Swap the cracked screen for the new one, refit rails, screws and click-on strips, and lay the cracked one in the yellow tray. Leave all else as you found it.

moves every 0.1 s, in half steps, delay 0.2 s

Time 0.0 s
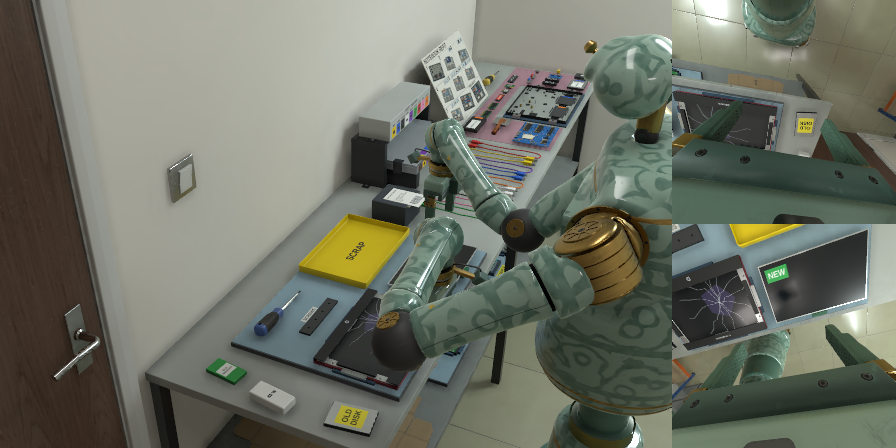C531 R559738645501600500550500586110e594711588 L543743546499600500450500413110e521693477

hold
B502498501
B507492504
R500500502 L500500502 B514484507
B519478510
L500500506 B522476511
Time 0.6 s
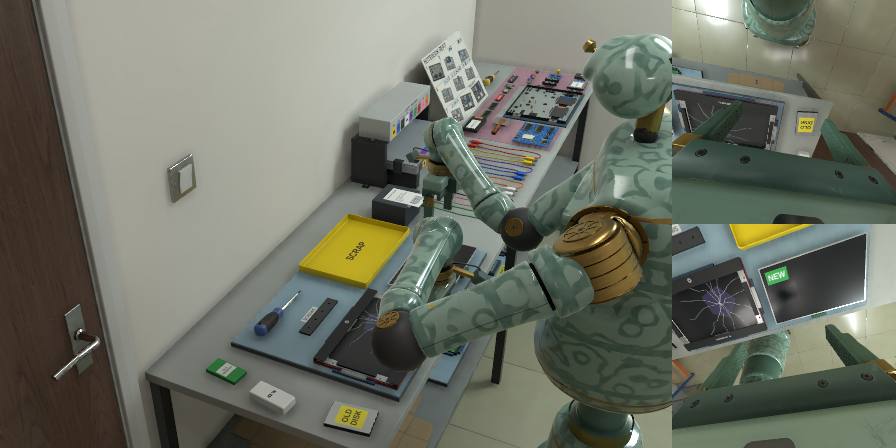C531 R557738646500600500550500587110e593711590 L542743548499600501451500413110e520693478

B521476511
B518480510
B512486507
hold
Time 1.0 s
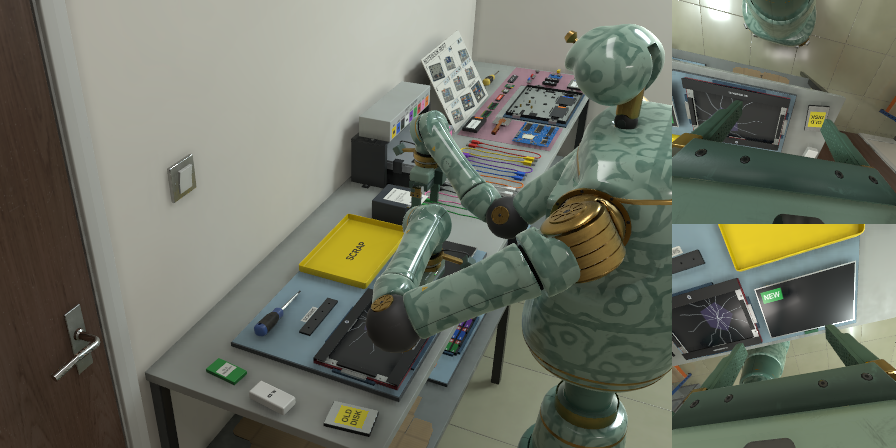C531 R550738658501600500547500588110e588711602 L539743559500600500453500412110e519693488

hold
hold
hold
hold
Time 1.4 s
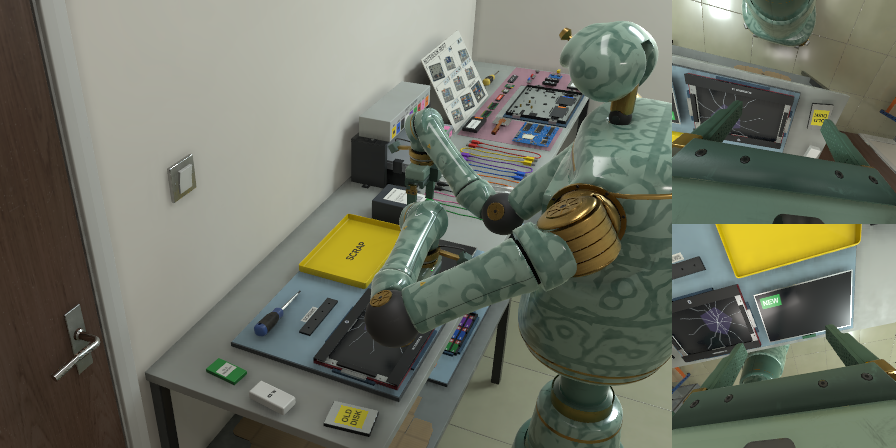C531 R549738660501600500546500589110e587711606 L538743561499600500454500411110e519693491

hold
hold
hold
hold
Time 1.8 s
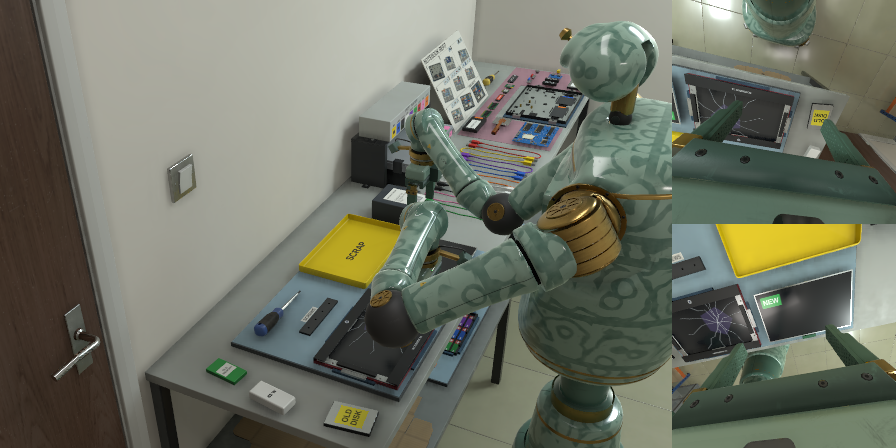C531 R549738661501600500546500589110e587711606 L538743561500600500454500411110e519693491

hold
hold
L500498500
L496498504502504502500
L492498508506506504500e498496498
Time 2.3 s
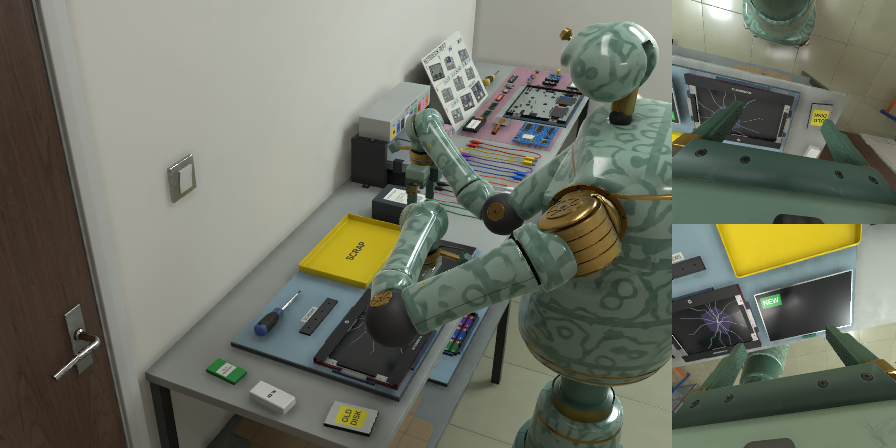C531 R549738660501600500546500589110e587711606 L538743561500600500454500411110e519693491

L488498512508510506500e496492498
L482496516510514508500e494488496
L478494522512518510500e494488498
L473492527514522514500e494488498
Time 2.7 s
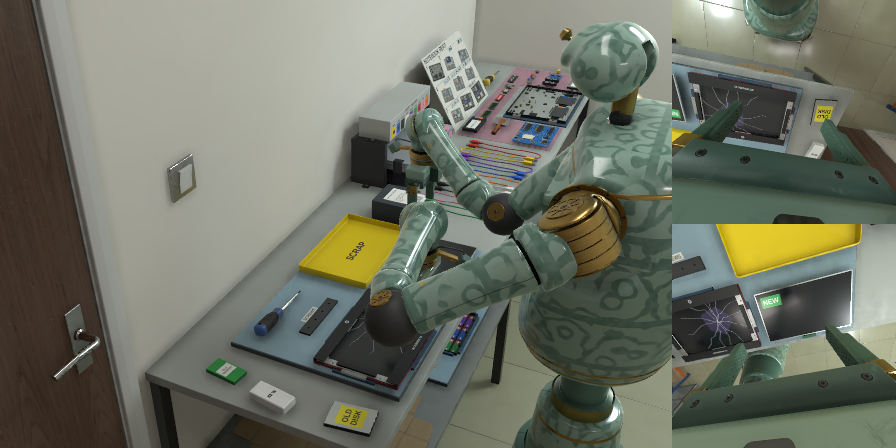C531 R549738660501600500546500589110e587711606 L536743563497600504450502413110e518692491

L467488531516526518500e494486496
L461484535520530520500e492482494
L459480541522536524500e492480492
L455472545521542530500e492478494
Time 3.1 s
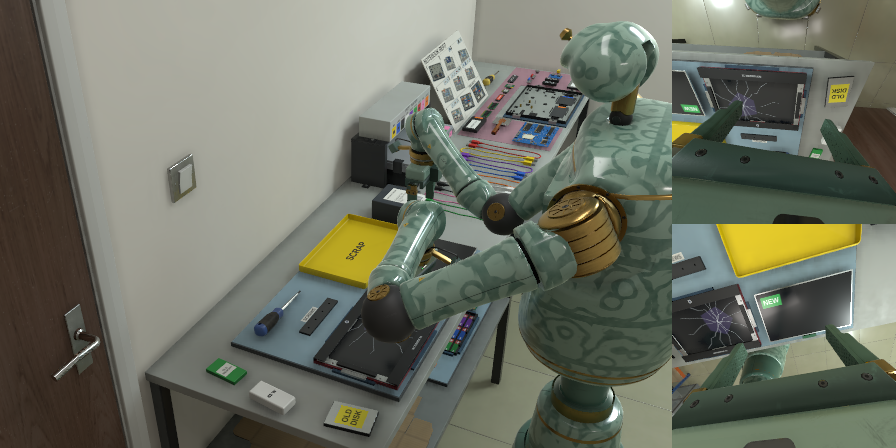C531 R549738660501600500546500589110e587711606 L530741568488598514437504423110e517690491

L453464549521546536500e490476492
L451458553521550542500e490476492
L451448555521556548500e492476490
L455438555519560554500e492472488
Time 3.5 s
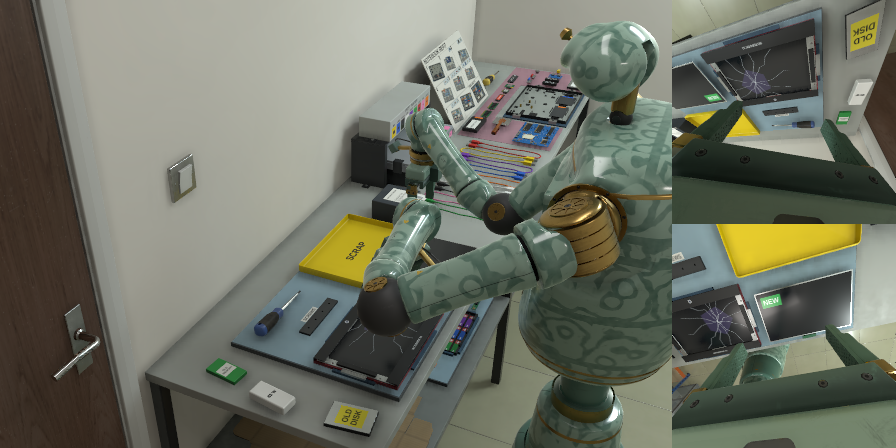C531 R549738660501600500546500589110e587711606 L521736578475591534417498445110e515685489

L459430555517564562500e490468488
L467422555515568572500e492468488
L477416554512570580500e492468486
L489410550510572586500
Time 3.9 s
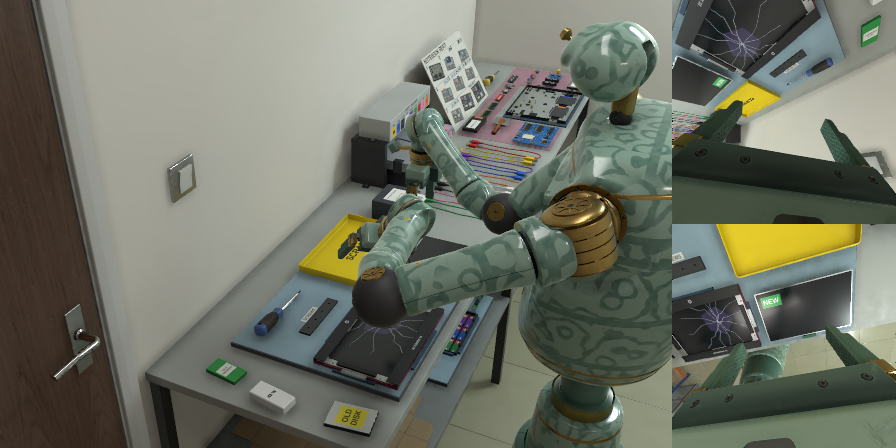C531 R549738660501600500546500589110e587711606 L511724589463572558407466482110e513679487

L501410542508572594500
L513412534506572600500
L527418527504572606500e498472482
L542428519502570612500
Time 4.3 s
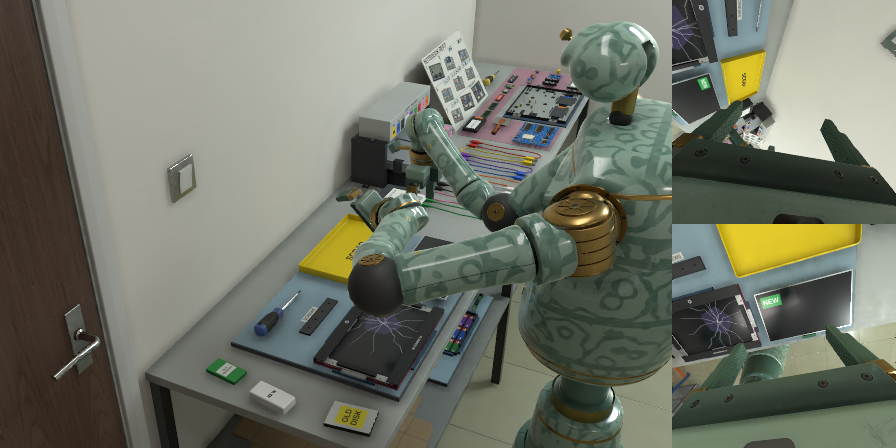C531 R549738660501600500546500589110e587711606 L508705600463543582447418519110e512671485

L552442509502568616500
L558456497502568620500e500470482
L562472487502568620500e500470478
L564486479502570620500e500468482
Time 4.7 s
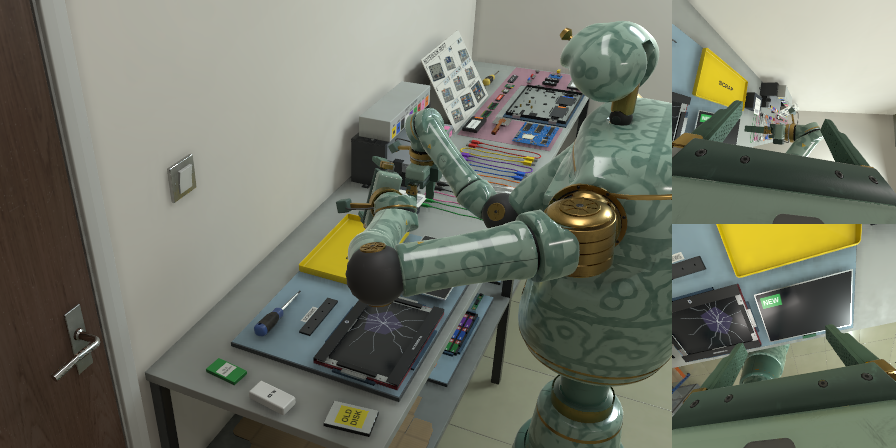C531 R549738660501600500546500589110e587711606 L515690604485520597536410525110e511664481

L561498471500570618500
L555510463500574614500
L545522455498576608500e504460496
Re506500504 L529530447494576602500e504452498
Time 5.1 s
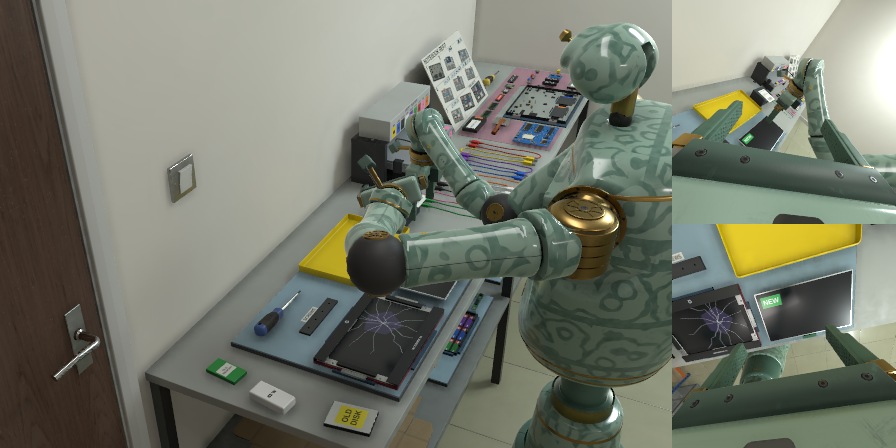C531 R549738660501600500546500589110e586711605 L529686601517522596596475489110e511656478

L515532438490576596500
L495538432486574590500
L477532426484570582500
L466528423481566574500
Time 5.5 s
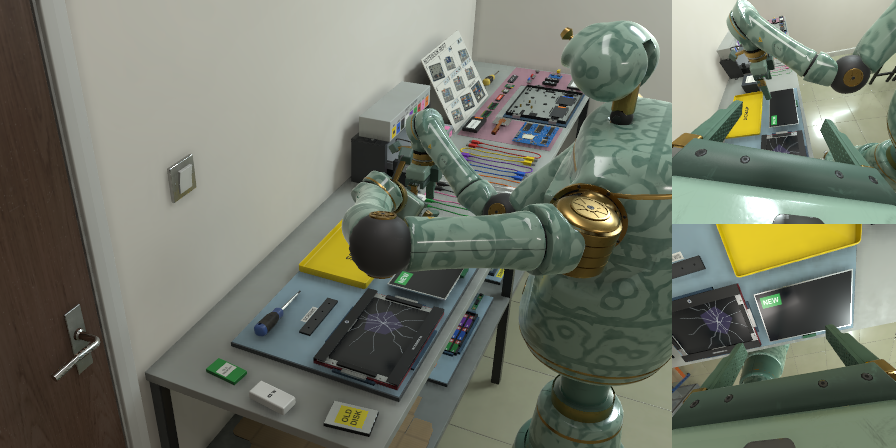C531 R549738660501600500546500589110e587711606 L536693590539549578568542440110e512648477

L456520423479562566500
L450514423475558558500e508468498
L445506425473552549500e508472500
L443498429473546543500e510468500
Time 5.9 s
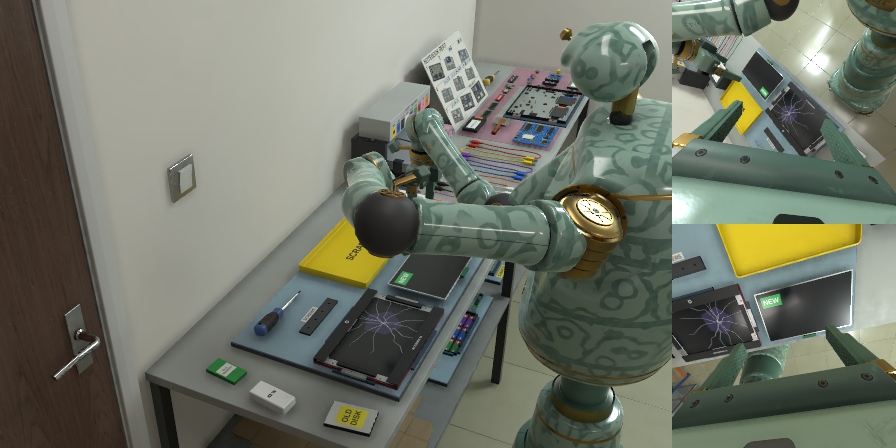C531 R549738660501600500546500589110e587711606 L529699574534579551502553415110e514638476

L447492435473540537500e510468500
L453486441475536532500e510472500
L459482445475530526500e508478502
L463482453478524520500e508480498
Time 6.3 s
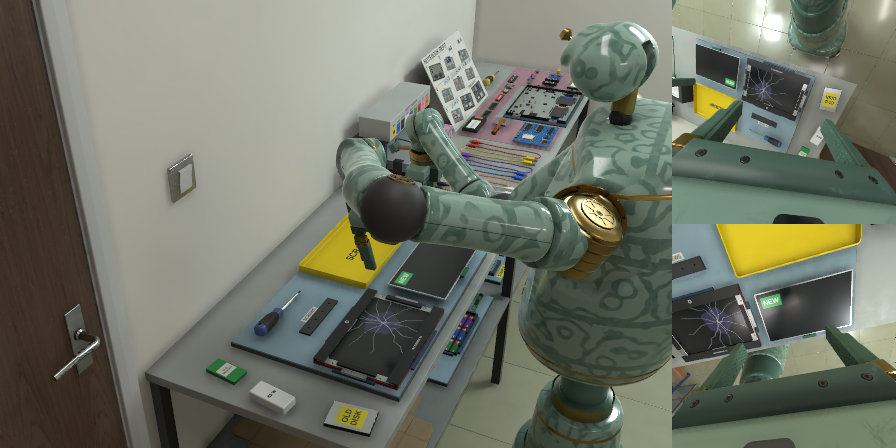C531 R549738660501600500546500589110e587711606 L517700558518595524458530414110e516632474

L469482461482518516500e506484502
L477484470486514512500e506486500
L484486476488510510500e504490500
L490490484492508506500
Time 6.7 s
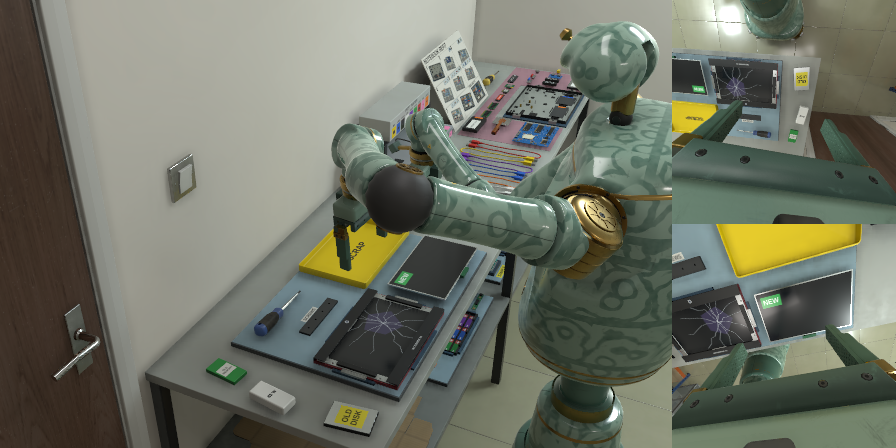C531 R549738660501600500546500589110e587711606 L509696548505600507439508421110e518628474

L494494492496504504500
hold
hold
hold
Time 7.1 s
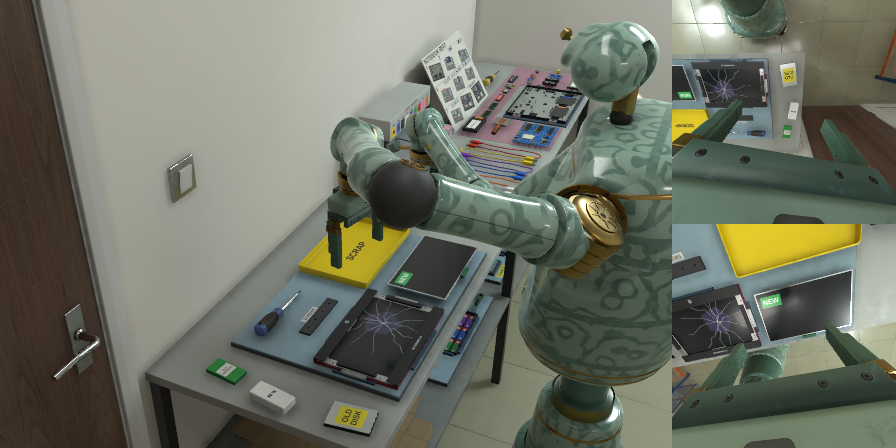C531 R549738660501600500546500589110e587711606 L506694544500600501434500425110e519627473

hold
hold
hold
L502498500
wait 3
R502498500
R506496506504500498500
R510494514508498496500
R518490524514496492500
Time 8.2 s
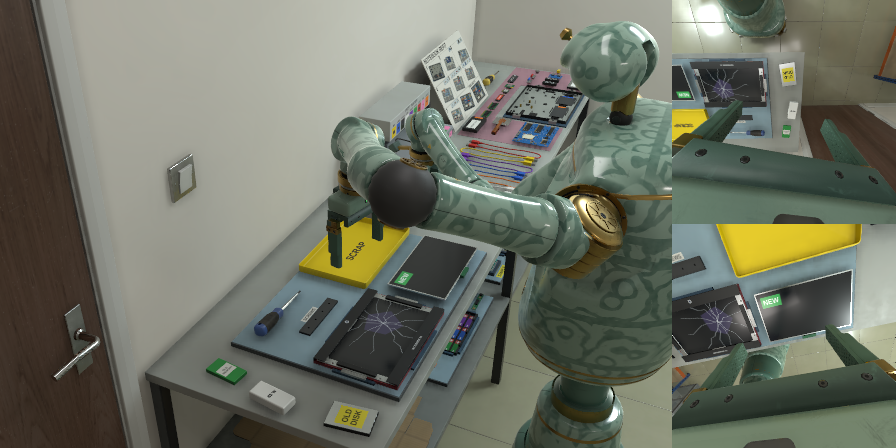C531 R549738660501600500546500589110e587711606 L506694544500600500434500425110e519626474

R525484535520494490500
R531478543524494486500
R537470549530492483500e520516524
R541462553536490479500e525520529
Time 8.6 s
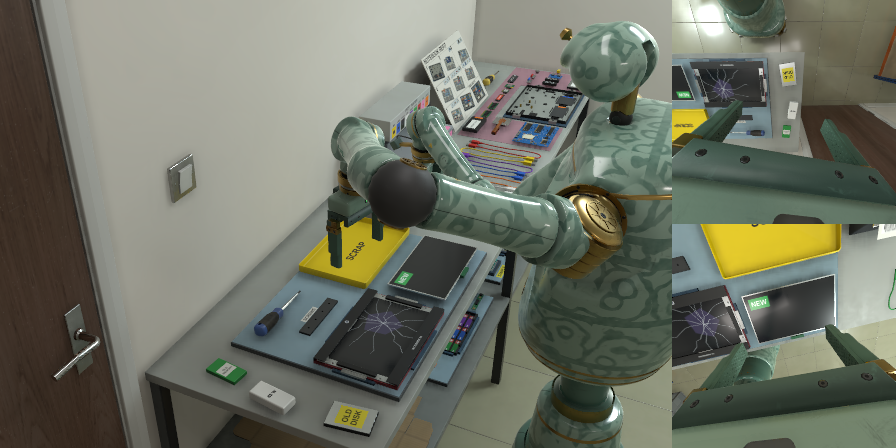C531 R552736665505599510543489589110e588712607 L506694544500600500434500425110e519626474

R543454555541488475500e529520531
R545444555545486471500e531520533
R547434551547484467500e537522535
R545424545551484463500e543522537
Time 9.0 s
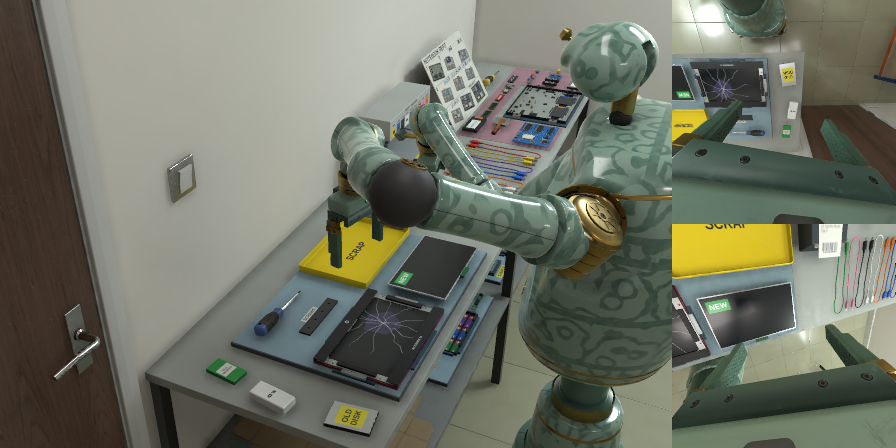C531 R560728677518592536533460586110e593716613 L506694544500600500434500425110e519627474

R539416537555482459500e547520539
R534410523557480455500e553522539
R528406507561478451500e559520541
R518406488563478447500e567518543
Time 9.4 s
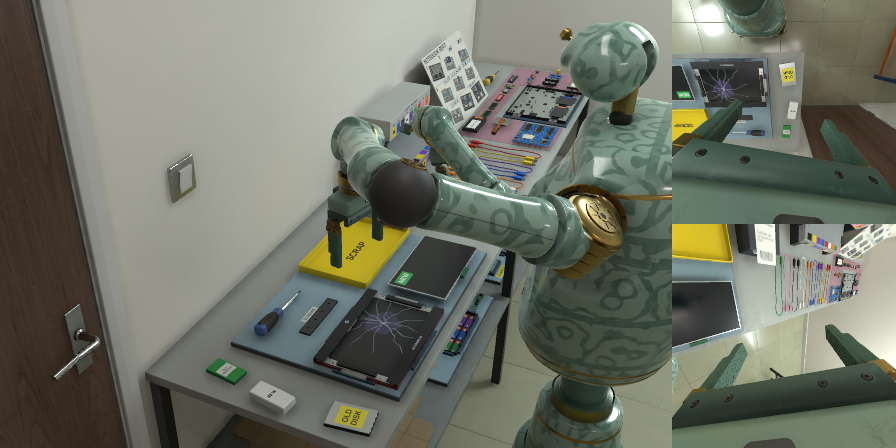C531 R569712686532565569508426566110e601720621 L506694544500600500434500425110e519626474

R511410466563476445500e571514545
R501418446563474443500e575510545
R493426426563472439500e577504546
R486432408565472437500e573496549
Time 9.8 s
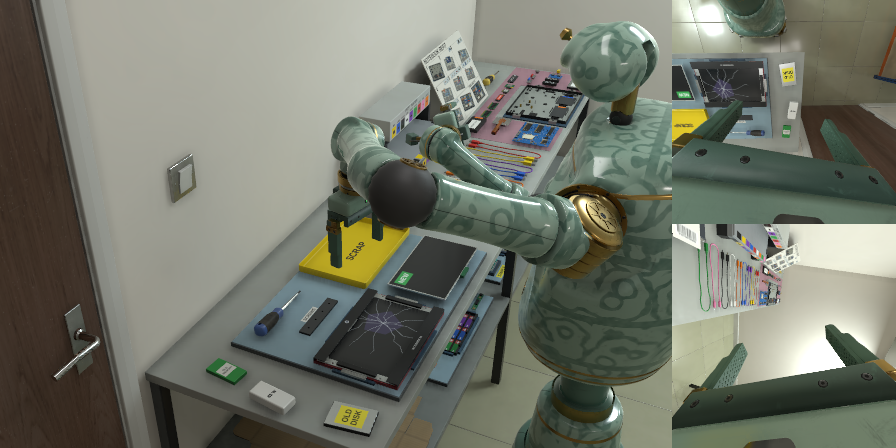C531 R573692684533514593468409525110e615724630 L506694544500600500434500425110e519627474

R476434390569472435500e565486553
R462430373575474431500e547472559
R451420357583480430500e525458568
R443410339599490432500e499442576
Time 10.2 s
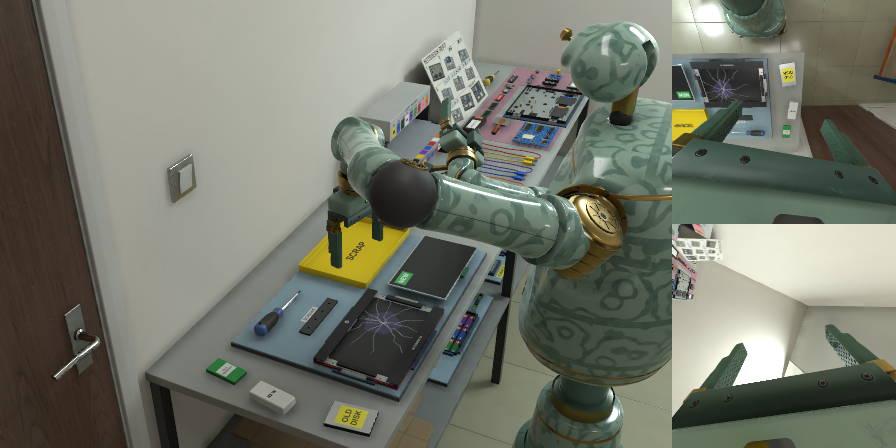C531 R570677665506459591431433474110e630724640 L506694544500600500434500425110e519627474

R443406323615504440500e474428580
R458414319623520460500e459416575
R481428326622530490500e449412563
R505440336618538518500e445410551
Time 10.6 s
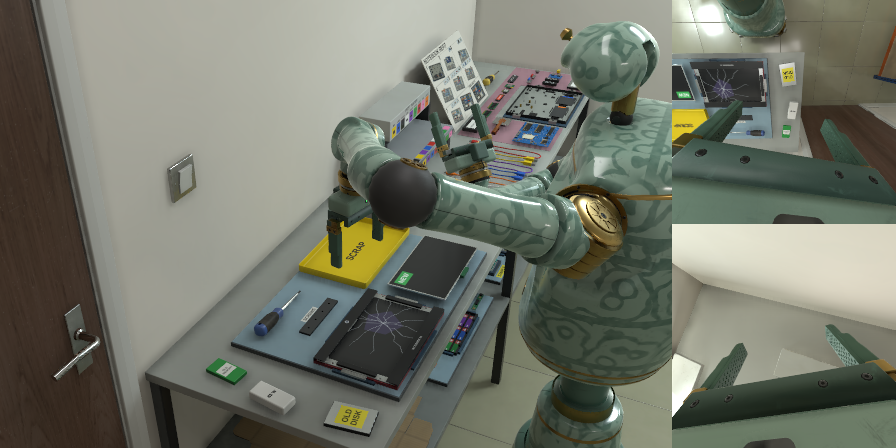C531 R559659631469416543416503446110e630713655 L506694544500600500434500425110e519627474

R527452345611544544500e439408541
R543468357603544568500e437404531
R551488367594540588500e436402521
R552508381586536604500e434398511
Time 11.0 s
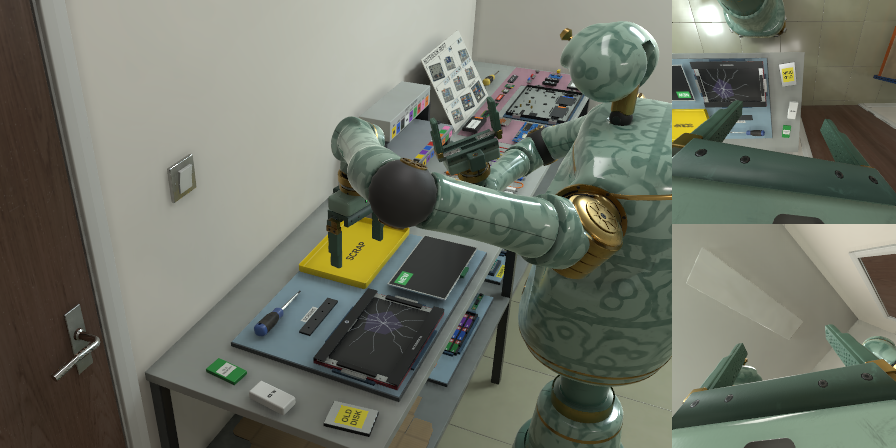C531 R560646596479406474404525488110e619695665 L506694544500600500434500425110e519627474

R550524397574526615500e434398501
R542538417564514617500e438400491
R531550437556502611500e444406483
R519562454550494603500e452416479
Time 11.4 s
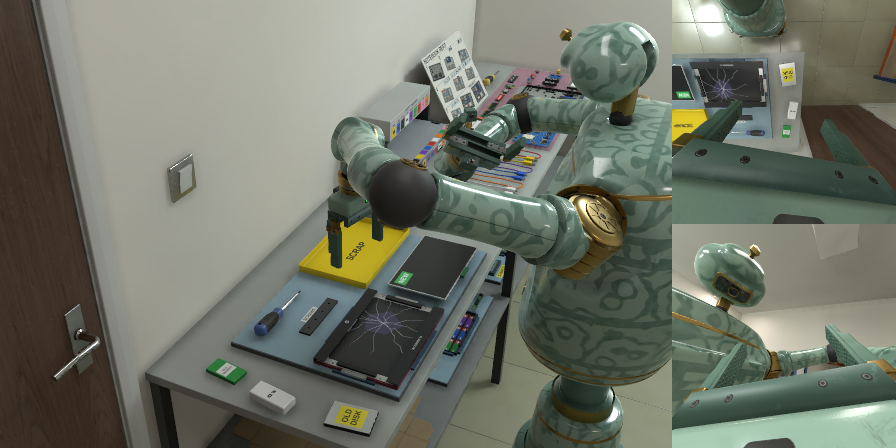C531 R571648571524440424412453510110e605676667 L506694544500600500434500425110e519627474

R507570470546486595500
R492576486544482589500
R480580500544480581500
R470582511545478575500
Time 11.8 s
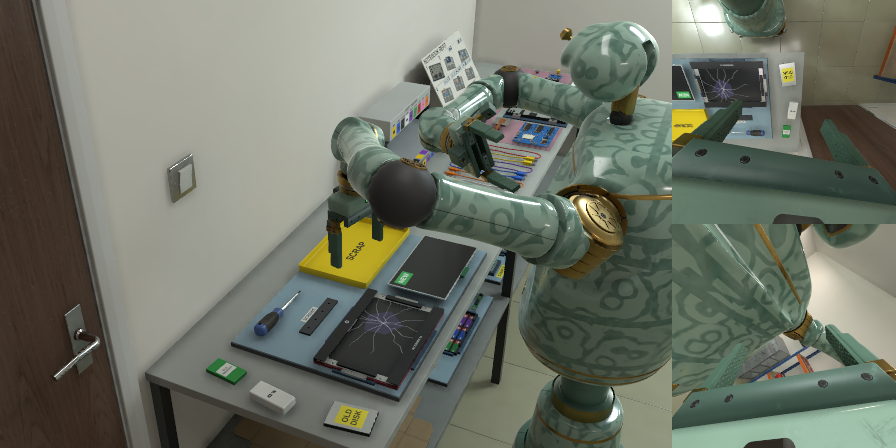C531 R575661561550501414471406482110e595658663 L506694544500600500434500425110e519626474

R462582523543476571500
R455576537543474565500
R451568547543474559500
R447556553541474553500
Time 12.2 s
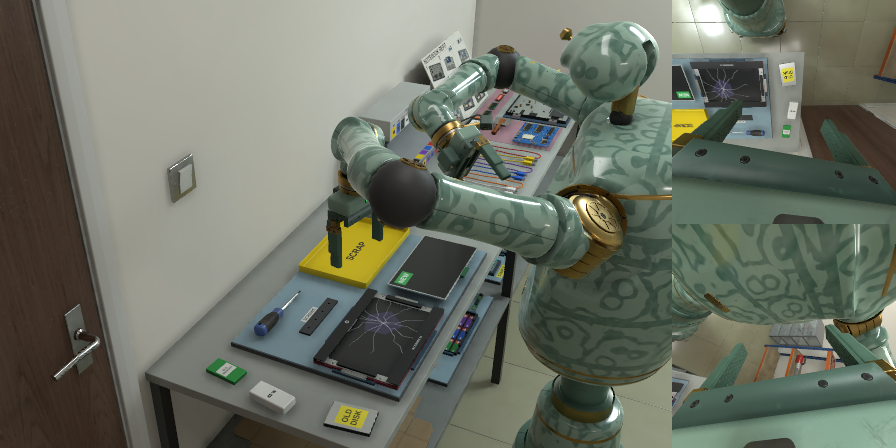C531 R569678562547554430530416454110e589645656 L506694544500600500434500425110e519626474

R447546557541474547500e492460476
R447534559539476543500
R449524557535478537500
R453516553533478531500
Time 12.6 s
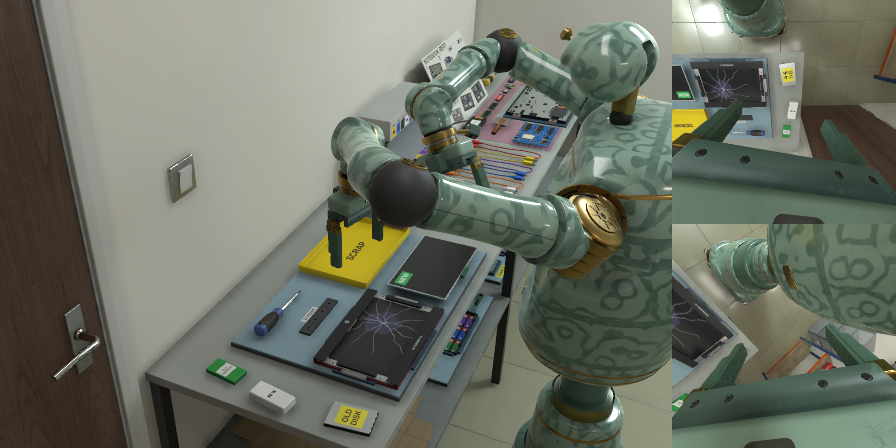C531 R557691573529587459567451444110e587634651 L506694544500600500434500425110e519626474

R459508547531480527500e498470480
R465502541526484523500e500478486
R471500533522488516500e500482488
R477498528518490512500e498486488 L502500500
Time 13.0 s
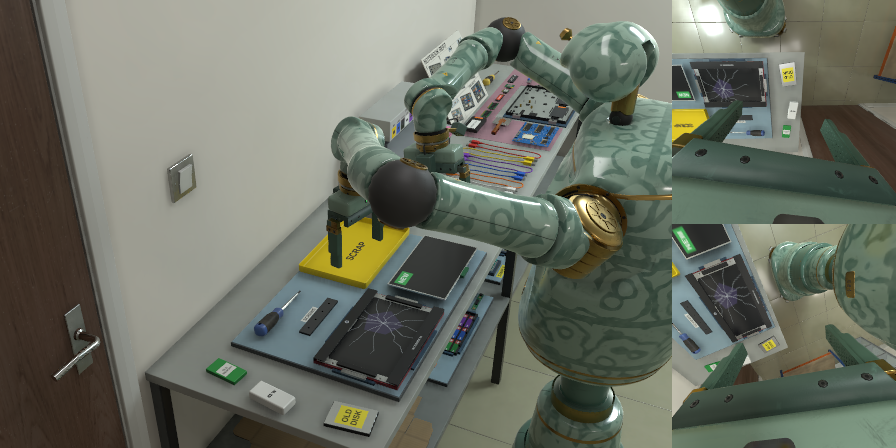C531 R547695584511598485584483449110e587627647 L506694544500600500434500425110e519626474

R484496520512492508500
R490498510508496506500
hold
hold
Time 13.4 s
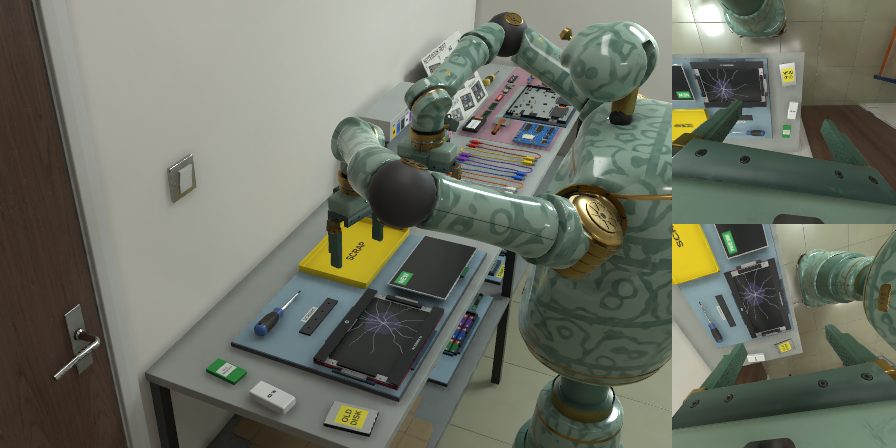C531 R541694590501600498589498454110e587624645 L506694544500600500434500425110e519626474

R502498500
hold
hold
R502498500
hold
R502498500
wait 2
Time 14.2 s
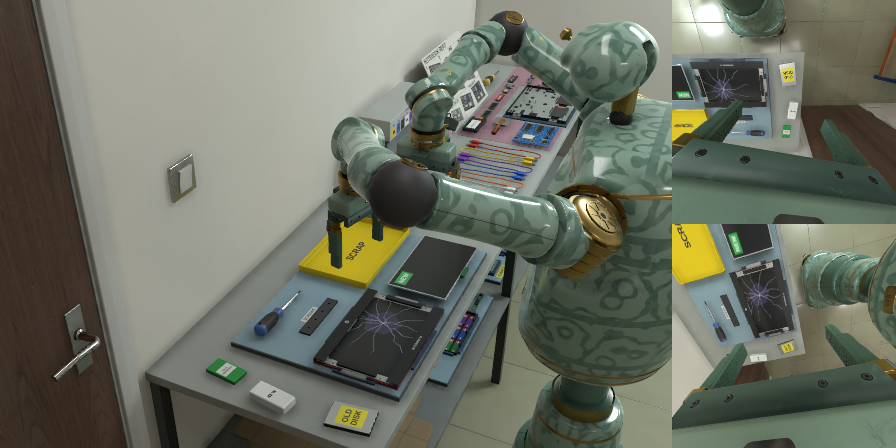C531 R541694591500600500589500455110e587623644 L506694544500600500434500425110e519627474

R502500500
R502506500e498510502 L500506500e498510502
R500516500e498520504 L500516500e496524500
R500526500e496530504 L500526500e494534500
R500532500e496536504 L500534500e492542500
R500540500e494544506 L502540500e492548500
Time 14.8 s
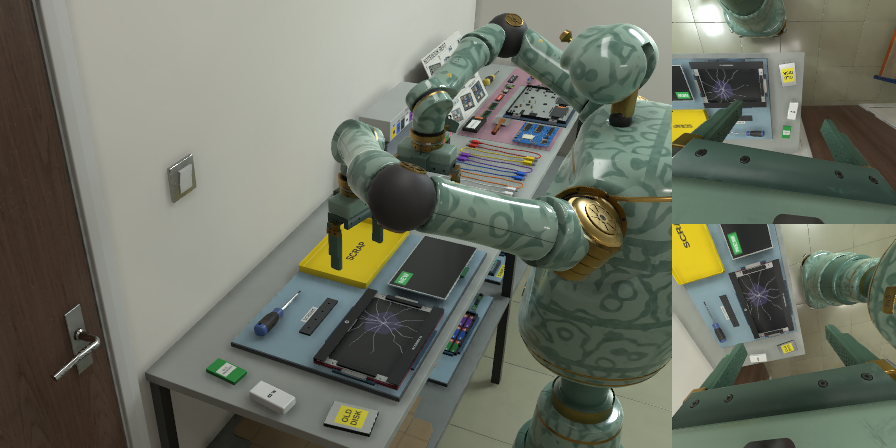C531 R541696591500600500589500455110e587625645 L506696544500600500434500425110e518629473

R500548500e492550506 L502548500500500498500e490554500
R500552500e490552506 L500552500e490556500
R500550500e492550506 L500550500e490554500
R500546500e492548508 L500546500e490552500
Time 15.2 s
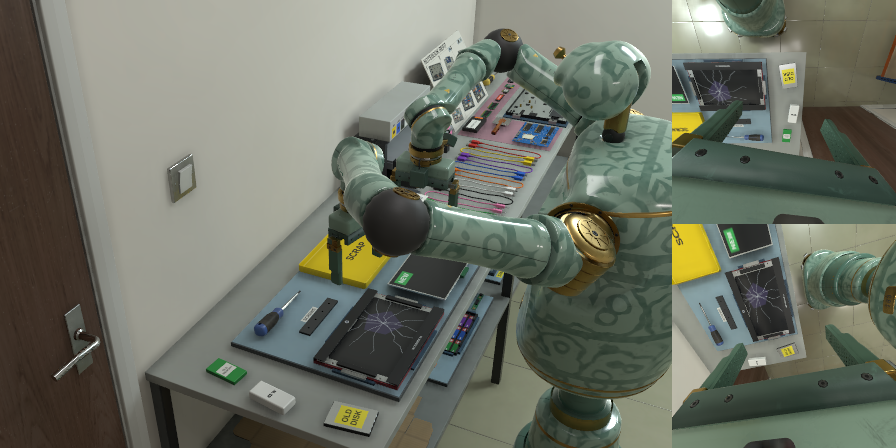C531 R541705591500600500589500455110e585634646 L506705544500600500434500425110e517639473

R502538500e494540506 L502536500e492544500
R502536500498500498500e494540506 L502536500e492542500
R502538500e494540506 L500538500e492542502
R500538500e492540506 L500538500e492542502
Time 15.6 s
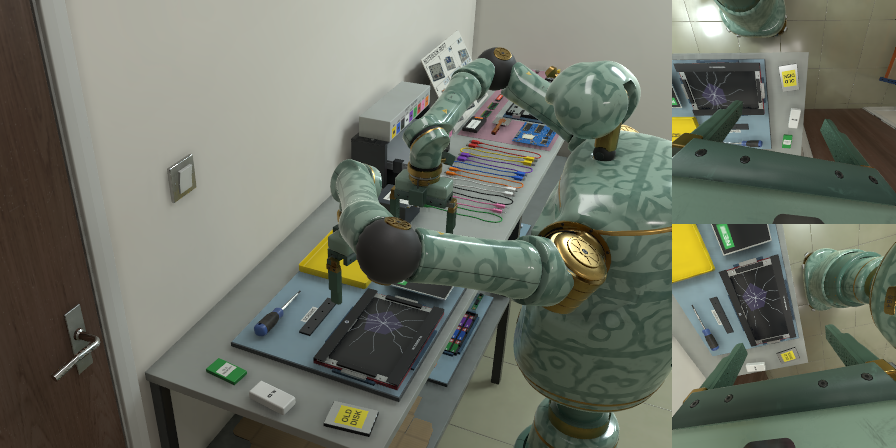C531 R541715591500600500589500455110e584644647 L506715544501600500434501425110e515650473

R500534500e492536504 L500534500e492540500
R500530498e494534504 L502530498e492536500
R502532498e492536504 L502532498498500500500e492538502
R502536500e492540506 L500536500e492542502
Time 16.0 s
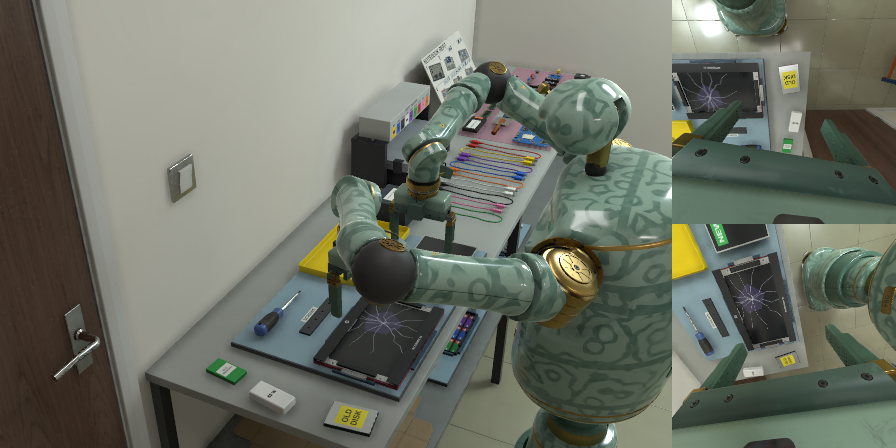C531 R541723591501600499589499454110e582653649 L506723544501600500434501425110e513659473

R500542502e490546508 L500542502e490548500
R500542500e490546508 L500542500e490548498
R502542500e488546508 L502542500e490550498
R502542500e488546508 L502542500e488550498
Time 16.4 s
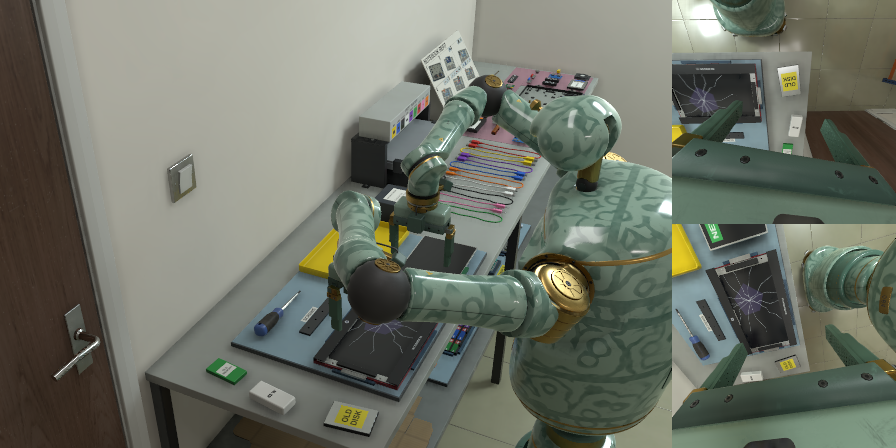C531 R541731591501600499589499455110e580661650 L506731544501600499434500425110e511668473

R500536500e488540506 L502538500e490542498
R500530500e490534504 L500532500e492536498
R502538498e488540506 L502536500e490542498
R502536498e488540506 L502536500e490542498
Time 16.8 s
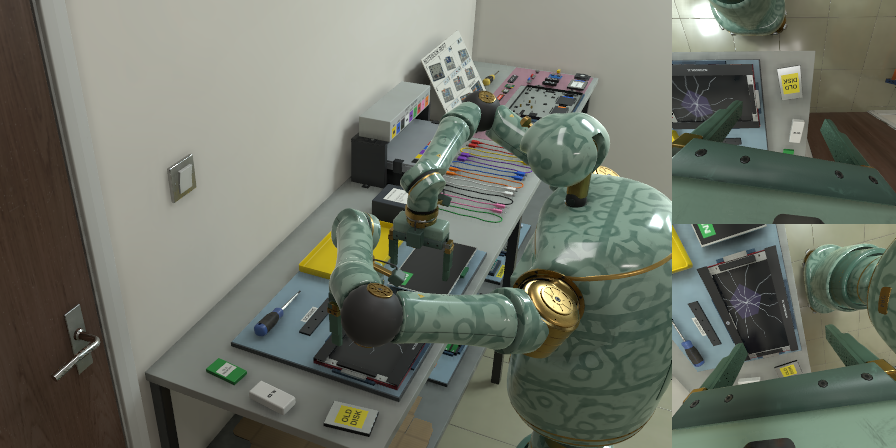C531 R540740591501600499589499454110e578671652 L506740544501600499434500425110e509678472

R500538500e488540506 L500538500e490544498
R502540500e488544508 L500540500e488550498
R502544500e484550510 L502544500e486556500
R500536500e486542508 L502536500e490546500
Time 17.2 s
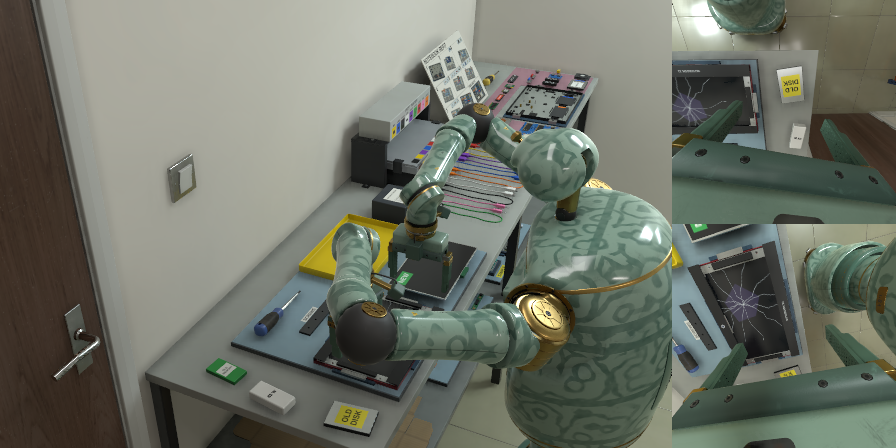C531 R540747591501600499589499454110e576679653 L506748544501600499434500425110e507687472

R502536500e486540508 L502536500e490544498
R504536498e486544508 L502536498e488550498
R500532500e486544508 L500532500e486552498
R500524500502500500500e488534506 L502524500e488540498
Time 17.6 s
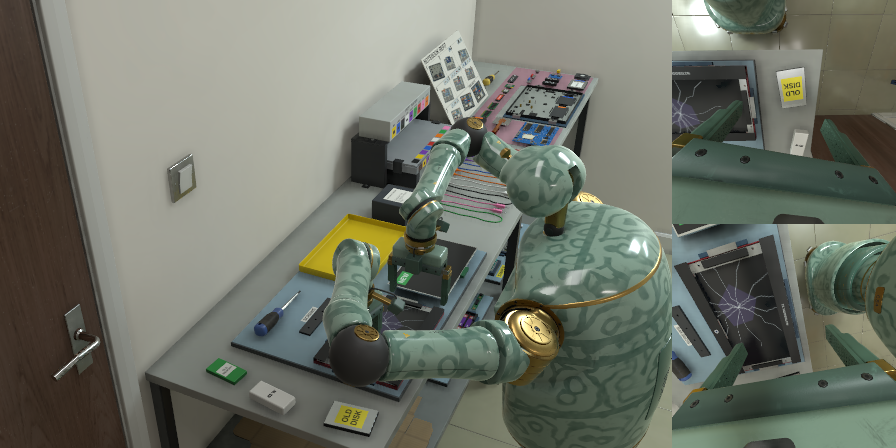C531 R541756591501600499589499455110e573688655 L506756544501600500434500425110e504697472

R502514498e492520504 L504514498e492526498
R504504498 L504504498502500502500e498512498
R504500498500500502500 Le498504498
R502502500
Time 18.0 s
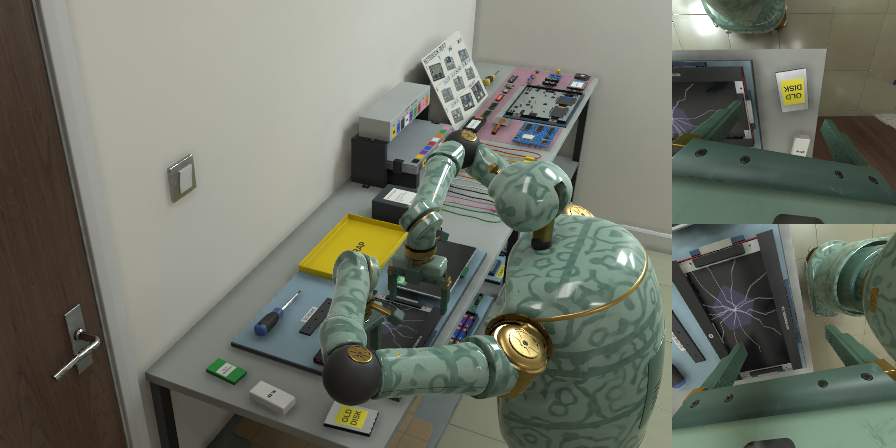C531 R541761591501600500589499455110e570696656 L506762544500600500434500425110e502706472

hold
L500500500
R500502500500500500460
R500518498500500498460
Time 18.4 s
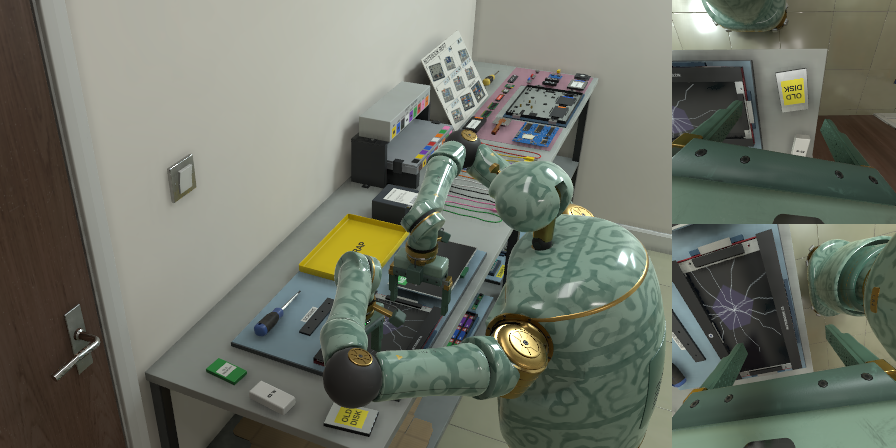C531 R541762591500600500589500455110e570696656 L506762544500600500434500425110e502706471

R500538496500500498460
R498558496500498500476
R498568496
R500562496
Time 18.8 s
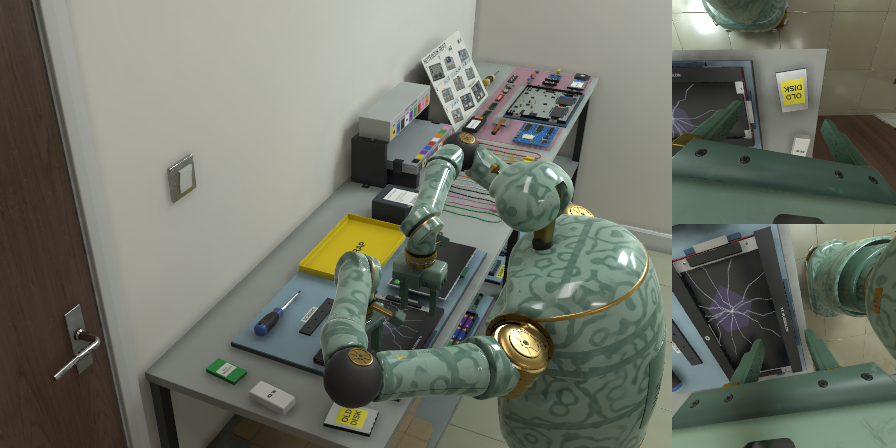C531 R541766591501600500589499454056e569698656 L506762544500600500434500425110e502706471

R502548498
R502526500
hold
R500500500
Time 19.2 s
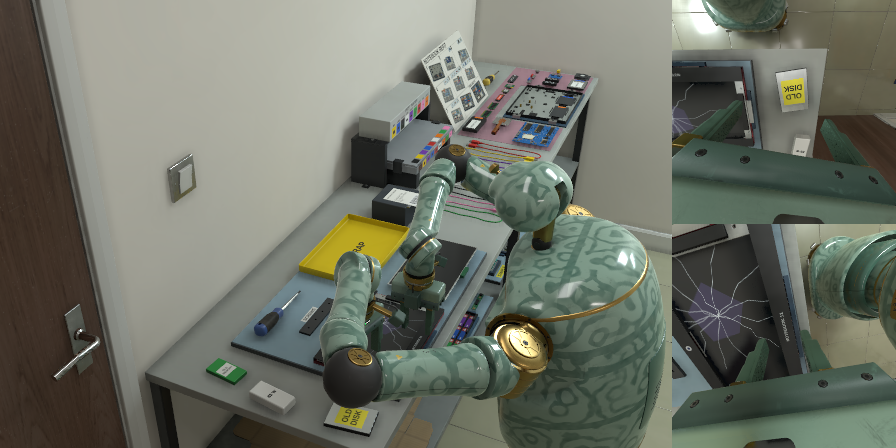C531 R540778590500600500589500455046e565705655 L506762544500600500434500425110e502706471

hold
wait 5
R500500498
hold
hold
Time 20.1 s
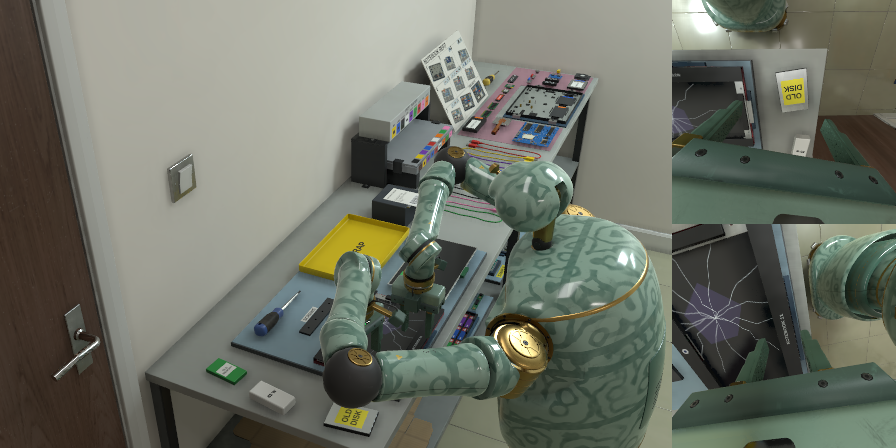C531 R540779590500600500589500455046e565706655 L506762544500600500434500425110e502706471

hold
R502514500
R504530500
R504536502
R504532502
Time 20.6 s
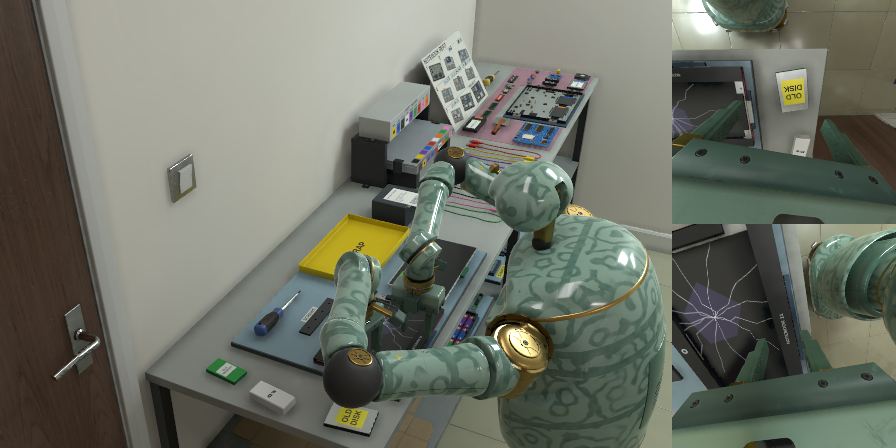C531 R540781590500600500589500455046e565707655 L506762544500600500434500425110e502706471

R502526500
R502520500
hold
R502502500
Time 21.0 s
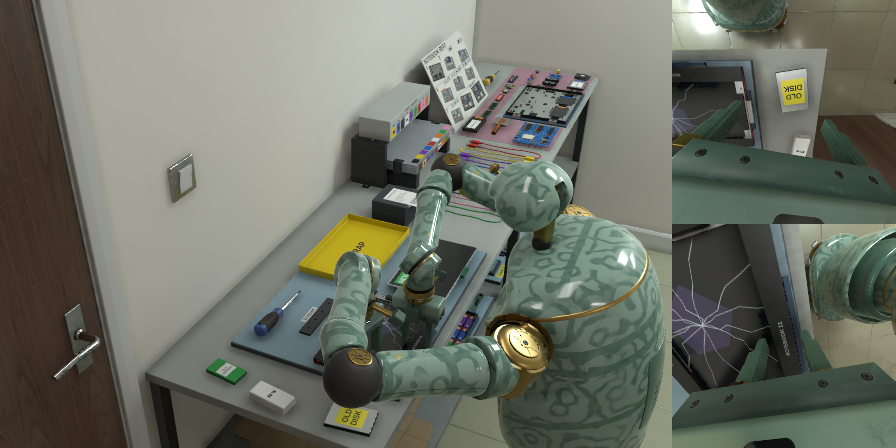C531 R541788590500600500589500455046e564711655 L506762544500600500434500425110e502706471

hold
R500500500500500500460
R500500500500500500460
R502500498500500500472
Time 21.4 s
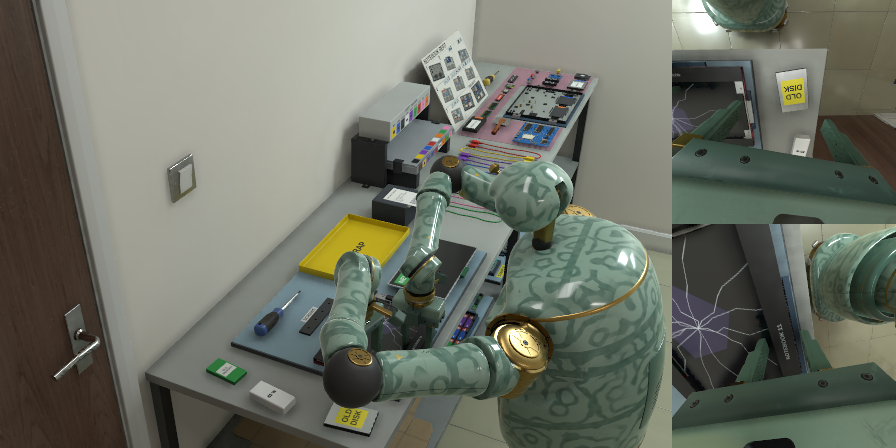C531 R541789590500600500589500455046e564712655 L506762544500600500434500425110e502706471

hold
R500494500
R500488500
R500478500
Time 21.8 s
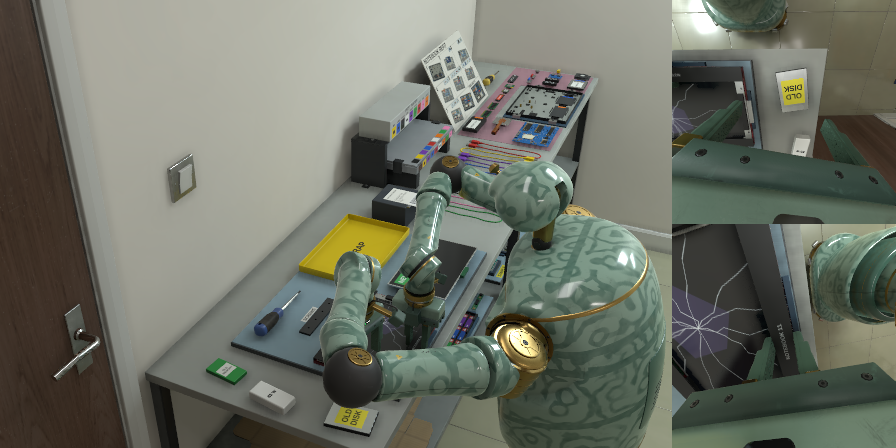C531 R541789590500600500589500455027e563712655 L506762544500600500434500425110e502706471

R500468500
R502456500
R502458500
R500466498
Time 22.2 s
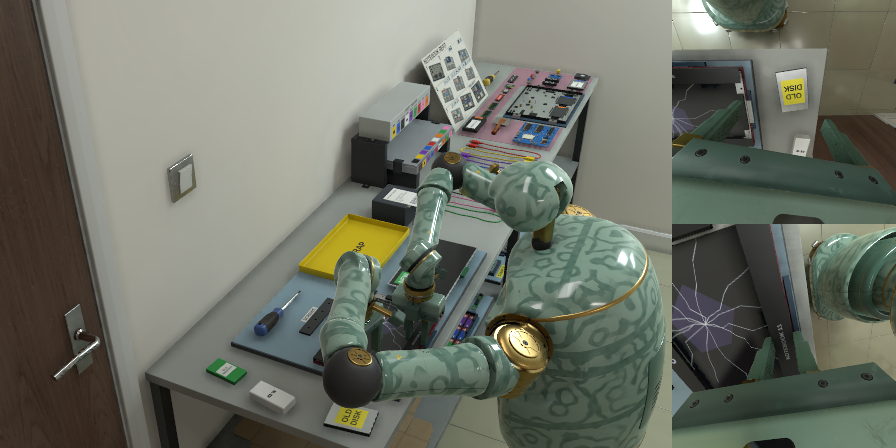C531 R541785590500600500589500455027e564710655 L506762544500600500434500425110e502706471

R502482498
hold
hold
R500500500
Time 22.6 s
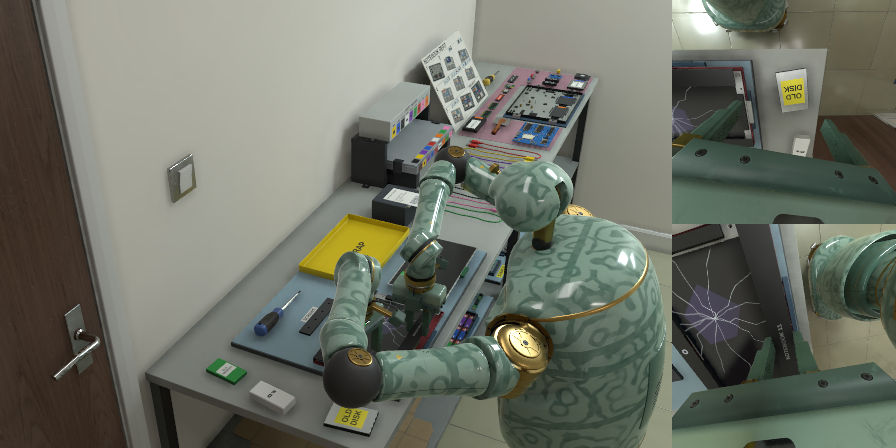C531 R541779590500600500589500455027e565706656 L506762544500600500434500425110e502706471

R504500510500504500500
R507500530500510500500
R513500558500518500500
R520500586500526500500
R526498607500532500500
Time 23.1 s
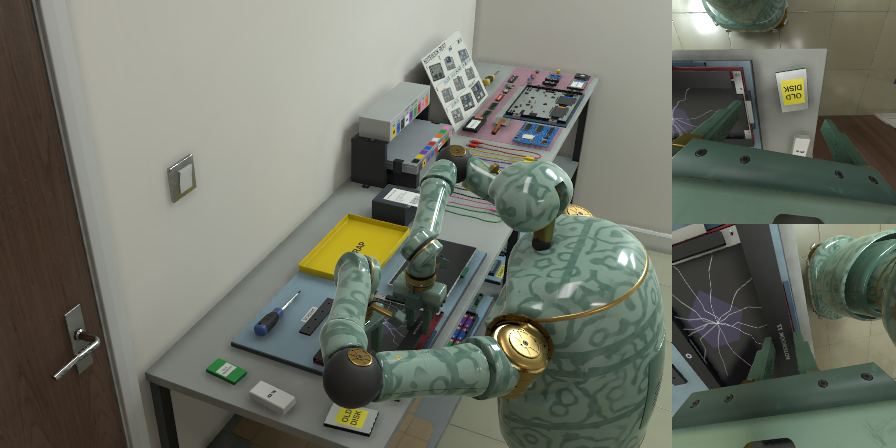C531 R541779593500600500588500452027e567706658 L506762544500600500434500425110e502706471

R528498615500536500500
R530500617502538500500
R530500617502536500500
R532498617502536500500
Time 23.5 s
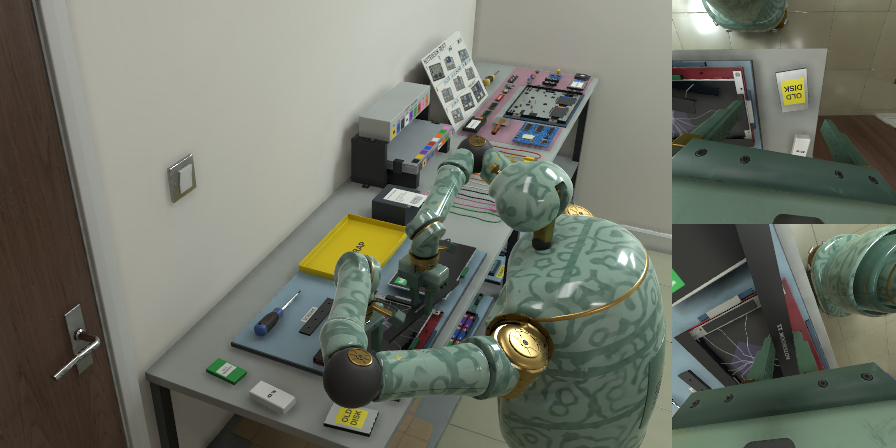C531 R546779614500600499575499434027e584707673 L506762544500600500434500425110e502706471

R536498617502538498500
R540500617502538498500
R542500615502538500500
R546500613502538500500
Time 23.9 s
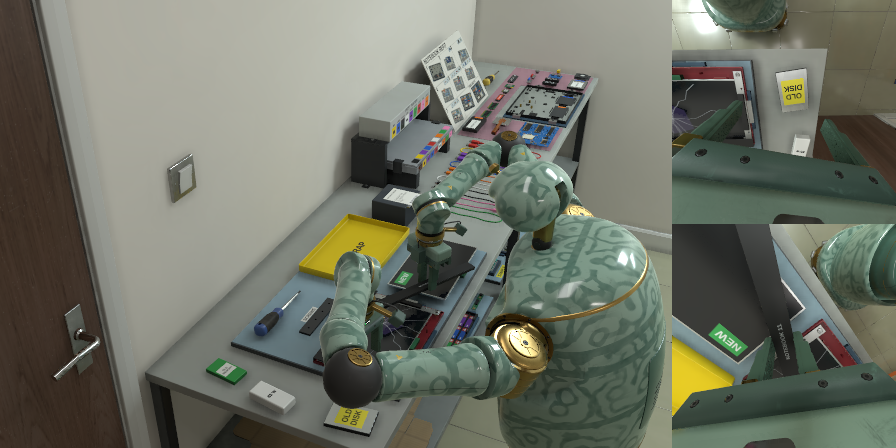C531 R552779639500600499554499416027e607709684 L506762544500600500434500425110e502706471

R552500611502538500500
R556500609502540498500
R560498607502540498500
R564498605500538498500
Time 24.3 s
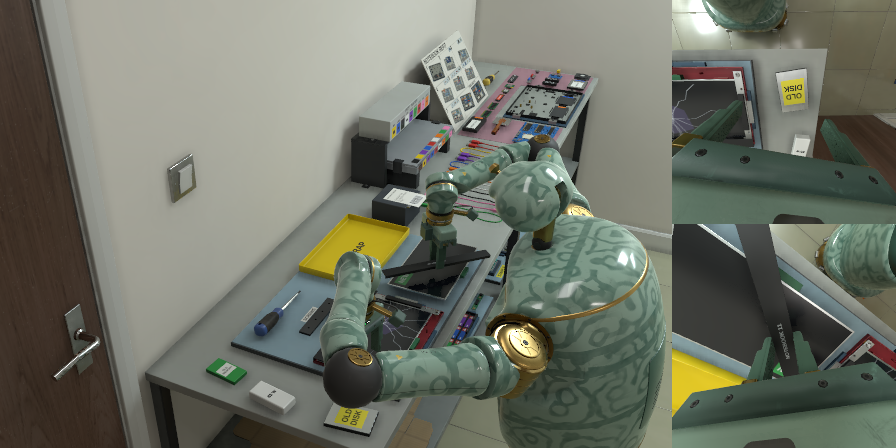C531 R561780663499600499529500404027e629714688 L506762544500600500434500425110e502706471

R568500601500538500500
R572500599502538500500
R574500599502538498500
R574500597502538498500
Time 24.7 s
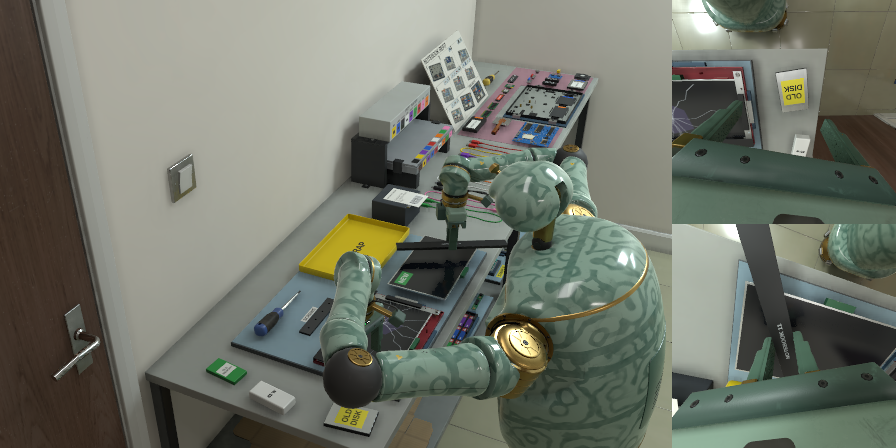C531 R574780686499600499501499400027e647721685 L506762544500600500434500425110e502706471

R574500597502538498500
R570504593502536498500
R562510587502532498500
R539526573502524500500
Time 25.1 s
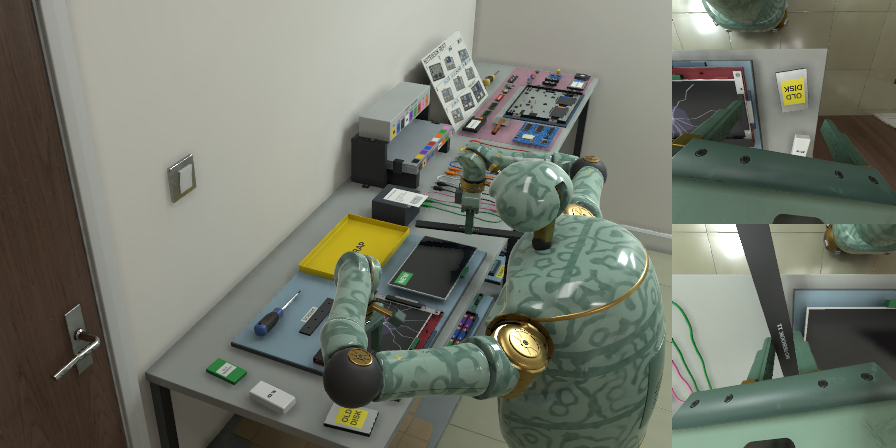C531 R590780706499600499473499404027e658727682 L506762544500600500434500425110e502706471

R507548550502514500500
R487556530502508500500
R482548518502502500500
R486536510
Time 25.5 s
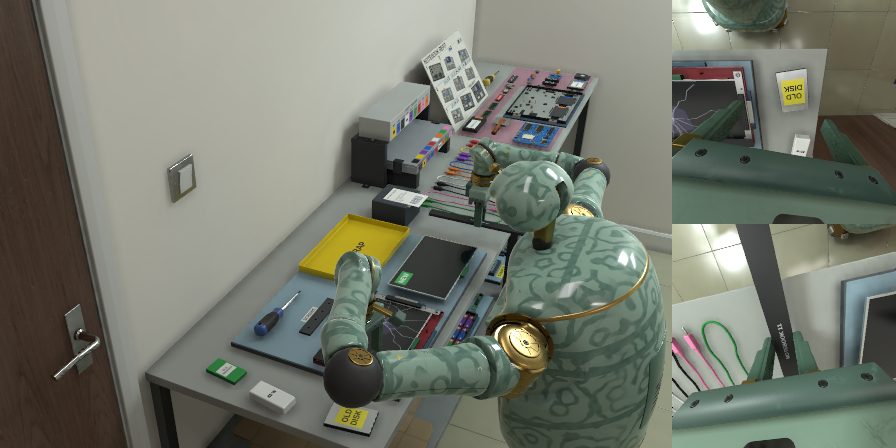C531 R598786721500600499456499410027e658727682 L506762544500600500434500425110e502706471

R494524504
R500514500
hold
hold
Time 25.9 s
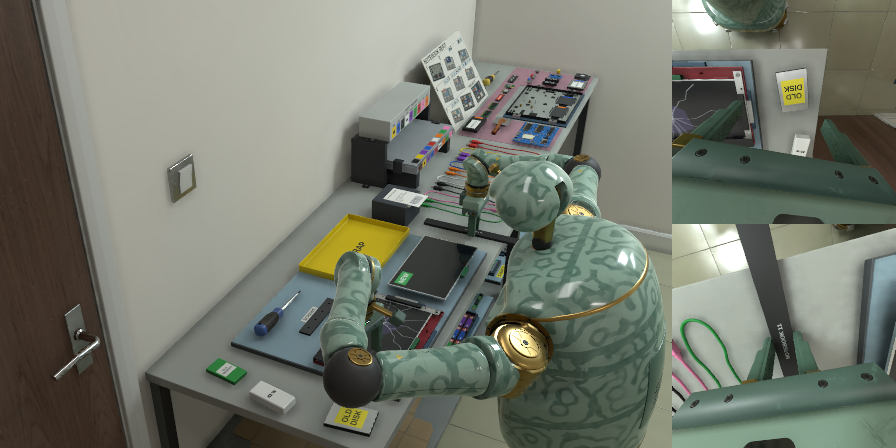C531 R595795724500600500456500410027e654726683 L506762544500600500434500425110e502706471

R500502500
R500502500500500500515
R500500500
hold
hold
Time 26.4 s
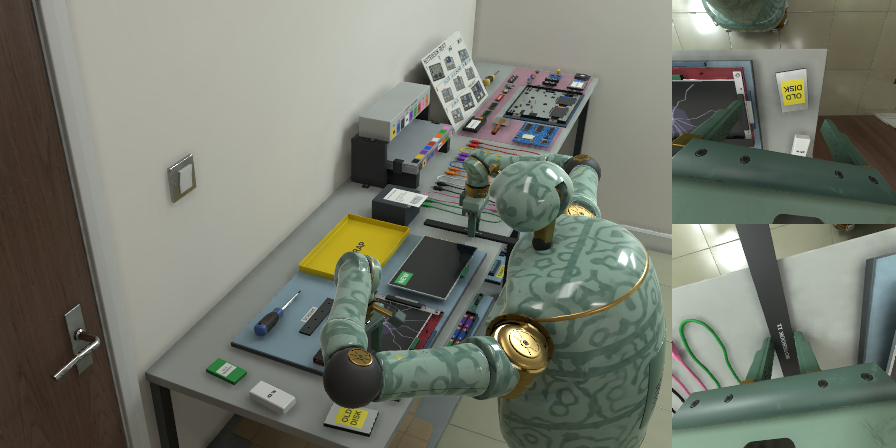C531 R595795724500600500456500410042e653726684 L506762544500600500434500425110e502706471

R500494498
R500476498
R500456498
R494436492500498500500
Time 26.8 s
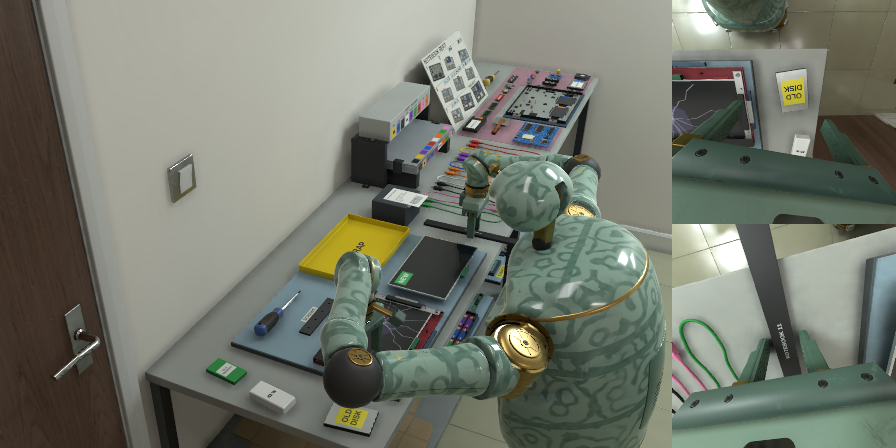C531 R595795724500600500456500410042e653726684 L506762544500600500434500425110e502706471

R482430480500492500504
R461448453500480500500
R441474429500472500500
R428490415500466500500
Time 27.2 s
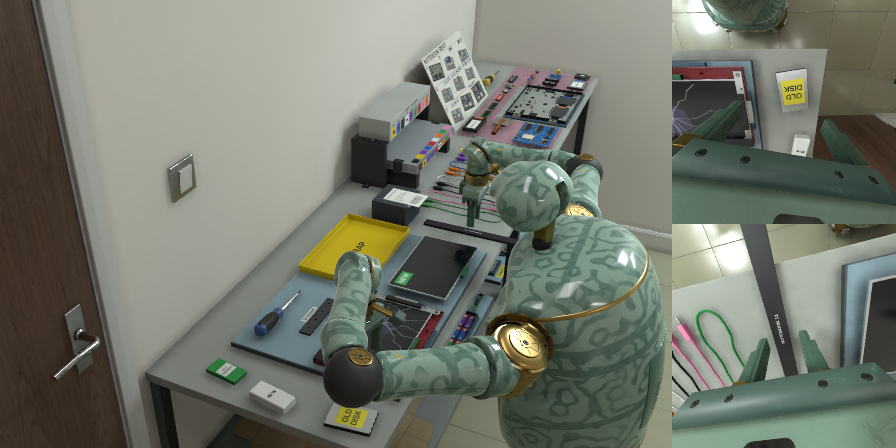C531 R593783722499600500458500409046e655726683 L506762544500600500434500425110e502706471

R422496408500464500500
R422496404498462500500e450476517
R420496404498462500500e440470515
R420494404500462500500e432472513
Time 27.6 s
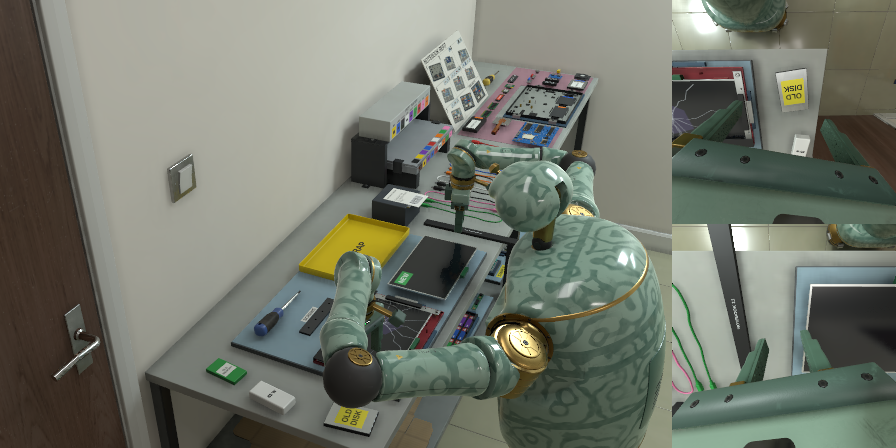C531 R579779705500600501480501402046e649723685 L506762544500600500434500425110e502706472

R420496404498462500500e422472510
R420498404498462500500
R420498404498462502500
R420496402498462502500
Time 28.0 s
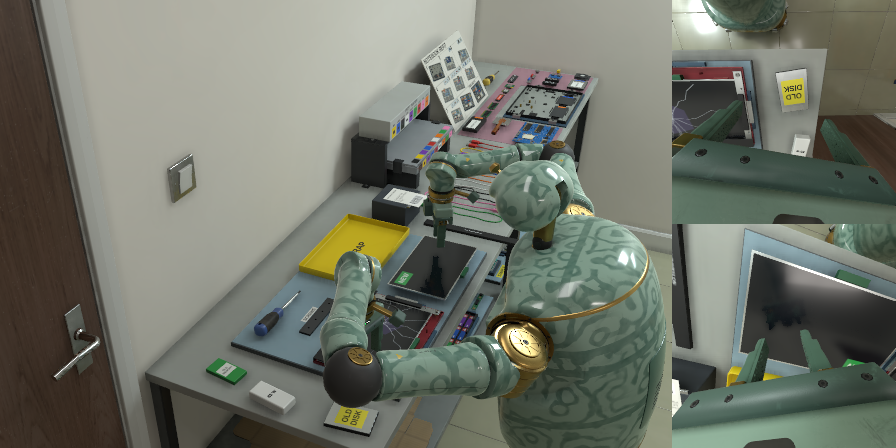C531 R562778685500600500508500400046e634717688 L506762544500600500434500425110e502706472

R420496404498462502500
R420496404500462502500
R418496404500462500500
R418496404500462500500e391484462
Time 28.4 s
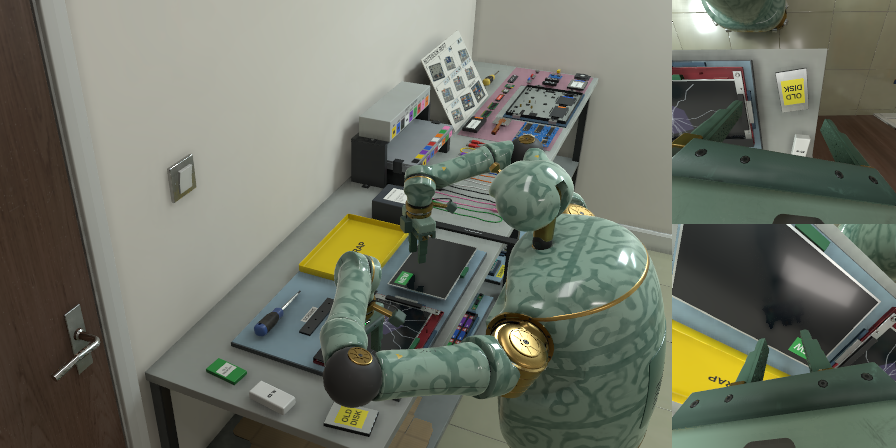C531 R546778664500600500535500406046e614713686 L506762544500600500434500425110e502706472

R418498404498462502500e395488454
R418496404498462502500e399492446
R418496404498462502500
R418496404500462502500
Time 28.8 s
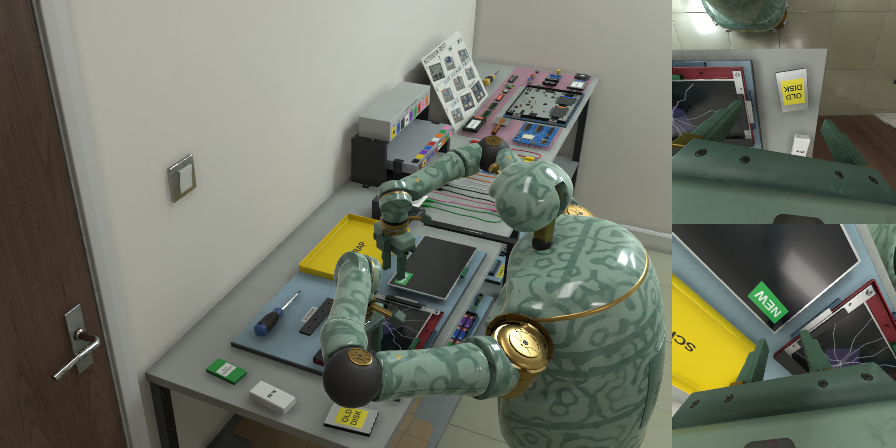C531 R529777644500600501560500420046e591710678 L506762544500600500434500425110e502706472

R420498404500462502500
R422498408498464502500
R430500417498466502500
R451512441500476502500
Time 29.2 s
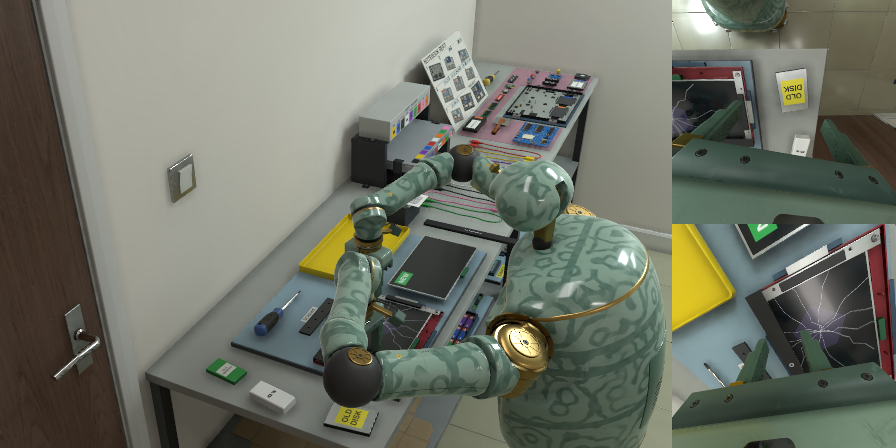C531 R512776623500600501580500440046e571709663 L506762544500600500434500425110e502706472

R473522467500486502500
R488518488
hold
hold
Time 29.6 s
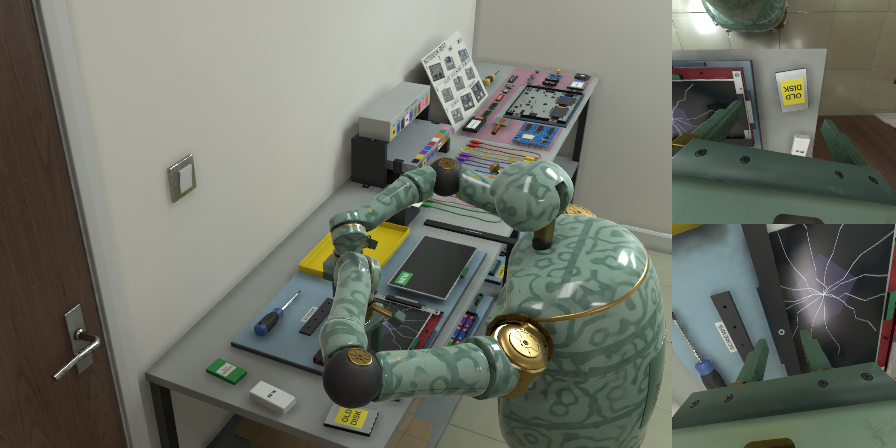C531 R502779610500600500589500455046e561712650 L506762544500600500434500425110e502706472

R500498500
hold
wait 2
R500514500
R502530502
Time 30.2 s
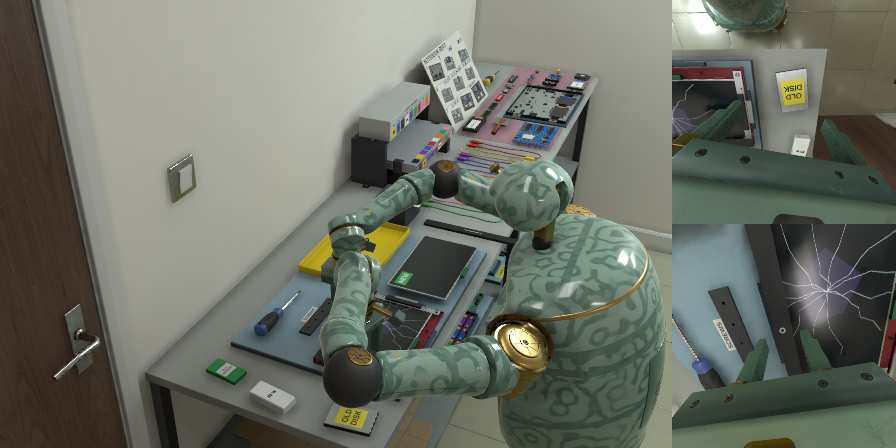C531 R501779610500600500590500455046e560712650 L506762544500600500434500425110e502706471

R502536504
R502532504
R502526502
R502520500
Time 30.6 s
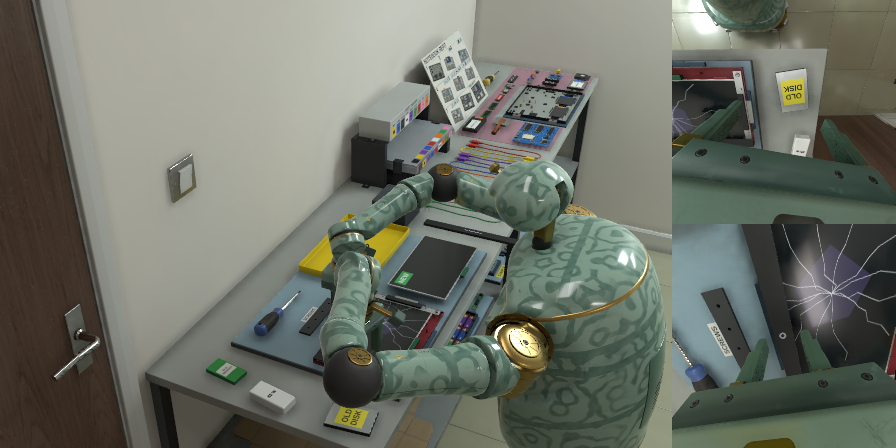C531 R501785610500600500590500455046e560715650 L506762544500600500434500425110e502706471

R500512500
hold
hold
R502498498500500500460
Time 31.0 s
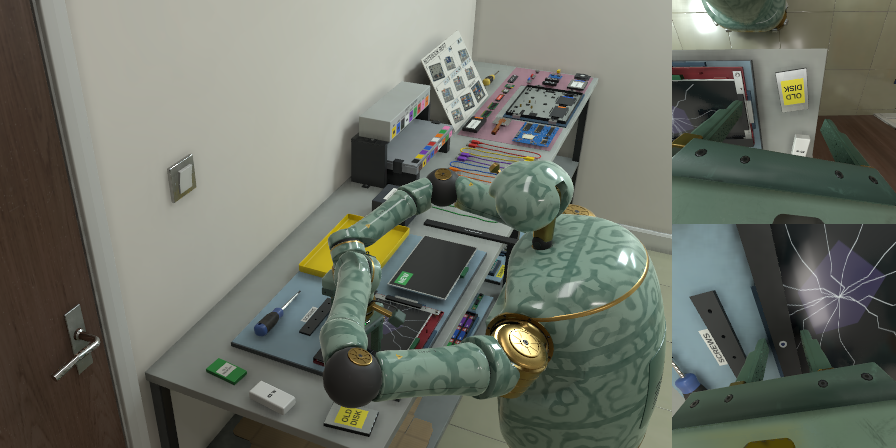C531 R501789611500600500589500455046e560718651 L506762544500600500434500425110e502706471

R502498498500500500460
R500498500500500500466
R500498500
hold
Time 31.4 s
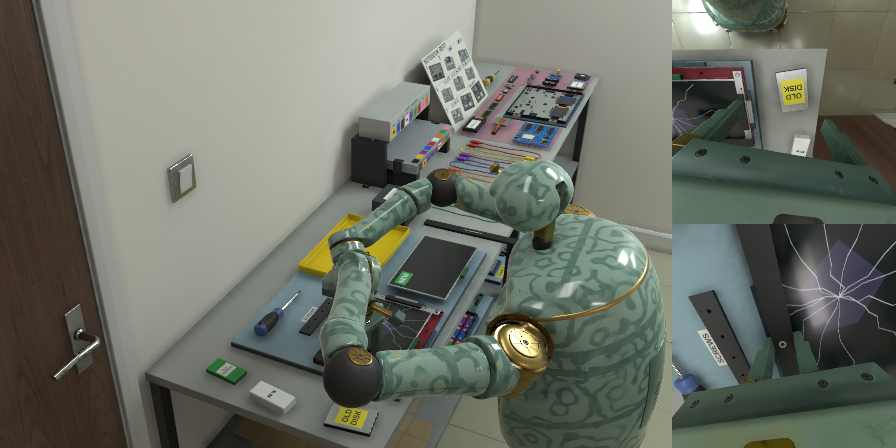C531 R501789611500600500589500455027e559718650 L506762544500600500434500425110e502706471

R500490500
R500482500
R500472500
R502462500
R502462500
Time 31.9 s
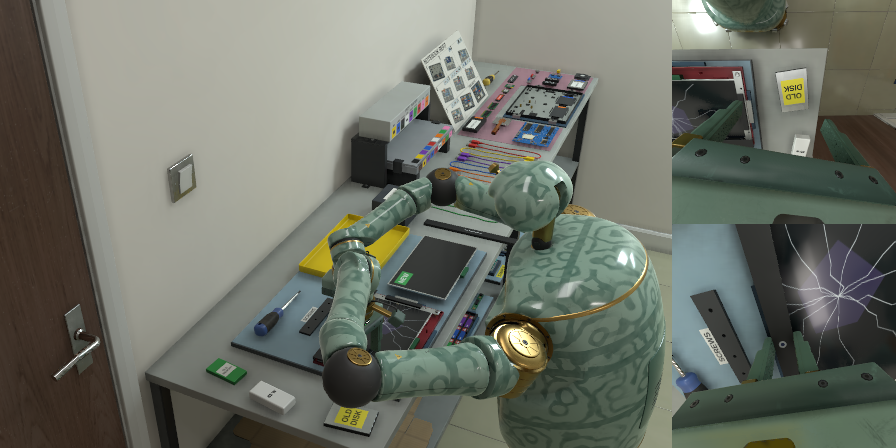C531 R501787611500600500589500455027e560718651 L506762544500600500434500425110e502706471

R500462500
R502474500
hold
hold
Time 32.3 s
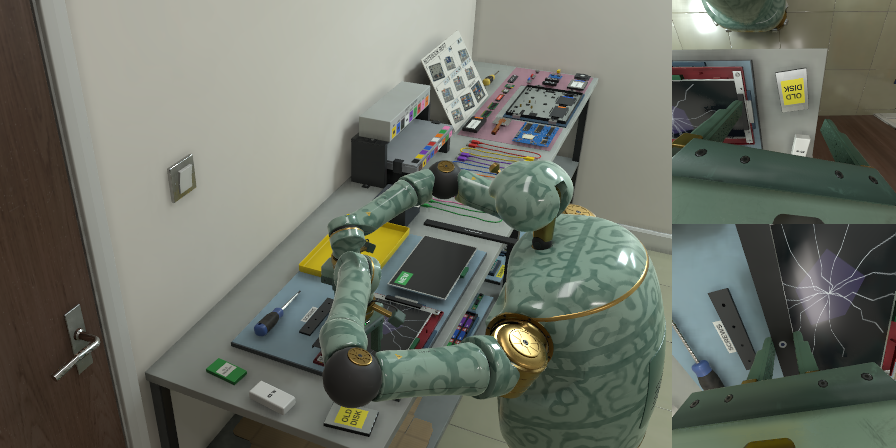C531 R501780611500600500589500455027e560713650 L506762544500600500434500425110e502706471

R500498500
R502498502
R514498514500506500500
R529500535500514500500
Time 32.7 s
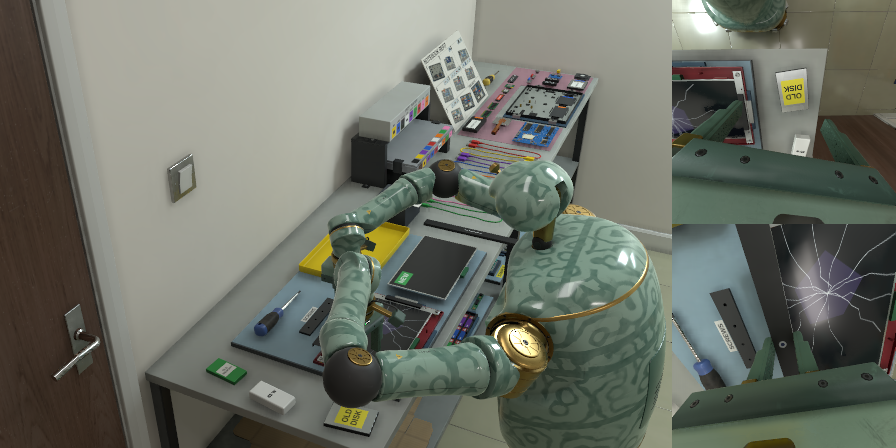C531 R501779611500600500589500455027e560712651 L506762544500600500434500425110e502706471

R547500561500526500500
R562498581500536500500
R572498593500540498500
R576500596500542498500
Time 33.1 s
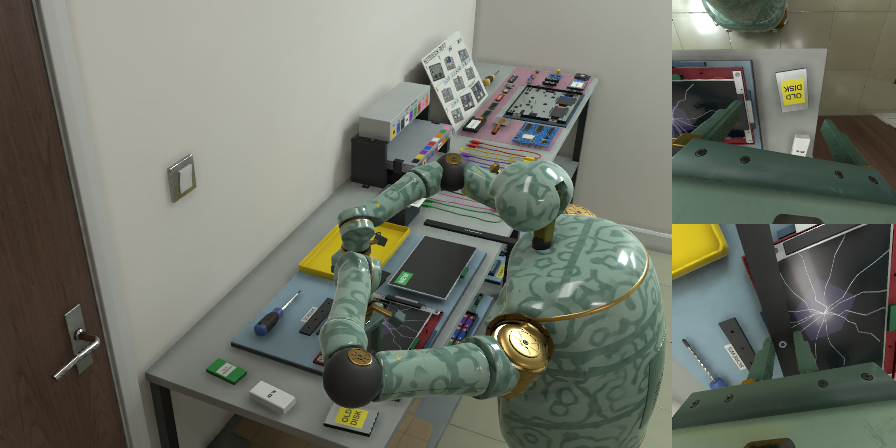C531 R508779620499600500582500443027e566711658 L506762544500600500434500425110e502706471

R578500598500542498500
R580498598500542498500
R582498596500542498500
R582500594500542498500
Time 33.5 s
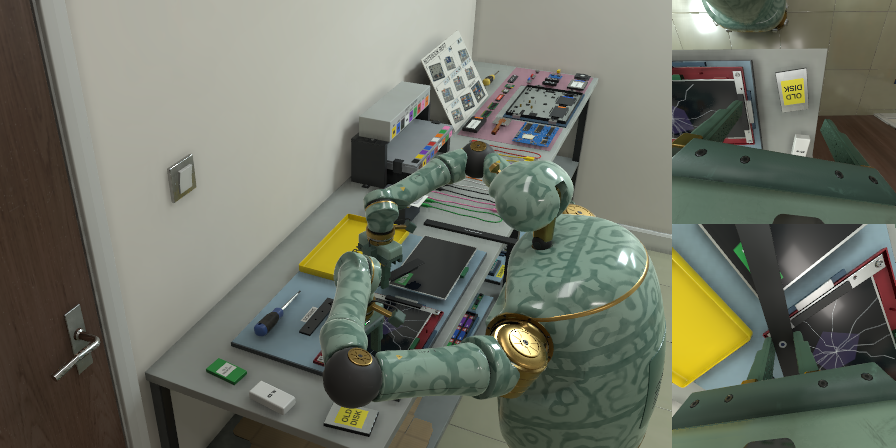C531 R524779641500600499561500421027e584711674 L506762544500600500434500425110e502706471

R584500592500542498500
R588500590502542498500
R590500588502542498500
R590498588500542500500
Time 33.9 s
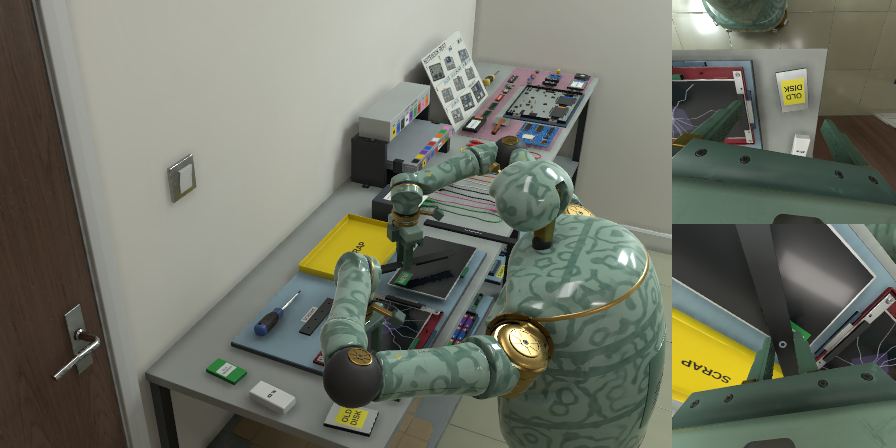C531 R541779661500600499534499406027e606713685 L506762544500600500434500425110e502706471

R592498586500540500500
R594500584500540498500
R594500580500540498500
R596500580502540498500
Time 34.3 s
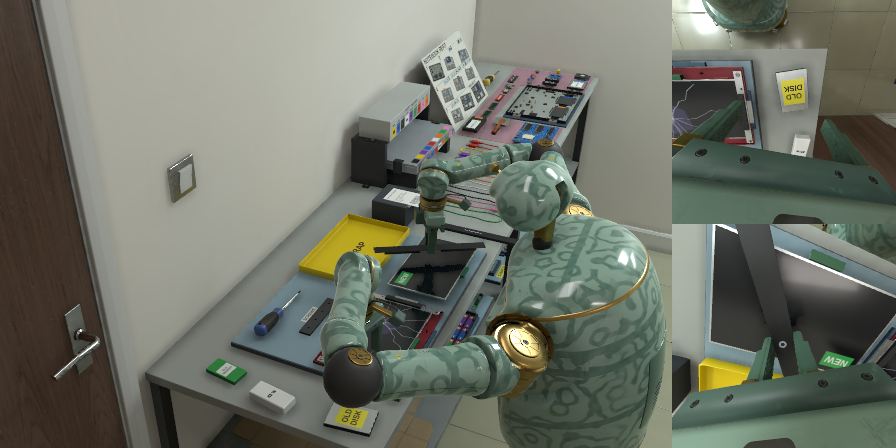C531 R560779680499600499505499400027e629717688 L506762544500600500434500425110e502706471

R596500580502540498500
R594500578500538498500
R587506576500536498500
R573514569502532498500
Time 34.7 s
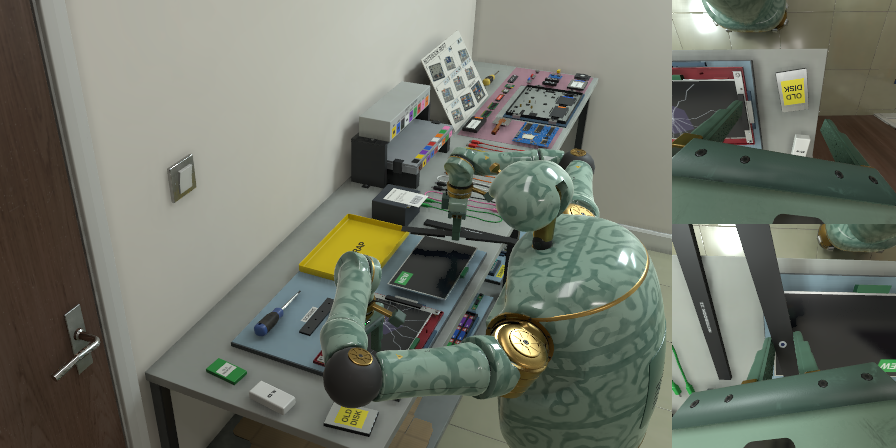C531 R580780697499600499475499403027e649723685 L506762544500600500434500425110e502706471

R537536553502522498500
R503554536502512498500
R488556522
R486546514 L500500500
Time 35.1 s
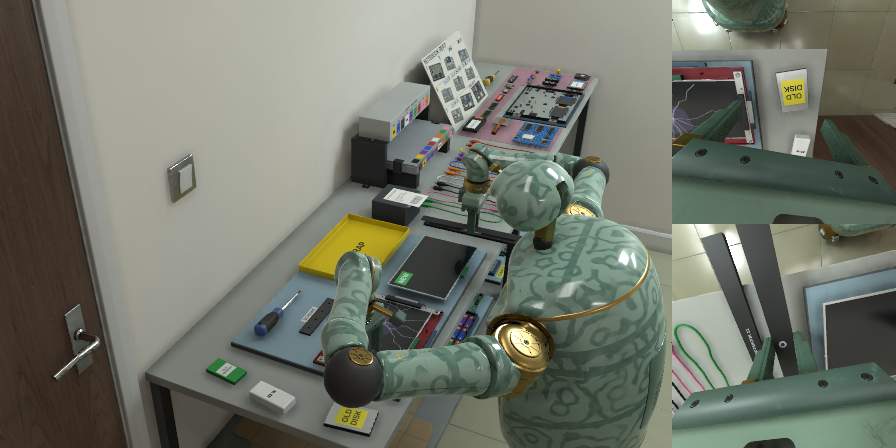C531 R591785710500600499457499410027e658727682 L506762544500600500434500425110e502706471

R492532506500500502500
R496520502
hold
hold
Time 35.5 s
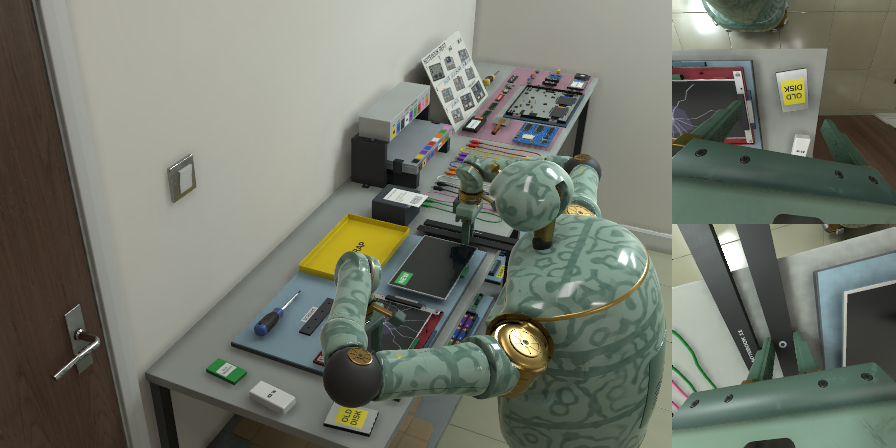C531 R589794712500600499456499410027e654726683 L506762544500600500434500425110e502706472

hold
R502500498
R500502500
R500504500
R500504500
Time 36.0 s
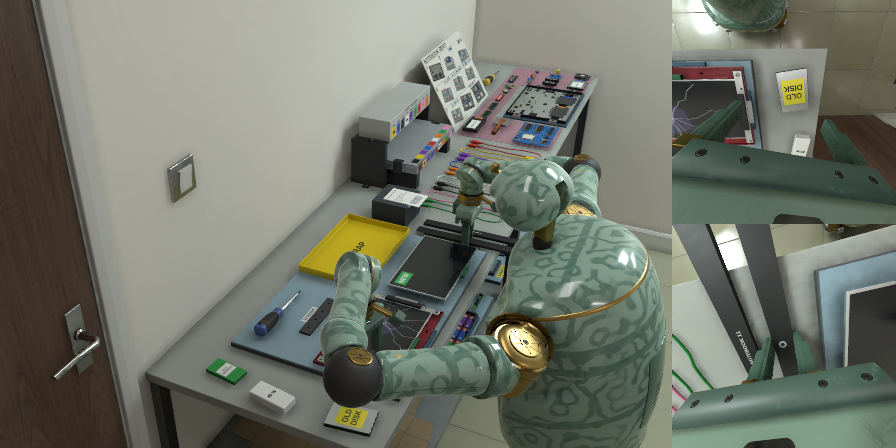C531 R589795712500600500456499410027e654726683 L506762544500600500434500425110e502706472

R500498500
hold
hold
R502500498
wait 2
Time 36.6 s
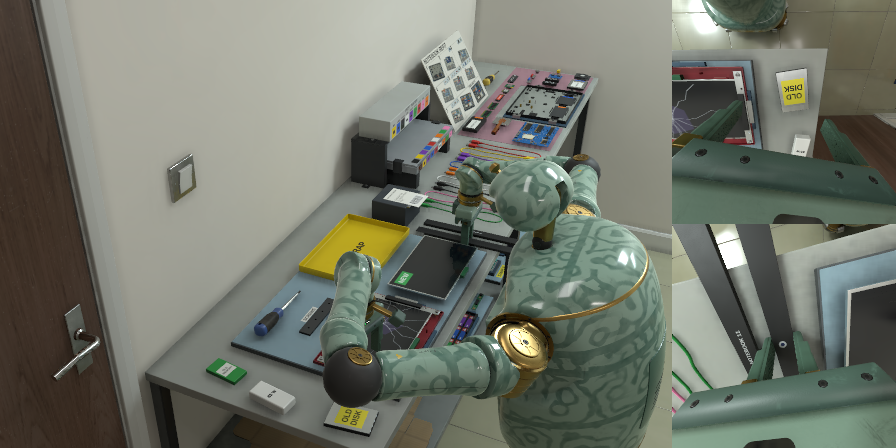C531 R588795713500600500456499410027e653726684 L506762544500600500434500425110e502706472

L502500500500500500460
L504500502500502500460
R500500500500500500515 L506502504500502500460
L508504506500504500460
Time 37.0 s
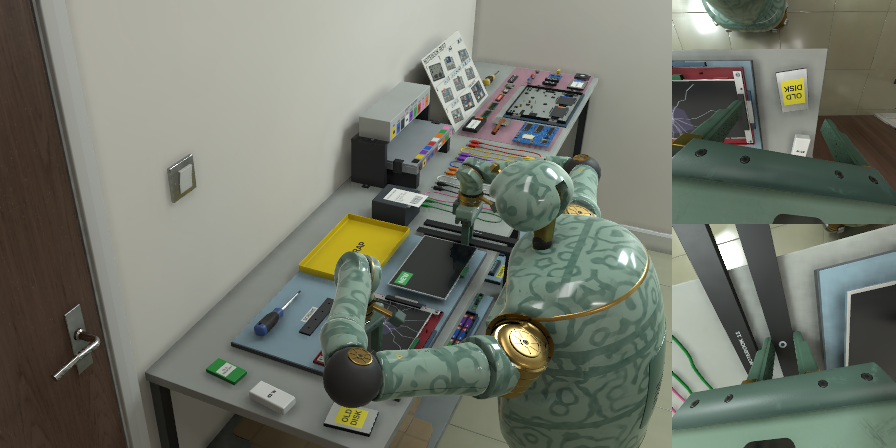C531 R589795713500600500456500410027e653726684 L506762544500600500434500425108e502706472

R500496500 L510506508500504500460
R500478498 L514508510500506500477
R500456498 L516510512500506500500
R498438492500504500500 L518512514500508500500
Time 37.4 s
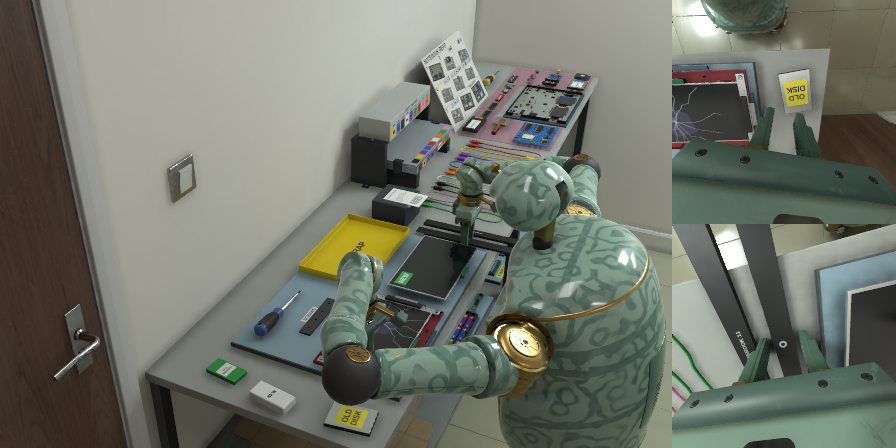C531 R588795713500600500456500410042e653726684 L508763546500600500432500426028e501706473

R494432478500512500474 L522514516500510500500
R483448450500526500500 L524516518500512500500
R472468423500540500500 L526518521500512500500
R464484403500550498500 L528518523500512500500
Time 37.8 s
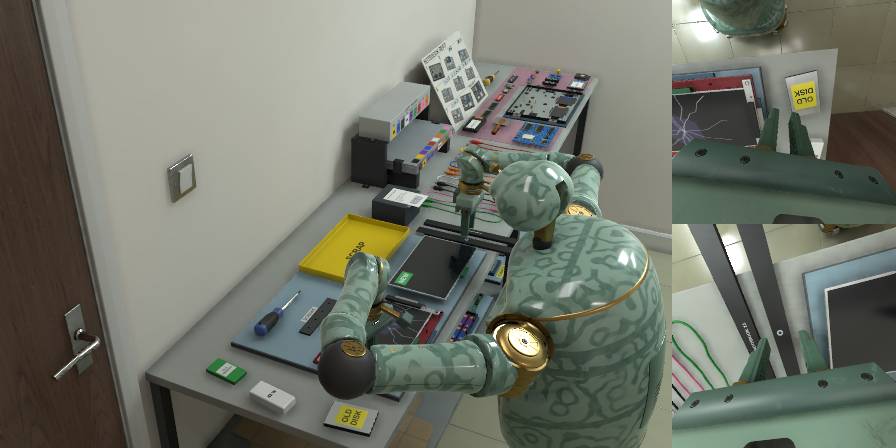C531 R588784710499600500452500412027e655726683 L512766549500600500428500430015e499707477

R460492391500556498500 L528518523500512500500
R458494387500560500500 L528518523500512500500
R458494385498560500500 L526518523502512500500
R458494387498560500500e444480517 L524518520502510500500
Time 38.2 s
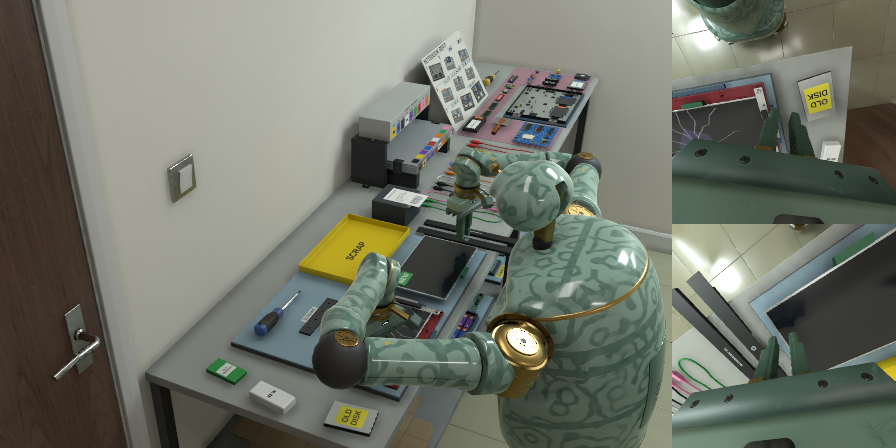C531 R581779691500600501426500433016e653725684 L517770554500600500422500437015e497708485

R458494385498560500500e436474517 L522518516500510500500
R458492385500560500500e420478514 L518520514500508500500
R460494387498560500500e410480510 L514518512500506500500
R456494387498560500500e400484508 L512518508500506500500
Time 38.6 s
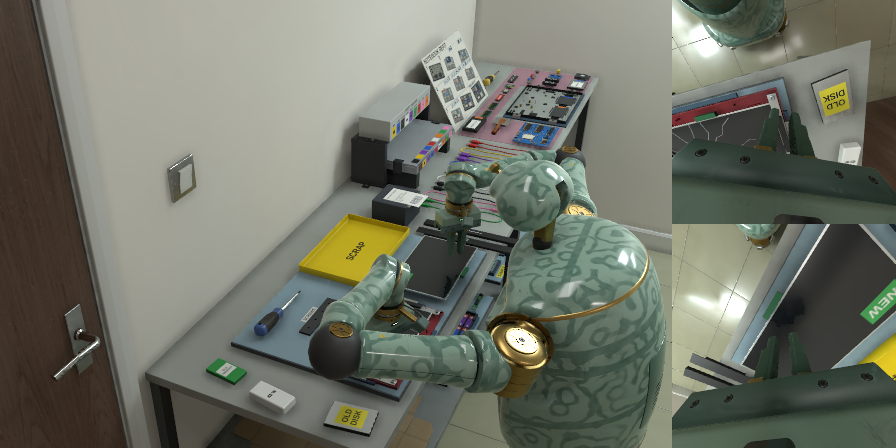C531 R572778667500600501404500472016e642721687 L522774558500600500417500444015e495709492

R454494387498560500500 L510518506
R454494387498558500500 L508520506500504498500
R458496391500556500500 L504520504
R470512407500546500500 L504518502
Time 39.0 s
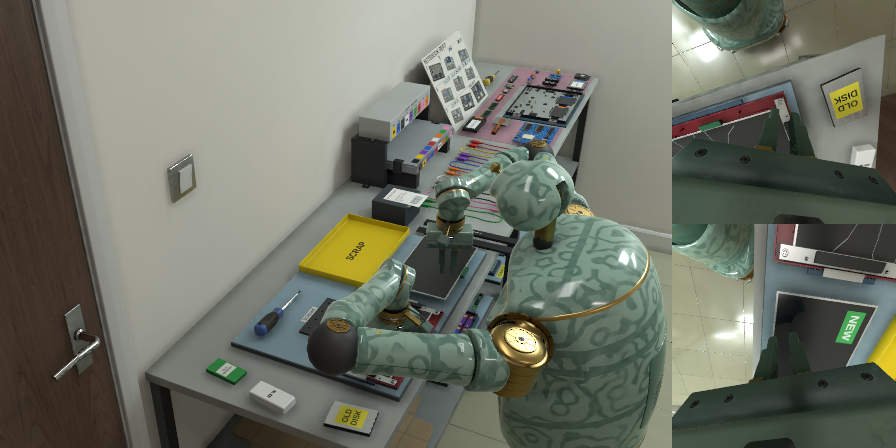C531 R564776644500600501401500515016e620717688 L525778560500600499415500447015e494711496

R479528430498534502500 L502516500
R489538458498520502500 L502512500
R498538482498510500500 L500506500
R500524494 L500502500
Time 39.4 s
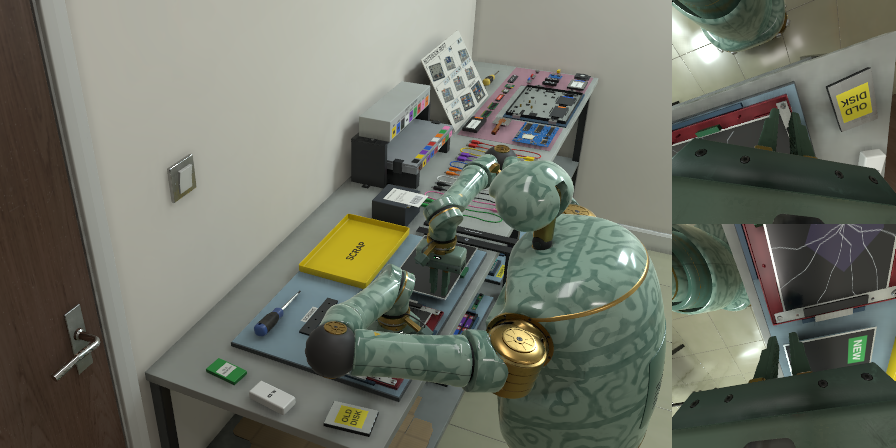C531 R557778625500600501412500547016e599720683 L525782561501600499415500448015e494714497

R500510498
hold
hold
R502498500
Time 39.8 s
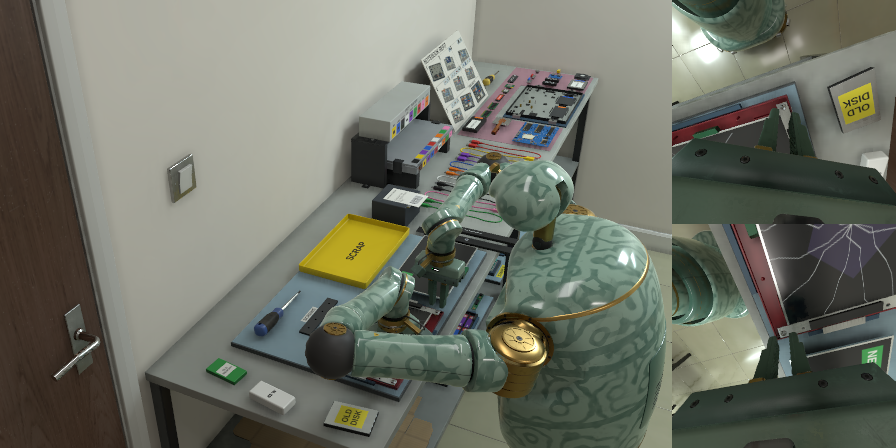C531 R556784622500600500414500551016e596723682 L525783561501600500415500448015e494715497

hold
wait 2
R500508498 L506510496502500502500
R500518496 L510520496
R500520496e496504500 L508520496
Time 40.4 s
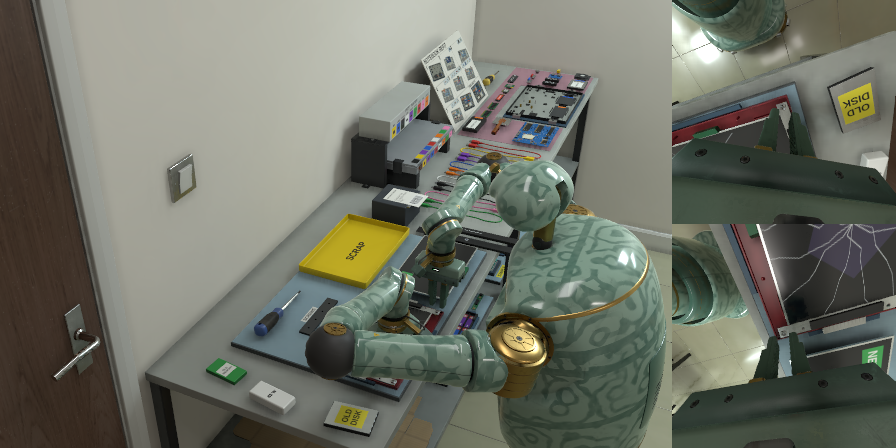C531 R556784622500600500414500551016e596723682 L525783561501600500415500448015e494715497

R500514498 L502516498
R500512500 L500512498
R500510500 L500510500
R502506500 L502506500
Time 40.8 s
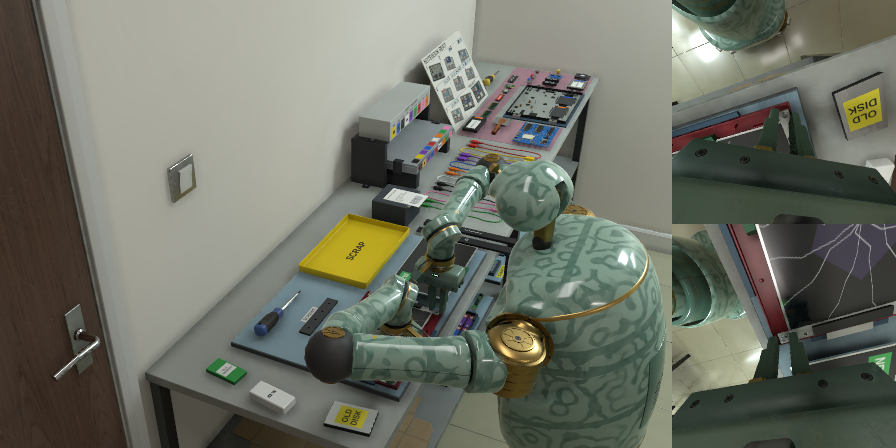C531 R556788622500600500414500551016e595724682 L527787561500600500415500448015e493717498

R502502500
hold
hold
R502502500500500500500 L500500500
hold
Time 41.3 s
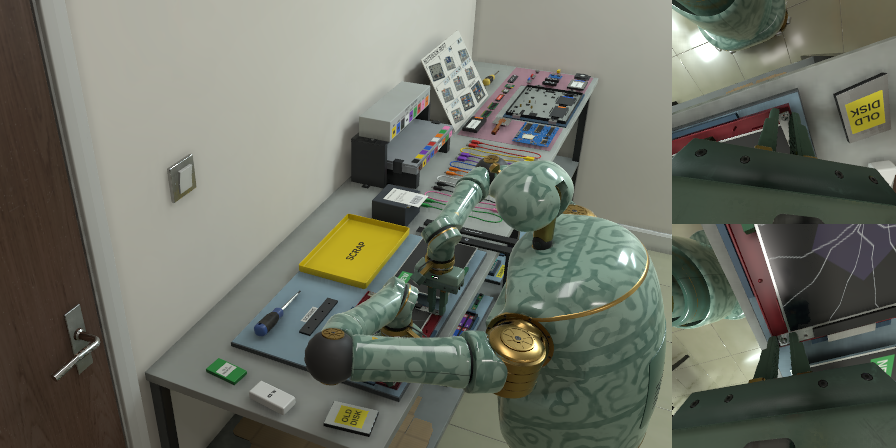C531 R556789622500600500414500551016e595725682 L527789561500600500415500448015e493718498

hold
hold
hold
L500502500
L500504500
R500500500500500500500 L500500500
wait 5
R500498500 L500498500
R500496500500500500484 L498498500498500502484
hold
L500498500500500500500
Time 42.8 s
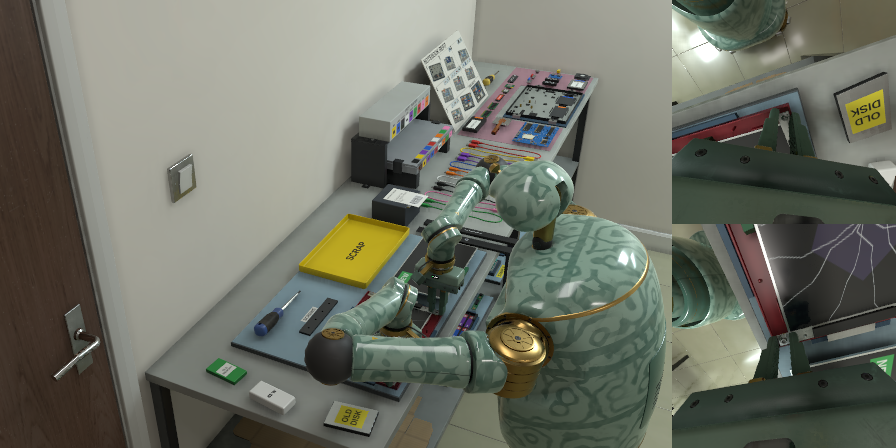C531 R556789622500600500414500551016e595725682 L526789561500600500415500448015e493718498

hold
R500498500500492500500 L500498500500492500500
R500498500500450500500 L500498500500452502500
R500498500500406500500 L500500500500406502500
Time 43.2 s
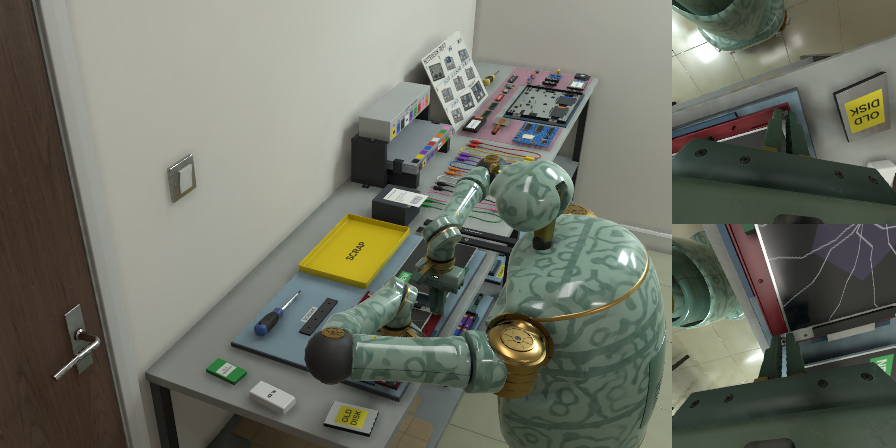C531 R556789622500600500414500551008e595725682 L526789561500600500415500447007e493718498

R500498500500384500500 L500500500502384502500
R500498500500380500500e494468496 L500500500502380502500
R500498500498380500500 L502500500500380504500
R500498500498380500500 L502500500500380502500
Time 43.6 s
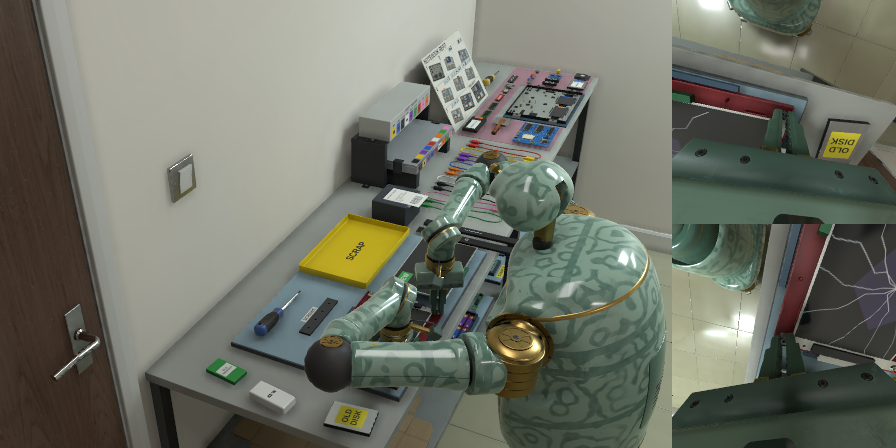C531 R556789622500600500401500485008e595722682 L526789561500600500467500406007e493722498

R500498500500380500500 L502500500500380502500
R500498500500378500500e494470494 L502500500500378502500
R500498500498380500500 L502500500500380504500
R500498500498380500500 L502500500500380504500e504542496
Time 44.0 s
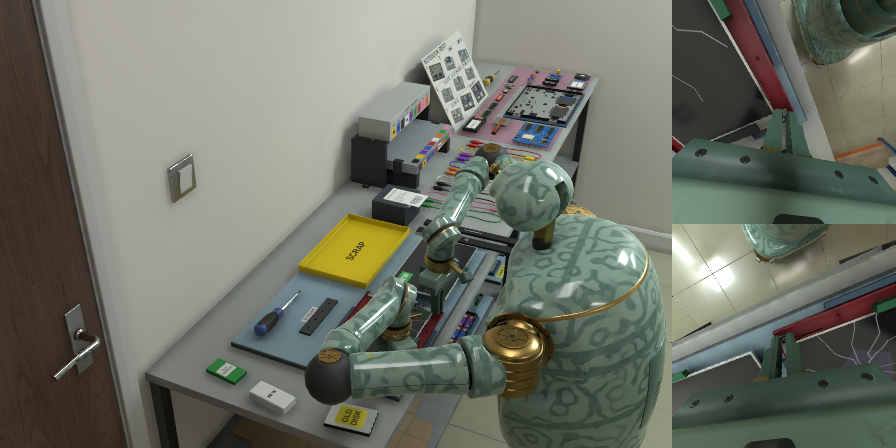C531 R556789622500600500449500414008e594716681 L526789561501600499552499415007e493729497

R500498500498380500500 L502500500502380502500
R500498500498380500500 L502500500502380502500
R500498500498380500500e498472494 L502500500500380502500
R500498500498378500500 L502500500500380502500
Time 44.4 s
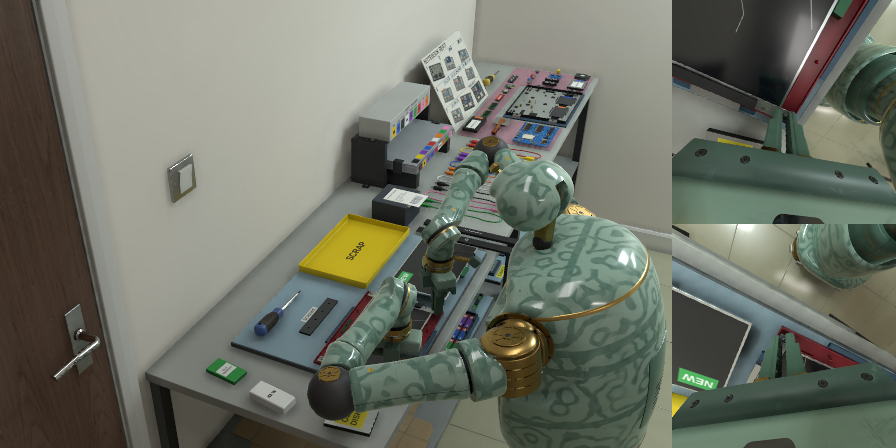C531 R556789622501600500535500406008e593710679 L526788561501600500599499487007e494737496

R500498500500380500500 L502500500500380504500
R500498500500380500500 L502500500500380504500
R500498500498378500500e496474490 L502500500500380502500e504512502
R500498500498378500500 L502500500500380502500e500498500
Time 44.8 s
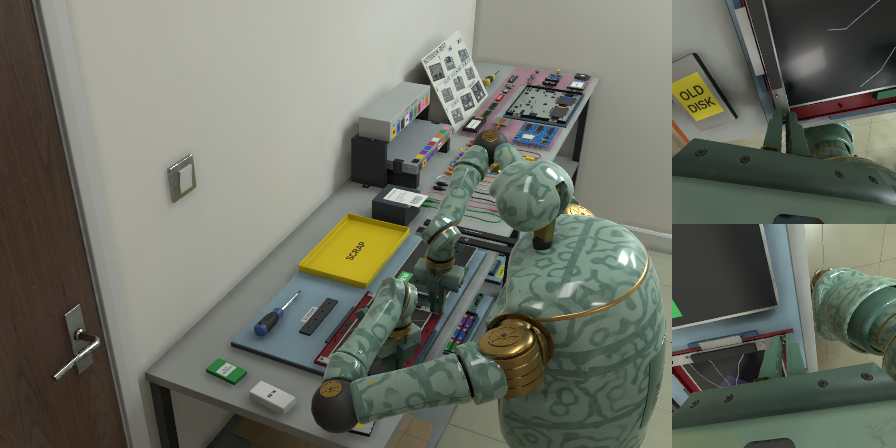C531 R556789622501600501595500468008e592705677 L526788561500600501572499569007e496744496

R500498500498380500500 L500500500500378502500e500498502
R500498500500380500500 L500500500500380502500e500502502
R500498500500380500500 L500500500500380502500e500502502
R500498500500380500500 L500500500498380502500e500500504
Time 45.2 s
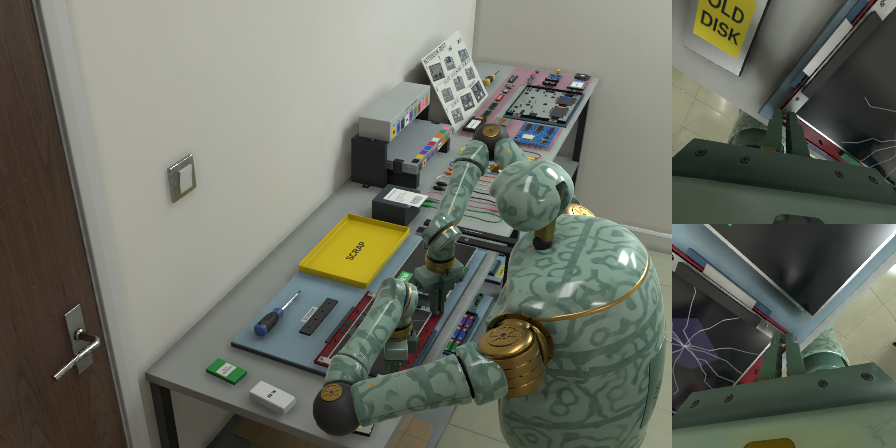C531 R556789622500600500584500554008e591700675 L526788561500600501492499600007e496746496

R500498500500380500500 L500500500498378502500e500500504
R500498500500388500500 L500500500500388504500
R500498500500428500500 L500500500500428502500
R500498500500472500500
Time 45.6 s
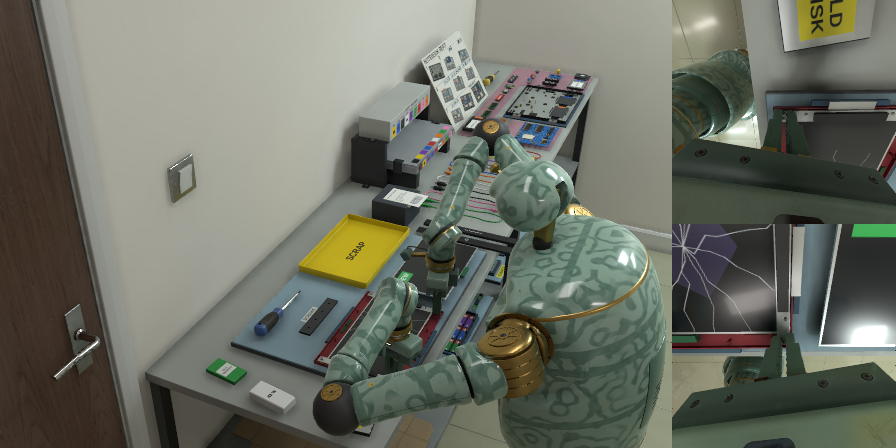C531 R556789622500600500512500599008e590696673 L526788561500600500418500557007e496747496

L500500500500496500500
hold
R500498500500502500510 L500500500500500500510
R500498500500502500508 L500500500500500500509
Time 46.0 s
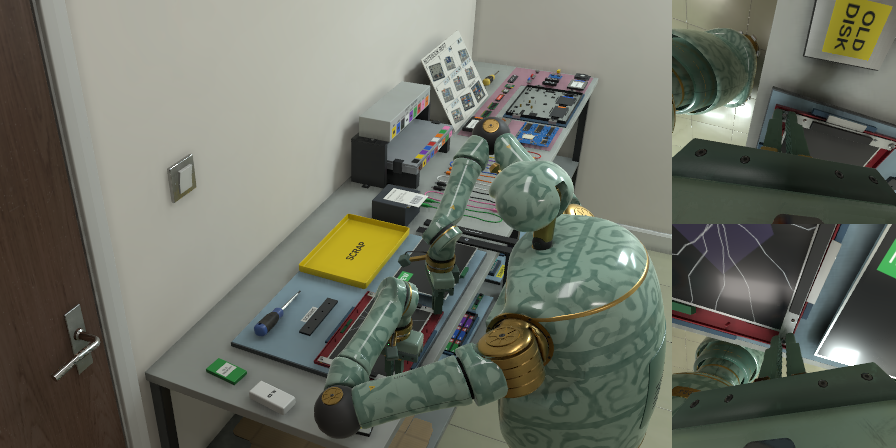C531 R556789622500600500490500600008e590694672 L526788561500600500408500538007e497749496

R500498500500500500500
hold
R502500500500508500500 L502500498500508500500
R502500500500550500500 L502500498500550500500
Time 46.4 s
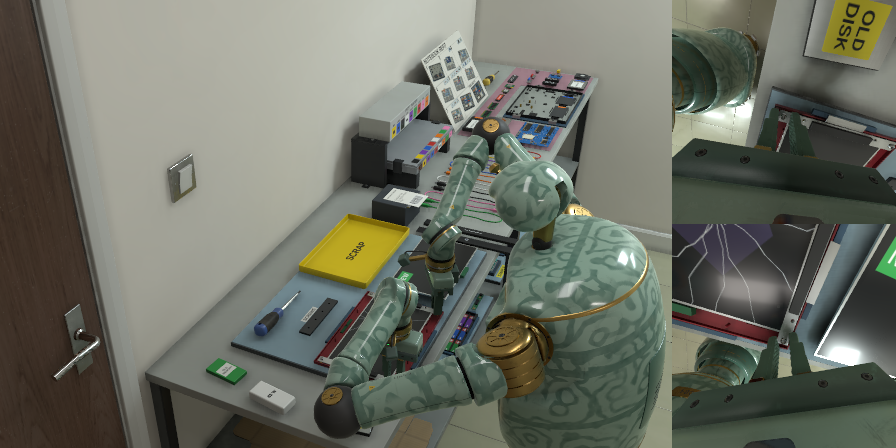C531 R556788622500600500491500600016e590694672 L526788561500600500408500538016e497749496

R500500498500594500500 L500498500500594498500
R500500498500616500500 L500498500500616498500
R500500500502620500500 L500498500500620498500
R502498500502620500500e504516510 L500498500500620498500
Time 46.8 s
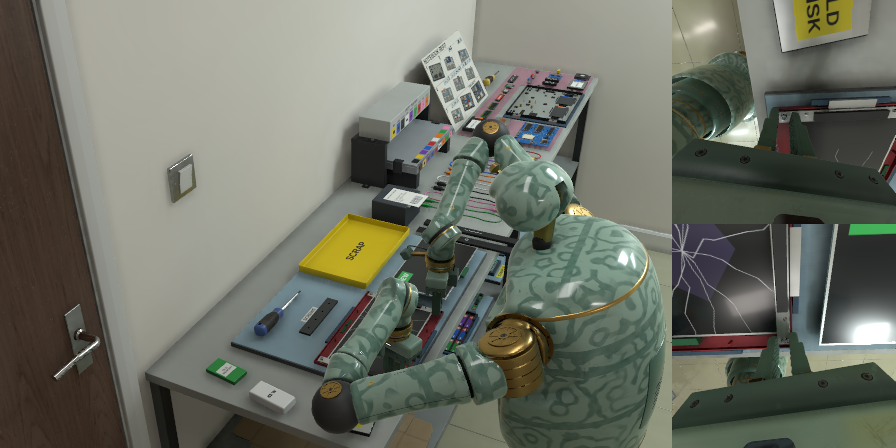C531 R556788622500600500536500593016e590696673 L526788561500600500434500575016e496745496

R502498500502620502500 L500498500500620498500
R502500500500622502500 L500498500500620498500
R500500500500622502500e508518512 L500498500500620496500
R502500500500620500500 L500500498500620496500
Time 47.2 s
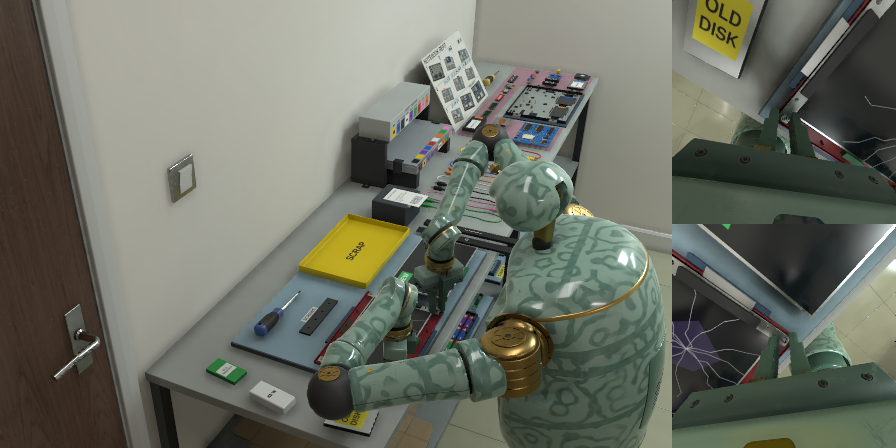C531 R556788622500600501595499531016e591700675 L526789561500600500517500598016e494737496

R500498498502620500500 L500500498500622498500
R502498498502620500500 L502498500500622498500
R502500498502620502500 L502498500500620498500
R502500498500622502500 L500498500500620498500
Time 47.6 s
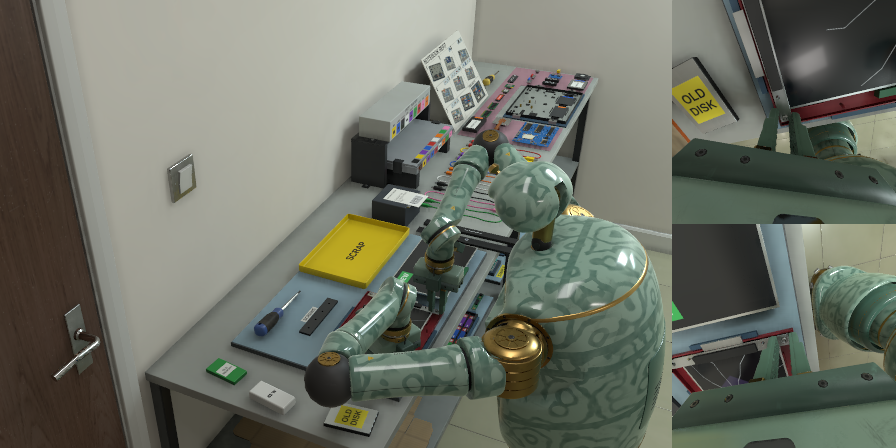C531 R556788622501600500584500446016e592705678 L526789561500600500588500548016e493729496

R500500500500622500500e506518506 L500498498500620498500
R500500500500620500500 L500498500500620498500
R500498498502620500500 L500498500498620498500
R502500498502620500500 L500500498498620498500
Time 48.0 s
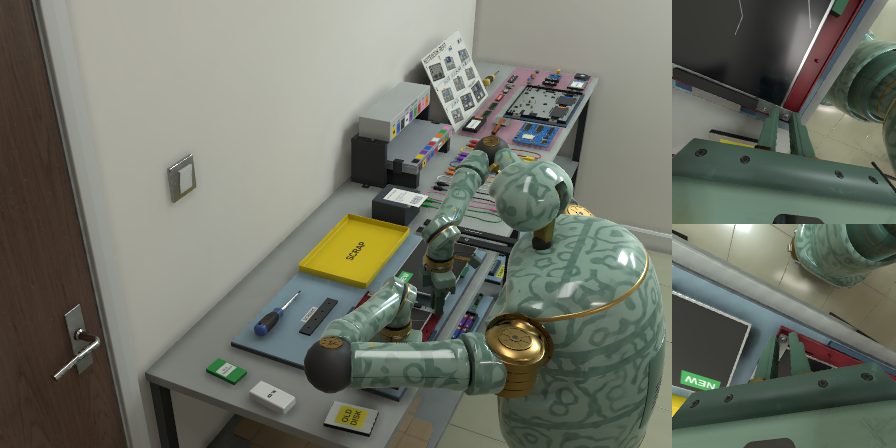C531 R556788622501600499510499401016e593710679 L526788561500600500593500462016e493722497

R500500500502620502500 L500500500500620498500
R500500500502620502500 L500498500500622498500
R502498498500620500500 L500498500498620498500
R502500500500622500500e504522504 L500498500498620498500
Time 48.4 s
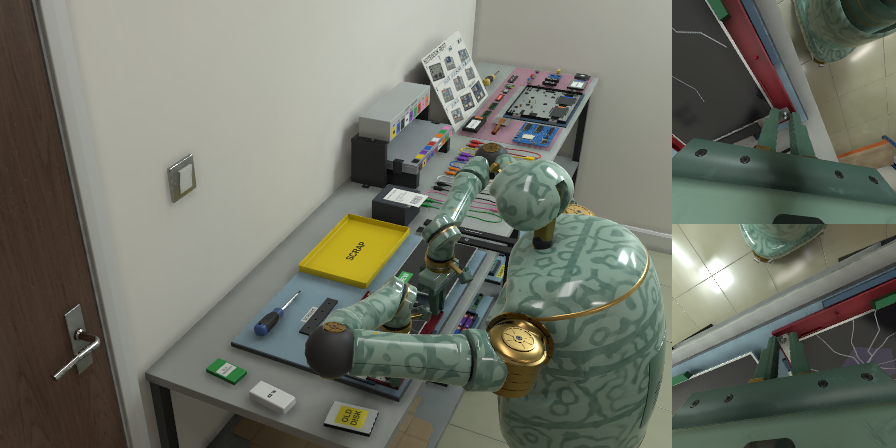C531 R556788622500600500429500429016e594716681 L526789561500600500529500404016e494715499

R500500500502622500500 L500498498498620498500
R500500498502620500500 L500498498500622498500
R500498498500612500491 L502498500500612498490
R502498500500572500500 L502500500500572498500
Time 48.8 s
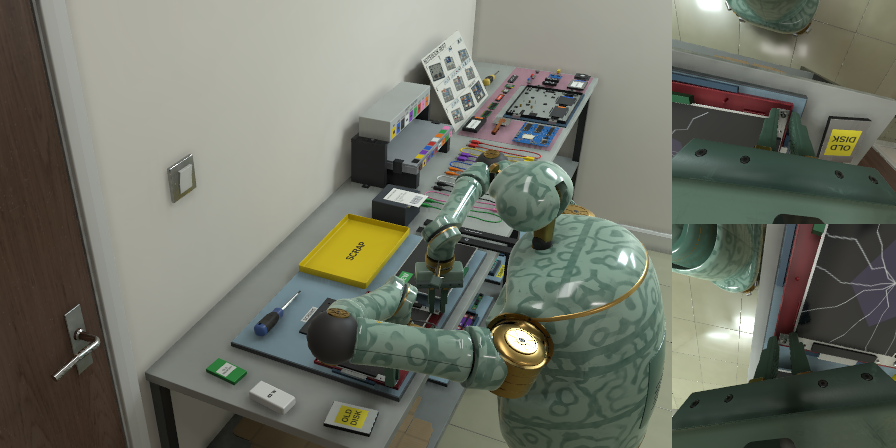C531 R556788622500600500401500511016e595721682 L526788561499600500444499417016e495709500

L500500500
hold
R500500500500492500500 L500500498498490502500
R500500500500450500500 L500500498500450502500
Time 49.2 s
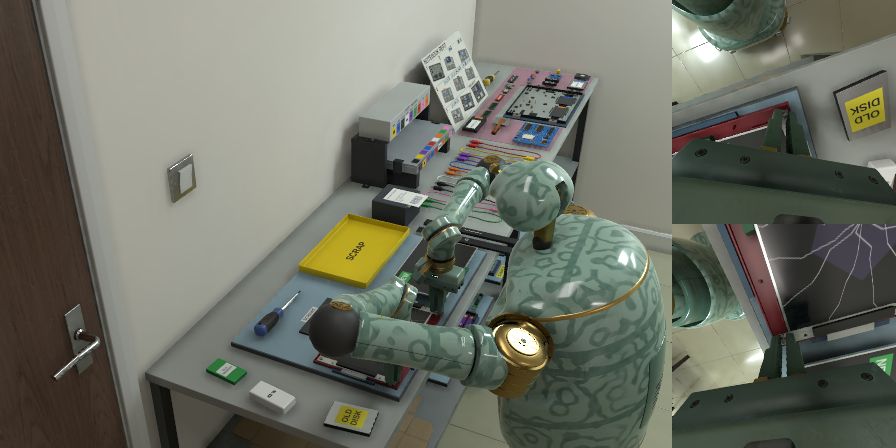C531 R556788622500600500414500551008e595725682 L526788561500600500414500448008e495706501

R500500500500406500500e496472498 L500500498500406502500
R500500500500384500500 L500500498500384502500
R500500500500378500500 L500500500500378502500
R500500500500378500500 L502500500502378502500
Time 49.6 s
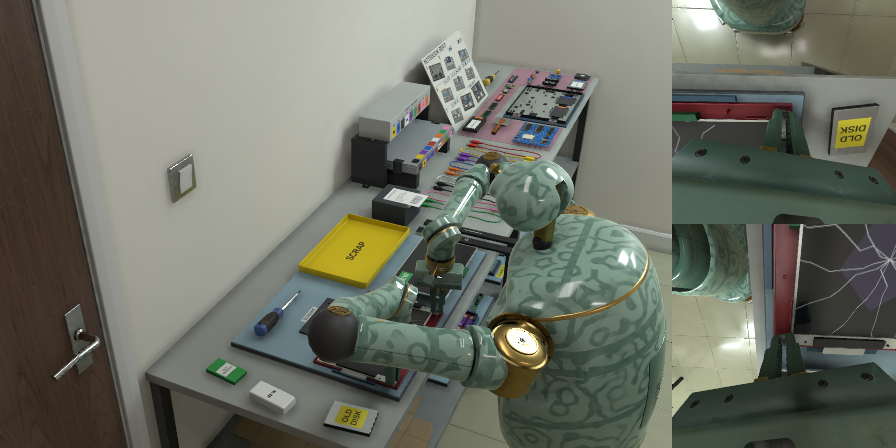C531 R556788622500600500400500508008e595723682 L526788561500600500446499416007e495708501

R500500502500380500500e496470496 L502500500502380502500
R500500500498380500500 L502500500502380502500
R500500500498380500500 L502500500500380502500
R500500500500378500500 L502500500500378502500
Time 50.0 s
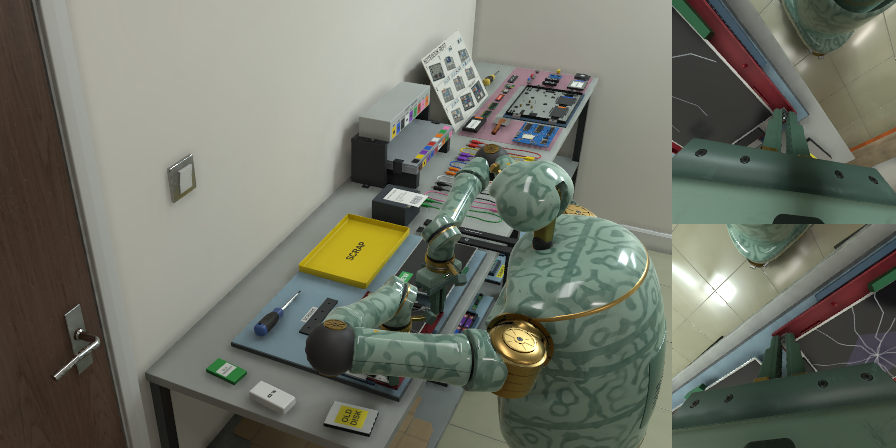C531 R556788622500600500431500427008e594717681 L526788561500600499532500405007e494714499

R500498500500380500500e494468492 L502500500502380502500
R500498500498380500500 L500500500502380502500
R500498500498378500500 L500500502502378502500
R500498500500378500500 L502500502500378502500
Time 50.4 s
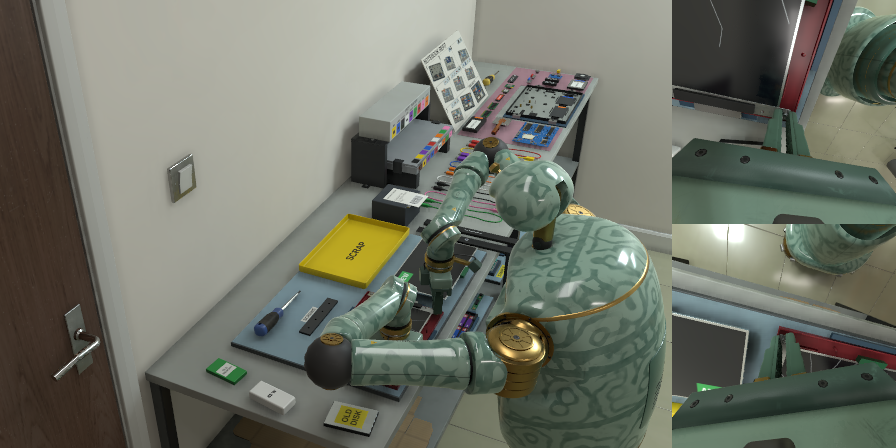C531 R556788622501600500513500401008e593711680 L526788561500600500594499465007e493720498

R500498500500380500500 L502500502500380502500
R500498500498380500500e496470490 L502500502502380504500
R500498500498380500500 L502500502502380504500
R500498500498380500500 L500502500502380502500
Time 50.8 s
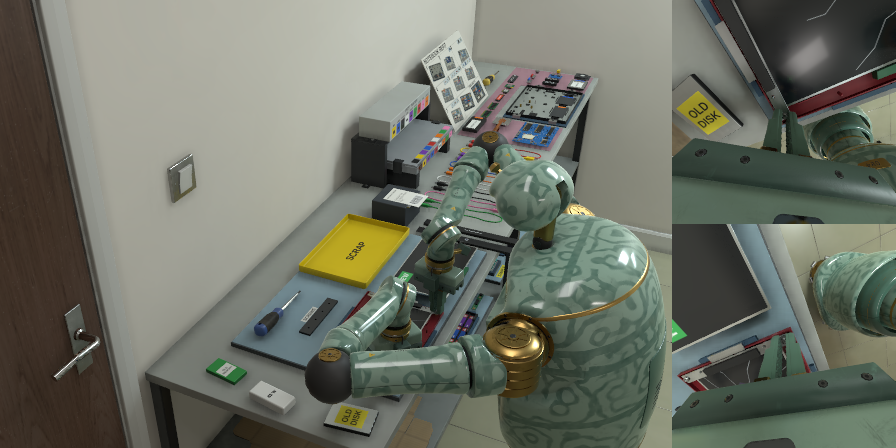C531 R556788622501600500585500448008e592706678 L526788561501600500586499551007e493728496

R500498500498380500500 L500502500500380502500
R500498502500378500500 L502502500500380502500
R500498502500380500500 L502502500500380502500
R500498502500380500500 L502502500500378502500
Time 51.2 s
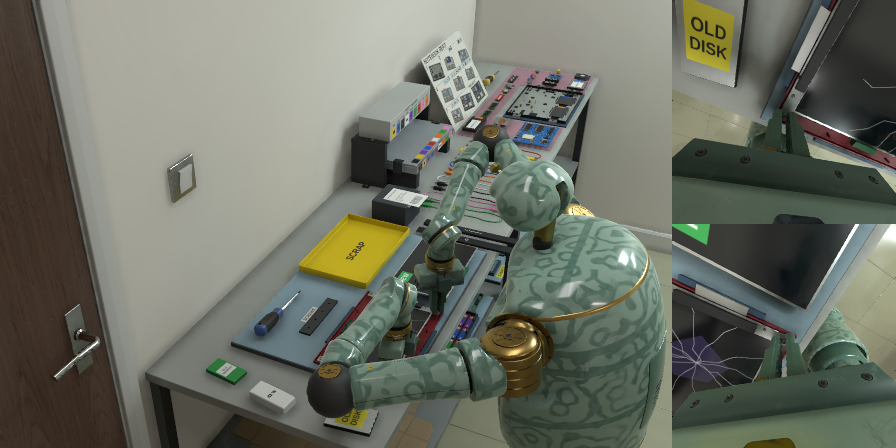C531 R556788622500600500594500533008e591701676 L526788561500600500515500599007e494735496

R500498502500380500500e494474484 L500502500500380502500
R500498500500380500500 L502502500500380502500
R500498500500388500500 L502502498500388502500
R500498502500428500500 L502502498498428502500
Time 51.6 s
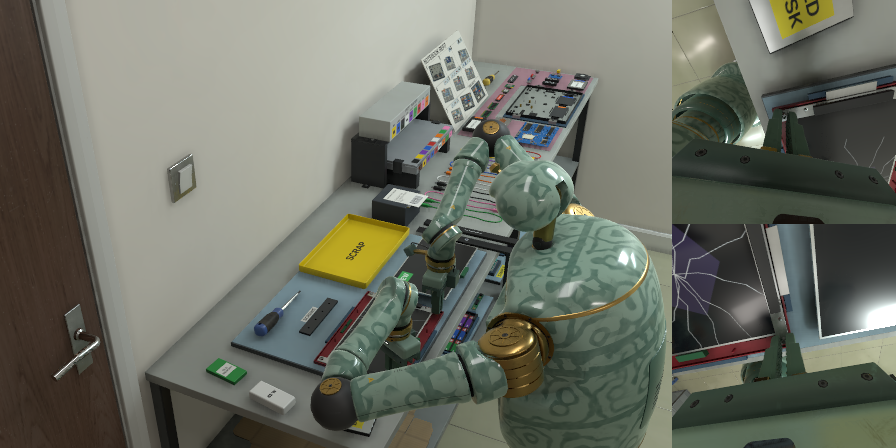C531 R556788622500600500533500594008e591697674 L526788561500600501432499574007e495743496

R500498502502472500500
hold
hold
L500500500500500500500
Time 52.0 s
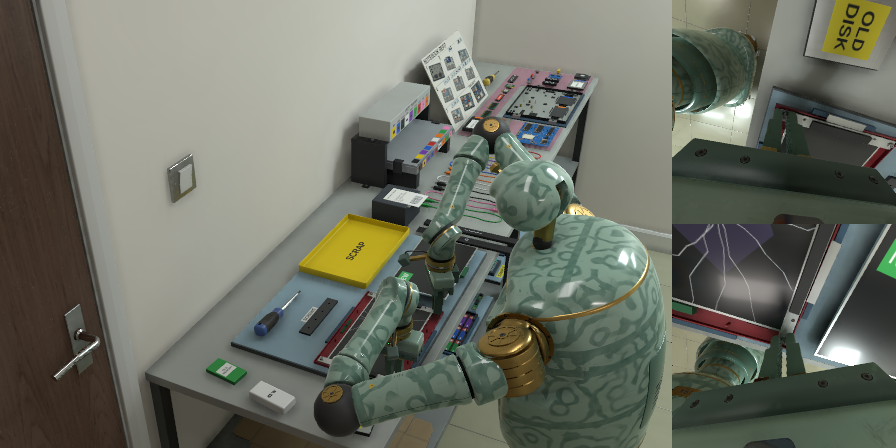C531 R556788622499600500490500599008e590694672 L526788561499600500408499538007e496748496

hold
hold
hold
R500498500500502500508 L500500500500500500508
hold
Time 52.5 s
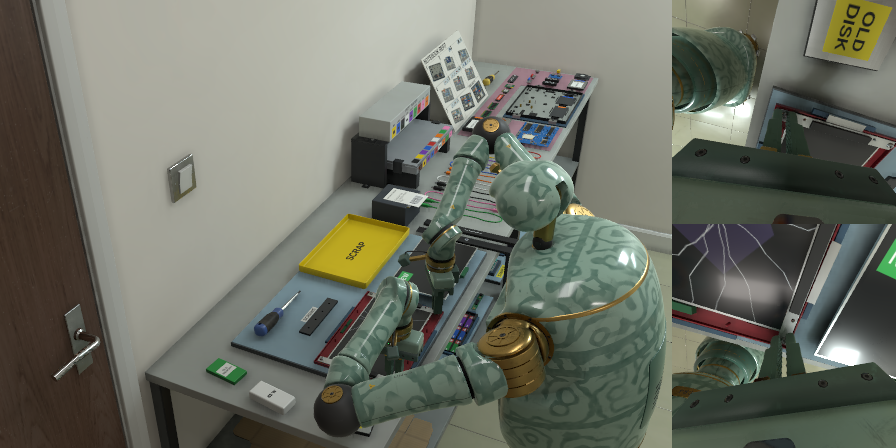C531 R556788622500600500490500600008e590694672 L526788561500600500407499538007e496748496

hold
L502498498
R502500500500518500500 L502498498500520500500
R502500500500564500500 L500500500500566498500
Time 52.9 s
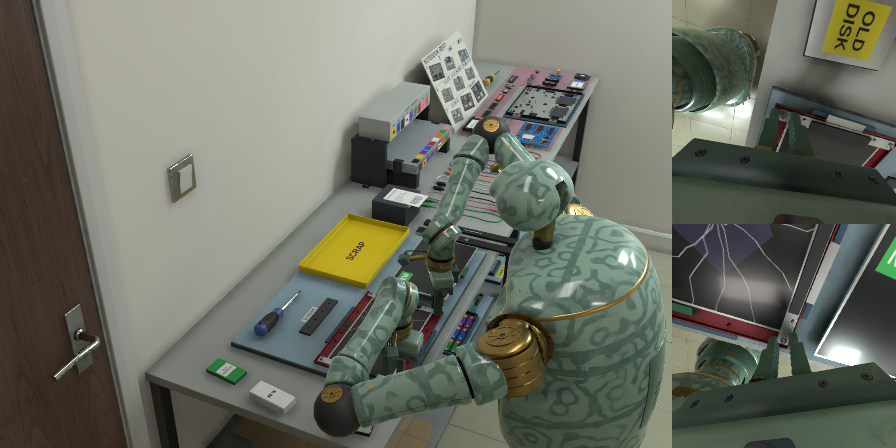C531 R556788622500600500491500600016e590694672 L526788561500600500407500538015e496748496

R502500498502602500500 L500500500500604498500
R500500498502618500500 L500500498500618498500
R500498500500620502500 L500500498500620498500
R502498500500620502500e508518512 L500498500500620498500
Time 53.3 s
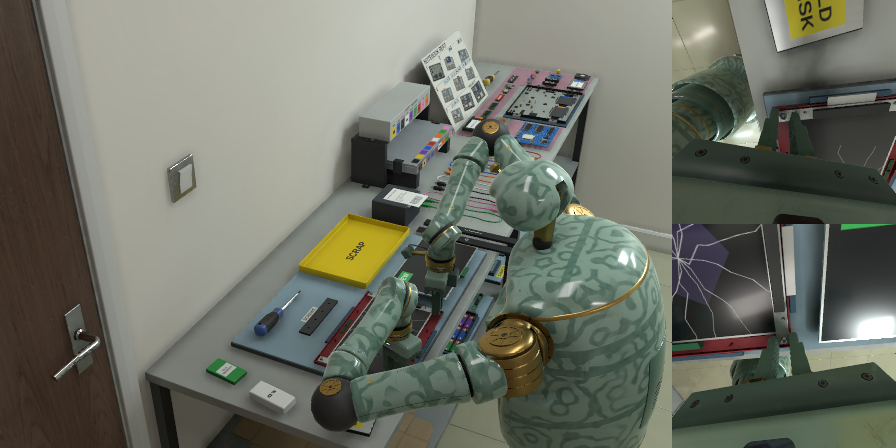C531 R556788622500600501542499591016e590696673 L526788561500600500440500580015e495744496

R502500500500620500500 L500498500500620498500
R500500498500622500500 L500498498500620498500
R500500498502622500500 L500498500500620498500
R502500500502622500500e502516506 L500498500500620498500
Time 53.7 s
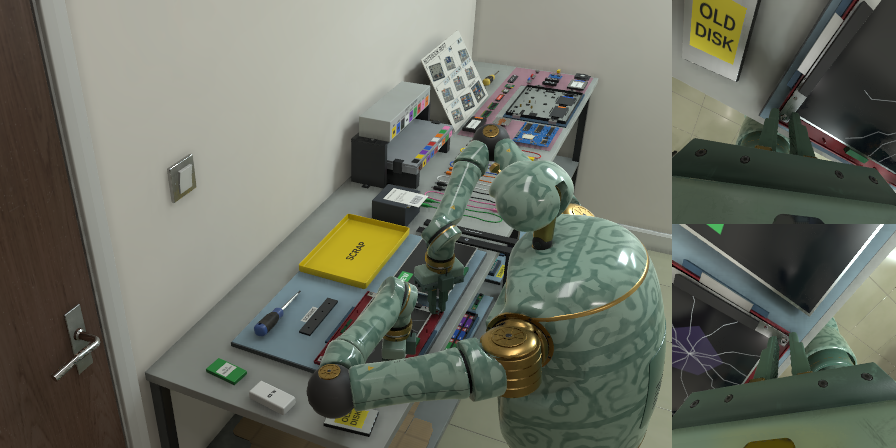C531 R556788622501600500597499525016e591700676 L526788561500600500524500597015e494736496

R502500500502620502500 L500498500500620498500
R500498498502620502500 L500498500500620498500
R502500498500620502500 L500500500500620498500
R500500500500620502500 L500498500500622498500
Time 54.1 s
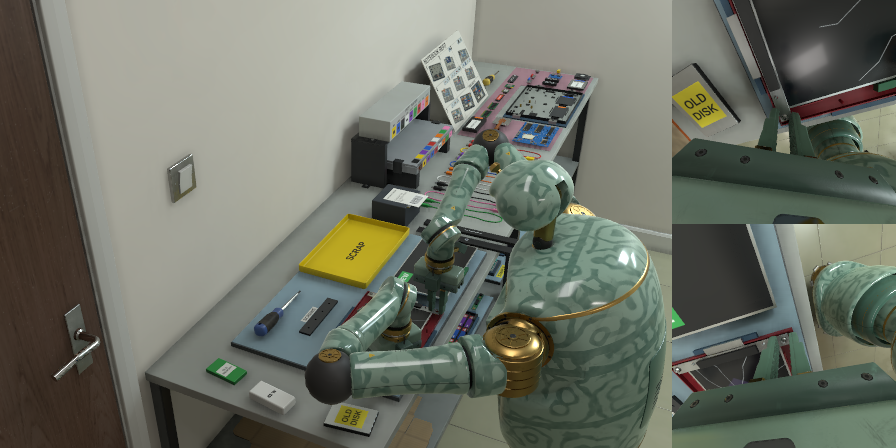C531 R556788622500600500580500440016e592705677 L526788561500600500590500543015e493728496

R502498500500620500500 L502498500498622498500
R500498498502620500500e502518506 L502498500498620498500
R500500498502622500500 L500498500500620498500
R500500500502622500500 L498498498500620496500
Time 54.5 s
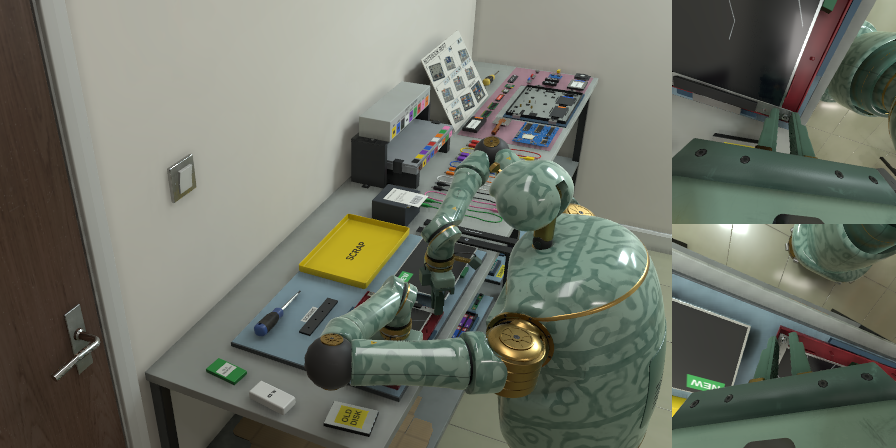C531 R556788622500600499504499400016e593711680 L526788561500600499590500456015e493721498

R502500500500620500500 L500498498500620498500
R502500500500620502500 L500498500500620498500
R500500498502620502500e502522504 L502500500498622498500
R500498498502620500500 L500500500498620498500
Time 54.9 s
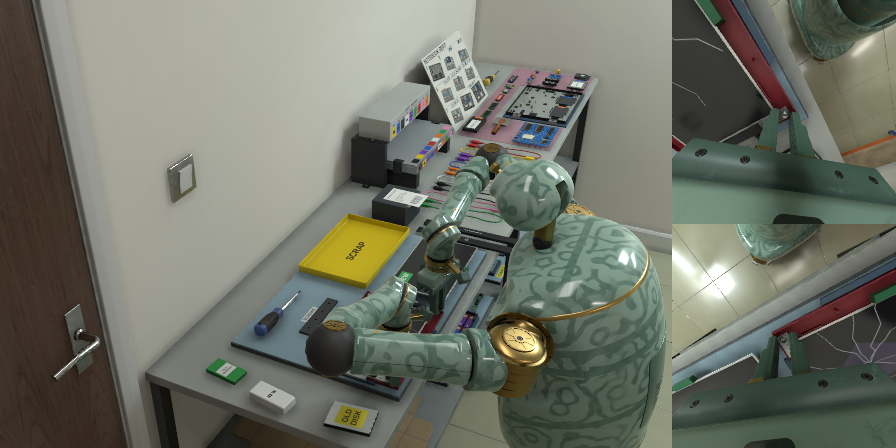C531 R556788622500600499425500434016e594716681 L526788561500600500523500403015e494714499

R500498498500620500500 L500498500500620498500
R502500500500620500500 L500498500500620498500
R502500500502602500491 L502498500498602500491
R502500500502558500500e498508500 L500498500498556500500
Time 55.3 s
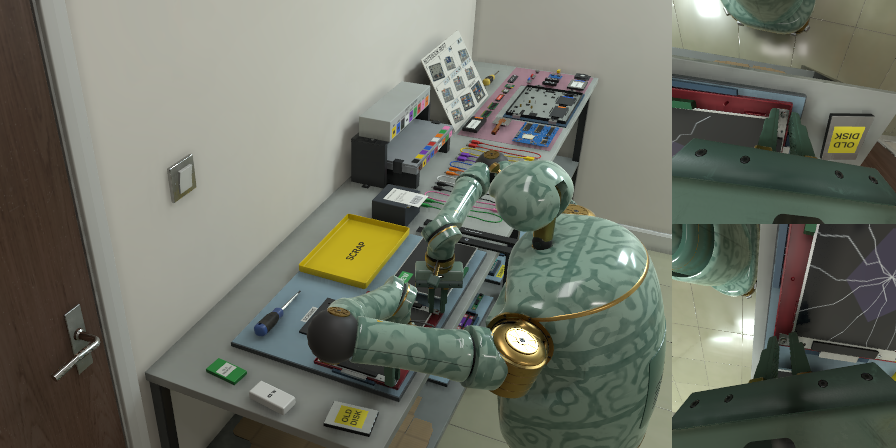C531 R556788622500600499401500517016e595722682 L526788561500600500439500421015e495708500

R500500498500518500500 L500500500500518500500
hold
R500500498500480500500 L500500498500482500500
R500500500500434500500 L500500498500436500500
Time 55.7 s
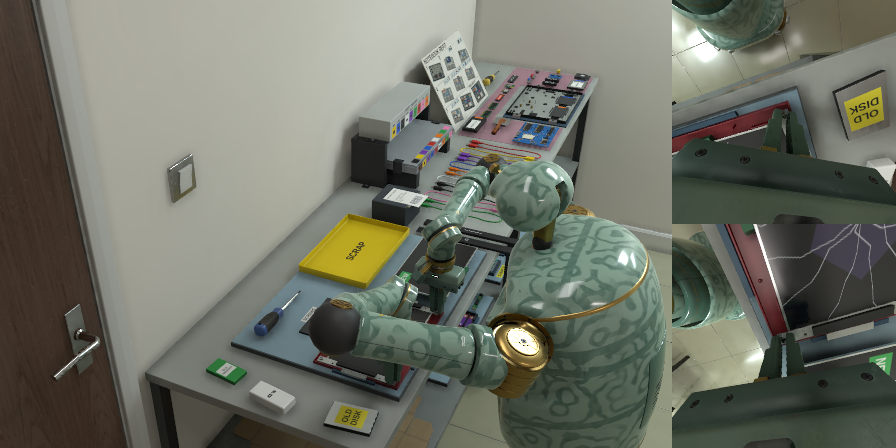C531 R556788622500600500414500552008e595725682 L526788561499600500414499448008e495706502

R500500500498396500500 L500500498500396502500
R500500500498382500500e498470496 L502500498502380502500
R500500500500380500500 L502500498502380502500
R500500498500380500500 L502500500500380502500
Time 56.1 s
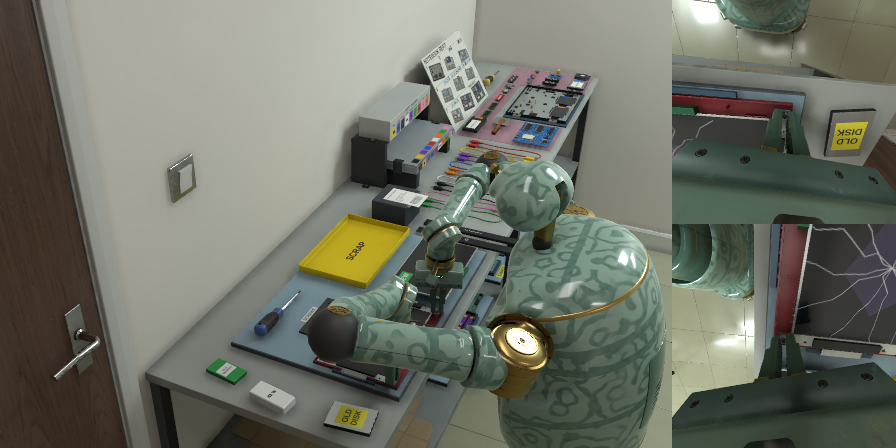C531 R556788622500600499400500501008e595722682 L526788561499600499452499412008e495708501

R500500500498378500500 L502500500500378502500
R500500500498378500500 L502500500502378502500
R500500500500380500500e492470492 L502500500502380502500
R502500500500380500500 L502500502502380502500
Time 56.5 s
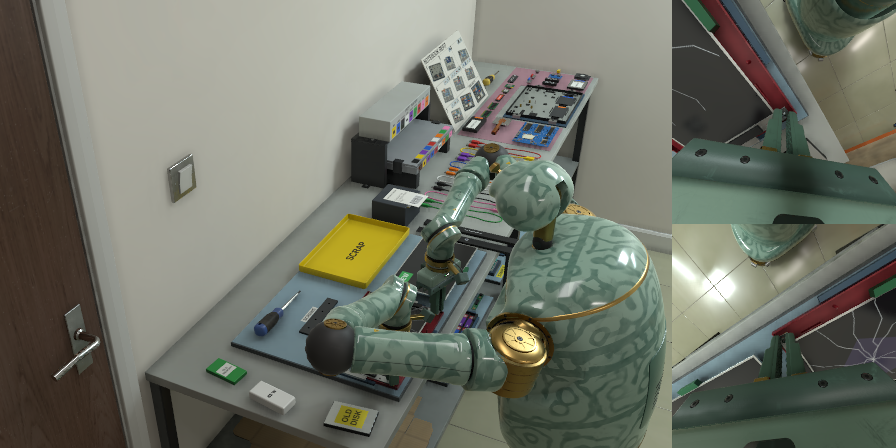C531 R556788622500600499437500423008e594716681 L526788561500600499539499408008e494714499

R502500500498378500500 L502500502502380502500
R502500500498380500500 L502500502502380502500
R500500500498380500500e494472490 L502500502502380502500
R500500500500378500500 L502500502502378502500
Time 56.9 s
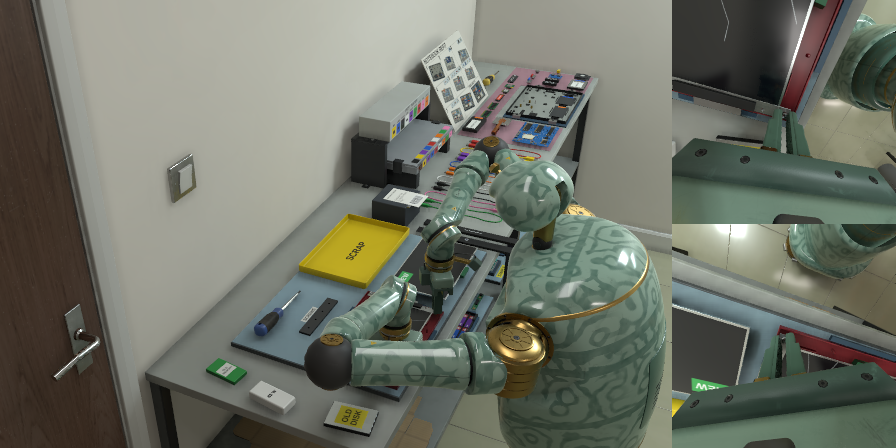C531 R556788622500600500520500402008e593710680 L526788560500600499596499471008e493721497

R500498500500380500500 L502500502502378502500
R500498500498380500500 L500500502500380502500
R500500500498380500500 L500500502500380502500
R500498500500380500500 L500500502500380504500
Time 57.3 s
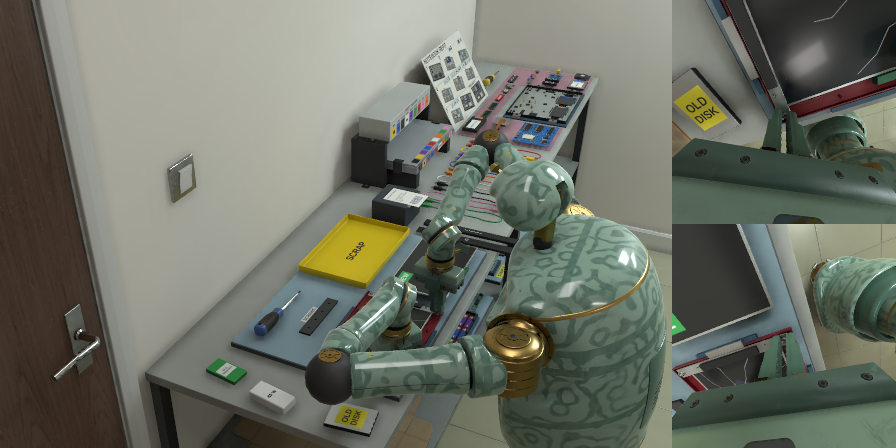C531 R556788622500600500589500454008e592705678 L526788561501600500582499557008e493728496

R500498500500380500500 L500500500500380504500
R500498502500378498500e494474486 L500500500500380504500
R500498502500380500500 L500502500500380502500
R500498502500380500500 L500502498500378502500
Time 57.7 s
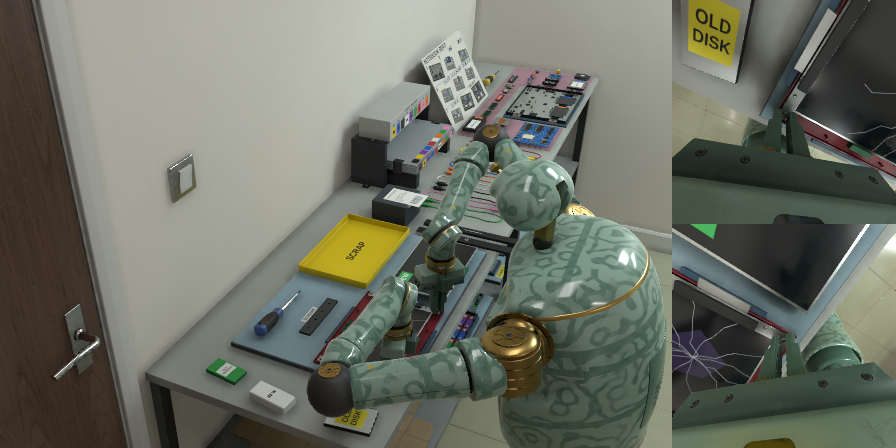C531 R556788622500600500592500540008e592701676 L526788561500600500508500600008e494735496

R498498502500378500500 L500502498500378502500
R498498502500378498500e494474486 L502502498500380502500
R498498502500398500500 L502502498498400502500
R498498502502444500500 L502502498498444502500
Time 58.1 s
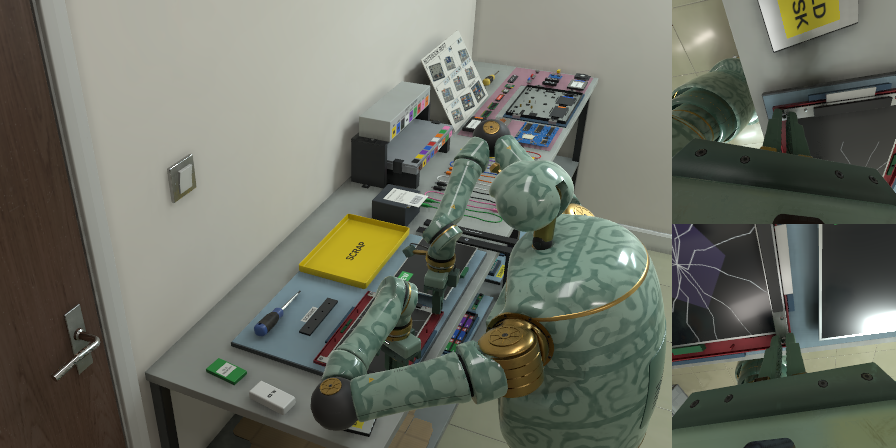C531 R556788622500600500526500596008e591697674 L526788561500600501427499568008e495743496

hold
hold
R498498500500502502500 L500500500500500500500
hold
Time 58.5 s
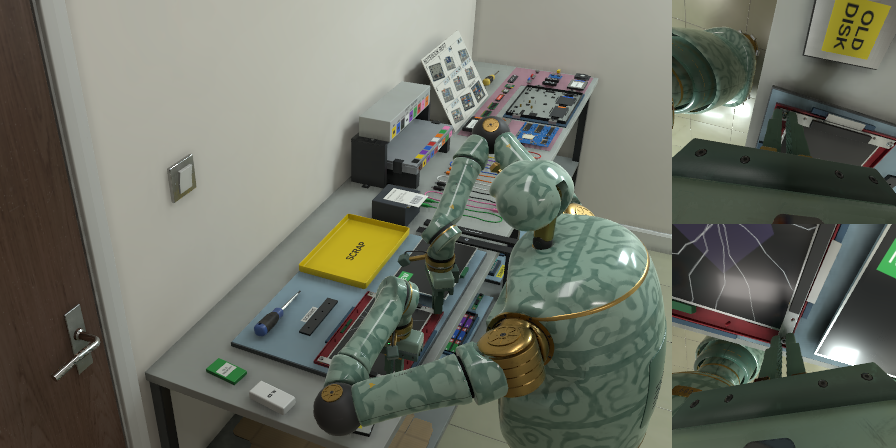C531 R556788622500600500490500600008e590694672 L526788561499600501408499538008e496747496

hold
hold
R500498500500500500508 L500500500500502500508
hold
R500500500
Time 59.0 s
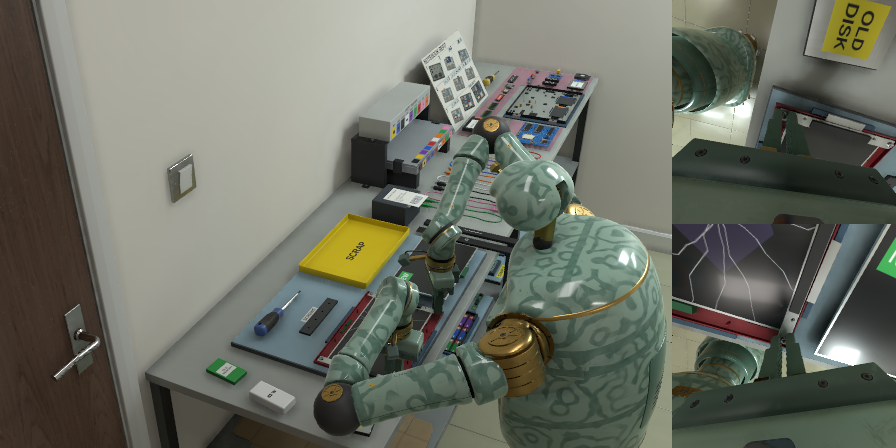C531 R556788622500600500490500600008e590694672 L526788561499600500407499538008e496747496

R500500500502532502500 L502498498500530500500
R500500500502580502500 L502500498500578498500
R502498500500610500500 L500500498500610498500
R502498500500620500500 L500500498500620498500
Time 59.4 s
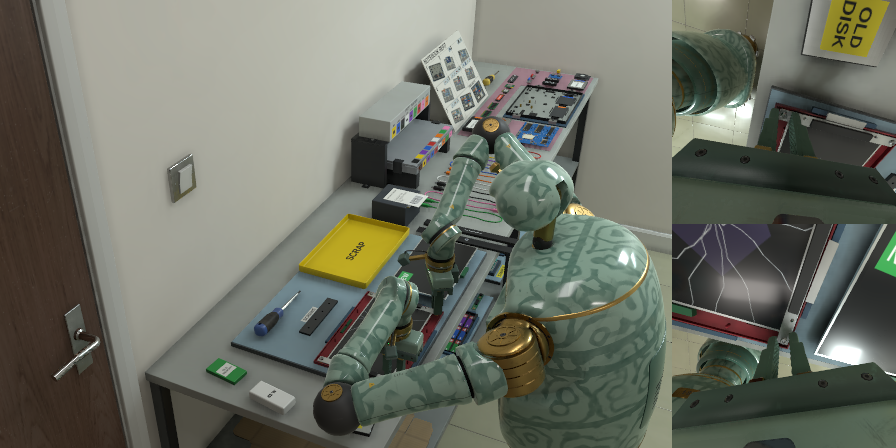C531 R556788622500600500499500600016e590694672 L526788561499600500411499546016e496746496

R502500498500622500500 L500498500500622498500
R502500498500620502500e502516506 L500498500500620498500
R500500500502620502500 L500498500500620498500
R502500500502620500500 L502498498500620498500
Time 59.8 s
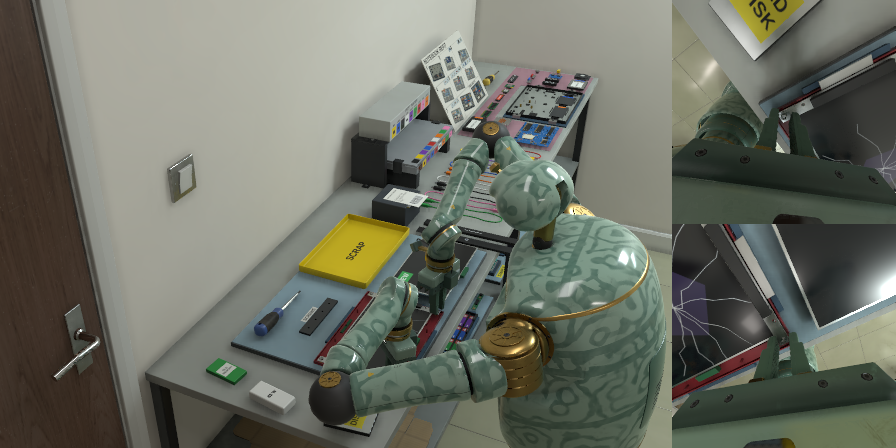C531 R556788622500600500574499567016e591699675 L526788561500600501476499597016e494738496

R500500498500620500500 L500500498498620498500
R500498500500620502500 L500500500500620498500
R502498500500620502500 L500498500500620498500
R502500498502622500500e504522510 L502498498500620498500
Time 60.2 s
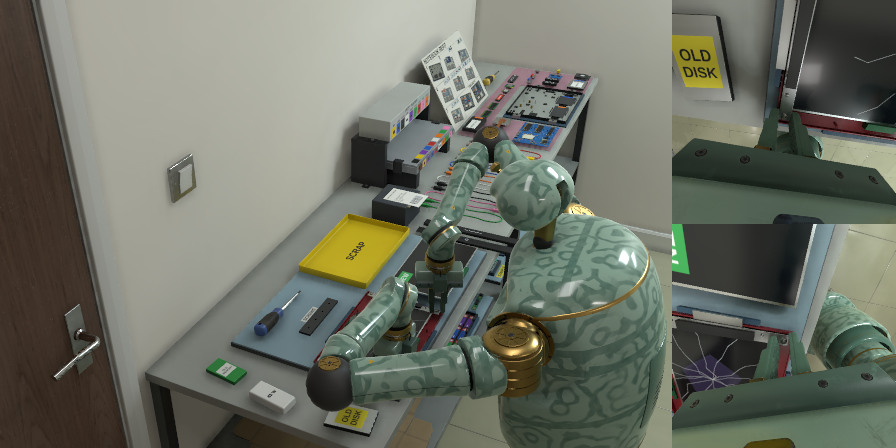C531 R556788622501600500599499485016e592703677 L526788561500600500560500580016e494730496

R500500498502620500500 L502498500498620498500
R500500500502620500500 L500498500498620498500
R502498500500620502500e508522508 L500498500500620498500
R502500498500622502500 L500498498500620496500
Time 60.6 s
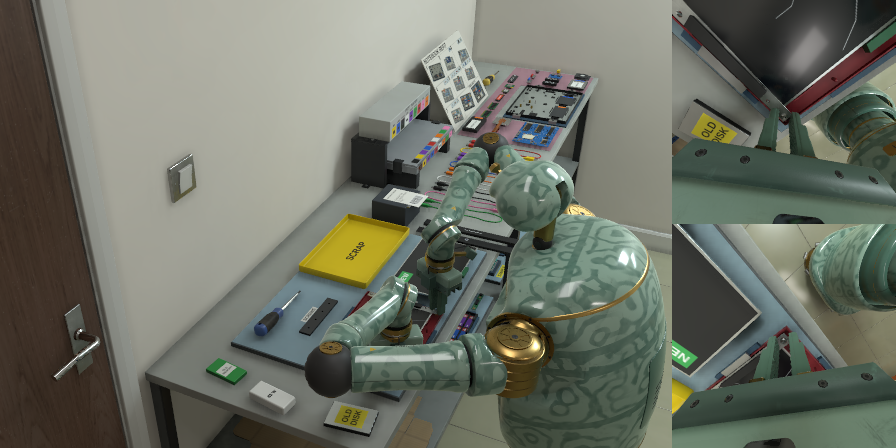C531 R556788622501600500550500414016e592708679 L526788561500600500600500504016e493723497

R500500498502622500500 L500498498498622496500
R500500500502620500500 L500498500500620498500
R500498500502620500500e504522506 L500500500500620498500
R502498498500620500500 L500498500500620498500
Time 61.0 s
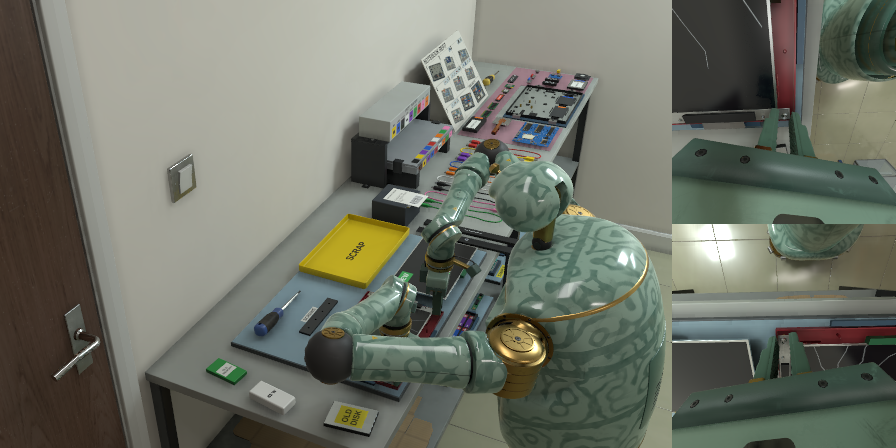C531 R556788622500600500464500407016e594713680 L526788561500600499566499425016e493717498

R502500498500620500500 L500498500500622498500
R500500500502620502500e504524504 L500500500498622498500
R500500500502622500500 L500500500498620498500
R500500498500620500491 L500498500500620498491
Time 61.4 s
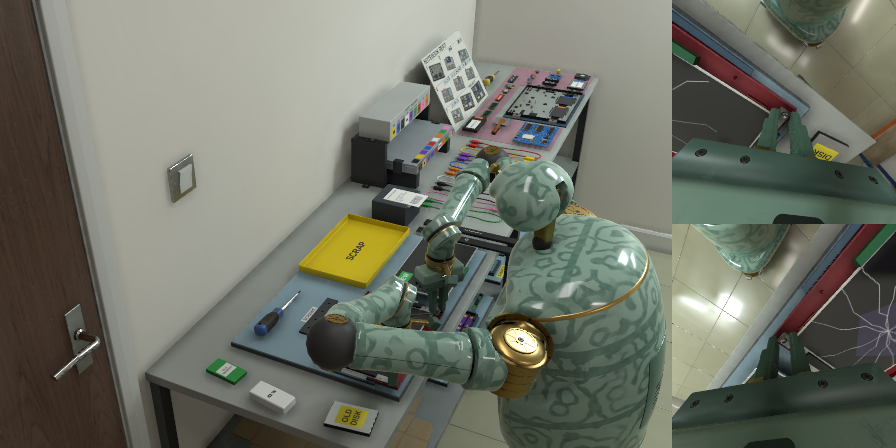C531 R556788622500600499405500469016e595719682 L526788561500600500483500402016e494711500

R502500498500590500500 L502498500500590500500
R502500500502542500500 L500498498500542500500
hold
L500498498498498500497
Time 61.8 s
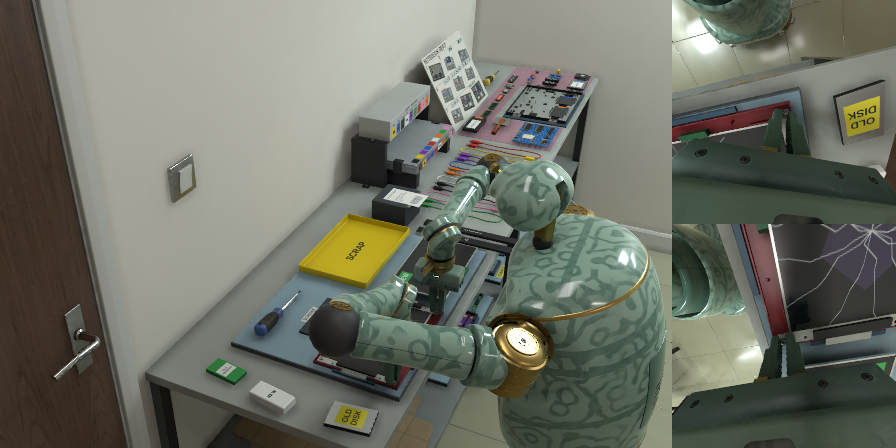C531 R556788622500600499412500547008e595725682 L526788561500600500417500444007e495706501

R502498500500468500500 L500498498498468502500
R502498500500420500500e498474498 L500498498500420502500
R502498500500388500500 L502498498500388502500
R502498500500378500500 L502498498500378502500
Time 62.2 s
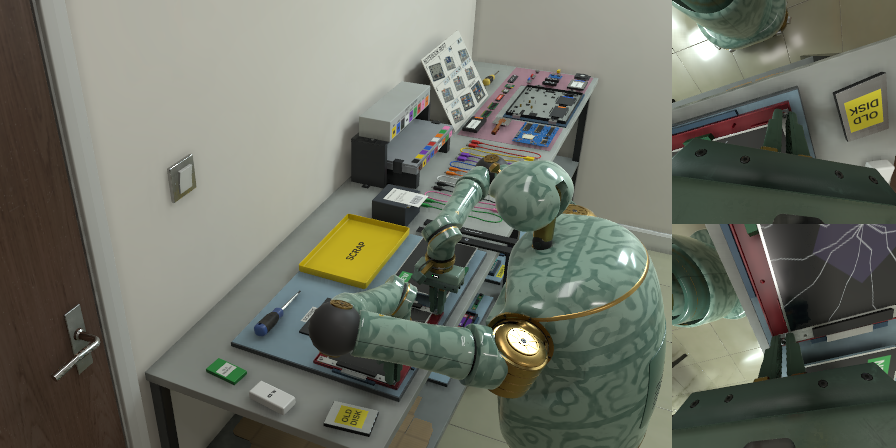C531 R556788622499600500410500544008e595724682 L526788561500600500419500442007e495706501

R500498502500378500500 L502498500500380502500
R500498500500378498500e492468494 L500498500502380502500
R500498500500380500500 L500500500502378504500
R500498500498380500500 L502500500500380502500
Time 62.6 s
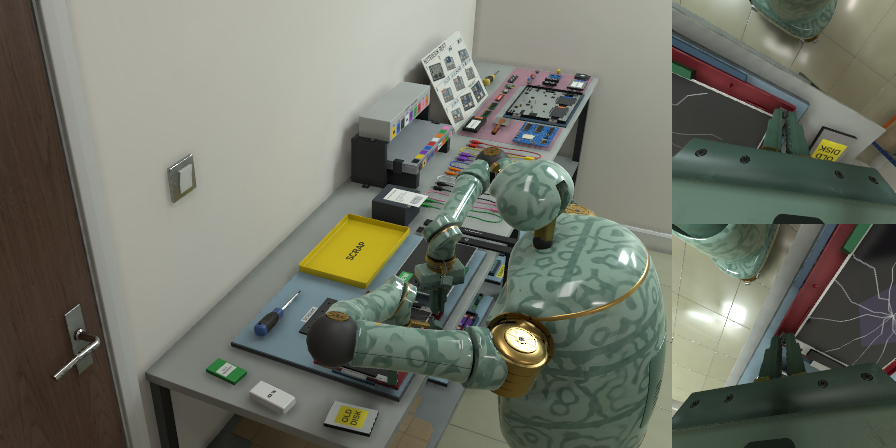C531 R556788622500600500408500462008e595718681 L526788561500600499490499400007e494711500

R500498500498380500500 L502500500500380502500
R500498498498380500500e494468492 L502500502502380502500
R500498498500380500500 L502500502502380504500
R498498498498378500500 L502500502502378502500
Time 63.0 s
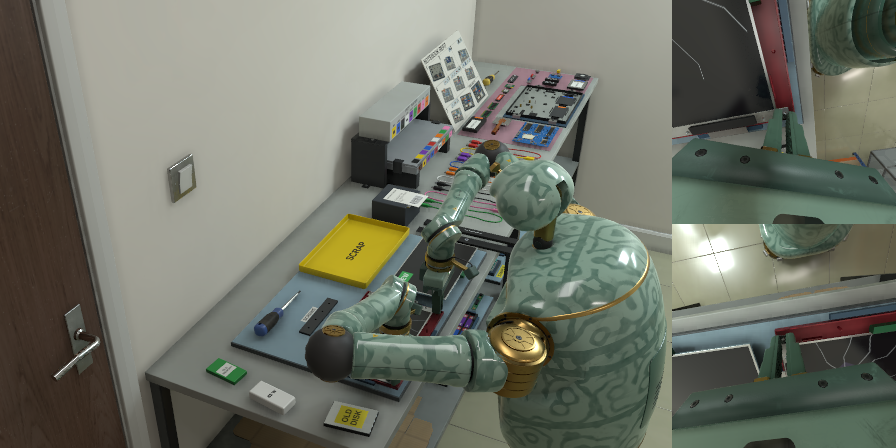C531 R556788622501600500471500404008e594713680 L526788560501600499571499430007e494717498

R498498498498378500500 L502500502502378502500
R498498500498380500500 L502500504502380502500
R500498500498380500500 L502500504502382502500
R500498498498378500500e496476492 L500500504502380504500
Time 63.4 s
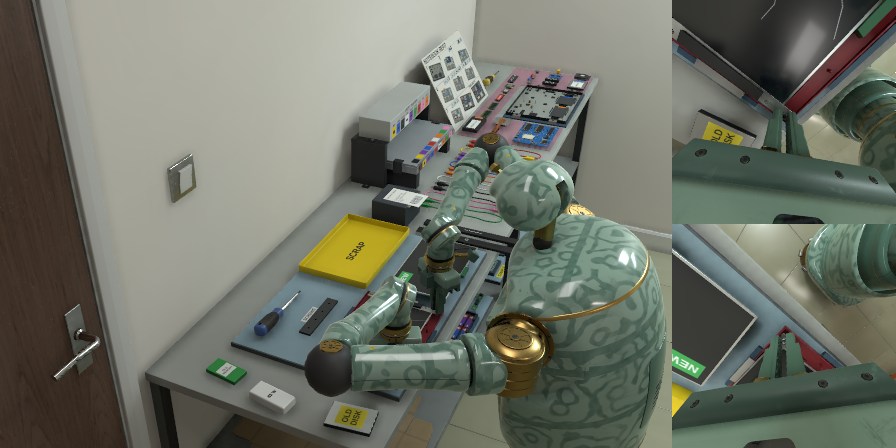C531 R556788622501600500557500418008e592707678 L526788560501600499599499512007e493724496

R500498498498378500500 L500500502502380504500
R500498500498380500500e496476492 L500500502502380502500
R500498500498380500500 L500500502500378502500
R500498500498380500500 L500500502500378504500
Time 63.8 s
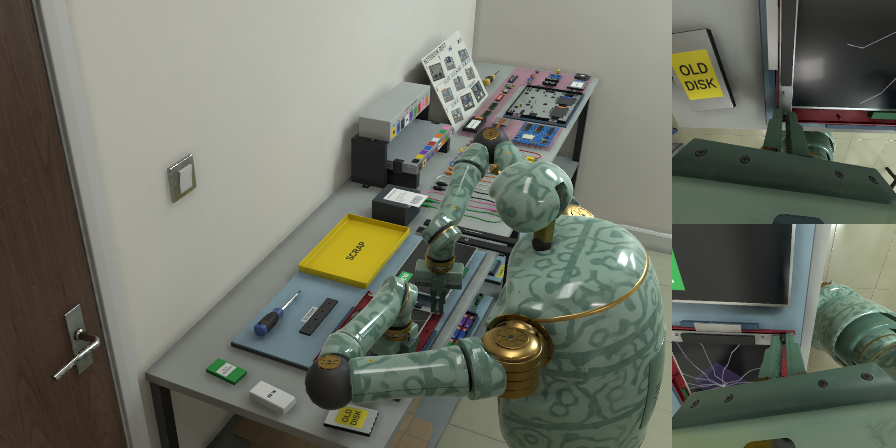C531 R556788622501600501600499492008e591702676 L526788561500600500554500584007e493732496

R500500500500378498500 L500500500500380504500
R500498500500378500500e496476488 L500500500500380502500
R500498500500380500500 L500500498500380502500
R500498502500382498500 L502500498500380502500
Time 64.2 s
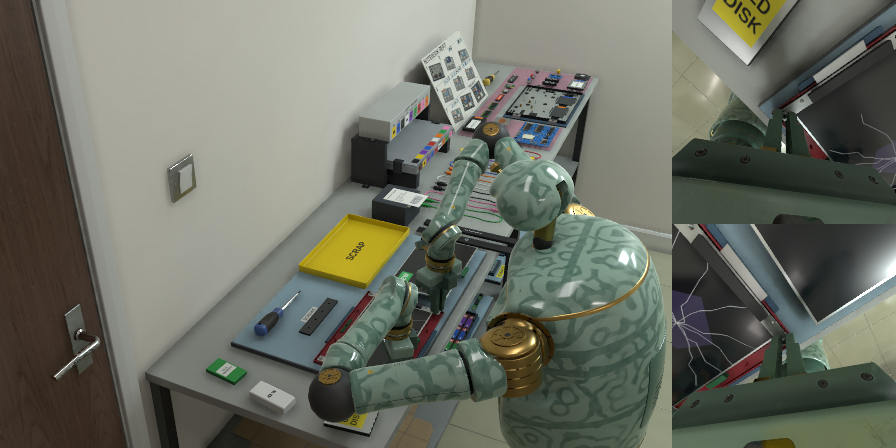C531 R556788622500600500569500573008e591698674 L526788561500600500469500595007e495739496

R502498502500410498500 L502500498500410502500
R502498502500458500500 L502500498500458502500
hold
L502500498498500500500
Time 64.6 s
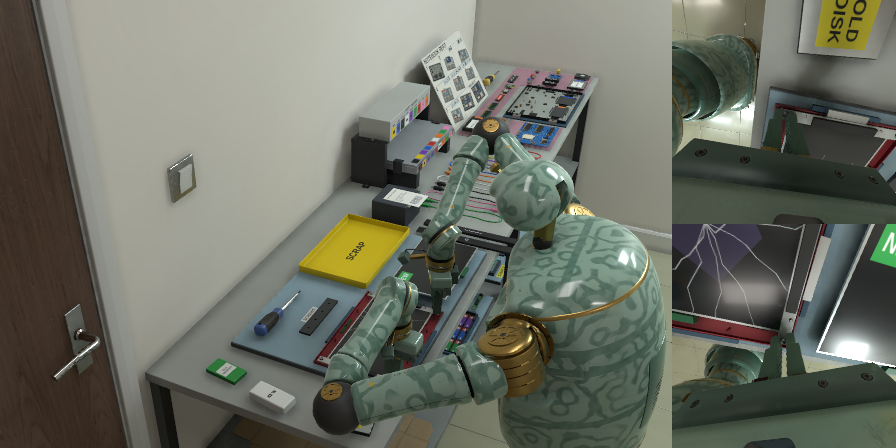C531 R556788622500600500495500600008e590694672 L526788561500600501410500543007e496747496

hold
R502498500502502500508 L500500498498502500509
hold
hold
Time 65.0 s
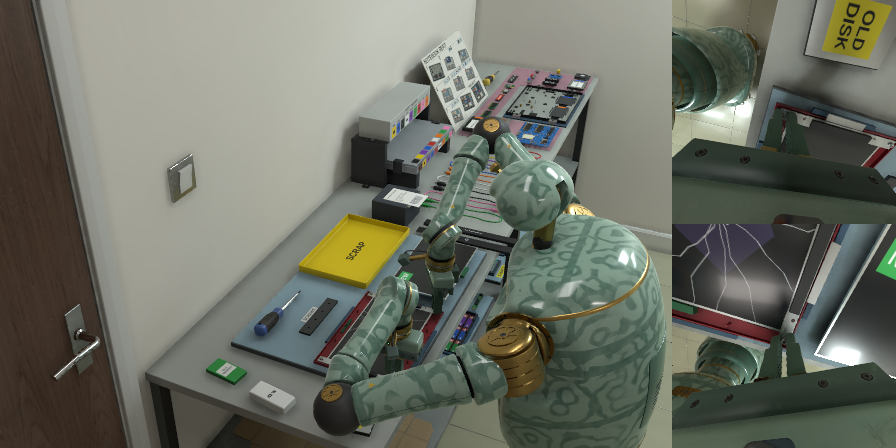C531 R556788622499600500490500600008e590694672 L526788561500600501407500538007e496747496

R500500500500500500500
hold
R502498500500530500500 L502498498500532500500
R502498498500580500500 L502498498500580498500
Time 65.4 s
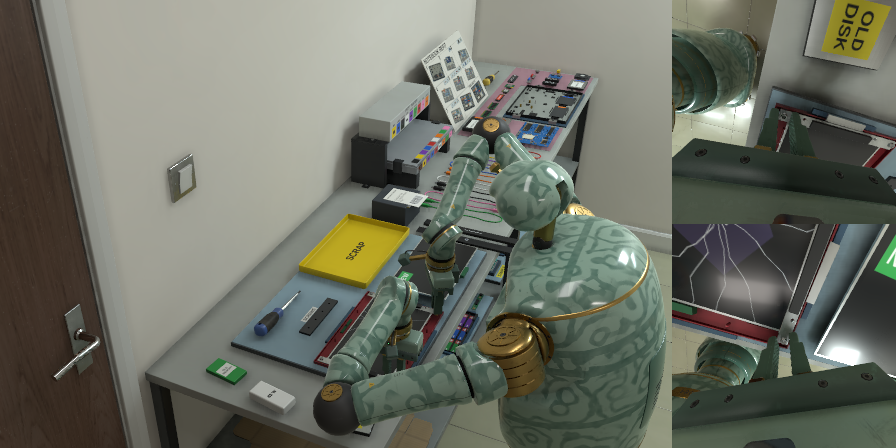C531 R556788622499600500491500600016e590694672 L526788561500600500408500538016e496747496

R502500498500612500500e502514508 L500500500502610498500
R500500500500618500500 L500500500502618498500
R500498500500620500500 L500498500500620498500
R502498500502622500500 L500498500500622498500
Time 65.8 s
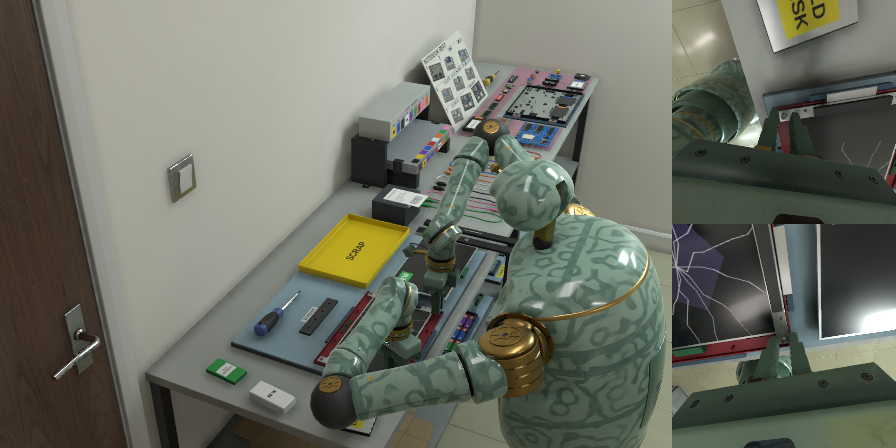C531 R556788622500600500548500588016e591696673 L526788561500600501445499583016e495742496

R502500500502622500500 L500498500500620498500
R500500498502620502500e504520510 L500498498500620498500
R500500498500620502500 L500498500500620498500
R502500500500620502500 L500498500500620498500
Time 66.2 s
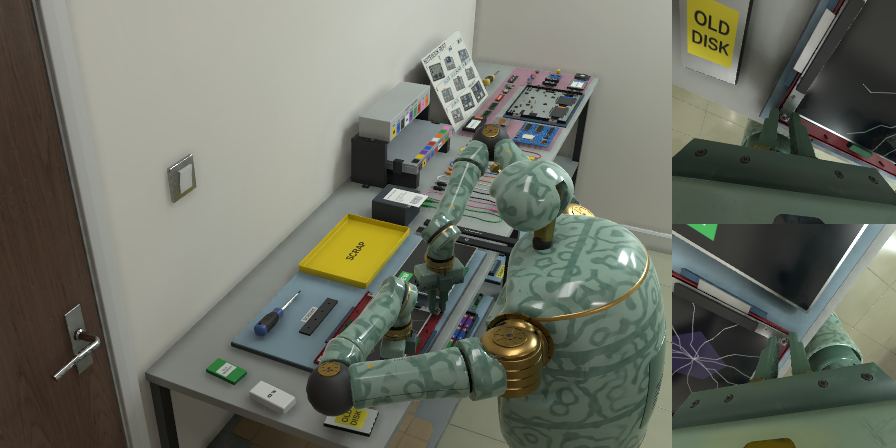C531 R556788622501600500598499518016e591700676 L526788561500600500530500595016e494734496

R502498500502620500500e504518508 L500498500500620498500
R500498498502622500500 L500500500500622498500
R500500498500620502500 L500500498500620498500
R502500500500620502500e506520506 L500498498498620498500
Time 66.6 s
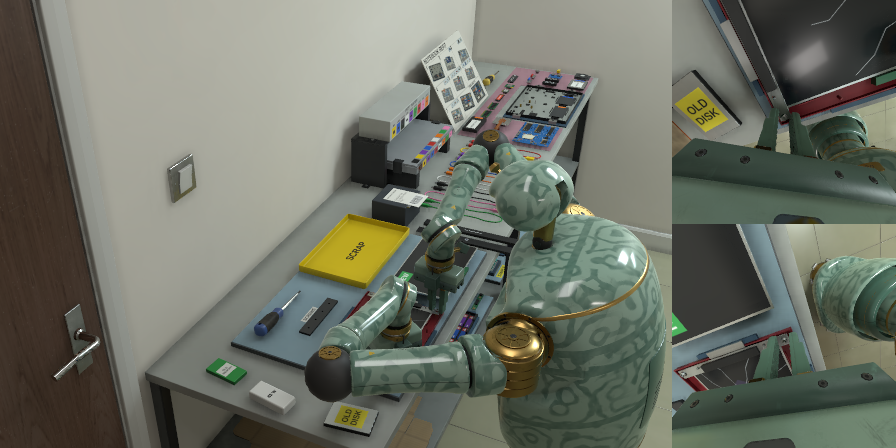C531 R556788622501600500576500435016e592705678 L526788561500600500593500536016e493727496

R502500500502620500500 L502498500500620498500
R500500498502620500500 L502498500500620498500
R500500500500620500500 L500498500500620498500
R502498500500622502500 L500498500498620498500
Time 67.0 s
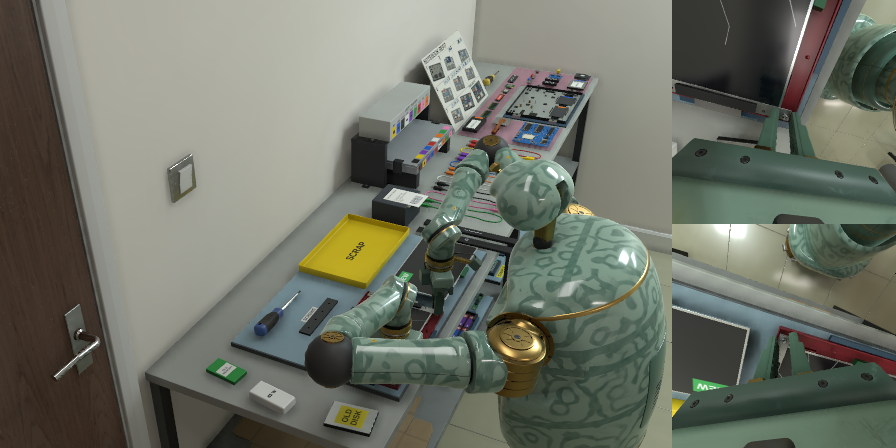C531 R556788622501600500497500400016e593709679 L526788561500600500587500450016e493720498

R502498500502620500500 L500498500498620498500
R500500498502620500500e500522504 L500498500500620498500
R500500498502622500500 L500500500500620498500
R500498500502620502500 L500500498498620498500
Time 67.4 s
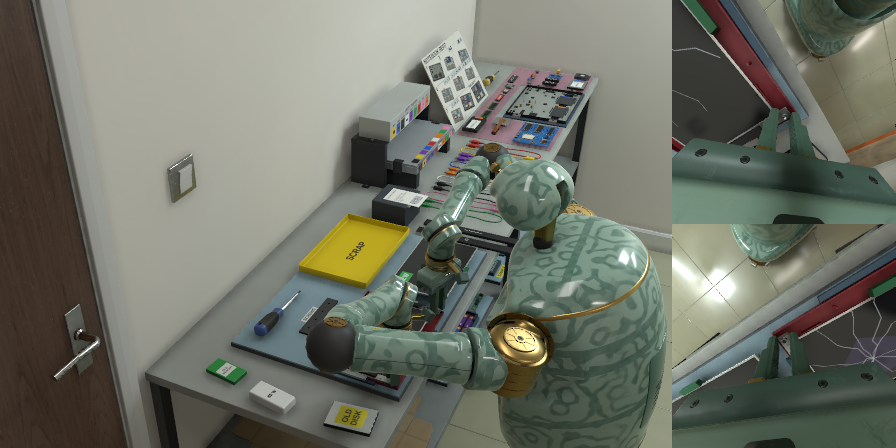C531 R556788622500600500421500439016e594716681 L526788561500600499516500401016e494713499

R502500500500620500500 L500498498498622498500
R502500498500620500491e504524502 L500498500500620498490
R500500498500590500500 L500498500500590498500
R500500498500542500500 L500498500500542500500
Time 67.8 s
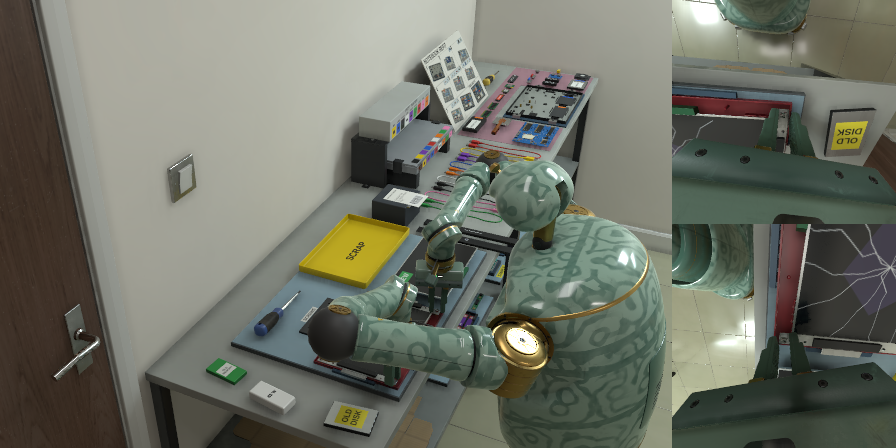C531 R556788622500600499403500524016e595722682 L526788561500600500433500425014e495708501

R500500500
hold
R500500500500468500497 L500498498500468500500
R500500500500422500500 L502498498500422502500
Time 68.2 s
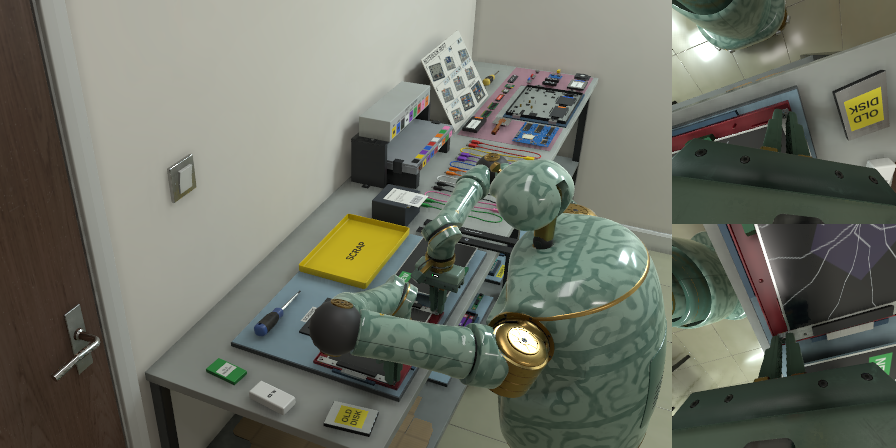C531 R556788622500600500414500551008e595724682 L526788561500600500415500448007e496705501

R500500500500390500500 L502498498500390502500
R500500500500380500500 L502498498500380502500
R500500498498378500500e494468496 L502498500500378502500
R500500498498378500500 L502500500500378502500
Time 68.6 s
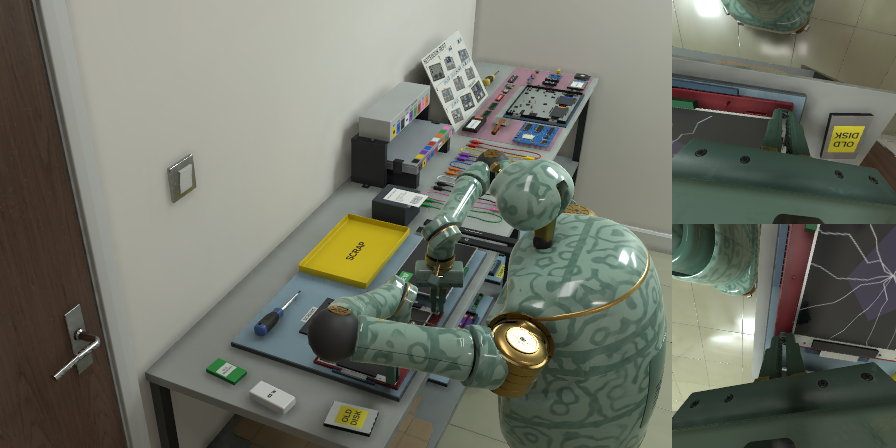C531 R556788622500600500400500495007e595721682 L526788561500600500458500409007e495708500

R500500498498380500500 L502500500502380502500
R500500498498378500500 L502500502502380502500
R500500498498378500500e494472492 L502500502502380502500
R500500500498380500500 L502500502502380502500
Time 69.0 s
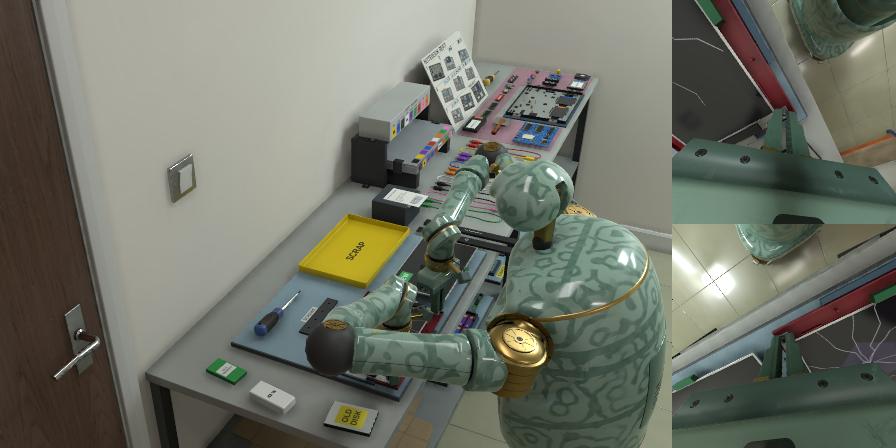C531 R556788622501600500442500419007e594715681 L526788560500600499545499410007e494714499

R500500500498380500500 L502500504502380502500
R502500498498380500500 L502500504502380502500
R500500498498378500500 L502500504502378502500
R500500500498378500500e496474492 L502500502502378504500
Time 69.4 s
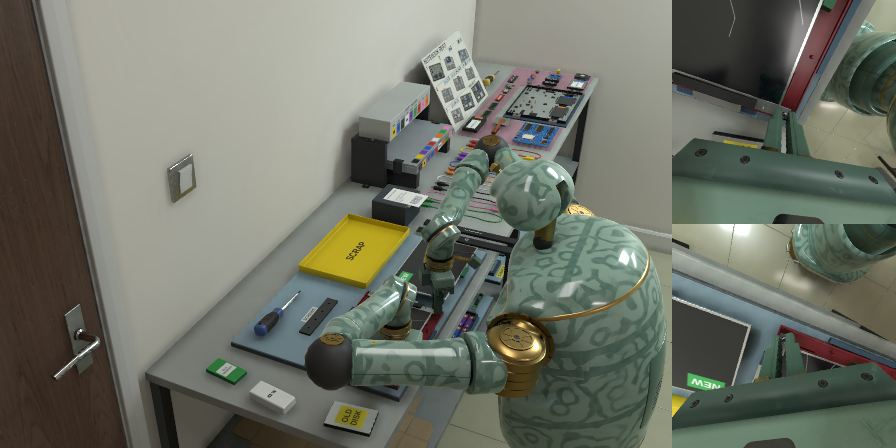C531 R556788622501600500526500403007e593709679 L526788560501600499597499478007e493720497

R500498500498380500500 L502500502502380504500
R500498500498380500500 L500500502502380502500
R500498500498380500500e496472490 L500500502502380502500
R500498500498380500500 L500500502502380502500
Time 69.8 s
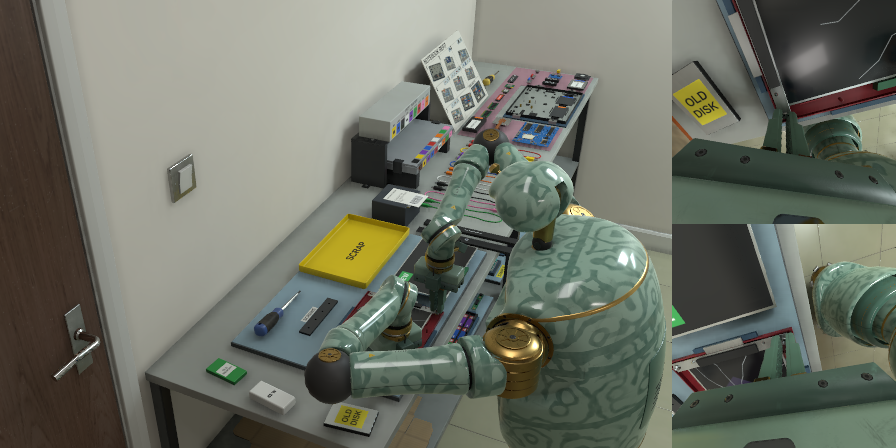C531 R556788622501600500592500460007e592704677 L526788561500600500579500562007e493728496

R500498500500380500500 L500500502500380504500
R500498500500380500500 L500500500500380504500
R500498500500378500500 L500500500500378502500
R500498500500378498500 L500500500500380502500
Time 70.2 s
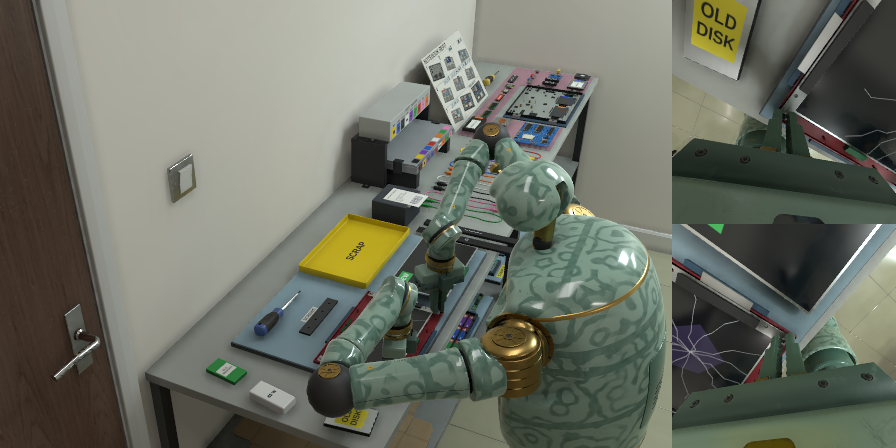C531 R556788622500600500589500546007e591699675 L526788561500600500501500600007e494735496

R500500500500380498500 L502500500500380502500
R500500500498380500500e496476486 L502500500500380502500
R500498500500410500500 L502500498500410502500
R500498500500458500500 L502500498500458500500
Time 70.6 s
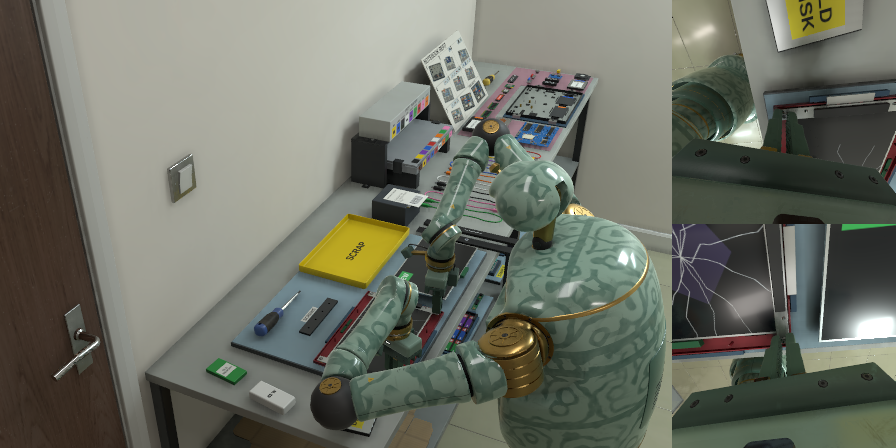C531 R556788622500600500520500598007e590696673 L526788561500600501423499564007e495743496

R500500500500490500500
hold
R500498500500502500509 L500500498498502500508
hold
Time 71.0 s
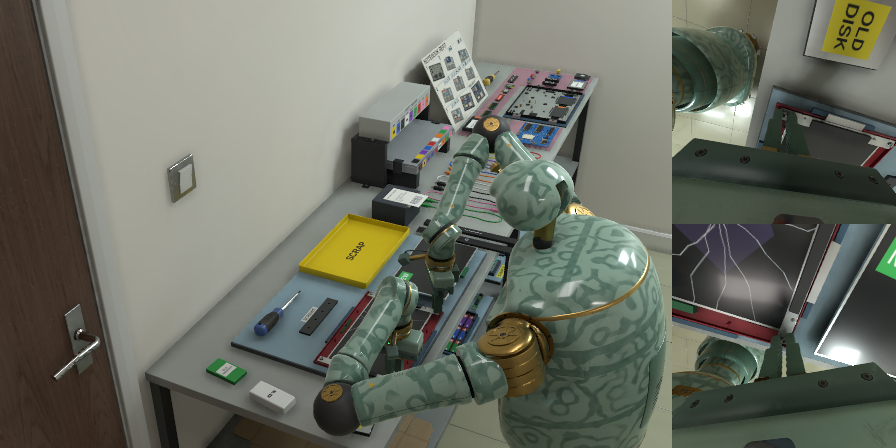C531 R556788622500600500490500600007e590693672 L526788561500600501407500538007e496747496

hold
R502496500502510500500 L502496500500508500500
R502490500502526500500 L502490500502522500500
R500482500500550500500 L500484500502542500500
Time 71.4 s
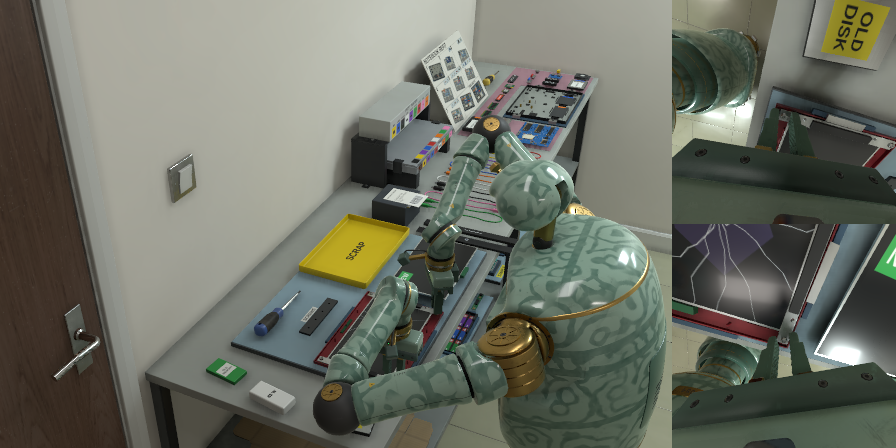C531 R556788622500600500492500600016e590693672 L526788561500600500408500539015e496746496

R498476500500576502500 L498478500500564500500
R490478504500596502500 L492476504500582500500
R482484510500608500500 L486482510500596498500
R476492514500612500500 L478490512500602498500
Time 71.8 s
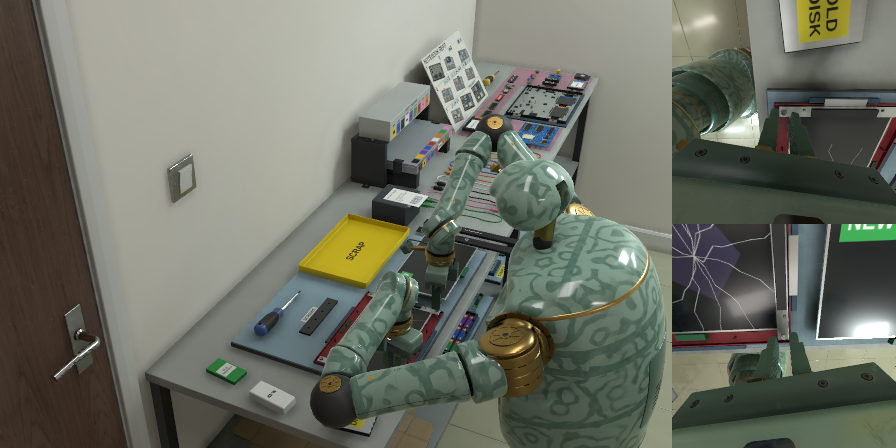C531 R556784622499600501535500594016e592693672 L526784561499600501428499570015e495742496

R474498515500614500500 L472494513500604498500
R472500515502614500500e494508502 L470496515500604498500
R470498513502616500500 L470498515500604498500
R470498513502614502500 L470500515500604498500
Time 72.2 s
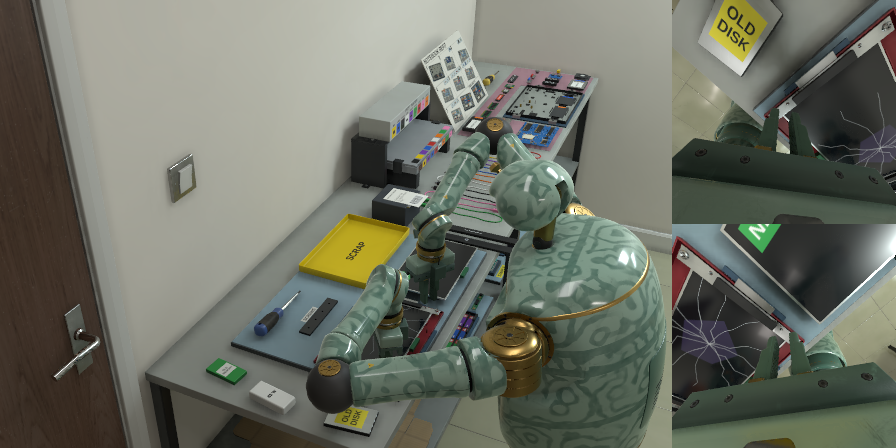C531 R550782625501600500593499537016e593695674 L521782564500600501495499600015e494733496

R472498515502614502500 L470498515500604498500
R472500515500616502500 L470498515500604498500
R470500515500616502500 L470498515502604498500
R472500515502614500500 L470500515502604498500
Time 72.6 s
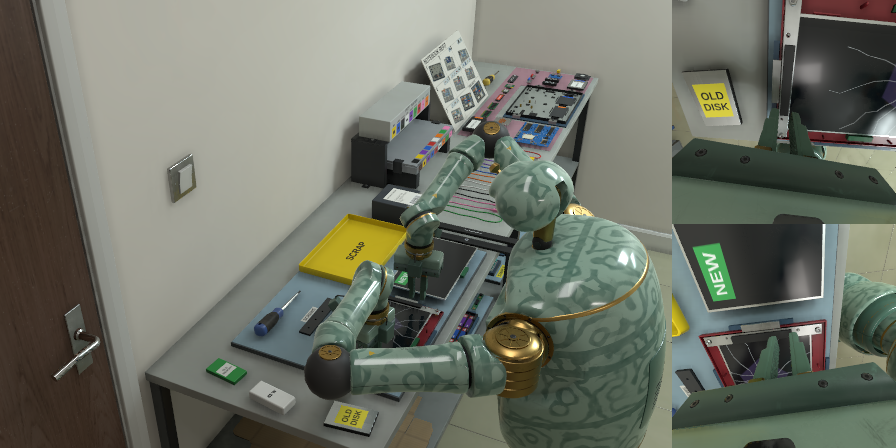C531 R544782628501600500589499455016e591698674 L514782567501600500566500575015e493726497

R472498515502614500500e490510498 L470500513500604500500
R472500513502614502500e490504496 L470498513500604500500
R472500513502614502500 L470498515500604498500
R472500513500614502500 L470498515500604498500
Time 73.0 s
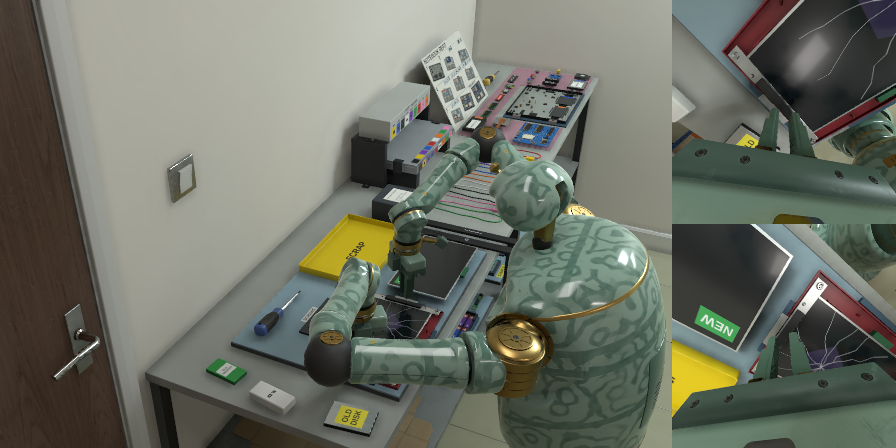C531 R537782631501600500525500403016e589701675 L508782570500600500600500508015e493721499

R470498515500616502500 L470498515500604498500
R470498517502616500500 L472498515500604498500
R470498515502616500500 L470498515502604498500
R470500513502614502500 L470498515502604498500
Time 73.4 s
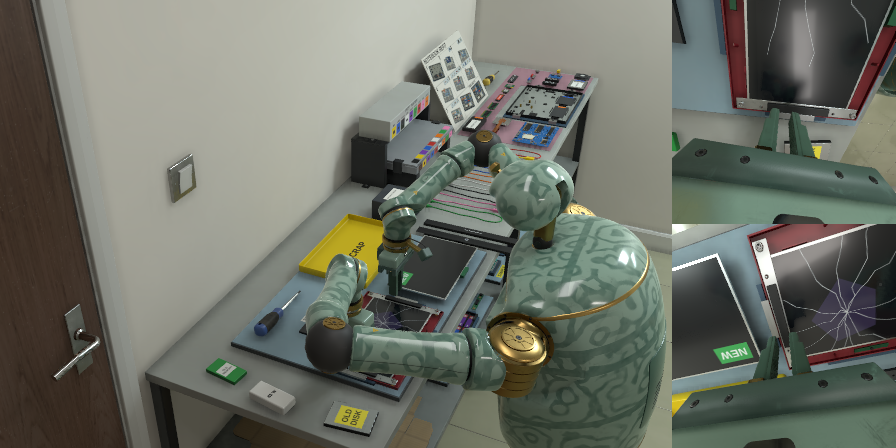C531 R531782635500600499444499417016e587704674 L501782574500600499578499437015e494716502

R472500513502614502500 L470498515500604498500
R472498515500616500500e486508494 L470498515500606500500
R472498515500616500500 L470498515500604500500
R472498515502608502500 L472500513500598498500
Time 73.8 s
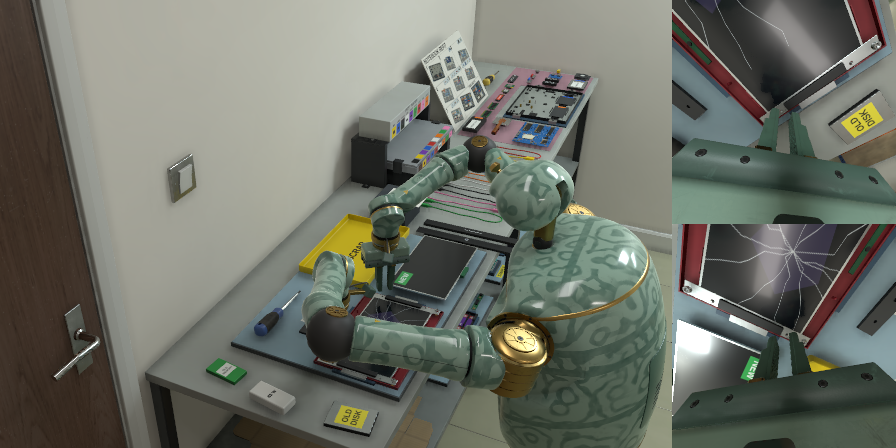C531 R524782638500600500401500487016e584707674 L494782577500600499512499401015e494712506

R474500513502600502500 L476500512500588498500
R480504510500580500500 L482502510500568500500
R488506506500556500500 L488504506500546500500
R494504504500530500500 L494504502500524500500
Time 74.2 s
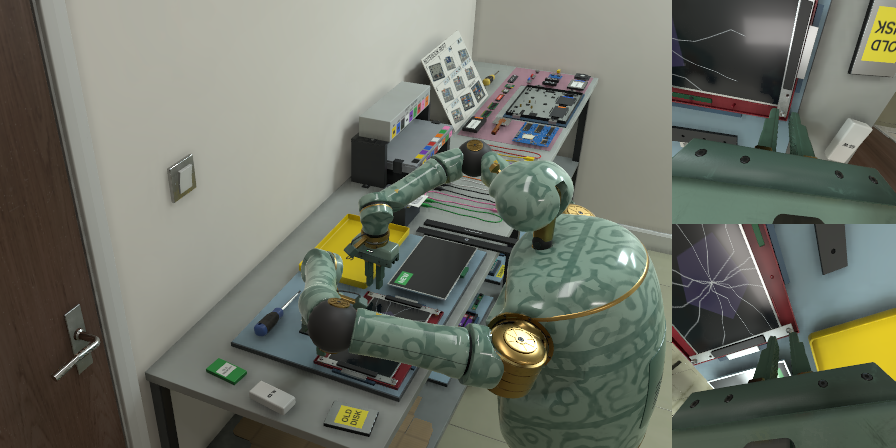C531 R518783641500600500420500560016e581709672 L488783580500600500447500415015e495710509

R498500500500512500500
L502498500500502500500
L502498500
hold
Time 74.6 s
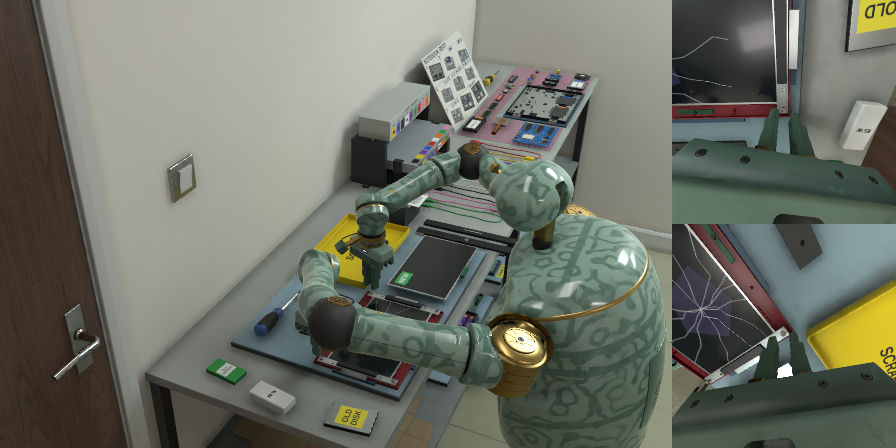C531 R517783641500600500434500575016e580711672 L487783580500600500434500425015e495711511

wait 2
R502512500 L502512500
R502524500 L502522500
R502524500502500500500 L500522500
R500516498 L500516500
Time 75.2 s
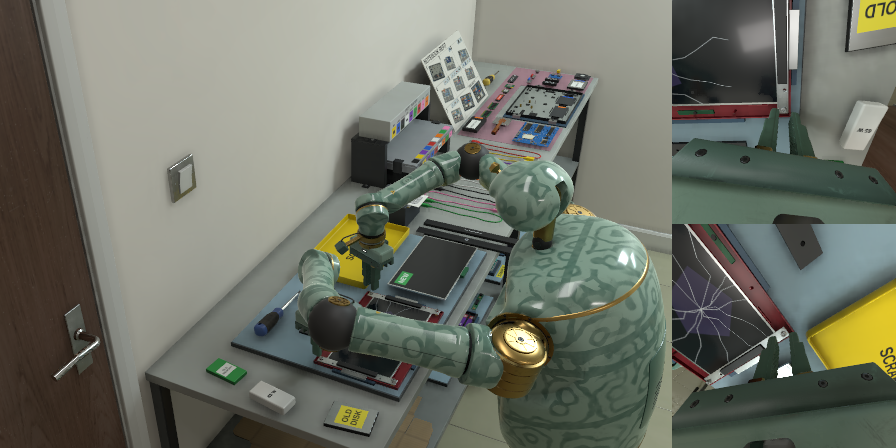C531 R517784641500600500434500575016e580711672 L487784581500600500434500425015e495711511

R502512498 L502512500
R502512500 L502510500
L500506500
hold
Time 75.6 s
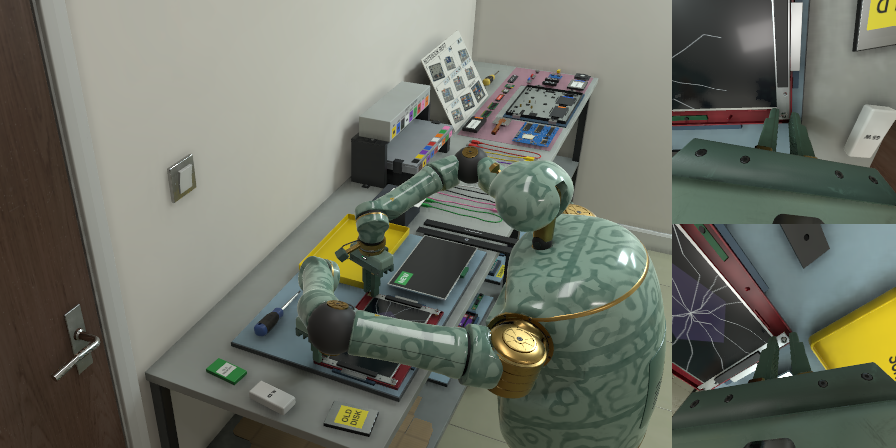C531 R517789641500600501434500575016e579714672 L487788581500600500434500425015e494713511

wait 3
R500500500
R500498500500500500484 L500498500500500500484
hold
hold
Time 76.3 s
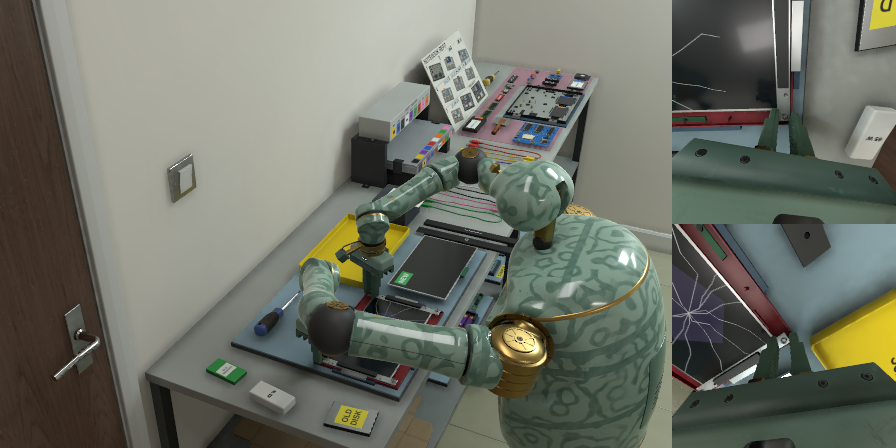C531 R517789641500600500434500575016e579714672 L487789581500600500434500425015e494714512

hold
R500498500500492500500 L500498498502492500500
R500498500500450500500 L500498498502450502500
R500498500500406500500 L500498500500406502500
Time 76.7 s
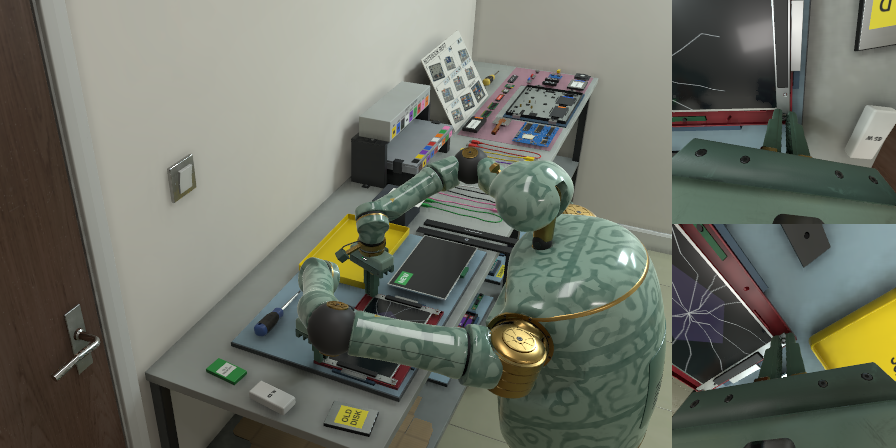C531 R517789641500600500434500575008e579714672 L487789581500600500434500425007e494714512

R502498500500384500500e500484496 L502500500498384502500
R502498500498380500500 L502500500500380502500
R500498498498380500500 L502500500500380502500
R500498498500380500500 L502500500500380502500
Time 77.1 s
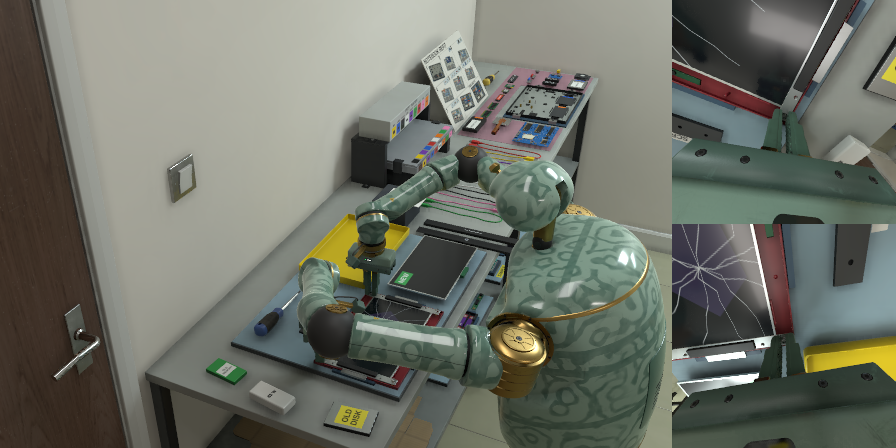C531 R517789641500600500404500527008e579712671 L487789581500600500485500401007e494715511

R500498498500378500500 L502500500500380502500
R500498498498378500500 L502500500502380504500
R500498498498380500500 L502500500502378504500
R502498498498380500500 L502500500500378502500
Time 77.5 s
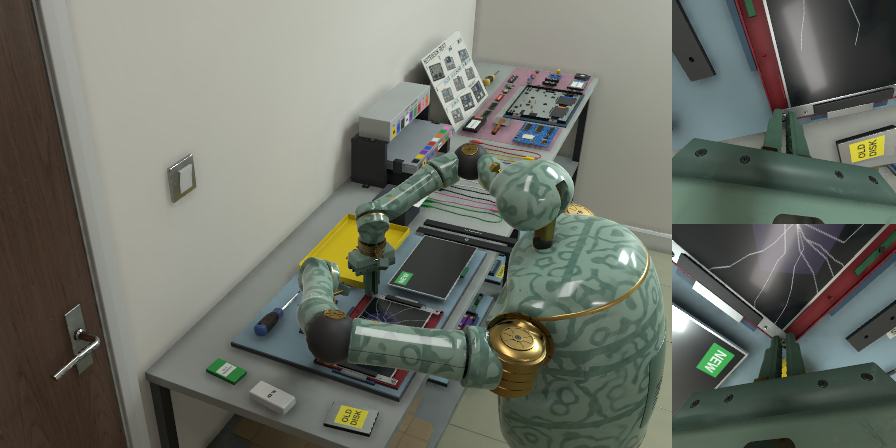C531 R517789641500600500419500442008e579710671 L487789581500600499567499426007e494718510

R502498498500378500500 L502500500500380502500e498526496
R502498500498378500500 L502500500500380502500
R500498500498380500500e496488494 L502500500502380502500
R500498500498380500500 L502500500500380502500
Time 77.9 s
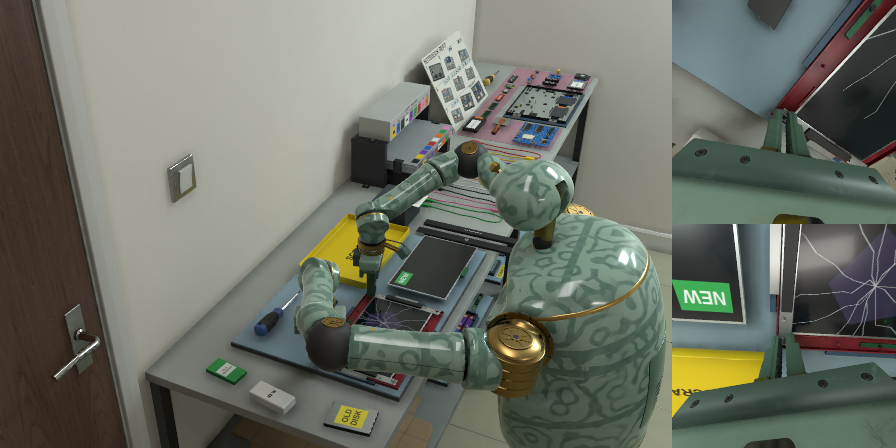C531 R517789641500600500494500400008e579709670 L487789581500600499600500506007e493722510

R500498500500380500500 L502500500500380502500
R502498500500380500500 L502500500500380504500
R502498500500380500500 L502500500500380504500
R502498500500378500500 L502500500500378502500
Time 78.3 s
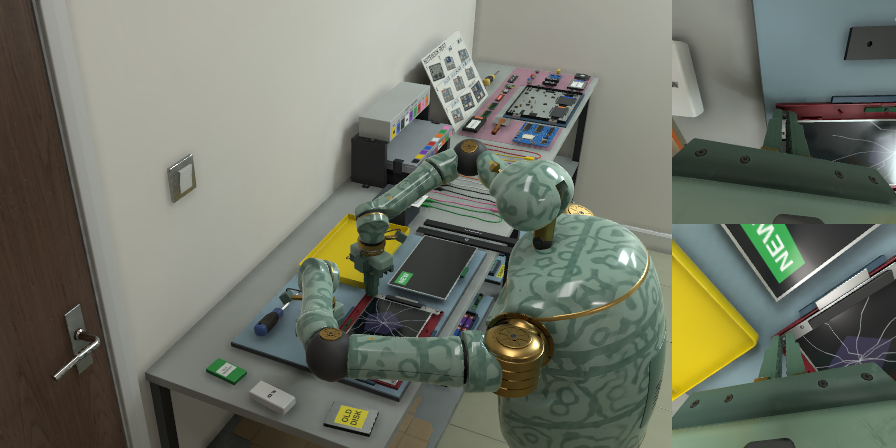C531 R517789641500600500574499432008e578707669 L487788581501600500558500581007e493727509

R500498500498378500500 L502502500500378502500
R500498500498380498500 L502502500500380502500
R500498500500380500500 L502502500500380502500
R500498500500380500500 L502502500500380500500
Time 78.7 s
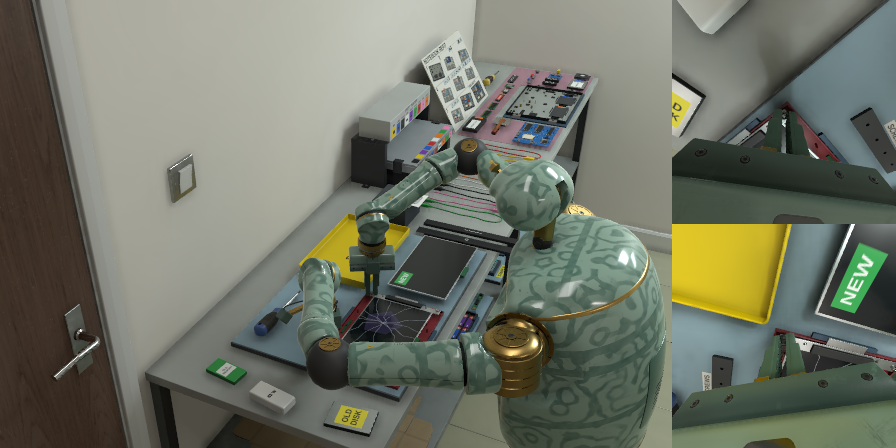C531 R517789641500600500599500515008e578706669 L487788581500600500473500596007e494731508

R500498500500380500500 L504502500500380500500
R500498500500388500500 L504502500500388502500
R500498500500428500500 L504502500500428502500
R500498500500472500500 L504502500500474500500
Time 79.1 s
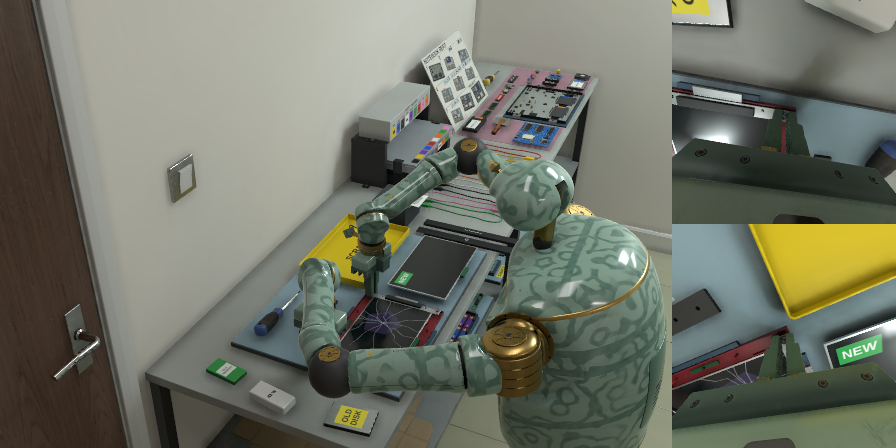C531 R517789641500600500551500586008e578706668 L487788581500600500408500540007e494737509

hold
hold
L500498500500500500500
hold
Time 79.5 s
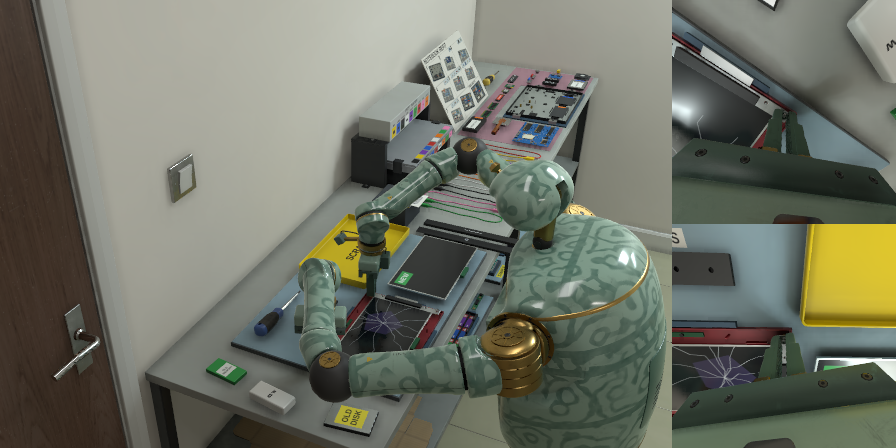C531 R517789641500600500521500598008e578706668 L487788581499600500400499508007e494739509

hold
hold
R502498500500500500510 L502498500500500500510
R502498500500500500508 L502498500500500500509
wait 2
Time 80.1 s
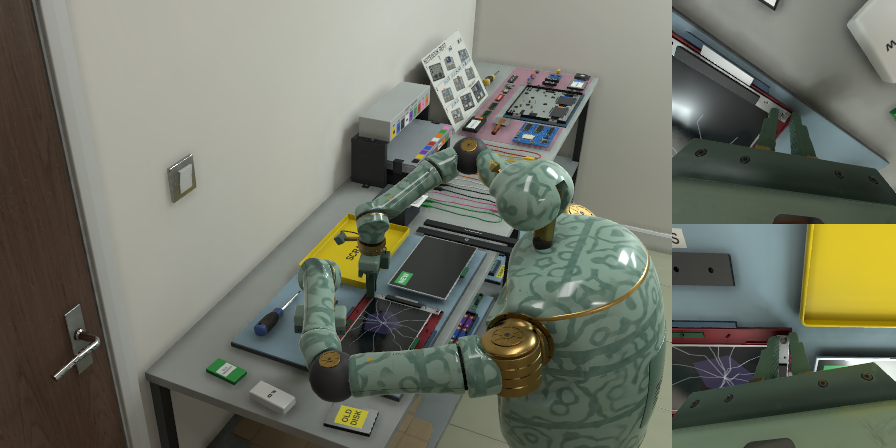C531 R517789641500600500521500598017e578706668 L487788581500600500400500508017e494739509

R500500500500504500500 L500500500500504500500
R500500500500540500500 L502500500500542498500
R502498498500586500500 L502502498500588498500
R502498498502614500500 L500500498502614498500
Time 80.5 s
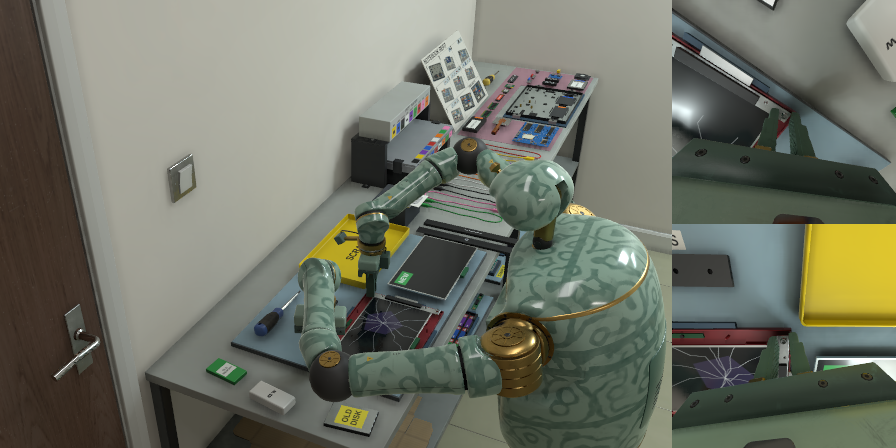C531 R517789642500600500525500597016e578706668 L487788581500600500401500513016e494739509

R502500498502620500500 L502498500500620498500
R502500500500620502500 L500498500500620498500
R502500500500622502500 L500498500500620498500
R500498500500622500500 L500498498500620498500
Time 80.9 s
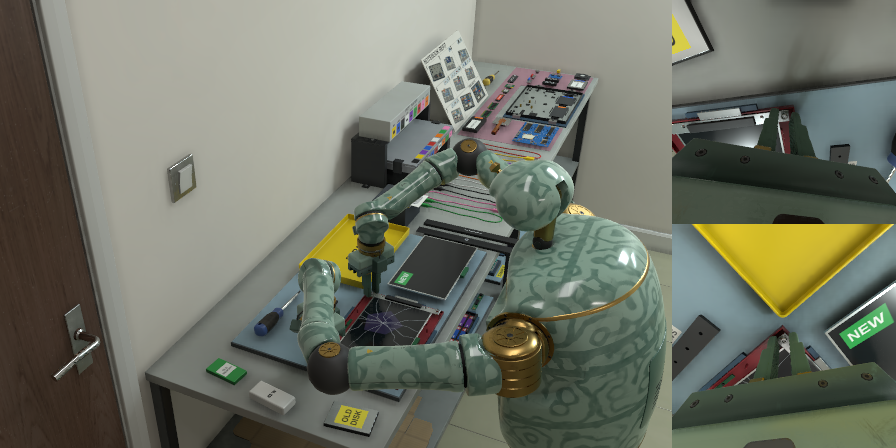C531 R517789641501600500588499548016e578707669 L487789581500600500442500582016e494734509

R500498500502622500500 L500498498500622498500
R502498500502620500500 L500498500500620498500
R502500498502620502500e502502502 L502498500500620498500
R500500498500620502500 L502498500500620498500
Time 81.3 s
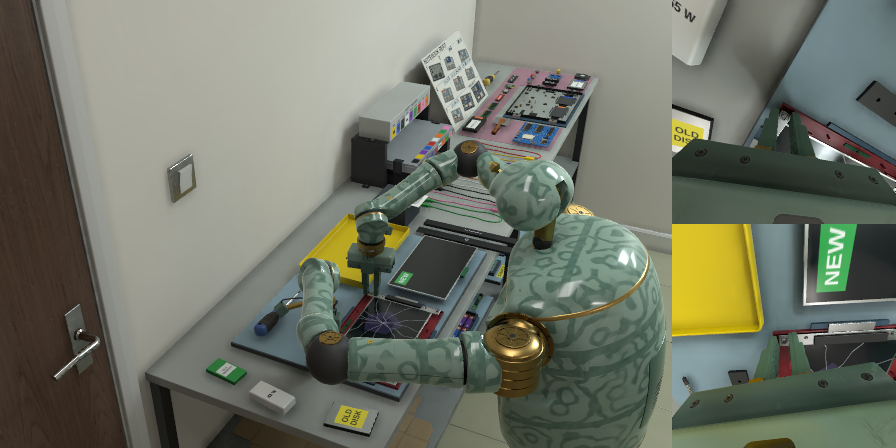C531 R517789641501600500592499461016e578708670 L487789581500600500527500596016e493728509

R500498498500620500500 L500498500500620496500
R502498500500620500500 L500498500500620496500
R500498500502622500500 L500500498500622498500
R502498500502622500500 L502498498502622498500
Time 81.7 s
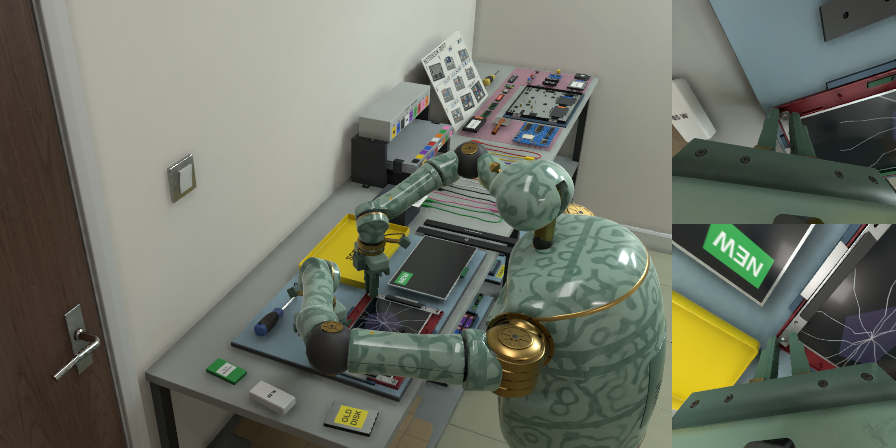C531 R517789641500600499529499404016e579710670 L487789581500600499592500540016e493723510

R502500500502620500500 L502498500500620498500
R500500500502620502500e502504502 L500498500500620498500
R500498500500620502500 L500498500500620498500
R502498498500622500500 L500498498500620498500
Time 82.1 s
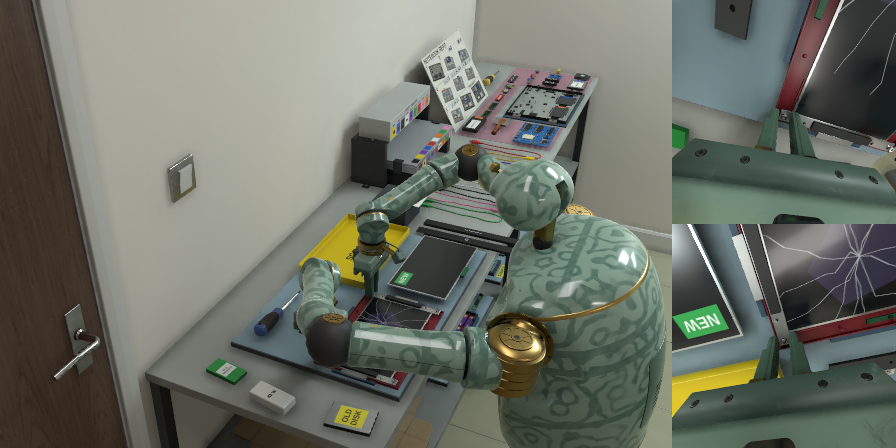C531 R517789641500600500444500417016e579712671 L487789581500600500589500454016e494719510

R502500498500622500500 L502498498500620498500
R500500500502620500500 L500498500500622498500
R500498500502620500500 L500498500500620498500
R500498498500620500500 L500500500498620498500
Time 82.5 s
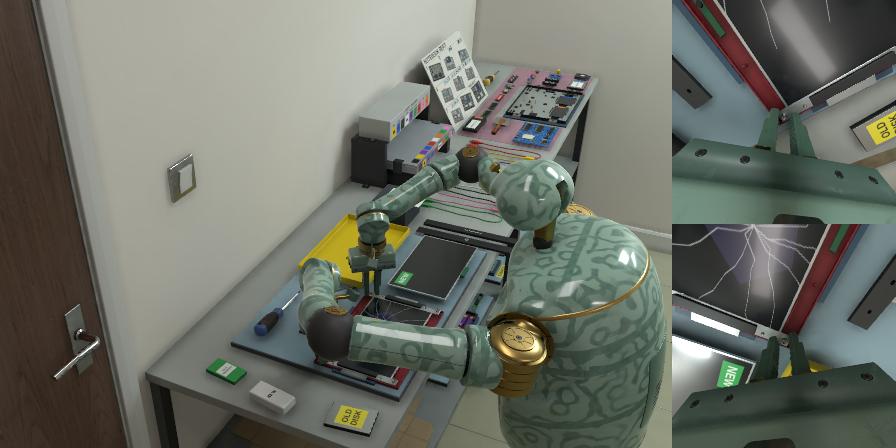C531 R517789641500600500400500493016e580713672 L487789581500600500520500402016e494716510

R502500500500618500491e504508504 L500498500498618498490
R502500500502582500500 L502498500500582498500
R502500500502534500500 L502498498500534500500
hold
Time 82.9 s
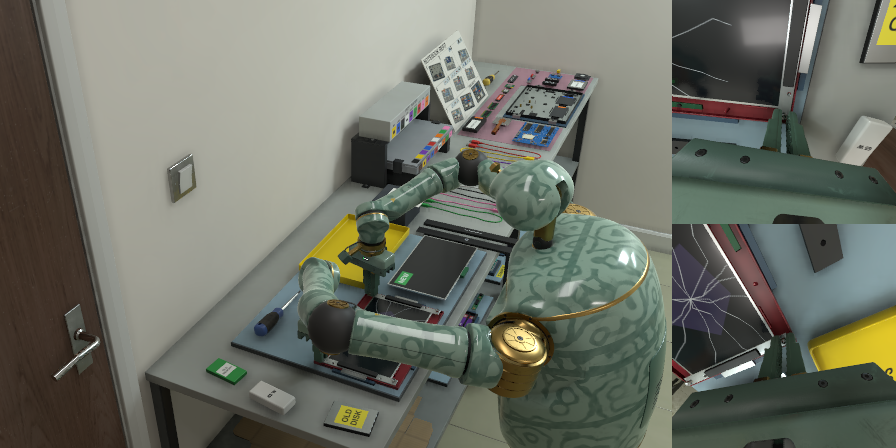C531 R517789641500600500428500570008e580716672 L487789581500600500439500420008e495713512

R502500500500496500500 L500498498500496500500
R502500500500460500500 L500498498500458500500
R502498500500412500500 L500498498500412502500
R502498500500386500500 L500498498500386502500
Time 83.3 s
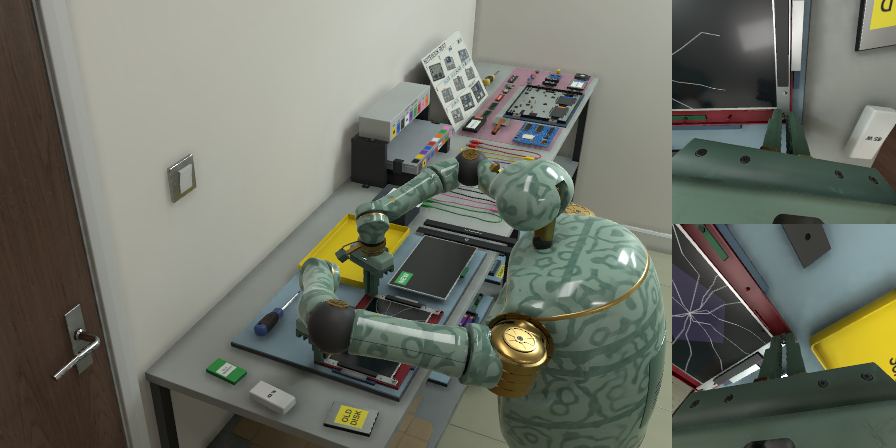C531 R517789641500600500431499572008e580716672 L487789581500600500437500422008e495713511

R502498500498378500500 L502498500500378502500
R502498500500378498500 L502498500500378502500
R500498500500380500500 L502498500500380502500e498518496
R500498500500380500500 L502498500500380502500
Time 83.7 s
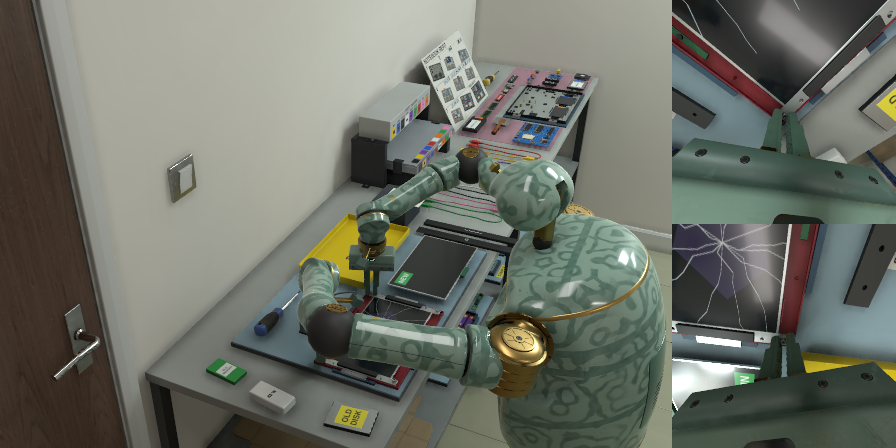C531 R517789641500600500400499498008e580714672 L487789581500600500514500401008e494715511

R500498500500380500500 L502500500500380502500
R500498500500378500500 L502500500500380502500
R500498500498378500500 L502500500502380502500
R500498500498380500500 L502500502502380504500
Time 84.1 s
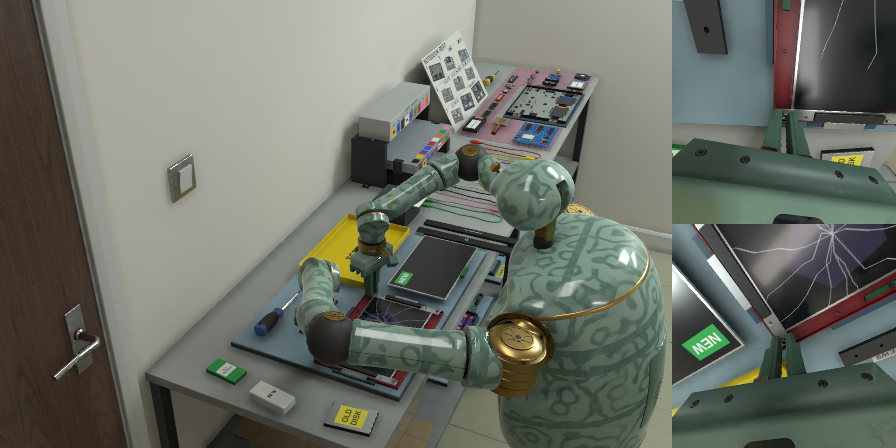C531 R517789641500600500438500421008e579712671 L487789581500600499586499449008e494718510

R500498498500380500500 L502500502500380502500
R500498498500378500500 L502500502500378502500
R500498498498380500500e496486494 L502500502500380502500
R500498498498380500500 L502500500500380504500
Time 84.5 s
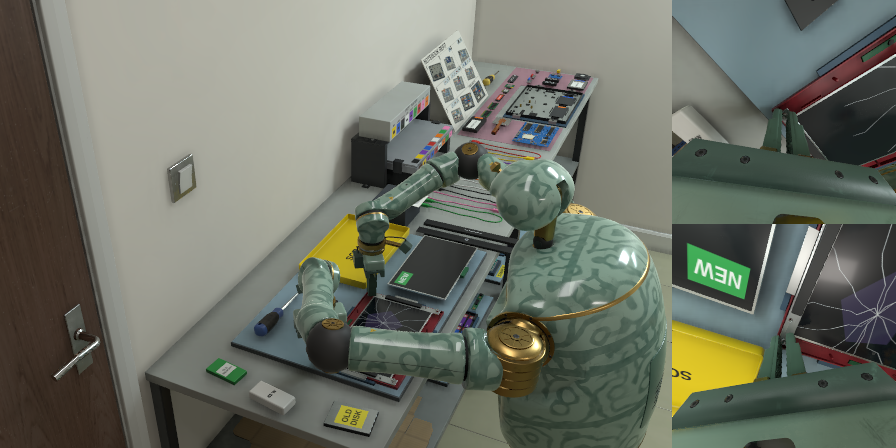C531 R517789641500600500522500403008e579710670 L487789581501600499594500534008e494722509

R500498498498378500500 L502500500500380504500
R500498500498378500500 L502500500502380502500
R502498500498380500500 L502500500502380502500
R502498500500380500500 L500500500500378502500e502532500
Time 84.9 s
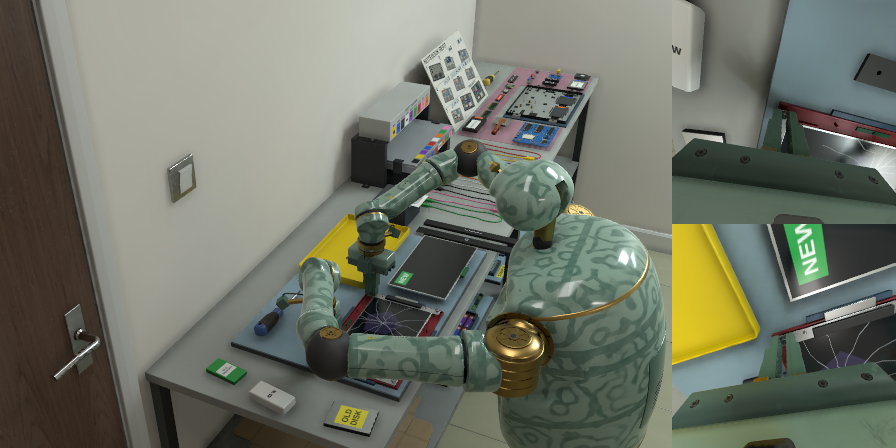C531 R517789641501600500590499457008e578708669 L487788581500600500533500595008e493726509

R502498500500380500500 L500500500498378502500
R500498500500380500500 L502500500500378502500
R500498500498380500500 L502500498500380502500
R502498500498380500500 L502500498500380502500
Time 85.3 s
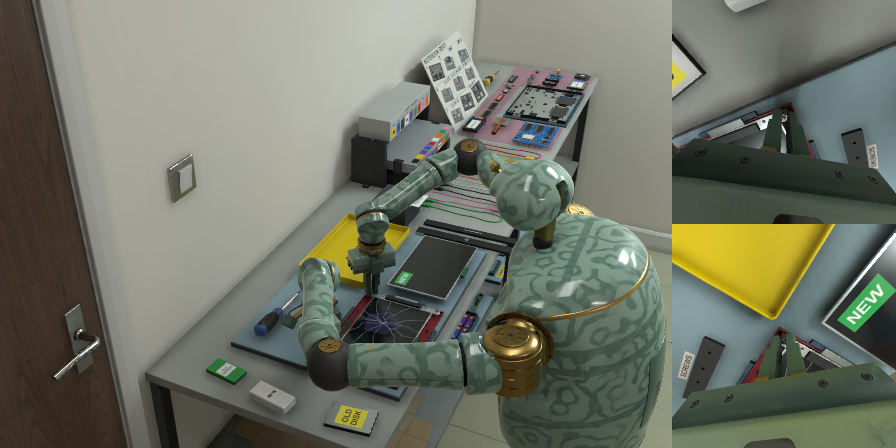C531 R517789641500600500591500542008e578707669 L487788581500600500446500584008e494732509

R502498500500382500500 L502500500500384502500
R502498500502418500500 L502500500500420502500
L502500498498466500500
R502498500500494500500
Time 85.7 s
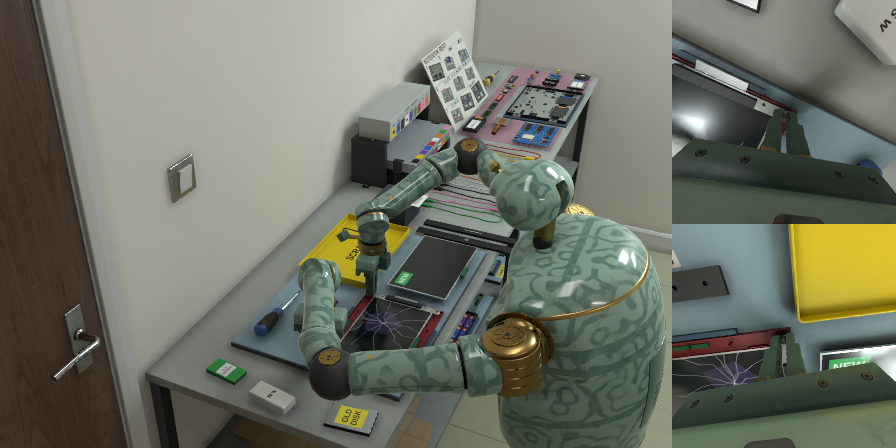C531 R517789641500600500528500596008e578706669 L487788581500600501401500516008e494737508

hold
hold
R502498502500500498508 L502500500500502500508
hold
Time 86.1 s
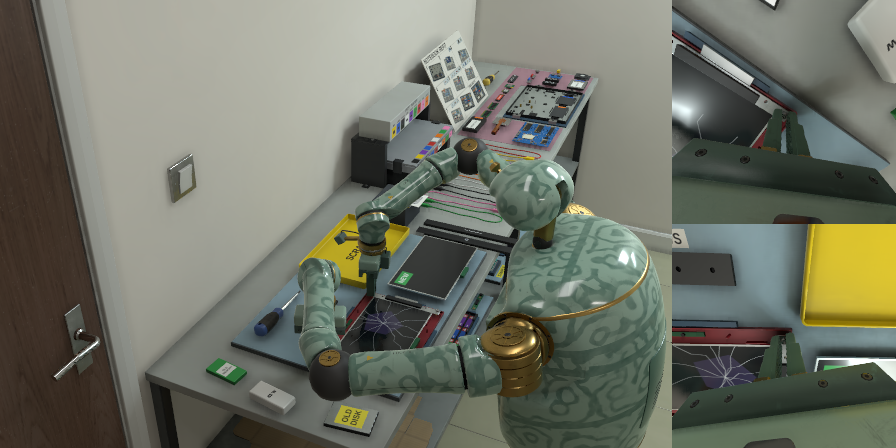C531 R517789641500600500521500598008e578706669 L487788581500600500400500508008e494738509

L502500500
hold
R500500498500504500500 L502498498500504500500
R500500498502542500500 L502498500500540500500
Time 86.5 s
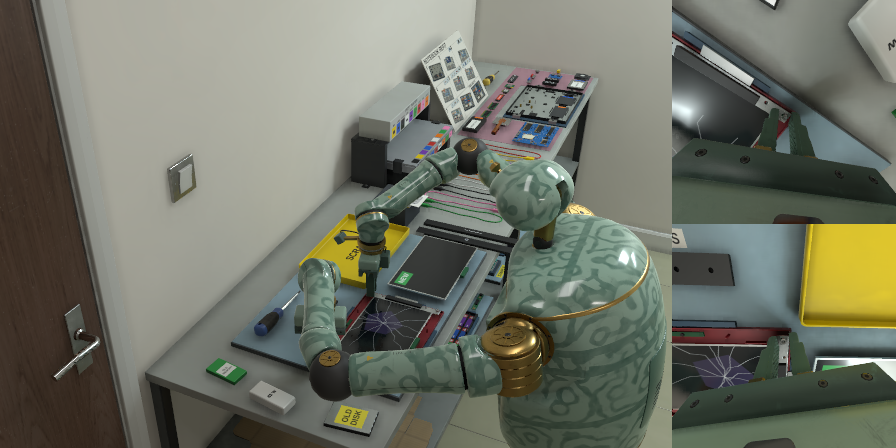C531 R517788642501600500521500598016e578706669 L487789581500600500400500509016e494738509

R502500498502588502500 L500498500500586498500
R502498498500614502500e500498500 L500498500500614498500
R502498500500620500500 L500498498500620498500
R500498500500620500500 L500498498500622498500
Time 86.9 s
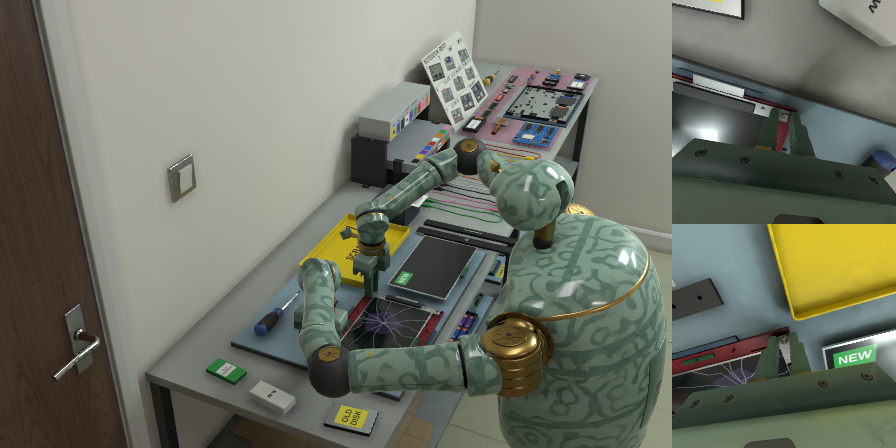C531 R517789641500600500559500581016e578706669 L487789581500600500412500548016e494736509

R500498498502620500500 L500498498500620498500
R502500500502622500500 L500498500500620498500
R502500500502622502500 L500498500500620496500
R500498500500620502500 L500498498500622496500
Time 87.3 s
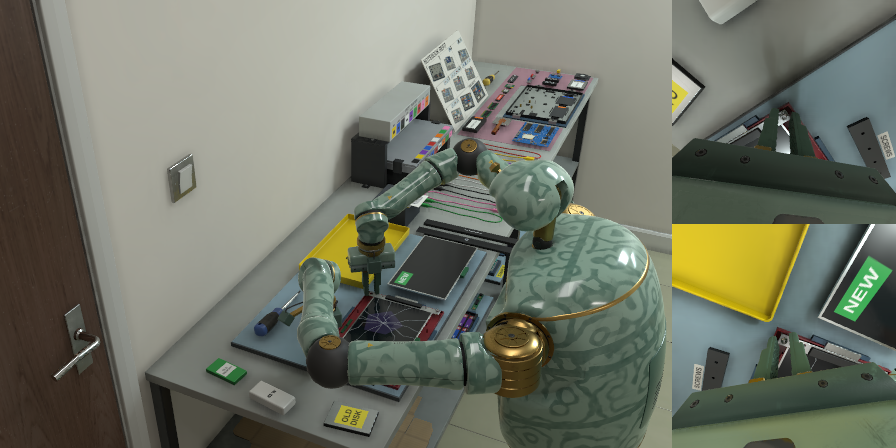C531 R517789641501600500600499505016e578707669 L487789581500600500482500598016e493730509

R500498498500620502500 L502498498502620498500
R502498498502620500500 L502498500502620498500
R502498498502620500500 L500498500500620498500
R500500500500622502500 L500498500500620498500
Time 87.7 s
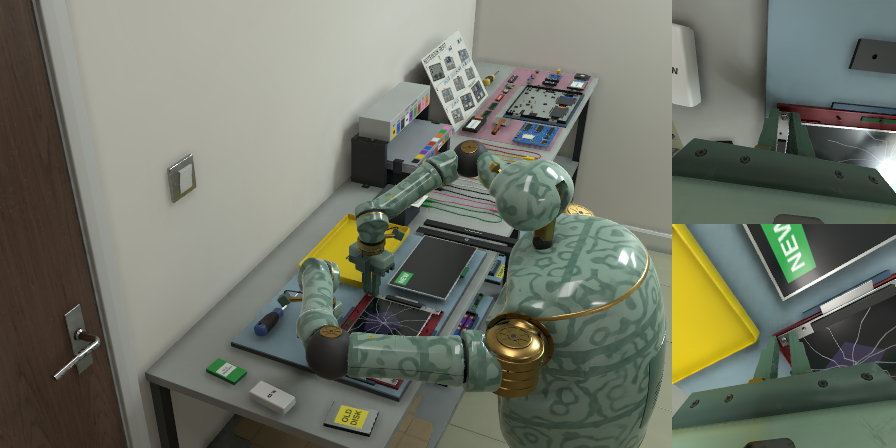C531 R517789641500600500567499426016e578708670 L487789581500600500566500576016e493725509

R500500500500622502500 L500500500500620498500
R502498500500620500500 L500498500500620498500
R502498500502620500500e500500500 L500498498500622498500
R500498500502620500500 L502498498500622498500
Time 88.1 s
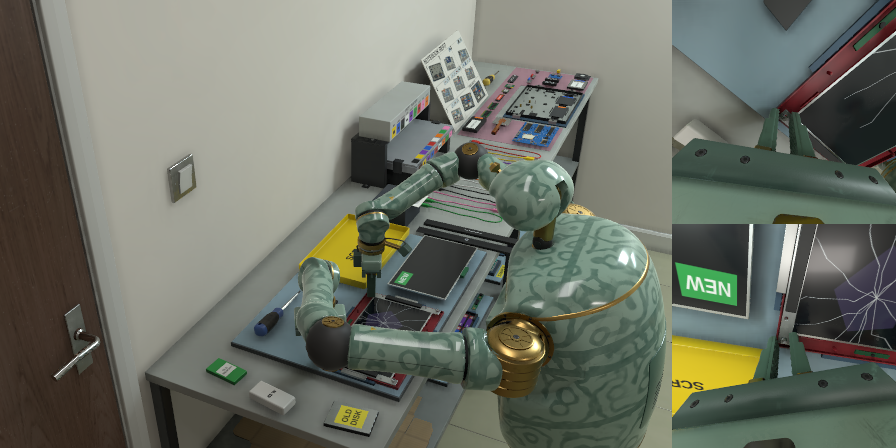C531 R517789641500600499484499401016e579710671 L487789581500600500600500497016e493721510

R500498498502620500500 L502498500500620498500
R502500500500622500500 L500498500500620498500
R502500500500622502500 L500498500500620498500
R500500500502622502500 L500498498500622498500
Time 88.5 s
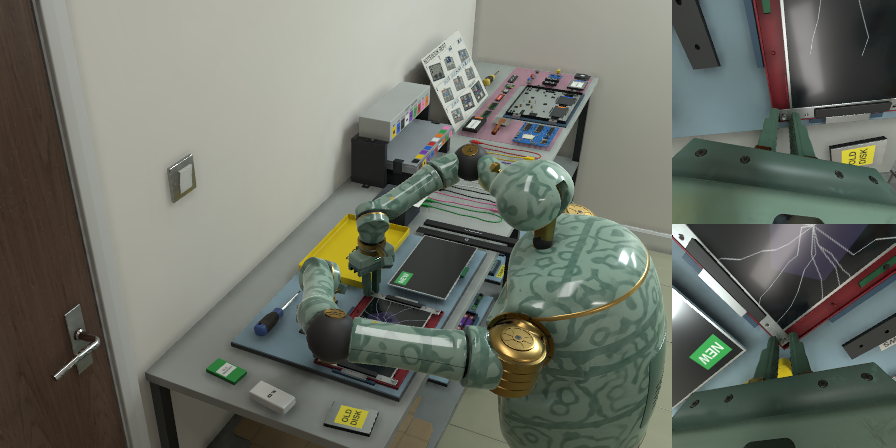C531 R517789641500600500414500450016e579711671 L487789581500600500560500420016e494717511

R500498498502620500500 L500498498500622498500
R500498498500620500500 L500498500500620498500
R502500500500618500490 L502498500498616498490
R502500500500582500500 L502500500498582498500
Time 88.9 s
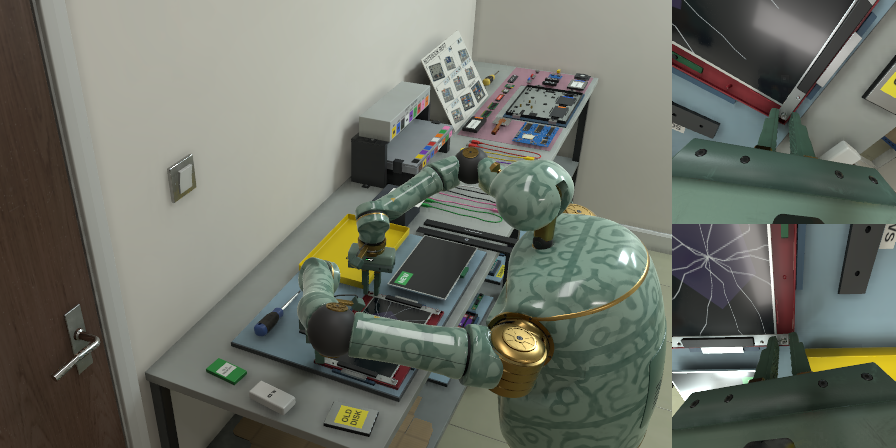C531 R517788641499600500407499536016e580714672 L487788581500600500476500403016e494714511

R502498500500534500500
L500500500500506500500
R500498498500496500500 L500500500500496500500
R500498498500460500500e500488498 L500500498500460502500
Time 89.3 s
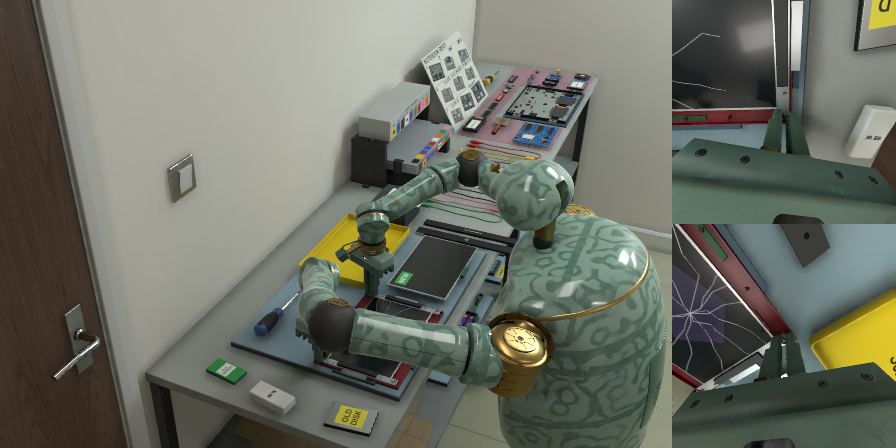C531 R517789641500600500434500575008e580716673 L487788581500600500434500425007e495712512

R500498498500412500500 L500500498500414502500
R502498500500386500500 L502500500500386502500
R502498500500380500500 L502500500500380502500
R500498500500378500500 L502500500502378502500
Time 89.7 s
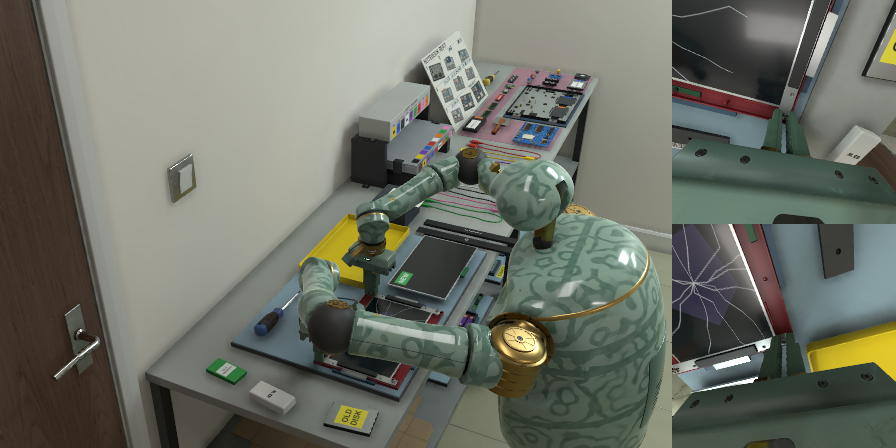C531 R517789641500600500409500541008e580715672 L487788581500600500470500405007e494713512

R500498498500378500500 L502500500502378502500e496522492
R500498498500380500500 L502500500500380502500
R500498498498380498500 L502500500500380502500
R500498498498380498500 L502500500500380502500
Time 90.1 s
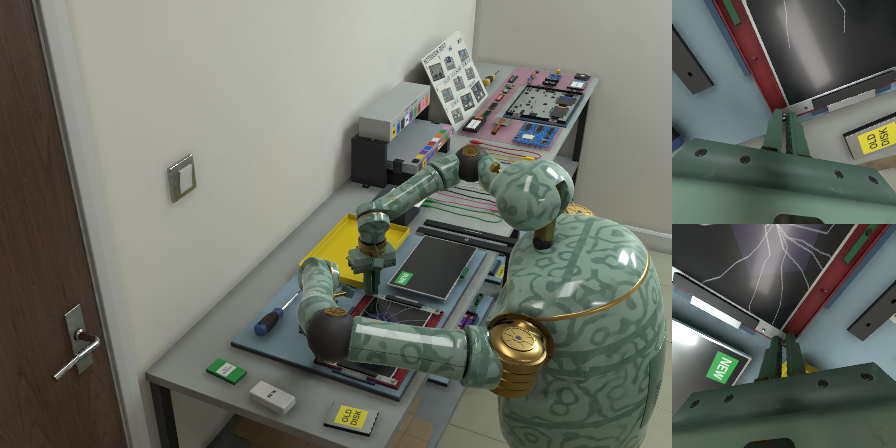C531 R517789641499600500411499455008e580713672 L487788581500600500556500417007e494716510

R500498498500380500500 L502500500500380502500
R502498500500378500500 L502500502500378502500
R502498500498378500500 L502500502500380502500
R500498500498380500500e500486496 L502500500500380504500
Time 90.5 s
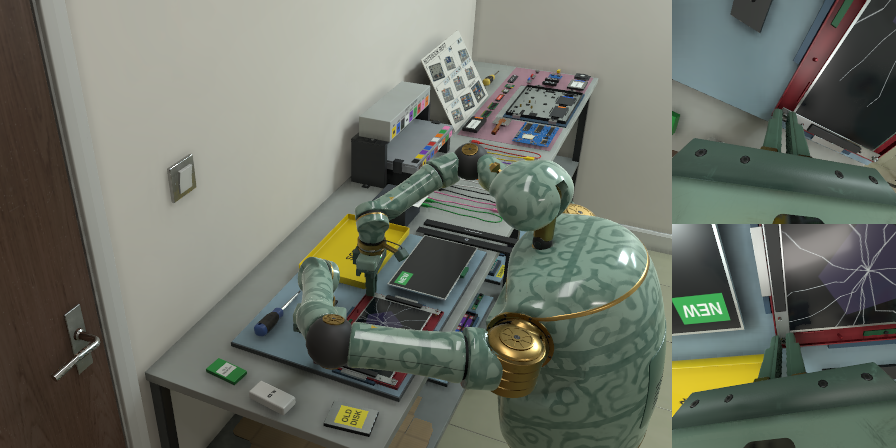C531 R517789641500600500478500402008e579711671 L487788581500600499600500491007e494720510

R500498498498380500500 L502500500500380504500
R500498498500380500500 L502500500502380502500
R500498500500378500500 L502500500502378502500
R500498500498378500500 L502500500500378502500
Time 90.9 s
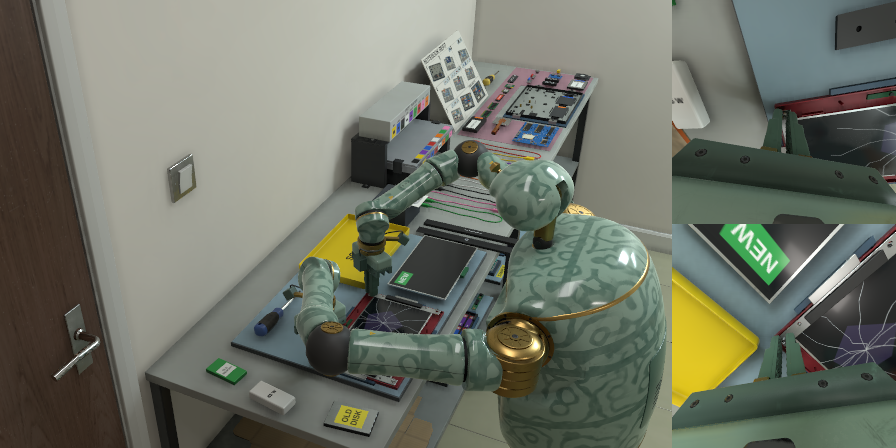C531 R517789641500600500562500422008e578708670 L487788581500600500570500571007e493723509

R502498500498380500500 L502500500498380502500
R502498500500380500500 L500500500500380502500
R502498500500380500500 L500502500500380502500e502532498
R500498500500380498500 L502502498500380502500
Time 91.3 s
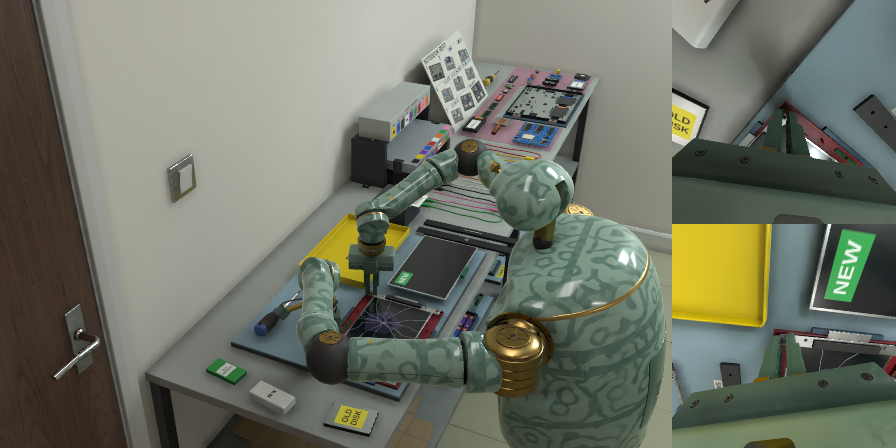C531 R517789641500600500600500499008e578708669 L487788581500600500489500599007e493728509

R500498500500378498500 L502502498498378502500
R500498500500378500500 L502502500498378502500
R502498500498382500500 L502502500500382502500
R502498500500420500500 L502502500500420502500
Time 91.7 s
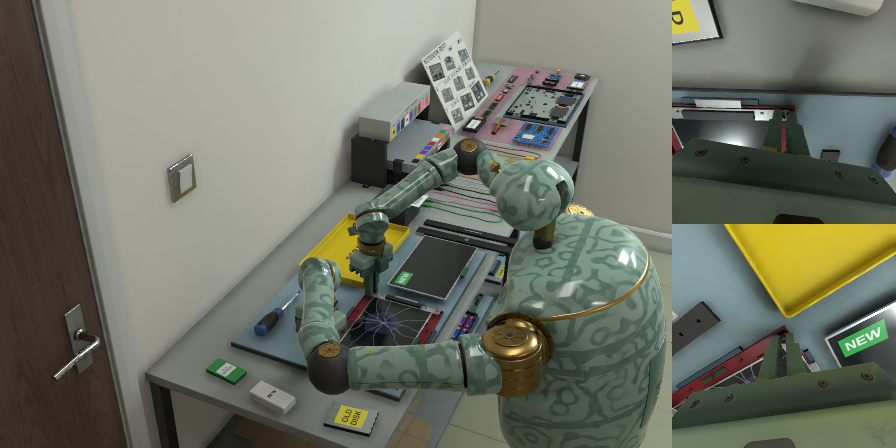C531 R517789641500600500563499577008e578706669 L487788581500600500415500553007e494734508

R500498500500468500500 L502502500500466500500
R500498500500494500500
hold
R500498500500500500508 L502502500500502500509
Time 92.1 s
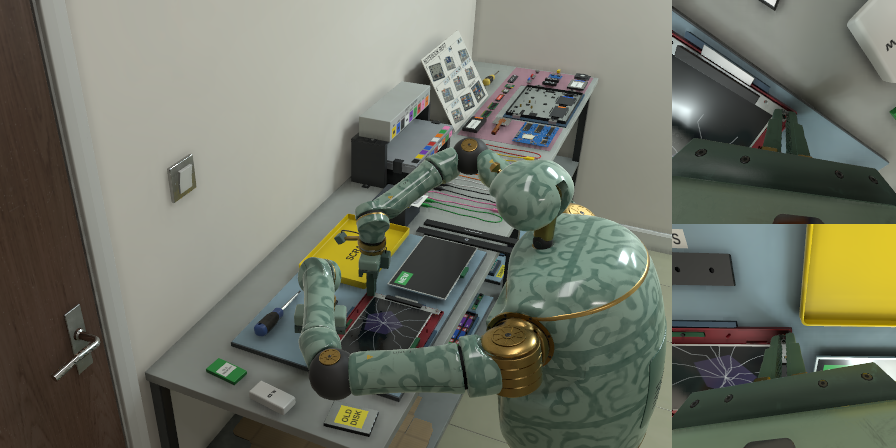C531 R517788641500600500521500598008e578706669 L487788581500600500400500508007e494737509

hold
hold
hold
R502498498500504500500 L502498498500504500500
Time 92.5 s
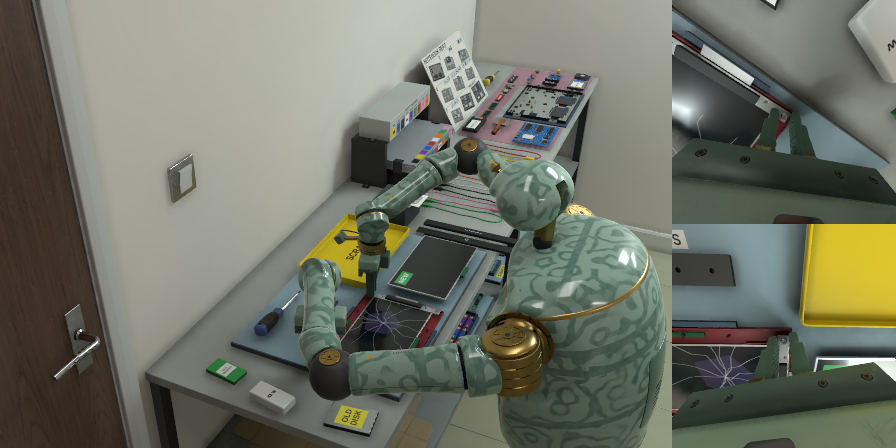C531 R517788641500600500521500598016e578706669 L487788581500600500400500508016e494738509

R502500500500540500500 L502498498500542498500
R502500500502586500500 L500498500500588498500
R502500500502614500500e498498498 L500498500500614498500
R502498498500620500500 L500498500500620498500
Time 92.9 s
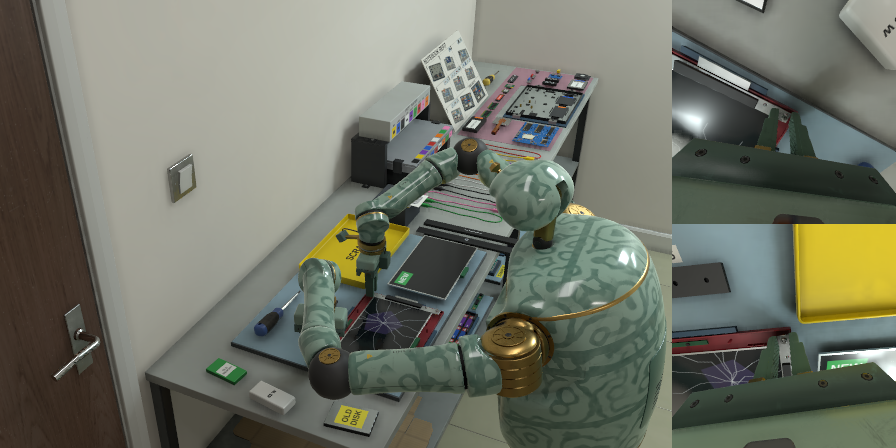C531 R517788641500600500540500591016e578706669 L487788581500600500404500529016e494737509

R500498498500622502500 L500498498502620498500
R500498500500620502500 L500498500502620498500
R502498500502620500500 L500498500500620498500
R502498500502620500500 L500498500500620498500
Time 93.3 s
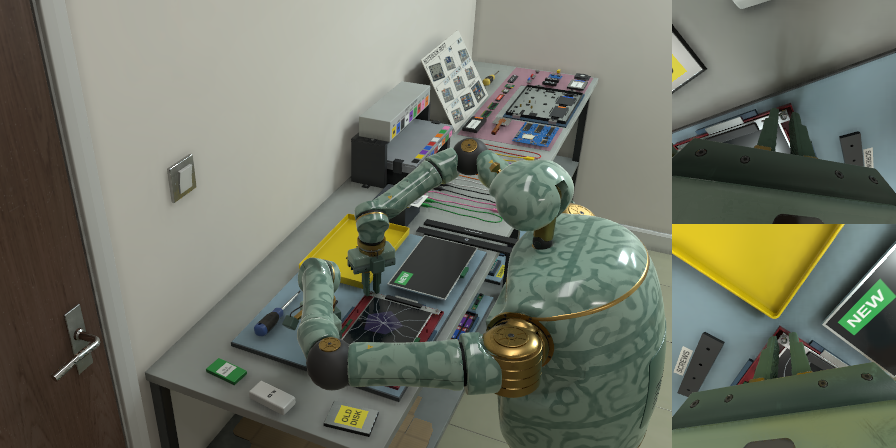C531 R517788641500600500596500527016e578706669 L487788581500600500461500592016e494731508

R500500498500620502500 L502498498500620498500
R500500498500622502500 L502498498500620498500
R502498500500622500500 L500498500500622498500
R502498500500620500500e502502502 L500498500500620498500
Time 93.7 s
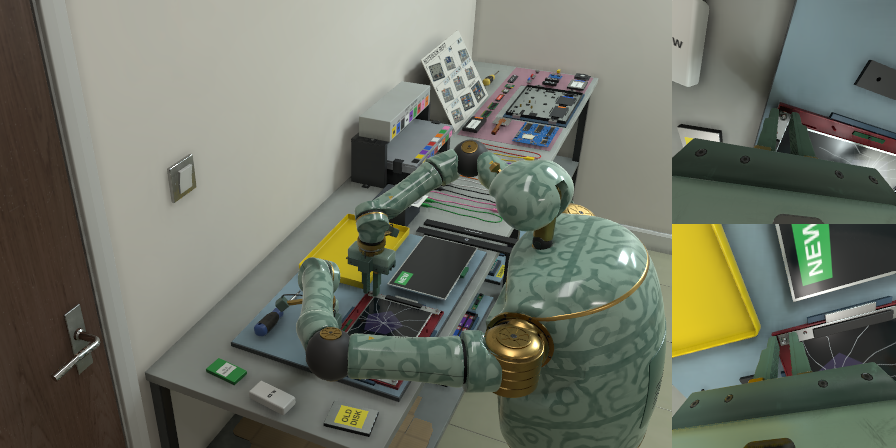C531 R517788641500600500582500442016e578708670 L487788581500600500547500588016e493726509

R500500500502620500500 L500498500500620498500
R500498498502620500500 L500498498500620498500
R500498498502620500500 L500498498500620498500
R502498500502622502500 L502498500500622498500
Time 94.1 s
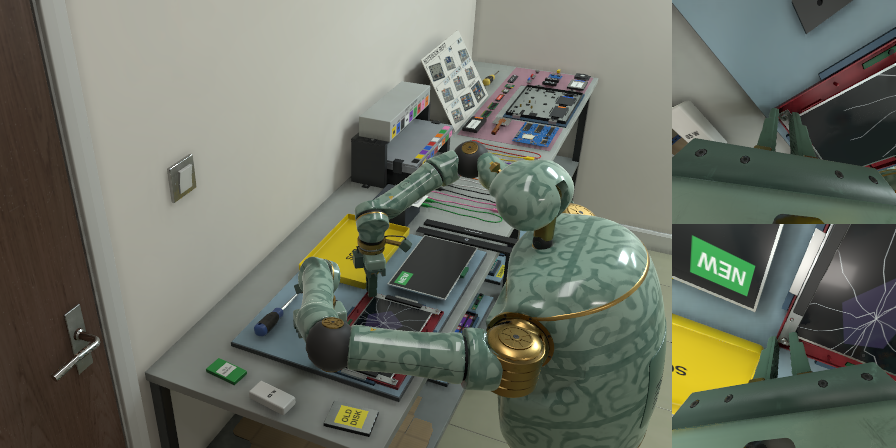C531 R517788641500600500507500400016e579709670 L487788581500600500598500519016e493721510

R502500500500622502500 L502498500500622498500
R502500500500620500500 L500498500500620498500
R500500500500620500500 L500498498500620496500
R500498500502622500500e502504502 L500498498500620498500
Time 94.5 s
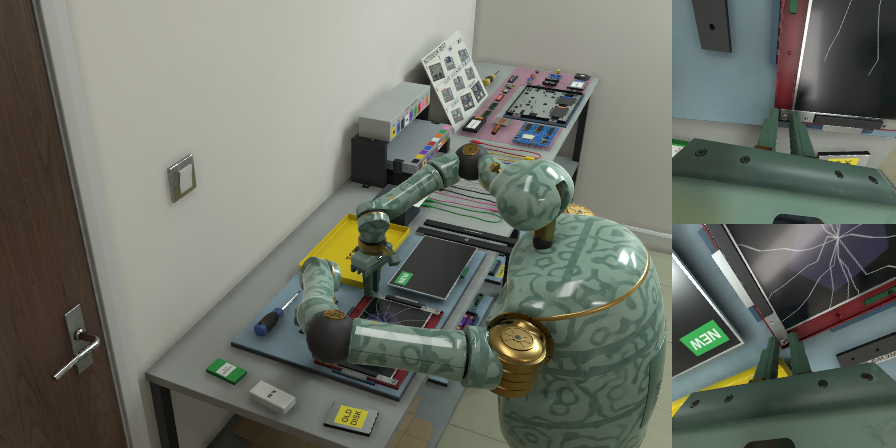C531 R517788641499600499427499432016e579711671 L487788581499600500576500435016e494717510

R502498498502620500500 L500498500500620498500
R502498498502620500500 L502500500498620498500
R500500500500620500500 L500498500500620498500
R500500500500618502491 L502498500500618498490
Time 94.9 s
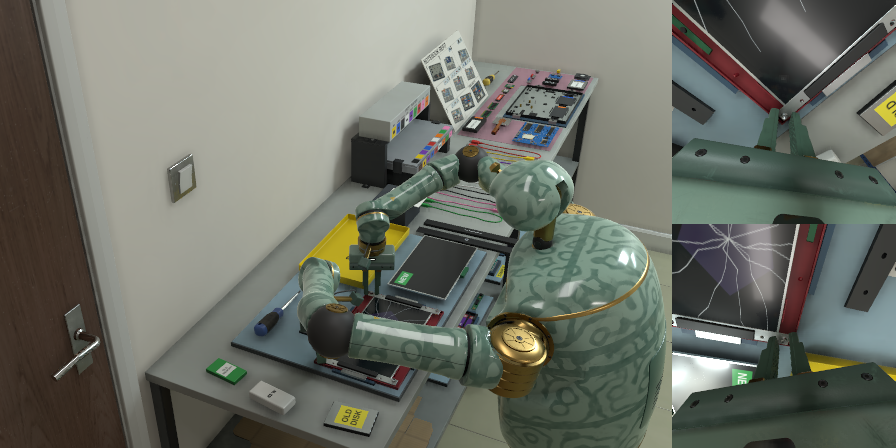C531 R517788641500600500401500514016e579713672 L487788581500600500498500400016e494714511

R502500500500582500500 L500498500500582498500
R502498498500534500500 L500498500500534500500
hold
R500498498500500500497 L502500498
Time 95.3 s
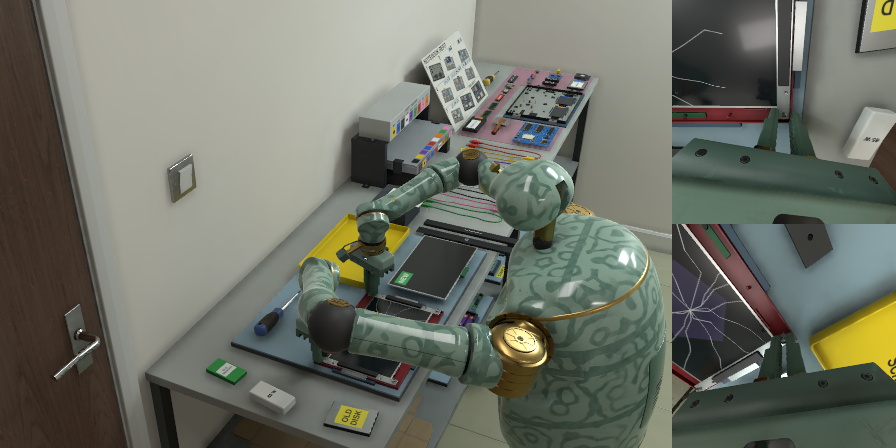C531 R517788641500600500433500574008e580716672 L487788581500600500435500424016e495712512

R500498500500498500505
R500498500500496500500 L502500498500496500500
R502498500500460500500 L502500498500460500500
R502498500500414500500 L502500498500414500500
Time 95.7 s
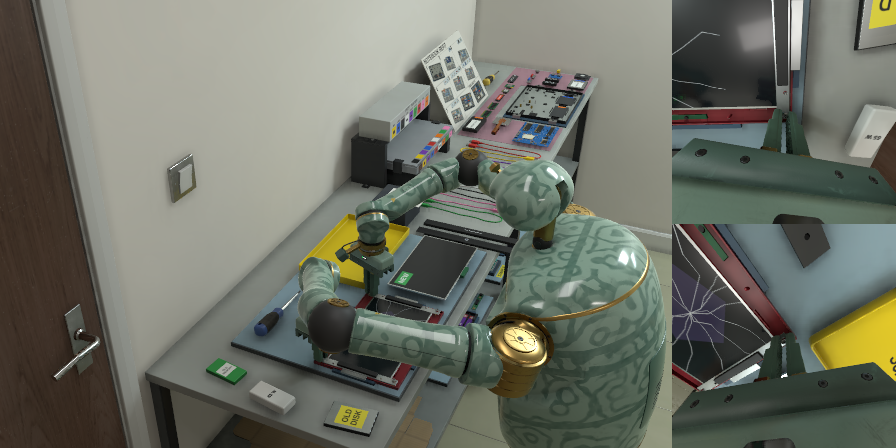C531 R517788641500600500433500574008e580716672 L487788581500600500434500425007e495712511

R502498500500386500500e498482496 L502500500500386502500
R502498500500380500500 L502500500500380502500
R502498500500380500500 L502500500500378502500
R500498498500380500500 L502500500500380502500
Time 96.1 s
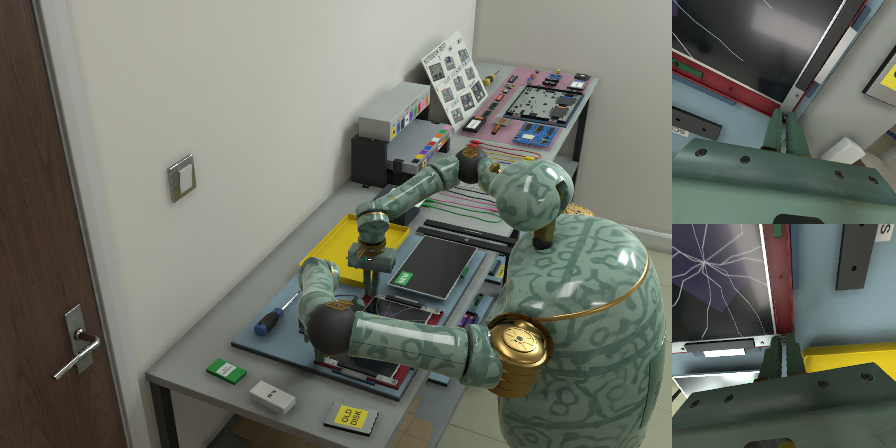C531 R517788641500600500402500520008e580714672 L487788581500600500492500400007e494713511

R500498498500380500500 L502500500500380502500
R500498498498378500500 L502500502500378502500e498524496
R500498498498378500500 L502500502502380502500
R500498498498378500500 L502500502502380502500
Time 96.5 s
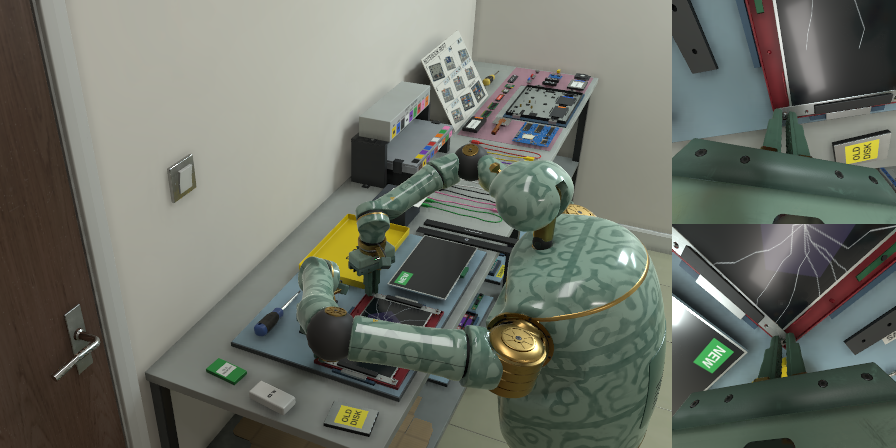C531 R517788641499600500422500437008e579712671 L487788580500600499572499431007e494716511

R500498498500380500500 L502500502502380502500
R500498498500380500500 L502500502500380502500
R500498498498378500500 L502500502500378504500
R500498498498378500500 L502500502500378504500
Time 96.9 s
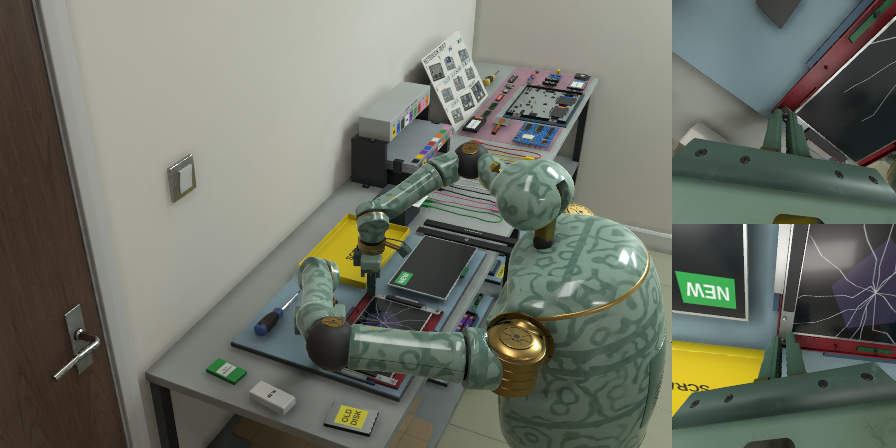C531 R517788642500600500500500400008e579710670 L487788580501600500599500512007e494721509

R500498498498380500500 L500500502502380504500
R500498498500380500500 L500500502502380502500
R500498500500380500500 L500500502500380502500
R500498500498378498500 L500502500500378502500
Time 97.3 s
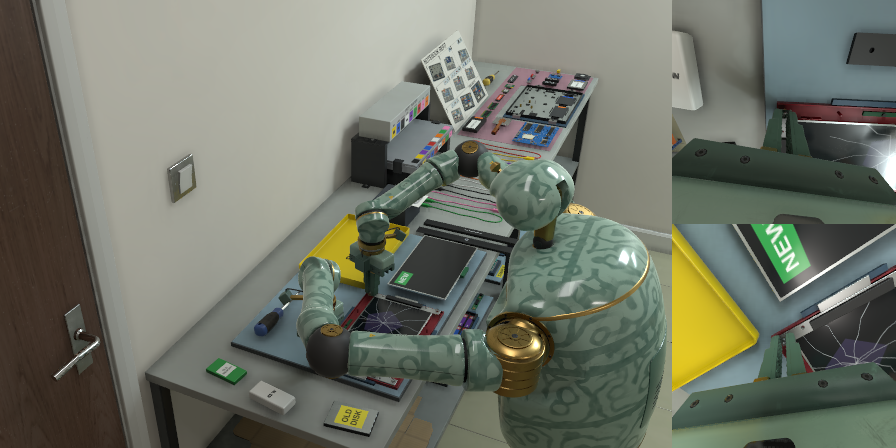C531 R517788641500600500578500437008e579709670 L487788581500600500553500585007e493724509

R500498500498380498500e498486494 L500502500500380504500
R500498500500380500500 L500502500500380504500
R500498500500378500500 L500502498500378502500
R500498500500378500500 L500502498500378502500
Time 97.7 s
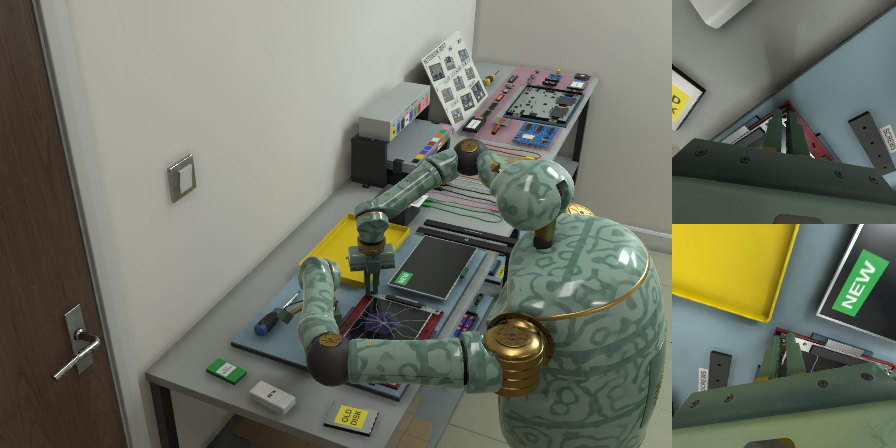C531 R517788641501600500598499521008e578707669 L487788581500600500467500594007e493729509

R502498500500380500500 L500502498500380502500
R502498500500384500500 L502502498500384502500
R502498500500418500500 L502502498498418502500
R500498500500466500500 L502502498498466500500
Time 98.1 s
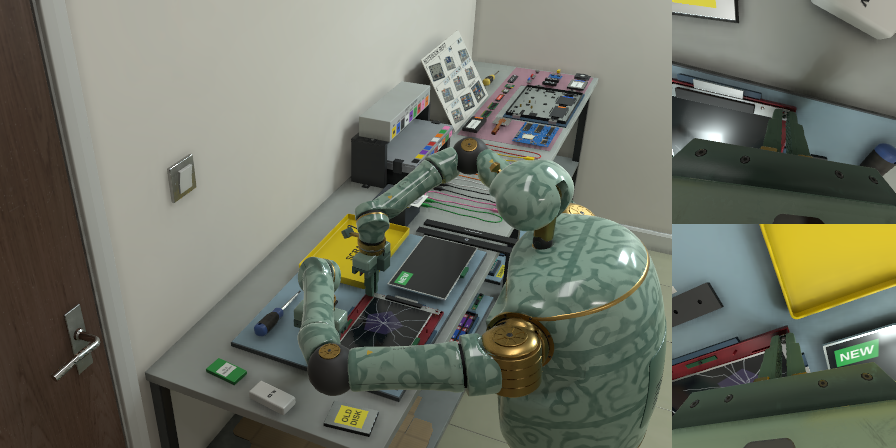C531 R517788641500600500545500589008e578706668 L487788581500600501406500534007e494734508

hold
R500498500500500500500 L502502498500500500500
hold
hold
L500498500500500500500
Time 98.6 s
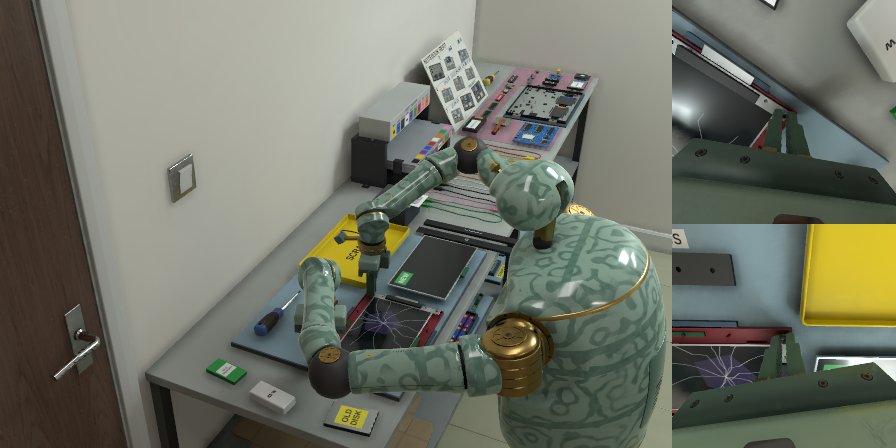C531 R517788641500600500521500598008e578705668 L487788581499600500400499508007e494737509

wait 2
R502498500
R502498500500500500510 L502498498500500500508
R502498500500500500508
L502500500500502500500
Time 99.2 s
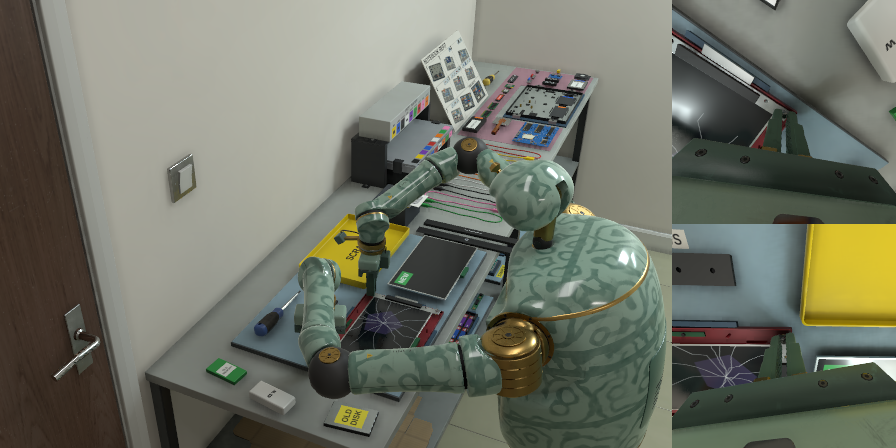C531 R517788641500600500521500598008e578706668 L487788581500600500400500508007e494737509

R500498500500530500500 L500500500500534498500
R500500500500578500500 L500502498500580498500
R502500498502610500500 L502500498500610498500
R502500498502620500500 L502498500500618498500
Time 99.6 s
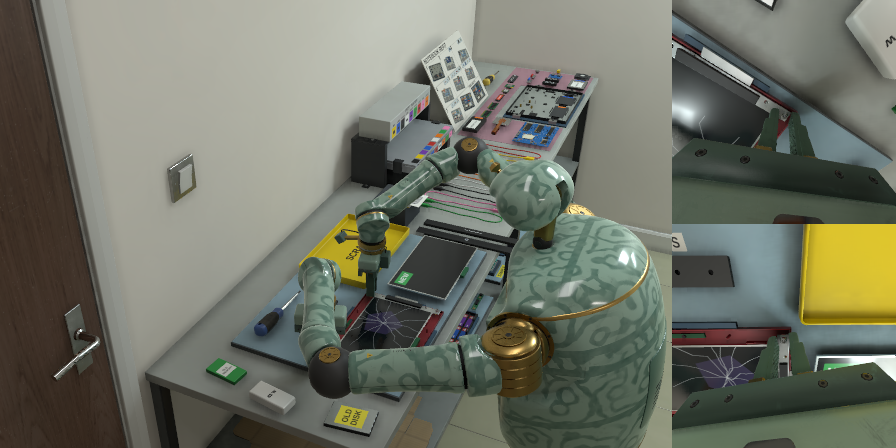C531 R517788641500600500529500596016e578706668 L487788581500600500402500518015e494736509

R502498498500622500500 L500498500500620498500
R502498500500620502500 L500498498500620498500
R502498500502620502500 L500498498502622498500
R502500500500622500500 L500498500502622498500
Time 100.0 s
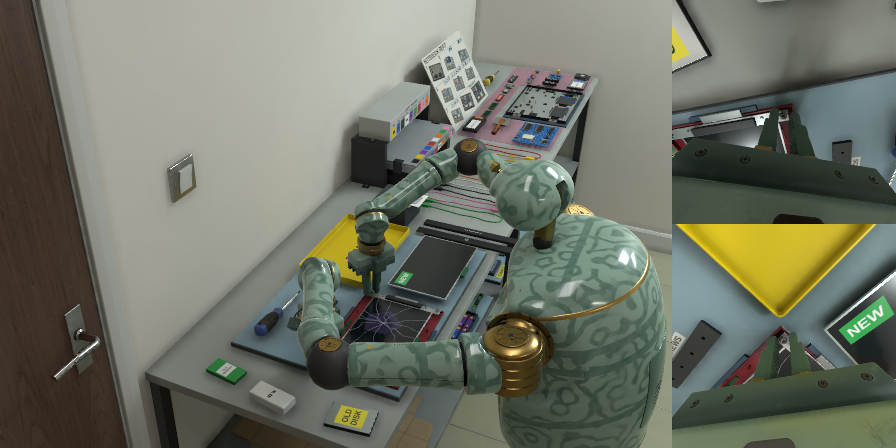C531 R517788641501600500591499542016e578707669 L487788581500600500447500585015e494731509

R500500500500620500500 L500498500500620498500
R500500500500620500500e500500500 L502498500500620498500
R500498498502620500500 L502498500500620498500
R500498498502620502500 L502498498500620498500
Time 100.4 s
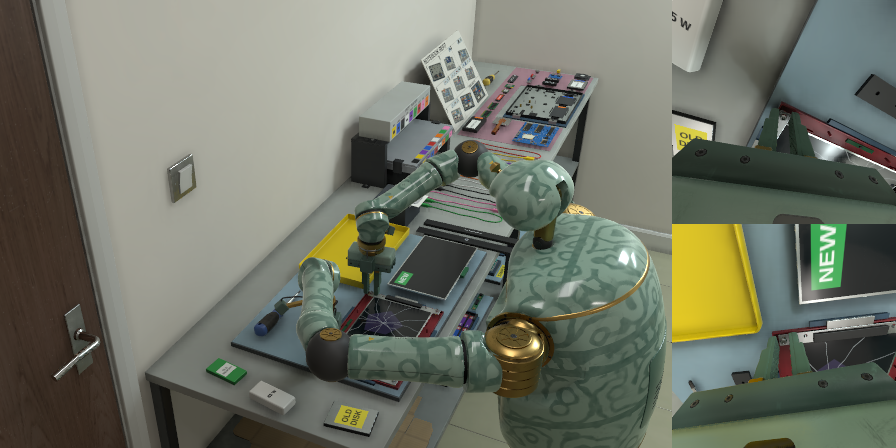C531 R517788641501600500590499456016e579709670 L487788581500600500533500594015e493726509

R502500498502622502500 L500498498500620498500
R502500500500622500500 L500498500500620498500
R500498500500620500500 L500498500500620498500
R500498500502620500500 L500498500500622498500
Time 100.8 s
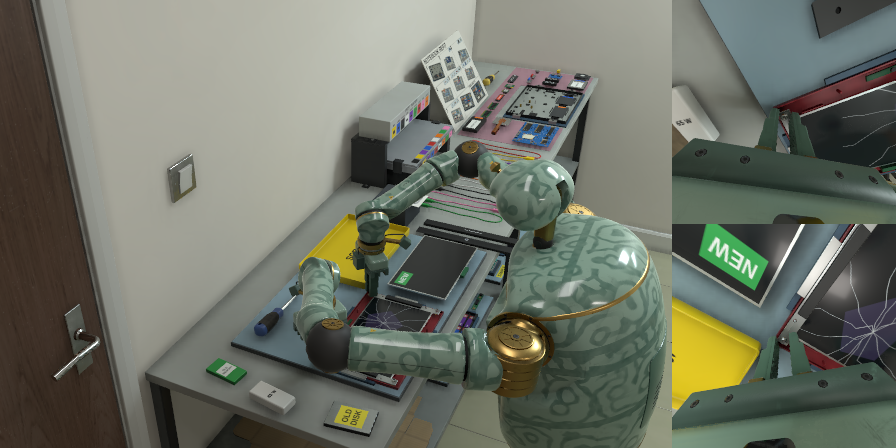C531 R517788641500600500522500402016e579709670 L487788581500600500594500534015e494721509

R502498500502620500500 L500498500500620498500
R502498498502622502500 L500498500500622498500
R502500498500620502500 L502500498500620498500
R500500500500620500500 L502498498500620498500
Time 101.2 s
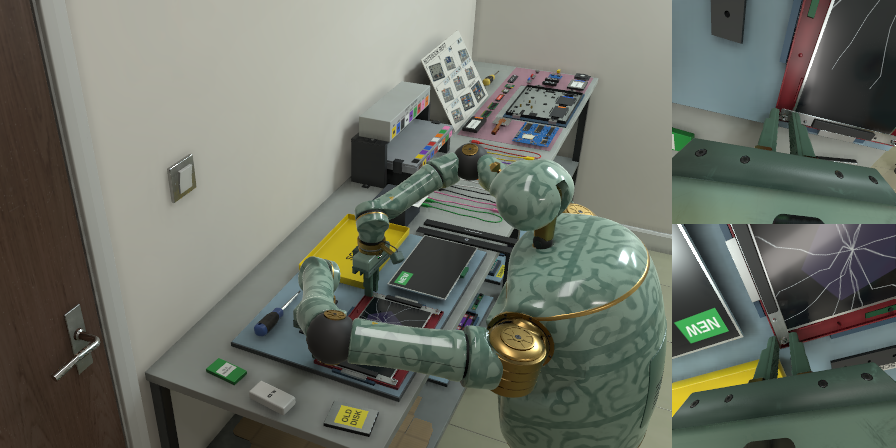C531 R517788641500600500438500422016e579711671 L487788581500600500585500448015e494717510

R500500500500622500500 L500498500500622498500
R500498500502622500500e498506500 L500498500498620498500
R502498500502622500500 L500498500500620498500
R502498500500620500490 L502498500500620498491
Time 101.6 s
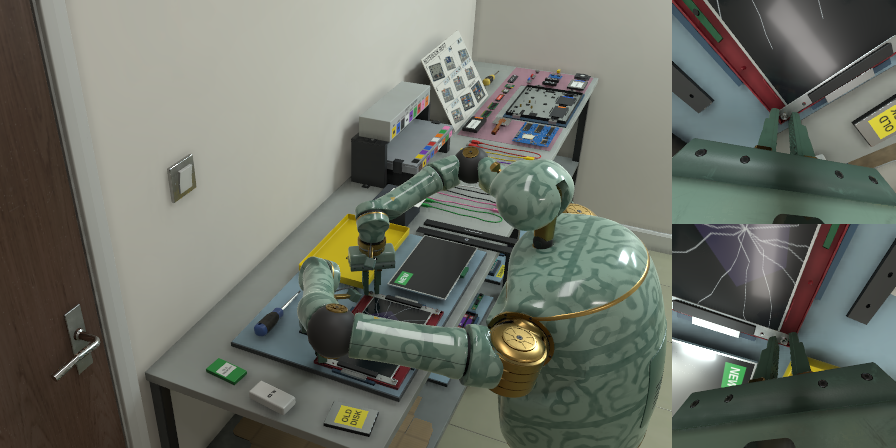C531 R517788641499600500400499499016e580714672 L487788581500600500513500401015e494714511

R502500498500588500500 L500498500500590498500
R502500498500542500500 L502498500498544500500
hold
L500498498500500500500
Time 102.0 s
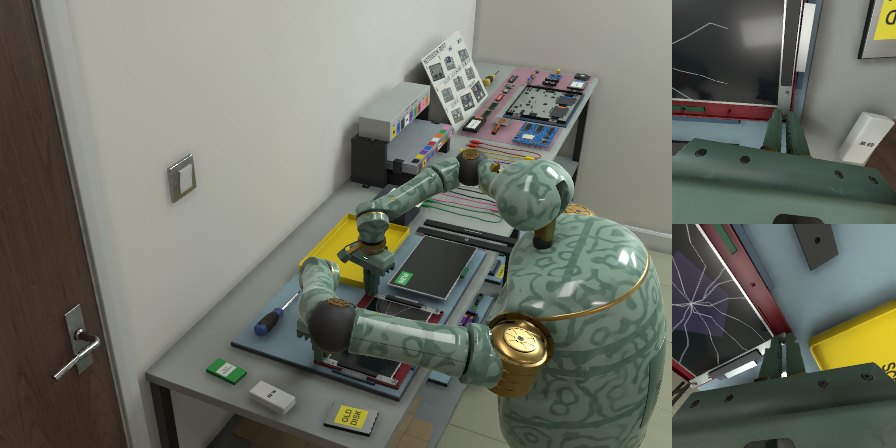C531 R517788641500600500430500571008e580716672 L487788581500600500438500422007e495712512

R500500498500468500500 L500498498500468500500
R500500500500422500500 L500498500500420502500
R500500500500390500500 L502500500500388502500
R500500500500380500500 L502500500502380502500
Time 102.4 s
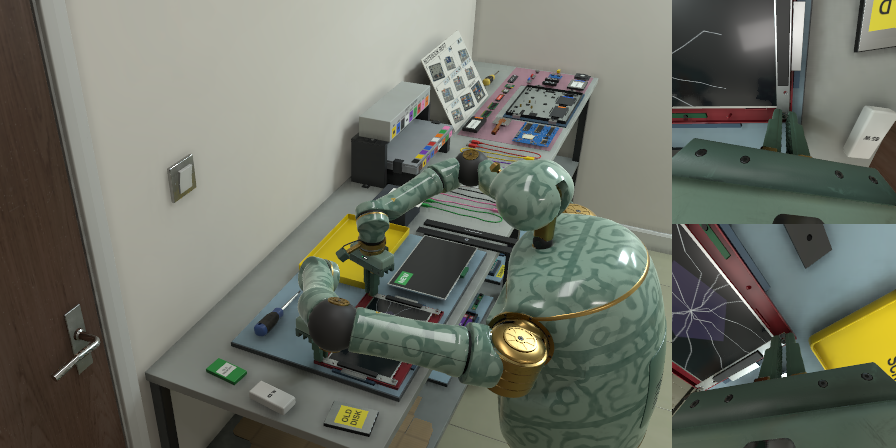C531 R517788641500600500427500569008e580716672 L487788581500600500440500420007e495712512

R500500498498378500500 L502500500502380502500
R500500498498378500500 L502500500500380502500
R502500498500378500500e496482494 L502500502500378502500
R502500498500380500500 L502500502500378502500
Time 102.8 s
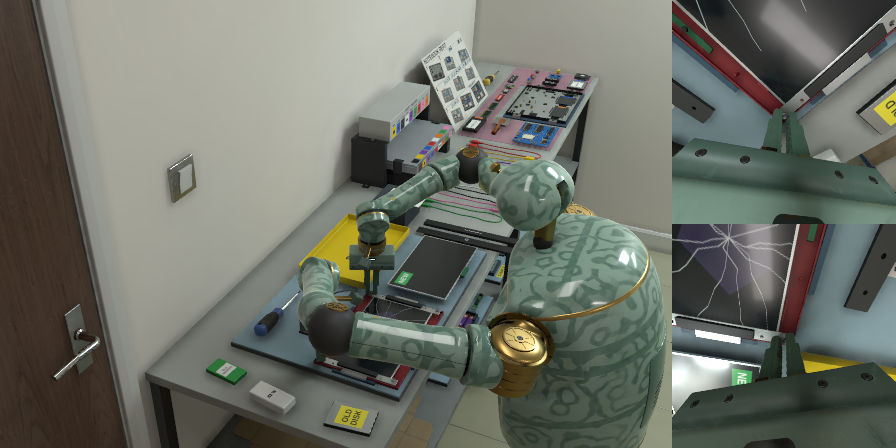C531 R517788641500600500400500492008e580714672 L487788581500600500520500402007e494714511

R502500498500380500500 L502500502502380502500
R500500498498380500500 L502500502502380502500e496526494
R500500498498378498500 L502500502500380502500
R500500498500378500500 L502500502500380502500
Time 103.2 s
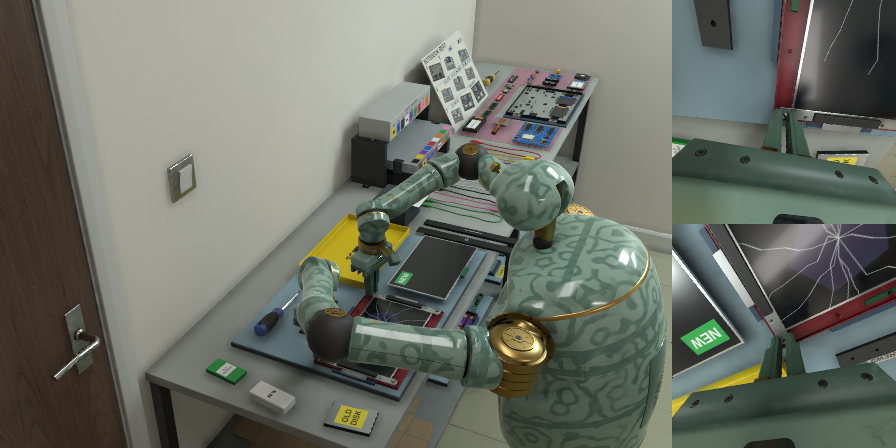C531 R517788641499600500444500417008e579711671 L487788580500600500589500454007e494717510

R500500500498378500500 L502500502500378502500
R500500500498380500500 L502500502502378504500
R500500500500380500500 L502500502502380504500
R500500500500378500500 L502500500500380502500
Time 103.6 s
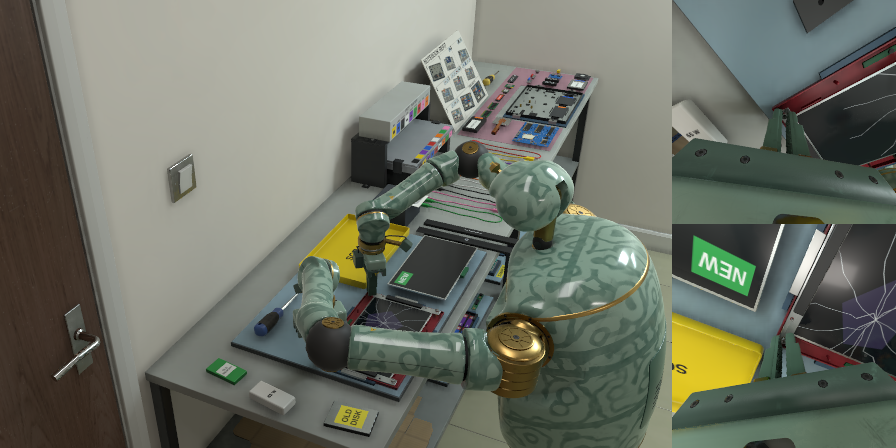C531 R517788641500600500529500404008e579709670 L487788581501600499591500541007e493722510

R500500500498380500500 L502500500500380502500
R500500500498380500500 L502500500500380502500
R500500500500378500500 L502500500500378502500
R500500500500378500500 L500500500500378502500
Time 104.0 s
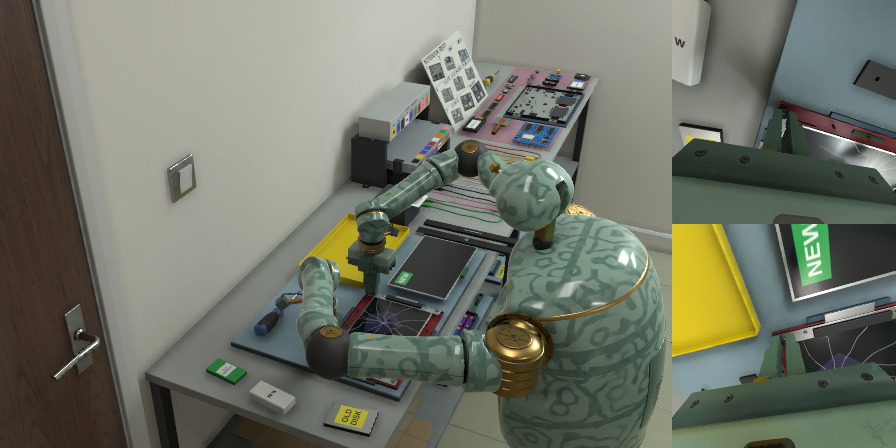C531 R517788641500600500593500462008e579708670 L487788581500600500526500596007e493726509

R500500500500380500500e496490494 L500502500500380502500
R500500500500380500500 L502502500500380502500
R500500500500380498500 L502502500500380502500
R502500500500380498500 L502502500500380502500
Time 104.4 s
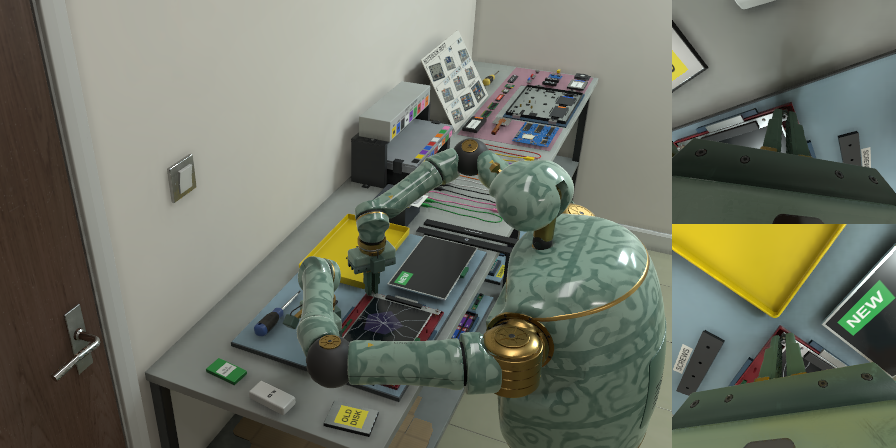C531 R517788641500600500587500548008e578707669 L487788581500600500441500581007e493731509

R502500500500410500500 L502502498500410502500
R502500500500458500500 L502502498500458500500
hold
hold
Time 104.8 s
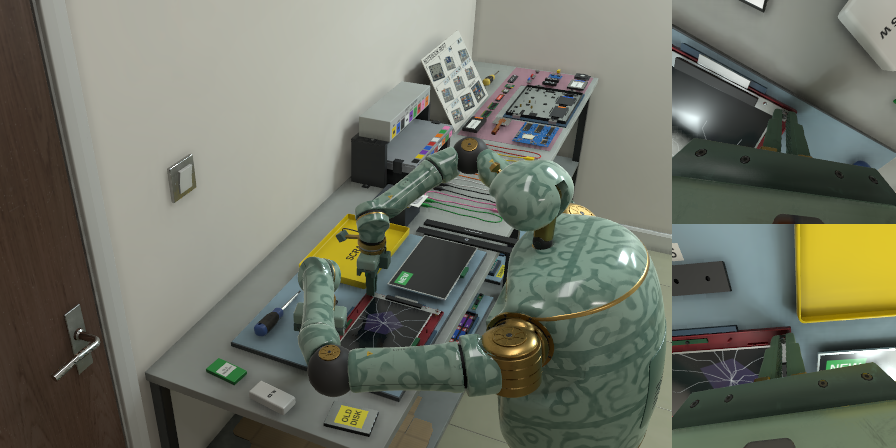C531 R517788641500600501526499597008e578706669 L487788581499600500401499513007e494735508

R500500500500500500508 L502502500498502500508
hold
L502500500500502500500
R500494500500506500500 L502494498500512500500
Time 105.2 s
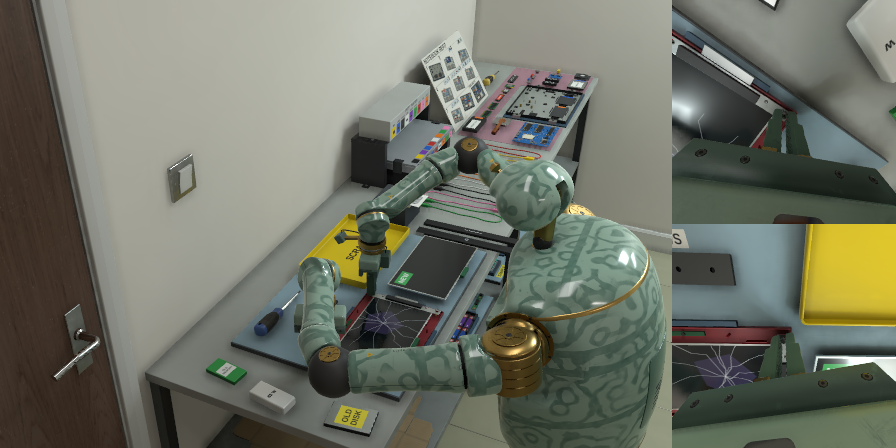C531 R517788641500600501521499598016e578705668 L487788581500600500400500508016e494736509

R502486498500514500500 L502488498500528500500
R502480498500524500500 L504478498500556498500
R506474496500532500508 L508472496500584498508
R514476492500528500500 L520474490502604498500
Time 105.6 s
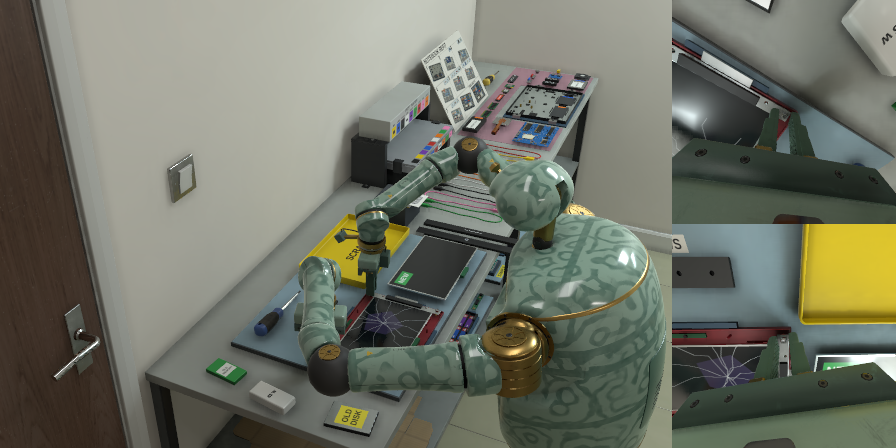C531 R517787641500600501525499597016e578705668 L487787581500600500402500518015e494735509

R526484487500518500500 L538484481500616498500
R540492479500508500500 L551494473500620498500
R557498471 L557498471500620498500
R563500467 L555500471500614498500
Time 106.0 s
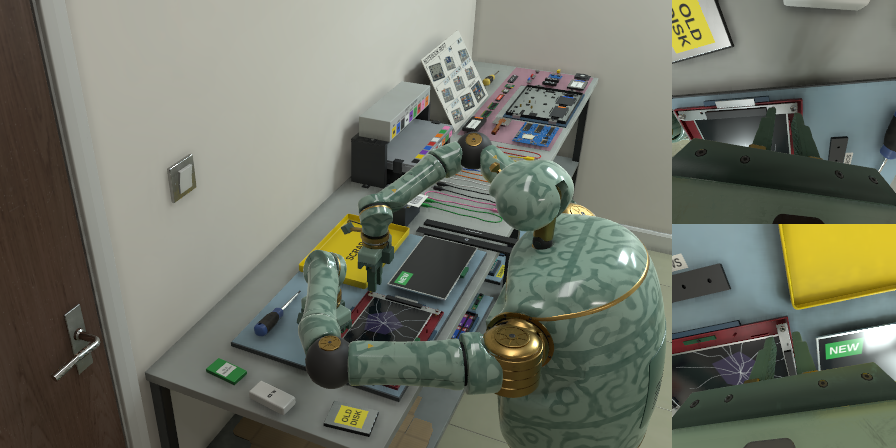C531 R520783640500600500543499590024e581702669 L491783579500600500438500579023e493728506

R561500467 L551498475500606498500
R549502475 L540502481500584498500
R534504483 L526504485498558498500
R518504490 L514504492498532498500
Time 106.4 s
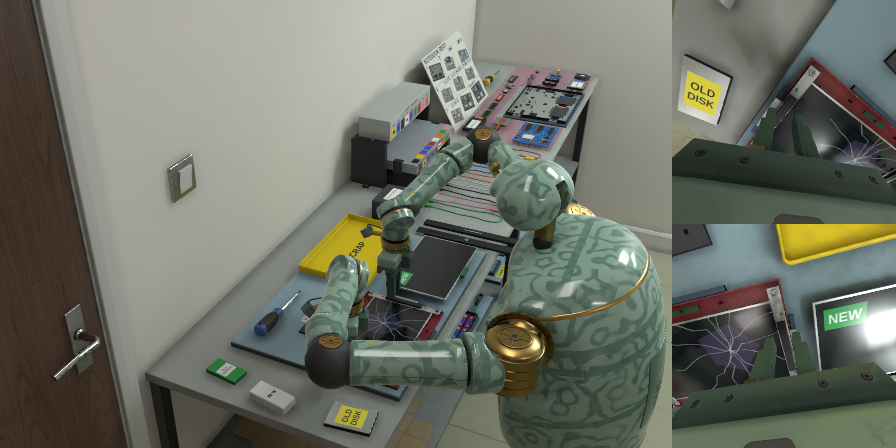C531 R532783634500600501544500590024e586700673 L503782573500600500518500598023e493723501

L506502496
hold
hold
hold
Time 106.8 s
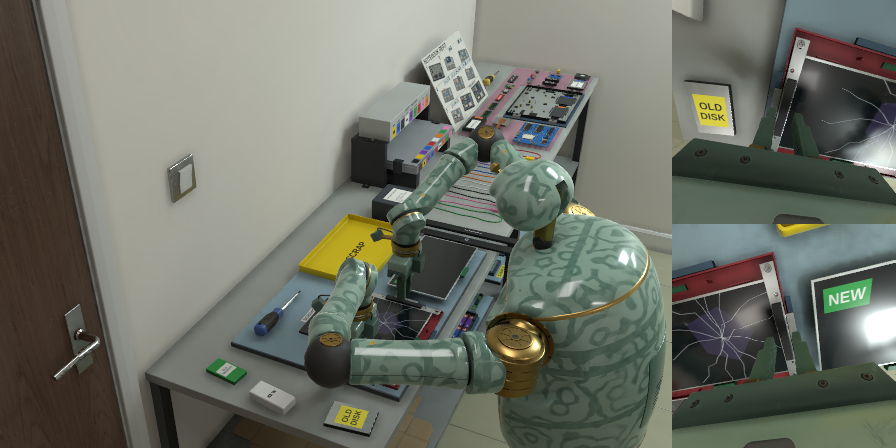C531 R536783631500600500544500590024e588700674 L507783571500600500545500589023e493722500

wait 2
R502514500500502500500 L502512500504502500500
R502526498498502502500e492510498 L502522500506502500500
R500526498498502502500e492510498 L502524500
R500516500e496508500 L500518500
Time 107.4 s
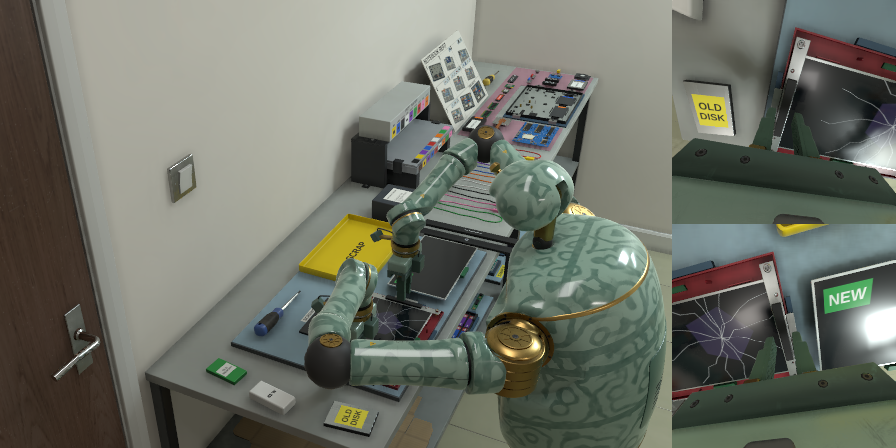C531 R537784631500600500544500590024e588701674 L507784571500600501545499589023e493723500

R502508500e498510502
Re500506502 L502502500
hold
R500498500500500500476 L500498500500500500476
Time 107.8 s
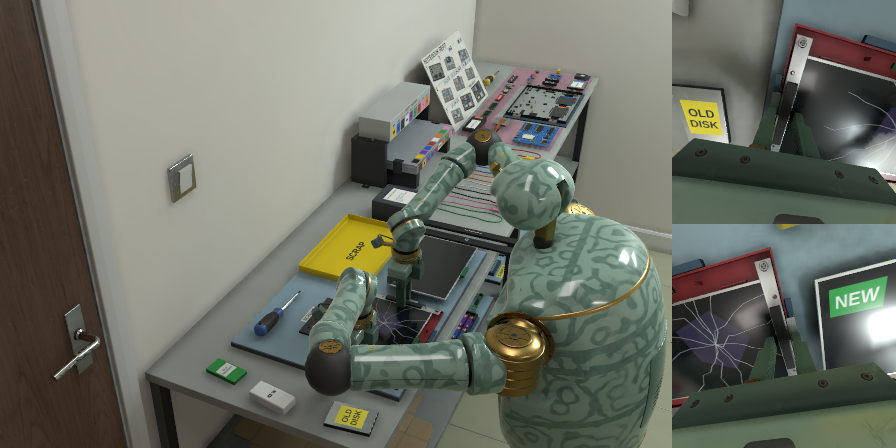C531 R536789631500600499545501589024e587703674 L507788571500600502545498589023e493726499

hold
hold
hold
hold
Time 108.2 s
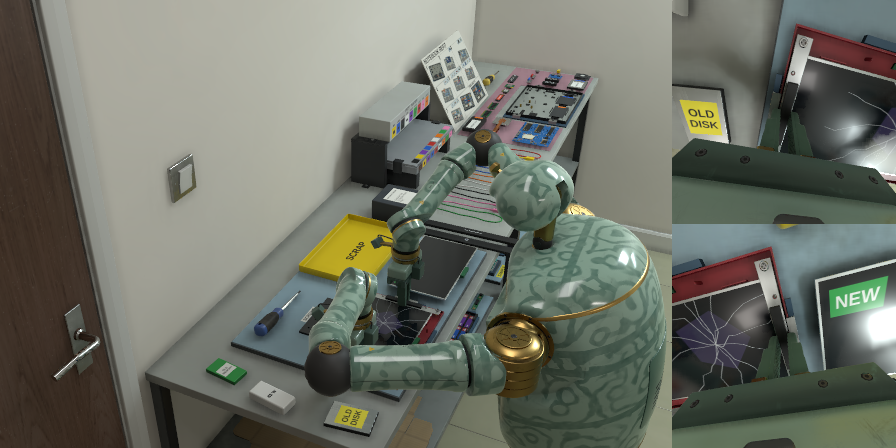C531 R536789631500600499545501589012e587703674 L507788571501600502545498589012e493726499

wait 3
R502496500 L502496500
R502492500 L502492500
R500490498 L502488500
R500490498 L502490500
R500492500 L500494500
hold
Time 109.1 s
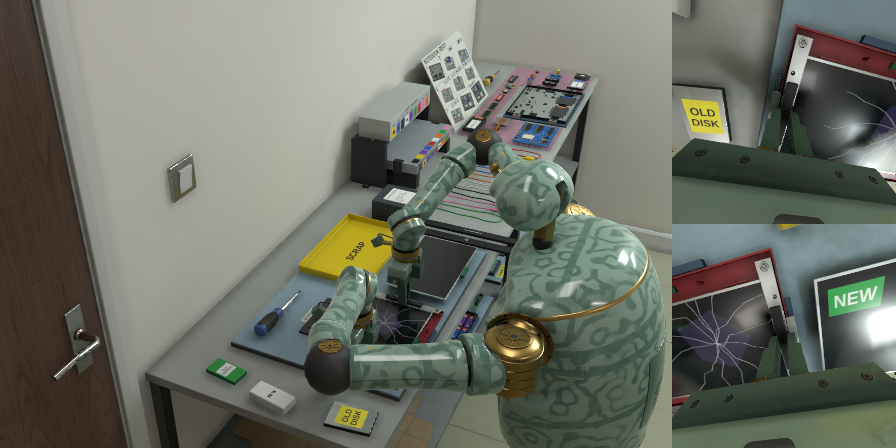C531 R536788631500600499545501589012e587702674 L507787571501600502545498589011e493725499

hold
hold
R500482498500502500500 L502480498
R494468498500508500500 L500462496
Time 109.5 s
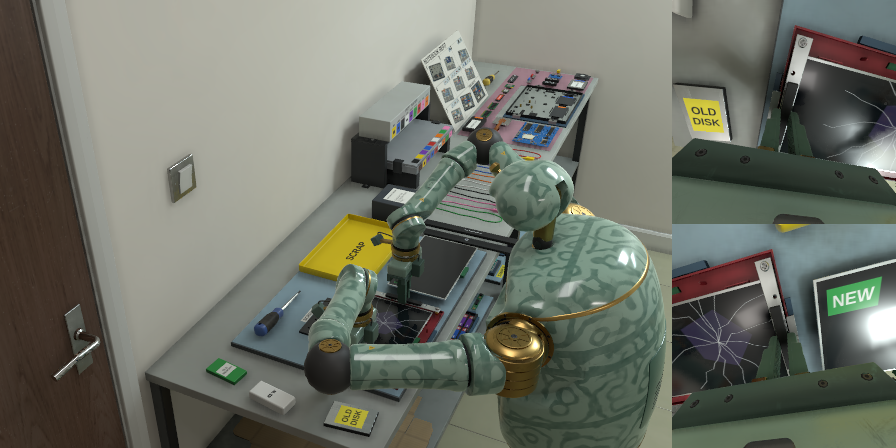C531 R536787631500600499545501589012e587702674 L507787571501600502545498589011e493725499

R474468493500522500500 L496454486
R454478491500540500500 L490458476
R434488487500556500500 L483464466
R420494484502566500500 L481470462
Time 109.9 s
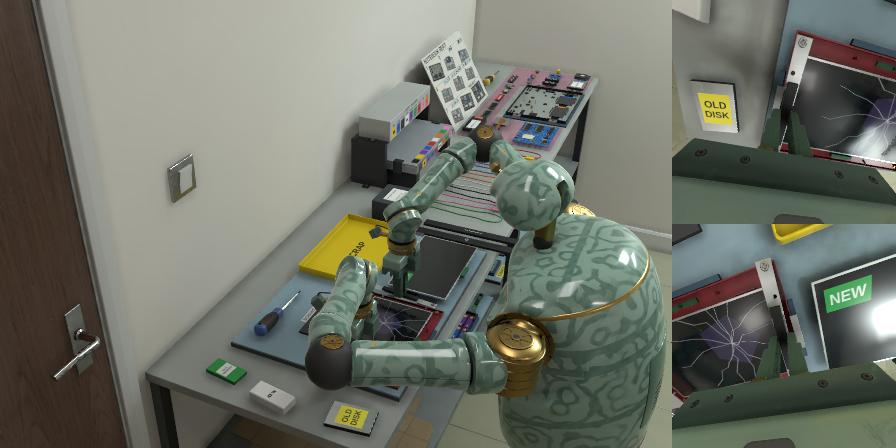C531 R533782630500600499555501583012e587700673 L506779569500600502545498589011e493721498

R414498482502572500500 L483476462
R412498482502574502500 L485480468500500500500
R414498484500574502500 L490488480
R414500484500574502500
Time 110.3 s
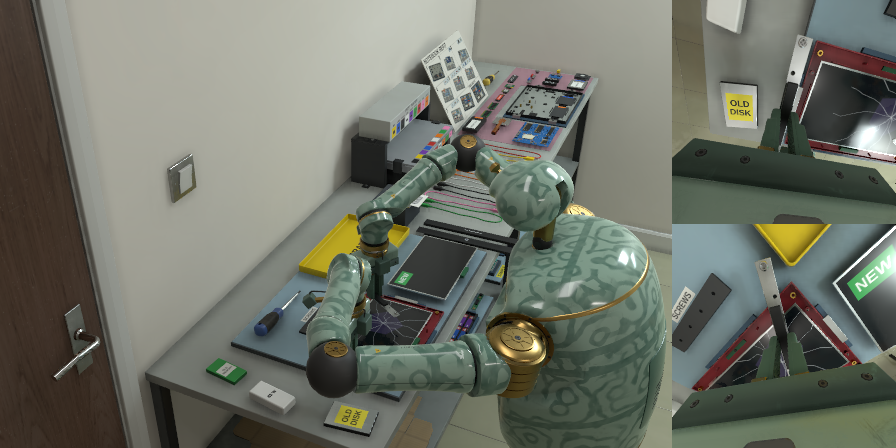C531 R516781627501600500588499547012e575702665 L502773562500600502545498589011e494717489

R412500484502574502500
R414498482502574502500
R420500484502568504500
R430504487502560504500
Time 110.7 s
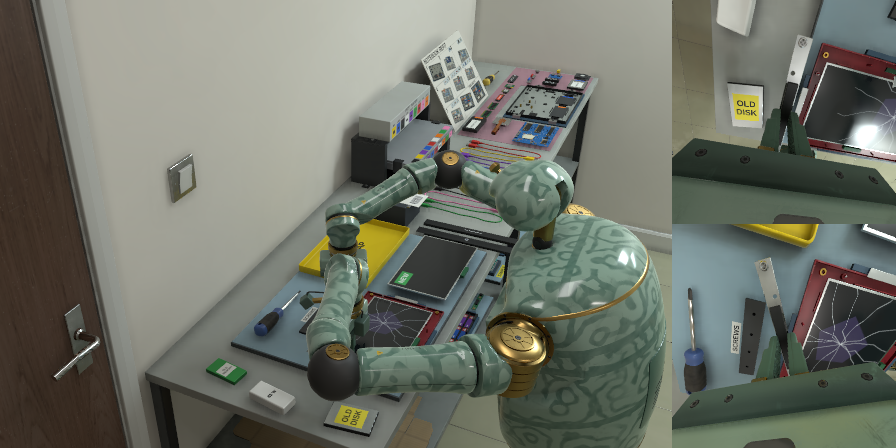C531 R497781623501600499600499494012e563707653 L501773560500600502545498589011e495717487

R452516491502542502500
R472528495500524502500
R488532500500510502500
R496530500
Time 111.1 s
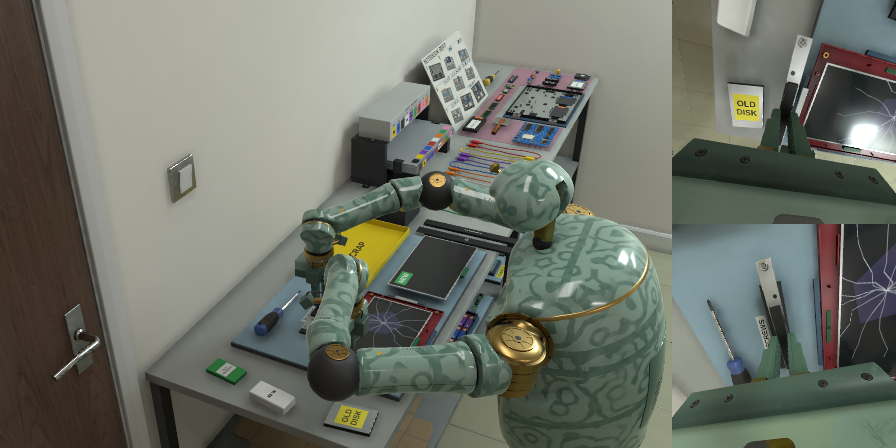C531 R485783621501600500591499457012e554714638 L501773560500600502545498589011e495717487

R500524500
R502514500
R502506500
hold
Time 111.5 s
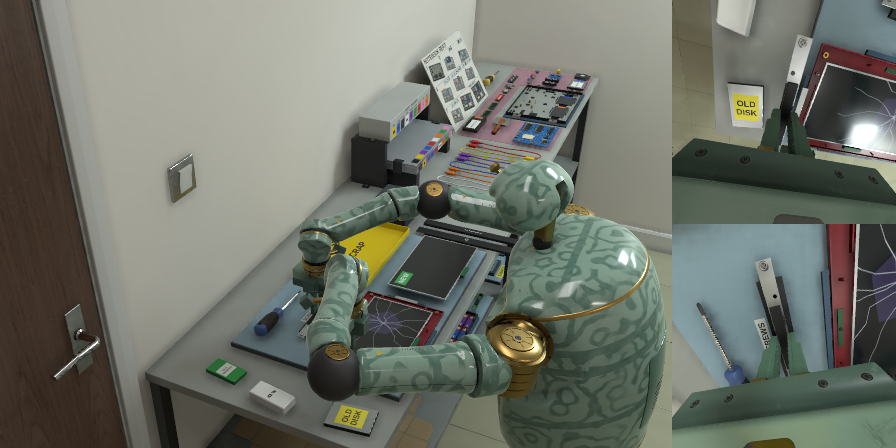C531 R484789621500600500589500455012e553719636 L501773560500600502545498589011e495717487

hold
hold
R502500500502500500512
hold
hold
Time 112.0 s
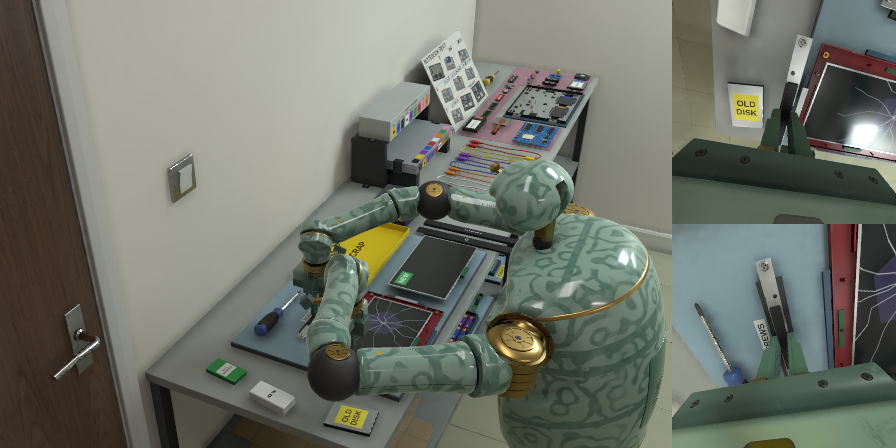C531 R484790621500600499589500455012e553719637 L501773560500600502545498589011e495717487

hold
R502494500
R502478498
R508462496
R530462485
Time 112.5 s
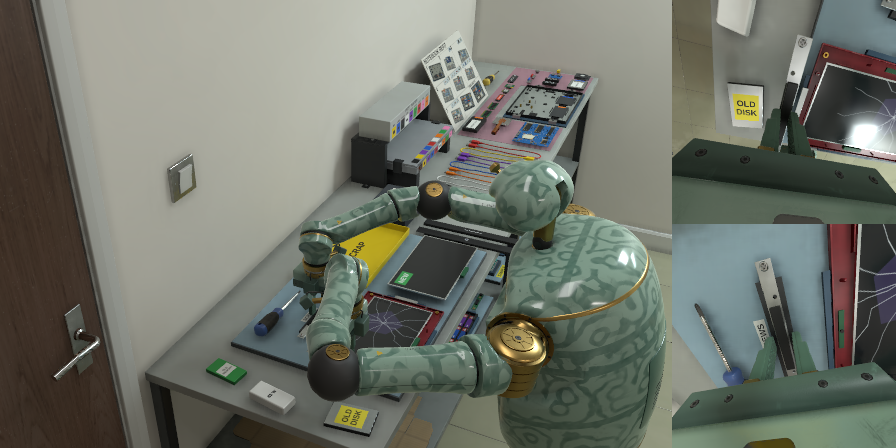C531 R484789621500600500589500455024e553719637 L501773560500600502545498589011e495717487

R557472469
R583486456e535452551
R601496446e535456547
R609500442
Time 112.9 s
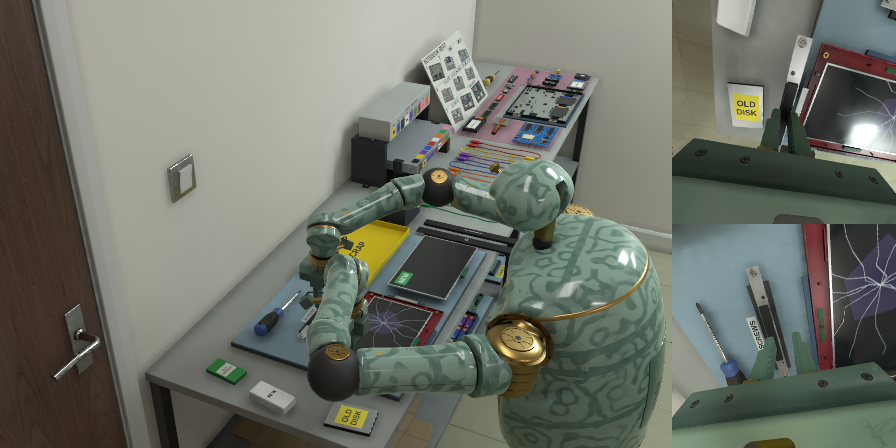C531 R490783617499600500589501455024e556711642 L501773560500600502545498589011e495717486

R609500440
R609498440
R609498440
R605500442
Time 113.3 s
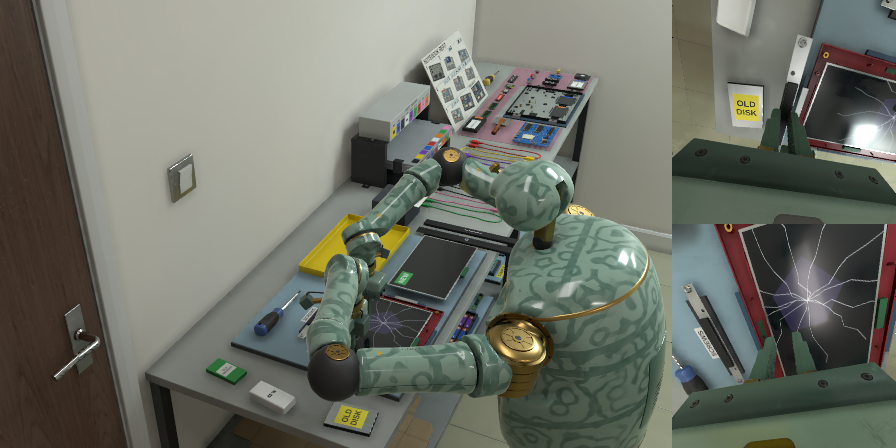C531 R511782606499600500589501455024e563703651 L501773560500600502545498589011e495717486

R599502446
R575506459
R549510475
R524510486
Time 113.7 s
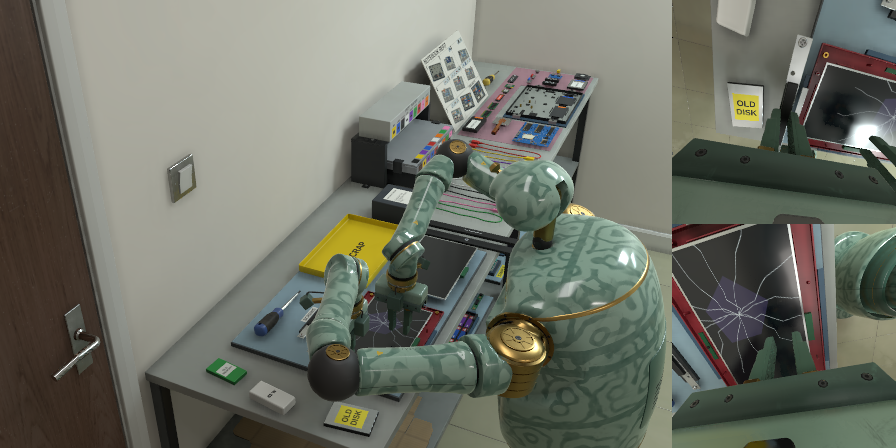C531 R534782594499600500589501455024e566700653 L501773560500600502545498589011e495717486

hold
hold
hold
hold
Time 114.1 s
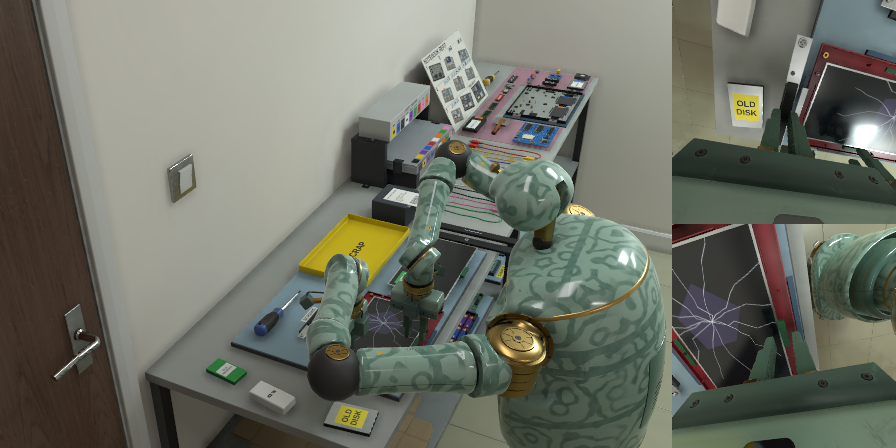C531 R540784591499600500589500455024e565700653 L501773560500600502545498589011e495717487

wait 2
R502512500
R502524500498500500500
R502526500
R500518500
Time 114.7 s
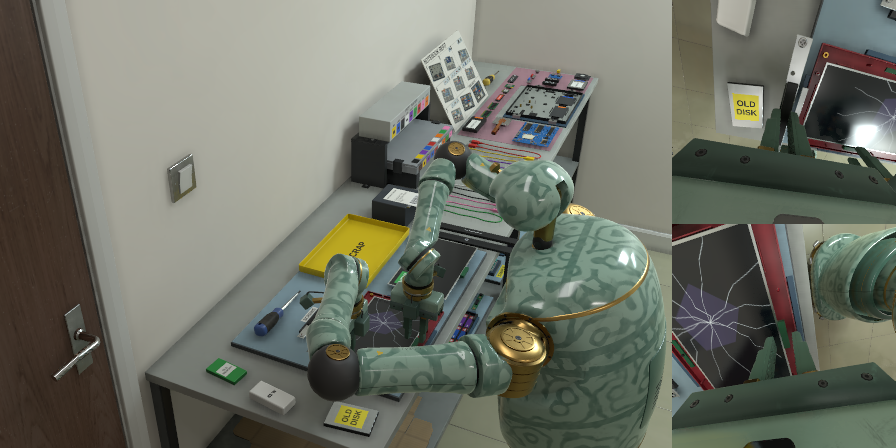C531 R540786591500600500589500455024e565701653 L501773560500600502545498589011e495717487

R502510500
hold
hold
R500498500500500500476
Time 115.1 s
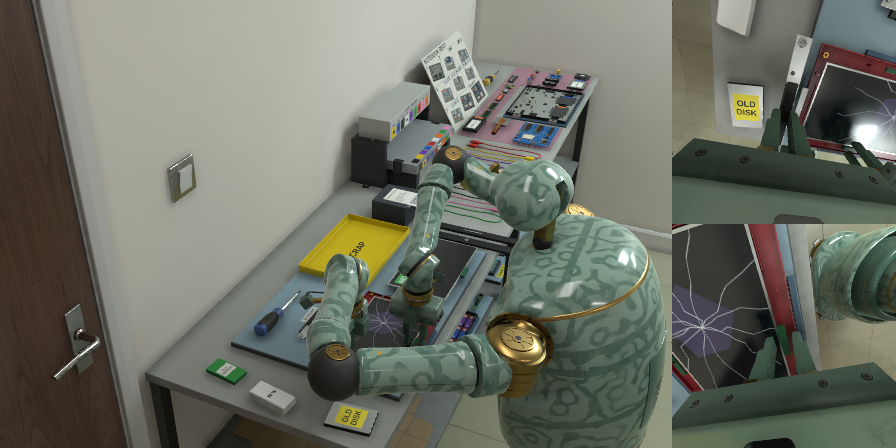C531 R540789591500600499590500455024e564704653 L501773560500600502545498589011e495717487

hold
hold
hold
hold
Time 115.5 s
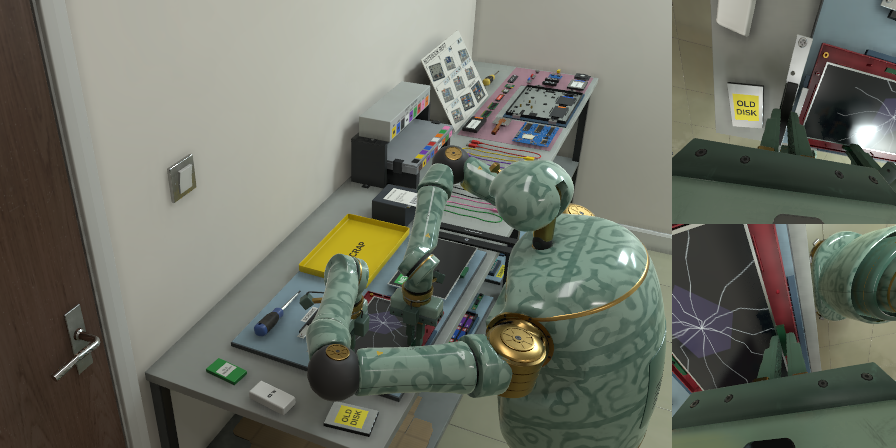C531 R540789591500600499589500455009e564704653 L501773560500600502545498589011e495717487

R500492500
R500484500502500502500
R500486500
hold
R500496500
hold
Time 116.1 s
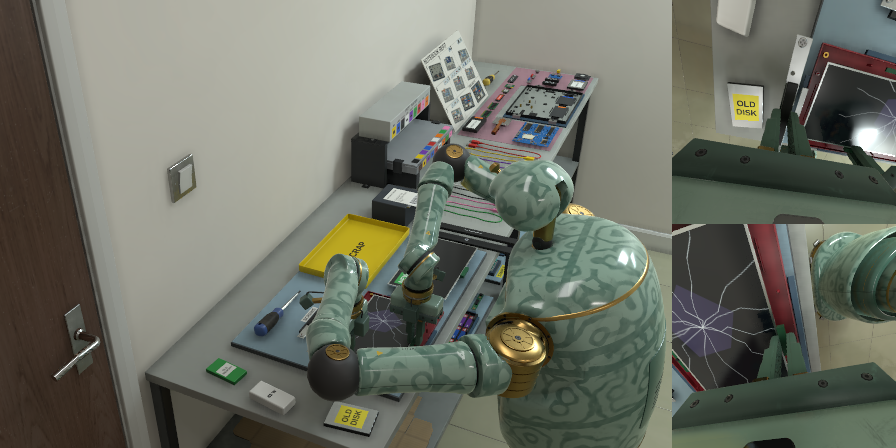C531 R540787591499600500589500455009e565703653 L501773560500600502545498589011e495717487

hold
R500498500502500502500
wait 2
R502478502
R500462512500502502500
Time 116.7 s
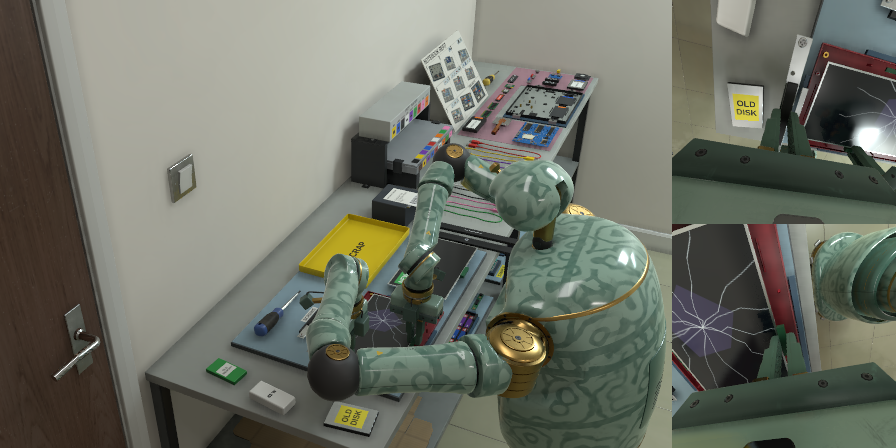C531 R540787591499600500590501455009e564702652 L501773560500600502545498589011e495717487

R495462538
R493474566
R490486590
R488494604
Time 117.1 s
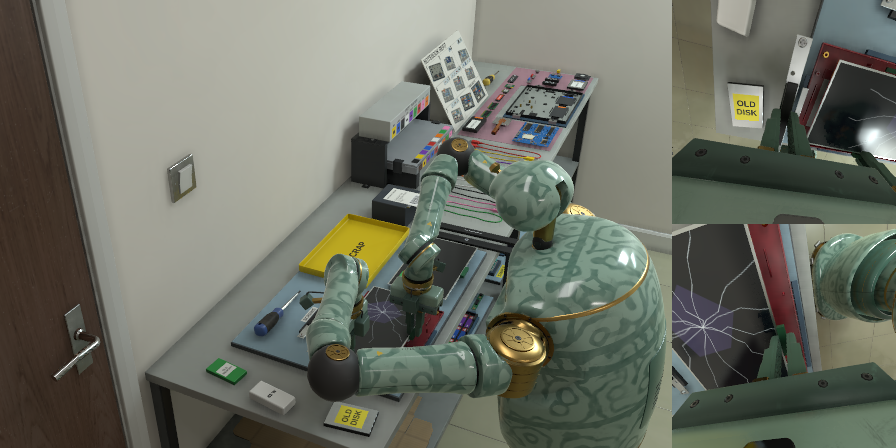C531 R539782595498600500589501455009e568699656 L501772560500600502545498589011e495717486

R486496608
R486498608
R486498608
R486498608
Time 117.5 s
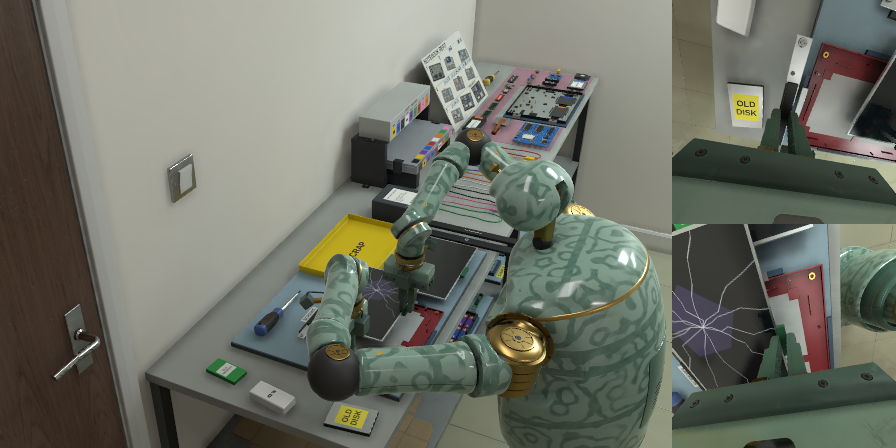C531 R536780616499600499589501455009e580699668 L501773560500600502545498589011e495717486

R486496608
R486496608
R486498608e532504517
R486498608e526504513
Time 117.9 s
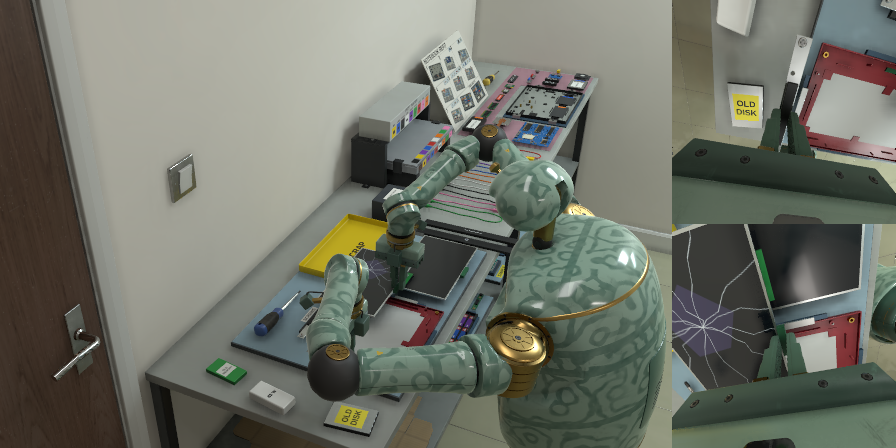C531 R533780639499600500589501455009e591700675 L501773560500600502545498589011e495717486

R486496608e516506510
R486498608e516516510
R484496606e508524510
R486496600e502526508
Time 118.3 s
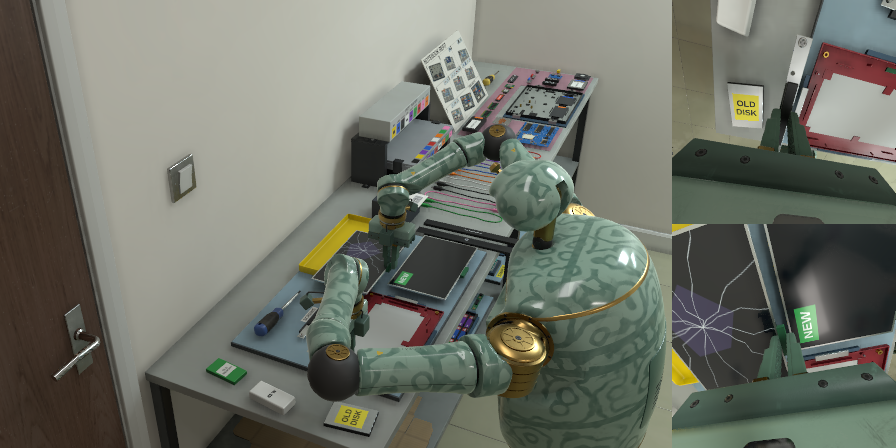C531 R529780662499600500589501455009e597702679 L501773560500600502545498589011e495717486

R490498578e496518504
R493498554e492508500
R495496526502500502500
hold
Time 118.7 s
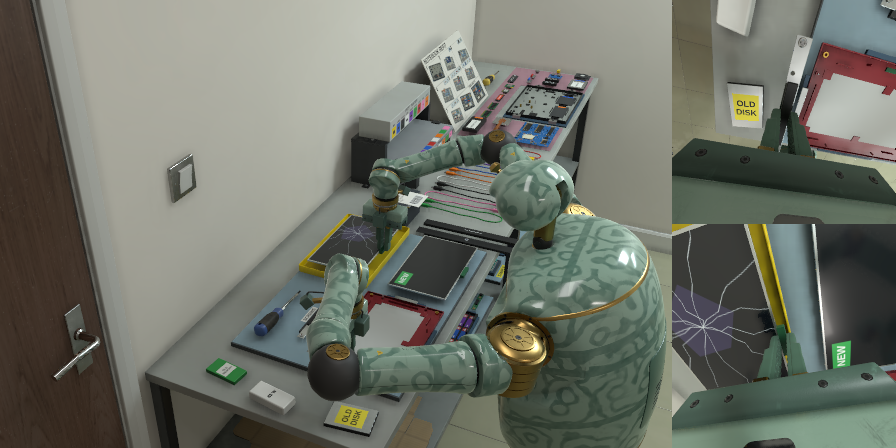C531 R526780683499600500589501455009e597707680 L501773560500600502545498589011e495717487

hold
hold
hold
R500496500
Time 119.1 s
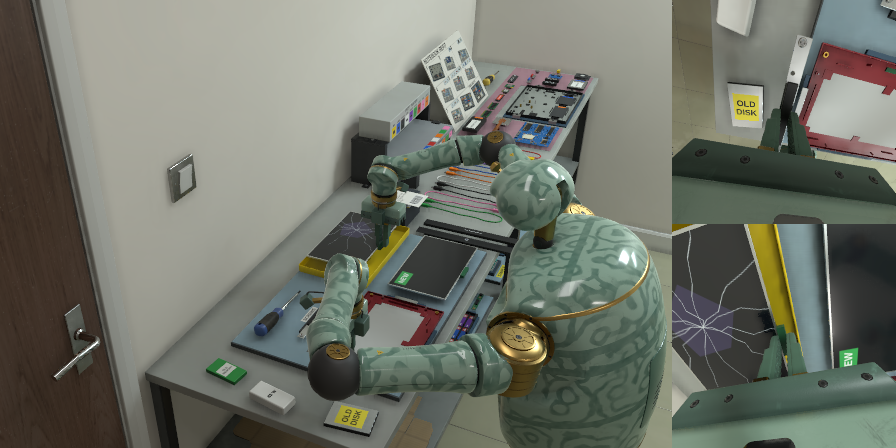C531 R526780686498600500589501455009e597707680 L501773560500600502545498589011e495717486

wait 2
R498516500
R494532502502498502500
R496538502
R498530502
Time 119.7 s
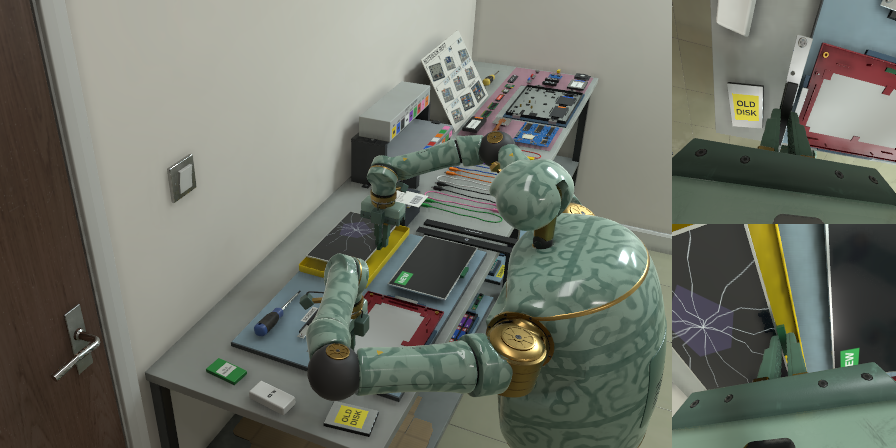C531 R525781686498600500589502455009e596708680 L501772560500600502545498589011e495717487

R502522500
R502514500
hold
hold
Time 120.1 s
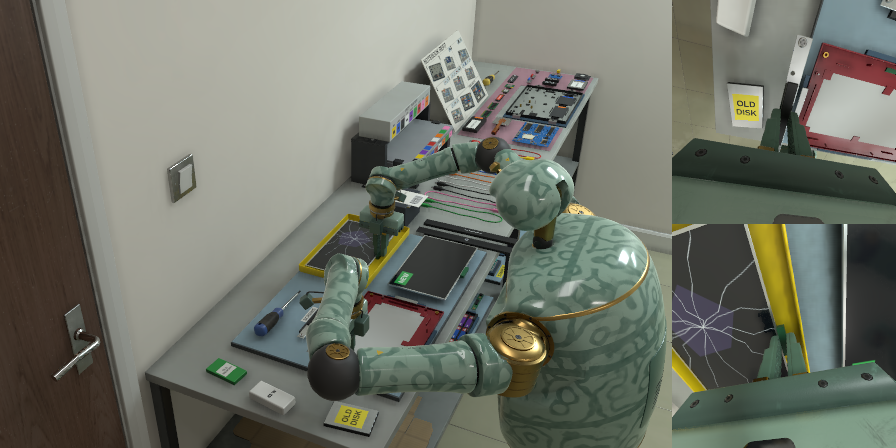C531 R525789686498600501589502455009e595712680 L501773560500600502545498589011e495717486

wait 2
R500502500500500498510
R500502500500500498509
hold
R502500500
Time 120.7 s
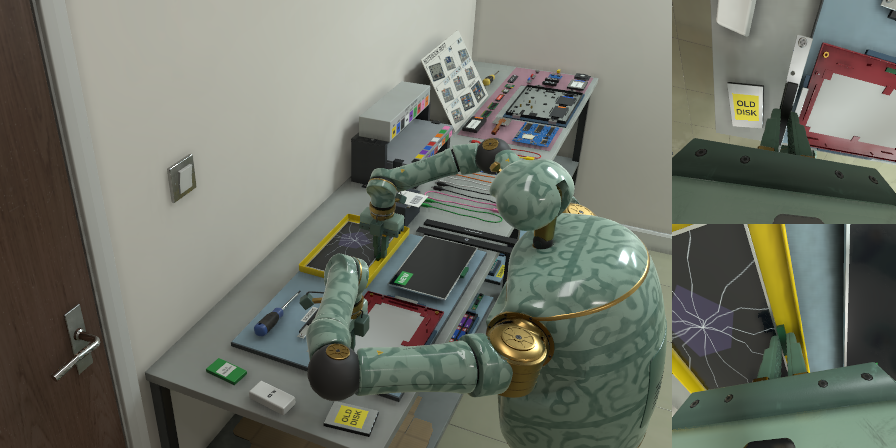C531 R525790686498600501589502455011e595712680 L501773560500600502545498589011e495717486

R502496500
R502480500
R504460498500500500506
R520450490
R540456481
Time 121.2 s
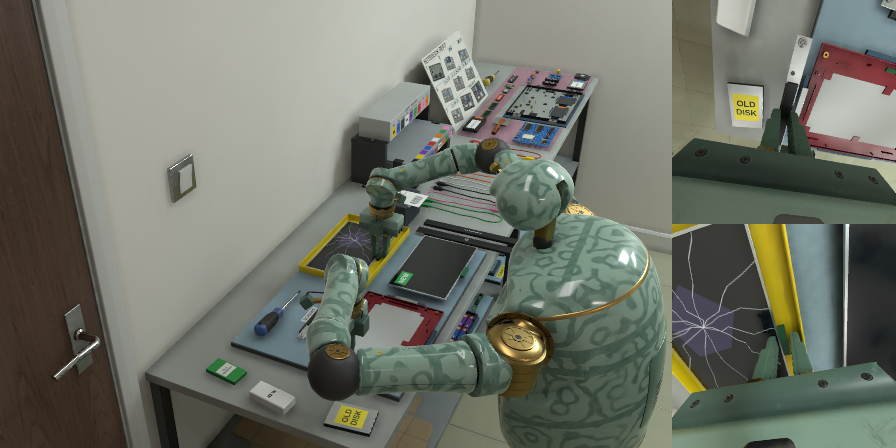C531 R525788687498600501589502455018e595711680 L501773560500600502545498589011e495717487

R569474465
R591490454e592504526
R605498448498500498500e600512524
R609500446e600522518
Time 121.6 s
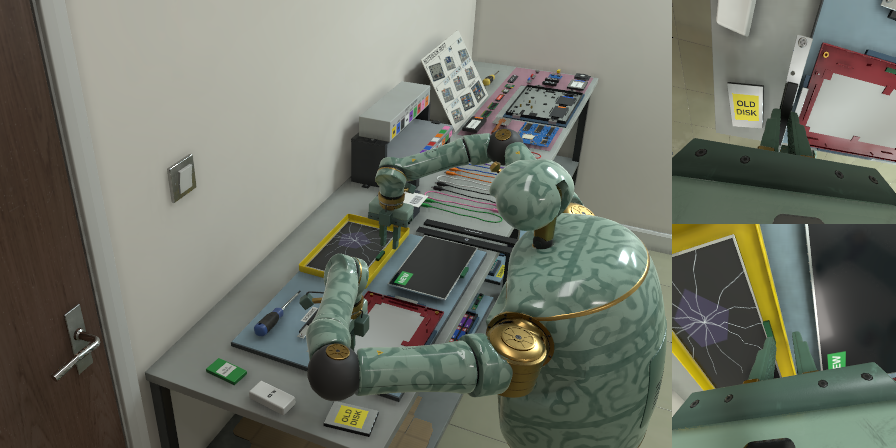C531 R533780683498600501589502455024e604706683 L501773560500600502545498589011e495717486

R611498444e600528512
R611500444498500498500
R605500448
R599502450498498496500
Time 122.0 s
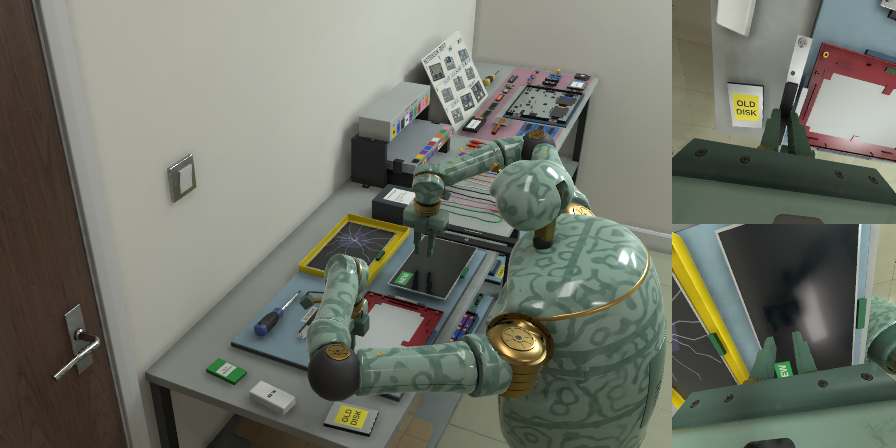C531 R556780672498600501590502455024e626711687 L501773560500600502545498589011e495717486

R575508461
R546512477
R522510490
R508504496
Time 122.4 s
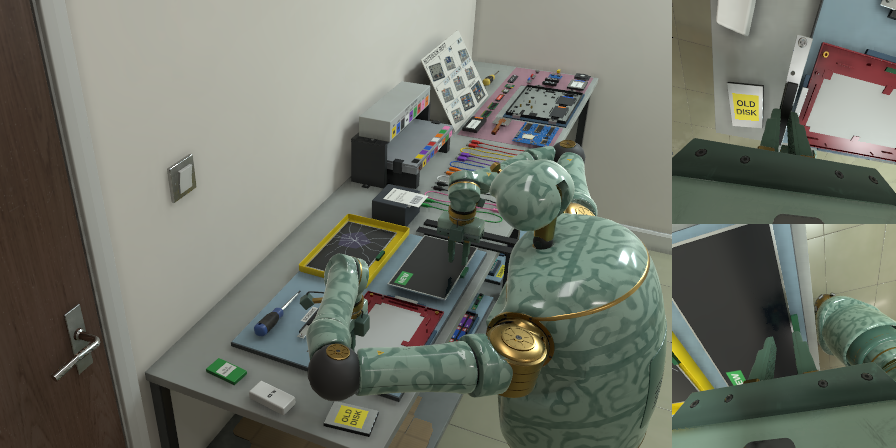C531 R575780662499600500590501456024e644718686 L501772560500600502545498589011e495717486

hold
hold
hold
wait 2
R502510500500502500500
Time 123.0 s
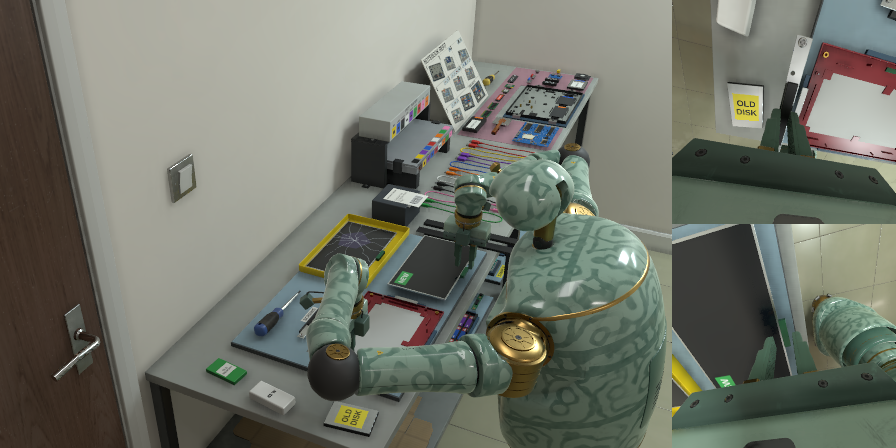C531 R578782661500600500590500456024e646719686 L501773560500600502545498589011e495717486

R504522500
R504524500500502500500
R502518500
R500508498
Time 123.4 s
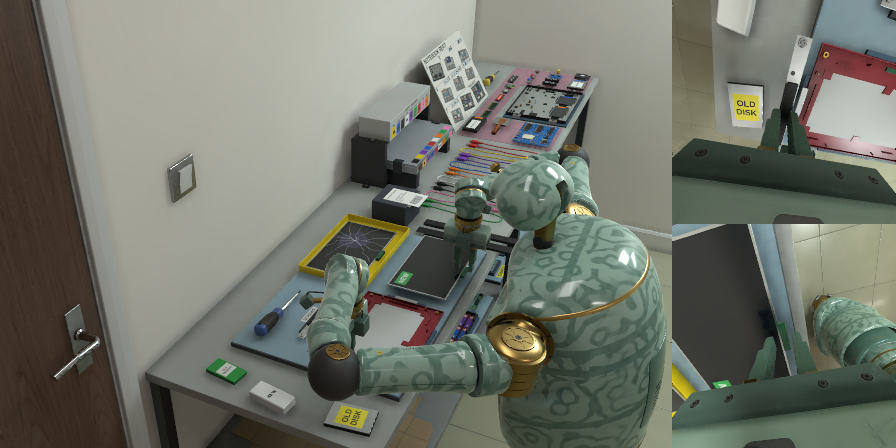C531 R579785661500600500589500455024e646720686 L501773560500600502545498589011e495717486

hold
hold
R502500500500500500476
hold
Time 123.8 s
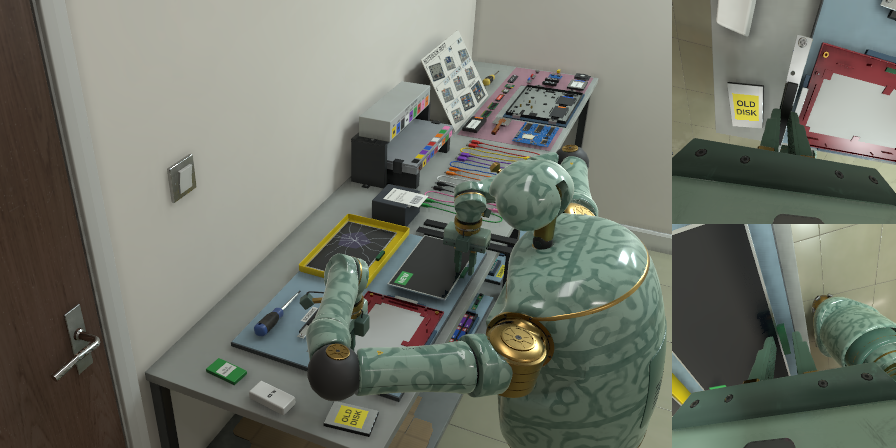C531 R579787661500600500589500455024e646720686 L501773560500600502545498589011e495717486

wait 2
R500498500
R500492500500500502500
R500486500
R500482500
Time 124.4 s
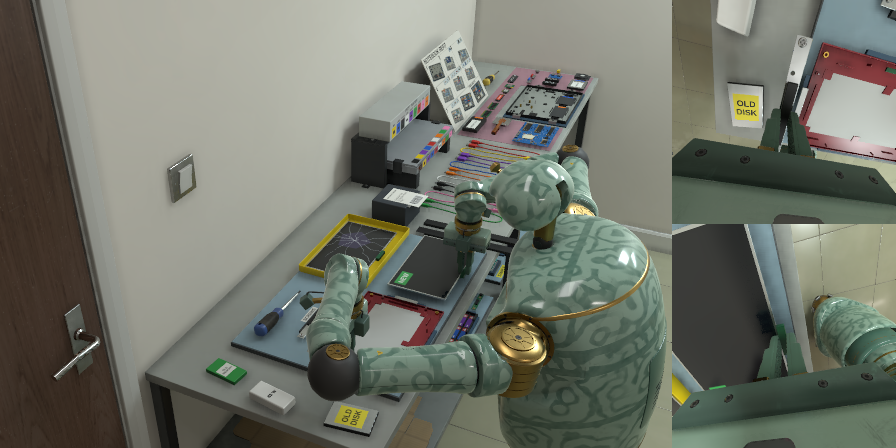C531 R579787661500600500589500455009e646720686 L501773560500600502545498589011e495717486

R500482500502500504500
R498486500
hold
hold
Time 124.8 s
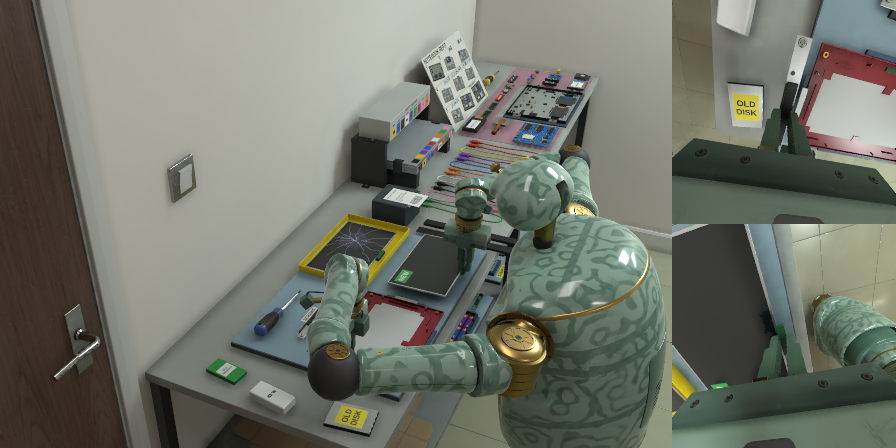C531 R579784661499600500589501455009e647720685 L501773560500600502545498589011e495717486

hold
hold
R488492490
R472488477
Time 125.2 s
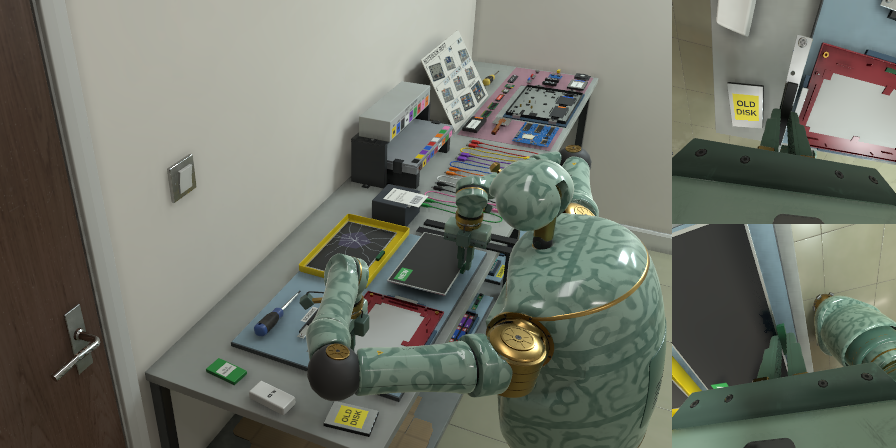C531 R578783661498600500589501455009e647720685 L501773560500600502545498589011e495717486

R453490453
R439496431
R432498417
R430498411500500502500
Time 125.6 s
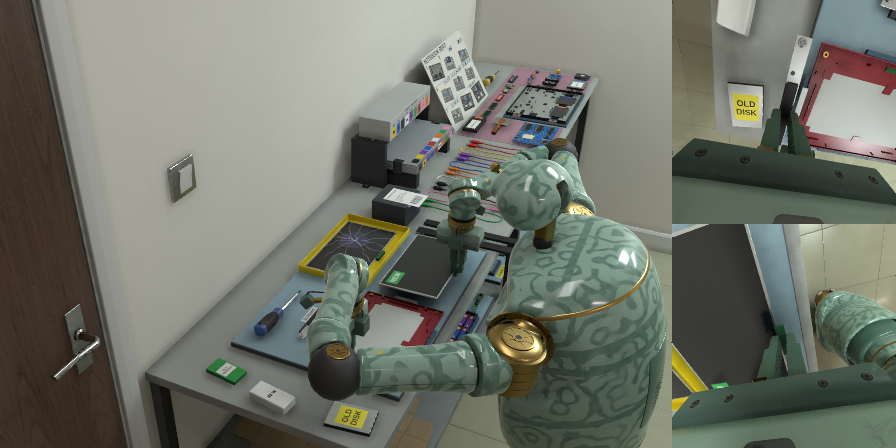C531 R571782654499600501589501455009e638716687 L501772560500600502545498589011e495717487

R432498405
R436498403
R442498399
R448498397500498502500
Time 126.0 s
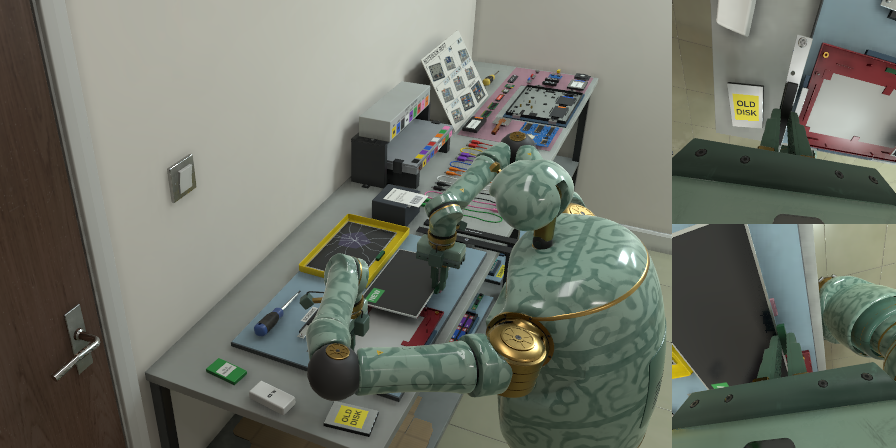C531 R557782635499600501589501455009e610710685 L501773560500600502545498589011e495717487

R454500393
R460500391500500502500
R464500391
R468502397
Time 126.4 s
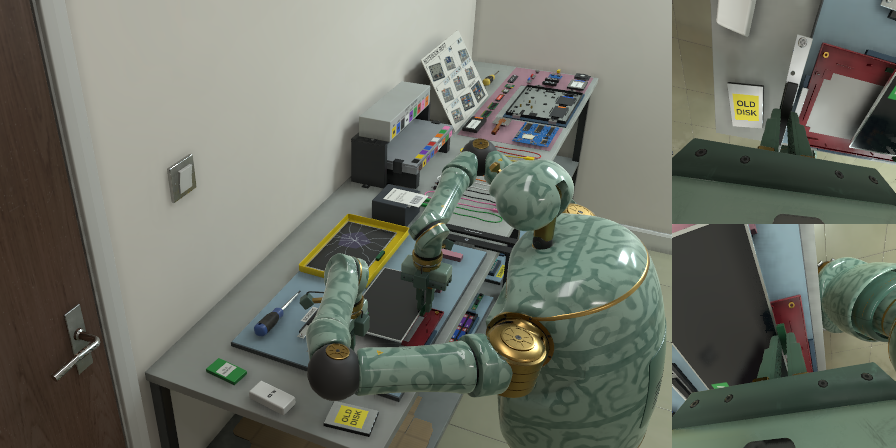C531 R546782613500600501589501455009e585710675 L501773560500600502545498589011e495717487

R478508422
R485514448
R493520474
R496522490
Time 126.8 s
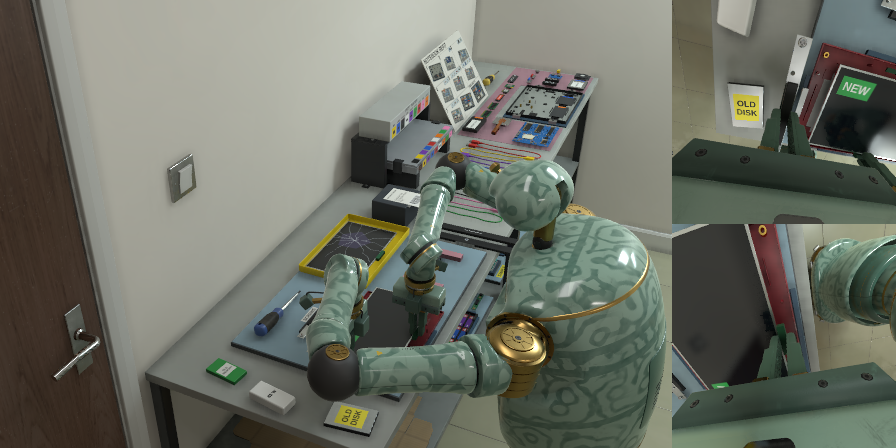C531 R541784593500600501589501455009e567712660 L501773560500600502545498589011e495717487

R498514498
hold
hold
hold
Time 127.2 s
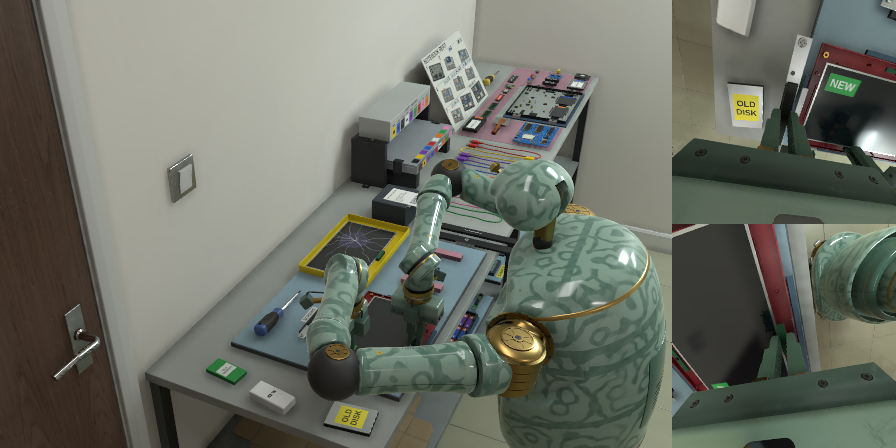C531 R540788591499600500589501455009e564715657 L501773560500600502545498589011e495717487

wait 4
R500496500502500502500
R500496500502500504500
hold
hold
hold
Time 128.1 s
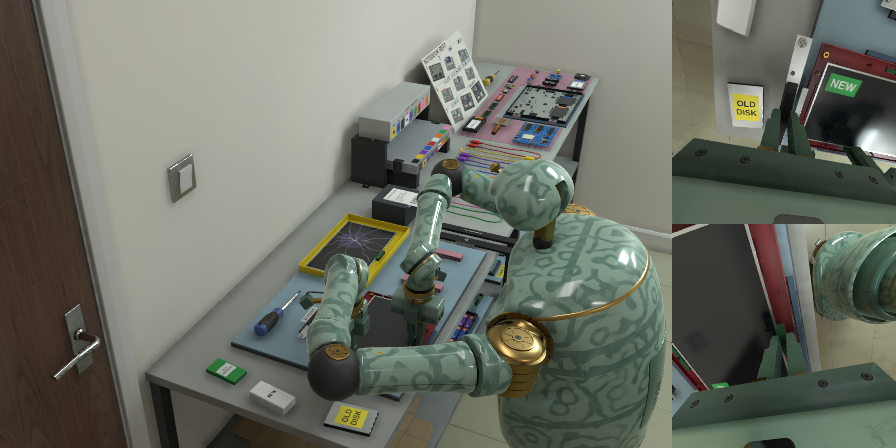C531 R540787591498600501589502455009e564715657 L501773560500600502545498589011e495717486

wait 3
R500502500500500502500
R500504500
R500506500500500502500
R500506500
hold
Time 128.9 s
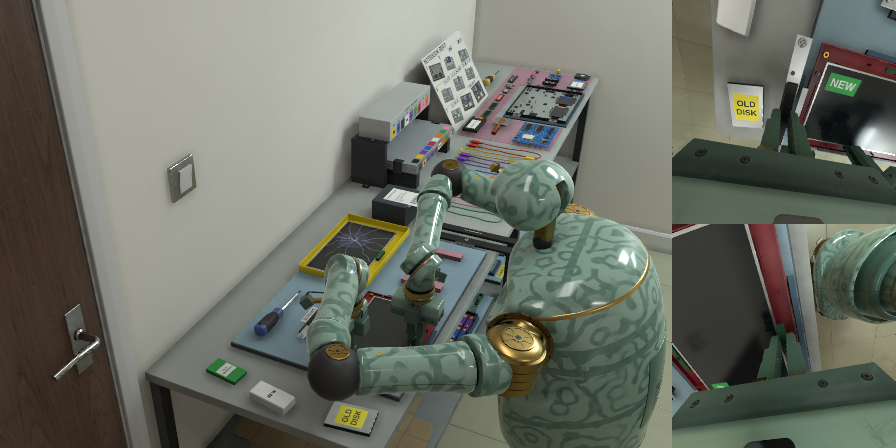C531 R540788591497600500589502455009e564715657 L501773560500600502545498589011e495717486

hold
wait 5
R502500500
R502500500498500500515
hold
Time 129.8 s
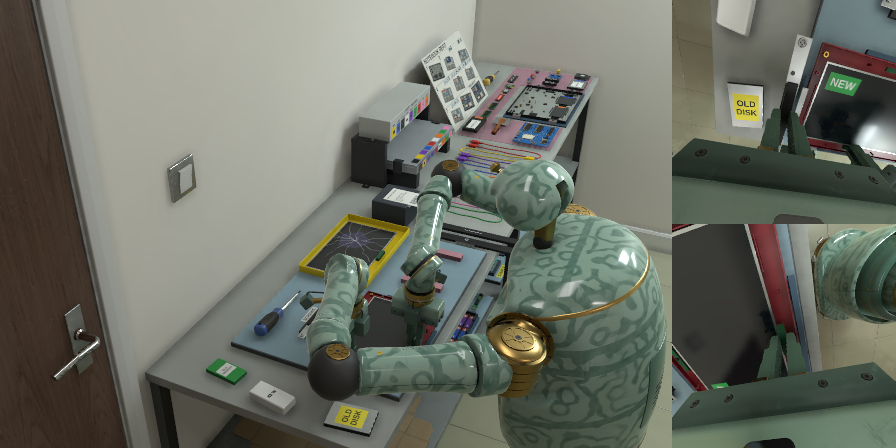C531 R540789591497600500589503455009e564715657 L501773560500600502545498589011e495717486

hold
hold
R500496500
R498478500
R492460504
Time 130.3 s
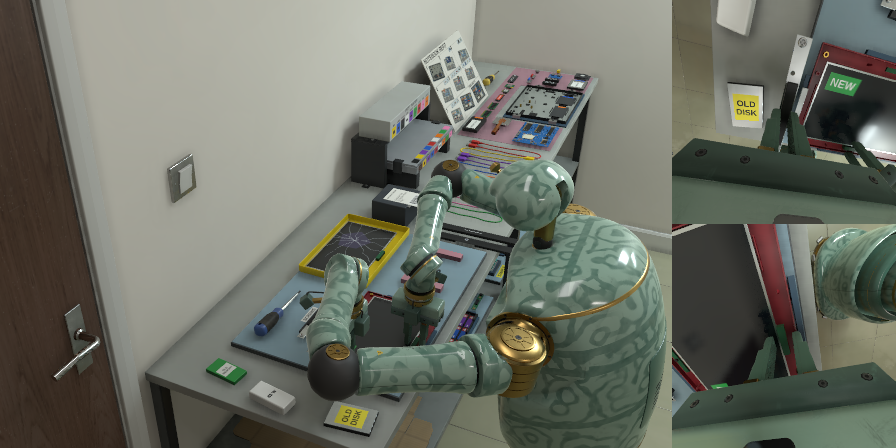C531 R540789591497600500589503455024e565716657 L501773560500600502545498589011e495717486

R472462515
R445474531
R419488544500500498500
R401496554
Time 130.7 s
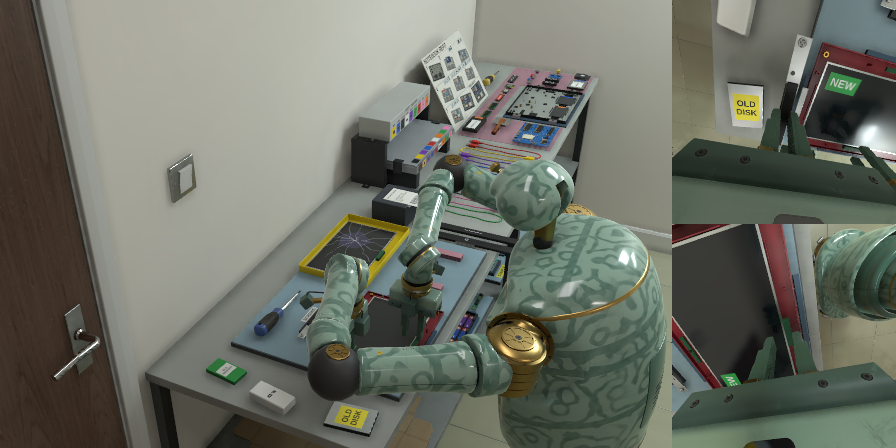C531 R537783593497600500589503455024e566712658 L501772560500600502545498589011e495717486

R395498558
R395498558500500500500
R393498558
R393500558500500500500
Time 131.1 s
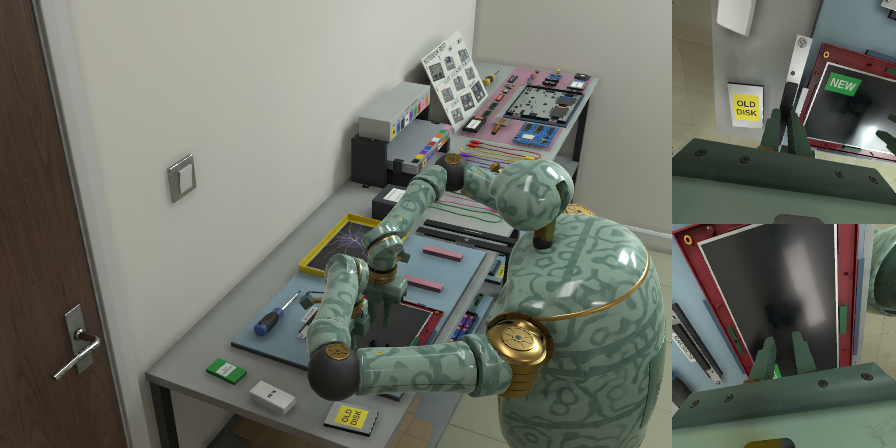C531 R517781603498600499589501455024e565711657 L501773560500600502545498589011e495717487

R395500556
R403502552502500500500
R429508537
R460516521
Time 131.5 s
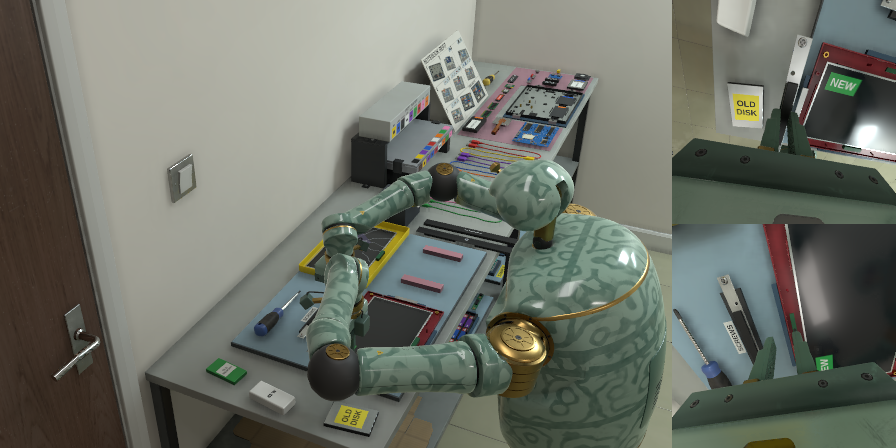C531 R494781615500600499589500455024e558714648 L501773560500600502545498589011e495717487

R482512510
hold
R500500500
hold
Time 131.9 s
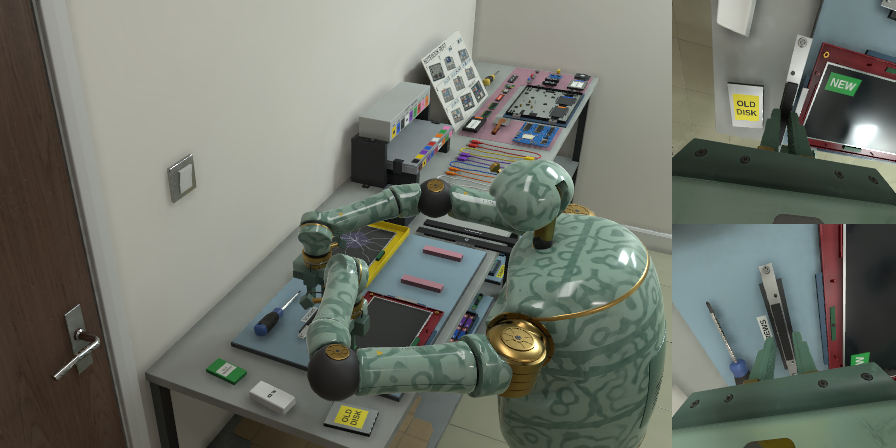C531 R484784621500600499589499455024e553719638 L501773560500600502545498589011e495717487

hold
hold
hold
R500512498
R498524496
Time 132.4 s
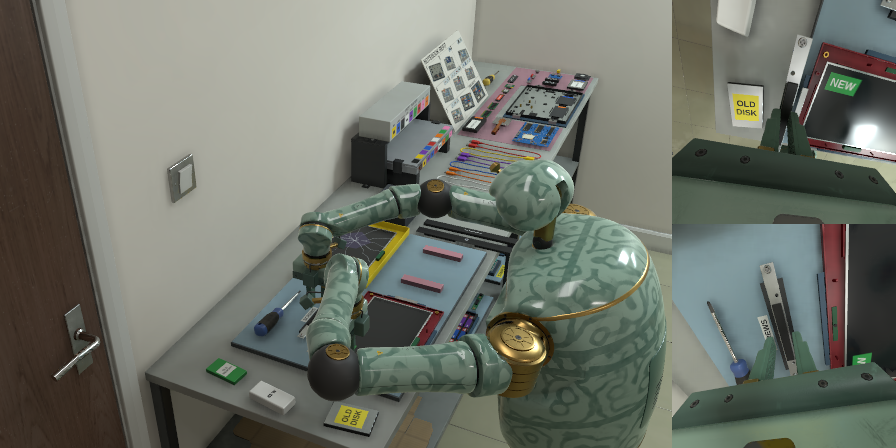C531 R484784621500600500589500455024e554719638 L501773560500600502545498589011e495717486

R500526496
R502518498
R502508500
hold
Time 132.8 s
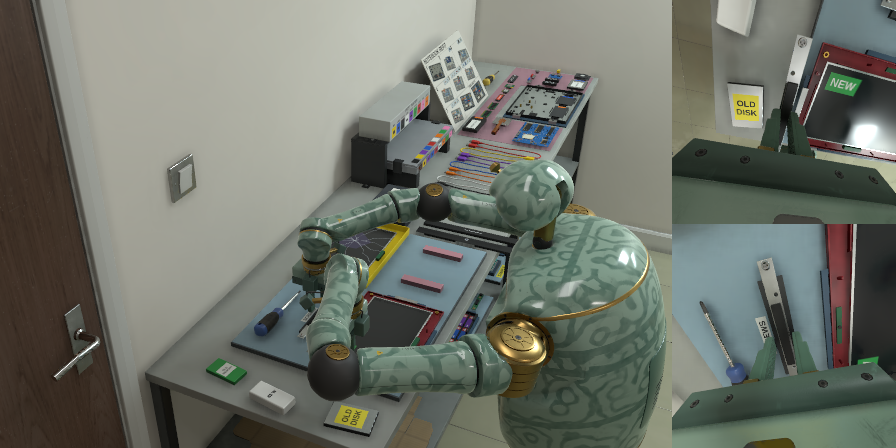C531 R483788620500600500589500455024e553721637 L501773560500600502545498589011e495717486

hold
R500498498500500500497
R500498498500500500496
hold
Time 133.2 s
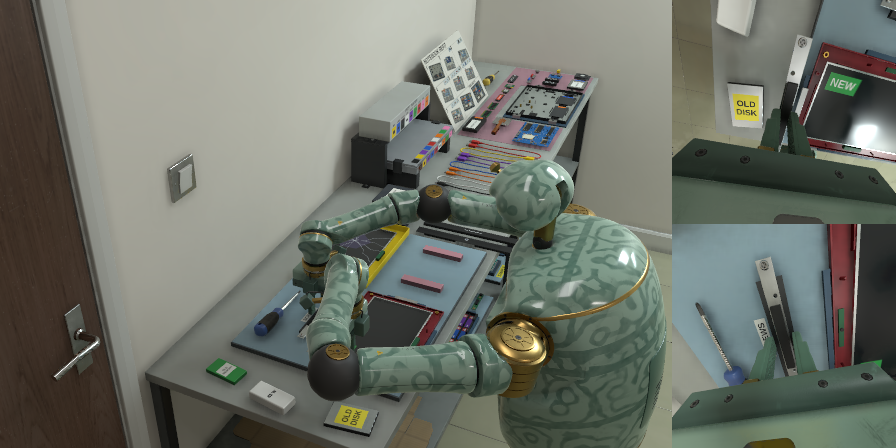C531 R483789620500600500589500455024e553722638 L501773560500600502545498589011e495717486

R502500500500500500497
hold
R502498500500500500497
hold
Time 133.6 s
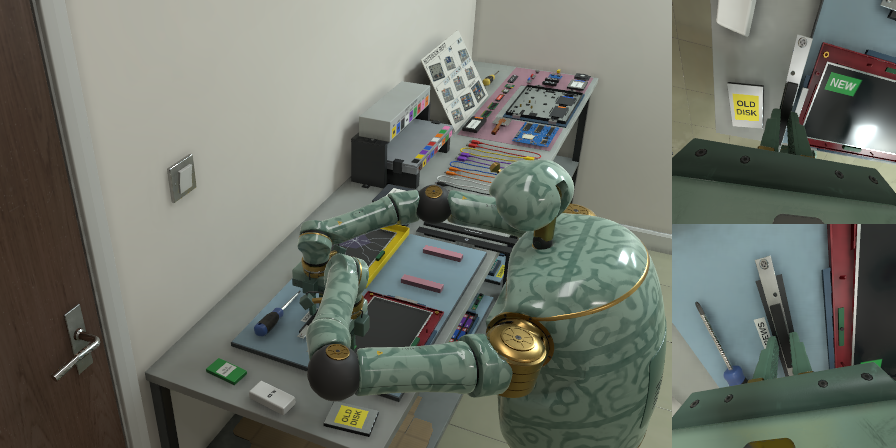C531 R483789620500600500589500455017e553722637 L501773560500600502545498589011e495717486

R500498500500500500497
hold
hold
hold
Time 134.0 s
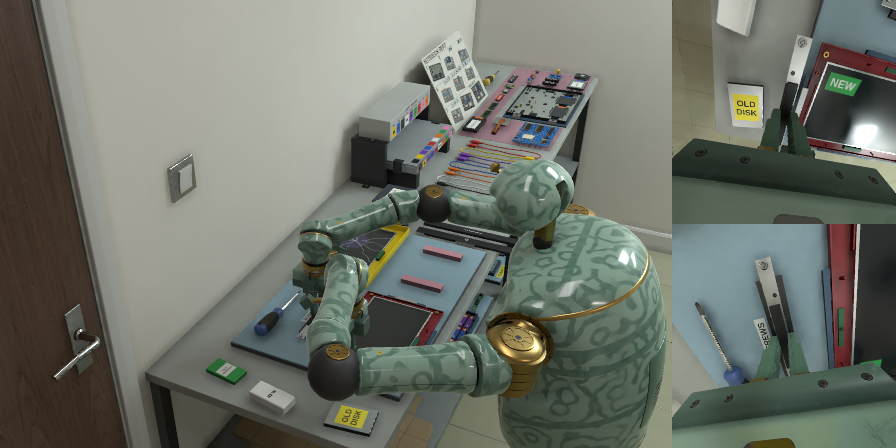C531 R483789620500600500589500455013e553722637 L501773560500600502545498589011e495717486

hold
R502498498500500500494
R502498498500500500494
R502492500500500500494
R502488500
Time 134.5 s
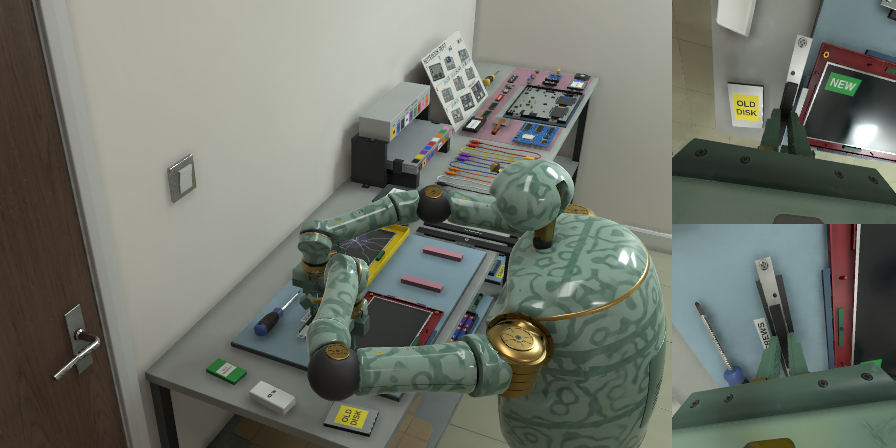C531 R483789620500600500589500455012e553722637 L501773560500600502545498589011e495717486

R500484500
R500484500
hold
R502496500
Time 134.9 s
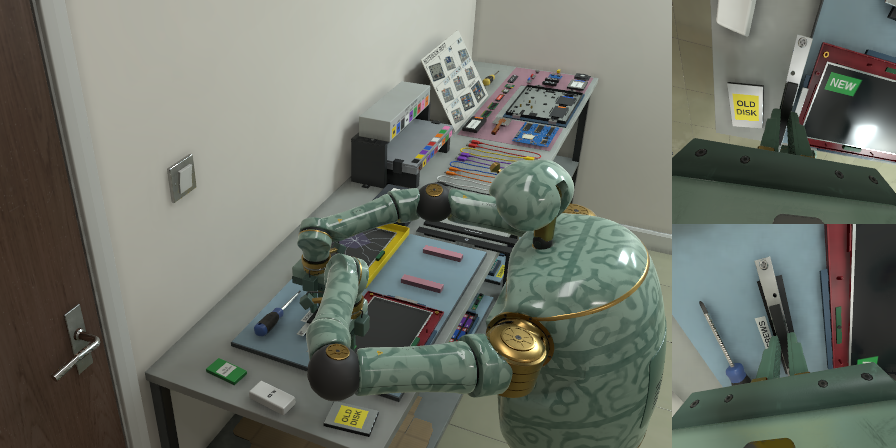C531 R483787620500600500589500455012e553721637 L501773560500600502545498589011e495717486

hold
hold
R504482500500498500500 L504504506
R508468500500494500500 L508508512
R526468505500480500500 L510510516
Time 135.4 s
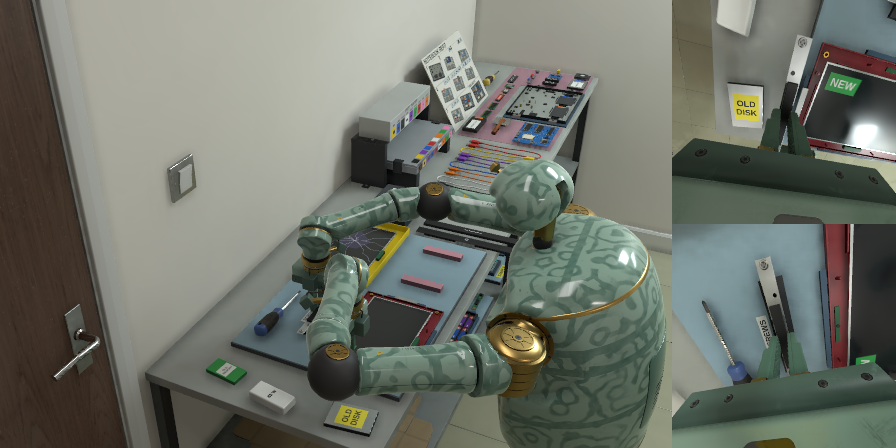C531 R483786620500600500589500455012e553720637 L501773560500600502545498589011e495717486

R546478509500462500500 L512512520
R568490513498444498500 L514514522
R582496514498432498500 L514514522
R588498516498428498500 L512514522502502500500
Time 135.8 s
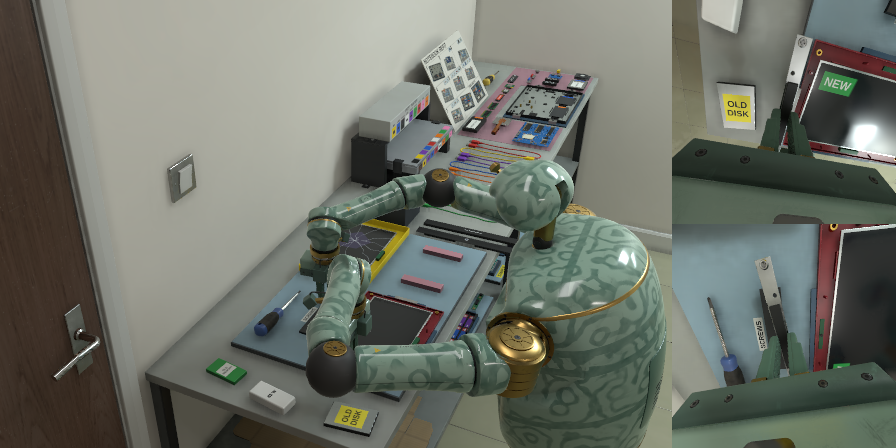C531 R490781622499600500596501474012e557715644 L503775564500600502545498589011e494718490

R590500516498428496500 L512514520
R590500516498426496500 L510514518
R590500516498426498500 L508516514
R590498516498426498500 L506516510
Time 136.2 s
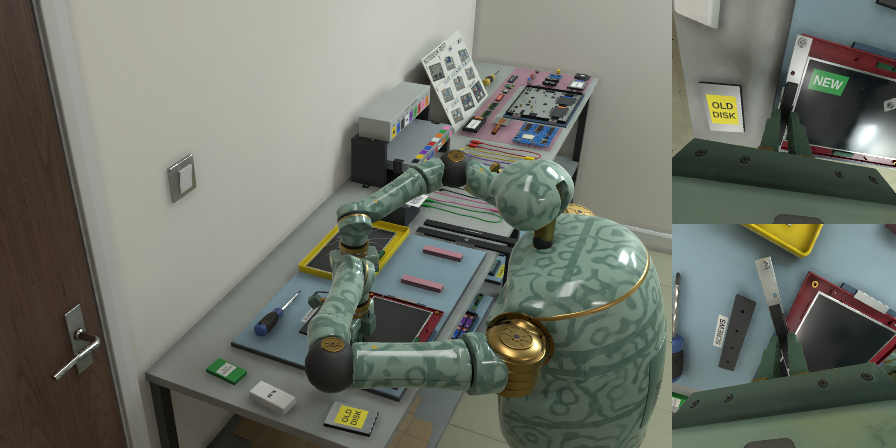C531 R508780625500600499597500526012e568710660 L505779569500600503546497589011e494720495

R588500514498426498500 L504514506
R582500514498430498500 L504512504
R574504513500438498500 L502512502
R556510511500454498500 L502512502
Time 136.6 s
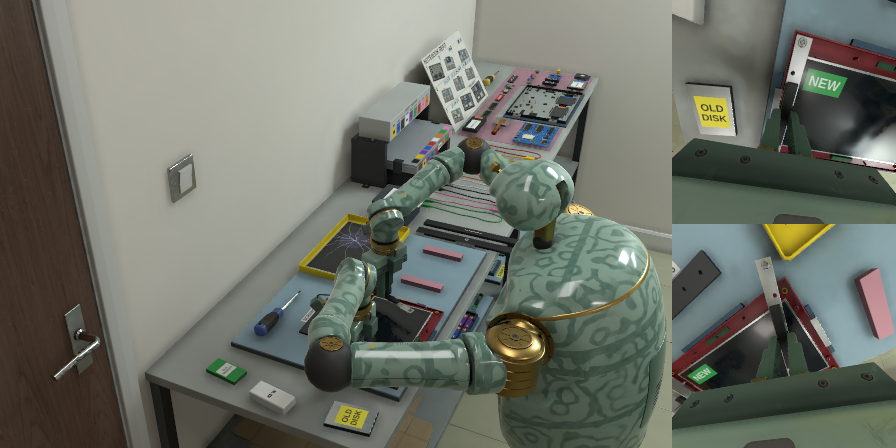C531 R526780629500600499570501572012e580707671 L506782571501600503546497589011e493722498

R536520507500472498500 L502512500
R518526502500486498500 L502512500
R508526500 L500512498
R504516500500498500500
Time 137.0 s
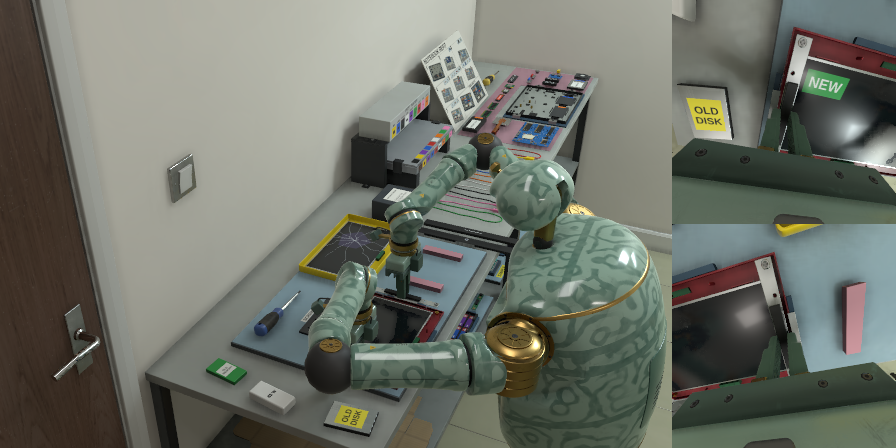C531 R536784631502600499546500589012e588706676 L507785571501600503546497589011e493724499

hold
L502498500
hold
hold
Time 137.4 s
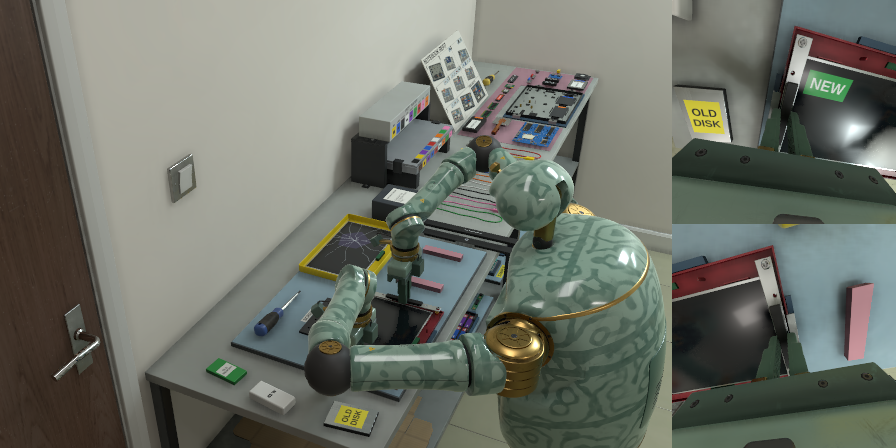C531 R537787631502600499544500590012e588708676 L506786571501600503546497589011e493725498

hold
hold
R500500500500500502500
hold
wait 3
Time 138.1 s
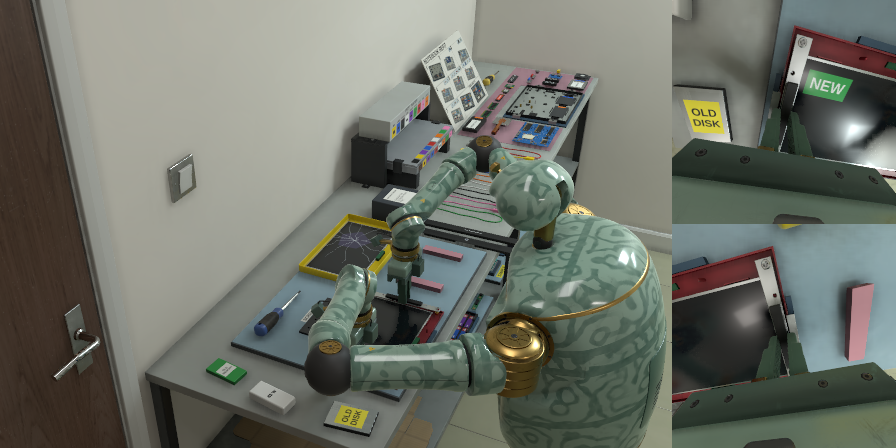C531 R537787631501600499544501590012e588708676 L507786571501600503546497589011e493725499

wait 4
R500502500502500502500 L500502500
R500506500 L500506500498500500500
R502508500 L502508498
R502506500500500502500 L502506498
R502504498 L502504500
R502504498 L500504500
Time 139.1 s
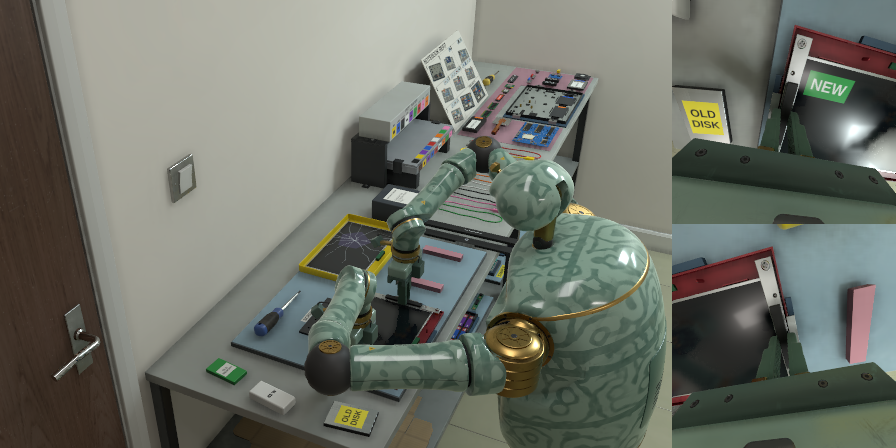C531 R537788631500600500544500590012e588709676 L506788571501600502546498589011e493726499

hold
hold
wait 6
R500502500500500498510 L500500500500500500510
hold
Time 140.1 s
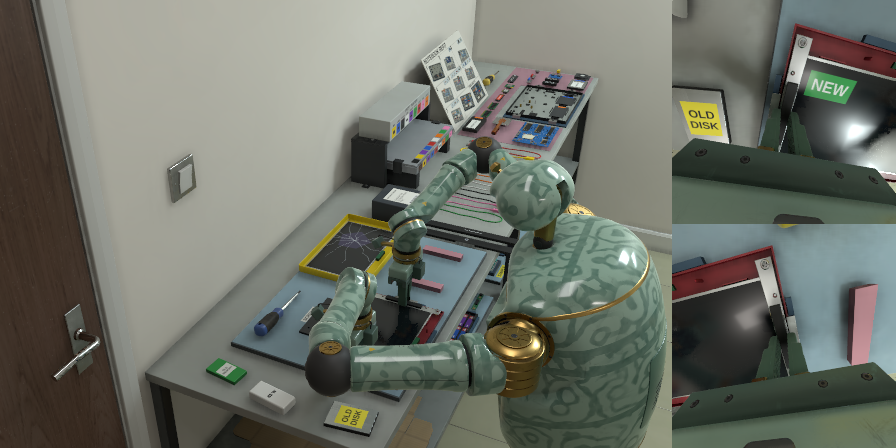C531 R537788631499600500544501590012e588709677 L507788571501600502546498589011e493726499

hold
hold
R502496500 L502496500
R502484500 L500484500500496500500
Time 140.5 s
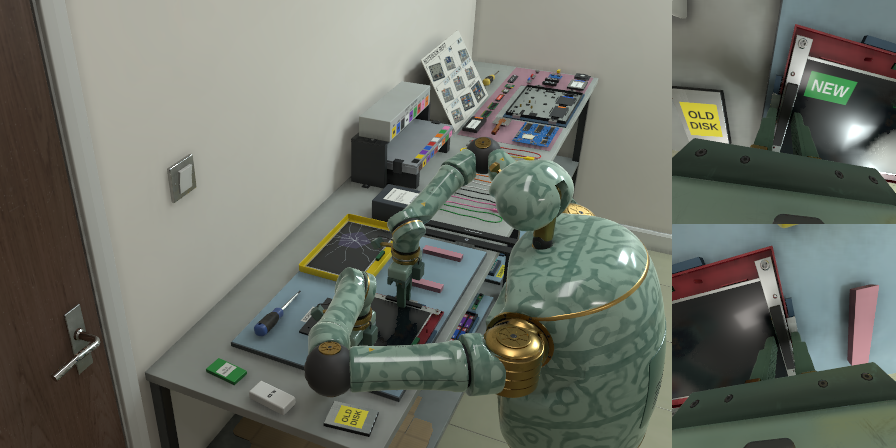C531 R536789631500600500544500590022e588709676 L506789571501600502546498589021e493726499

R498474500500504500500 L496472502500488500500
R488474504500520500500 L486474506500466500500
R478480512500538500500 L476484512498440500500
R466490519500556500500 L464492519498416500500
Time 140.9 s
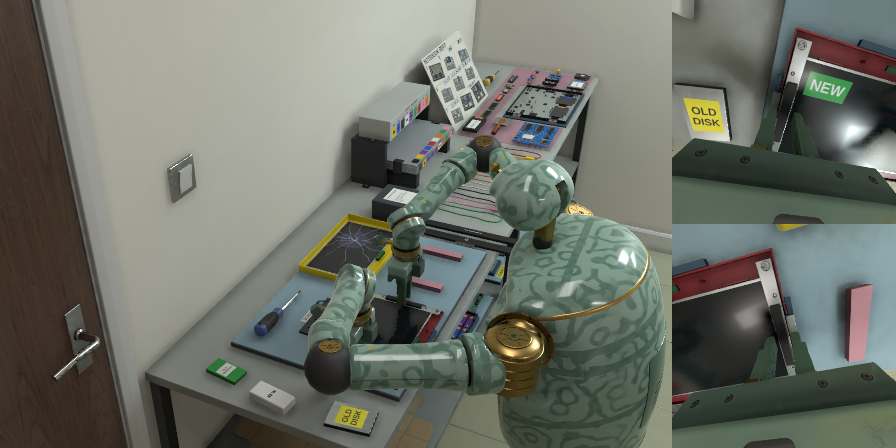C531 R536786631500600500545500589022e588708676 L506785572501600502542498591021e493725499

R456496523500572500500 L456496523498398500500
R449498527502584500500 L454498523498390500500
R447498527502586500500 L454498523498390502500
R453498525502576502500 L458498521498398502500
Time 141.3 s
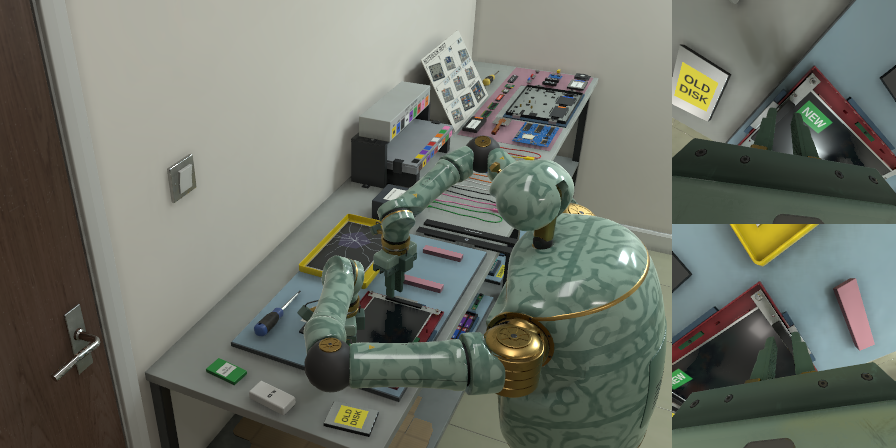C531 R529783635500600500576500565022e586709675 L499783575501600501486499599021e493726502

R462496519502562502500 L464498519498410502500
R474498513502544500500 L474498513498434502500
R482498508500528500500 L482498510500458502500
R492498504500514502500 L492498504500478502500
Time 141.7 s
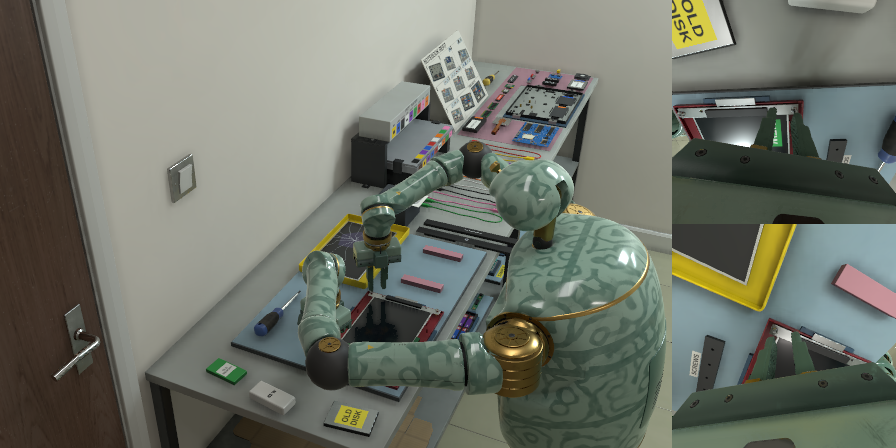C531 R519783640500600500599499514022e581711673 L489783580501600500422501563021e493730507

hold
hold
hold
hold
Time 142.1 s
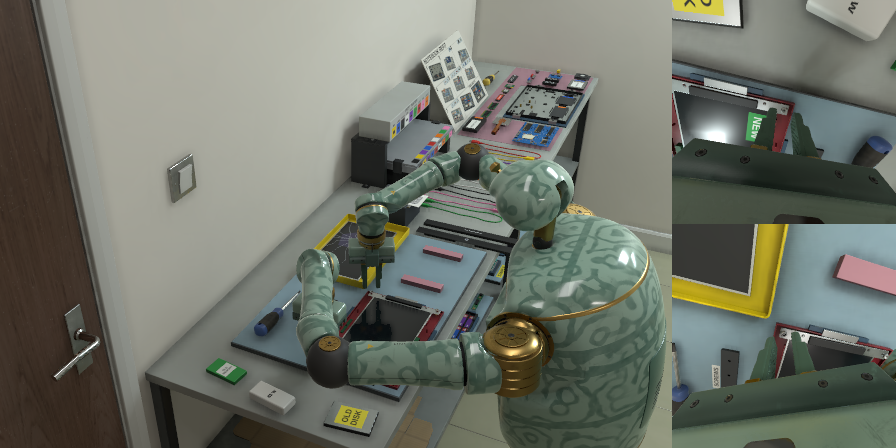C531 R517783641500600500600500501022e580711672 L487783581501600500411501545021e494730509

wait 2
R500512500500500500494 L500512500500502500494
R500524500 L500526498
R500526500 L502528498
R502518500 L502518498
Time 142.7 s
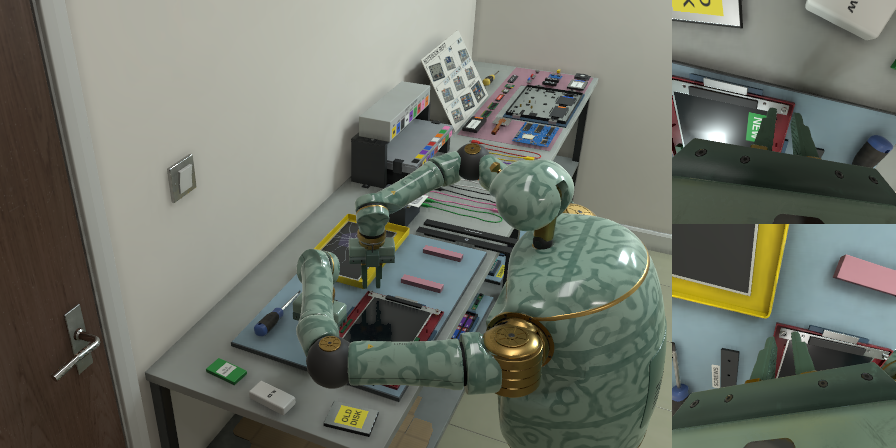C531 R517784641500600500600500501015e580712672 L487784581500600500411500546021e494731509

L502508500500500502500
R502502498
hold
hold
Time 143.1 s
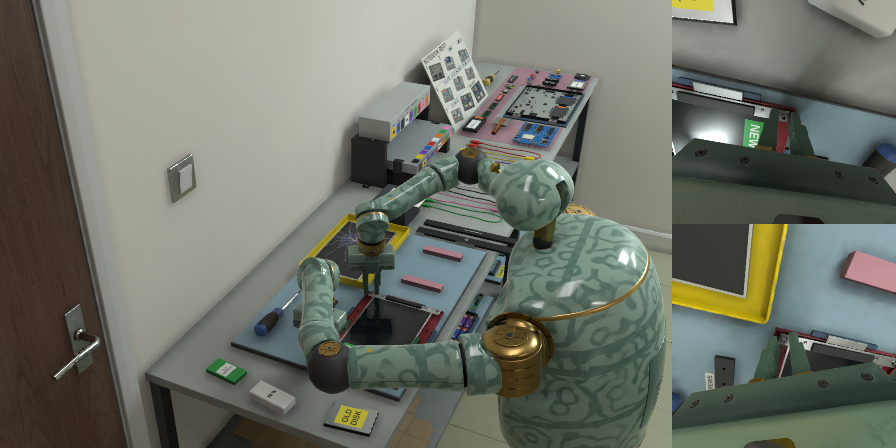C531 R517788641500600500600500501016e579714672 L487788581500600500411500546015e494733509

hold
R500498500500500500484 L500498498500500500484
hold
hold
hold
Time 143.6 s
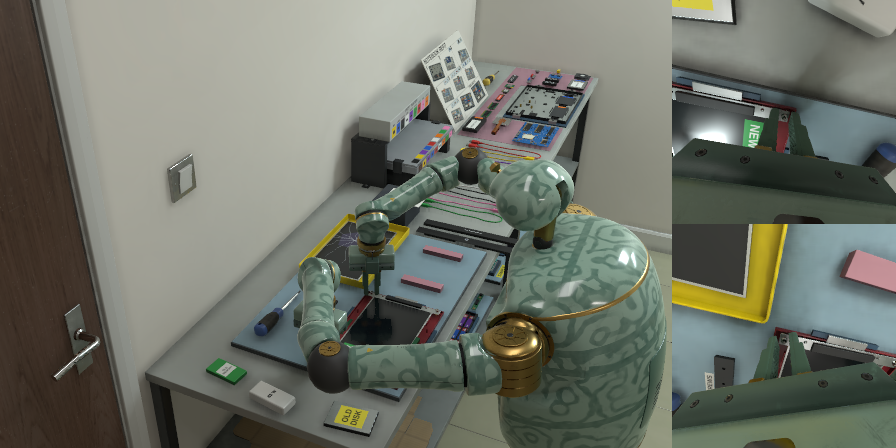C531 R517788641500600500600500501008e579714672 L487788581500600500411500546008e494733509

R500498500500508500500 L500498500500508500500
R500498500500550502500 L500498500500546500500
R500498500500594502500 L500498500500586498500
R500498500500614500500 L500498500500606498500
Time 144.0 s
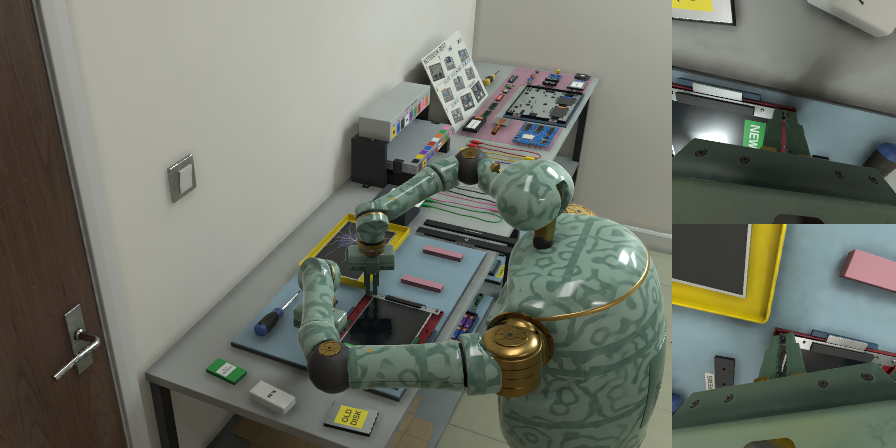C531 R517788641501600500600499499008e579714672 L487788581500600500412500548007e494733509

R502498500502618500500 L500498498500612498500
R502498500502620502500 L500498498500612498500
R502498498502622502500 L500498500500612498500
R500498500500622500500 L500498500500612498500
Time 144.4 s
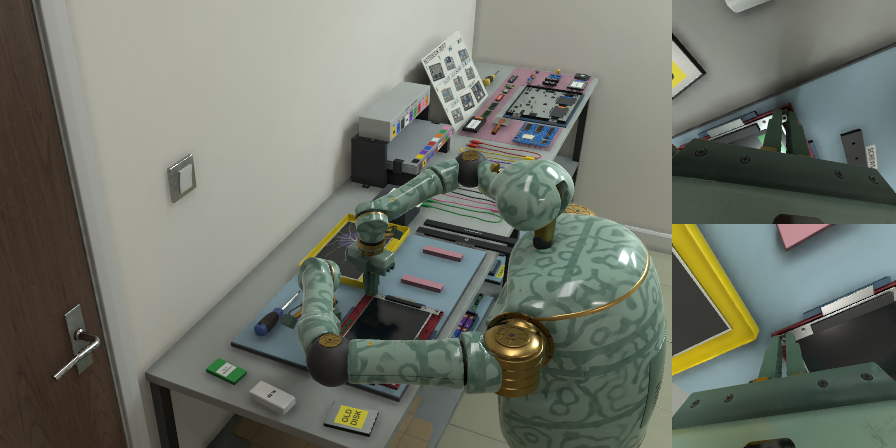C531 R517788641500600500571500430008e580717673 L487788581500600500466500594007e493729509

R500498498500620500500 L500498500500612498500
R500498498502620500500 L500498500500612498500
R500498498502620500500 L500498500502612498500
R500498496500620500500 L500498500502612498500
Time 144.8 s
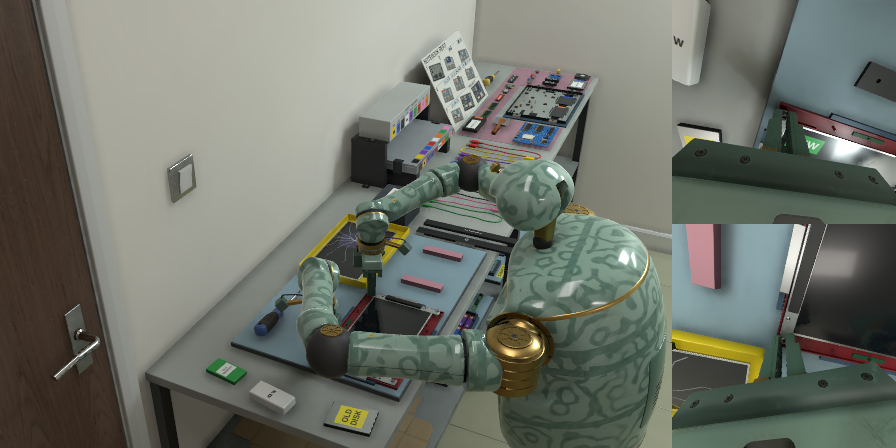C531 R517788642500600500490500400008e580721673 L487788581500600499545500589007e493724509

R500500496500618502500 L500498500502612498500
R500498496500620502500 L500498500500612498500
R500498496500620500500 L500498502500610498500
R500498496500620500500 L500498502500610498500
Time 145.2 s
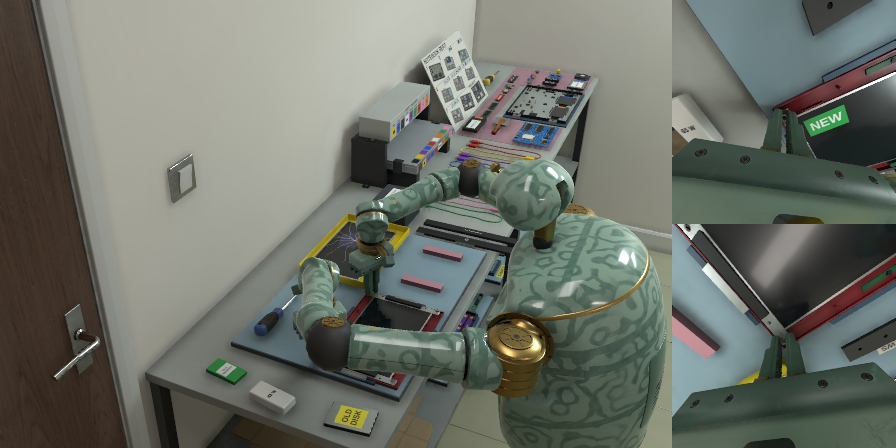C531 R517788642500600500417500445008e581725674 L487788581500600500596500527007e494720510

R500498494500618502500 L500498502502612498500
R498498494500620502500 L500498502502612498500
R498498494500612500500 L500498500500612498500
R498498494498570500500 L500498500500612498500
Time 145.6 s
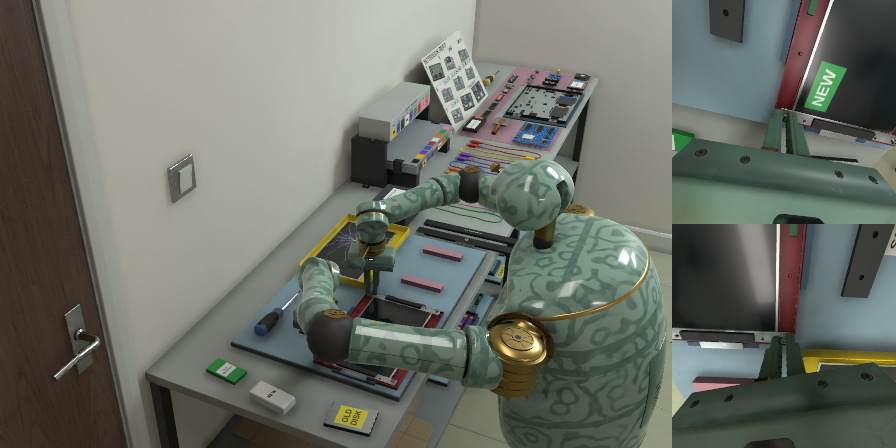C531 R517788642500600501404500530008e581729674 L487789581500600500585500448007e494717510

R498498496498526502500 L500498502500612496500
L500496502500612496500
L500496502500612498500
L500496500500612498500
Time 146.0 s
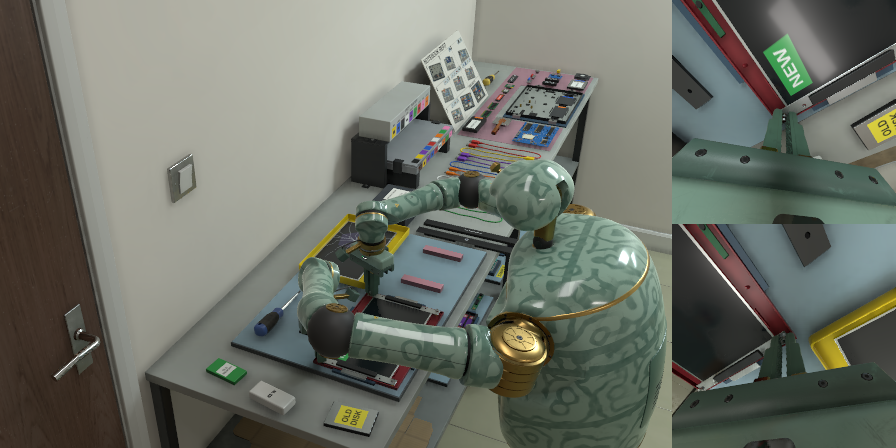C531 R517788642500600500434500575008e581732674 L487789581500600500519500402007e494714511

L500496500500604498500
L500496500500566500500
L500496500502524500500
hold
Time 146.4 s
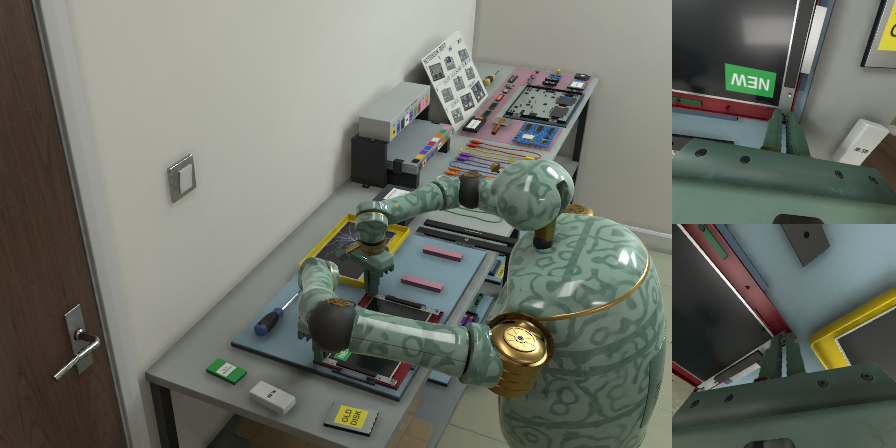C531 R517788642500600500434500575008e581732674 L487789581500600500443500418007e495712512

L500496500500500500500
hold
hold
R500498498500500500500
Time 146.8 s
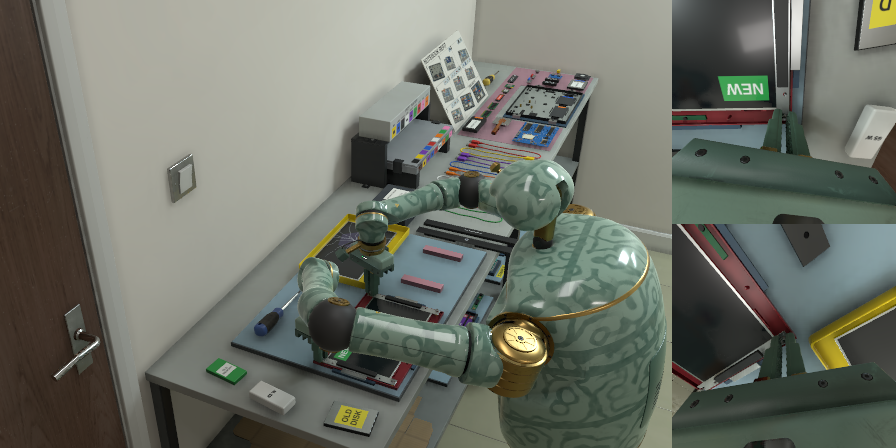C531 R517788642500600500434500575008e581732674 L487789581500600500434500425007e495712512

hold
hold
hold
R500498500500500500500
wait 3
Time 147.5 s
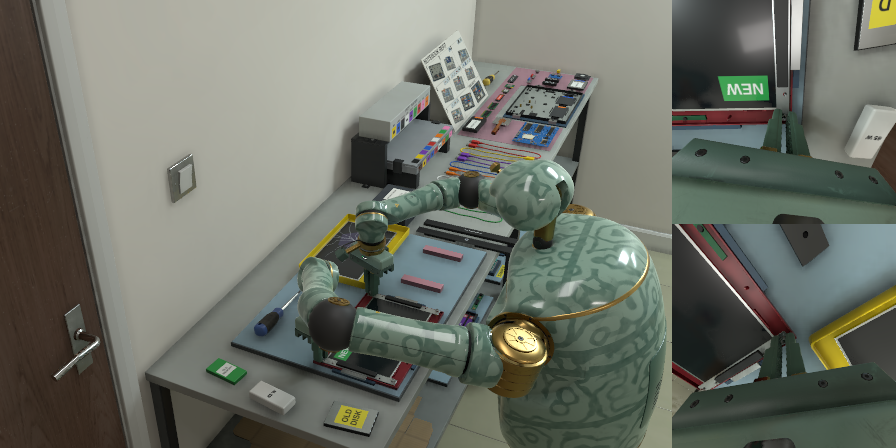C531 R517788642501600500435500576008e581732674 L487789581500600500434500425007e495712512

R500498500500500500510 L500498500500500500510
R500498500500500500508 L500498500500500500508
hold
R502500498
hold
R502498498500466502500 L502498498500470502500
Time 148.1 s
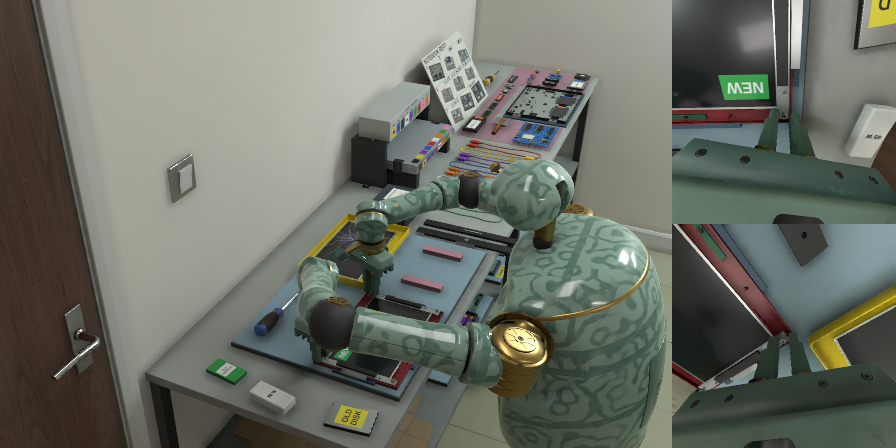C531 R517788642501600500435500576016e581732674 L487788581500600500434500425015e495712512

R500498498498416502500 L502498498500422502500
R500498498498388500500 L502498498502390502500
R500500498500382500500 L500500500502380502500
R500498498500378500500 L500500500500378502500
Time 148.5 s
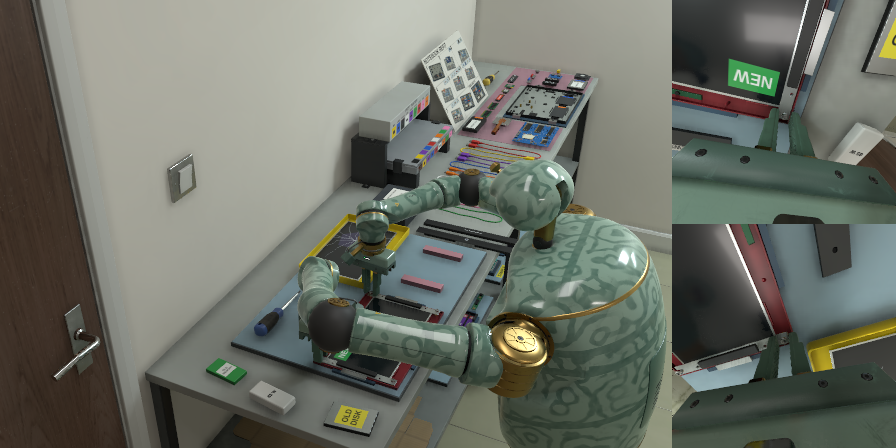C531 R517788642500600500411500545016e582731674 L487788581500600500466500406015e495712512

R502498500500378500500 L502500500500380502500
R502498500500380500500 L502498500500380502500
R502498500500380500500 L502498498500380502500
R500498500498380500500 L502500498500380502500
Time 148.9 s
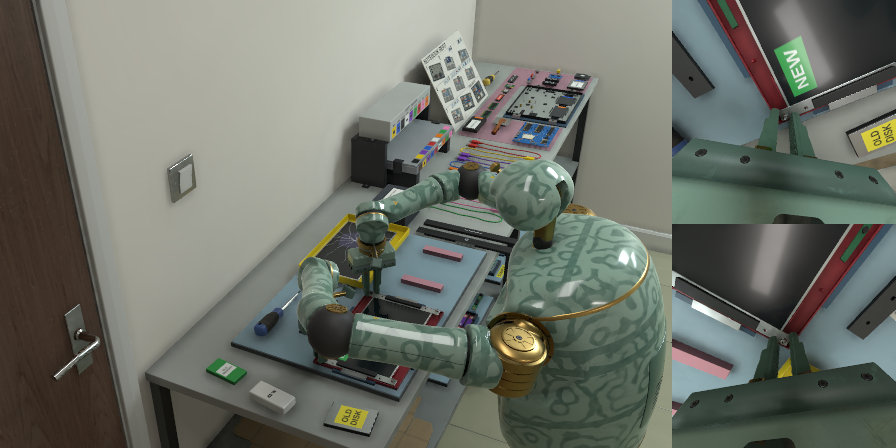C531 R517788641500600500409500459016e581726674 L487788581500600500552500414015e494715511

R500498500498380500500 L502500500500378504500
R502498500500380500500 L502500500500378502500
R502498498500378500500 L502498500500380502500
R500498498500380500500 L500498498500380504500
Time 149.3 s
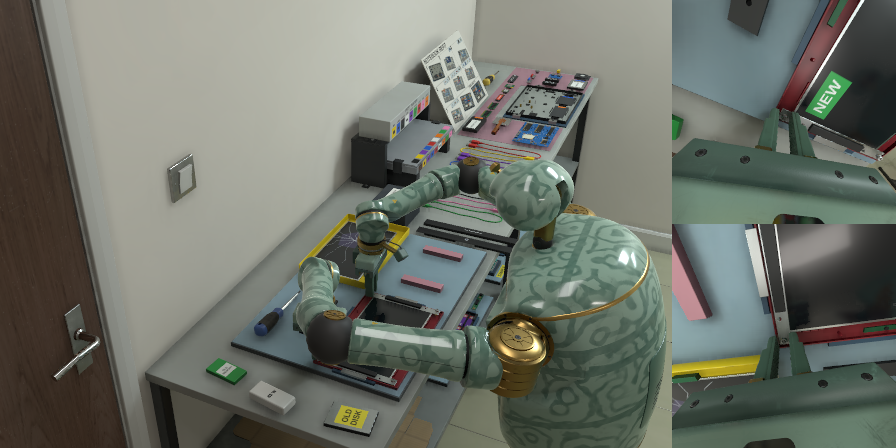C531 R517788642500600500474500403016e581722674 L487788581500600500599500487015e494718510

R500498500500380500500 L500500498500380504500
R502500500498380500500 L502500500500380502500
R502498500498378500500 L502498500500378502500
R502498500500378500500 L502498500500378502500
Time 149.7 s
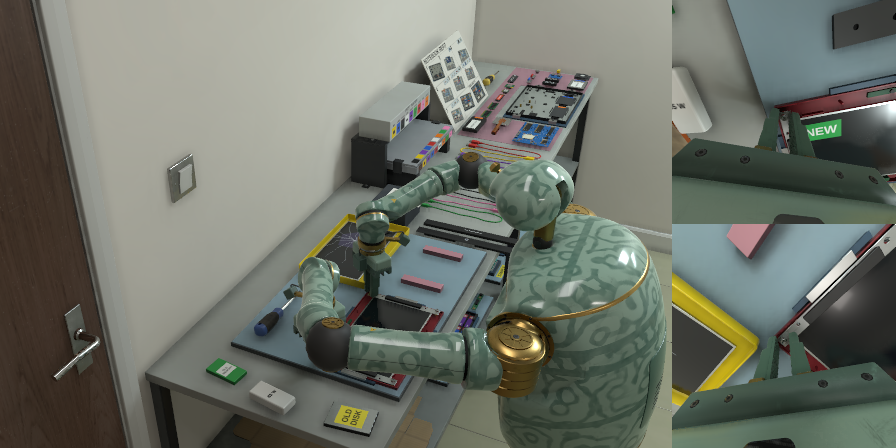C531 R517788641500600500559500419016e580718673 L487788581500600500573500568015e493721510

R500498500500380500500 L502498500500380502500
R500500500500380498500 L502500500500380504500
R500498500500380498500 L502500500500380504500
R502498500498380500500 L502500500500380502500
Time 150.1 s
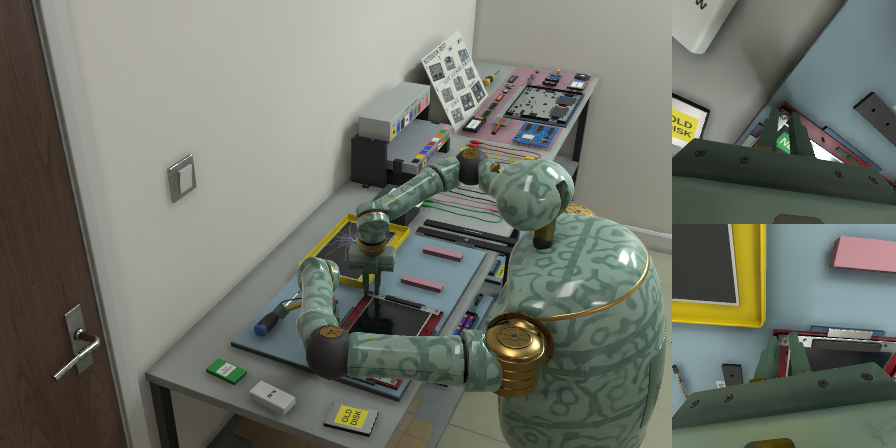C531 R517788641500600500600500495016e580715672 L487788581500600500493500600015e493725509

R502498498498378500500 L502500498500378502500
R500498500500378500500 L502498500500378502500
R500498500500380500491 L502498500500380502491
R502498500500410500500 L502500500500410502500
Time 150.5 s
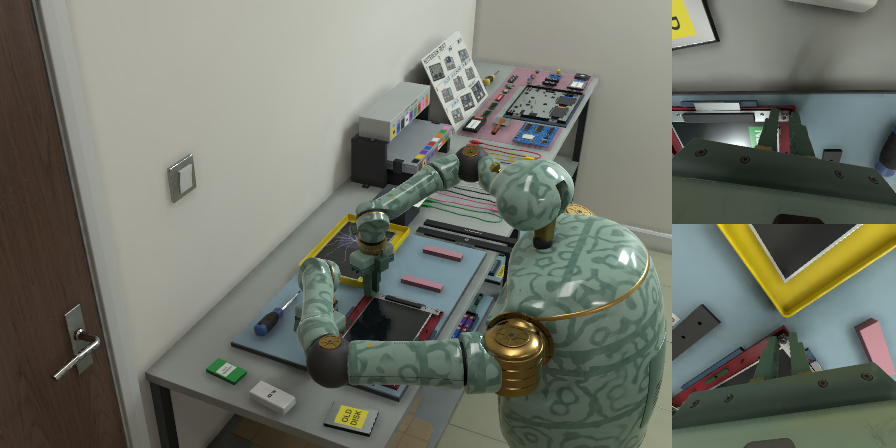C531 R517788641500600500566500575016e580713672 L487788581500600500418500557015e493730509

R502500500500458500500 L502500500500458500500
hold
hold
hold
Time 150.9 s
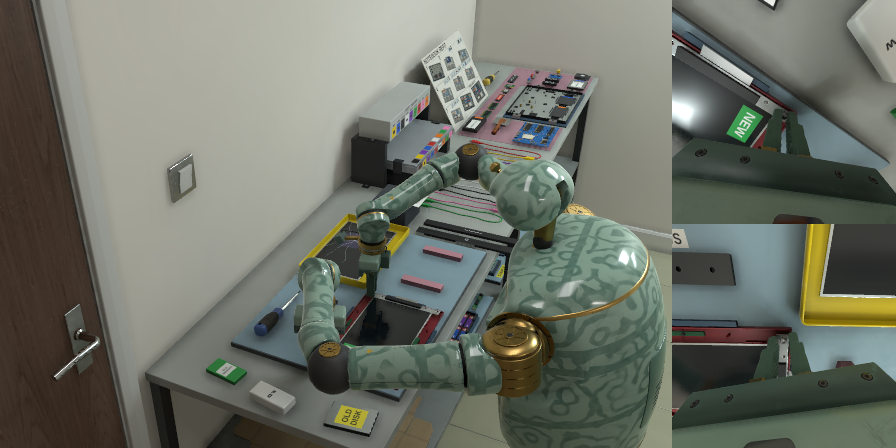C531 R517788641500600500521500598011e579711671 L487788581500600500400500508008e494734509

hold
R500498500500530500500 L500500500500532500500
R500498500500578500500 L500500500500580498500
R500498500500610500500 L500500498500610498500
R500498500502620500500 L500500498500618498500
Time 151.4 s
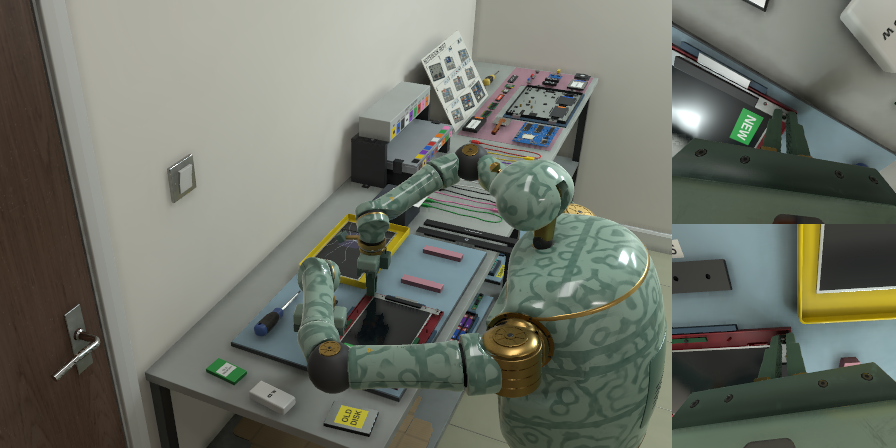C531 R517788641500600500536500593008e579711671 L487788581500600500403500525008e494733509

R500498500502622500500 L500500498500620498500
R502498500502620500500 L498500498500620498500
R502498500500620502500 L498500500500622498500
R500498500500622502500 L498500500500622498500
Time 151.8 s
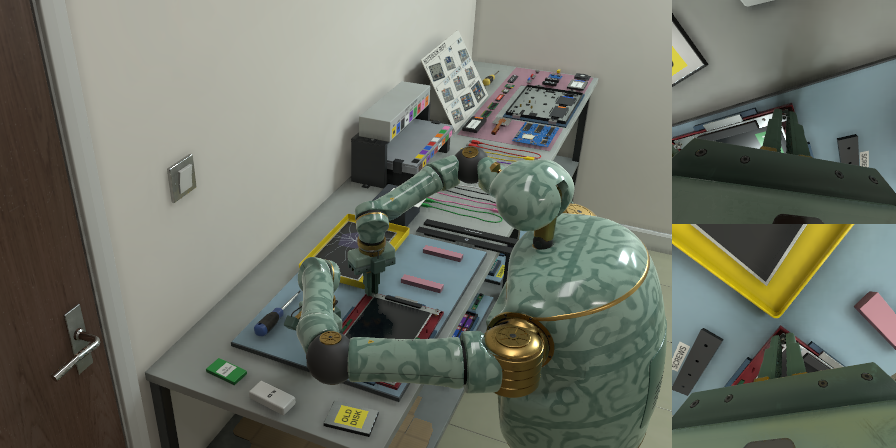C531 R517788641500600500595500532008e579714672 L487788581500600500457500590008e493728509

R500498500502622500500 L498498500500620500500
R500498500502620500500 L498498500502620500500
R500498498502620500500 L498498500502622498500
R500498498500620502500 L498498500500620498500
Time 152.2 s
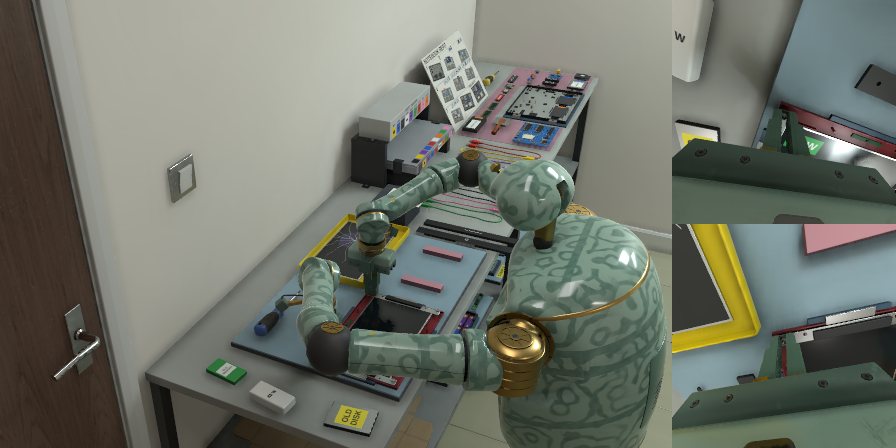C531 R517788641500600500584500446008e580716672 L487788581500600500543500590008e493724509

R500498498500622502500 L498498500500620500500
R500498498500622500500 L498498502502622500500
R500498498502620500500 L500498502500622498500
R500498498502620500500 L500498502500622498500
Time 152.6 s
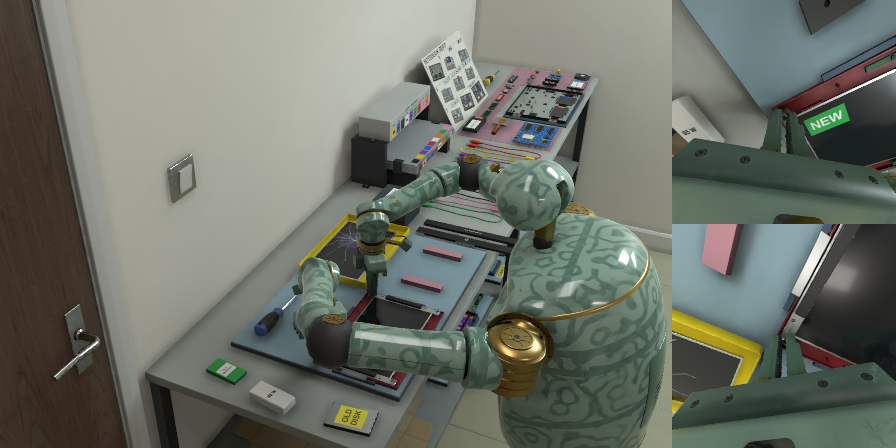C531 R517788641500600500511500401008e581720673 L487788581500600500597500523008e494720510

R500498498500620502500 L500498502500620498500
R500498498500620502500 L500498502502620498500
R500498498500622500500 L500498500502622498500
R500498498500620500500 L500498500500622498500
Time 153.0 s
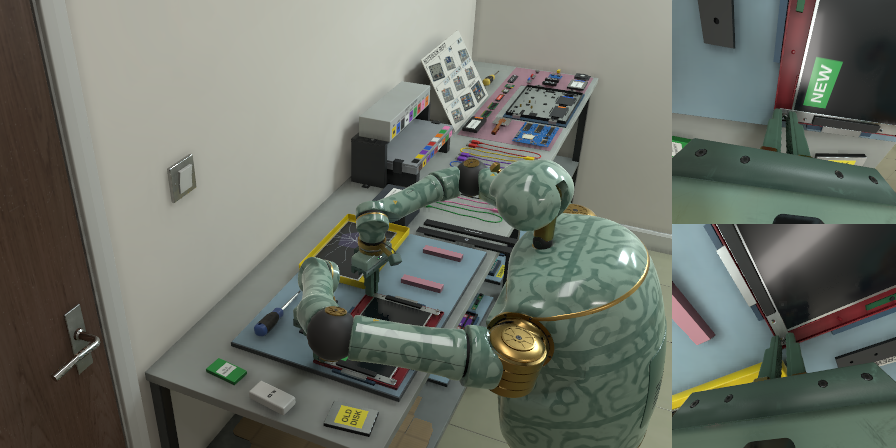C531 R517788642500600500430500429008e581724674 L487789581500600499579500439008e494716511

R500500498502620500500 L502498500500620498500
R500498498502620500500 L502498502500620498500
R500498496500622500500 L502498500500620498500
R500498496500620502500 L500498500500620498500
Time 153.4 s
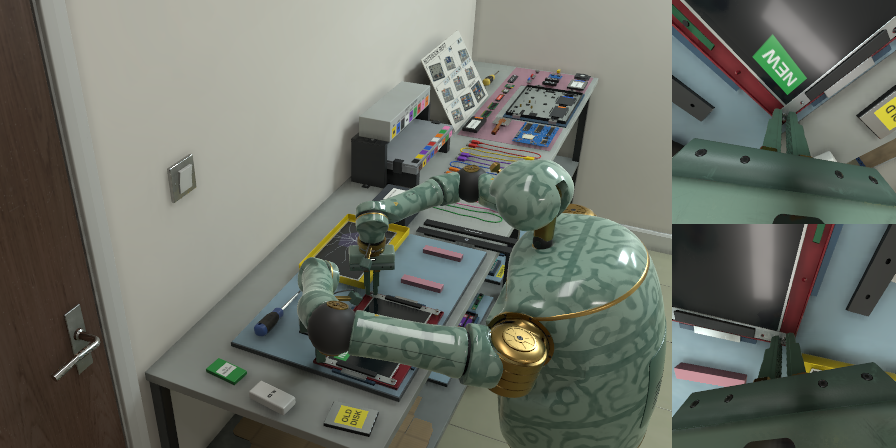C531 R517788642500600500400500510008e581728674 L487789581500600500502500400008e494713511

R500498498500588502500 L500498500500590498500
R500498498500542500500 L500498500500544500500
L500498500500510500500
hold
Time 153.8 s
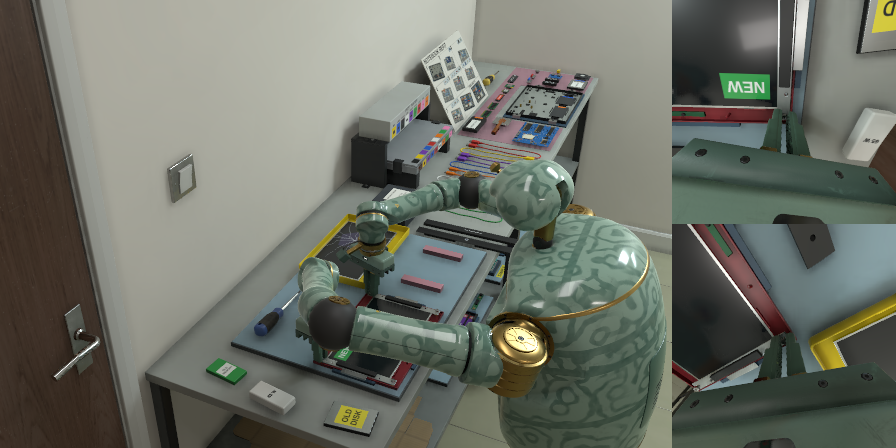C531 R517788642500600500432500574008e582733674 L487789581500600500435500424008e495711512

R500498498500498502508 L500498500500498500508
hold
R502500498 L502498498
R502500500498468498500 L502498498500470500500
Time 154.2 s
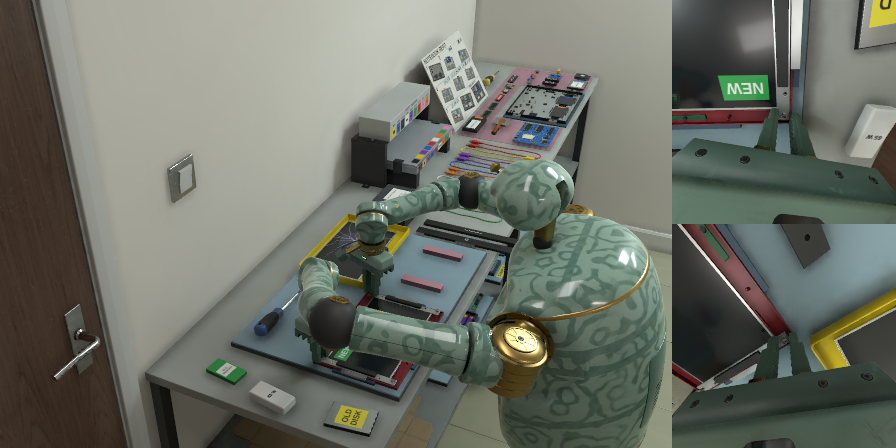C531 R517788641500600501433499575016e581733674 L487789581500600500434500425016e495711512

R502500500498422498500 L502498498500422502500
R502498500500390500500 L502500500500390502500
R502498498500380502500 L502500500500380502500
R500498500500378500500 L500498500500378502500
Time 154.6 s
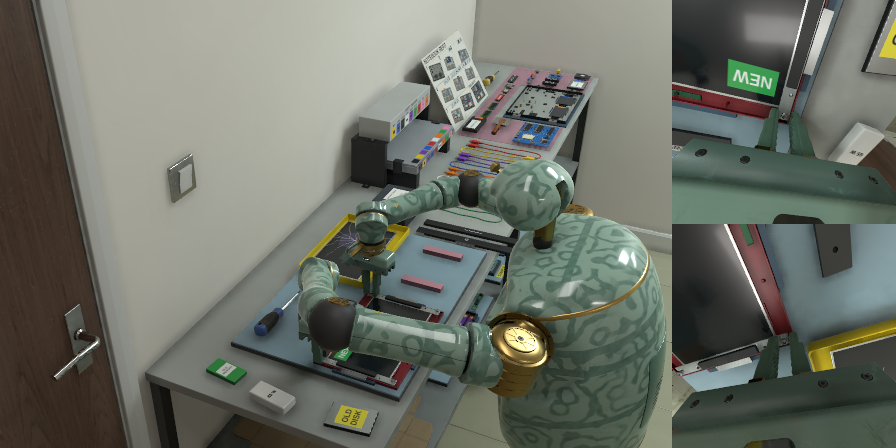C531 R517789641500600500411500545016e581731674 L487788581500600500466500406016e495712512

R500498500500380500500 L500498500502378502500
R500498500498380500500 L500500498500378504500
R502498500498378500500 L502500498500380502500
R502498500500378500500 L502498500500380502500
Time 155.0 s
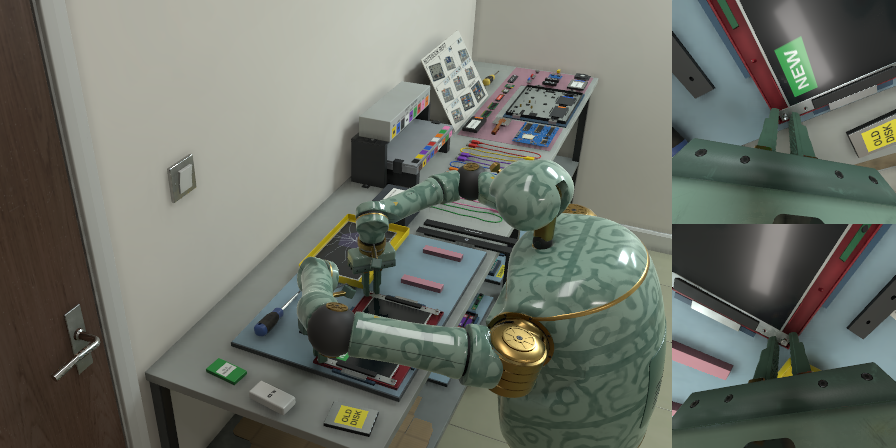C531 R517789641500600500409500459016e581726674 L487789581500600500552500415016e494714511

R502498500500380500500 L502500500500380502500
R502498498500380500500 L502498500500380504500
R500498500500380500500 L502498498500380504500
R500498500500380500500 L502498500500378502500e498524494
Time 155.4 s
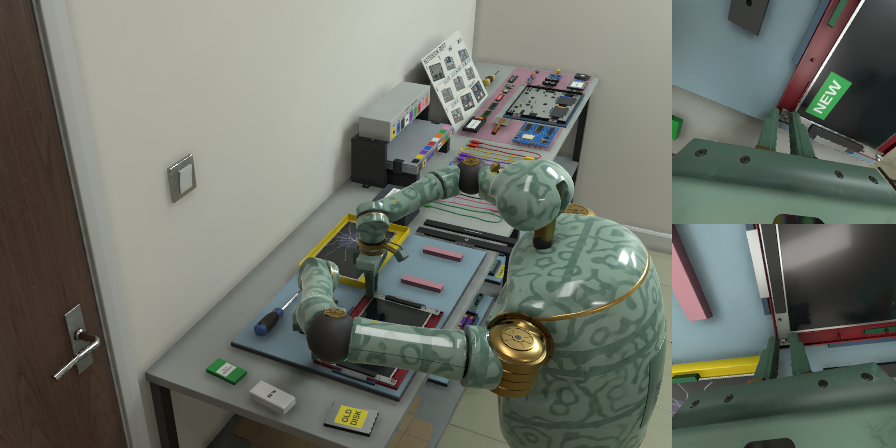C531 R517788641500600500474500403016e581722674 L487789581500600500599500486016e494717511

R500498500498380498500 L500500500500380502500
R500500500498380500500 L500500498500380502500
R502498500500380500500 L502500498500380504500
R502498500500380500500 L502500500500380504500
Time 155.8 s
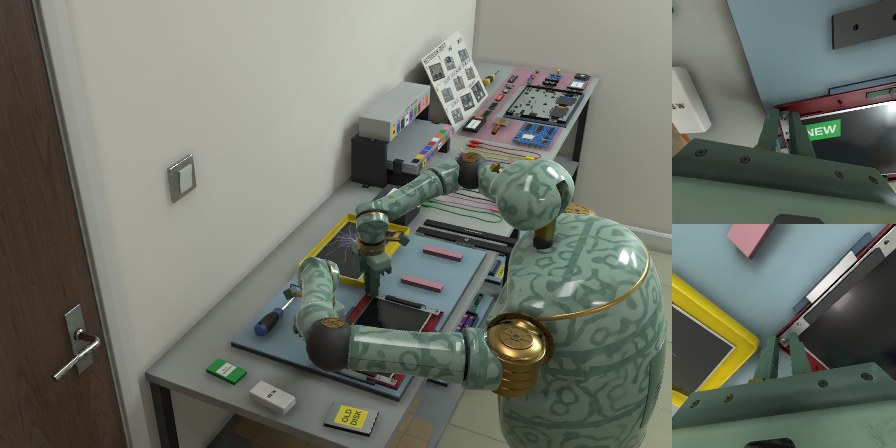C531 R517788641500600500559500419016e580718673 L487788581500600500573500568016e494721510

R500498500500380500500 L502500500500380502500
R500500500498380500500 L502498500500380502500
R502498498498380498500 L502498500500380502500
R502498498500378500500 L502498500500380502500
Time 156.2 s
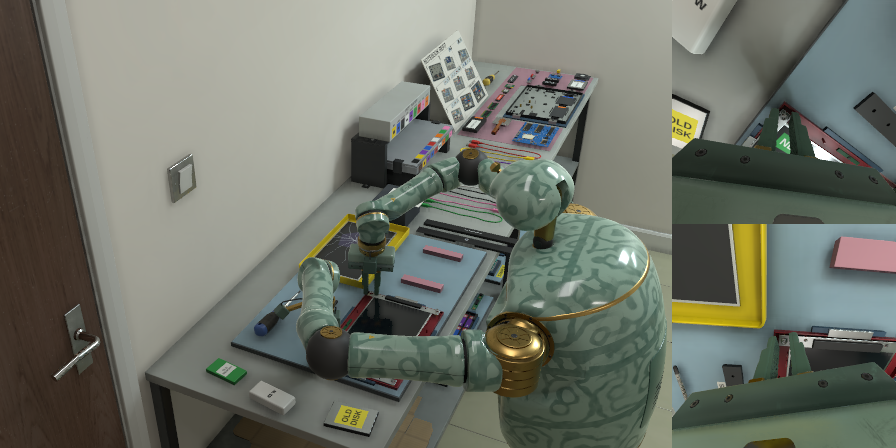C531 R517789642500600500600500495016e580715672 L487789581500600500493500600016e493725509

R502498500500378500500 L502500498500380502500
R500498500500380500500 L502500500500378502500
R500498500500380498490 L502500500500378502490
R502500498500410498500 L502500500500410502500
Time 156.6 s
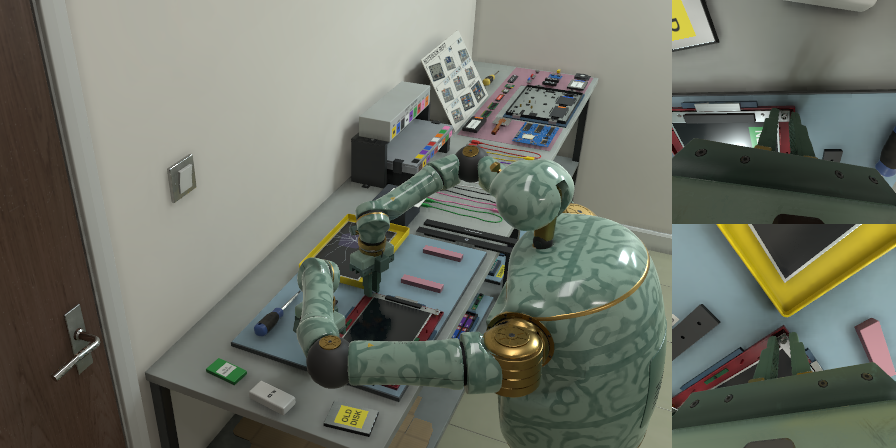C531 R517788641500600500567500575016e580713672 L487788581500600500418500557016e494730509

R500498500500458500500 L502500500500460502500
L502500500500490500500
hold
R502498500500532500500 L500500500500532500500
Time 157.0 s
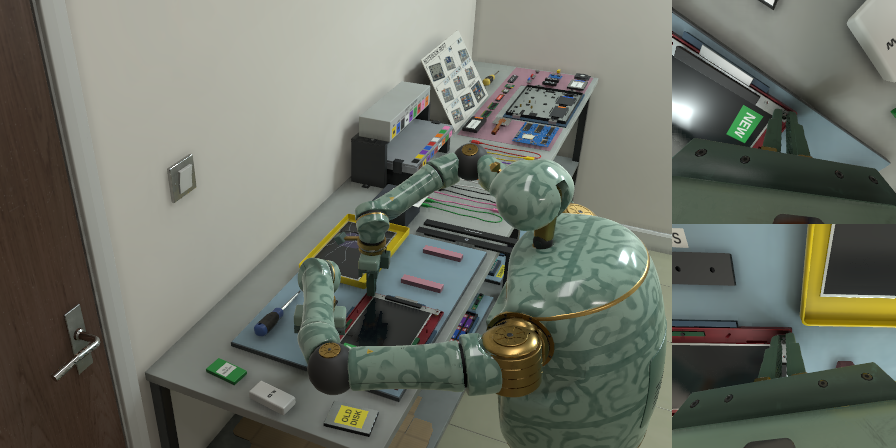C531 R517788641500600500521500598008e579711671 L487788581500600500400500509008e494734509

R502498500500580500500 L500500500500580498500
R502500500500610500500 L500498498500610498500
R500500500500618502500 L500498498500620498500
R500500500502620500500 L500498498500620498500
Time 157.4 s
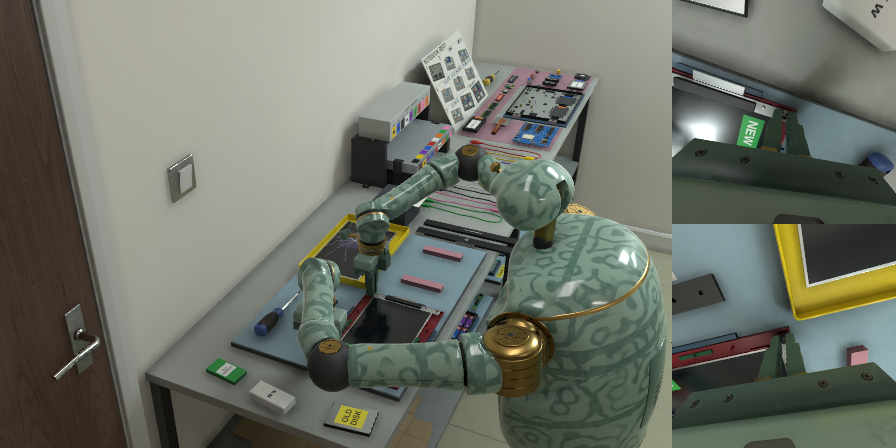C531 R517788641500600500555500583008e579712671 L487788581500600500411500545008e494732509

R502500500502622500500 L500498498500620498500
R502500500502622500500 L498498498500622498500
R502500500500620502500 L498498498500622500500
R500500500500620502500 L498498500500620500500
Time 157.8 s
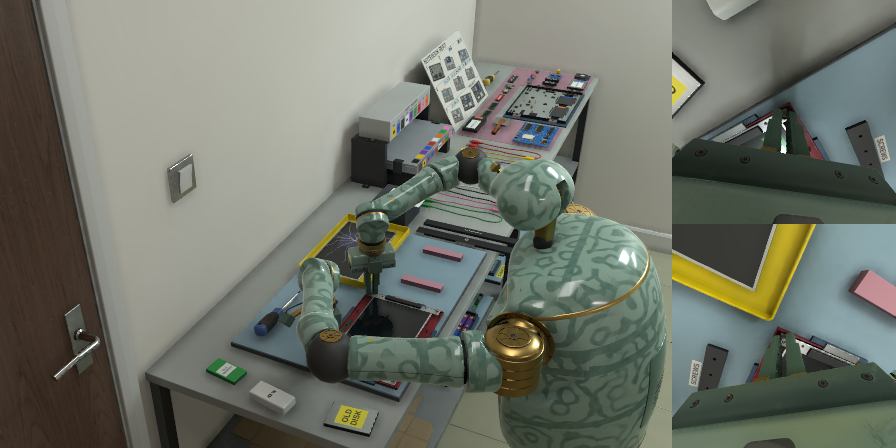C531 R517788641500600500600500510008e579714672 L487789581501600500478500598008e493727509

R500500500500622500500 L498498500500620498500
R500500498500620500500 L498498500500620498500
R500500498502620500500 L498498500500620500500
R500500498502620500500 L498498502502620500500
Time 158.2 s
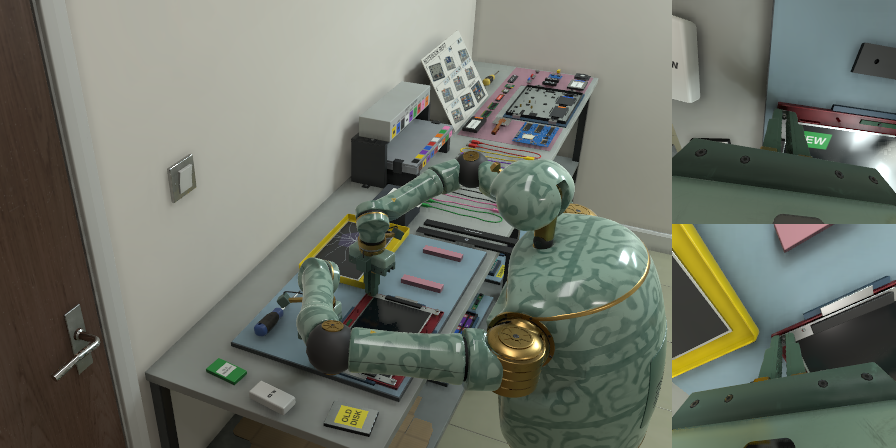C531 R517788641500600500570500429008e580717673 L487789581501600500562500578008e493723509

R500500498500620500500 L498498502502622498500
R500500498500620502500 L500498502500622498500
R500500498500620502500 L500498502500620498500
R500500498500622500500e502512502 L500498502502620498500
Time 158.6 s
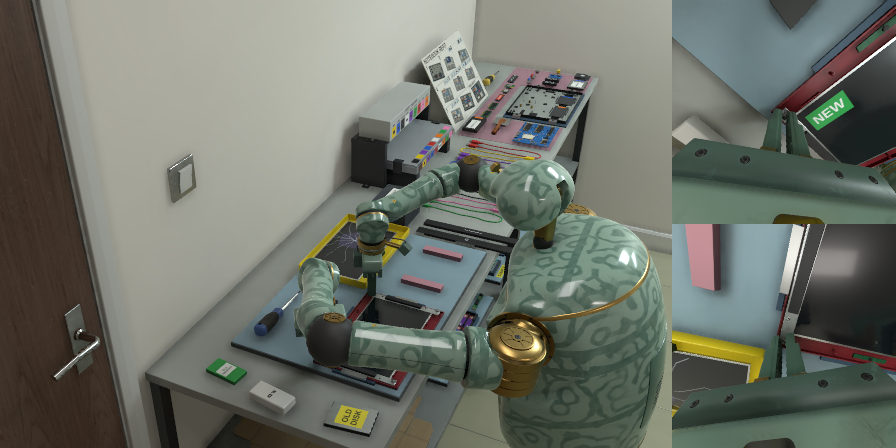C531 R517788642500600500489500401007e580721673 L487789581500600500600500501008e494719510

R500500498500620500500 L500498502502622498500
R500500498502620500500 L500498502500622498500
R500500498502620500500 L502498500500620498500
R500500498500620500500 L502498500500620498500
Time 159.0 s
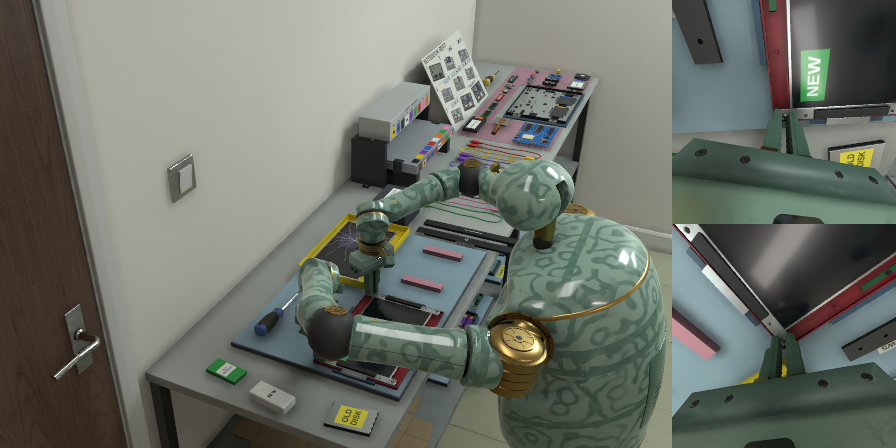C531 R517788642500600500416500446007e581724674 L487789581500600500564500423008e494716511

R500500498500620502500 L502496500500620498500
R500500498500622502500 L502496500500622498500
R502500498500620500500 L500496500500620498500
R502500498500590500500 L500498500500590498500
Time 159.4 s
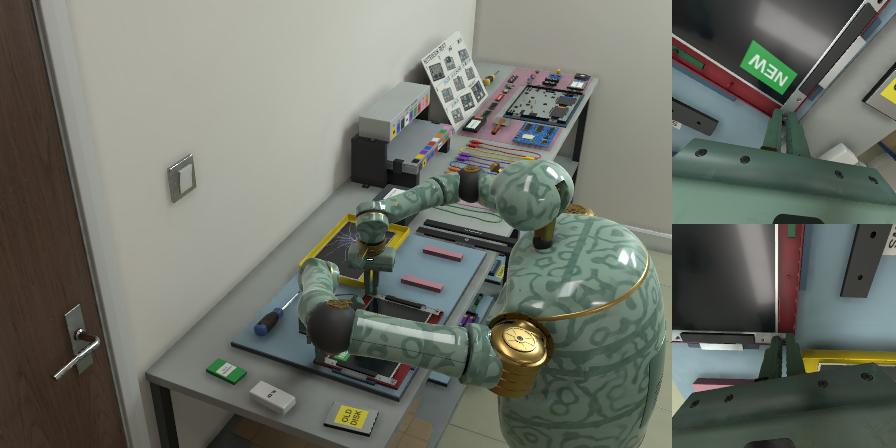C531 R517788642500600500405500531007e581728674 L487789581500600500480500402008e494713512

R500500498500542500500 L500498500500542500500
hold
R500500498500500500500
hold
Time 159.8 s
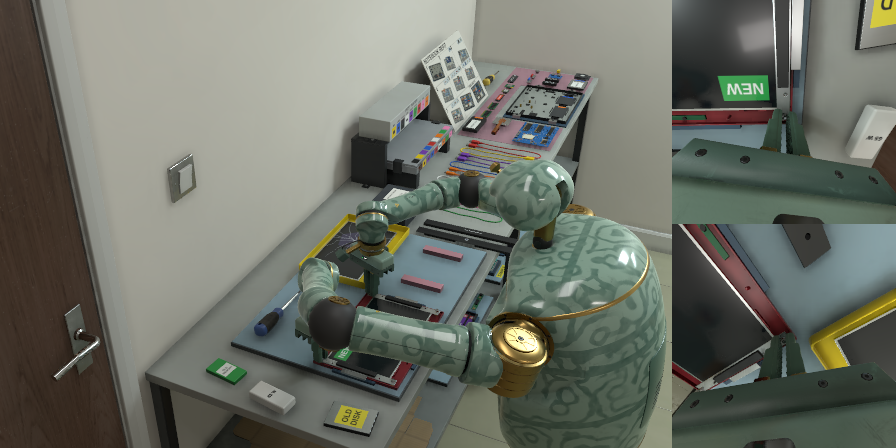C531 R517788642500600500433500575007e581732674 L487789581500600500434500425008e495711512

hold
hold
L500496498
hold
hold
R502500498500500500508 L500496498500500500508
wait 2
L502498498
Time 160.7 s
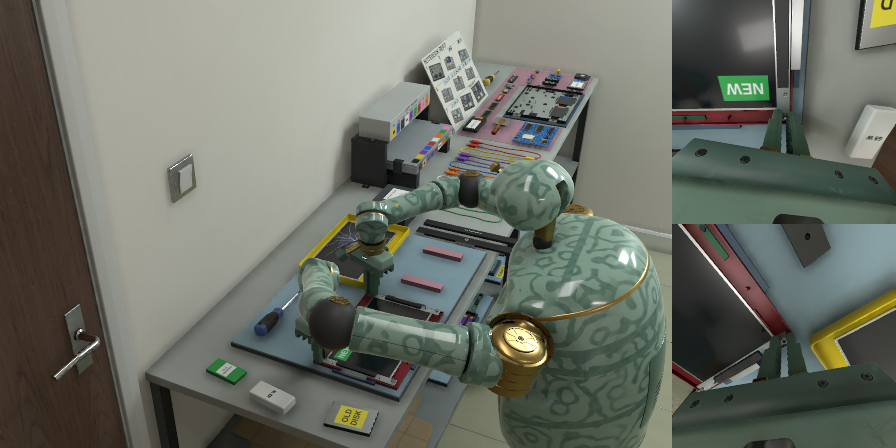C531 R517788642500600500433500575015e581732674 L487789581500600500434500425009e495711512

R500498500500488500500 L502498500500490500500
R500498500500446500500 L502498500500446500500
R500498500498402500500 L502500500500402502500
R502500500498384500500 L500500498500384502500
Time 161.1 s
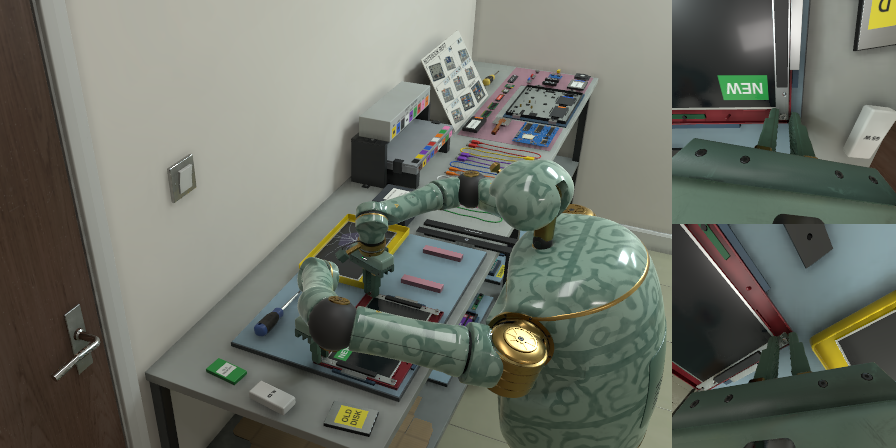C531 R517789641500600500431500572015e581732674 L487788581500600500436500423016e495711512

R502498500500380500500 L500498498500380502500
R502498500500378500500 L502498500500378502500
R500498498498380500500 L502500500500380502500
R500498500498380500500 L502500500500380502500
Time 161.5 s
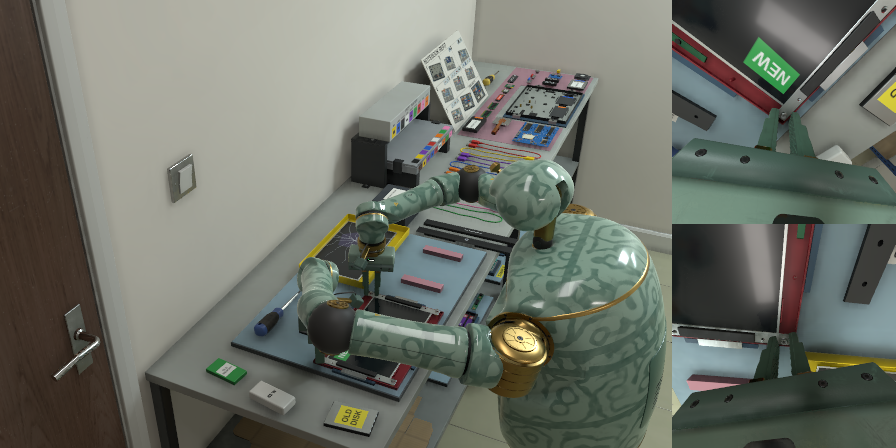C531 R517789641500600500400500502015e581727674 L486788581500600500510500400016e494713511

R500498500500378500500 L500498500500380504500
R502498500500380500500 L502498500500380504500
R502500498500380500500 L502500500502380502500
R502498500498380500500 L502500498502380502500
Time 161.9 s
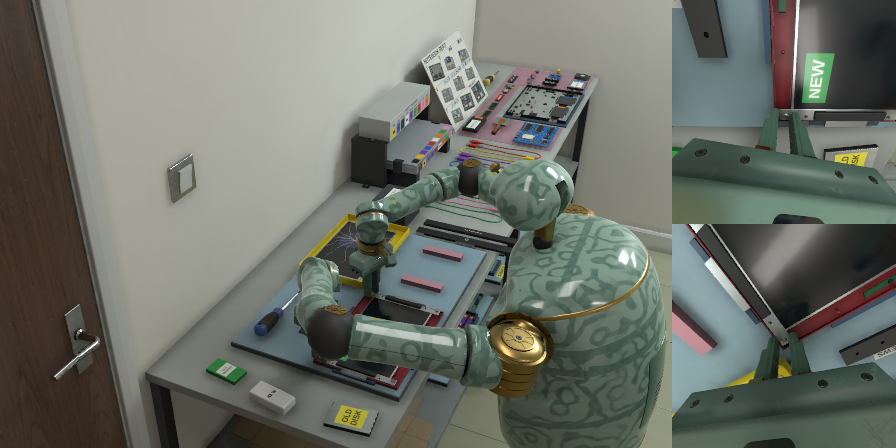C531 R517789641500600500436500424015e581723674 L487788581500600500583500445016e494716511

R500498500498380500500 L500500498500378502500
R500498500500380500500 L502498500500378502500
R500500500500380500500 L502498500500380502500
R502498500498378500500 L502500498500380502500
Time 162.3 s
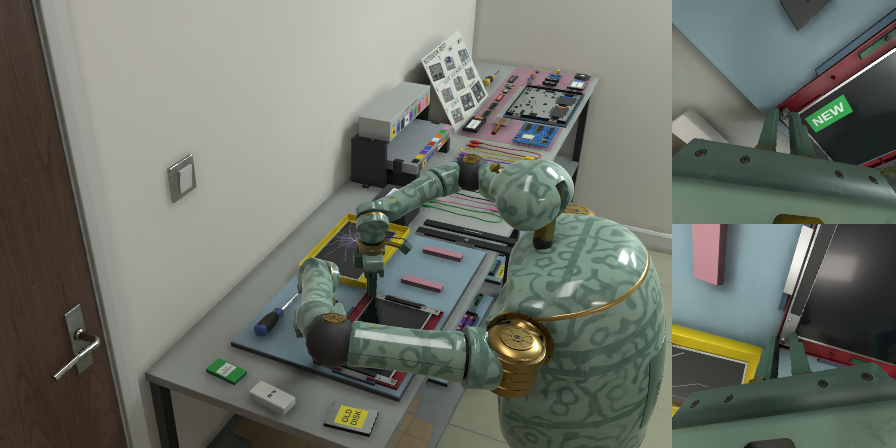C531 R517789641500600500519500402015e580719673 L487788581500600500595500530016e494719510

R502498500498380500500 L500500500500380502500
R502498500500380500500 L502500500498380502500
R500498498500380500500 L502498500498380502500
R500498500500378500500 L502500500500378504500
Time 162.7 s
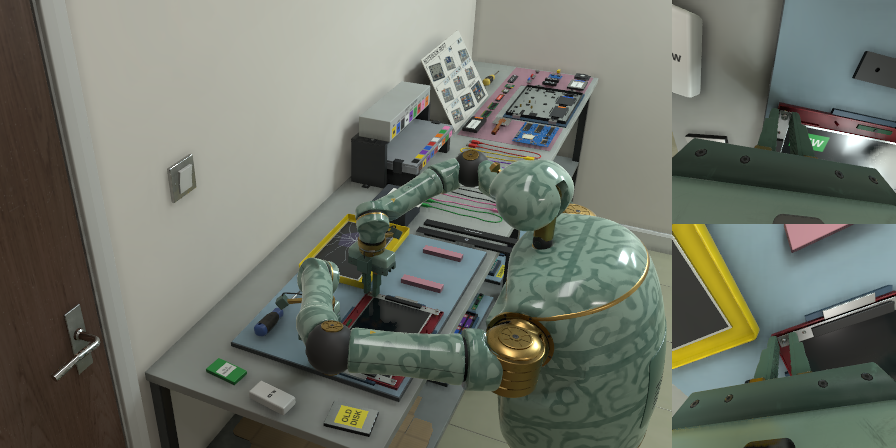C531 R517789641500600500588500452015e580716673 L487788581500600500537500593016e493723509

R500498500500378500500 L502498500500378504500
R502500500500380498500 L502500500500380502500
R502498498500380498500 L502500500500380502500
R502498500500380498500 L500500498500380502500e502532498
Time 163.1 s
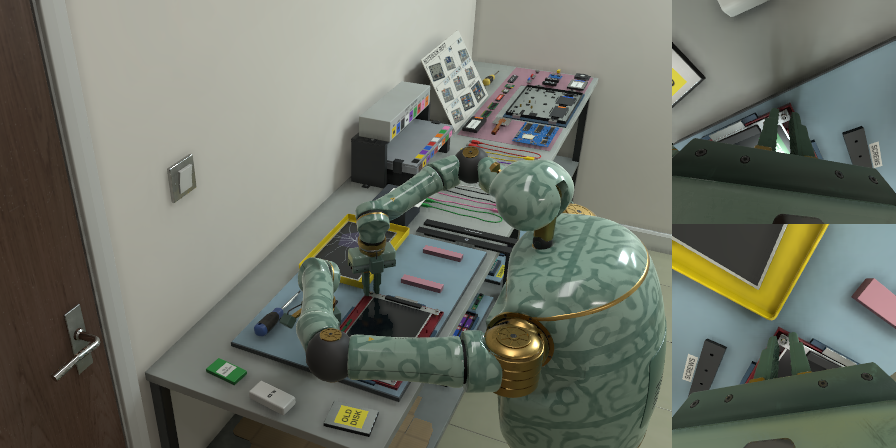C531 R517789641500600500592500539015e580713672 L487788581500600500450500587016e493727509

R500498500498392500491 L502498498500392502491
R500498500498434500500 L502500500500434502500
R500498500500476500500 L502500500500476500500
hold
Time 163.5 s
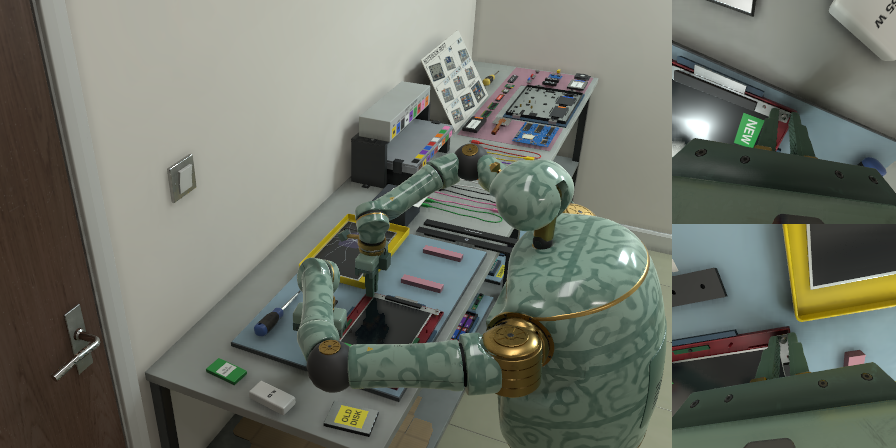C531 R517789641500600500531500595008e579711671 L487788581500600500402500519011e494733508

R500500500500512500500 L500500500500512500500
R500500500500554500500 L500500500500556500497
R502500500502596500500 L500500500500598498500
R500500500502618500500 L500500500500618498500
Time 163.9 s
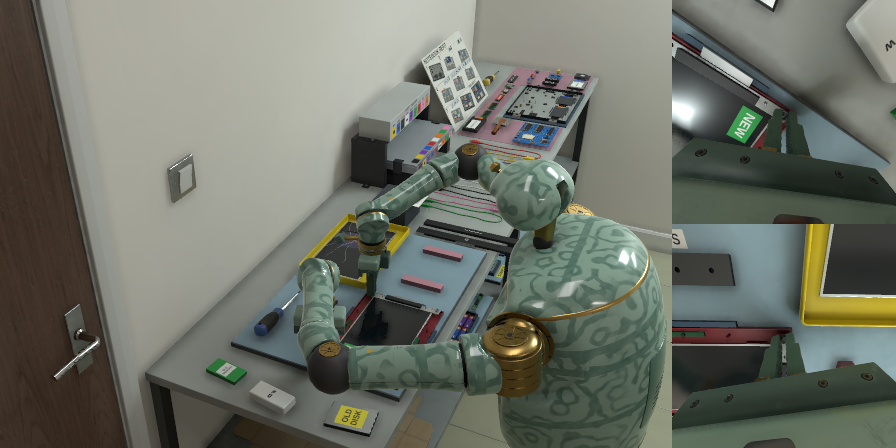C531 R517788641500600500524500597008e579711671 L487788581500600500401500511007e494733508

R500500498500622502500 L500500500500620498500
R500500498500622502500 L500500500500622498500
R502500500500620500500 L500500500500620498500
R502500500500620500500 L500500498500620498500
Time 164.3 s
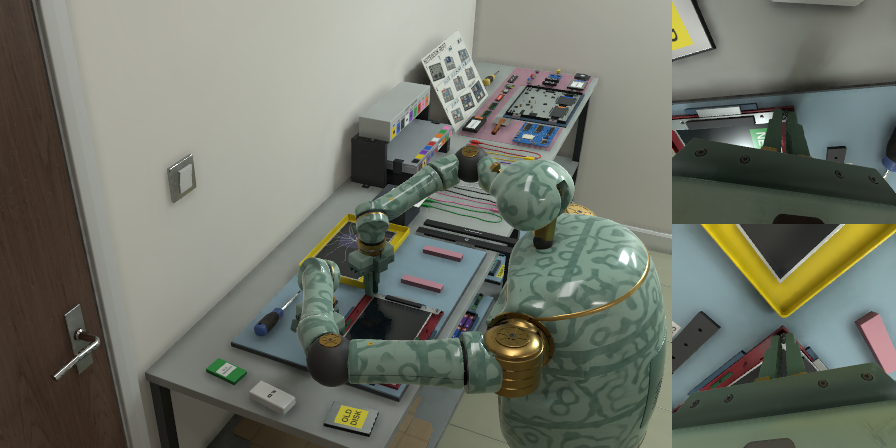C531 R517788641500600500586500551008e579713672 L487788581500600500438500579007e493729509

R502500500502622500500 L500500498500622498500
R502500500502622500500 L500500498500622498500
R502500500500620500500 L500500498500620498500
R502500500500620500500 L500500498500620498500
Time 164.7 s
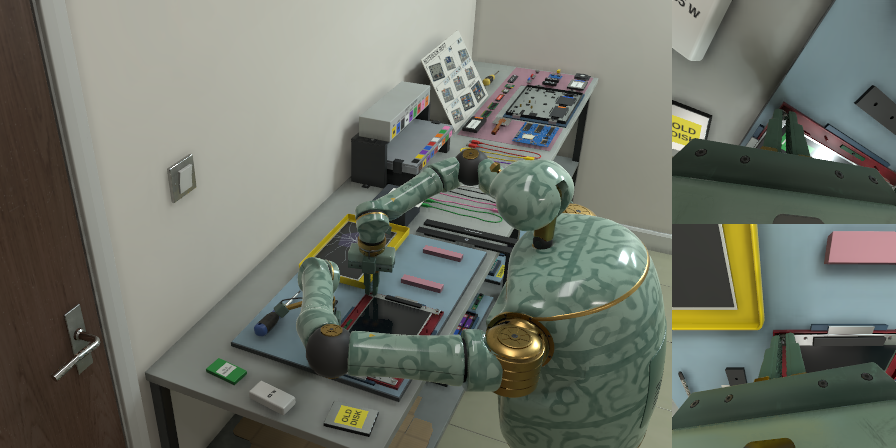C531 R517788641500600500594500466008e580716672 L487788581500600500522500597007e493724509

R502500500502622500500 L498500498500620498500
R500500500502622500500 L498500498500620500500
R500500498502622500500 L498500498500622500500
R500500500502620500500 L500498498500622498500
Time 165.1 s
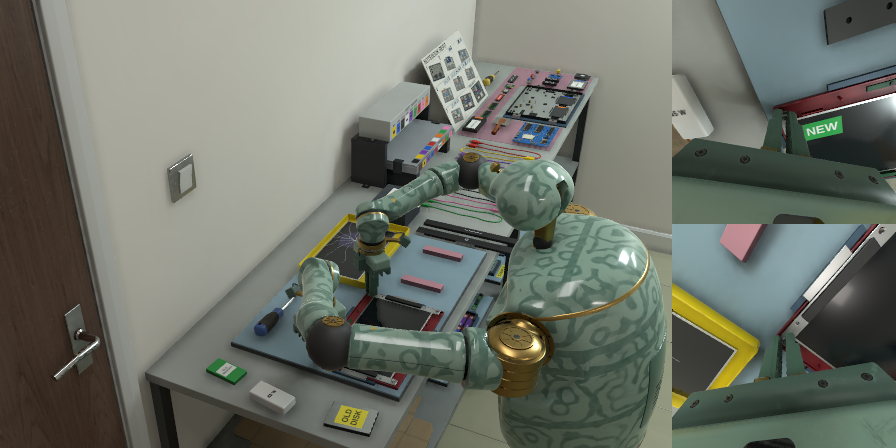C531 R517788641500600500533500406008e580719673 L487788581500600500590499544007e494720510

R502500500500620500500 L498498498498620498500
R502500498500620500500 L498498498500620498500
R502500498502620500500 L498498498500620498500
R500500498502620500500 L498498498500620500500
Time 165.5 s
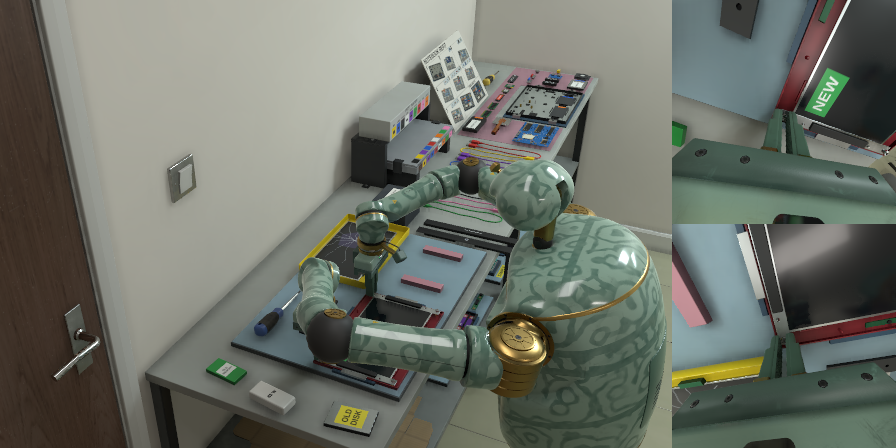C531 R517789642500600500447500415008e581723674 L487788581500600500591500458007e494716510

R500500498500620500500 L498498498500620500500
R500500498500620500500 L498498498500620500500
R502500498500622500500 L498498498498622498500
R500500498502622500500 L498498498498622498500
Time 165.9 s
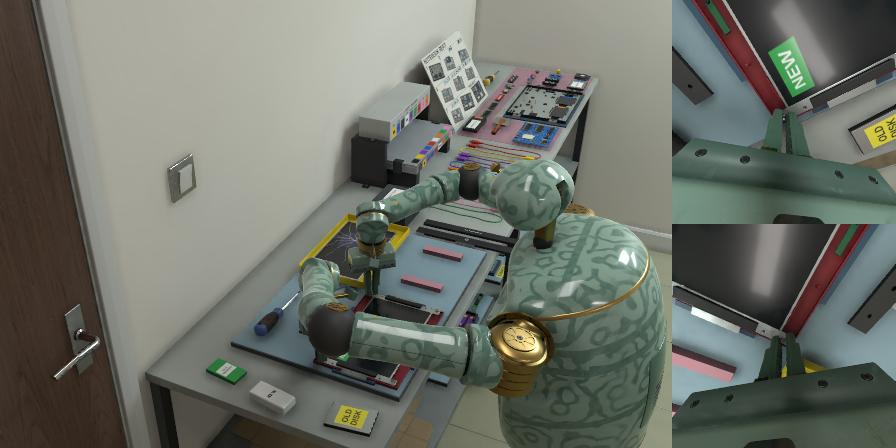C531 R517789642500600500401500487008e581727674 L487789581500600501525500403007e494714511

R500500498500610500500e500514500 L498498498500610500500
R500500498500566500500 L498498498500566500500
R500500498500522500500 L498498500500522500500
hold
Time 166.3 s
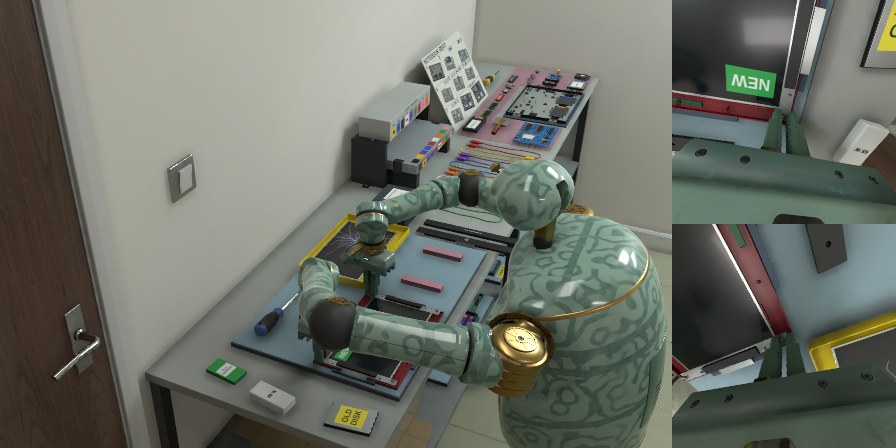C531 R517789642500600500426500567008e581731674 L487789581501600500442500418007e495712512

hold
R500500498500500500508 L498498500500500502509
hold
hold
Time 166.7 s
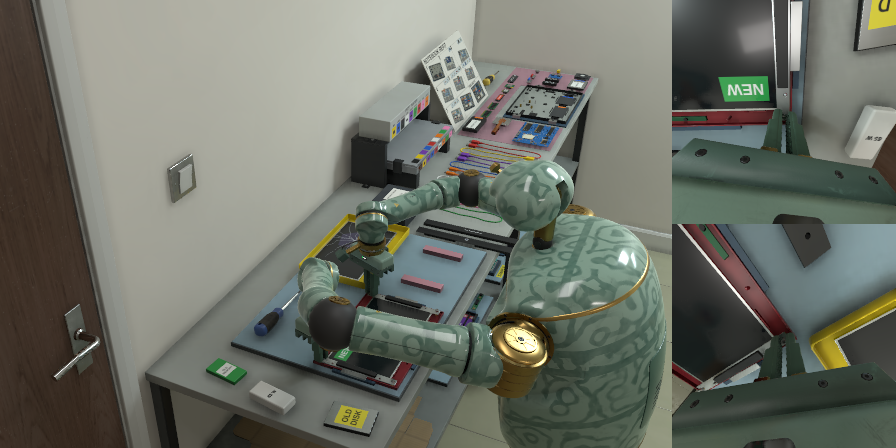C531 R517789642500600500433500574008e581731674 L487789581501600500434501425007e495711512

L500498498500498500500
R502498500500488502500 L502498500500488500500
R502498500500446500500 L502498500500444502500
R502498500500402500500 L502500500500402502500
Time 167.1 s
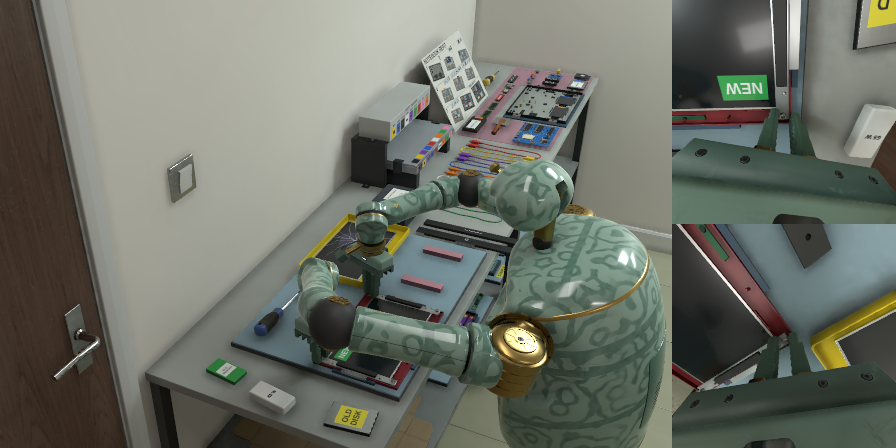C531 R517789641500600500433500574016e581731674 L487788581500600500435500424016e495711512

R500498500498382500500 L502500498500384502500
R502500500498380500500 L500500498500380502500
R500498500500380500500 L502498500502378502500
R500498500500380500500 L502498500502380502500
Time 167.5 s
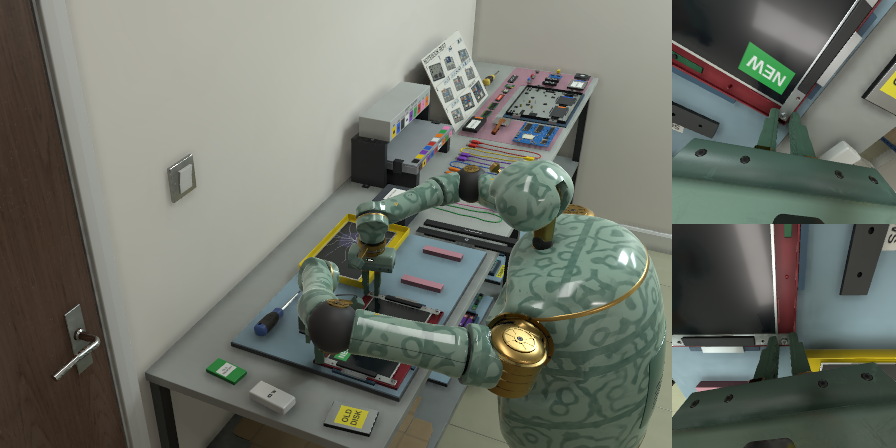C531 R517789642500600500401500513016e581728674 L487789581500600500498500400016e495713512

R500498498500380500500 L502500498500380502500
R502498500500380500500 L500500500500378502500
R502498500498378500500 L500498500500378502500
R500498500498378500500 L502498500500380502500
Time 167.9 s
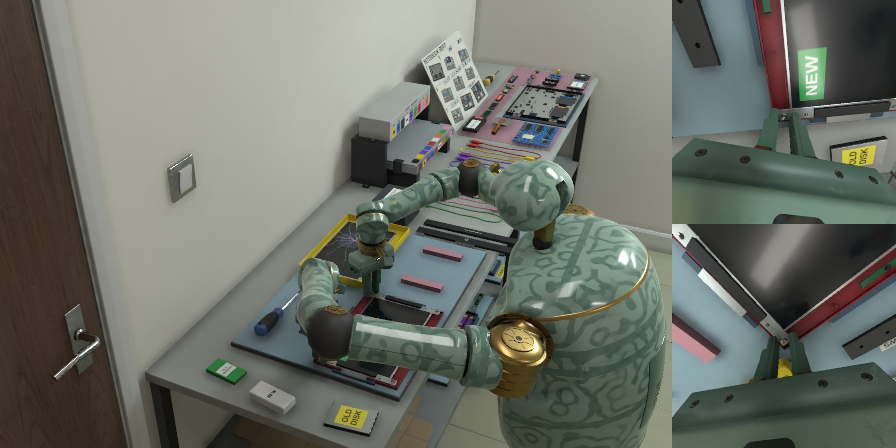C531 R517789641500600500427500432016e581724674 L487789581500600500577500436016e494715511

R502500498500380500500 L502498500500380504500
R502498500500380500500 L502500500500380504500
R500498500500380500500 L502500498500380502500
R500498500500380500500 L500500498500378502500
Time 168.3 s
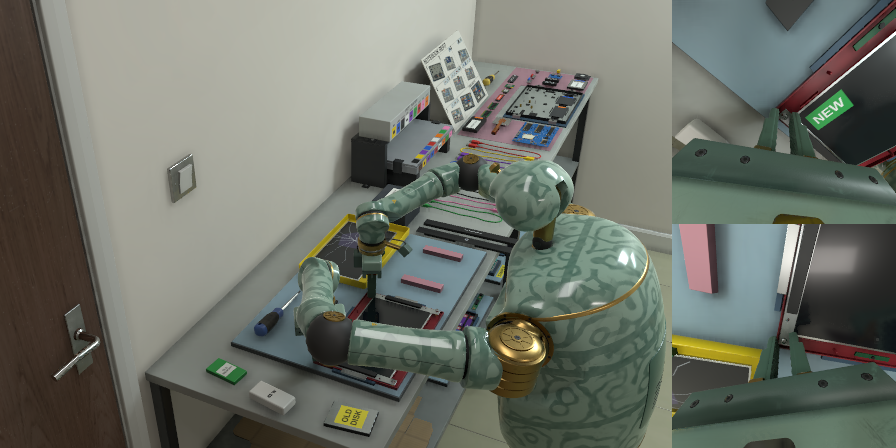C531 R517789641500600500507500400016e580720673 L487788581500600500598500519016e494718510

R502500500498378500500 L500500500500378502500
R502498500498378498500 L502498500500380502500
R502498500500380500500 L502498500500380502500
R500498498500380500500 L502500500500380502500
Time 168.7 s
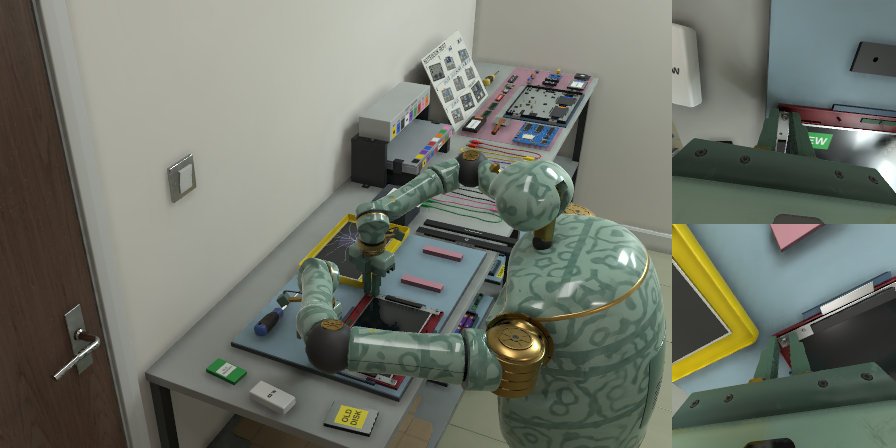C531 R517789642500600500582500443016e580717673 L487789581500600500547500589016e493722509

R500498500500380500500 L502500500500380502500
R500500500500378498500 L502498500500378502500
R502498500498380498500 L502500498500380502500
R500498500498380500500 L502500498498380502500
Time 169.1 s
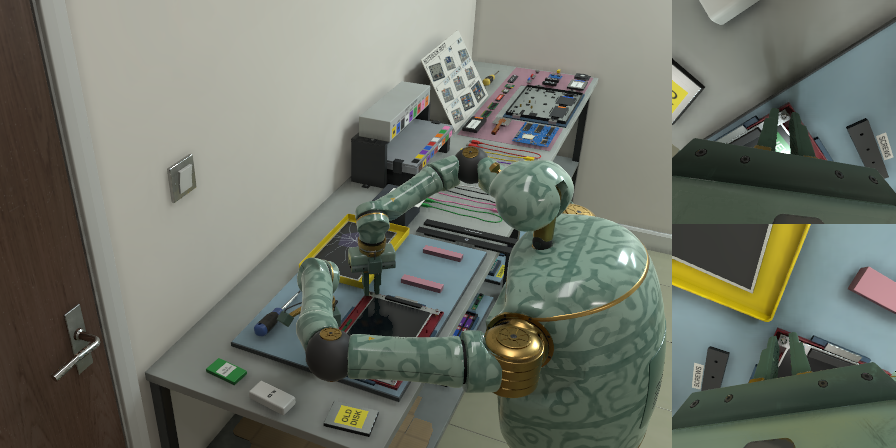C531 R517789642500600500596500528016e580714672 L487788581500600500461500592016e493726509

R502498500500380500500 L502500500498380502500
R502498498500390500491 L502500500500390502490
R500498498500432500500 L500498500500432502500
R500500500500476500500
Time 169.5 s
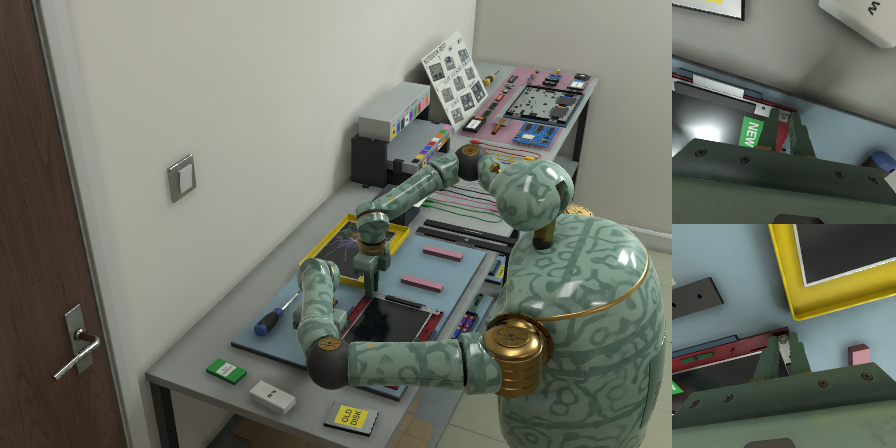C531 R517789641500600500540500592016e579712671 L487789581500600500404501528016e493731509

hold
R502500500500512500500 L502498500500512500500
R502500500500556500500 L502498498500554500500
R502500500500598500500 L500498498500596498500
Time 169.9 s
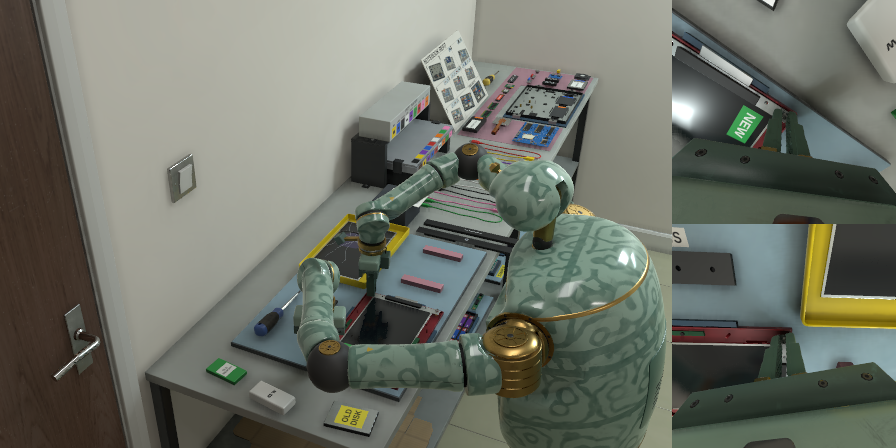C531 R517789641500600500521500598008e579711671 L487789581500600500400500510008e494733509

R502500500500618500500 L500498498500616498500
R502500500502620500500 L500498498500618498500
R502500500502620500500 L500498498500618498500
R502500500500622500500 L500498498500620498500
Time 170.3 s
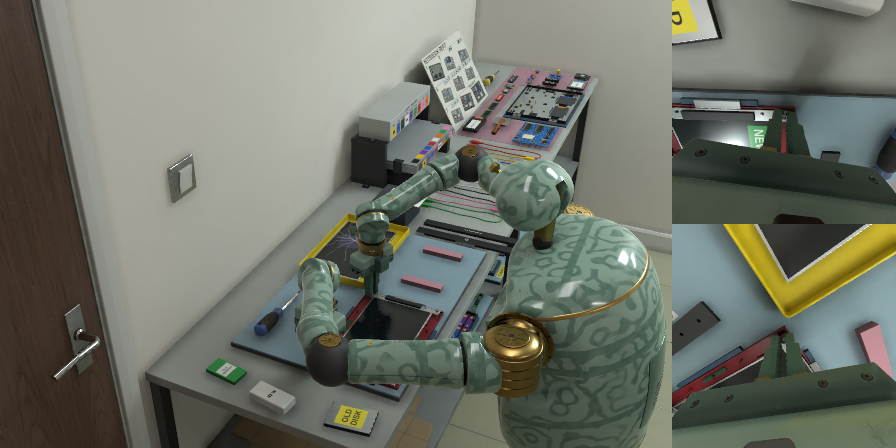C531 R517789641500600500579500561008e579713671 L487789581500600500429500571008e493729509

R502500500500622500500 L500498498500620500500
R502500500502622500500 L500498500500620500500
R502500500502620500500 L498498498500618498500
R502500500502620500500 L498498498500618498500
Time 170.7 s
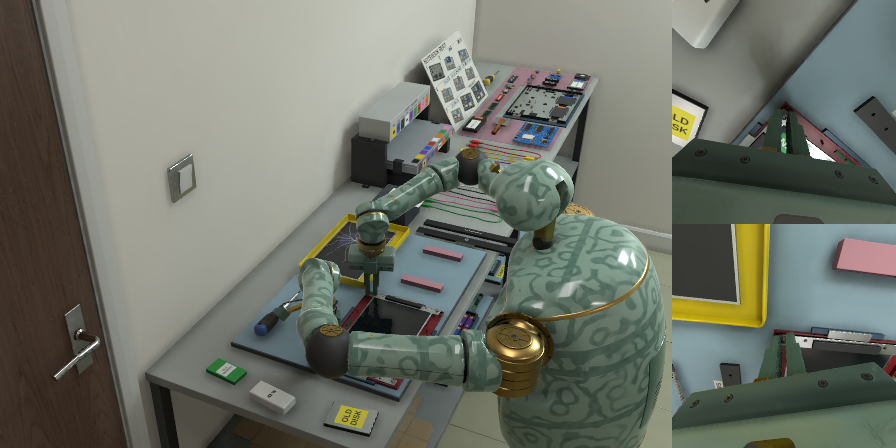C531 R517789641500600500597500477008e580715672 L487789581500600500509500600008e493725509

R500500500502620500500 L500498498500618498500
R500500500502620500500 L500498498500620498500
R500500500500620502500 L500498500500620498500
R502500500500622502500 L500498500500620500500
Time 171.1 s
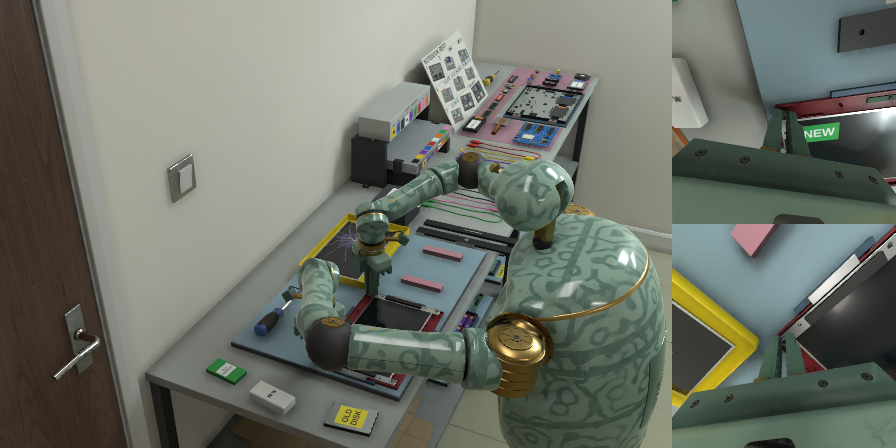C531 R517789641501600500543500410008e580718673 L487789581500600500582500557008e493721509

R502500500502620500500 L500498500500618500500
R502500498502620500500 L500498500500618498500
R500500498502622500500 L500498498500620498500
R500500498500622500500e500512500 L500498498500620498500
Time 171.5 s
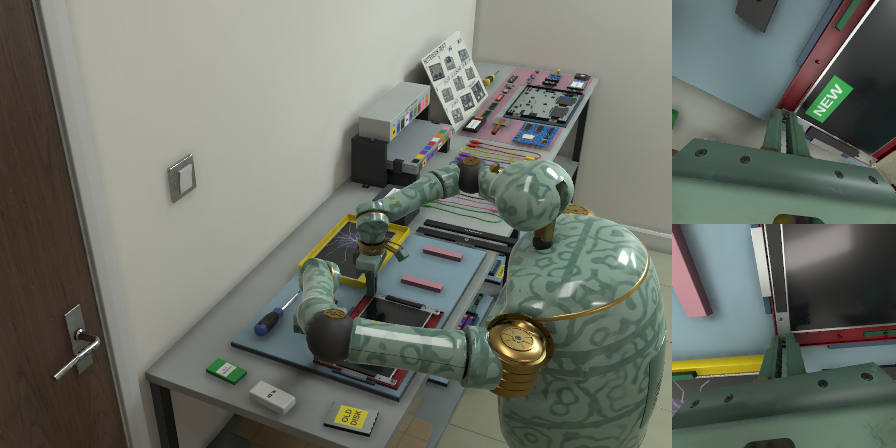C531 R517789642500600500457500410008e581722674 L487789581500600500596500473008e494717510

R500500498500620500500 L500496498500618498500
R502500498500620500500 L500496500500618498500
R502500498502620500500 L500496500500618498500
R502500498502620500500 L500496500500608500500
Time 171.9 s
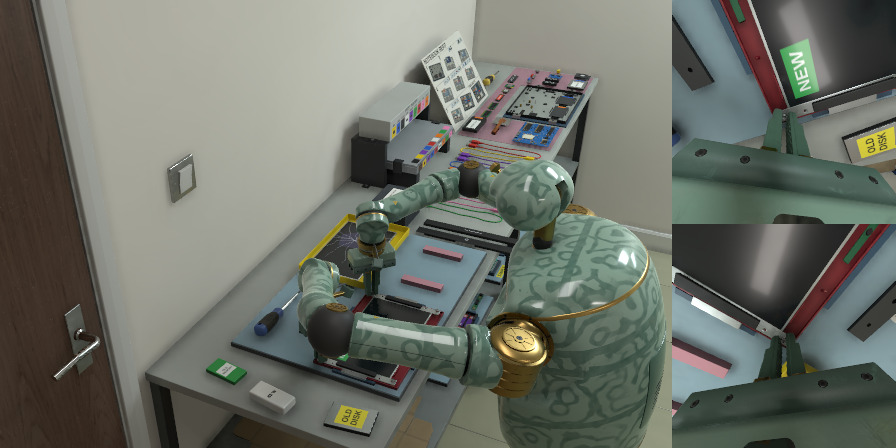C531 R517789642500600500403500476008e581725674 L487789581500600501541500409008e494714511

R500500498500620500500 L500496498500566500500
R500500498500610500500 L500496498498524500500
R502500498500566500500
R502500498500524500500 L500498498500500500500
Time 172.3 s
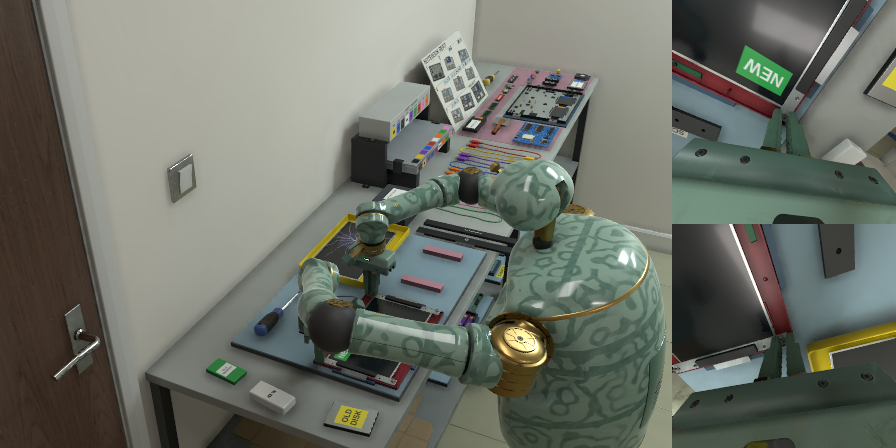C531 R517789642500600500420500560008e581729674 L487789581500600500480501402008e495712511

hold
hold
R500500498500500500508 L500496498500500502508
hold
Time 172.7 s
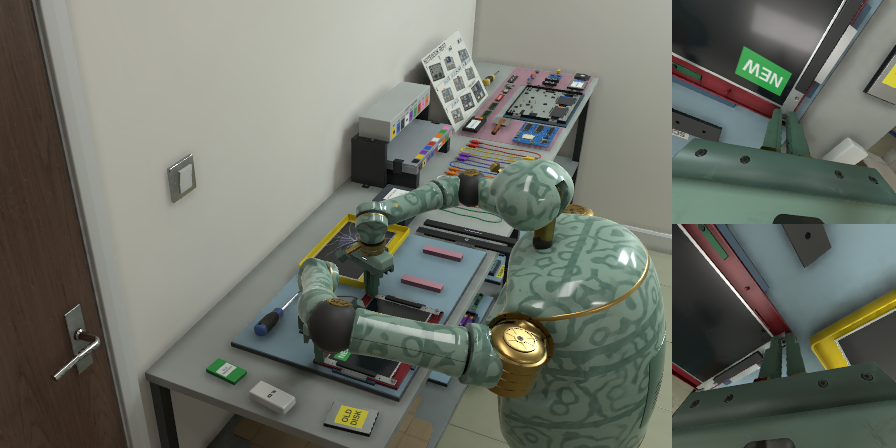C531 R517789642500600500433500575008e581731674 L487789581501600500479500402008e495712512

hold
L502500500
R502496500500496500500 L502500500500496500500
R502490500500482500500 L502494500500486500500
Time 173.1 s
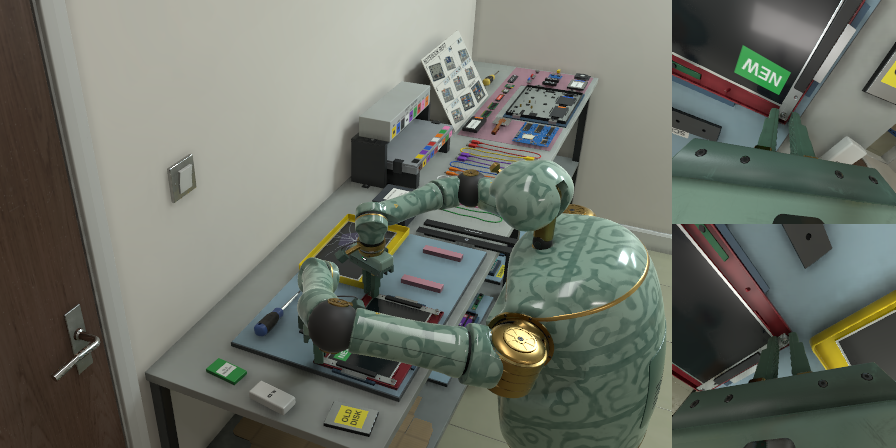C531 R517789641500600500433500575016e581731674 L487789581500600500479500402016e495712511

R502484500500462500500 L502486500500472500500
R504474498500434500500 L502478500500452500500
R508472496498410500500 L504476496500434500500
R516478492498394500500 L512478494500418502500
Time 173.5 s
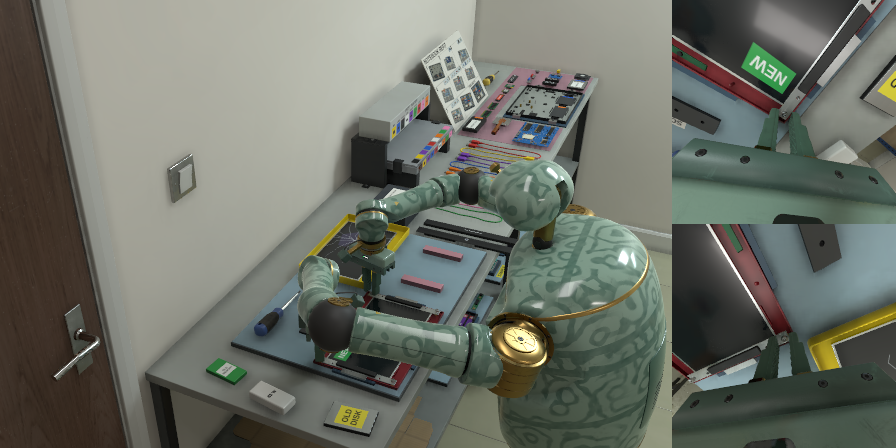C531 R517787641500600500420500560016e581729674 L487787581500600500494500400016e495712511

R524488488500386500500 L520482490500406502500
R528494485500382500500 L526490487500402502500
R530498483498382500500 L530496483500400502500
R532498483498384500500 L534500483500402502500
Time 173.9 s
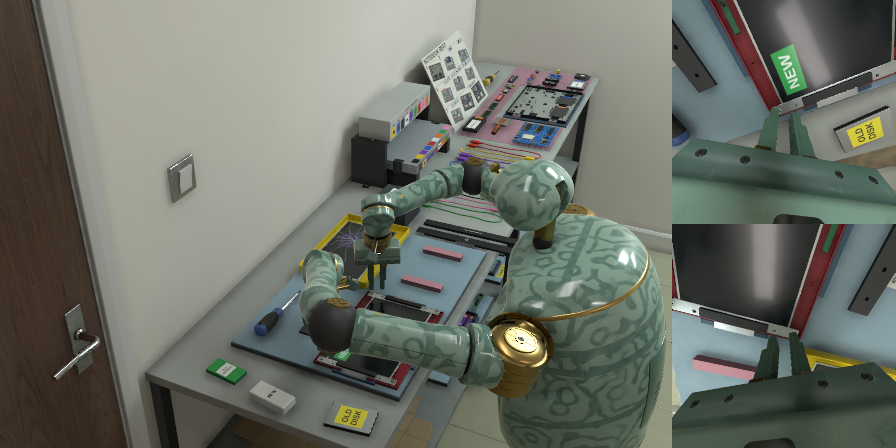C531 R521783640500600500401500485016e583723675 L490783579500600500553500415016e495710509

R532498485500384500500 L534500483500402502500
R530498485500382500500 L534500483500402502500
R532500485500382498500 L534500481500400502500
R532500483498384498500 L534498483500400502500
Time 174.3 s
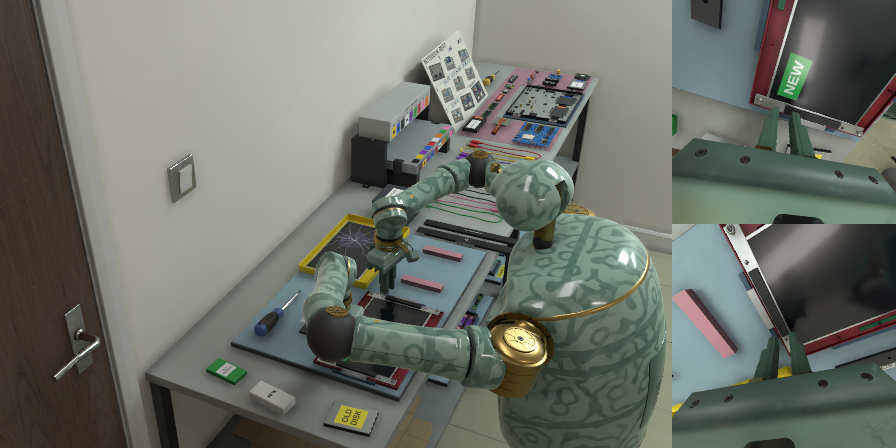C531 R527783636500600500447500415016e586719677 L497783576500600500596500472016e494712505

R530498483498384500500 L534500483500402500500
R532498485498382500500 L534500483502402500500
R532500485500382500500 L534500483500402502500
R532500483500382498500 L534500481500400502500
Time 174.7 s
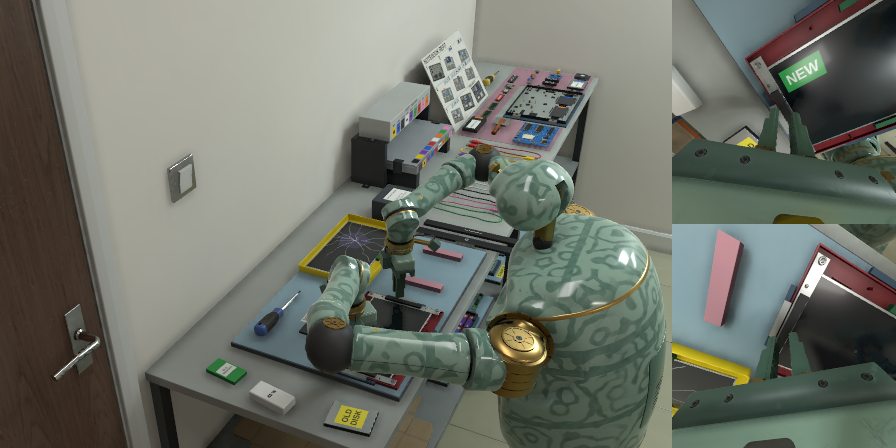C531 R534783633500600500531500405016e589716678 L504783572500600500590500543016e494715502

R530498483500384498500 L534498483500400502500
R530498483498384498500e506478498 L534500483500402502500
R532498485498382500500e510474498 L534500483500402502500
R532500485498382500500 L534500483500402502500
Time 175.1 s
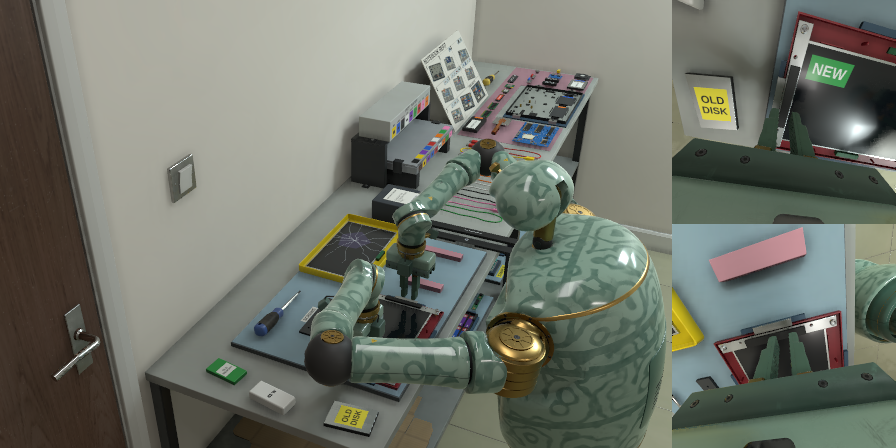C531 R540783629500600500592500462016e591712678 L511783568500600500538500592016e493719499

R532500485500384500500 L534500483500400500500
R530500485500384498500 L534500483500400500500
R530498483500384498500 L532500483500402502500
R530498483498384498500 L532500483500406502500
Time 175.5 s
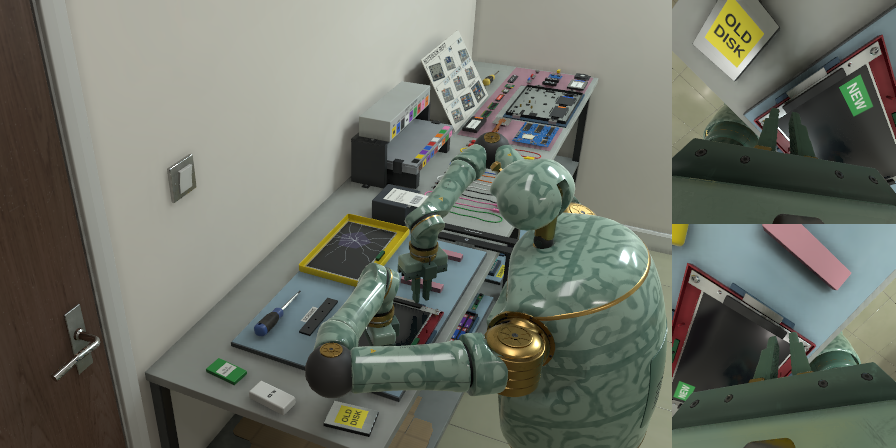C531 R547783626500600500589500546016e593707678 L518783565500600500467500594016e493725497

R532500485498388498500 L530500485500416500500
R526502487500400500500 L524504488500432500500
R522506488500418500500 L518508492500450500500
R514512492500448500500 L510514494498472500500
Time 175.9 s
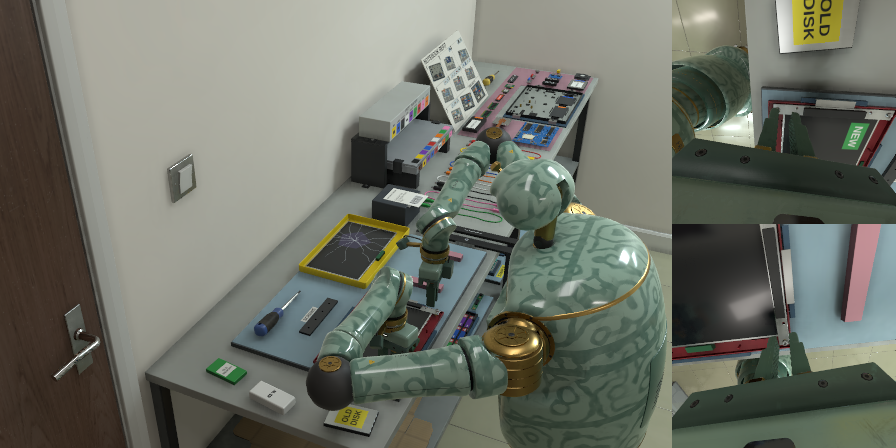C531 R554783623500600500526500597016e593704678 L524783562500600500416500555016e494731496

R508518496500474500500 L504518498498488500500
R504520498500490500500 L502518498
R500516500 L500514500
R500508500 L500508500
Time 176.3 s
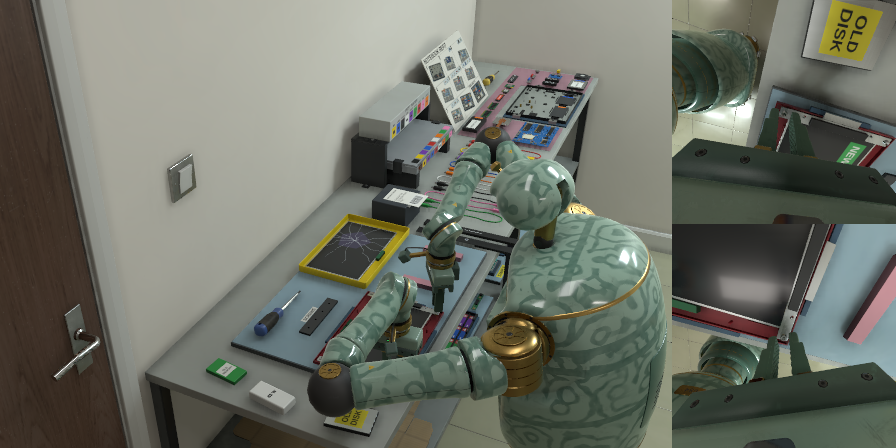C531 R556786622500600500492500600016e593703677 L526786561500600499408500538016e494735496

hold
R502500500
hold
hold
hold
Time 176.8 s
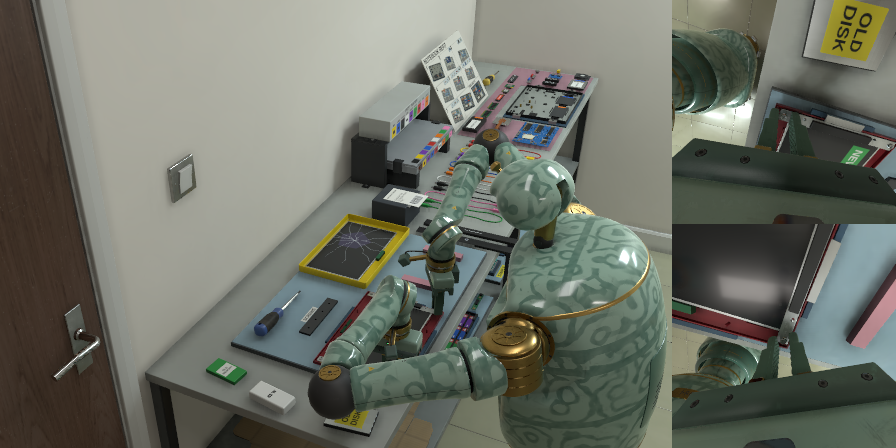C531 R556788622500600500492500600016e592704677 L526788561500600499408500538016e494736496

R500498500500500500484 L500498498500500500484
hold
hold
hold
R500500500500512500500 L502500500500512500500
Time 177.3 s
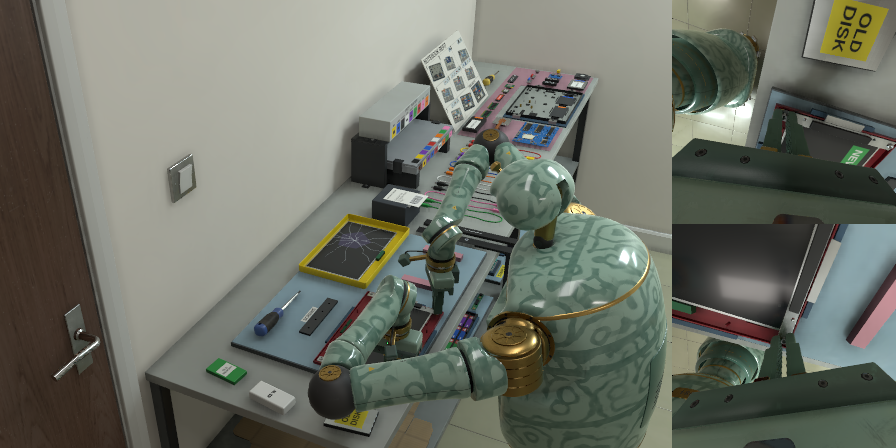C531 R556788622500600500492500600008e592704677 L526788561500600500408501538007e494736496

R500500500500554500500 L500500500500554500500
R500500500500596500500 L500500500500596498500
R500500500500616500500 L500500500500616498500
R500500500502620500500e502516506 L500500500500620498500
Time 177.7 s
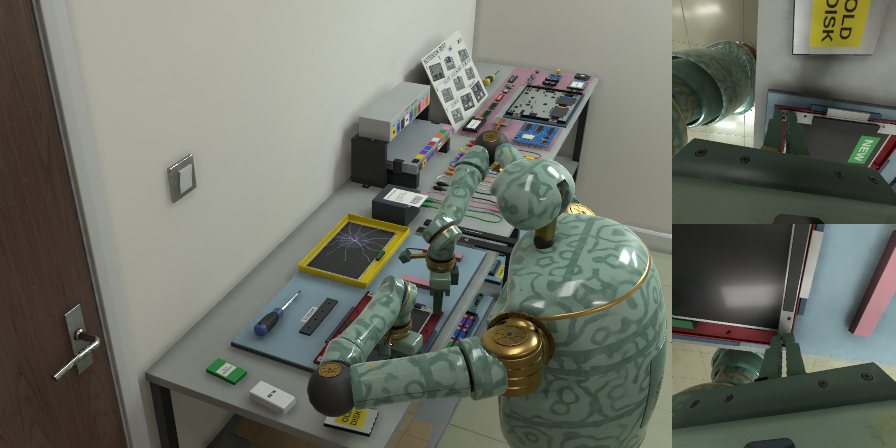C531 R556788622500600500518500598008e592705678 L526788561500600500421500561007e494735496

R500500500502620500500 L500500500500620498500
R500500500502620500500 L498500500500620498500
R500500500500622502500 L498498500500622498500
R500500500502622502500 L498498500500622498500
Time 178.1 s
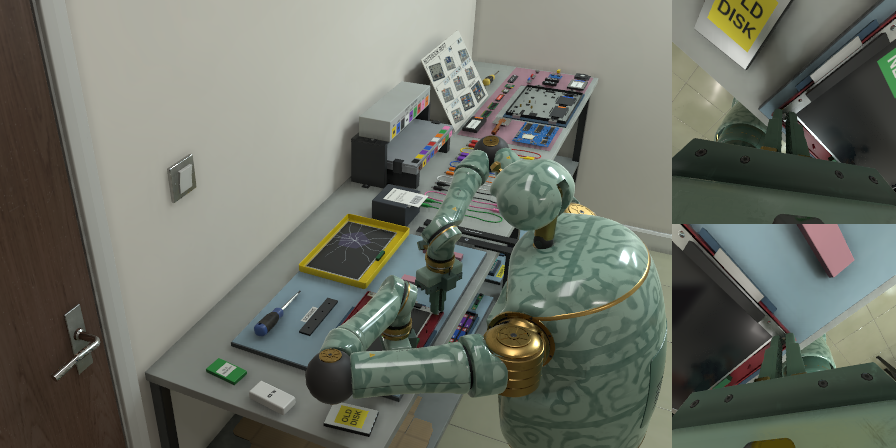C531 R556788622500600500587500549008e593710679 L526788561500600500497500600007e493728496

R502500500502620500500 L500498500500620498500
R502500500502620500500 L498498500500620500500
R502500500502622500500 L498498500500620500500
R502500500502620500500 L498498500500620498500
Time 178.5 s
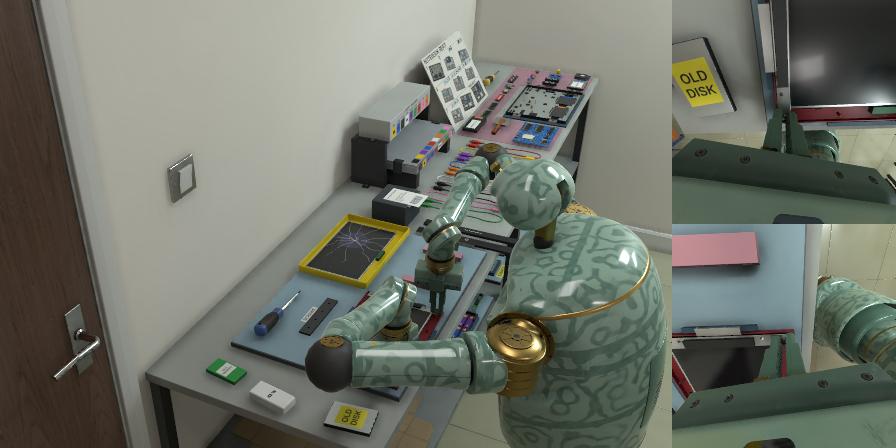C531 R556788622500600500593500463008e594716681 L526788561500600500576500565007e493721497

R500500500502620500500 L498498500500622498500
R500500500502620500500e500520502 L498498500500620500500
R500500500502622502500 L498498500500620500500
R500500500502622502500 L498498500498622498500
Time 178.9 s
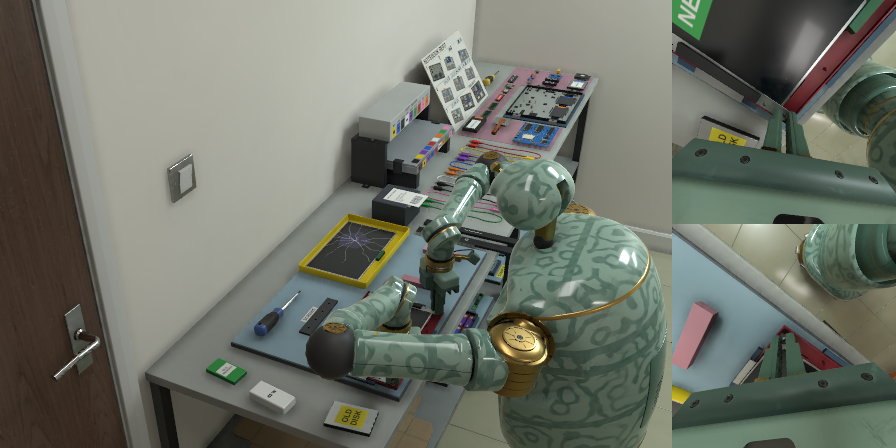C531 R556788622501600500529500404008e595722682 L526788561500600500598500482007e494715498

R500500500502620500500 L498498500498620498500e506468510
R500500500502620500500 L498498500500620500500
R500500498502620500500 L498498500500620500500
R500500498502620500500 L498498500500622498500
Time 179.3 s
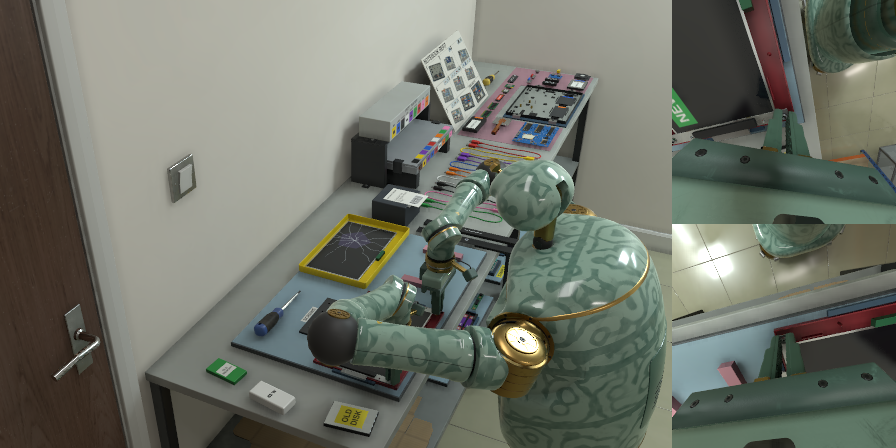C531 R556788622500600500444500417008e596728682 L526788561500600500548500412007e495709500

R500500498500620500500 L498498500498622498500
R500500498500620502500 L498498500498620500500
R500500498500620502500 L498498500500620500500
R500500498500610500500 L498498500500610500500
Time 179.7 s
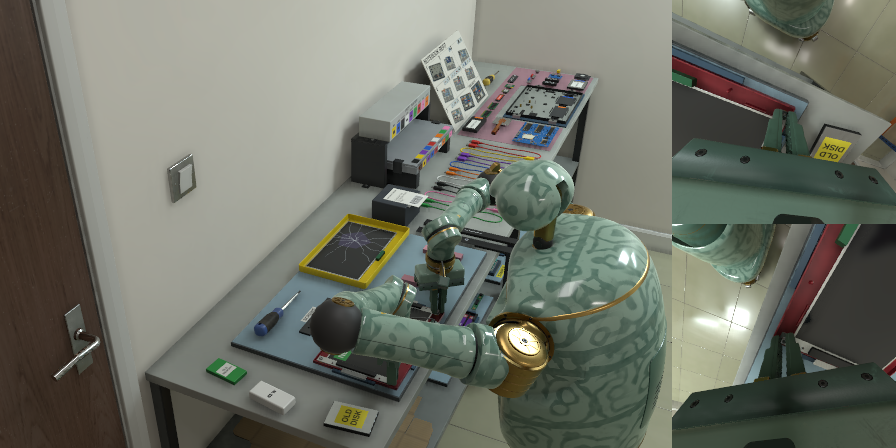C531 R556788622500600500400500492008e596734682 L526788561501600500462500408007e496704501

R498500498500566500500 L498498500500566500500
R498500498500522500500 L498498500500524500500
hold
hold
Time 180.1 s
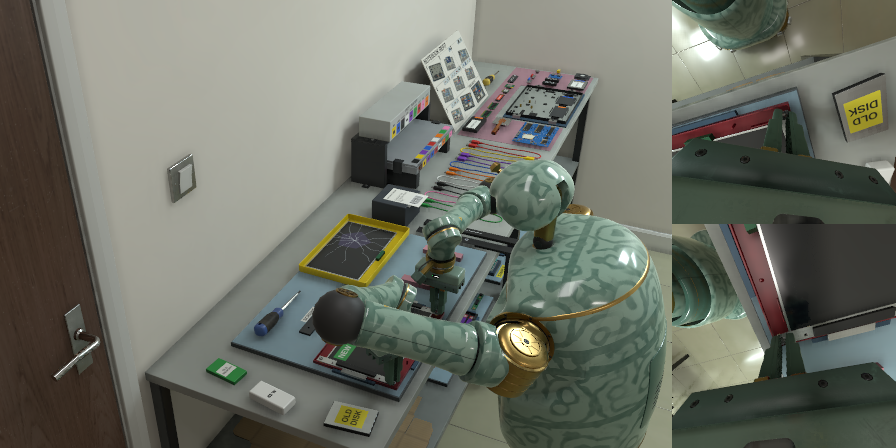C531 R556788622500600500414500552008e597741681 L526788561501600500415501448007e497700502

R500500500500500500500 L498498500500498502500
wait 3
R500500498500500500510 L498498500500498502510
R500500498500500500508 L498498500500498502509
hold
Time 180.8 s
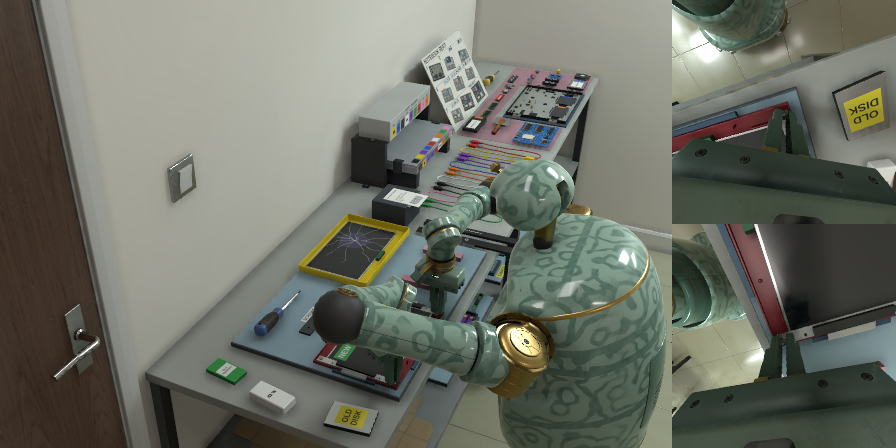C531 R556788622500600500415500552008e597741681 L526788561501600500414501448007e497700502

L500498500500500500500
R500498500500494500500 L502498500500494500500
R500498500500454500500 L502498500500456500500
R500498500500408500500 L502500500500410502500
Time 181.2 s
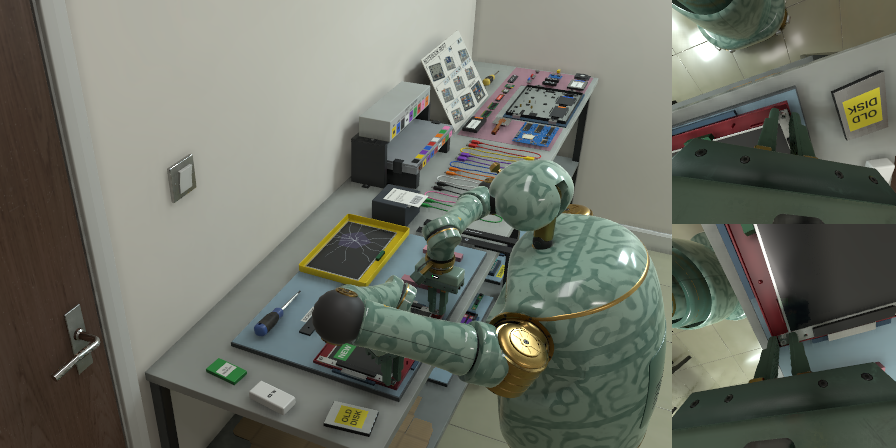C531 R556788622500600500415500552016e597741681 L526788561500600500415500448016e497700502

R502498500500384500500 L500500498500384502500
R502498500498380500500 L502500500502380502500
R500500500498380500500 L502500500502380502500
R500500500500380500500 L502500500502380502500
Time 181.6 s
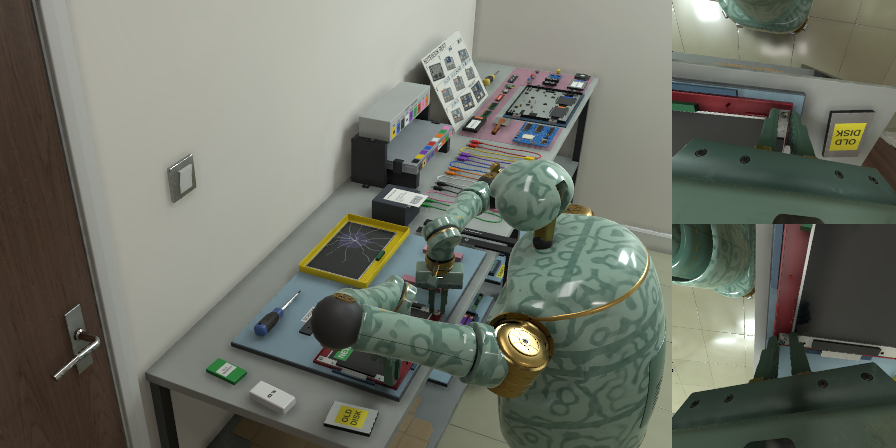C531 R556788622500600500400500499016e596736681 L526788561500600500454500411016e496703502

R500498500500380500500 L500500498500378502500
R502498498498380500500 L500500498500378502500
R502498500498380500500 L502498500502378502500e496518492
R500498500500380500500 L502498500502380502500
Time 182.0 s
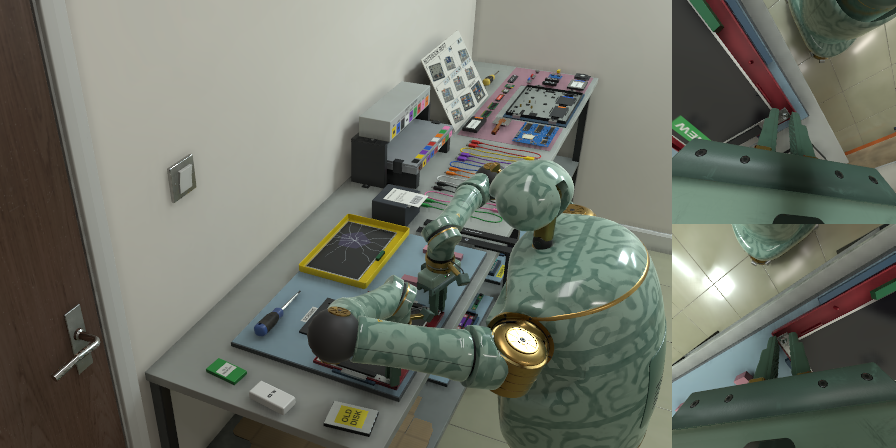C531 R556788622500600500437500422016e596730682 L526788561500600500540500408016e495709500

R500498500500378500500 L502500498500380502500
R500500500498378500500 L500500498500380502500
R502500500498380500500 L500500500502380502500
R502498500500380500500 L502500500502380502500
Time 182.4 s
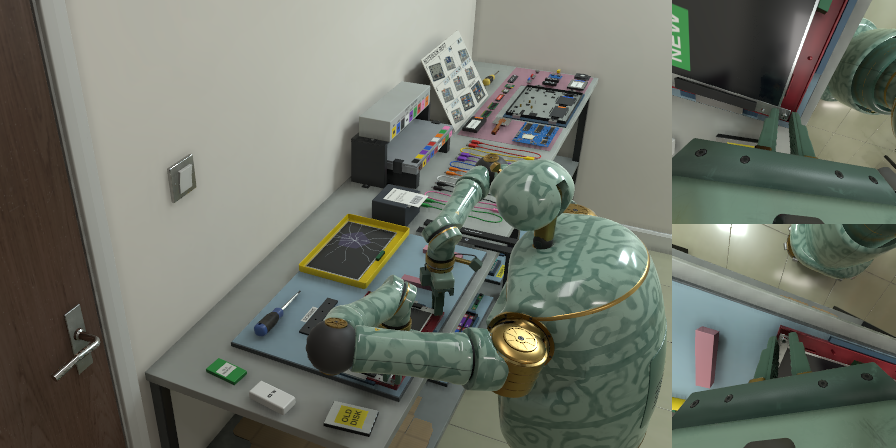C531 R556788622500600500521500402016e595723682 L526788561500600500597500474016e494714498

R500498500500380500500e492466492 L502500498500380502500
R500498500500380498500 L502500500500380502500
R502498500498380498500 L502500500500378502500
R502500500498380500500 L502500498500378502500
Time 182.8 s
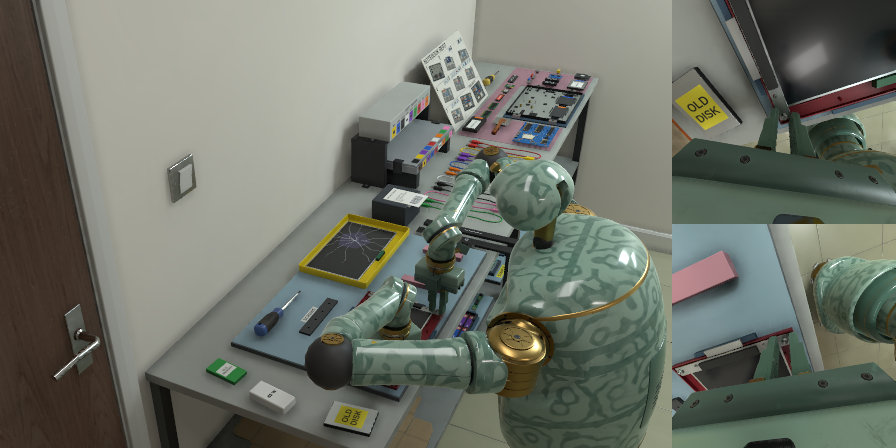C531 R556788622500600500589500455016e594717681 L526788561500600500581500558016e493721497

R500500500500380500500 L502498498500380502500
R500498500500378500500 L502498500500380502500
R500498500498378498500 L502500500500380502500
R502498500498380500500 L502500500498380502500
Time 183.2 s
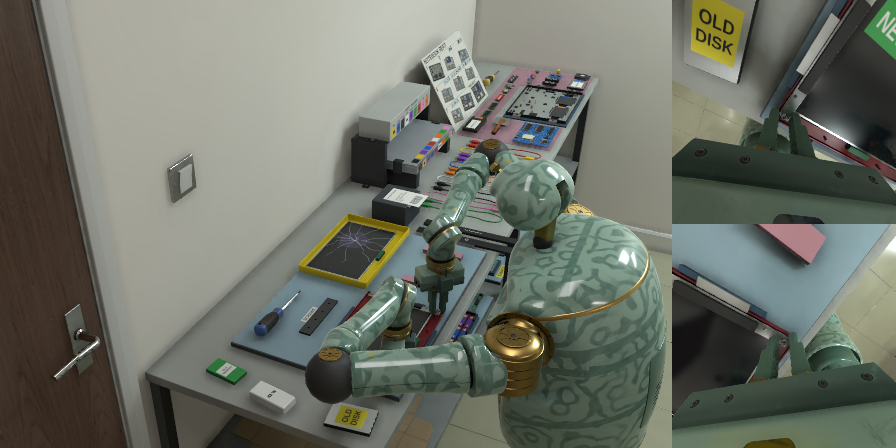C531 R556788622500600500591500541016e593712680 L526788561500600500506500600016e493728496

R502498500500380500500 L502500498498380502500
R502500500500386500491 L502500500500384502490
R500500498500424500500 L500500500500424502500
R500498498500470500500 L502500498500470502500
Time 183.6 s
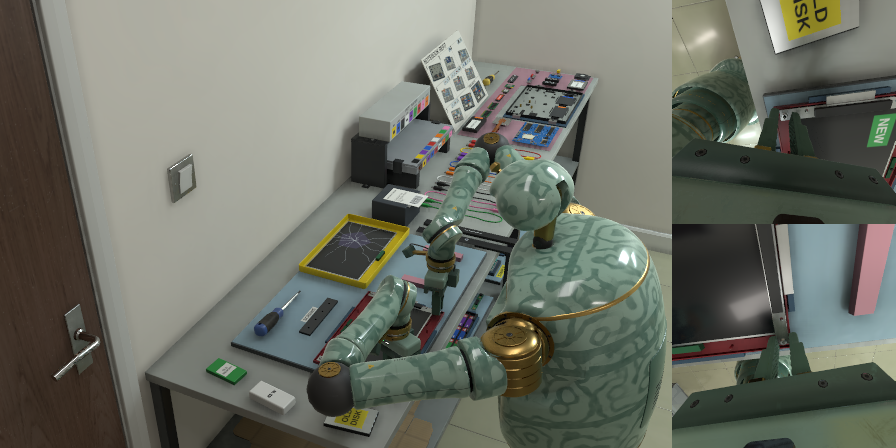C531 R556788622500600500525500597016e593707678 L526788561500600500426501567016e494735496

hold
R500498500500506500500 L502500498500506500500
R500498500500544500500 L500500500500546498500
R500498500502590500500e500512504 L500500500498592498500
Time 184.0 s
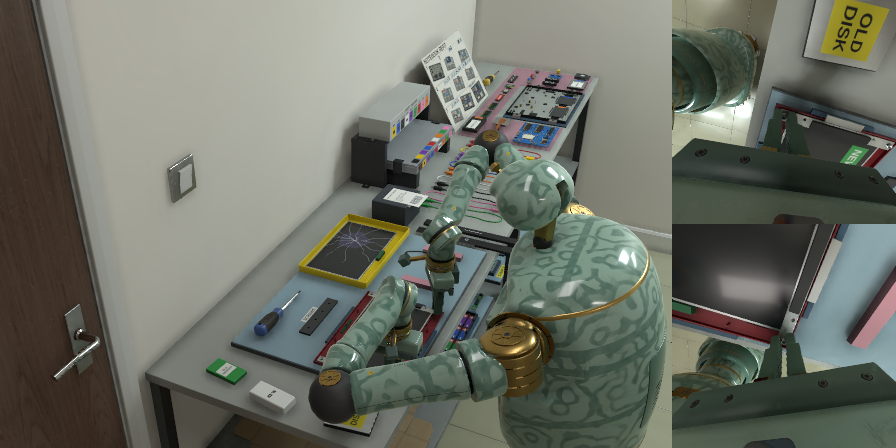C531 R556788621500600500492500600008e592705678 L526788561500600500407500538007e495739496

R500498500502614500500 L500500500500614498500e494456504
R502498500500622500500 L500500498500620498500
R502498498500622502500 L500500498500622498500
R502500500502620500500 L500500500500620498500
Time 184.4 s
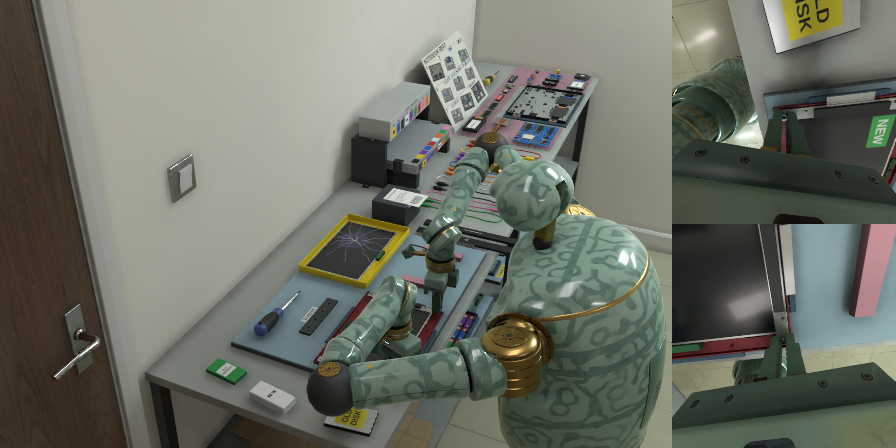C531 R556788622500600500544500590008e592708678 L526788561500600500441500581007e494733496

R500498500502620500500 L498500500500620498500
R500498500500620500500 L498500500500620498500
R502498500500620502500 L500500500500620498500
R502500500502622500500 L500500500500620500500
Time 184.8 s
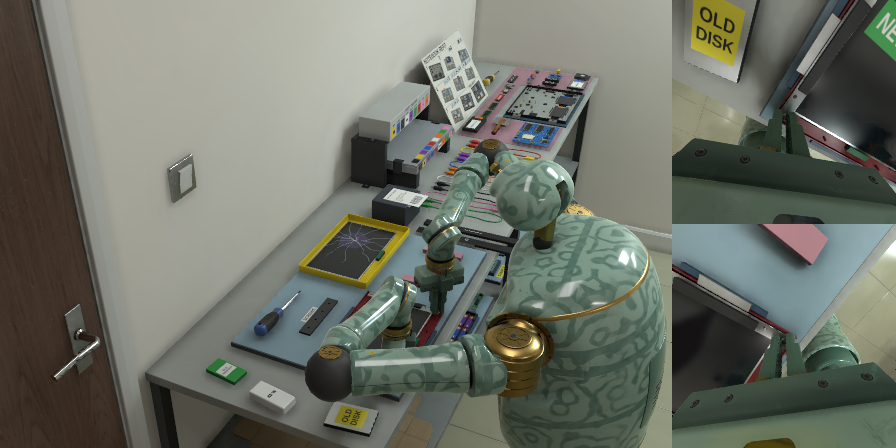C531 R556788622500600500598500522008e593713680 L526788561500600500526500597007e493726496

R500500498502622500500e500520502 L500500500500622500500
R500498498502620500500 L500500500500622498500
R500498498502620502500 L500498500500620498500
R500498500500620502500 L500498500500620498500
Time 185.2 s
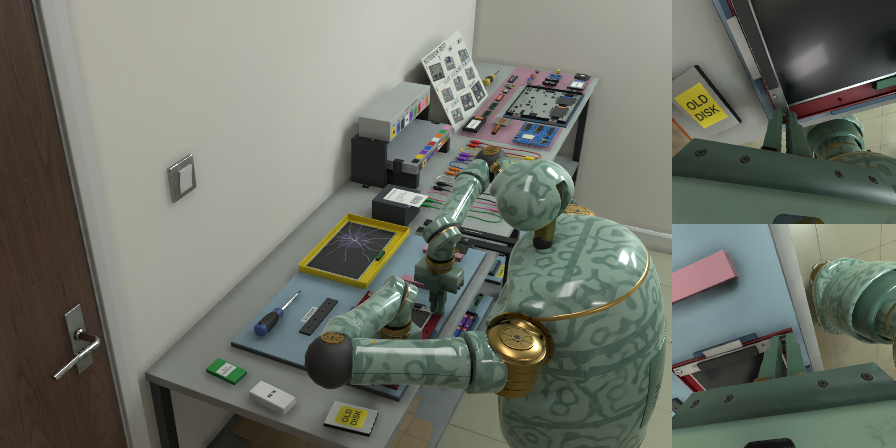C531 R556788622500600500578500437008e594719681 L526788561500600500591500541007e493719498

R500498500500620502500 L500498500500622498500
R500500500502622500500 L498498500500622498500
R500500498502620500500 L498500500500620498500
R500500498502620500500 L498498500498620500500
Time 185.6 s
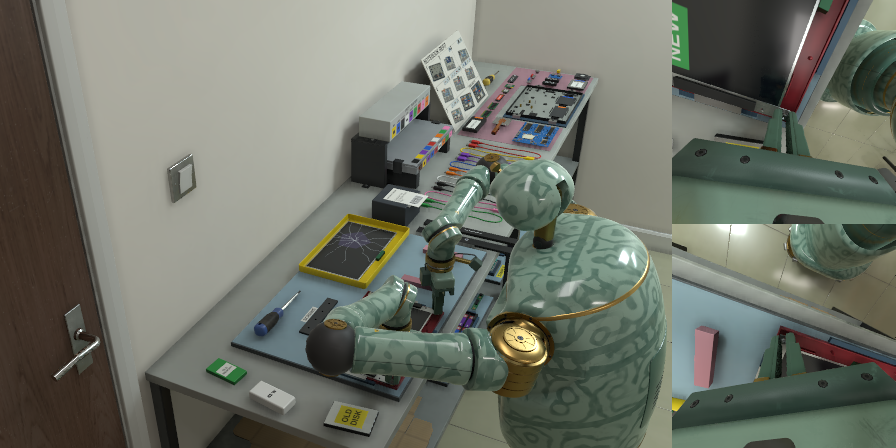C531 R556788622500600500501500400008e596725682 L526788561500600500589500454007e494713499

R500498500500620500500 L498498500498620500500
R500498500500620500500 L498498500500620498500
R500500498502622500500 L498498500500620498500
R500500498502620500500e500524498 L498498500500620500500e508470512
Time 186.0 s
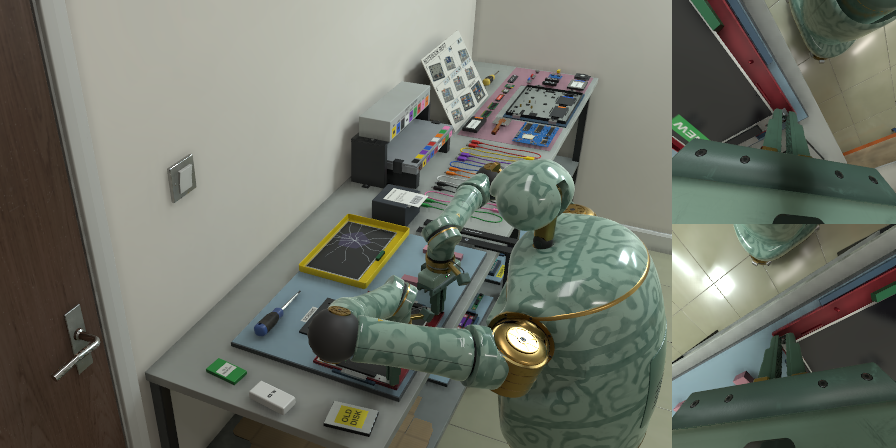C531 R556788622500600500423500436008e596732682 L526788561500600500521500402007e495707500

R500500498502620502500 L498498500498622500500
R500498498502614502500 L498498500498616500500
R500498498500576500500 L498498500500576500500
R500500498500530500500 L498498500500530500500
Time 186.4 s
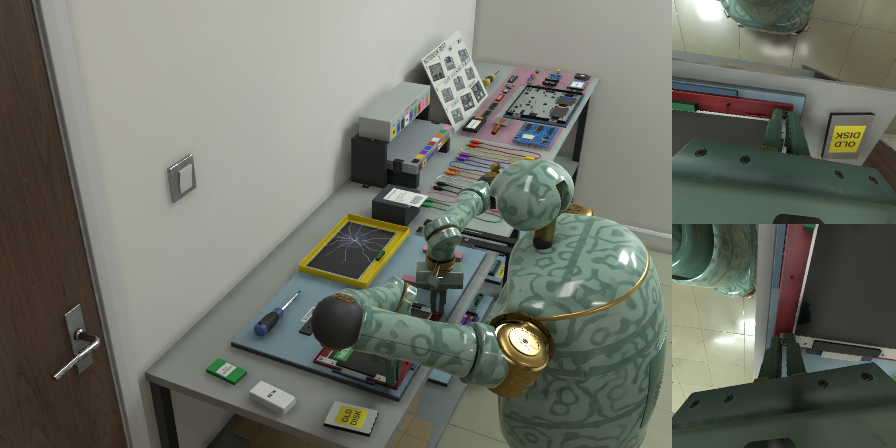C531 R556788622500600500402500520008e597738681 L526788561500600500437500422007e497702502

R500500500500506500500
hold
R500500500500498500508 L498498500500498502508
hold
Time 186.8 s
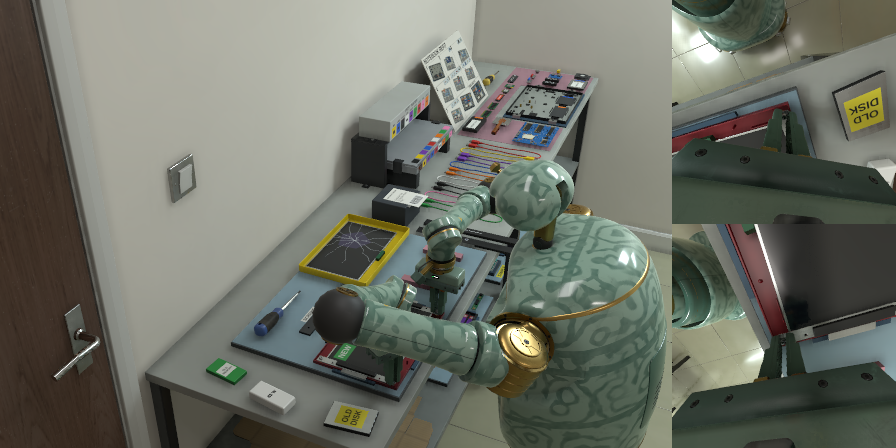C531 R556788622500600500415500552008e597741681 L526788561501600500414501449007e497700503

hold
R500498498
R500498498500494500500 L502498500500494500500
R500498500500456500500 L502500500500456500500
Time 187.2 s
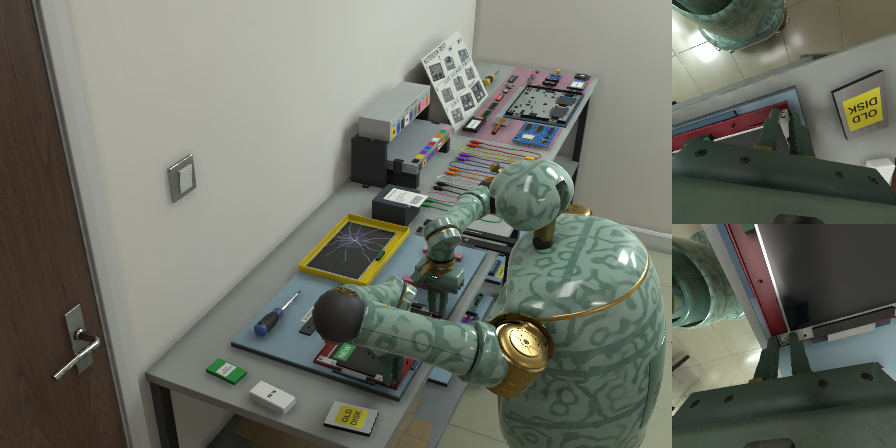C531 R556789622500600500414500552016e597740681 L526788561500600500415500448015e497700503

R502500500498410500500 L502500500502410500500
R502498500498386500500 L502500498502384502500
R502498500500380500500 L502498498500378502500
R500498500500380500500 L502498500500380502500
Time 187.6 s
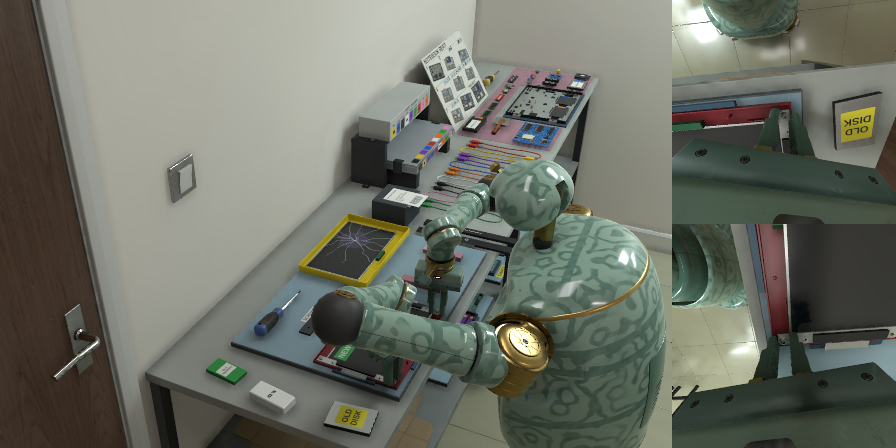C531 R556789622500600500402500521016e597738681 L526788561500600500436500423015e496702502

R500500500498380500500 L500500500502380502500
R500500500498380500500 L500500498502380502500
R502498500500380500500 L502500498500378502500e496520496
R502498500500380500500 L502500500500378502500
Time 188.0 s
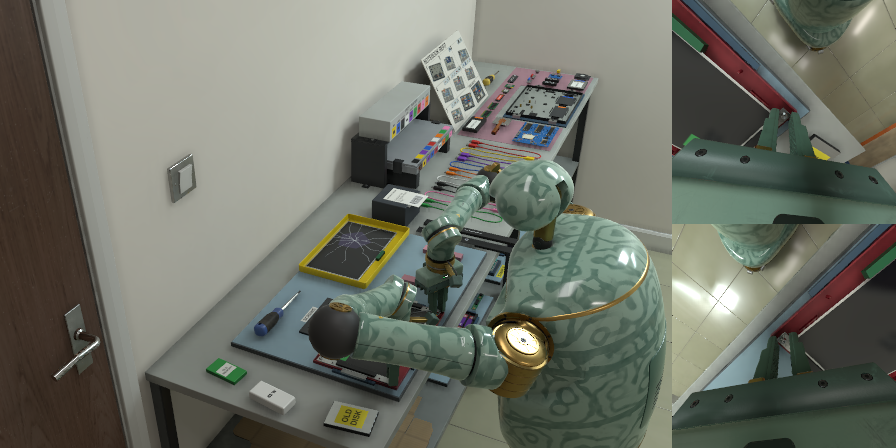C531 R556789622500600500422500438016e596731682 L526788561500600500519500402015e495707500

R500498500500378500500 L500500500502380502500
R500498498498378500500 L500500500502380502500
R500498498498380500500 L502498500500380502500
R502500500498380500500e496466496 L502498500500378502500
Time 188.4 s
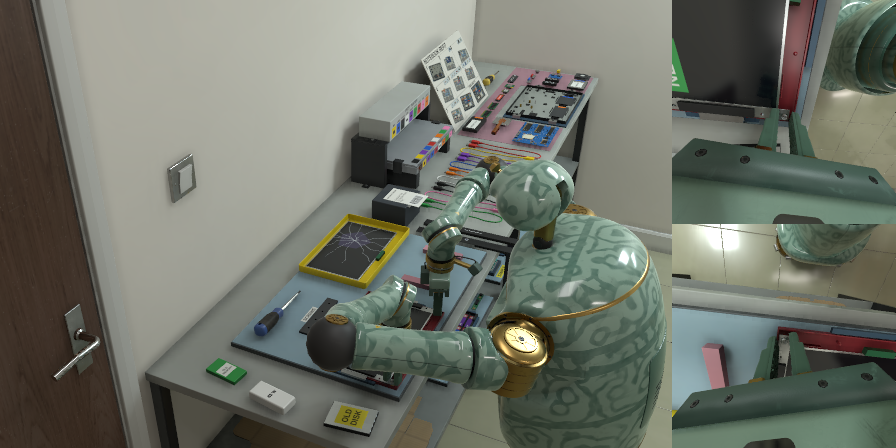C531 R556789622500600500499500400016e595725682 L526788561500600500588500453015e494712499

R502500500500380500500 L502500498500380504500
R500498500500380500500 L502500498500380504500
R500498500500380500500 L502500500500380502500
R500498500498380498500 L502500500502380502500
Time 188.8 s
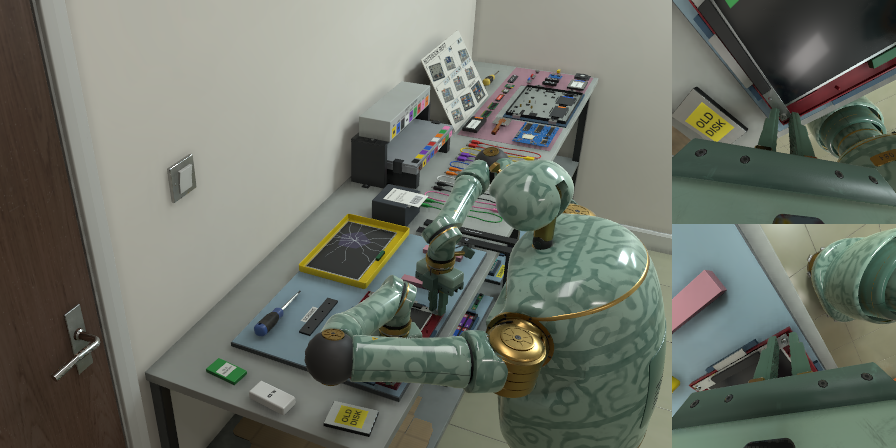C531 R556789621500600500577500436016e594718681 L526788561500600500592500539015e493719497

R500498500498380498500 L502500498500380502500
R500498500500380500500 L502500498500380502500
R502498500500380500500 L500500500500380502500e502526498
R502500500500378500500 L502500500500378504500
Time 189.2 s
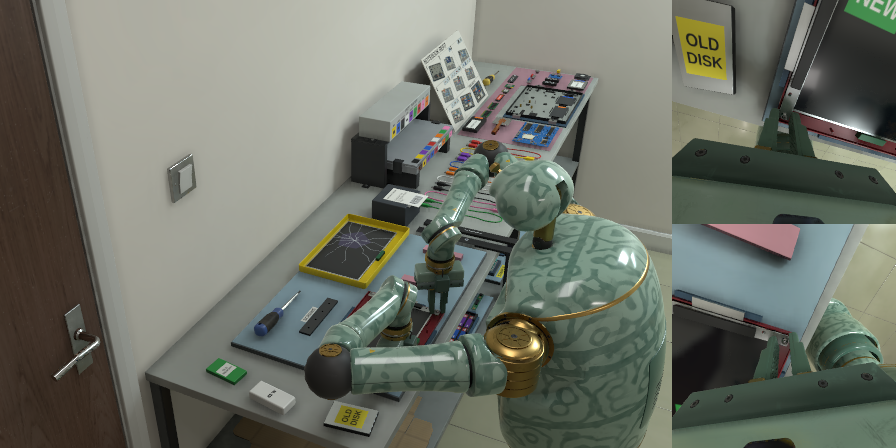C531 R556788622500600500598500520016e593713680 L526788561500600500527500596015e493726496

R500500500498378500500 L502500500500378504500
R500498500498380498500 L502500500500380502500
R500498500500384498490 L500500500500386502491
R502498500500424500500 L500498500500424502500
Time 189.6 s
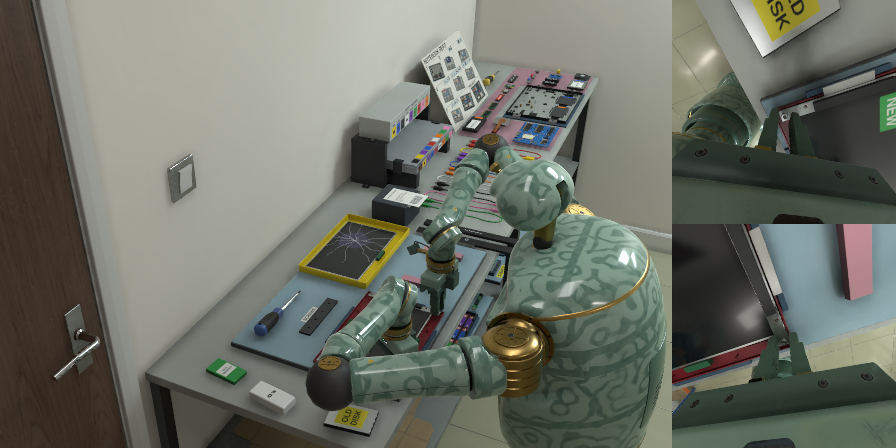C531 R556789622500600500546500589016e593708679 L526788561500600500442500582015e494733496

R502500500500470500500
R502500500 L502498500500496500500
R502500500500506500500 L502498500500506500500
R502500500500546500500 L500498500500544500500
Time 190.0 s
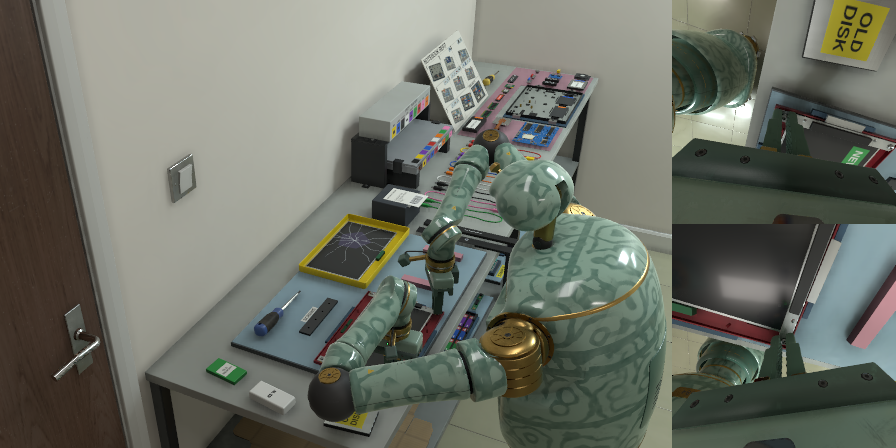C531 R556788622500600500491500600008e592705678 L526788561500600499408500538008e494738496

R502500500502592500500 L500498500500590498500
R502500498502616500500e498516502 L500498500500616498500
R502500498500620502500 L500498500500620498500
R500500498500620502500 L500498500500620498500
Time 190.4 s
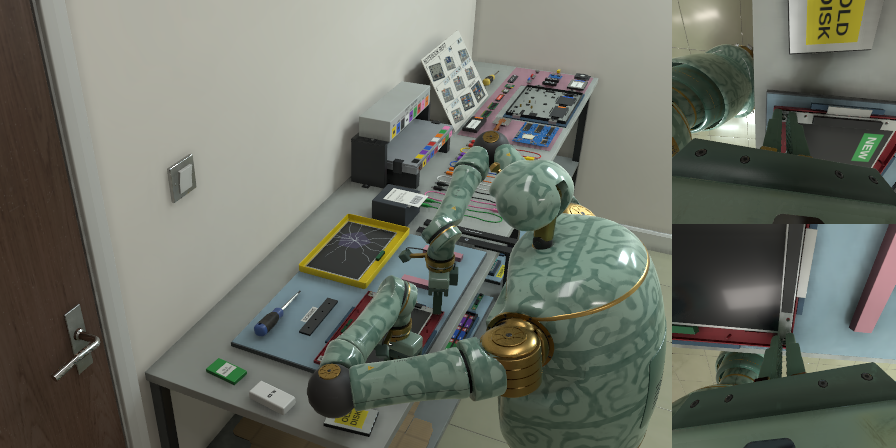C531 R556788622500600500524500597008e592707678 L526788561500600499425500566008e494735496

R500500498500620500500 L502498500500622498500
R500500498500620500500 L502498500500622498500
R500500498502620502500 L502498500500620498500
R500500498502622502500 L500498500500620496500
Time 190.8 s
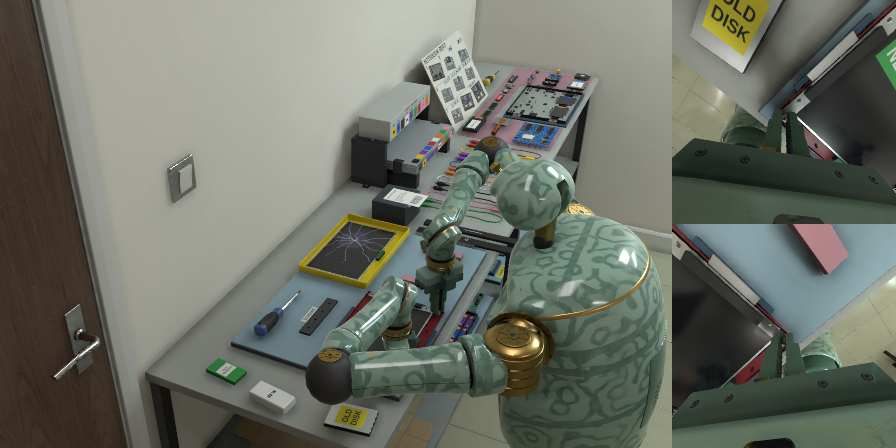C531 R556788622500600500590500543007e593711680 L526788561500600500504500600008e493727496

R500500498500622502500 L500498500498620498500
R500500498500622502500 L500498500500620498500
R498500498500620502500 L500498498500620498500
R498500498500620500500e502524504 L500498498500622498500
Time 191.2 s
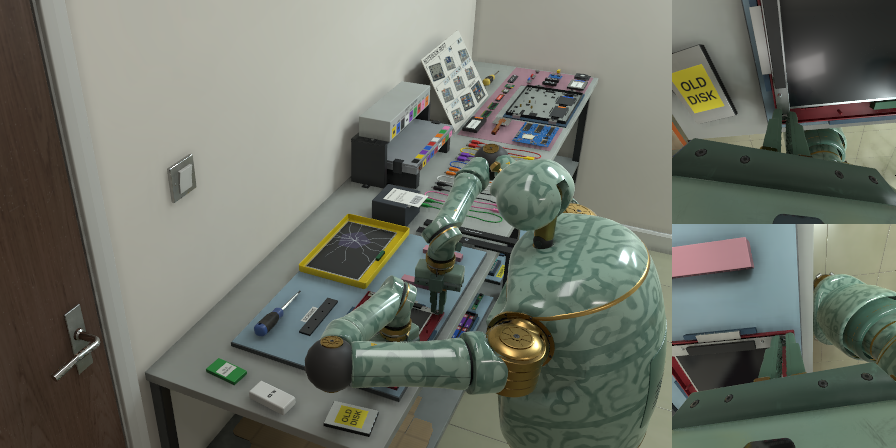C531 R556788622500600500590500456007e594717681 L526788561500600500580500560008e493721497

R498500498500620500500 L500498498498622498500e504464510
R498500498502620502500 L500498498498620498500
R498500498502620502500 L500498498500620498500
R500500498502622502500 L498498498500620498500
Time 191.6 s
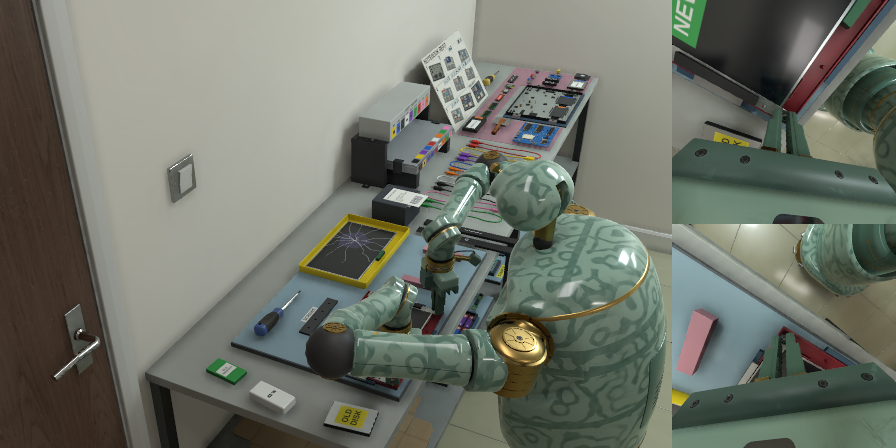C531 R556788622501600500523500403007e595723682 L526788561500600500597500475008e494714499

R500500500500622502500 L498498500498620498500
R500500500500620500500 L498498500498620500500
R500500500500620500500 L498498500500620500500
R500500500502620500500 L496498500500620500500
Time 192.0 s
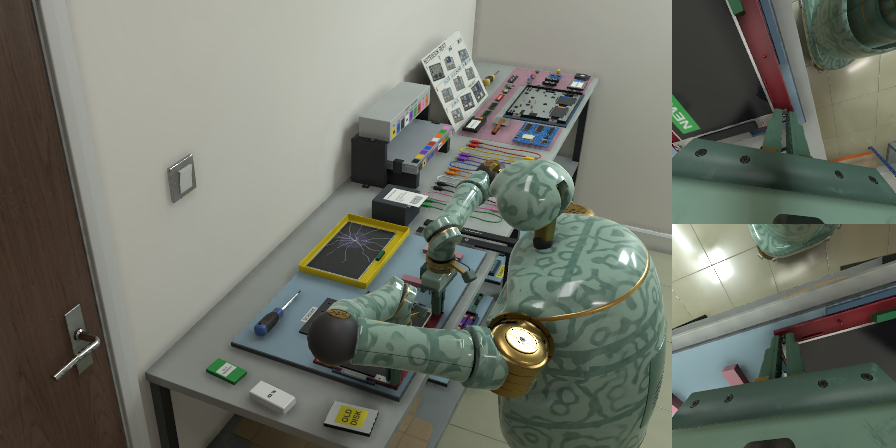C531 R556788622500600500438500421007e596729682 L527788561501600500542500409008e495708500

R500500500502620500500 L496498500498622500500
R500500500502622500500 L496498500498622500500
R500500500502616500500 L498498500500616500500
R500500500500576500500 L498498500500576500500
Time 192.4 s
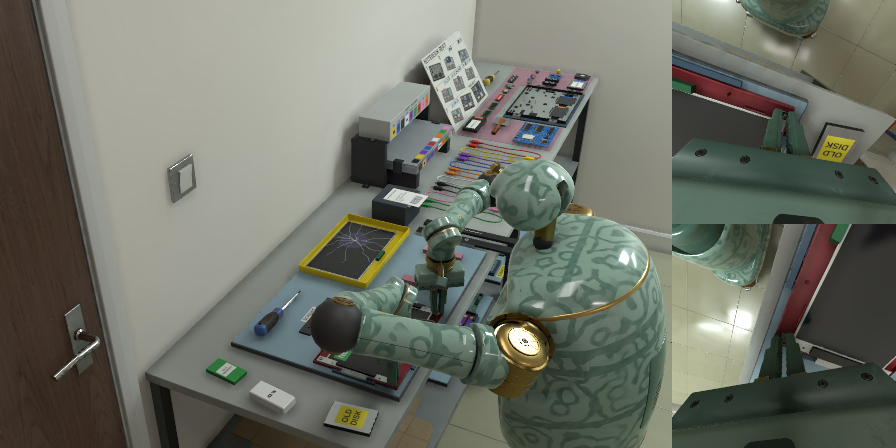C531 R556788621500600500400500497008e596736682 L527788561500600500456500410008e496703502

R500500500500530500500
L498498502500504500500
hold
hold
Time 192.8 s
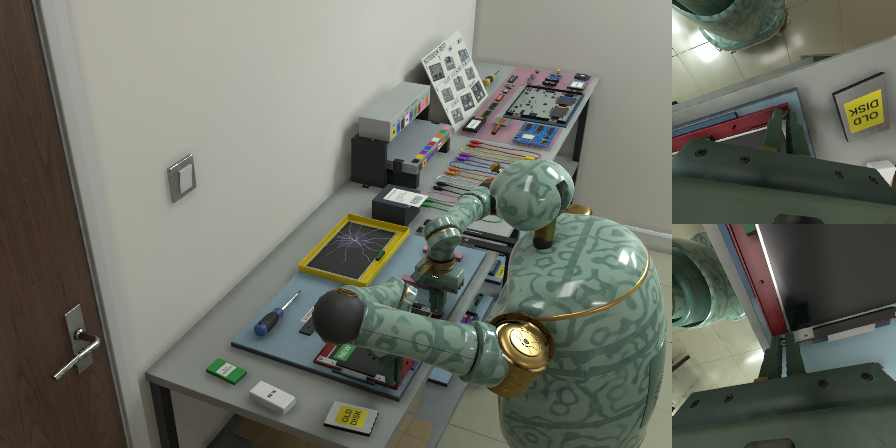C531 R556788622500600500415500552008e597741681 L527788560500600500415500448008e497700503

R502500500500500500508 L498498502500500502508
hold
hold
L500498500
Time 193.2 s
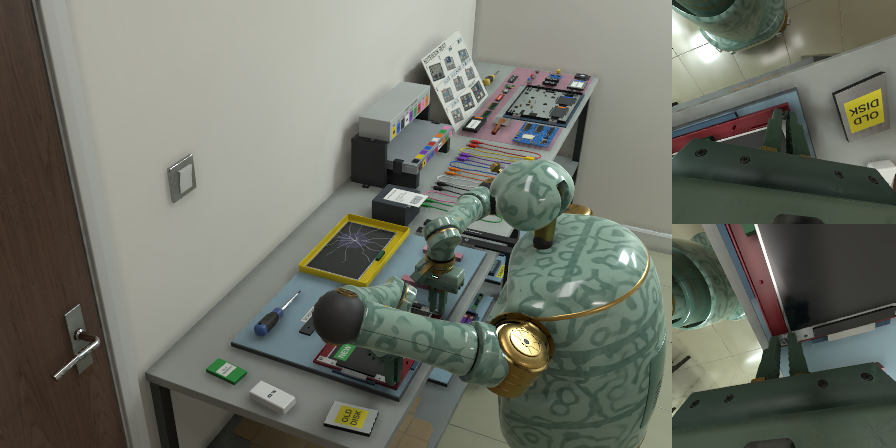C531 R556788622500600500415500552015e597741681 L527788560501600500414500448008e497700503

R500498498500494500500 L500498498500494500500
R500500500500454500500 L502498498500454500500
R500500500500408500500 L502500500502408502500
R500498500500386500500e496460506 L502500500502384502500e496516494
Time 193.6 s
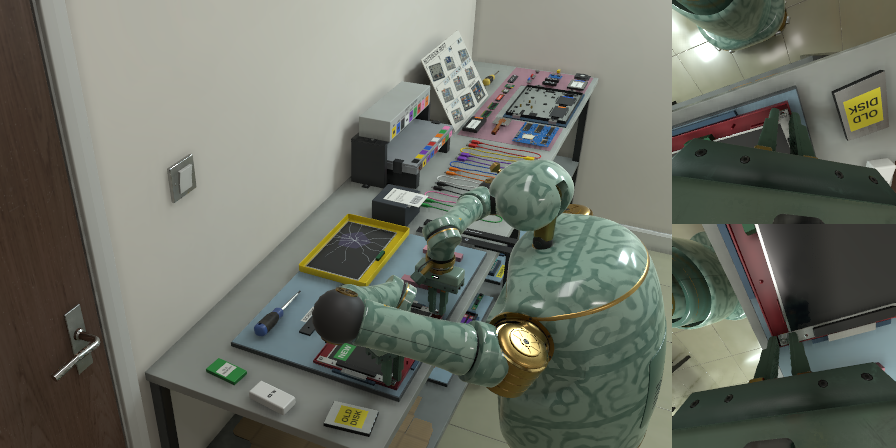C531 R556789622500600500414500551016e597741681 L526788561500600500415500447016e497700503

R502498500498382500500 L502500500502380502500
R502498500498380500500 L502498498500380502500
R500498500500378500500 L500500498500380502500
R500498500500378500500 L500500500502378502500
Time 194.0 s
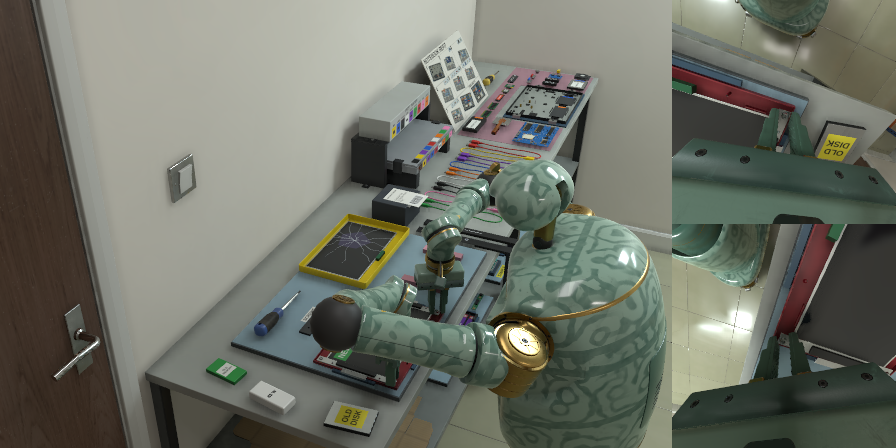C531 R556789622500600500403500478016e596734682 L526788561500600500475500403016e496704501

R500500500498380500500 L502500500502380502500
R500500500498380500500 L502498500502380502500
R500498500500380500500 L500500500500380502500
R502498498500380500500 L500500498500378502500
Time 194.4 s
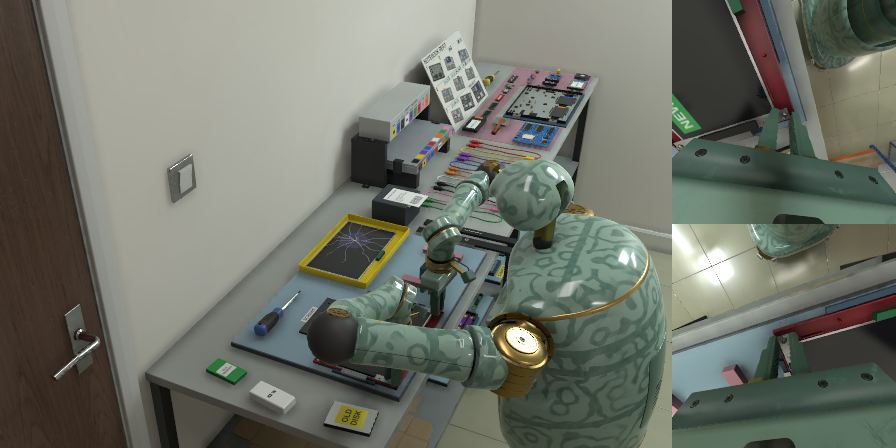C531 R556789622500600500456500410016e596728682 L526788561500600500560500420016e495709500

R502498500498380500500 L502500498500378502500
R502498500498378500500 L502500500502380502500e498524494
R500498500500378500500 L502500500502380502500
R500498500500380500500 L502498498500378504500
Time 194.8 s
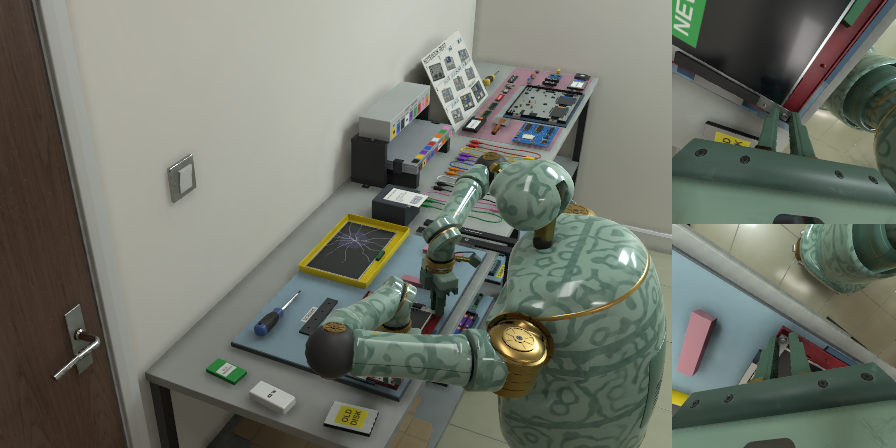C531 R556789622500600500542500409016e595722682 L526788561500600500600500496016e494716498

R500500500498380498500e494466494 L502500498500378502500
R500500500498380498500 L502500500500380502500
R500498500500380500500 L500500500500380502500
R502498500500380500500 L502498500500380504500
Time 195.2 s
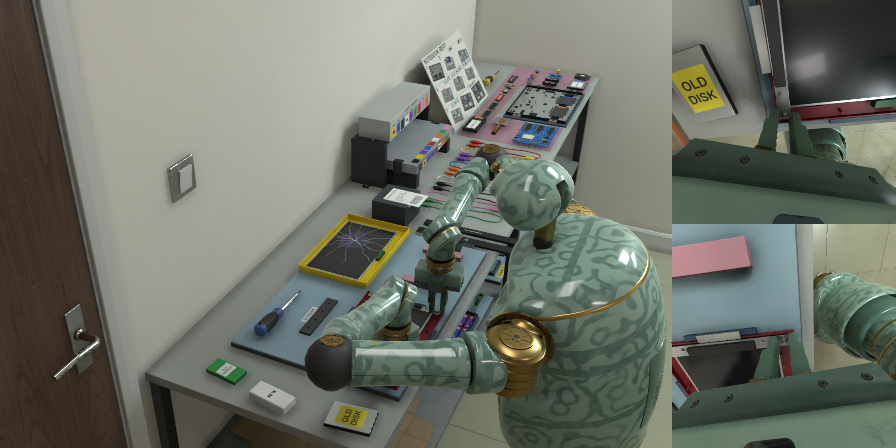C531 R556789622500600500597500476016e594716681 L526788561500600500566500575016e493722497

R502498500498378500500 L502498500500380504500
R500498500498380500500 L502500500500380502500
R500500500500380500500 L502500500502380502500
R500498498500378500500 L502500498500380502500
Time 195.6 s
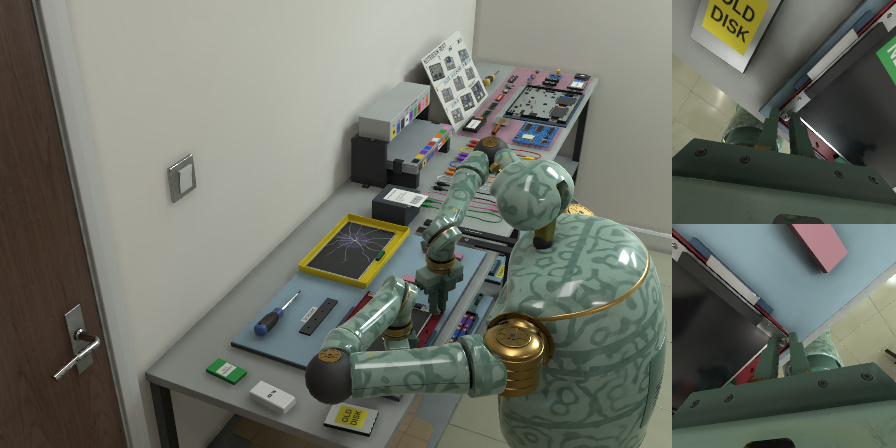C531 R556789622500600500580500560016e593710679 L526788561500600500483500599016e493729496

R500498498500384498491 L502500498500384502491
R502500500500424498500 L500500500500424502500
R500500500500470500500 L500500500500470502500
hold
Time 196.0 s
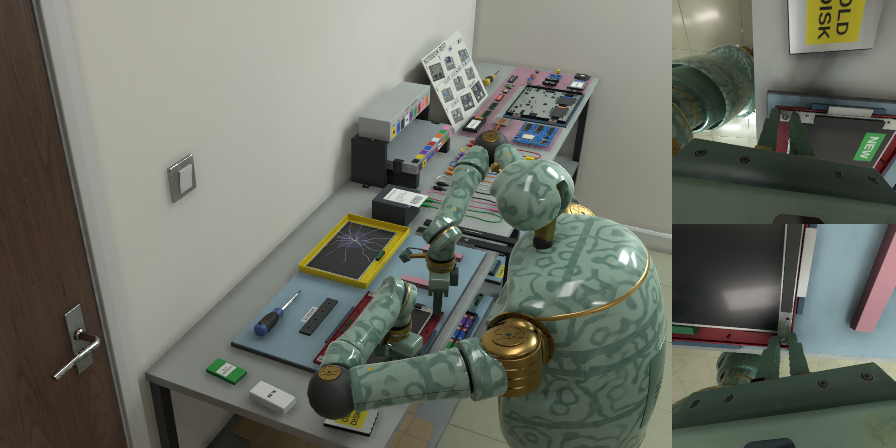C531 R556788621500600500505500600008e592705677 L526788561500600500413500550011e494737496

R502500500500506500500 L502500500500506500500
R502500500500546500500 L500500500500546498497e496478500
R502500500500592500500 L500500500500592498500
R500500500502616500500 L500500500500616498500
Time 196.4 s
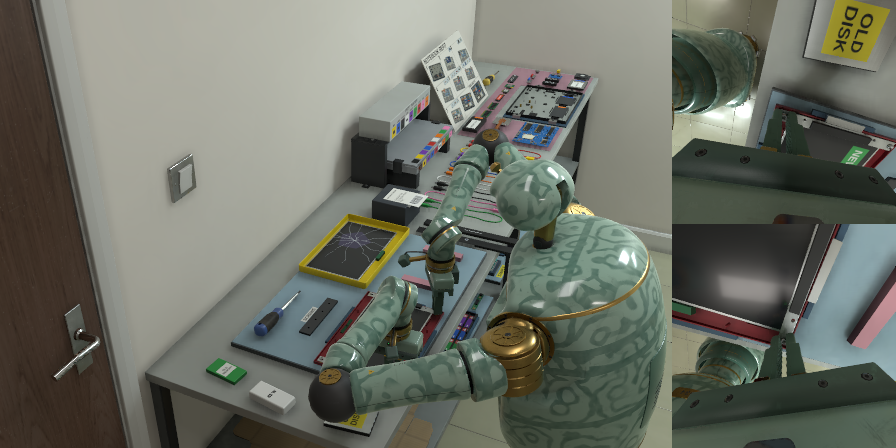C531 R556788621500600500492500600008e592704677 L526788561500600500408500539008e494738496

R500500500502620500500e502518506 L500500500500622498500
R500500500500620502500 L500500498500620498500
R500500500500620502500 L500500500500620498500
R500500500502622500500 L500500500498620498500
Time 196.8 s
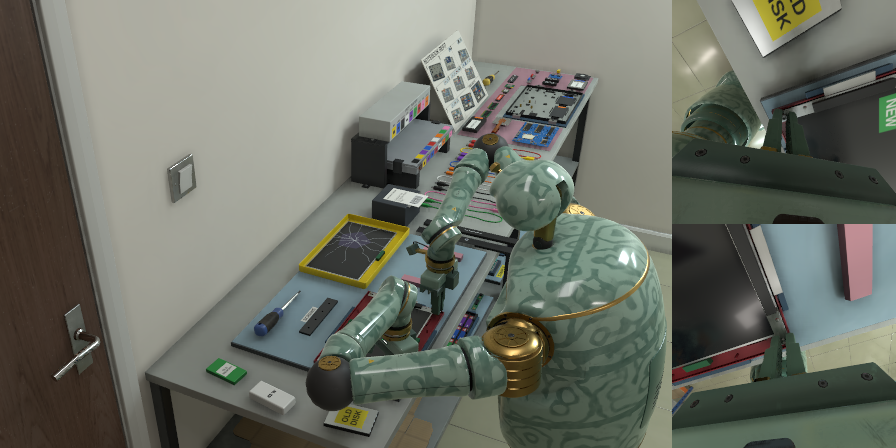C531 R556788622500600500563500577008e592708679 L526788561500600500461500592007e493730496

R500500498502620500500 L500500500500620498500
R500500498500620502500 L500500500500620498500
R500500498500620502500 L500498500500620498500
R500500498500620500500 L500498500500622498500
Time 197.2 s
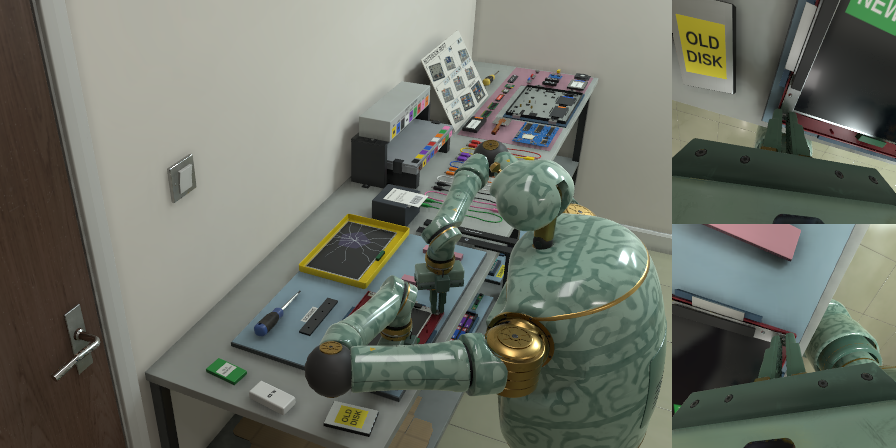C531 R556788622500600500600500499008e593714680 L526788561500600500547500588007e493724497

R500500498500620500500 L500498500500620498500
R500500498502622500500 L500498500500620498500
R500500498502622502500e502522502 L500498500500620498500
R500500498500620502500 L500498500500622498500
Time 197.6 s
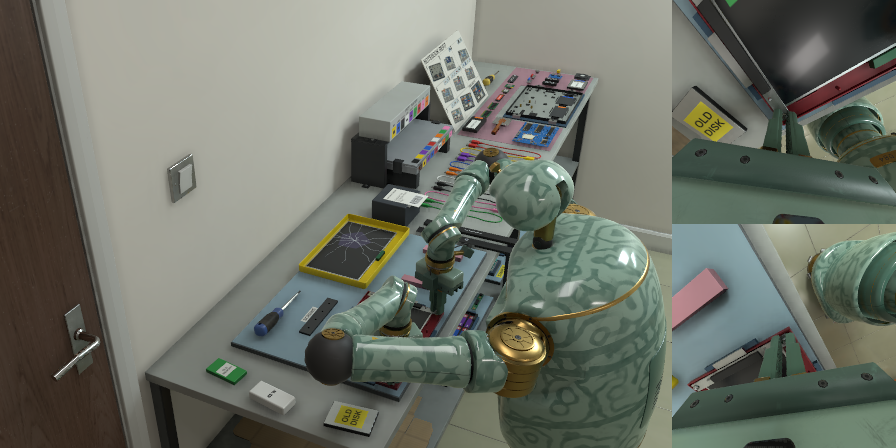C531 R556788622500600500563500422008e595720681 L526788561500600500598500520007e494717498

R500500498500620502500 L500498500500622498500
R500500498500620500500 L500498500500620498500e506466508
R500500498500620500500 L500498500500620498500
R500500498500620500500 L500498500498620498500
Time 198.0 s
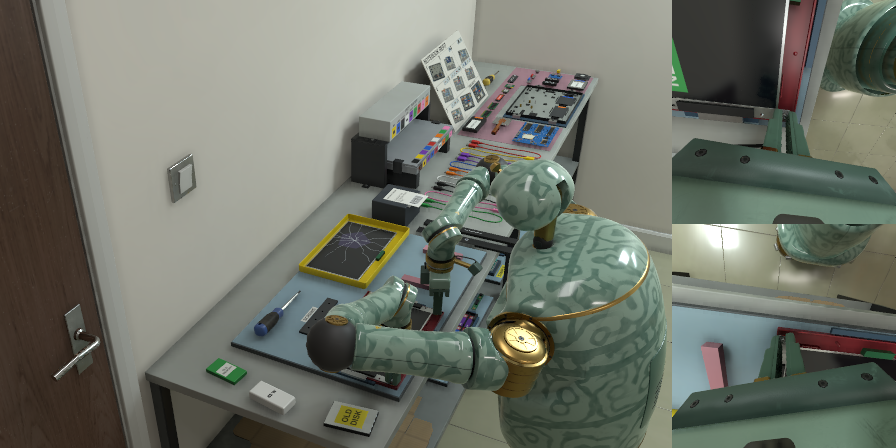C531 R556789622500600500479500402008e595726682 L526788561500600500577500436007e494711499

R500500498502620500500 L498498500498620498500
R500500498502622500500 L498498500500622498500
R500500498500622500500 L498498500500622498500
R500500498500620500500 L498498500500620500500
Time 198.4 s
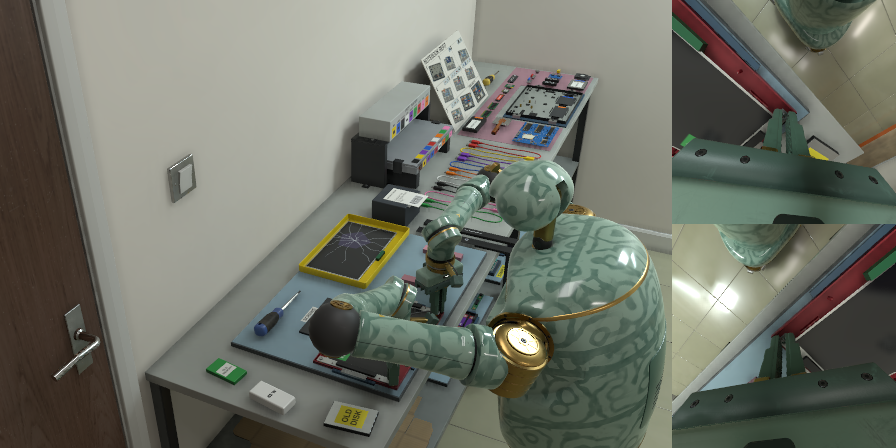C531 R556789622500600500411500455008e596733682 L526788561501600500499500400007e496705501

R500500498502614500500e502524498 L498498500500614500500
R500500498500576500500 L498498500500576500500
L498498500500530500500
R500500500500504500500
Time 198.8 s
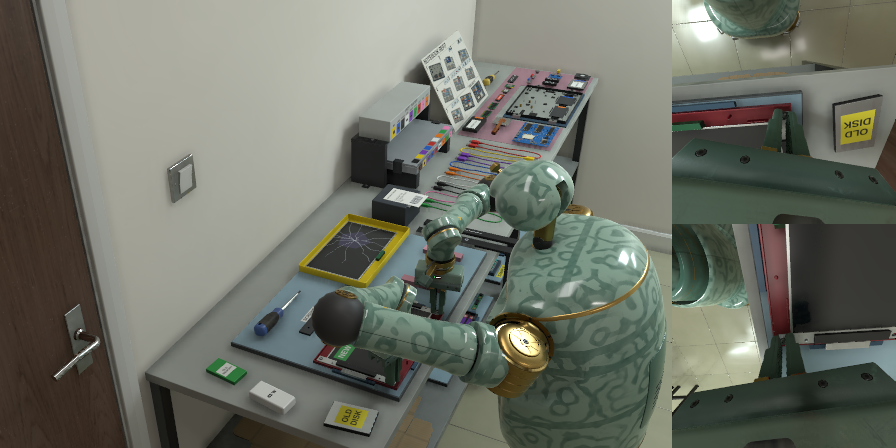C531 R556789622500600500408500540008e596739681 L526788561500600500422500437007e497701503

hold
R500500500500500500508 L498498500500498502509
hold
L500498500
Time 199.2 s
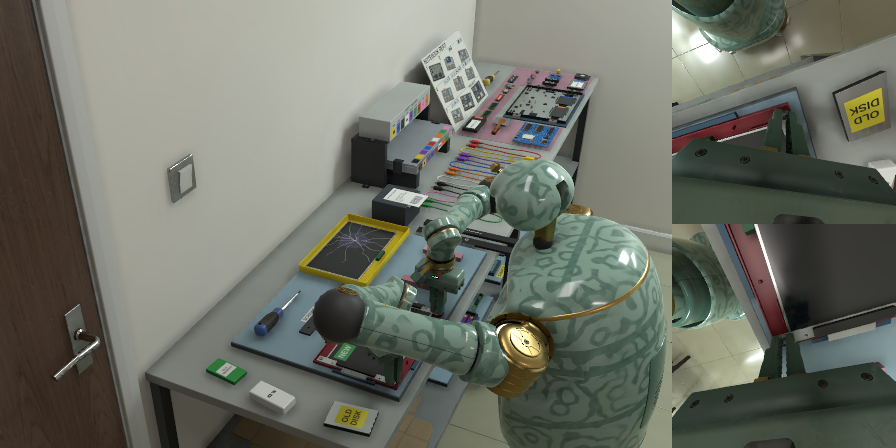C531 R556789622500600500415500552007e597740681 L526788561501600500414501449007e497700503

hold
R502500498500494500500 L502498498500494500500
R502500498500454500500 L502500498500454500500
R500498500500408500500 L502500500500408500500
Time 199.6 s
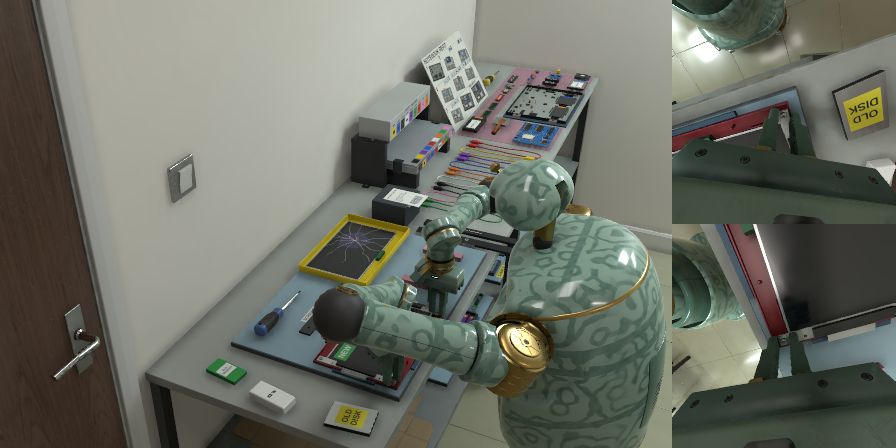C531 R556789622500600500415500552015e597740681 L526788561500600500415500448016e497700503

R500498500498386500500 L502500500502386502500
R500498500498382500500 L500498500502382502500
R502498500500378500500 L502498500502378502500e494516490
R500498500500378500500 L500500500500378502500
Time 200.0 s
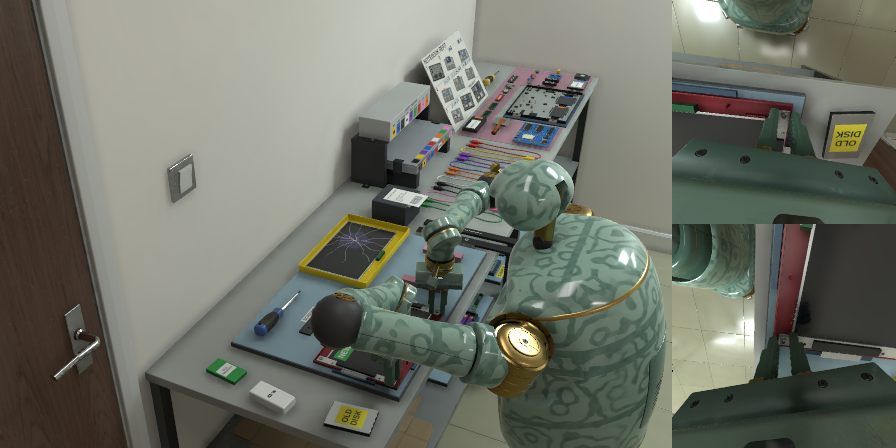C531 R556789622500600500400500500015e596736682 L526788561500600500454500411016e496703502

R500498500498380500500 L502500498500380502500
R502500500498380500500 L502500498502380502500
R502498500500380500500 L502500500502380502500
R500498500500380500500 L500500500500380502500
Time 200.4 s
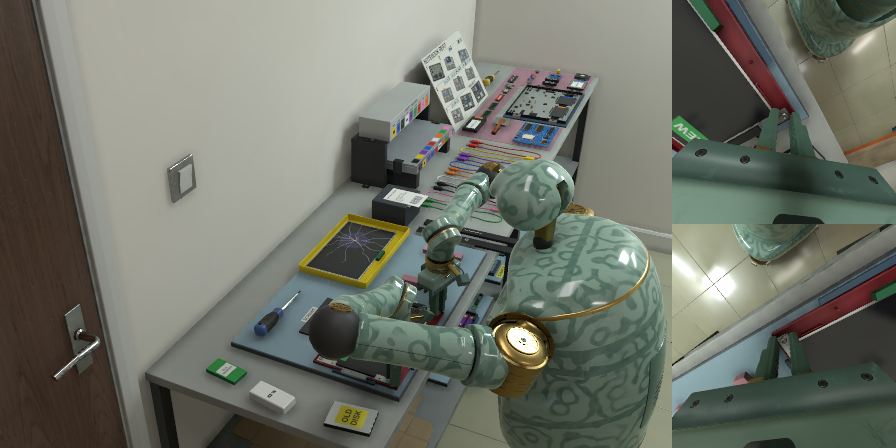C531 R556789622500600500438500422015e596729682 L526788561500600500541500409016e495707500

R500498500498380500500 L500500500500380502500
R502500500498380500500 L502500500502378502500
R502498500500380500500e494466496 L502498498502380502500
R500498498500380500500 L502498498500380502500
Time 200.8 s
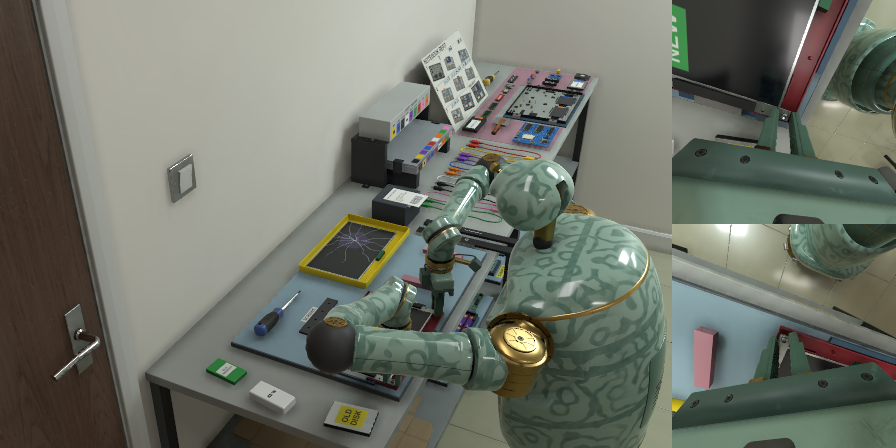C531 R556789622500600500522500402015e595723682 L526788561500600500597500474016e494714499

R500498500500380500500 L500500500500380502500
R502500500498378500500 L502500500500378502500
R502500500498380498500 L502500500500380502500e500524498
R500498500500380498500 L502500500500380504500
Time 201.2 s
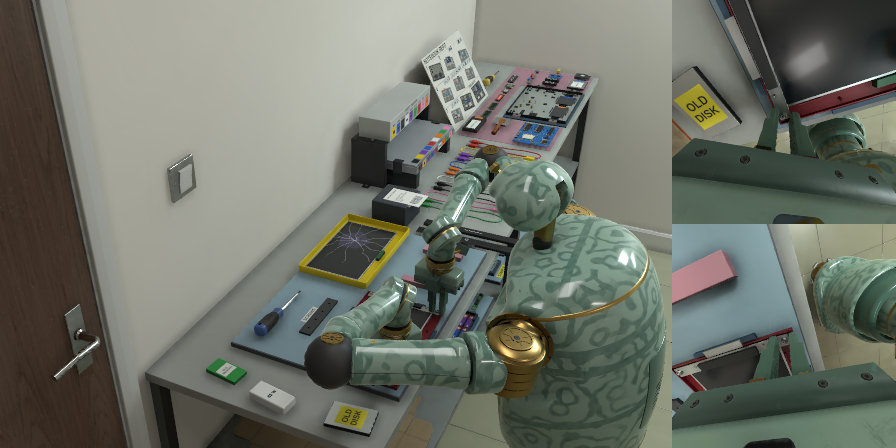C531 R556789622500600500589500455015e594717681 L526788561500600500581500559016e493720497

R500498500500380500500 L502500500500380504500
R500498500498380500500 L502500498500380502500
R500498500498380500500 L502500498500380502500
R500500500500378500500 L502500500500380502500
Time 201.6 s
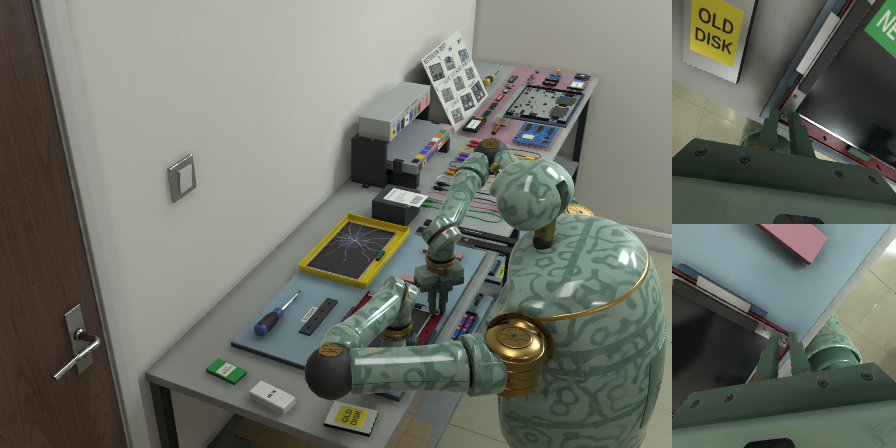C531 R556789622500600500591500541015e593711680 L526788561500600500505500600016e493727497

R502500500500378500500e492472488 L502500500500380502500
R502498500500386500491 L500500500500384502490
R500498498500426500500 L500500500500424502500
R502498500500470498500 L502500498500470502500
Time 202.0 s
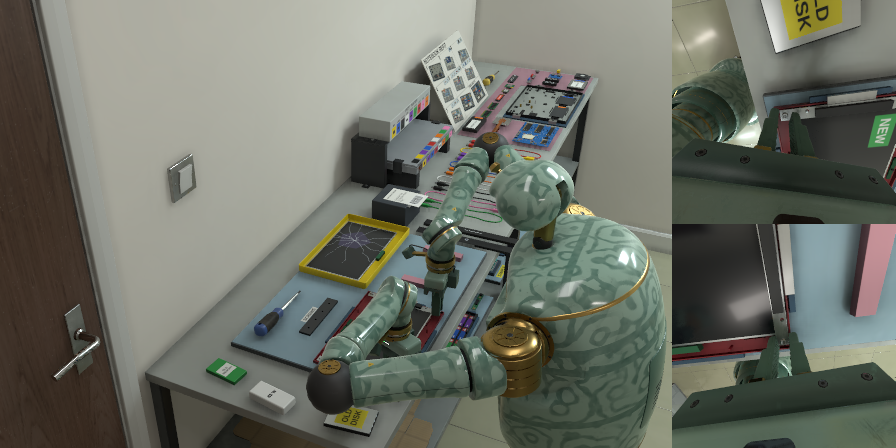C531 R556789622500600500525500597015e592706678 L526788561500600500426500567016e494735496

hold
R500498500500506500500 L502500498500506500500
R500498500502546500500 L500498498500546498500
R500498500502590500500 L500498498500590498500
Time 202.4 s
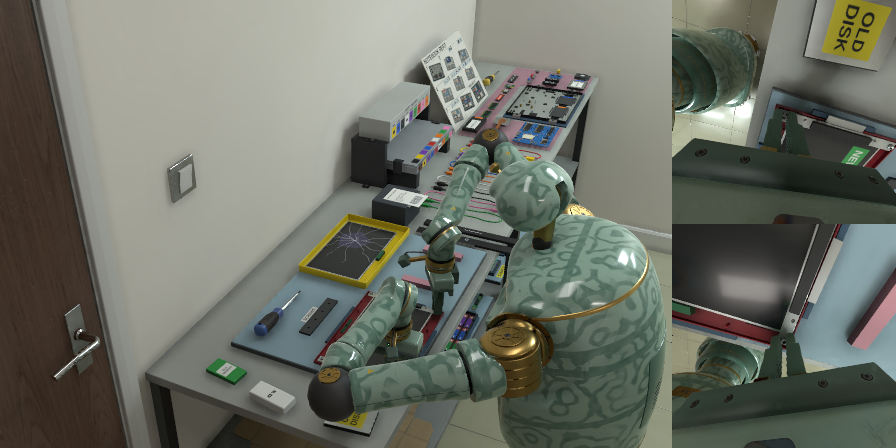C531 R556789622500600500491500600008e592704677 L526788561500600500407500538008e494738496

R502498500500614502500 L500500500500614498500
R502498500500620502500 L500500500498620498500
R502500498502622500500 L500498500498622498500e496456504
R500498498502620500500 L500498498500622498500
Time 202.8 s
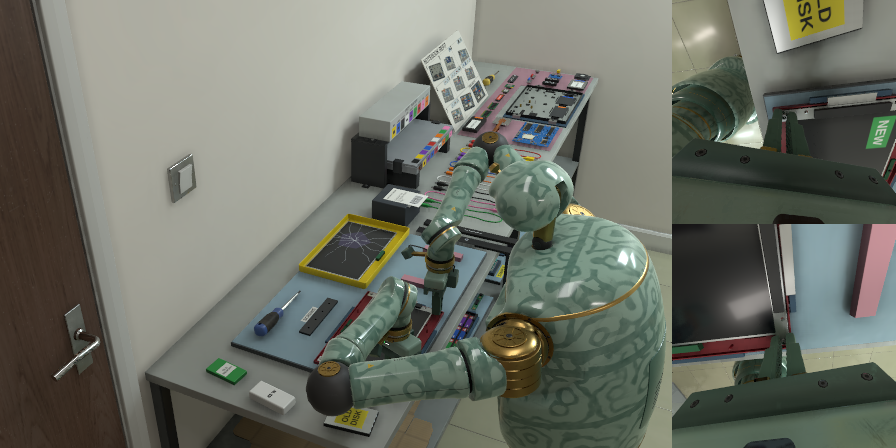C531 R556789622500600500544500590008e593707678 L526788561500600500441500580007e494733496

R500498498500620500500 L500498498500620498500
R500498500500620502500 L500498500500620498500
R500498500502620502500 L500498500500620498500
R502500498502620500500e502520504 L500498500500620498500
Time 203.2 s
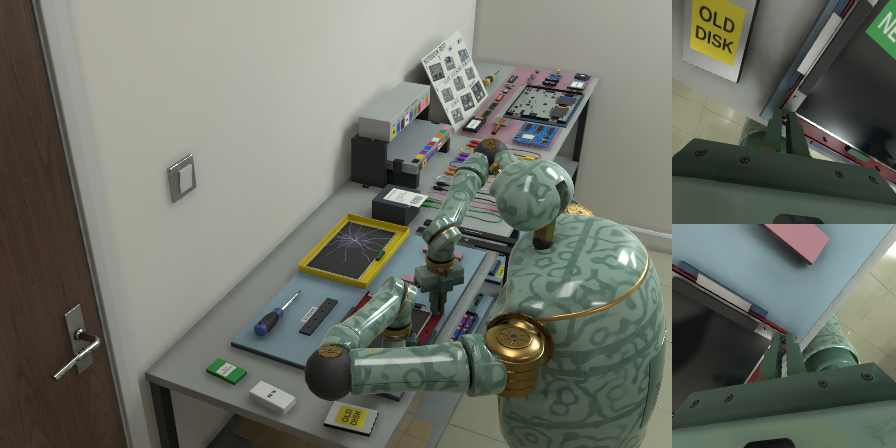C531 R556789622500600500598500522008e593713680 L526788561500600500526500597007e493725497

R502500498500620500500 L500498500500620498500
R502498498500620502500 L500498500500620498500
R500498498500622502500 L500498500500620498500
R500498498500620500500 L500498500500620498500
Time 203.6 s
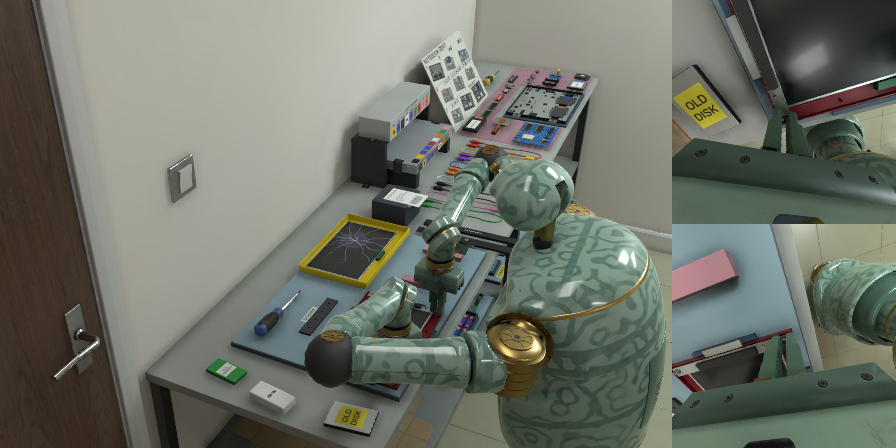C531 R556789622500600500579500438008e594718681 L526788561500600500591500541007e493718498

R500498498502620500500 L500498500500620498500
R500500498502620500500 L500498500500620498500e506466508
R500500498502620500500 L500498500500620498500
R500498500500620502500 L500498500500620498500
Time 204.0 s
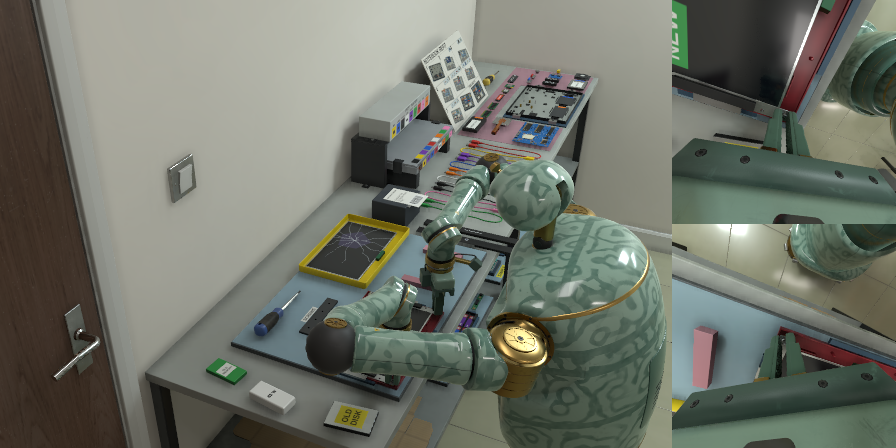C531 R556789622500600500501500400008e595724682 L526788561500600500589500455007e494713499

R500498498500620502500 L500498500500622498500
R500500498502614500500e500524498 L500498500498616498500
R500500500502576500500 L500498500500576500500
R500498500500530500500 L500498500500530500500
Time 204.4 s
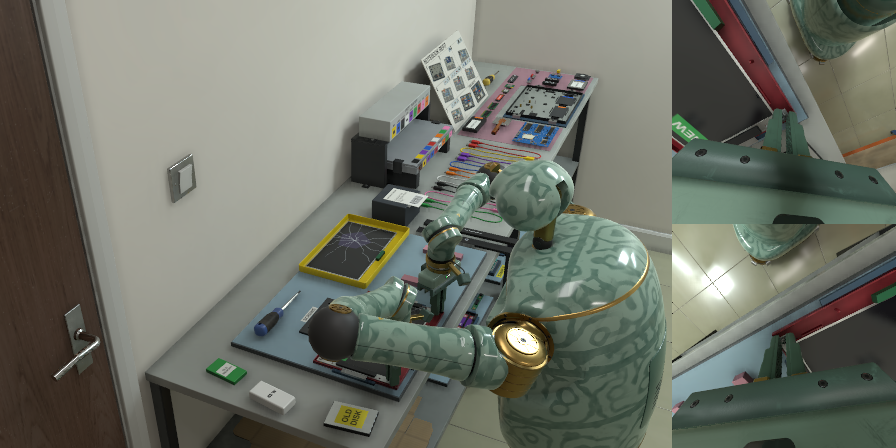C531 R556789622500600500423500436008e596731682 L526788561500600500522500402007e495706500

hold
R500500500500500500500
R500500500500500500508 L500498500500500500508
hold
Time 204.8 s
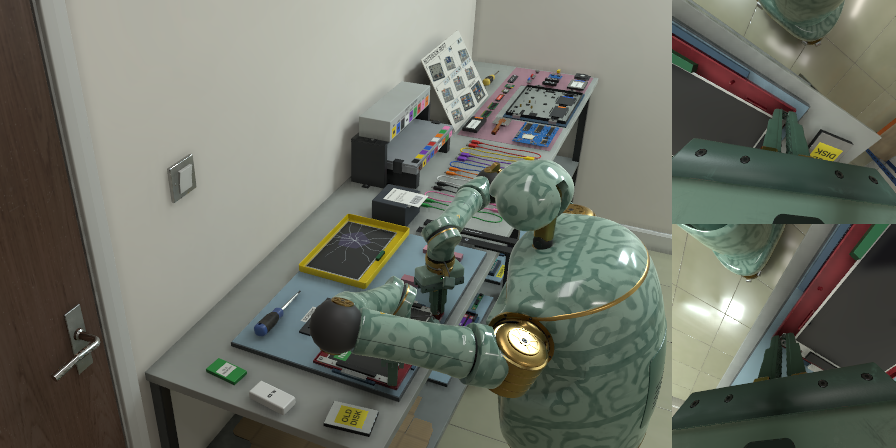C531 R556789622500600500406500465008e596733682 L526789561500600500487500401007e496704501

hold
hold
R502498498 L502498498500496500500
R502494498500510500500 L502492500500484502500
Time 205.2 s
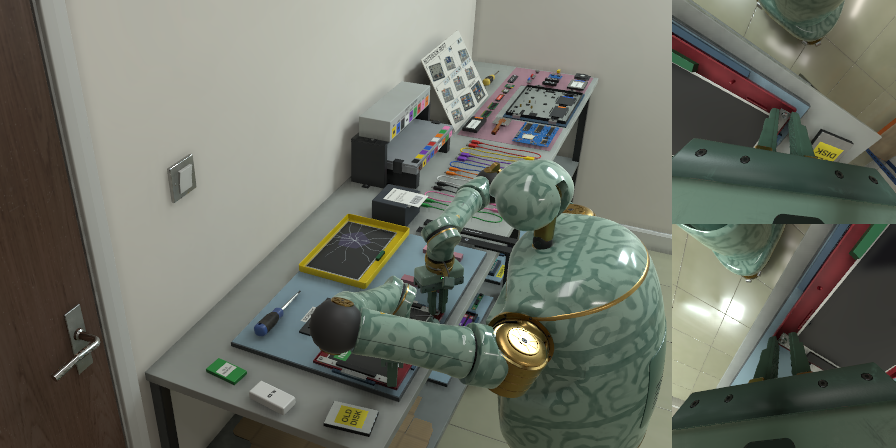C531 R556789622500600500406500465016e596733682 L526788561500600500487500401015e496704501

R500488500500526502500 L502486500500468502500
R500480500500544502500 L500476498502444500500
R498474498500558500534 L498468496504424498537
R490474496500554500500 L496464490510418492500
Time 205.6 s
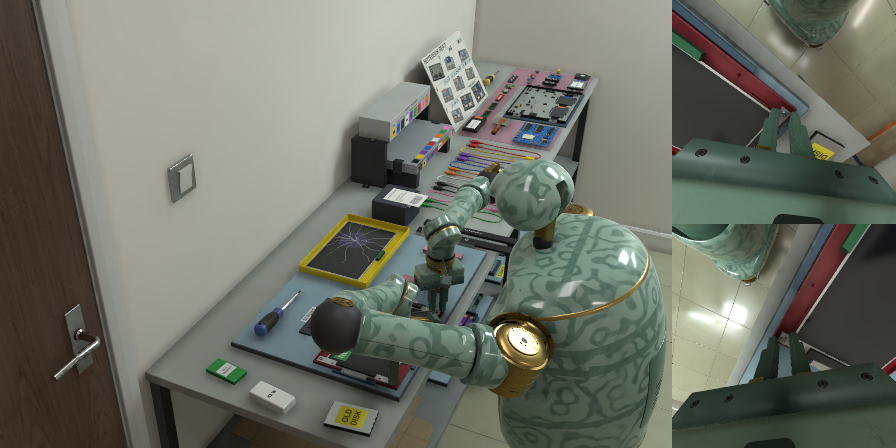C531 R556787622500600500403499478016e596733682 L526786561500600500504500400015e496704501

R480478496498540500500 L492468486516420486500
R460482493496520502500 L484470486518424482500
R440484493496504502500 L476470488520426478500
R418482490494496504500 L474470485519428474500e522528406
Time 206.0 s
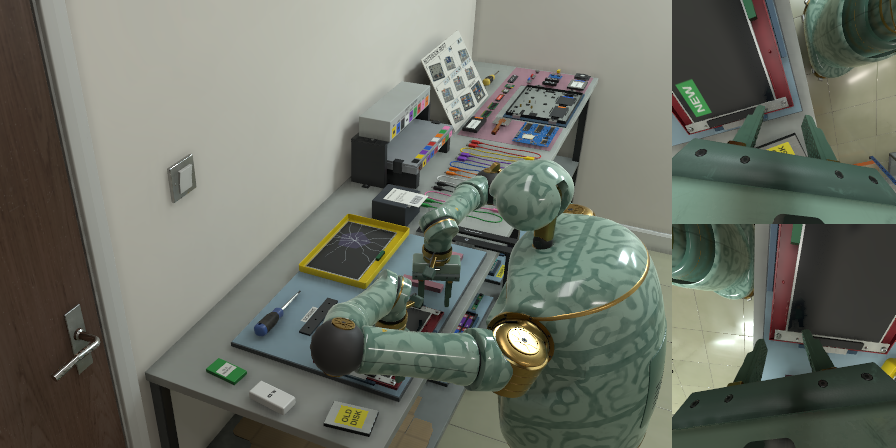C531 R553782621499600498401500512050e595734681 L525779559505599510560505420052e496706490

R402480486490494506500 L476470482519430470500e530526409
R394482484490496508500 L480468480517430468500e536524411
R392484486490500508500 L485468474515430464500
R392488486490506506500 L491468470513434460500
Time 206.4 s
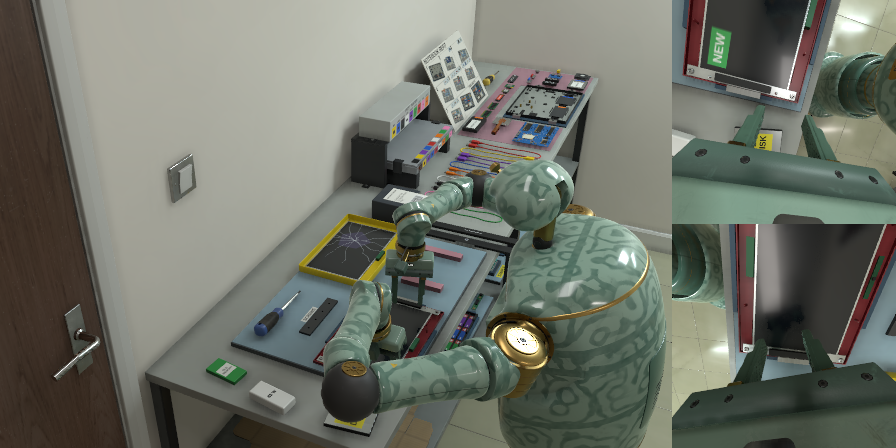C531 R535779619497600492401498510050e586733677 L519773555515595529593497462052e501712470

R392494486490510506500 L493470470511436456500
R390498486488516506500 L499468470509438454500
R392502486488520506500 L503466470507440450500
R392504486488522504500 L507464470505440448500
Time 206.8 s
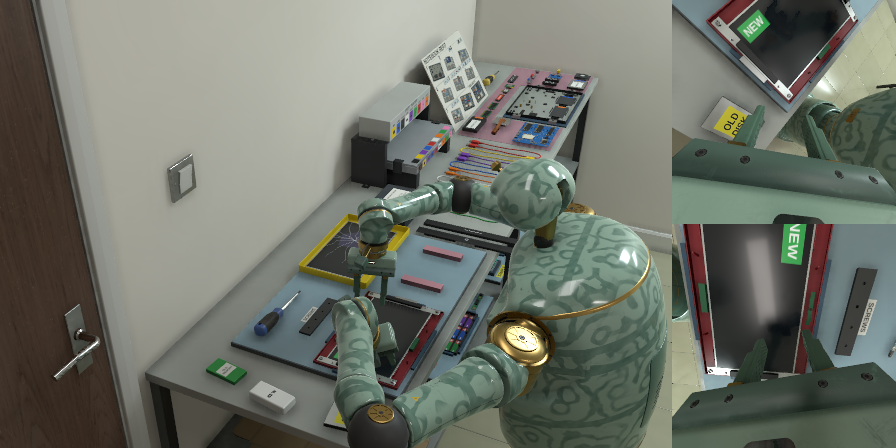C531 R512777615494599485401496516050e574732667 L517766549524585547595469509052e511718453

R392506486488524504500 L505466472505444446500
R396508486488526502500 L501466474503448442500
R406508488490526502500 L492466476503452442500
R428506491492520502500 L492472480501464452500
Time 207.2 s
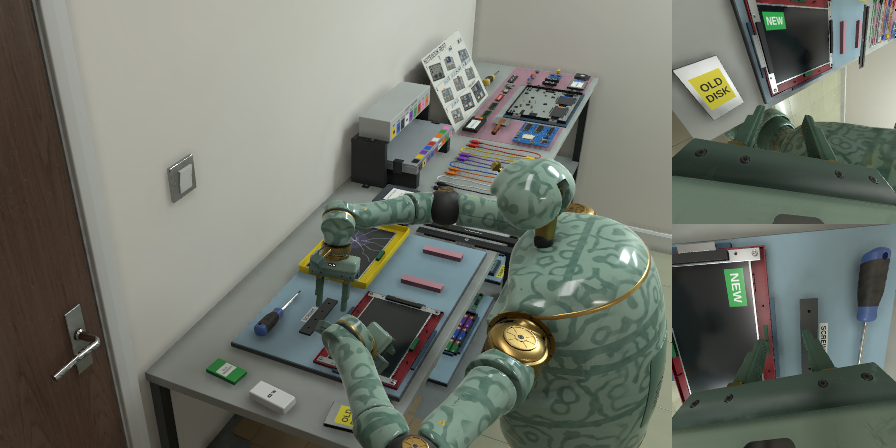C531 R489778612490597477405498533050e562733654 L517759543531572562564436542052e523722441

R452502495494512502500 L494480486501474466500
R474500499498508502500 L498488494500486480500
hold
hold
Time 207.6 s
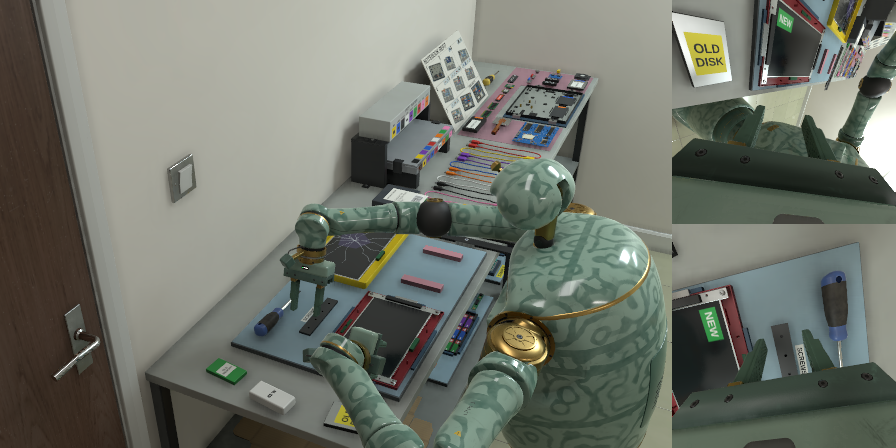C531 R475779610488595472410501544050e554732638 L516753539535560572528420553052e530724436

hold
hold
hold
L502500500
hold
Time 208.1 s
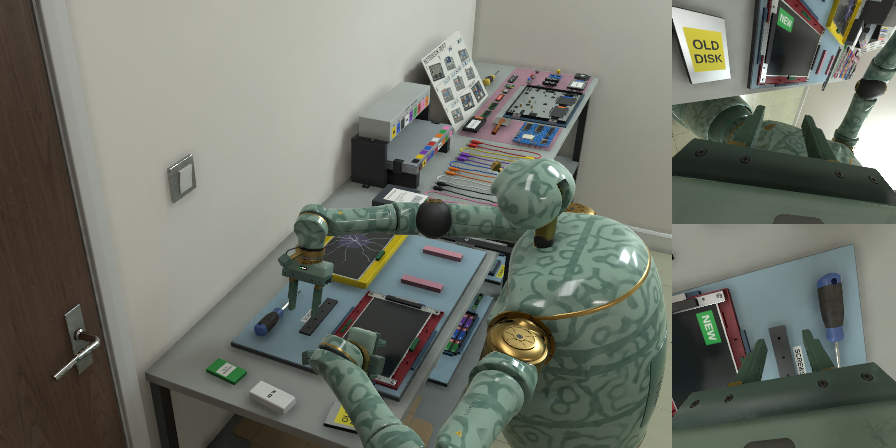C531 R475779610486595473411500545050e553731637 L516753539536559572527420553052e531724436

L502500500
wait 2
B501500500
B504500500
B508500500
B512500500
B516500500
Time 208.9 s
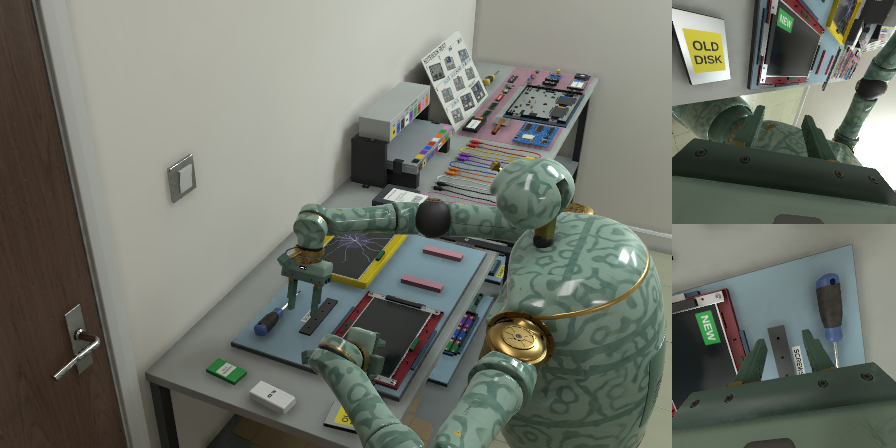C531 R474779610486595473411500545050e553731637 L515753539536559572527420553052e530724436

B519500500
B521500500
B522500500
B521500500
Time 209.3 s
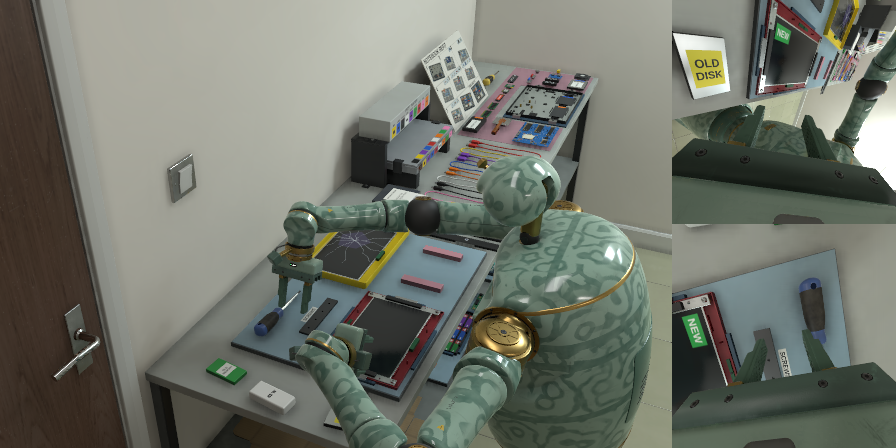C531 R467779614486595473411500545050e547732640 L508753542536559572527420553052e524724439

B519499500
B517499500
B514500500
B510500500
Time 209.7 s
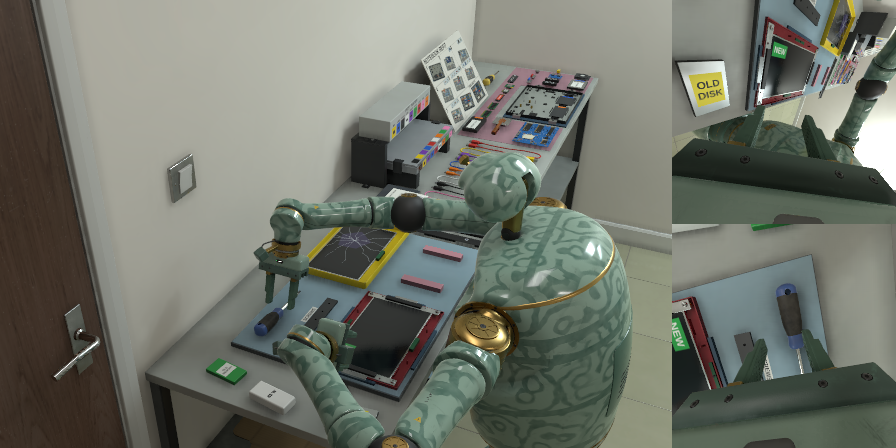C531 R460779618486595473411500545050e539732644 L501753547536559572527420553052e516724443

hold
hold
hold
hold
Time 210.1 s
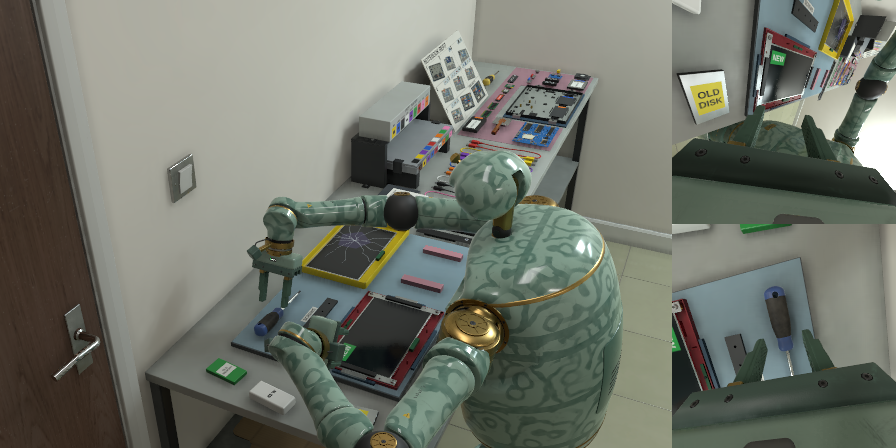C531 R457780619487595473411500545050e535731646 L497754548536559572527420553052e513724445

hold
hold
hold
R506518506
R510536512500502500500
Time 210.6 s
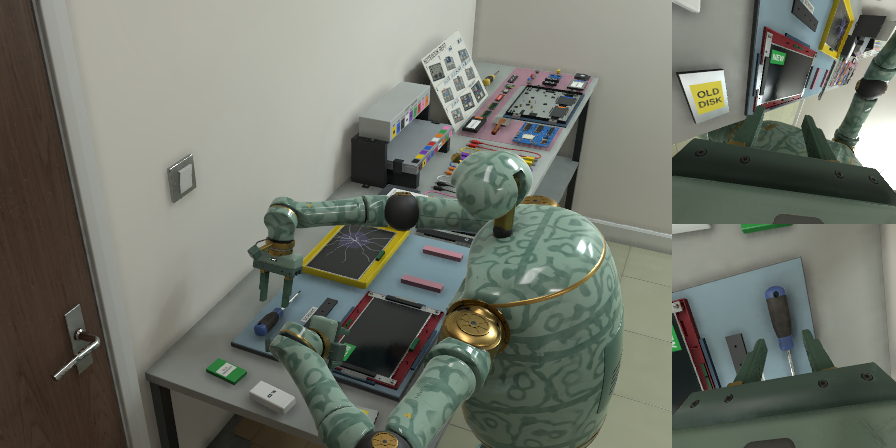C531 R457779619486595473411500545050e536732646 L498753548536559572527420553052e513724445

R510540512
R506534506
R502530502
R500528500
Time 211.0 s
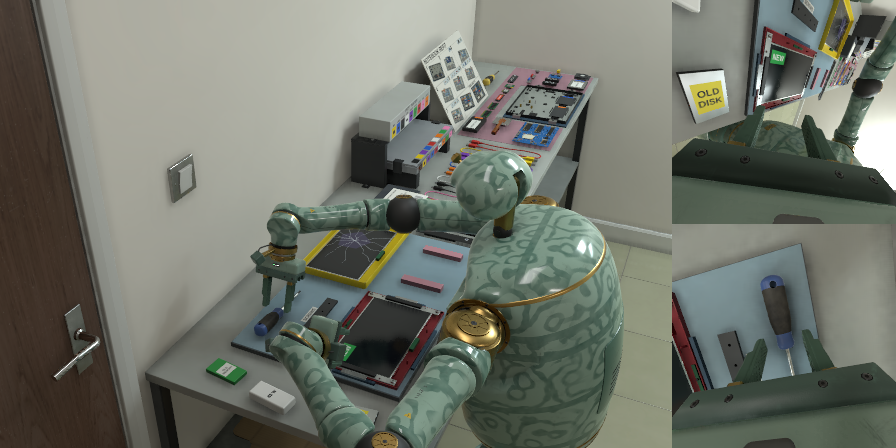C531 R458785621486595473411500546050e537735649 L498753548536559572527420553052e513724445

R500516500
R502504500
hold
R502500500500502500460
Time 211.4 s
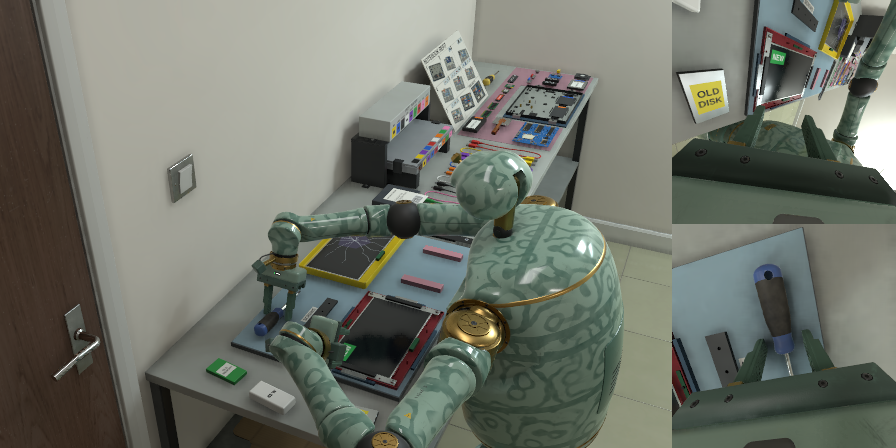C531 R458791621486595473411500546050e537738648 L498753548536559572527420553052e513724445

R502500500500500500460
R500500500500500500460
R500500500500500500490
R500498500500500500490
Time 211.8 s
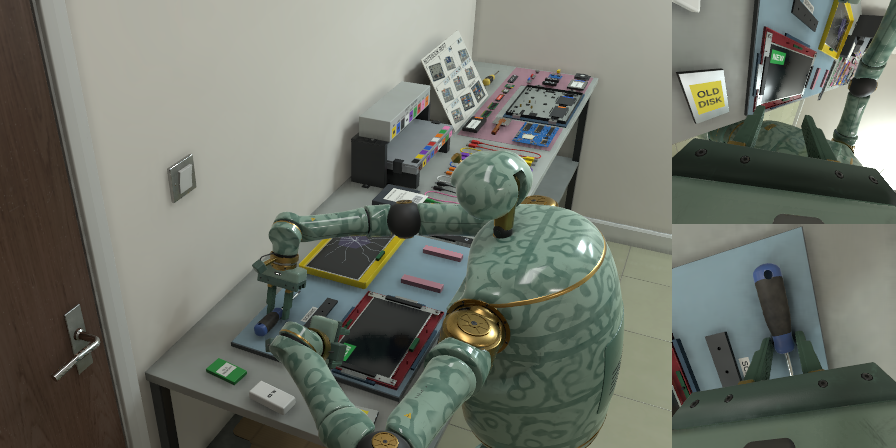C531 R458791622486595473411500546026e537738648 L498753548536559572527420553052e513724445

R500490500500500500490
R500480500
R502474500
R502476500
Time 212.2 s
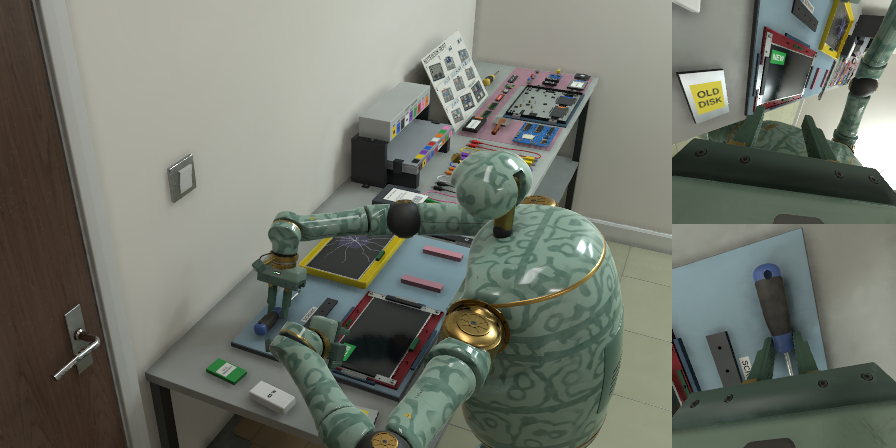C531 R458790622486595473411500546026e537738648 L498753548536559572527420553052e513724445

R500484500
hold
R502498498
hold
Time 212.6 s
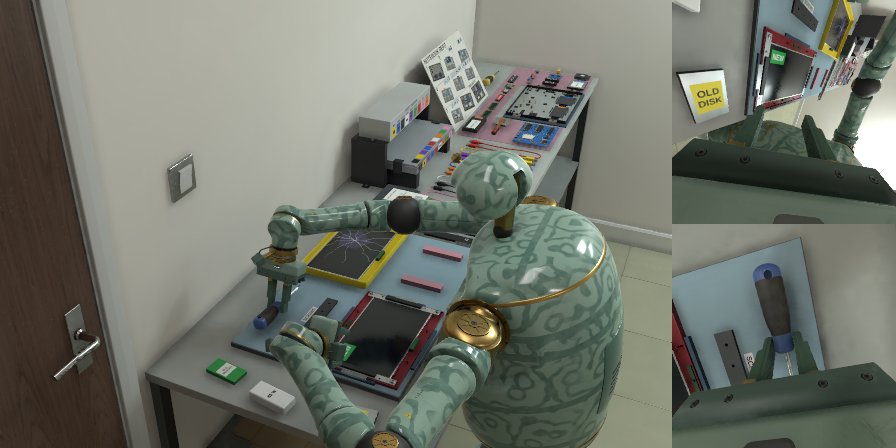C531 R458786622486595473411500546026e537736649 L498753548536559572527420553052e513724445

hold
hold
R500484500
R500466500
R502446500
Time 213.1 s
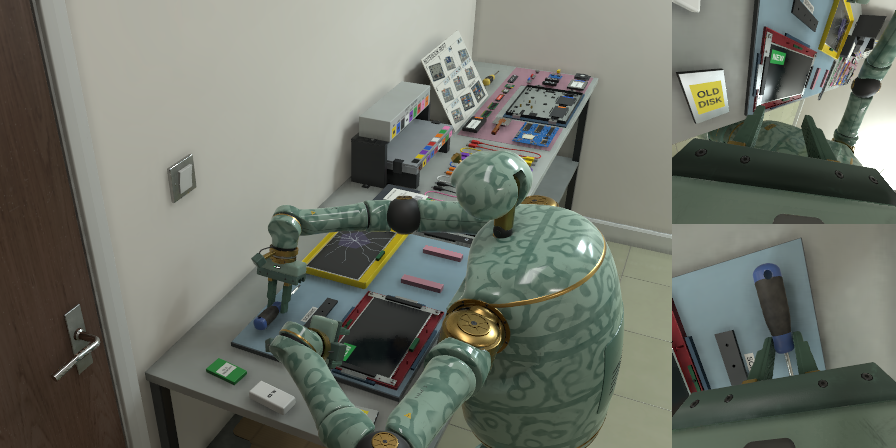C531 R458786621486595473411500546026e537736649 L498753548536559572527420553052e513724445

R502436500
R502442500
R502460500
R500480500
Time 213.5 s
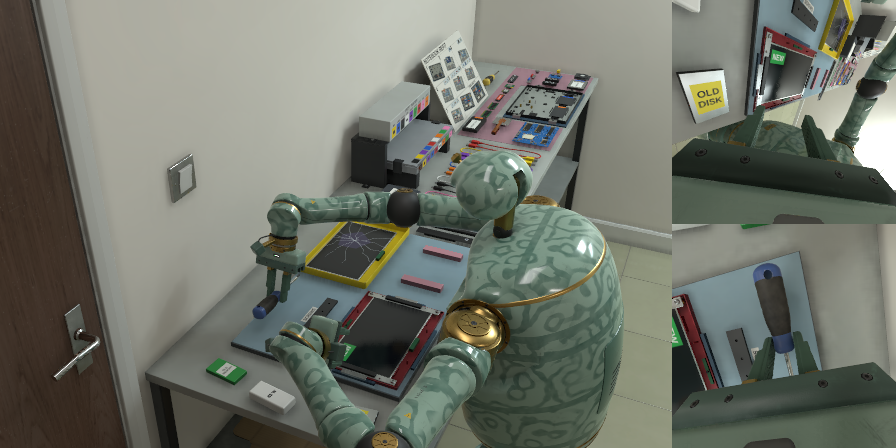C531 R458776622486595473411500546026e537730650 L498753548536559572527420553052e513724445

R500492500
hold
hold
B499500500
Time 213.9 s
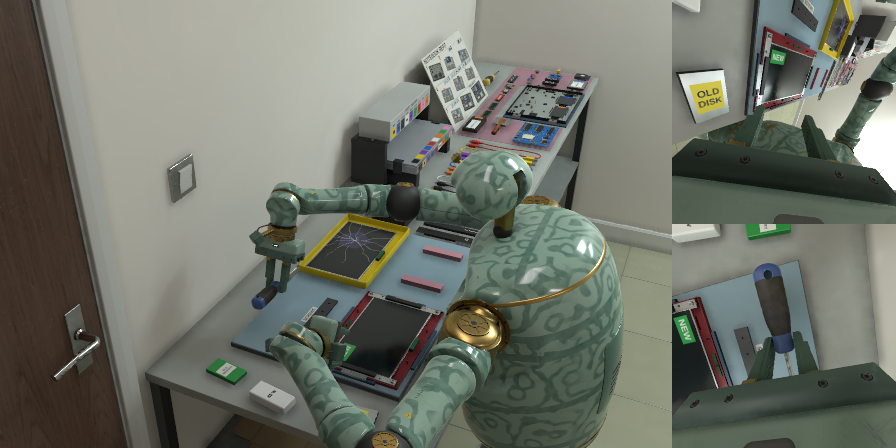C531 R458771621486595473411500546026e537727649 L498753548536559572527420553052e513724445

B493496500
B485492500
B482490500
B488494500
hold
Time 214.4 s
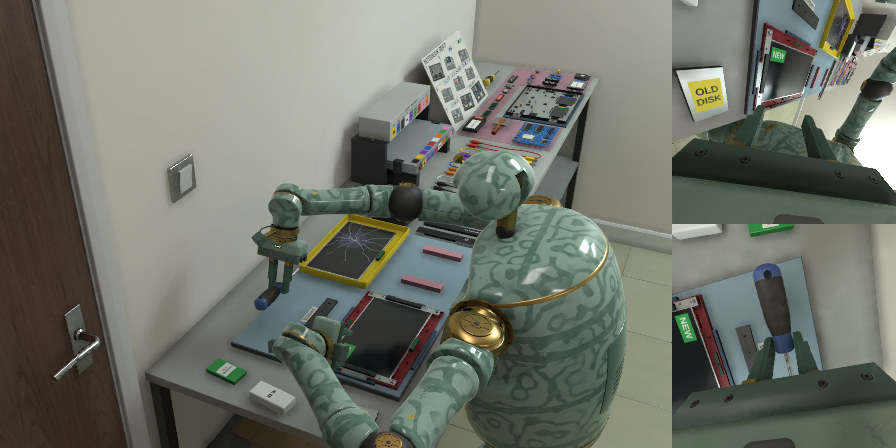C531 R461772621487595473411501546026e540727650 L501754548536559572527419553052e516724445

hold
hold
hold
hold
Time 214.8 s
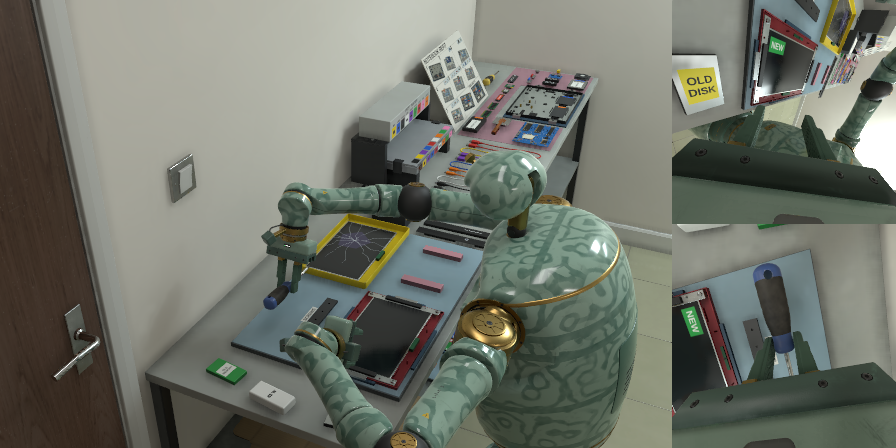C531 R465772621486595473411500546026e543727650 L504754548536559572527420553052e519724445

hold
R502478500
R510454496496500502500 L500496502
R532438489486500508500 L496486516
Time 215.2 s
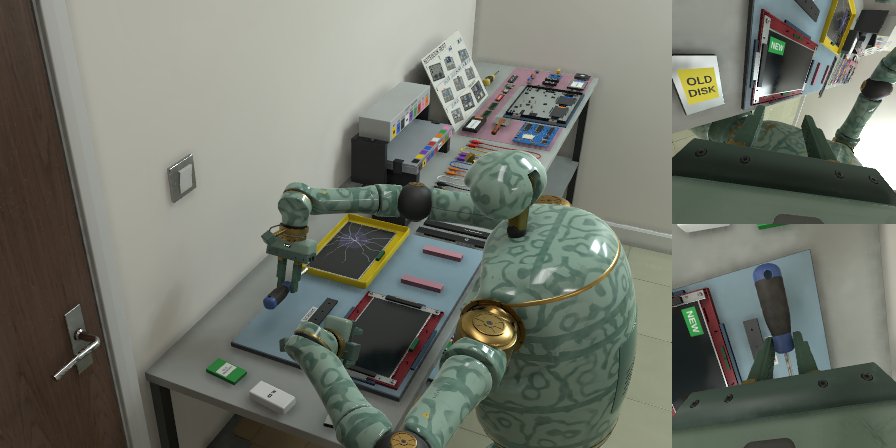C531 R465771621486595473411500546026e543727650 L504753548536559572527420553052e519724445

R558436481474498513500 L485476536
R586450478462498517500 L475460564
R605464472454498521500 L464446583
R609472470454498523500 L460440591
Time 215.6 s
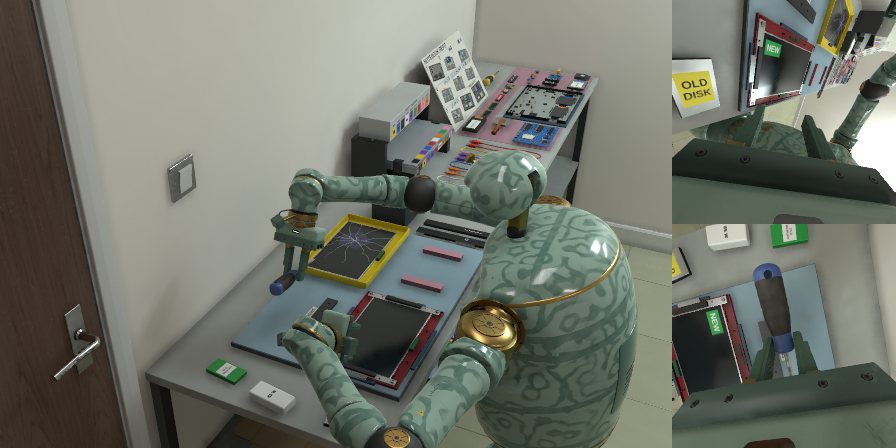C531 R471760619481591464411499546026e549727660 L503751552536559572527419553052e515723448

R601476472458496521500 L458436593
R576482478466496515500 L460436595
R552488485478498510500 L462442595500498502500e448458591
R526494493488500504500 L476466594
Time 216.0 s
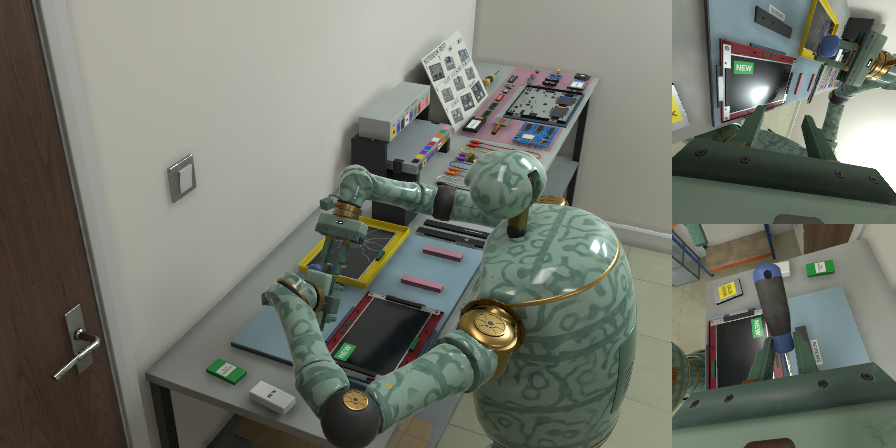C531 R492753614468572438411499546026e568745678 L494739570537559572527419553052e499717463

R510498498496500502500 L494494588
R502498498 L513522574
R500498498 L523540562
L527542551
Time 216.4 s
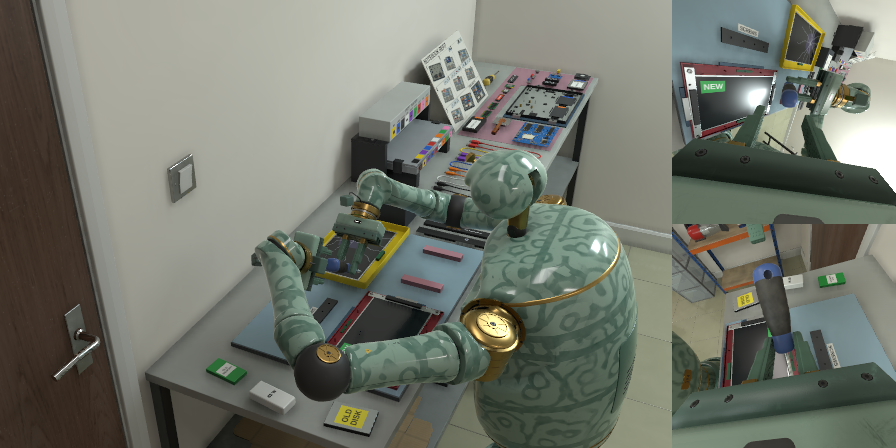C531 R499752613465564431411500545026e574752680 L489731590537560571527420553052e489711482

L525540543
L521536540
L521536538
L519530534
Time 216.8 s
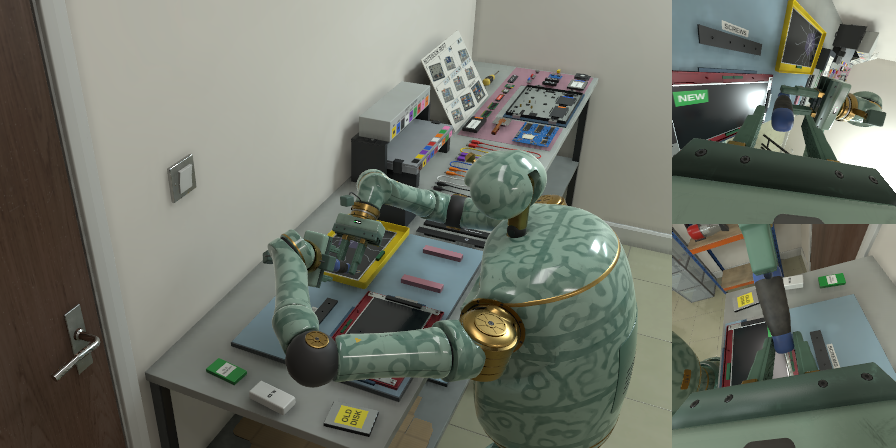C531 R499752613465564431411500545026e574752680 L494739602536559572527419553052e486713491

L517526528500500500460
L510514516500500500460
L504504506500500500460
L502500500500500502490
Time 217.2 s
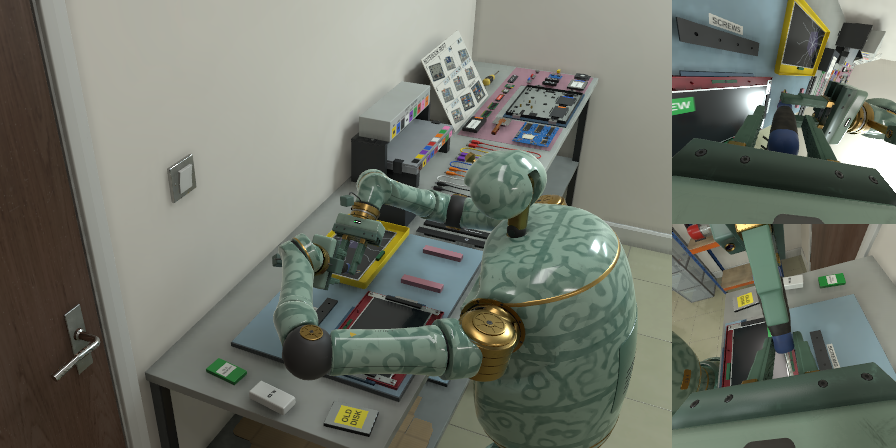C531 R499752613465564431411500545026e574752680 L498746610537559572527419553051e484715498

L502500500500500502490
L502500500500500500490
hold
hold
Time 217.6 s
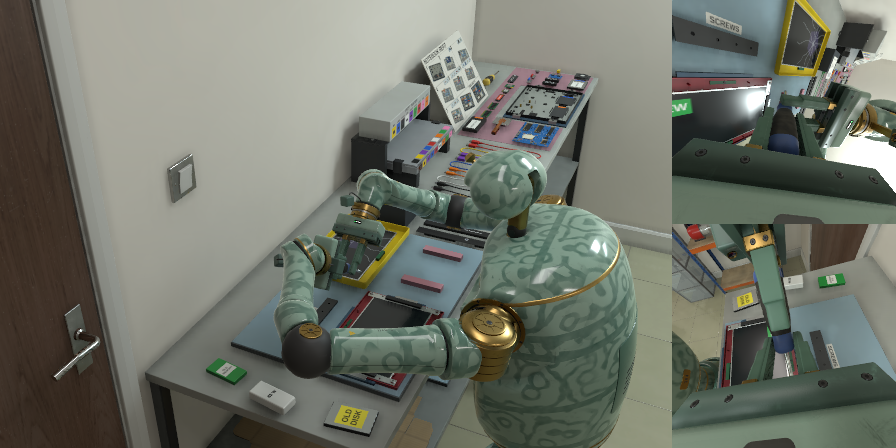C531 R499752613465564431411500545026e574752680 L498747611537559572527419553029e484715499

hold
hold
R502498498500500500520
hold
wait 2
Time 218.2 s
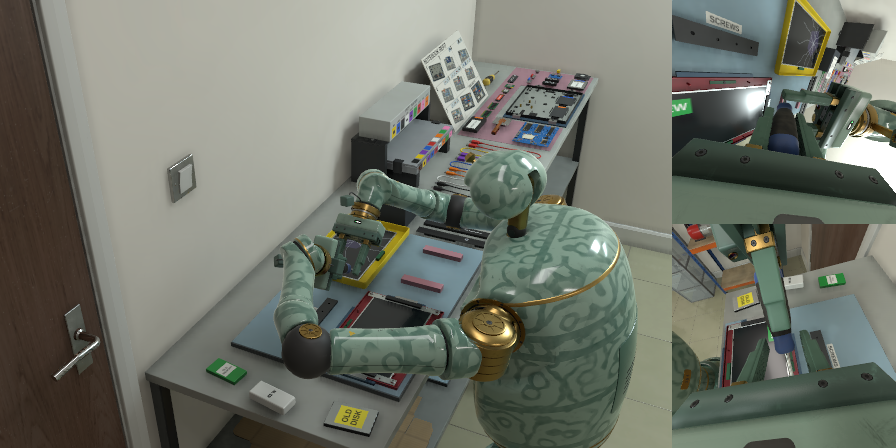C531 R499752612465564431411500545046e574752680 L499747611537559572527419553029e484715499

R504492508
R510480520
R519470536
R529462551
R539468565502498498500e537482529 L498498492494498504500
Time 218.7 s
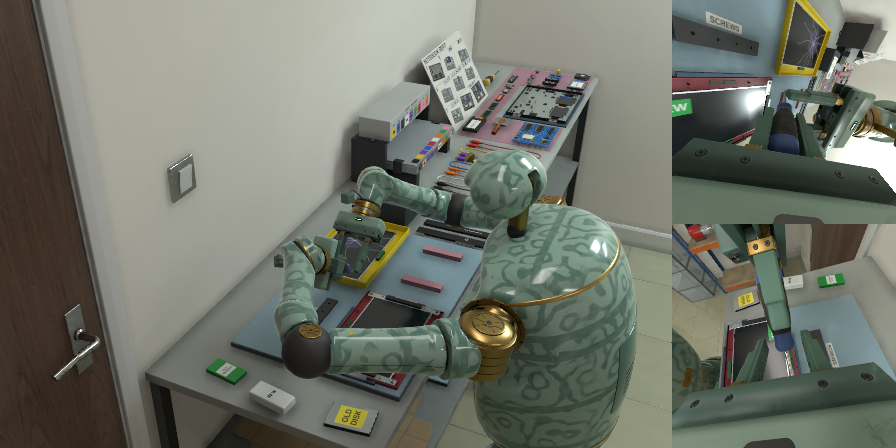C531 R500750614465564431411500545046e575751681 L498747611537559572527419553029e484715499

R548486579506498496500 L492498478484498510500e506460498
R554504589510500494500 L489496460468500515500
R560514593512500494500 L485494440452502523500
R562522595512500492500 L478492424441500531500
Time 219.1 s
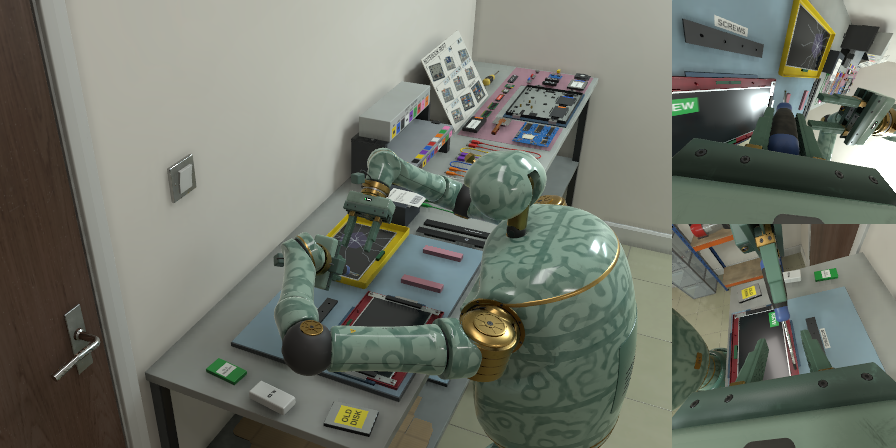C531 R507744628466565432411500545046e583747687 L498747609534564569529423557029e484712498

R562524597512500492500 L472490415435500535500
R562524597512500492500 L472488415433500535500
R562524597512500494500 L476488420437500531500
R560524595512500494500 L481496436449500525500
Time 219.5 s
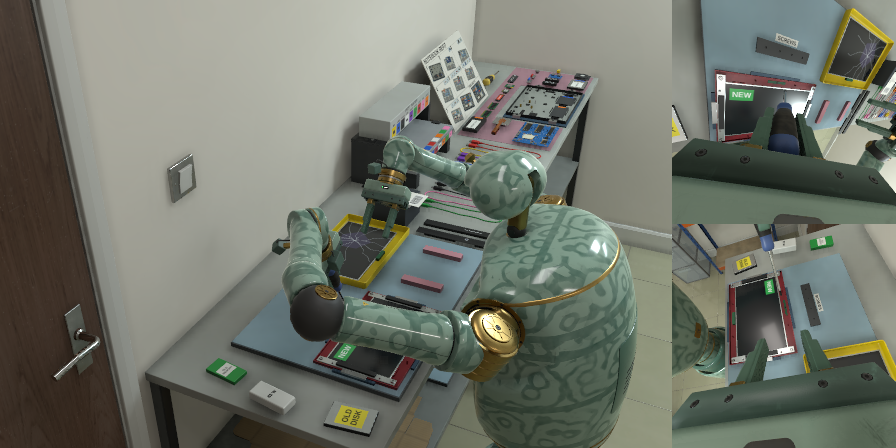C531 R520748648469572438411500545046e600742694 L493746594519591537541458581029e489694501

R556522589512500492500 L489512458468500515500
R547518575510500492500 L494516478484500508500
R535512555508500496500 L498510492
R521508532506500498500
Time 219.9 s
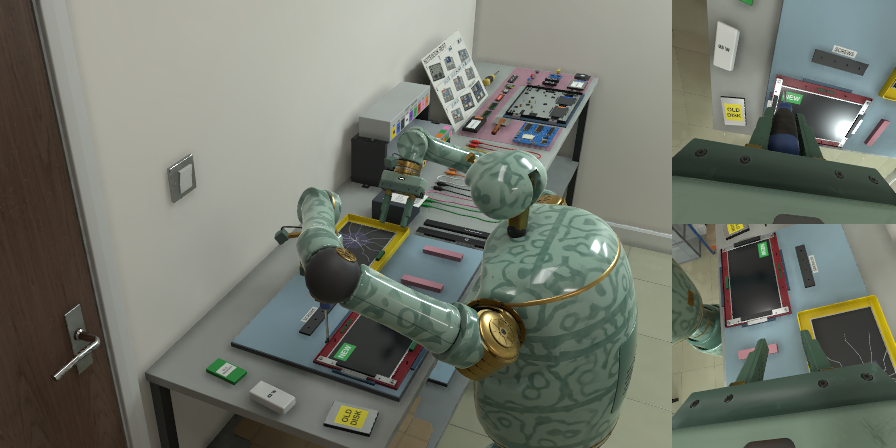C531 R532753669472579445411500545046e615737697 L489747581501600503545497589029e494682507

hold
R502500502
hold
hold
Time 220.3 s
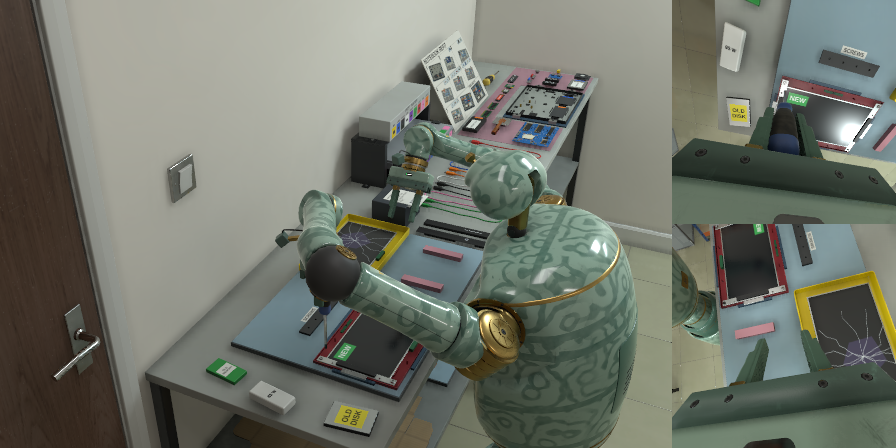C531 R537755677473581448411500545046e619735697 L489748580500600500545500589029e494682508

hold
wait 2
L494512502498500502500
L490524504
L488530506498502500500
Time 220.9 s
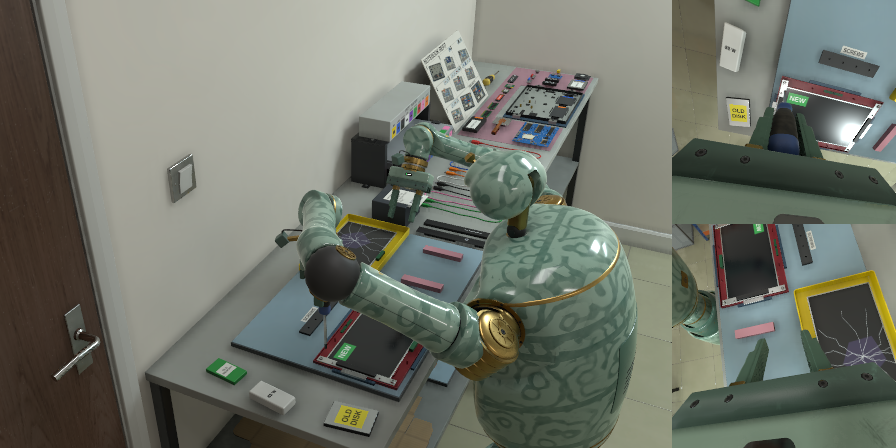C531 R537755677474581448411500545046e619734697 L489748580500600500545500589029e494682508

L490528504498502500500
L496522502
L500516500
hold
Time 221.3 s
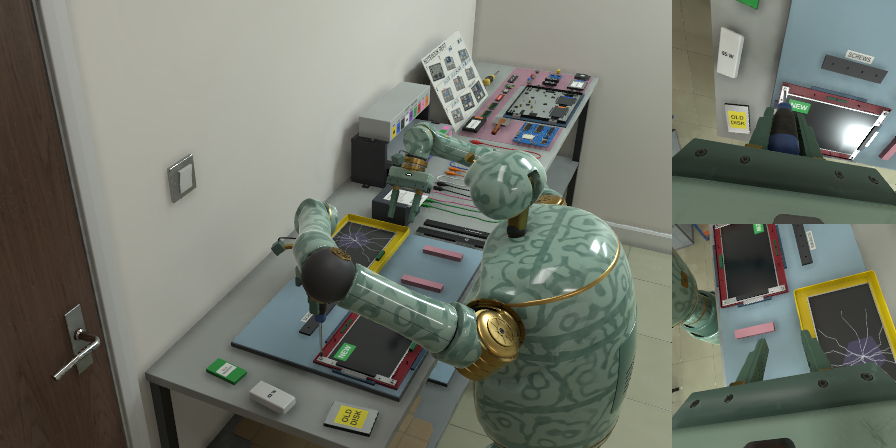C531 R537755677474581448411500545046e619734697 L486755581500600498546502589029e493685511

hold
hold
L500510500500516500500
L500510500500536500500
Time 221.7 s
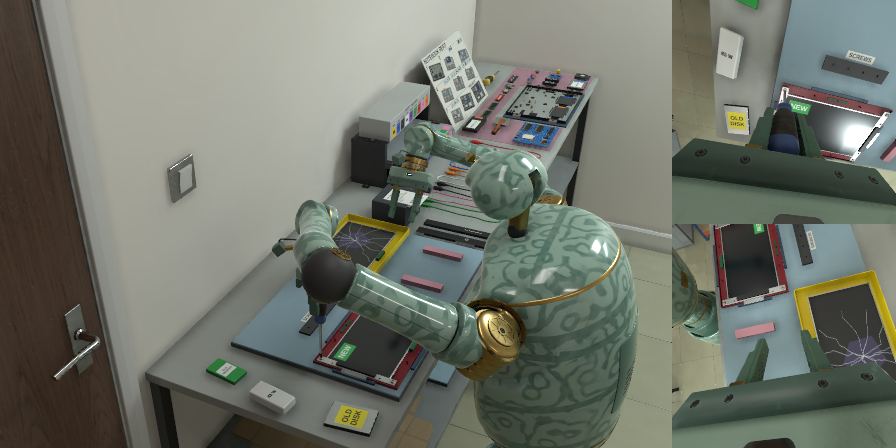C531 R537755677474581448411500545046e619734697 L486755581500600498546502589029e492685511

L500510500500556500500e500500500
L500510500500572498500
L500510500500582498500
L500510498500582500500
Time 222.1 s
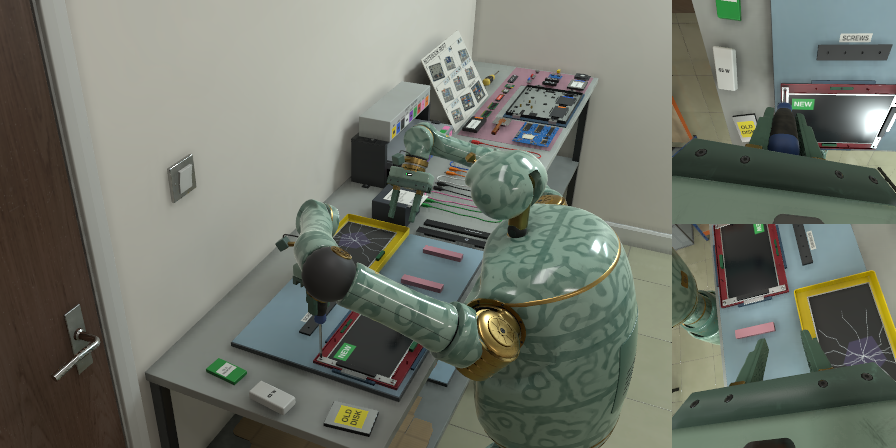C531 R537755677474581448411500545046e619734697 L486755581499600498570502571029e493685512

L500510498502582500500
L500508498500582498500
L500508500500582498500
L500508500500582500500
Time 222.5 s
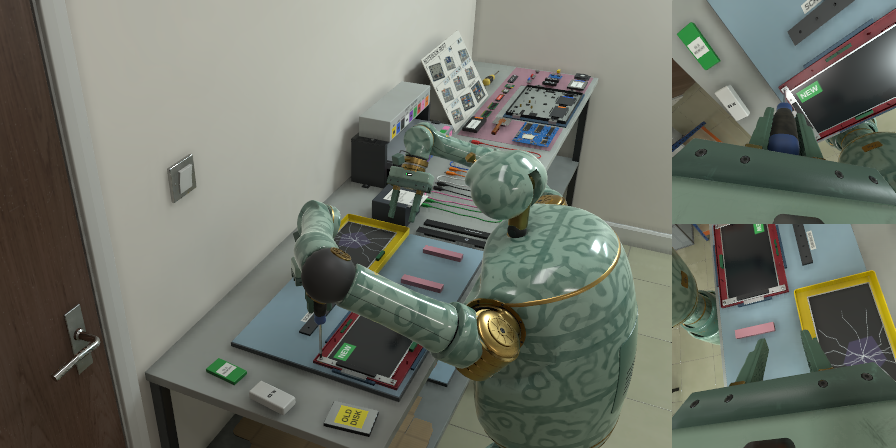C531 R537755677474581448411500545046e619734697 L487755581498600499598502519029e492685511

L500508500500584500500e500500498
L500508498500584500500e500500496
L500508498500584500500e500500496
L500508498500582500500
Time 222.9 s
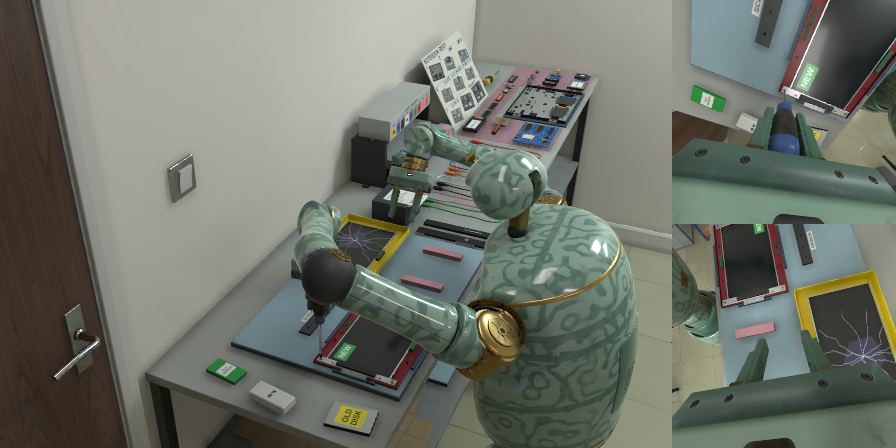C531 R537755677474581448411500545046e619734697 L487755582498600500592502461029e492686511

L500510500500564500500
L500510500500544500500
L500510500500534500500
L498500500500492500500
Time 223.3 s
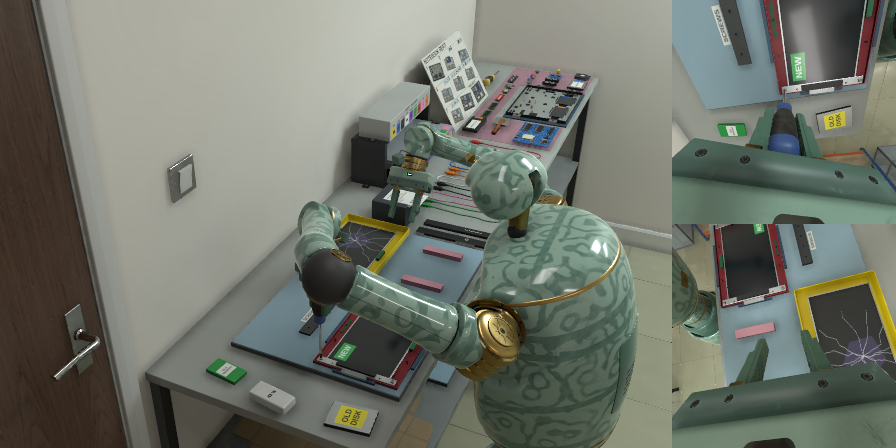C531 R537755677474581448411500545046e619735697 L487755582499600501563502423029e492685510

hold
L500500500
hold
hold
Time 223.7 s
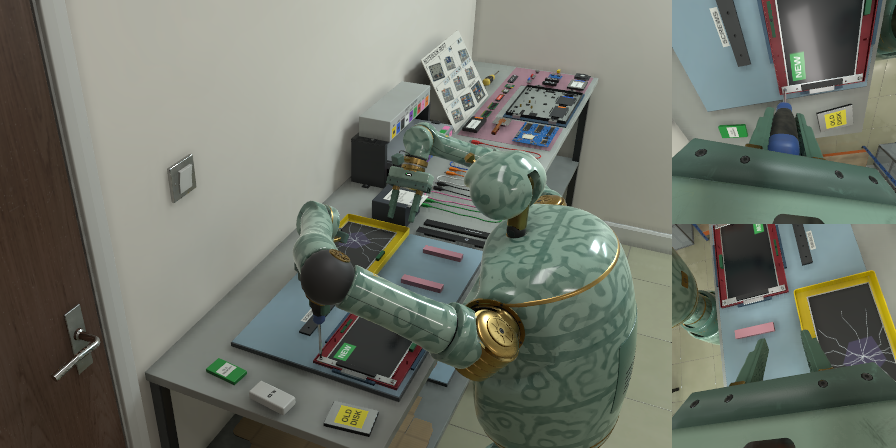C531 R537755677474581448411500545046e619735697 L487755582499600500564501423029e492686510

L500484500
L502472504500496500500
L514472520500482500500
L525486539500462500500
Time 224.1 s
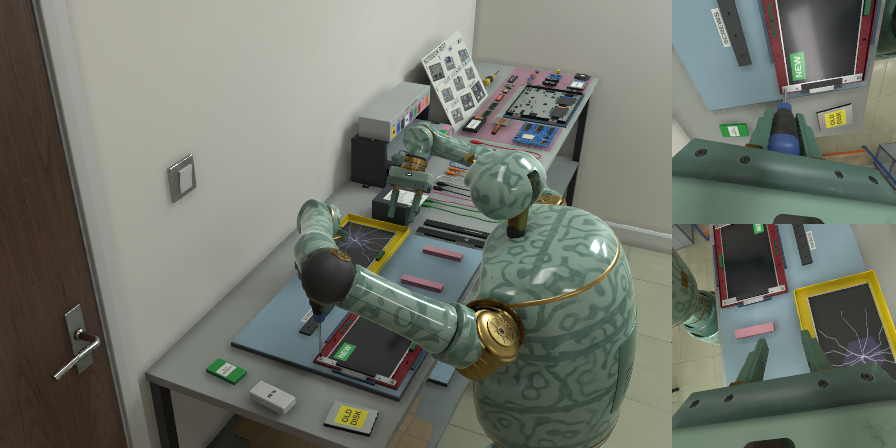C531 R537755677474581448411500545046e619735697 L487753582499600501564501423029e493685510

L535494563500440502500
L546498583500422502500
L554498597502410502500
L560498605502402502500e534498607
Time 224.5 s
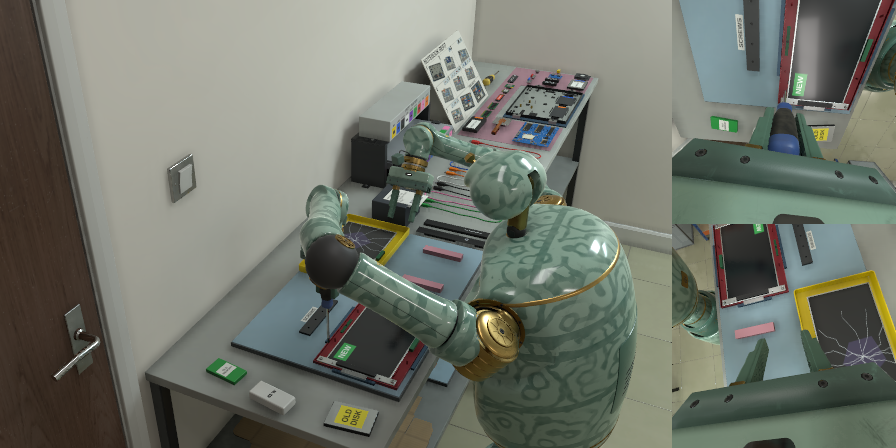C531 R537755677474581448411500545046e619734697 L492751592499600500586501449029e494683518

L560498605502400502500
L562498607502398502500
L562498607502398502500
L560498605502400504500
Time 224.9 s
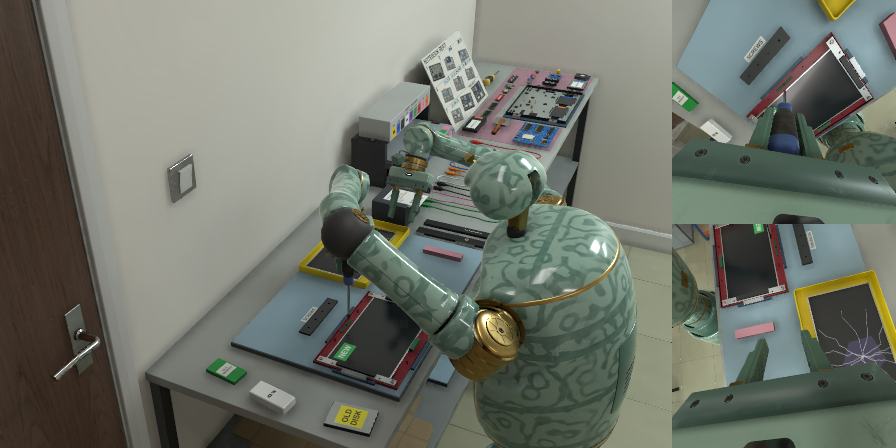C531 R537755677474581448411500545046e619735697 L505751614499600498598501518029e501683541

L554498593502412504500
L546500579502426502500
L533502557502446502500
L519504536502464502500
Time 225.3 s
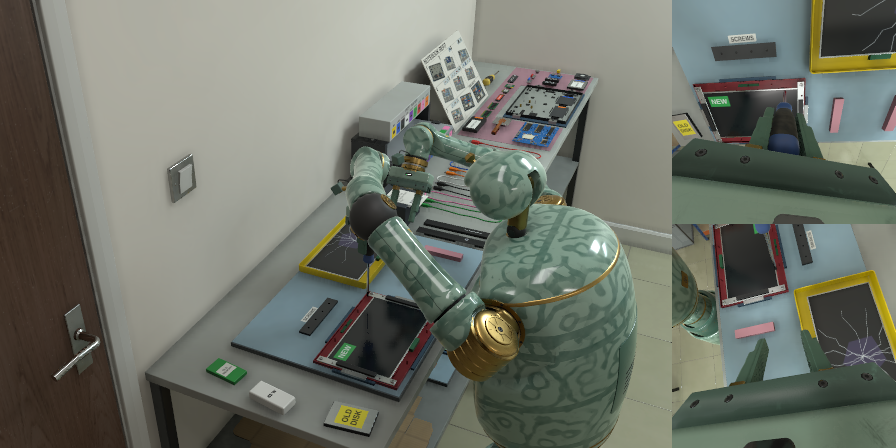C531 R537755677474581448411500545046e619735697 L516751635499600497565503576029e514687562

L510502516502482500500
hold
hold
hold
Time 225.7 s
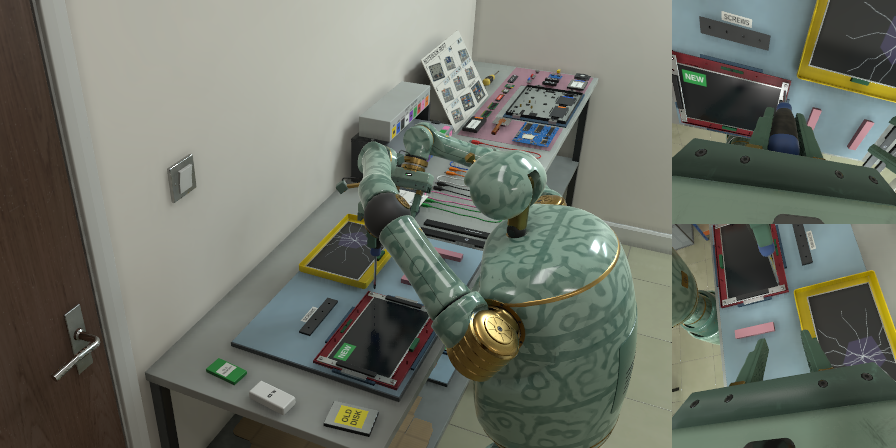C531 R537755677474581448411500545046e619735697 L520752642499600498546502589029e521691571

L500498500
hold
hold
hold
hold
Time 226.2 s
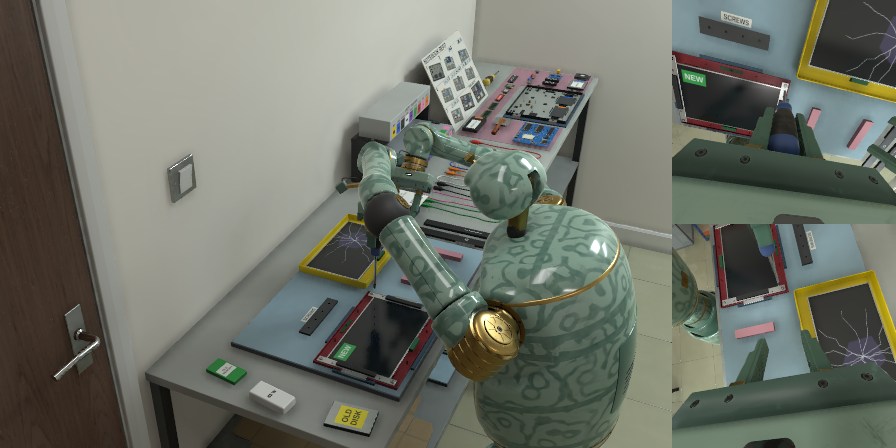C531 R537755677474581448411500545046e619735697 L520752642499600498546502589029e521691571

L500498498
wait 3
L494508502
L488520504
L490522502
L498518500
hold
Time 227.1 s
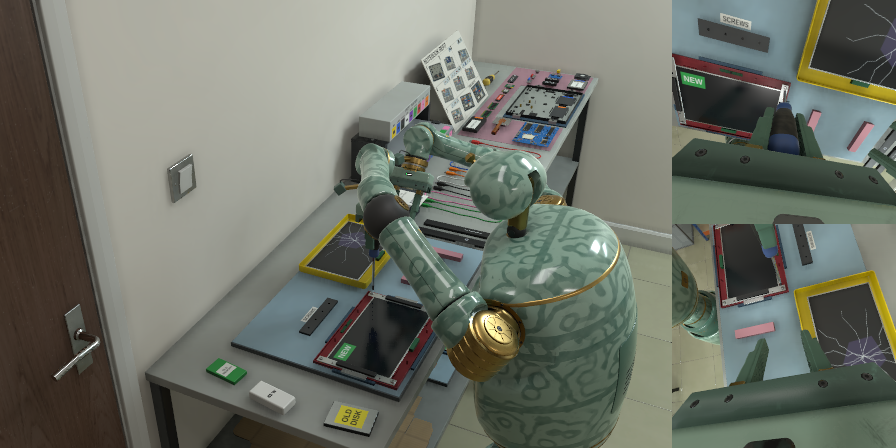C531 R537755677474581448411500545046e619735697 L518754643499600498546502589029e520693571

L500504498
hold
hold
L500506500500516502500
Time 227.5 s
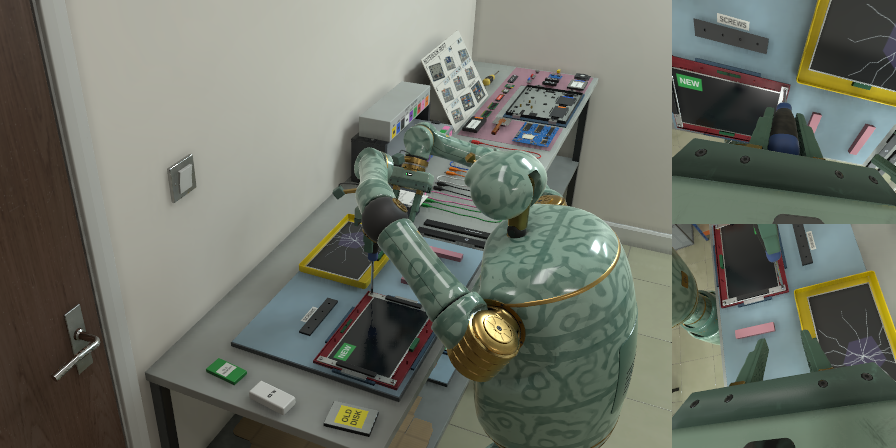C531 R537755677474581448411500545046e619735697 L518755643500600498546501589029e520694571

L500508500500536502500
L500508500500558500500
L500508500498572500500
L500508500498580500500
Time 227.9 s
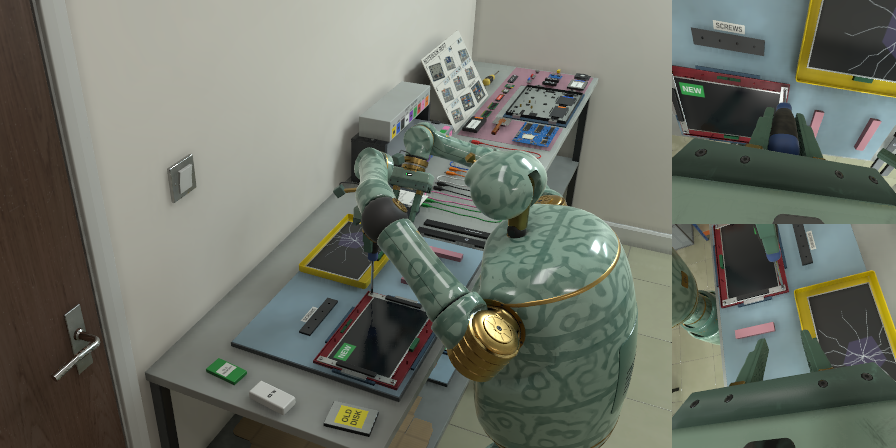C531 R537755677474581448411500545046e619735697 L518755643499600499556501583029e520694571

L500508500500582500500
L500506500500584500500
L500506500500584500500
L500508500498582500500
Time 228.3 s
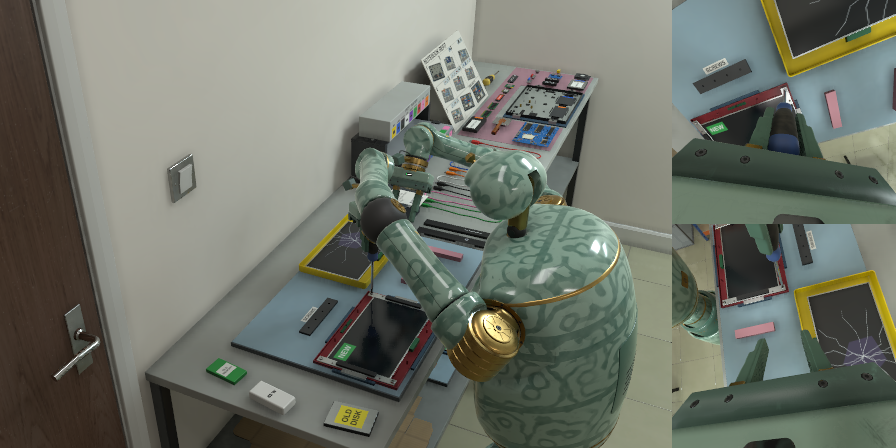C531 R537755677474581448411500545046e619735697 L518756643499600499591501540029e519694571

L502508500500582500500
L502508500500584500500
L500508500500582500500
L500508500500562500500
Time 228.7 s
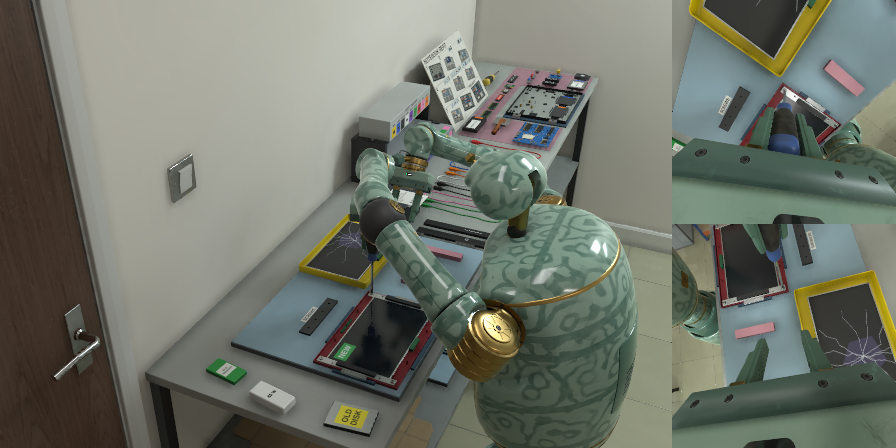C531 R537755677474581448411500545046e619735697 L519756643499600500598501483029e518695571

L500508500500542502500
L500508500500534502500
L500508500500532500500
L500508500500532500500
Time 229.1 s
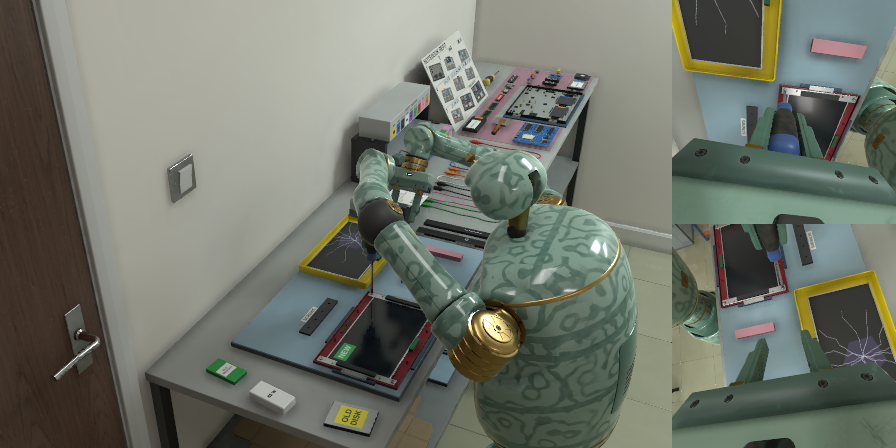C531 R537755677474581448411500545046e619735697 L519756643499600501582501443029e518695570

L500500500500498500500
hold
hold
hold
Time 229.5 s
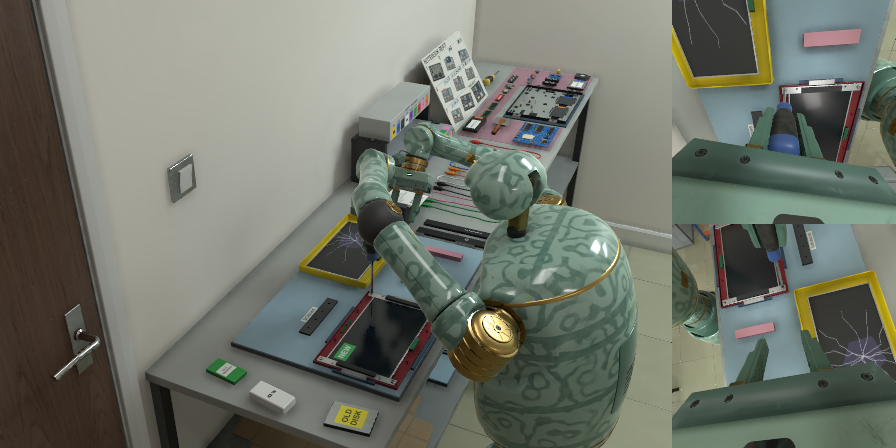C531 R537755677474581448411500545046e619735697 L519756643499600501574501433029e518695570

hold
L500484498
L504470498500494500500
L518472490500476500500
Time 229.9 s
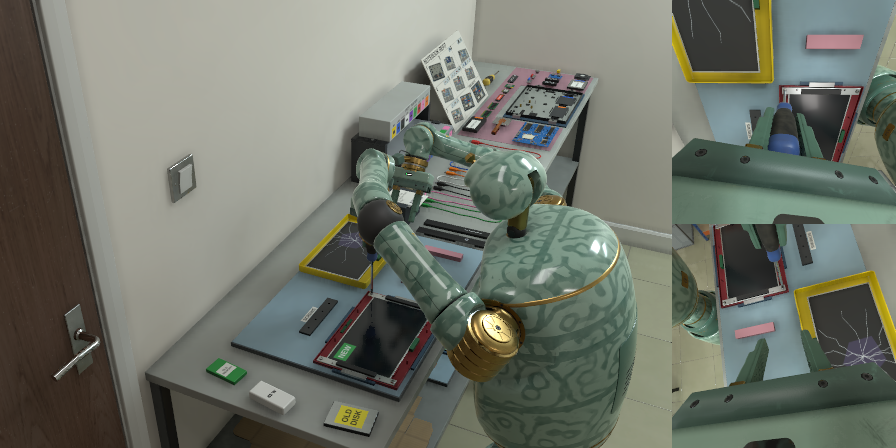C531 R537755677474581448411500545046e619735697 L519756643499600501576501435029e518695570

L534484481500456500500
L553494471500430500500
L567498463500410500500
L575498457500398502500
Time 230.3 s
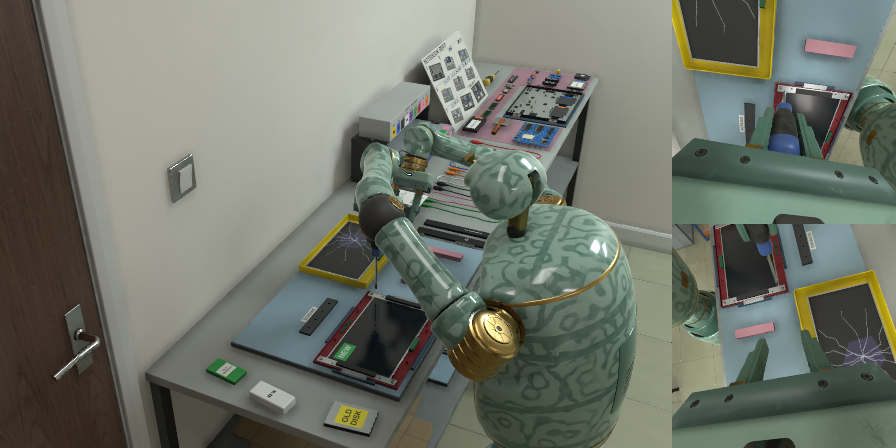C531 R537755677474581448411500545046e619735697 L522751641499600501586501449029e518691568

L577498456500394502500
L579498458500392500500
L577500458500394500500
L573500459500400500500
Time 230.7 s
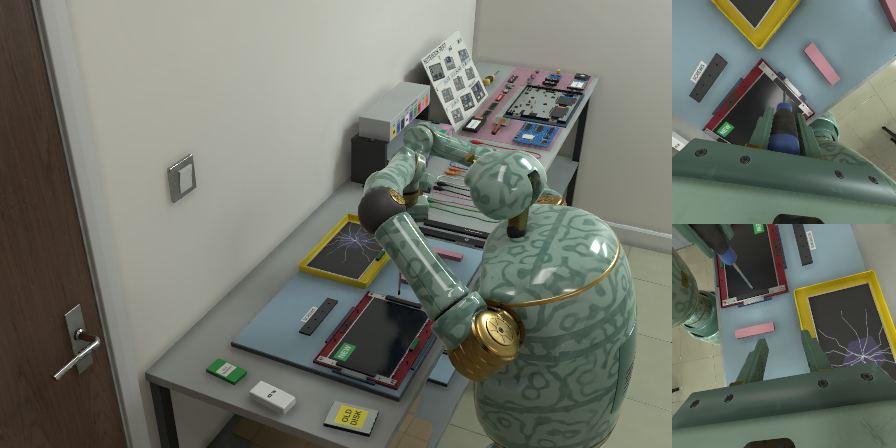C531 R537755677474581448411500545046e619735697 L538751633498600500598502518029e518685564

L565500465500412500500
L549500475500434500500
L530502483500458500500
L514502490500480500500
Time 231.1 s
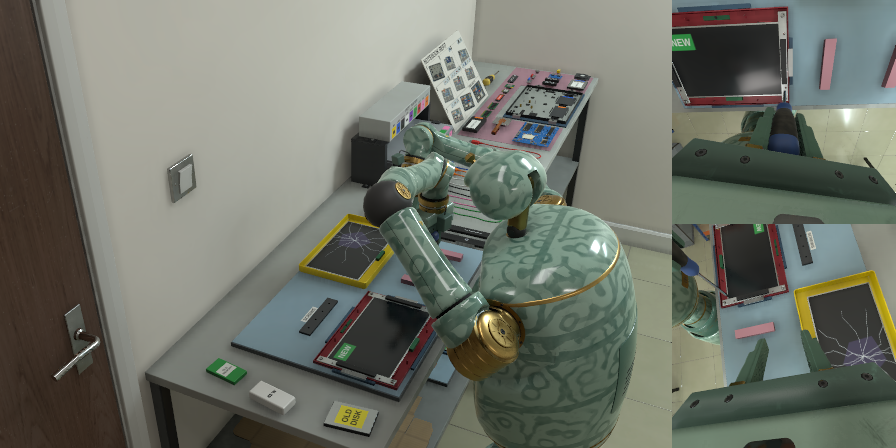C531 R537755677474581448411500545046e619735697 L553751625499600499562501578029e521680563

hold
L500500500500498500500
hold
hold
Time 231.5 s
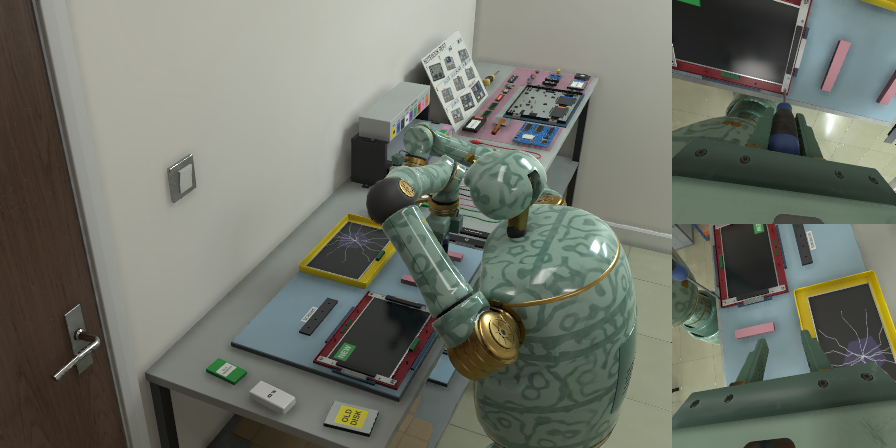C531 R537755677474581448411500545046e619735697 L557751622499600499546502589029e522679562

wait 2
L504508498
L506520498
L506522498
L504516498
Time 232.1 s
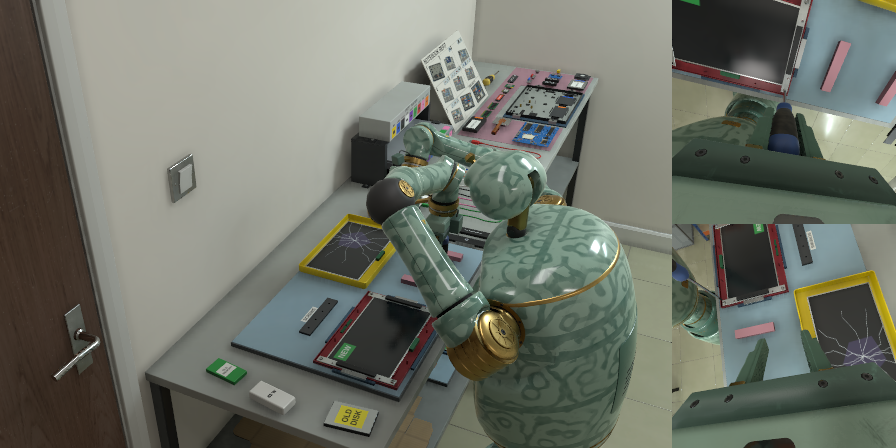C531 R537755677474581448411500545046e619735697 L557752623499600499546502589029e522679563

L502508498
hold
hold
L500508500500518500500
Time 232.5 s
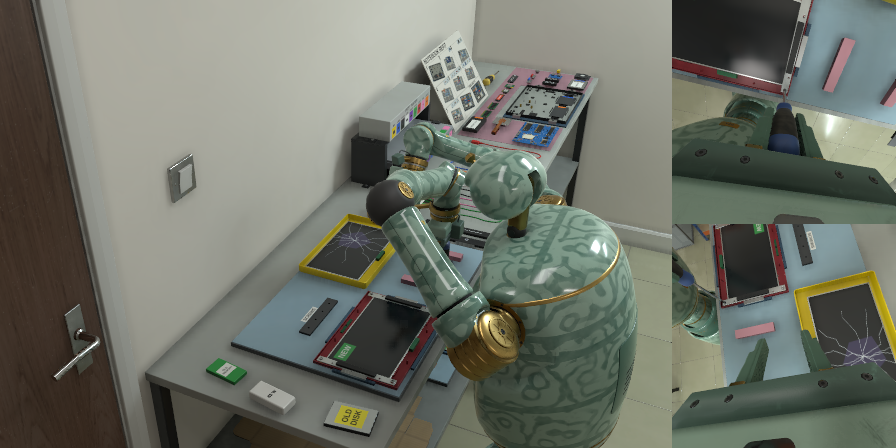C531 R537755677474581448411500545046e619735697 L558755622499600498545502589029e522681564

L500510500500538500500
L500510500500558500500
L500510500500572500500
L500510500498580500500
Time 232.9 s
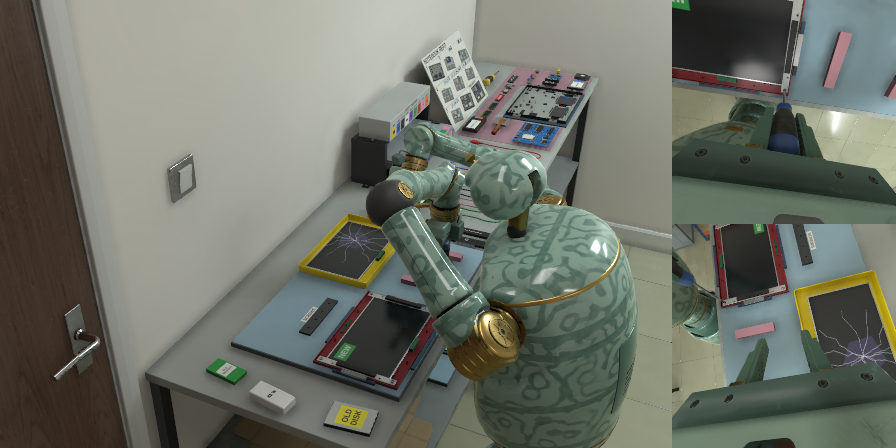C531 R537755677474581448411500545046e619735697 L558755622499600498557502582029e521681564

L500510502498582500500
L500508500500582500500
L502508500500584500500
L500508500500584500500
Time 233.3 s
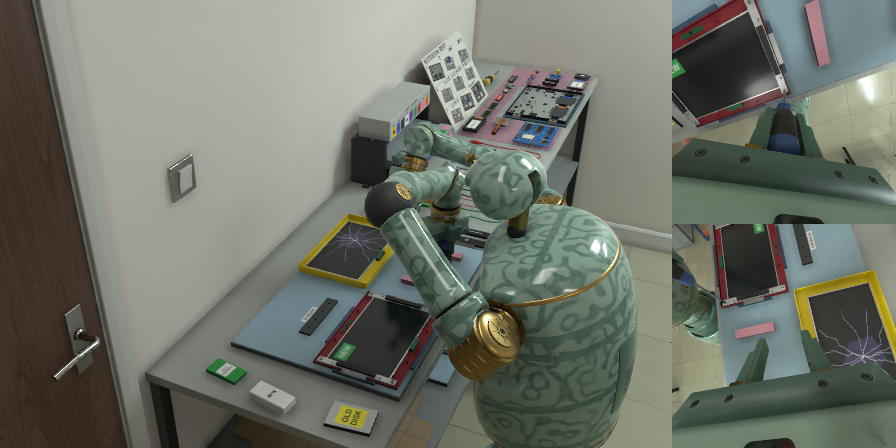C531 R537755677474581448411500545046e619735697 L558755623499600499591502540029e521682564

L500508500500584500500
L500508500500584500500
L500508500500584500500
L500508500500584500500
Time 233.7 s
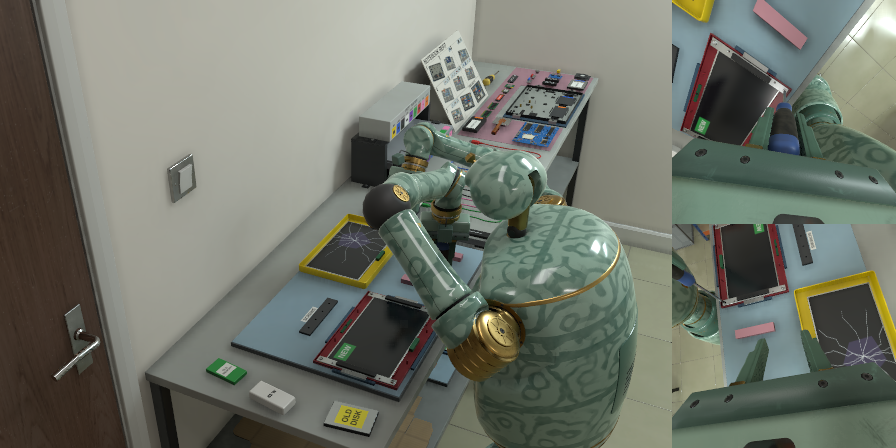C531 R537755677474581448411500545046e619735697 L558755623498600500598502482029e520683564

L500508500500580500500
L500508500500562500500
L500508500500544500500
L500500500500496500500
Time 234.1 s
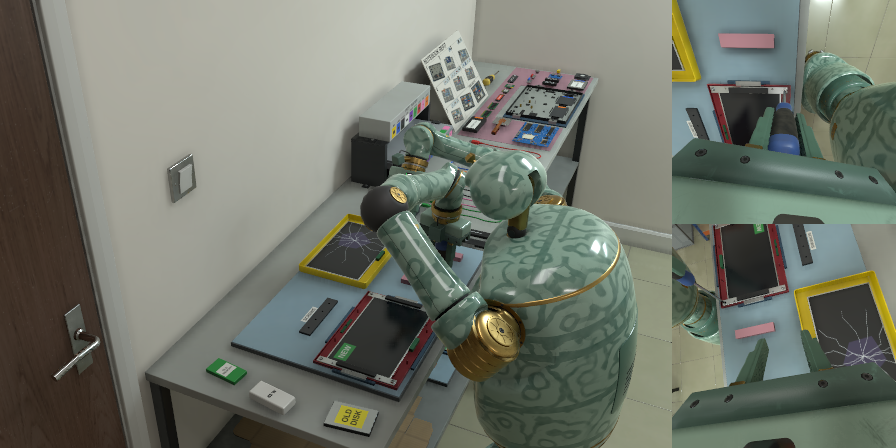C531 R537755677474581448411500545046e619735697 L559755623499600501572501431029e519684564

hold
hold
hold
hold
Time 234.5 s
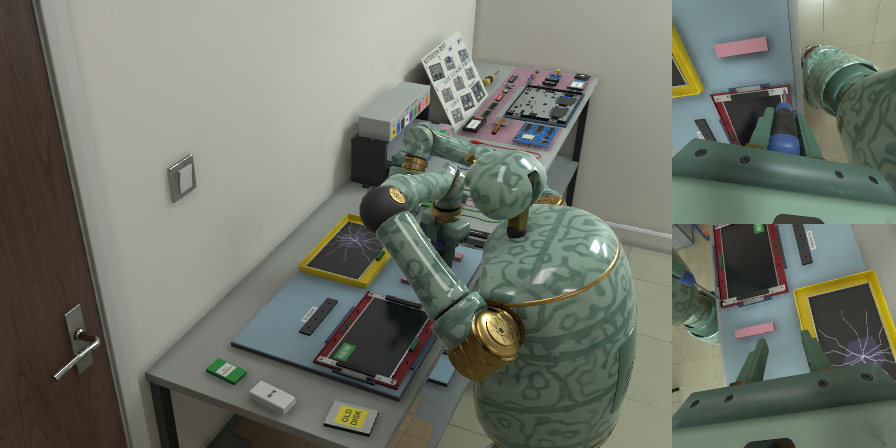C531 R537755677474581448411500545046e619735697 L559755623499600500567501426029e519684564

L500484498500498500500
L498470494500496500500
L490472478500482500500
L479486458500464500500
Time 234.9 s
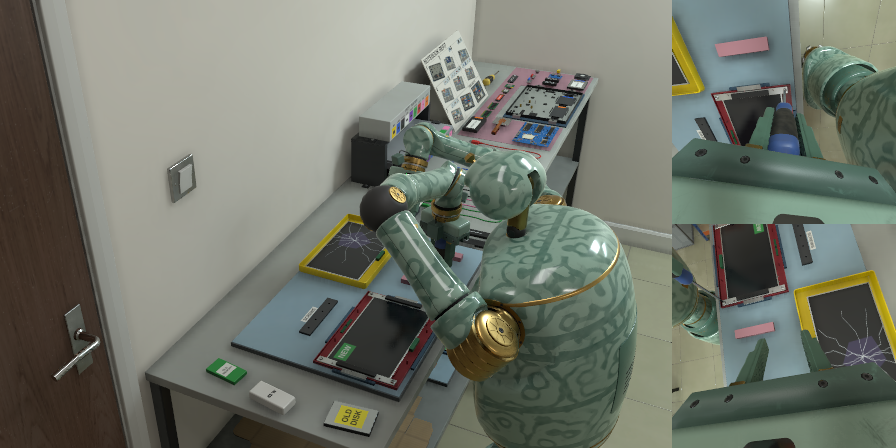C531 R537755677474581448411500545046e619735697 L559753623499600501568501427029e519684564

L463494433500440500500
L454498413500422500500
L448498399500410500500
L444498393500406500500
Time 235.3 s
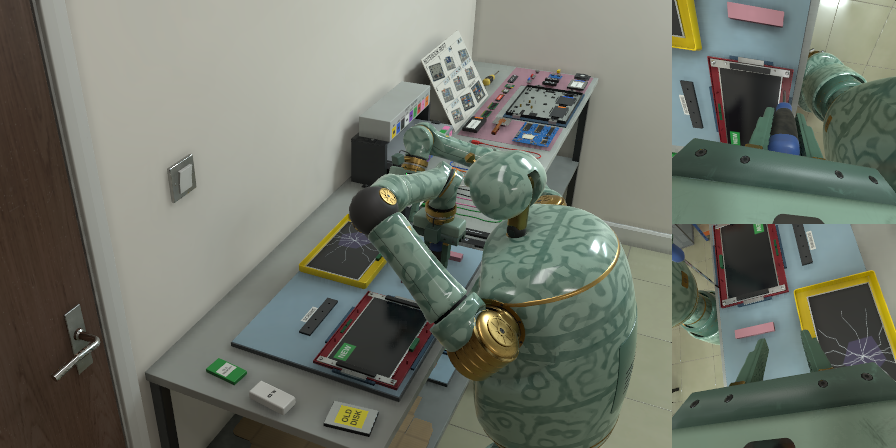C531 R537755677474581448411500545046e619735697 L553751612499600501588501453029e514680556

L442498389498402502500
L442500389498402502500
L442500389498402500500
L444498391498402500500e480498374
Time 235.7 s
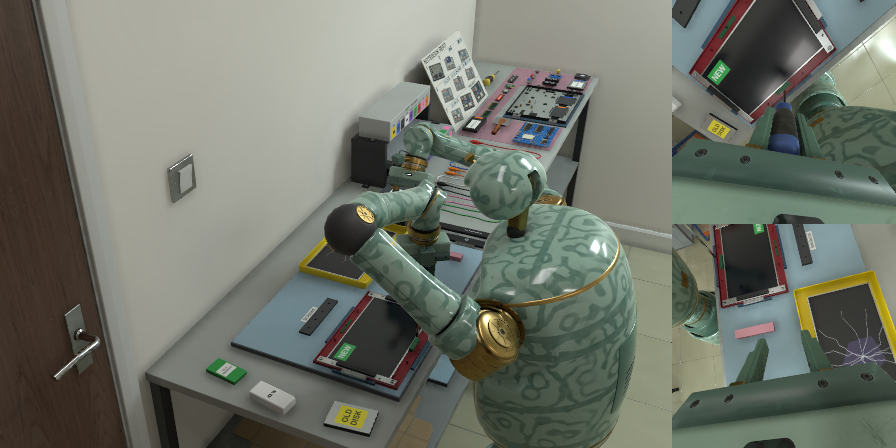C531 R537755677474581448411500545046e619735697 L541751589499600500598501520029e502677535

L450498399498412502500e494500382
L458500415498426502500e500506398
L469502439498446502500
L481502462498466500500
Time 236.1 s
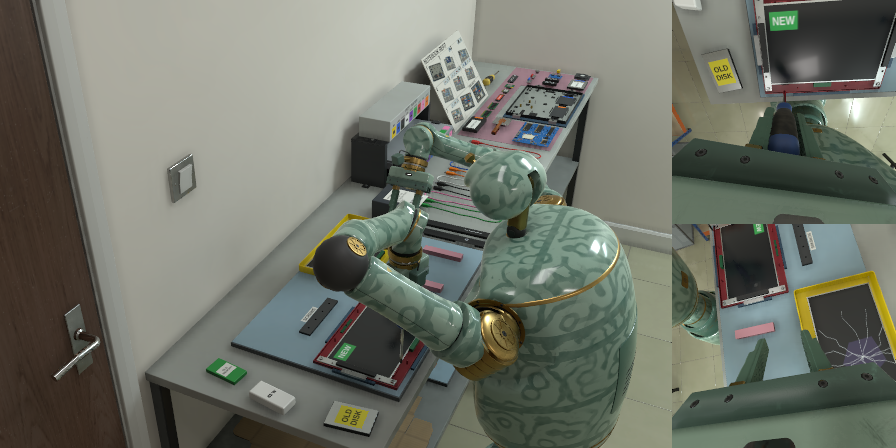C531 R537755677474581448411500545046e619735697 L530751568499600500564501577029e498677508

L492502482498484500500
L496500494
hold
hold
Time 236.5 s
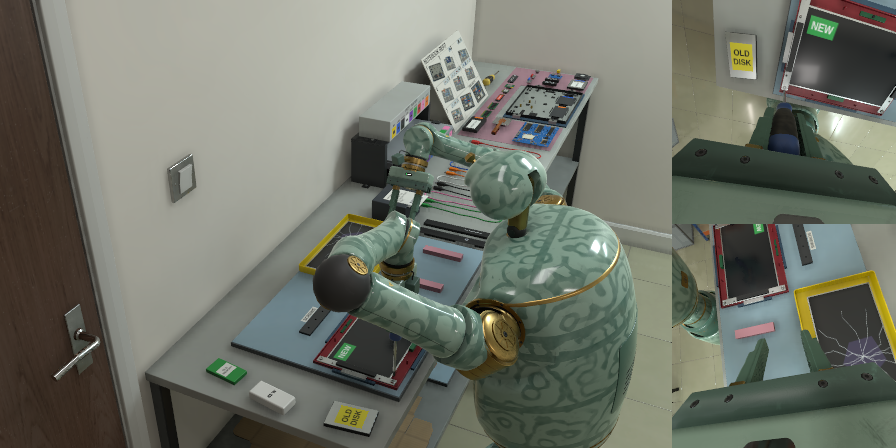C531 R537755677474581448411500545046e619734697 L526751561500600499546501589029e498679497

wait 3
L500510500
L498520500
L498520500
L500516500
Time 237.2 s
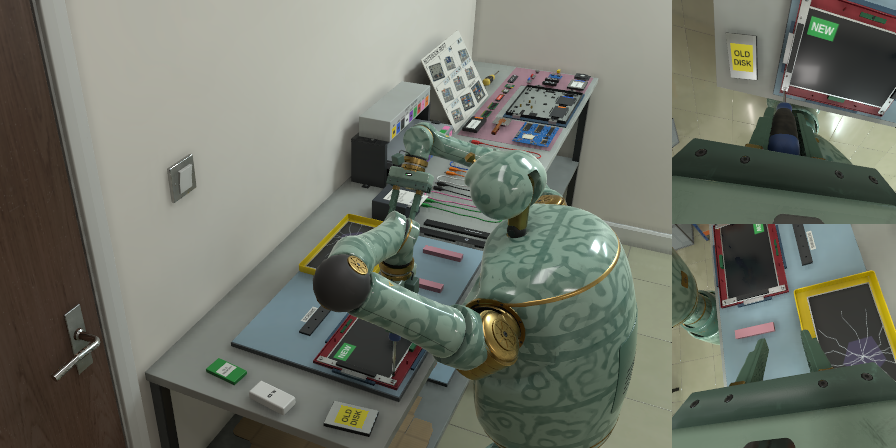C531 R537755677474581448411500545046e619734697 L526752561500600499546501589029e498679497

L502508500500500502500
hold
hold
hold
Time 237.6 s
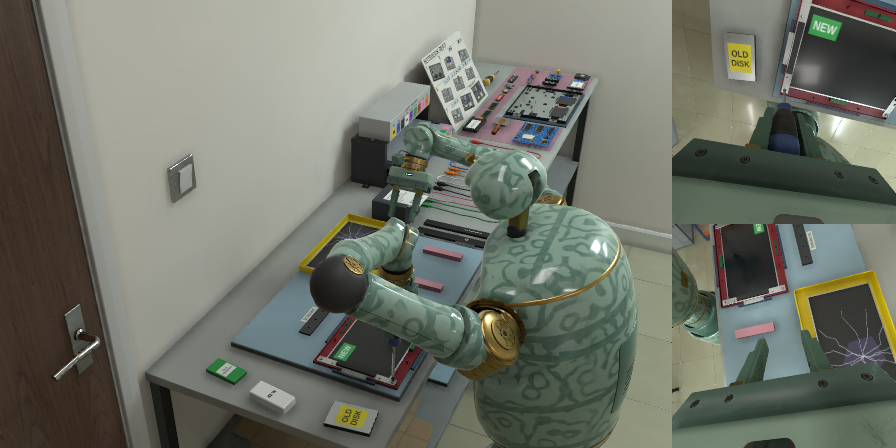C531 R537755677474581448411500545046e619734697 L526755561499600498546502589029e497681498

L498506500500516500500
L500508500500536500500
L500508500500556500500
L500508500500572500500
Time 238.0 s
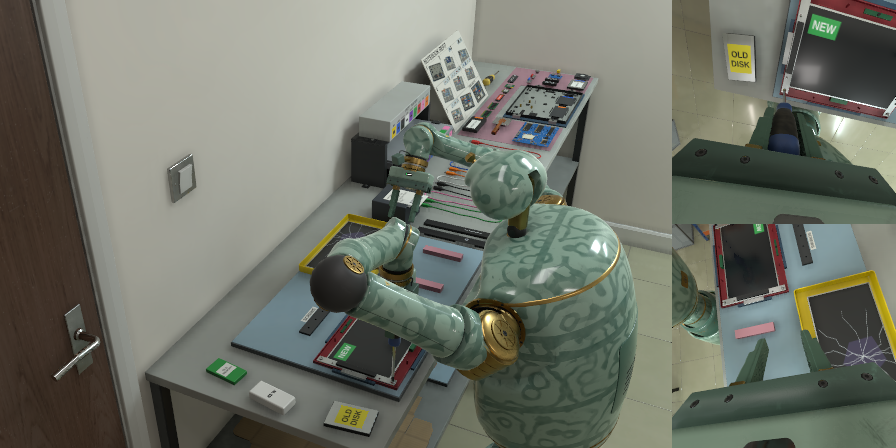C531 R537755677474581448411500545046e619734697 L526755561499600498550502587029e497681498

L500508500502580500500e500502500
L500508500502584500500e500502498
L500508500502584500500e498506500
L500506500500582500500e496506500
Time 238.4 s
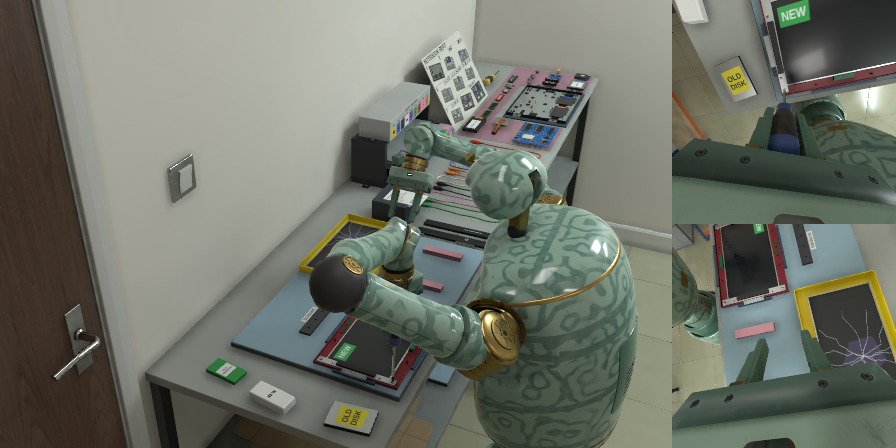C531 R537755677474581448411500545046e619734697 L526755561499600499584502554029e496681499

L500506500500582500500
L500506500502582500500
L500506500502584500500
L500506500502580500500e500502498
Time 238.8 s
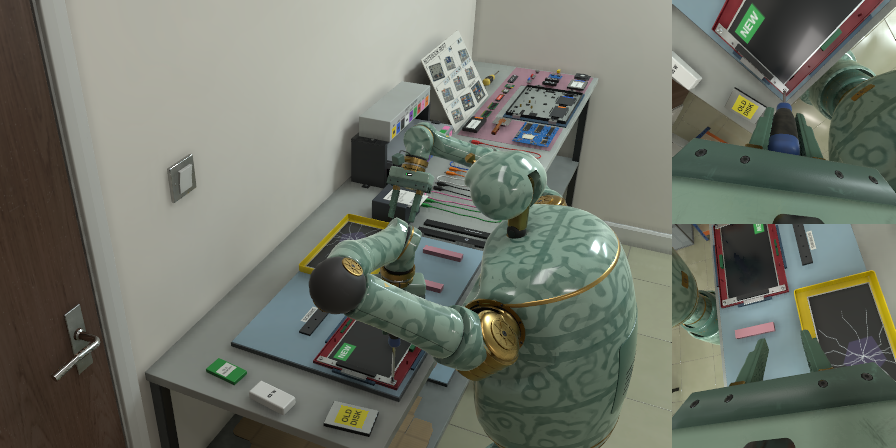C531 R537755677474581448411500545046e619735697 L526755561498600499600502497029e496682499

L500506500502562500500
L500506500502544500500
L500506500502534500500
L500506502502530500500
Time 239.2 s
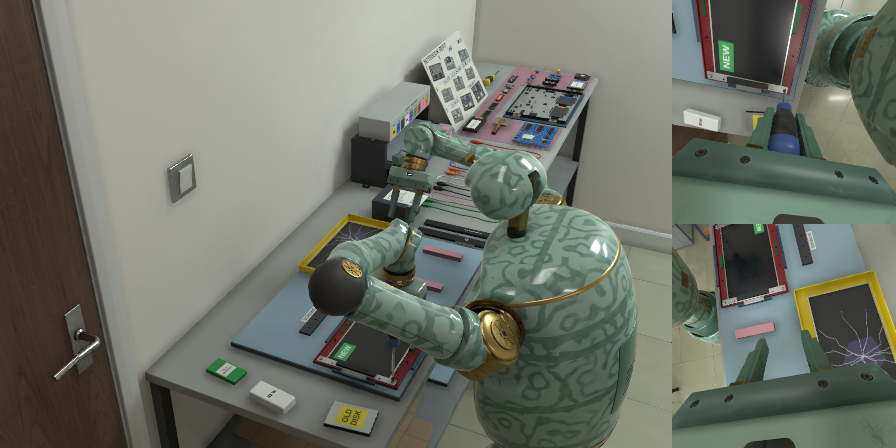C531 R537755677474581448411500545046e619735697 L526755561499600501585501448029e496682498

L500506502502530500500
L500506500502532500500
L500506500502532500500
L500500500500498500500
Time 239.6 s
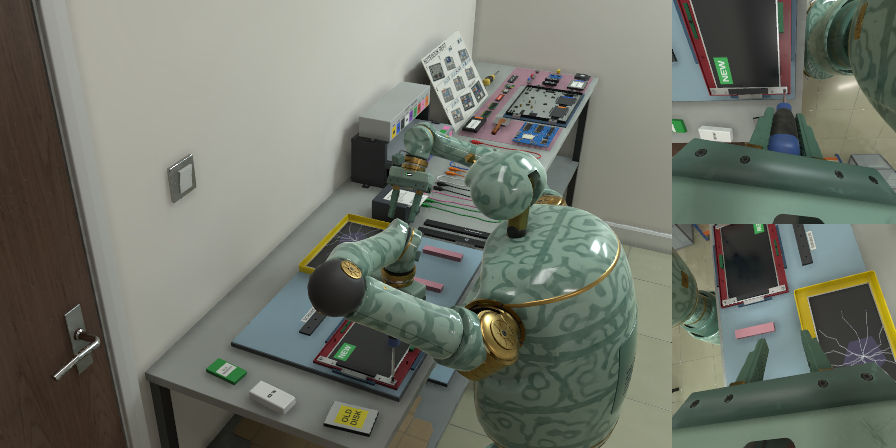C531 R537755677474581448411500545046e619735697 L527755561499600501572501431029e496682498

hold
hold
hold
hold
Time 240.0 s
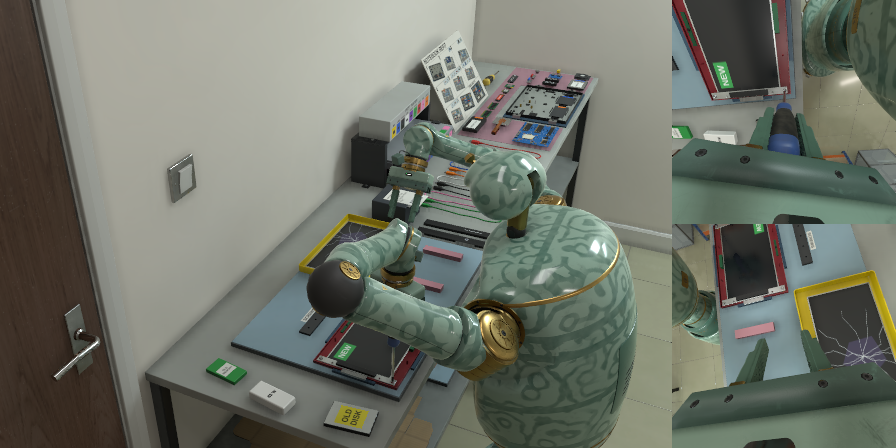C531 R537755677474581448411500545046e619735697 L526755561499600500569501428029e496683498

L500482500
L500462500500498500500
L498448504504494498500
L496448514506484496500
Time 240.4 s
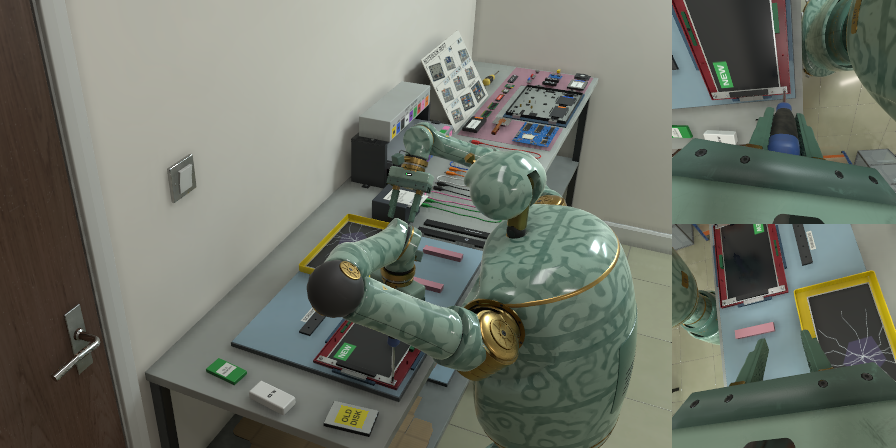C531 R537755677474581448411500545046e619735697 L526754561499600501569501428029e496682497

L483464532514466490500
L473484549520448484500e490518486
L469498557524436478500e484530488
L467504561525432474500e480536490
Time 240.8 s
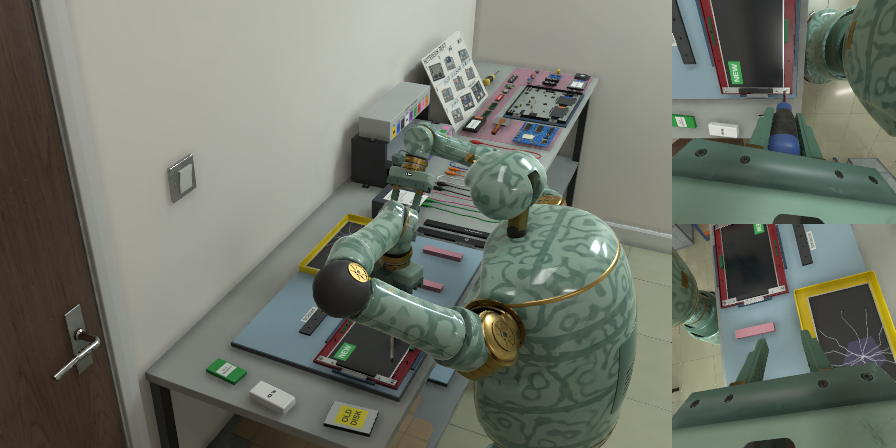C531 R537755677474581448411500545046e619735697 L525744565502600506578502438029e498681494

L467508563523432470500e478540494
R498498496 L467508563521434466500e480538498
R490496482498500502500 L467506561519436462500
R479490464496500502500 L465504561519436460500
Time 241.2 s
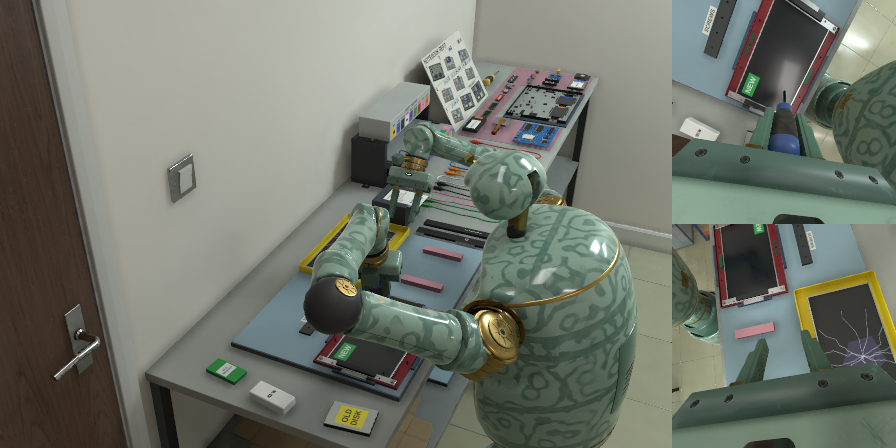C531 R537755677474581448411500545046e619735697 L517745578513596526598492481029e494688493

R463482439492500504500 L467506561517438456500
R450476419490500506500 L467506561515440452500
R444474407488500506500 L467504561513444448500
R442472401486500506500 L467502561511446446500
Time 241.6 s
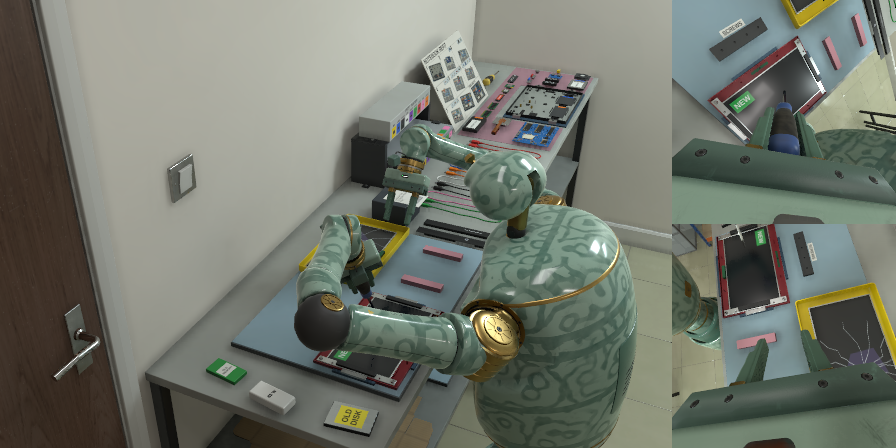C531 R532753669472579446411500545046e615737697 L510746591523585547590463523029e490697493

R440472401486500508500 L467504559509450446500
R440472403488500508500 L471504555507456448500
R440470401488500508500 L477502544505466458500
R440472403488500508500 L485500530505478470500
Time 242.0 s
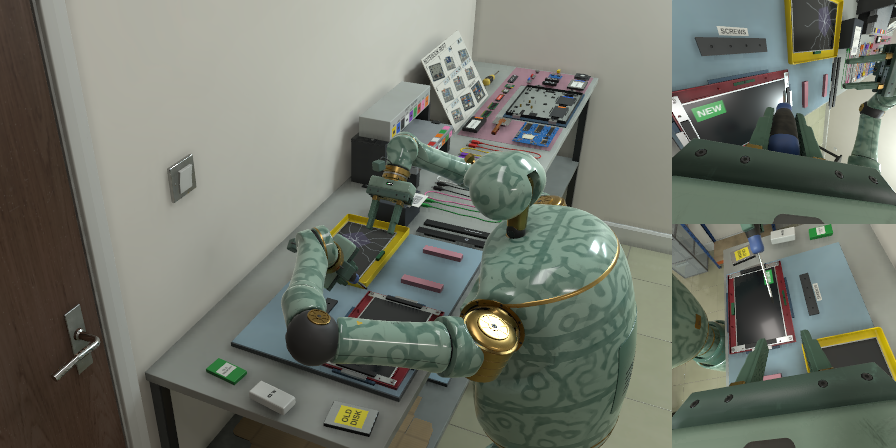C531 R520748649469573439411500545046e600741694 L502746604532570564554431548029e486707496

R448482413488500508500 L494498514502490484500
R455494425490500506500 L500498504500496494500
R467510439
R475520451498502502500
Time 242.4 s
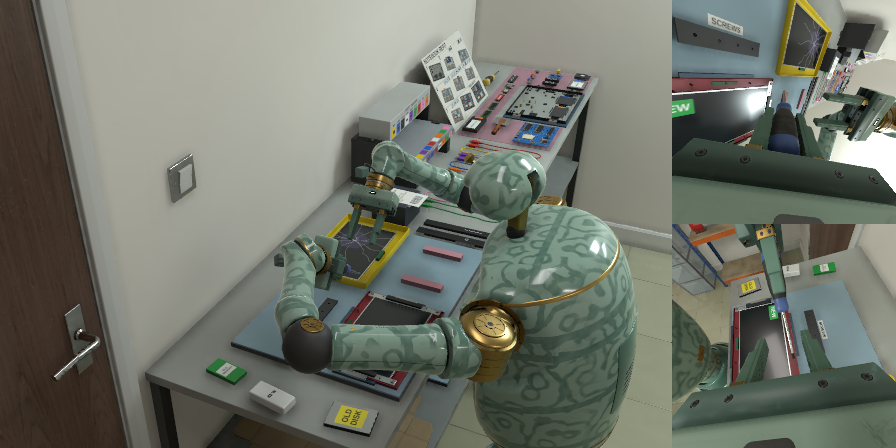C531 R508743629466566433411500545046e584745688 L498747610536560572527420553029e484713499

R479528458
R483532462
R485530466
R487524472500500500460
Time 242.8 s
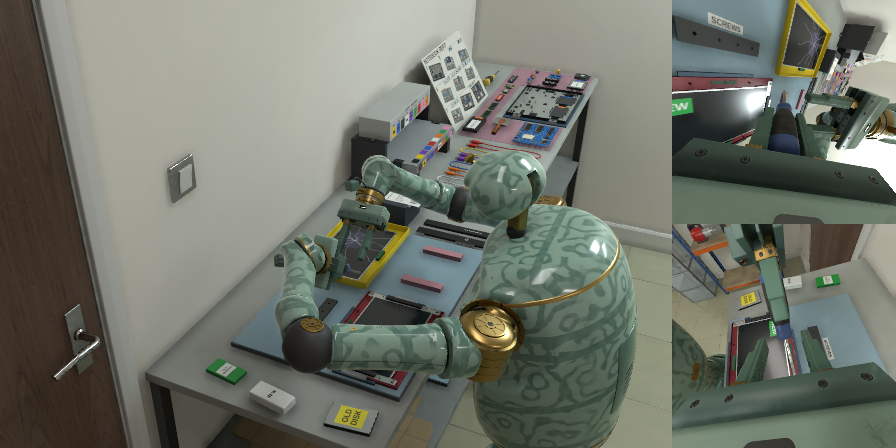C531 R502746618465564431411500545046e576749683 L498747611536560572526420554029e484712499

R492514484500500500460
R500504496500500502471
hold
R502500498500500500500
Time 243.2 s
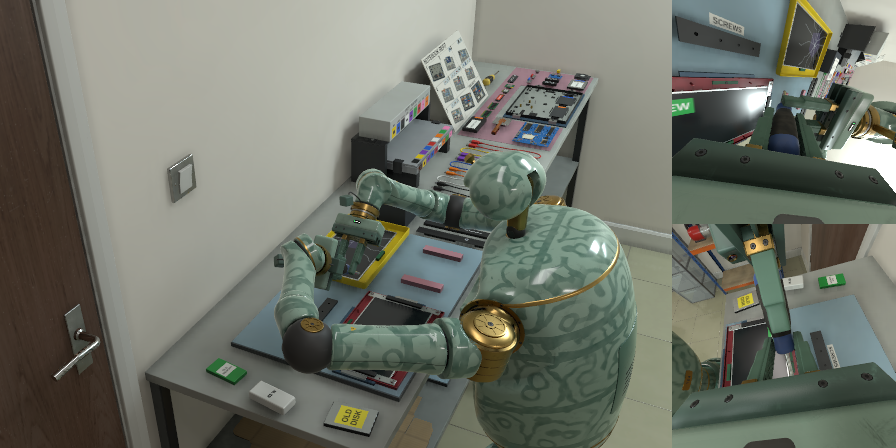C531 R499752612465563431411500545026e574752680 L498747610536560571527420554029e484712499

hold
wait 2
L502498500500500500500
hold
hold
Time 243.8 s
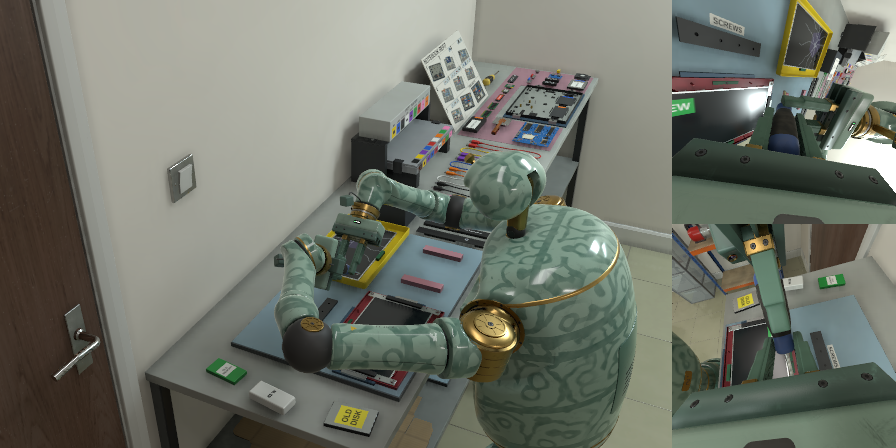C531 R499752612465563431411500545026e574752680 L498747610536561571527420554029e484712499

hold
L502498500
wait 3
L502498500500500500523
hold
hold
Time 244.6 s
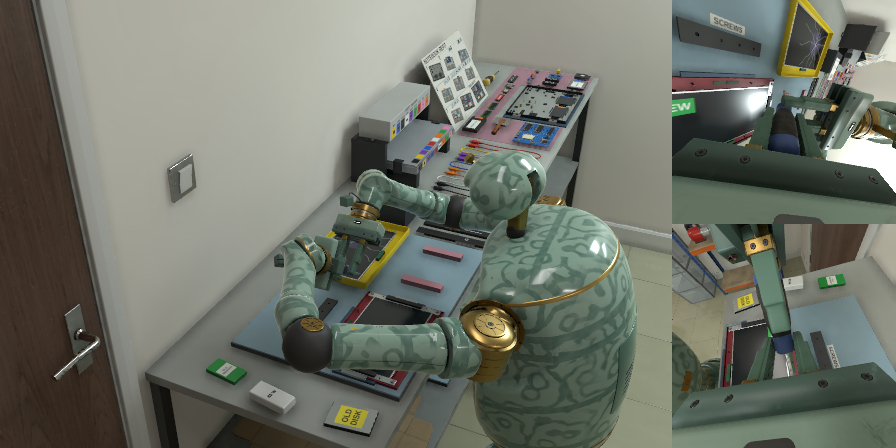C531 R499752612465563431411500545026e574752680 L498747610536561571527421554029e484712499

L500500498
L498496496
L492482482502500498500
L485466466
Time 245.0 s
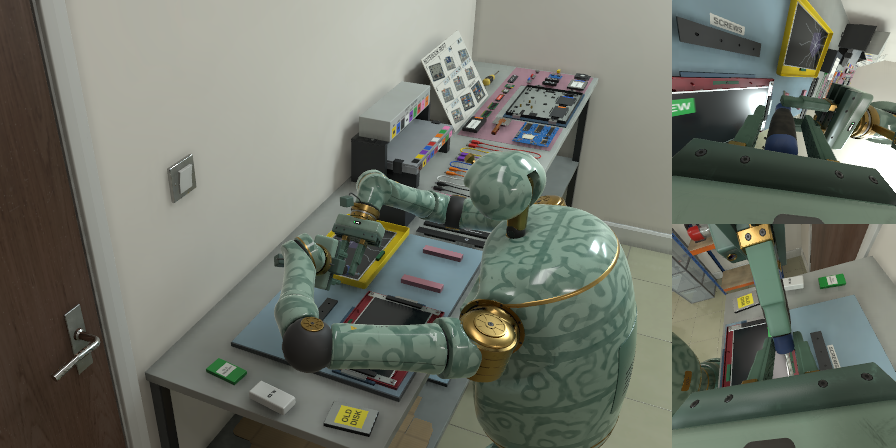C531 R499752612465563431411500545026e574752680 L498747610536561571527421554052e484712499

L473452445502500500500
L469444431
L474454417
L484476408
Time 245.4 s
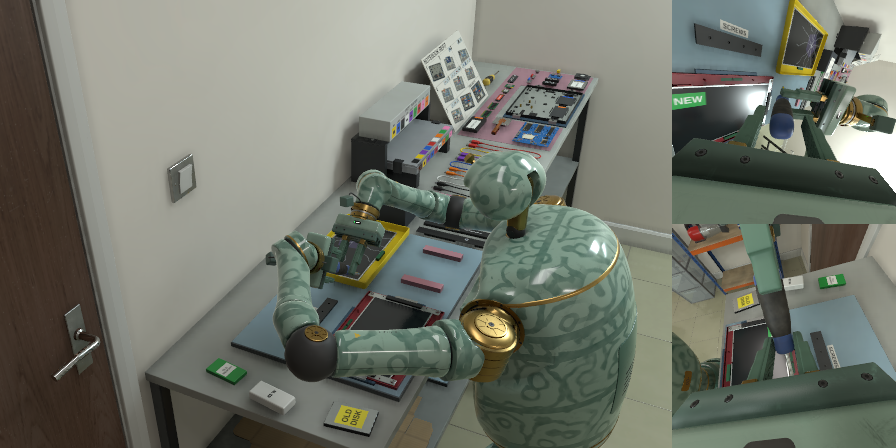C531 R499752612465563431411500545026e574752680 L494739602536560572527420553052e486711492

L500512396500502498500
L512538388
L520552386
L522556386
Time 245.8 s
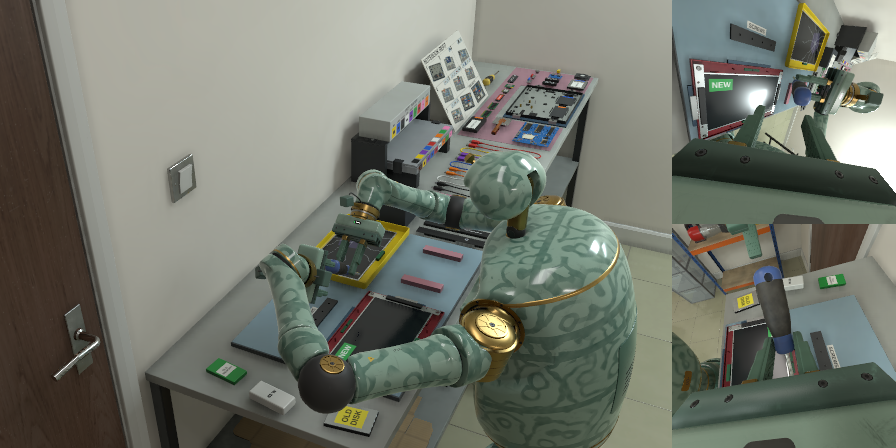C531 R499752612465563431411500545026e574752680 L491737581536559572527420553052e492713476

L522556388
L520552396
L518540420
L513528446500504500500
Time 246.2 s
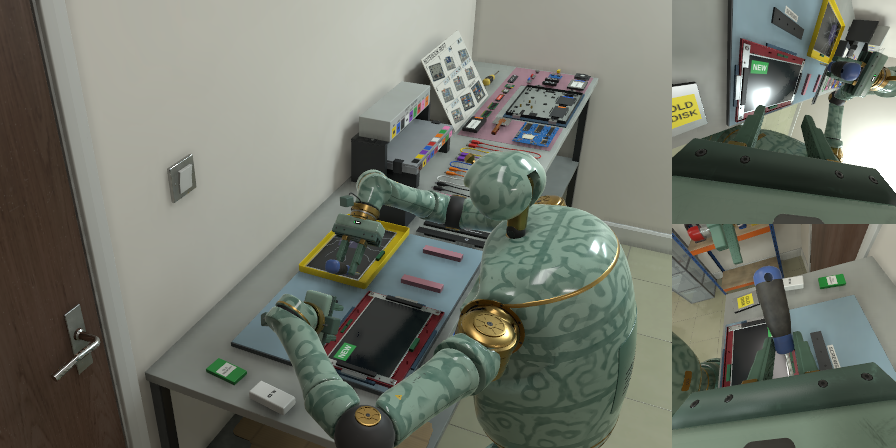C531 R499752612465563431411500545026e574752680 L496749558535559572527420553052e506721455

L507514474
L502506492
L502502498498500498500
hold
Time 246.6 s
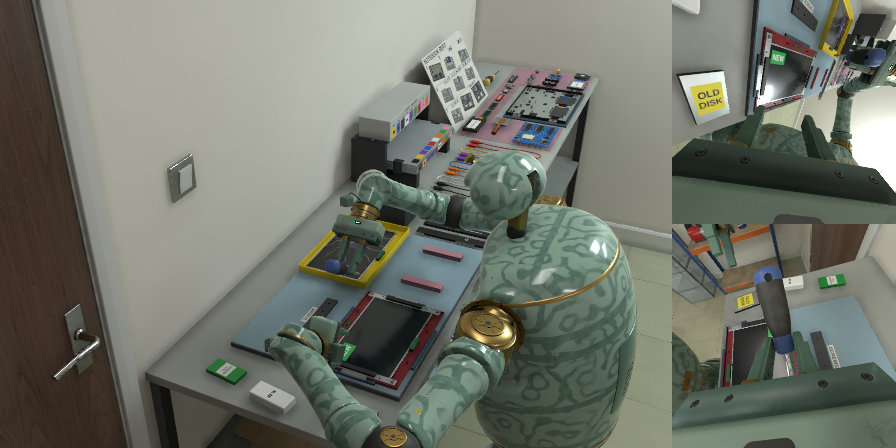C531 R499752612465563431411500545026e574752680 L497754548536559572528419552052e516724447

L500498500
L500498500 B504502500
B509505500
B514508500
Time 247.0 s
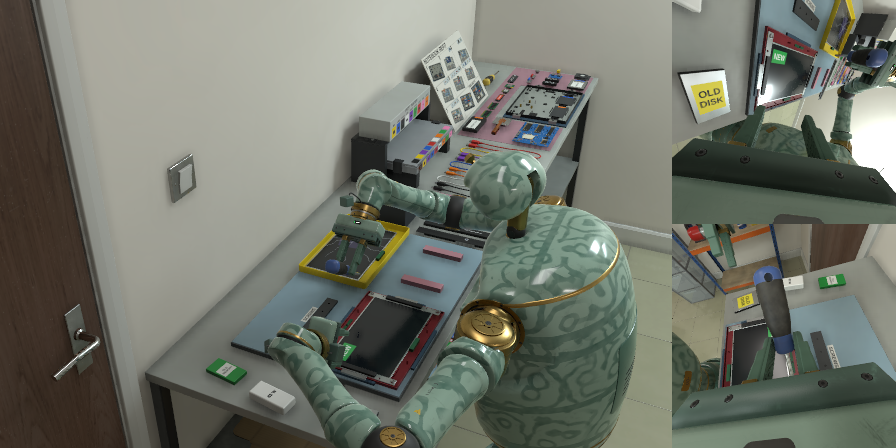C531 R499752612465563431411500545026e574752680 L497754548537559571527420553052e516724447

B514508500
B510506500
hold
hold
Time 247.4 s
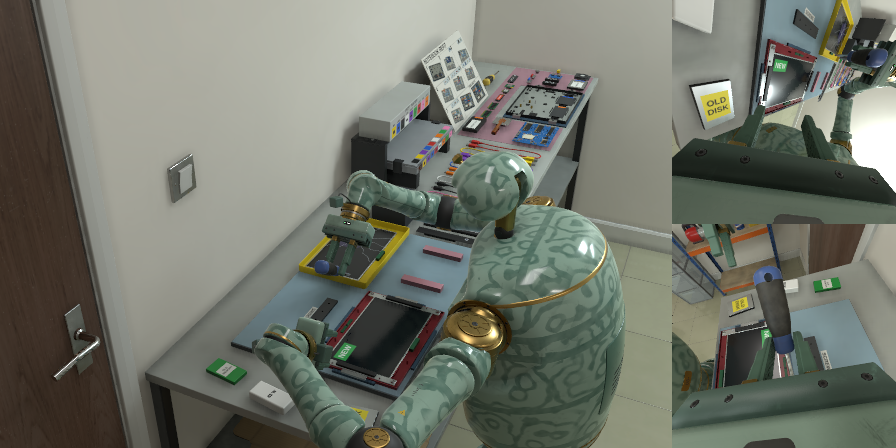C531 R492752612465563431411500545026e568752679 L491754548537559571527420553052e510724447

hold
R500500500
hold
hold
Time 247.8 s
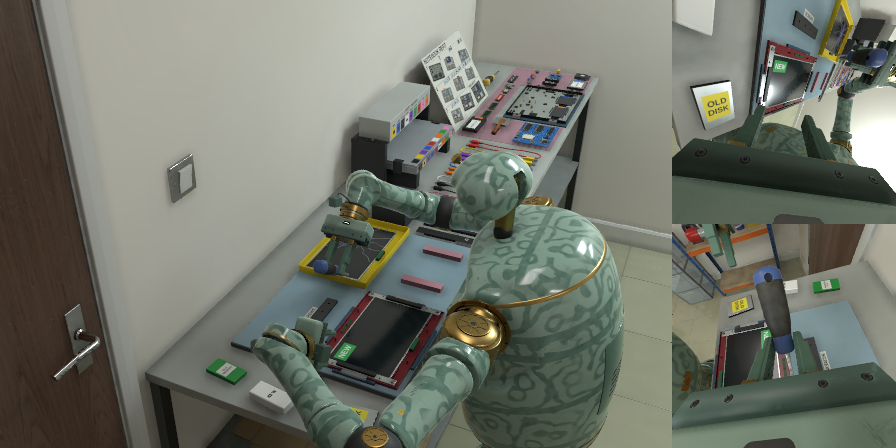C531 R492752612465563431411500545026e567752679 L491754548537560571527420553052e509724447

hold
R484504506508500496500
R460508513518500490500
R430516523530500485500
R409522530540502479500
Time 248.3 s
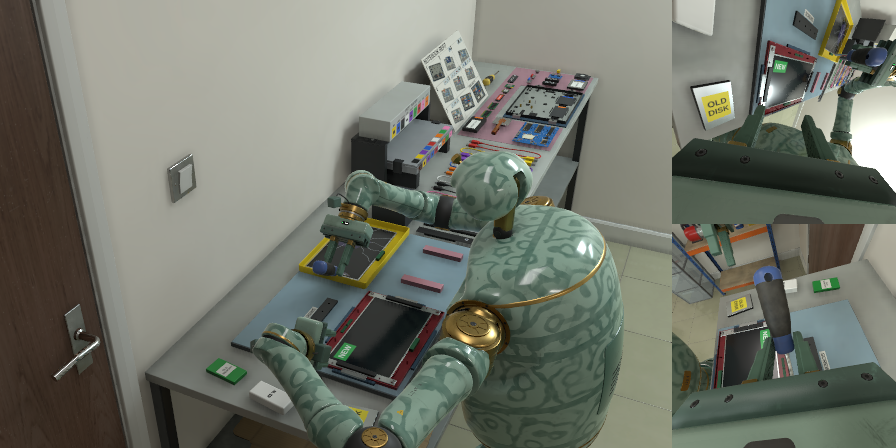C531 R491752612466565432411500545026e566751679 L491754548537560571527420553052e509724447

R399528536546502477500
R399532538546502479500
R417548532538502483500
R439564525530502489500
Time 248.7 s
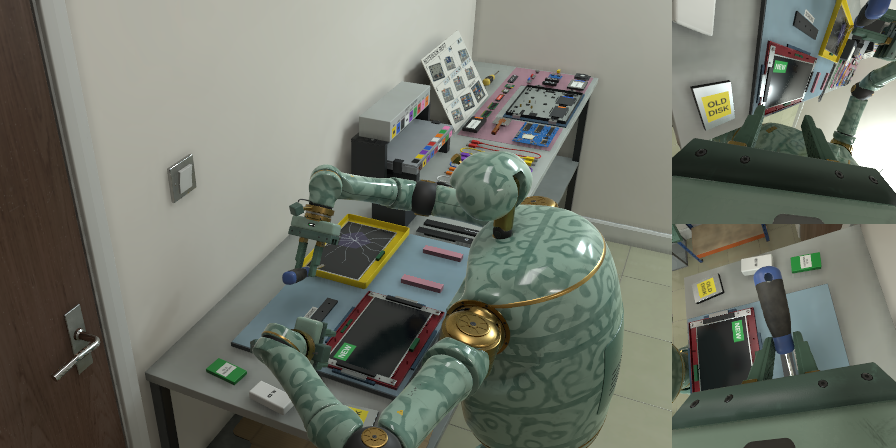C531 R473757617477585452411501545026e549734669 L491754548537560571527420553052e509724447

R466580515518502494500
R486588508
R498590502504500500500
R500582500502500500500
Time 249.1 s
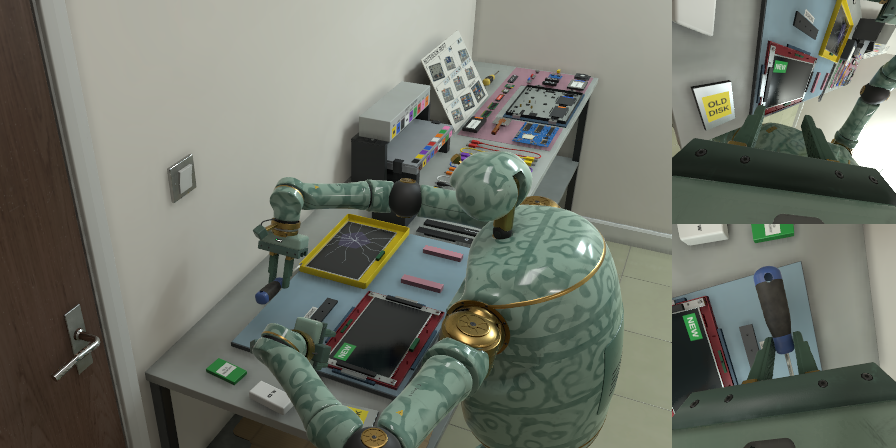C531 R460770622486595472411501546026e538727652 L491754548537560571527420553052e509724447

R500558500
R502536500
R502520500
R502516500
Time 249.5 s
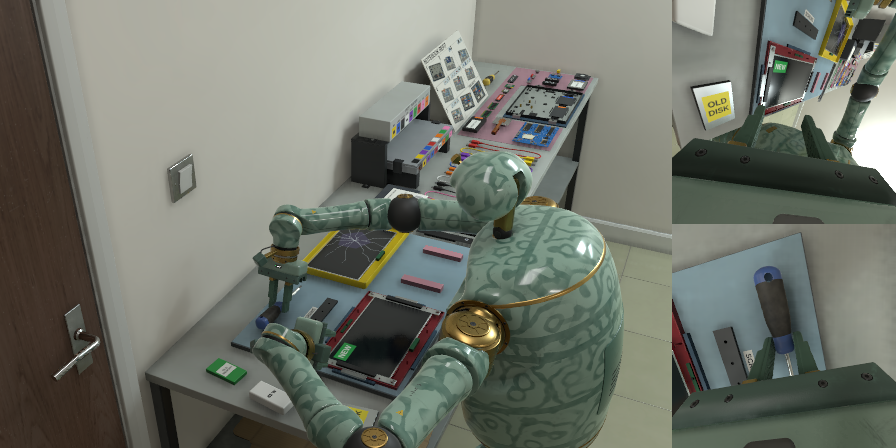C531 R459788623486595473411500546026e538736650 L491754548537560571527420553052e509724447

R500510498
hold
hold
R500506498
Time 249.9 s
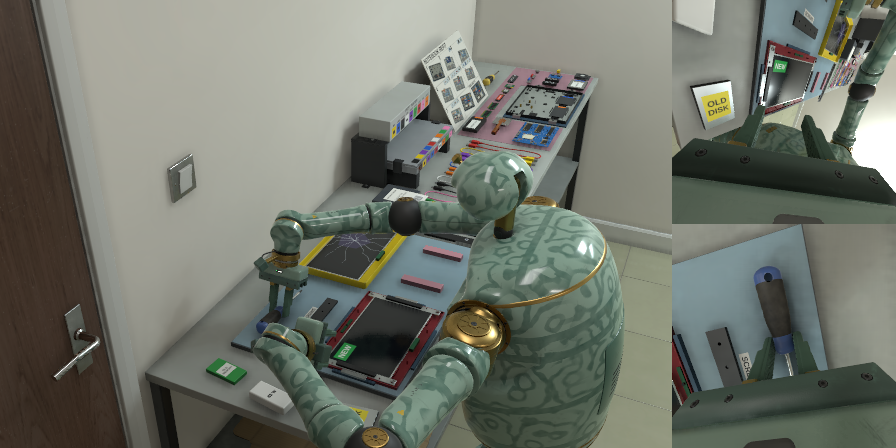C531 R459790623486595473411500546026e538738650 L491754548537560571527420553052e509724447

R500504498500500500520
R500502498
hold
R502498500
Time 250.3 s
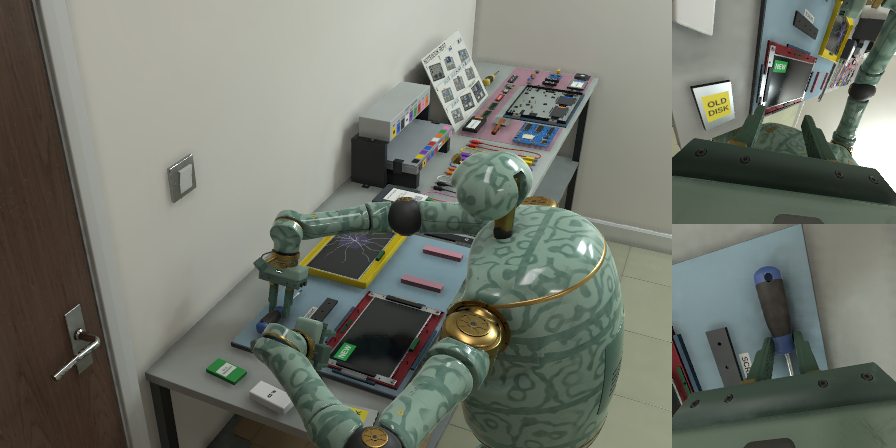C531 R459790623486595473411500546043e538737650 L491754548537560571527420553052e509724447

R502494500
R502478500
R504458500
R518442508502496500500
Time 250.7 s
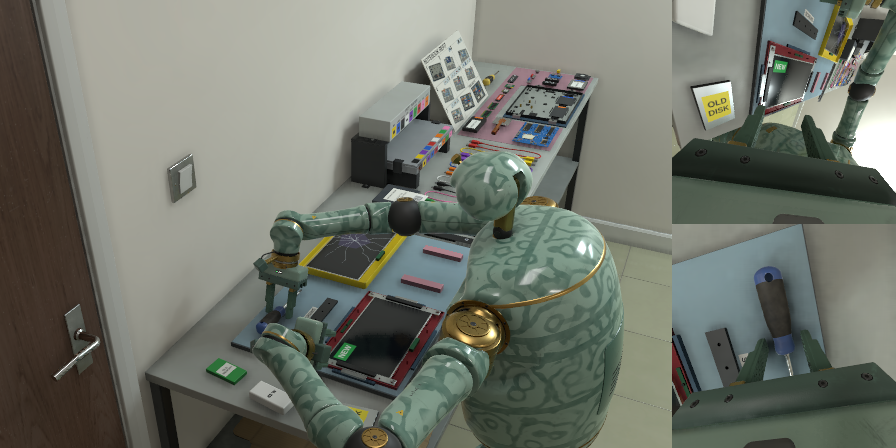C531 R459790623486595473411500546046e538738650 L491754548537560571527420553052e509724447

R536440521506490500496
R565458535510480500500
R591480548512472500500
R607492556512468500500
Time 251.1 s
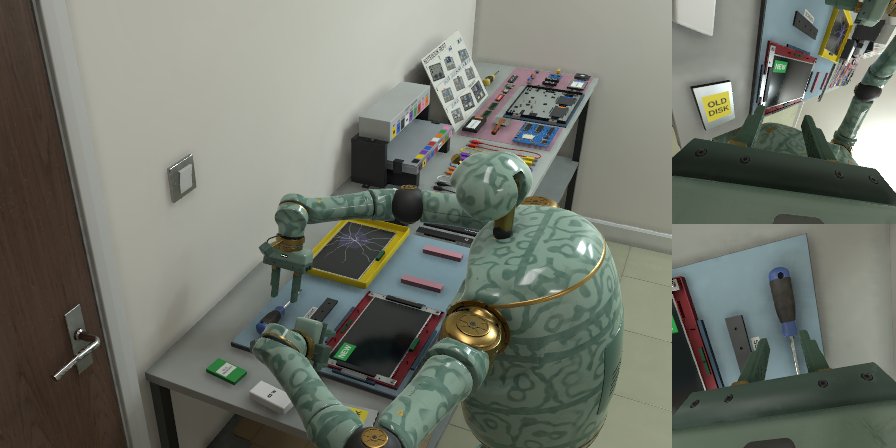C531 R464779625486596475409498542042e540732656 L491754548537559571527420553052e509724447

R611494558514468498500
R611494558514468498500
R611494558514466496500
R611496560512466496500e583488558
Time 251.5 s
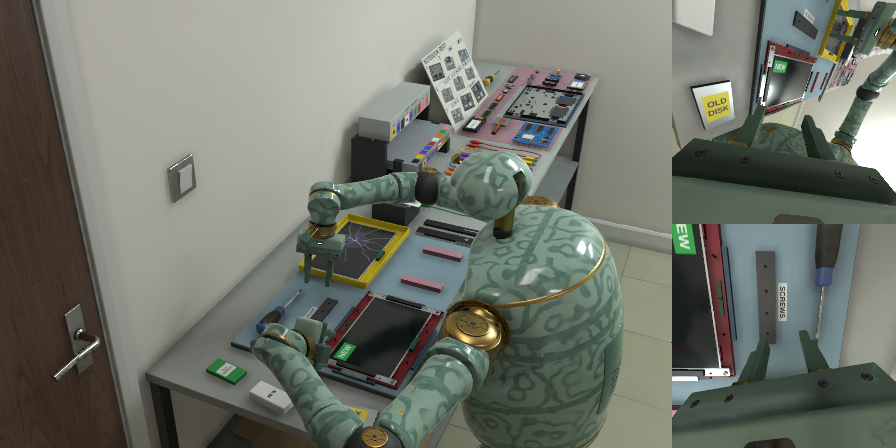C531 R486776637490598483402494520042e554730675 L491754548537559571527420553052e509724447

R609496560512466496500
R609498560512466496500
R609496562510466494500
R607496564510464494500
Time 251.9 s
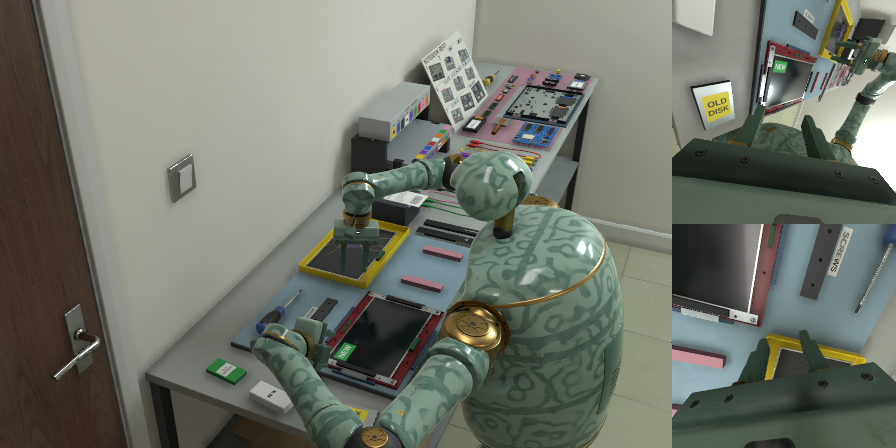C531 R508775650494599491400494495042e573727688 L491754548537559571527420553052e509724447

R605500566508464496500
R605502568508464496500
R603502570506464496500
R599502572504464496500
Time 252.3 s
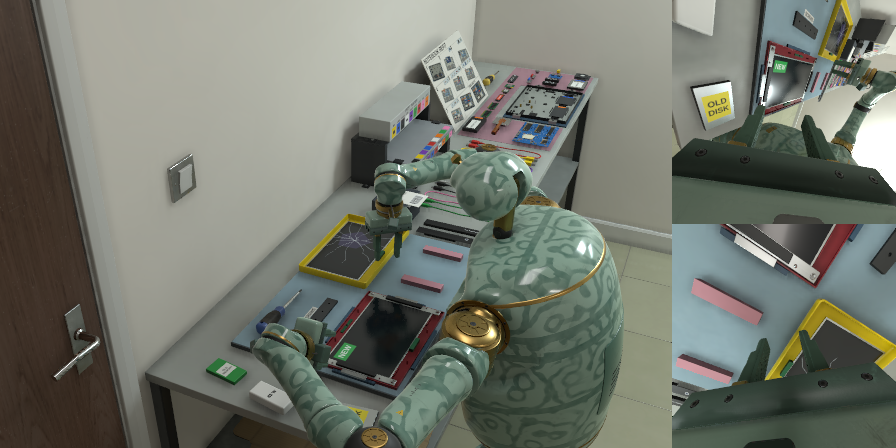C531 R530775664498600497405497470042e594724696 L491754548537559571527420553052e509724447

R599506572504464496500
R597508574504462496500
R595508576502462498500
R594508578502462498500
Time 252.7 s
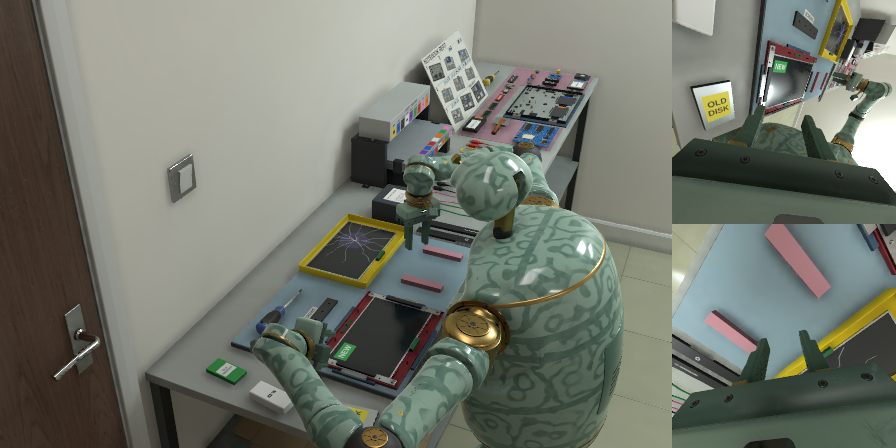C531 R551776680500600500416500446042e618723697 L491754548537559571527420553052e509724447

R594510578502462498500
R592510578502464498500
R590510578502464498500
R585512574502466498500e557506467
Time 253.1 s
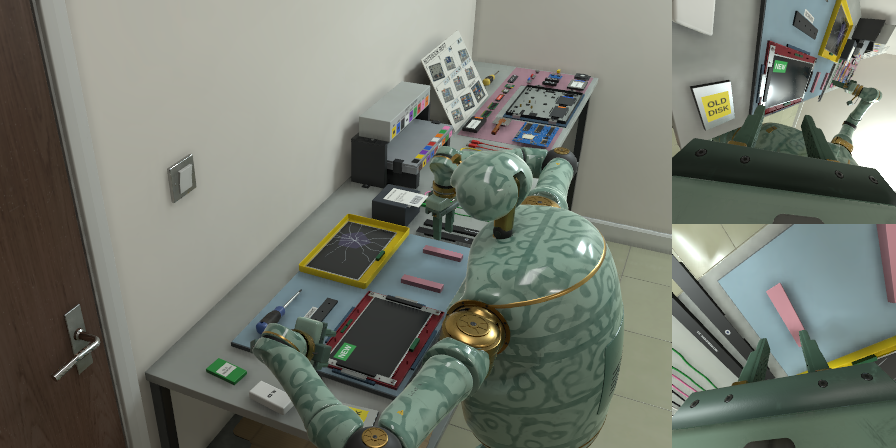C531 R571778696501600501434501425042e640724691 L491754548537559571527420553052e509724447

R573516563502470498500e545506471
R549526541502480498500
R526532521500490498500
R510522508
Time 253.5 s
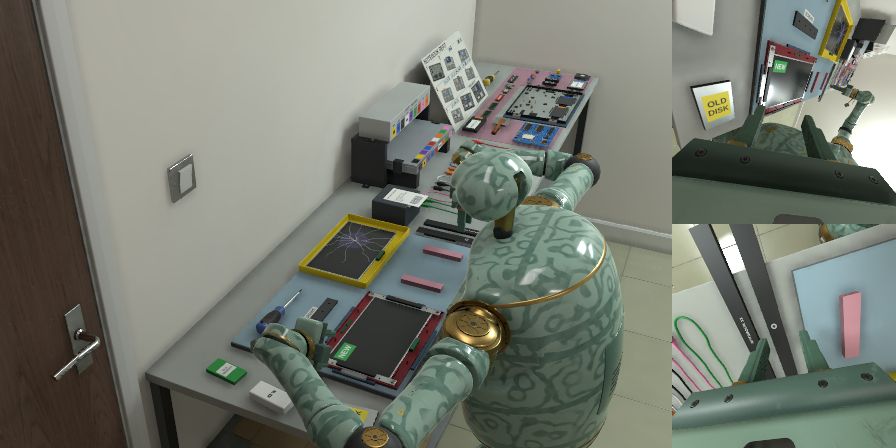C531 R587781711501600503453503412042e653726684 L491754548537559571527420553052e509724447

hold
hold
hold
hold
hold
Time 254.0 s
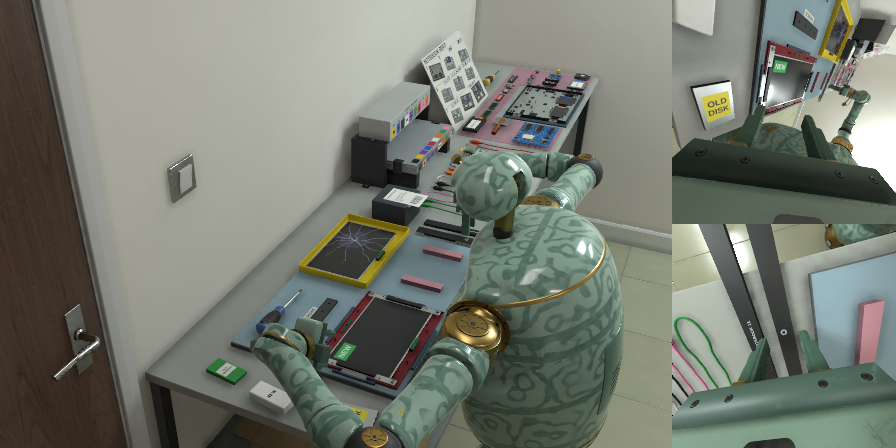C531 R589785712502600502456503410042e654726683 L491754548537560571527420553052e509724447

hold
R498514500
R498528500
R498534502
R500532502502500502500
R500528500
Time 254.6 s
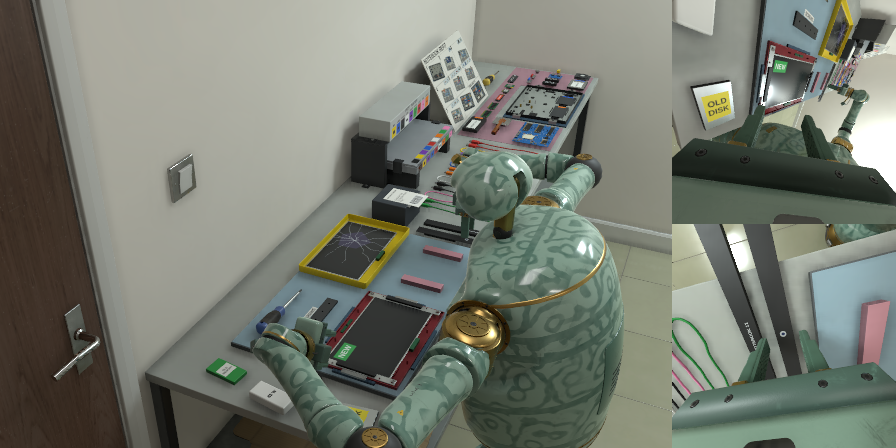C531 R589788713502600502456503410042e654726683 L491754548537560571527420553052e509724447

R502522498
hold
R500502500
hold
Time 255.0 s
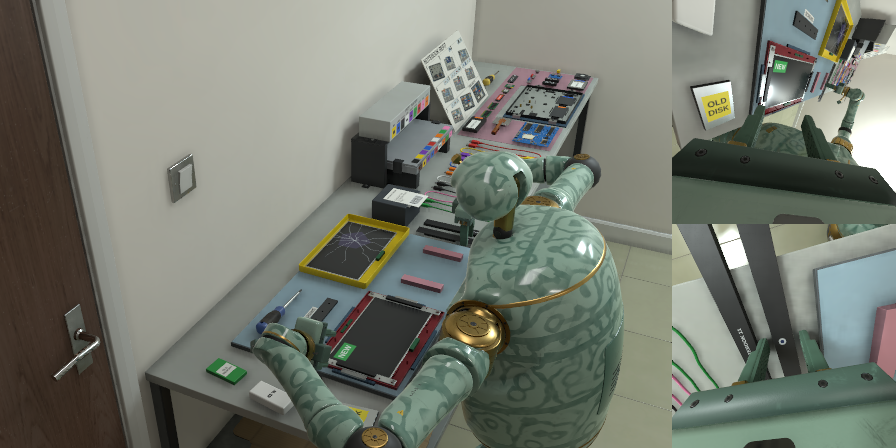C531 R588794713501600503456503410042e653726683 L491754548537560571527420553052e509724447

R500500500500500500460
R500500500500500500460
R500498500500500500472
hold
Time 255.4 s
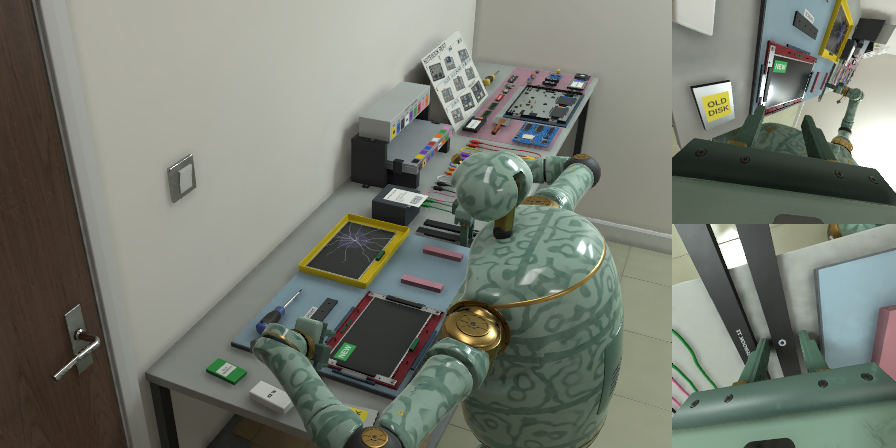C531 R588795713501600503456503410028e653726683 L491754548537560571527420553052e509724447

R502494500
R502484500
R500478500
R500476500
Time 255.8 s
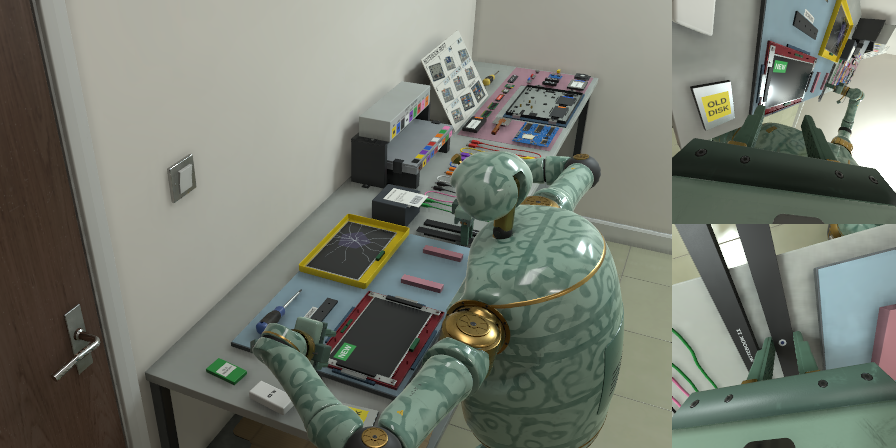C531 R588794713501600503456503410027e653726683 L491754548537560571527420553052e509724447

R500482498
hold
R502498500
hold
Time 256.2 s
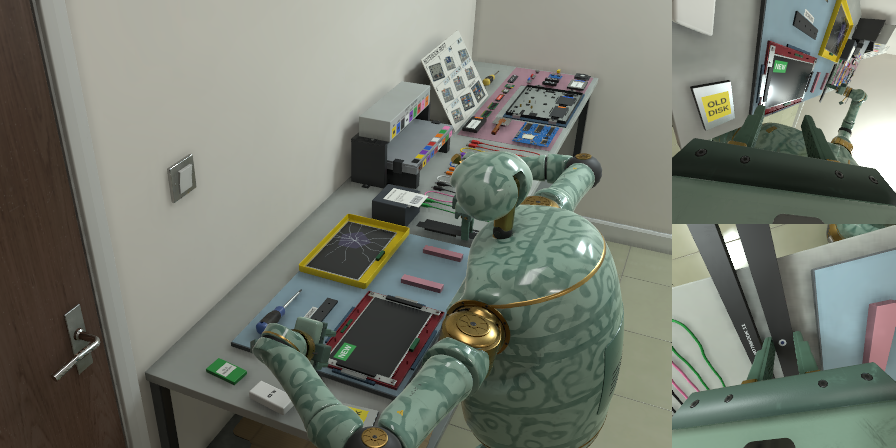C531 R588790713501600503456503410027e654725683 L491754548537560571527420553052e509724447

hold
R510480494
R518460486e520504484
R511450472500494500500e520504484
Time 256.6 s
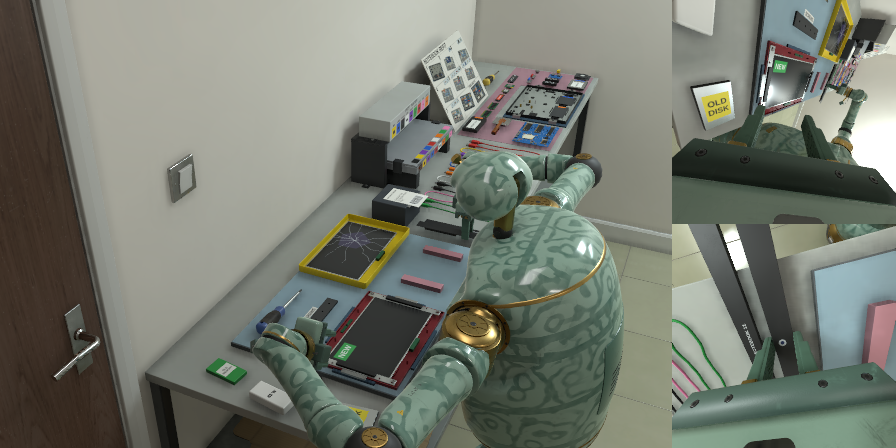C531 R588790713501600503456503410027e654725683 L491754548537560571527420553052e509724447

R491454460498486500500
R455470447498476498500
R423488436496468498500
R405498428496464500500
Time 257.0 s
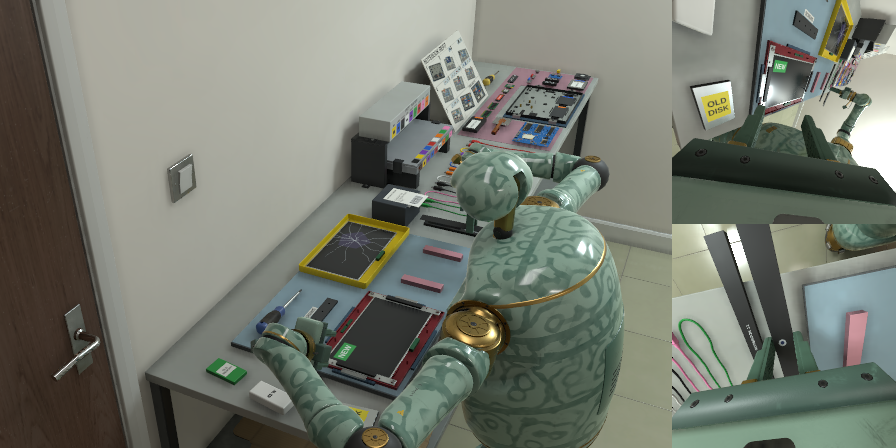C531 R590781707501600503460503408027e657726680 L491754548537560571527420553052e509724447

R401498426498462500500
R401498424498462500500
R401498424498462502500
R402500422498460502500e389496534
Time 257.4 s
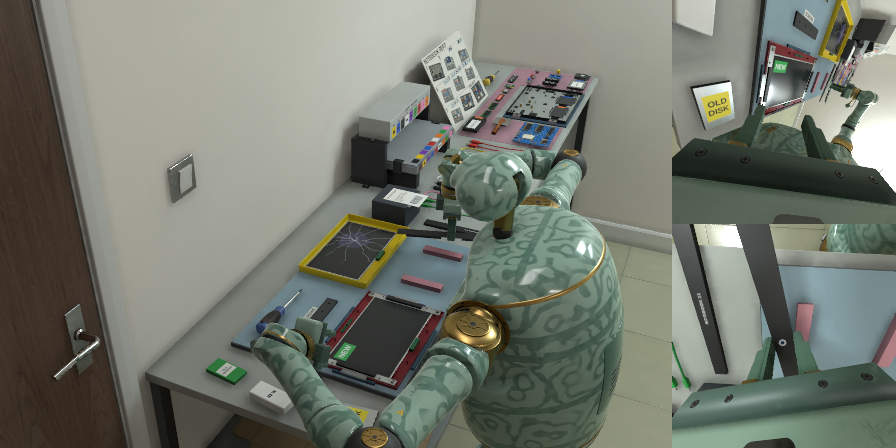C531 R572779693501600502485502401027e643725689 L491754548537560571527420553052e509724447

R404500420498460502500e381492526
R406498418498460502500e380492518
R410498416498460502500
R412498412498458500500
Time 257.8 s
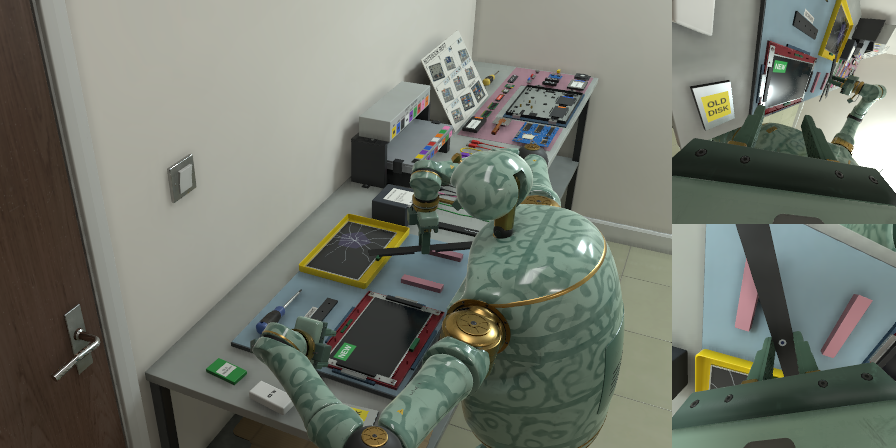C531 R551779676501600501514501401027e619724697 L491754548537560571527420553052e509723447

R416498408498458500500
R418498404498458502500
R422498402498458502500
R426498399498456502500
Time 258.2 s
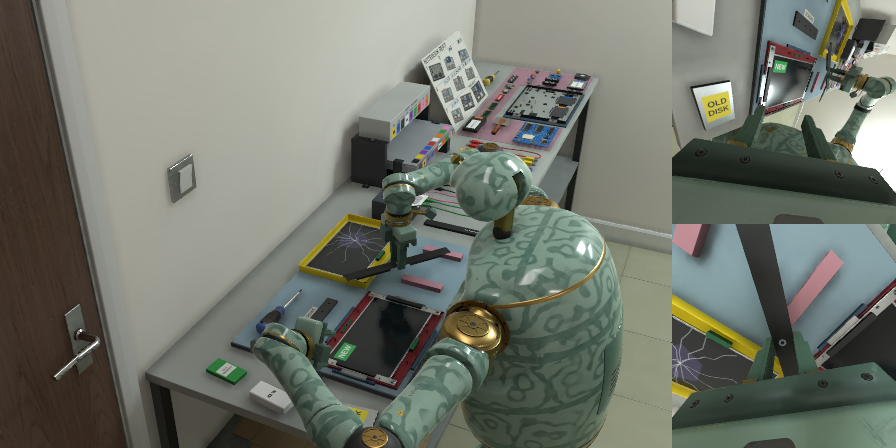C531 R532779657501600501543500410027e593723696 L491754548537560571527420553052e509724447

R428498397500456502500
R428498397500458502500
R430498399498458502500
R436498405498460502500
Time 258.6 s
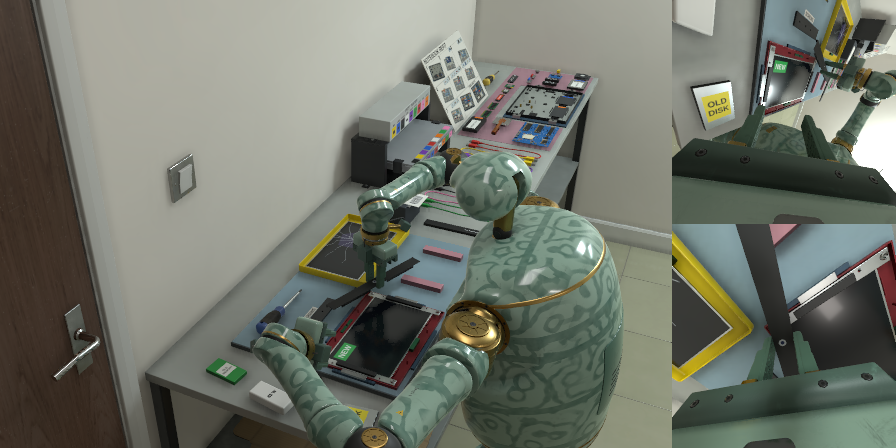C531 R517779635501600500569500428027e568722686 L491754548537560571527420553052e509724447

R444502417500466502500
R461510443500476502500
R477518470500486502500
R490514490
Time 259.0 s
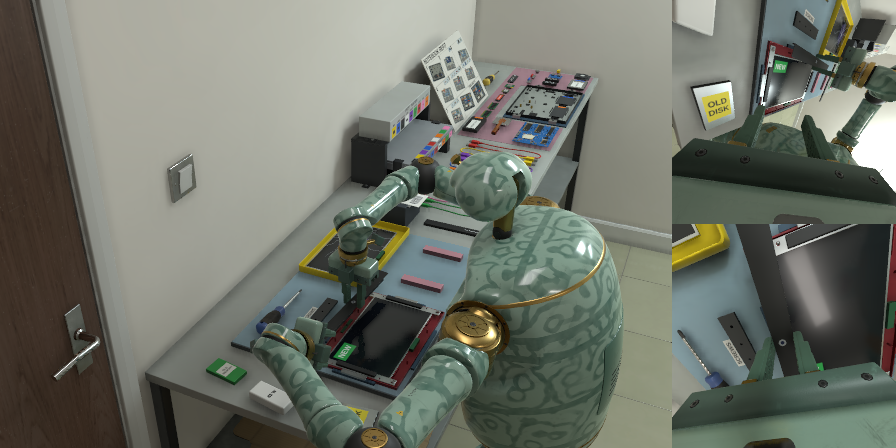C531 R504779615501600500587500450027e550721670 L491754548537560571527420553052e509724447

hold
hold
hold
hold
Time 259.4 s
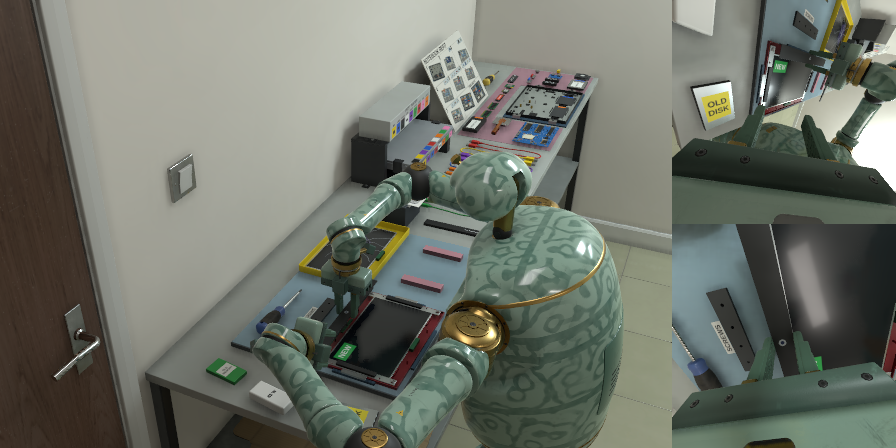C531 R501781611500600500590500455027e546722667 L491754548537560571527420553052e509724447

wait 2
R502514498
R502528498498500500500
R502530498
R502522500
R502516500
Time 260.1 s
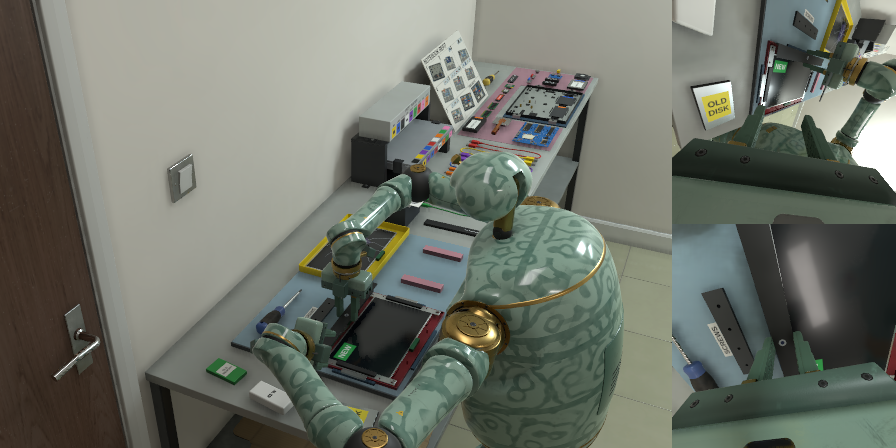C531 R501784610500600500590500455027e546724667 L491754548537560571527420553052e509724447

R500514500
R500512500
R502516500
R502522500
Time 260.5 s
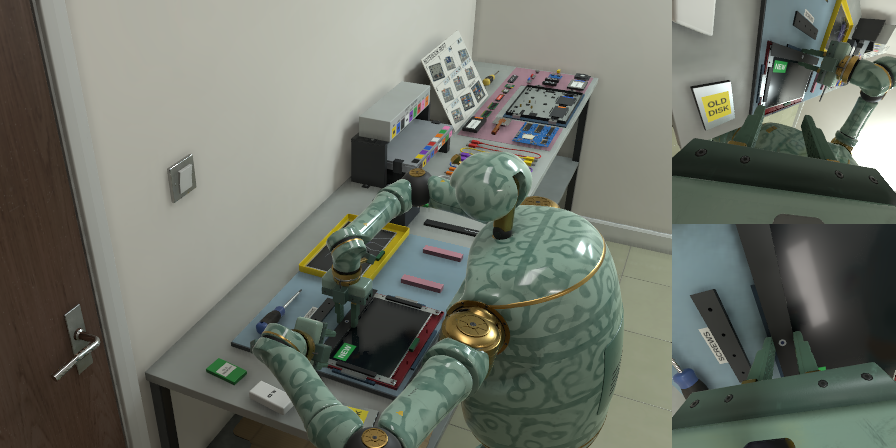C531 R501788610500600500589500455027e546726667 L491754548537560571527420553052e509724447

R502526500
R500526500
hold
hold
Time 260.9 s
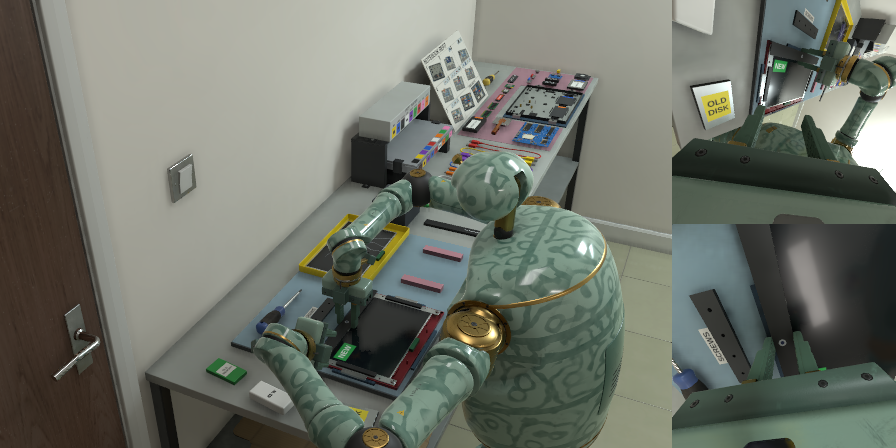C531 R501789610499600500589500455027e546727667 L491754548537560571527420553052e509724447

R500518500
R502510500
R502502500
R500496500
hold
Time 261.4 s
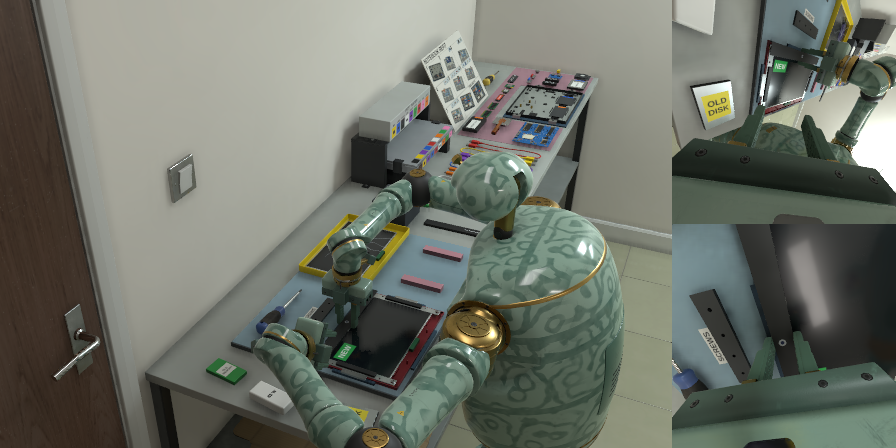C531 R501789610499600500589500455027e546727667 L491754548537560571527420553052e509724447

R500494500
hold
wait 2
R502498500
R502500500500500498515
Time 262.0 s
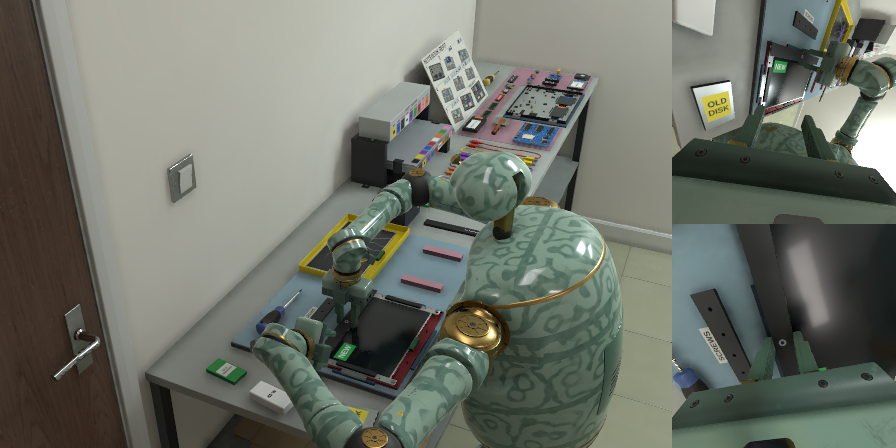C531 R501789610499600500590501456027e546726667 L491754548537560571527420553052e509724447

hold
hold
hold
R500496500
R502478500
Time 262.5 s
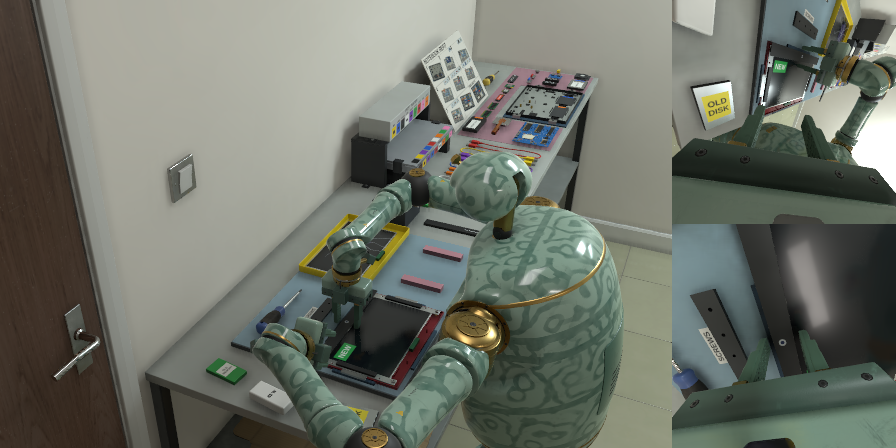C531 R501789611500600500590500456042e546726667 L491754548537560571527420553052e509724447

R504458502
R512444516500506500500
R523442534500514500500
R543460563500524500500
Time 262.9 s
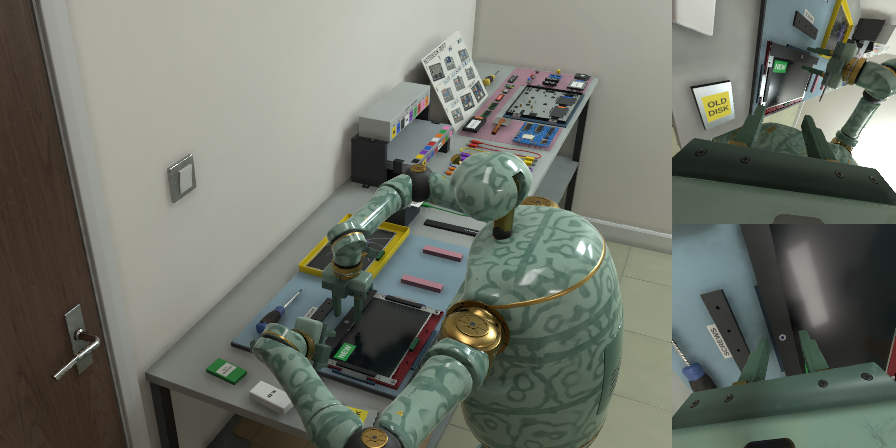C531 R501783611500600500589500455042e547723667 L491754548537559571527420553052e509724447

R556482587500532498500
R564492599500538498500
R568496603500538500500
R570496603500538500500
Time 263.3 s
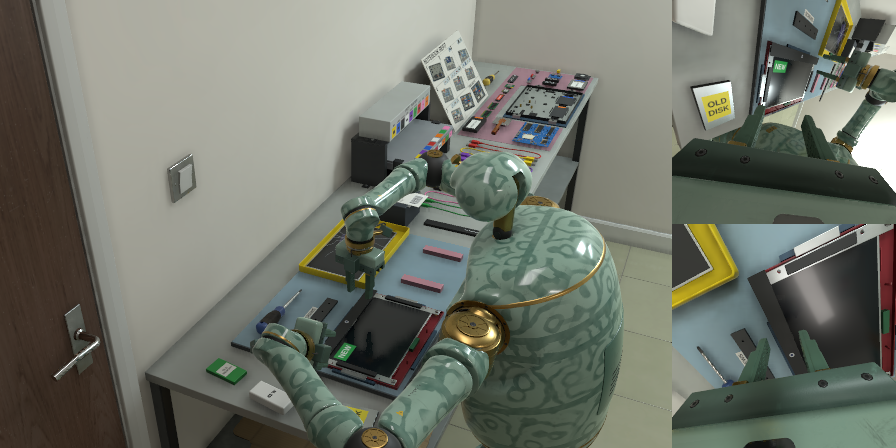C531 R511776626500600500579500439042e557719678 L491754548537559571527420553052e509724447

R570498603500538498500
R570498601500540498500
R572500599500540498500
R576500598500538500500
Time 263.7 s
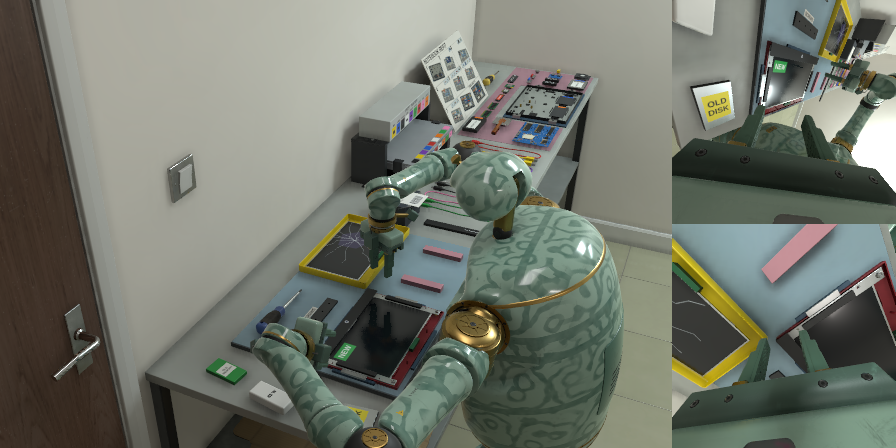C531 R525775648500600499559499419042e579719691 L491754548537559571527420553052e509724447

R578500596500538500500
R580502594500538498500
R580504592500538498500
R584506592500538498500
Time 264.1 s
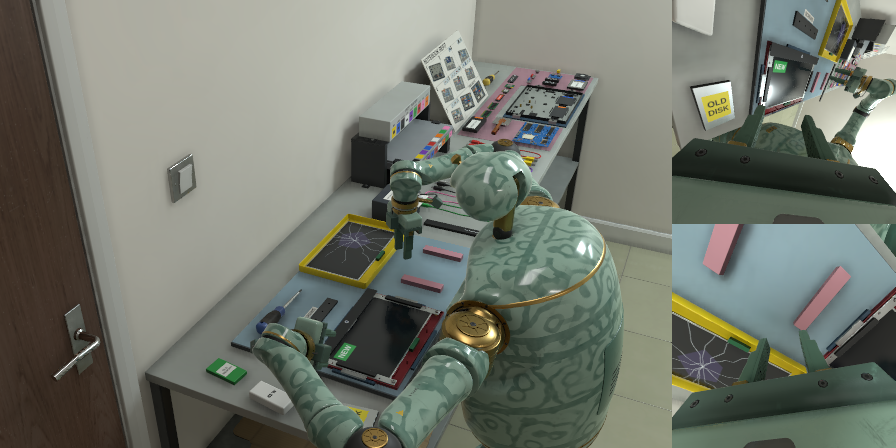C531 R540775669499600498533499406042e605721697 L491754548537559571527420553052e509724447

R586506590500536500500
R588508588500536500500
R588508586500536498500
R590508584500536498500
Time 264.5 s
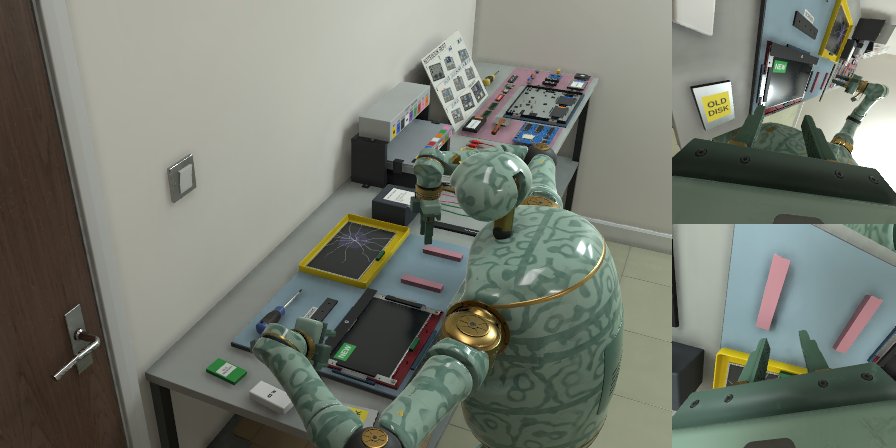C531 R558776688498600498507498400042e628723695 L491754548537559571527420553052e509724447

R592510584500536498500
R592510584500536500500
R590510582500536500500
R587512576500534498500
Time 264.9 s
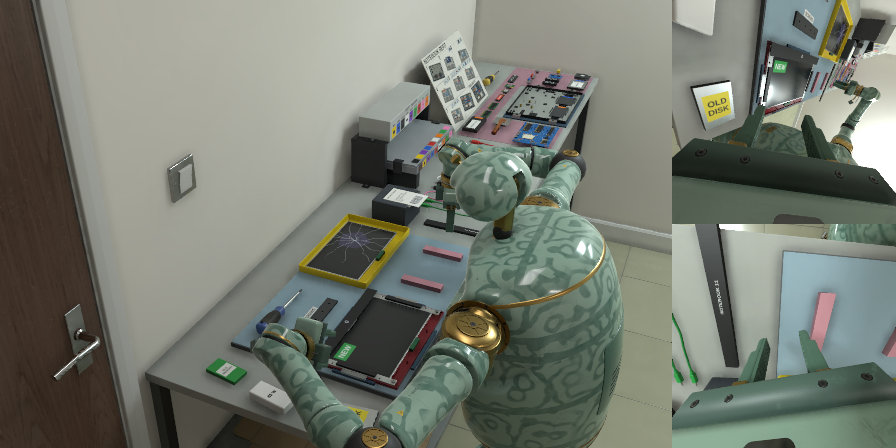C531 R577778706498600497480497402042e645725688 L491754548537559571527420553052e509724447

R577516568500530498500e526506483
R551526547500520498500
R526532525500510498500
R510522508
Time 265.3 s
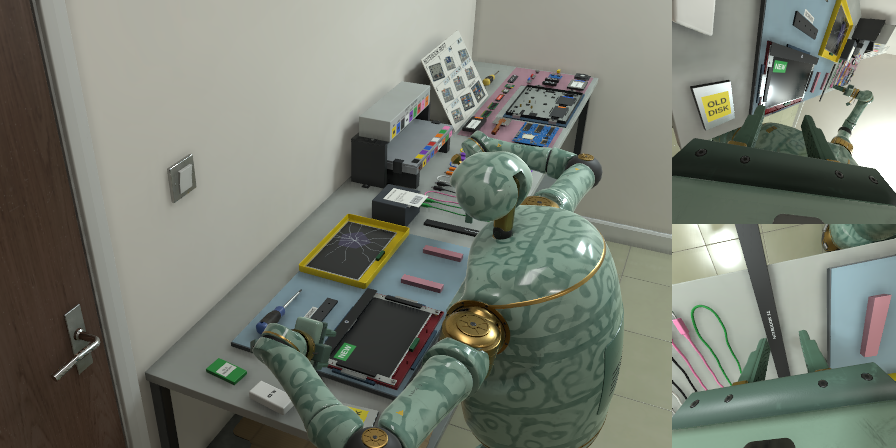C531 R593781722498600497458496409042e654726683 L491754548537559571527420553052e509724447

R502508502502502500500
hold
hold
hold
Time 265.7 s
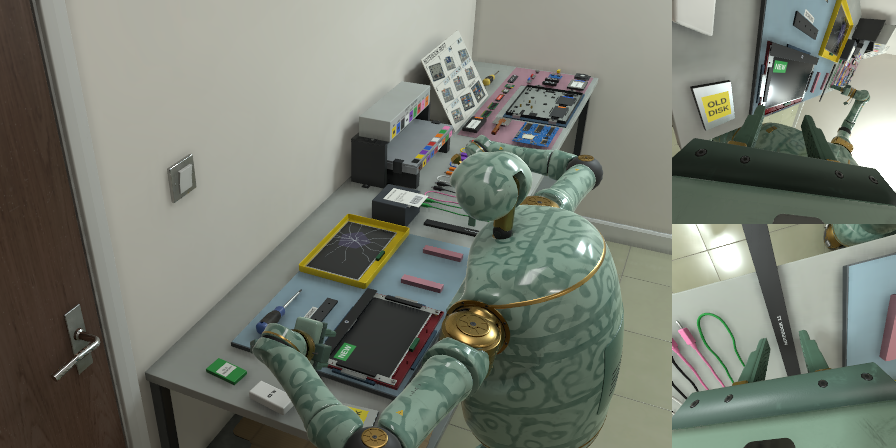C531 R595785724498600497455497411042e654726683 L491754548537560571527420553052e509724447

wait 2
R500514500
R500530502
R500536502
R502532502500498498500
R502526500
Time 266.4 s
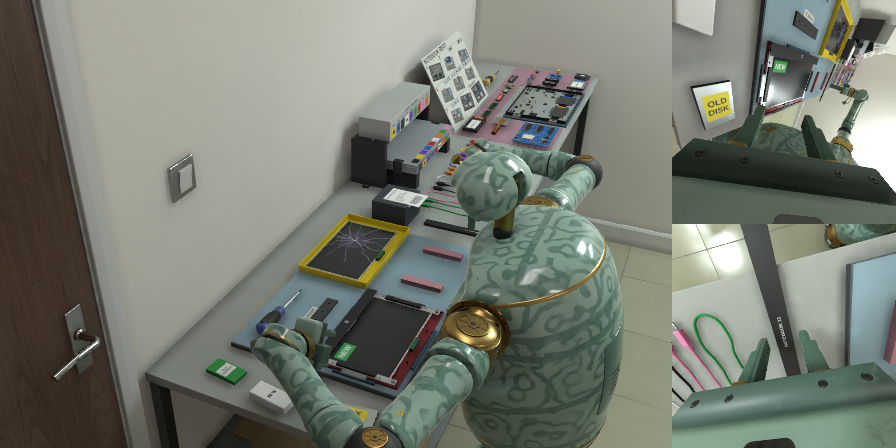C531 R595788724498600497455497411042e654726683 L491754548537560571527420553052e509724447

R500520500500500500500
hold
R500502500
hold
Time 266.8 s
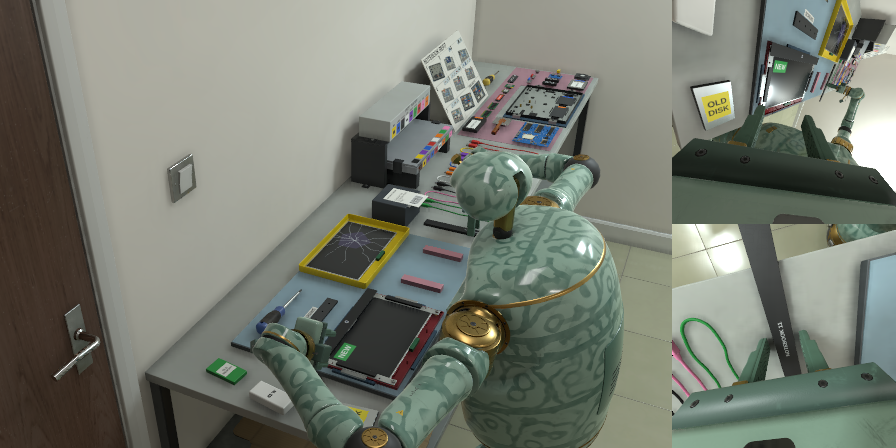C531 R595794724499600497456497410042e653726684 L491754548537560571527420553052e509724447

R502500500500500500460
R502500500500500500460
R500500498500500500460
R500498498500500500490
R500494500500500500490
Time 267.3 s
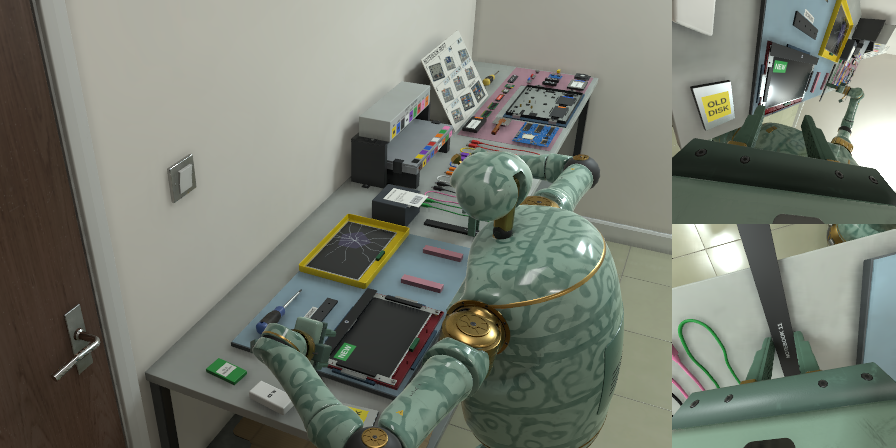C531 R595794724499600497456497410027e653726684 L491754548537560571527420553052e509724447

R500484500500500500490
R500478500
R502476500
R502482500
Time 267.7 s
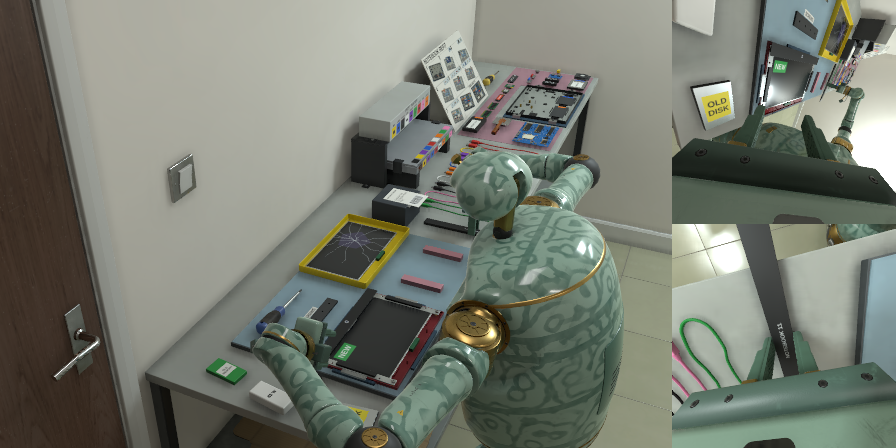C531 R595793724499600497456497410027e653726683 L491754548537560571527420553052e509724447

hold
R500496498
hold
R500498500
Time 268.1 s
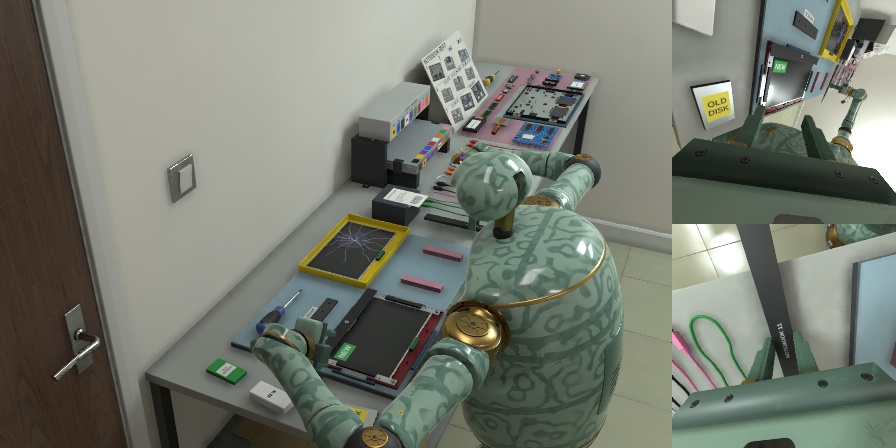C531 R595790724499600497456497410027e653726683 L491754548537560571527420553052e509724447

R506490498
R514474492e516506488
R516458482500498500500
R507450470500492500500
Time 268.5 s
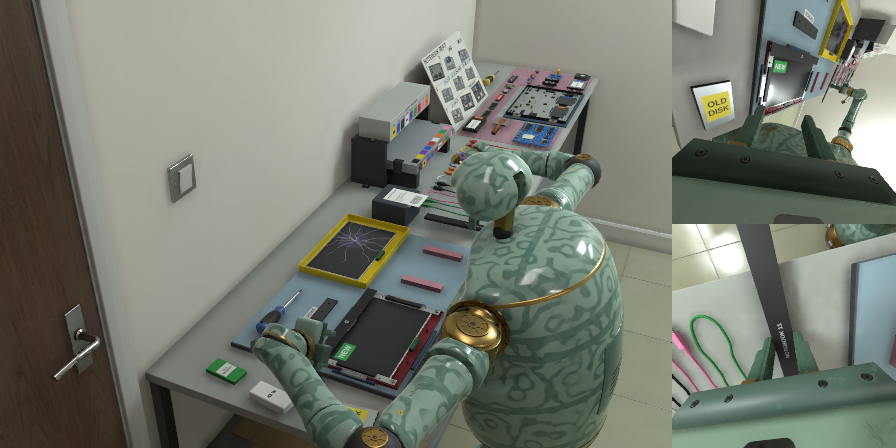C531 R595789724499600497456497410027e654726683 L491754548537560571527420553052e509724447

R481460456500484500500
R447478441500476500500
R421492432502470500500
R409498430502468500500
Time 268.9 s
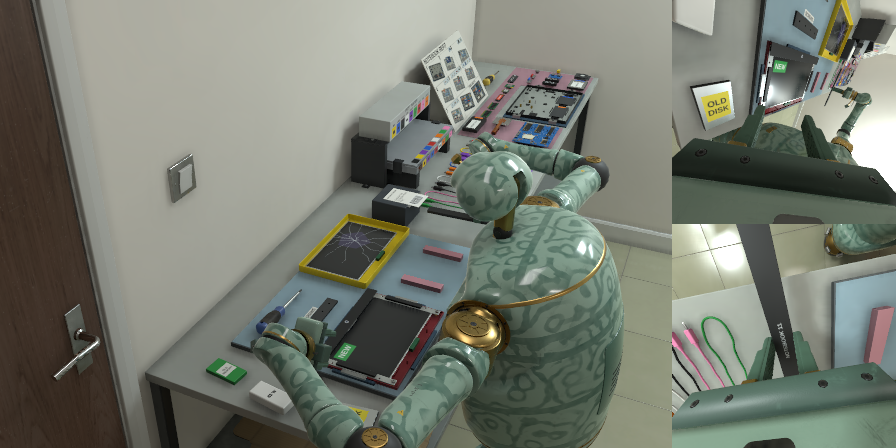C531 R596780718499600498461497408027e657726680 L491754548537560571527420553052e509724447

R407500428500466502500
R407500426500466502500
R407500424500466502500
R410500422500466500500
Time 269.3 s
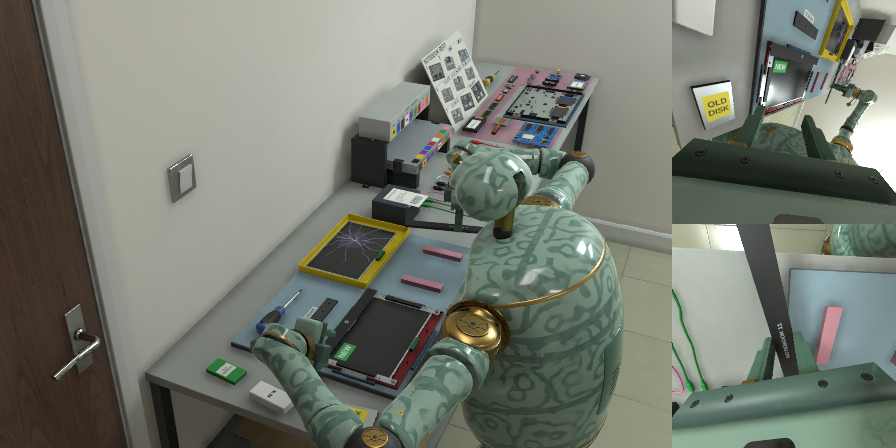C531 R578779703500600499484499401027e648725686 L491754548537560571527420553052e509724447

R414500418500466500500
R420498412500464502500e409490528
R430498407500464502500
R438496401500464502500
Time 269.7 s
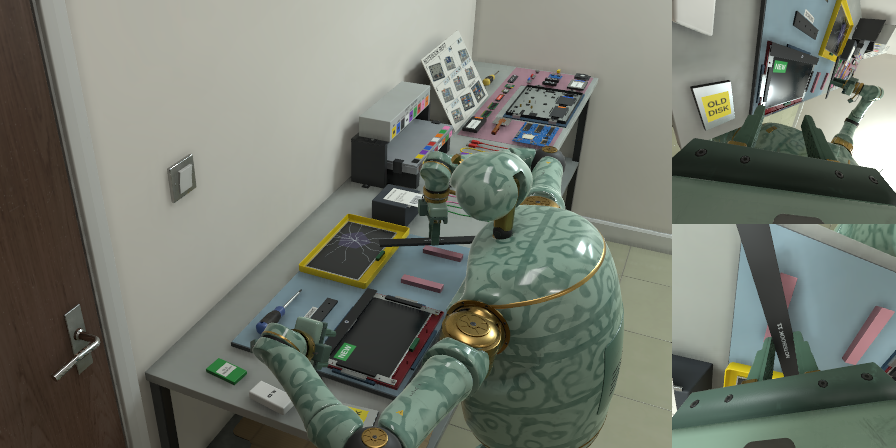C531 R559779686500600499509499400027e631725694 L491754548537560571527420553052e509724447

R446498393500462500500
R454498391500462500500
R464498387500464500500
R476498384498464502500
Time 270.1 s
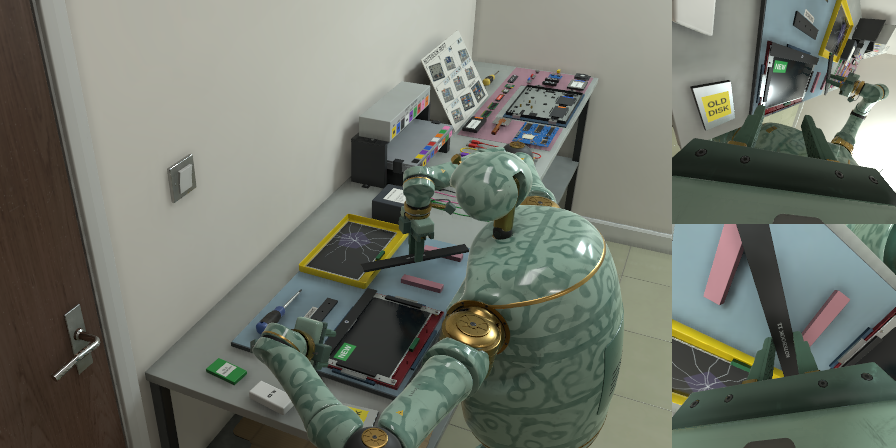C531 R546779665500600500535500406026e610723697 L491754548537560571527420553052e509724447

R482498382498464502500
R480498384498466500500
R482498382500468500500
R488498378500468500500
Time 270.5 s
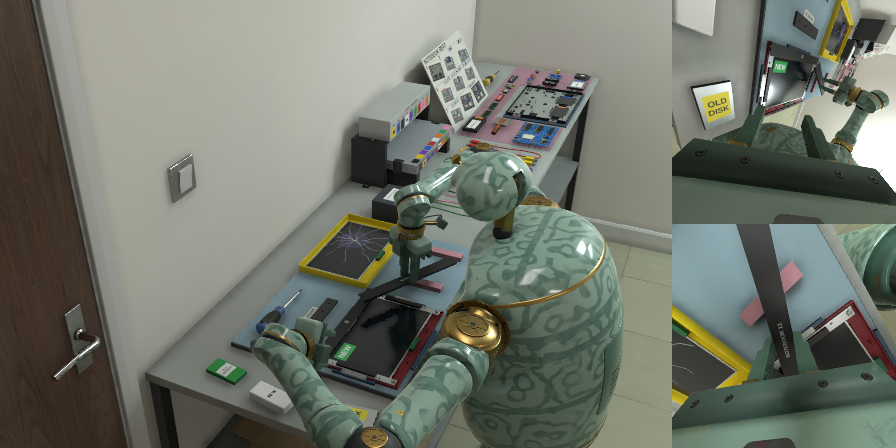C531 R540779640499600500559501419026e588723694 L491754548537560571527420553052e509724447

R498496378498466500500
R508496378498466500500
R514498384498470500500
R514500396498472500500
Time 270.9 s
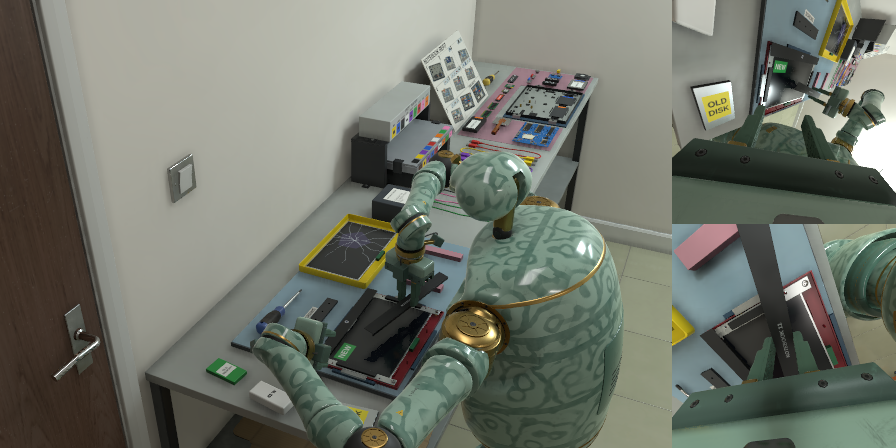C531 R538778615500600501577501436026e562723682 L491754548537560571527420553052e509724447

R510506422498478500500
R503516452498486500500
R500516476
R500508492
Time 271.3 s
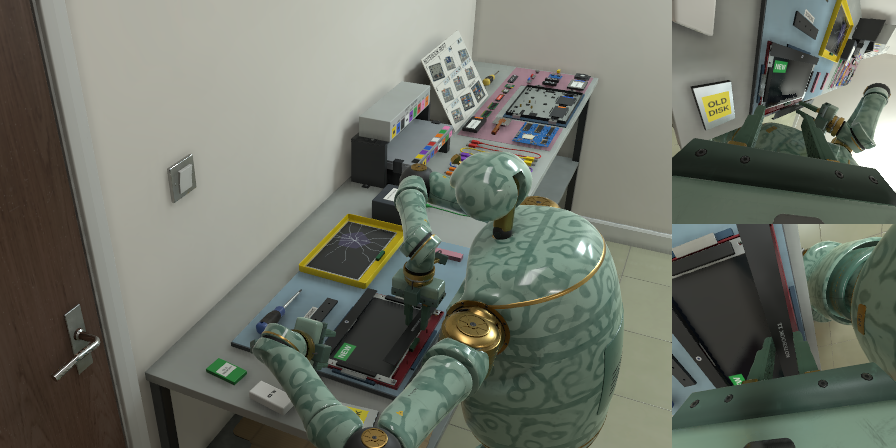C531 R541778593500600500588500453026e545723665 L491754548537560571527420553052e509724447

hold
hold
hold
hold
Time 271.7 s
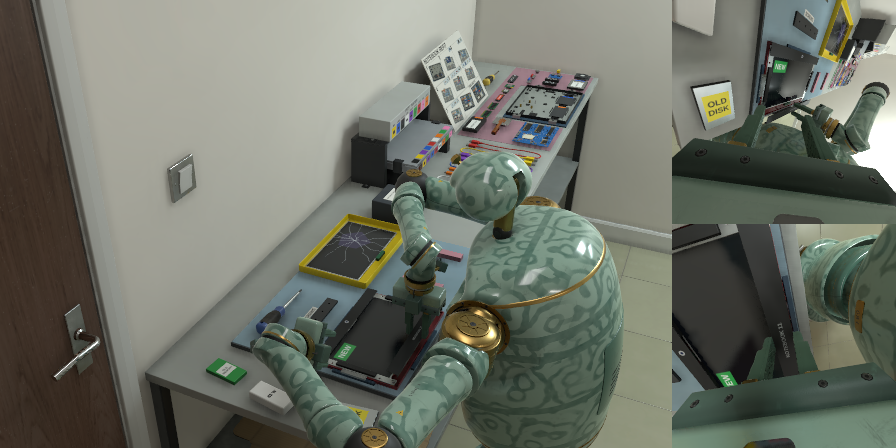C531 R541781590500600499589500455026e543725663 L491754548537560571527420553052e509724447

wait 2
R502516500
R502532502502500500500
R502532502
R500522500
R500516500
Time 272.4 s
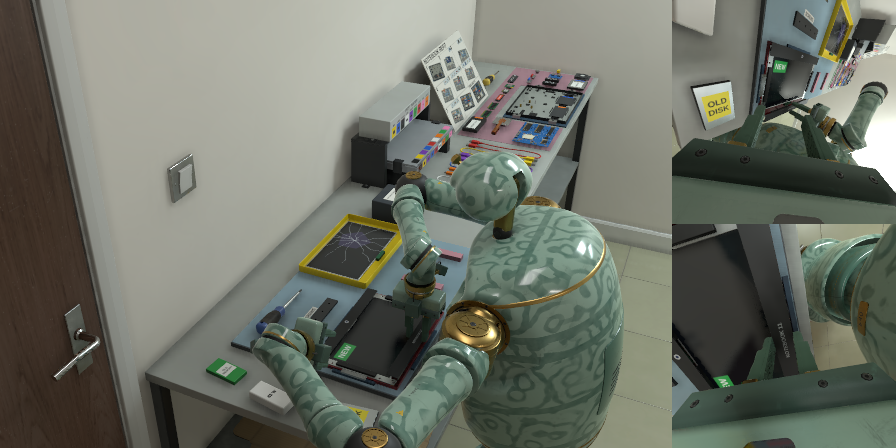C531 R541784590500600500589500455026e543727662 L491754548537560571527420553052e509724447

R500514500
R500516500
R500522502
hold
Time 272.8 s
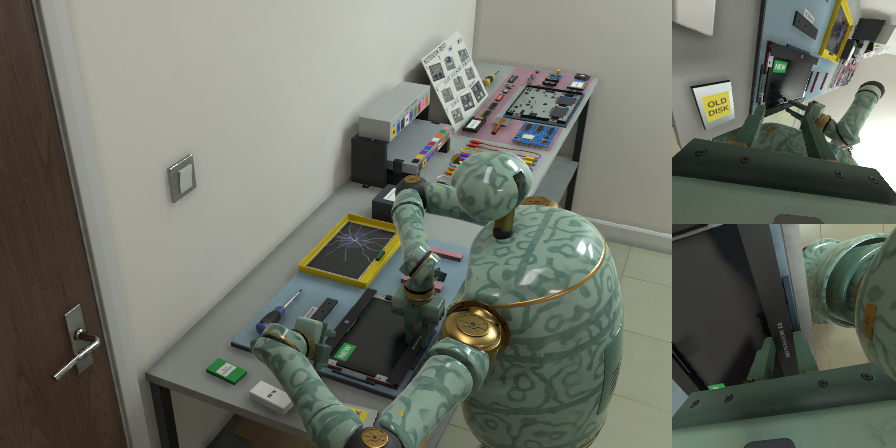C531 R541788590501600500589499455027e544729662 L491754548537560571527420553052e509724447

R500522500
hold
hold
R500514500
R500508500
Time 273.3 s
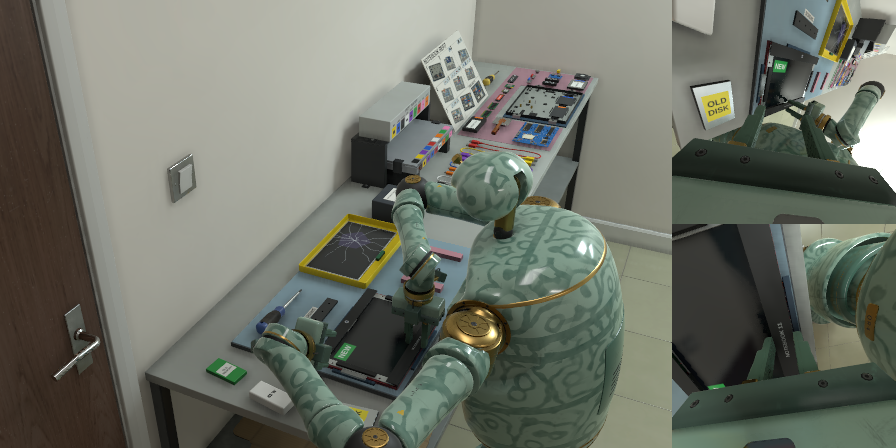C531 R541788590500600500589500455027e544729662 L491754548537560571527420553052e509724447

R500502500
R500496500
hold
hold
hold
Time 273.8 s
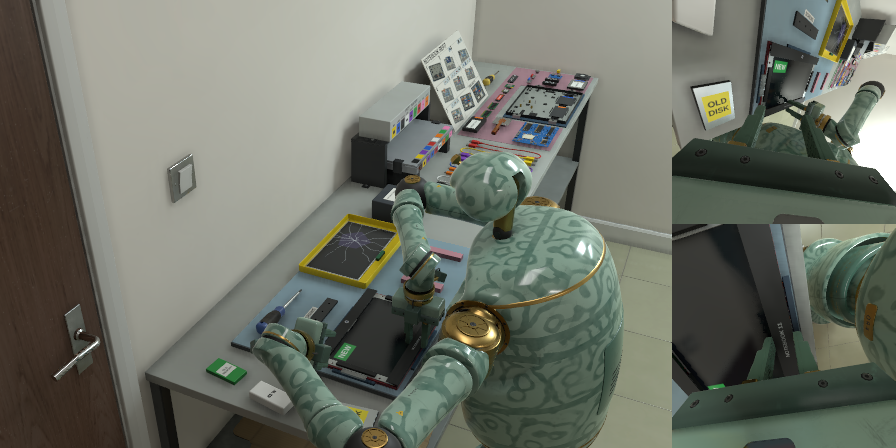C531 R541788590500600500589499455027e543729662 L491754548537560571527420553052e509724447

hold
hold
R500498500
R500500500500500502519
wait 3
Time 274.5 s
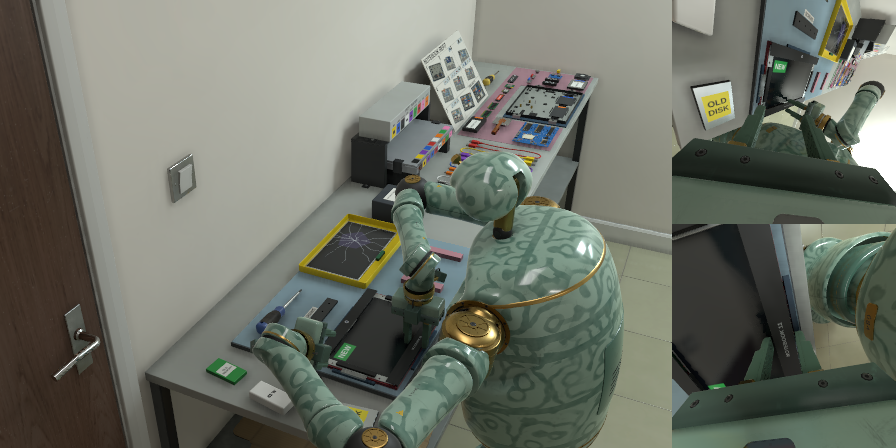C531 R541788590500600500589500455045e544729662 L491754548537560571527420553052e509724447

R502496500
R502480500
R500458502
R502438512
R503428526500504500500
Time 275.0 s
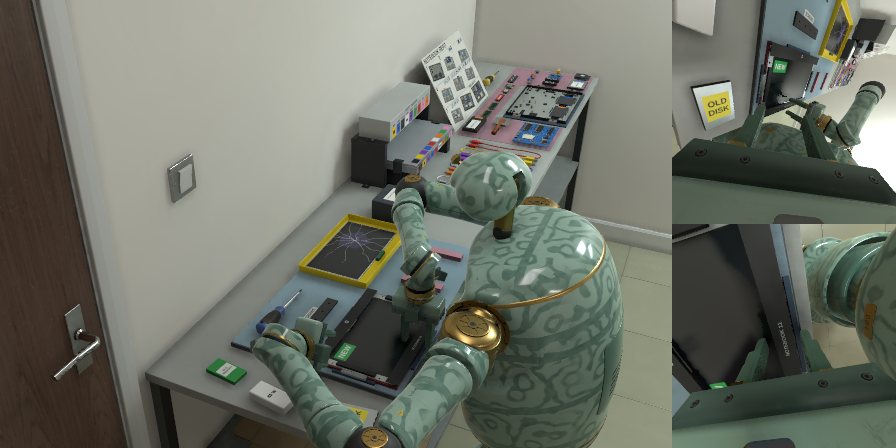C531 R541786590500600500589500455046e543728663 L491754548537560571527420553052e509724447

R499434554500510500500
R494446584500516498500
R494456604500518498500
R496462612502518500500
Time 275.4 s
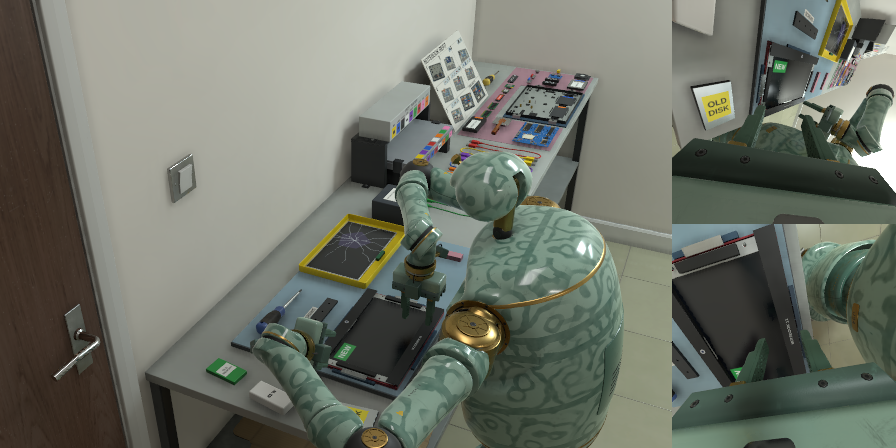C531 R541772596499600500588501452046e548719669 L491754548537559571527420553052e509724447

R504466616502518500500
R514466616500518500500
R524468612500518500500
R532470601502518498500
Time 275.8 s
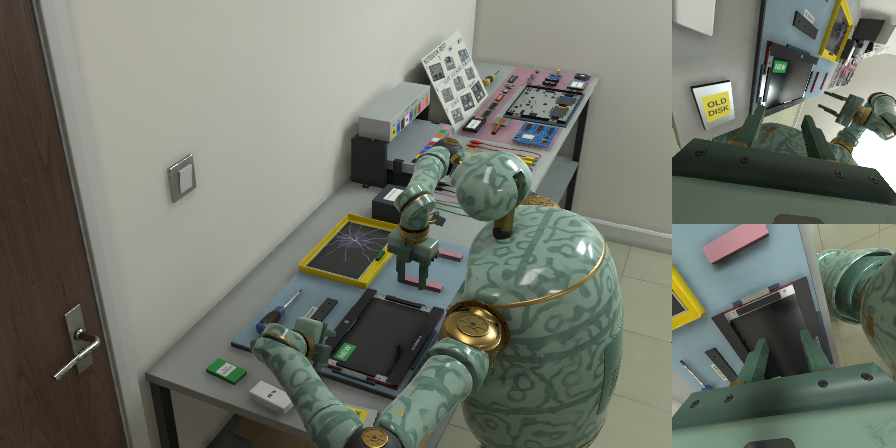C531 R539764620500600500581500441046e569713686 L491754548537559571527420553052e509724447

R528478577502514498500
R521484548502510500500
R512492524
hold
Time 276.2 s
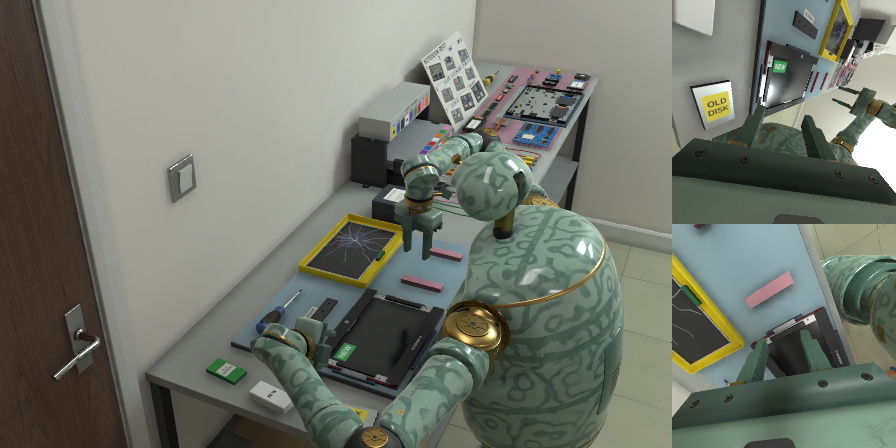C531 R545758641500600499573500432046e592711695 L491754548537559571527420553052e509724447

hold
hold
hold
hold
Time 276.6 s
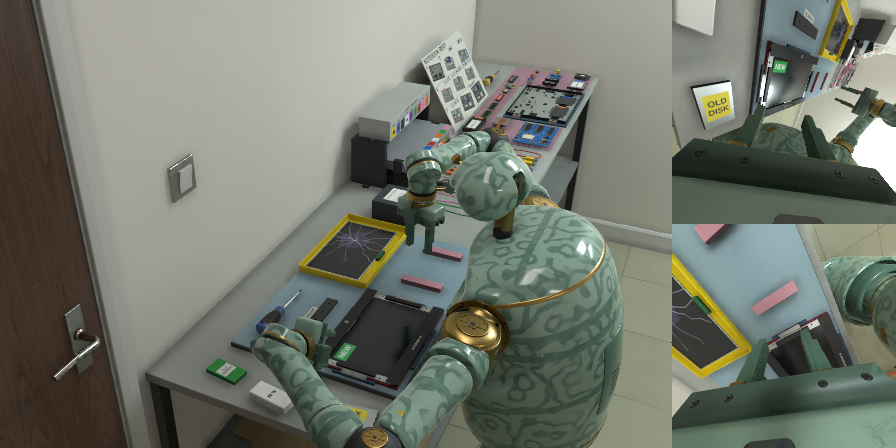C531 R546757644499600500571500430046e596711695 L491754548537559571527420553052e509724447

hold
hold
hold
hold
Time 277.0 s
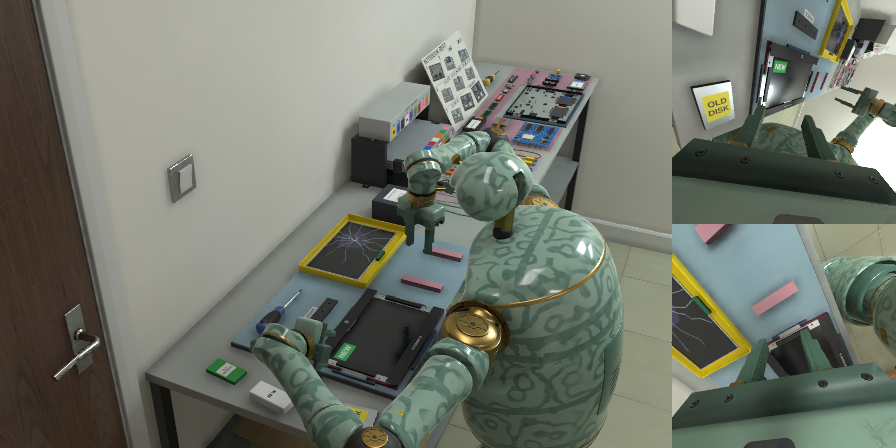C531 R546757644500600500571501430046e596711695 L491754548537560571527420553052e509724447

hold
hold
hold
hold
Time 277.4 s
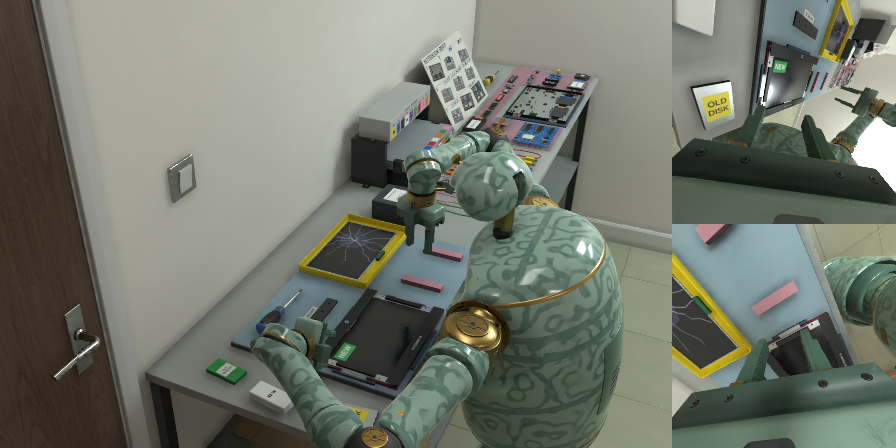C531 R546757644500600500571501430046e596711695 L491754548537560571527420553052e509724447

done
